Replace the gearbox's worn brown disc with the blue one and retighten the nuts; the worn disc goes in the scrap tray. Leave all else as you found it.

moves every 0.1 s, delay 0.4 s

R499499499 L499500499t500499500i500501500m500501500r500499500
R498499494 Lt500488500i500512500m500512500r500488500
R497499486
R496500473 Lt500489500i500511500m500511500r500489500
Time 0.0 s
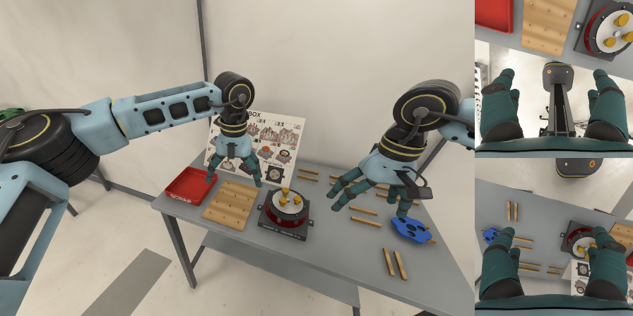C536 R575578313500600500401500512112t519434631i519566631m481566631r481434631e620536253 L501579337500600500599500488112t519566631i519434631m481434631r481566631e435535300 E507535

R495500461 L499499498t500489500i500511500m500511500r500489500
R494500452 Lt500489500i500511500m500511500r500489500
R494500446 Lt500489500i500511500m500511500r500489500
R494500449 Lt500489500i500511500m500511500r500489500
R494500456 Lt500489500i500511500m500511500r500489500
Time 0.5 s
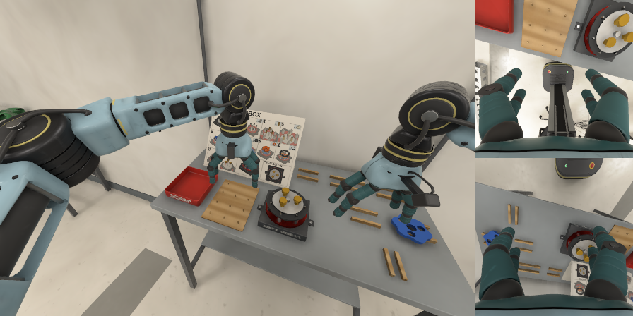C536 R574578308500600500401500512112t519434631i519566631m481566631r481434631e621536251 L501580337500600500599500488092t519554631i519446631m481446631r481554631e435535300 E507535

R496500469 Lt500489500i500511500m500511500r500489500
R497500482 Lt500488500i500511500m500511500r500489500
R498500492 Lt500488500i500512500m500512500r500488500
Lt500487500i500512500m500512500r500488500
Lt500487500i500513500m500513500r500487500
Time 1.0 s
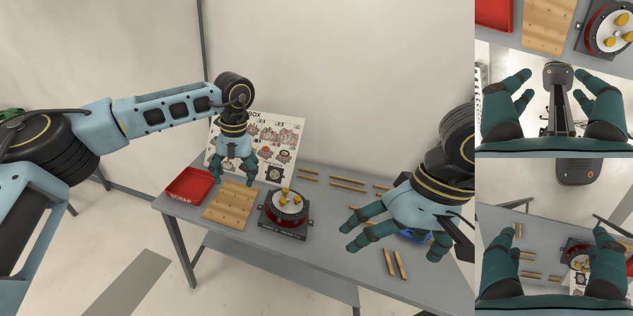C535 R572578290500600501401500512112t519434631i519566631m481566631r481434631e627540240 L501579337500600500599500488059t519536631i519461632m481461632r481539632e435535300 E507535

Lt500494499i500513499m500513499r500487499
Lt500495499i500506499m500506499r500494499
Lt500499499i500503499m500503499r500497499
R498499498 L498499498t500492497i500510496m500510496r500490496
Lt500500501i500501500m500501500r500499500
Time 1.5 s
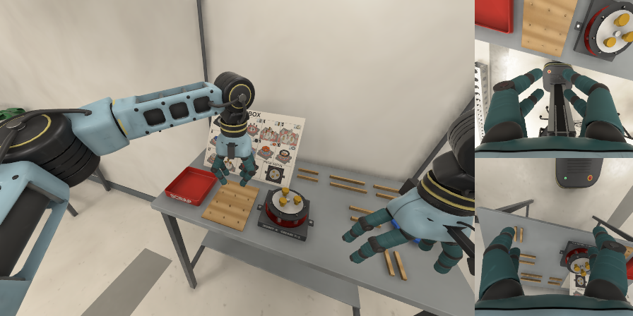C536 R572578287500600500401500512112t519434631i519566631m481566631r481434631e628541238 L501579337500600500599500488024t519518632i519478632m481478632r481523632e435535300 E507535

L498499498t500491496i500515494m500515494r500485494
Lt500484493i500525487m500525487r500475487
Lt500496499i500506499m500506499r500495499
Lt500508504i500490505m500491505r500509505
R499499499 Li500489505
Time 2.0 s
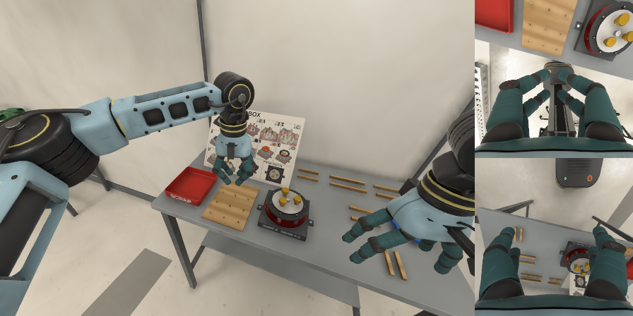C536 R571578287500600500401500512112t519434631i519566631m481566631r481434631e628541238 L501579337500600500599500488010t519513630i519487629m481487629r481513629e435535300 E507535

Lt500506502m500492503r500507503 B501499499
Li500496501m500496501 B504494494
B510485484
Lr500501500 B517474473
B523464463
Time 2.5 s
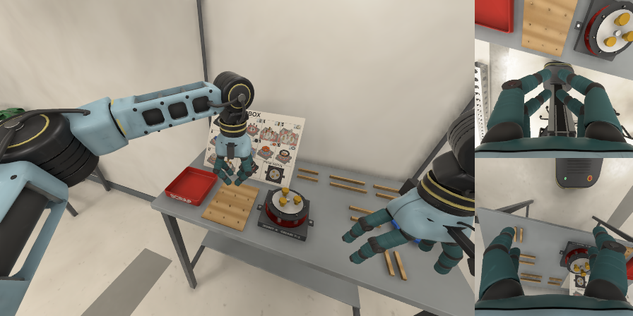C536 R571578287500600500401500512112t519434631i519566631m481566631r481434631e628541238 L501579337500600500599500488011t519514631i519487630m481487631r481513631e435535300 E507535

B527456454
B531450448
B533446444
B534444442
B533445442
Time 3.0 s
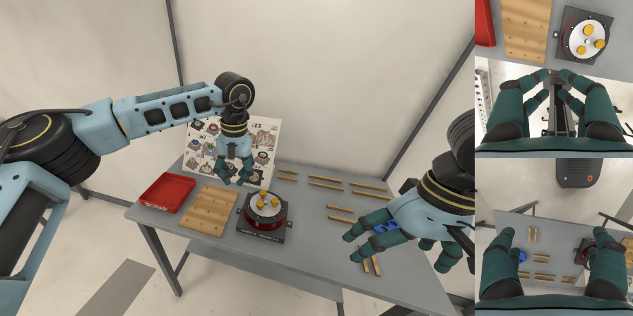C535 R572578287500600500401500512112t519434631i519566631m481566631r481434631e626541239 L502579337500600500599500488014t519515631i519485631m481485631r481515631e433535298 E507535

B532448445
B530452450
B526459457
B521467466
B515477476
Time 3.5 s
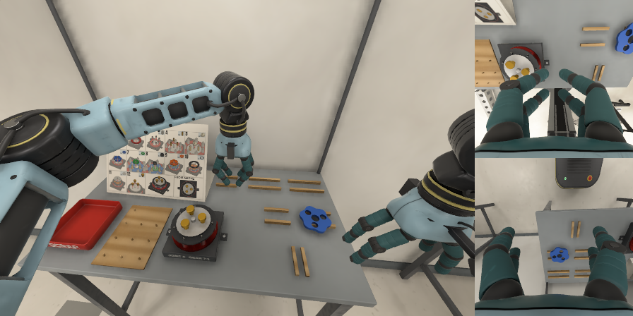C536 R571578286500600500401500512112t519434631i519566631m481566631r481434631e624541239 L501579336500600500599500488014t519515631i519485631m481485631r481515631e429535296 E507535

B508488487
hold
hold
hold
hold
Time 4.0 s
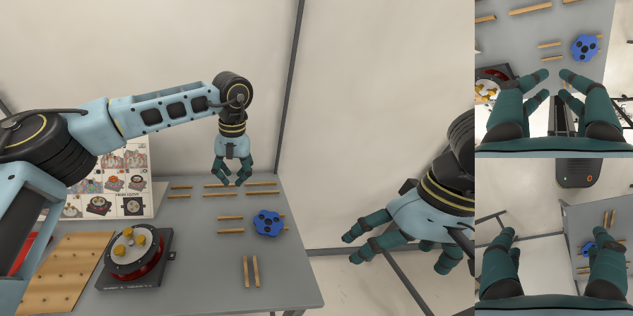C536 R570578286499600500401499512112t519434631i519566631m481566631r481434631e625541238 L500579336499600500599501488014t519515631i519485631m481485631r481515631e431535298 E507535

hold
hold
hold
hold
E502500
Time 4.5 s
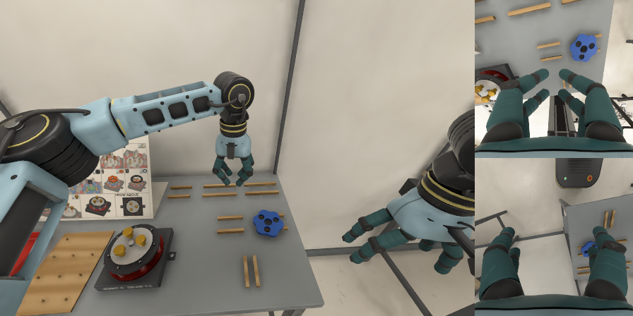C535 R572578287500600500401500512112t519434631i519566631m481566631r481434631e628541238 L501579337500600500599500488014t519515631i519485631m481485631r481515631e435535300 E507535

E518504
E547511
E581520
E611527
E628532
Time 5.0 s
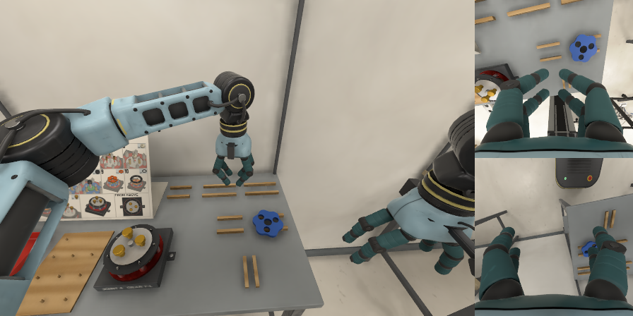C536 R572578286500600500401500512112t519434631i519566631m481566631r481434631e628541238 L502579337500600500599500488014t519515631i519485631m481485631r481515631e435535300 E507536

E630532
E615528
E585521
hold
hold
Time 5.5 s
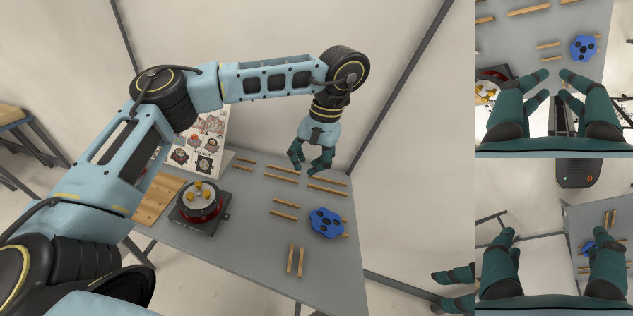C542 R593575248500600500418500557112t519434631i519566631m481566631r481434631e619538179 L555576326500600500582500443014t519515631i519485631m481485631r481515631e479532325 E535542

hold
hold
hold
hold
hold
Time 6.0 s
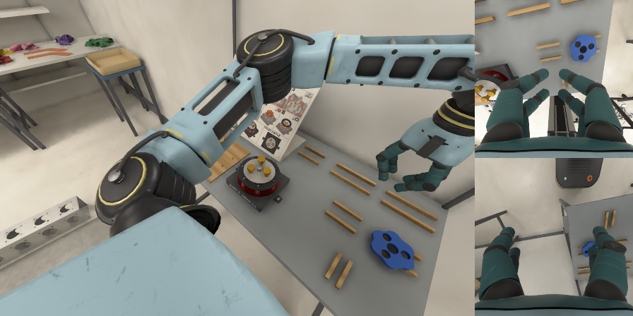C547 R595573216500600500444500583112t519434631i519566631m481566631r481434631e595536142 L587574302500600500556500417014t519515631i519485631m481485631r481515631e516530329 E556548

L490503504500506500500
L481506508500512500500
L467511515500521500500
L456514521500528500500
L446518525500535500500
L439520528500539500500
L435522529500542501500
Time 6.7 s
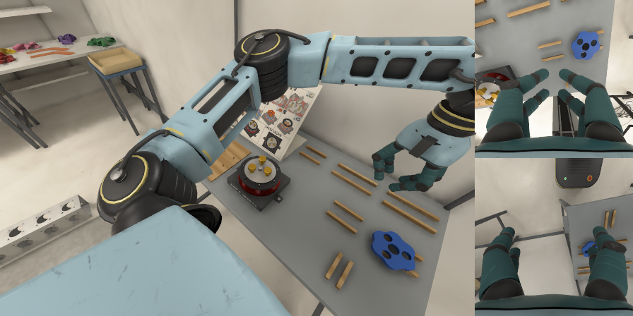C547 R595573216500600500444500583112t519434631i519566631m481566631r481434631e595536142 L584575304500600500549500413014t519515631i519485631m481485631r481515631e514531330 E556548

L434523530500543501500
L434523530500543501500
L434523530500543501500
L434522530500543501500
L434522530500543502500
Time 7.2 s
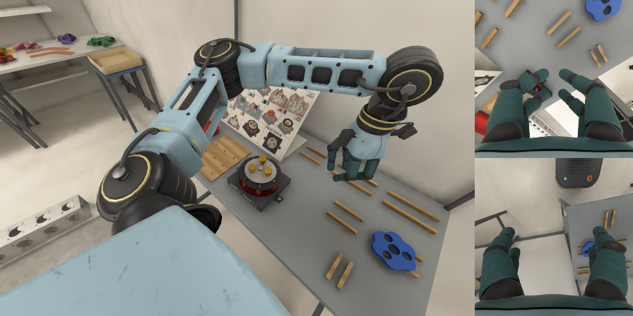C548 R595573216500600500444500583112t519434631i519566631m481566631r481434631e595536142 L565582312501600501508500400014t519515631i519485631m481485631r481515631e494536342 E556548

L434523530500543502500
L435523529500543502500
L439521527500540501500
L446519524500536501500
L457516519501528501500
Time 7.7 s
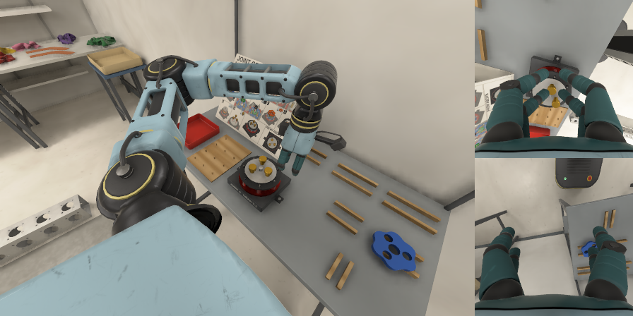C548 R595573216500600500444500583112t519434631i519566631m481566631r481434631e595536142 L537592326501600500445501417014t519515631i519485631m481485631r481515631e466545346 E556548

L468513513501520501500
L481509508501512501500
L490505504500506501500
L496502501500503501500
L498500500
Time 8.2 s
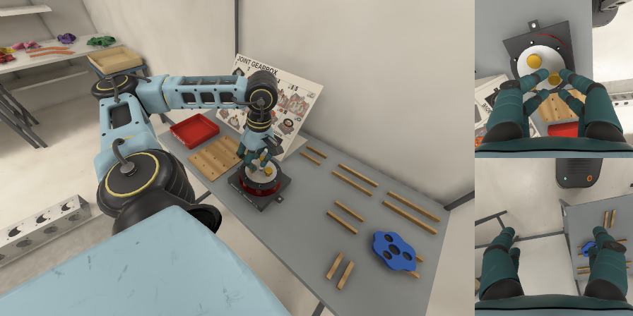C548 R595573216500600500444500583112t519434631i519566631m481566631r481434631e596536142 L517600335501600500413501451014t519515631i519485631m481485631r481515631e440551337 E556548

hold
hold
hold
hold
hold
L500499498
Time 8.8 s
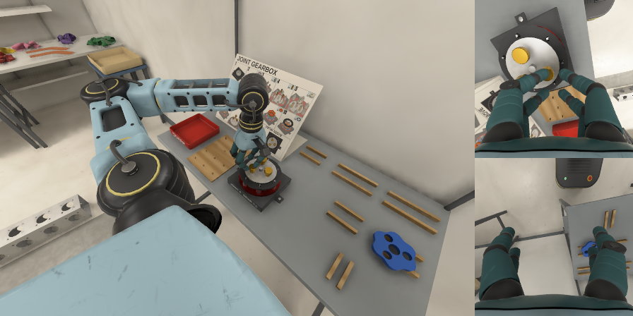C548 R595573216500600500444500583112t519434631i519566631m481566631r481434631e596536142 L512602337500600500408500461014t519515631i519485631m481485631r481515631e435552334 E556548

L501499498
hold
L500500499
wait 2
L505499499
L511499498
L511503498
L507508499
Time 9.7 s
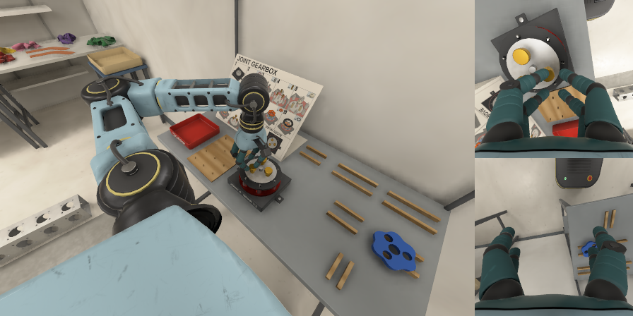C548 R595573216500600500444500583112t519434631i519566631m481566631r481434631e596536142 L512602337500600500408500461014t519515631i519485631m481485631r481515631e436552335 E556548

L502512499
L500513499t500495500i500505500m500505500r500495500
L499511499
L499508499t500495500m500505500r500495500
L500505499t500495500i500505500m500505500r500495500
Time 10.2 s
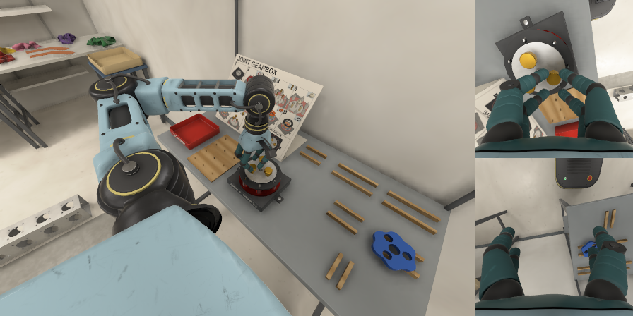C548 R595573216500600500444500583112t519434631i519566631m481566631r481434631e595536142 L515603337500600500408500461014t519515631i519485631m481485631r481515631e439551337 E556548

L499502499t500495500i500505500m500505500r500495500
L497501499t500495500i500505500m500505500r500495500
L494500499500496500500t500498500i500503500m500503500r500497500
L494500500500475500500t500486493i500521489m500521489r500479489
L494499501500451500500t500477486i500535476m500534476r500466476
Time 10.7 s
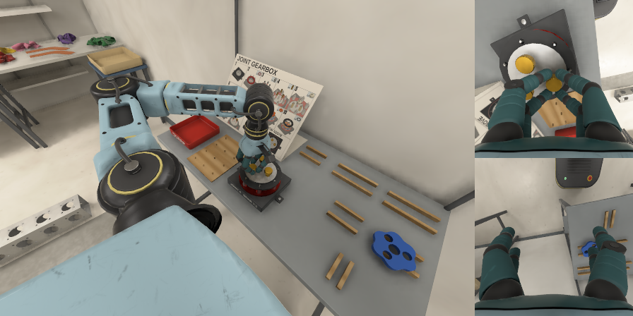C548 R595573216500600500444500583112t519434631i519566631m481566631r481434631e596536142 L515607337500600500408500461004t519509631i519490631m481490631r481510631e439552337 E556548

L496500500500432500500t500470477i500544460m500543460r500457460
L497499500500424500500t500469475i500546453m500545454r500455454
L498500500500420500500t500466470i500547445m500546446r500454446
L498500500500419500500t500465467i500549438m500547439r500453439
L498500500500419500500
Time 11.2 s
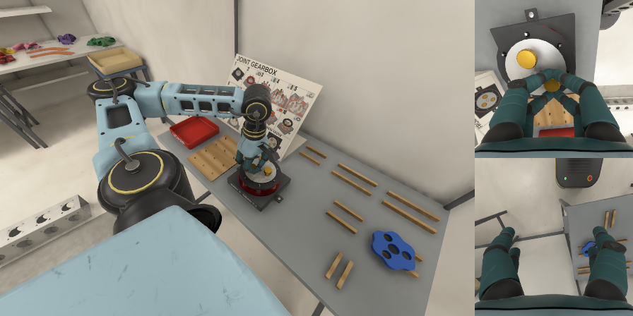C547 R595573216500600500444500583112t519434631i519566631m481566631r481434631e595536142 L514607337500600500424500435000t519503630i519493631m481495631r481505631e437552336 E556548

L498499499500419500500
L498499498500419500500
L498499497500419500500t499466469e502503501
L499499497500419500500
L499499497500419500500
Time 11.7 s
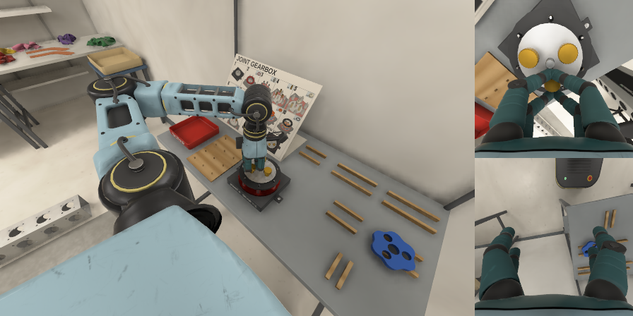C548 R595573216500600500444500583112t519434631i519566631m481566631r481434631e595536142 L514607336500600500512500401000t519501628i519493631m481496631r481504630e437551336 E556548

L500499497500419500500
L501499497500419500500
L501500497499419500500
L502499497499419500500
L502499497499419500500
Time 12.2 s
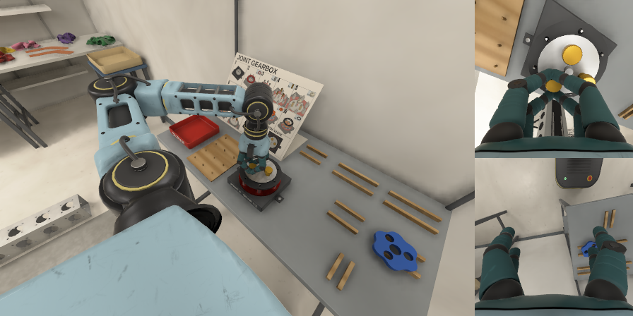C548 R595572216500600500444500583112t519434631i519566631m481566631r481434631e595536141 L515606336501600500595500468000t519501628i519493631m481496630r481504630e438551336 E556548

L502499498499419500500
L503499498500420500500
L504499499500420500500
L504499499500419500500
L504499500500419500500
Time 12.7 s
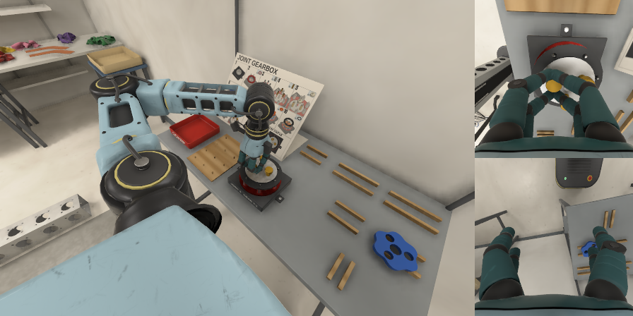C548 R595572216500600500444500583112t519434631i519566631m481566631r481434631e596536142 L516606336500600500562500578000t519501628i519493631m481496630r481504630e439551336 E556548

L504500501499419500500
L504499503500423500500
L504499503500444500500
L503499502500468499500
hold
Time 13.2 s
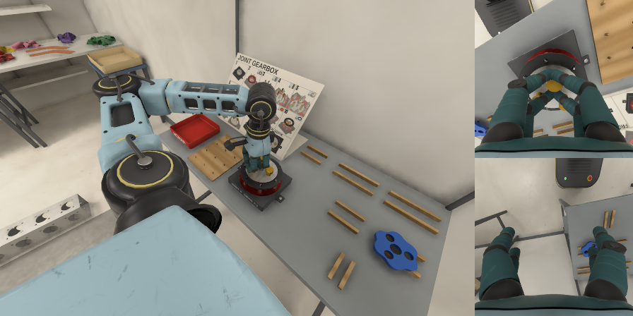C548 R596572216500600500444500583112t519434631i519566631m481566631r481434631e596536142 L517606337500600500457500590000t519501628i519493631m481496630r481504630e441551338 E556548

L502500502
hold
hold
L498499500500523500500
L494499499500546500500
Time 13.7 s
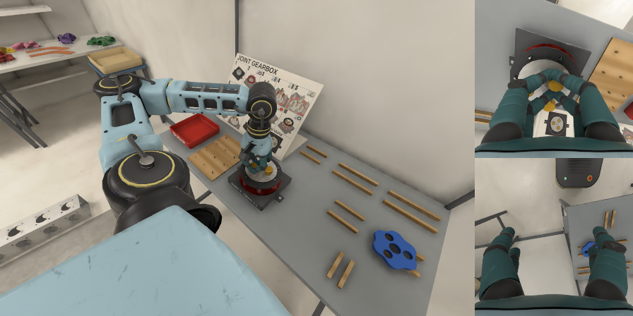C547 R596572216500600500444500583112t519434631i519566631m481566631r481434631e596536143 L517606337500600500413500550000t519501628i519493631m481496630r481504630e441551338 E556548

L495499499500565500500
L496499500500572500500
L498500500501574500500
L499500500501574500500
L500499499501575500500
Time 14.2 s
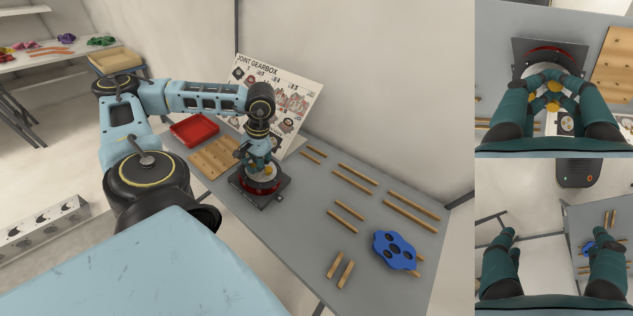C547 R595572216500600500444500583112t519434631i519566631m481566631r481434631e596536142 L516606337500600500430500572000t519501628i519493631m481496630r481504630e440551338 E556548

L500499499500575500500
L500499499500575500500
L499500499500575500500
L499500499500575500500
L499500499500575500500
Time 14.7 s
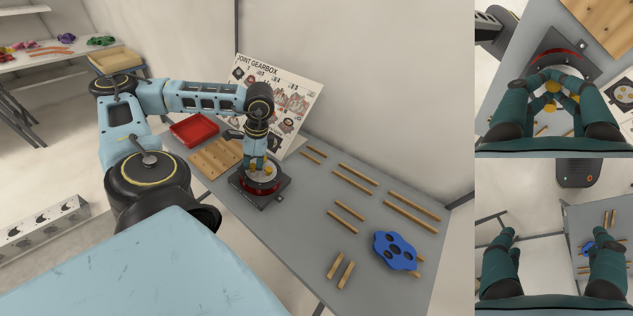C548 R595572216500600500444500583112t519434631i519566631m481566631r481434631e596536142 L516606337500600500525500597000t519501628i519493631m481496630r481504630e439550337 E556548

L499499499500575500500
L499499499500574499500
L499499499500574499500
L499500499500575499500
L500500500500575500500
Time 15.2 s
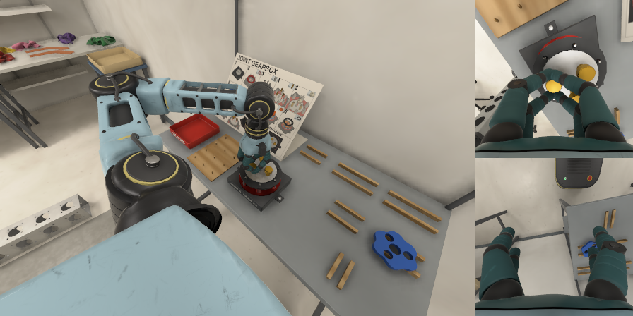C548 R595572216500600500444500583112t519434631i519566631m481566631r481434631e596536142 L516606337500600500596500527000t519501628i519493631m481496630r481504630e439550337 E556548

L500500500501575500500
L500500499501575500500
L499499499500575499500
L499499500500575500500
L499499500500574500500
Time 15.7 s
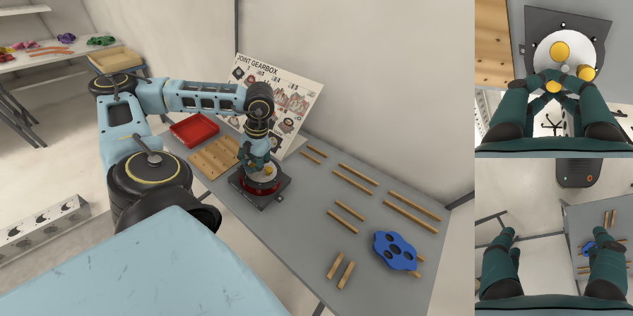C548 R595572216500600500444500583112t519434631i519566631m481566631r481434631e596536142 L516606337500600500572500430000t519501628i519493631m481496630r481504630e439550337 E556548

L499500500500574500500
L499500499500575500500
Re501500500 L497500499500575500500e498503499
L495500499500567500500
L494499500500527500500
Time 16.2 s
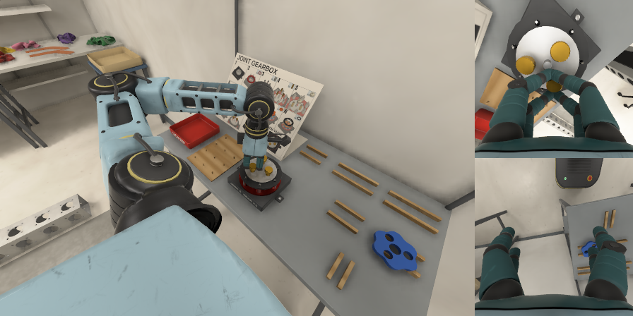C548 R595572216500600500444500583112t519434631i519566631m481566631r481434631e596536142 L516606337500600500486500401000t519501628i519493631m481496630r481504630e439550337 E556548

L494500500500480500500
L495500500500444500500
L497500499500427500500
L498500499500421500500
L498500500500419500500
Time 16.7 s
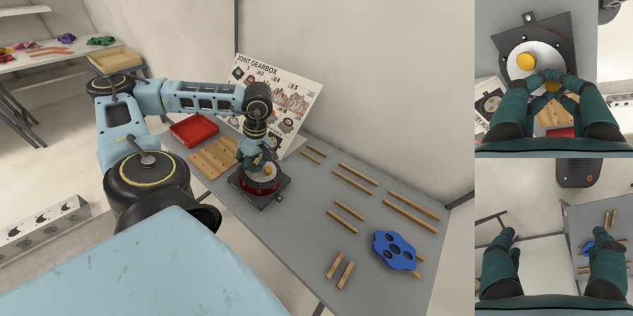C547 R595572216500600500444500583112t519434631i519566631m481566631r481434631e595536142 L514606337500600500414500448000t519501628i519493631m481496630r481504630e438550336 E556548

L498500500500418500500
L498500499500417500500
L498500498500417500500
L498500498500418500500
L498500498499418500500
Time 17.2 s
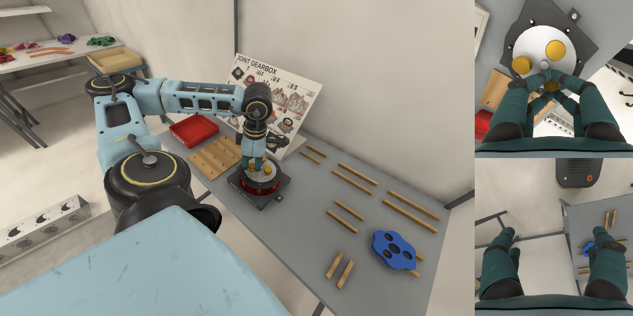C547 R595572216500600500444500583112t519434631i519566631m481566631r481434631e595536142 L514606336500600500495500400000t519501628i519493631m481496630r481504630e437550336 E556548

L498500497499418500500
L499500496499418500500
L500500496500418500500
L501500496500418500500
L502499496500418500500
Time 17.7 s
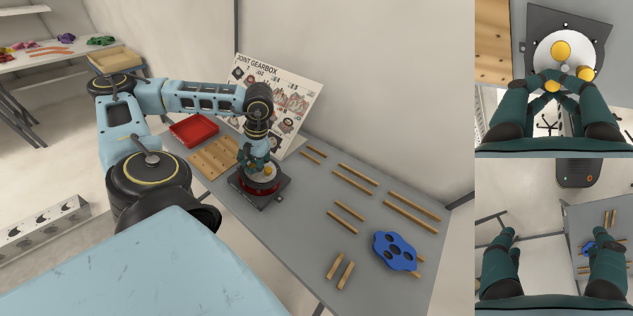C548 R595572216500600500444500583112t519434631i519566631m481566631r481434631e595536141 L515606336500600500588500453000t519501628i519493631m481496630r481504630e438550336 E556548

L502499497499418500500
L503500497499418500500
L503500498499419500500
L504500498499419500500
L504500499500418500500
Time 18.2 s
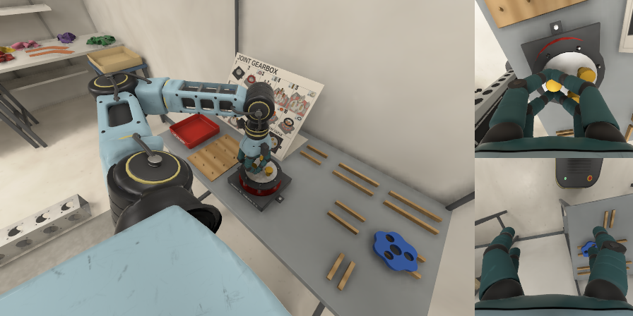C548 R595572216500600500444500583112t519434631i519566631m481566631r481434631e596536141 L516606336501600501587499550000t519501628i519493631m481496630r481504630e439550336 E556548

L504500500500422500500
L504499500500443500500
L504500500500467500500
hold
L503500500
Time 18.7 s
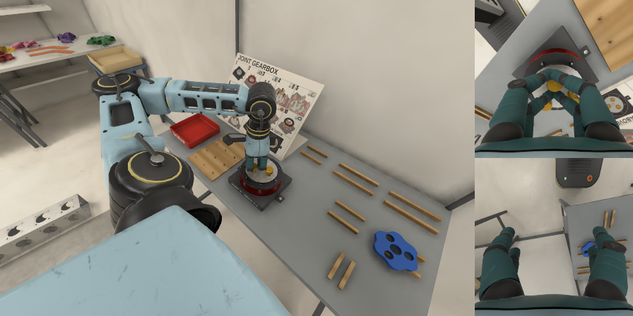C548 R596572216500600500444500583112t519434631i519566631m481566631r481434631e596536142 L517606336500600500482500598000t519501628i519493631m481496630r481504630e441550337 E556548

hold
hold
hold
L502500502500475499500
L502500503500454499500
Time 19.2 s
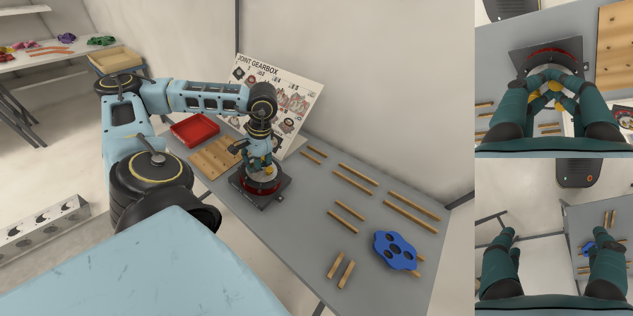C547 R596572216500600500444500583112t519434631i519566631m481566631r481434631e596536143 L517606337500600500446500584000t519501628i519493631m481496630r481504630e441550338 E556548

L502500503500454499500
hold
L502500502500487500500
hold
hold
hold
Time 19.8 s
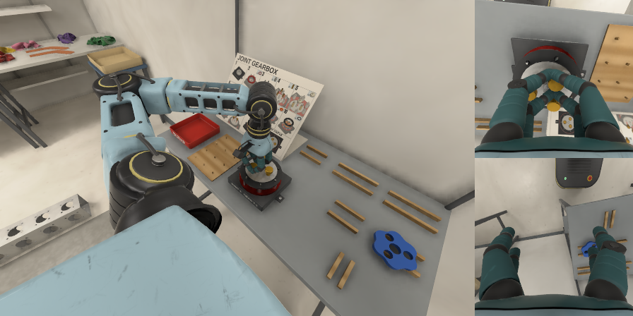C547 R596572216500600500444500583112t519434631i519566631m481566631r481434631e596536143 L517606337500600500421500562000t519501628i519493631m481496630r481504630e441550338 E556548

L498500500500524500500
L494500499500549500500
L494500499500569500500
L496500500500576499500
L498499500500579499500
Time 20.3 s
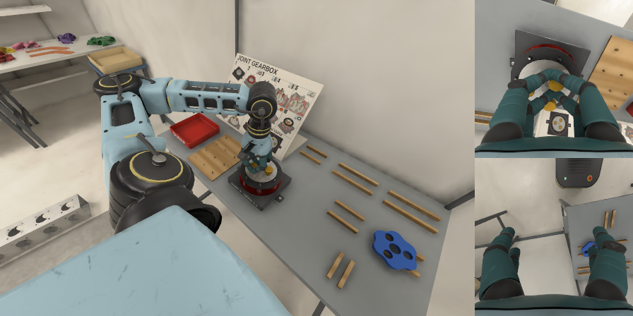C547 R596572216500600500444500583112t519434631i519566631m481566631r481434631e596536143 L517606337500600500415500553000t519501628i519493631m481496630r481504630e441550338 E556548

L499499499500580500500
L500499499501581500500
L500500499501581500500
L500500499501581500500
L499500499500580500500
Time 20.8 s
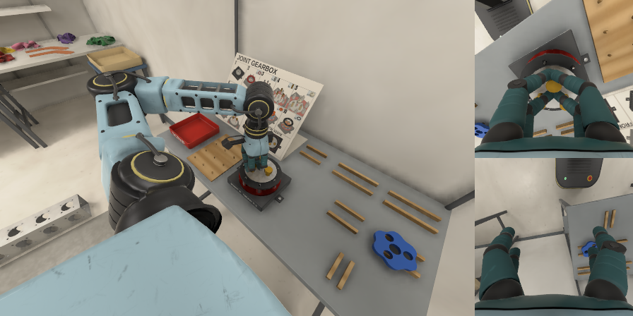C548 R595572216500600500444500583112t519434631i519566631m481566631r481434631e596536142 L515606337500600499483501599000t519501628i519493631m481496630r481504630e439549337 E556548

L499499499500580500500
L499499499500580500500
L499500499500581499500
L499500499500581499500
L499500500500581500500
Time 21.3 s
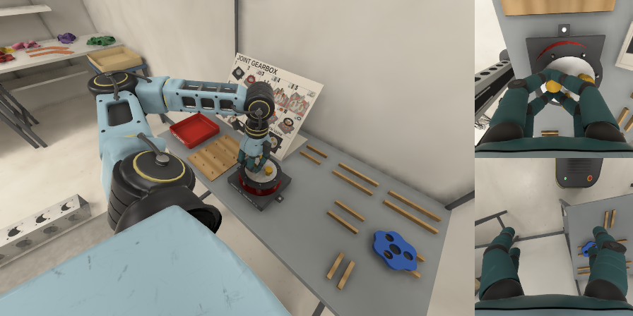C548 R595572216500600500444500583112t519434631i519566631m481566631r481434631e596536142 L516606337500600500581500558000t519501628i519493631m481496630r481504630e439549337 E556548

L499499500500580500500
L500499499500580500500
L500499499500580499500
L500500499500581499500
L499500500500581499500
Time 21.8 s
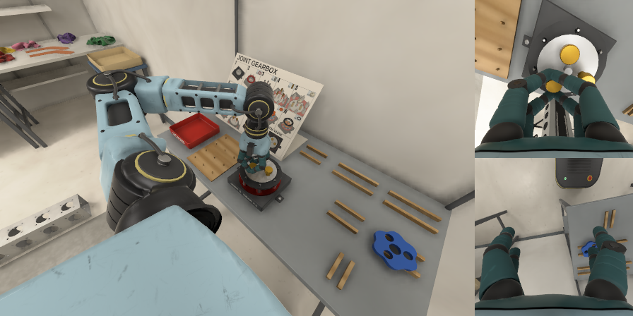C548 R595572216500600500444500583112t519434631i519566631m481566631r481434631e596536142 L515606337500600500592500462000t519501628i519493631m481496630r481504630e439549337 E556548

L499500500501581500500
L499500500501580500500
L497500499500580500500e498502500
L495499499500572500500
L493499500500531500500
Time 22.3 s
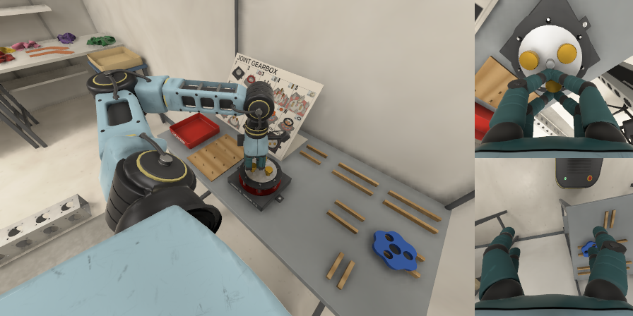C548 R595572216500600500444500583112t519434631i519566631m481566631r481434631e596536142 L516606337500600500495500400000t519501628i519493631m481496630r481504630e439549337 E556548

L494499501500483500500
L495500500500445500500
L497500499500427500500
L498500499500420500500
L499500499500419500500
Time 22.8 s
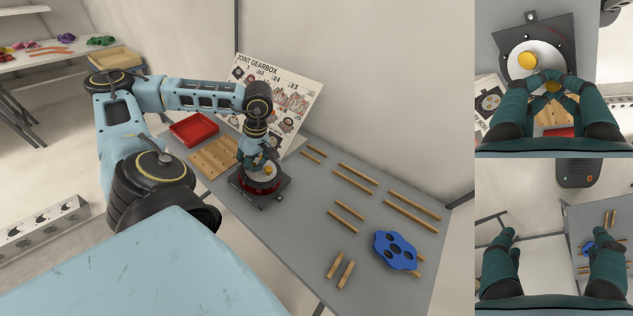C548 R595571216500600500444500583112t519434631i519566631m481566631r481434631e595535142 L515605337501600500414500449000t519500628i519493631m481496630r481504630e437548336 E556548

L498500499500418500500
L498500499500418500500
L498500499500418500500
L498500498499418500500
L498500497499418500500
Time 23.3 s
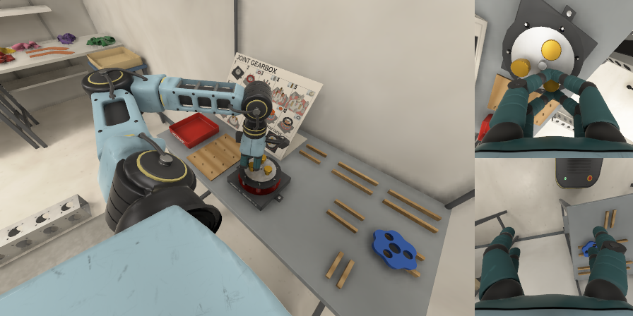C547 R595571216500600500444500583112t519434631i519566631m481566631r481434631e595535142 L514605336500600500485500401000t519501628i519493631m481496630r481504630e437548336 E556548

L499500497499418500500
L499500496500418500500
L500499496500418500500
L501499496500418500500
L501500496499418500500
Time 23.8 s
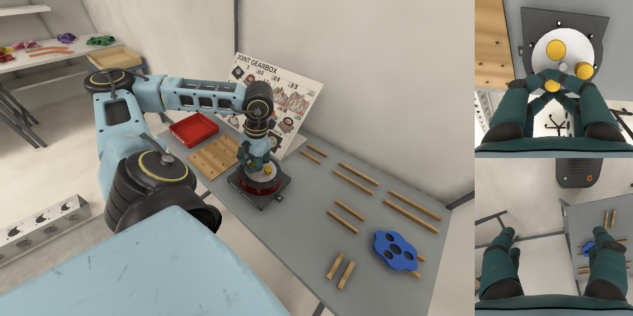C548 R595571216500600500444500583112t519434631i519566631m481566631r481434631e595535142 L515605336501600500582500443000t519501628i519493631m481496630r481504630e438548336 E556548

L502500497499418500500
L503500497499418500500
L503499498499418500500
L504499498499418500500
L504500499500418500500
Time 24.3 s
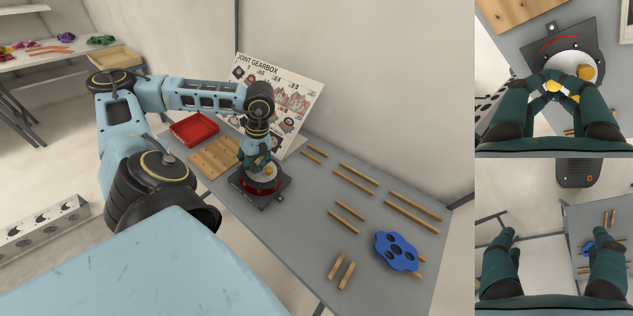C548 R595571216500600500444500583112t519434631i519566631m481566631r481434631e596535141 L516605336501600500587499550000t519501628i519493631m481496630r481504630e439548336 E556548

L504500500500418500500
L504500501500418500500
L504499502500423500500
L504500502500443500500
L503500502
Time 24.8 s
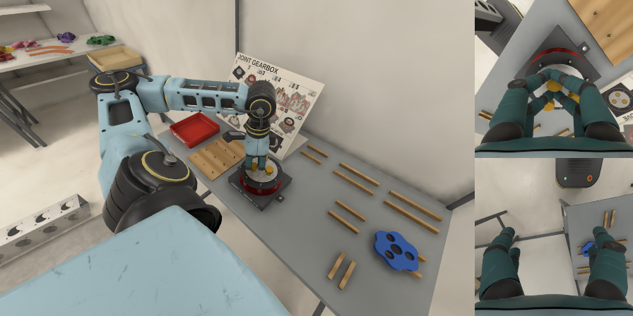C548 R596571216500600500444500583112t519434631i519566631m481566631r481434631e596535142 L517605336500600500493500600000t519501628i519493631m481496630r481504630e441549337 E556548

L502500502500486499500
hold
hold
hold
L497500500500524500500
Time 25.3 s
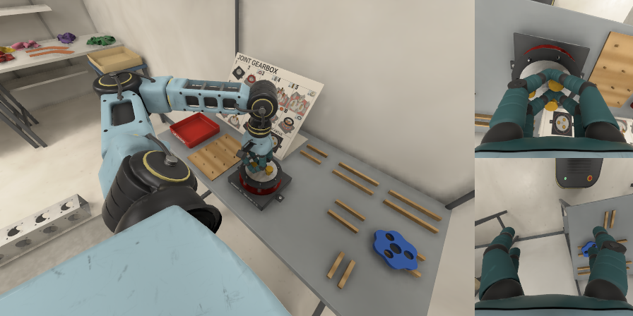C547 R596571216500600500444500583112t519434631i519566631m481566631r481434631e596535143 L517605337500600500417500556000t519501628i519493631m481496630r481504630e441550338 E556548

L494500499500549500500
L494500499500569500500t499467470
L496500500500577500500
L498500500500579500500
L499499500500580500500
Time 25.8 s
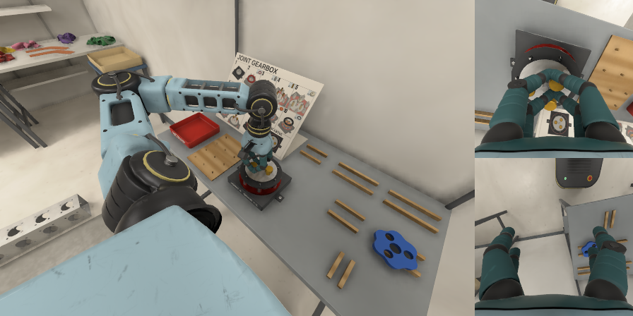C547 R596571216500600500444500583112t519434631i519566631m481566631r481434631e596535143 L517605337500600500415500553000t519500627i519493631m481496630r481504630e441549338 E556548

L499499499501580500500
L500499499501581499500
L499500499500581500500
L499500499500581500500
L499500499500580500500
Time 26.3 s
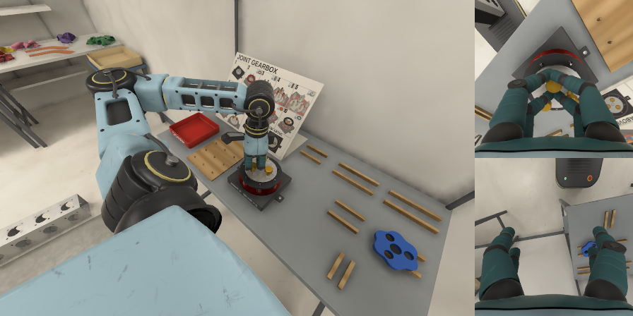C548 R595571216500600500444500583112t519434631i519566631m481566631r481434631e596535142 L516605337500600500505500600000t518500627i519493631m481496630r481504630e439548337 E556548

L500499500500580499500
L500499500500581499500
L499499499500581500500
L499500499501581500500
L499500499501580500500
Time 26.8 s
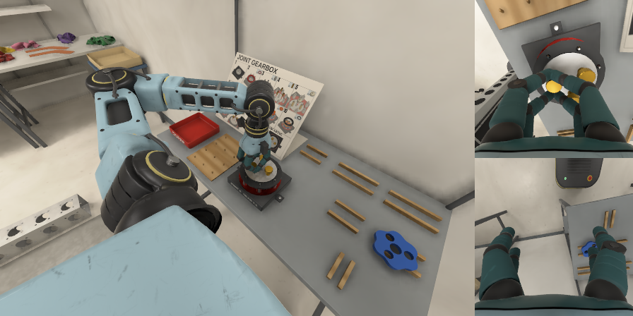C548 R595571216500600500444500583112t519434631i519566631m481566631r481434631e596535142 L515605337500600500592500539000t518500627i519493631m481496630r481504630e439547337 E556548

L499500500500580499500
L499500500500580500500
L499499500500581500500
L500499499500581500500
L500499499500581500500
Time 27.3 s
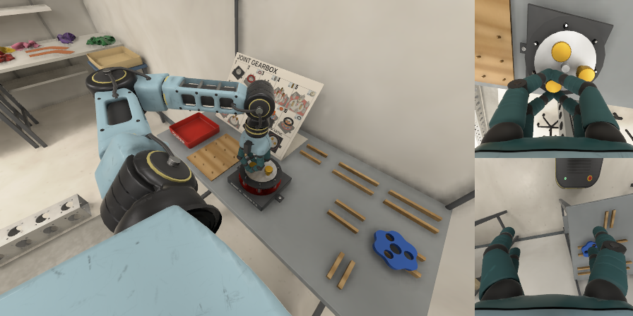C548 R595571216500600500444500583112t519434631i519566631m481566631r481434631e596535142 L516605337500600500575500434000t518500627i519493631m481496630r481504630e439547337 E556548

L499500499500581500500
L497500499500580500500
L494500499500572500500e496499498
L494500500500531500500
L494499501500483500500
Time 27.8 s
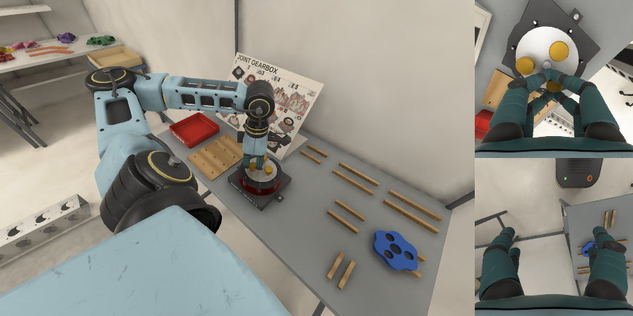C548 R595571216500600500444500583112t519434631i519566631m481566631r481434631e596535142 L516605337500600500473500404000t518500627i519493631m481496630r481504630e439547337 E556548

L495500500500445500500
L497500499500427500500
L498500499500421500500
L498500500500419500500
L498500499500418500500
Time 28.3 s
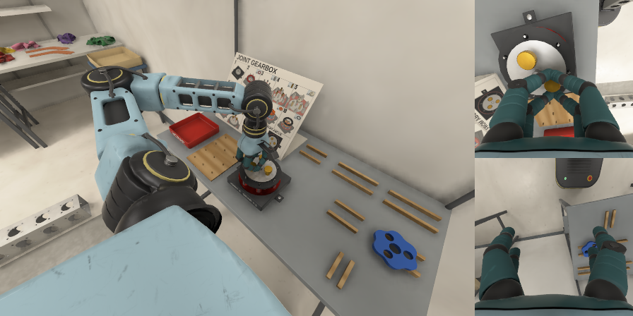C547 R595572216500600500444500583112t519434631i519566631m481566631r481434631e595535142 L514605337500600500418500443000t519500627i519493632m481496630r481504630e437547336 E556548

L498500499500418500500
L498500498500418500500
L498500498500418500500
L498499498500418500500
L498499497499418500500
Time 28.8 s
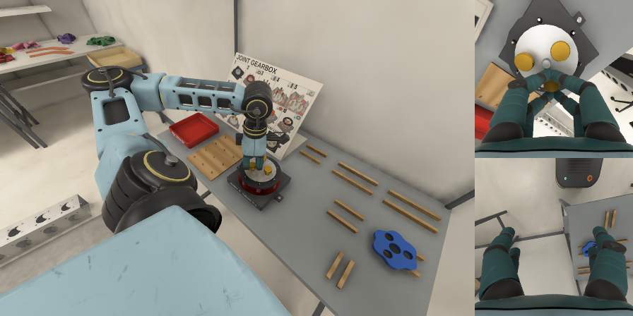C548 R595572216500600500444500583112t519434631i519566631m481566631r481434631e595535142 L514605336500600500507500400000t519500627i519493631m481496630r481504630e437547336 E556548

L499500496499418500500
L500500496499418500500
L501500496500418500500
L502499496500418500500
L502499497500418500500
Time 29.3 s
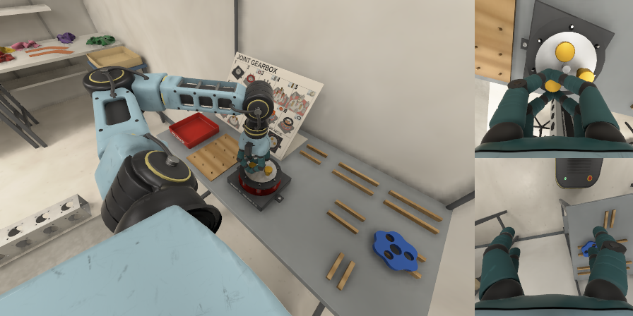C548 R595571216500600500444500583112t519434631i519566631m481566631r481434631e595535141 L515605336501600500593500463000t519500627i519493631m481496630r481504630e438547336 E556548

L503500497499418500500
L503500498499418500500
L504500498499418500500
L504499499500418500500
L504499500500418500500
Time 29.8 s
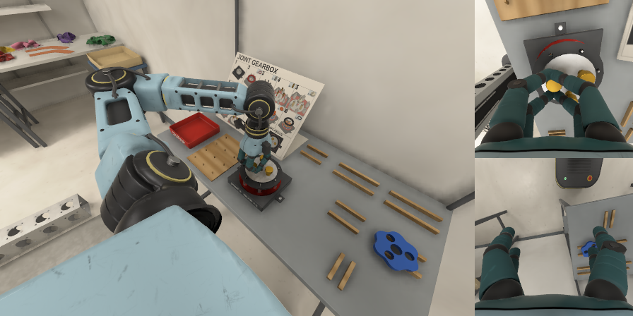C548 R595571216500600500444500583112t519434631i519566631m481566631r481434631e596535142 L516605336501600501574499568000t519500627i519493631m481496630r481504630e439547336 E556548

L504500501500418500500
L504500502500422500500
L503500502500443499500
L503500502500467499500
hold
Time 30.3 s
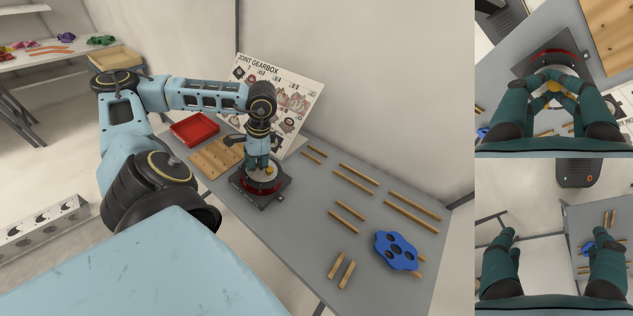C548 R596571216500600500444500583112t519434631i519566631m481566631r481434631e596535142 L517605336500600500471500596000t519500627i519493631m481496630r481504630e441549338 E556548

hold
hold
hold
L497500501500522500500
L493500500500545500500
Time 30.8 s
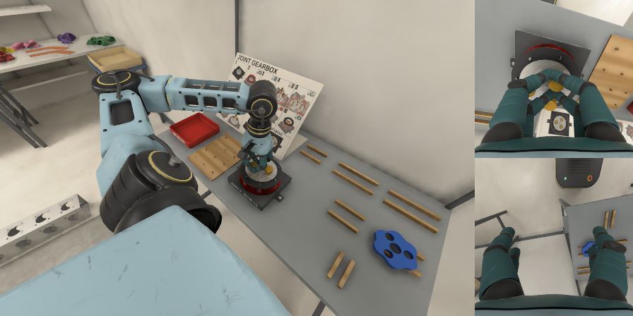C547 R596571216500600500444500583112t519434631i519566631m481566631r481434631e596536143 L517605337500600500416500554000t519500627i519493631m481496630r481504630e441549338 E556548

L494500500500564500500
L496499500500571500500
L498499500500574500500
L499499500501574500500e500503501
L499499499501575500500
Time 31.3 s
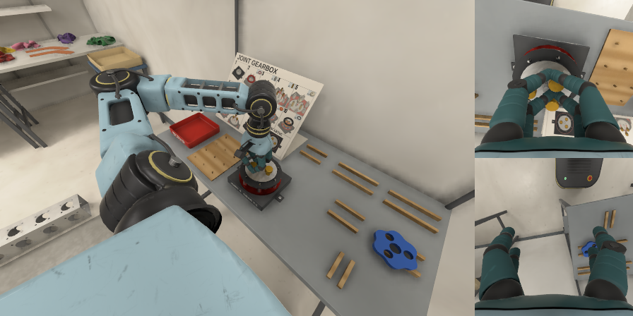C547 R596571216500600500444500583112t519434631i519566631m481566631r481434631e596535143 L516605337500600500426500567000t519500627i519493632m481496630r481504630e440548338 E556548

L500499499500574500500
L500500499500574500500t500468471
L499500499500574500500
L499500499500575499500
L499499499500575499500
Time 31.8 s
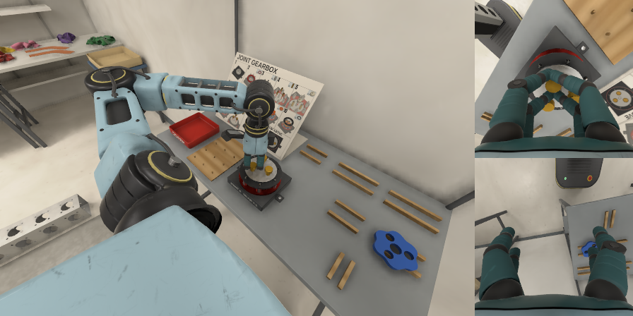C548 R595571216500600500444500583112t519434631i519566631m481566631r481434631e596535142 L515605337500600500518500598000t518500627i519493632m481496630r481504630e439547337 E556548

L499499499500575500500
L499499500501574500500
L500500500501574500500
L499500499500574500500
L499500499500574500500
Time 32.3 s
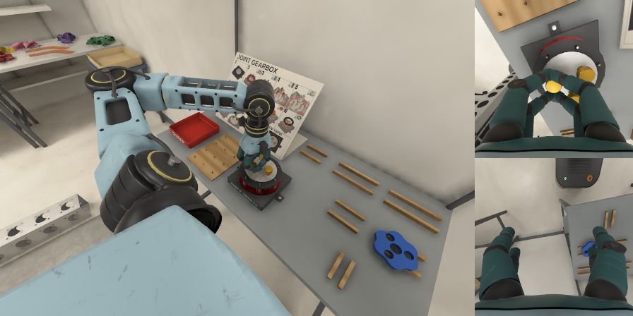C548 R595571216500600500444500583112t519434631i519566631m481566631r481434631e596535142 L515605337500600500594500535000t519500627i519493632m481496630r481504630e439547337 E556548

L499500500500574500500
L499500500500575499500
L499499499500575499500
L500499499500575500500
L500499499500574500500
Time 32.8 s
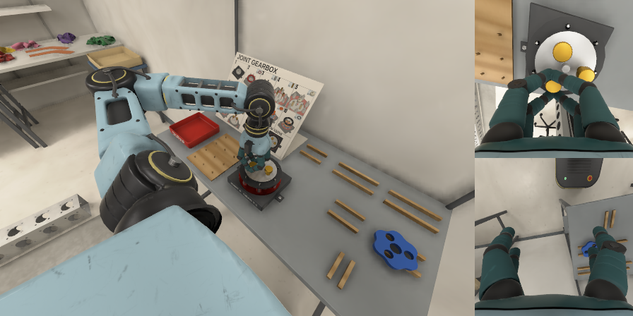C548 R595571216500600500444500583112t519434631i519566631m481566631r481434631e596535142 L516605337500600500584500446000t519500627i519493632m481496630r481504630e439547337 E556548

L500500499500574500500
L499500500500574500500
L497500499500574500500e498501500
L495500499500567500500
L494499500500529500500
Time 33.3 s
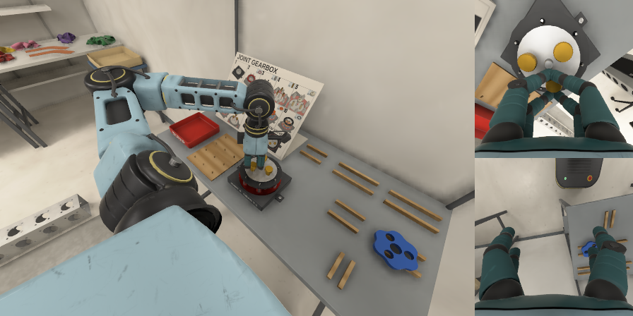C548 R595571216500600500444500583112t519434631i519566631m481566631r481434631e596535142 L516605337500600500496500400000t519500627i519493632m481496630r481504630e439547337 E556548

L494500502500486500500
L496500502500451500500
L497500501500435500500
L498500502500429500500
L497500502500427500500
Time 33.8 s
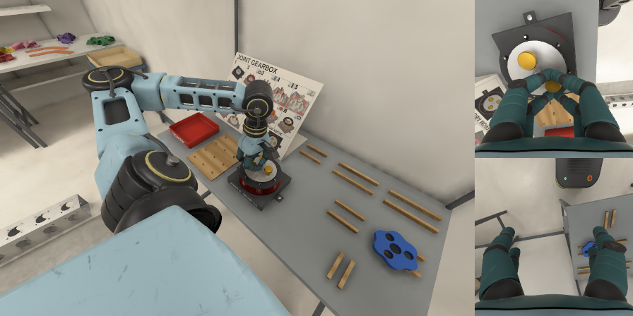C548 R595571216500600500444500583112t519434631i519566631m481566631r481434631e595535142 L515605337500600500413500451000t519500627i519493632m481496630r481504630e438546336 E556548

L497500502500426500500
L496500501500426500500
L495500500500426500500
L494500499500430500500
L495499498500449500500
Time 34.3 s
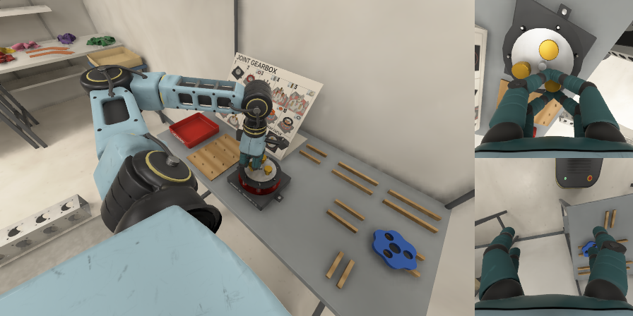C547 R595571216500600500444500583112t519434631i519566631m481566631r481434631e595535143 L514605337501600500473500404000t519500627i519493632m481496630r481504630e437546336 E556548

hold
hold
L497500498
hold
hold
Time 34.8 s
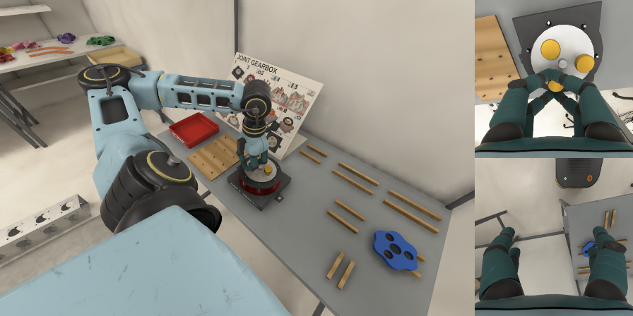C548 R595571216500600500444500583112t519434631i519566631m481566631r481434631e595535142 L514605337501600500563500422000t519500627i519493632m481496630r481504630e437545335 E556548

hold
L501500498500520501500t499471475i500548445m500545447r500455447
L504500498500542501500t499489491i500532474m500528476r500472476
L504500498500559500500t499513502i500499496m500496497r500504497
L503500497500566500500t500523505i500485500m500482501r500518501
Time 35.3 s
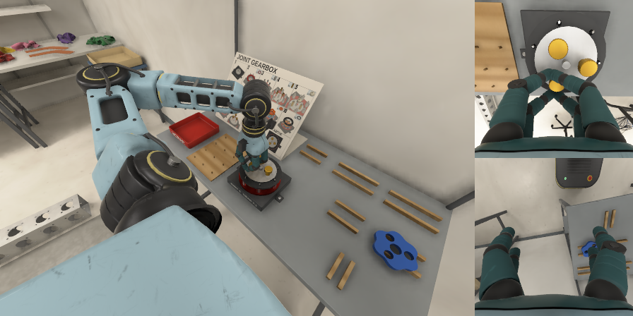C548 R595571216500600500444500583112t519434631i519566631m481566631r481434631e595535142 L514605337501600500570500429000t519500627i519493632m481496630r481504630e437545335 E556548

L501499498500569500500t500520504i500484501m500482502r500518502
L500499499500570500500m500486502
L499500500500570500500m500493501r500507501
L499500500500569500500t500501500i500497500
L499500499500569500500
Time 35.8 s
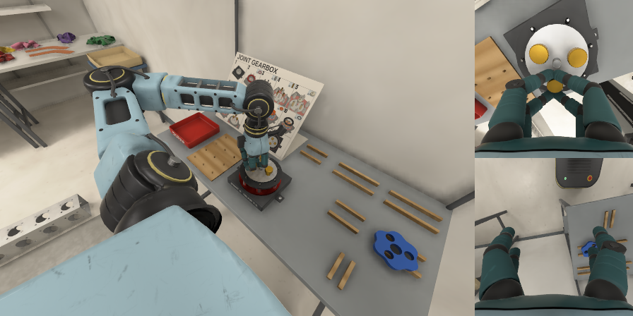C548 R595571216500600500444500583112t519434631i519566631m481566631r481434631e596535142 L515605337500600500524500403002t519509628i519492629m481492629r481508629e439547336 E556548

L499499500500566500500t500501500i500498500m500498500r500502500
L497499504500548500500i500499500
L495499509500527500500e497501499
L494500512
L494500511t500495500i500505500m500505500r500495500
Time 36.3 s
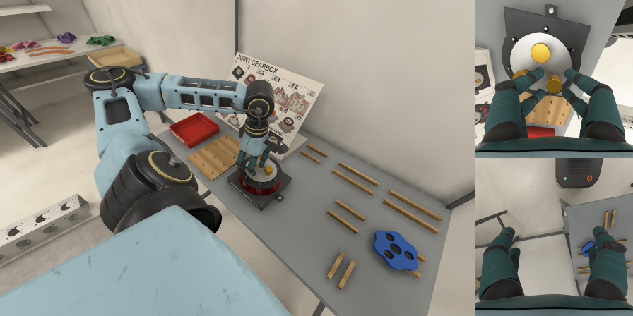C548 R595571216500600500444500583112t519434631i519566631m481566631r481434631e596535142 L515605337500600500434500425029t519523631i519478631m481478631r481522631e439547336 E556548

L496500507
Lt500495500i500505500m500505500r500495500
Lt500495500i500506500m500505500r500494500
Lt499500500i500506500m500505500r500495500
Li500501500m500505500r500495500
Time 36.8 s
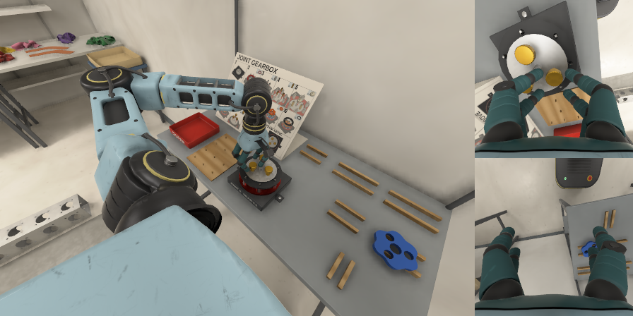C548 R595571216500600500444500583112t519434631i519566631m481566631r481434631e596535142 L514605340500600500409500459031t519524631i519477631m481476631r481524631e437546336 E556548

Lt500501500i500500499m500505500r500494500
Lm500505500r500495500
Lm500505500r500495500
Lm500505500r500494500
Lm500505500r500495500
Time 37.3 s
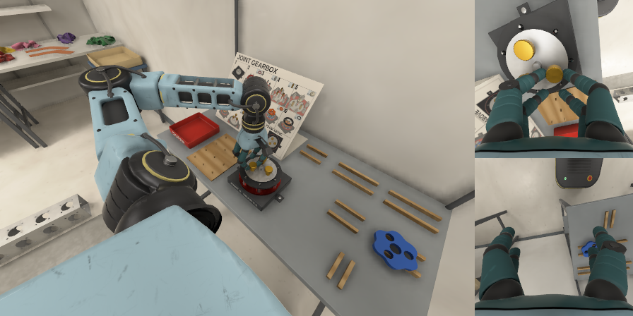C548 R595571216500600500444500583112t519434631i519566631m481566631r481434631e596535142 L514605341500600500409500459021t518520631i519482632m481484631r481516631e437546336 E556548

Lm500505500r500495500
Lt500495498i500507498m500506497r500494497
Lt500485494i500522491m500519489r500480489
Lt500476489i500534482m500530478r500469478
Lt500475488i500537478m500533475r500467474
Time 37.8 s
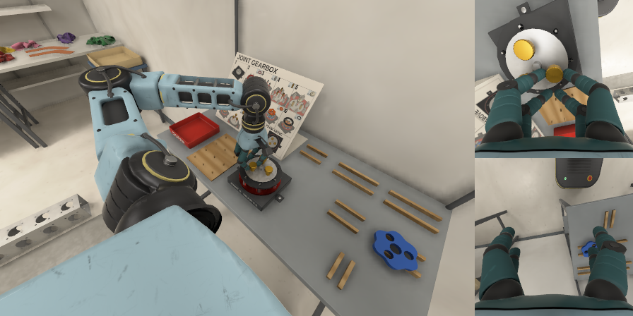C548 R595571216500600500444500583112t519434631i519566631m481566631r481434631e596535142 L514605341500600500409500459023t519520631i519481631m481491631r481509631e437546336 E556548

L498499499500496500500
L496499497500477500500
L493499495500456500500
L492499492500438500500
L492499490500430500500
L494499488500428500500
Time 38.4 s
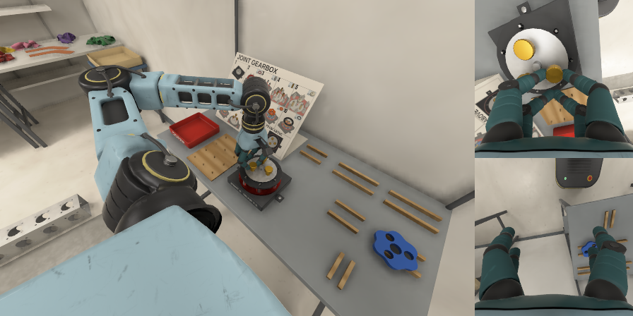C548 R595571216500600500444500583112t519434631i519566631m481566631r481434631e596535142 L514605341500600500410500457017t519517630i519484631m481495630r481504630e437546335 E556548

L496499488499427500500
L499499487499427500500
L501499487499426500500
L504499488500426500500
L506499489500426500500
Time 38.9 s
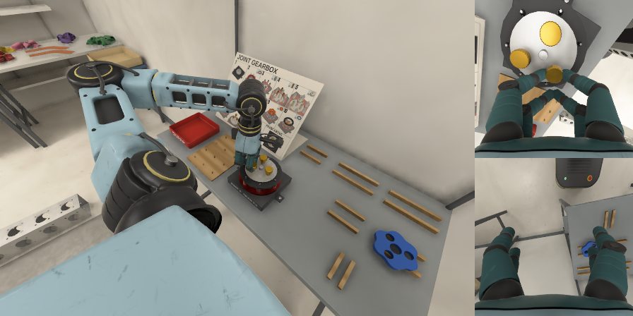C548 R595571216500600500444500583112t519434631i519566631m481566631r481434631e596535142 L511605338500600500473500404017t518517630i519484631m481495630r481504630e435543334 E556548

L508499491500426500500
L509499492500427500500
L510499494500427500500
L511499497500427500500
L511499500500426500500
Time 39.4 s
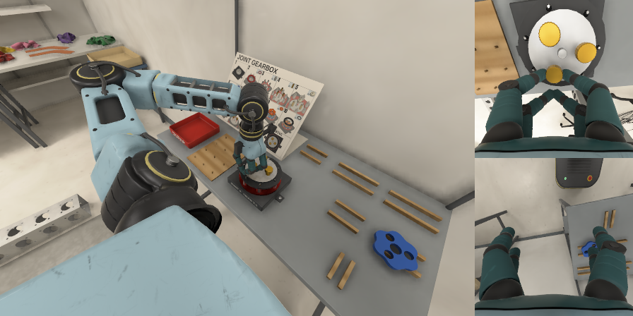C548 R595571216500600500444500583112t519434631i519566631m481566631r481434631e596535142 L512605334500600500569500427017t518517630i519484631m481495630r481504630e436544334 E556548

L511499501500430500500
L508498501500449500500
L504496501
L501496500501488499500
Li500536477
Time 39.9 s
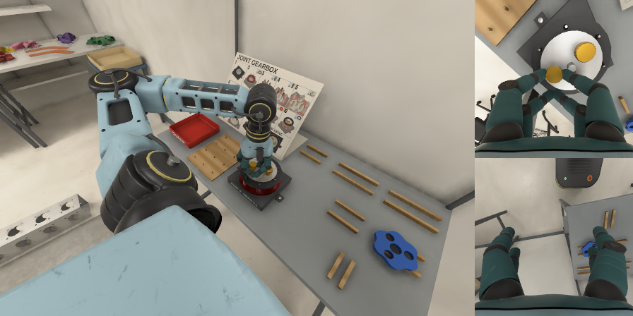C548 R595571216500600500444500583112t519434631i519566631m481566631r481434631e596535142 L516605332500600500598500521017t518517630i519484631m481495630r481504630e440548337 E556548

hold
L499499499500500500500
hold
hold
L500490499
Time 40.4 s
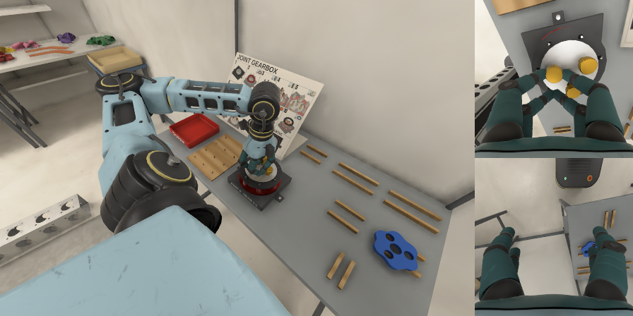C548 R595571216500600500444500583112t519434631i519566631m481566631r481434631e596535142 L518604333500600500584500553017t519517630i519484631m481495630r481504630e442550338 E556548

L498481500500502500500
L488477506500510500500
L475480514500520500500e475476483
L461494523500531500500e464464471
L450508529500540500500e459462462
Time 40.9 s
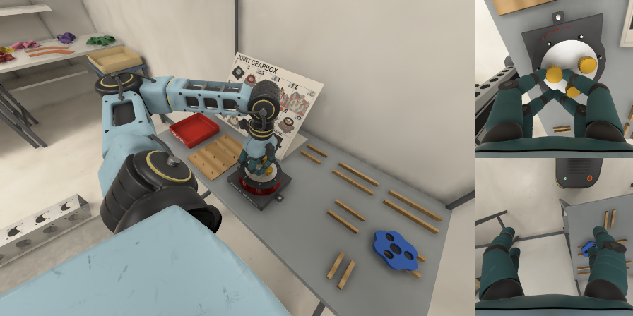C548 R595571216500600500444500583112t519434631i519566631m481566631r481434631e596535142 L518604333500600500585500553017t519517630i519484631m481495630r481504630e441550338 E556548

L443519533501545500500
L441523534501548500500
L440524535501549500500
L440525535501549500500
L440525535501549500500
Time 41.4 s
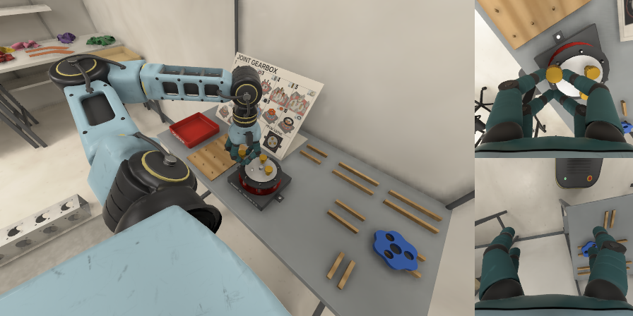C548 R595571216500600500444500583112t519434631i519566631m481566631r481434631e596535142 L506600340500600499598500521017t519517630i519484631m481495630r481504630e432540331 E556548

L441525533501548500500
L449528529501541501500
L460531522501533501500e496505498
L475531513501521501500
L487527506
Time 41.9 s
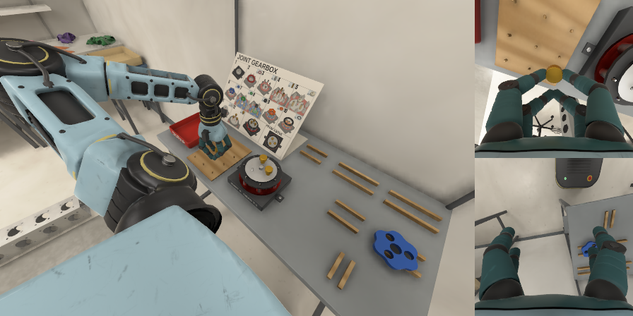C548 R595571216500600500444500583112t519434631i519566631m481566631r481434631e596535142 L485609353501600499592499461017t519517630i519484631m481495630r481504630e422530316 E556548

L495519502
L499511500
L500505499
hold
hold
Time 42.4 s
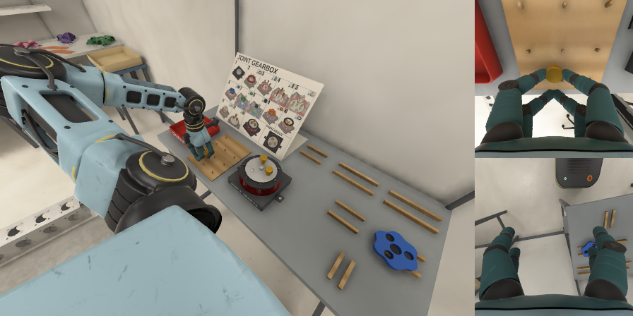C548 R596572216500600500444500583112t519434631i519566631m481566631r481434631e596536142 L470623362500600499568499426017t519517630i519484631m481495630r481504630e420532315 E556548

Lt500482493i500529484m500525484r500474483
Lt500494498i500511496m500509495r500491495
Lt500501500i500499500m500499500r500501500
Lt500503500i500497500m500497500r500503500
Lt500505500i500495500m500495500r500505500
Lt500509500i500491500m500485500r500516500
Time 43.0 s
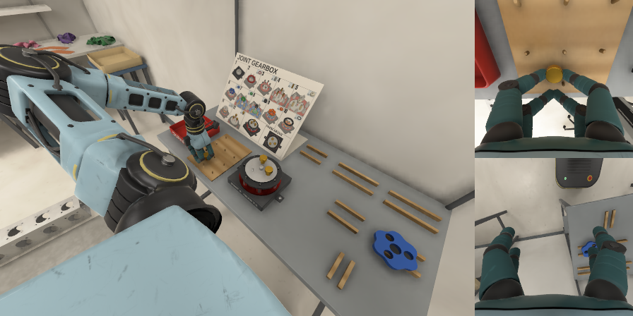C548 R596572216500600500444500583112t519434631i519566631m481566631r481434631e596536142 L469625362500600500567500426017t519517630i519484631m481495630r481504630e421532316 E556548

Lm500485501r500516501
Lt500502501i500497500
L500498498t500498500
L499491498i500502500m500497500r500503500
L500482498500501500500t500495500i500505500m500505500r500495500
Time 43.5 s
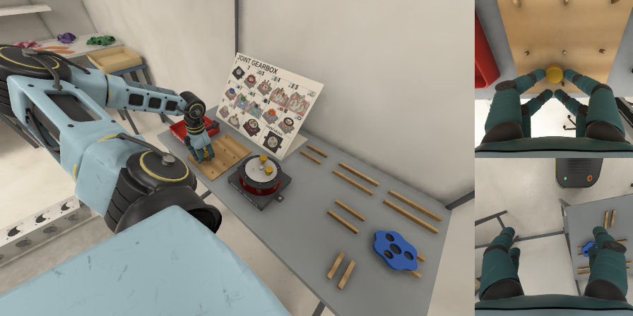C548 R596572216500600500444500583112t519434631i519566631m481566631r481434631e596536142 L469625362500600500567500426028t519523630i519479631m481489630r481510630e421532316 E556548

L504471497500505500500t500490500i500510500m500505500
L511463493500512500500i500505500
L525463486500526500500t500496500i500505500m500505500r500495500
L539468479500541500500t500499500i500503499m500504499r500496499
L550474474500551500500t500491497i500516494m500516494r500483494e506512515
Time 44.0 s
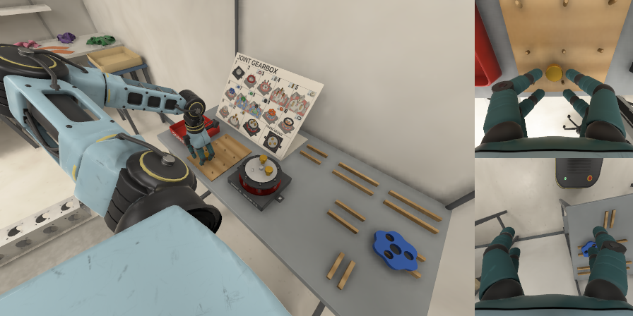C548 R596572216500600500444500583112t519434631i519566631m481566631r481434631e596536142 L469623362500600500567500426032t519524631i519476631m481477631r481523631e421532315 E556548

L555477472500556500500t500496499i500506498m500506498r500493498
L557479471499558500500t500488495i500517493m500517493r500482492
L556478471499559500500t500504502i500494503m500493503r500507503
L557479470499559499500
L557479470500559499500
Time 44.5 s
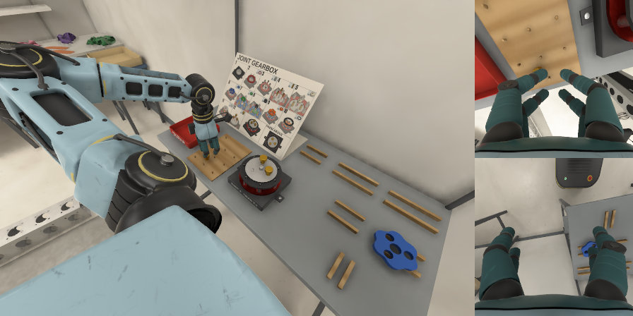C548 R596572216500600500444500583112t519434631i519566631m481566631r481434631e596535142 L480609357500600500535501406014t519515630i519485630m481486630r481514630e421531315 E556548

L557482470500559499500
L556486471500558500500
L552492473499553500500
L546497476499547500500r500501500
L536501481499537499500
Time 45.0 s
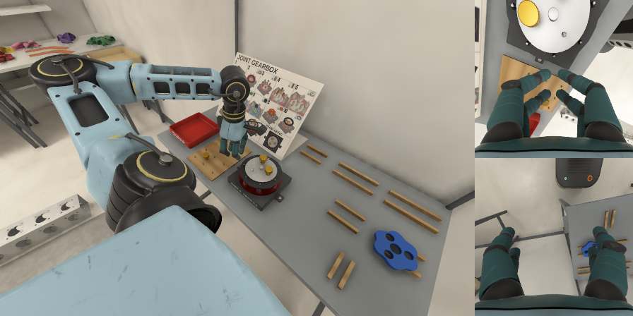C548 R596571216500600500444500583112t519434631i519566631m481566631r481434631e596535142 L501601347500600500463500407009t519513631i519488630m481488630r481511630e429540328 E556548

L526504485500527499500
L515503491500517499500
L507502494
hold
hold
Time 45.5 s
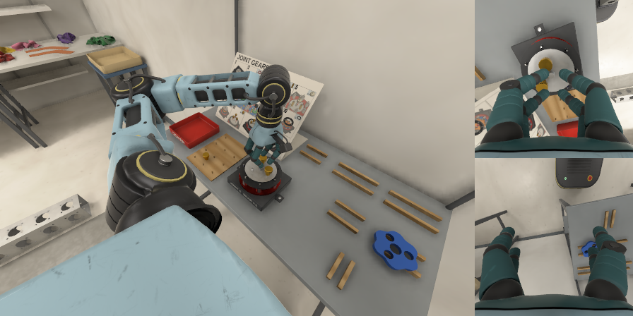C548 R595571216500600500444500583112t519434631i519566631m481566631r481434631e595535142 L523597335499600500408499462014t519515631i519485631m481485631r481515631e448554341 E556548

hold
hold
hold
L500505499
L500511499
L500516499
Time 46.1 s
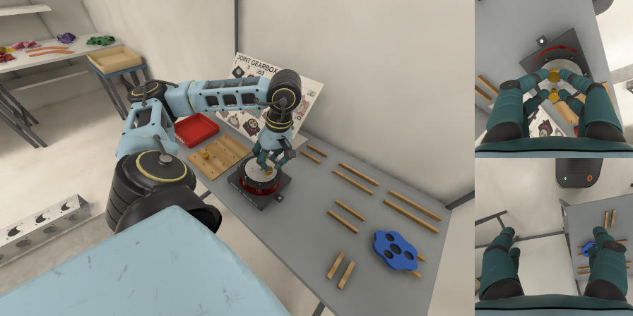C548 R595571216500600500444500583112t519434631i519566631m481566631r481434631e596535142 L527598333500600500403500476014t519515631i519485631m481485631r481515631e453558343 E556548

L499518500t500495500i500504500m500504500r500495500
L499515500501500500500
L499511499t500495500i500505500m500504500r500495500
L499506499t500495500i500505500m500504500r500495500
Lt500495500i500505500m500504500r500495500
L497501499t500495500i500505500m500504500r500495500
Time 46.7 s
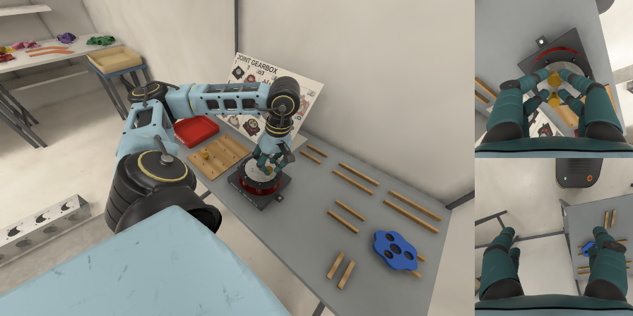C548 R595571216500600500444500583112t519434631i519566631m481566631r481434631e596535142 L528603333500600500403500476013t519514631i519485631m481485631r481515631e452558343 E556548

L495500500500496500500i500505500m500504500r500496500
L494500501500475500500m500504500
L494499501500451500500t500492496i500512494m500511495r500488494
L496500500500433500500t500479487i500531480m500529481r500470480
L498500500500424500500t500468476i500544460m500542462r500457460
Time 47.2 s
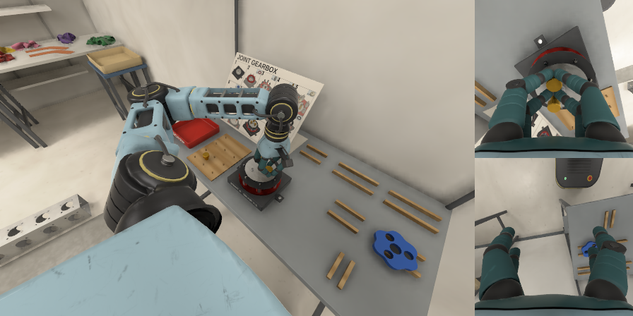C548 R595571216500600500444500583112t519434631i519566631m481566631r481434631e596535142 L527606333500600500403500476000t519507631i519492631m481491631r481507631e452559343 E556548

L499499500500420499500t500462466i500548442m500547444r500453442
L499499500501419499500t500462464i500548438m500547441r500453438
L499499500501419500500r500453439e501496502
L498500499500419500500t500463465
L498499499500419500500t500463466
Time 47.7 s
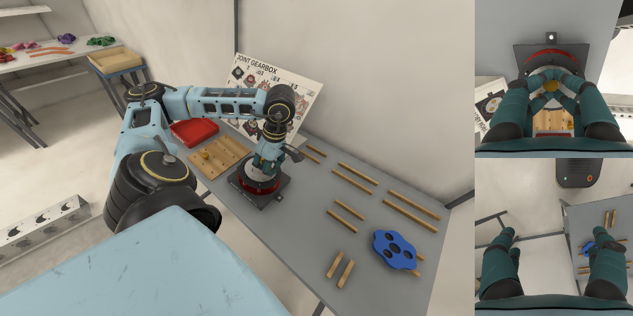C547 R595572216500600500444500583112t519434631i519566631m481566631r481434631e595536143 L526606333500600500427500432000t519504630i519494631m481494630r481504631e450558343 E556548

L498499499500419500500
L498499499500419500500
L498499498500419500500
L498499497500419500500
L499499497500419500500
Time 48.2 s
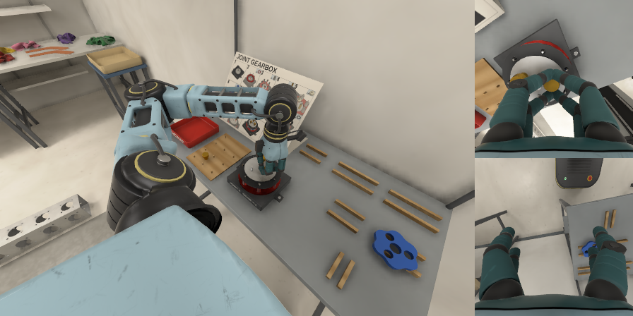C548 R595571216500600500444500583112t519434631i519566631m481566631r481434631e595535142 L527605332500600500539500408000t519503629i519494631m481495630r481503630e451557343 E556548

L500500496500419500500
L501500496500419500500
L502499497500419500500
L503499497500419500500
L504499498500419500500
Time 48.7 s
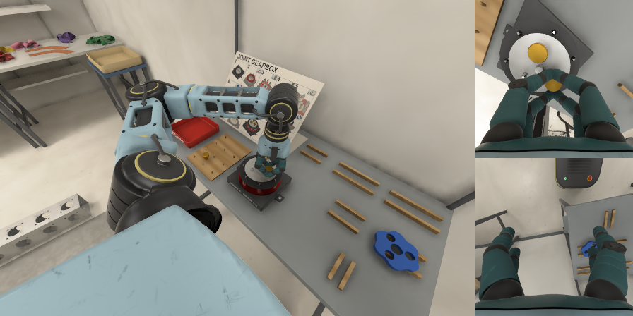C548 R595571216500600500444500583112t519434631i519566631m481566631r481434631e595535141 L527605332500600500599500484000t519503629i519494631m481495630r481503630e451557342 E556548

L504499498500419499500
L504499499500419499500
L504499500500419499500
L505500501500420499500
L505500502500424499500
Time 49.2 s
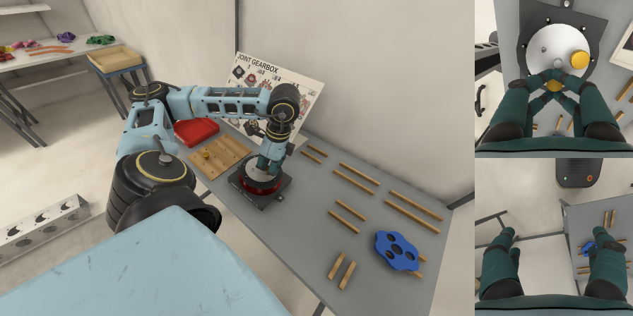C548 R595571216500600500444500583112t519434631i519566631m481566631r481434631e596535142 L528605332500600501548500588000t519503629i519494631m481495630r481503630e453558343 E556548

L504500502500444500500
hold
hold
L502499502500495499500
hold
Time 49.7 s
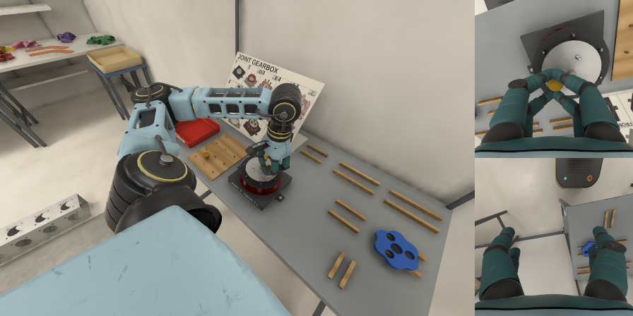C547 R596571216500600500444500583112t519434631i519566631m481566631r481434631e596535143 L529605333500600501443499582000t519503629i519494631m481495630r481503630e454559343 E556548

hold
hold
L497500501500525500500
L494500500500550500500
L494500500500570500500
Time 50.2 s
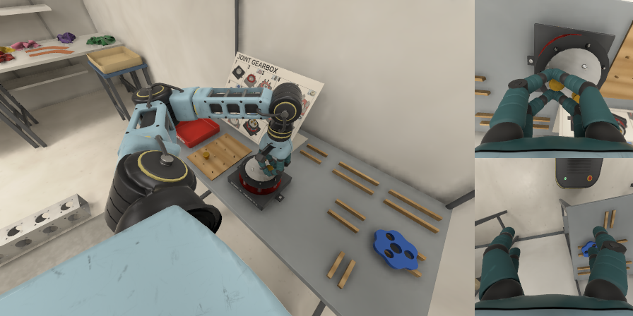C547 R596571216500600500444500583112t519434631i519566631m481566631r481434631e596535143 L529605334500600500422500563000t520503629i519494631m481495630r481503630e454559344 E556548

L496500501500578500500
L498500501500580500500
L499499500500581500500
L500499499500581500500
L500499499501581500500
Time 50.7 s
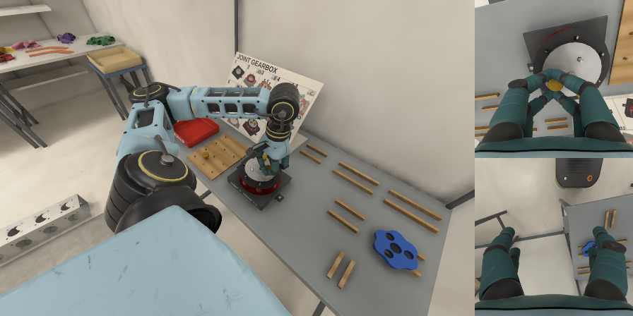C547 R595571216500600500444500583112t519434631i519566631m481566631r481434631e595535143 L528605333500600500453500588000t519502629i519494631m481495630r481503630e452559343 E556548

L499499499501580500500e501498500
L499500499500580500500
L499500499500580500500
L499500499500581500500
L499499500500581500500
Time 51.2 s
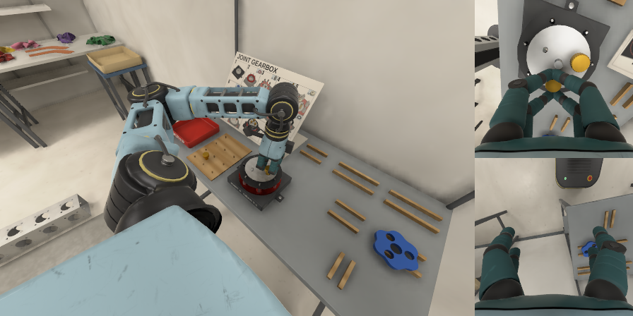C548 R595571216500600500444500583112t519434631i519566631m481566631r481434631e596535142 L528605333500600500559500581000t519502629i519494631m481495630r481503630e452559343 E556548

L499499500500581500500
L499500500500580500500
L499500500500580500500
L499500500500580500500
L499500500500581500500
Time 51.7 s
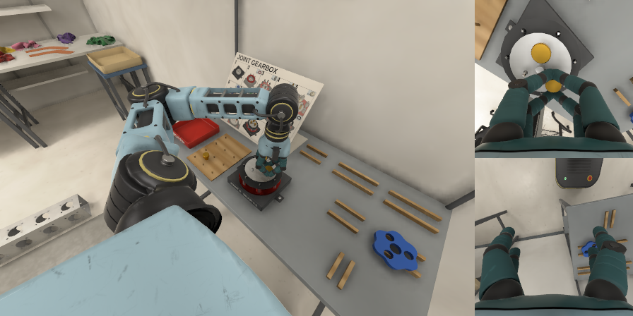C548 R595571216500600500444500583112t519434631i519566631m481566631r481434631e596535142 L528606333500600500598500482000t519502629i519494631m481495630r481503630e452559343 E556548

L500500500500581500500
L500499499500581500500
L500499499500581500500e500495501
L499499499500580500500
L497499500500580500500
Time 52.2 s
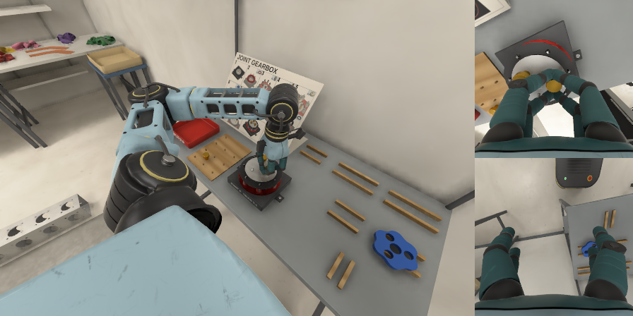C548 R595571216500600500444500583112t519434631i519566631m481566631r481434631e596535142 L528606333500600500527500404000t519502629i519494631m481495630r481504630e452559343 E556548

L495500500500572500500
L494500501500531500500
L494500501500483500500
L495500501500445500500
L497500500500427500500
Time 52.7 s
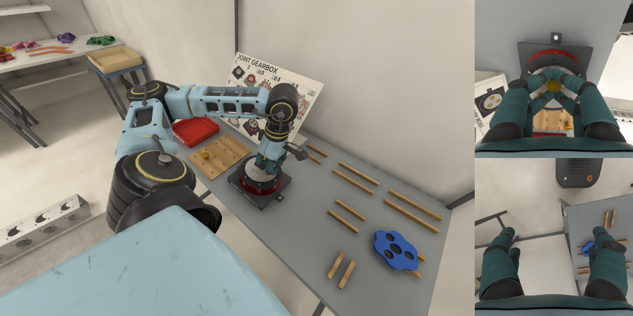C548 R595571216500600500444500583112t519434631i519566631m481566631r481434631e596535142 L528605333500600501425501434000t519502629i519494631m481495630r481503630e452557343 E556548

L498500500500421500500
L499500500500419500500
L499500500500418500500
L498500499500417500500
L498500499500417500500
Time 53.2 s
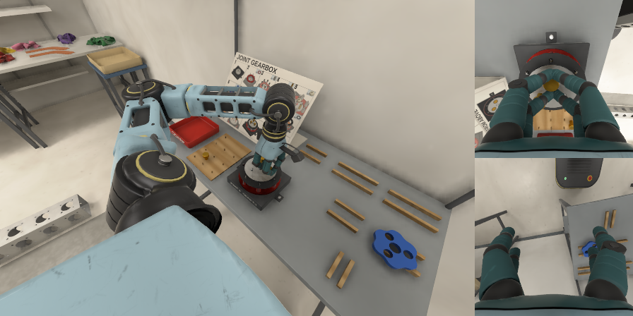C547 R595571216500600500444500583112t519434631i519566631m481566631r481434631e595535143 L526605333500600500426501433000t519502629i519494631m481495630r481503630e450557343 E556548

L498500498500418500500
L498500498500418500500
L498500498500418500500
L498500497500418500500
L499500497500418500500
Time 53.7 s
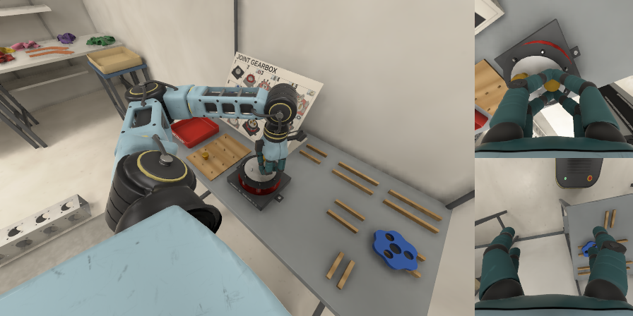C548 R595571216500600500444500583112t519434631i519566631m481566631r481434631e595535142 L527605332500600500538500407000t519502629i519494631m481495630r481503630e451557342 E556548

L500500496500418500500
L502500496500418500500
L503499497500418500500
L503499497500418500500e504499502
L503500498500418499500
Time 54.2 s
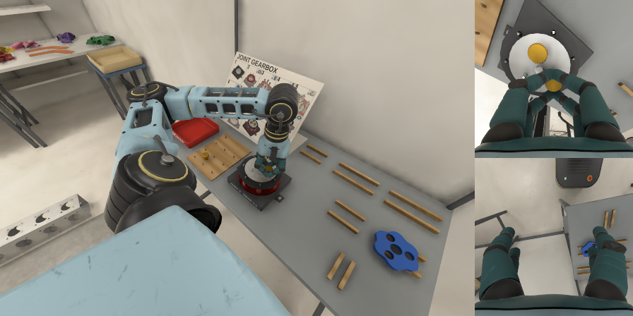C548 R595571216500600500444500583112t519434631i519566631m481566631r481434631e595535141 L527605332500600500600500494000t519502629i519494631m481495630r481503630e452558342 E556548

L504500498500418499500
L504500499499418499500
L504499499499419499500
L505500501499419499500
L505500502500422500500
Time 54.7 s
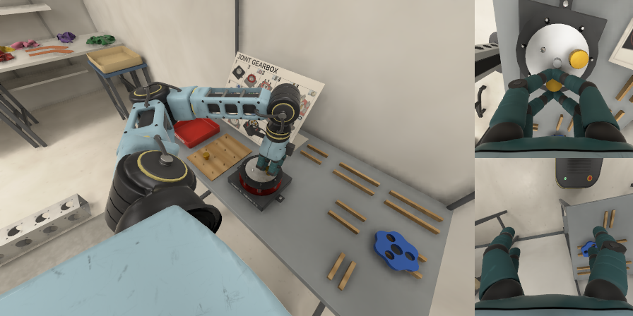C548 R595571216500600500444500583112t519434631i519566631m481566631r481434631e596535142 L528605333500600501549499587000t519502629i519494631m481495630r481503630e453558342 E556548

L504500502500443500500
L503500502500467500500
hold
hold
hold
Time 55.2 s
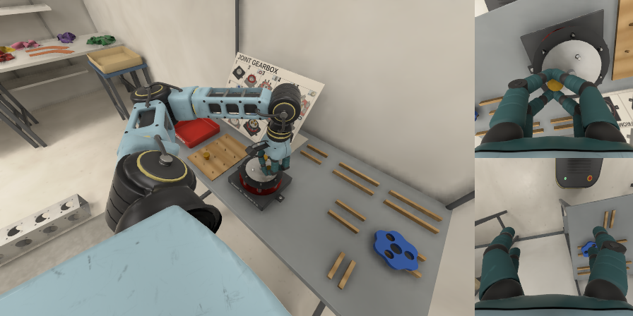C547 R596571216500600500444500583112t519434631i519566631m481566631r481434631e596535143 L529605333500600500444500583000t520502629i519494631m481495630r481503630e454559343 E556548

hold
L497500501500524500500
L494500500500549500500
L494500500500568500500
L496500501500576500500
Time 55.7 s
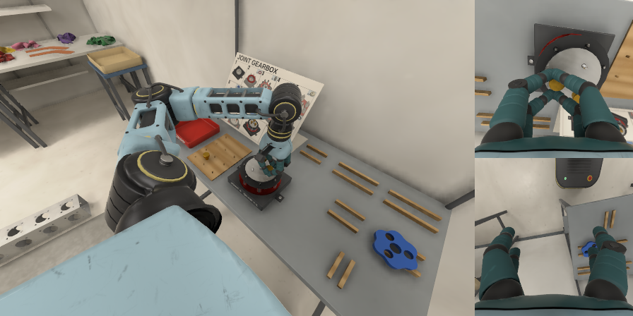C547 R596571216500600500444500583112t519434631i519566631m481566631r481434631e596535143 L529605334500600500423500564000t520502629i519494631m481495630r481503630e454559344 E556548

L498499501500579500500
L500499500500580500500
L500499499500581500500
L500500499500581500500
L499500499500580499500
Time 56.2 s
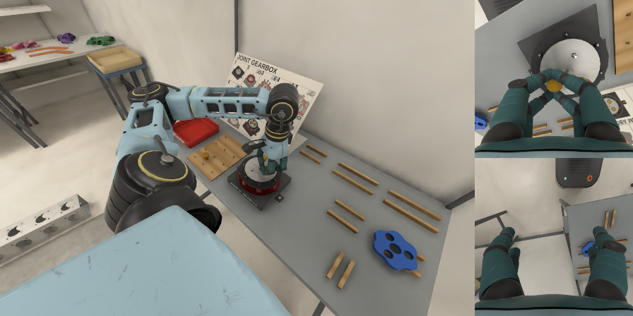C548 R595571216500600500444500583112t519434631i519566631m481566631r481434631e596535142 L528605333500600500464500593000t519502629i519494631m481495630r481503630e452558343 E556548

L499500499500580499500
L499499499500580500500
L499499499501580500500
L499500500501580500500
L499500500500581500500
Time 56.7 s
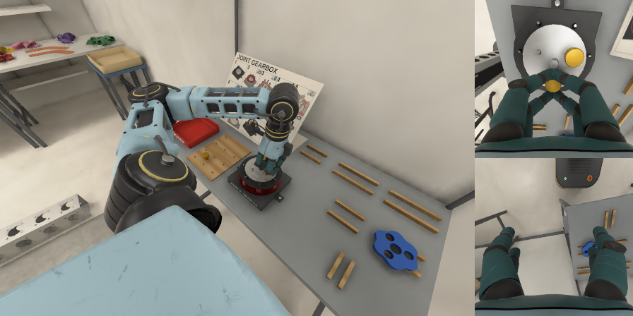C548 R595571216500600500444500583112t519434631i519566631m481566631r481434631e596535142 L528605333500600500575500566000t519502629i519494631m481495630r481503630e452559343 E556548

L499500500500581500500
L499500500500581500500
L499500500500580500500e500497500
L499499500500580500500
L500499500500580500500
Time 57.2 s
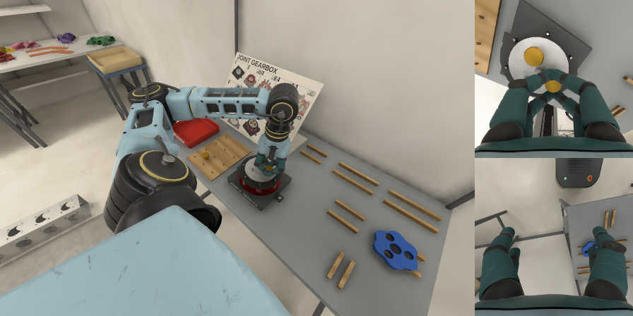C548 R595571216500600500444500583112t519434631i519566631m481566631r481434631e596535142 L528605333500600500596500472000t519502629i519494631m481495630r481504630e452559343 E556548

L500500499500580500500
L500500499500580500500
L499500499500580500500
L497499500500581500500
L495499500500573500500
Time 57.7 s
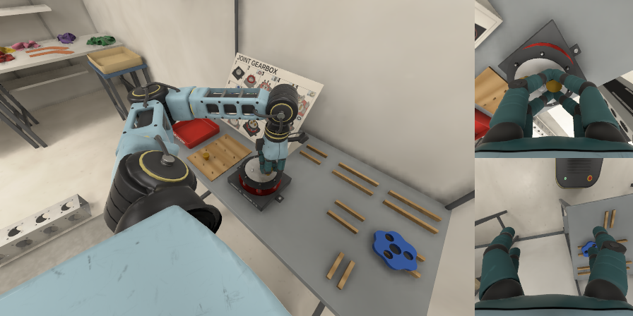C548 R595572216500600500444500583112t519434631i519566631m481566631r481434631e596536142 L528606333500600500505500400000t519502629i519494631m481495630r481504630e452559343 E556548

L494500501500531500500
L494500501500482500500
L495500500500445500500
L497500499500427500500
L498500499500421500500
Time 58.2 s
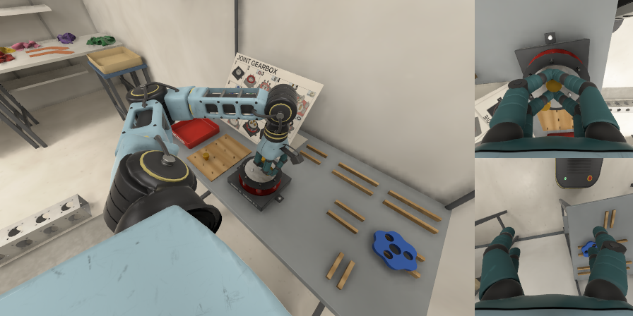C548 R595572216500600500444500583112t519434631i519566631m481566631r481434631e595536142 L527606333501600500413501450000t519502629i519494631m481495630r481503630e451558342 E556548

L499500500500418500500
L499500500500418500500
L498500500500418500500
L498500499500418500500
L498500499500418500500e502497502
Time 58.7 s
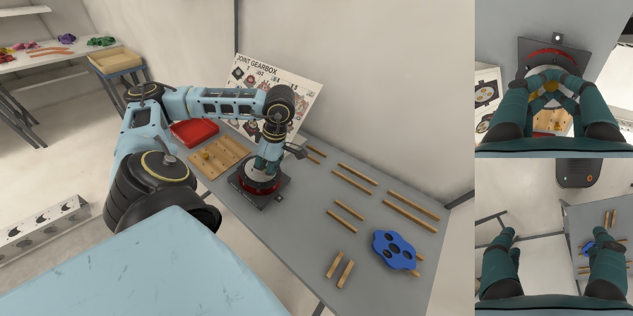C547 R595572216500600500444500583112t519434631i519566631m481566631r481434631e595536143 L526606333500600500452501412000t519502629i519494631m481495630r481503630e450558343 E556548

L498500498500418500500
L498499498500418500500
L499499497500418500500
L499499497500418500500
L500500496500418500500
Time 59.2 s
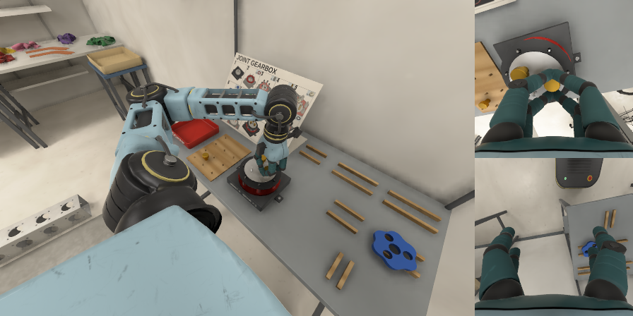C548 R595572216500600500444500583112t519434631i519566631m481566631r481434631e595536142 L527606332500600500558500419000t519502629i519494631m481495630r481503630e451558342 E556548

L501500496500418499500
L502500497500418499500
L503499497500418499500
L504499498499418500500
L504500499499418500500
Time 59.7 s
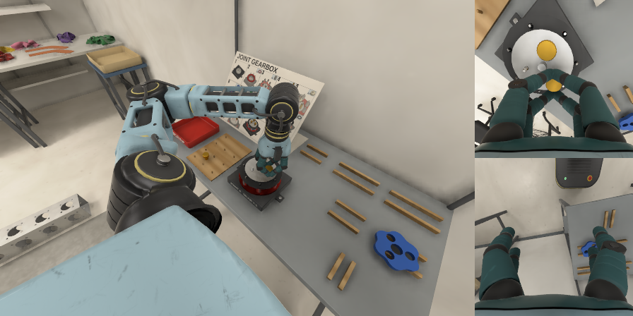C548 R595571216500600500444500583112t519434631i519566631m481566631r481434631e595535141 L527605332500600501598500517000t519502629i519494631m481495630r481503630e452557342 E556548

L504500499499418500500
L504500500500418500500
L505499501500418500500
L504500502500422499500
L504500502500443499500
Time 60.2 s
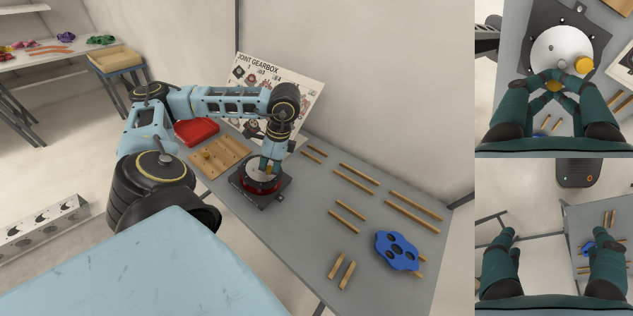C548 R595571216500600500444500583112t519434631i519566631m481566631r481434631e596535142 L528605333500600500527500596000t519502629i519494631m481495630r481503630e454558343 E556548

hold
L503500502500486500500
hold
hold
hold
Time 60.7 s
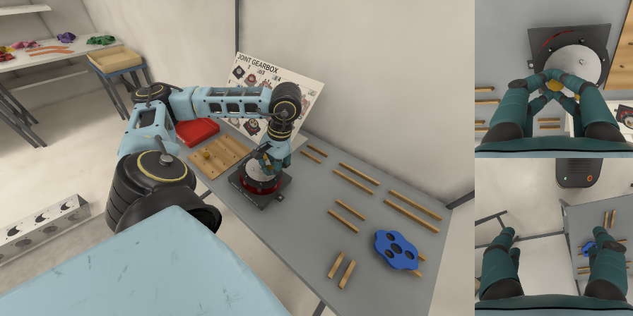C547 R596571216500600500444500583112t519434631i519566631m481566631r481434631e596535143 L529605333500600500430500571000t520502629i519494631m481495630r481503630e454559344 E556548

hold
L497500501501522499500
L493500500501545499500
L494500501501564500500
L496499501500571500500
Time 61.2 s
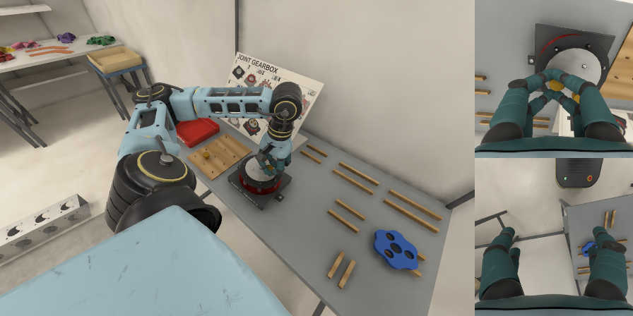C547 R596571216500600500444500583112t519434631i519566631m481566631r481434631e596535143 L529605334500600500422500562000t520502629i519494631m481495630r481503630e455559344 E556548

L498499501500573500500t499464467
L499499500500574500500
L500500499501574500500
L500500499501575500500
L500500499500575500500
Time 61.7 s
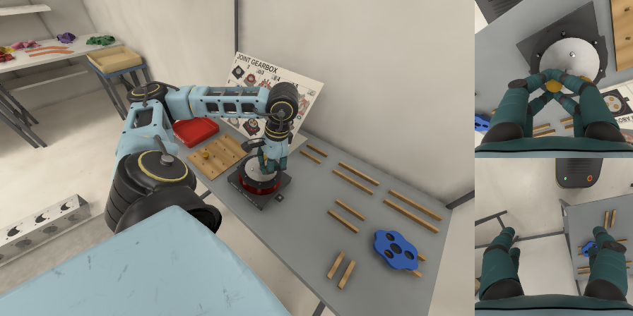C548 R595571216500600500444500583112t519434631i519566631m481566631r481434631e596535142 L528605333500600500478500598000t519502629i519494631m481495630r481503630e452558343 E556548

L499499499500574500500e501497500
L499499499500574500500
L499499499501574500500
L499500499501574500500
L499500500500575500500
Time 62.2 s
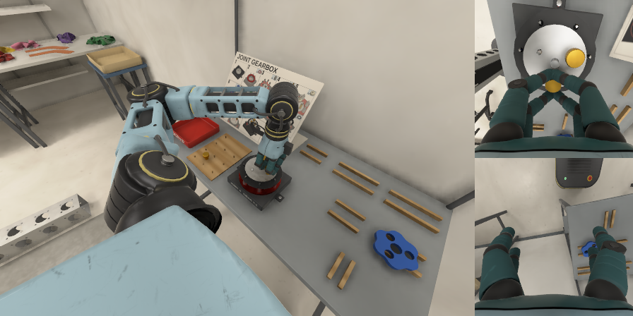C548 R595571216500600500444500583112t519434631i519566631m481566631r481434631e596535142 L528605333500600500573500569000t519502629i519494631m481495630r481503630e452558343 E556548

L499500500500575500500
L499500500500574500500
L499500500500574500500
L499499500500574500500
L499499500500575500500
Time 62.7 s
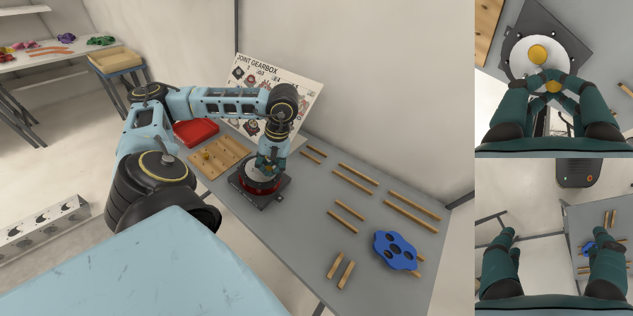C548 R595572216500600500444500583112t519434631i519566631m481566631r481434631e596536142 L528605333500600500596500472000t519502629i519494631m481495630r481504630e452558343 E556548

L500499500500574500500
L500500499500574500500
L500500499500574500500
L499500499500575500500
L499500500500575500500
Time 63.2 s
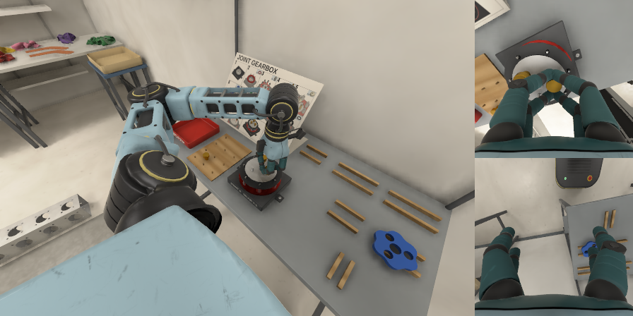C548 R595572216500600500444500583112t519434631i519566631m481566631r481434631e596536142 L528605333500600500535500406000t519502629i519494631m481495630r481504630e452559343 E556548

L497500500500574500500
L495499500500566500500
L493499500500526500500
L494499501500481500500
L495500501500444500500
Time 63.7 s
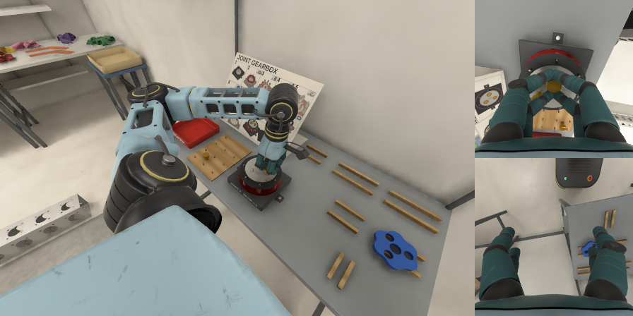C548 R595572216500600500444500583112t519434631i519566631m481566631r481434631e596535142 L528605333500600500430500429000t519502629i519494631m481495630r481504630e452559343 E556548

L497500500500427500500
L498500500500420500500e501497501
L499500500500418500500
L499500500500418500500
L498500500500418500500
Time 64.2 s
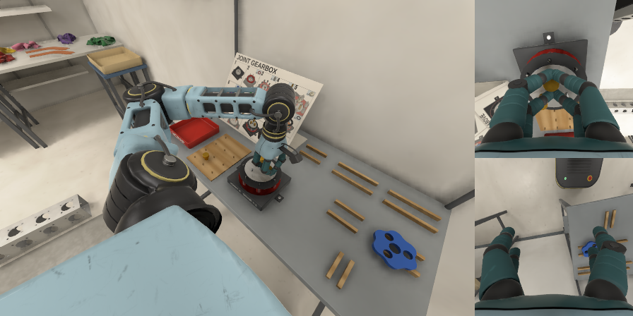C547 R595572216500600500444500583112t519434631i519566631m481566631r481434631e595536143 L526605333500600500427500432000t519502629i519494631m481495630r481503630e450558343 E556548

L498500499500418500500
L498500499500418500500
L498500498500418500500
L498500498500418500500
L498500497500418500500
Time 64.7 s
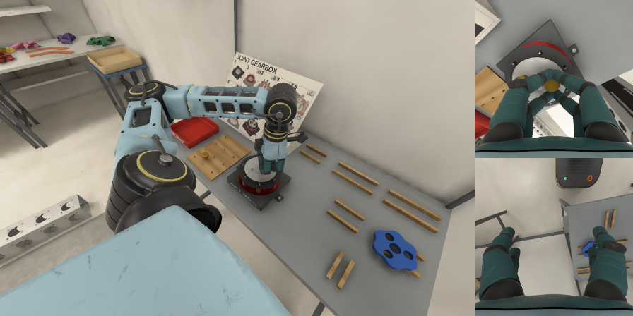C548 R595571216500600500444500583112t519434631i519566631m481566631r481434631e595535142 L527605333500600500517500401000t519502629i519494631m481495630r481503630e450557343 E556548

L499500497500418500500
L500500496500418500500
L501500496499418500500
L502500497499418500500
L503500497499418500500
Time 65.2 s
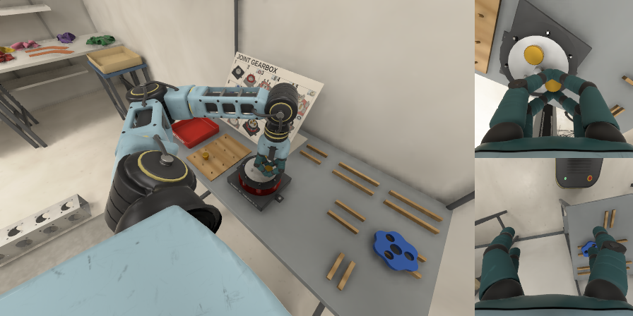C548 R595571216500600500444500583112t519434631i519566631m481566631r481434631e595535141 L527605332500600500596500473000t519502629i519494631m481495630r481503630e451558342 E556548

L503500498500418500500
L504500498500418500500
L504500499500418500500e505501501
L505500499500422499500e505500501
L504500499500443499500
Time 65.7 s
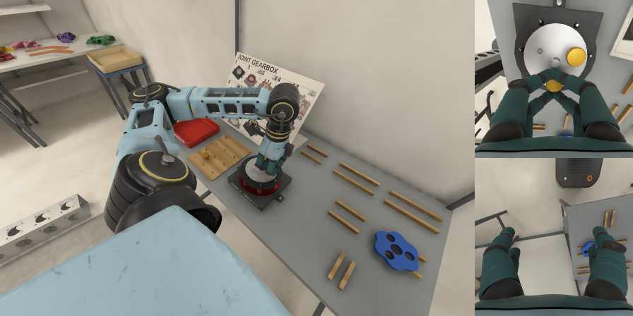C548 R595571216500600500444500583112t519434631i519566631m481566631r481434631e596535142 L528605333500600500557500582000t519502629i519494631m481495630r481503630e453559342 E556548

L504500499500467499500
hold
hold
hold
hold
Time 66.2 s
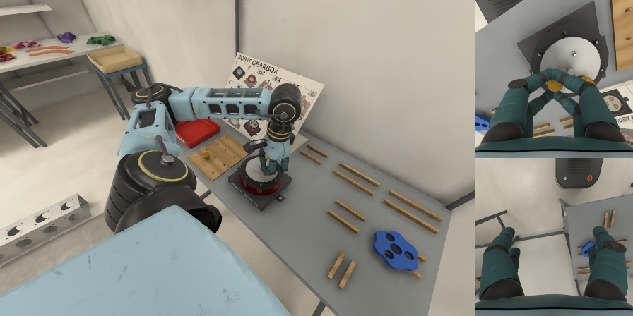C548 R596571216500600500444500583112t519434631i519566631m481566631r481434631e596535142 L529605333500600501463499593000t519502629i519494631m481495630r481503630e454559343 E556548

L503500502500474500500
L503500503500454500500
L503499503500455500500
L503499502500471499500
hold
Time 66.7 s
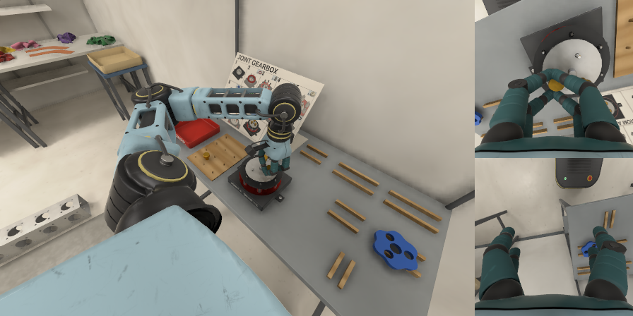C547 R596571216500600500444500583112t519434631i519566631m481566631r481434631e596535143 L529605333500600500456500590000t519502629i519494631m481495630r481503630e454559343 E556548

L502500502
hold
hold
L497500501500524500500
L493500501500549500500
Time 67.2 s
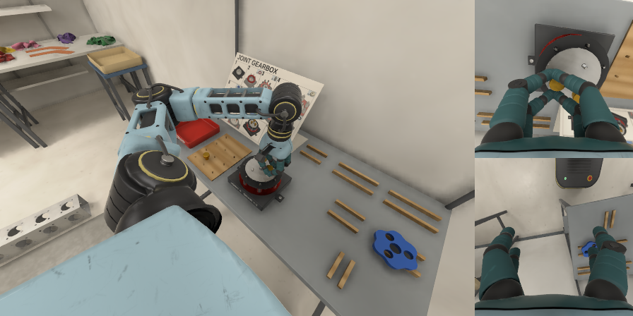C547 R596571216500600500444500583112t519434631i519566631m481566631r481434631e596535143 L529605333500600500423500563000t519502629i519494631m481495630r481503630e455560344 E556548

L493500501500569500500
L496500501501576500500
L498499501501579500500
L499499500501580500500
L500500499500581500500
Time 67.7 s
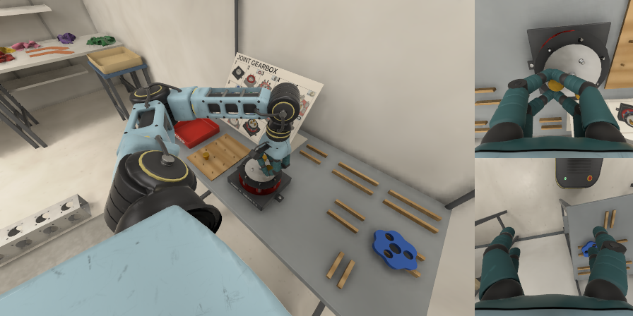C547 R595571216500600500444500583112t519434631i519566631m481566631r481434631e596535143 L528605333500600500444500583000t519502628i519494631m481495630r481503630e453559343 E556548

L500500499500581500500
L499500499500581500500
L499499499500580500500
L499499499501580500500
L499500499501580500500
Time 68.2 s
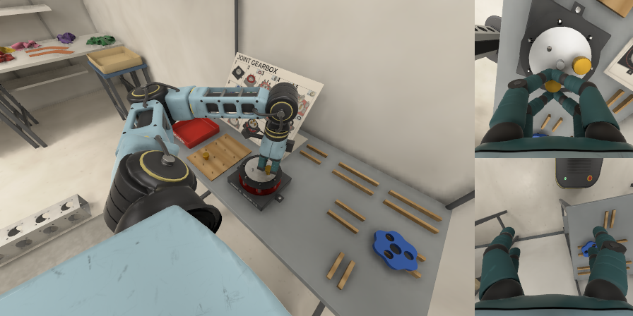C548 R595571216500600500444500583112t519434631i519566631m481566631r481434631e596535142 L528605333500600500549500587000t519502628i519494631m481495630r481504630e452559343 E556548

L499500500501581500500e501498500
L499500500500581500500
L499499500500581500500
L499500500500580500500
L499500500500580500500
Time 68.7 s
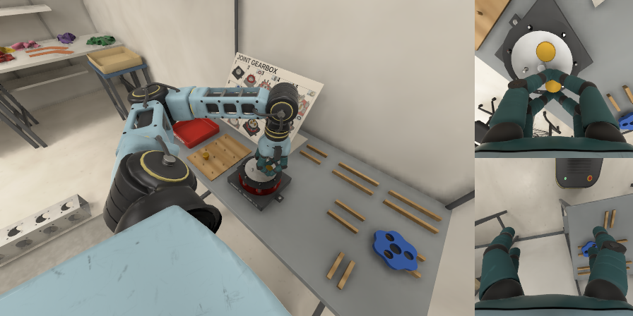C548 R595571216500600500444500583112t519434631i519566631m481566631r481434631e595535142 L528605333500600500600500494000t519502628i519494631m481495630r481504630e452559343 E556548

L499500500500580500500
L500499500500581500500
L500499499500581500500
L500499499500581500500
L499500499500581500500
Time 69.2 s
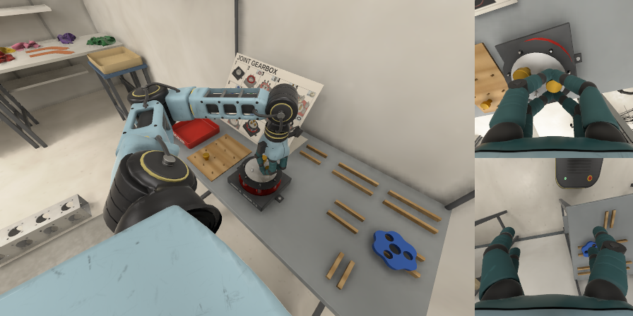C548 R595572216500600500444500583112t519434631i519566631m481566631r481434631e596536142 L528606333500600500538500408000t519502628i519494631m481495630r481504630e452559343 E556548

L497500500500581500500
L495500500500573500500
L495500502500533500500
L496500503500488500500
L497500504500453500500
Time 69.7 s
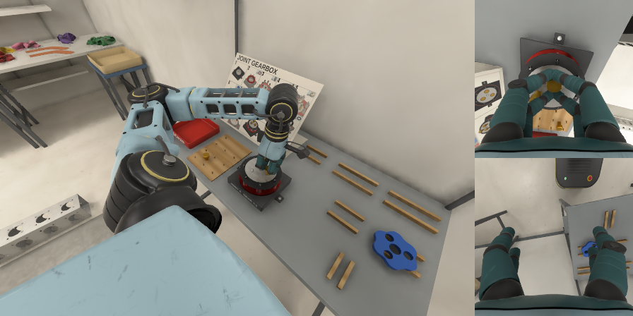C548 R595572216500600500444500583112t519434631i519566631m481566631r481434631e596536142 L528606333500600500433500426000t519502628i519494631m481495630r481504630e452559343 E556548

L498500504500436500500
L498500505500430500500
L498500505500431500500
L497500504500449500500
hold
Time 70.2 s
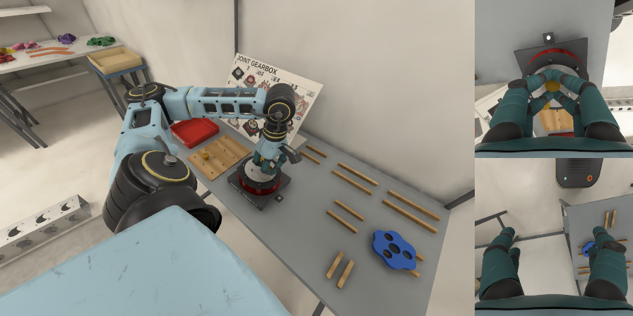C547 R595572216500600500444500583112t519434631i519566631m481566631r481434631e595536143 L527606334501600500423500437000t519502628i519494631m481495630r481503630e450558343 E556548

hold
hold
hold
hold
L499500498t499468473i500547446m500545450r500455447e502497502
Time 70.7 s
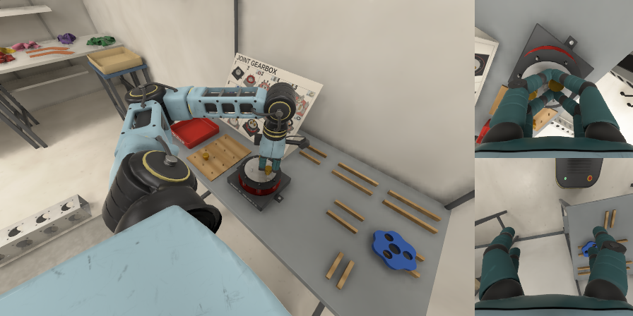C548 R595572216500600500444500583112t519434631i519566631m481566631r481434631e595536142 L527606335500600500481500402000t519502628i519494631m481495630r481503630e450559342 E556548

L500500496t499486489i500531475m500528477r500472476e505498502
L501500496t500511501i500498497m500496498r500505498e505500502
L499500497t500511503i500494500m500493501r500509501
L494499499500499500500t500519503i500483501m500482502r500519501
L489499500
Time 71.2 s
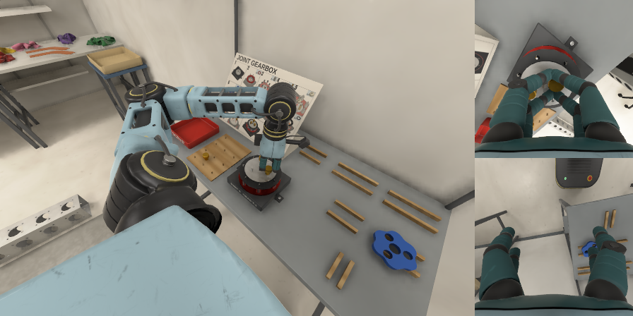C548 R595572216500600500444500583112t519434631i519566631m481566631r481434631e595535142 L527605334500600500484500401000t519502628i519494631m481495630r481504630e451558342 E556548

L486499501
L487500501t500495500i500505500m500505500r500496500
L491500501t500495500i500505500m500505500r500496500
Lt500495500
Lt500500499i500500499m500505500r500496500
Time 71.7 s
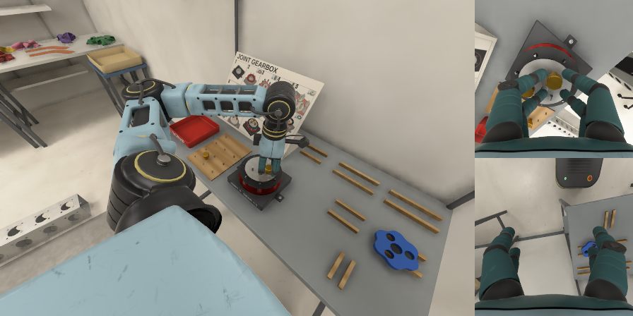C548 R595571216500600500444500583112t519434631i519566631m481566631r481434631e595535142 L526604334500600500485500401024t519521631i519480631m481480631r481520631e450556342 E556548

Li500500499m500505500r500496500
Lm500505500r500496500
Lm500505500r500496500
Lt500501500m500505500r500496500
Lm500505500r500496500
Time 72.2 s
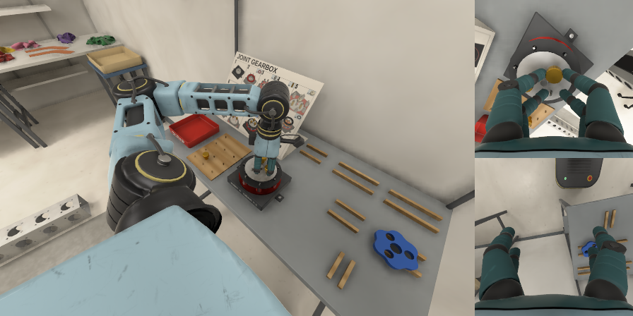C548 R595571216500600500444500583112t519434631i519566631m481566631r481434631e595535142 L523604334500600500485500401022t519519631i519481631m481485631r481516631e447554341 E556548

Lm500505500r500496500
Lm500505500r500496500
Lr500496500
Lr500496500
Lt500496499i500506498m500507497r500494497
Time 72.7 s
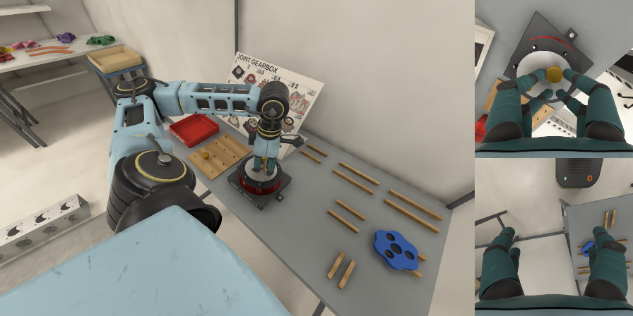C548 R595571216500600500444500583112t519434631i519566631m481566631r481434631e596535142 L523605334500600500485500401023t519520631i519481631m481492631r481511631e447554341 E556548

Lt500486495i500521491m500521488r500480489
Lt500477490i500534482m500533476r500469478
L499499498500496500500t500476488i500536478m500535472r500466474
L499499495500477500500
L500499492500454500500i500535479
L501499489500437500500r500467475
L503499488500429500500
L506499489500426500500
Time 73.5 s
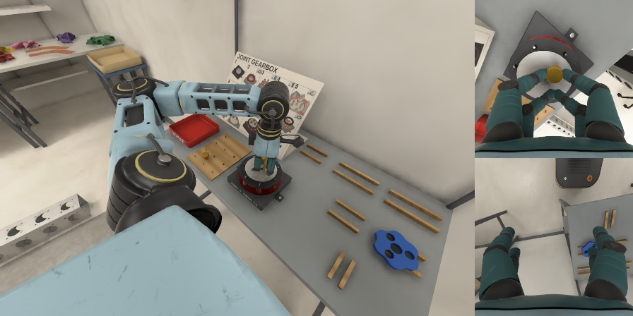C548 R595571216500600500444500583112t519434631i519566631m481566631r481434631e596535142 L523605334500600500486500401017t519518630i519484630m481497631r481506630e447554341 E556548

L508499490500425499500
L510499492500425499500
L511499494500425499500
L512499497500425500500
L512499500500425500500
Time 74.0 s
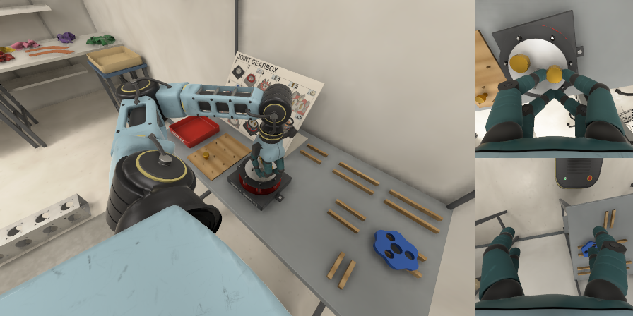C548 R595571216500600500444500583112t519434631i519566631m481566631r481434631e596535142 L524605331500600500560500420017t519517629i519484630m481497631r481506630e449555342 E556548

L512499502500425499500
L511499505500425499500
L510499507500425499500
L508499509500424500500
L506499510501424500500
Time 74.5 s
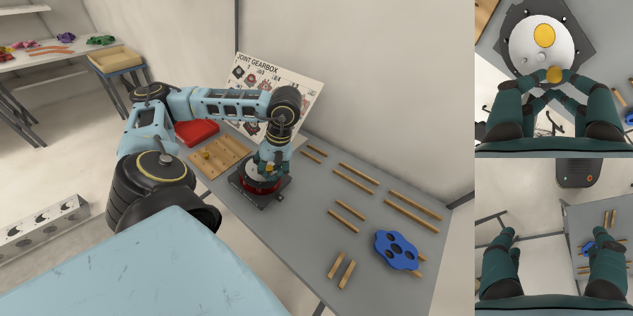C548 R595571216500600500444500583112t519434631i519566631m481566631r481434631e596535142 L528605329500600500599500512017t519517629i519484630m481497631r481506630e454559343 E556548

L504499512501425500500
L501499512501425500500e499497500
L498499512501425499500
L495499511501425499500
L493499510500429499500
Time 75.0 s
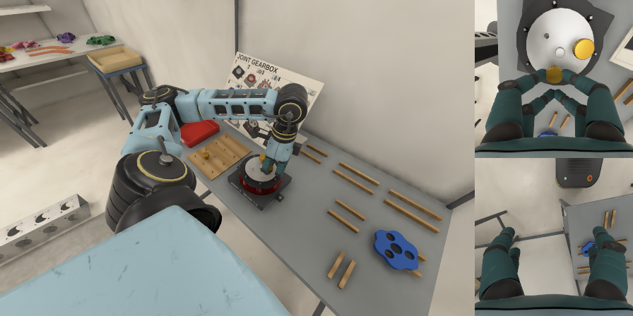C548 R595571216500600500444500583112t519434631i519566631m481566631r481434631e596535142 L532605332500600500539501592017t519517629i519484630m481497631r481506630e457561344 E556548

L494497507500448500500
L496496504
L498496501500488500500
L499497500
hold
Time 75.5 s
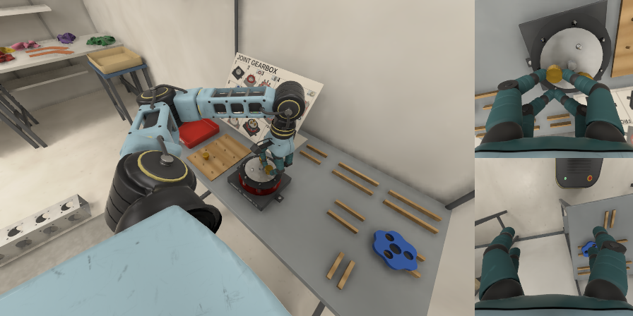C548 R595572216500600500444500583112t519434631i519566631m481566631r481434631e596535142 L531605336500600500440500580017t519517629i519484630m481497631r481506630e456560344 E556548

hold
Lt500478490i500536478
hold
L499494500
L499486500
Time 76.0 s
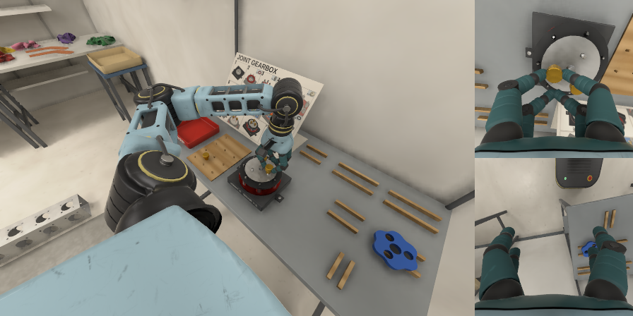C548 R595571216500600500444500583112t519434631i519566631m481566631r481434631e596536142 L531604337500600500422500562017t519517629i519484630m481497631r481506630e455560343 E556548

L493478501500509500500
L483474504500525500500
L471478507500544500500
L461488511500559501500
L456499515500569501500
L456507519500573501500
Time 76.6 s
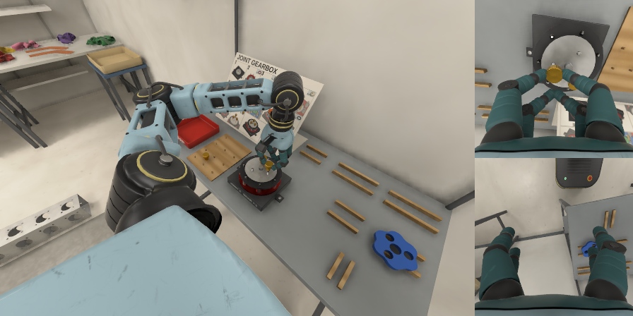C548 R595572216500600500444500583112t519434631i519566631m481566631r481434631e595535142 L530600337501600500425500566017t519517629i519484630m481497631r481506630e455559343 E556548

L457512522500575500500e461470474
L459517524501575500500
L460521526501576500500
L461524529501576500500
L463527532501576500500
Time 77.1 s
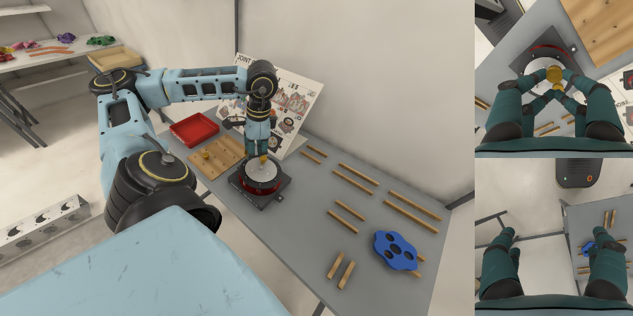C548 R595571216500600500444500583112t519434631i519566631m481566631r481434631e596536142 L516597342500600500489500599017t519517629i519484630m481497631r481506630e440548337 E556548

L465530535501576500500
L469533533501569500500
L475537529501558500500
L483537521501541500500
L490533512501524501500
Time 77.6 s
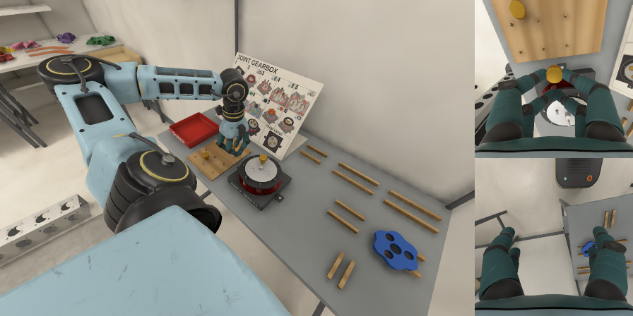C548 R595571216500600500444500583112t519434631i519566631m481566631r481434631e596535142 L501606353501600500581500559017t519517629i519484630m481497631r481506630e429539328 E556548

L496524504
L498515500501504500500
L500507499
hold
L500501499501500500500
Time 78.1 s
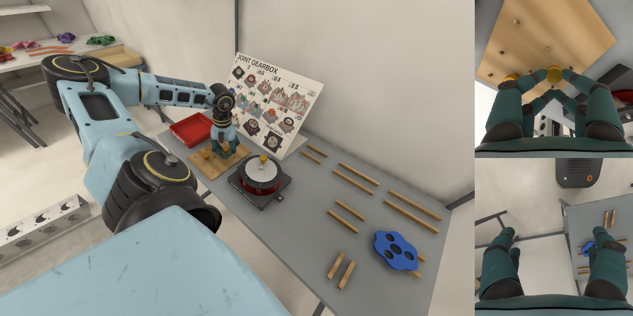C548 R595571216500600500444500583112t519434631i519566631m481566631r481434631e596535142 L491621364500600499599500487017t519517629i519484630m481497631r481506630e429539328 E556548

hold
hold
hold
Lt500483493i500529484m500527481r500473483
Lt500494498i500510496m500510495r500490495
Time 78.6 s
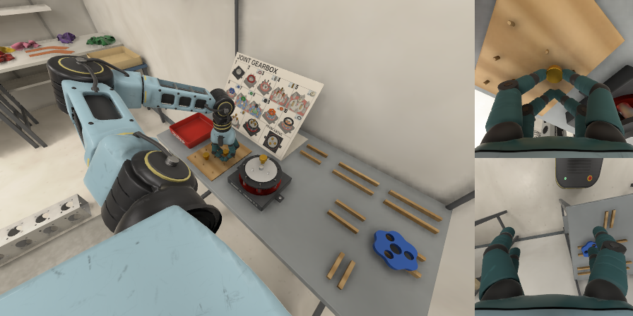C548 R595571216500600500444500583112t519434631i519566631m481566631r481434631e596535142 L491624365500600500599500485017t519517629i519484630m481497631r481506630e430540329 E556548

Lt500501500i500499500m500499500r500501500
L499499499t500503500i500497500m500497500r500503500
Lt500505500i500495500m500495500r500505500
Lt500509501i500492500m500482500r500514500
Lt500509501r500514500
Lt500504501i500497501
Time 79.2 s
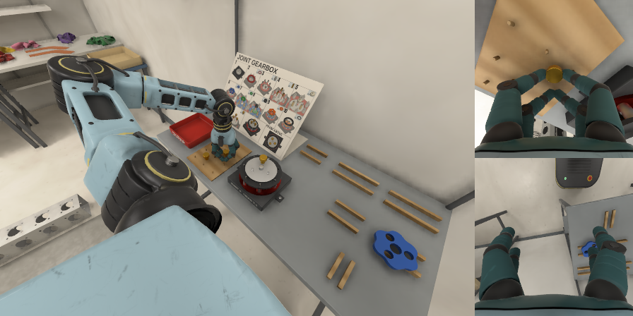C548 R595571216500600500444500583112t519434631i519566631m481566631r481434631e596535142 L491624365500600500599500485019t519518630i519483630m481495631r481507630e430540329 E556548

L500498499t500497501
L500490499r500503501e497502498
L501480498500502500500t499495500i500505500m500505500r500496501
L505468496500512500500t499495500i500505500r500496501
L511461492500525500500t500494500i500505500r500495500
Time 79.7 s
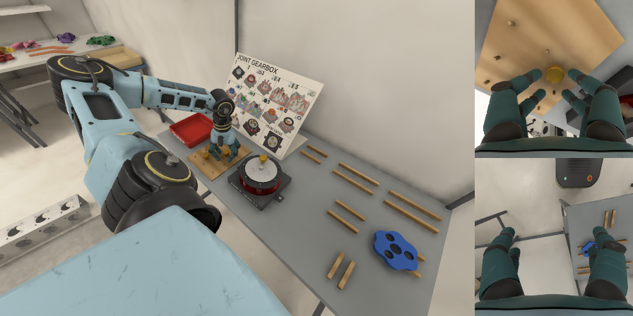C548 R595571216500600500444500583112t519434631i519566631m481566631r481434631e596535142 L491624365500600500599500485037t519528631i519475631m481478631r481522630e430540329 E556548

L519462488500544500500t500495500i500505500m500505500r500494500
L526468484500559500500t500495500i500505500
L531473481500569500500t500496499i500506498m500506498r500493498
L533476480500573501500t500488496i500518493m500518493r500482493
L533477480500575500500t500495499i500507498m500507498r500493498
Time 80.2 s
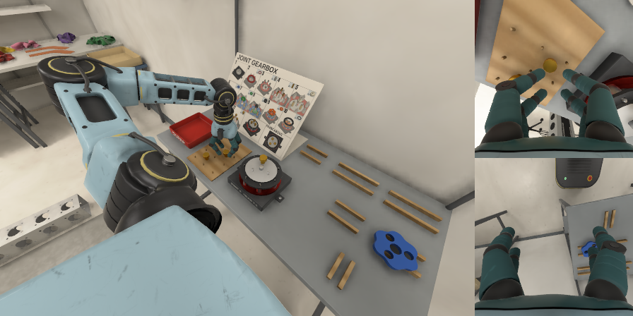C548 R595571216500600500444500583112t519434631i519566631m481566631r481434631e596535142 L493614363500600500595500470023t518520631i519480631m481482631r481519631e429539327 E556548

L533478480500575500500t500501501i500498501m500497501r500504501
L533480479499575500500
L533482479500575500500i500493503
L533486480500575500500
L533491481500574500500
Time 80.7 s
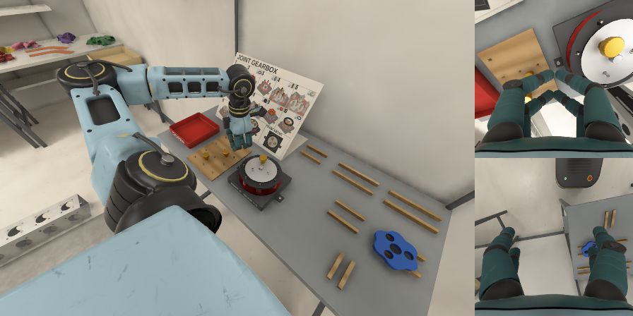C548 R595571216500600500444500583112t519434631i519566631m481566631r481434631e596535142 L506603356500600501530501405001t519510629i519493628m481493628r481507628e432543331 E556548

L529497482500565500500
L523501485500554500500
L515502490500536500500
L508502494500520500500
hold
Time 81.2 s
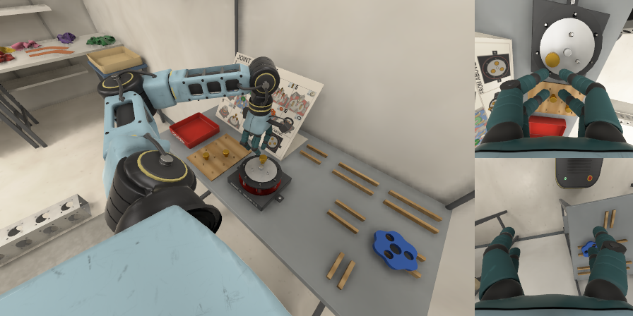C548 R595571216500600500444500583112t519434631i519566631m481566631r481434631e596535142 L519598349500600500433500426014t518515631i519485631m481485631r481515631e442550339 E556548

hold
hold
hold
hold
L499505499
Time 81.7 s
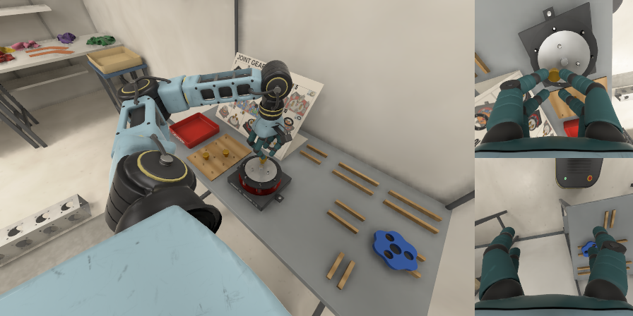C548 R595571216500600500444500583112t519434631i519566631m481566631r481434631e596535142 L524598346500600500409500459014t518515631i519485631m481485631r481515631e449555342 E556548

L498511499
L498516499
L499517498t500495500i500505500m500504501r500496501
L499514499
L499510499t500495500i500505500m500504500r500496500
L499506499499500500500t500495500i500505500m500505500r500494500
Lt500495500i500505500m500506500r500494500
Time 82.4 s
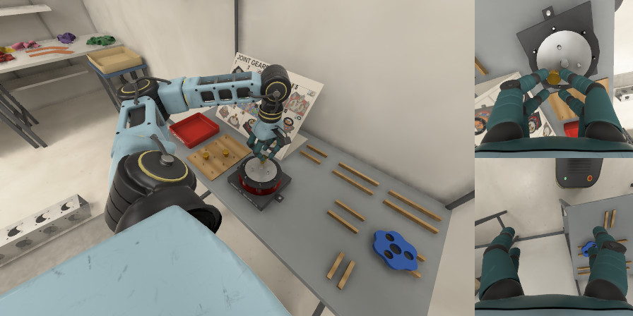C548 R595571216500600500444500583112t519434631i519566631m481566631r481434631e596535142 L524601346500600500409500459014t518515631i519485631m481485631r481515631e448555341 E556548

L497501499t500495500i500505500
L495500499500496500500t500499499i500502499m500501499r500498499
L494499499500475500500t500486493i500521489m500520489r500480489
L494499500500451500500t500474482i500538470m500537471r500462471
L496499499500433500500t500473482i500540468m500539469r500462469
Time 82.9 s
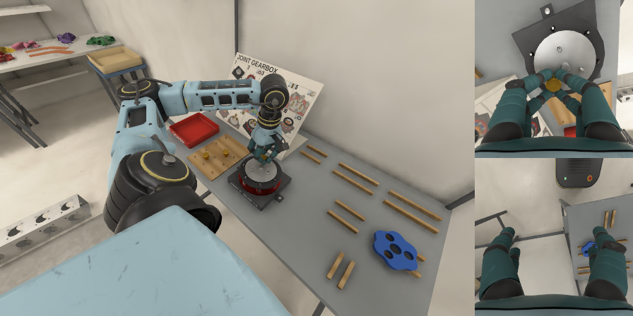C548 R595571216500600500444500583112t519434631i519566631m481566631r481434631e596535142 L524606345500600500409500459000t518507631i519491631m481491631r481509631e448556341 E556548

L497499499501424500500t500471479i500543461m500541463r500459463
L498499499501420500500t500469475i500546453m500544455r500457455
L499500500500419500500t500466471i500547446m500546448r500454448
L499500500500419500500t500464466i500548438m500547440r500453440
L498500499500419500500i500548439m500547441
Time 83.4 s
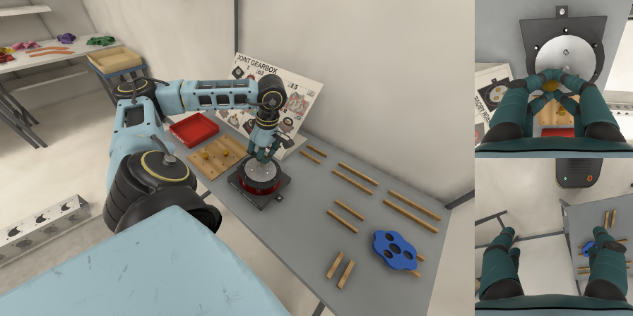C547 R595572216500600500444500583112t519434631i519566631m481566631r481434631e595535142 L523606345500600499432499426000t518503629i519494631m481495630r481504630e446555341 E556548

L498499499500419500500t500464467
L497499498500419500500e503499502
L498499498500419500500
L498499497499419501500
L499499496499419500500
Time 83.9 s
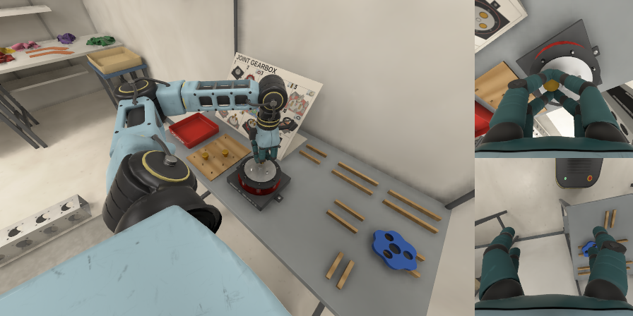C548 R595572216500600500444500583112t519434631i519566631m481566631r481434631e595535142 L523606344500600500525500403000t519502629i519494631m481496630r481504630e446555341 E556548

L500499496499419500500
L501500496500419501500
L502499496500420501500
L503499497500420501500
L503499497500420500500
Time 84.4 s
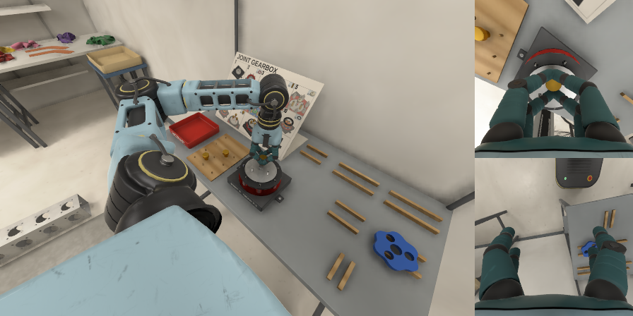C548 R595571216500600500444500583112t519434631i519566631m481566631r481434631e595535141 L524605344501600500600499491000t519502628i519494631m481496630r481504630e447555341 E556548

L503499498500419500500
L504499499500419500500
L504500500500419500500
L504500501500419500500e503499502
L503499501500419500500
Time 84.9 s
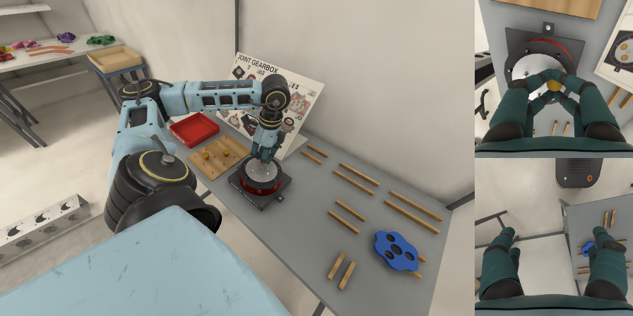C548 R595571216500600500444500583112t519434631i519566631m481566631r481434631e596535142 L525605344500600500552500585000t519502628i519494631m481496630r481504630e449556341 E556548

L503499502500423500500
L503499502500444500500
hold
L502500502500487499500
L501500501
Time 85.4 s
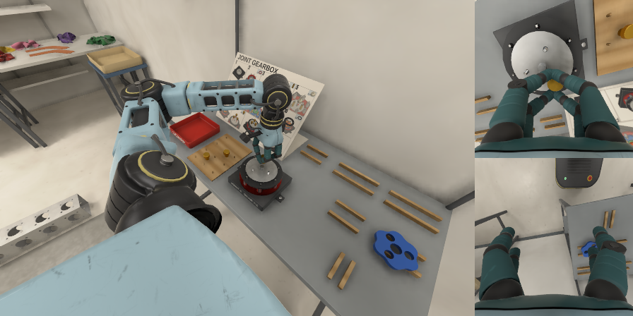C548 R596571216500600500444500583112t519434631i519566631m481566631r481434631e596535142 L526605345500600500446500584000t519502628i519494631m481496630r481504630e450556342 E556548

hold
Lt499465468
hold
L498500501501513500500
L494500499501537500500
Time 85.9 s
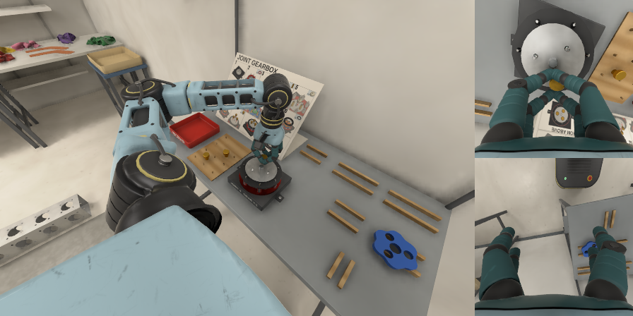C547 R596571216500600500444500583112t519434631i519566631m481566631r481434631e596535143 L526605346500600499413500548000t519502628i519494631m481496630r481504630e450556342 E556548

L493500499501560500500
L495499500500573500500i500549438
L497499500500579500500
L499499500500580500500
L499499499500580500500
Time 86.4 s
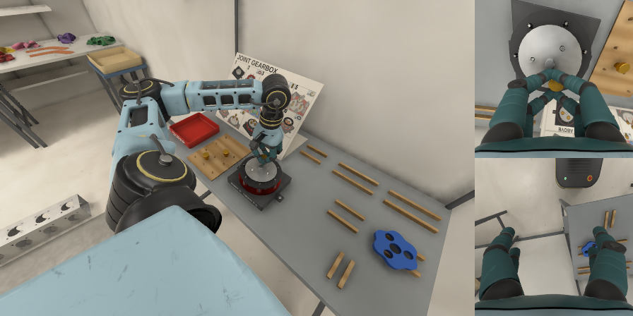C547 R596571216500600500444500583112t519434631i519566631m481566631r481434631e596535143 L525605346500600500419500559000t519502628i519494631m481496630r481504630e449556342 E556548

L500500498500580500500
L499500498500580500500
L499500499500581500500
L499499499500581499500
L500499499500581499500
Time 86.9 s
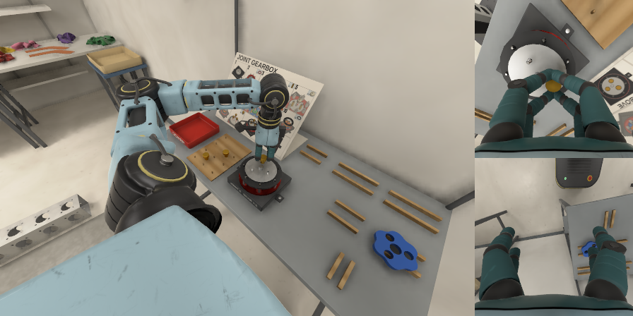C548 R595571216500600500444500583112t519434631i519566631m481566631r481434631e596535142 L524605345500600500512500599000t518502628i519494631m481496630r481504630e448555341 E556548

L500499499500580499500
L499499499501580499500
L499500499501580499500
L499500499500581500500
L499500499500581500500
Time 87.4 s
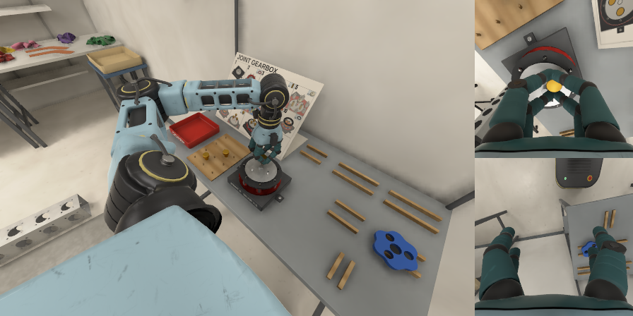C548 R595571216500600500444500583112t519434631i519566631m481566631r481434631e596535142 L524605345500600499598500522000t518502628i519494631m481496630r481504630e448555341 E556548

L499499499500581500500
L500499499500580499500
L499499499500580499500
L499499499500580500500
L499500499500581500500
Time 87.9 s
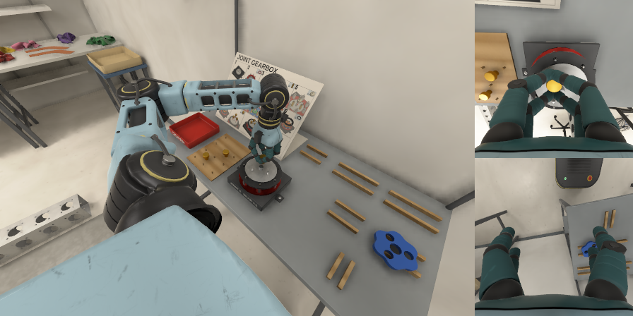C548 R595571216500600500444500583112t519434631i519566631m481566631r481434631e596535142 L524606345500600500571500429000t518502628i519494631m481496630r481504630e448556341 E556548

L498500499500581500500
L495500499500581500500
L494499499500554500500
L493499500500506500500
L495499500500461500500
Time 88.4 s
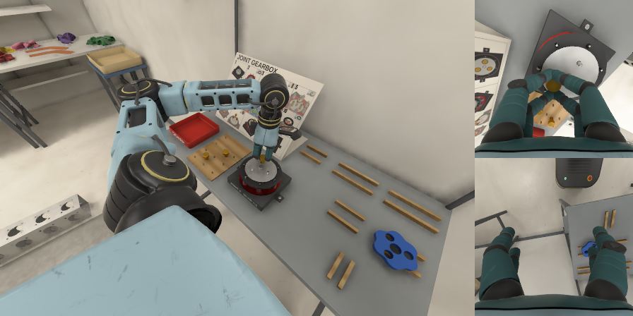C548 R595571216500600500444500583112t519434631i519566631m481566631r481434631e595535142 L524605345500600500457500410000t518502628i519494631m481496630r481504630e448556341 E556548

L497500499500434500500
L498500499500423500500
L499500500500419500500
L499500500500418500500e502499502
L498500500500418500500
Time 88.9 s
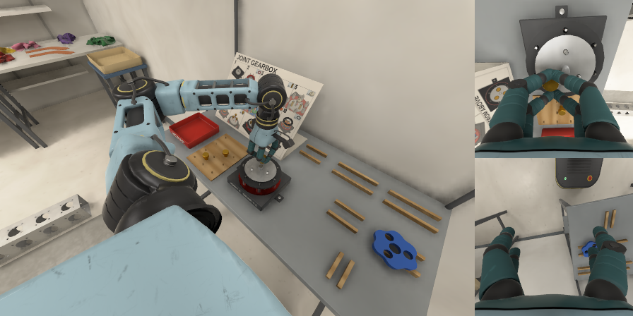C547 R595571216500600500444500583112t519434631i519566631m481566631r481434631e595535142 L523605345500600500432500427000t518502628i519494631m481496630r481504630e446555341 E556548

L498499499500418501500
L497500499500418501500
L497500498500418501500
L497500497500418500500
L498500496500418500500
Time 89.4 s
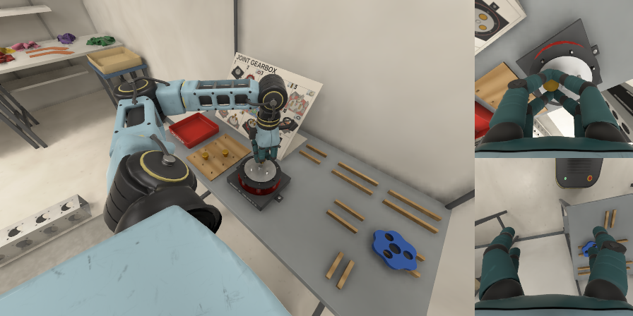C548 R595572216500600500444500583112t519434631i519566631m481566631r481434631e595535142 L524605344501600500534500406000t518502628i519494631m481496630r481504630e446555341 E556548

L499500496500418500500
L501500496499418501500
L502499496499418501500
L503499497499418500500
L503500497500418500500e504500502
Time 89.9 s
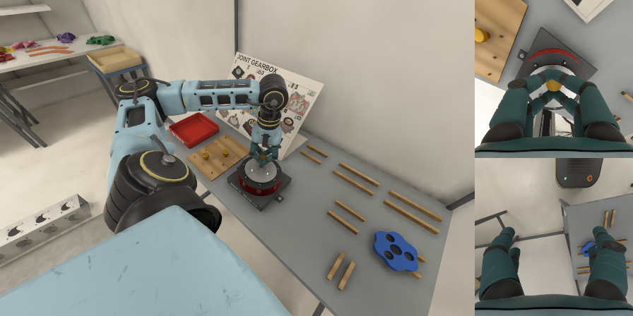C548 R595571216500600500444500583112t519434631i519566631m481566631r481434631e595535141 L524605344501600500599499490000t519502628i519494631m481496630r481504630e447555340 E556548

L503500498500418500500
L504499498500418500500
L504499499500418500500
L504500500500418500500
L504500501500418500500
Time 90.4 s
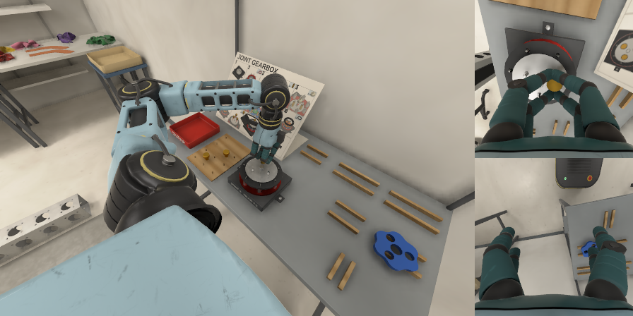C548 R595571216500600500444500583112t519434631i519566631m481566631r481434631e596536142 L525605344500600500552500585000t519502628i519494631m481496630r481504630e449556341 E556548

L503500502500418500500
L503500502500432500500
L503500502500455500500
hold
hold
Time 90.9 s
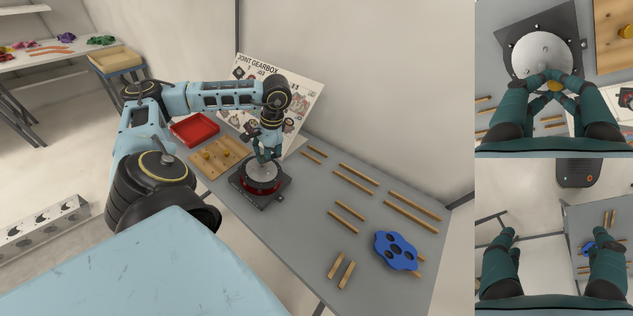C548 R596571216500600500444500583112t519434631i519566631m481566631r481434631e596536142 L526605345500600500446500584000t519502628i519494631m481496630r481504630e450556342 E556548

hold
hold
L497500500500524499500
L493500499500549499500
L493500499500569499500
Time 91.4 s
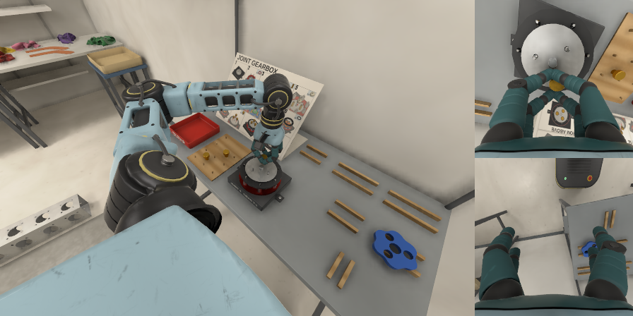C547 R596572216500600500444500583112t519434631i519566631m481566631r481434631e596536143 L526606346499600499412500548000t519502628i519494631m481496630r481504630e450557342 E556548

L496499500500577500500
L498499499500580500500
L499499499501580500500
L500499499501580499500
L499499499500580499500
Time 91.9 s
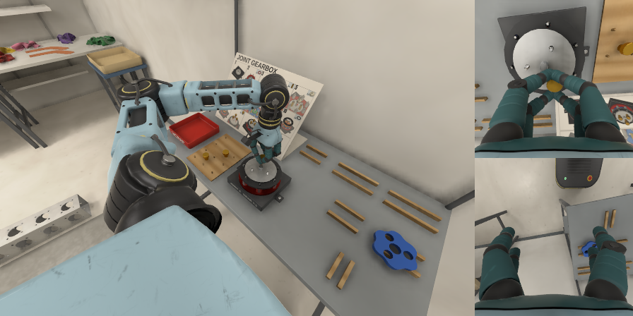C548 R595572216500600500444500583112t519434631i519566631m481566631r481434631e596536142 L524606345500600499447501585000t518502628i519494631m481496630r481504630e448556341 E556548

L499499499500581500500
L499500499500581500500
L500500499500581500500
L499500499500580499500
L499500499500580499500
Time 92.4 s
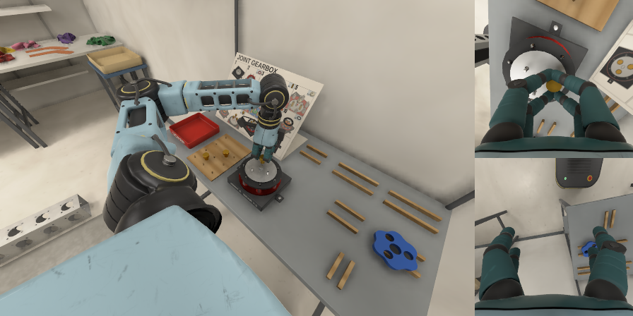C548 R595572216500600500444500583112t519434631i519566631m481566631r481434631e596536142 L524605345500600500553500585000t518502628i519494631m481496630r481504630e448556341 E556548

L499499499500580499500
L500499499501581499500
L500499499501581500500
L500499499501581500500e500497502
L499500499500580500500
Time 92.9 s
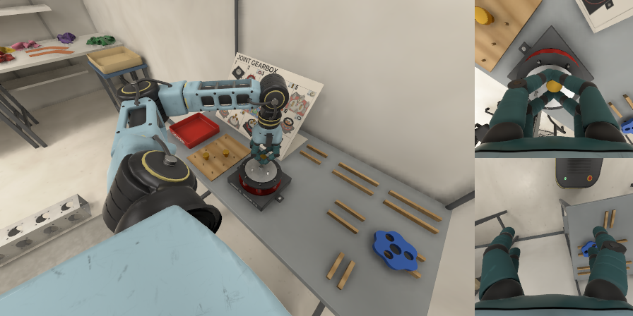C548 R595572216500600500444500583112t519434631i519566631m481566631r481434631e596536142 L524606345500600499599500489000t518501628i519494631m481496630r481504630e448556341 E556548

L499499499500580500500
L499500499500580500500
L499500499500581500500
L499500499500581500500
L496499499500581500500
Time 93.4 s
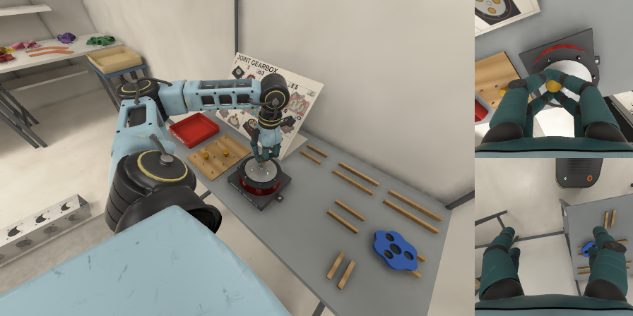C548 R595571216500600500444500583112t519434631i519566631m481566631r481434631e596535142 L524605345500600500533500406000t518501628i519494631m481496630r481504630e448555341 E556548

L494499499500572500500
L494499500500530500500
L494500501500482500500
L496500500500445500500
L497500499500427500500
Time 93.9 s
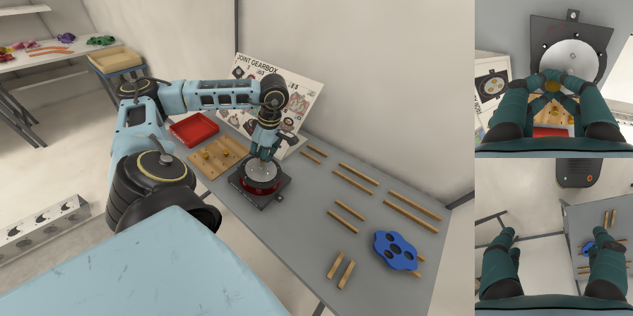C548 R595571216500600500444500583112t519434631i519566631m481566631r481434631e596535142 L524605345500600500438500422000t518501628i519494631m481496630r481504630e448555341 E556548

L498500499500421500500
L499500500500419500500
L499500500500418500500
L498500500500418500500
L497500499500418500500
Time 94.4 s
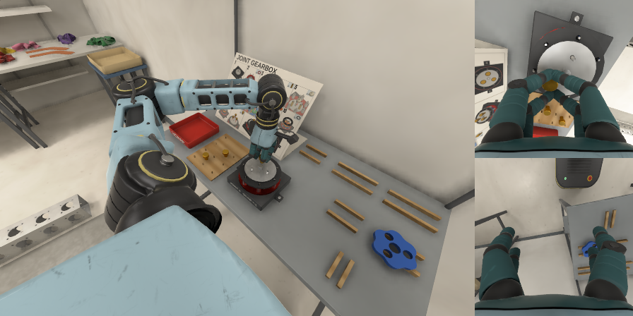C547 R595572216500600500444500583112t519434631i519566631m481566631r481434631e595536143 L523605345500600500458500409000t518502628i519494631m481496630r481504630e446554341 E556548

L497500498499418500500
L498500497499418500500
L498500497499418501500
L499500496500418501500
L500500496500418501500
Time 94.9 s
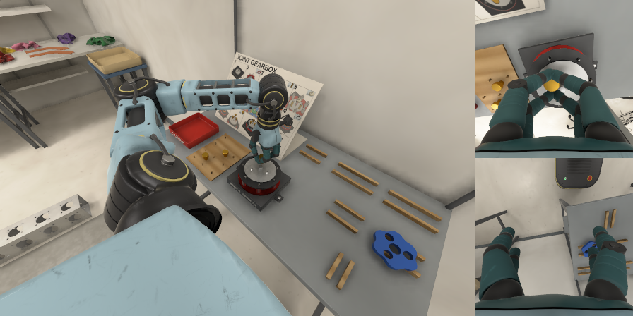C548 R595572216500600500444500583112t519434631i519566631m481566631r481434631e595535142 L524605344501600500554500416000t518502628i519494631m481496630r481504630e446555341 E556548

L501500496500418500500
L502500496500418500500
L503499497499418500500e503501502
L503499497499418500500
L504499498500418500500
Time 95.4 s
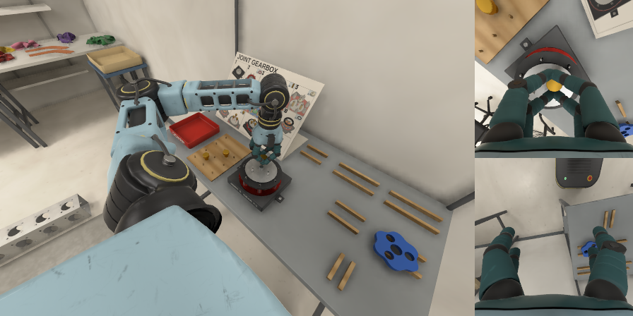C548 R595571216500600500444500583112t519434631i519566631m481566631r481434631e595535141 L524605344500600500599500513000t519502628i519494631m481496630r481504630e448556341 E556548

L504500499500418500500
L504500500500418500500
L504500500500418500500
L504500501500419500500
L503500502500423500500
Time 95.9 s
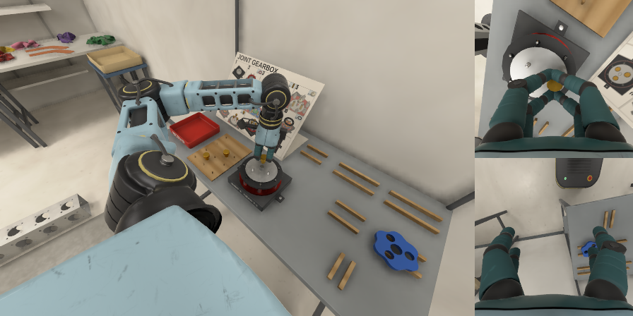C548 R595571216500600500444500583112t519434631i519566631m481566631r481434631e596535142 L525605345500600500521500598000t519502628i519494631m481496630r481504630e449556341 E556548

L503499502500443500500
hold
L502500502
L501500502500495499500
hold
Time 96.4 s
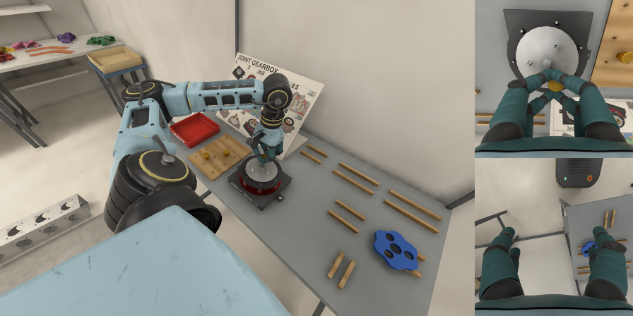C547 R596571216500600500444500583112t519434631i519566631m481566631r481434631e596535143 L526605346500600500423500564000t519502628i519494631m481496630r481504630e450557342 E556548

hold
hold
L497500500501524500500
L494500498501549500500
L494500499500569500500
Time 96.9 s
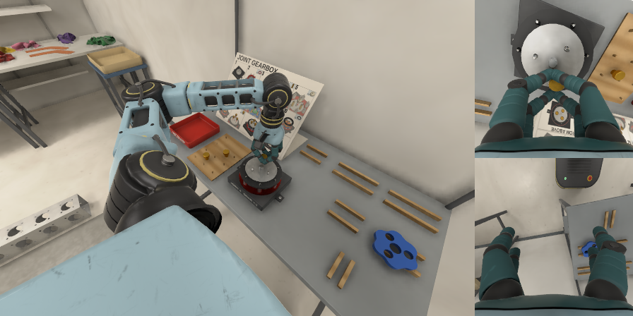C547 R596571216500600500444500583112t519434631i519566631m481566631r481434631e596535143 L526605346500600499412500548000t519501628i519494631m481496630r481504630e450557342 E556548

L496500500500576500500
L498499499500579500500
L499499499500580499500
L499499499500581500500
L499499499500581500500
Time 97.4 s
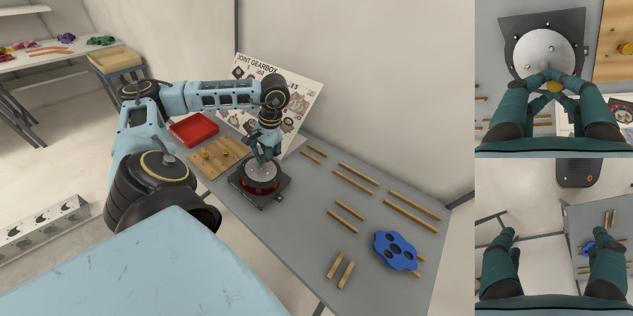C548 R595571216500600500444500583112t519434631i519566631m481566631r481434631e595535142 L524605345500600500447500585000t518501628i519494631m481496630r481504630e448556341 E556548

L499499499500580500500
L499500499500580499500e500497501
L499500499500580499500
L499500499500581499500
L500499499501581499500
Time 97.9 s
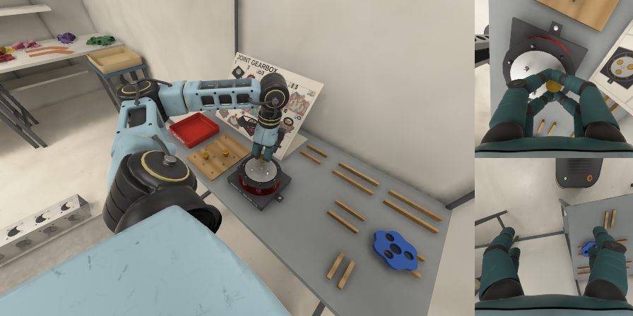C548 R595571216500600500444500583112t519434631i519566631m481566631r481434631e595535142 L524605345500600500553500585000t518501628i519494631m481496630r481504630e448556341 E556548

L500499499501581500500
L500499499501580500500
L499500499500580500500
L499500499500580500500
L499500499500581500500
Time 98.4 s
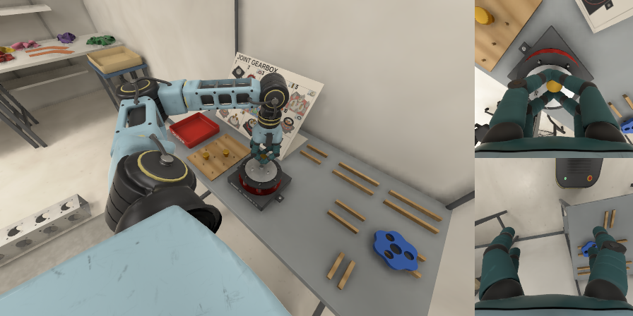C548 R595571216500600500444500583112t519434631i519566631m481566631r481434631e596535142 L524605345500600500599500489000t518501628i519493631m481496630r481504630e448555341 E556548

L499499499500581500500
L499499499500581500500
L499499499500580500500
L499499499500580500500
L497500499500580500500
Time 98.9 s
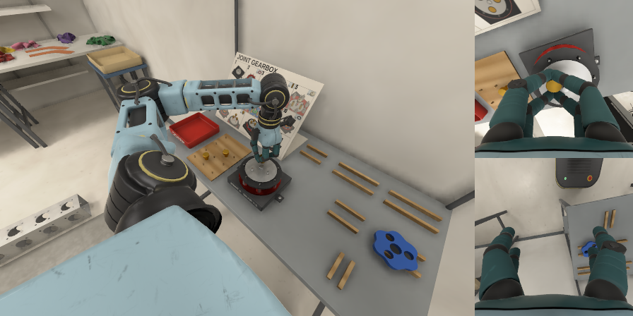C548 R595571216500600500444500583112t519434631i519566631m481566631r481434631e596535142 L524605345500600500544500410000t518501628i519493631m481496630r481504630e448555341 E556548

L494500499500572500500
L493500500499532500500
L494499501499484500500
L496499500500447500500
L497499499500429500500
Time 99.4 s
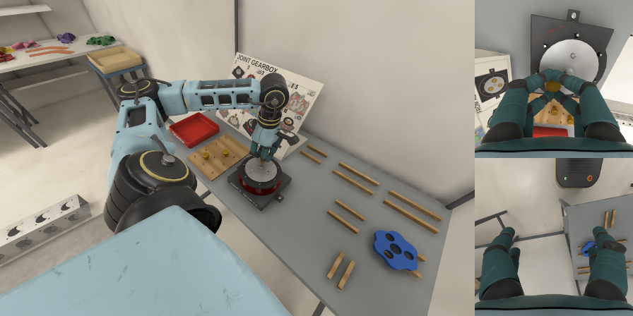C548 R595571216500600500444500583112t519434631i519566631m481566631r481434631e595535142 L524605345500600500430500428000t518501628i519493631m481496630r481504630e448555341 E556548

L498500499500423500500
L499500500500421500500
L498500500500420501500
L498500499500420501500
L497500498500420501500e502499502
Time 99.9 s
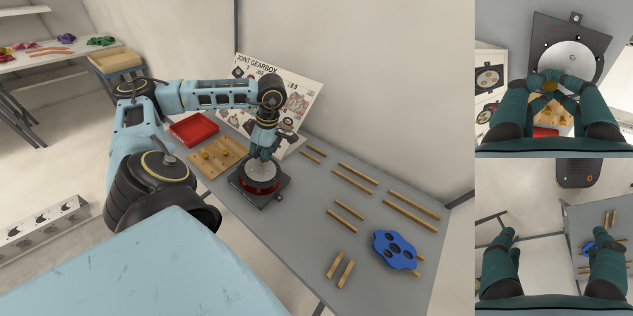C547 R595571216500600500444500583112t519434631i519566631m481566631r481434631e595535143 L523605345500600500457500410000t518501628i519493631m481496630r481504630e446555341 E556548

L497500498500420500500
L497499498500420500500
L498500497500421500500
L499500496500421501500
L500500496500421501500
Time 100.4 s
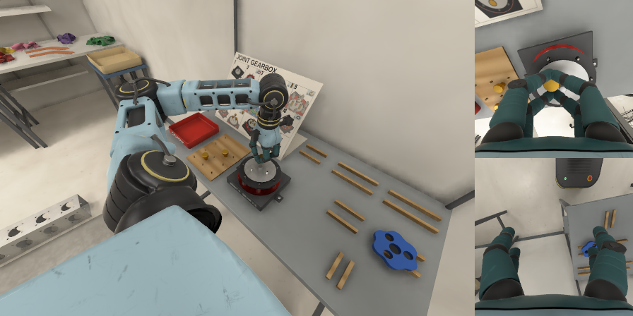C548 R595572216500600500444500583112t519434631i519566631m481566631r481434631e595535142 L524605344500600500560500420000t518501628i519494631m481496630r481504630e446555341 E556548

L500499496499420500500
L501499496500420500500
L502499496500420500500
L503500497500421500500
L504500497499421500500
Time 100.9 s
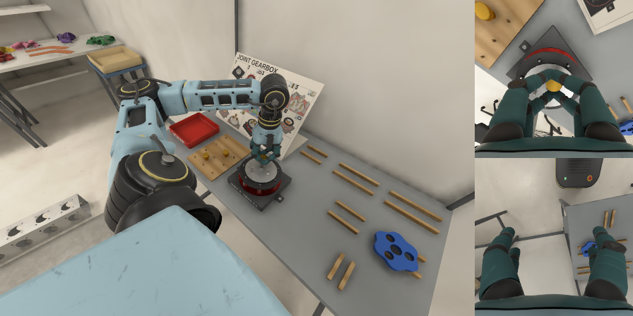C548 R595571216500600500444500583112t519434631i519566631m481566631r481434631e595535141 L524605344500600500600500505000t519501628i519494631m481496630r481504630e448555341 E556548

L504499498499421500500
L504499499500420500500
L504499500500420500500
L504500501500420500500e504499502
L504500502500425500500
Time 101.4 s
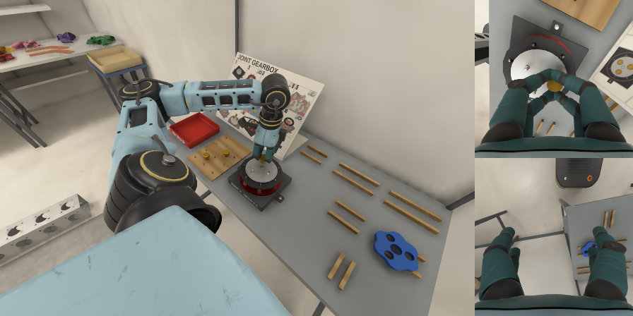C548 R595571216500600500444500583112t519434631i519566631m481566631r481434631e596535142 L525605345500600500542500591000t519501628i519493631m481496630r481504630e449556341 E556548

L503499502500445500500
L503499501500468500500
L502500501
hold
hold
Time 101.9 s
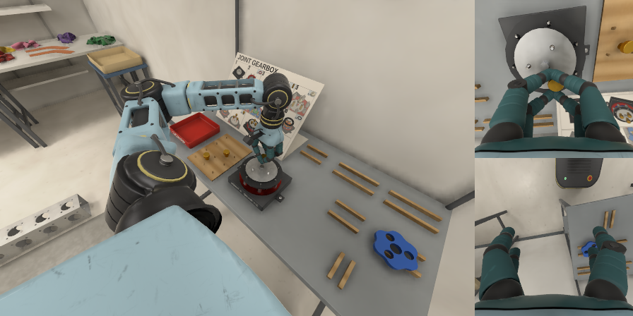C547 R596571216500600500444500583112t519434631i519566631m481566631r481434631e596535143 L526605345500600500432500574000t519501628i519493631m481496630r481504630e450556342 E556548

hold
L497499501500523499500t500470474i500547446m500545449r500455449
L494499501500548499500t500487490i500531475m500528477r500472477
L494500500500567499500t500512502i500498497m500496498r500504498
L496500500500575500500t499522503i500484500m500481501r500519501
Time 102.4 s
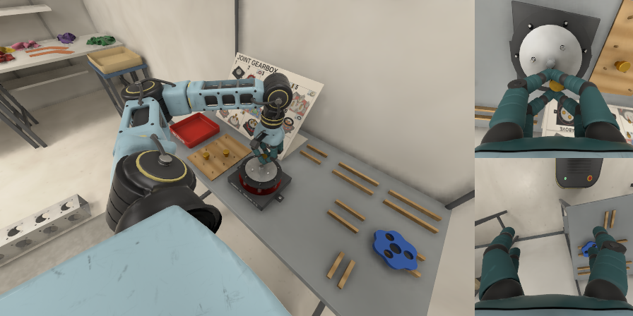C547 R596571216500600500444500583112t519434631i519566631m481566631r481434631e596535143 L526605345500600500420500560000t519501628i519493631m481496630r481504630e450556342 E556548

L498500499501577500500i500483501
L499499499501578500500
L499499499501578500500t500505501
L499499499500578500500
L499499499500578500500r500501500
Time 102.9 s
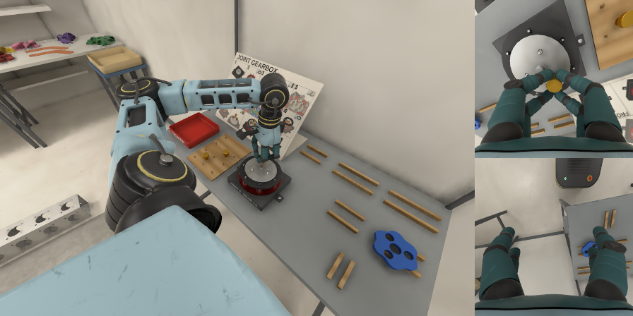C548 R595571216500600500444500583112t519434631i519566631m481566631r481434631e596535142 L524605345500600499479501598011t519515630i519488630m481488630r481512630e448555341 E556548

L499499499500578500500t500499500i500500499m500500501
L499500499500578499500i500501500m500501500
L499500499500578499500m500501500
L499500499500578499500
L499499499500578500500
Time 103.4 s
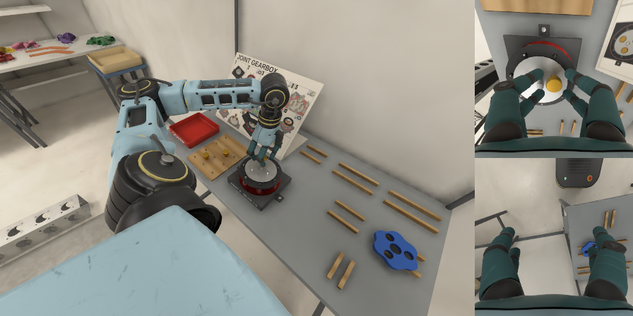C548 R595571216500600500444500583112t519434631i519566631m481566631r481434631e596535142 L524605345500600500577500564030t518523631i519477631m481477631r481523631e448555341 E556548

L499499499500578500500
L500499499500578500500i500499500
L500499499500578499500
L500500500500578499500
L499500500500578499500
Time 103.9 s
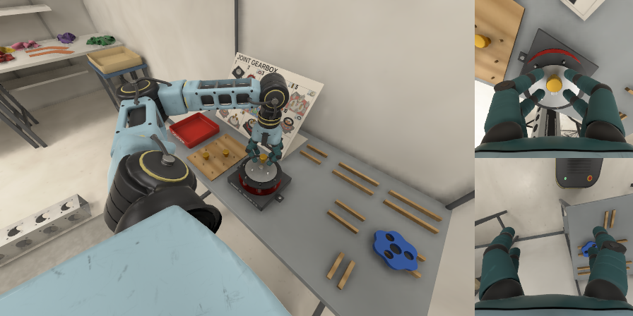C548 R595571216500600500444500583112t519434631i519566631m481566631r481434631e596535142 L524605345500600500592500462028t518522631i519478631m481478631r481523631e448555341 E556548

L499500500500578500500
L499499499500578500500
L499499499500578500500
L499499499500579500500
L499499500500575499500t500501500i500499500m500499500
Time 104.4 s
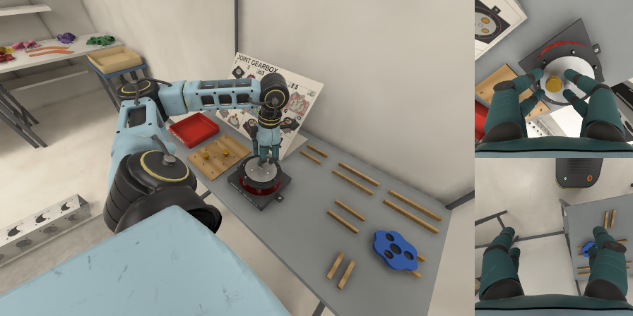C548 R595571216500600500444500583112t519434631i519566631m481566631r481434631e596535142 L524605345500600500509500400029t518522631i519477631m481478631r481523631e448556341 E556548

L497500504500554500500
L495500509500530500500
L494500512500512500500
L494499511t500495500i500505500m500505500r500495500
L496499507
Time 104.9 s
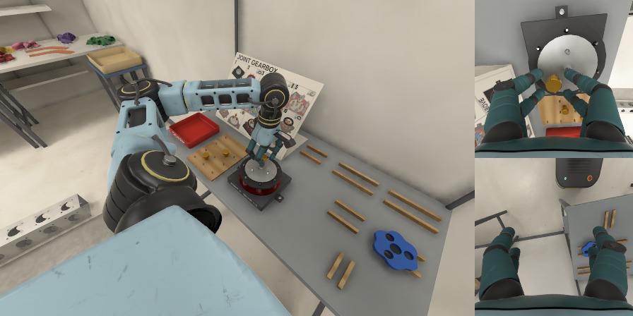C548 R595571216500600500444500583112t519434631i519566631m481566631r481434631e596535142 L524605345500600500417500444030t518523631i519477631m481477631r481523631e448556341 E556548

Lt500495500i500505500m500505500
Lt500495500i500505500m500505500r500495500
Lt500498500i500501500m500505500r500495500
Lt500501500m500505500
L499500500t500501500m500505500r500495500
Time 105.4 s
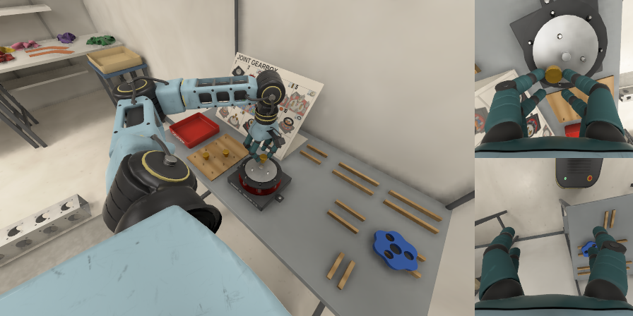C548 R595571216500600500444500583112t519434631i519566631m481566631r481434631e596535142 L523605349500600499409500460023t518519631i519480631m481480631r481519631e447555341 E556548

Lm500505500r500495500
Lm500505500r500495500
Lm500505500r500495500
Lm500505500r500495500
Lm500505500r500495500
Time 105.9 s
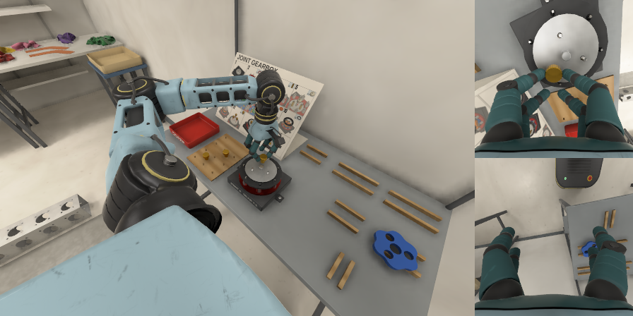C548 R595571216500600500444500583112t519434631i519566631m481566631r481434631e596535142 L522605350500600500409500460023t518519631i519480632m481486631r481514631e447555341 E556548

Lt500498500i500502500m500501500r500499500
Lt500489496i500517494m500514493r500487493
Lt500479491i500530485m500526482r500474483
Lt500474486i500538476m500534473r500466474
L499499498500496500500t500475487i500537477m500532475
L496499496500475500500i500537477m500532475
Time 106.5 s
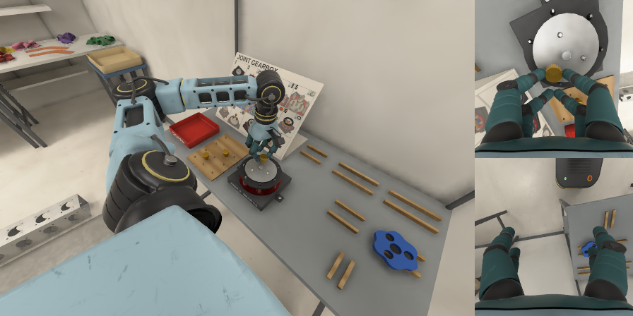C548 R595571216500600500444500583112t519434631i519566631m481566631r481434631e596535142 L522605350500600500409500459021t518518631i519481631m481494631r481507631e446555341 E556548

L493499494500451500500m500532476
L492499491500433500500
L493499489500424500500
L495499487500421500500
L497499487500420500500
L500499487500419500500
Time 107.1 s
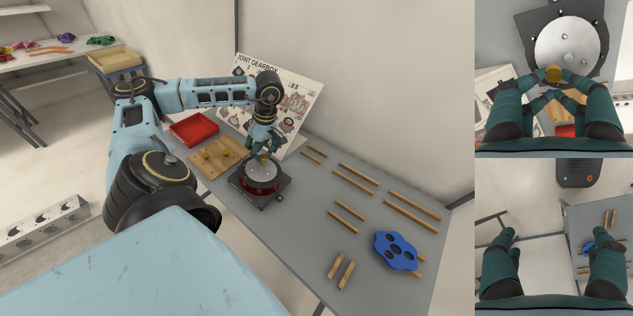C548 R595571216500600500444500583112t519434631i519566631m481566631r481434631e596535142 L522605349500600500419500441017t518516630i519483631m481496630r481505630e445554340 E556548

L503499487499419500500
L505499488499419500500
L507499490499420500500
L509499492500420500500e511506505
L511499494500419500500e512507506
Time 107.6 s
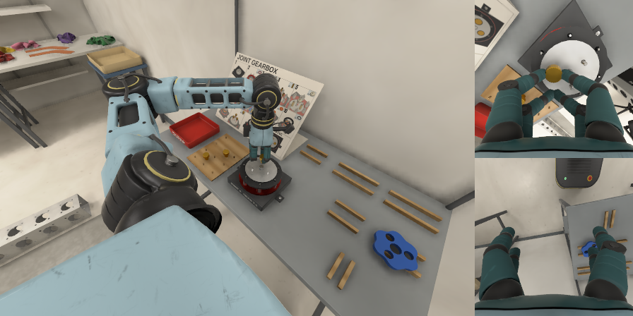C548 R595571216500600500444500583112t519434631i519566631m481566631r481434631e596535142 L520605345500600500514500401017t518516630i519483631m481496630r481505630e443552339 E556548

L512499497500419500500e514506506
L512499500500419500500
L511499503500420500500
L510499505500420500500
L508499507500420500500
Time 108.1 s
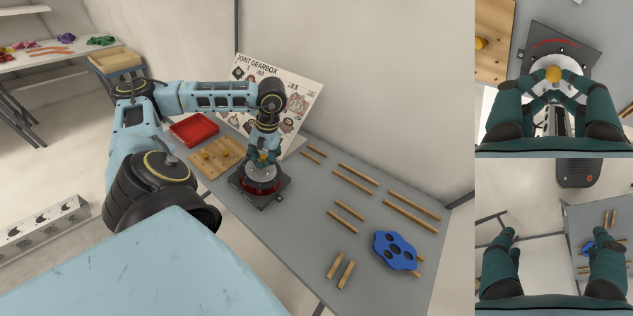C548 R595572216500600500444500583112t519434631i519566631m481566631r481434631e595535142 L522605341500600500591500459017t518516630i519483631m481496630r481505630e446555341 E556548

L507499508500424500500
L504499506500444500500
L502499503500468500500
hold
hold
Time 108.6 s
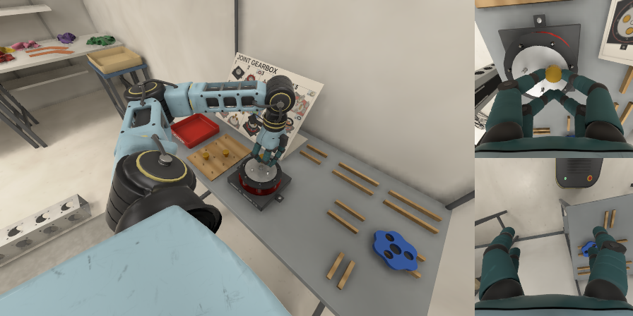C548 R595571216500600500444500583112t519434631i519566631m481566631r481434631e595535142 L527605342500600500576500564017t518516630i519483631m481496630r481505630e451557342 E556548

hold
hold
L499500503500475500500
L499500507500450500500
L498499510500431500500
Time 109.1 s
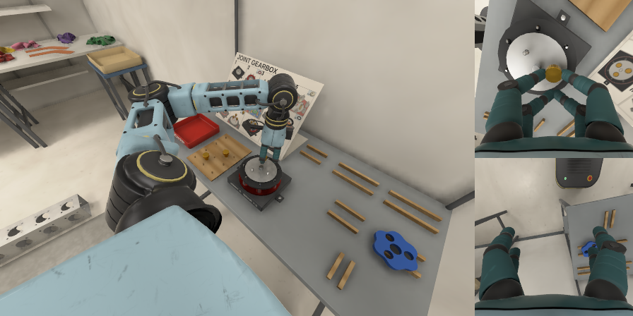C548 R595571216500600500444500583112t519434631i519566631m481566631r481434631e596535142 L529605344500600499526501597017t518516630i519483631m481496630r481505630e453558343 E556548

L496499510500423500500
L493499510500421500500
L492499508500424500500
L493497505500445501500
L496495502500468501500
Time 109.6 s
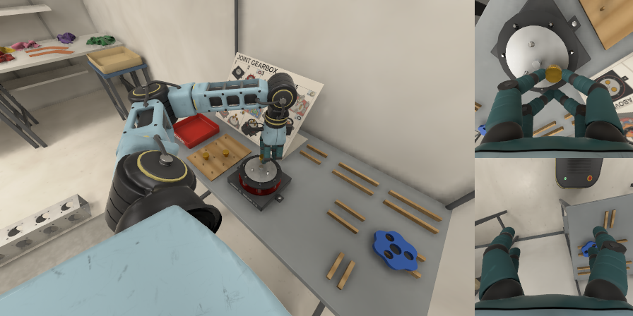C548 R595571216500600500444500583112t519434631i519566631m481566631r481434631e595535142 L529605346500600499485501599017t518516630i519483631m481496630r481505630e452558343 E556548

hold
hold
hold
hold
L499499499
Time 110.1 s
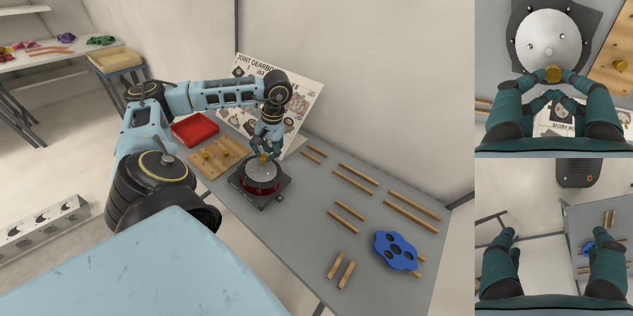C548 R595571216500600500444500583112t519434631i519566631m481566631r481434631e596536142 L527605349500600500414500550017t518516630i519483631m481496630r481505630e451557342 E556548

hold
L499494499
L499486499
L493479500500506500500t500477489i499538476
L481477501500515500500
L466485502500527500500
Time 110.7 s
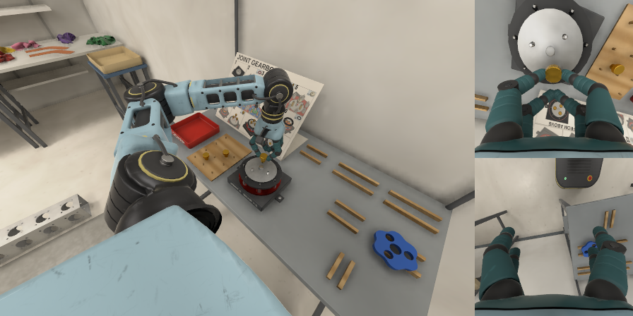C548 R595571216500600500444500583112t519434631i519566631m481566631r481434631e596535142 L527604349500600500412500547017t518516630i519483631m481496630r481505630e451557342 E556548

L451500503500538500500
L442514504500546500500e447463468
L438523505500550500500
L439529505500549500500
L443535504500546500500
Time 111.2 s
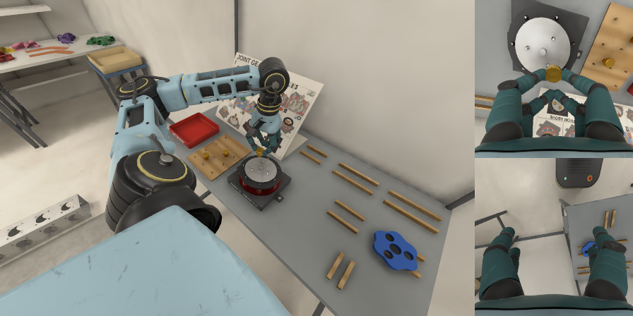C548 R595572216500600500444500583112t519434631i519566631m481566631r481434631e595535142 L523598350500600500416500555017t518516630i519483631m481496630r481505630e446553341 E556548

L453540503500538500500
L465542501500528500500
L478539500500518501500
L489533500
L495523499
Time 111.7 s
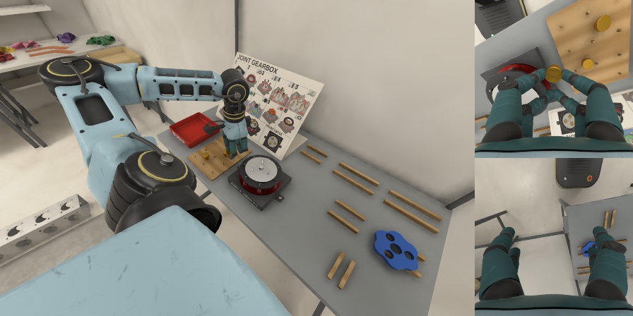C548 R595571216500600500444500583112t519434631i519566631m481566631r481434631e596535142 L501605352500600500465500594017t518516630i519483631m481496630r481505630e428539327 E556548

L498515499
hold
hold
hold
hold
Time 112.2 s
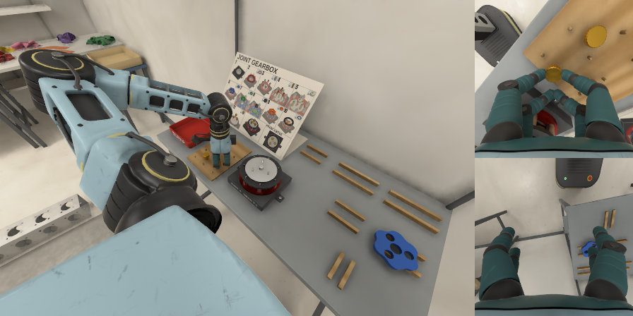C548 R596571216500600500444500583112t519434631i519566631m481566631r481434631e596535142 L490622353500600499497501600017t518516630i519483631m481496630r481505630e426536324 E556548

Lt500488496i499521491m500518490r500482490
Lt500499500i500499500m500499500r500499500
Lt500502500i500498500m500498500r500502500
Lt500504500i500496500m500496500r500504500
Lt500509500i500492500m500487500r500515500
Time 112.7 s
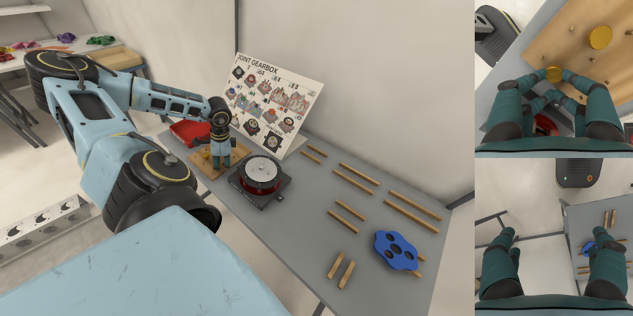C548 R595571216500600500444500583112t519434631i519566631m481566631r481434631e596535142 L490624353500600500497500600017t518516630i519483631m481496630r481505630e426536325 E556548

Lt500510500i500491500m500485501r500515501
Lt500505500i500496500m500486501r500513501
Lt500499500i500501500r500508500
L500495499r500504500
L500488499m500498500
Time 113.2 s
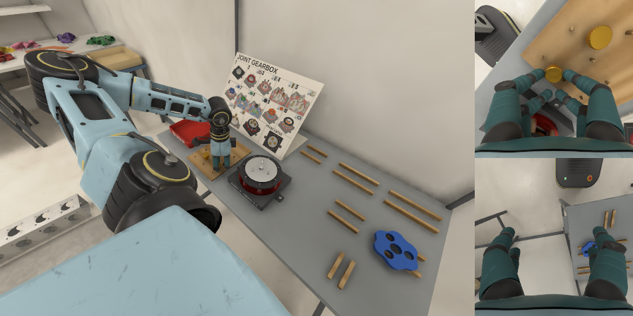C548 R595571216500600500444500583112t519434631i519566631m481566631r481434631e596535142 L490624353500600500497500600030t518523631i519477631m481488630r481513630e426536325 E556548

L501477499i500504499m500505499r500496499e494499494
L504466498500499499500t501491497i500516495m500518494r500483495
L513459494500497500500t501497499i500506498m500507498r500494498
L526457489500495500500t500487496i500519493m500518493r500482493
L539459485500494500500t500502502i500494503m500492503r500507503
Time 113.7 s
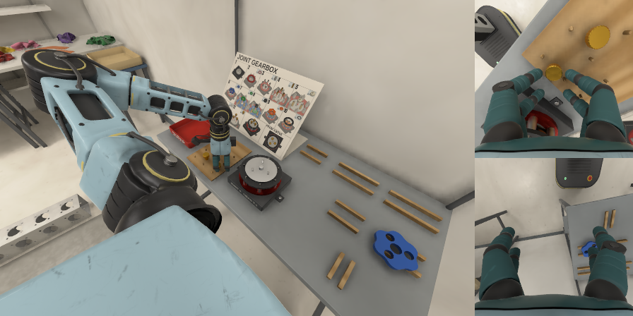C548 R595571216500600500444500583112t519434631i519566631m481566631r481434631e596535142 L490622353500600500497500600032t518524631i519476631m481477631r481523631e426536324 E556548

L548465482500492500500i500493503m500491503r500508503
L553473480500491500500
L557482479500490500500
L555490479499490499500
L551496480499491499500
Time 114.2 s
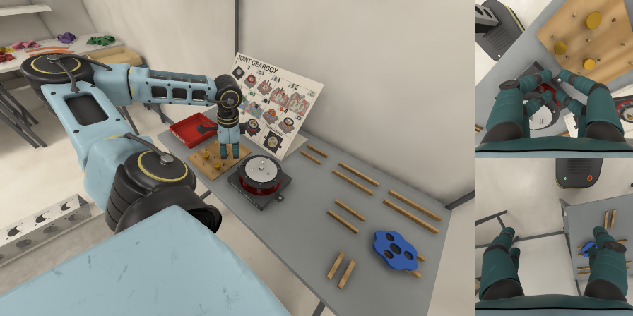C548 R596571216500600500444500583112t519434631i519566631m481566631r481434631e596535142 L499606350500600500492500600012t519516629i519488628m481489628r481512628e426537325 E556548

L542500484500493499500
L531504487500495499500
L520505491500496500500
L510504495
L504502497
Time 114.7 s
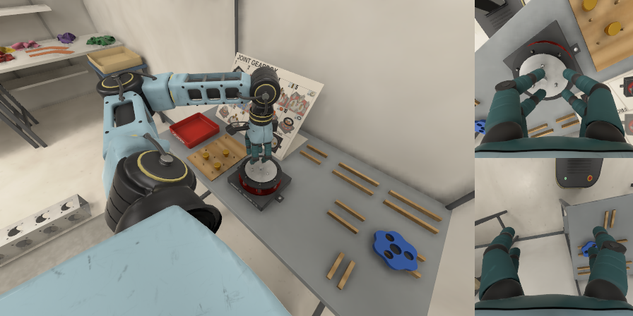C548 R595571216500600500444500583112t519434631i519566631m481566631r481434631e596535142 L520601342500600500479500598025t519521631i519479631m481479631r481521631e442550338 E556548

hold
hold
hold
hold
hold
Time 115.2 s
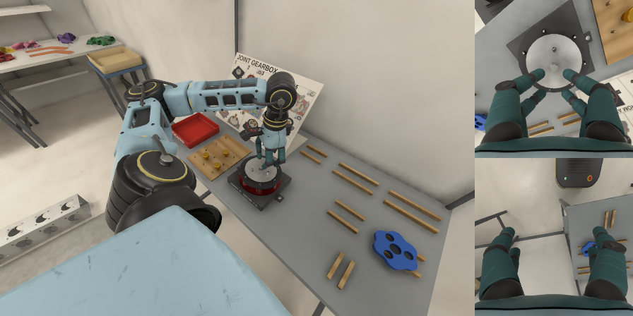C548 R595571216500600500444500583112t519434631i519566631m481566631r481434631e595535142 L527602340499600500475500597025t519521631i519479631m481479631r481521631e451557342 E556548

L499504500
L499509500
L499514500
L500517499501500499500
L500516499
L500513499
L499509499
L499506500
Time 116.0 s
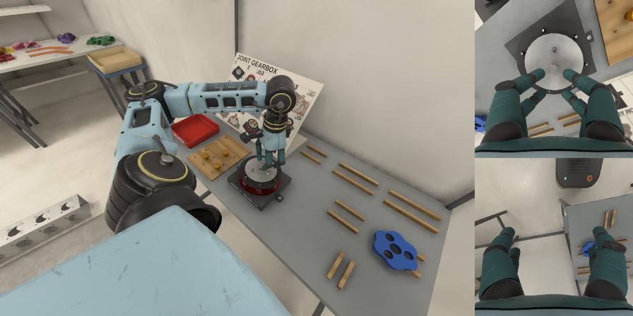C548 R595571216500600500444500583112t519434631i519566631m481566631r481434631e596535142 L527604340500600500474500597025t519521631i519479631m481479631r481521631e451557342 E556548

hold
hold
hold
L499502500
L499500500t500496500i500504500m500504500r500496500
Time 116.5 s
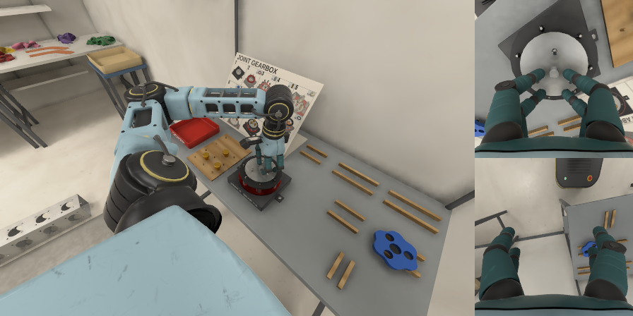C548 R595571216500600500444500583112t519434631i519566631m481566631r481434631e596536142 L527609340501600500474500597025t519521631i519479631m481479631r481521631e451558342 E556548

hold
Lt500495500m500505500r500495500
Lt500495500i500504500m500505500r500495500
Li500504500m500504500r500496500
Lt500495500i500504500m500504500r500495500
Lt500495500i500504500m500504500r500495500
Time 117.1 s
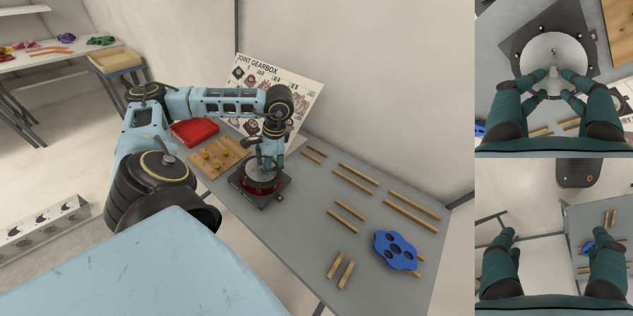C548 R595572216500600500444500583112t519434631i519566631m481566631r481434631e596535142 L527609340500600500474500597020t519518631i519482631m481482631r481518631e451558342 E556548

Li500504500m500504500
Lt500501500i500499500m500504500r500495500
Lm500505500r500495500
hold
Lm500505500r500496500
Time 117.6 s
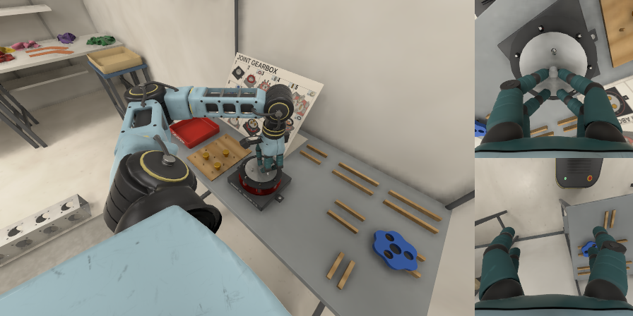C548 R595571216500600500444500583112t519434631i519566631m481566631r481434631e596536142 L527609340500600501474500597011t519513631i519485631m481488631r481511631e451558342 E556548

L499500499t500496498i500506498m500506497r500494497
Lt500486494i500521491m500519489r500480489
Lt500477488i500533481m500530478r500469478
Lt500476486i500535477m500533475r500467474
Lt500477487r500467475
L499497499
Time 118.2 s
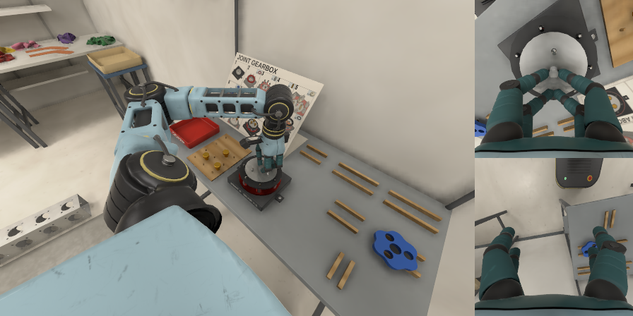C548 R595571216500600500444500583112t519434631i519566631m481566631r481434631e596535142 L527609340500600500474500597011t519513631i519486631m481493631r481506631e450558342 E556548

L499494499t500483491i500528484m500526483r500474482
L499490499t500488495i500520490m500518490r500482489
L499487499t500491497i500516493m500514493r500485492
L499485499
L500484499t500489495i500518491m500517490r500483490
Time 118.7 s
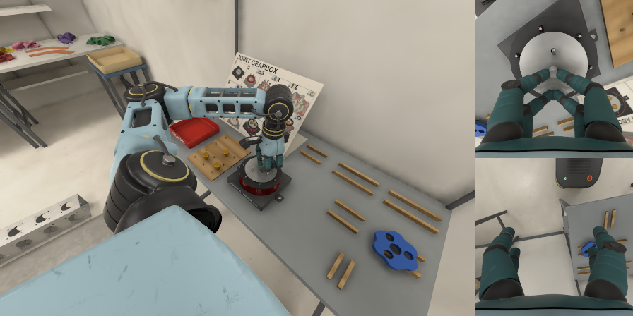C548 R595571216500600500444500583112t519434631i519566631m481566631r481434631e596535142 L527609340501600500475500597007t519511630i519488630m481495630r481504630e450558342 E556548

Lt500485494i500522489m500520488r500479488
Lt500483492i500525486m500524485r500476485
L499497499t500481490i500529483m500527482r500473481
Lt500479488i500532480m500529479r500470478
Lt500477487i500535477m500532476r500467475
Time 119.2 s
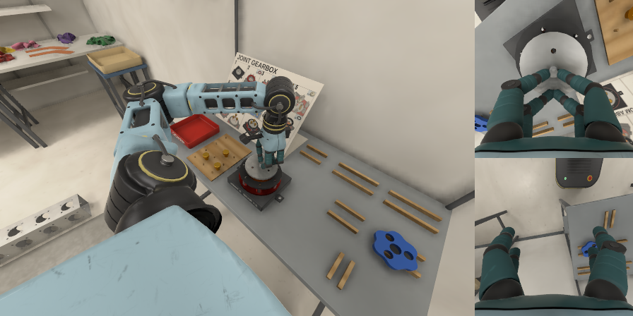C548 R595571216500600500444500583112t519434631i519566631m481566631r481434631e596535142 L527604340501600500475500597008t518512630i519487630m481494630r481505630e451557342 E556548

hold
L499494499t500478488
L500486499
L504479492500501500500
L511478480500503500500
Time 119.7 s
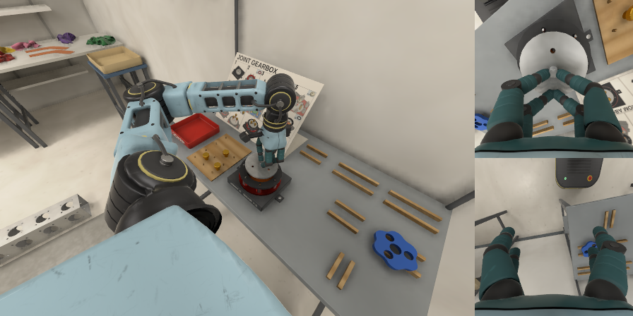C548 R595571216500600500444500583112t519434631i519566631m481566631r481434631e596535142 L527603340501600500474500597007t518510630i519488630m481495630r481505630e451557342 E556548

L520484465500504500500
L528493452500506501500e545517509
L533504445500506501500
L534513442500507501500e556517504
L533522442499507500500e554516500
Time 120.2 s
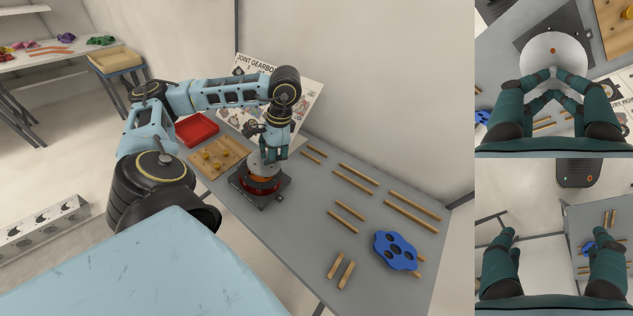C548 R595571216500600500444500583112t519434631i519566631m481566631r481434631e596535142 L529597336501600500476500597007t518510630i519488630m481495630r481504630e453557343 E556548

L531530445499506500500e551517496
L529537448499506500500
L528542450499506499500
L524544457500505499500
L518546468500504499500
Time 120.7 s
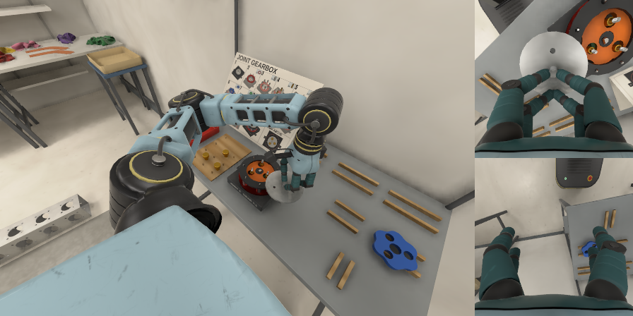C548 R595571216500600500444500583112t519434631i519566631m481566631r481434631e595535142 L542601315499600500485499599007t518510630i519488630m481495630r481504630e473564346 E556548

L511543480
L505536490
L501526496
L499516499
hold
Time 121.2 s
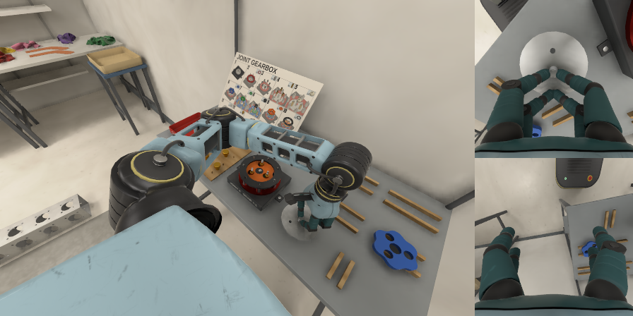C548 R595571216500600500444500583112t519434631i519566631m481566631r481434631e595535142 L552616299499600501491499600007t518510630i519488630m481495630r481504630e490573341 E556548

L499503500
L499501500
hold
hold
Lt500482490i499531480m500527482r500472480
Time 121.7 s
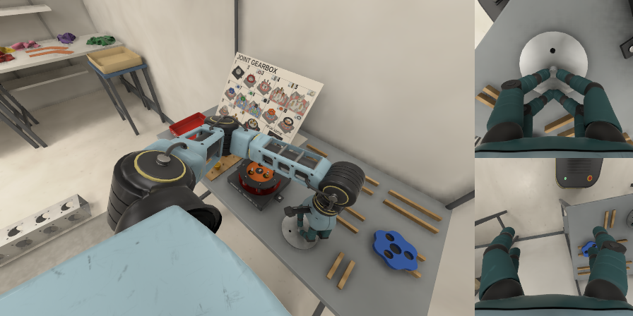C548 R595571216500600500444500583112t519434631i519566631m481566631r481434631e595535142 L554627296500600500492500600007t518510630i519488630m481495630r481504630e491578339 E556548

Lt500492498i500521490m500518490r500482490
Lt500526506i500484505m500479506r500521506
Lt500565496i500444500m500438500r500563500
Lt500575488i500422486m500419489r500581489
Lt500561483i500429478
Lt500527485i500456477m500454478r500542482
Lt500514489i500482486m500478484r500523484
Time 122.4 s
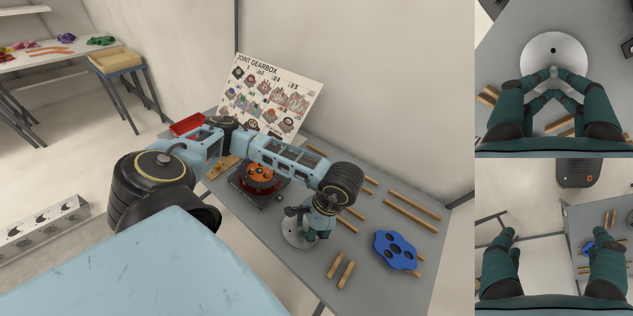C547 R595571216500600500444500583112t519434631i519566631m481566631r481434631e595535142 L554626296500600500492500600016t518517632i519485632m481490632r481510632e491578340 E556548

Lm500488490
L498498499t500497502i500505503m500503502r500500499
L498492501t500488507i500513508m500510506r500489506
L496484504t500499501i500502502m500503503r500498501
L492474510t500494504i500512509m500514509r500488508
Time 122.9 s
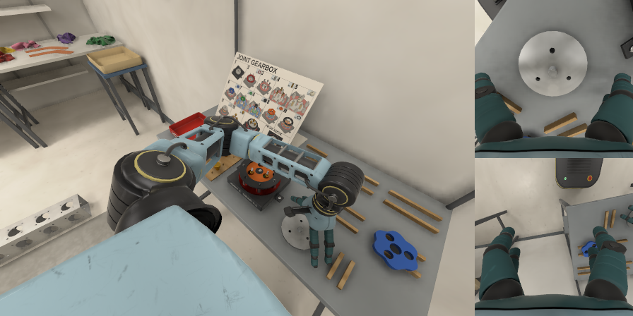C548 R595571216500600500444500583112t519434631i519566631m481566631r481434631e595535142 L554627296500600500492500600112t518592616i519407614m481409616r481590617e491578339 E556548

L487466515t500497501i500505502m500504502r500497501
L481460523t500496502i500502501m500502500
L476457531t500499499i500499498m500500498r500499499
L471460538t500499501i500502501m500502501r500497502
L467465543t500488506i500519509m500519509r500481509
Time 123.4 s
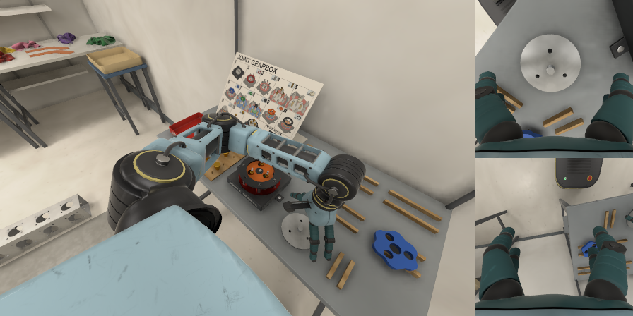C548 R595571216500600500444500583112t519434631i519566631m481566631r481434631e595535142 L553623298500600500492500600112t518588618i519413619m481414619r481586619e490576340 E556548

L464474547t500497502i500504502m500506503r500494503
L462482549500500500500t500487505i500519507m500518507r500483507
L461493551t500505497i500492495m500491495r500509495
L462501550
L465508545
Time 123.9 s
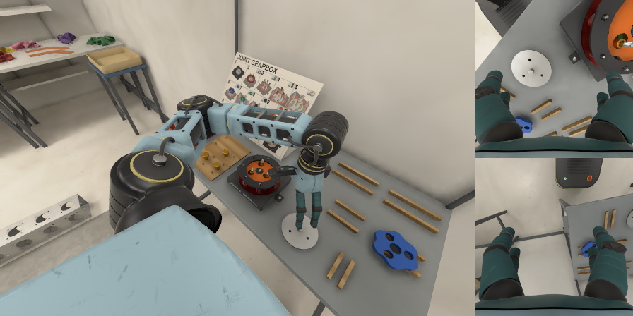C548 R595571216500600500444500583112t519434631i519566631m481566631r481434631e595535142 L542606312501600500492500600112t518578624i519424625m481425625r481574626e477567345 E556548

L470511538i500494497
L477512529
L483510521
L490507513
hold
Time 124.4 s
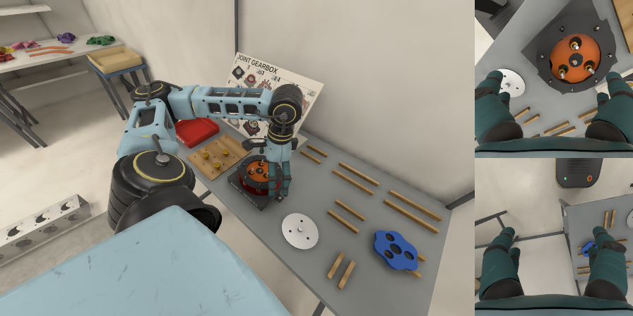C548 R595571216500600500444500583112t519434631i519566631m481566631r481434631e596535142 L528605331501600500492501600112t518581622i519420622m481420622r481579623e454558343 E556548

L497501502
hold
hold
hold
hold
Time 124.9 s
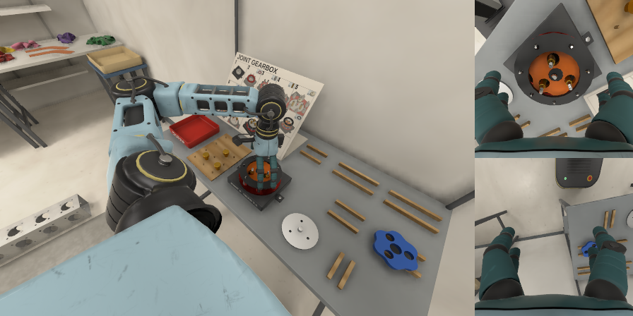C548 R595571216500600500444500583112t519434631i519566631m481566631r481434631e596535142 L523608338501600500492500600112t518581622i519419622m481419622r481580622e446554340 E556548

L500506499
L500513499
L499517499
L499516499500499500500
L499512499
L499509499
hold
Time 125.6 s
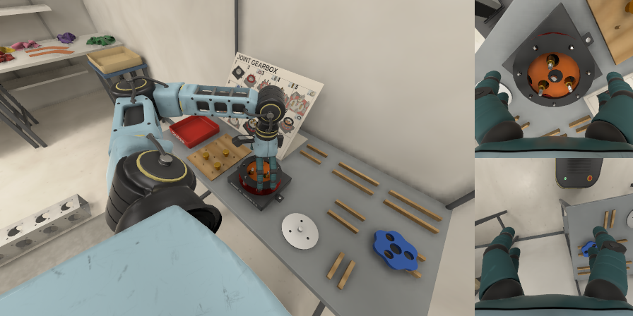C548 R595571216500600500444500583112t519434631i519566631m481566631r481434631e596535142 L523610339500600500492500600112t518581622i519419621m481419622r481580622e446554340 E556548

hold
hold
Lt500495503i500505503m500505503r500495503
hold
Lt500495504i500505504
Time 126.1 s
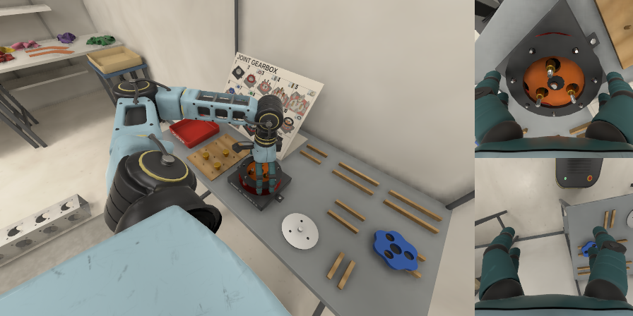C548 R595571216500600500444500583112t519434631i519566631m481566631r481434631e596535142 L522615338500600500491500600112t518581622i519419622m481419622r481580622e446555340 E556548

Lt500496503i500504503m500503503r500496503
Lt500496503i500504503m500503503
Lt500499500i500506503r500502499
Lt500497501i500504502m500503501r500498501
Lt500492504i500511505m500510504r500490505
Lt500487506i500517507m500517506r500482507
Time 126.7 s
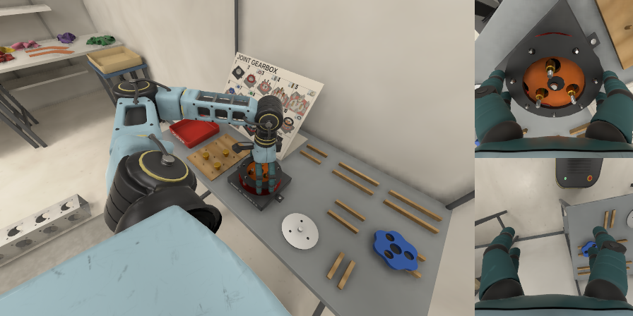C548 R595571216500600500444500583112t519434631i519566631m481566631r481434631e596535142 L522615338500600500491500600112t518576625i519423625m481423624r481577624e446555340 E556548

Lt500486506i500519507m500518507r500482507
Lm500517506
L499499500
L499497499
L499494499
L499490499
L500485499
L500481499
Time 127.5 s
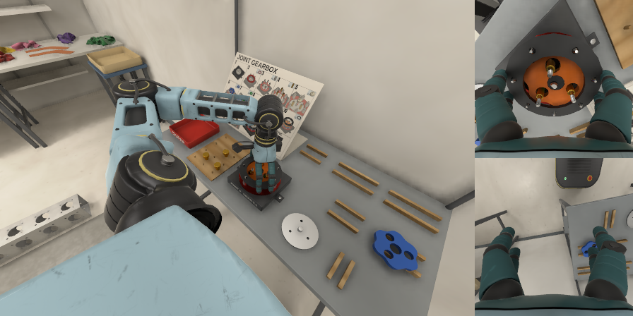C548 R595571216500600500444500583112t519434631i519566631m481566631r481434631e596535142 L522615339500600500491500600112t519574627i519426627m481426626r481574626e446555340 E556548

L500481499
L499484499
hold
hold
hold
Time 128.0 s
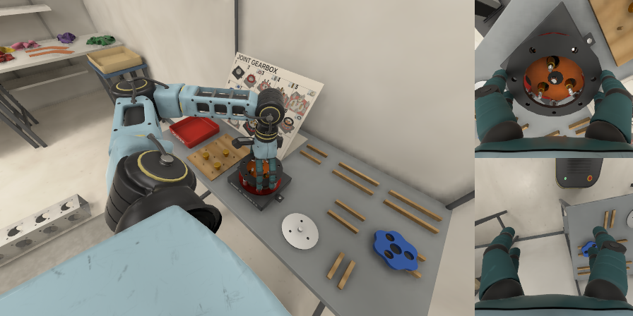C548 R595571216500600500444500583112t519434631i519566631m481566631r481434631e596535142 L522611338501600500491500600112t519573627i519426627m481426626r481574626e446554340 E556548

hold
L500490499
L501481497
L508475486500502500500
L516476473500503500500
L525484458500505501500e540516513
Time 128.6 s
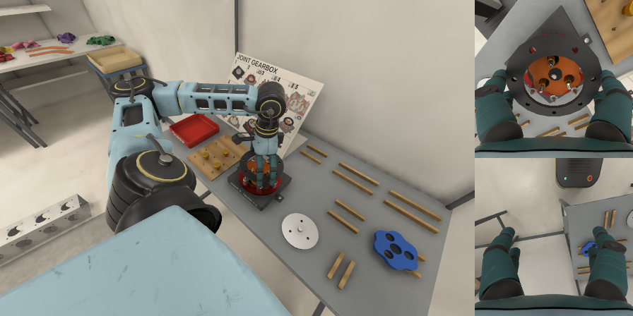C548 R595571216500600500444500583112t519434631i519566631m481566631r481434631e596535142 L522607338500600500491500600112t519573627i519426627m481426626r481574626e446554340 E556548

L531493447500506500500e551519513
L535502441500507500500
L535509439500507500500
L534519441500507500500
L532530445500507499500
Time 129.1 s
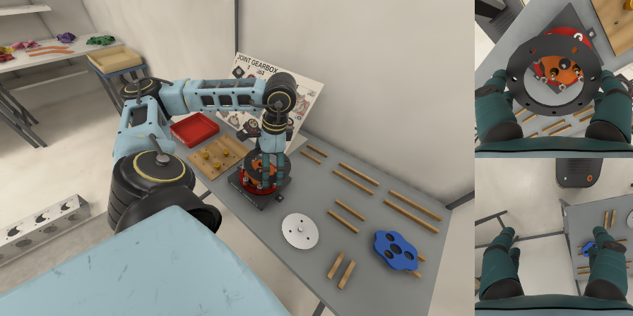C548 R595571216500600500444500583112t519434631i519566631m481566631r481434631e596535142 L527599332500600500494500600112t519573627i519426627m481426626r481574626e452556343 E556548

L528541450499506499500
L524548456499505499500
L518551467499504499500
L512550477
L506543487
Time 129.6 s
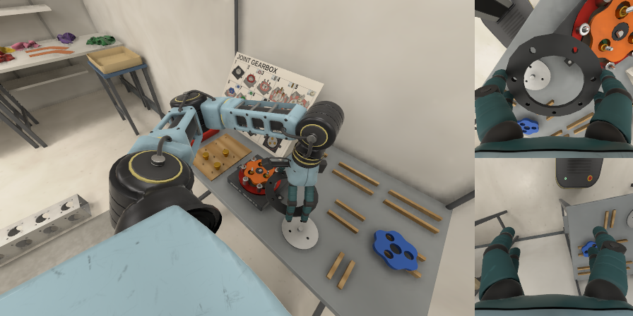C548 R595571216500600500444500583112t519434631i519566631m481566631r481434631e595535142 L539603311499600501502499600112t519573627i519426627m481426626r481574626e476566345 E556548

L502533494
L499522499
L498513500
L499506501
hold
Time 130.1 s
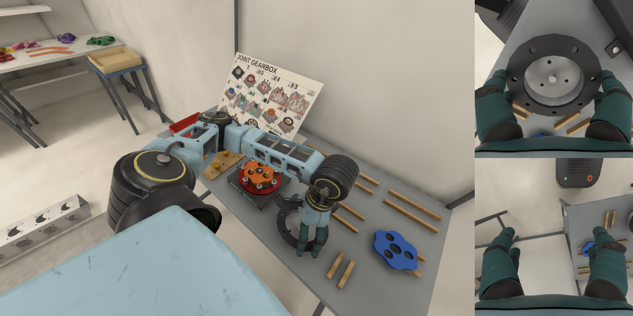C548 R595571216500600500444500583112t519434631i519566631m481566631r481434631e595535142 L548623296500600500508500600112t519573627i519426627m481426626r481574626e487577341 E556548

hold
L499500500t499487505i501518506m501516506r501485505
hold
hold
hold
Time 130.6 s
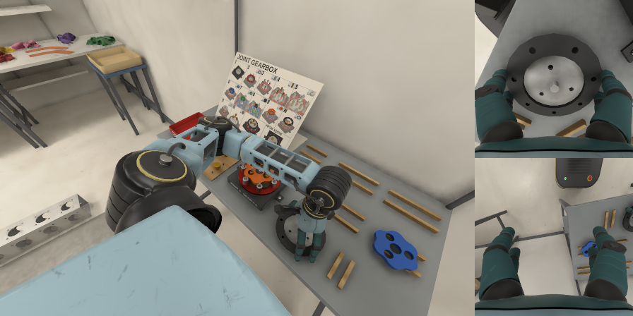C548 R595571216500600500444500583112t519434631i519566631m481566631r481434631e595535142 L549629296500600500508500600112t519573627i519426627m481426626r481574626e487579340 E556548

hold
L498500500
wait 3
Lt500494503i500509504m500508504r500493503
L499500500t500499500i500499500m500499500r500499500
Lt500502498i500498498m500498498r500502498
Lt500504497i500496497m500496497r500504497
Lr500504497
Lt500503498r500503498
L499495500t500503499i500498499r500501500
L499487500t500502499r500501500
L498476503500501500500t500489507i500511507m500511507r500491507
L495466508500502500500t500487508
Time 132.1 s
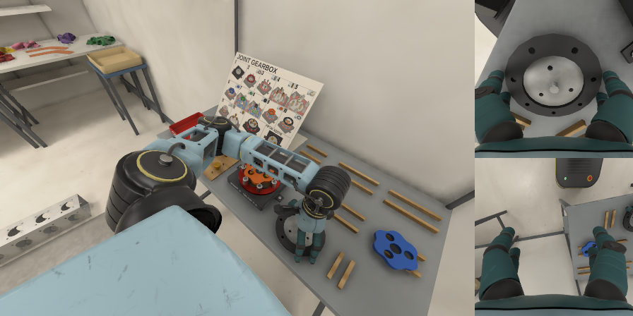C548 R595571216500600500444500583112t519434631i519566631m481566631r481434631e595535142 L549629296500600500508500600112t519577624i519422624m481422623r481578623e486579340 E556548

L490459517500503500500t500488507i500512507m500511507r500490507
L483456528500505500500i500505503m500504503r500495503
L478456537500507500500i500503502m500504502r500495502
L475458543500508501500t500496502i500505502m500505502r500493503
L472463548500508501500t500499500i500501501m500502501r500498501
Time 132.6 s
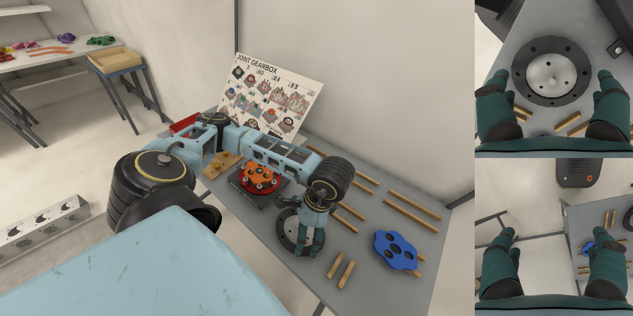C548 R595571216500600500444500583112t519434631i519566631m481566631r481434631e595535142 L548622297501600500510500600112t519569629i519429628m481429628r481572628e486576341 E556548

L470470552500509501500t500501500
L469479555501510501500t500502499
L468488556501510501500
L469497553501509501500
L473506546501508500500
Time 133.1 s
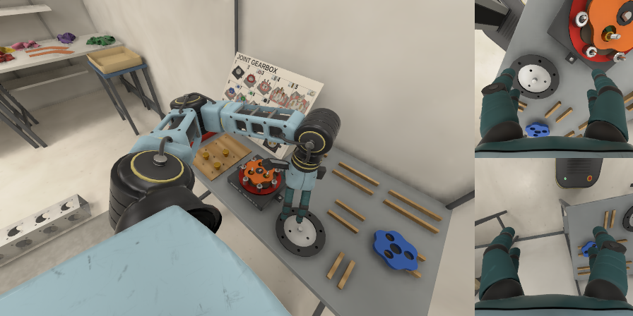C548 R595571216500600500444500583112t519434631i519566631m481566631r481434631e595535142 L539605313501600500519500598112t519564632i519435631m481434631r481565631e473566345 E556548

L480514534501506500500
L488518520
L493516510
L497511503
hold
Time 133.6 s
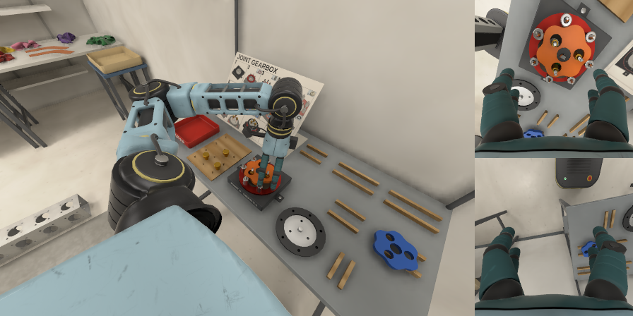C548 R595571216500600500444500583112t519434631i519566631m481566631r481434631e596535142 L528603334500600500532500595112t519566631i519433631m481434631r481566631e454557343 E556548

hold
L499500499500500500500
hold
hold
hold
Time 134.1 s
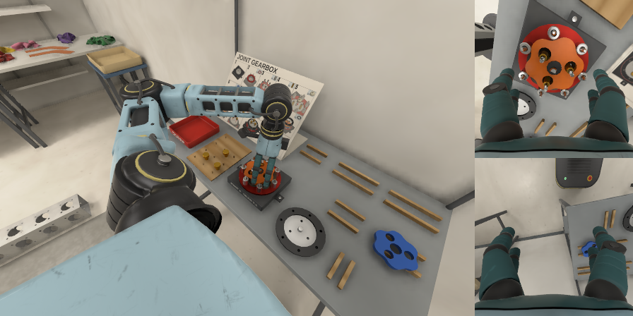C548 R595571216500600500444500583112t519434631i519566631m481566631r481434631e596535142 L525608338500600500534500594112t519566631i519433631m481434631r481566631e449556342 E556548

hold
hold
L500499499
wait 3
L499503499
L499508498
L500514498
L500518499
L500517499
L499513500
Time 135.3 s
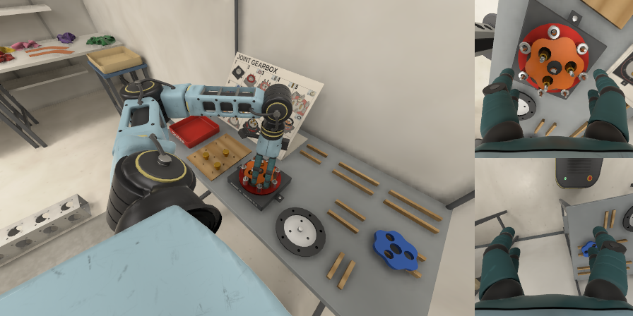C548 R595571216500600500444500583112t519434631i519566631m481566631r481434631e596535142 L526608338500600500534500594112t519566631i519433631m481434631r481566631e449556342 E556548

L499508499
L499505499
L499503499
hold
hold
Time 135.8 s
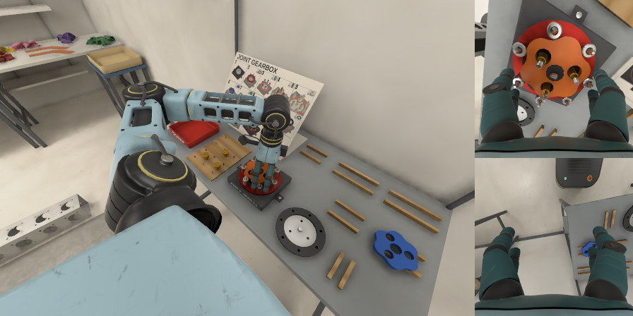C548 R595571216500600500444500583112t519434631i519566631m481566631r481434631e596535142 L526614337500600500534500594112t519566631i519433631m481434631r481566631e449557342 E556548

Lt500495500i500505500m500505500r500495500
hold
Lt500495500m500505500r500495500
Lt500495500i500504500m500505500r500495500
Lt500495500i500504500m500505500r500495500
Lt500497500i500504500m500505500r500495500
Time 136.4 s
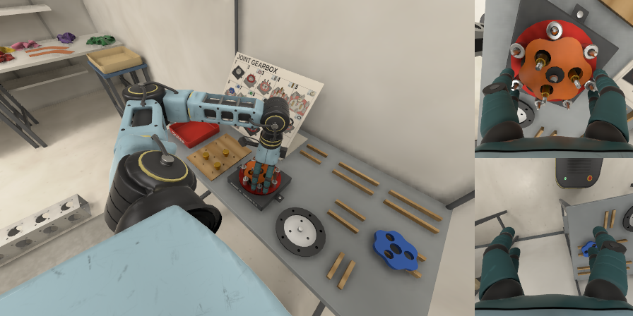C548 R595571216500600500444500583112t519434631i519566631m481566631r481434631e596535142 L526615337500600500534500594112t519565631i519434631m481434631r481565631e449557342 E556548

Lt500501500i500504500m500504500r500496500
Li500499500m500504500r500496500
Lm500504500r500496500
Lm500504500r500496500
Lm500504500r500496500
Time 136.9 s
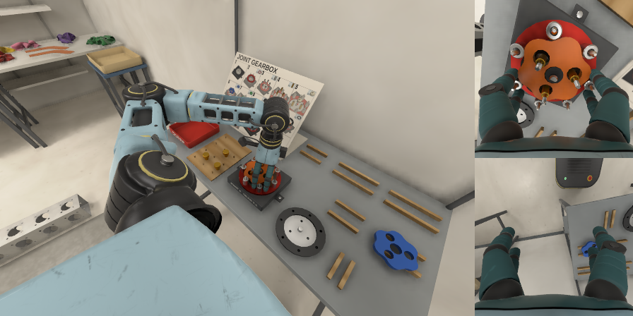C548 R595571216500600500444500583112t519434631i519566631m481566631r481434631e596535142 L526616337500600500534500594102t519559631i519441631m481443631r481557631e449557342 E556548

Lm500504500r500496500
Lm500504500r500496500
Lm500504500r500496500
Lm500505500r500496500
Lm500505500r500495500
Lm500505500
Lm500505500r500495500
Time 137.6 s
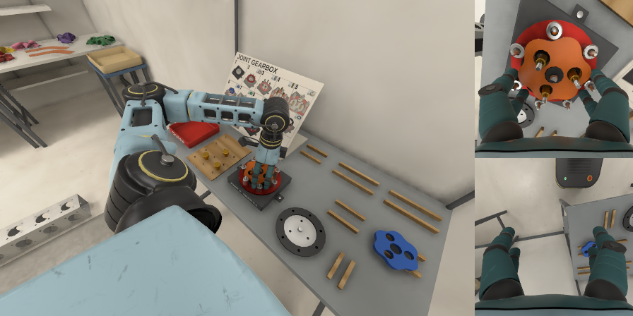C548 R595571216500600500444500583112t519434631i519566631m481566631r481434631e596535142 L526615337500600500534500594105t519560631i519439631m481451631r481549631e449557342 E556548

Lm500505500r500495500
Lm500505500
Lm500505500r500501500
Lm500505500r500501500
Lt500496501i500504501m500504500r500496500
Lt500490502i500513503m500512499r500486499
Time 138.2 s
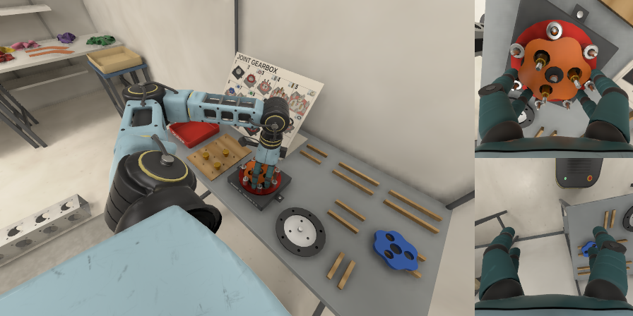C548 R595571216500600500444500583112t519434631i519566631m481566631r481434631e596535142 L526615337500600500534500594105t519560631i519439631m481458631r481543631e449557342 E556548

Lt500484503i500523503m500520497r500477498
Lt500483503i500524503m500523496r500476497
Lt500484502m500523496
L499497499
L499495499
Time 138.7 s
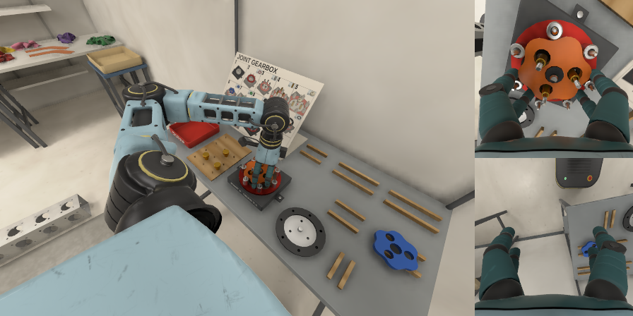C548 R595571216500600500444500583112t519434631i519566631m481566631r481434631e596535142 L526615337500600500534500594101t519559631i519441632m481461631r481542631e449557342 E556548

L499491499t500485502
L499487499
L499480499
L499475499
L500476499
L500480499
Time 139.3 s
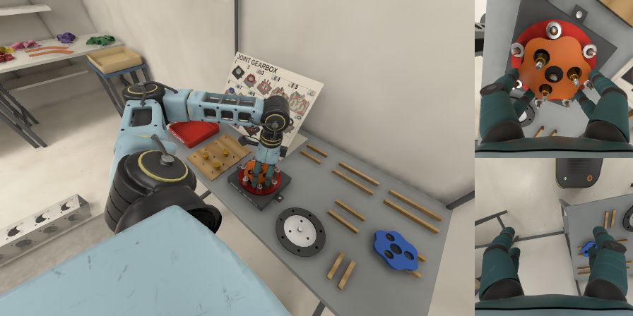C548 R595571216500600500444500583112t519434631i519566631m481566631r481434631e595535142 L526614337500600500534500594099t519557631i519442632m481462631r481541631e449557342 E556548

L500487499
hold
hold
hold
hold
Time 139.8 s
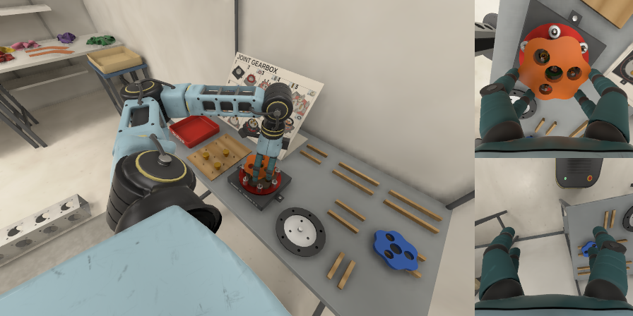C548 R595571216500600500444500583112t519434631i519566631m481566631r481434631e596535142 L526606337500600500534500594099t519557631i519442632m481462631r481541631e450556342 E556548

L500490499
L502481500
L515476500e520501507
L530479500e537509510
L548488500e556515512
L560498501
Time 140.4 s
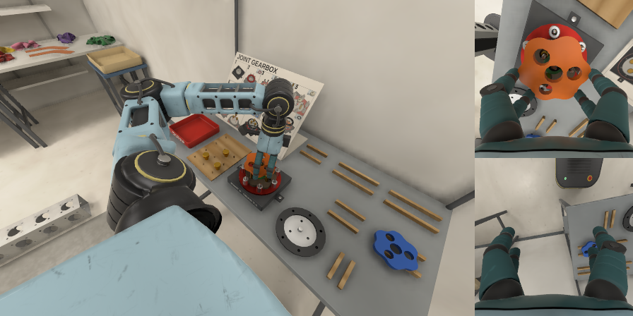C548 R595571216500600500444500583112t519434631i519566631m481566631r481434631e596535142 L526604337500600500534500594099t519557631i519442632m481462631r481541631e450556342 E556548

L567509501
L568517500
L565525499501500500500
L562533499
L560538500
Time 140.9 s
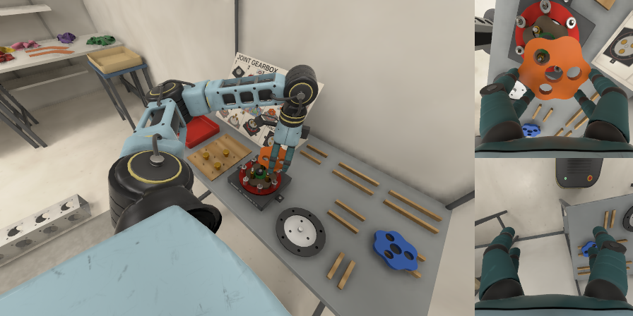C548 R595571216500600500444500583112t519434631i519566631m481566631r481434631e596535142 L539598338500600500534501594099t519557631i519442632m481462631r481541631e465560346 E556548

L556542501
L543545500
L528546500
L514541500
L505533500
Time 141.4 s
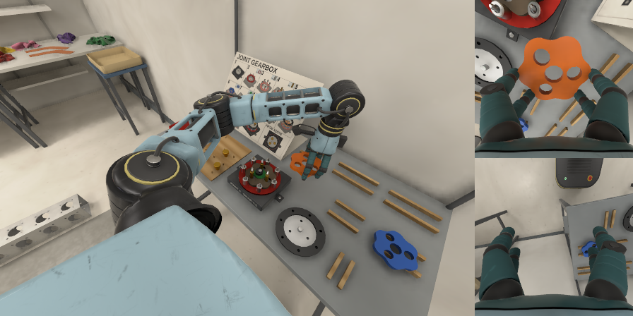C548 R595571216500600500444500583112t519434631i519566631m481566631r481434631e595535142 L565608338498600499534502594099t519557631i519442632m481462631r481541631e490566343 E556548

L500522500
L499513500
hold
hold
hold
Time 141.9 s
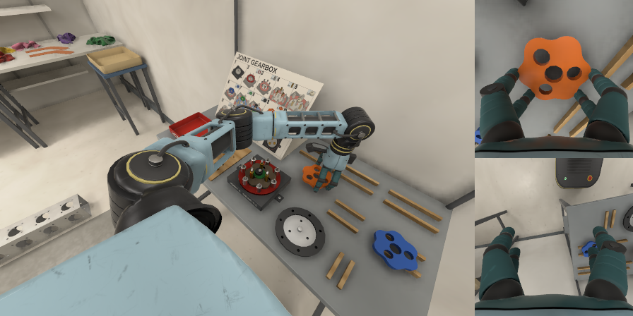C548 R595571216500600500444500583112t519434631i519566631m481566631r481434631e595535142 L577625339498600500534501594099t519557631i519442632m481462631r481541631e501572338 E556548

hold
Lt500489502i500517503m500517498r500483499
Lt500496501i500506501m500506500r500494500
Lt500501500i500499500m500499500r500501500
Lt500503500i500497500m500497500r500503500
Lt500505500i500495500m500495500r500505500
Lt500512497i500487496m500475499r500525499
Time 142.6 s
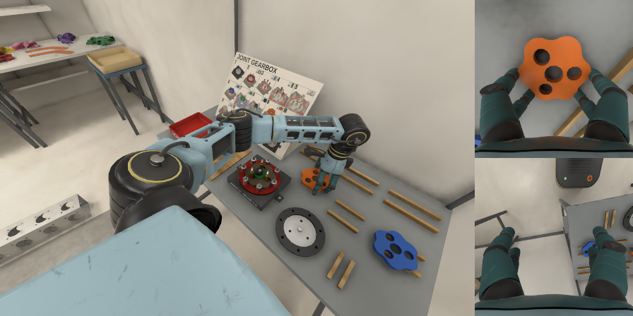C548 R595571216500600500444500583112t519434631i519566631m481566631r481434631e595535142 L577628339499600500534500594099t519557631i519442632m481462631r481541631e501573338 E556548

Lt500508499i500491497r500522500
Lt500502500i500496499m500481499r500517499
Lt500496501i500504501
Lr500501500
hold
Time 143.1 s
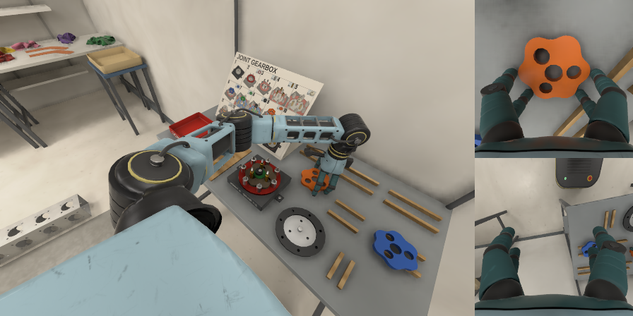C548 R595571216500600500444500583112t519434631i519566631m481566631r481434631e595535142 L577628339499600500534500594111t519564631i519436631m481455632r481548632e501573338 E556548

hold
hold
hold
L499498500
L499491500
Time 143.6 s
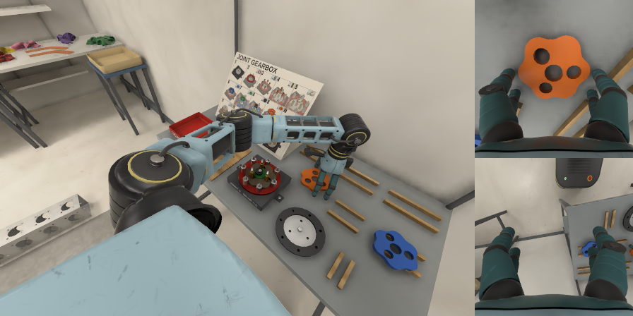C548 R595571216500600500444500583112t519434631i519566631m481566631r481434631e595535142 L577628339499600500534500594112t519564631i519436631m481436631r481564631e501573338 E556548

L498482500t500493500i500507500m500507500r500495499
L491471500500498499500t500487500i500513500m500513500r500489499
L482464500499495498500t500487500m500513500r500489499
L466463500498490495500t500488500i500512500m500512500r500488500
L452465501498485492500t500487500i500512500m500512500r500488500
L441469502498481491500t500487500i500512500m500512500r500487500
L436471502497479490500t500488500i500512500m500512500r500488500
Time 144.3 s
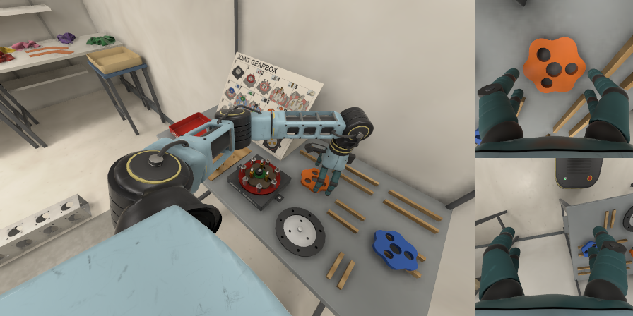C548 R595571216500600500444500583112t519434631i519566631m481566631r481434631e595535142 L576622339500600500533500595095t519555631i519444631m481444631r481558631e500571339 E556548

L435471501498479490500t500488500i500512500m500512500r500488500
L435472501498479490500t500488500i500512500m500512500r500488500
L435472500499479491500t500490500i500512500m500512500r500488500
L436475500499480491500t500495500i500510500m500506500r500489500
L441482499500482492500t500497500i500505500m500505500r500495500
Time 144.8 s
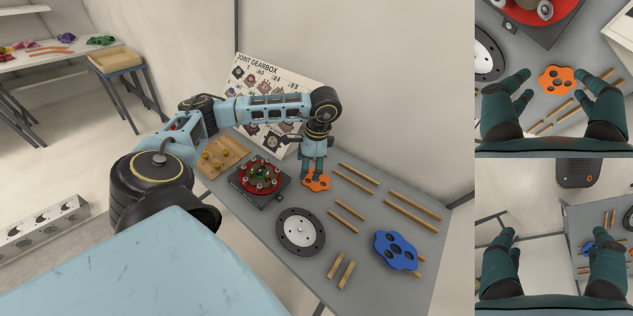C548 R595571216500600500444500583112t519434631i519566631m481566631r481434631e595535142 L557609339513599500511499599061t519537631i519460631m481460631r481541631e478567345 E556548

L450492499500484493500i500504500m500504500r500495500
L465503499500489495500t500496499i500505499m500507499r500495499
L479511499500493497500t500499500i500502500m500503500r500498500
L490511500m500501500r500499500
L496508500
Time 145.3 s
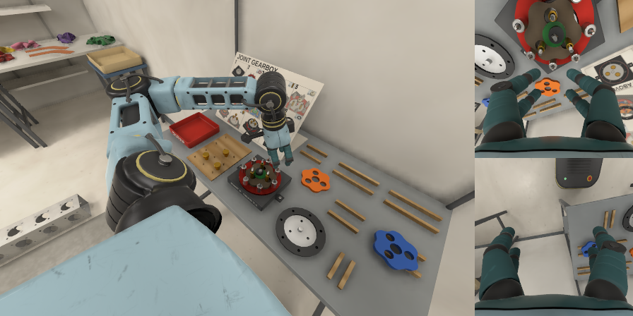C548 R595571216500600500444500583112t519434631i519566631m481566631r481434631e596535142 L533599340526596505483499599037t519526631i519473631m481472631r481528631e445553340 E556548

Lt500501500
hold
hold
hold
L500499499
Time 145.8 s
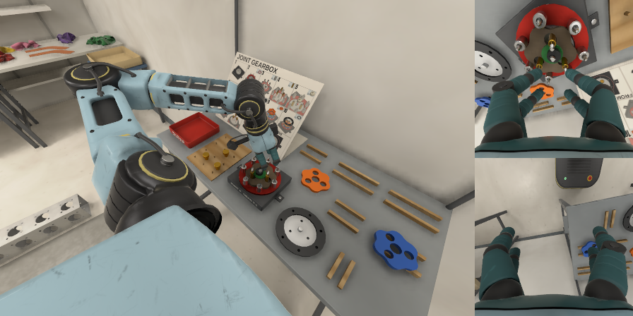C548 R595571216500600500444500583112t519434631i519566631m481566631r481434631e596535142 L526602340529595508475500597033t519524631i519475631m481475631r481525631e434544333 E556548

hold
hold
L499505499
L499512499
L499520499
L499524499
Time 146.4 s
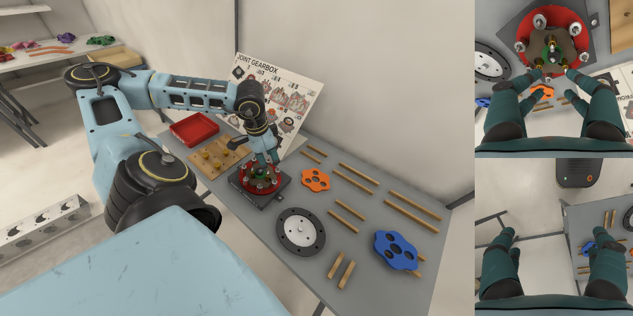C548 R595571216500600500444500583112t519434631i519566631m481566631r481434631e596535142 L526602340529596508475500597034t519525631i519475631m481475631r481525631e434544333 E556548

L499523499
L499518499500500500500
L499513499
L499508499
hold
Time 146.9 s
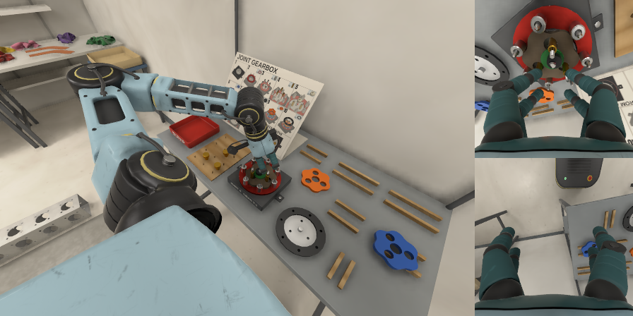C548 R595571216500600500444500583112t519434631i519566631m481566631r481434631e596535142 L526608340529596507475500597034t519525631i519475631m481475631r481525631e434544333 E556548

hold
hold
Lt500496500i500505500m500505500r500495500
hold
Lt500496500i500505500m500505500
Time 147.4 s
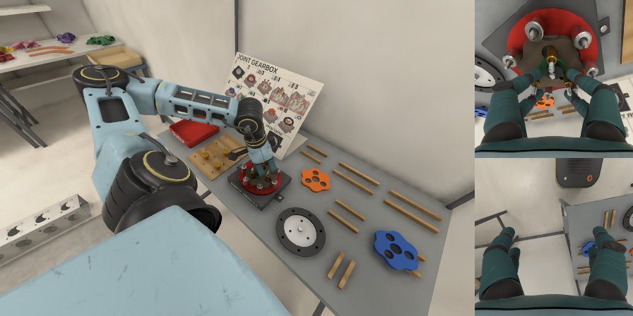C548 R595571216500600500444500583112t519434631i519566631m481566631r481434631e596535142 L526613340529596507475500597034t519525631i519475631m481475631r481525631e435545334 E556548

Lt500496500i500505500m500505500r500495500
Lt500496500i500502500m500505500r500495500
Lt500498500i500501500m500505500
Lt500501500m500505500r500495500
Lm500505500r500495500
Lm500505500
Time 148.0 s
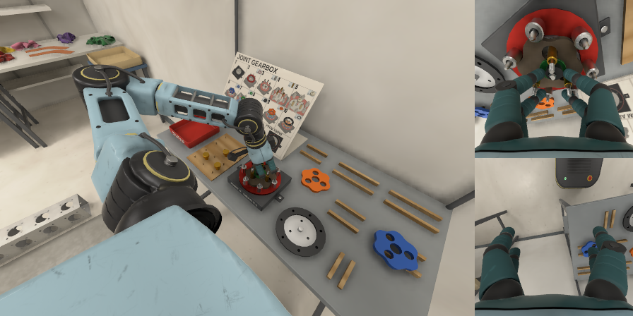C548 R595571216500600500444500583112t519434631i519566631m481566631r481434631e596535142 L526613340528596507475500597025t519521631i519480631m481480631r481520631e435545334 E556548

Lm500505500r500495500
Lm500505500r500495500
Lm500505500
Lm500505500r500495500
Lm500504500r500495500
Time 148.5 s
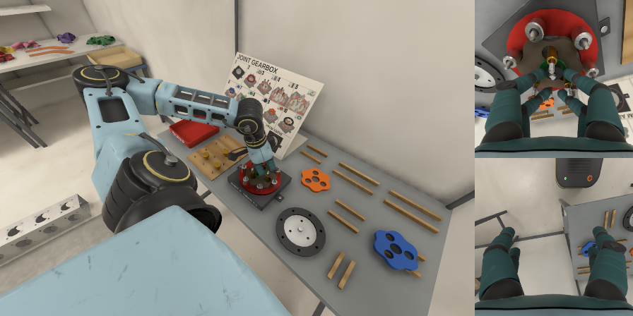C548 R595571216500600500444500583112t519434631i519566631m481566631r481434631e596535142 L526613340528596507475500597026t519521631i519479632m481487631r481513631e435545334 E556548

Lm500503500
Lt500495499i500509497m500507497r500494497
Lt500494498i500510497m500508496r500493496
L500497499
L500494500t500494498i500511497m500509496r500492496
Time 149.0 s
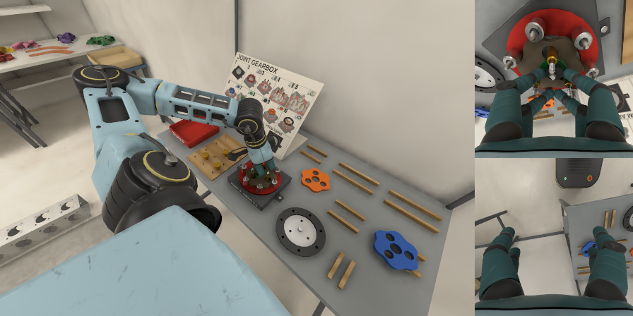C548 R595571216500600500444500583112t519434631i519566631m481566631r481434631e596535142 L526613340528596507475500597026t519521631i519480632m481493631r481507631e435545334 E556548

L500489499t500493498i500512496m500509495r500491495
L499485499i500512496m500511495r500490495
L499481499t500492498i500513496m500512494r500488495
L499479499t500491497i500514495m500513493r500487494
L499479500t500490497i500516494m500514493r500486493
L500481499t500489497i500517494m500515492r500485493
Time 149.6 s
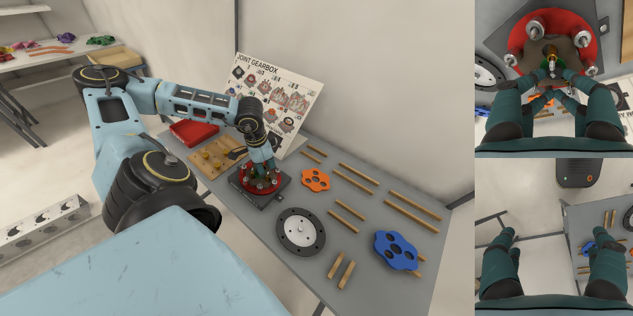C548 R595571216500600500444500583112t519434631i519566631m481566631r481434631e596535142 L526612340528596507475500597021t519519630i519482631m481495631r481507630e435545334 E556548

L500487499t500489496i500518493m500516491r500484492
L500492499t500488496i500520492m500518490r500483491
L499497499
hold
hold
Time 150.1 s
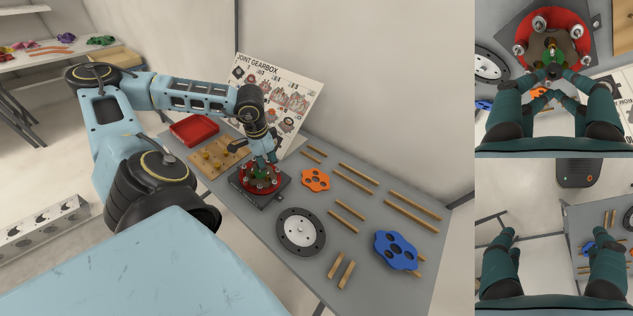C548 R595571216500600500444500583112t519434631i519566631m481566631r481434631e596535142 L526604340528596507475500597021t519519630i519482631m481495630r481506630e434544333 E556548

L499492500
L498484503500502500500
L493482515500507500500
L487487528500512501500
L481499541500518501500
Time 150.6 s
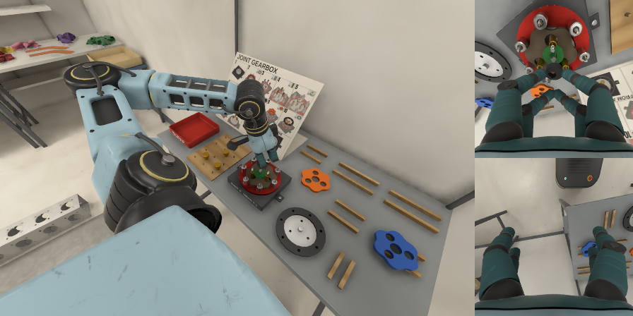C548 R595571216500600500444500583112t519434631i519566631m481566631r481434631e596535142 L526602340528596507475500597020t519519630i519482631m481495630r481506630e434544333 E556548

L477511549500522500500
L476523553500523500500
L476531552500523500500
L478538548501522500500
L480542544501520500500
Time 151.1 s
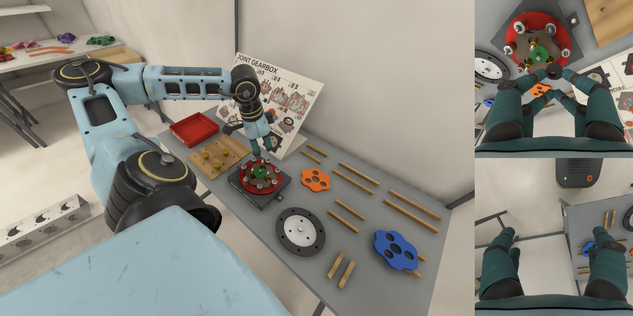C548 R595571216500600500444500583112t519434631i519566631m481566631r481434631e596535142 L523598347528596504486500599020t519519630i519482631m481495630r481506630e432542331 E556548

L484543534501515500500
L488542523501511501500
L493536512
L496528505
L498518501
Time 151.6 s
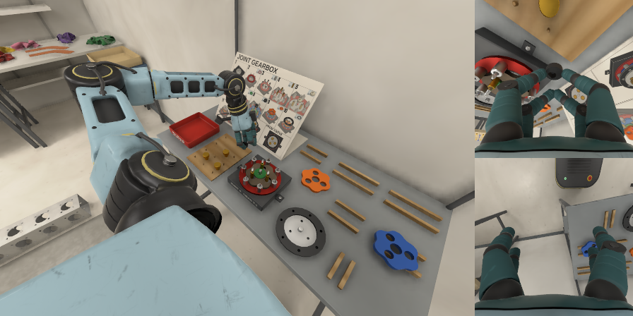C548 R595571216500600500444500583112t519434631i519566631m481566631r481434631e596535142 L513612369528596493520502598020t519519630i519482631m481495630r481506630e433544332 E556548

L499511499
hold
L500502499501500500500
hold
hold
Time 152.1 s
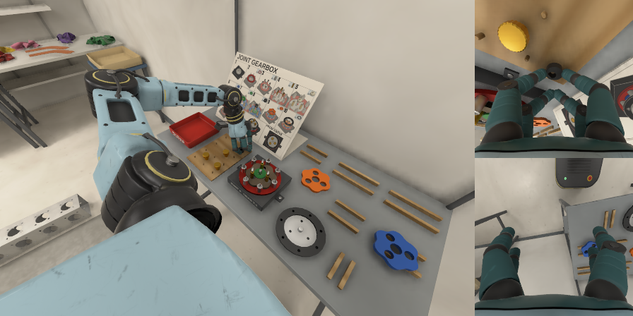C548 R595571216500600500444500583112t519434631i519566631m481566631r481434631e596535142 L511624374527596491527501596020t519519630i519482631m481495630r481506630e437548335 E556548

Lt500491497i500515494m500514493r500487493
Lt500497499i500505498m500505498r500495498
L500500499t500501500i500499500m500499500r500501500
Lt500503500i500497500m500497500r500503500
Lt500505500i500495500m500495500r500505500
Lt500510500i500490500m500482500r500516500
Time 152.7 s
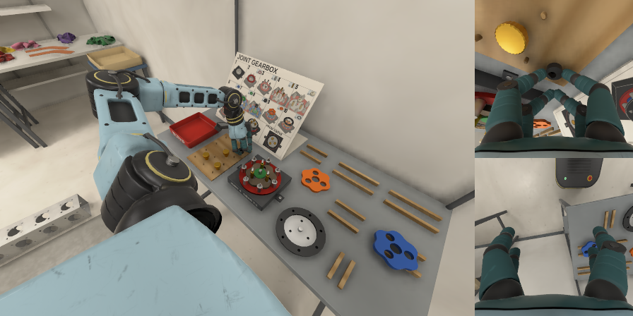C548 R595571216500600500444500583112t519434631i519566631m481566631r481434631e596535142 L511625374527596492527501596020t519519630i519482631m481495630r481506630e437548336 E556548

Lt500511500i500489500
Lt500511500i500490500m500486500r500513500
L499498499t500508501i500493500
L499491499t500499501i500500501
L499481499t500504500i500494500m500488500r500511500
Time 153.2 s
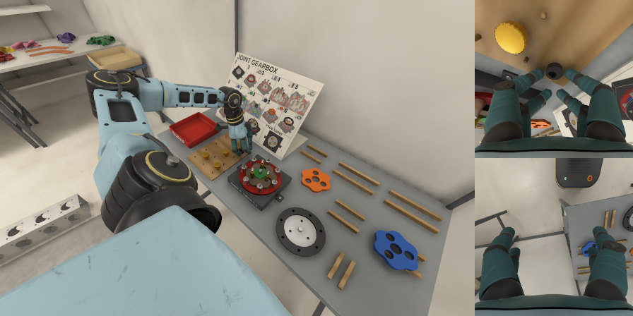C548 R595571216500600500444500583112t519434631i519566631m481566631r481434631e596535142 L511625374527596492527501596033t519526630i519476631m481486631r481515631e437548336 E556548

L500467499500502500500t500514500i500484500m500477500r500523500
L501457497500505500500t500527500i500472500m500467500r500533500
L502451493500518501500t500529500i500469500m500466500r500534500
L503451489501533502500
L505462485502548503500
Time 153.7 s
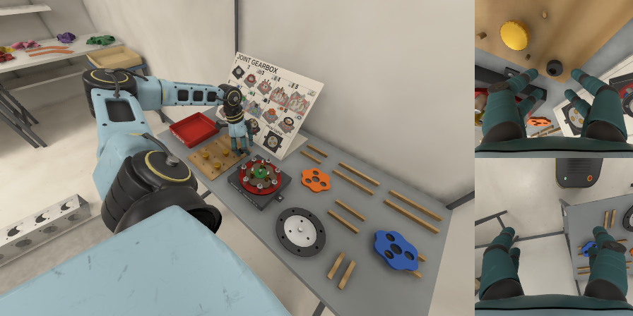C548 R595571216500600500444500583112t519434631i519566631m481566631r481434631e596535142 L511622373527596492527501596050t519534631i519468631m481472631r481528631e437547335 E556548

L506475482503558504500
L507487479503564504500
L507492478504567503500
L507494478504568502500
L506494478505568501500
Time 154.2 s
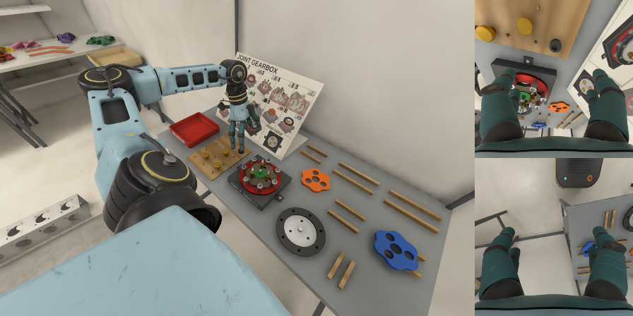C548 R595571216500600500444500583112t519434631i519566631m481566631r481434631e596535142 L512605370520597485560500580112t519565631i519435631m481435631r481565631e437546335 E556548

L506494477505568500500e515508508
L506494477505567499500e512505506
L506494477504567498500e508502505
L506495477504567497500
L506496477503567496500
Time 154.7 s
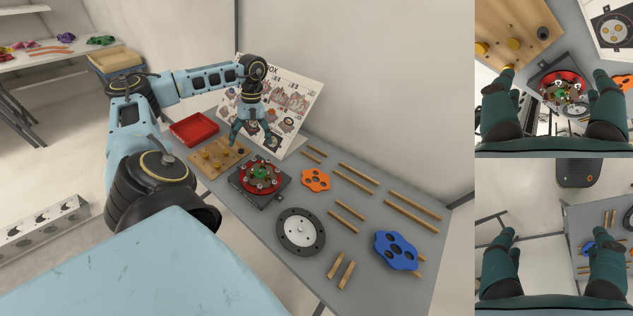C548 R595571216500600500444500583112t519434631i519566631m481566631r481434631e596535142 L514601362500598482600500499112t519566631i519434631m481434631r481566631e444552340 E556548

L506497477503567496500
L505499477502567495500
L505500478501567495500
L504500478500567495500
L504502478499567495500
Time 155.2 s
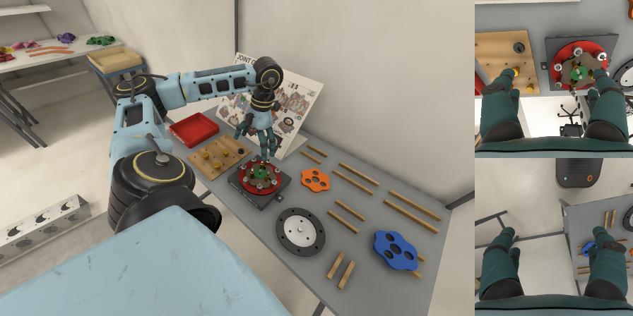C548 R595571216500600500444500583112t519434631i519566631m481566631r481434631e596535142 L517600353491599493558500419112t519566631i519434631m481434631r481566631e447554341 E556548

L504508479498564495500
L504515481497558496500
L502519486497542497500
L501520492498525498500
L500515496
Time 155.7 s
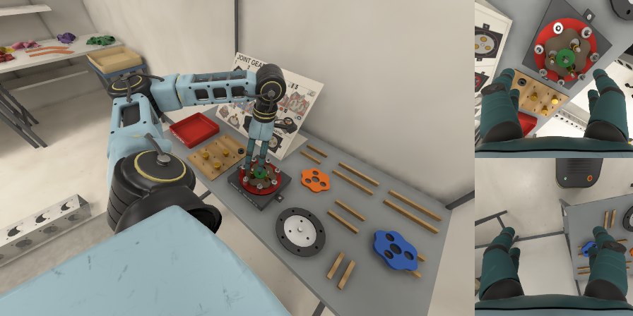C548 R595571216500600500444500583112t519434631i519566631m481566631r481434631e596535142 L519600346495600501478500403112t519566631i519434631m481434631r481566631e445553340 E556548

L500509498
hold
hold
hold
hold
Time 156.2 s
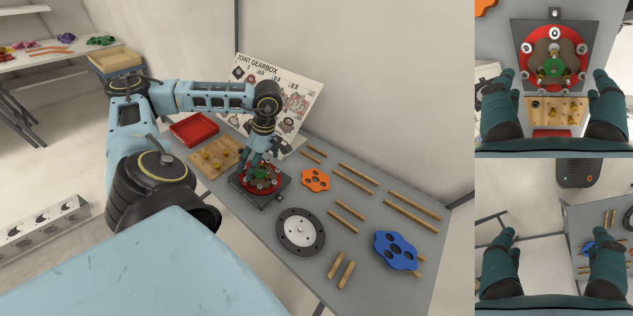C548 R595571216500600500444500583112t519434631i519566631m481566631r481434631e596535142 L520607341500600500429500430112t519566631i519434631m481434631r481566631e444552339 E556548

hold
L499505500
L499511500
L498519499
L499524499
L499523499501501500500
L499518499
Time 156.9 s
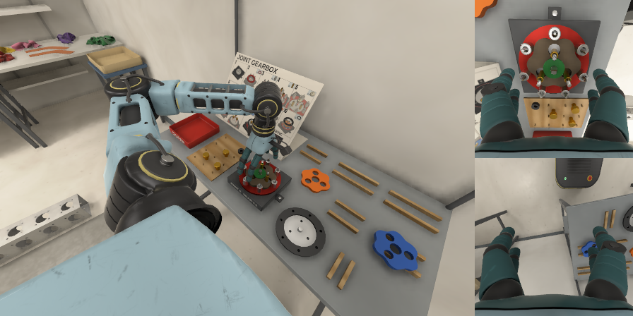C548 R595571216500600500444500583112t519434631i519566631m481566631r481434631e596535142 L520609341500600500429500430112t519566631i519434631m481434631r481566631e444553340 E556548

L499512499
L499507499
hold
L499501500
hold
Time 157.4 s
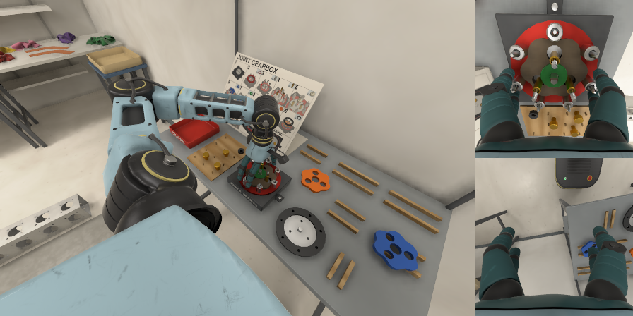C548 R595571216500600500444500583112t519434631i519566631m481566631r481434631e596535142 L520617341500600500428500430112t519566631i519434631m481434631r481566631e444554340 E556548

Lt500495500i500505500m500505500r500495500
hold
Lt500495500i500505500
Lt500495500i500504500m500504500r500496500
Lt500495500i500505500m500504500r500496500
Lt500495500r500496500
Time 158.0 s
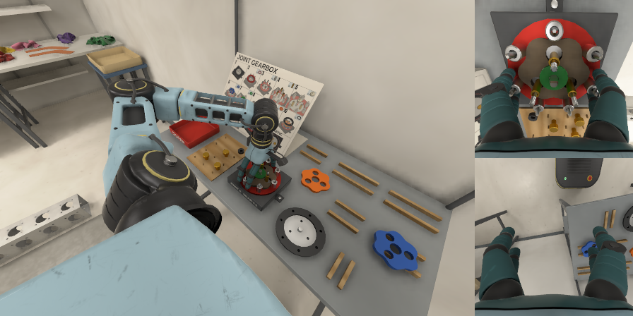C548 R595571216500600500444500583112t519434631i519566631m481566631r481434631e596535142 L520618341500600500428500430111t519563631i519436631m481436632r481564631e444554340 E556548

Lt500501500i500499500m500503500r500496500
Lm500503499r500496499
Lm500503499r500496499
Li500501500m500503499r500496499
Lm500505500r500495500
Li500501500m500506500r500494500
Lm500506500r500494500
Lm500505500r500494500
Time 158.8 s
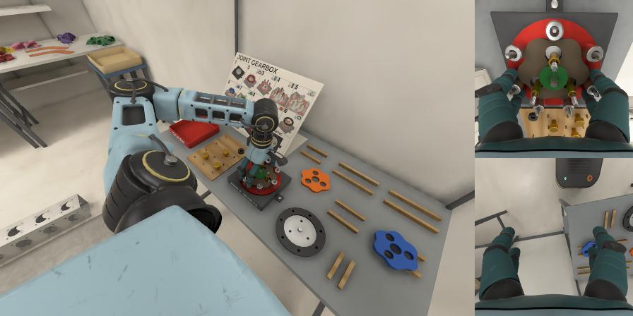C548 R595571216500600500444500583112t519434631i519566631m481566631r481434631e596535142 L520618341500600500428500430105t519559631i519439631m481445631r481554631e444554340 E556548

Lm500505500r500494500
Lm500506500r500494500
Lm500506500r500494500
Lm500505500r500494500
Lm500505500r500494500
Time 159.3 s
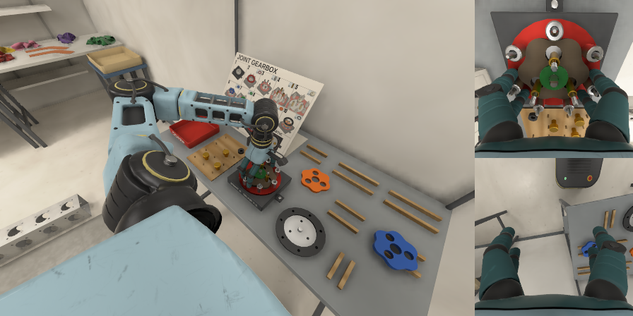C548 R595571216500600500444500583112t519434631i519566631m481566631r481434631e596535142 L520618341500600500428500430104t519560631i519439631m481452631r481546631e444554340 E556548

Lm500505500r500499500
Lt500496501i500507502m500506500r500494500
Lt500490502i500516503m500514499r500486499
Lt500484502i500525503m500522497r500477497
Lt500484502i500526502m500524497r500475496
L499498499
L499496499
L500493499
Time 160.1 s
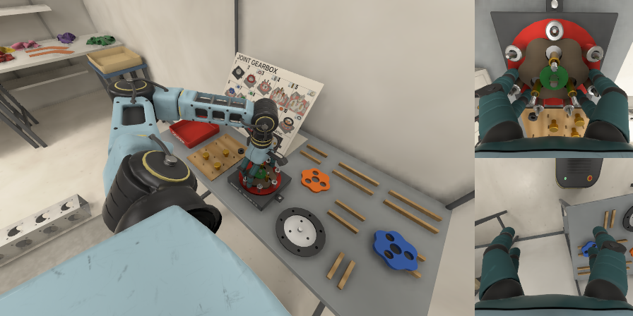C548 R595571216500600500444500583112t519434631i519566631m481566631r481434631e596535142 L520618341500600500428500430100t519558631i519441631m481459631r481540631e444554340 E556548

L500490499
L499486499
L499480499
L499476499
L500473499
L500474499
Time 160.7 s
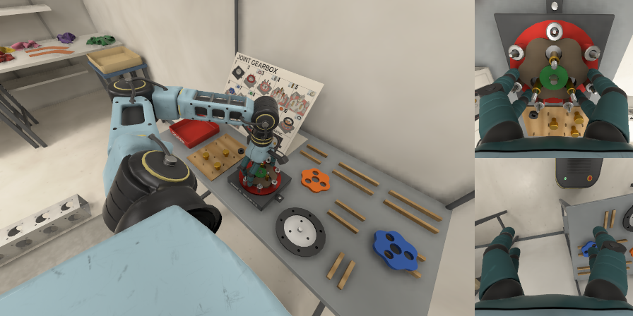C548 R595571216500600500444500583112t519434631i519566631m481566631r481434631e596535142 L520616341500600500428500430099t519557631i519442631m481460631r481539631e444554340 E556548

L499478499
L499484499
hold
hold
hold
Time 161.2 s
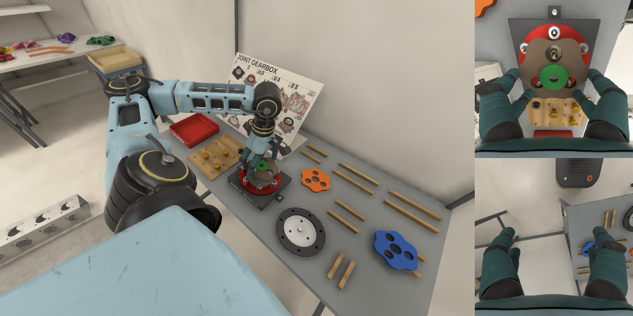C548 R595571216500600500444500583112t519434631i519566631m481566631r481434631e596535142 L520607341500600500428500430099t519557631i519442631m481460631r481539631e444552339 E556548

hold
L499492499
L498485500500499500500
L494478505500493500500
L488477512500487500500
L478484521500476500500
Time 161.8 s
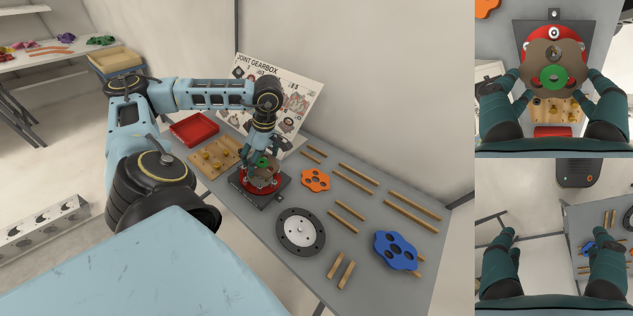C548 R595571216500600500444500583112t519434631i519566631m481566631r481434631e596535142 L520604341500600500428500430099t519557631i519442631m481460631r481539631e444552339 E556548

L470493529500468500500
L464500535500462500500e472484482
L461504538500459500500
L460506539501458500500
L460508539501458500500
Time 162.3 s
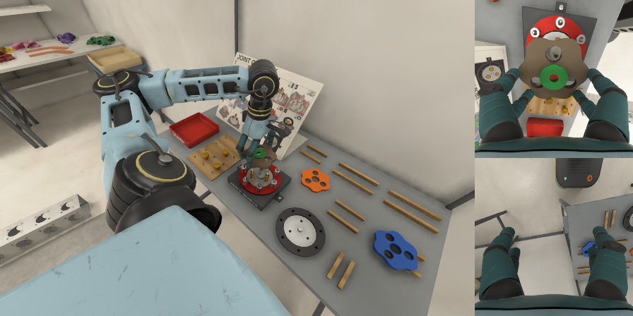C548 R595571216500600500444500583112t519434631i519566631m481566631r481434631e595535142 L516597345500600500441500419099t519557631i519442631m481460631r481539631e441549338 E556548

L460508539501458500500
L460508539501458500500
L460508539501458501500
L460508539500458501500
L461508539501458501500
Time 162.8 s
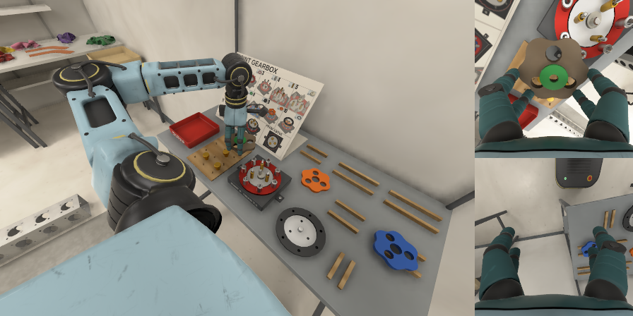C548 R595571216500600500444500583112t519434631i519566631m481566631r481434631e596535142 L501599361500600500494500400099t519557631i519442631m481460631r481539631e431543331 E556548

L461508539501458500500
L461508538501458500500e499504500
L460508538501458500500e502504503
L460508538501458501500e504506505
L461509539501458501500
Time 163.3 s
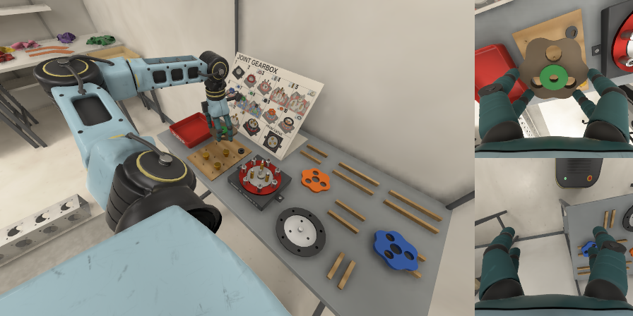C548 R595571216500600500444500583112t519434631i519566631m481566631r481434631e596535142 L485603377500600499551500414099t519557631i519442631m481460631r481539631e428540327 E556548

L462508539501458501500
L462509538501458501500
L464512535501461501500
L468516531501465500500
L477519522501475500500
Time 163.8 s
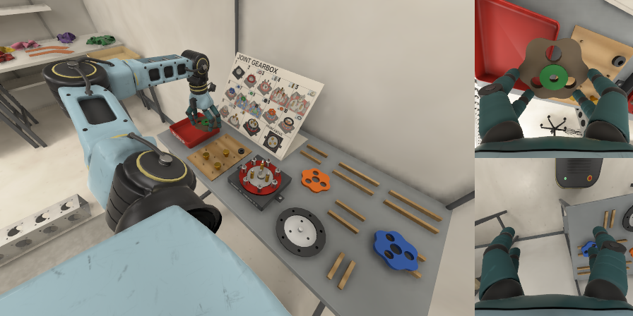C548 R595571216500600500444500583112t519434631i519566631m481566631r481434631e596535142 L469607393500600499590499457099t519557631i519442631m481460631r481539631e429541328 E556548

L487520512
L495515505501494501500
L499509501
hold
Lt499486502i501524502
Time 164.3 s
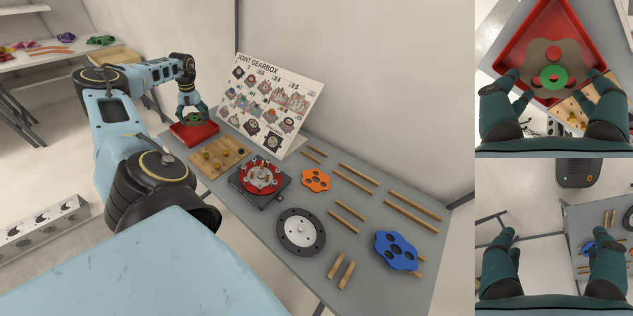C548 R595571216500600500444500583112t519434631i519566631m481566631r481434631e596535142 L456613406501600499600499505099t519557631i519442631m481460631r481539631e435546333 E556548

L500500498501500500500
hold
hold
hold
hold
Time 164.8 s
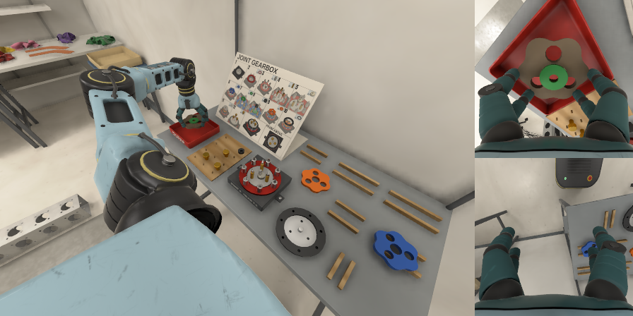C548 R595571216500600500444500583112t519434631i519566631m481566631r481434631e596535142 L455616407500600499600500508099t519557631i519442631m481460631r481539631e436547334 E556548

hold
hold
L500498498
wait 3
L500504499
L499511499
L499519498
L499523498
L499521498
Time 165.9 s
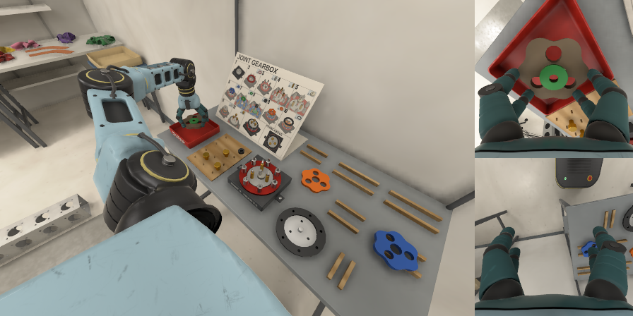C548 R595571216500600500444500583112t519434631i519566631m481566631r481434631e596535142 L456616407500600500600500508099t519557631i519442631m481460631r481539631e435547334 E556548

L499517498
L500511498
L500506498
hold
L499500498
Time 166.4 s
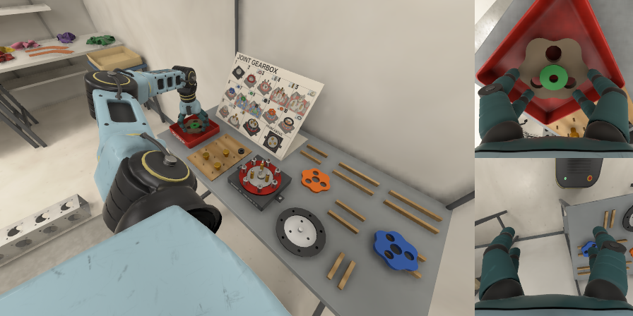C548 R595571216500600500444500583112t519434631i519566631m481566631r481434631e596535142 L455624406500600500600500508099t519557631i519442631m481460631r481539631e437549335 E556548

hold
hold
hold
L500499499t500489502i500518503m500518499r500482498
Lt500496501i500506501m500506500r500494500
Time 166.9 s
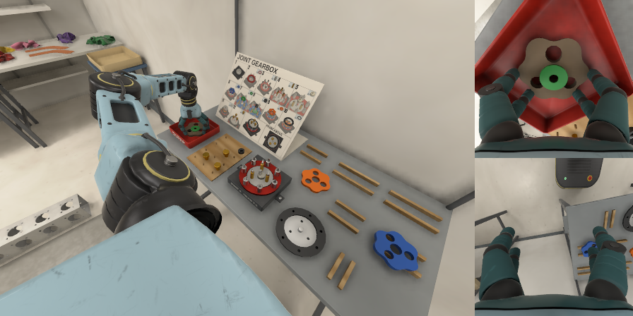C548 R595571216500600500444500583112t519434631i519566631m481566631r481434631e596535142 L455627406500600500600500508099t519557631i519442631m481460631r481539631e437549335 E556548

Lt500501500i500499500m500499500r500501500
Lt500503500i500497500m500497500r500503500
Lt500505500i500495500m500495500r500505500
Lt500513497i500488497m500475499r500525499
Lt500509498i500491497m500477499
Lt500502500i500497500m500483499r500519499
Lt500496501i500504501m500495499r500507499
Li500505502
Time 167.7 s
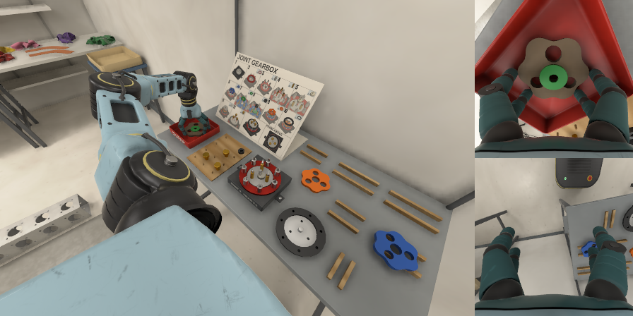C548 R595571216500600500444500583112t519434631i519566631m481566631r481434631e596535142 L455627406500600500600500508108t519561631i519437631m481455631r481543631e437549335 E556548

hold
hold
hold
hold
L500497498
L500489498
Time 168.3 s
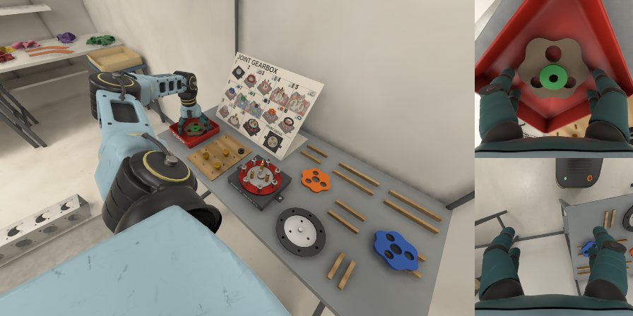C548 R595571216500600500444500583112t519434631i519566631m481566631r481434631e596535142 L455627406500600500600500508112t519564631i519435631m481436631r481564631e437549335 E556548

L500478498
L502464496500501500500
L508455492500503500500t500502500i500499500m500498500r500502500
L522458481500509500500
L537467468499516500500e486487487
L548477458499521500500e487490488
L554483453499523500500e490495491
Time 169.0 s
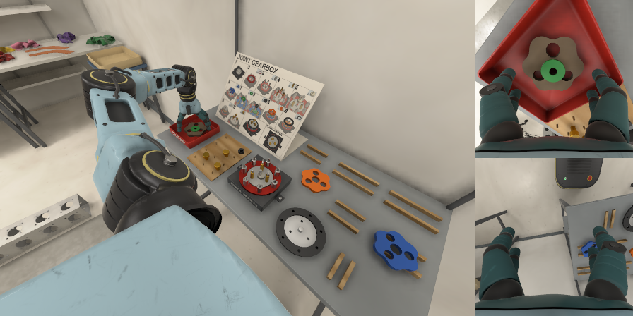C548 R595571216500600500444500583112t519434631i519566631m481566631r481434631e596535142 L456620406500600500600500507112t519564631i519435631m481436631r481564631e436547334 E556548

L556486452499524499500e495495495
L557487451499524499500e499499499
L557488451499525499500
L557488451499525499500
L557488451499525500500
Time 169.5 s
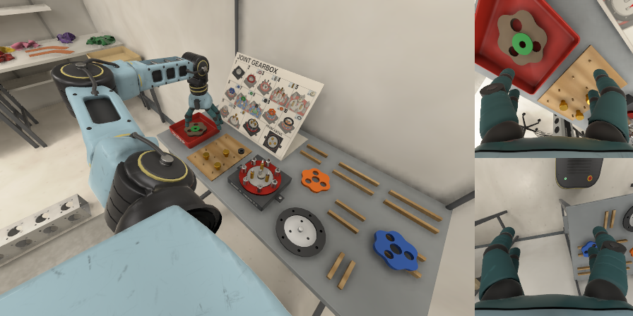C548 R595571216500600500444500583112t519434631i519566631m481566631r481434631e596535142 L469609395499600500599501487112t519566631i519434631m481434631r481566630e431542330 E556548

L557487451499524500500
L557488451499524499500
L557489451499524499500
L557492451499525499500
L557496450499525499500
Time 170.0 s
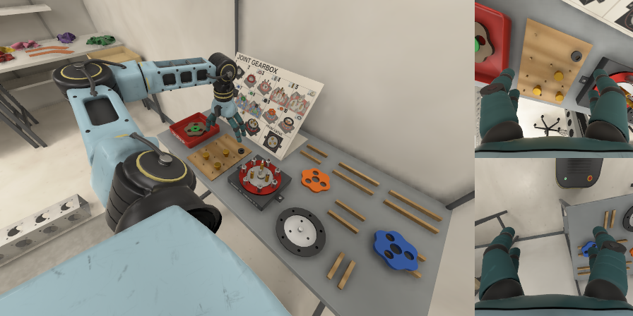C548 R595571216500600500444500583112t519434631i519566631m481566631r481434631e596535142 L495603374499600501588501452112t519566631i519434631m481434631r481566630e431543330 E556548

L557500451499525499500
L557503451499524499500
L557505451500524500500e557527518
L557506451500524500500e562527513
L557507451500524500500e564523509
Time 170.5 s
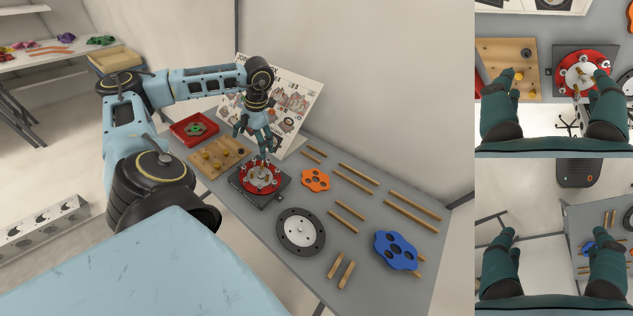C548 R595571216500600500444500583112t519434631i519566631m481566631r481434631e596535142 L515600357499600500569501428112t519566631i519434631m481434631r481566630e442550338 E556548

L556509451500524499500e565522503
L556511452500524499500e565520498
L556512452500524499500e567519492
L556512452499524499500e565510489
L555513452499524499500e563505485
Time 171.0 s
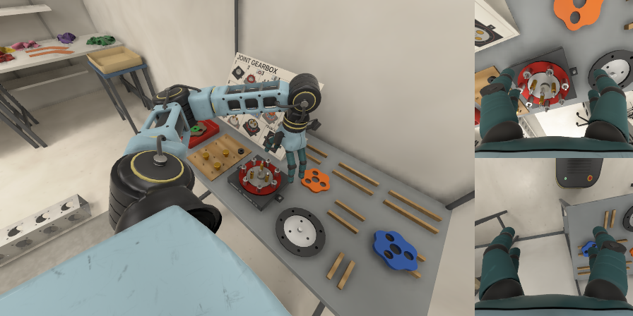C548 R595571216500600500444500583112t519434631i519566631m481566631r481434631e595535142 L541603336499600500538501407112t519566631i519434631m481434631r481566630e464562345 E556548

L555513452500524499500e561501481
L555513453500524498500
L555513453500524498500
L555514453500524498500
L555514453500524498500
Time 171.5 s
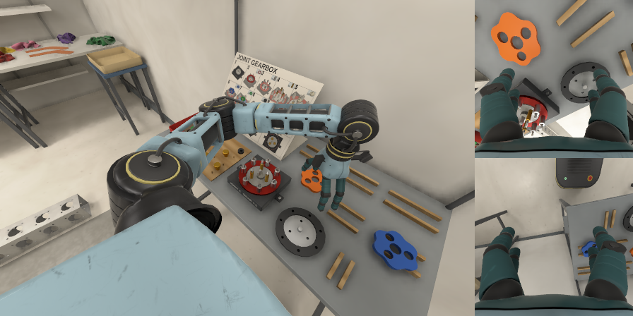C548 R595571216500600500444500583112t519434631i519566631m481566631r481434631e595535142 L564608317499600500505500400112t519566631i519434631m481434631r481566630e491568343 E556548

L554514454500524499500
L550513457500522498500
L544512462500520498500
L535510470500515498500
L525508479500511498500
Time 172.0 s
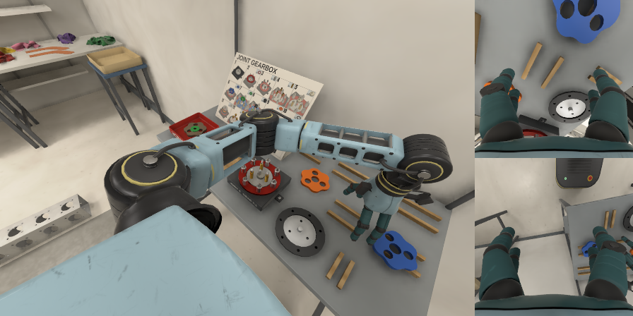C548 R595571216500600500444500583112t519434631i519566631m481566631r481434631e595535142 L586613298499600500472500404112t519566631i519434631m481434631r481566630e515568331 E556548

L515505488499507498500
L507503495
hold
hold
hold
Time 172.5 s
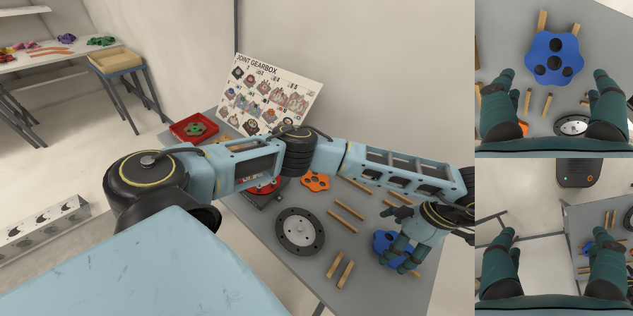C547 R595572216500600500444500583112t519434631i519566631m481566631r481434631e595535142 L602618285499600500450500413112t519566631i519434631m481434631r481566630e531566314 E556548

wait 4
L497500502
hold
L497500502
hold
hold
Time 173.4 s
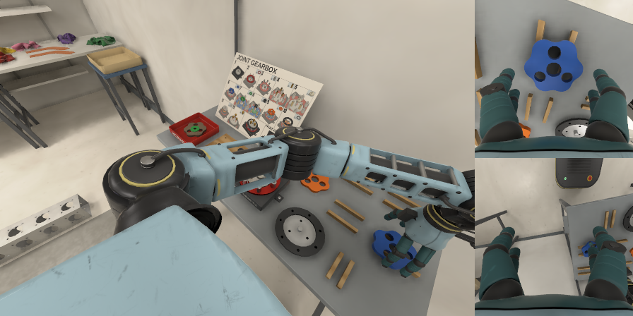C547 R595571216500600500444500583112t519434631i519566631m481566631r481434631e595535142 L604618284500600500448500414112t519566631i519434631m481434631r481566630e532566312 E556548

hold
L498503500
L498507501501501500500
L498513501
L498516501
L498515500500501500500
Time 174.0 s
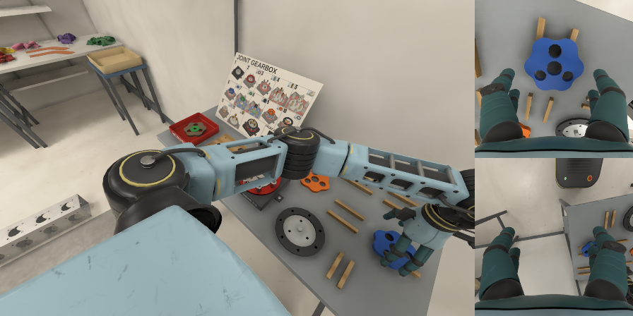C547 R595571216500600500444500583112t519434631i519566631m481566631r481434631e595535142 L603618285500600500448500414112t519566631i519434631m481434631r481566630e532566313 E556548

L498512500500501500500
L498508500
L498505500500501500500
hold
hold
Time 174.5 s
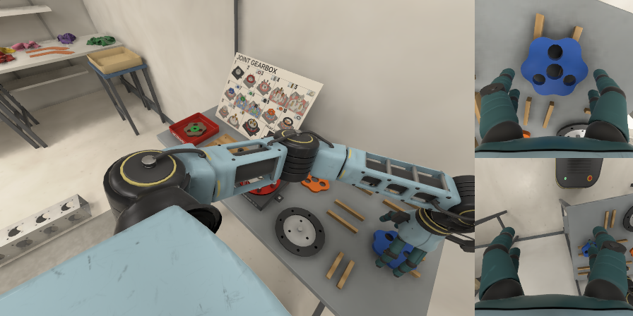C547 R595571216500600500444500583112t519434631i519566631m481566631r481434631e595535142 L603623285500600500447500415112t519566631i519434631m481434631r481566630e531568312 E556548

hold
Lt500494500i500506500m500506500r500494500
hold
Lt500494500m500506500r500494500
Lt500495500i500505500m500505500r500494500
Lt500494500i500505500m500506500r500494500
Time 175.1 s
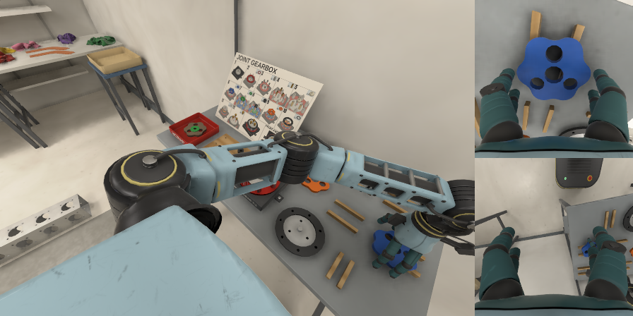C547 R595571216500600500444500583112t519434631i519566631m481566631r481434631e595535142 L603626285500600500446500416112t519566631i519434631m481434631r481566630e531569312 E556548

Lt500499500i500501500r500494500
Lm500505500r500494500
Lm500505500r500494500
Lm500505500r500494500
Lm500505500r500494500
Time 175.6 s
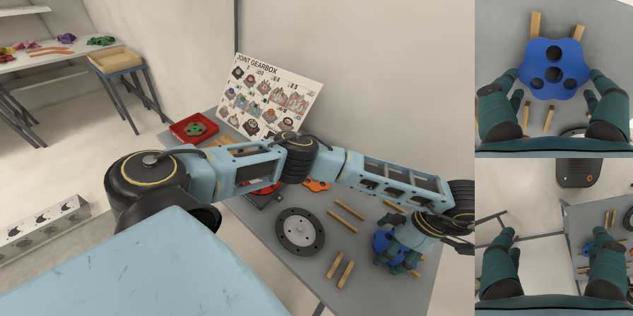C547 R595571216500600500444500583112t519434631i519566631m481566631r481434631e595535142 L603626285500600500446500416102t519558631i519440631m481443631r481557631e531569312 E556548

Lm500505500r500494500
Lm500505500r500494500
Lm500505500r500494500
Lm500505500r500494500
Lm500505500r500494500
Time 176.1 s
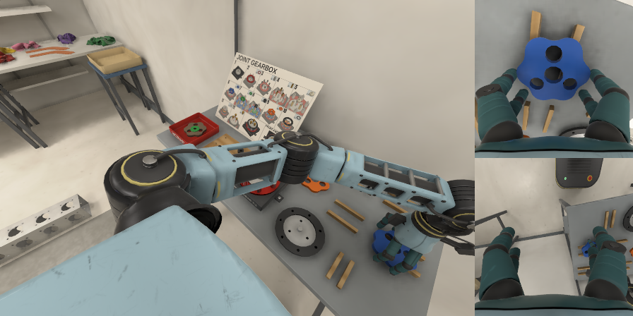C547 R595571216500600500444500583112t519434631i519566631m481566631r481434631e595535142 L603626285500600500446500416104t519559631i519440630m481449631r481550631e531569312 E556548

Lm500505500r500494500
Lm500505500r500494500
Lt500498501i500502501m500501500r500499500
Lt500492502i500512503m500509500r500491500
Lt500486502i500521503m500518498r500482498
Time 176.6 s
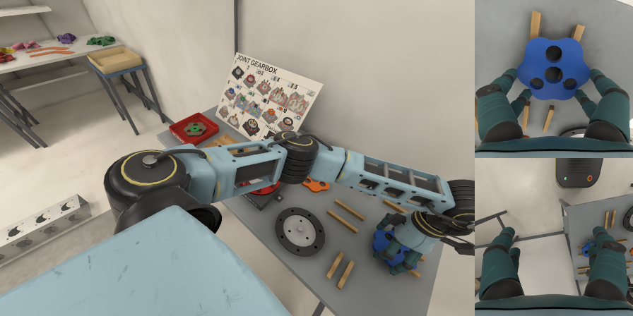C547 R595571216500600500444500583112t519434631i519566631m481566631r481434631e595535142 L603626285500600500446500416104t519559631i519439630m481457631r481541631e531569312 E556548

Lt500482502i500528503m500525497r500475496
hold
Lr500477496
L499497501
L499494500
L499490500
L498488500
L498487500
L498488501
hold
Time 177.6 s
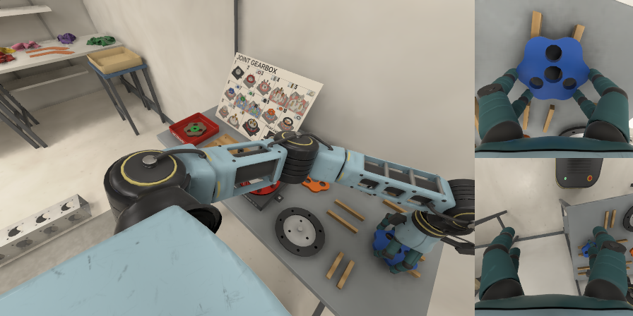C547 R595571216500600500444500583112t519434631i519566631m481566631r481434631e595535142 L603625285500600500446500416099t519556631i519441631m481459631r481538631e531569312 E556548

hold
hold
hold
L495492502
L490484506
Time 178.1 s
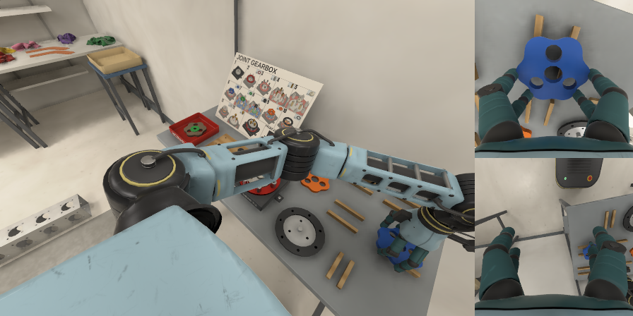C547 R595571216500600500444500583112t519434631i519566631m481566631r481434631e595535142 L603621285500600500446500416099t519556631i519441631m481459631r481538631e531567313 E556548

L478480514500501500500
L466480522500503500500e476500533
L454482530500504500500e464503542
L446483536500504501500e457504544
L442484539500504501500
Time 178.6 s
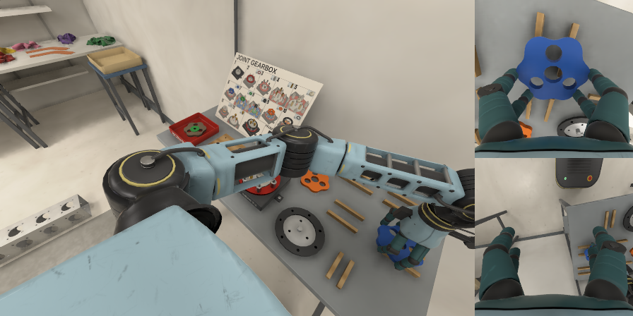C547 R595572216500600500444500583112t519434631i519566631m481566631r481434631e595535142 L601618286500600500446500416099t519556631i519441631m481459631r481538631e531566314 E556548

L440484539500504501500
L440484539500504501500
L439484539500504502500
L440484540500504502500
L440484540500504502500
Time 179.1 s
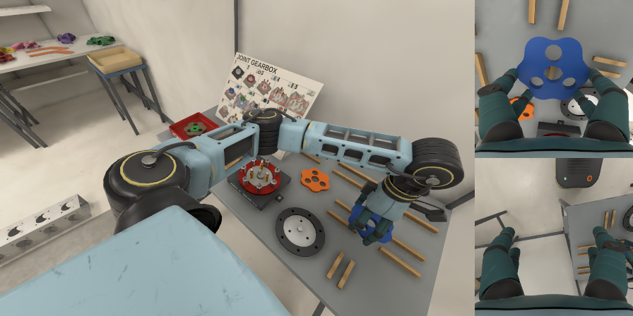C548 R595571216500600500444500583112t519434631i519566631m481566631r481434631e595535142 L583611298501600501442501419099t519556631i519441631m481459631r481538631e517567330 E556548

L440484540500504501500
L440484539500504501500
L440484539500505501500
L440485539500505502500
L440486539500504502500
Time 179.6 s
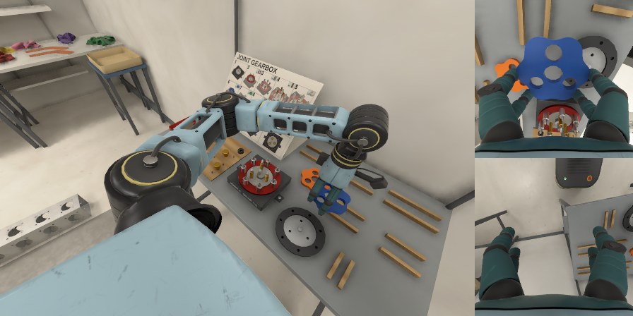C548 R595571216500600500444500583112t519434631i519566631m481566631r481434631e595535142 L560604314501600501437501422099t519556631i519441631m481459631r481538631e493564343 E556548

L440488539500504501500
L441494539500504501500
L444502536500504501500
L459518527500503501500t499485502i500526502
L476532515
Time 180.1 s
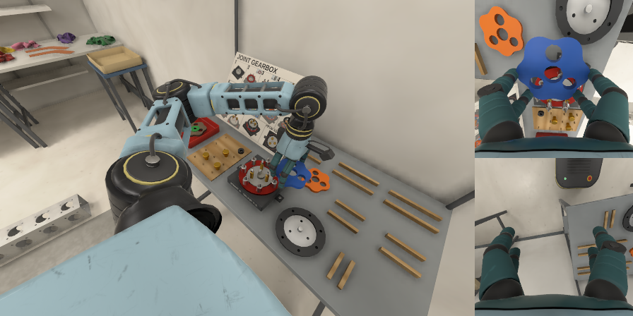C548 R595571216500600500444500583112t519434631i519566631m481566631r481434631e595535142 L536599330501600501433501426099t519556631i519441631m481459631r481538631e465558346 E556548

L490535506
L496530502
L499520499
L500512498
hold
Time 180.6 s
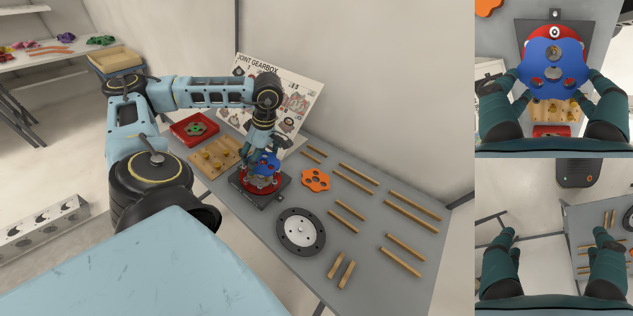C548 R595571216500600500444500583112t519434631i519566631m481566631r481434631e596535142 L520604341500600500430500429099t519556631i519441631m481459631r481538631e444551339 E556548

L500502498
hold
hold
hold
hold
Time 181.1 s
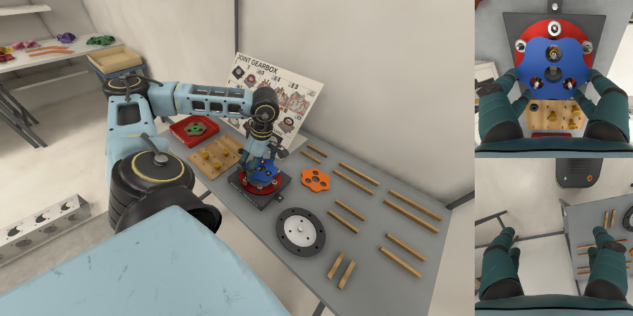C548 R595571216500600500444500583112t519434631i519566631m481566631r481434631e596535142 L519611341500600501430500429099t519556631i519441631m481459631r481538631e443552339 E556548

hold
hold
L500499498
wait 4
L500500499
hold
L500502498
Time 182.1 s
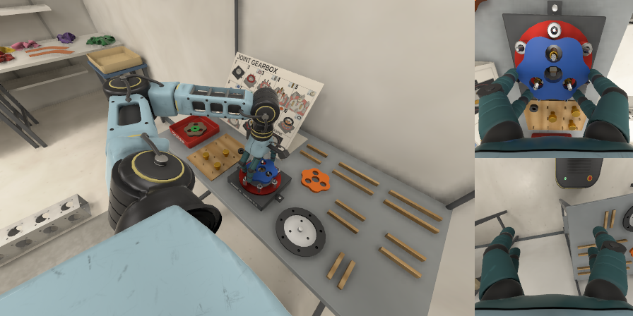C548 R595571216500600500444500583112t519434631i519566631m481566631r481434631e596535142 L520611341500600501430500429099t519556631i519441631m481459631r481538631e443552339 E556548

L500504498
L500505498
L499504499
hold
L499501499
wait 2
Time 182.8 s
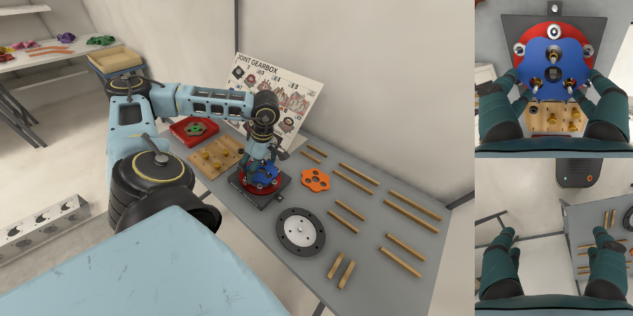C548 R595571216500600500444500583112t519434631i519566631m481566631r481434631e596535142 L520613341500600501430500429099t519556631i519441631m481459631r481538631e444553339 E556548

hold
L500500500
hold
L500502500
L499504500
L499506500
L499508499
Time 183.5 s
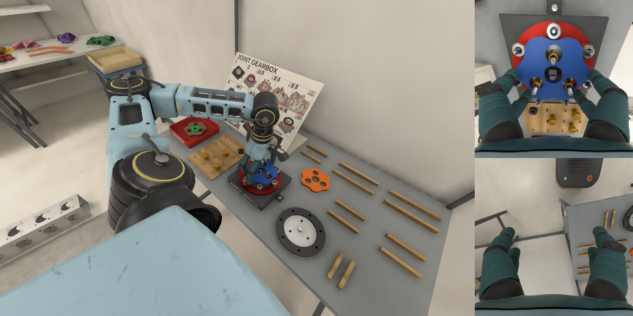C548 R595571216500600500444500583112t519434631i519566631m481566631r481434631e596535142 L520614341500600501430500429099t519556631i519441631m481459631r481538631e443553339 E556548

L499507499
L499506499i500525502
hold
hold
hold
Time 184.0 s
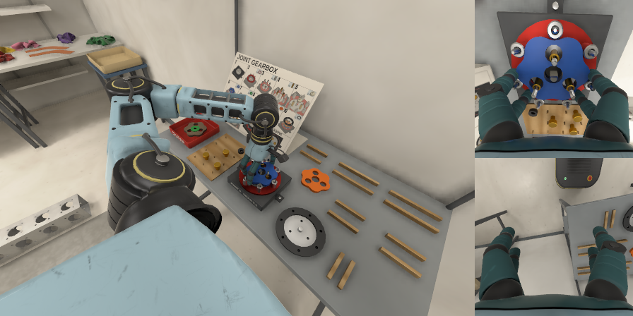C548 R595571216500600500444500583112t519434631i519566631m481566631r481434631e596535142 L520616341500600501430500429099t519556631i519441631m481459631r481538631e444553339 E556548

hold
L500501499
L500503499
L500504499
L499503499
hold
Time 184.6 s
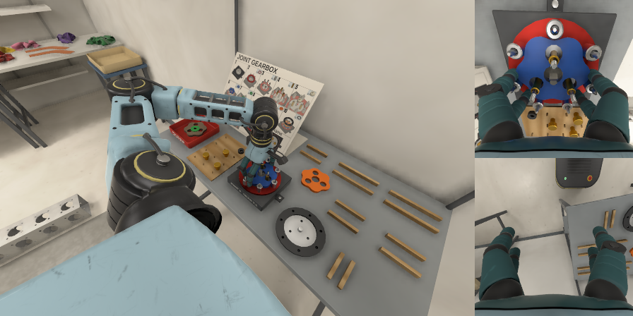C548 R595571216500600500444500583112t519434631i519566631m481566631r481434631e596535142 L520617341500600501430500429099t519556631i519441631m481459631r481538631e444553339 E556548

L499500499
hold
hold
Lt500493501i500512502m500512499r500489499
Lt500499500i500499500m500499500r500499500
Lt500502500i500498500m500498500r500502500
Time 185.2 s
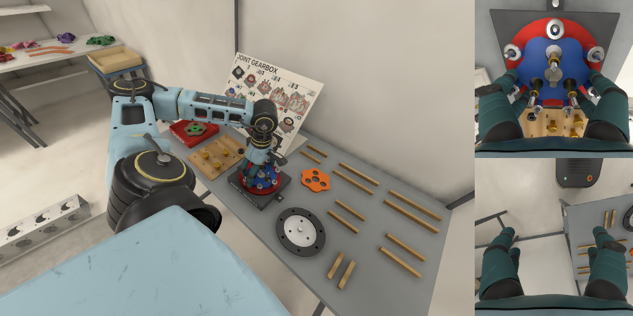C548 R595571216500600500444500583112t519434631i519566631m481566631r481434631e596535142 L520619341500600501430500429100t519557631i519441631m481459631r481538631e444554340 E556548

Lt500504500i500496500m500496500r500504500
Lt500511499i500491499m500484500r500517500
Lt500512498i500489497m500476499r500529498
Lt500505500i500495499m500481500r500523500
Lt500497501i500502501m500490499r500513499
Li500506502m500498500r500502500
Lr500499500
L499495499
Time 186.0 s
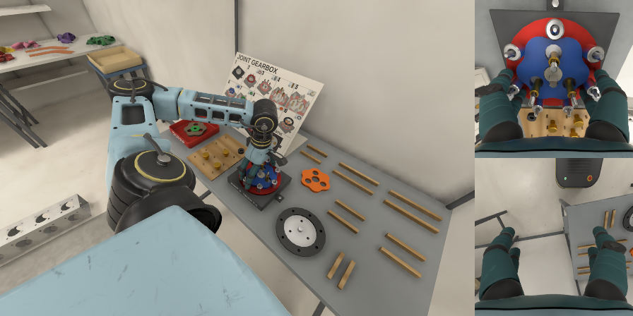C548 R595571216500600500444500583112t519434631i519566631m481566631r481434631e596535142 L520619341500600501430500429112t519569630i519431629m481441631r481557631e444554340 E556548

L499486499
L499474499
L500461500
L493456506499496500500t500488500i500513500m500512500r500488500
L482458516500490501500
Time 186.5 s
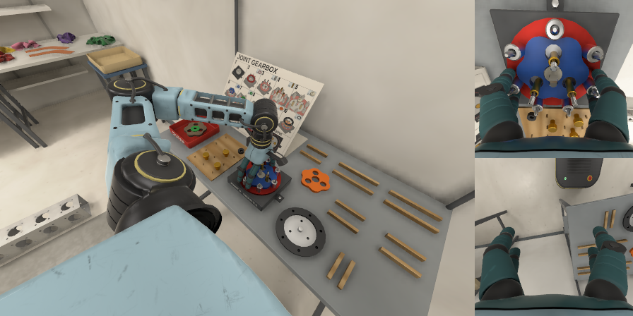C548 R595571216500600500444500583112t519434631i519566631m481566631r481434631e596535142 L520618341500600501430500429112t519564631i519435631m481436631r481564631e444554340 E556548

L469470528500483501500t500489500i500512500m500512500r500488500
L459485538500477501500t500490500i500511500m500511500r500489500
L453499544500473501500t500489500i500512500m500511500r500488500
L451506546501472501500t500489500i500512500m500511500r500488500e475487480
L450509547501471502500t500489500i500511500m500511500r500489500e478492482
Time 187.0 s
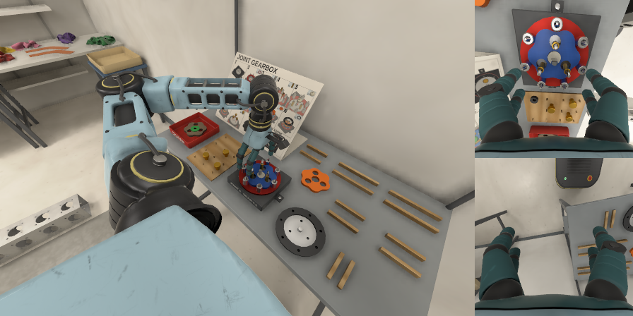C548 R595571216500600500444500583112t519434631i519566631m481566631r481434631e595535142 L517603344500600501434500425091t519553631i519446631m481445631r481554631e441551338 E556548

L450510547501471501500t500489500i500512500m500511500r500489500
L449510547501471502500t500489500i500512500m500511500r500488500
L449511547501471502500t500489500i500512500m500512500r500488500
L449510547501472502500t500495500i500505500m500505500r500495500
L450510548501471502500t500496500i500505500m500505500r500495500
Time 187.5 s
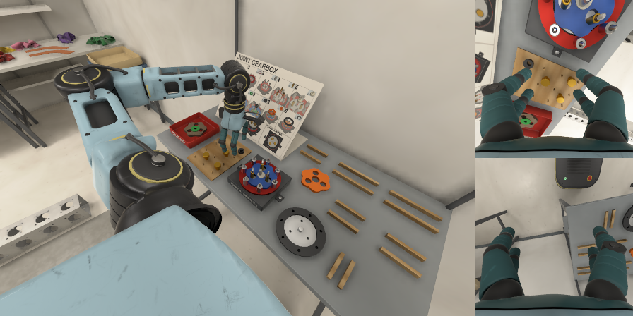C548 R595571216500600500444500583112t519434631i519566631m481566631r481434631e596536142 L499603361499600500466499406062t519538632i519461631m481460631r481539631e431545330 E556548

L450510547501471502500t500497499i500504499m500504499r500496499
L450511547501471502500t500492498i500511498m500511498r500489498
L450511547501472502500t500499500i500501500m500503500r500499500
L450511547501472502500
L453512544501474502500
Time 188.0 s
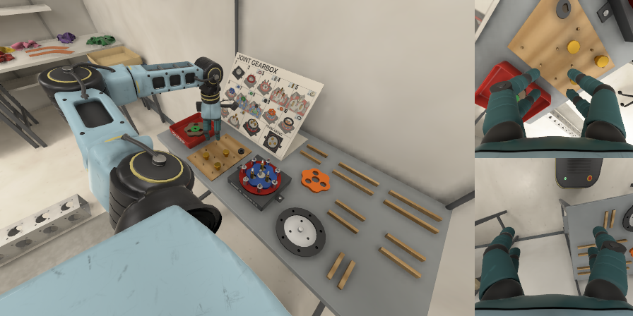C548 R595571216500600500444500583112t519434631i519566631m481566631r481434631e596535142 L479608381497600498505499400039t519527632i519472631m481471632r481528631e427543327 E556548

L458513538501476502500t500502500m500498500
L467515530501481501500r500501500
L477516521501487501500
L486514513502492501500
L493509506
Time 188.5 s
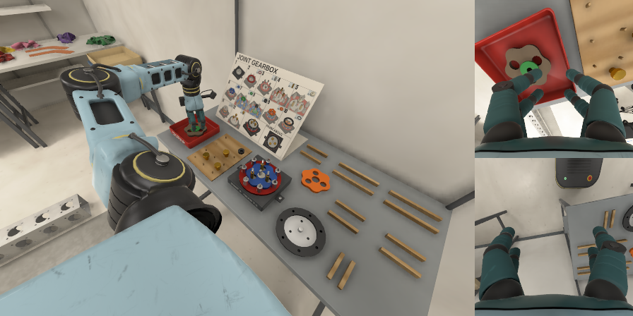C548 R595571216500600500444500583112t519434631i519566631m481566631r481434631e596536142 L459613400496600496543498410034t519525631i519475631m481475631r481526631e431545331 E556548

hold
hold
hold
L500500499
hold
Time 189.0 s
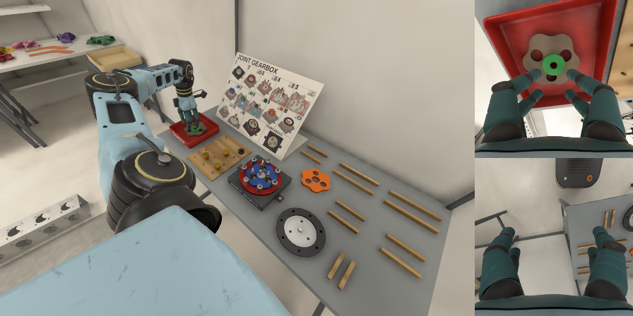C548 R595571216500600500444500583112t519434631i519566631m481566631r481434631e596535142 L451618407496600496556499417036t519526631i519474631m481474631r481526631e437549335 E556548

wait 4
L500499498
hold
L500498498
hold
hold
hold
L500503498
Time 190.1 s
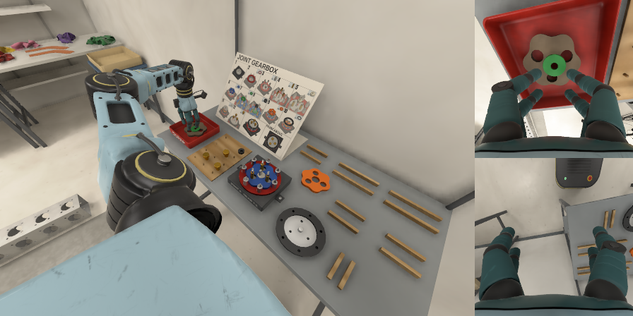C548 R595571216500600500444500583112t519434631i519566631m481566631r481434631e596535142 L451619407496600497557500418036t519526631i519474631m481474631r481526631e437549335 E556548

L500507498
L499512498
L499515498
L499514498500499500500
L500511498
L500508498
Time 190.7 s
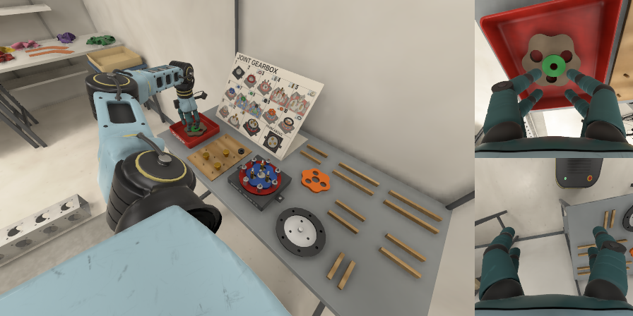C548 R595571216500600500444500583112t519434631i519566631m481566631r481434631e596535142 L451620407496600497557500418036t519526631i519474631m481474631r481526631e437549335 E556548

L500505498500500500500
hold
hold
hold
Lt500496500i500505500m500505500r500495500
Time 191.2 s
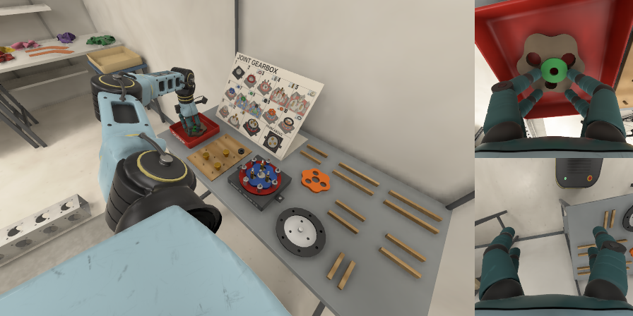C548 R595571216500600500444500583112t519434631i519566631m481566631r481434631e596536142 L451625407496600497557500418036t519526631i519474631m481474631r481526631e438550336 E556548

hold
Lr500495500
Lt500501500i500499500m500505500r500495500
Lm500505500r500495500
Lr500495500
Lm500505500r500495500
Lm500505500r500495500
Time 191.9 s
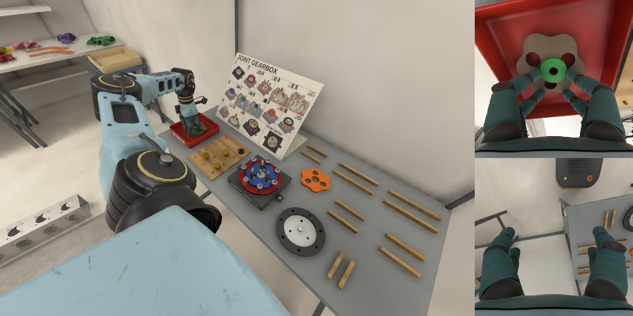C547 R595571216500600500444500583112t519434631i519566631m481566631r481434631e596536142 L451625407496600497557500418034t519524631i519474631m481478631r481523631e438550336 E556548

Lr500495500
Lm500505500r500495500
Lm500505500r500495500
Lm500505500r500495500
Lm500505500r500495500
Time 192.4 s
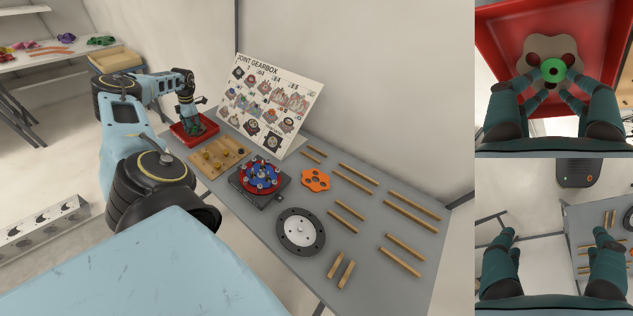C547 R596571216500600500444500583112t519434631i519566631m481566631r481434631e596535142 L451625407496600497557500418034t519524631i519474631m481484631r481515631e438550336 E556548

Lm500505500r500495500
Lm500505500r500495500
Lt500497499i500506499m500505497r500494497
Lt500495499i500508498m500507496r500492496
Lt500494499i500509498m500508496
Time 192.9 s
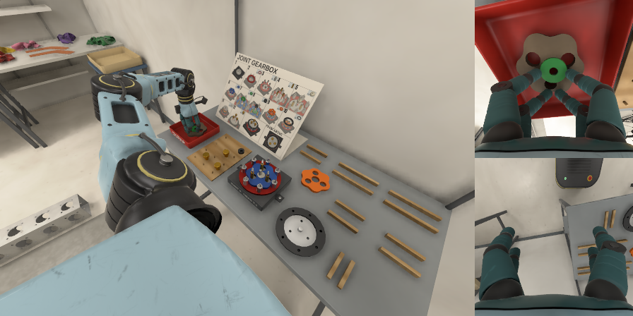C547 R596571216500600500444500583112t519434631i519566631m481566631r481434631e596535142 L451625407496600497557500418034t519524631i519474631m481491631r481509631e438550336 E556548

L500501499m500507497
Li500508499r500493497
Lt500495499i500509498m500509496r500491496
Lt500494499i500510498m500511495r500490495
L500501499t500494499i500509498m500512495r500488494
Lt500495499i500511497m500513494r500487493
Lt500494498i500512496m500514493r500486492
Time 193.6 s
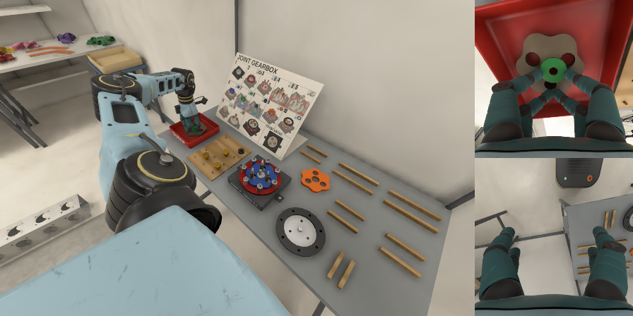C547 R595571216500600500444500583112t519434631i519566631m481566631r481434631e596535142 L451625407496600497557500418028t519522630i519477630m481493630r481505631e438550336 E556548

Lt500493498i500514496m500515492r500484492
Lt500492497i500515495m500516491r500483491
L499500499i500516495m500518491r500482491
Lt500490497i500517494m500519490r500481490
Li500519493m500520489r500480488
Lt500489496i500520493m500521488r500479488
L500501499t500488496i500521492m500522487r500478487
Lt500487495i500522491m500523486r500477486
Lt500486495i500523491m500524486r500476485
L500500499t500485495i500524490m500525485r500475484
L500498499t500484494i500525489m500526484r500474483
L500494499i500527488m500527482r500473482
L500489499t500483493i500528487m500528481r500472481
L499485499
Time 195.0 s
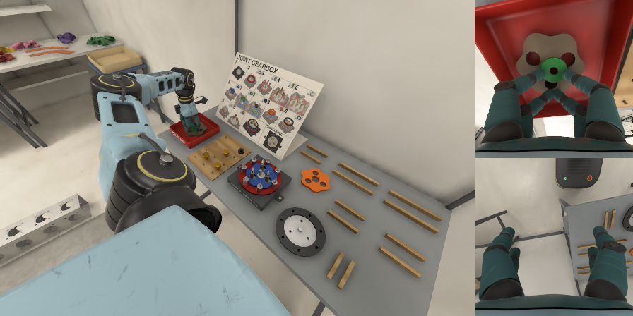C548 R595571216500600500444500583112t519434631i519566631m481566631r481434631e596535142 L451625407496600497557500418023t519519630i519480630m481495630r481505631e438550336 E556548

L499487498
hold
hold
L500499499
hold
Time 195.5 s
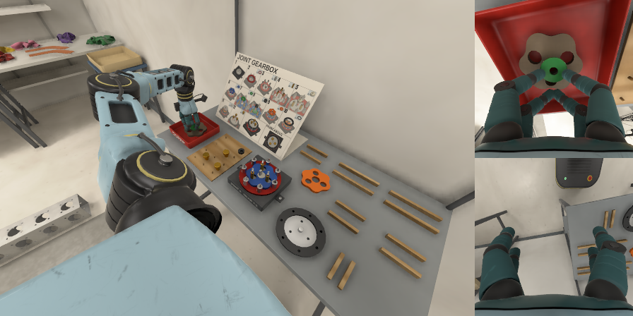C548 R595571216500600500444500583112t519434631i519566631m481566631r481434631e596535142 L451622407496600497557500418023t518519630i519480630m481495630r481505630e437550335 E556548

hold
L504496495500499500500
L508494490500498500500
L512491485500496500500
L516489481500495500500e488495492
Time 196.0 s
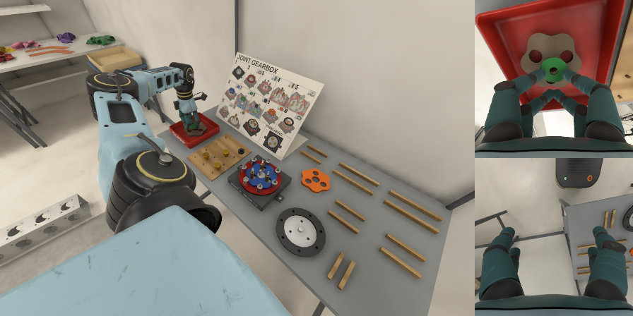C548 R595571216500600500444500583112t519434631i519566631m481566631r481434631e596535142 L451620407496600497557500418023t518519630i519480630m481495630r481505630e437549335 E556548

L520487478500494500500
L523486475500494500500
L525487472500493500500
L528488469499492499500
L530489468499491499500
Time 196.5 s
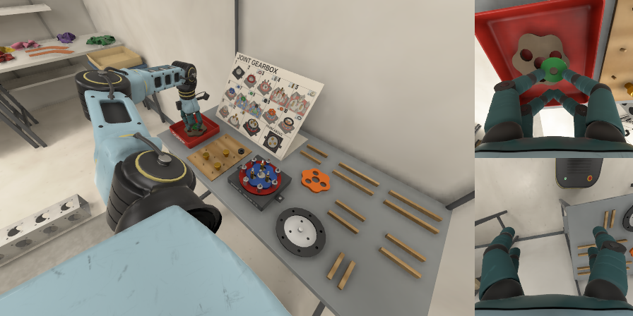C548 R595571216500600500444500583112t519434631i519566631m481566631r481434631e596535142 L455618402495600497561500420023t518519630i519480630m481495630r481505630e434547333 E556548

L530490467499491499500
L530491467499491500500
L530491467499492500500
L530491467499492500500
L530491467500491499500
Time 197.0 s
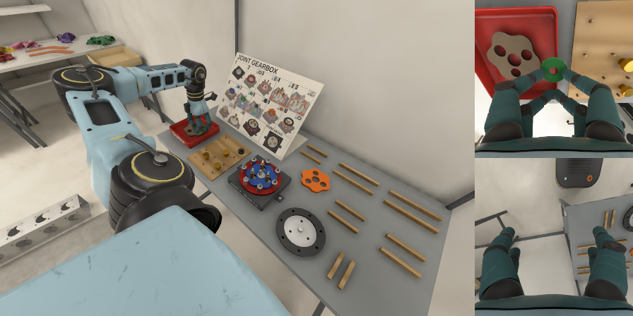C548 R595571216500600500444500583112t519434631i519566631m481566631r481434631e596535142 L465614393496600497568500426023t518519630i519480630m481495630r481505630e429544329 E556548

L530491467500491499500
L530491467499491499500
L530491468499491499500
L530492468499491500500
L530492468500492500500
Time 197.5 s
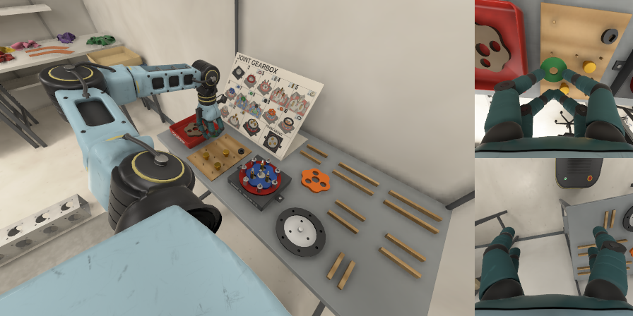C548 R595571216500600500444500583112t519434631i519566631m481566631r481434631e596535142 L478610379496600496577501436023t518519630i519480630m481495630r481505630e427542327 E556548

L530492467499492500500e505507506
L530491467500492499500
L530491467499491499500
L529491468500491500500
L529491468499491500500
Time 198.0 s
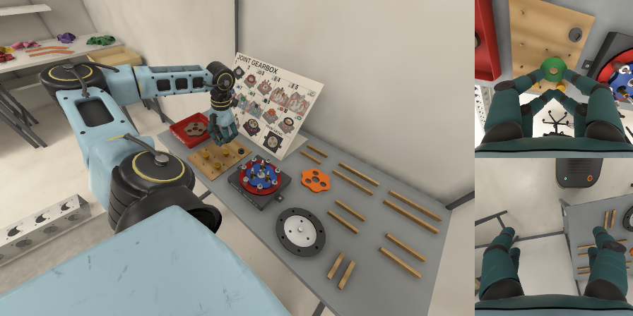C548 R595571216500600500444500583112t519434631i519566631m481566631r481434631e596535142 L491607366497600496584501446023t518519630i519480630m481495630r481505630e428542328 E556548

L529491468499492500500
L530491467499492500500
L530492467500492500500
L530493467500491499500
L529495468500491499500
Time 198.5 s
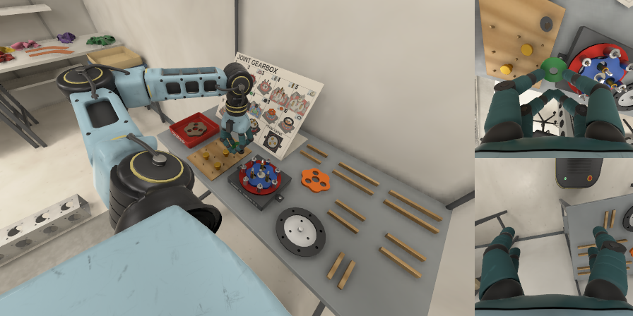C548 R595571216500600500444500583112t519434631i519566631m481566631r481434631e596535142 L503603354497600495590500457023t518519630i519480630m481495630r481505630e431545331 E556548

L528497469500491499500
L524502473500493500500
L519506479499495500500
L512506486499497500500
L506504492
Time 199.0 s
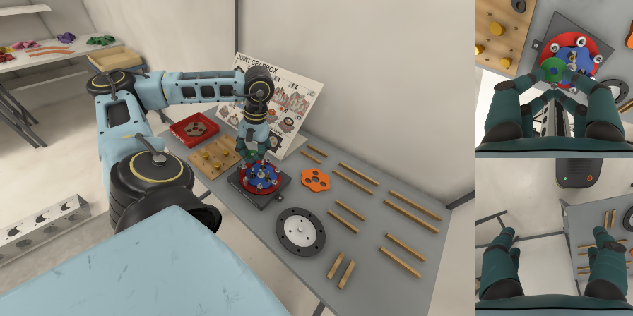C548 R595571216500600500444500583112t519434631i519566631m481566631r481434631e596535142 L515600341498600495595500468023t518519630i519480630m481495630r481505630e439549337 E556548

L502502496
hold
hold
hold
hold
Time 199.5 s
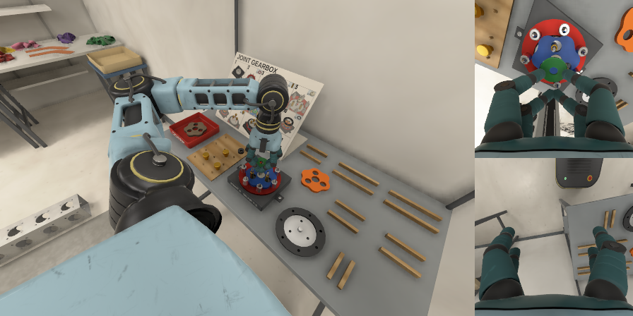C548 R595571216500600500444500583112t519434631i519566631m481566631r481434631e595535142 L521602334498600495596500473023t518519630i519480630m481495630r481505630e446553341 E556548

hold
L499500500
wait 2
L498500499
L497501498501499499500
L498502498
L498505498
L499508499
L499511499
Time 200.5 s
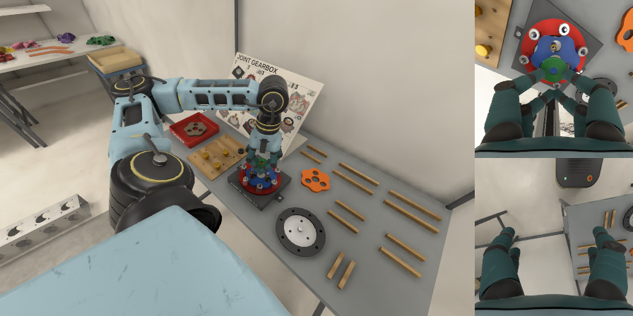C548 R595571216500600500444500583112t519434631i519566631m481566631r481434631e596535142 L521602334498600494596500473023t518519630i519480630m481495630r481505630e446553341 E556548

L500512499
L499513499
L499512499
L499511500
L499509500
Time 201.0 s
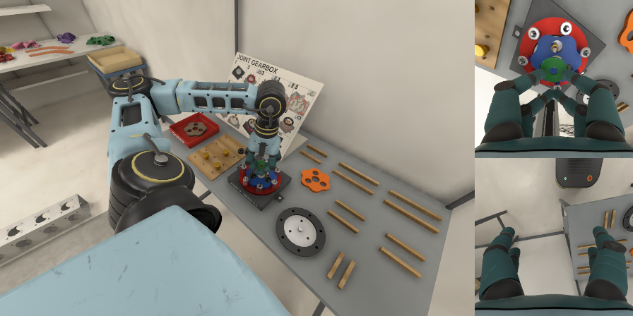C548 R595571216500600500444500583112t519434631i519566631m481566631r481434631e596535142 L521605334499600495597500474023t518519630i519480630m481495630r481505630e445553340 E556548

L499507499
hold
hold
hold
hold
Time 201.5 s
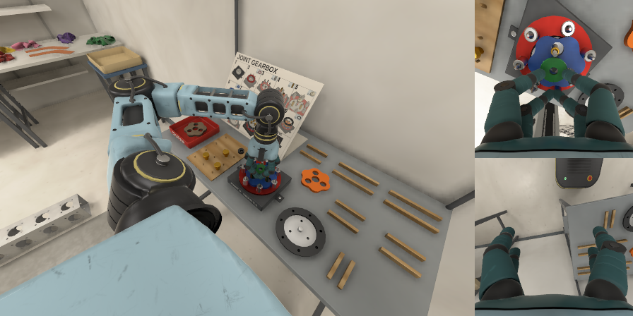C548 R595571216500600500444500583112t519434631i519566631m481566631r481434631e596535142 L521610334499600495597500474023t518519630i519480630m481495630r481505630e445553340 E556548

L500502500
L500505500
L500509500
L499511499
L499510499
L499508499
hold
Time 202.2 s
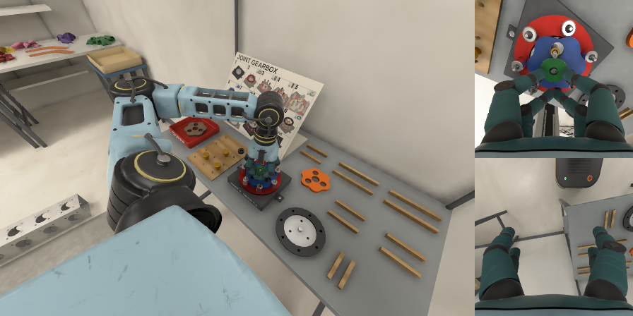C548 R595571216500600500444500583112t519434631i519566631m481566631r481434631e596535142 L521612334499600495597500474023t518519630i519480630m481495630r481505630e445554340 E556548

hold
hold
hold
Lt500484494i500526489m500524484r500475484
L499498500t500493498i500514495m500508494r500492494
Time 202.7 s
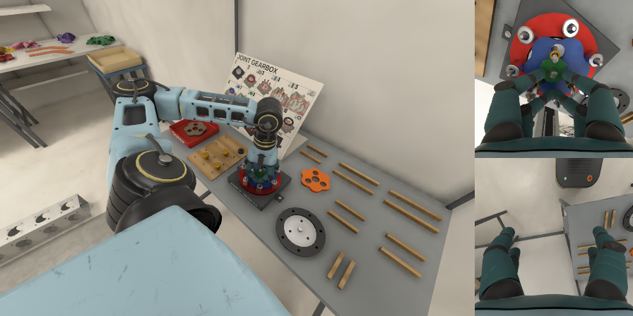C548 R595571216500600500444500583112t519434631i519566631m481566631r481434631e596535142 L521615334499600495597500474023t518519630i519480630m481495630r481505630e445554340 E556548

Lt500502501i500501500m500488500r500513500
L499497500t500506501i500495501m500481501r500520500
L499491499t500506501i500494501r500519501
L499482499m500487501r500513501
L499469499
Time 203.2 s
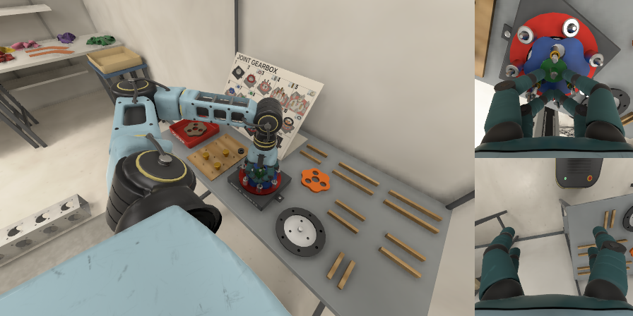C548 R595571216500600500444500583112t519434631i519566631m481566631r481434631e596535142 L521615334499600495597500474023t518519630i519480630m481494630r481505630e445554340 E556548

L499460501500498500500i500499500
L496462514497484501500
L492470528495468501500
L488485542492453500500
L485499549491445499500
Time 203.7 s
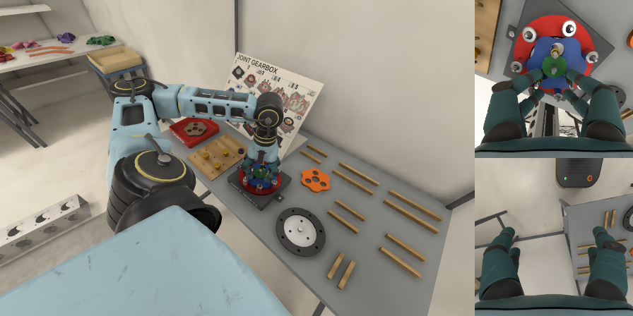C548 R595571216500600500444500583112t519434631i519566631m481566631r481434631e596535142 L521610334499600495597499474034t518525631i519475631m481476631r481524631e445553340 E556548

L484509553491441497500
L484515554492440496500
L484522553493440495500
L484528550494442494500
L486532544496450494500e490497494
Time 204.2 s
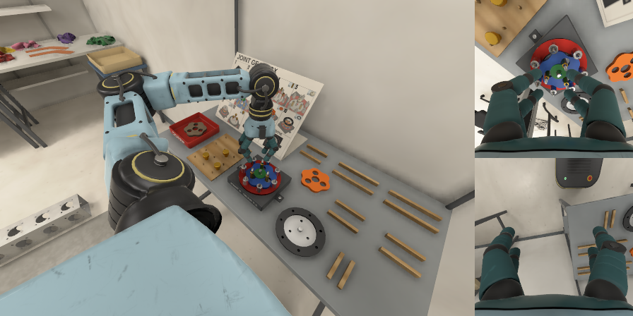C548 R595571216500600500444500583112t519434631i519566631m481566631r481434631e596535142 L518600345503599488599499517035t518525631i519475631m481475631r481525631e441550338 E556548

L488533536497459495500e494500496
L491529526499469496500e495502497
L493523518500478497500
L496514510501486498500
L498507505
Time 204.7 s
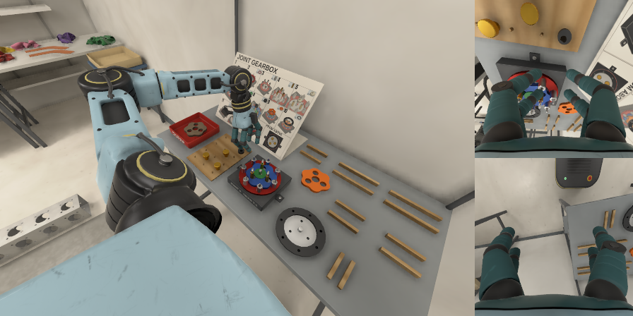C548 R595571216500600500444500583112t519434631i519566631m481566631r481434631e596535142 L513608364519597485561500579035t518526631i519475631m481475631r481525631e436547335 E556548

hold
hold
hold
hold
hold
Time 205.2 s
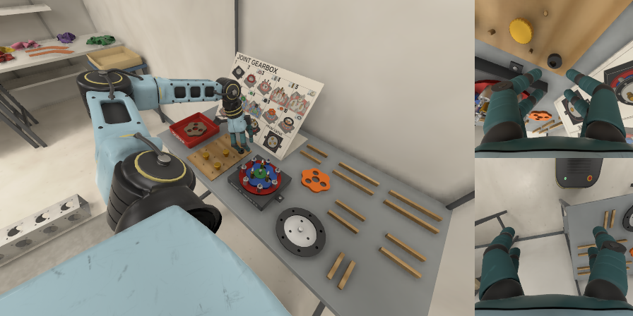C548 R595571216500600500444500583112t519434631i519566631m481566631r481434631e596535142 L511618374528596492527500596035t518526631i519475631m481475631r481525631e435547334 E556548

hold
hold
hold
L500499498
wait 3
L500501499499496500500
L501503499499493499500
L501508499499493499500
L500512499
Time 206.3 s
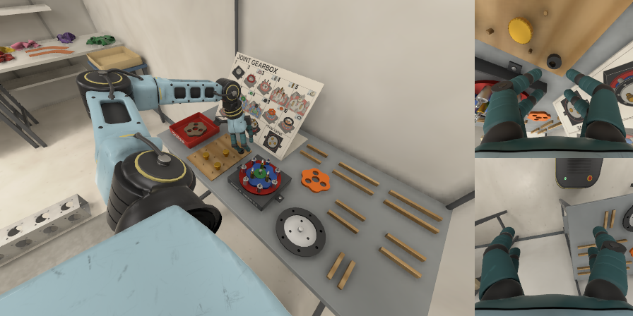C548 R595571216500600500444500583112t519434631i519566631m481566631r481434631e596535142 L511618374528596493526499596035t518526631i519475631m481475631r481525631e435547334 E556548

L500514499500498500500
L500514500
L500511499
L499508499
hold
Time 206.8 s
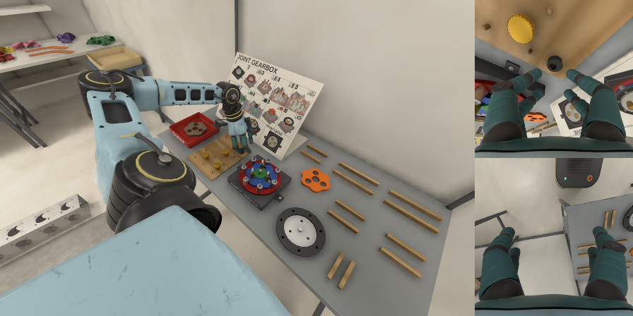C548 R595571216500600500444500583112t519434631i519566631m481566631r481434631e596535142 L511621374529595494520501598035t518526631i519475631m481475631r481525631e435548334 E556548

hold
hold
Lt500495500i500505500m500505500r500495500
hold
hold
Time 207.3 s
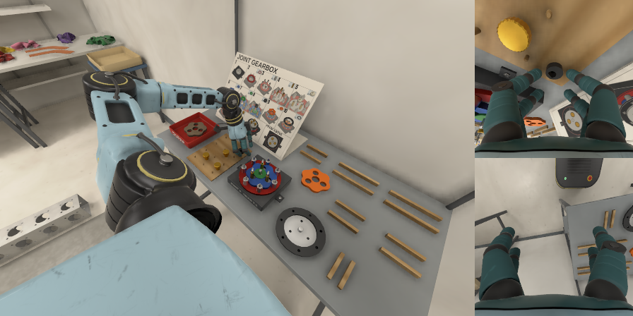C548 R595571216500600500444500583112t519434631i519566631m481566631r481434631e596535142 L511625374529595494520500598035t518526631i519475631m481475631r481525631e436548335 E556548

Lt500495500i500505500m500505500r500495500
Lt500495500i500504500m500504500r500495500
Li500505500m500504500r500495500
L500500499t500501500i500499500m500504500r500495500
Lm500504500r500495500
Lm500504500r500495500
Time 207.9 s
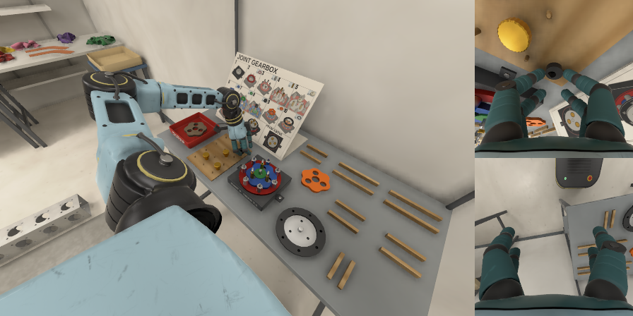C548 R595571216500600500444500583112t519434631i519566631m481566631r481434631e596535142 L511625374529595494520500598024t518520631i519480631m481480631r481519631e436548335 E556548

Lm500504500r500495500
Lm500504500r500495500
Lm500504500r500495500
Lm500504500r500495500
Lm500504500r500495500
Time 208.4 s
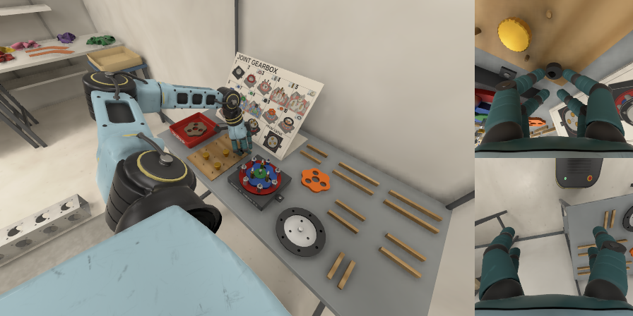C548 R595571216500600500444500583112t519434631i519566631m481566631r481434631e596535142 L511625374529595494520500598025t518520631i519479631m481486631r481512631e436549335 E556548

Lm500504500
Lt500499500i500502500m500501500r500499500
Lt500494498i500509497m500507496r500492496
Lt500489497i500516495m500514493r500485492
Lt500487495i500520492m500518490r500482489
L500497499t500492498i500513496m500511495r500488494
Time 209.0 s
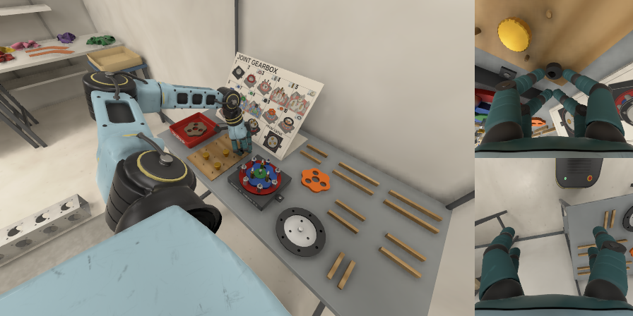C548 R595571216500600500444500583112t519434631i519566631m481566631r481434631e596535142 L511625374529595494520500598024t518520631i519480631m481491631r481506631e436549335 E556548

L499495499t500496499i500508498m500506497r500494497
L500492499
L499489499
L500488499
L500487499
hold
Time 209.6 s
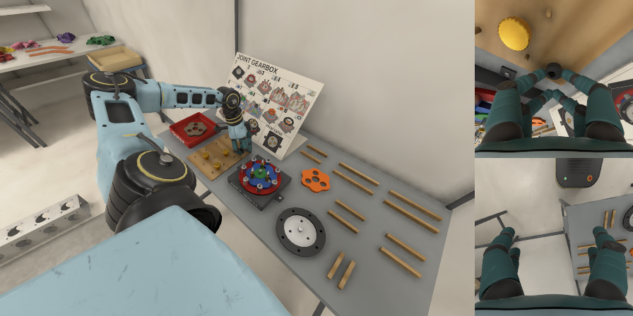C548 R595571216500600500444500583112t519434631i519566631m481566631r481434631e596535142 L511624374529595494520500598021t518518631i519481631m481492630r481504630e436548335 E556548

hold
hold
hold
L501491495500498500500
L504482489500496500500
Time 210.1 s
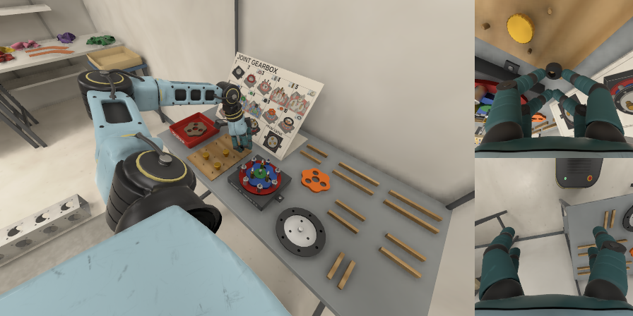C548 R595571216500600500444500583112t519434631i519566631m481566631r481434631e596535142 L511620374529595494520500598022t518519631i519481631m481492630r481504630e435548334 E556548

L508470480500493500500
L511462470500490500500
L515457461500486500500t500495498i500509497m500508497r500492496
L518456453500483500500t500494498i500511496m500510496r500490495
L522460447499480500500t500492497i500513495m500512495r500488494
L524467442499479500500t500491497i500515494m500513493r500487493
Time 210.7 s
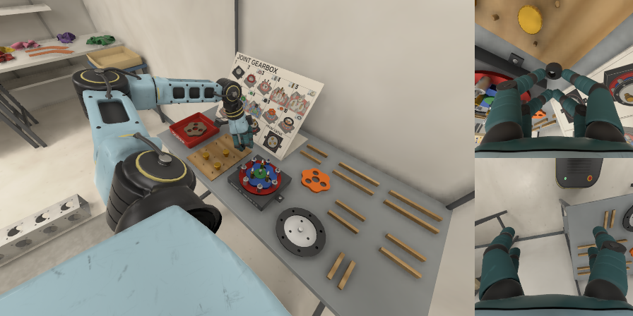C548 R595571216500600500444500583112t519434631i519566631m481566631r481434631e596535142 L512616371529595495516500599022t518519631i519481631m481492630r481504630e434546333 E556548

L523481444499479500500t500490496i500517493m500515492r500485491
L521494450499482500500t500489496i500519493m500517491r500483490
L514506464499487500500i500518493
L508514479
L503513490499497500500
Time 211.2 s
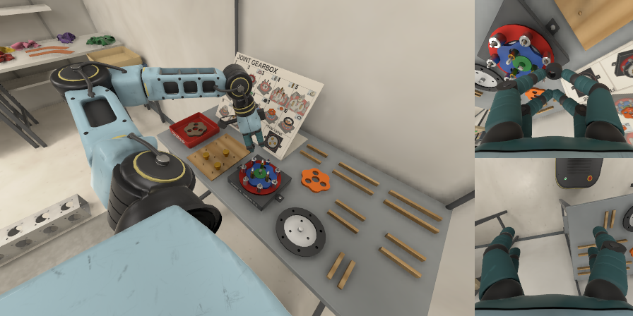C548 R595571216500600500444500583112t519434631i519566631m481566631r481434631e596535142 L520600354529596502492500600021t518518630i519481631m481493630r481504630e431543330 E556548

L501509496t500493498i500513496m500511495r500489495
Lt500496499i500507497m500506497r500494497
hold
L499500499
L499500499i500508498
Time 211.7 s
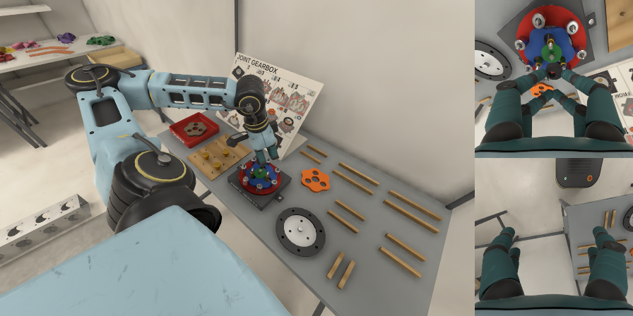C548 R595571216500600500444500583112t519434631i519566631m481566631r481434631e596535142 L526601340528596507475500597020t518518630i519482631m481493630r481504630e434545333 E556548

hold
hold
hold
L499502499
L499506499
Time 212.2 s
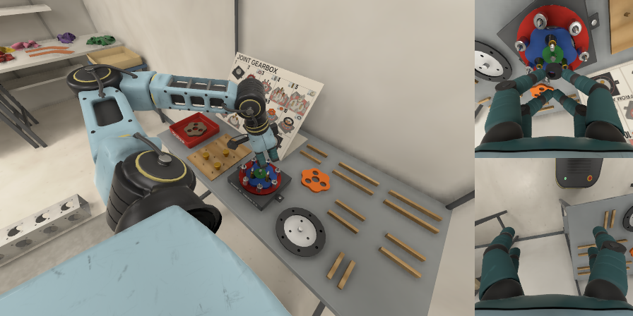C548 R595571216500600500444500583112t519434631i519566631m481566631r481434631e596535142 L526602340528596507475501597022t518518630i519481630m481492630r481504630e434545333 E556548

L499511499
L499514499
L500515499
L499515499
L500512499501499500500
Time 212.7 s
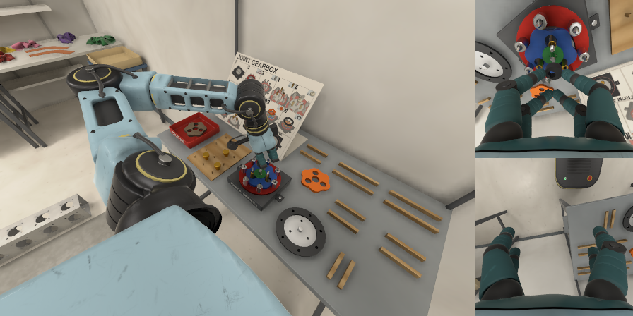C548 R595571216500600500444500583112t519434631i519566631m481566631r481434631e596535142 L526603340528596507475501597022t518518630i519481631m481492630r481504630e434545333 E556548

L499509500
hold
hold
hold
hold
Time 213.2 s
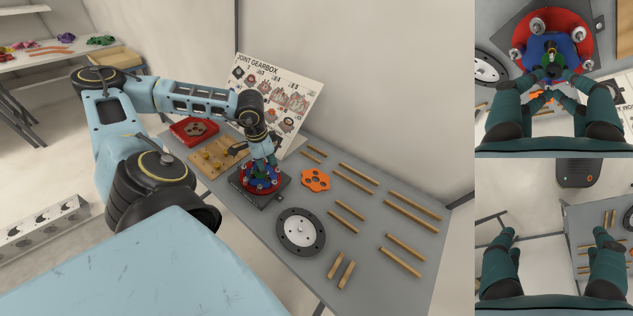C548 R595571216500600500444500583112t519434631i519566631m481566631r481434631e596535142 L526609340528596507475501597022t518518630i519481631m481492630r481504630e435545334 E556548

L500501499
L500504499
L500507499
L499508499
L499508499
L499506499
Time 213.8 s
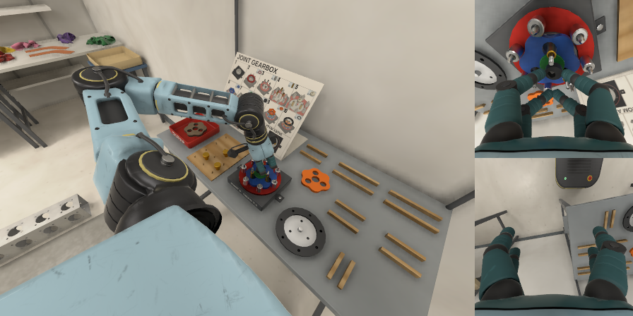C548 R595571216500600500444500583112t519434631i519566631m481566631r481434631e596535142 L526610340528596508474500597022t518518630i519481631m481492630r481504630e435546334 E556548

hold
hold
Lt500495499i500511497m500509497r500491496
Lt500493498i500512496m500511496r500489495
Lt500492497i500514495m500512494r500487493
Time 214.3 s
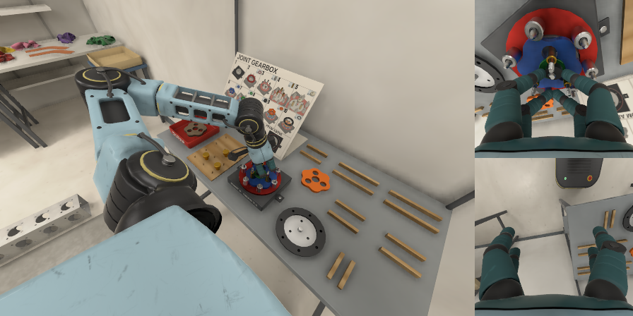C548 R595571216500600500444500583112t519434631i519566631m481566631r481434631e596535142 L526613340528596507474500597022t518518630i519481631m481492630r481504630e435546334 E556548

Lt500490497i500516494m500514493r500486492
Lt500495499i500508498m500507497r500493497
Lt500501500i500499500m500499500r500501500
Lt500503500i500497500m500497500r500502500
Lt500504500i500495500m500495500r500504500
Lt500509500i500490500m500486500r500514500
Li500489501m500485501r500518501
Lt500503500i500488501
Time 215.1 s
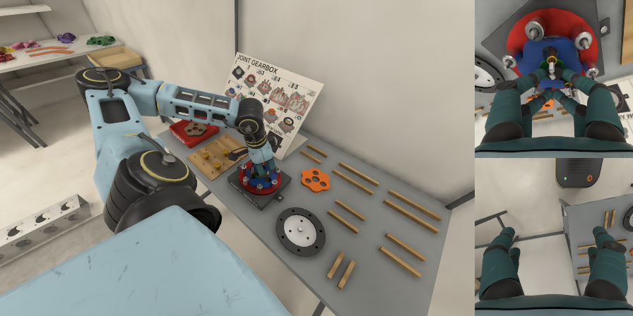C548 R595571216500600500444500583112t519434631i519566631m481566631r481434631e596535142 L526614340528596507474500597023t518520631i519481630m481492630r481505631e435546334 E556548

Lt500498500i500498501r500510500
L499494499i500504500
L499486499
L500473499i500504500m500499500
L500461499500501500500
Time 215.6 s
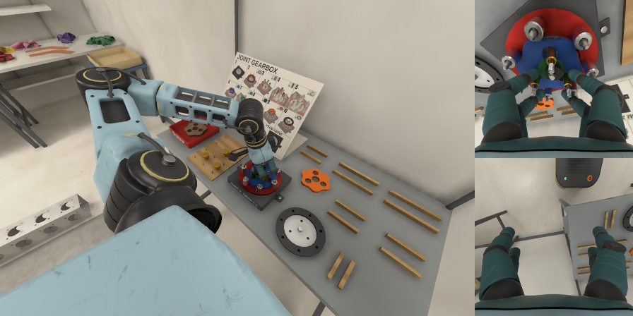C548 R595571216500600500444500583112t519434631i519566631m481566631r481434631e596535142 L526614340528596507474500597042t518528631i519470631m481477631r481522631e435546334 E556548

L511460499499504502500t500512500i500488500m500487500r500513500
L529472498499510505500t500524500i500476500m500475500r500524500
L547490498498516508500t500534500i500465500m500465500r500535500e562540534
L559508498499520509500t500531500i500468500m500467500r500532500e578544532
L564520498500521510500i500478499m500478499r500522499e584540524
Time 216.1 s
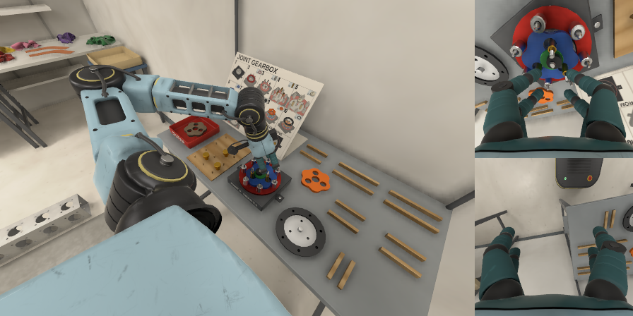C548 R595571216500600500444500583112t519434631i519566631m481566631r481434631e596535142 L526605340528596508475500597035t518525631i519475631m481475631r481525631e435545334 E556548

L564528496501522510500e585535514
L563530495501522510500e584529505
L563531495502522510500
L560530496503520509500
L554529496503518508500
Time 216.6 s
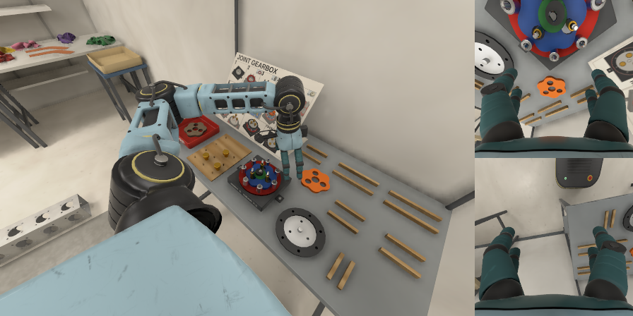C548 R595572216500600500444500583112t519434631i519566631m481566631r481434631e595535142 L545605340518598500497501600112t518565631i519436632m481436632r481564632e456558344 E556548

L544525497504515506500
L533519498503512504500
L522513498503508502500
L512508499
hold
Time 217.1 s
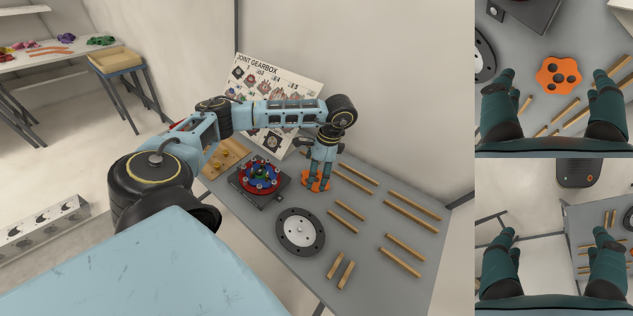C548 R595571216500600500444500583112t519434631i519566631m481566631r481434631e595535142 L569616339503600498525501597112t518566631i519434631m481434631r481565631e488568343 E556548

hold
hold
hold
hold
hold
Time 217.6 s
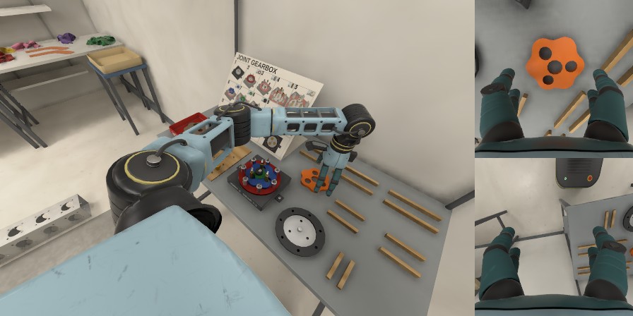C548 R595571216500600500444500583112t519434631i519566631m481566631r481434631e595535142 L577621339500600500534500594112t518566631i519434631m481434631r481565631e500569339 E556548

hold
L499499500
L499499501
L498500501
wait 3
L499503499
L499507499
L499512499
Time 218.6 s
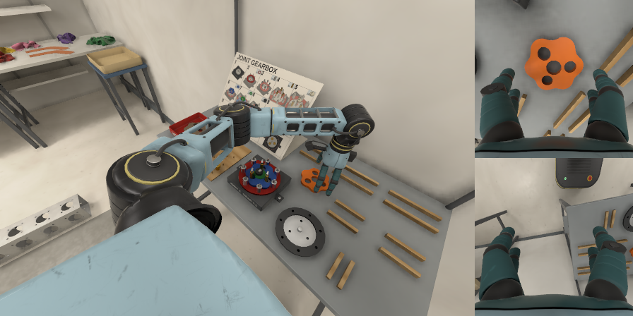C548 R595571216500600500444500583112t519434631i519566631m481566631r481434631e595535142 L576621339500600500534499594112t518566631i519434631m481434631r481565631e499569339 E556548

L498516499
L498515499499501500500
L499512500
L499508500
L499505500500500500500
hold
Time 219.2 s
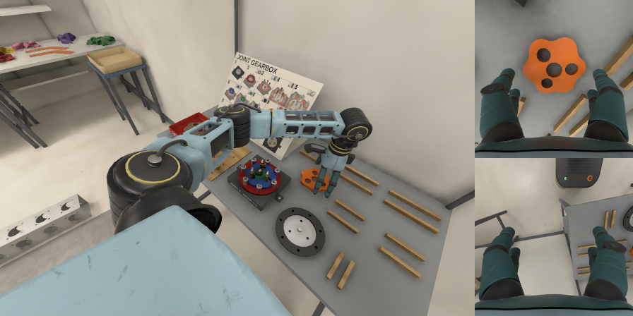C548 R595571216500600500444500583112t519434631i519566631m481566631r481434631e595535142 L576624339500600500534499594112t518566631i519434631m481434631r481565631e499570339 E556548

hold
hold
Lt500495500i500505500m500504500r500495500
hold
Li500505500m500504500r500495500
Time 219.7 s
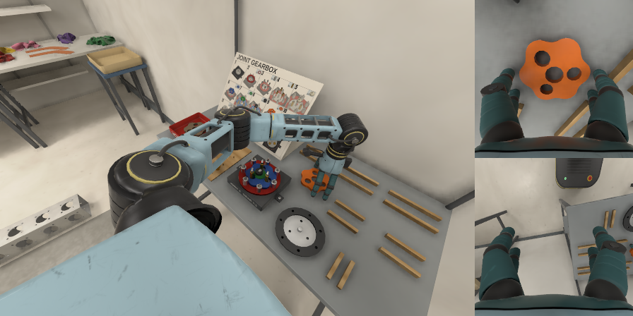C548 R595571216500600500444500583112t519434631i519566631m481566631r481434631e595535142 L576628339500600500535500594112t518566631i519434631m481434631r481565631e499572339 E556548

Lt500496500i500505500m500504500r500495500
Lt500496500i500505500m500504500r500495500
Lt500496500i500505500m500504500r500495500
Lt500501500i500499500m500504500r500496500
Li500499500m500503499r500496500
Lm500503499r500496500
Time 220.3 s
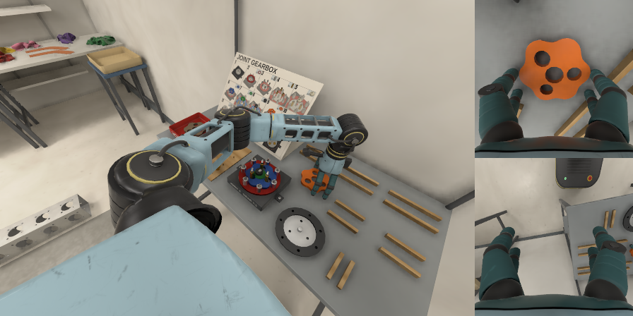C548 R595571216500600500444500583112t519434631i519566631m481566631r481434631e595535142 L576628339500600500535500594103t518560631i519441631m481440632r481559631e499572339 E556548

Lm500504500r500496500
Lm500505500r500496500
Lm500505500r500496500
Lm500505500r500496500
Lm500505500r500496500
Lm500505500r500495500
Lm500505500r500495500
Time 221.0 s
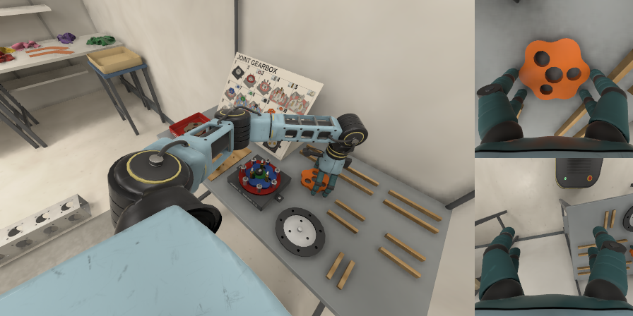C548 R595571216500600500444500583112t519434631i519566631m481566631r481434631e595535142 L576628339500600500534500594104t518561631i519440631m481448631r481551631e499572339 E556548

Lm500505500r500495500
Lm500505500r500495500
Lm500505500r500495500
Lm500505500r500501500
Lm500505500r500501500
Li500503501m500502500r500498500
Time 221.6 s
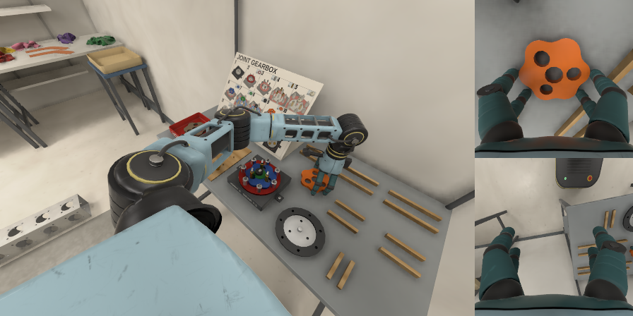C548 R595571216500600500444500583112t519434631i519566631m481566631r481434631e595535142 L576628339500600500534500594104t518561631i519440631m481455631r481544631e499572339 E556548

Lt500493502i500512503m500509500r500488500
Lt500487502i500521503m500518498r500479498
Lt500484502i500526502m500523496r500475496
hold
L499499499r500476497
L499497499
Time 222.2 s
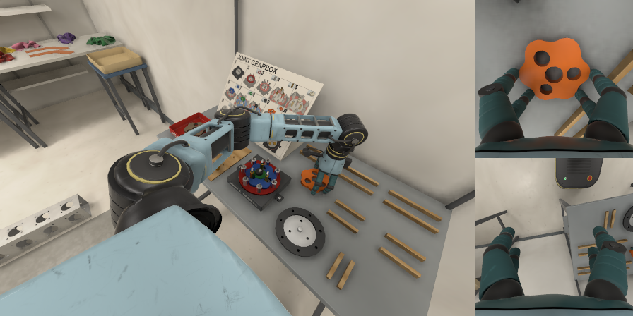C548 R595571216500600500444500583112t519434631i519566631m481566631r481434631e595535142 L576628339500600500534500594101t518559632i519442632m481461631r481543631e499572339 E556548

L499494499i500525502
L499490500
L499488500
L499487500
L499489500
hold
L499496499
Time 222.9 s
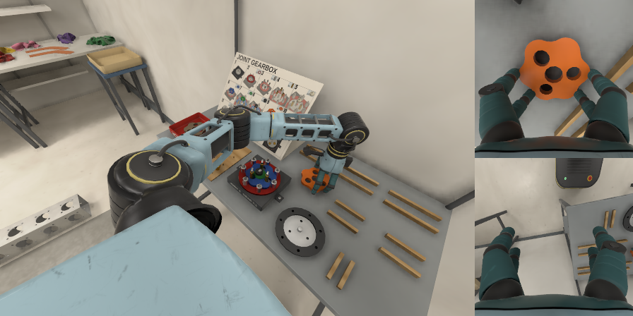C548 R595571216500600500444500583112t519434631i519566631m481566631r481434631e595535142 L576626339500600500535500594098t518557632i519443632m481462631r481541631e499571339 E556548

hold
hold
hold
L497490500
L494480500
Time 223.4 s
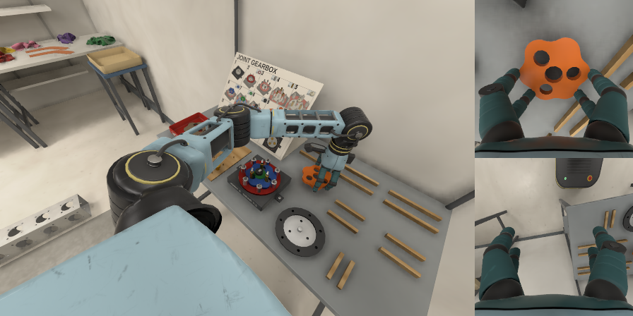C548 R595571216500600500444500583112t519434631i519566631m481566631r481434631e595535142 L576623339500600500534500594098t518557632i519443632m481462631r481541631e499570339 E556548

L484469500
L472462499
L459458499
L449456499500500501500
L442458498
L437462498
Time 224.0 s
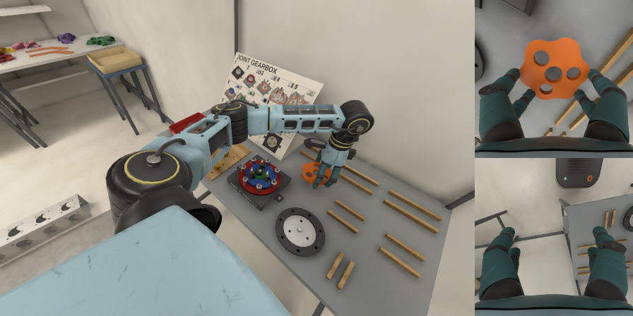C548 R595571216500600500444500583112t519434631i519566631m481566631r481434631e595535142 L574617339500600500534500594098t518557632i519443632m481462631r481541631e498568340 E556548

L432471498
L429479498
L428490498
L432500498499501502500
L449517498
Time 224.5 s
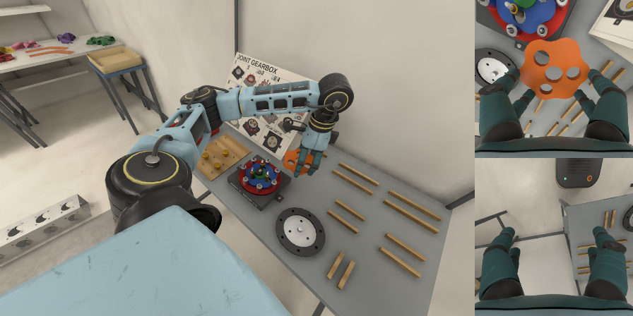C548 R595571216500600500444500583112t519434631i519566631m481566631r481434631e595535142 L553601338501600501534499594098t518557632i519443632m481462631r481541631e481563346 E556548

L469532498
L486536498
L495531499
L497521500
L497513501
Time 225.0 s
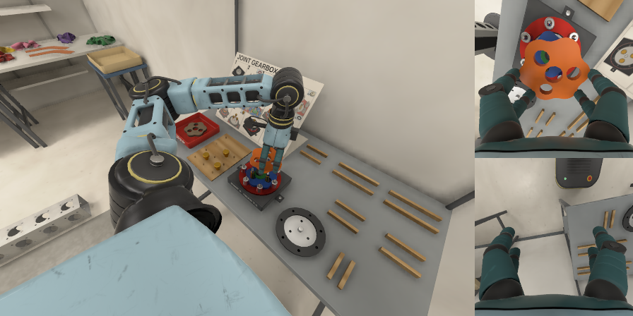C548 R595571216500600500444500583112t519434631i519566631m481566631r481434631e596535142 L529600338500600500535499594098t518557632i519443632m481462631r481541631e454556344 E556548

hold
L498502500
hold
hold
hold
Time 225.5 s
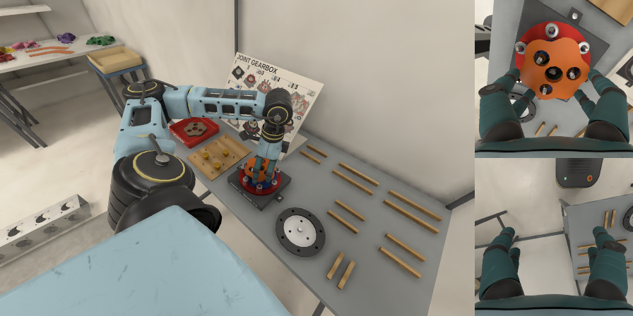C548 R595571216500600500444500583112t519434631i519566631m481566631r481434631e595535142 L526611338499600500535501594098t518557632i519443632m481462631r481541631e450556342 E556548

hold
L499500498500499500500
L499501498
L499502498
L499504499
L499504499
L499504499
hold
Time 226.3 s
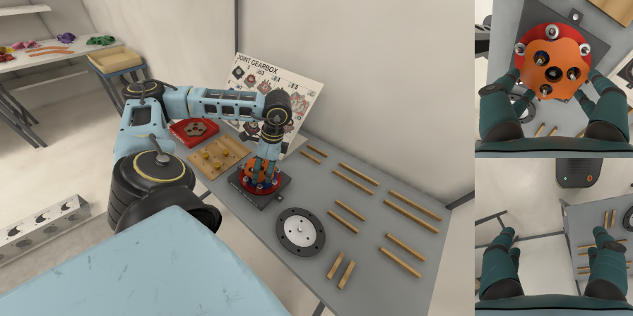C548 R595571216500600500444500583112t519434631i519566631m481566631r481434631e596535142 L526611338499600500535501594098t518557632i519443632m481462631r481541631e450556342 E556548

hold
hold
hold
L499501499
L499504499
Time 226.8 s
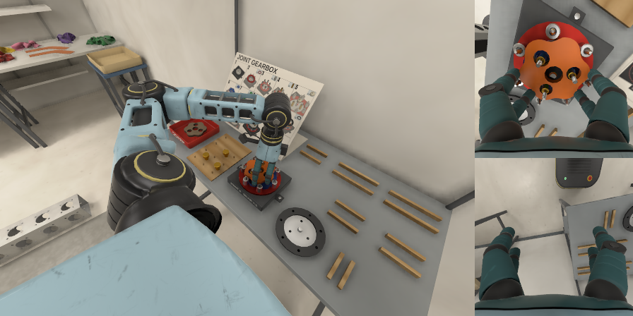C548 R595571216500600500444500583112t519434631i519566631m481566631r481434631e596535142 L526613338499600500534501594098t518557632i519443632m481462631r481541631e450557342 E556548

L499505499
L500504500
L500503500
hold
L499500499
hold
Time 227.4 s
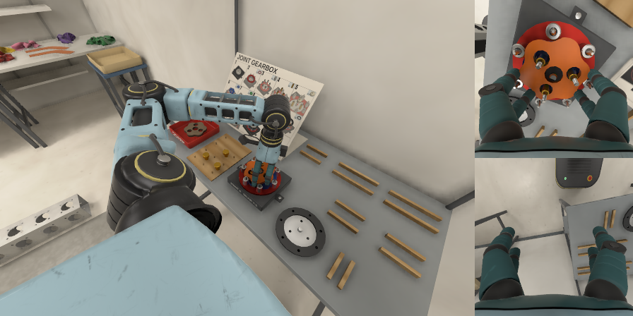C548 R595571216500600500444500583112t519434631i519566631m481566631r481434631e596535142 L526614338499600500534501594098t518557632i519443632m481462631r481541631e450557342 E556548

hold
Lt500493501i500512502m500511499r500488499
Lt500501500i500501500m500501500r500501500
Lt500502500i500498500m500498500r500502500
Lt500504500i500496500m500496500r500504500
Lt500510498i500489498m500483500r500516500
Lt500511497i500489497m500473499r500525499
Lt500505499i500495499m500478499r500519499
Lt500498501i500502501m500488499r500509499
Lt500495502r500501500
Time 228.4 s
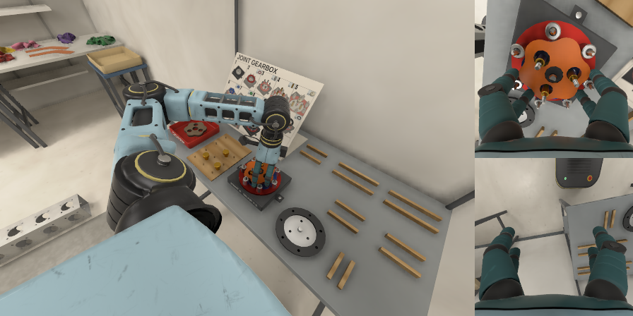C548 R595571216500600500444500583112t519434631i519566631m481566631r481434631e596535142 L526615338499600500534501594104t518560631i519440631m481460631r481544631e450557342 E556548

hold
hold
hold
hold
hold
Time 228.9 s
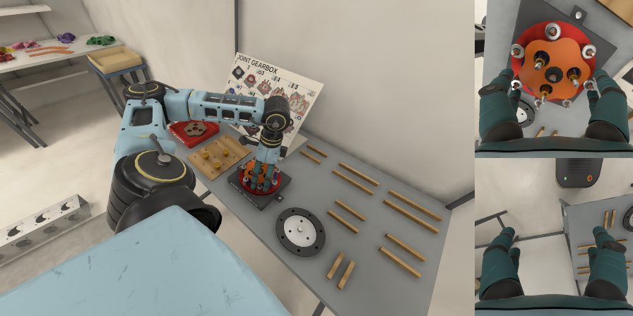C548 R595571216500600500444500583112t519434631i519566631m481566631r481434631e596535142 L526615338499600500534501594112t518566631i519434631m481436631r481565631e450557342 E556548

L499495499
L499487499
L500476498
L501464496
L507463485500499500500t500512494i500489494m500488494r500512494
L516471469500498500500t500517491i500484491m500483491r500517491
L524484454500497500500t500515491i500485491r500515491e539510510
L529496446500497500500
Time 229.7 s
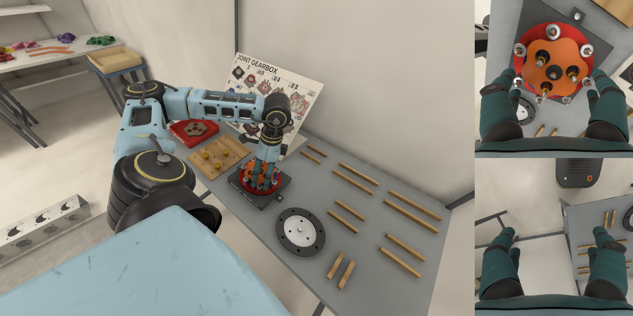C548 R595571216500600500444500583112t519434631i519566631m481566631r481434631e596535142 L526612337499600500534501594112t518564631i519435631m481436631r481564631e450556342 E556548

L530508443500497500500
L529518444500497499500
L528526446500497499500
L526533449
L523535454499498499500
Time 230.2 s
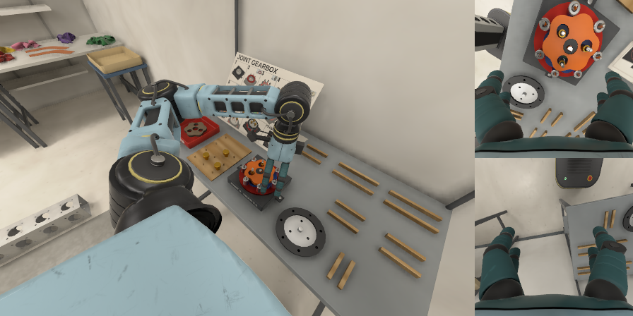C548 R595571216500600500444500583112t519434631i519566631m481566631r481434631e596535142 L532602326499600500532500595112t518580622i519421623m481421623r481579623e460558345 E556548

L520535461499498499500
L515531469
L511525477
L506518485500499499500
hold
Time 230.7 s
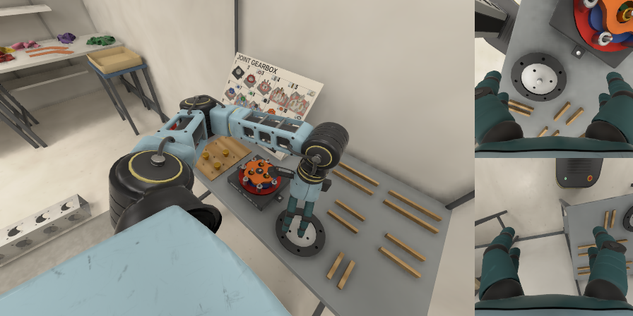C548 R595571216500600500444500583112t519434631i519566631m481566631r481434631e595535142 L544612305499600501528500596112t518581622i519419622m481419622r481581622e480568345 E556548

L501505496
hold
hold
hold
hold
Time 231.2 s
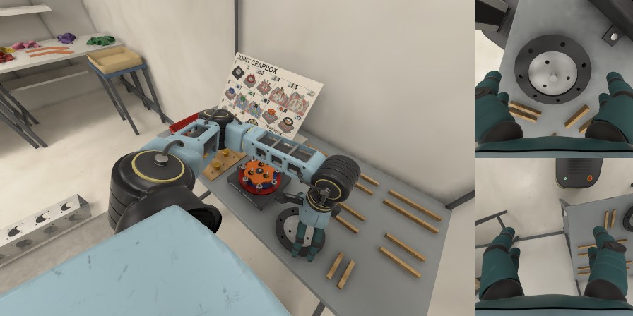C548 R595571216500600500444500583112t519434631i519566631m481566631r481434631e595535142 L549622296500600500526500597112t518581622i519419622m481419622r481581622e488574341 E556548

hold
L498503500
L498507501
L498513501
L498516501
L498515500
L498512500
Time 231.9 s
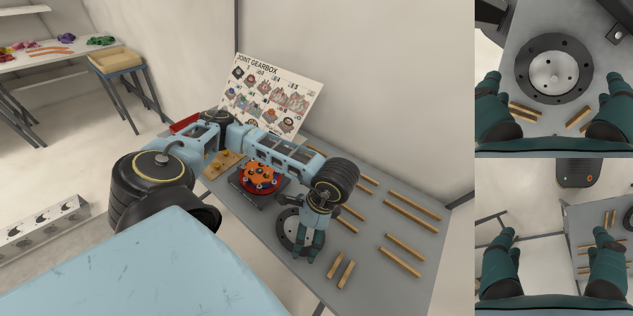C548 R595571216500600500444500583112t519434631i519566631m481566631r481434631e595535142 L549623295500600500526500597112t518581622i519419622m481419622r481581622e488575341 E556548

L499508500
L499505500
hold
hold
hold
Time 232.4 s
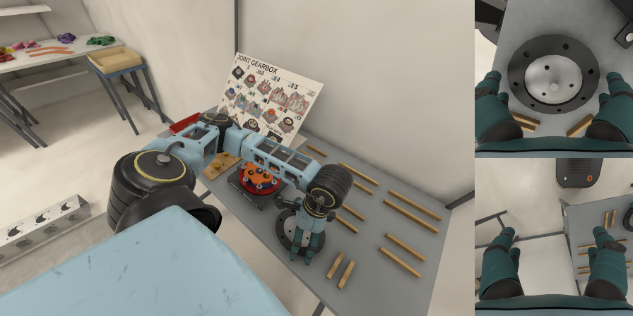C548 R595571216500600500444500583112t519434631i519566631m481566631r481434631e595535142 L549628296500600500526500597112t518581622i519419622m481419622r481581622e487577341 E556548

Lt500495504i500505504m500506504r500495504
hold
Lt500495504
Lt500494504i500506504m500505504r500495504
Lt500493504i500506504m500505503r500494504
L499500500t500498501i500502501m500500499r500494504
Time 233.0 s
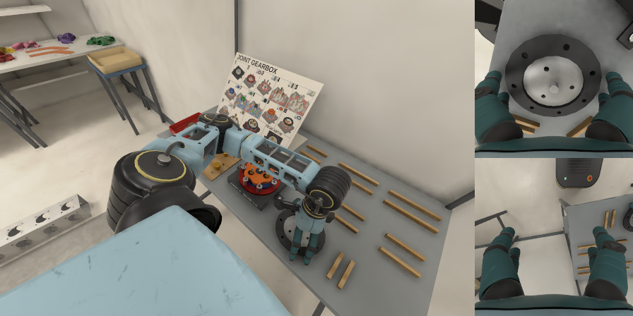C548 R595571216500600500444500583112t519434631i519566631m481566631r481434631e595535142 L549629296500600500526500597112t518579623i519421623m481421623r481579623e487577341 E556548

Lt500495502i500505502m500505502r500495502
Lt500491503i500513505m500513505r500488504
Lt500486505i500521507m500521508r500482506
Lt500485506i500522508m500523508r500480507
L499500499
L499498500
L499495500
L499492500
L499489500
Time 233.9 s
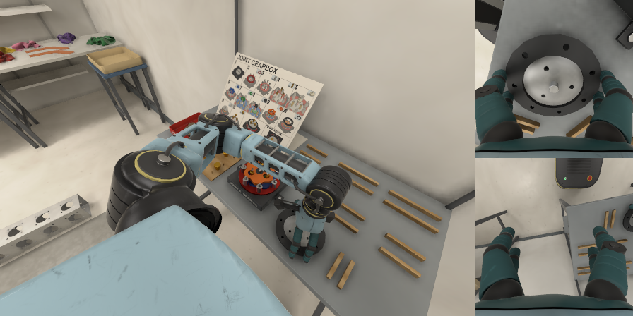C548 R595571216500600500444500583112t519434631i519566631m481566631r481434631e595535142 L549629296500600500526500597112t519573627i519426626m481426626r481573627e487577341 E556548

L499487499
L499489499
hold
hold
L499498500
hold
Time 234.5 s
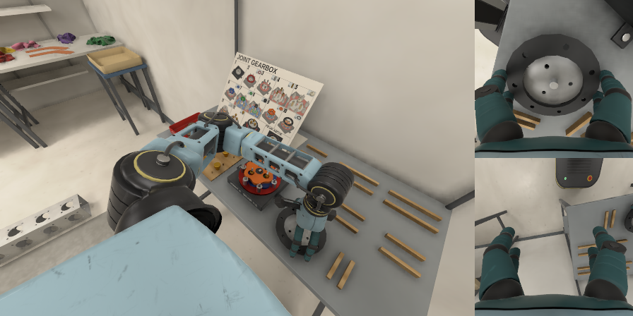C548 R595571216500600500444500583112t519434631i519566631m481566631r481434631e595535142 L549626296500600500526500597112t519573627i519426626m481426626r481572627e487576341 E556548

hold
L498491501i500521507r500482506
L496481504
L492470512499499500500
L487462520500498500500
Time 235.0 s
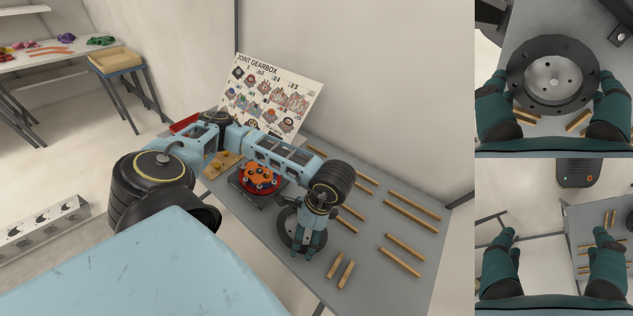C548 R595571216500600500444500583112t519434631i519566631m481566631r481434631e595535142 L549624296500600500526500597112t519573627i519426626m481426626r481572627e487576341 E556548

L480457530500497500500
L475455539500495500500
L471458546500495500500
L467464552500494500500
L465474555500494501500
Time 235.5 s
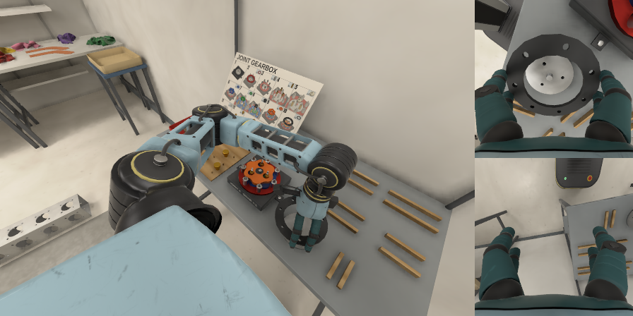C548 R595571216500600500444500583112t519434631i519566631m481566631r481434631e595535142 L546615300500600500525500597112t519573627i519426626m481426626r481573627e485572343 E556548

L463483558500493501500
L462490560500493501500
L463497558501493501500
L471511546501495500500t500487505m500523508r500483506
L480526530501497500500
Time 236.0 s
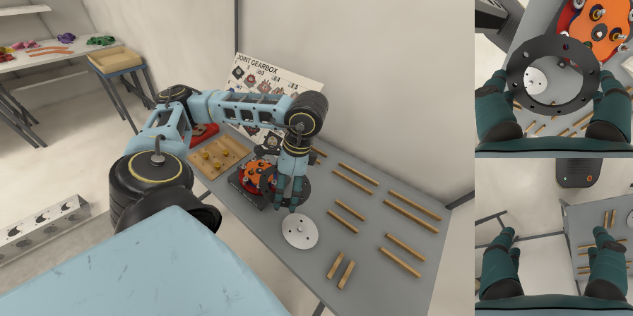C548 R595571216500600500444500583112t519434631i519566631m481566631r481434631e595536142 L534601319501600499518501598112t519573627i519426626m481426626r481573627e466561346 E556548

L489531515501498500500
L495528506
L498519501
hold
L499504499
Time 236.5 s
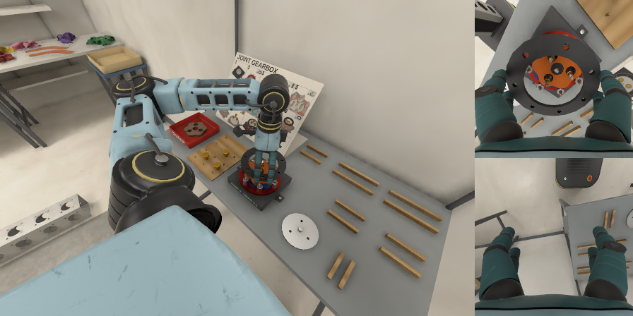C548 R595571216500600500444500583112t519434631i519566631m481566631r481434631e596535142 L523604338501600499510501599112t519573627i519426627m481427627r481573627e447553341 E556548

hold
hold
hold
hold
hold
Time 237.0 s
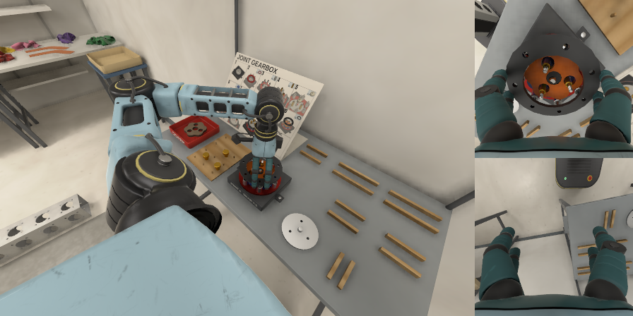C548 R595571216500600500444500583112t519434631i519566631m481566631r481434631e596535142 L522610339501600500509500600112t519573627i519426627m481427627r481573627e445554340 E556548

hold
L500499498
hold
Lt499486505i501522507r501484505
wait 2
L499500499
L499501499
L499502499
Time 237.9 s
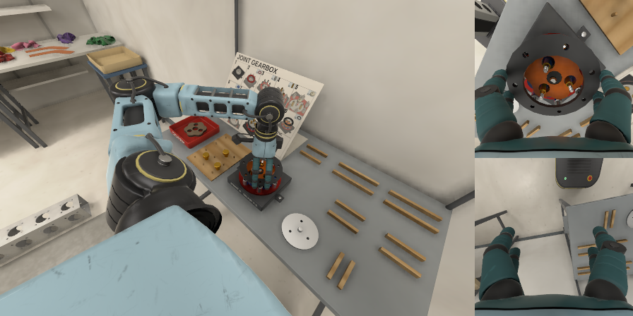C548 R595571216500600500444500583112t519434631i519566631m481566631r481434631e596535142 L522610339501600500509500600112t519573627i519427627m481427627r481573627e445554340 E556548

L500503499
L500503499
L499503499
L499502499
hold
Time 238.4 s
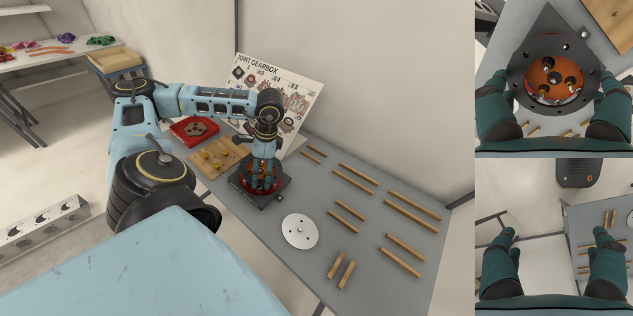C548 R595571216500600500444500583112t519434631i519566631m481566631r481434631e596535142 L522611339501600500509500600112t518573627i519427627m481427627r481573627e445554340 E556548

hold
hold
L499502499
L499505499
L499506499
L500506499
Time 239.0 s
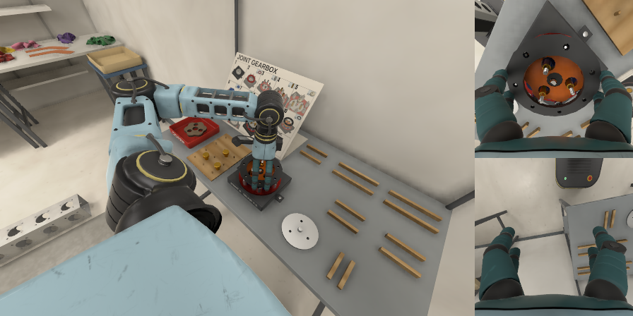C548 R595571216500600500444500583112t519434631i519566631m481566631r481434631e596535142 L522612339501600500509500600112t518573627i519427627m481427627r481573627e446554340 E556548

hold
hold
Li501520507m501521507r501483506
hold
hold
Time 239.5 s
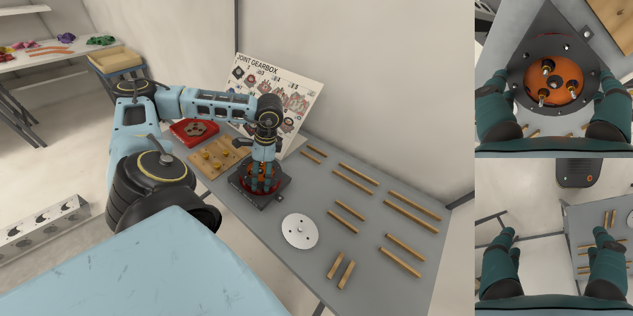C548 R595571216500600500444500583112t519434631i519566631m481566631r481434631e596535142 L522614339501600500509500600112t518573627i519427627m481427627r481573627e446554340 E556548

L499500499t500493503i500510504m500510504r500492503
Lt500501500i500501500m500501500r500501500
Lt500502499i500498499m500498499r500502499
Lt500504497i500496497m500496497r500504497
Lt500504497i500495497m500495497r500504497
hold
Lt500502498m500497498
Lt500501499
L499494500i500499499r500501499
L499486500
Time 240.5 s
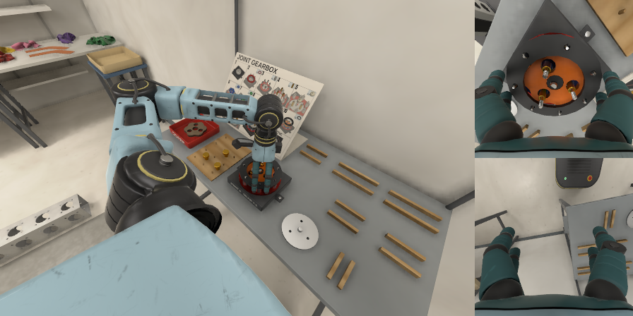C548 R595571216500600500444500583112t519434631i519566631m481566631r481434631e596535142 L522615339501600500509500600112t518579623i519422624m481422624r481578624e446554340 E556548

L501474498t500489507i500513508m500512508r500489507
L503463494i500512508r500489507
L511462483500498500500t500489507i500512507m500513507r500490507
L522470468500496500500t500489504i500512504m500514504r500489505e531508512
L532483456500494501500t500489502i500513501m500514501r500489502e547516515
L538495448500493501500t500489501i500511501m500512501r500488502
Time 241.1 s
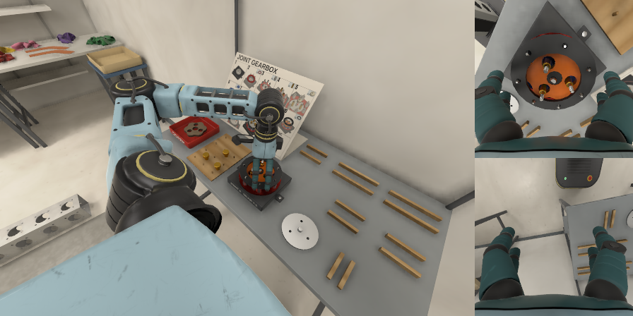C548 R595571216500600500444500583112t519434631i519566631m481566631r481434631e596535142 L523610338501600500509500600112t518575626i519425626m481424626r481576625e445554340 E556548

L539506445500492501500t500488500i500512500m500511500r500488500
L538515445500492500500t500488500i500512500m500512500r500488500
L536524447500493500500t500489500i500512500m500511500r500489500
L535530449500493499500t500488500i500512500m500511500r500489500
L531534454499494499500t500488500i500512500m500511500r500489500
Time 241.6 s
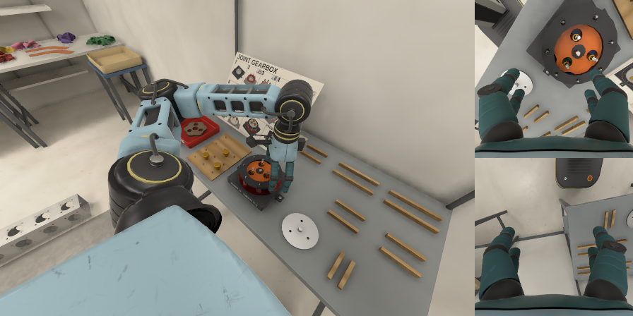C548 R595571216500600500444500583112t519434631i519566631m481566631r481434631e596535142 L533601325500600500503500600099t518558631i519443631m481444631r481559631e458557344 E556548

L527534459499495499500t500488500i500512500m500511500r500489500
L522531468499496499500t500488500i500512500m500511500r500489500
L516525476500497499500t500488500i500512500m500512500r500489500
L510517484t500488500i500512500m500512500r500488500
L505510491500499499500t500495500i500512500m500512500r500488500
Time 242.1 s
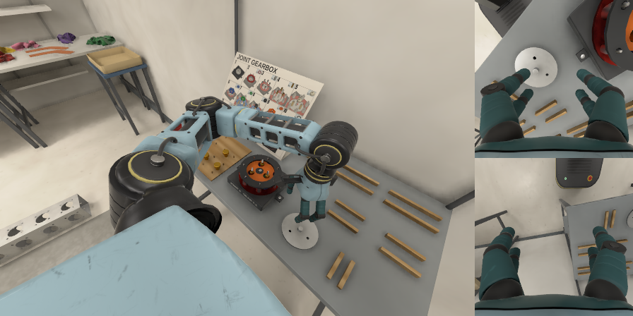C548 R595571216500600500444500583112t519434631i519566631m481566631r481434631e595535142 L547611305499600501493499600064t518540631i519459631m481459631r481543631e482568344 E556548

Lt500494500i500506500m500506500r500488500
Li500505500m500505500r500494500
Lt500498499i500502499m500503499r500498499
Lt500495499i500509498m500509498r500493498
Lt500499500i500501500m500501500r500498500
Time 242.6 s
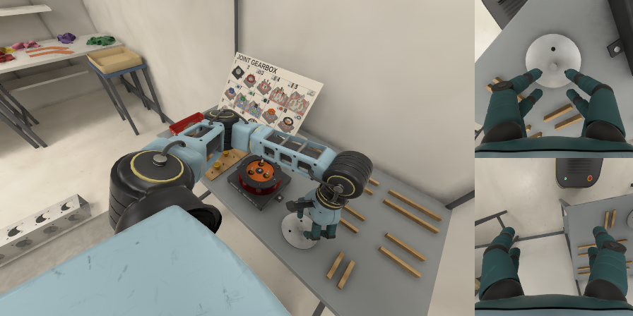C548 R595571216500600500444500583112t519434631i519566631m481566631r481434631e595535142 L553619296499600500489499599033t518525631i519476631m481475631r481527632e492574341 E556548

hold
hold
hold
hold
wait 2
L498500501
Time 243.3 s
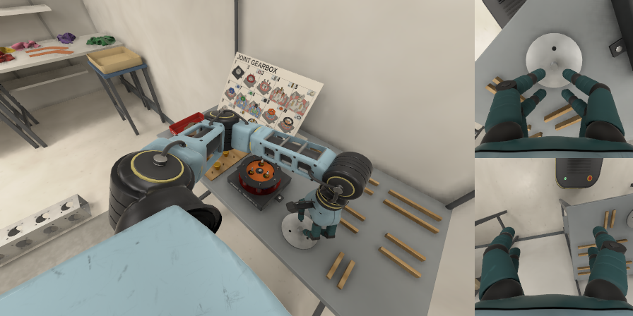C548 R595571216500600500444500583112t519434631i519566631m481566631r481434631e595535142 L553620296500600500489500599025t518521631i519479631m481479631r481521631e492574341 E556548

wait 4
L499506499500499500500
L499512499
L499516499
L499516500
L499513500500499499500
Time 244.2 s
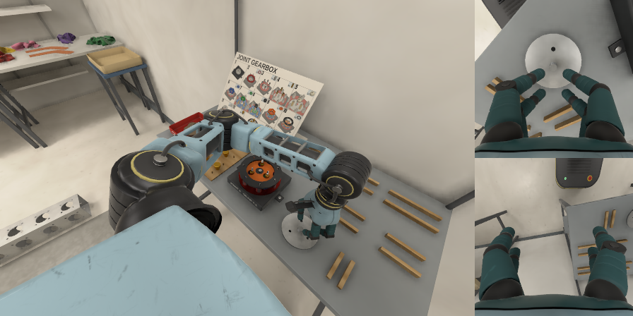C548 R595571216500600500444500583112t519434631i519566631m481566631r481434631e595535142 L553620297500600500489500599025t518521631i519479631m481479631r481521631e492574341 E556548

L499509500
L499505500
hold
hold
Lt500495500i500505500m500505500r500494500
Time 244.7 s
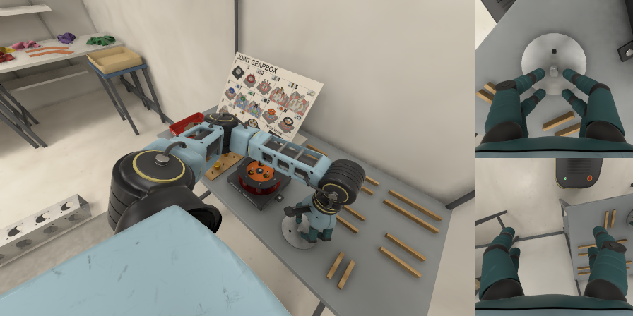C548 R595571216500600500444500583112t519434631i519566631m481566631r481434631e595535142 L553626296500600500488500599025t518521631i519479631m481479631r481521631e491576340 E556548

hold
Lt500495500i500505500m500506500
Lt500495500i500505500m500506500r500494500
Lt500495500i500505500m500506500r500494500
Lt500495500i500505500m500506500r500494500
Lt500499500i500505500m500506500r500494500
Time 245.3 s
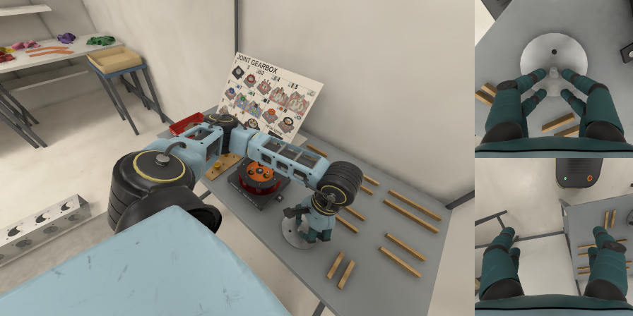C548 R595571216500600500444500583112t519434631i519566631m481566631r481434631e595535142 L553626297500600500487500599019t518517631i519482631m481481631r481518631e490577340 E556548

Li500500499m500506500r500494500
Lm500506500r500494500
Lt500494498i500508497m500506497r500494497
Lt500484493i500523490m500519489r500481489
Lt500476487i500535479m500530478r500469478
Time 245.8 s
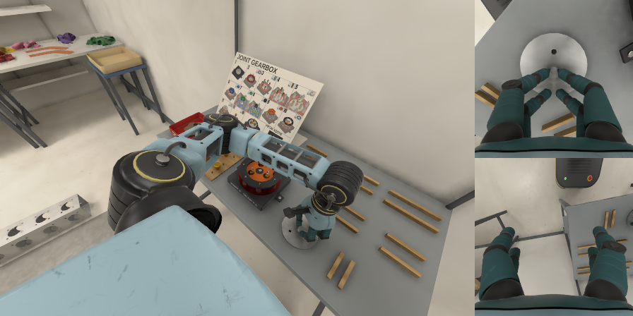C548 R595571216500600500444500583112t519434631i519566631m481566631r481434631e595535142 L553626297500600500487500599011t518513632i519486632m481489631r481510631e491577340 E556548

Lt500474485i500538475m500533475r500467475
L499498500
L499496500
L499492500
L499489500
L499487500
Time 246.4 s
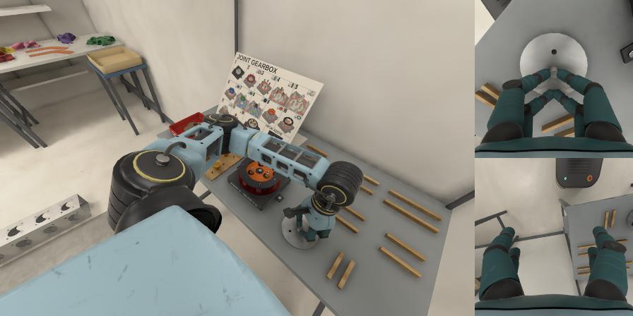C548 R595571216500600500444500583112t519434631i519566631m481566631r481434631e595535142 L553627296500600500487500599007t518511631i519488631m481495630r481505630e490577340 E556548

L499487500
L499490500
hold
hold
hold
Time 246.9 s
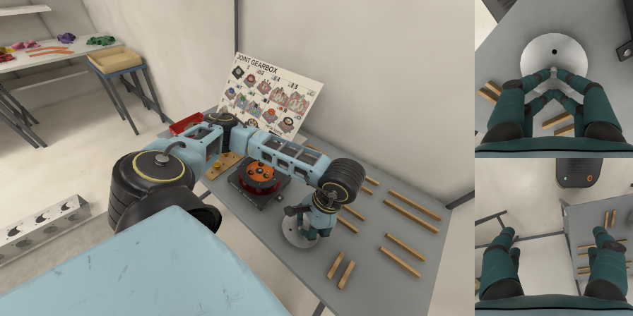C548 R595571216500600500444500583112t519434631i519566631m481566631r481434631e595535142 L553624297500600500487500599007t518511630i519488631m481495630r481505630e491576340 E556548

hold
L498491501
L496483504
L491473512500499500500
L486466521499498501500
L480461531499497500500
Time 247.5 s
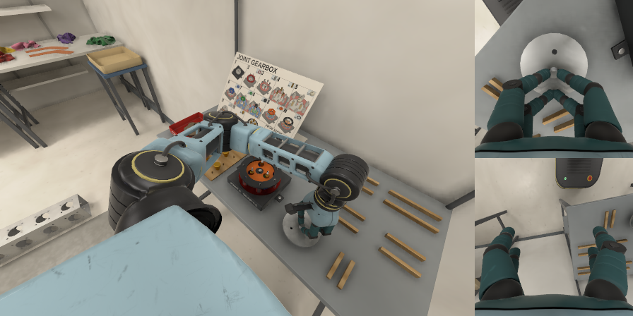C548 R595571216500600500444500583112t519434631i519566631m481566631r481434631e595535142 L553622297500600500487500599007t518511630i519488631m481495630r481505630e491575340 E556548

L476459538499496500500
L472460544500496500500
L470462548500495501500
L467469551500495501500
L466476554500495501500
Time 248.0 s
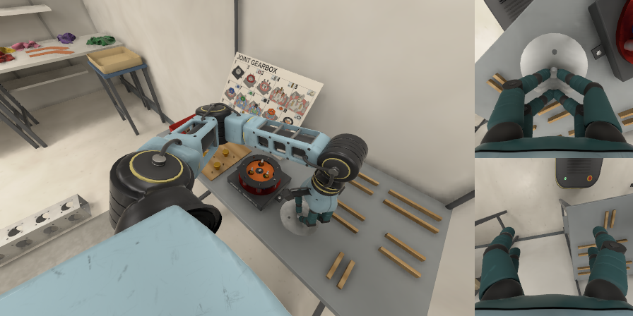C548 R595571216500600500444500583112t519434631i519566631m481566631r481434631e595535142 L550611302500600500486500599007t518511630i519488631m481495630r481505630e486570343 E556548

L465483555500495501500
L466489555500494501500
L470501547500495500500
L477512536500496500500
L485520521
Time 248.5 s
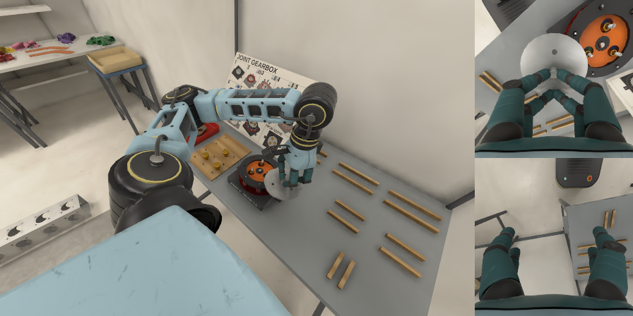C548 R595571216500600500444500583112t519434631i519566631m481566631r481434631e595535142 L538598321501600499479501598007t518511630i519488631m481495630r481505630e467561346 E556548

L492520510
L497515503
L499509500
hold
L499501499
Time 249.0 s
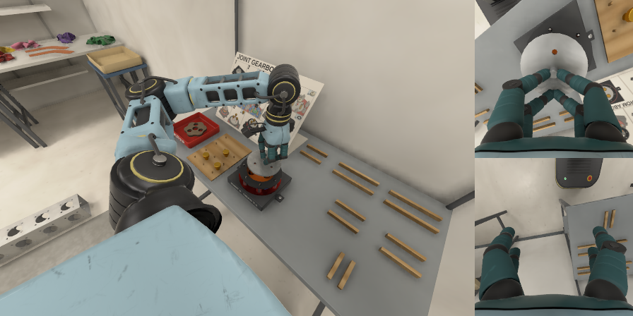C548 R595571216500600500444500583112t519434631i519566631m481566631r481434631e596535142 L528599339501600498473502596007t518511630i519488631m481495630r481505630e452556343 E556548

hold
hold
L499501500
L499503500
L499504500499500501500
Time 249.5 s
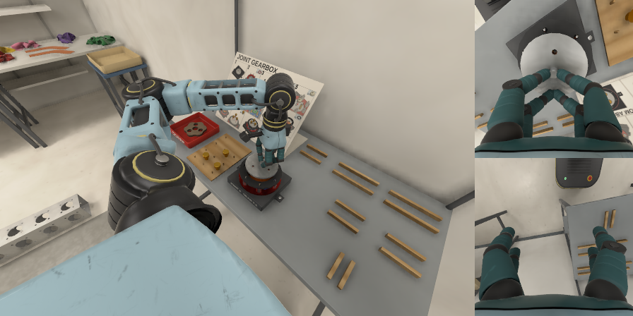C548 R595571216500600500444500583112t519434631i519566631m481566631r481434631e596535142 L527603340500600498473502596007t518511630i519488631m481495630r481505630e451556342 E556548

L499503499
L499502499
hold
hold
hold
hold
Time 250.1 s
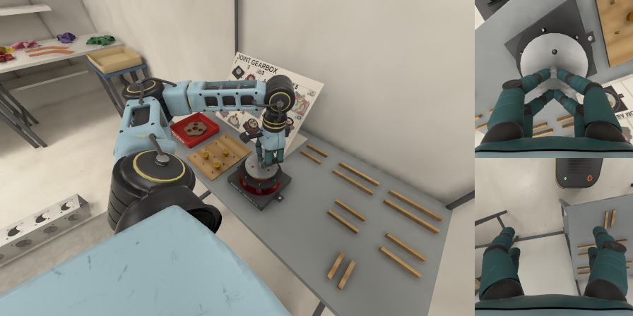C548 R595571216500600500444500583112t519434631i519566631m481566631r481434631e596535142 L527604340500600498473502596007t518511630i519488631m481495630r481505630e451556342 E556548

hold
L500499499
L500499498
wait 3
L499501499
L499504499
L499507499
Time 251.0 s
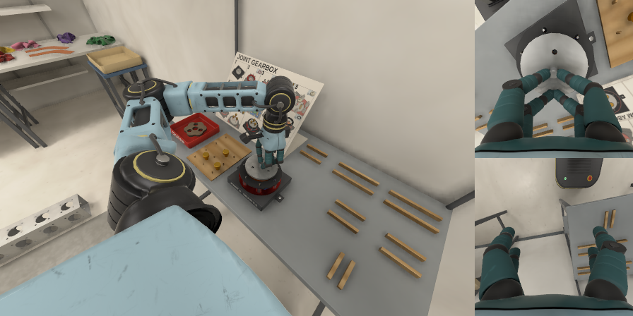C548 R595571216500600500444500583112t519434631i519566631m481566631r481434631e596535142 L527605340500600497473502596007t518511630i519488631m481495630r481505630e451556342 E556548

L499509499
L500508499
L499506499
Lt500476487
hold
hold
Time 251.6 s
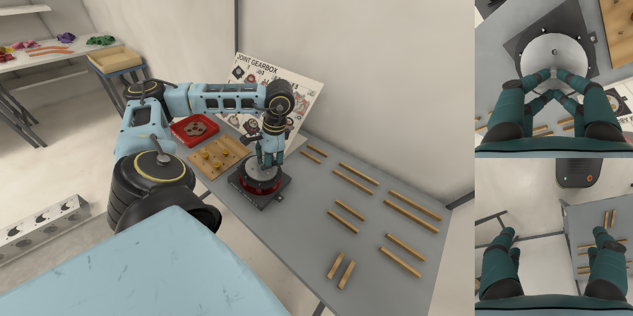C548 R595571216500600500444500583112t519434631i519566631m481566631r481434631e596535142 L527607340500600497473502596007t518511630i519488631m481495630r481505630e451556342 E556548

L500503500
L500501501
L500501501500499500500
L499500500
L498498499500500499500
L497498498500502499500
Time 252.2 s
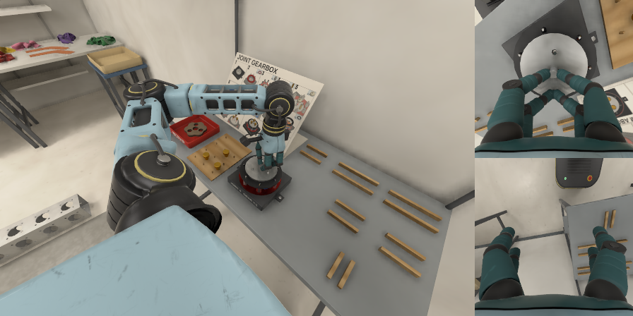C547 R595571216500600500444500583112t519434631i519566631m481566631r481434631e596535143 L527607340500600498473502596007t518511630i519488631m481495630r481505630e451557343 E556548

L498499497500501500500
L499499497
L501499498500499500500
L501499498500498500500
L501499499500500500500
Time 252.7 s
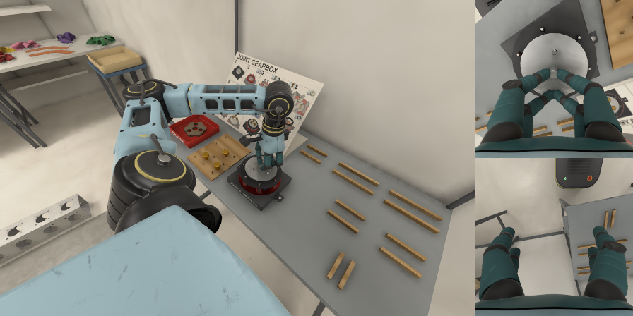C548 R595571216500600500444500583112t519434631i519566631m481566631r481434631e596535142 L527608340500600498473502596007t518511630i519488631m481495630r481505630e450556342 E556548

L501499499500501500500
L500499500
Li500537474
L499501500
L499503499
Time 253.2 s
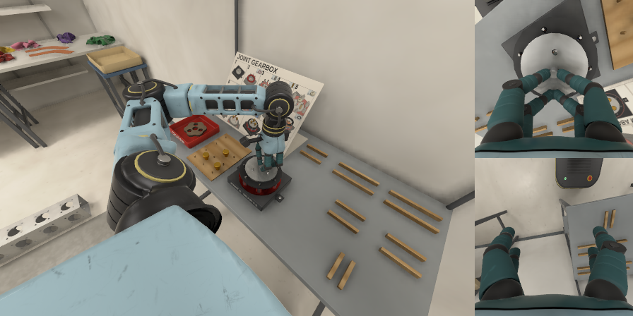C548 R595571216500600500444500583112t519434631i519566631m481566631r481434631e596535142 L527608339500600498472502596007t518511630i519488631m481495630r481505630e451557342 E556548

hold
hold
L499500499
hold
hold
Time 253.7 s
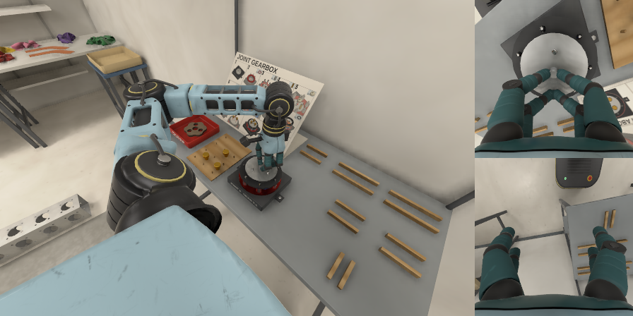C548 R595571216500600500444500583112t519434631i519566631m481566631r481434631e596535142 L527608340500600497473502596007t518511630i519488631m481495630r481505630e451557342 E556548

Lt500487495i500521490m500518490r500482490
Lt501500500i500499500m500499500r500499500
Lt500502500i500498500m500498500r500502500
Lt500504500i500496500m500496500r500504500
Lt500510500i500491500m500489500r500513500
Lt500511499i500490499m500488500r500513500
Lt500511500i500495500m500489501
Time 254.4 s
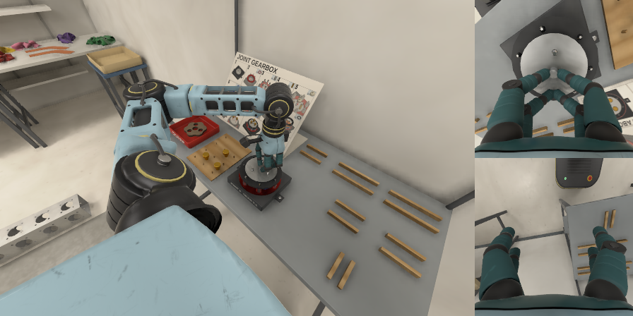C548 R595571216500600500444500583112t519434631i519566631m481566631r481434631e596535142 L527609340500600498473502596009t519512631i519487631m481493630r481506630e450557342 E556548

Lt500506500r500507501
L499495499t500499500
L499487499t500496501i500501500r500504501
L496478500t500499500i500497500m500496500r500506500
L489470503i500497500m500496500r500504500
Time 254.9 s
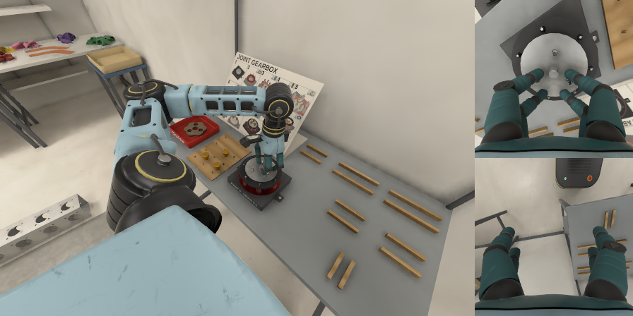C548 R595571216500600500444500583112t519434631i519566631m481566631r481434631e596535142 L527609340500600498473502596031t519524630i519478631m481481631r481518630e451557342 E556548

L477472508t500502500
L460483514501500500500
L448496518
L441507521e449470467
L440515521501501501500e454471464
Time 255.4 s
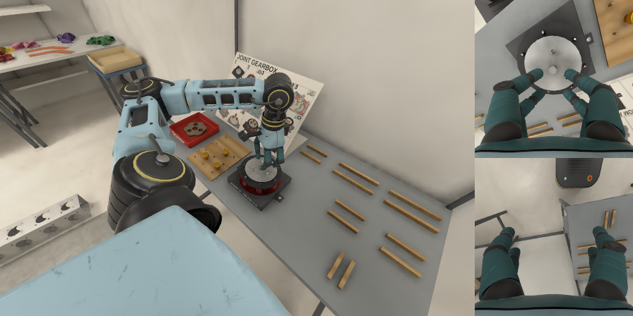C548 R595571216500600500444500583112t519434631i519566631m481566631r481434631e595535142 L525602340500600498473502596031t519524631i519476631m481477631r481524631e450555342 E556548

L443523520e462475465
L449529517501501501500e472479470
L459532514e481485478
L469530510
L479526507
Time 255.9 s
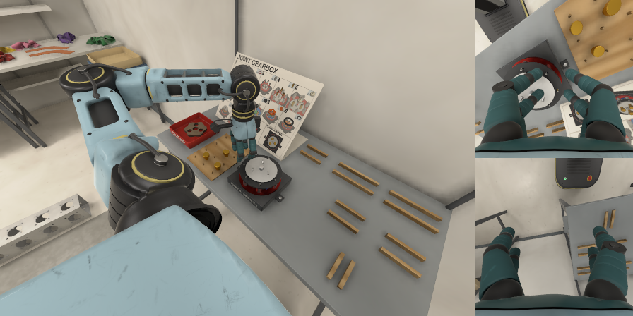C548 R595571216500600500444500583112t519434631i519566631m481566631r481434631e596535142 L505602348501600499474501597033t519524631i519475631m481476631r481524631e432544332 E556548

L487518504501500500500
L493511502
hold
hold
hold
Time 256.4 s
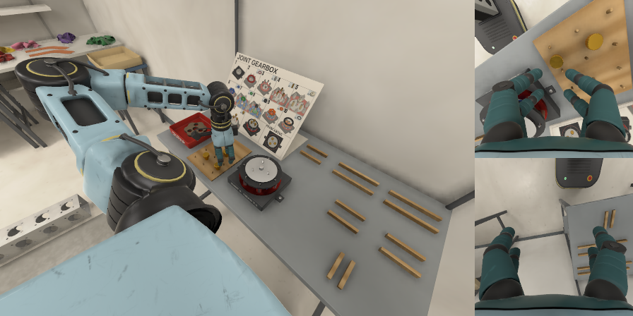C548 R596571216500600500444500583112t519434631i519566631m481566631r481434631e596535142 L491614353500600499475501597033t519524631i519475631m481476631r481524631e424538323 E556548

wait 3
L499503499
L499507499
L499512499501500500500
L500516498
L500515498
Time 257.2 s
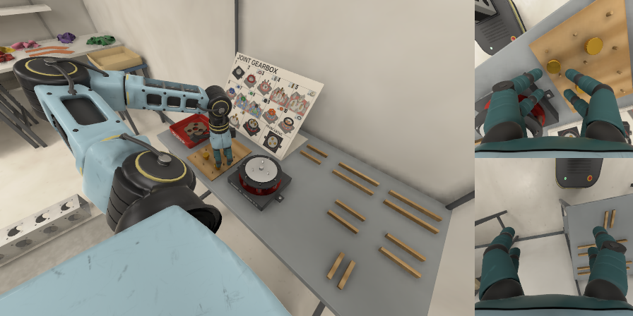C548 R595571216500600500444500583112t519434631i519566631m481566631r481434631e596535142 L490617354500600500475500597033t519524631i519475631m481476631r481524631e424538322 E556548

L500512499
L499507499
L499504499
L499502499
hold
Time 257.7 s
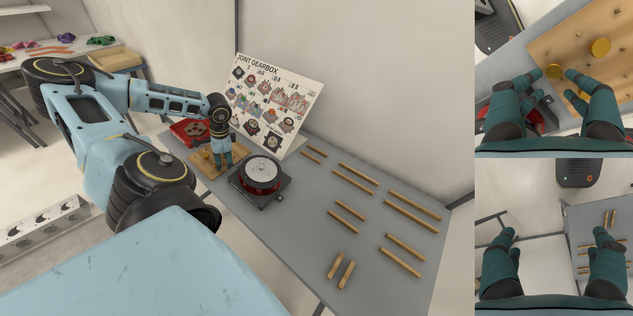C548 R595571216500600500444500583112t519434631i519566631m481566631r481434631e596535142 L490622354500600500475500597033t519524631i519475631m481476631r481524631e425538324 E556548

hold
Lt500495500i500505500m500505500r500495500
hold
Lt500495500i500505500m500505500r500495500
Lt500495500i500505500m500505500r500495500
Lt500495500i500505500m500505500r500495500
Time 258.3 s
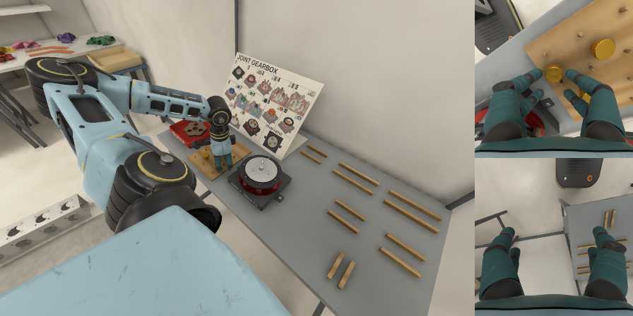C548 R595571216500600500444500583112t519434631i519566631m481566631r481434631e596535142 L490624354500600500475500597033t519524631i519475631m481476631r481524631e425539324 E556548

Lt500499500i500505500m500505500r500495500
Lt500501500i500500499m500505500r500495500
Li500500499m500505500r500495500
Lm500505500r500495500
Lm500505500r500495500
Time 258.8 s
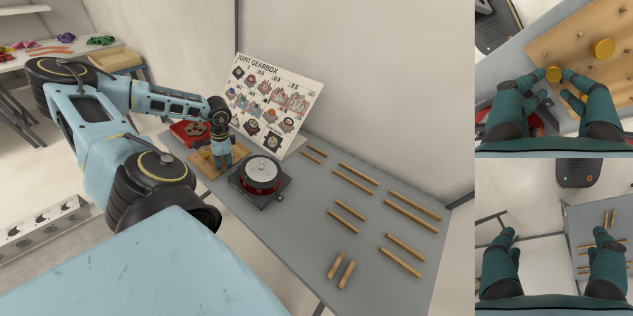C548 R595571216500600500444500583112t519434631i519566631m481566631r481434631e596535142 L490624354500600500475500597021t519518631i519481632m481482631r481518631e425539324 E556548

Lm500505500r500495500
Lm500505500r500495500
Lm500505500r500495500
Lt500490496i500514495m500513493r500487493
Lt500480492i500528487m500525484r500475484
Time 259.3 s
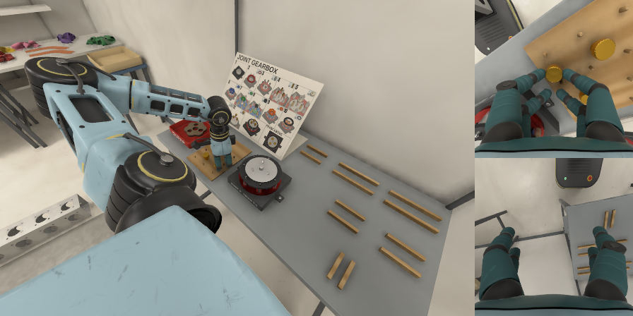C548 R595571216500600500444500583112t519434631i519566631m481566631r481434631e596535142 L490624354500600500475500597023t519520632i519480631m481489631r481511631e425539324 E556548

Lt500473487i500537478m500534474r500466474
L500499499t500475488m500532475r500468475
L500497499i500537478m500532475r500467475
L500495499
L500492499
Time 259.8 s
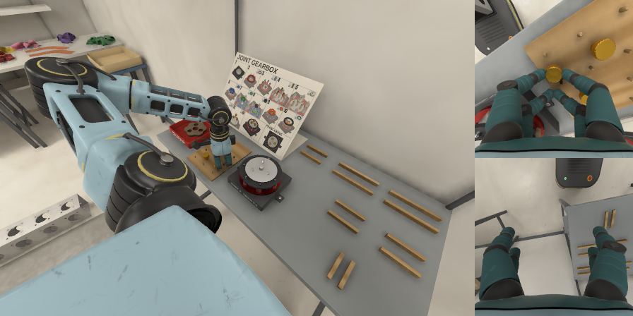C548 R595571216500600500444500583112t519434631i519566631m481566631r481434631e596535142 L490624354500600500475500597019t519517630i519482630m481495630r481506630e425539324 E556548

L499490499
L499488499
L499488499
L500491499
L500494499
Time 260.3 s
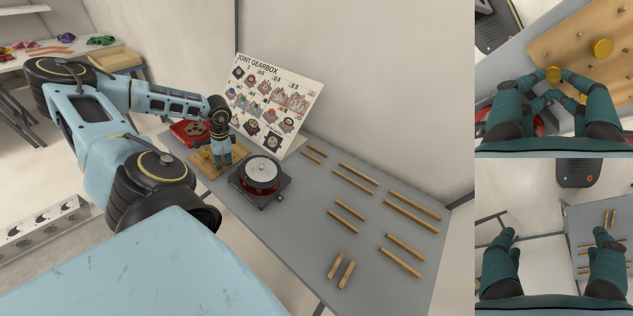C548 R595571216500600500444500583112t519434631i519566631m481566631r481434631e596535142 L490623354500600500475500597017t519516630i519483630m481495630r481505630e425538324 E556548

hold
hold
hold
L503491499500499500500
L508481498500496500500
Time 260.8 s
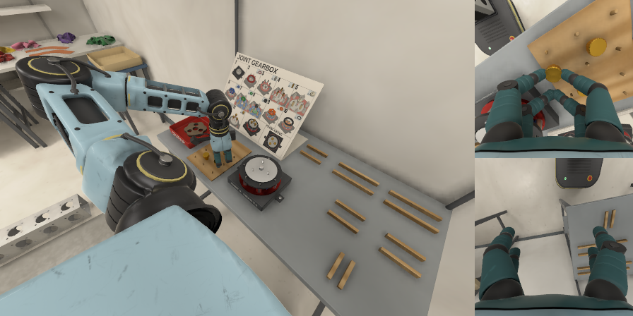C548 R595571216500600500444500583112t519434631i519566631m481566631r481434631e596535142 L490619354500600501475500597017t519516630i519483630m481495630r481505630e424538323 E556548

L518470496500491500500
L529462495500485500500
L542460494500478500500
L553462492500472500500
L561466491500467500500
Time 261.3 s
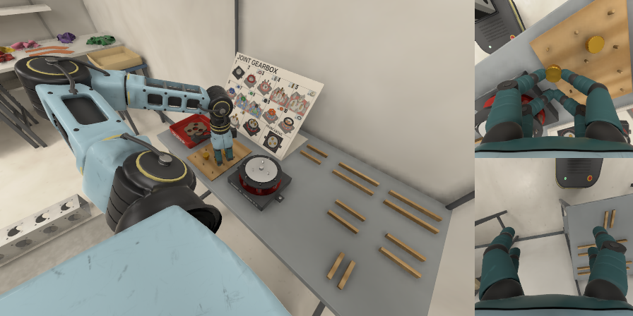C548 R595571216500600500444500583112t519434631i519566631m481566631r481434631e596535142 L491615353500600500472500596017t519516630i519483630m481495630r481505630e425538323 E556548

L564470490500466500500
L561480491500467499500
L553491492500471499500
L537504494500480499500
L521513495500489499500
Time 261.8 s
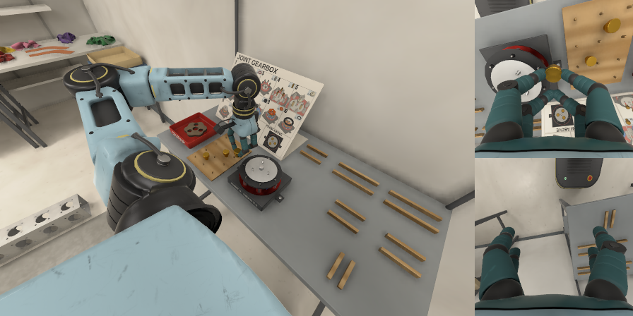C548 R596571216500600500444500583112t519434631i519566631m481566631r481434631e596535142 L510601351499600501442499581017t519516630i519483630m481495630r481505630e433544333 E556548

L508513497
L502510498
L499504499500499500500
hold
L500500499
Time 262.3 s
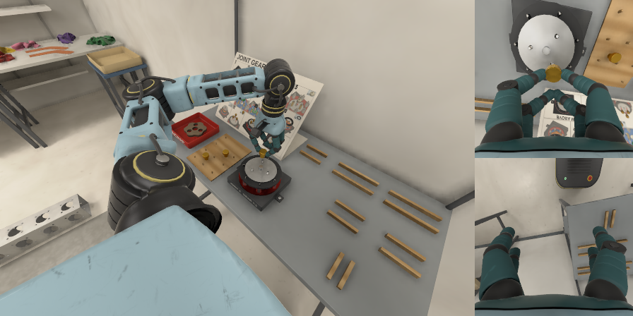C548 R595571216500600500444500583112t519434631i519566631m481566631r481434631e595535142 L527600349500600500420500559017t519516630i519483630m481495630r481505630e451556342 E556548

hold
hold
Li500537476r500468475
hold
hold
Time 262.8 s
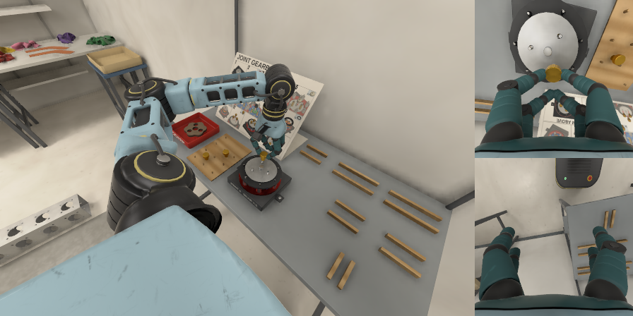C548 R595571216500600500444500583112t519434631i519566631m481566631r481434631e595535142 L527602349500600500419500558017t519516630i519483630m481495630r481505630e451556343 E556548

L499499500
L499500500501500499500
L499502500
L499504500
L499505500
L499504499
L499503499
L499501499
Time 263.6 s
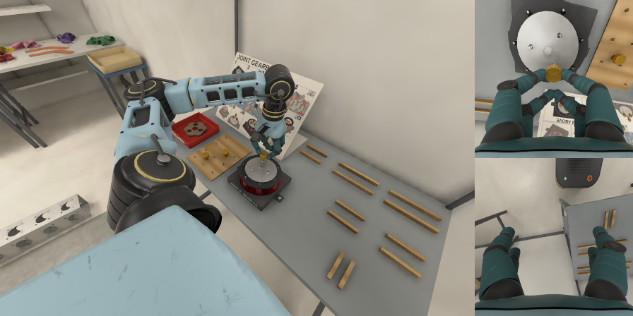C548 R595571216500600500444500583112t519434631i519566631m481566631r481434631e595535142 L527602349500600501419500558017t519516630i519483630m481495630r481505630e451556342 E556548

hold
hold
L499501499
L499503499
L499503499
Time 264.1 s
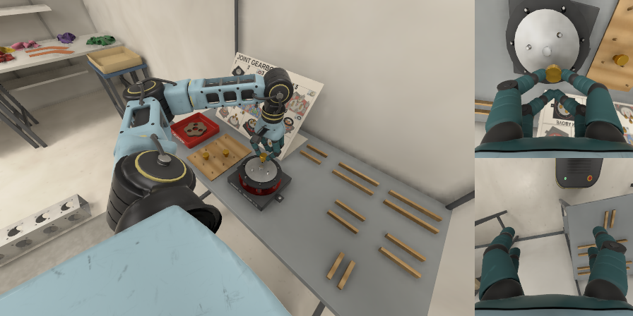C548 R595571216500600500444500583112t519434631i519566631m481566631r481434631e596535142 L527604349500600501419500558017t519516630i519483630m481495630r481505630e451556342 E556548

L500503499500504500500
L502502496500525500500
L504501493500548501500e506499503
L505500491500566501500e506501502
L504500489500574501500e505501502
L501500488500577500500
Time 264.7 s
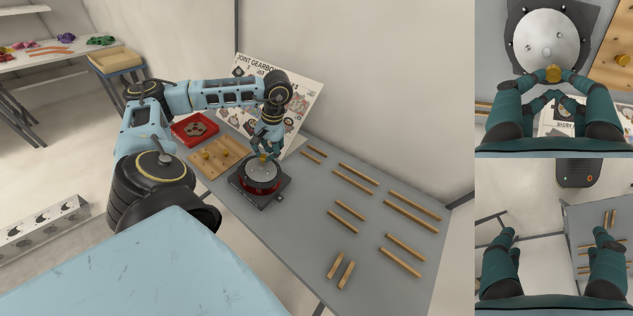C548 R595571216500600500444500583112t519434631i519566631m481566631r481434631e595535142 L527605349500600501420500560017t519516630i519483630m481495630r481505630e451556342 E556548

L499500487500578500500
L496500488500578500500
L494500488501578500500
L491500490501578500500
L490500492500579500500
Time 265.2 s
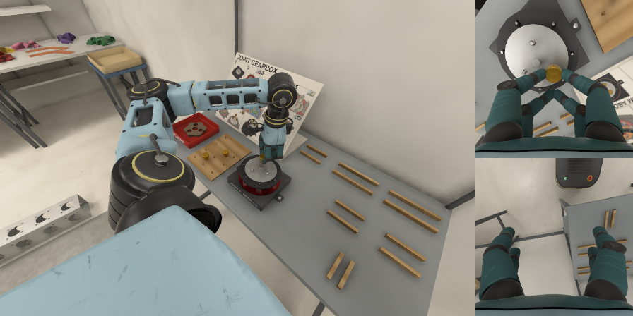C548 R595571216500600500444500583112t519434631i519566631m481566631r481434631e595535142 L529605346500600500499500600017t519516630i519483630m481495630r481505630e452557343 E556548

L488500494500579501500
L487500497500578501500
L487500499500578500500
L487500502500578500500
L488500505500578500500
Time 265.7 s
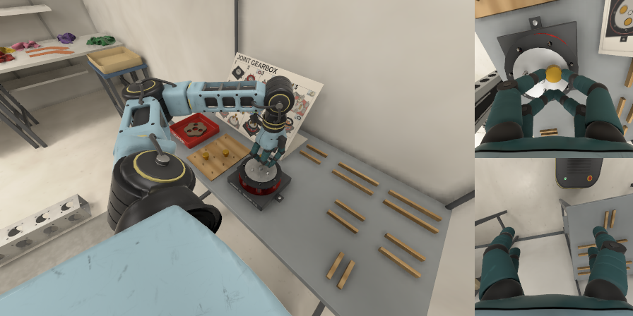C548 R595571216500600500444500583112t519434631i519566631m481566631r481434631e595536142 L526605342500600501589499547017t519516630i519483630m481495630r481505630e450556342 E556548

L489500506500574501500
L493497505500554500500
L496495503500531500500
L498495501
L499495500
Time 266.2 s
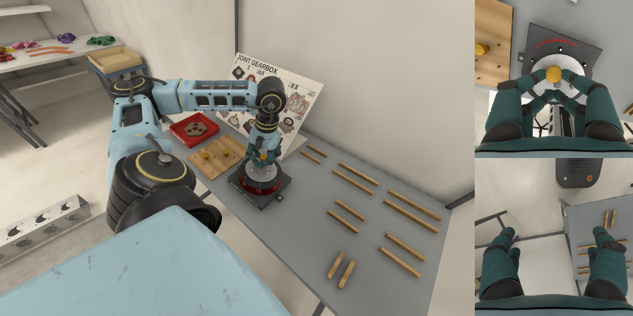C547 R595571216500600500444500583112t519434631i519566631m481566631r481434631e596535142 L522605342500600500582500443017t519516630i519483630m481495630r481505630e446553341 E556548

hold
hold
hold
L499498499t500488495i500521491m500518490r500482490
L499499499t500499500i500499500m500501500r500501500
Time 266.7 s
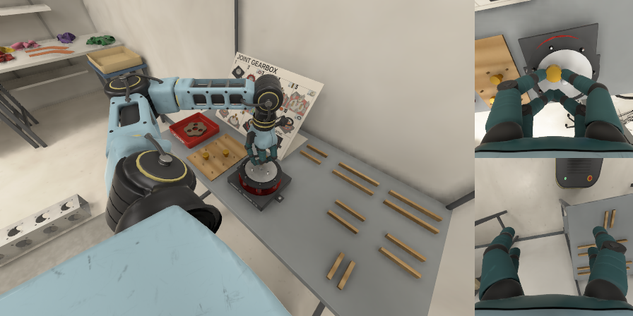C548 R595571216500600500444500583112t519434631i519566631m481566631r481434631e595535142 L520605343500600500556500417017t519516630i519483630m481495630r481505630e444552339 E556548

Lt500502500i500498500m500498500r500502500
L500500500t500504500i500496500m500496500r500504500
L504500503t500507500i500493500m500487500r500512500
L509500506500496500500t500501501i500498501m500498501r500501501
L511499508500478500500t500501501m500503501r500496501
L511499507500456500500t500501500i500499500m500504500r500496500
L506499504501440500500t500501500i500499500m500505500r500494500
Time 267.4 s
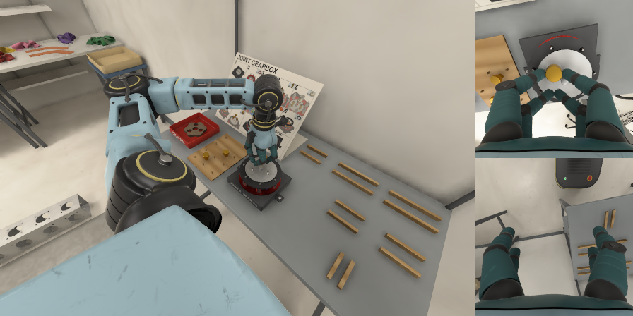C548 R595571216500600500444500583112t519434631i519566631m481566631r481434631e596535142 L521605343500600500556500417024t519520631i519480631m481492630r481508630e444552340 E556548

L502500500501432500500t500491497i500513496m500512495r500488495
L499500499501429499500t500472488i500539480m500534476r500466476
L499499499500428499500t500460475i500552457m500546451r500455451
L499499499500428499500t500464472i500546452m500548440r500453440
L500499500500428499500t500506505i500491507m500500501r500501501
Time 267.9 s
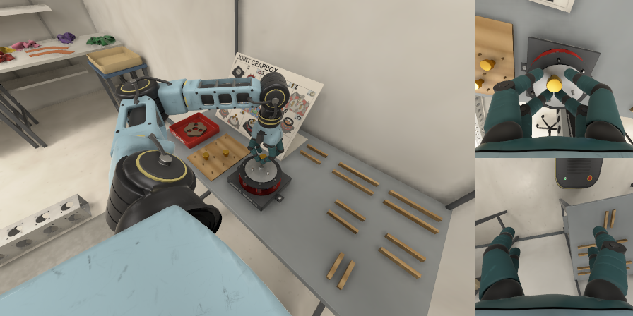C548 R595571216500600500444500583112t519434631i519566631m481566631r481434631e595535142 L524605346500600500587500451030t519523631i519477631m481492631r481508631e448555341 E556548

L500500499500428500500t500507506i500490508m500499502r500502502
L499500500500428500500t500507505i500489507m500498501r500502501
L499500499500428500500t500501502i500496504r500501500
L499499499500428499500t500498500i500501501e500498501
L499499499500428499500r500499500
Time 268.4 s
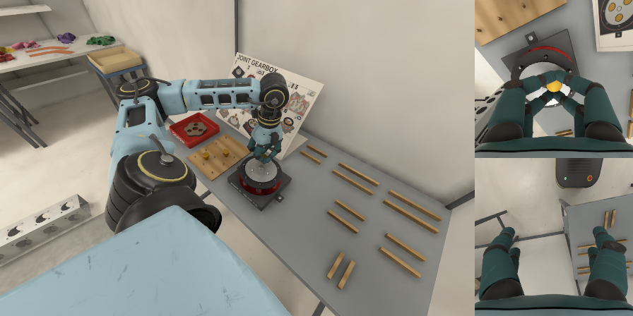C548 R595571216500600500444500583112t519434631i519566631m481566631r481434631e596535142 L524605346501600501588499547000t519508627i519496626m481494631r481505630e448555341 E556548

L499499499500428499500t500496500i500504500m500502500r500502500
L499500499499428500500i500504500
L500500499499428500500t500496500i500504500r500501500
L502500499499428499500t500496500r500501500
L504499499500436499500t500485492i500523486m500524485r500476486
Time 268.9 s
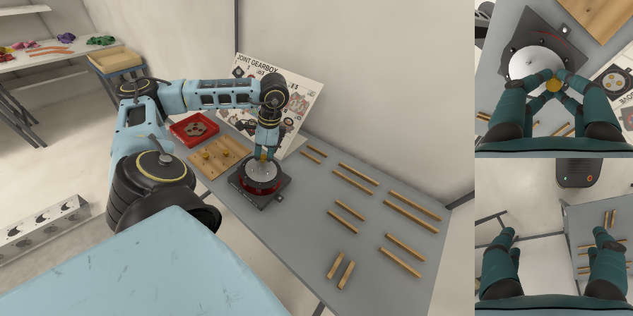C548 R595571216500600500444500583112t519434631i519566631m481566631r481434631e596535142 L524605345500600501508499600003t519511631i519491631m481492631r481507631e448555341 E556548

L505499499500475500500t500470478i500542462m500543461r500457462
L505499500500521500500t499462464i500548438m500548438r500451439
L503500499500557500500t499463466i500547440m500547439r500452441
L501500498500573500500t499465467r500452441
L499499498501579500500t499465469
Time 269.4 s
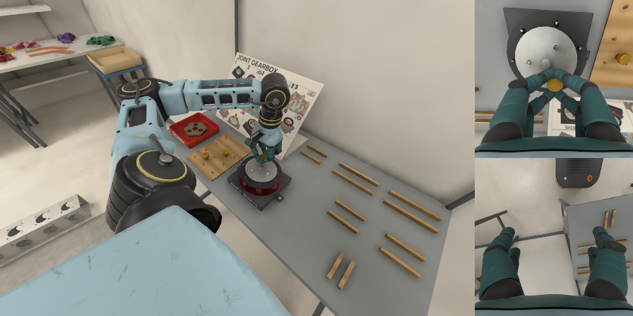C548 R595571216500600500444500583112t519434631i519566631m481566631r481434631e596535142 L525605345500600501423500564000t519506630i519495631m481496630r481507630e448555341 E556548

L499499499501581500500t499466469e499495501
L499499500501582500500
L499499499500582500500
L499499498500582500500
L499499498500582500500
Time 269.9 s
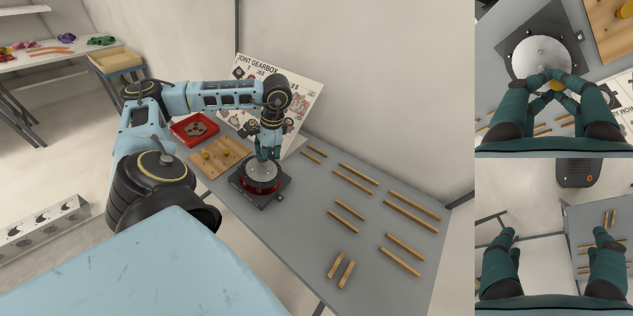C547 R596571216500600500444500583112t519434631i519566631m481566631r481434631e596535143 L526605345500600500489500599000t520503628i519495630m481497630r481505630e450556342 E556548

L499499498500582500500
L499499498500583500500
L499499498500583500500
L499499497500582500500
L498499497500582500500
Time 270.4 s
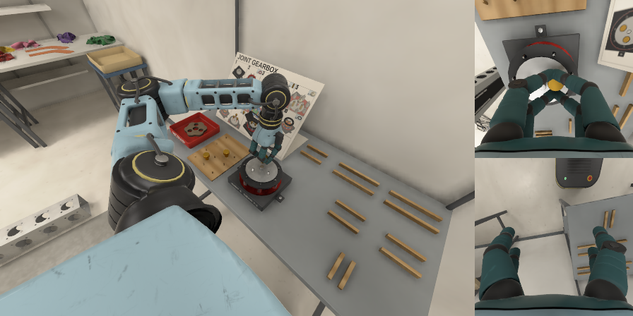C548 R596571216500600500444500583112t519434631i519566631m481566631r481434631e596535142 L525605344500600500578500563000t519503628i519495630m481497630r481505630e449555341 E556548

L498499497500582500500
L497499497500582500500
L497499497500582500500
L496499497500582500500
L496499498500582501500
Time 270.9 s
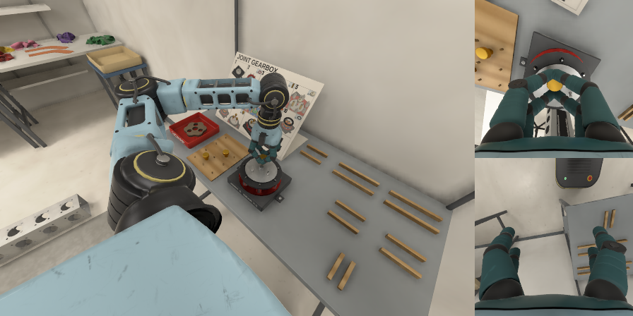C548 R595571216500600500444500583112t519434631i519566631m481566631r481434631e596535141 L524605345500600500585500447000t519503628i519495630m481497630r481505630e448554341 E556548

L495499499500582501500
L495500501500582501500
L495500502500582500500
L495500503500578500500
L495500503501557500500
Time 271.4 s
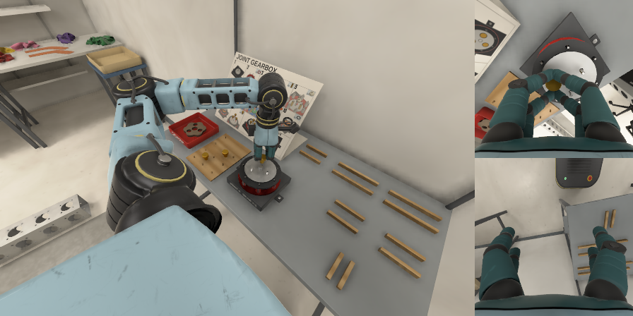C548 R595571216500600500444500583112t519434631i519566631m481566631r481434631e595535142 L523605345500600501490501401000t519503628i519495630m481497630r481505630e446554340 E556548

L496500503501533501500
hold
hold
L497500503500502500500
hold
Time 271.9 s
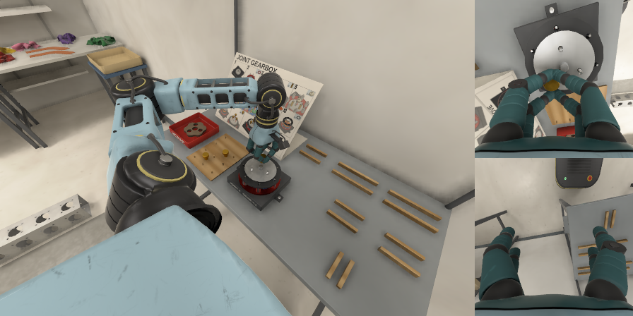C547 R595571216500600500444500583112t519434631i519566631m481566631r481434631e595535142 L523605346501600500411501454000t519503628i519495630m481497630r481505630e446554341 E556548

hold
hold
L500500500500476500500
L504500499500451500500
L504499499500431500500
L502499501500423499500
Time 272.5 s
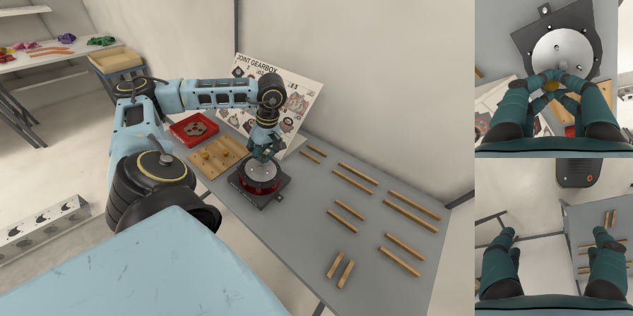C547 R595571216500600500444500583112t519434631i519566631m481566631r481434631e595535143 L523605346500600501408501461000t519503628i519495630m481497630r481505630e446554341 E556548

L500500500500420499500
L499500499500419499500e499497501
L498499499500419499500
L499499499500419499500
L499499499500420500500
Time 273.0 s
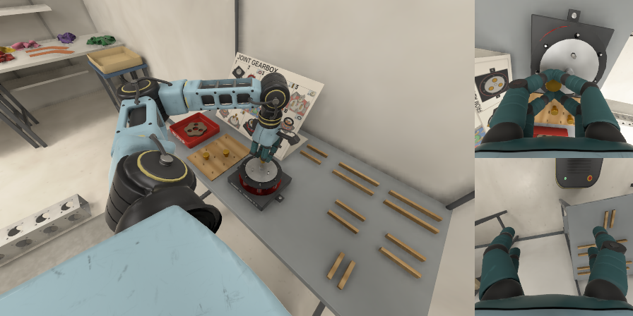C548 R595571216500600500444500583112t519434631i519566631m481566631r481434631e596535142 L525605345500600500448500415000t519503628i519495630m481497630r481505630e448555341 E556548

L499500499500420500500
L499499499500420500500
L499500499500419499500
L500499499500419499500
L500500499500419499500
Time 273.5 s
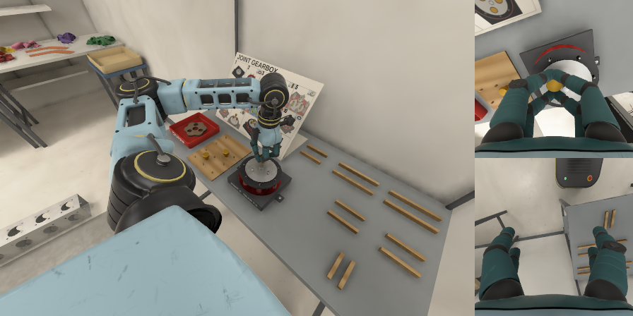C548 R595571216500600500444500583112t519434631i519566631m481566631r481434631e596535142 L524605346501600500545500411000t519503628i519495630m481497630r481505630e448555341 E556548

L500499499500420500500
L499500500500420500500
L499500500500420500500
L499500499500419499500
L499499499500419499500
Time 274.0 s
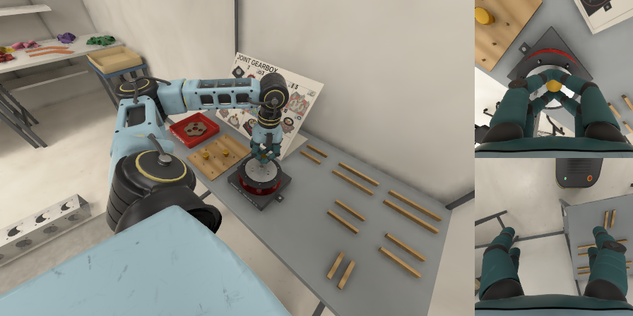C548 R595571216500600500444500583112t519434631i519566631m481566631r481434631e596535142 L524605345501600501599499513000t519503628i519495630m481497630r481505630e448555341 E556548

L499499500500419499500
L499499500499419500500
L500500500499419500500
L502500499499420499500e504498503
L504500498500428499500
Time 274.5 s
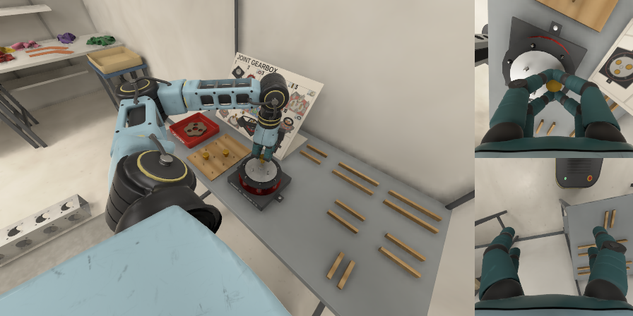C548 R595571216500600500444500583112t519434631i519566631m481566631r481434631e596535142 L524605345500600501542499591000t519503628i519495630m481497630r481505630e448555341 E556548

L505499499500469499500
L505499499500517500500
L503499499500555500500
L501500498500573500500
L500500498500579500500
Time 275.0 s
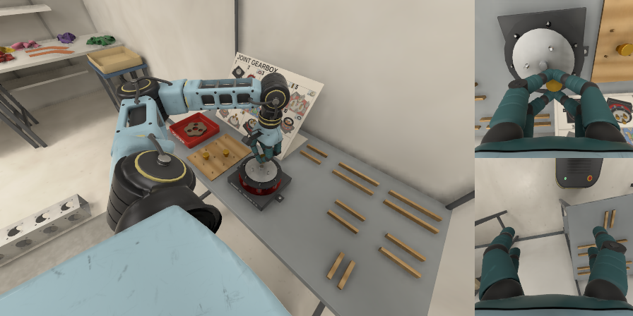C548 R595571216500600500444500583112t519434631i519566631m481566631r481434631e596535142 L525605345500600501430500571000t519503628i519495630m481497630r481505630e449555342 E556548

L499500499501581500500
L499500499501582500500
L499500499501582500500
L500500498500582500500
L500500498500582500500
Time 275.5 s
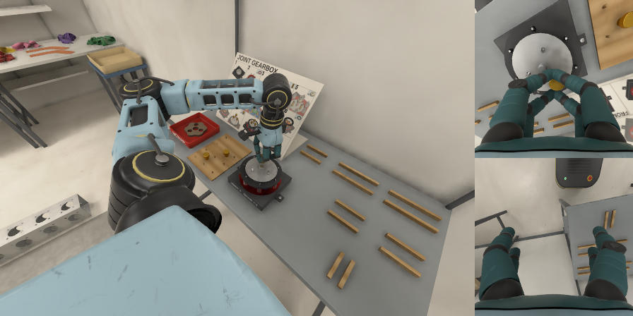C547 R596571216500600500444500583112t519434631i519566631m481566631r481434631e596535143 L526605345500600500477500597000t519503628i519495630m481497630r481505630e450555342 E556548

L499499498500582500500
L499499498500582500500
L499499497501582500500
L499499497501582500500
L498499497500582500500
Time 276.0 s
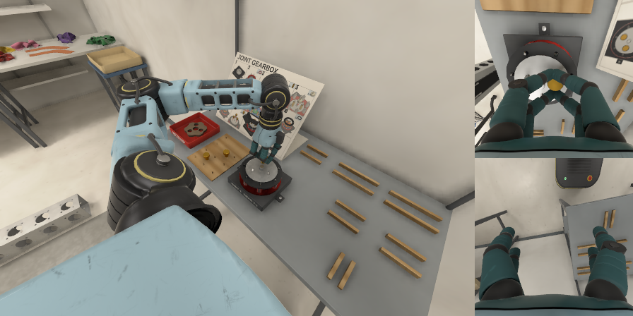C548 R596571216500600500444500583112t519434631i519566631m481566631r481434631e596535142 L525605345500600500578500563000t519503628i519495630m481497630r481505630e449555341 E556548

L497499497500582501500
L497499497500582501500
L497499497500582501500
L496499497500582500500
L496500498500582500500
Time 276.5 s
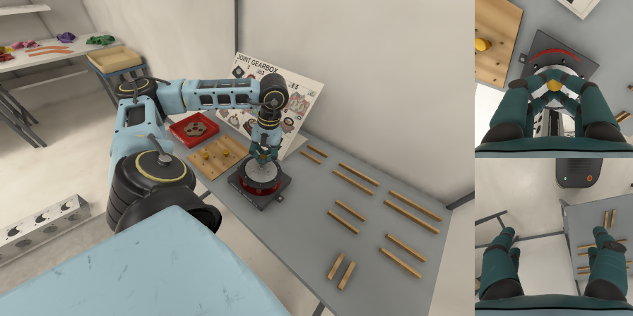C548 R595571216500600500444500583112t519434631i519566631m481566631r481434631e596535142 L524605345500600501595500468000t519503628i519495630m481497630r481505630e447554341 E556548

L495500499500582500500
L495499500500582501500
L495499502501581501500
L495500503501577501500
L496500503500557501500
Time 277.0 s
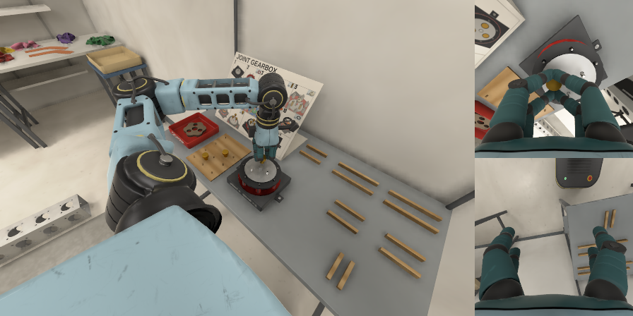C548 R595571216500600500444500583112t519434631i519566631m481566631r481434631e595535142 L523605345501600501501501400000t519503628i519495630m481497630r481505630e446554340 E556548

hold
hold
L496500503500505500500
hold
hold
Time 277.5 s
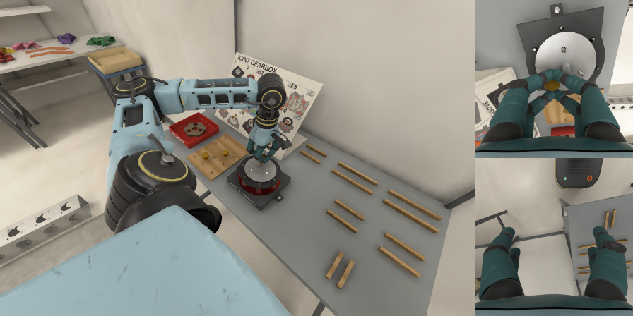C547 R595571216500600500444500583112t519434631i519566631m481566631r481434631e595536142 L523605346501600501414501449000t519503628i519495630m481497630r481505630e446554341 E556548

hold
L501500500500475500500
L504500499500450500500
L504500499500431500500
L502500501500423500500
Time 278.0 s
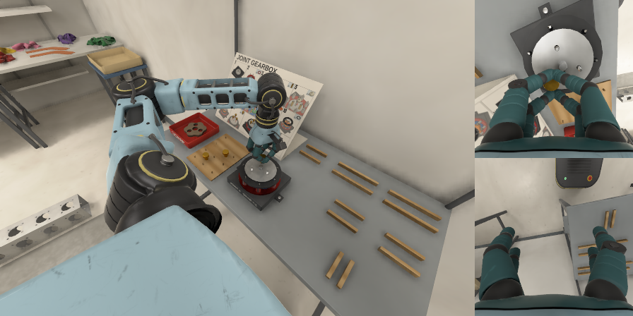C547 R595572216500600500444500583112t519434631i519566631m481566631r481434631e595535143 L523605346500600500408500460000t519503628i519495630m481497630r481505630e446554341 E556548

L500500500500420499500
L499499499500420499500
L498499499500420499500
L499499499500420500500
L499499499500419500500
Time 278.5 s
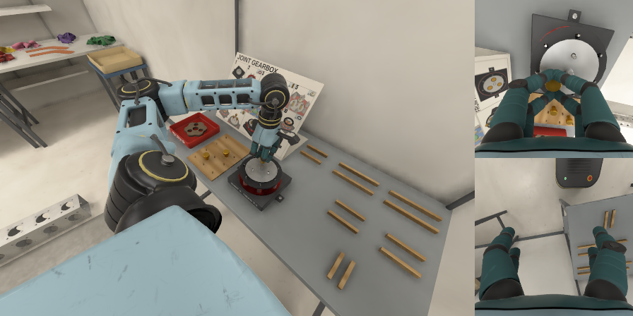C548 R595571216500600500444500583112t519434631i519566631m481566631r481434631e596535142 L525605345500600500449500414000t519503628i519495630m481497630r481505630e448556341 E556548

L499500499500419500500
L499500499500419500500
L499500499500419500500
L500499499500420500500
L500499499500420499500
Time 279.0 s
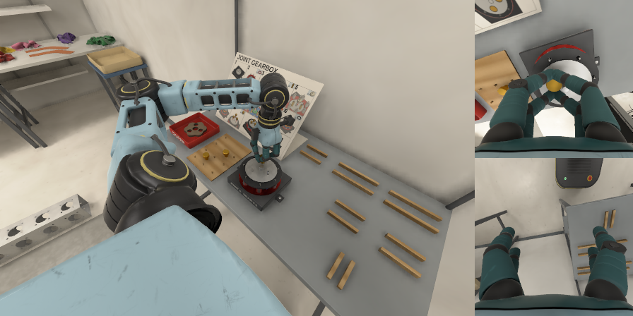C548 R595571216500600500444500583112t519434631i519566631m481566631r481434631e596535142 L524605346500600500555500417000t519503628i519495630m481497630r481505630e448556341 E556548

L500499499500420499500
L499499500500419500500
L499500500500419500500
L499500499500419500500
L499500499500419500500
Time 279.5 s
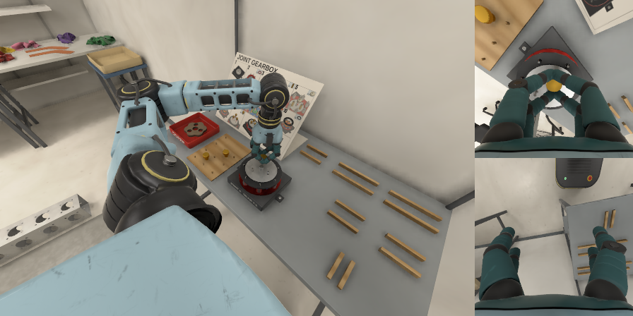C548 R595571216500600500444500583112t519434631i519566631m481566631r481434631e596535142 L524605345500600500599500514000t519503628i519495630m481497630r481505630e448556341 E556548

L499500499500420500500
L499499500500420500500
L500499500500420499500
L502499499500419499500e503499502
L504500498500427499500
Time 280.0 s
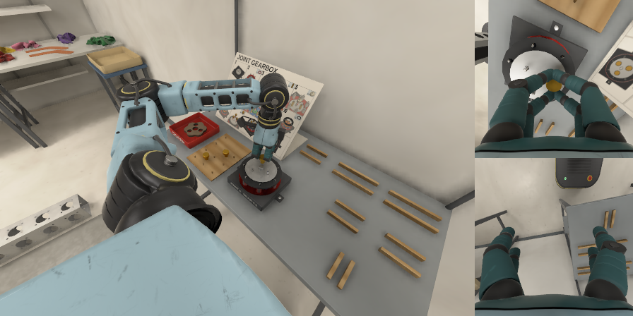C548 R595571216500600500444500583112t519434631i519566631m481566631r481434631e596535142 L524605345500600501530499595000t519503628i519495630m481497630r481505630e448556341 E556548

L505500499500469500500
L505500500500517500500
L503500500500555500500
L501499499500573500500
L499500499500579500500
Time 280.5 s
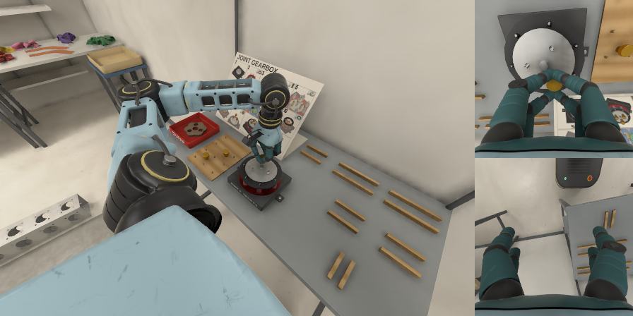C548 R595571216500600500444500583112t519434631i519566631m481566631r481434631e596535142 L525605345500600501429499570000t519503628i519495630m481497630r481505630e449556342 E556548

L498500499500581500500
L499500500500582500500
L499500499501582500500
L499499499501582500500
L500499498501582500500
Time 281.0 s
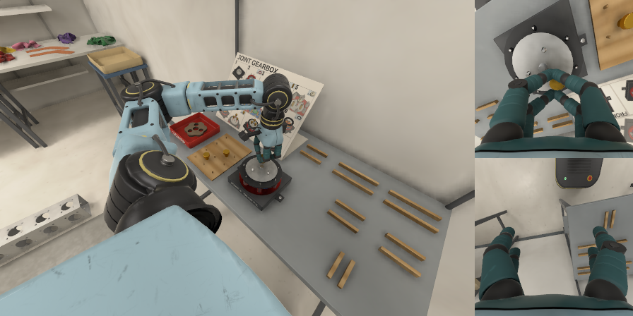C547 R596571216500600500444500583112t519434631i519566631m481566631r481434631e596535143 L526605345500600500466500594000t520503628i519495630m481497630r481505630e450557342 E556548

L500499498500582500500
L499499497500582500500
L499499497500582500500
L498499496501582500500
L498499497501582500500
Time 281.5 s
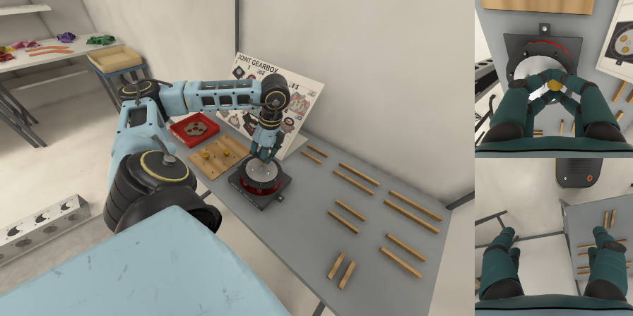C548 R596571216500600500444500583112t519434631i519566631m481566631r481434631e596535142 L525605345500600501577499564000t519503628i519495631m481497630r481505630e449556341 E556548

L497499497500582501500
L497499497500582501500
L497499497500583501500
L496499497500583500500
L496499498500582500500
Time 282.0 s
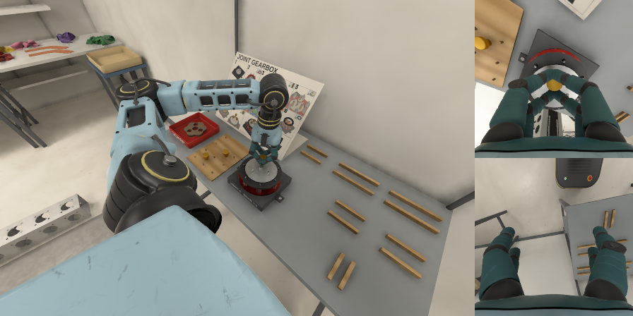C548 R595571216500600500444500583112t519434631i519566631m481566631r481434631e596535142 L524605345500600501595500469000t519503628i519495631m481497630r481505630e447555341 E556548

L495500499500582501500i500548439
L495500500500582501500
L495500502500582501500
L495500503500578501500
L495500503500557501500
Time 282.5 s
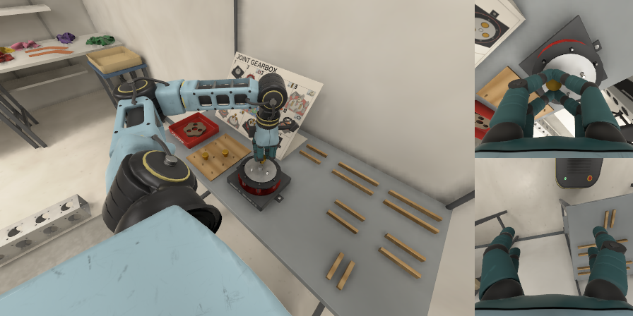C548 R595571216500600500444500583112t519434631i519566631m481566631r481434631e595535141 L523605345501600501513501401000t519503628i519495631m481497630r481505630e446555340 E556548

hold
L496500502500514500500
hold
hold
hold
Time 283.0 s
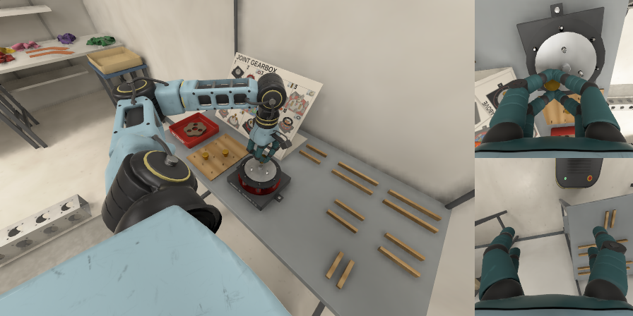C547 R595571216500600500444500583112t519434631i519566631m481566631r481434631e595535142 L523605346500600500414501449000t519503628i519495631m481497630r481505630e446555341 E556548

hold
L500500501500476500500
L504500499500451500500e507502504
L504500499500430500500
L502500500500423500500
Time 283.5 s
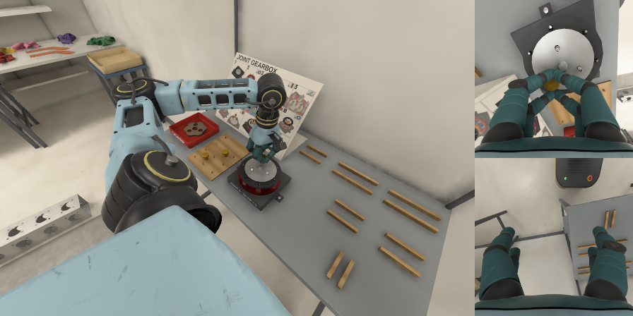C547 R595571216500600500444500583112t519434631i519566631m481566631r481434631e595535142 L523605346501600500409501459000t519503628i519495631m481497630r481505630e446555341 E556548

L500499500500420500500
L499499500500420499500
L499499499500420499500
L499499499500420499500
L499499499500419500500
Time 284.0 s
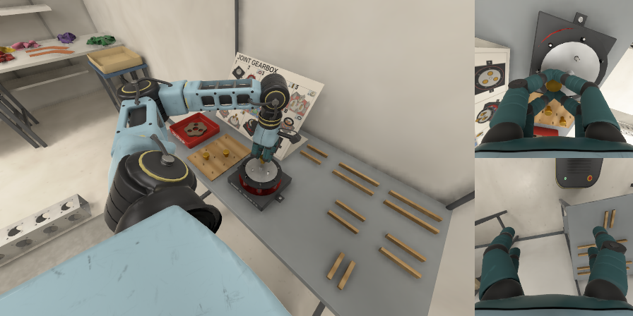C548 R595571216500600500444500583112t519434631i519566631m481566631r481434631e596535142 L525605345500600500460500409000t519503628i519495631m481497630r481505630e448556341 E556548

L499500499500419500500
L499500499500419500500
L499500499500420499500
L500499499500420499500
L500499499500420500500
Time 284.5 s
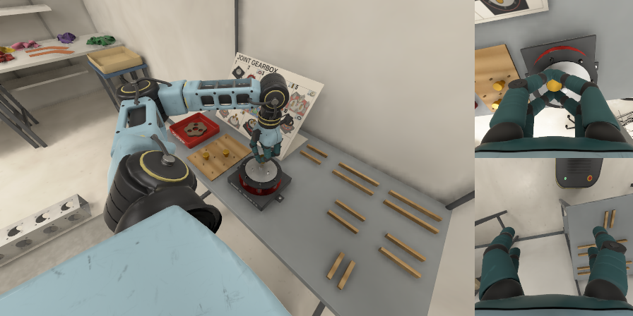C548 R595571216500600500444500583112t519434631i519566631m481566631r481434631e596535142 L524605346500600500565500424000t519503628i519495631m481497630r481505630e448556341 E556548

L499499499500419500500
L499500500500419500500
L499500500500419500500
L499500500500420500500
L499499499500420500500
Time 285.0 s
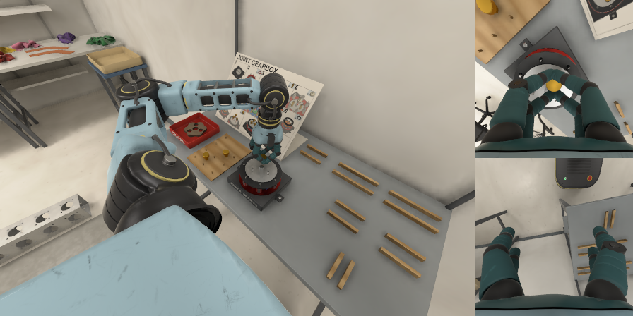C548 R595571216500600500444500583112t519434631i519566631m481566631r481434631e596535142 L524605345500600500597499525000t519503628i519495631m481497630r481505630e448556341 E556548

L499499499500420499500
L499500499500419499500
L500500500500419499500
L502500499500419499500
L504499499499428500500e506502503
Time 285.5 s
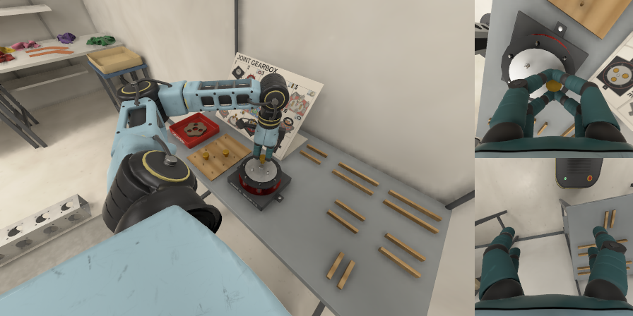C548 R595571216500600500444500583112t519434631i519566631m481566631r481434631e596535142 L524605346500600501520499598000t519503628i519495631m481497630r481505630e448556341 E556548

L505499499499469500500
L505499500500517500500
L503500499500555500500
L501500498501573500500
L499500499501579500500
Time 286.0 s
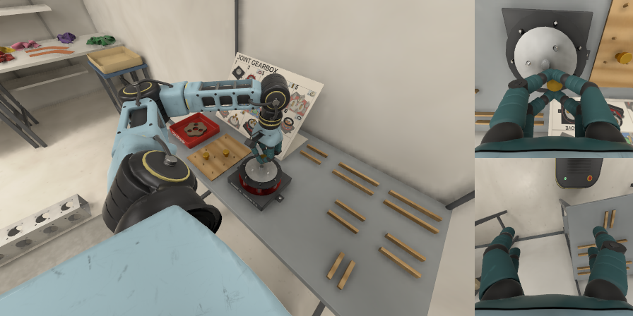C548 R595571216500600500444500583112t519434631i519566631m481566631r481434631e596535142 L525605345500600501423500564000t519503628i519495631m481497630r481505630e449556342 E556548

L499500499500581500500t499467470
L499500500500582500500
L499500499500582500500
L499500499501582500500
L499500498501582500500
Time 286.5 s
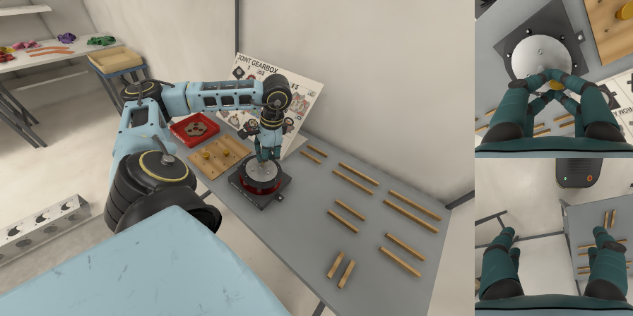C547 R596571216500600500444500583112t519434631i519566631m481566631r481434631e596535143 L526605345500600501487499599000t520502628i519495631m481497630r481505630e450557342 E556548

L499500498501583500500
L499499497500583500500
L499499497500582500500
L499499497500582501500
L498500497500582500500
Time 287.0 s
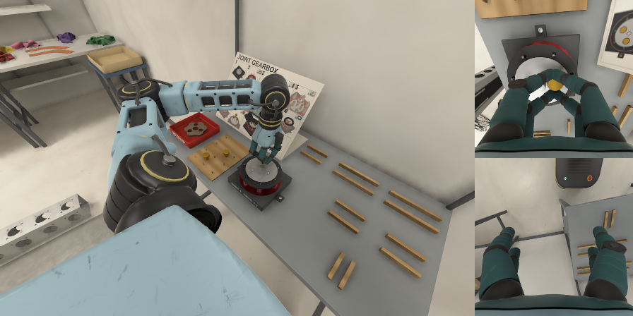C548 R596571216500600500444500583112t519434631i519566631m481566631r481434631e596535142 L525605345500600501583499555000t519502628i519495631m481497630r481505630e449556341 E556548

L498500497500582500500
L497499497500582500500
L497499497500582500500
L496499498500582501500
L496500498500583501500
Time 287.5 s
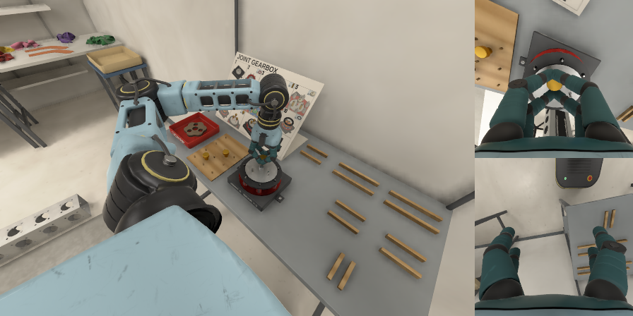C548 R595571216500600500444500583112t519434631i519566631m481566631r481434631e596535142 L524605345500600500586500449000t519502628i519495631m481497630r481505630e448555341 E556548

L495500499501583501500
L495500500500582501500
L495500501500582501500
L495500502500578501500
L495500502500557501500
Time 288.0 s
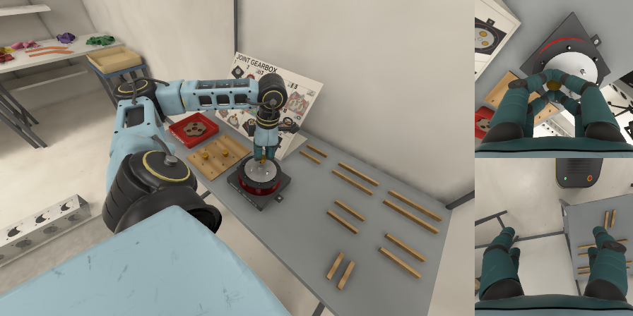C548 R595571216500600500444500583112t519434631i519566631m481566631r481434631e595535142 L523605345500600501491501400000t519502628i519495631m481497630r481505630e446555340 E556548

L496500503500533500500
hold
hold
L496500502
hold
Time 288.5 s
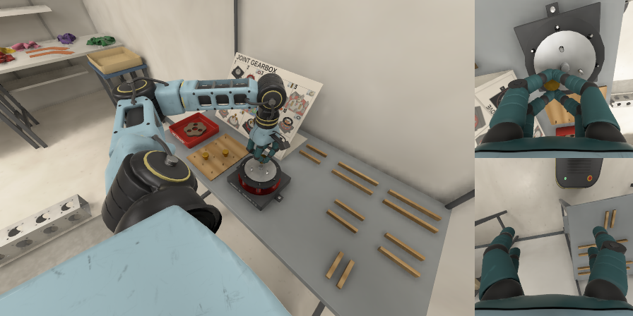C547 R595571216500600500444500583112t519434631i519566631m481566631r481434631e595535142 L523605346500600501412501453000t519502628i519495631m481497630r481505630e446555341 E556548

hold
L500500500500476500500
L504500499500451500500e508503504
L503500499500431500500
L502500500500423500500
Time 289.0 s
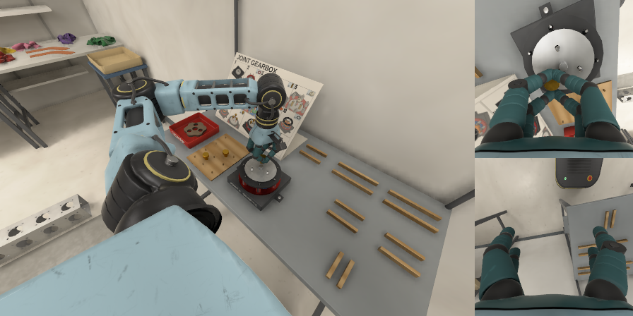C547 R595571216500600500444500583112t519434631i519566631m481566631r481434631e595535143 L523605346501600500409501459000t519502628i519495631m481497630r481505630e446555341 E556548

L500499500500420500500
L499499500500419499500
L499499499500419499500
L499499499500420499500
L499500499500420499500
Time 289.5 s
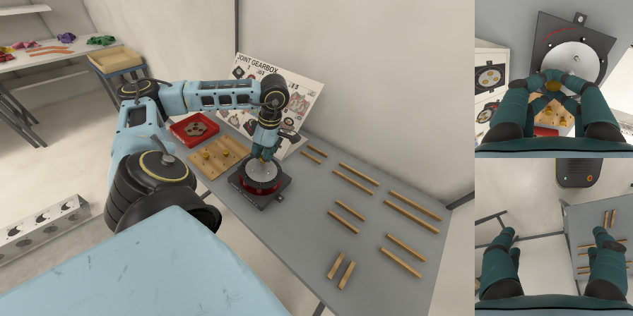C548 R595571216500600500444500583112t519434631i519566631m481566631r481434631e596535142 L524605345500600500459500409000t519502628i519495631m481497630r481505630e448556341 E556548

L499500499500420500500
L499500499500419500500
L500499499500419500500
L500499499500419499500
L500499499500420499500
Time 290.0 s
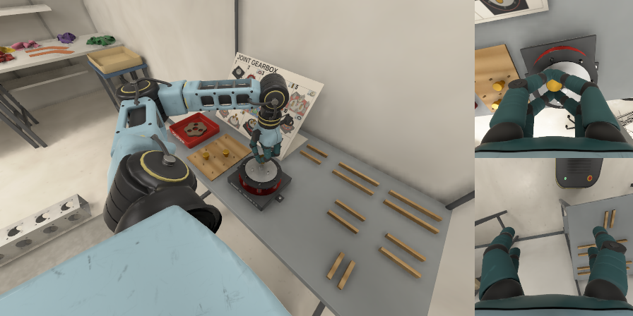C548 R595571216500600500444500583112t519434631i519566631m481566631r481434631e596535142 L524605346500600500565500424000t519502628i519495631m481497630r481505630e448556341 E556548

L499500500500420500500
L499500500500420500500
L499500499500419500500
L499499499500419499500
L499499499500419499500
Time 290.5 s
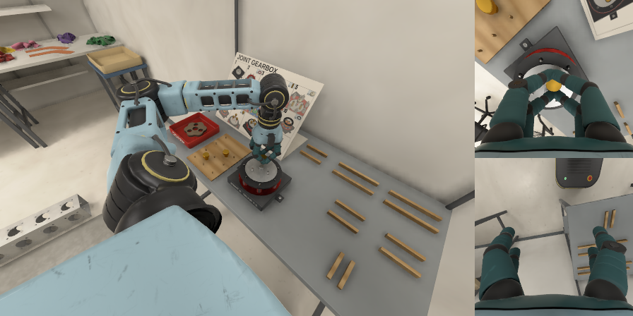C548 R595571216500600500444500583112t519434631i519566631m481566631r481434631e596535142 L524605345501600501597499525000t519502628i519495631m481497630r481505630e448556341 E556548

L499499500500420499500
L499500500499420500500
L500500499499420500500
L502500499499419500500e503501502
L504499499500427500500
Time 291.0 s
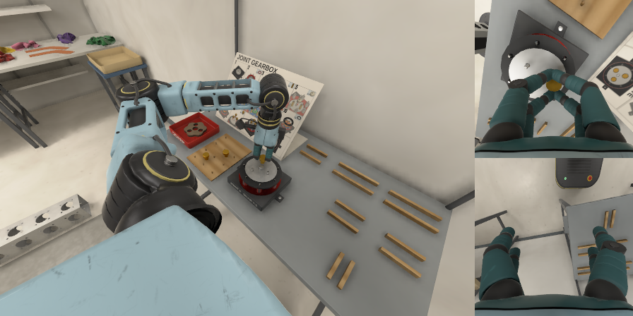C548 R595571216500600500444500583112t519434631i519566631m481566631r481434631e596535142 L524605345501600501519499598000t519502628i519495631m481497630r481505630e448556341 E556548

L505499499500469500500
L505499500500517500500
L503500499500555500500
L501500498500573500500
L499500498501579500500
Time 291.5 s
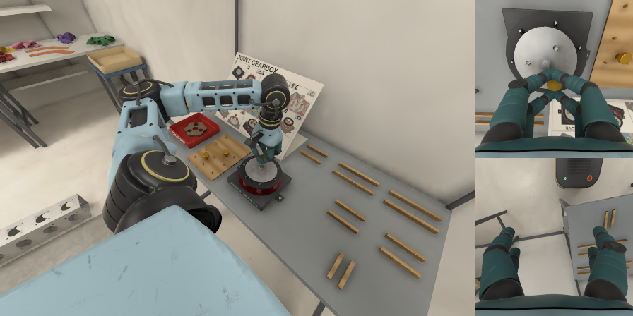C548 R595571216500600500444500583112t519434631i519566631m481566631r481434631e596535142 L525605345500600500423500564000t519503628i519495631m481497630r481505630e449556342 E556548

L498500499500581500500
L498500500500582500500
L499500500500582500500t499468471
L499500499500582500500
L499500499500582500500t499468472
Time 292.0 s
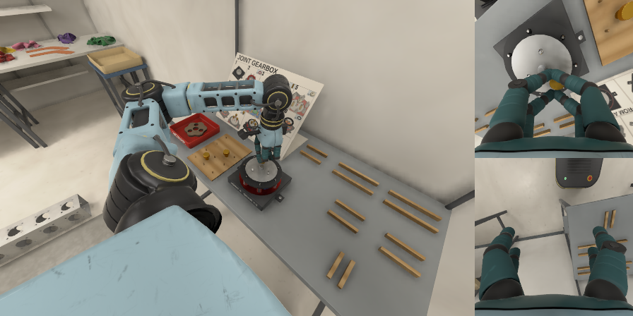C547 R596571216500600500444500583112t519434631i519566631m481566631r481434631e596536143 L526605345500600500476500597000t520502627i519494631m481497630r481505630e450557342 E556548

L499500498500582500500
L499499498500583500500
L499499497500583500500
L499499497500582500500
L499499497500582500500
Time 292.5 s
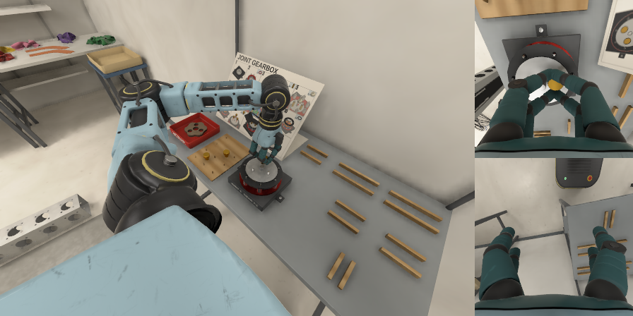C548 R596571216500600500444500583112t519434631i519566631m481566631r481434631e596535142 L525605344500600500583500555000t520501627i519494631m481497630r481505630e449556341 E556548

L498499497500582500500
L497499497500582500500
L497499497500582500500
L497499497500582500500
L496500498500583500500
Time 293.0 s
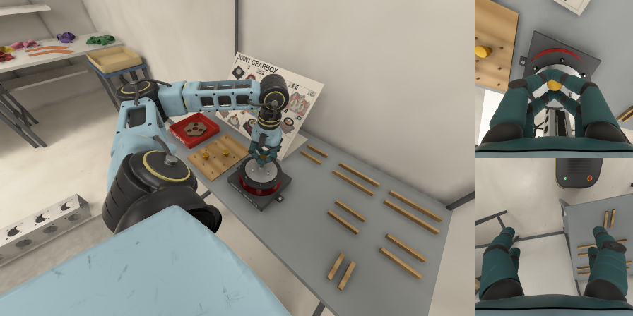C548 R595571216500600500444500583112t519434631i519566631m481566631r481434631e596535142 L524605345500600500586500449000t520501627i519494631m481497630r481505630e448556341 E556548

L496500499500583501500
L495500500500582501500
L495500501500582501500
L495500502500578501500
L495500502500557501500
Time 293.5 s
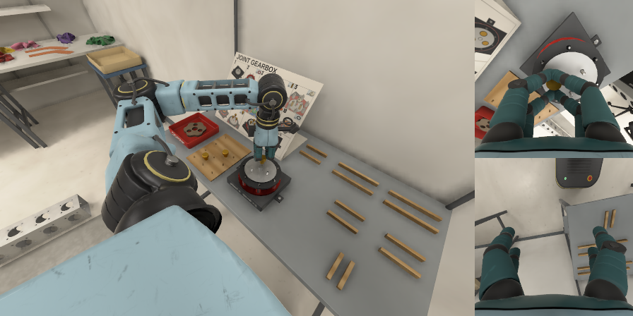C548 R595571216500600500444500583112t519434631i519566631m481566631r481434631e595535141 L523605345501600501503501400000t520501627i519494631m481497630r481505630e446555340 E556548

L495500502500533501500
hold
hold
Li500549438
hold
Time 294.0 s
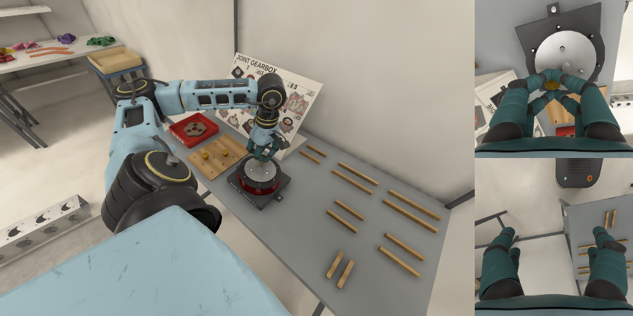C547 R595572216500600500444500583112t519434631i519566631m481566631r481434631e595536142 L523605346501600501412501453000t519501627i519494631m481497630r481505630e446555341 E556548

L497501501t499471476i500547445m500545447r500454448
L500501499t499486491i500533474m500530475r500469476
L502496499t499507502i500503496m500500497r500498497
L501488499500501500500t500514504i500490500m500487501r500511501
L496479502500497500500t500517503i500486500m500484501r500515501
L488472507500491500500t500517503i500483501m500482502r500517502
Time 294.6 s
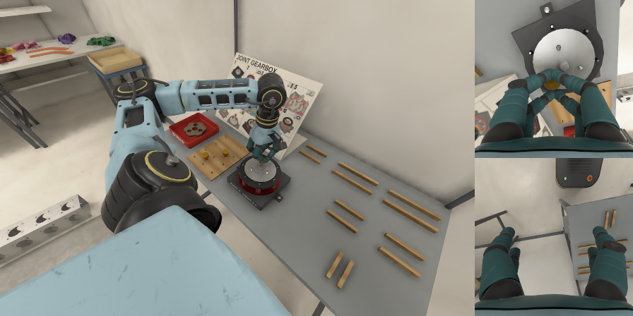C547 R595572216500600500444500583112t519434631i519566631m481566631r481434631e595536142 L523605346500600500409501459000t519501627i519494631m481497630r481505630e446555341 E556548

L475478515500480500500i500487501m500487501
L462493523500470500500
L452510529500462500500
L448522532500459500500
L448528533500458500500r500501500
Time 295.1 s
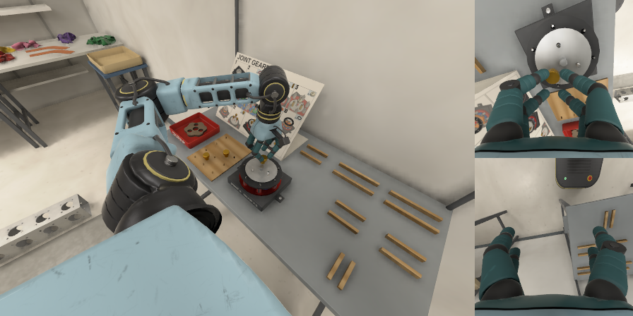C548 R595571216500600500444500583112t519434631i519566631m481566631r481434631e596535142 L523600346500600500410500456019t519519631i519483631m481483631r481517631e447555341 E556548

L449530533501458500500
L451529531501461500500
L456527528501465500500
L463523522501472500500
L473519516501479500500
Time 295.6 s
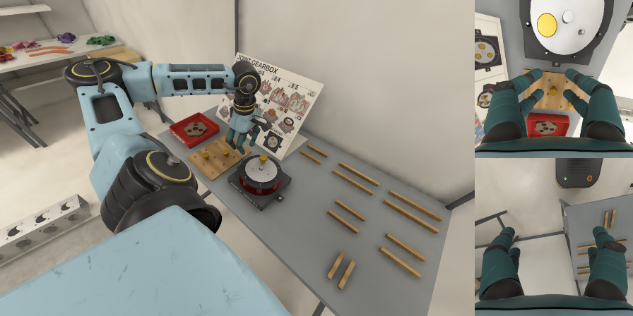C548 R595571216500600500444500583112t519434631i519566631m481566631r481434631e596536142 L506603357500600500441500419032t519524631i519476631m481475631r481524631e434541332 E556548

L483514510501486500500
L491509504
hold
L498501500500499500500
hold
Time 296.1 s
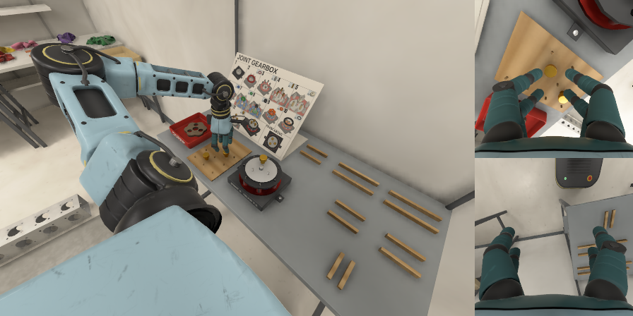C548 R595571216500600500444500583112t519434631i519566631m481566631r481434631e596535142 L490614368500600500484500401033t519524631i519476631m481475631r481524631e430534327 E556548

hold
hold
hold
L500503498
L500507498
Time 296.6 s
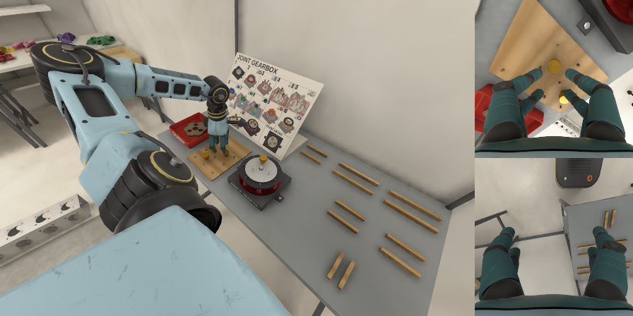C548 R595571216500600500444500583112t519434631i519566631m481566631r481434631e596535142 L487617370500600500491500400033t519524631i519476631m481475631r481524631e430534327 E556548

L500512498
L500515498
L500515499
L499512499
L500508499
hold
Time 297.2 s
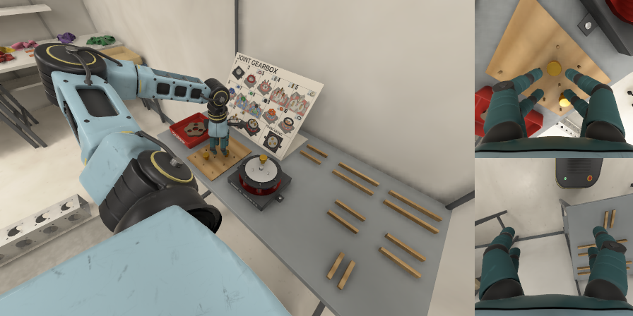C548 R595571216500600500444500583112t519434631i519566631m481566631r481434631e596535142 L487619370500600500491500400033t519524631i519476631m481475631r481524631e430535327 E556548

L500502499
hold
L499500499
Lt500494500i500505500m500505500r500495500
hold
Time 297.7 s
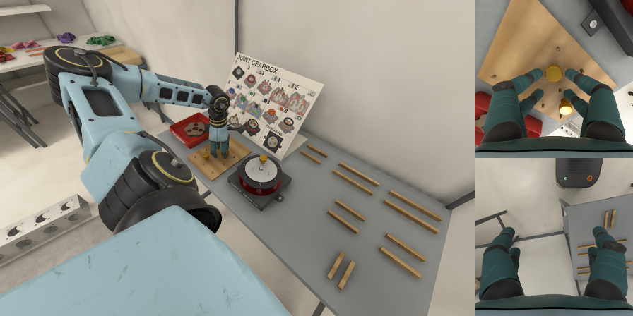C548 R595571216500600500444500583112t519434631i519566631m481566631r481434631e596535142 L487623370500600500491500400033t519524631i519476631m481475631r481524631e431536329 E556548

Lt500494500i500505500m500505500r500495500
Lt500494500i500505500m500505500r500495500
Lt500494500i500505500m500505500r500495500
Lt500499500i500501500m500505500r500495500
Lt500500499m500505500r500495500
Lm500505500r500495500
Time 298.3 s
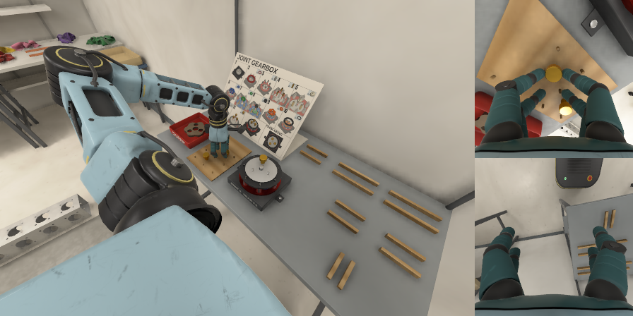C548 R595571216500600500444500583112t519434631i519566631m481566631r481434631e596535142 L487624370500600500491500400024t519519632i519479631m481479631r481521631e431536329 E556548

Lm500505500r500495500
Lm500505500r500495500
Lm500505500r500495500
Lm500505500r500495500
Lm500505500r500495500
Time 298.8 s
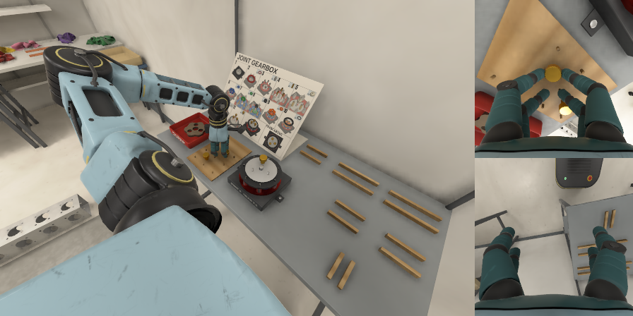C548 R595571216500600500444500583112t519434631i519566631m481566631r481434631e596535142 L487624370500600500491500400022t519518632i519480632m481486631r481514631e431536329 E556548

Lt500494498i500510497m500508497r500493497
Lt500484494i500525490m500521488r500480488
Lt500476488i500537480m500531477r500469477
Lt500475487i500538477m500533474r500467475
L500497499t500474486i500538476
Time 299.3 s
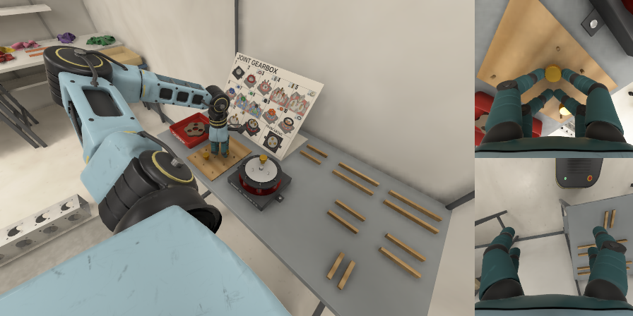C548 R595571216500600500444500583112t519434631i519566631m481566631r481434631e596535142 L487624370500600500491500400022t519518631i519480632m481493631r481507631e431536329 E556548

L500495499t500475487
L500492499
L500489499
L500487498e496502497
L499487498e498501498
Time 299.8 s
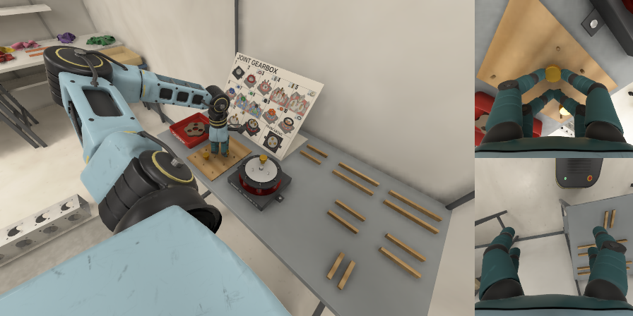C548 R595571216500600500444500583112t519434631i519566631m481566631r481434631e596535142 L487624370500600500491500400017t519515630i519482631m481495630r481505630e431536329 E556548

L499491499
L499495499
hold
hold
hold
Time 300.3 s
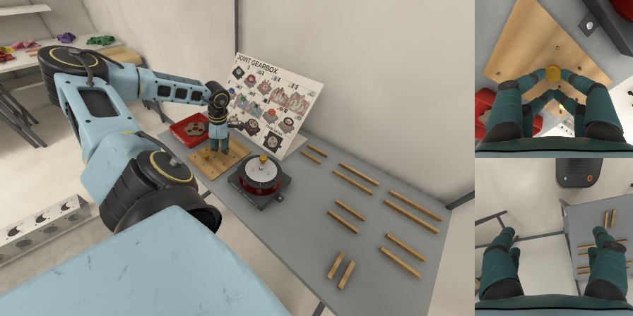C548 R595571216500600500444500583112t519434631i519566631m481566631r481434631e596535142 L488620369500600501491501400017t519515630i519482631m481495630r481505630e430536328 E556548

L503492495500493500500
L508486491500485500500
L517479484500470500500
L525475477500457500500
L532472471500445500500
L536470467500437500500
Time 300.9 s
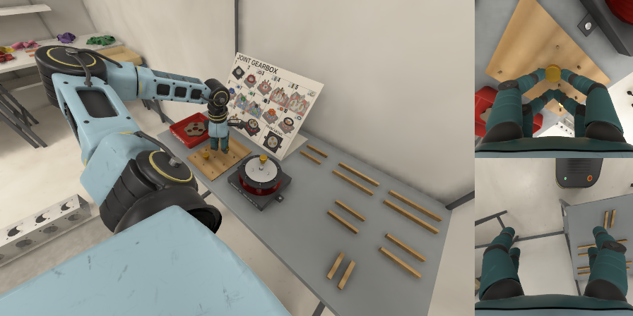C548 R595571216500600500444500583112t519434631i519566631m481566631r481434631e596535142 L488618369500600500492500400017t519515630i519482631m481495630r481505630e430535327 E556548

L539470464500432500500
L540469463500429499500
L540469463500429499500
L539470463500429499500
L539473463499429499500
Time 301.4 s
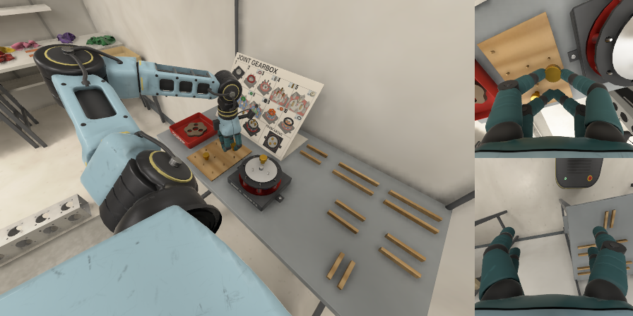C548 R595571216500600500444500583112t519434631i519566631m481566631r481434631e596535142 L498609361500600501549501413017t519515630i519482631m481495630r481505630e431535328 E556548

L540478463499428499500
L540486464499428499500e550552524
L540495464500430500500e554549520
L536506468500437500500t500476488i500539475e548538514
L530515472500447500500
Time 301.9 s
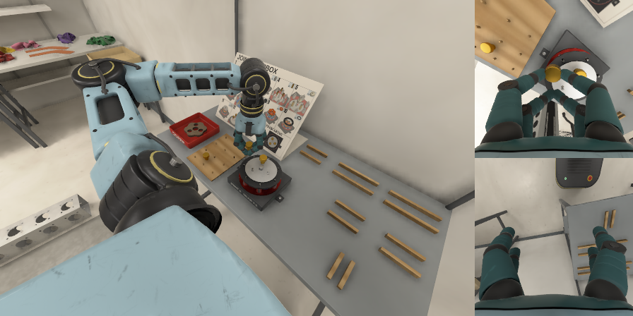C548 R595571216500600500444500583112t519434631i519566631m481566631r481434631e596535142 L512598348500600501598500482017t519515630i519482631m481495630r481505630e438545336 E556548

L519520481500464500500
L510520489500480500500
L503515495
L500509498
L500504499
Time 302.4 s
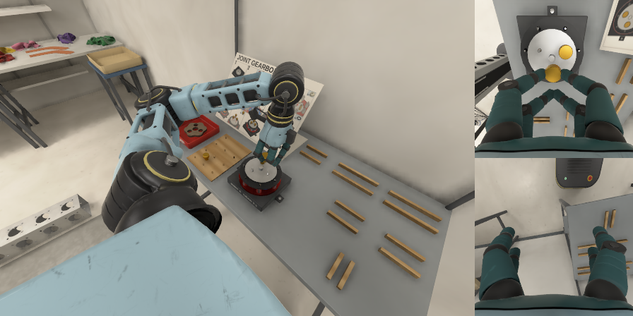C548 R595572216500600500444500583112t519434631i519566631m481566631r481434631e595536142 L529596333500600501567500574017t519515630i519482631m481495630r481505630e456562343 E556548

L500501499500500499500
hold
hold
hold
L498500500
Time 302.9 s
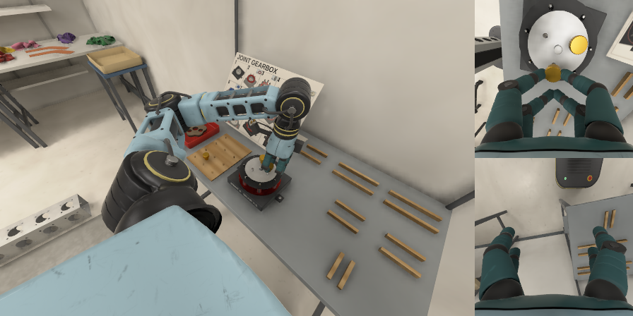C548 R595571216500600500444500583112t519434631i519566631m481566631r481434631e596535142 L532601331499600500553500585017t519515630i519482631m481495630r481505630e459565344 E556548

L498501501
L498503501499500500500
L498504500
L498505500
L498505499
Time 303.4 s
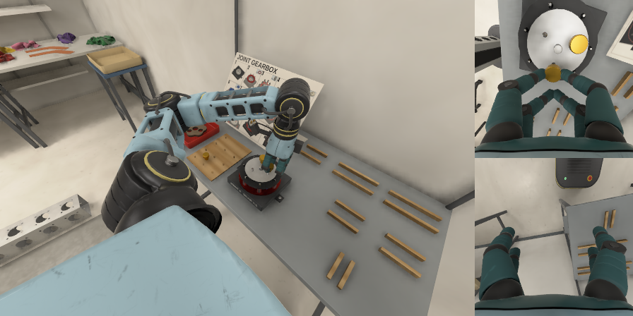C548 R595571216500600500444500583112t519434631i519566631m481566631r481434631e595535142 L532602331500600500553500585017t519515630i519482631m481495630r481505630e459565344 E556548

L499503499
hold
hold
hold
L499501500
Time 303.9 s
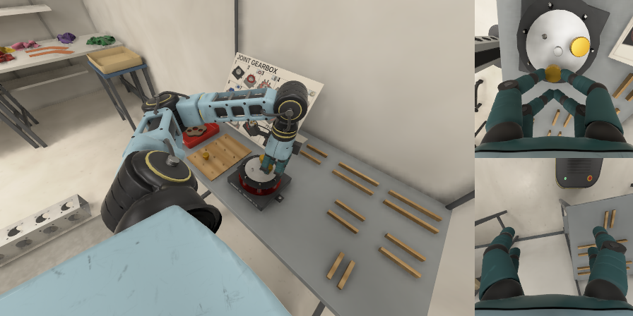C548 R595571216500600500444500583112t519434631i519566631m481566631r481434631e595535142 L531603331500600499553501585017t519515630i519482631m481495630r481505630e458565343 E556548

L499503500
L499504499
L499503499501504500500
L497502497501522500500
L494501494501542500500
L492501494500558500500
L490500494500566500500
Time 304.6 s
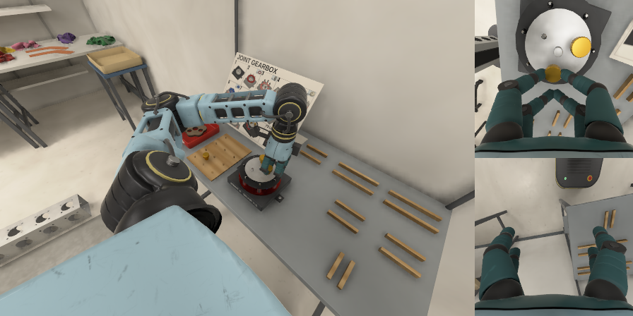C548 R595571216500600500444500583112t519434631i519566631m481566631r481434631e596535142 L531605331500600499553501585017t519515630i519482631m481495630r481505630e457565343 E556548

L489500496500569500500
L488500498500570500500
L488500500499570500500
L488500502499570500500
L489500504499570499500
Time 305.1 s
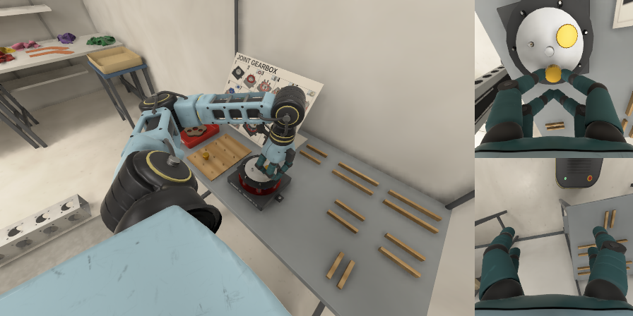C547 R595571216500600500444500583112t519434631i519566631m481566631r481434631e595536142 L530605329500600500589500545017t519516630i519483631m481495630r481505630e456564343 E556548

L490501506500570499500
L491501507500569499500
L493501509500569500500
L495500510500570500500
L497500510500566500500
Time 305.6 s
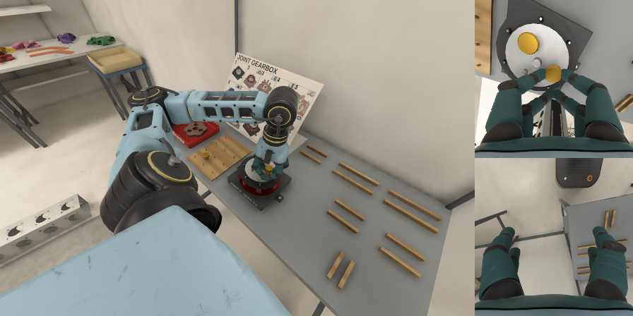C547 R595571216500600500444500583112t519434631i519566631m481566631r481434631e596535142 L525605329499600500587500451017t519516630i519483631m481495630r481505630e451560342 E556548

L498498507500548500500
L499496504500527500500
L499495501
hold
L499496499500501500500
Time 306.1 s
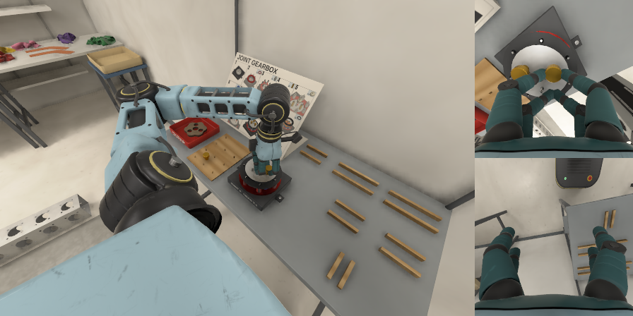C548 R595571216500600500444500583112t519434631i519566631m481566631r481434631e596535142 L523605333500600500510500400017t519516630i519483631m481495630r481505630e447557341 E556548

hold
hold
hold
L499498499t500487495i500521491m500518490r500482490
L499500499t500499500i500499500m500499500r500499500
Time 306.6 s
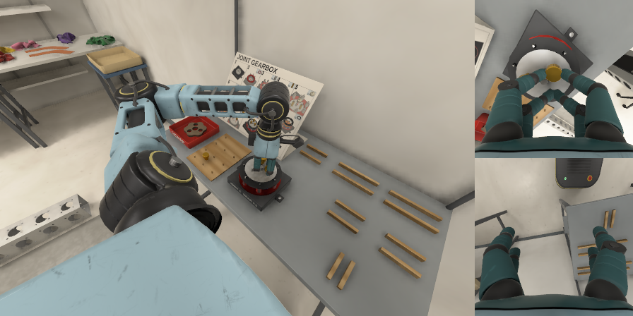C548 R595571216500600500444500583112t519434631i519566631m481566631r481434631e595535142 L523605334500600500486500401017t519516630i519483631m481495630r481505630e447556341 E556548

Lt500502500i500498500m500498500r500502500
L500500499t500504500i500496500m500496500r500504500
L506500499t500508500i500493500m500487500r500514500
L511500499500496500500t500501500i500501500m500499501r500502501
L514500498500475500500t500490497i500515495m500513495r500487495
L513499498500451500500t500471487i500541478m500540475r500460475
L508499498500432499500t500496500i500505500m500505500r500496500
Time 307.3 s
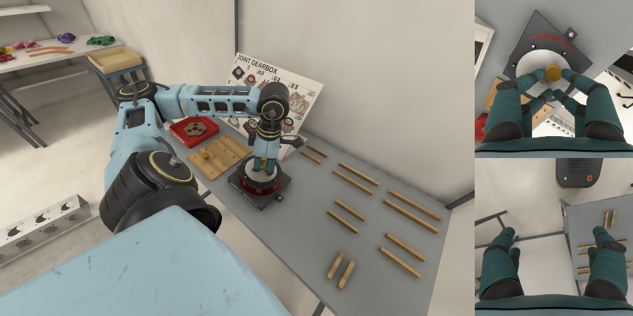C548 R595571216500600500444500583112t519434631i519566631m481566631r481434631e596536142 L523605334500600500486500401023t519518631i519480631m481492631r481507630e447556341 E556548

L502499498500424500500i500495503m500502501r500499501
L499500498500421500500t499491496i500515492m500525484r500475484
L499500499500420500500t499471481i500538467m500544458r500457459
L499500500501420500500t500499502i500499503m500502501r500498501
L499499499501420500500i500495505m500501501
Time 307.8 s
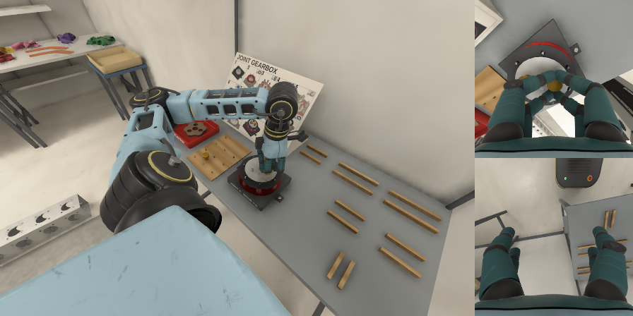C548 R595571216500600500444500583112t519434631i519566631m481566631r481434631e595535142 L527605333499600500527500404000t519508626i519496625m481494630r481505629e452562342 E556548

L499499499501419500500
L499500499500419500500t500498501i500500502
L499500500500419500500t500496500i500503501r500498499
L499500500500420500500t500495500
L499499500500420500500t500496499i500505498m500509496r500492496
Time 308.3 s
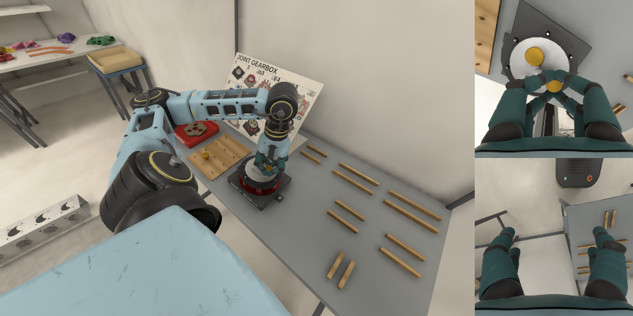C548 R595571216500600500444500583112t519434631i519566631m481566631r481434631e596535142 L527605333500600500598500481000t519509630i519495629m481493632r481506631e452562342 E556548

L500499499500420500500t500479488i500530479m500534477r500467477e500498501
L499499499500419500500t500473481i500539467m500541465r500460466
L500499499500419500500t500479487i500531478m500534476r500467476
L501500498499419500500t500469476i500543457m500546453r500456454
L503500497499427500500t500464466i500547440m500549436r500452437
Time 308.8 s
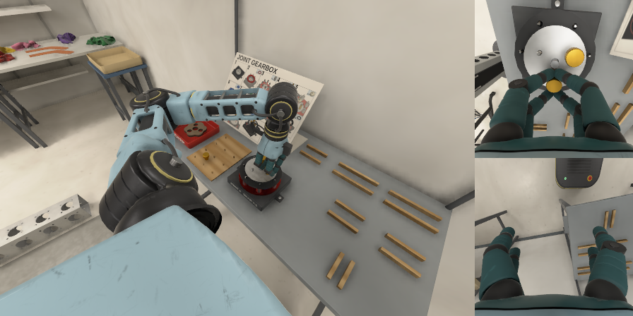C548 R595571216500600500444500583112t519434631i519566631m481566631r481434631e596535142 L527605333500600500560500580000t519507631i519494632m481493632r481506632e452562342 E556548

L504500498500468500500
L504500499500516500500t500464467
L502500499500553500500t499465468
L500499498500571500500r500453438
L499500498500577500500
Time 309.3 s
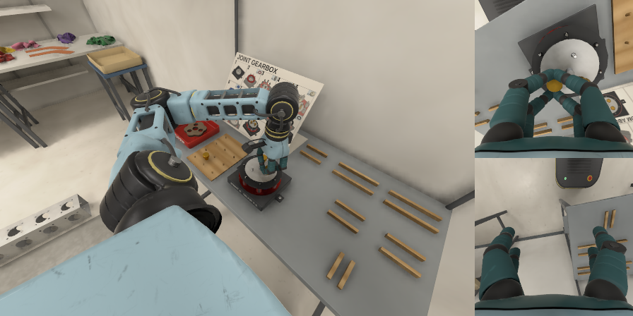C548 R595571216500600500444500583112t519434631i519566631m481566631r481434631e596535142 L528605333500600500455500589000t519504629i519496630m481495631r481504631e453562342 E556548

L499500499500579500500r500451437
L499500499500579499500
L499499499500579499500r500453438
L499499498500579499500
L499499498500580500500
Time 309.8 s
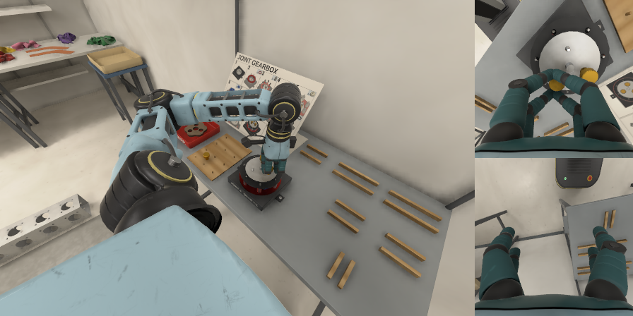C547 R596571216500600500444500583112t519434631i519566631m481566631r481434631e596535143 L529605333500600500506500600000t519503628i519495630m481495631r481504631e454563343 E556548

L499499497500580500500
L499499497500580500500
L498499497500579499500
L498499497500579499500
L497500497500579499500
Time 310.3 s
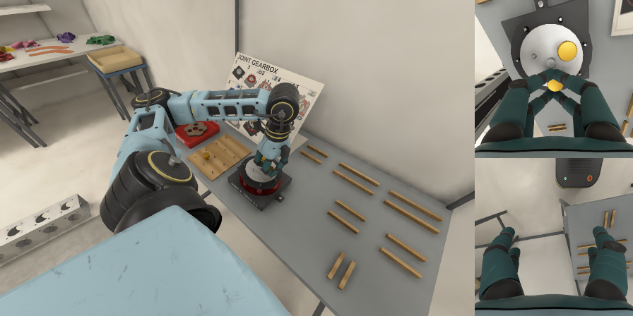C548 R596571216500600500444500583112t519434631i519566631m481566631r481434631e596535142 L528605332500600500591500542000t519503628i519495630m481495631r481504631e453562342 E556548

L497500497500580500500
L496499497500580500500
L496499497500580500500
L495499498500579500500
L495500499500579501500
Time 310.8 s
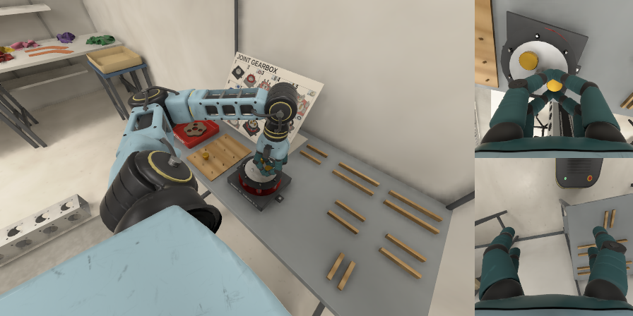C548 R595571216500600500444500583112t519434631i519566631m481566631r481434631e595535141 L527605333500600500579500439000t519503628i519495630m481495631r481504631e451561342 E556548

L495500500500579501500
L495500502500580501500
L495500503500580500500
L496500504500576500500
L496500504500555500500
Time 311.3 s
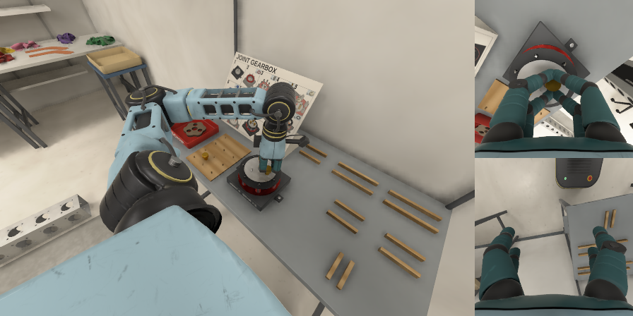C548 R595571216500600500444500583112t519434631i519566631m481566631r481434631e595535142 L526605333501600500483500401000t519503628i519495630m481495631r481504631e450560342 E556548

hold
L497500503500513500500
hold
hold
hold
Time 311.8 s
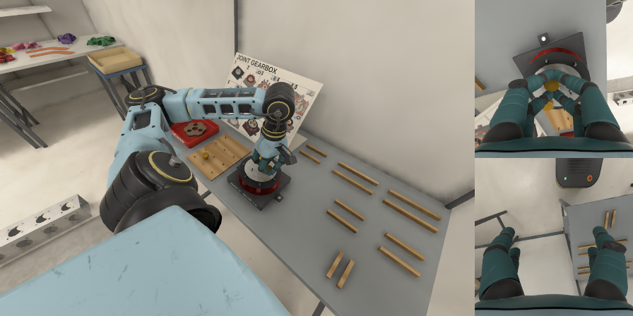C547 R595571216500600500444500583112t519434631i519566631m481566631r481434631e595536142 L526605334500600500409500458000t518503628i519495630m481495631r481504631e450560342 E556548

hold
L501500501500476501500
L504500498500451501500
L503500499500431500500
L501500500500423500500
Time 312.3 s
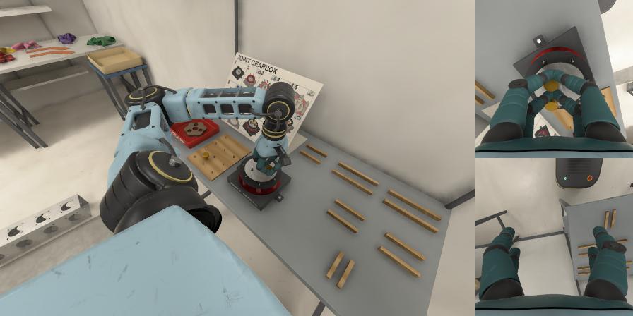C547 R595571216500600500444500583112t519434631i519566631m481566631r481434631e595535143 L526605334500600500403500474000t518503628i519495630m481495631r481504631e450560342 E556548

L500499500500420500500
L499499500500420500500e500498500
L499499500500420500500
L499500500501420500500
L499500499501419500500
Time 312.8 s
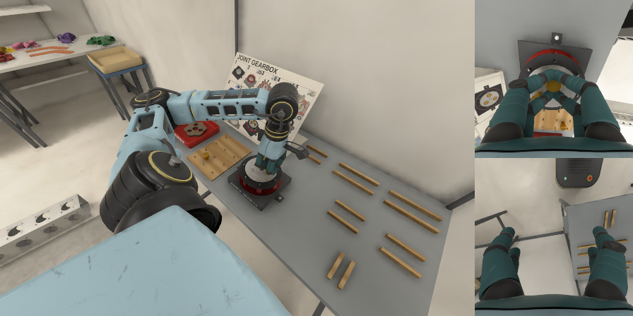C548 R595571216500600500444500583112t519434631i519566631m481566631r481434631e595535142 L527605333500600500445500416000t518503628i519495630m481495631r481503630e452562342 E556548

L499500499500419500500
L499499499500420500500
L499499499500420500500
L499499499500420500500
L499500499500420500500
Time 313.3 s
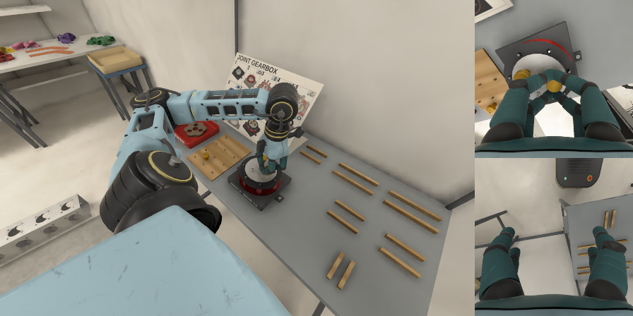C548 R595572216500600500444500583112t519434631i519566631m481566631r481434631e596536142 L527605333500600500552500414000t518503628i519495630m481495631r481503630e452562342 E556548

L499500499500420500500
L499500499500419501500
L499500499500419501500
L499500500500419501500
L499499500500420500500
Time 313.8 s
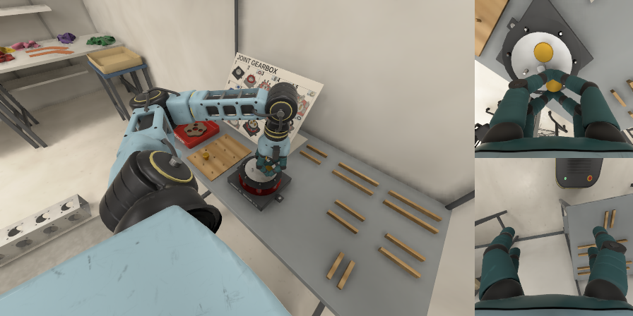C548 R595572216500600500444500583112t519434631i519566631m481566631r481434631e596536142 L527605333500600500600500509000t518503628i519495630m481495631r481503630e452562342 E556548

L499499500500420500500
L499499499500420500500
L499500499500420500500e502500500
L501500498500420500500
L504500498500428500500
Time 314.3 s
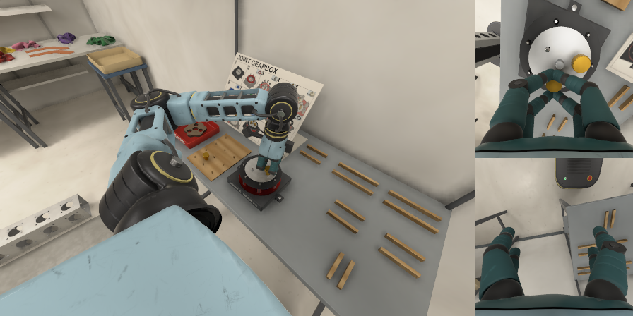C548 R595572216500600500444500583112t519434631i519566631m481566631r481434631e595536142 L527605333500600500536500593000t518503628i519495630m481495631r481503630e452563342 E556548

L505500498500469500500
L505500499500517500500
L503500499500555500500
L501500498500573500500
L500500499500579500500
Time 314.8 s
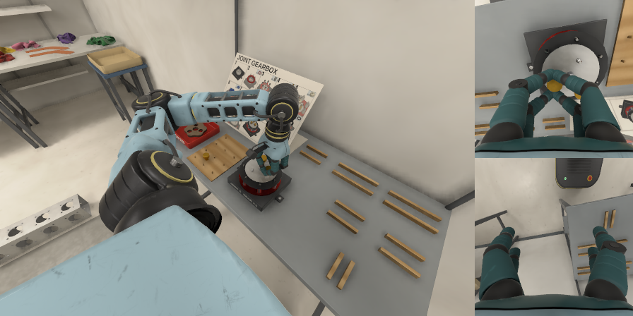C548 R595572216500600500444500583112t519434631i519566631m481566631r481434631e596536142 L528605333500600500436500577000t518504629i519495630m481495631r481503630e453563342 E556548

L499500499500581499500t500466469
L499499500500582499500
L499499499500582499500
L499499499500582500500t499466469
L499499498500582500500
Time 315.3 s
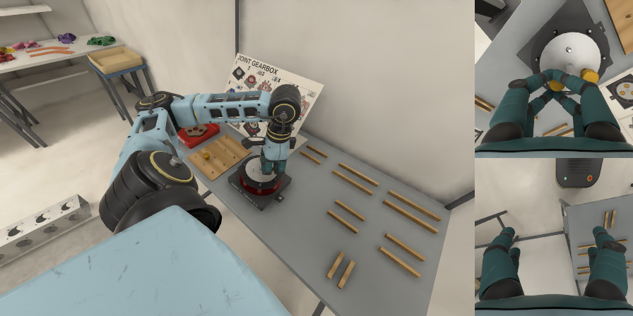C547 R596572216500600500444500583112t519434631i519566631m481566631r481434631e596536143 L529606332499600500504500600000t519503628i519495630m481495631r481503630e455564343 E556548

L499499498500582499500
L499499498500582499500
L498499497500582499500
L498499497500582500500
L498499497500582500500
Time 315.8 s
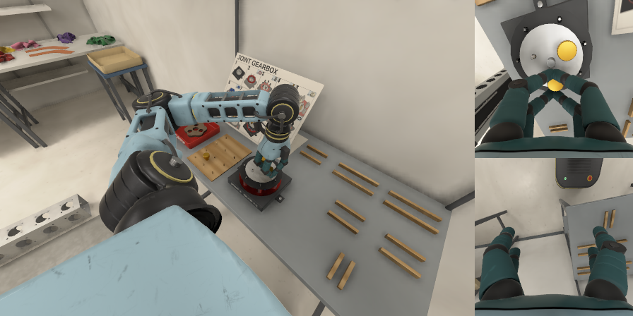C548 R596572216500600500444500583112t519434631i519566631m481566631r481434631e596536142 L528606332499600500592501540000t519503628i519495630m481495631r481503630e454563342 E556548

L498499497500582500500
L497499497500582500500
L496499497500582500500
L495499498499582500500
L495499499499582500500
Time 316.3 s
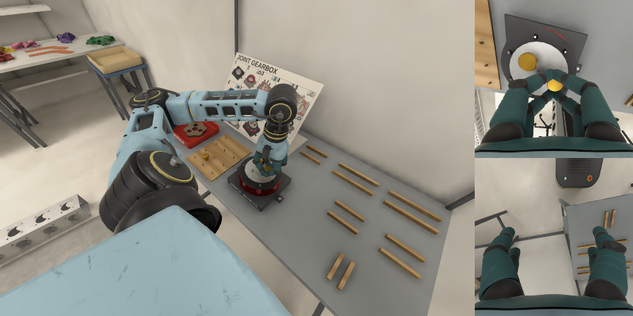C548 R595572216500600500444500583112t519434631i519566631m481566631r481434631e595536141 L527606332500600500576500435000t519503628i519495630m481495631r481503630e452562341 E556548

L495500501500582500500
L495500502500582500500
L495500503500582500500
L496500504500578500500
L496500504500557500500
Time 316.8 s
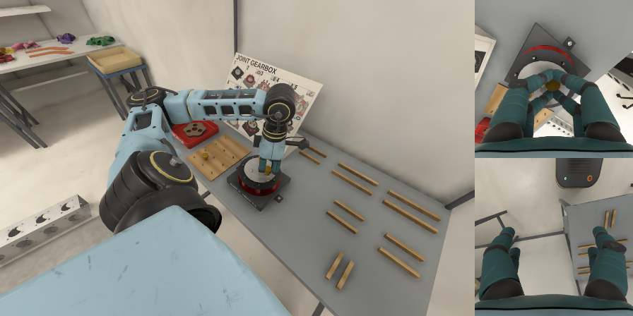C548 R595572216500600500444500583112t519434631i519566631m481566631r481434631e595536142 L526605333500600500485500401000t519503628i519495630m481495631r481503630e450561342 E556548

L497500504500533500500
hold
hold
hold
hold
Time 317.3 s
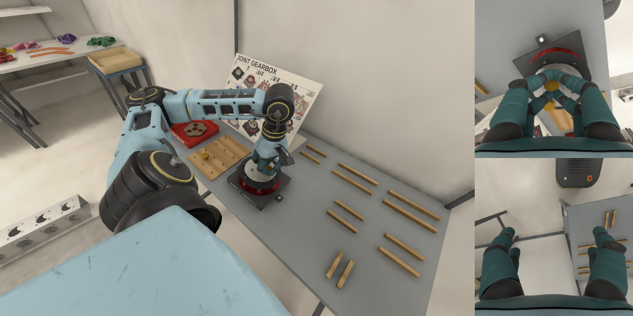C547 R595572216500600500444500583112t519434631i519566631m481566631r481434631e595536142 L526606334500600500405500469000t519503628i519495630m481495631r481503630e450560342 E556548

L501499500500476500500
L503499498500451500500
L503500499501431500500
L501500500500423500500e504500501
L500500500500420500500
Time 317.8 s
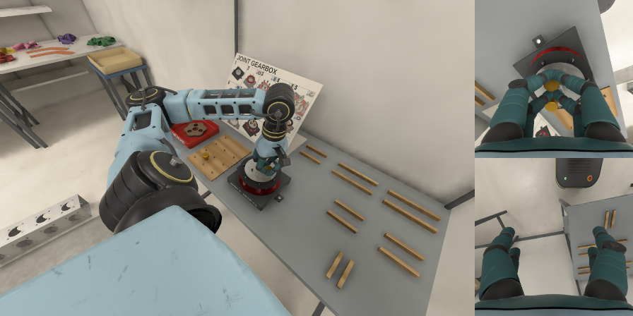C547 R595572216500600500444500583112t519434631i519566631m481566631r481434631e595536143 L526606334500600499403500476000t519503628i519495630m481495631r481503630e450561342 E556548

L499499500500419500500
L499499500500419500500
L499500500500420500500
L499500499500420500500
L499500499500420500500
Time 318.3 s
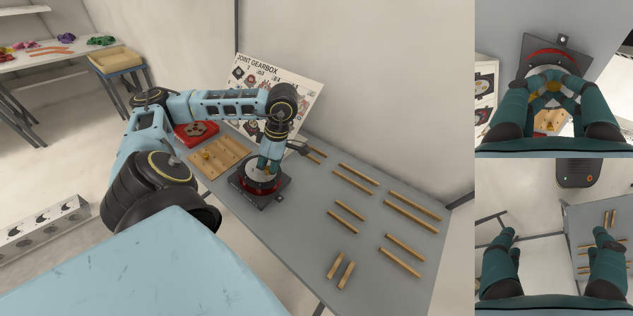C548 R595572216500600500444500583112t519434631i519566631m481566631r481434631e595535142 L527605333500600500464500407000t518503628i519495630m481495631r481503630e452561342 E556548

L499500499500419500500
L499499499500419501500
L499499499500419501500
L499499499500420500500
L500500499500420500500
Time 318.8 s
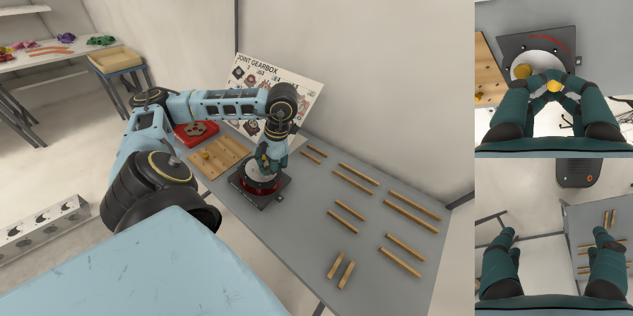C548 R595571216500600500444500583112t519434631i519566631m481566631r481434631e596535142 L527605333500600500568500427000t518503628i519495630m481495631r481503630e452561342 E556548

L499500499500420500500
L499500500500419501500
L499500500500419501500
L499500500500419501500
L499499500500419500500
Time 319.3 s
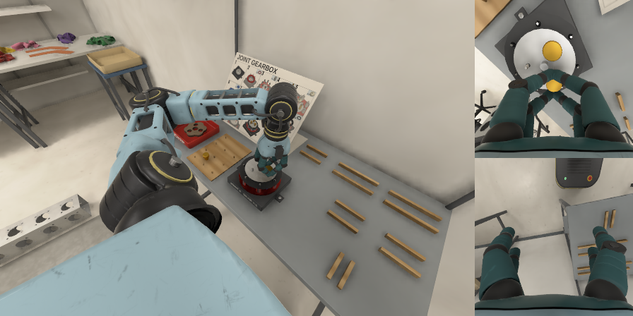C548 R595571216500600500444500583112t519434631i519566631m481566631r481434631e596535142 L527605333500600500595500530000t518503628i519495630m481495631r481503630e452562342 E556548

L499499500500420500500
L500499499500420500500
L501500498500420500500
L504500498500427500500
L505500498500469500500
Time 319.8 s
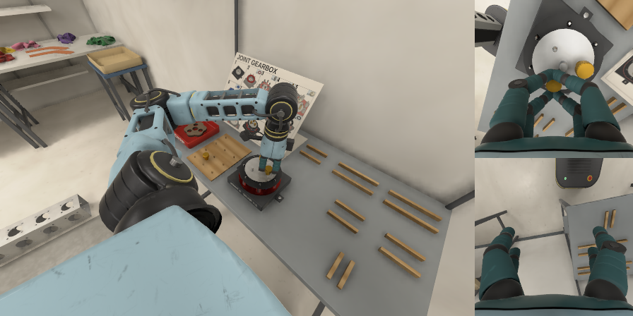C548 R595571216500600500444500583112t519434631i519566631m481566631r481434631e595535142 L527605333500600500514500599000t518503628i519495630m481495631r481503630e452562342 E556548

L505500499500517500500
L503500499500555500500
L501500498500573500500
L499500499500579500500
L499500499500581499500
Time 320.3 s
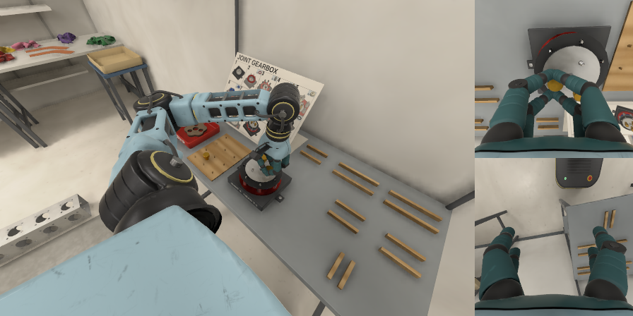C548 R595571216500600500444500583112t519434631i519566631m481566631r481434631e596535142 L529605333500600500434500575000t519503628i519495630m481495631r481503630e454564342 E556548

L499500499500582499500
L499499499500582499500
L499499498500582500500e498493501
L499499498500582500500i500548439
L499499498500582499500
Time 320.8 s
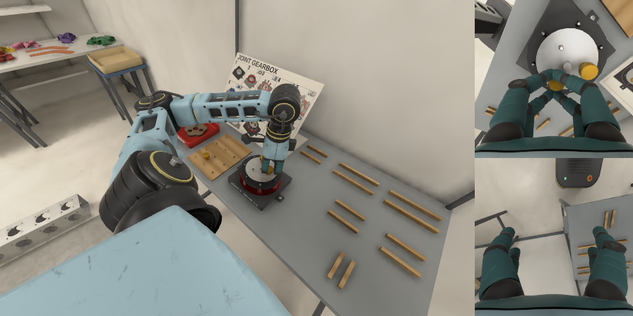C547 R596571216500600500444500583112t519434631i519566631m481566631r481434631e596535143 L529605333500600500515500599000t519503628i519495630m481495631r481503630e455564343 E556548

L499499498500582499500
L498499497500582499500
L498499497500582500500
L498499497500582500500
L497499497500582500500
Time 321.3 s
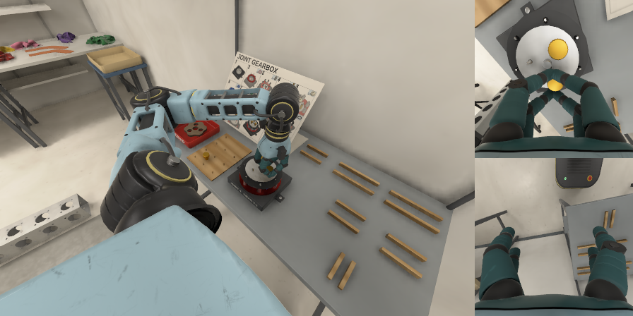C548 R595571216500600500444500583112t519434631i519566631m481566631r481434631e596535142 L527605332500600500598500519000t519503628i519495631m481495631r481503630e453561342 E556548

L497499497500582500500
L496499498499582500500
L496499498499582500500
L495500499500582500500
L495500500500583500500
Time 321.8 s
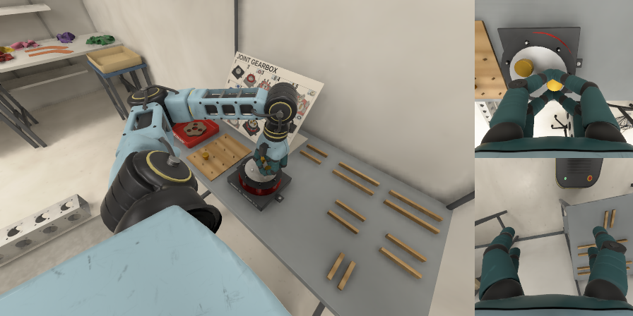C548 R595571216500600500444500583112t519434631i519566631m481566631r481434631e595535141 L527605333500600500560500420000t519503628i519495631m481495631r481503630e451560342 E556548

L495500501500582500500
L495499503500582500500
L496499504500578500500
L496500504500557500500
L497500504500533501500
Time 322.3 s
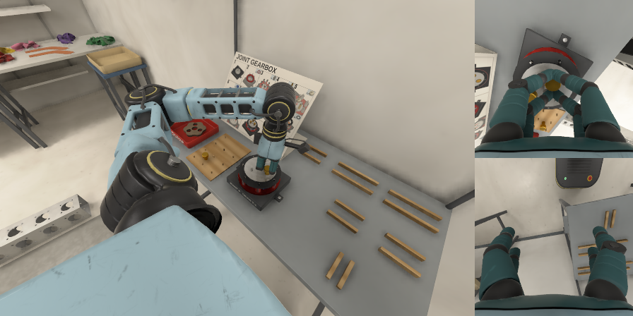C548 R595571216500600500444500583112t519434631i519566631m481566631r481434631e595535142 L526605333500600500453500412000t519503628i519495631m481495631r481503630e450559342 E556548

hold
L497500503
hold
hold
L501500500500476500500
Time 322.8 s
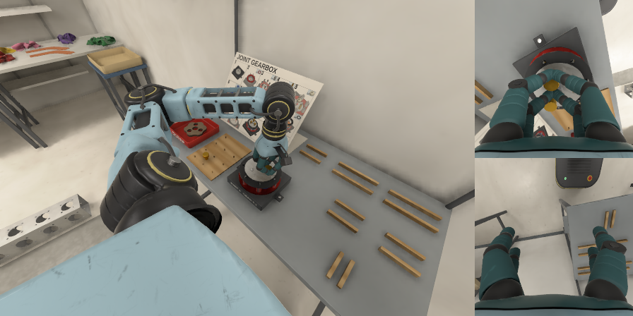C547 R595571216500600500444500583112t519434631i519566631m481566631r481434631e595535143 L526605334500600500404500473000t519503628i519495631m481495631r481503630e450559342 E556548

L504500498500451500500
L504500499500431500500
L501500500501423500500
L500499500501420500500
L499499499501419500500
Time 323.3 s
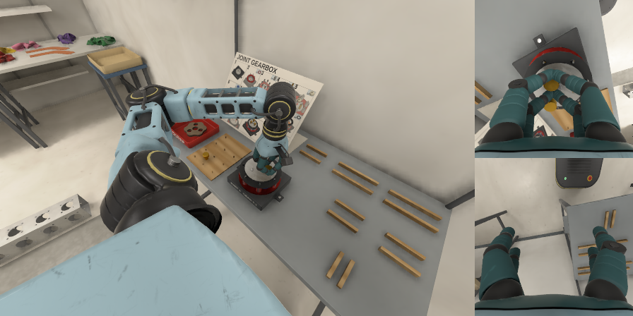C547 R595571216500600500444500583112t519434631i519566631m481566631r481434631e595535143 L526605334499600500407499464000t518503628i519495631m481495631r481503630e451560343 E556548

L499499499500419500500
L499500500500420500500
L499500500500420500500
L499500500501420500500
L499500499501419500500
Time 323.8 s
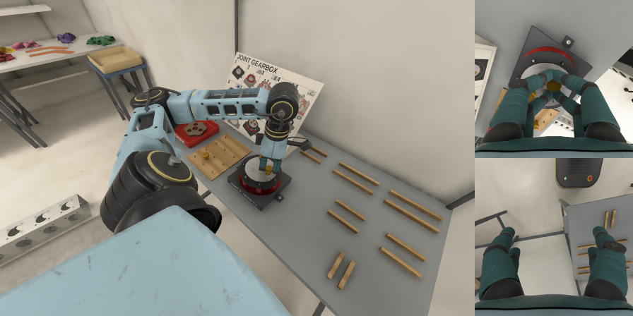C548 R595571216500600500444500583112t519434631i519566631m481566631r481434631e595535142 L527605333500600500475500403000t518503628i519495631m481495631r481503630e452562342 E556548

L499499499501419500500
L499499499500419500500
L499499499500420500500
L499500499500420500500e500498500
L499500499500420500500
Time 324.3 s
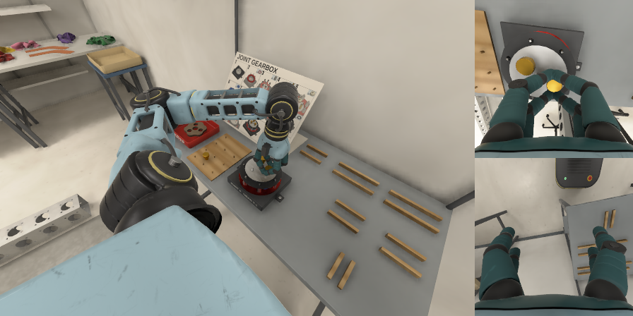C548 R595571216500600500444500583112t519434631i519566631m481566631r481434631e596535142 L527605333500600500583500444000t518503628i519495631m481495631r481503630e452562342 E556548

L500500500500419500500
L499500500500419500500
L499500500500419501500
L499500499500420501500
L499500499500420500500
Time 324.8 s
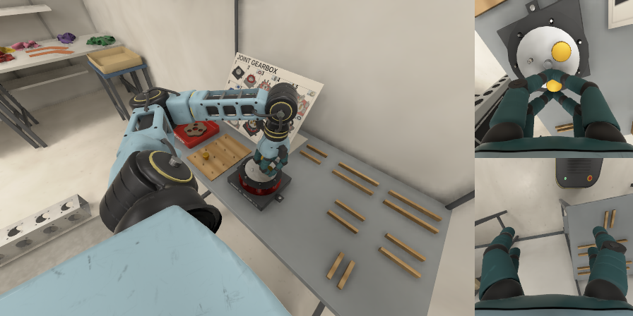C548 R595571216500600500444500583112t519434631i519566631m481566631r481434631e596536142 L527605333500600500586500550000t518503628i519495631m481495631r481503630e452562342 E556548

L499499499500420500500
L501499499500419500500
L504499498500427500500
L505500498500469500500
L505500499500517500500
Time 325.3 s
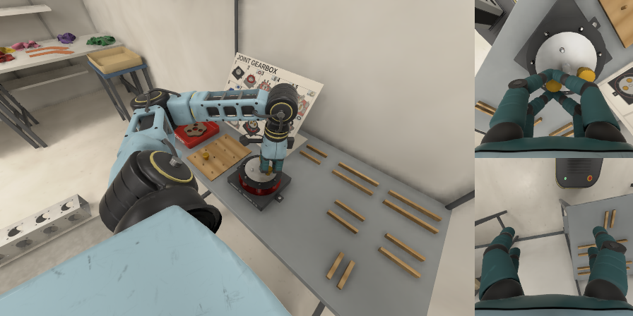C548 R595572216500600500444500583112t519434631i519566631m481566631r481434631e595536142 L527606333500600500492500600000t518503628i519495631m481495631r481503630e452562342 E556548

L503500499500555500500
L501500499500573499500
L499500499500579499500
L499500499500581499500
L499500499500582500500
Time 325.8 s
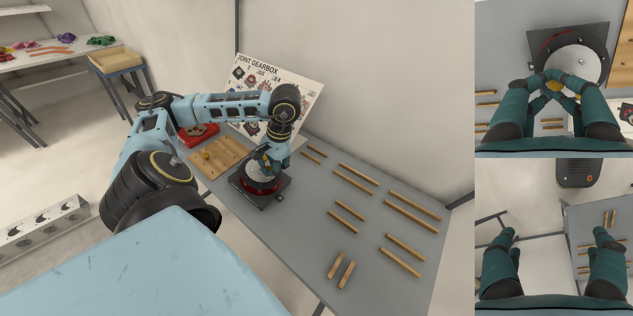C547 R595571216500600500444500583112t519434631i519566631m481566631r481434631e596536142 L529605333500600500445500583000t519503628i519495631m481495631r481503630e455564343 E556548

L499500499500582500500
L499500498500582500500t499467470
L499500498500582500500
L499500497500582499500
L499499497500583499500
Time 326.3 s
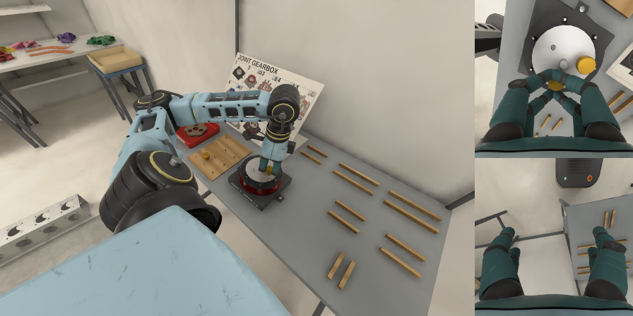C548 R596571216500600500444500583112t519434631i519566631m481566631r481434631e596536142 L528605332500600500537500593000t519502628i519495631m481495631r481503630e454563342 E556548

L498499497500583499500
L498500497500582500500
L498500497500582500500
L497500497500582500500
L497499497500582500500
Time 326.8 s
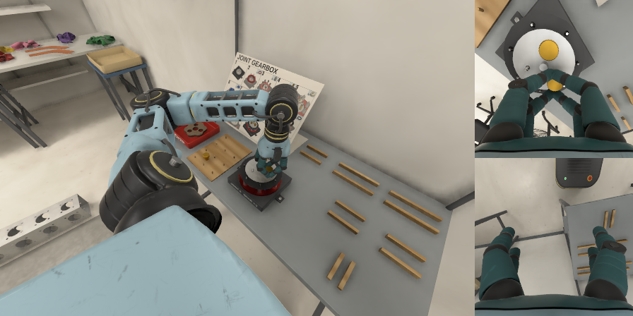C548 R595571216500600500444500583112t519434631i519566631m481566631r481434631e596535142 L527606332500600500600500508000t519502628i519495631m481495631r481503630e453562342 E556548

L496499497500582500500
L495500498500582500500
L495500499500582500500
L495500500500582500500
L495500502500582501500
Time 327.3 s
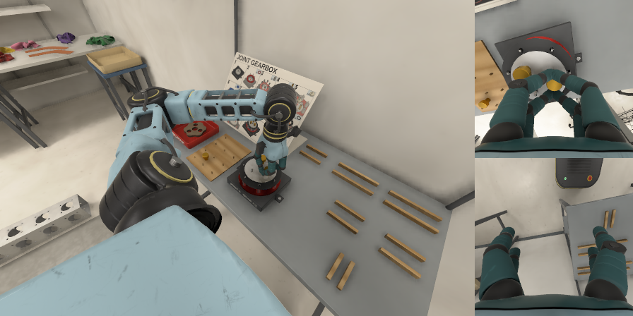C548 R595572216500600500444500583112t519434631i519566631m481566631r481434631e595535141 L526605333500600500540500408000t519502628i519495631m481495631r481503630e451561341 E556548

L495500503500582501500
L496500504500578501500
L496500504500557500500
L497500504500533500500
hold
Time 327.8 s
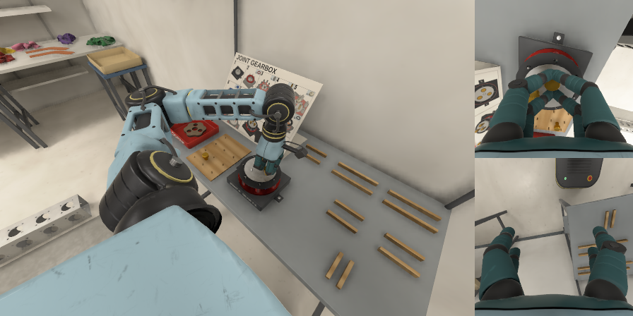C547 R595572216500600500444500583112t519434631i519566631m481566631r481434631e595536142 L526606333500600500435500424000t519503628i519495631m481495631r481503630e450560342 E556548

hold
hold
hold
L501500500500476500500
L504500498500451500500e508504502
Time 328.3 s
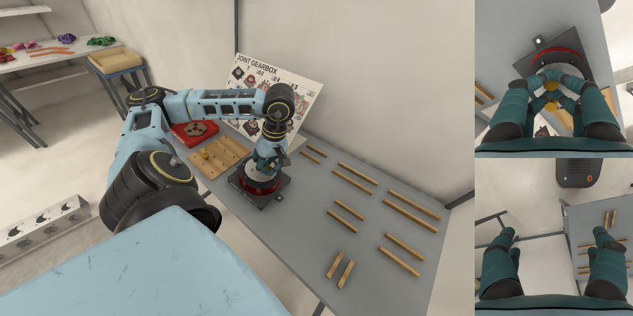C547 R595572216500600500444500583112t519434631i519566631m481566631r481434631e595536143 L526606334500600500403500475000t518503628i519495631m481495631r481503630e450560342 E556548

L504500499500431500500
L502500500500423500500
L500500500500420500500
L498499499500419500500
L498499499501419500500
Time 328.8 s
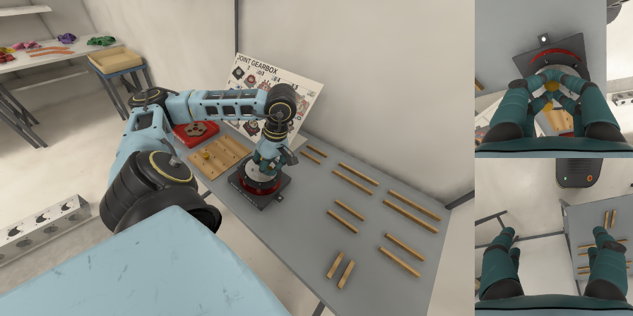C547 R595572216500600500444500583112t519434631i519566631m481566631r481434631e596536142 L527606333500600500415500448000t518503628i519495631m481495631r481503630e452561342 E556548

L499499499501420500500
L499500500500420500500
L499500500500420500500
L499500500500419500500
L499499499500419500500
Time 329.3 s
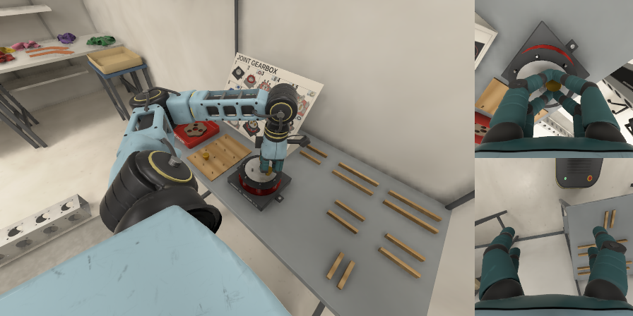C548 R595572216500600500444500583112t519434631i519566631m481566631r481434631e595536142 L527606333500600500509500400000t518503628i519495631m481495631r481503630e452562342 E556548

L499499499500419500500
L499500499500420500500
L499500499500420501500
L499500499500420501500
L500499500500419500500
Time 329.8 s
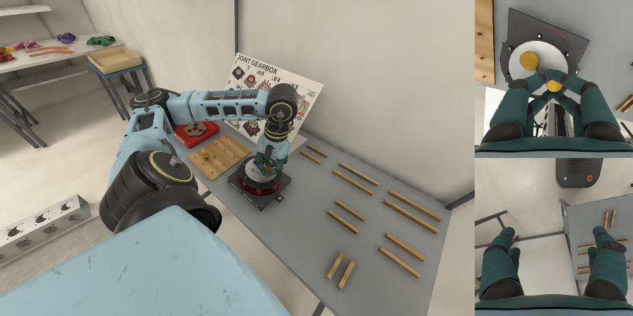C548 R595572216500600500444500583112t519434631i519566631m481566631r481434631e596536142 L527606333500600500593500464000t518503628i519495631m481495631r481503630e452562342 E556548

L500499500500419500500
L499499500500419500500
L499500499500420501500
L499500499500420501500
L499500499500420500500
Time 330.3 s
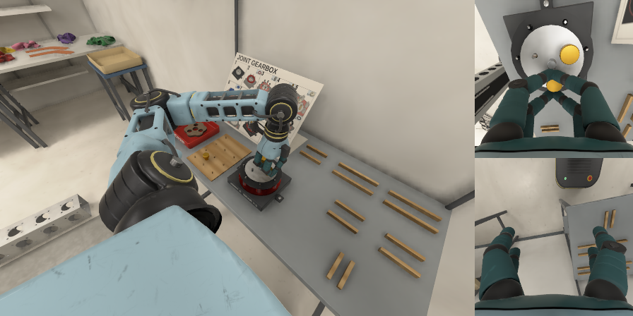C548 R595572216500600500444500583112t519434631i519566631m481566631r481434631e596536142 L527606333500600500573500568000t518503628i519495631m481495631r481503630e452562342 E556548

L501500499500419500500e503500501
L503500498500427500500
L505499498500469500500
L505499499500517500500
L503500499500555500500
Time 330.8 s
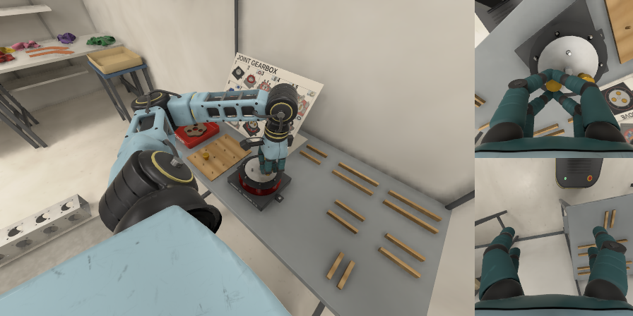C548 R595572216500600500444500583112t519434631i519566631m481566631r481434631e595536142 L527606333500600500470500596000t518503628i519495631m481495631r481503630e452563342 E556548

L501500498500573500500
L499500499500579499500
L499500499500581499500
L499500500500582499500
L499499499500582500500m500550435r500451437
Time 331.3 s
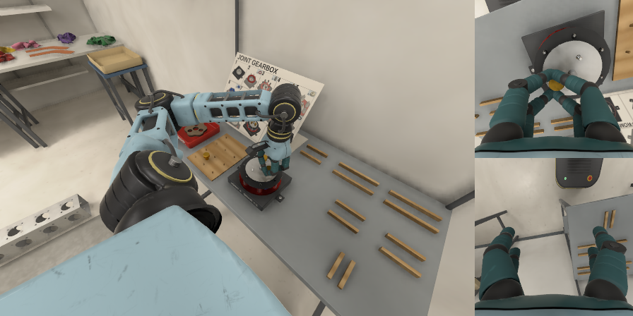C547 R596571216500600500444500583112t519434631i519566631m481566631r481434631e596535143 L529605333500600500462500592000t519502628i519495631m481495631r481503630e455564343 E556548

L499499499500582500500
L500499498500582499500m500549436r500453438
L499499498500582499500
L499499498500582499500
L499499497500582499500
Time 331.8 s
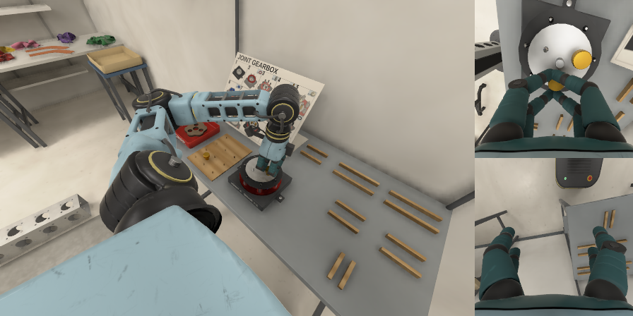C548 R596571216500600500444500583112t519434631i519566631m481566631r481434631e596535142 L528605332500600500565501576000t519502627i519494631m481495631r481503630e454563342 E556548

L499499497500582500500
L499499497500583500500m500550435r500451437
L498499497500583500500t500468471m500549436r500453438
L497499497500583499500m500550435r500451437
L497499497500582499500m500549436r500453438
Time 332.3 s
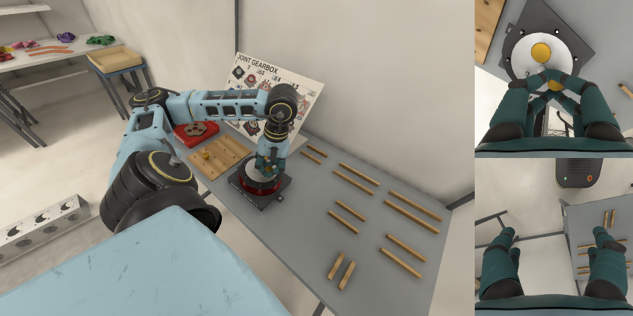C548 R595571216500600500444500583112t519434631i519566631m481566631r481434631e596535142 L527605332500600500597500474000t519502627i519494631m481495631r481503630e452561342 E556548

L496499498500582500500
L496499498500582500500
L495500499500582500500
L495500500500582500500t499468472
L495500502500582500500
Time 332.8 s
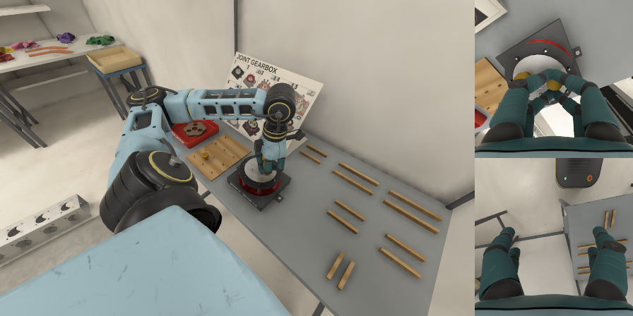C548 R595571216500600500444500583112t519434631i519566631m481566631r481434631e595535141 L526605333500600500519500402000t520501627i519494631m481495631r481503630e450560341 E556548

L496500503500578501500
L496500504500557501500
L497500504500533501500
L497501503
hold
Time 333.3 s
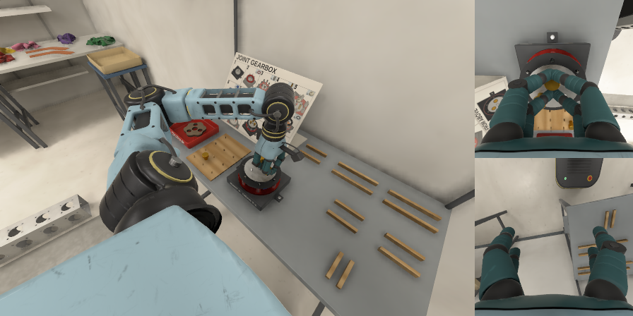C547 R595571216500600500444500583112t519434631i519566631m481566631r481434631e595535142 L526605334501600500420501440000t519501627i519494631m481495631r481503630e449560342 E556548

hold
hold
L500500501t499471476i500547446m500547444r500454446
L502499499t500486491i500533474m500533473r500469475
L502492499t500506502i500503496m500502496r500499497
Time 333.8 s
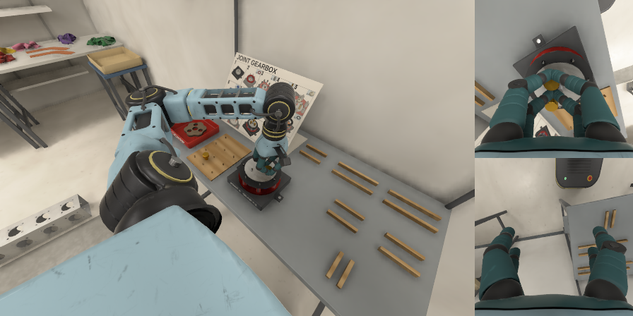C547 R595571216500600500444500583112t519434631i519566631m481566631r481434631e595536143 L526605334500600500403500475000t519501627i519494631m481495631r481503630e450560342 E556548

L500484500500500500500t500511504i500492500m500492500r500510501
L493475503500493500500t500520504i500481501m500481500r500520501
L483471507500483500500t500518502i500482501
L468479515500467500500
L454492521500454500500
L445505526500445500500t500501500e443436464
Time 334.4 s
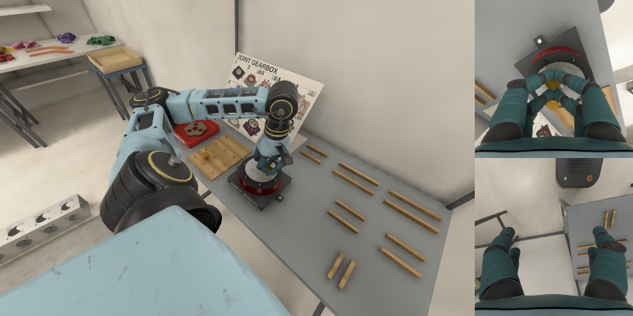C548 R595571216500600500444500583112t519434631i519566631m481566631r481434631e596535142 L527603333500600500403500475000t519507629i519493630m481493630r481506630e452561342 E556548

L442512527500441500500
L442517528500440500500
L443520528500440500500
L443521528500441500500
L443522527501441501500
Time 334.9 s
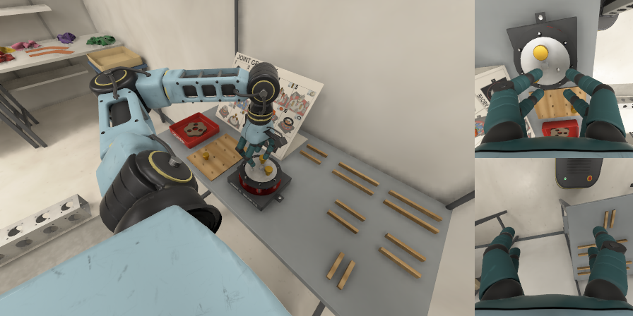C548 R595571216500600500444500583112t519434631i519566631m481566631r481434631e596535142 L515597340500600500423500436033t519525631i519476631m481476631r481524631e438545336 E556548

L443522526501442501500
L444522526501443501500
L449520523501449501500
L456519520501456501500
L467516515501467500500
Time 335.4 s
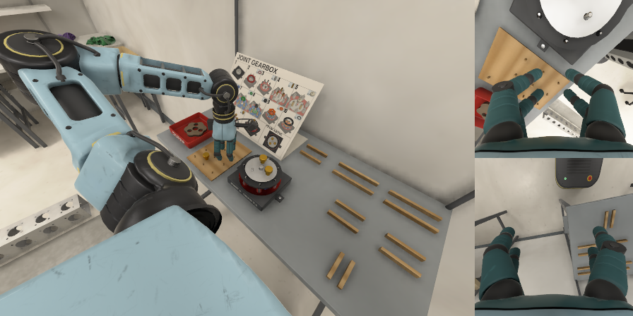C548 R595571216500600500444500583112t519434631i519566631m481566631r481434631e596535142 L492606351501600499497499400033t519524631i519475631m481475631r481524631e426528320 E556548

L477514510501476500500
L486509506500486500500
L492505502500493501500
hold
hold
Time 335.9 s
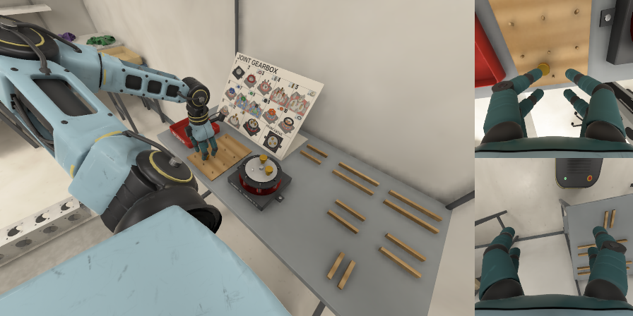C548 R596571216500600500444500583112t519434631i519566631m481566631r481434631e596535142 L473614360500600499561499421033t519524631i519475631m481475631r481524631e424523314 E556548

hold
L500499499
hold
hold
L500506499e498505502
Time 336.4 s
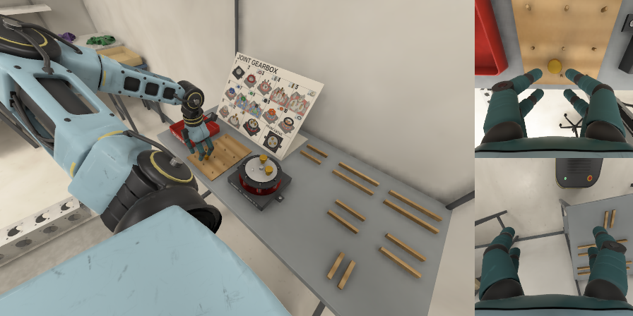C548 R596571216500600500444500583112t519434631i519566631m481566631r481434631e596535142 L469617362500600499571500429033t519524631i519475631m481475631r481524631e424523314 E556548

L500512499
L500516499501500499500
L500516498
L500513498
L500509498
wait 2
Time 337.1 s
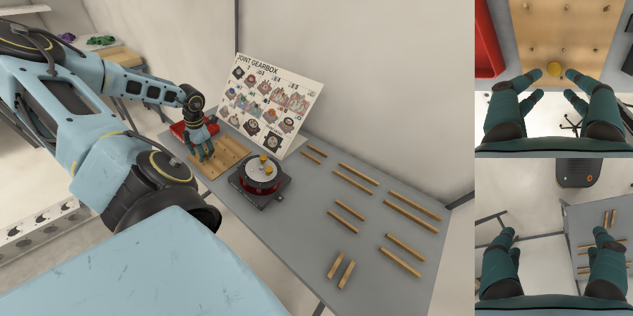C548 R596571216500600500444500583112t519434631i519566631m481566631r481434631e596535142 L470620362500600500570500429033t519524631i519475631m481475631r481524631e424524316 E556548

L500500499
Lt500495500i500505500m500505500r500494500
hold
Lt500495500m500505500r500494500
Lt500495500i500505500m500505500r500494500
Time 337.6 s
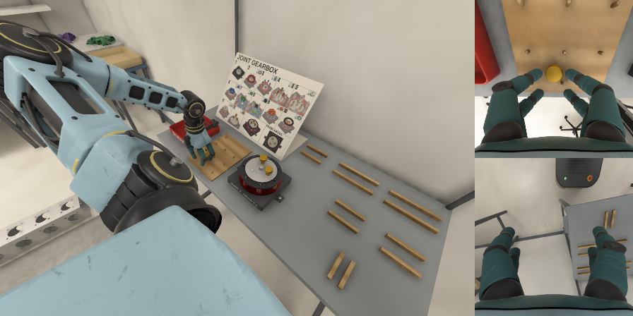C548 R596571216500600500444500583112t519434631i519566631m481566631r481434631e596535142 L470624362500600500570500429033t519524631i519475631m481475631r481524631e424525317 E556548

Lt500495500i500505500m500505500r500494500
Lt500498500i500505500m500505500r500494500
Lt500501500i500499500m500505500r500494500
Li500499500m500505500r500494500
Lm500505500r500494500
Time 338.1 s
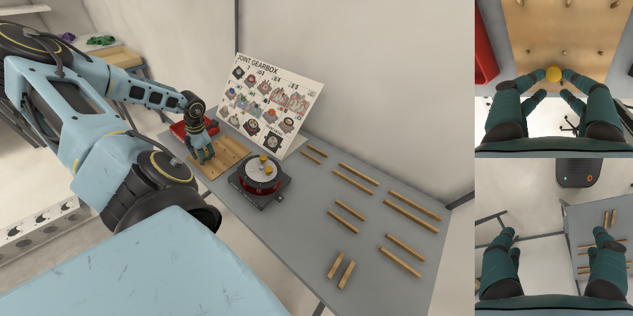C548 R596571216500600500444500583112t519434631i519566631m481566631r481434631e596535142 L470624362500600500570500429022t519518631i519480631m481481631r481517631e425525317 E556548

Lm500505500r500494500
Lm500505500r500494500
Lm500505500
Lm500505500
Lt500494498i500509497m500507497r500492496
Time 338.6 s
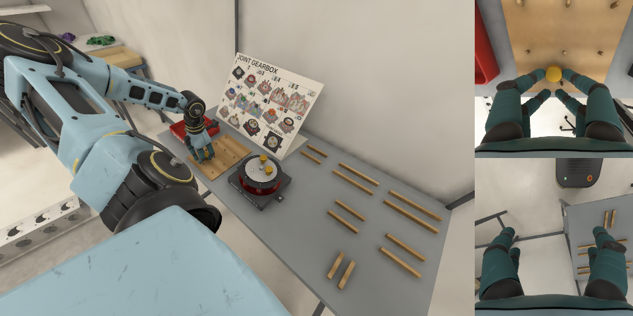C548 R596571216500600500444500583112t519434631i519566631m481566631r481434631e596535142 L470624362500600500570500429023t519519631i519480632m481488631r481509632e425525317 E556548

Lt500484494i500524490m500521488r500477487
Lt500476488i500536480m500532476r500466474
Lt500475487i500538477m500535473r500464471
L499497499m500534474
L499495499r500465472
L499492499
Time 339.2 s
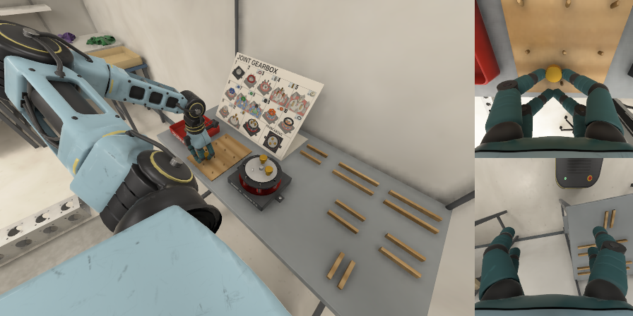C548 R596571216500600500444500583112t519434631i519566631m481566631r481434631e596535142 L470624362500600500570500429019t519517631i519482631m481493631r481504631e425525317 E556548

L500489499t500477489
L500488499
L499487499
hold
L499494499
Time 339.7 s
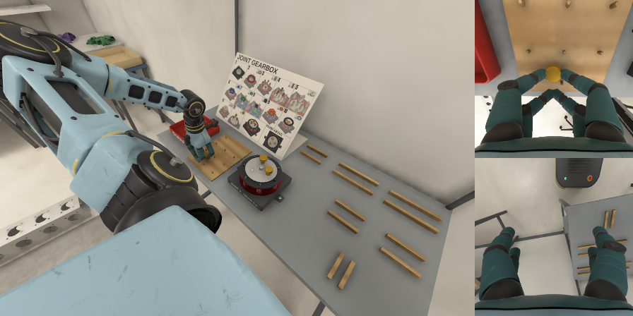C548 R596571216500600500444500583112t519434631i519566631m481566631r481434631e596535142 L470623362500600500570500429017t519516630i519483631m481494630r481503631e424525317 E556548

hold
hold
hold
L506494494500496500500
L514488489500492500500
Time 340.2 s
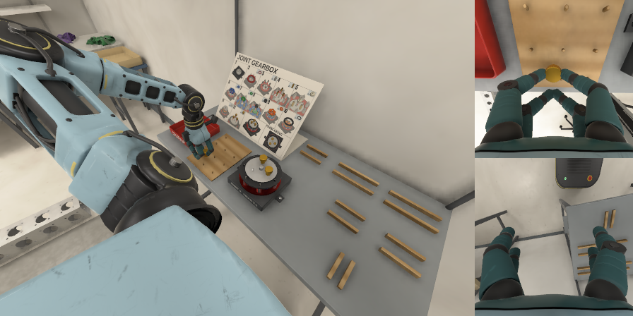C548 R596571216500600500444500583112t519434631i519566631m481566631r481434631e596535142 L470619362500600500570500429017t519516630i519483631m481494630r481503631e424524315 E556548

L527482481500485500500
L537478475500480500500
L547474469500475500500
L552472464500472500500
L555471462500469500500
L556471461500469499500e514515524
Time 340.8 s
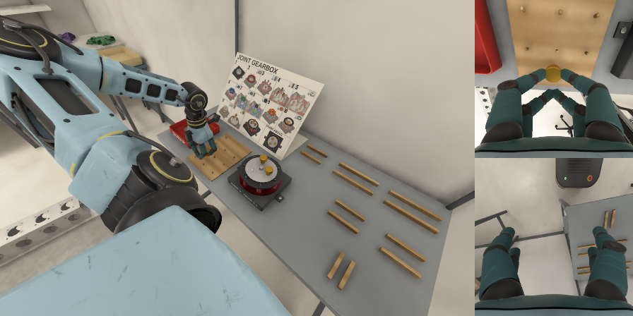C548 R596571216500600500444500583112t519434631i519566631m481566631r481434631e596535142 L474616359500600500576500434017t519516630i519483631m481494630r481503631e424523314 E556548

L557471461499468499500e517522531
L556472462499469499500
L553478465499471499500
L546487469500475499500
L532500478500482499500
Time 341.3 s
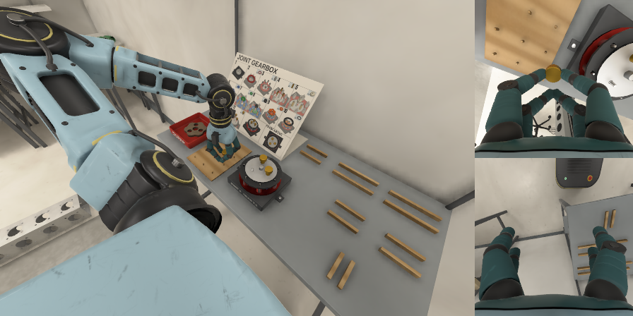C548 R596571216500600500444500583112t519434631i519566631m481566631r481434631e596535142 L494605346499600501595501468017t519516630i519483631m481494630r481503631e428523320 E556548

L518511487499489499500
L507513494
L502509497
hold
hold
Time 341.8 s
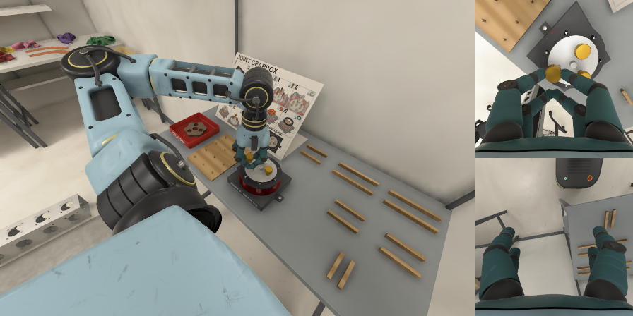C548 R595571216500600500444500583112t519434631i519566631m481566631r481434631e596535142 L514598333499600501600501504017t519516630i519483631m481494630r481503631e438539335 E556548

hold
L499500500
hold
Li501538476
hold
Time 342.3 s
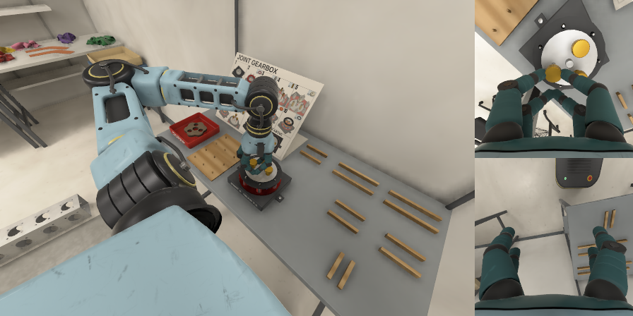C548 R595571216500600500444500583112t519434631i519566631m481566631r481434631e596535142 L516601332500600500600500509017t519515630i519483631m481494630r481503631e440544337 E556548

hold
L499502499
L499505499501500499500
L499506499
L499506499
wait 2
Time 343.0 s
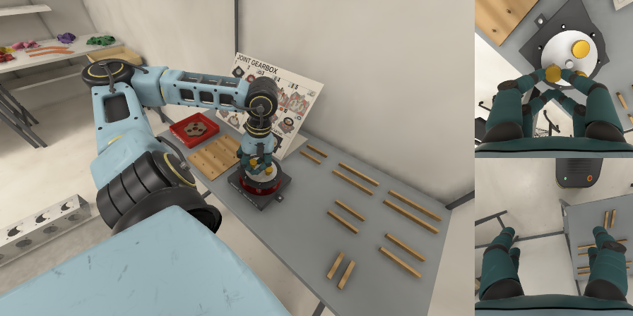C548 R595571216500600500444500583112t519434631i519566631m481566631r481434631e596535142 L516601332500600500600500509017t519516630i519483631m481494630r481503631e440544337 E556548

hold
hold
L500501499
L500503499
L499504499
L499503499500503500500
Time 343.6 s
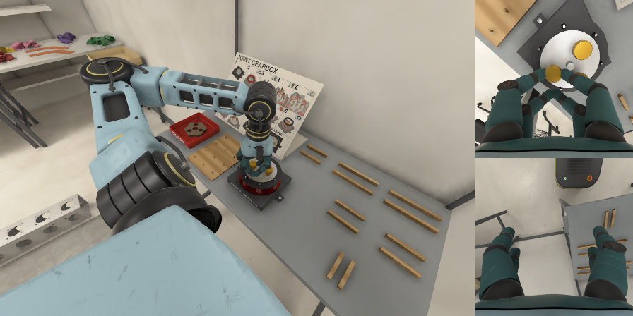C548 R595571216500600500444500583112t519434631i519566631m481566631r481434631e596535142 L516604332501600500600499509017t519516630i519483631m481494630r481503631e440543337 E556548

L496502499500522500500
L493500500500542500500
L490500501500559500500
L490500503500566500500
L491500505500569500500
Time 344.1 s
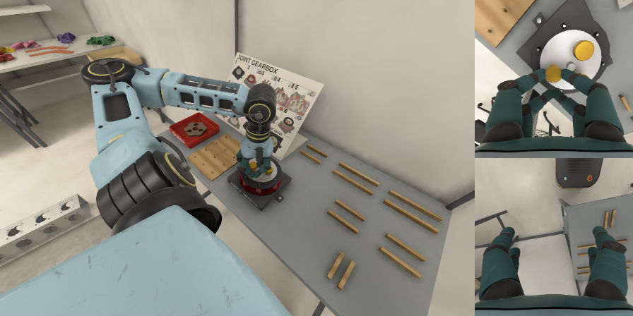C548 R595571216500600500444500583112t519434631i519566631m481566631r481434631e596535142 L516605332500600500600500507017t519516630i519483631m481494630r481503631e440543337 E556548

L492500507501570500500
L493500508501570500500
L495500509501570500500
L497500510500570500500
L499500510500570501500
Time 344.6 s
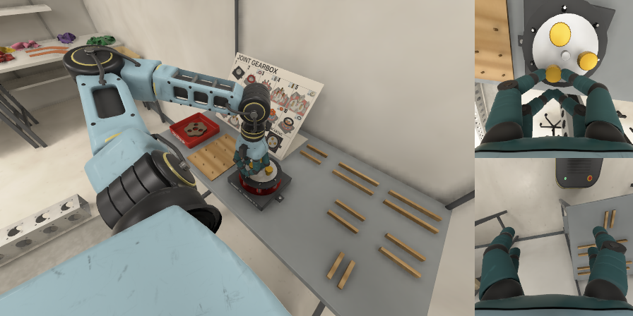C548 R595571216500600500444500583112t519434631i519566631m481566631r481434631e596535142 L513605333500600500573500432017t519516630i519483631m481494630r481503631e438537334 E556548

L502500510500570501500
L504500509500570501500
L505500508500570500500
L506500507501566500500
L505497504501548500500
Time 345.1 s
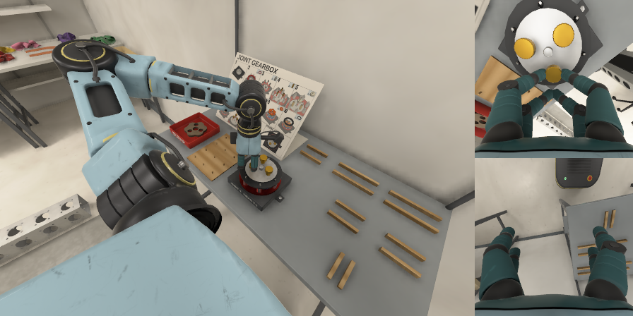C548 R596571216500600500444500583112t519434631i519566631m481566631r481434631e596535142 L511605337501600500495501400017t519516630i519483631m481494630r481503631e436534332 E556548

L503495502501527500500
L501495500500511500500
hold
hold
hold
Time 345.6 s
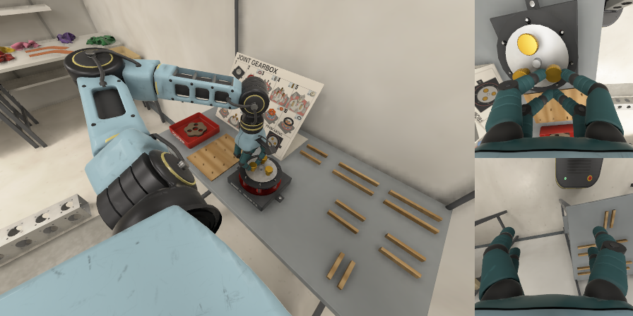C548 R595571216500600500444500583112t519434631i519566631m481566631r481434631e596535142 L513605340501600500418501443017t519516630i519483631m481494630r481503631e437538334 E556548

Lt499477489i501537476
Li501537476
L500497499t500488495i501521490m500519489r500480488
L500499499t501500500i500500501m500500499r500501500
L500500499t501502500i500498500m500498500r500502500
Lt500504500i500496500m500496500r500504500
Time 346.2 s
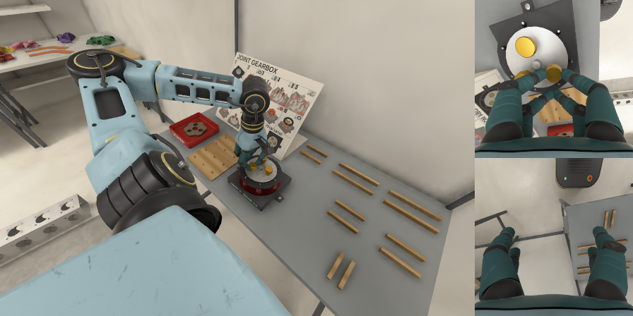C548 R595571216500600500444500583112t519434631i519566631m481566631r481434631e596535142 L513605340500600501413501451017t519516630i519483631m481494630r481503631e437539334 E556548

L501500496t500508500i500492499m500487500r500513499
L504500491t499509500i500492499m500487500r500516499
L506500487500487500500t499497500i500504500m500504500r500496500
L507500486500463500500t499496500i500504500m500504500r500495500
L505500490500441500500t500496500i500504500m500504500r500495500
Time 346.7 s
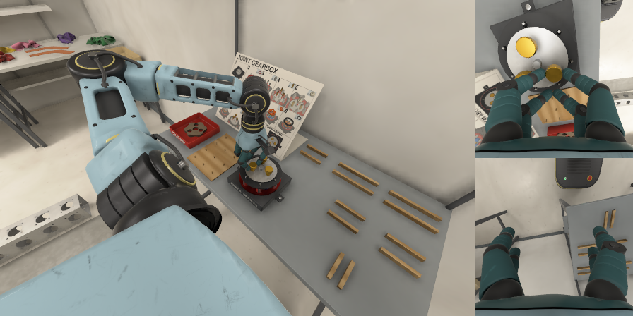C548 R595571216500600500444500583112t519434631i519566631m481566631r481434631e596535142 L513605341501600501413501451024t519520631i519480631m481491631r481507631e437539335 E556548

L502499495500427499500t500496500i500504500m500505500r500494499
L499499498500422499500t500496500i500504500r500495500
L498499499500420499500
L499499499499420499500t500496500i500504500m500505500r500496500
L499499499499419499500t500496500i500504500m500505500
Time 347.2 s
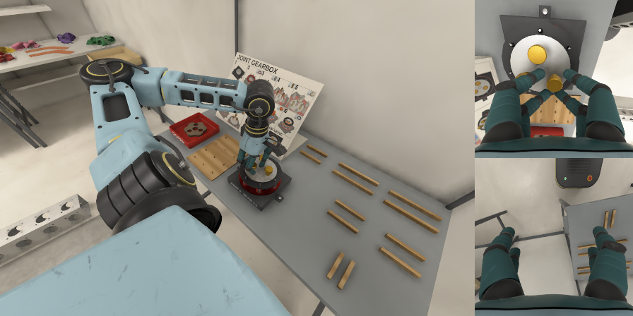C548 R595571216500600500444500583112t519434631i519566631m481566631r481434631e596535142 L516605337500600501432501427025t518521631i519480631m481488631r481510631e439543336 E556548

L500500499500419500500i500504501
L499500499500419500500t500496500i500504500
L499500499500420500500t500496500i500504500
L499499499500420499500t500496500i500505500
L499499499500420499500t500496500i500505500
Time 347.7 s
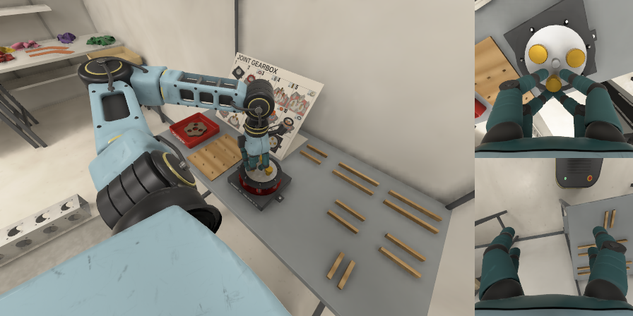C548 R595571216500600500444500583112t519434631i519566631m481566631r481434631e596535142 L516605337501600500545500411014t519515631i519485631m481492632r481506632e439542336 E556548

L500499499500419500500t500496500i500505500
L500499499500419500500t500496500i500505500
L500500499500419500500t500496500i500504500
L499500498500420500500t500493497i500512494m500515493r500486493
L499500495500420499500t500476485i500535474m500538472r500463472e500503500
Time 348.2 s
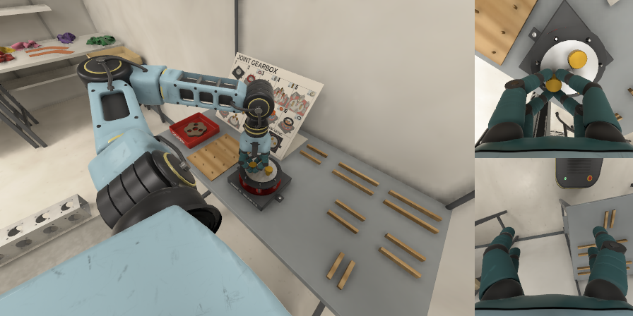C548 R595571216500600500444500583112t519434631i519566631m481566631r481434631e596535142 L515605337501600500600499501002t519509631i519491631m481493632r481506632e439542336 E556548

L500499494t500465470i500547447m500549445r500452446
L502499494500491500500t500463465i500547439m500549436r500451436
L502499495500533500500t500464467i500547440r500452437
L501499496500559501500
L499499497500570500500
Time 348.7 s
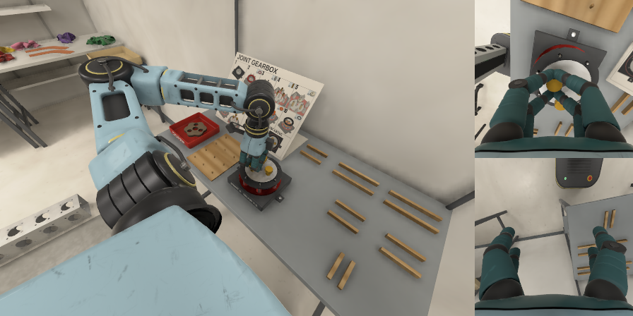C548 R595571216500600500444500583112t519434631i519566631m481566631r481434631e596535142 L516605336500600501543499590000t519505630i519496630m481495631r481505631e439542336 E556548

L499499498500574500500
L500499499500576500500t499466469
L500499499500576500500
L500499498500576500500
L499499498500575500500
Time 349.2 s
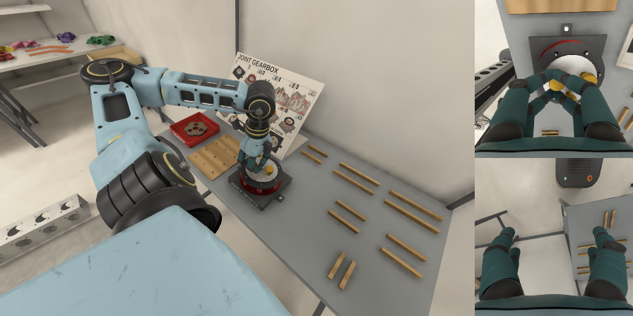C548 R596571216500600500444500583112t519434631i519566631m481566631r481434631e596535142 L516605335500600501580499560000t520503628i519495630m481496631r481504631e440543336 E556548

L499499497500575500500
L499499497500575500500
L498499497500576500500
L498499497500576500500
L497499497500576500500
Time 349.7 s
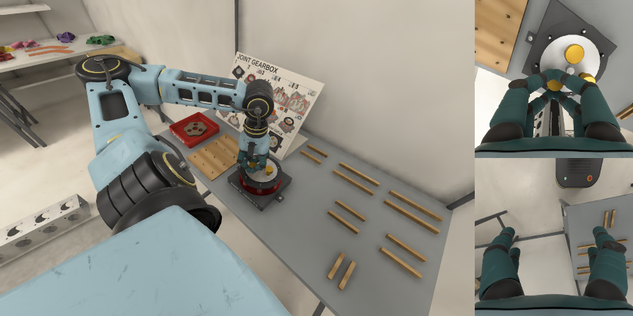C548 R595571216500600500444500583112t519434631i519566631m481566631r481434631e596535142 L515605336500600500592500462000t519503628i519495630m481496631r481504631e439541335 E556548

L496499498500575501500
L496499499501575501500
L495500500501575501500
L495500501500575500500
L495500502500575501500
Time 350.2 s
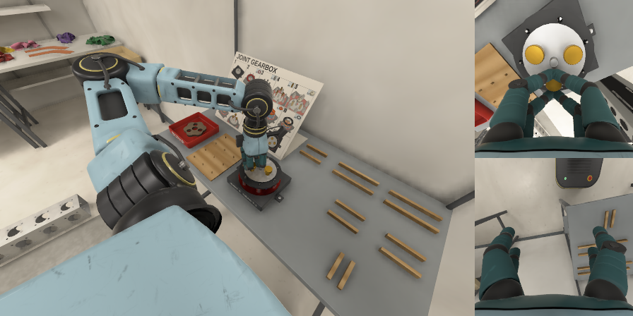C548 R595571216500600500444500583112t519434631i519566631m481566631r481434631e595535142 L514604336501600500514500401000t519503628i519495630m481496631r481504631e438540335 E556548

L496500502500563501500
L496500502500541501500
L496500502500521500500
L497500502
hold
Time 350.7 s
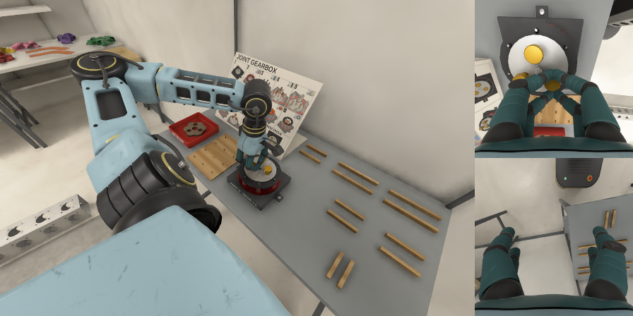C547 R595571216500600500444500583112t519434631i519566631m481566631r481434631e595535142 L514605337501600501423501436000t519503628i519495631m481496631r481504631e437540335 E556548

hold
hold
L501500500500476500500
L504500499500451500500
L504500499500431500500
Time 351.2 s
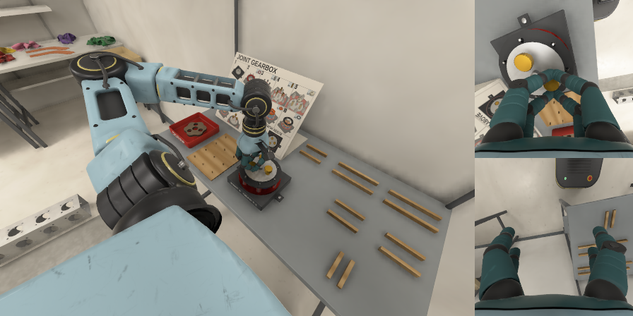C547 R595571216500600500444500583112t519434631i519566631m481566631r481434631e595535143 L514605337501600501409501458000t519503628i519495630m481496631r481504631e437540335 E556548

L502500500500424500500
L500500500500421499500
L499499499500421499500
L499499498500421499500
L499499499500421499500
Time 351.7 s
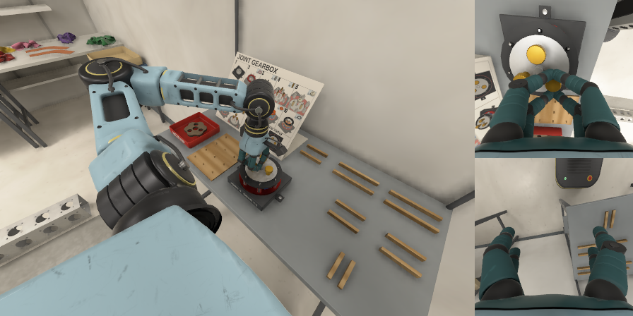C548 R595571216500600500444500583112t519434631i519566631m481566631r481434631e596535142 L515605337500600501433501426000t519503628i519495630m481496631r481504631e439543336 E556548

L499500499500420500500
L499500500500420500500
L500500499500420499500
L500499499500420499500
L499499499500420499500
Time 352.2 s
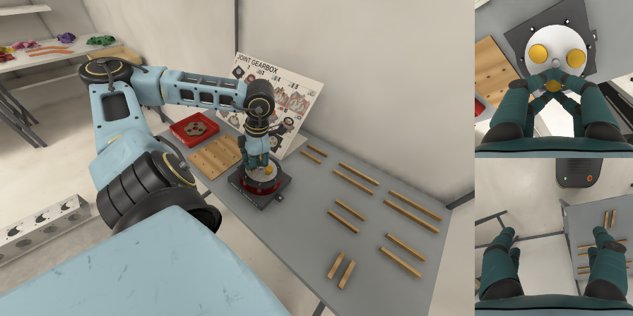C548 R595571216500600500444500583112t519434631i519566631m481566631r481434631e596535142 L516605337500600501545500411000t519503628i519495630m481496631r481504631e439543336 E556548

L499499499500420500500
L499500499500421500500
L499500499500421500500
L499500499500421499500e501505501
L499499499500420499500
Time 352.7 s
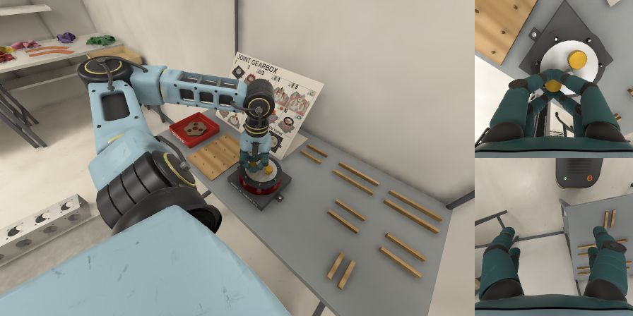C548 R595571216500600500444500583112t519434631i519566631m481566631r481434631e596535142 L516605337501600501600499502000t519503628i519495630m481496631r481504631e439542336 E556548

L500499499500420499500
L499500499499420500500
L500500499499420500500
L500500499499420500500
L502499499500421499500
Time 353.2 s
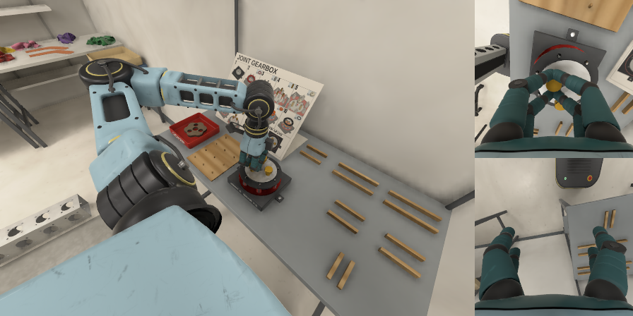C548 R595572216500600500444500583112t519434631i519566631m481566631r481434631e596536142 L516605337501600501553499585000t519503628i519495630m481496631r481504631e439543336 E556548

L504499499500429499500
L505499499500470500500
L505500500500517500500
L502500499500555500500
L500500498500573500500t499468473i500546447m500548444r500452445
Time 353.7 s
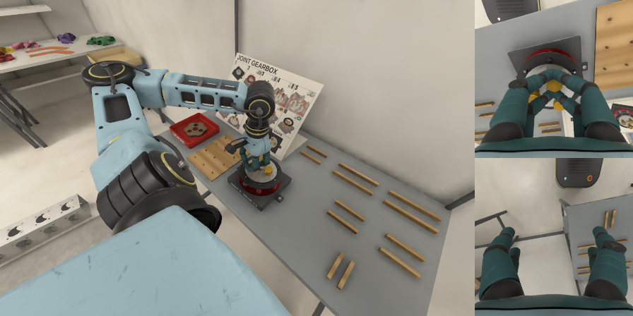C548 R595572216500600500444500583112t519434631i519566631m481566631r481434631e596536142 L516605337500600501439500579000t519503628i519495630m481496631r481504631e439544337 E556548

L498500499501579500500t499466469i500547439m500549436r500451437
L498500499501581500500
L499500500501581500500
L500500499500582500500
L500500499500582500500
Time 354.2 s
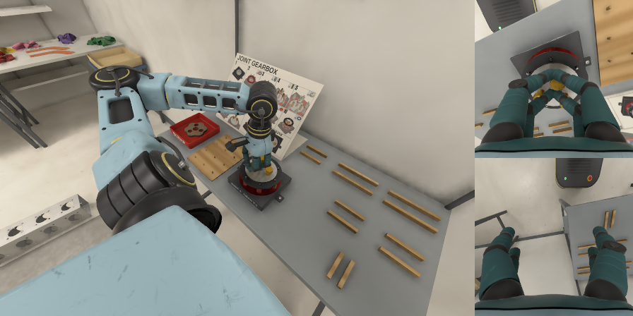C547 R596572216500600500444500583112t519434631i519566631m481566631r481434631e596536143 L517605336500600500470500595000t520503628i519495631m481496631r481504631e441547338 E556548

L500500498500582500500
L500500498501582500500
L500500497501582500500r500452437
L499499497500582500500
L498499496500582500500
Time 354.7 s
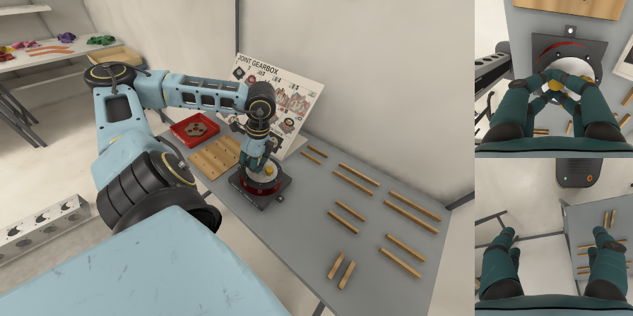C548 R596572216500600500444500583112t519434631i519566631m481566631r481434631e596536142 L516605336500600500572500569000t520503628i519495631m481496631r481504631e440545337 E556548

L498499496500582500500m500548437
L497500496500582500500
L497500497500582501500
L496500497500582501500
L496499498500582501500
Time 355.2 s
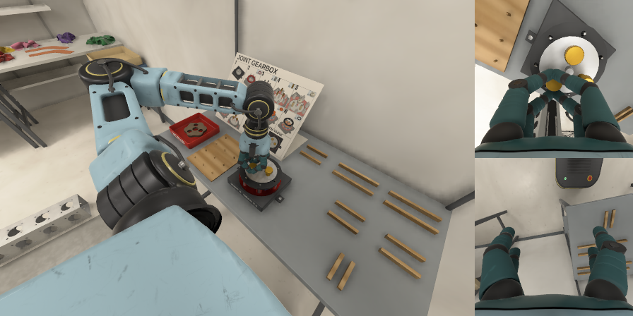C548 R595572216500600500444500583112t519434631i519566631m481566631r481434631e596536142 L515605336500600501594500465000t519503628i519495631m481496631r481504631e439543336 E556548

L495499499500582500500
L495500500500582500500
L495500501500582501500
L495500502501581501500
L496500503501577501500
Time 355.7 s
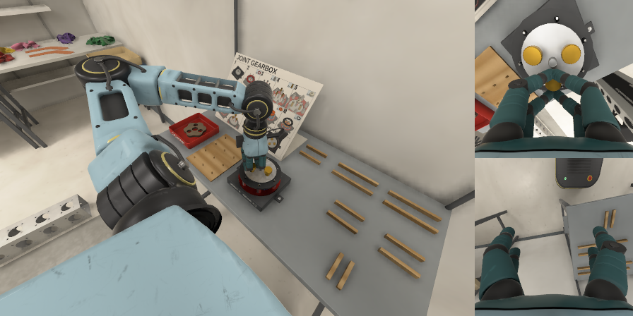C548 R595572216500600500444500583112t519434631i519566631m481566631r481434631e595536142 L514605336500600501509501400000t519503628i519495631m481496631r481504631e438542335 E556548

L496500503500557500500
hold
L497500502500514500500
hold
hold
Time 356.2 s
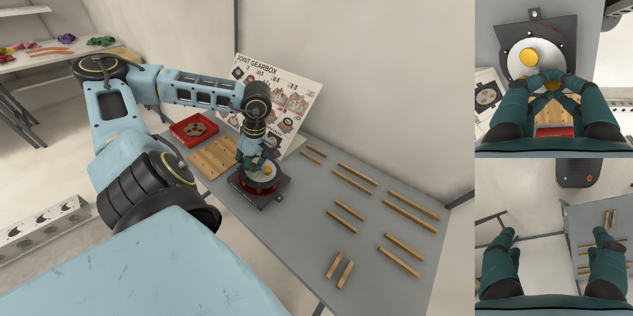C547 R595572216500600500444500583112t519434631i519566631m481566631r481434631e595536142 L514605337501600501415501447000t519503628i519495631m481496631r481504631e437541335 E556548

hold
L501500500500476500500
L504500498500451500500
L504500499500430500500
L502500500500423500500
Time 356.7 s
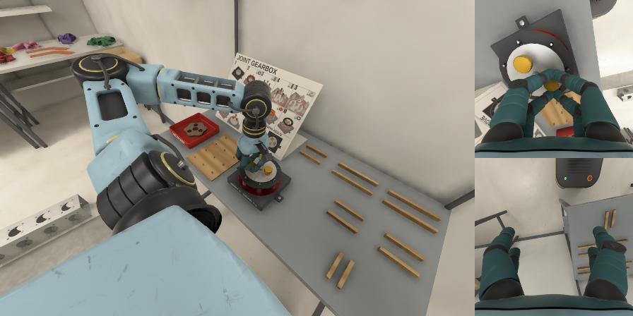C547 R595572216500600500444500583112t519434631i519566631m481566631r481434631e595536142 L514605337501600500407501464000t519503628i519495631m481496631r481504631e437541336 E556548

L500500499500420500500
L499499499500420499500
L499499498500419499500
L499499499500419499500
L499499499500419499500
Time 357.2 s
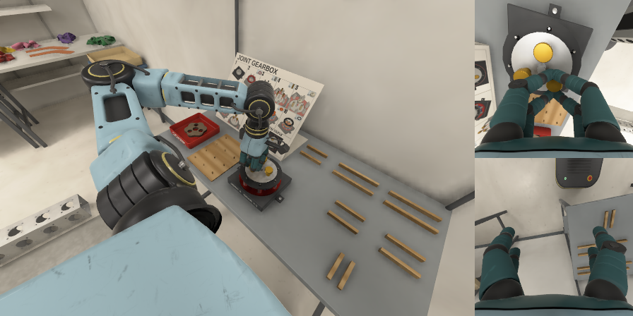C548 R595572216500600500444500583112t519434631i519566631m481566631r481434631e596536142 L516606337500600500456500410000t519503628i519495631m481496631r481504631e439544336 E556548

L499499499500420500500
L499499499500420500500
L500500499500420500500
L500500499500419499500
L499500499500419499500
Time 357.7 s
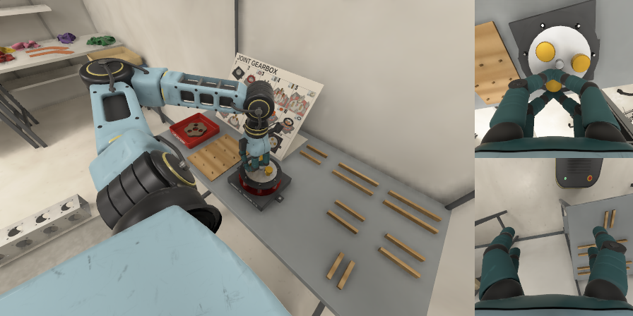C548 R595572216500600500444500583112t519434631i519566631m481566631r481434631e596536142 L516606337500600500552500415000t519503628i519495631m481496631r481504631e439543336 E556548

L499500499500419499500e500503500
L499500499500420500500
L499499499499420500500
L499499499499420500500
L499499499500419500500
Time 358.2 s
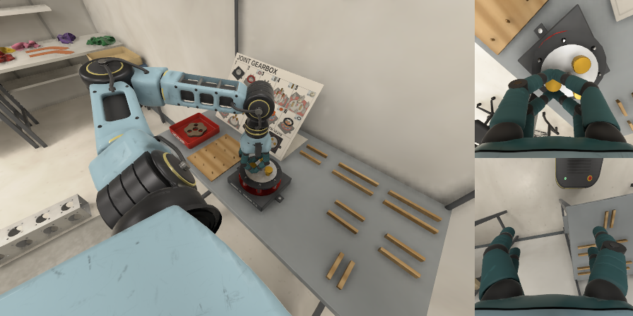C548 R595572216500600500444500583112t519434631i519566631m481566631r481434631e596536142 L516605337500600501600499510000t519503628i519495631m481496631r481504631e439543336 E556548

L499500499500419500500
L499500499500419500500
L500500499500420499500
L502499499500420499500
L504499499500428499500
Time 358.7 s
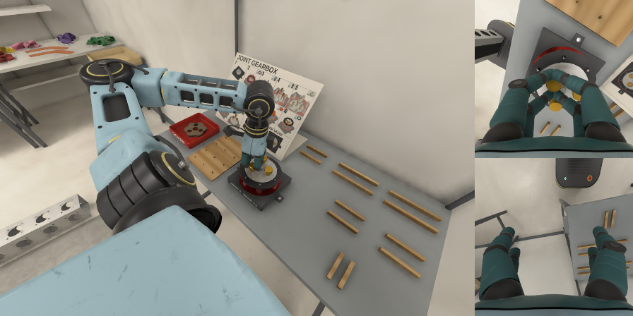C548 R595572216500600500444500583112t519434631i519566631m481566631r481434631e596536142 L516605337500600500524500597000t519503628i519495631m481496631r481504631e439543336 E556548

L505499499500469500500
L505500500500517500500
L503500499500555500500
L500500499500573500500m500549436
L499500499500579500500
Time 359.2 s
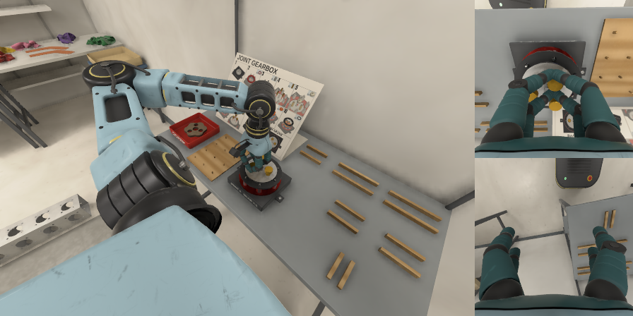C548 R595572216500600500444500583112t519434631i519566631m481566631r481434631e596536142 L516605336500600501426500568000t519503628i519495631m481496631r481504631e440544337 E556548

L499500500500581500500
L499500500501582500500
L499500499501582500500t499467470
L499500498501582500500
L500500498500582500500
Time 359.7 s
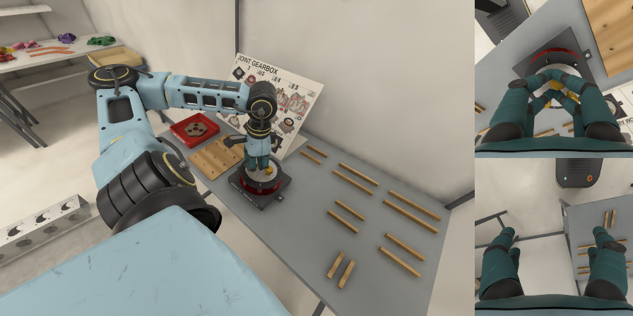C547 R596572216500600500444500583112t519434631i519566631m481566631r481434631e596536143 L517605336500600500481500598000t520503628i519495631m481496631r481504631e441546338 E556548

L500500498500582500500
L500500498500582500500
L499500497500582500500
L499500496500582500500
L498500496500582500500
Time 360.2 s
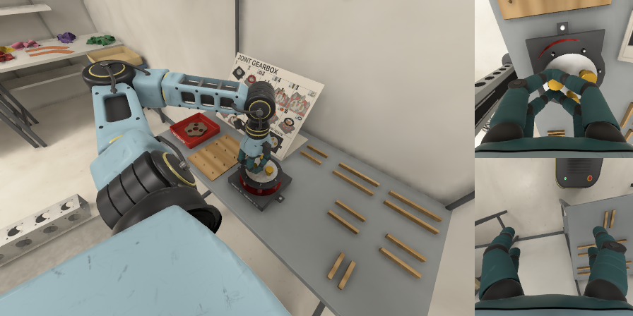C548 R596572216500600500444500583112t519434631i519566631m481566631r481434631e596536142 L516605336500600500586500551000t520502628i519495631m481496631r481504631e440544337 E556548

L497500497500582500500
L497499497500582500500
L496499497500582500500
L496500498500582501500
L496500499500582501500
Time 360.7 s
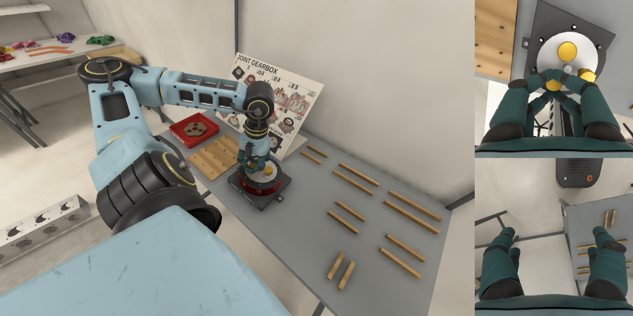C548 R595572216500600500444500583112t519434631i519566631m481566631r481434631e596536142 L515605336500600501584500445000t519502628i519495631m481496631r481504631e439542336 E556548

L495500500500582501500
L495500501500582500500
L495500502500582500500
L496500503501578500500
L496500503501557501500
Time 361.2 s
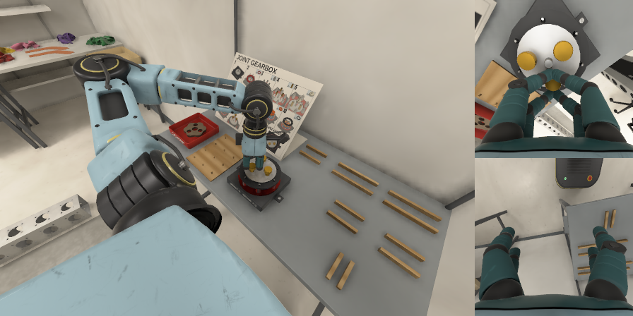C548 R595572216500600500444500583112t519434631i519566631m481566631r481434631e595536142 L514605336500600500487500401000t519502628i519495631m481496631r481504631e438541335 E556548

L496500503501533501500
L497500502
L497500502500505500500
hold
hold
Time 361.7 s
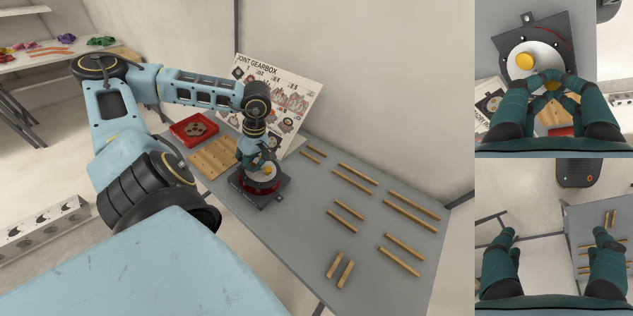C547 R595572216500600500444500583112t519434631i519566631m481566631r481434631e595536142 L514605337501600501410501457000t519502628i519495631m481496631r481504631e437540335 E556548

hold
L501500500500476500500
L504500498500451500500
L504500499500431500500
L502500500500423500500m500548436
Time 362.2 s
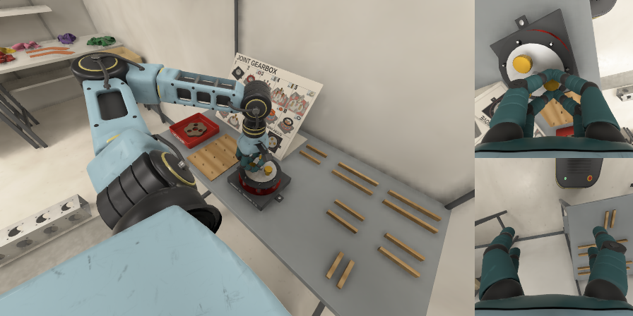C547 R595572216500600500444500583112t519434631i519566631m481566631r481434631e595536143 L514605337501600500407501463000t519502628i519495631m481496631r481504631e437540336 E556548

L500500500500421499500
L499499499500420499500
L499499498500420499500m500548437e500503500
L499499499500419499500
L500500499500419499500
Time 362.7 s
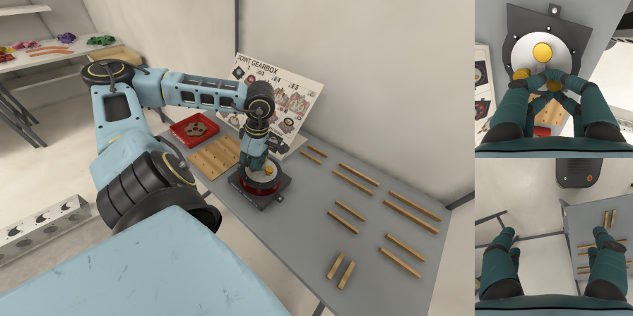C548 R595572216500600500444500583112t519434631i519566631m481566631r481434631e596536142 L516606337500600500456500410000t519503628i519495631m481496631r481504631e439544336 E556548

L499500499500419500500
L500500499500420500500
L500499499500420500500
L499499499500420499500
L499499499500419499500
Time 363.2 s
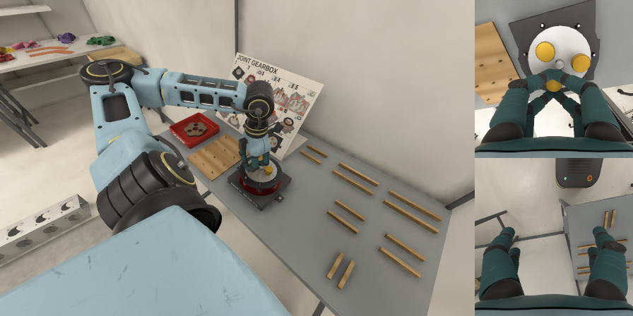C548 R595572216500600500444500583112t519434631i519566631m481566631r481434631e596536142 L516605337501600501561500421000t519503628i519495631m481496631r481504631e439544336 E556548

L499500499500419499500
L499500499499419500500
L499500499499420500500
L499500499500420500500
L499499499500420500500
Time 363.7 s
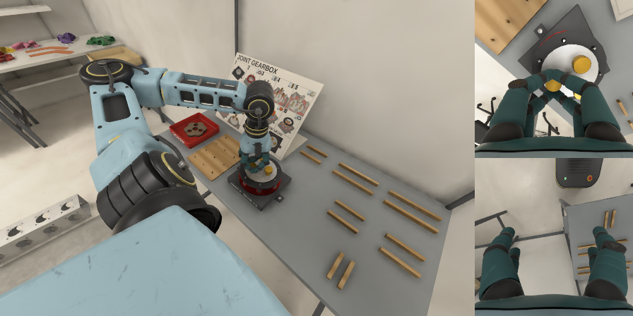C548 R595572216500600500444500583112t519434631i519566631m481566631r481434631e596536142 L516605337501600501598499521000t519503628i519495631m481496631r481504631e439543336 E556548

L500499499500420500500
L500499499500419499500
L500500500500419499500
L501500499500419499500
L504500498499428500500
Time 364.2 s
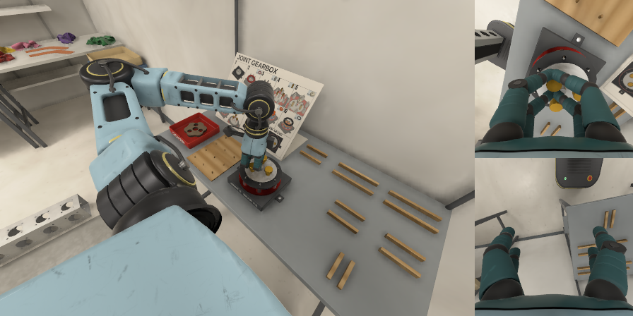C548 R595572216500600500444500583112t519434631i519566631m481566631r481434631e596536142 L515605337500600501524499597000t519503628i519495631m481496631r481504631e439543336 E556548

L505499499499469500500
L505500500500517500500
L502500499500555500500
L500500498501573500500m500549436
L499500499501579500500
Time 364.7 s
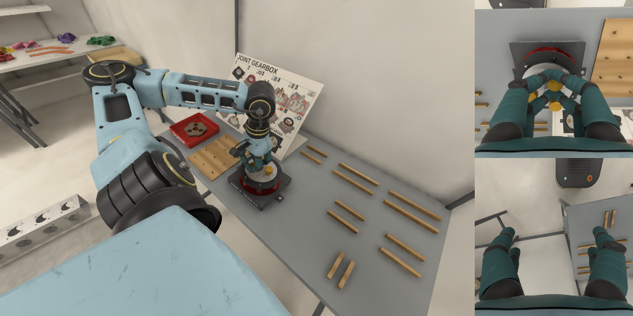C548 R595572216500600500444500583112t519434631i519566631m481566631r481434631e596536142 L516605336500600500427500568000t519503628i519495631m481496631r481504631e440544337 E556548

L498500499501581500500
L498500500500582500500
L499500499500582500500
L499500499500582500500
L500499499500582500500m500548437
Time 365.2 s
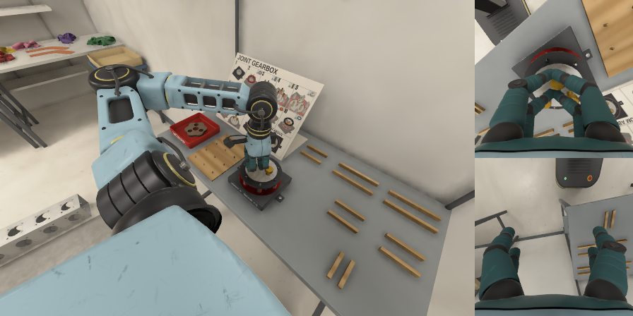C547 R596572216500600500444500583112t519434631i519566631m481566631r481434631e596536143 L517605336500600500492500600000t520502627i519495631m481496631r481504631e441546338 E556548

L500499498501582500500
L500499498501582500500
L499499497500582500500
L498499497500582500500
L498499496500582500500
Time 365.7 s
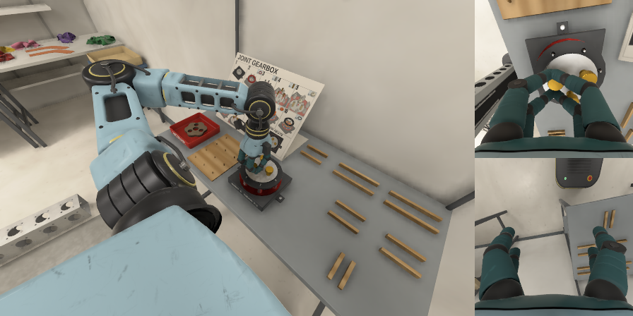C548 R596571216500600500444500583112t519434631i519566631m481566631r481434631e596536142 L516605336500600500586500551000t520502627i519494631m481496631r481504631e440544337 E556548

L497499497500582500500
L497499497500582500500
L497499497500582500500
L496499497500582500500
L496499498500582501500
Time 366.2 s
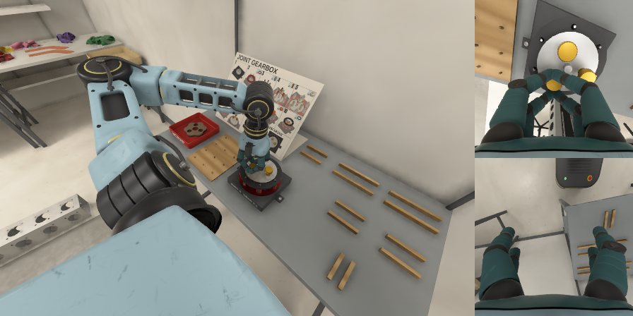C548 R595571216500600500444500583112t519434631i519566631m481566631r481434631e596536141 L515605336500600501583500445000t520502627i519494631m481496631r481504631e439542335 E556548

L495499499501582501500
L495500501501582501500
L495500502500582500500
L496500503500578501500
L496500503500557501500
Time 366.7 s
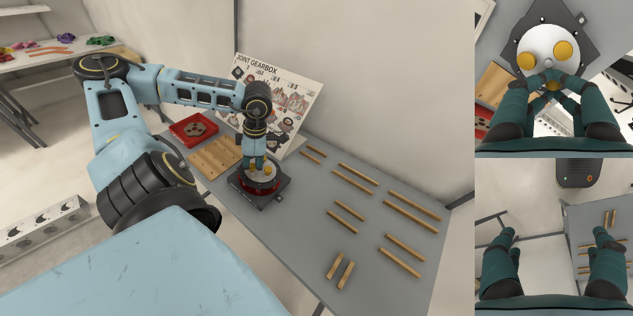C548 R595572216500600500444500583112t519434631i519566631m481566631r481434631e595536142 L514605336500600500486500401000t519502627i519494631m481496631r481504631e437540335 E556548

L497500503500533500500
L497500502500514500500
hold
L497500502
hold
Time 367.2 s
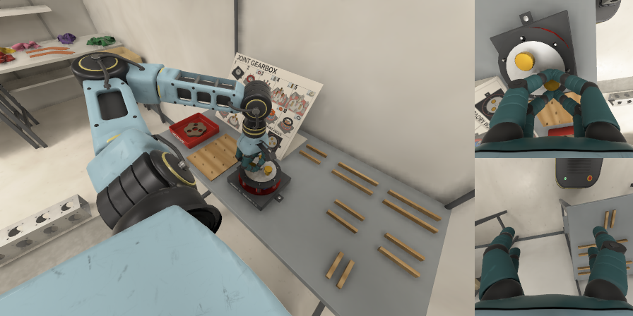C547 R595572216500600500444500583112t519434631i519566631m481566631r481434631e595536142 L514605337500600500409500457000t519502627i519494631m481496631r481504631e438540336 E556548

hold
L501500500500476500500
L504500498500451500500
L504500499500431500500t499467471
L502500500500423500500
L500500499500420499500e499504500
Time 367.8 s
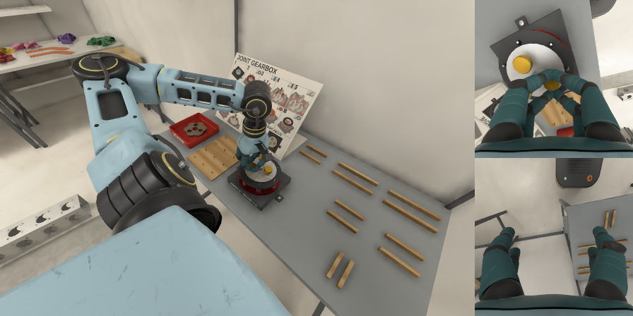C547 R595572216500600500444500583112t519434631i519566631m481566631r481434631e595536143 L514605337501600500407501464000t519502627i519494631m481496631r481504631e438540336 E556548

L499499498500419499500
L499499498500419499500
L499499499500419500500
L499500499500420500500
L499500499500420500500
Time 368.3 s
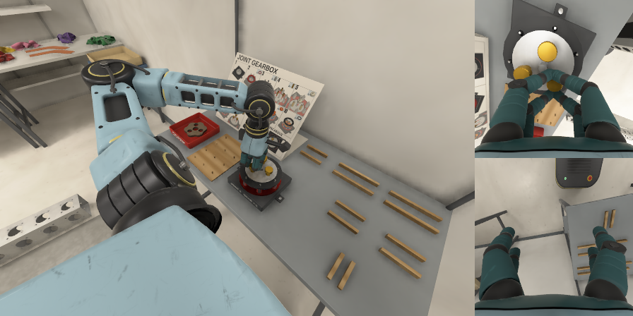C548 R595571216500600500444500583112t519434631i519566631m481566631r481434631e596535142 L516606337500600500465500406000t519502627i519494631m481496631r481504631e439544336 E556548

L499500499500420499500
L499499499500419499500
L499499499500419500500
L499499499500419500500
L499500499500419500500
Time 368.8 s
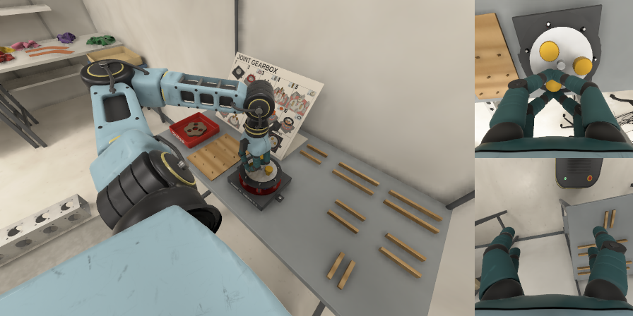C548 R595571216500600500444500583112t519434631i519566631m481566631r481434631e596535142 L516605337500600500569500428000t519502627i519494631m481496631r481504631e439544336 E556548

L499500499500420499500
L499499499500420499500
L500499499500420499500
L500499499499419500500
L500500499499419500500
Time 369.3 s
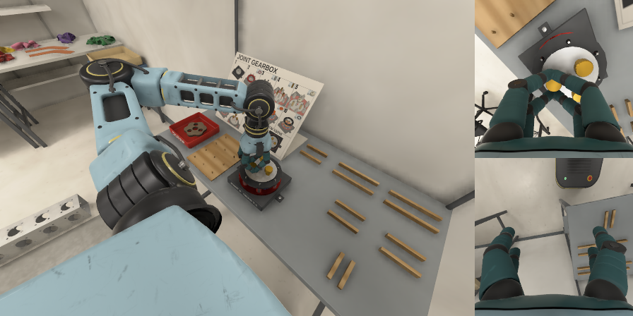C548 R595571216500600500444500583112t519434631i519566631m481566631r481434631e596535142 L515605337500600501595500532000t519502627i519494631m481496631r481504631e439543336 E556548

L499500499499419500500
L500500499500420500500
L502499499500420500500
L504499499500428499500
L505500499500469499500
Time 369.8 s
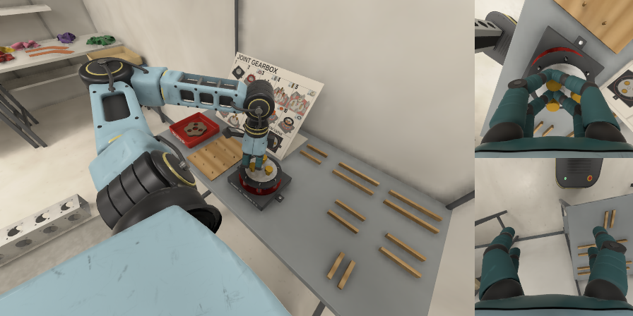C548 R595571216500600500444500583112t519434631i519566631m481566631r481434631e596535142 L516605337500600500513500599000t519502627i519494631m481496631r481504631e439543336 E556548

L504500500500517500500
L503500499500554500500
L501500499500572500500i500548439
L499500499501579500500
L499500500501581500500
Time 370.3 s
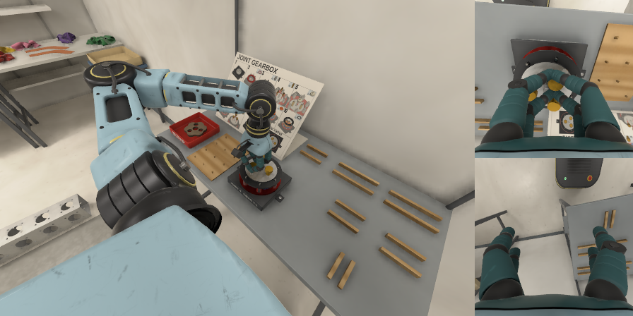C548 R595571216500600500444500583112t519434631i519566631m481566631r481434631e596535142 L517605336500600500425500566000t519502627i519494631m481496631r481504631e440545337 E556548

L499500500501582500500
L499500499500582500500m500549436
L500500499500582500500
L500500499500582500500
L500500498500582500500
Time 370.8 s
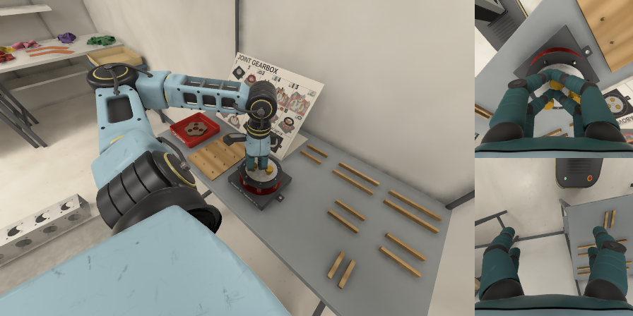C547 R596571216500600500444500583112t519434631i519566631m481566631r481434631e596535143 L517605336500600500502500600000t519502627i519494631m481496631r481504631e441546338 E556548

L500500497500582500500
L499500497500582500500m500548437
L499499497500583500500
L498499496500583500500
L498499496500583500500
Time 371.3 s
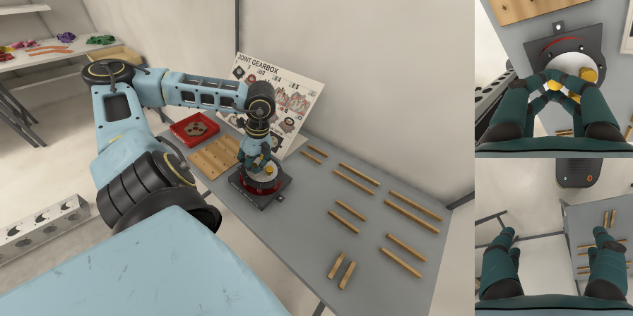C548 R596571216500600500444500583112t519434631i519566631m481566631r481434631e596535142 L516605336500600500591500542000t519501627i519494631m481496631r481504631e440543336 E556548

L497499496500582500500
L497499497500582500500
L496499498500582500500
L495500499500582500500
L495500500500582500500
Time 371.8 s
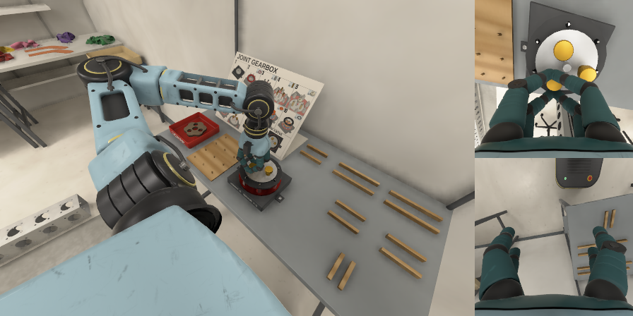C548 R595571216500600500444500583112t519434631i519566631m481566631r481434631e596535141 L515605336500600500577500436000t519501627i519494631m481496631r481504631e439542335 E556548

L495500500500582501500
L495500501500582501500
L496500502500578501500
L496500503500557501500
L497501503500533500500
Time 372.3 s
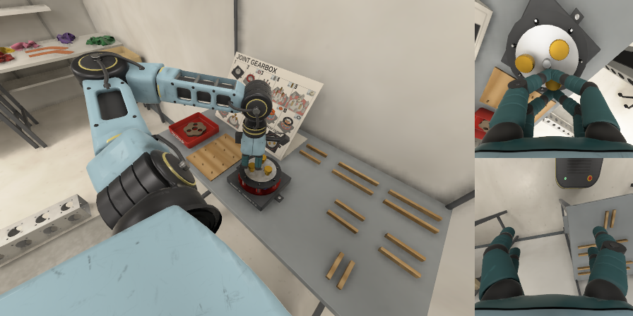C548 R595571216500600500444500583112t519434631i519566631m481566631r481434631e595535142 L514605336501600501476501403000t519501627i519494631m481496631r481504631e437540335 E556548

L497501502
hold
hold
hold
L500500500500477500500
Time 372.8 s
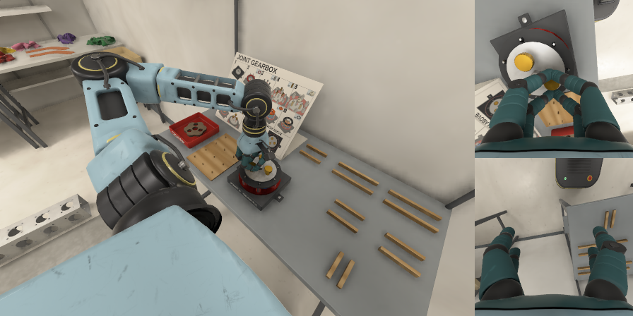C547 R595571216500600500444500583112t519434631i519566631m481566631r481434631e595535142 L514605337501600500408501460000t519501627i519494631m481496631r481504631e438540336 E556548

L503500498500452500500
L503501498500433500500
L502501500500425500500
L500500500500423500500
L499499499500422500500
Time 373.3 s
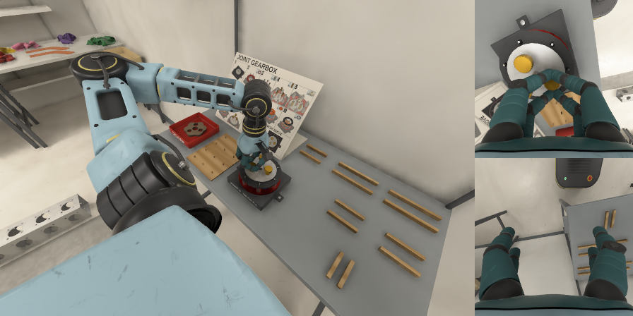C547 R595571216500600500444500583112t519434631i519566631m481566631r481434631e595535143 L514605337501600500409501459000t519501627i519494631m481496631r481504631e438540336 E556548

L499499499500422500500
L499499499500421499500
L499500499500421499500e500502500
L499500499500421499500
L497500499500422500500
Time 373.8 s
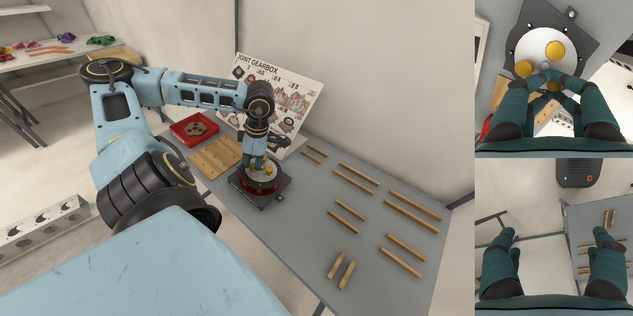C548 R595571216500600500444500583112t519434631i519566631m481566631r481434631e596535142 L515605337500600500485500401000t519501627i519494631m481496631r481504631e439543336 E556548

L495499498500430500500
L494499497500470500500
L495499496500517500500
L497500497500554500500
L498500498500571500500
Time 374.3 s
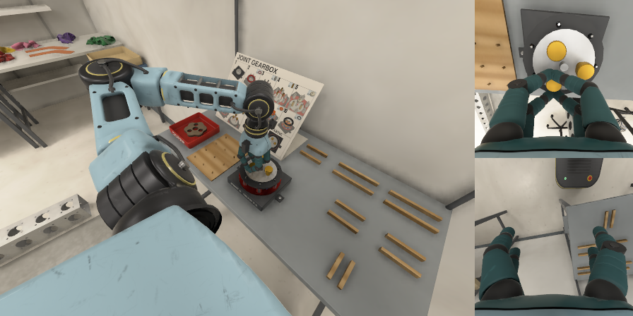C548 R595571216500600500444500583112t519434631i519566631m481566631r481434631e596535142 L515605337501600500581500441000t519501627i519494631m481496631r481504631e439543336 E556548

L499500498500577500500
L500499497501579500500t499469473i500549438
L500499496501580501500
L499499495500580501500
L497500496500580501500
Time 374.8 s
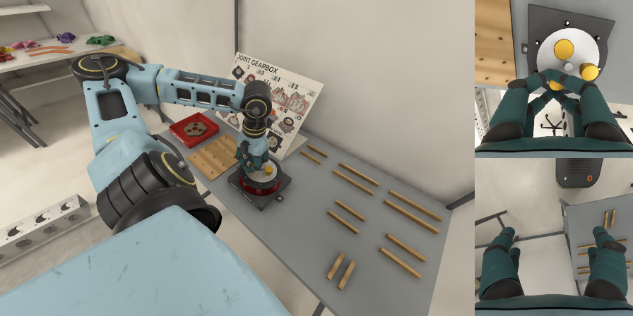C548 R595571216500600500444500583112t519434631i519566631m481566631r481434631e596535141 L514605336501600500573500431000t519500626i519493631m481496631r481504631e438540334 E556548

L495500498500580501500t499470473
L495500501500580500500
L496501502500576501500
L496501503500556501500
hold
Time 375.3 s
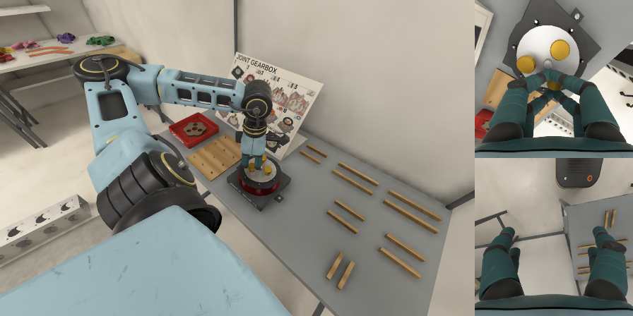C548 R595571216500600500444500583112t519434631i519566631m481566631r481434631e595535142 L514605337500600500474501404000t519499626i519493631m481496631r481504631e437541335 E556548

L497501502500514500500
Li500550437
hold
hold
hold
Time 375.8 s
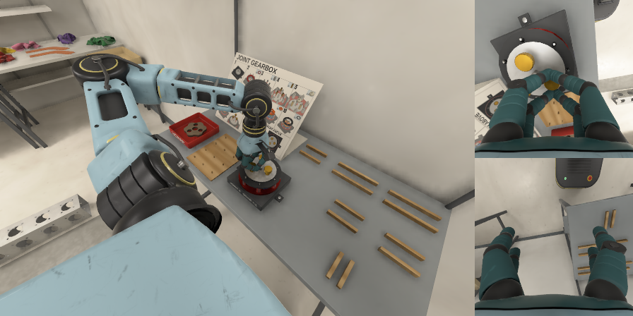C547 R595571216500600500444500583112t519434631i519566631m481566631r481434631e595536142 L514605337500600500409500460000t519499626i519493631m481496631r481504631e437541336 E556548

L499501500t500473477i500548445m500547444r500454445
L502499499t500488492i500534473m500532473r500469474
L502492499t500508503i500504496m500502496r500499496
L501481499501498500500t500513505i500494500m500491500r500509500
L497469501501487500500t500522504i500481500m500480500r500520501
L492462502500472500500t500531503i500470501m500469501r500530502
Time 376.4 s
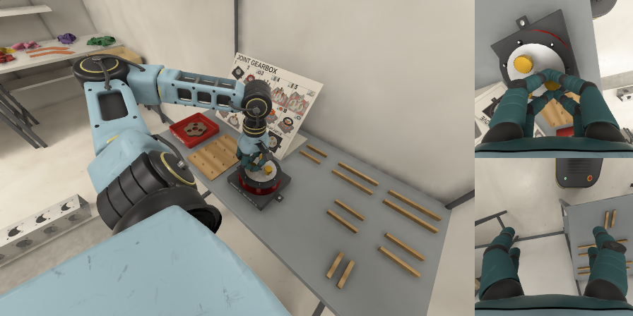C547 R595571216500600500444500583112t519434631i519566631m481566631r481434631e595535143 L514605337501600500407501463000t519500626i519493631m481496631r481504631e438541336 E556548

L486463505500453500500t500537501i500462501m500462501r500538501
L482469508499439500500t500528500i500470500m500470500r500530500e486476484
L480474509499430500500
L479478510500428500500r500509499
L481481508500434500500i500497499
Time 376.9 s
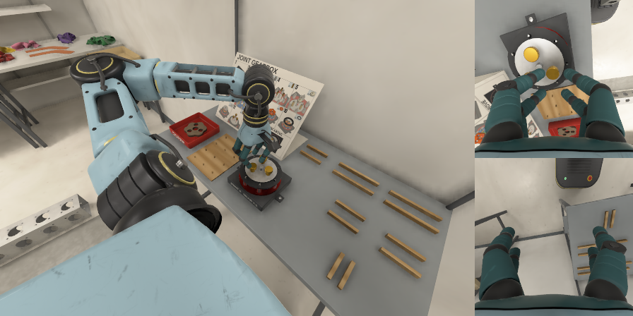C548 R595571216500600500444500583112t519434631i519566631m481566631r481434631e596535142 L514596337501600501415501447037t519528632i519474632m481474631r481525632e438541335 E556548

L484485507500445500500
L490490504500464500500
hold
hold
L499499500
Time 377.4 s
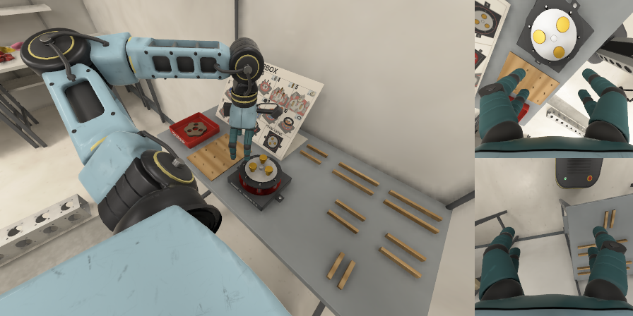C548 R595571216500600500444500583112t519434631i519566631m481566631r481434631e596535142 L507586341500600500491500400084t519550632i519450631m481450631r481550631e432530327 E556548

hold
L499499499
hold
hold
hold
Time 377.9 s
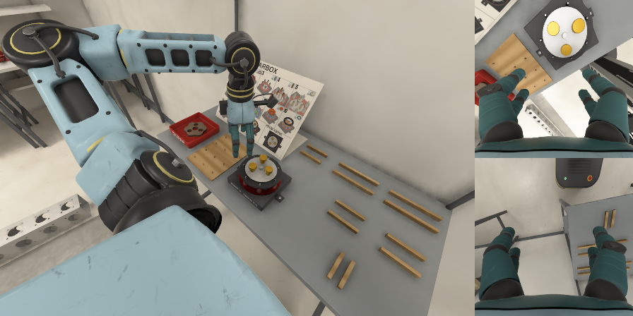C548 R595571216500600500444500583112t519434631i519566631m481566631r481434631e596535142 L505584342500600500515500401084t519550631i519450631m481450631r481550631e430527324 E556548

hold
hold
hold
hold
hold
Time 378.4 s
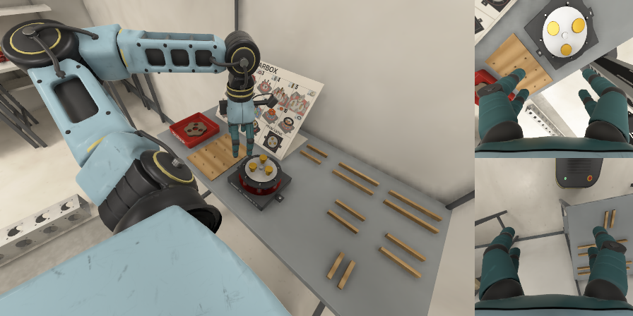C548 R595571216500600500444500583112t519434631i519566631m481566631r481434631e596535142 L505584342500600500514500401084t519550631i519450631m481450631r481550631e430527324 E556548

hold
hold
hold
hold
hold
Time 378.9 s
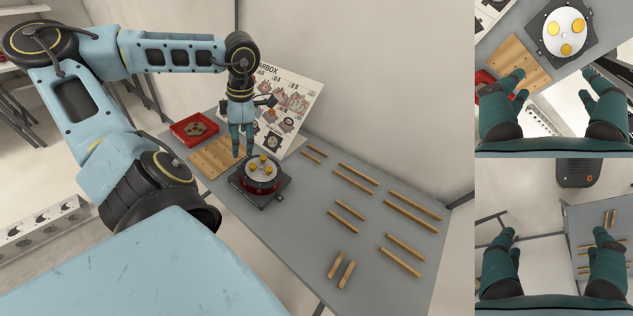C548 R595571216500600500444500583112t519434631i519566631m481566631r481434631e596535142 L505584342500600500514500401084t519550631i519450631m481450631r481550631e430527324 E556548

done
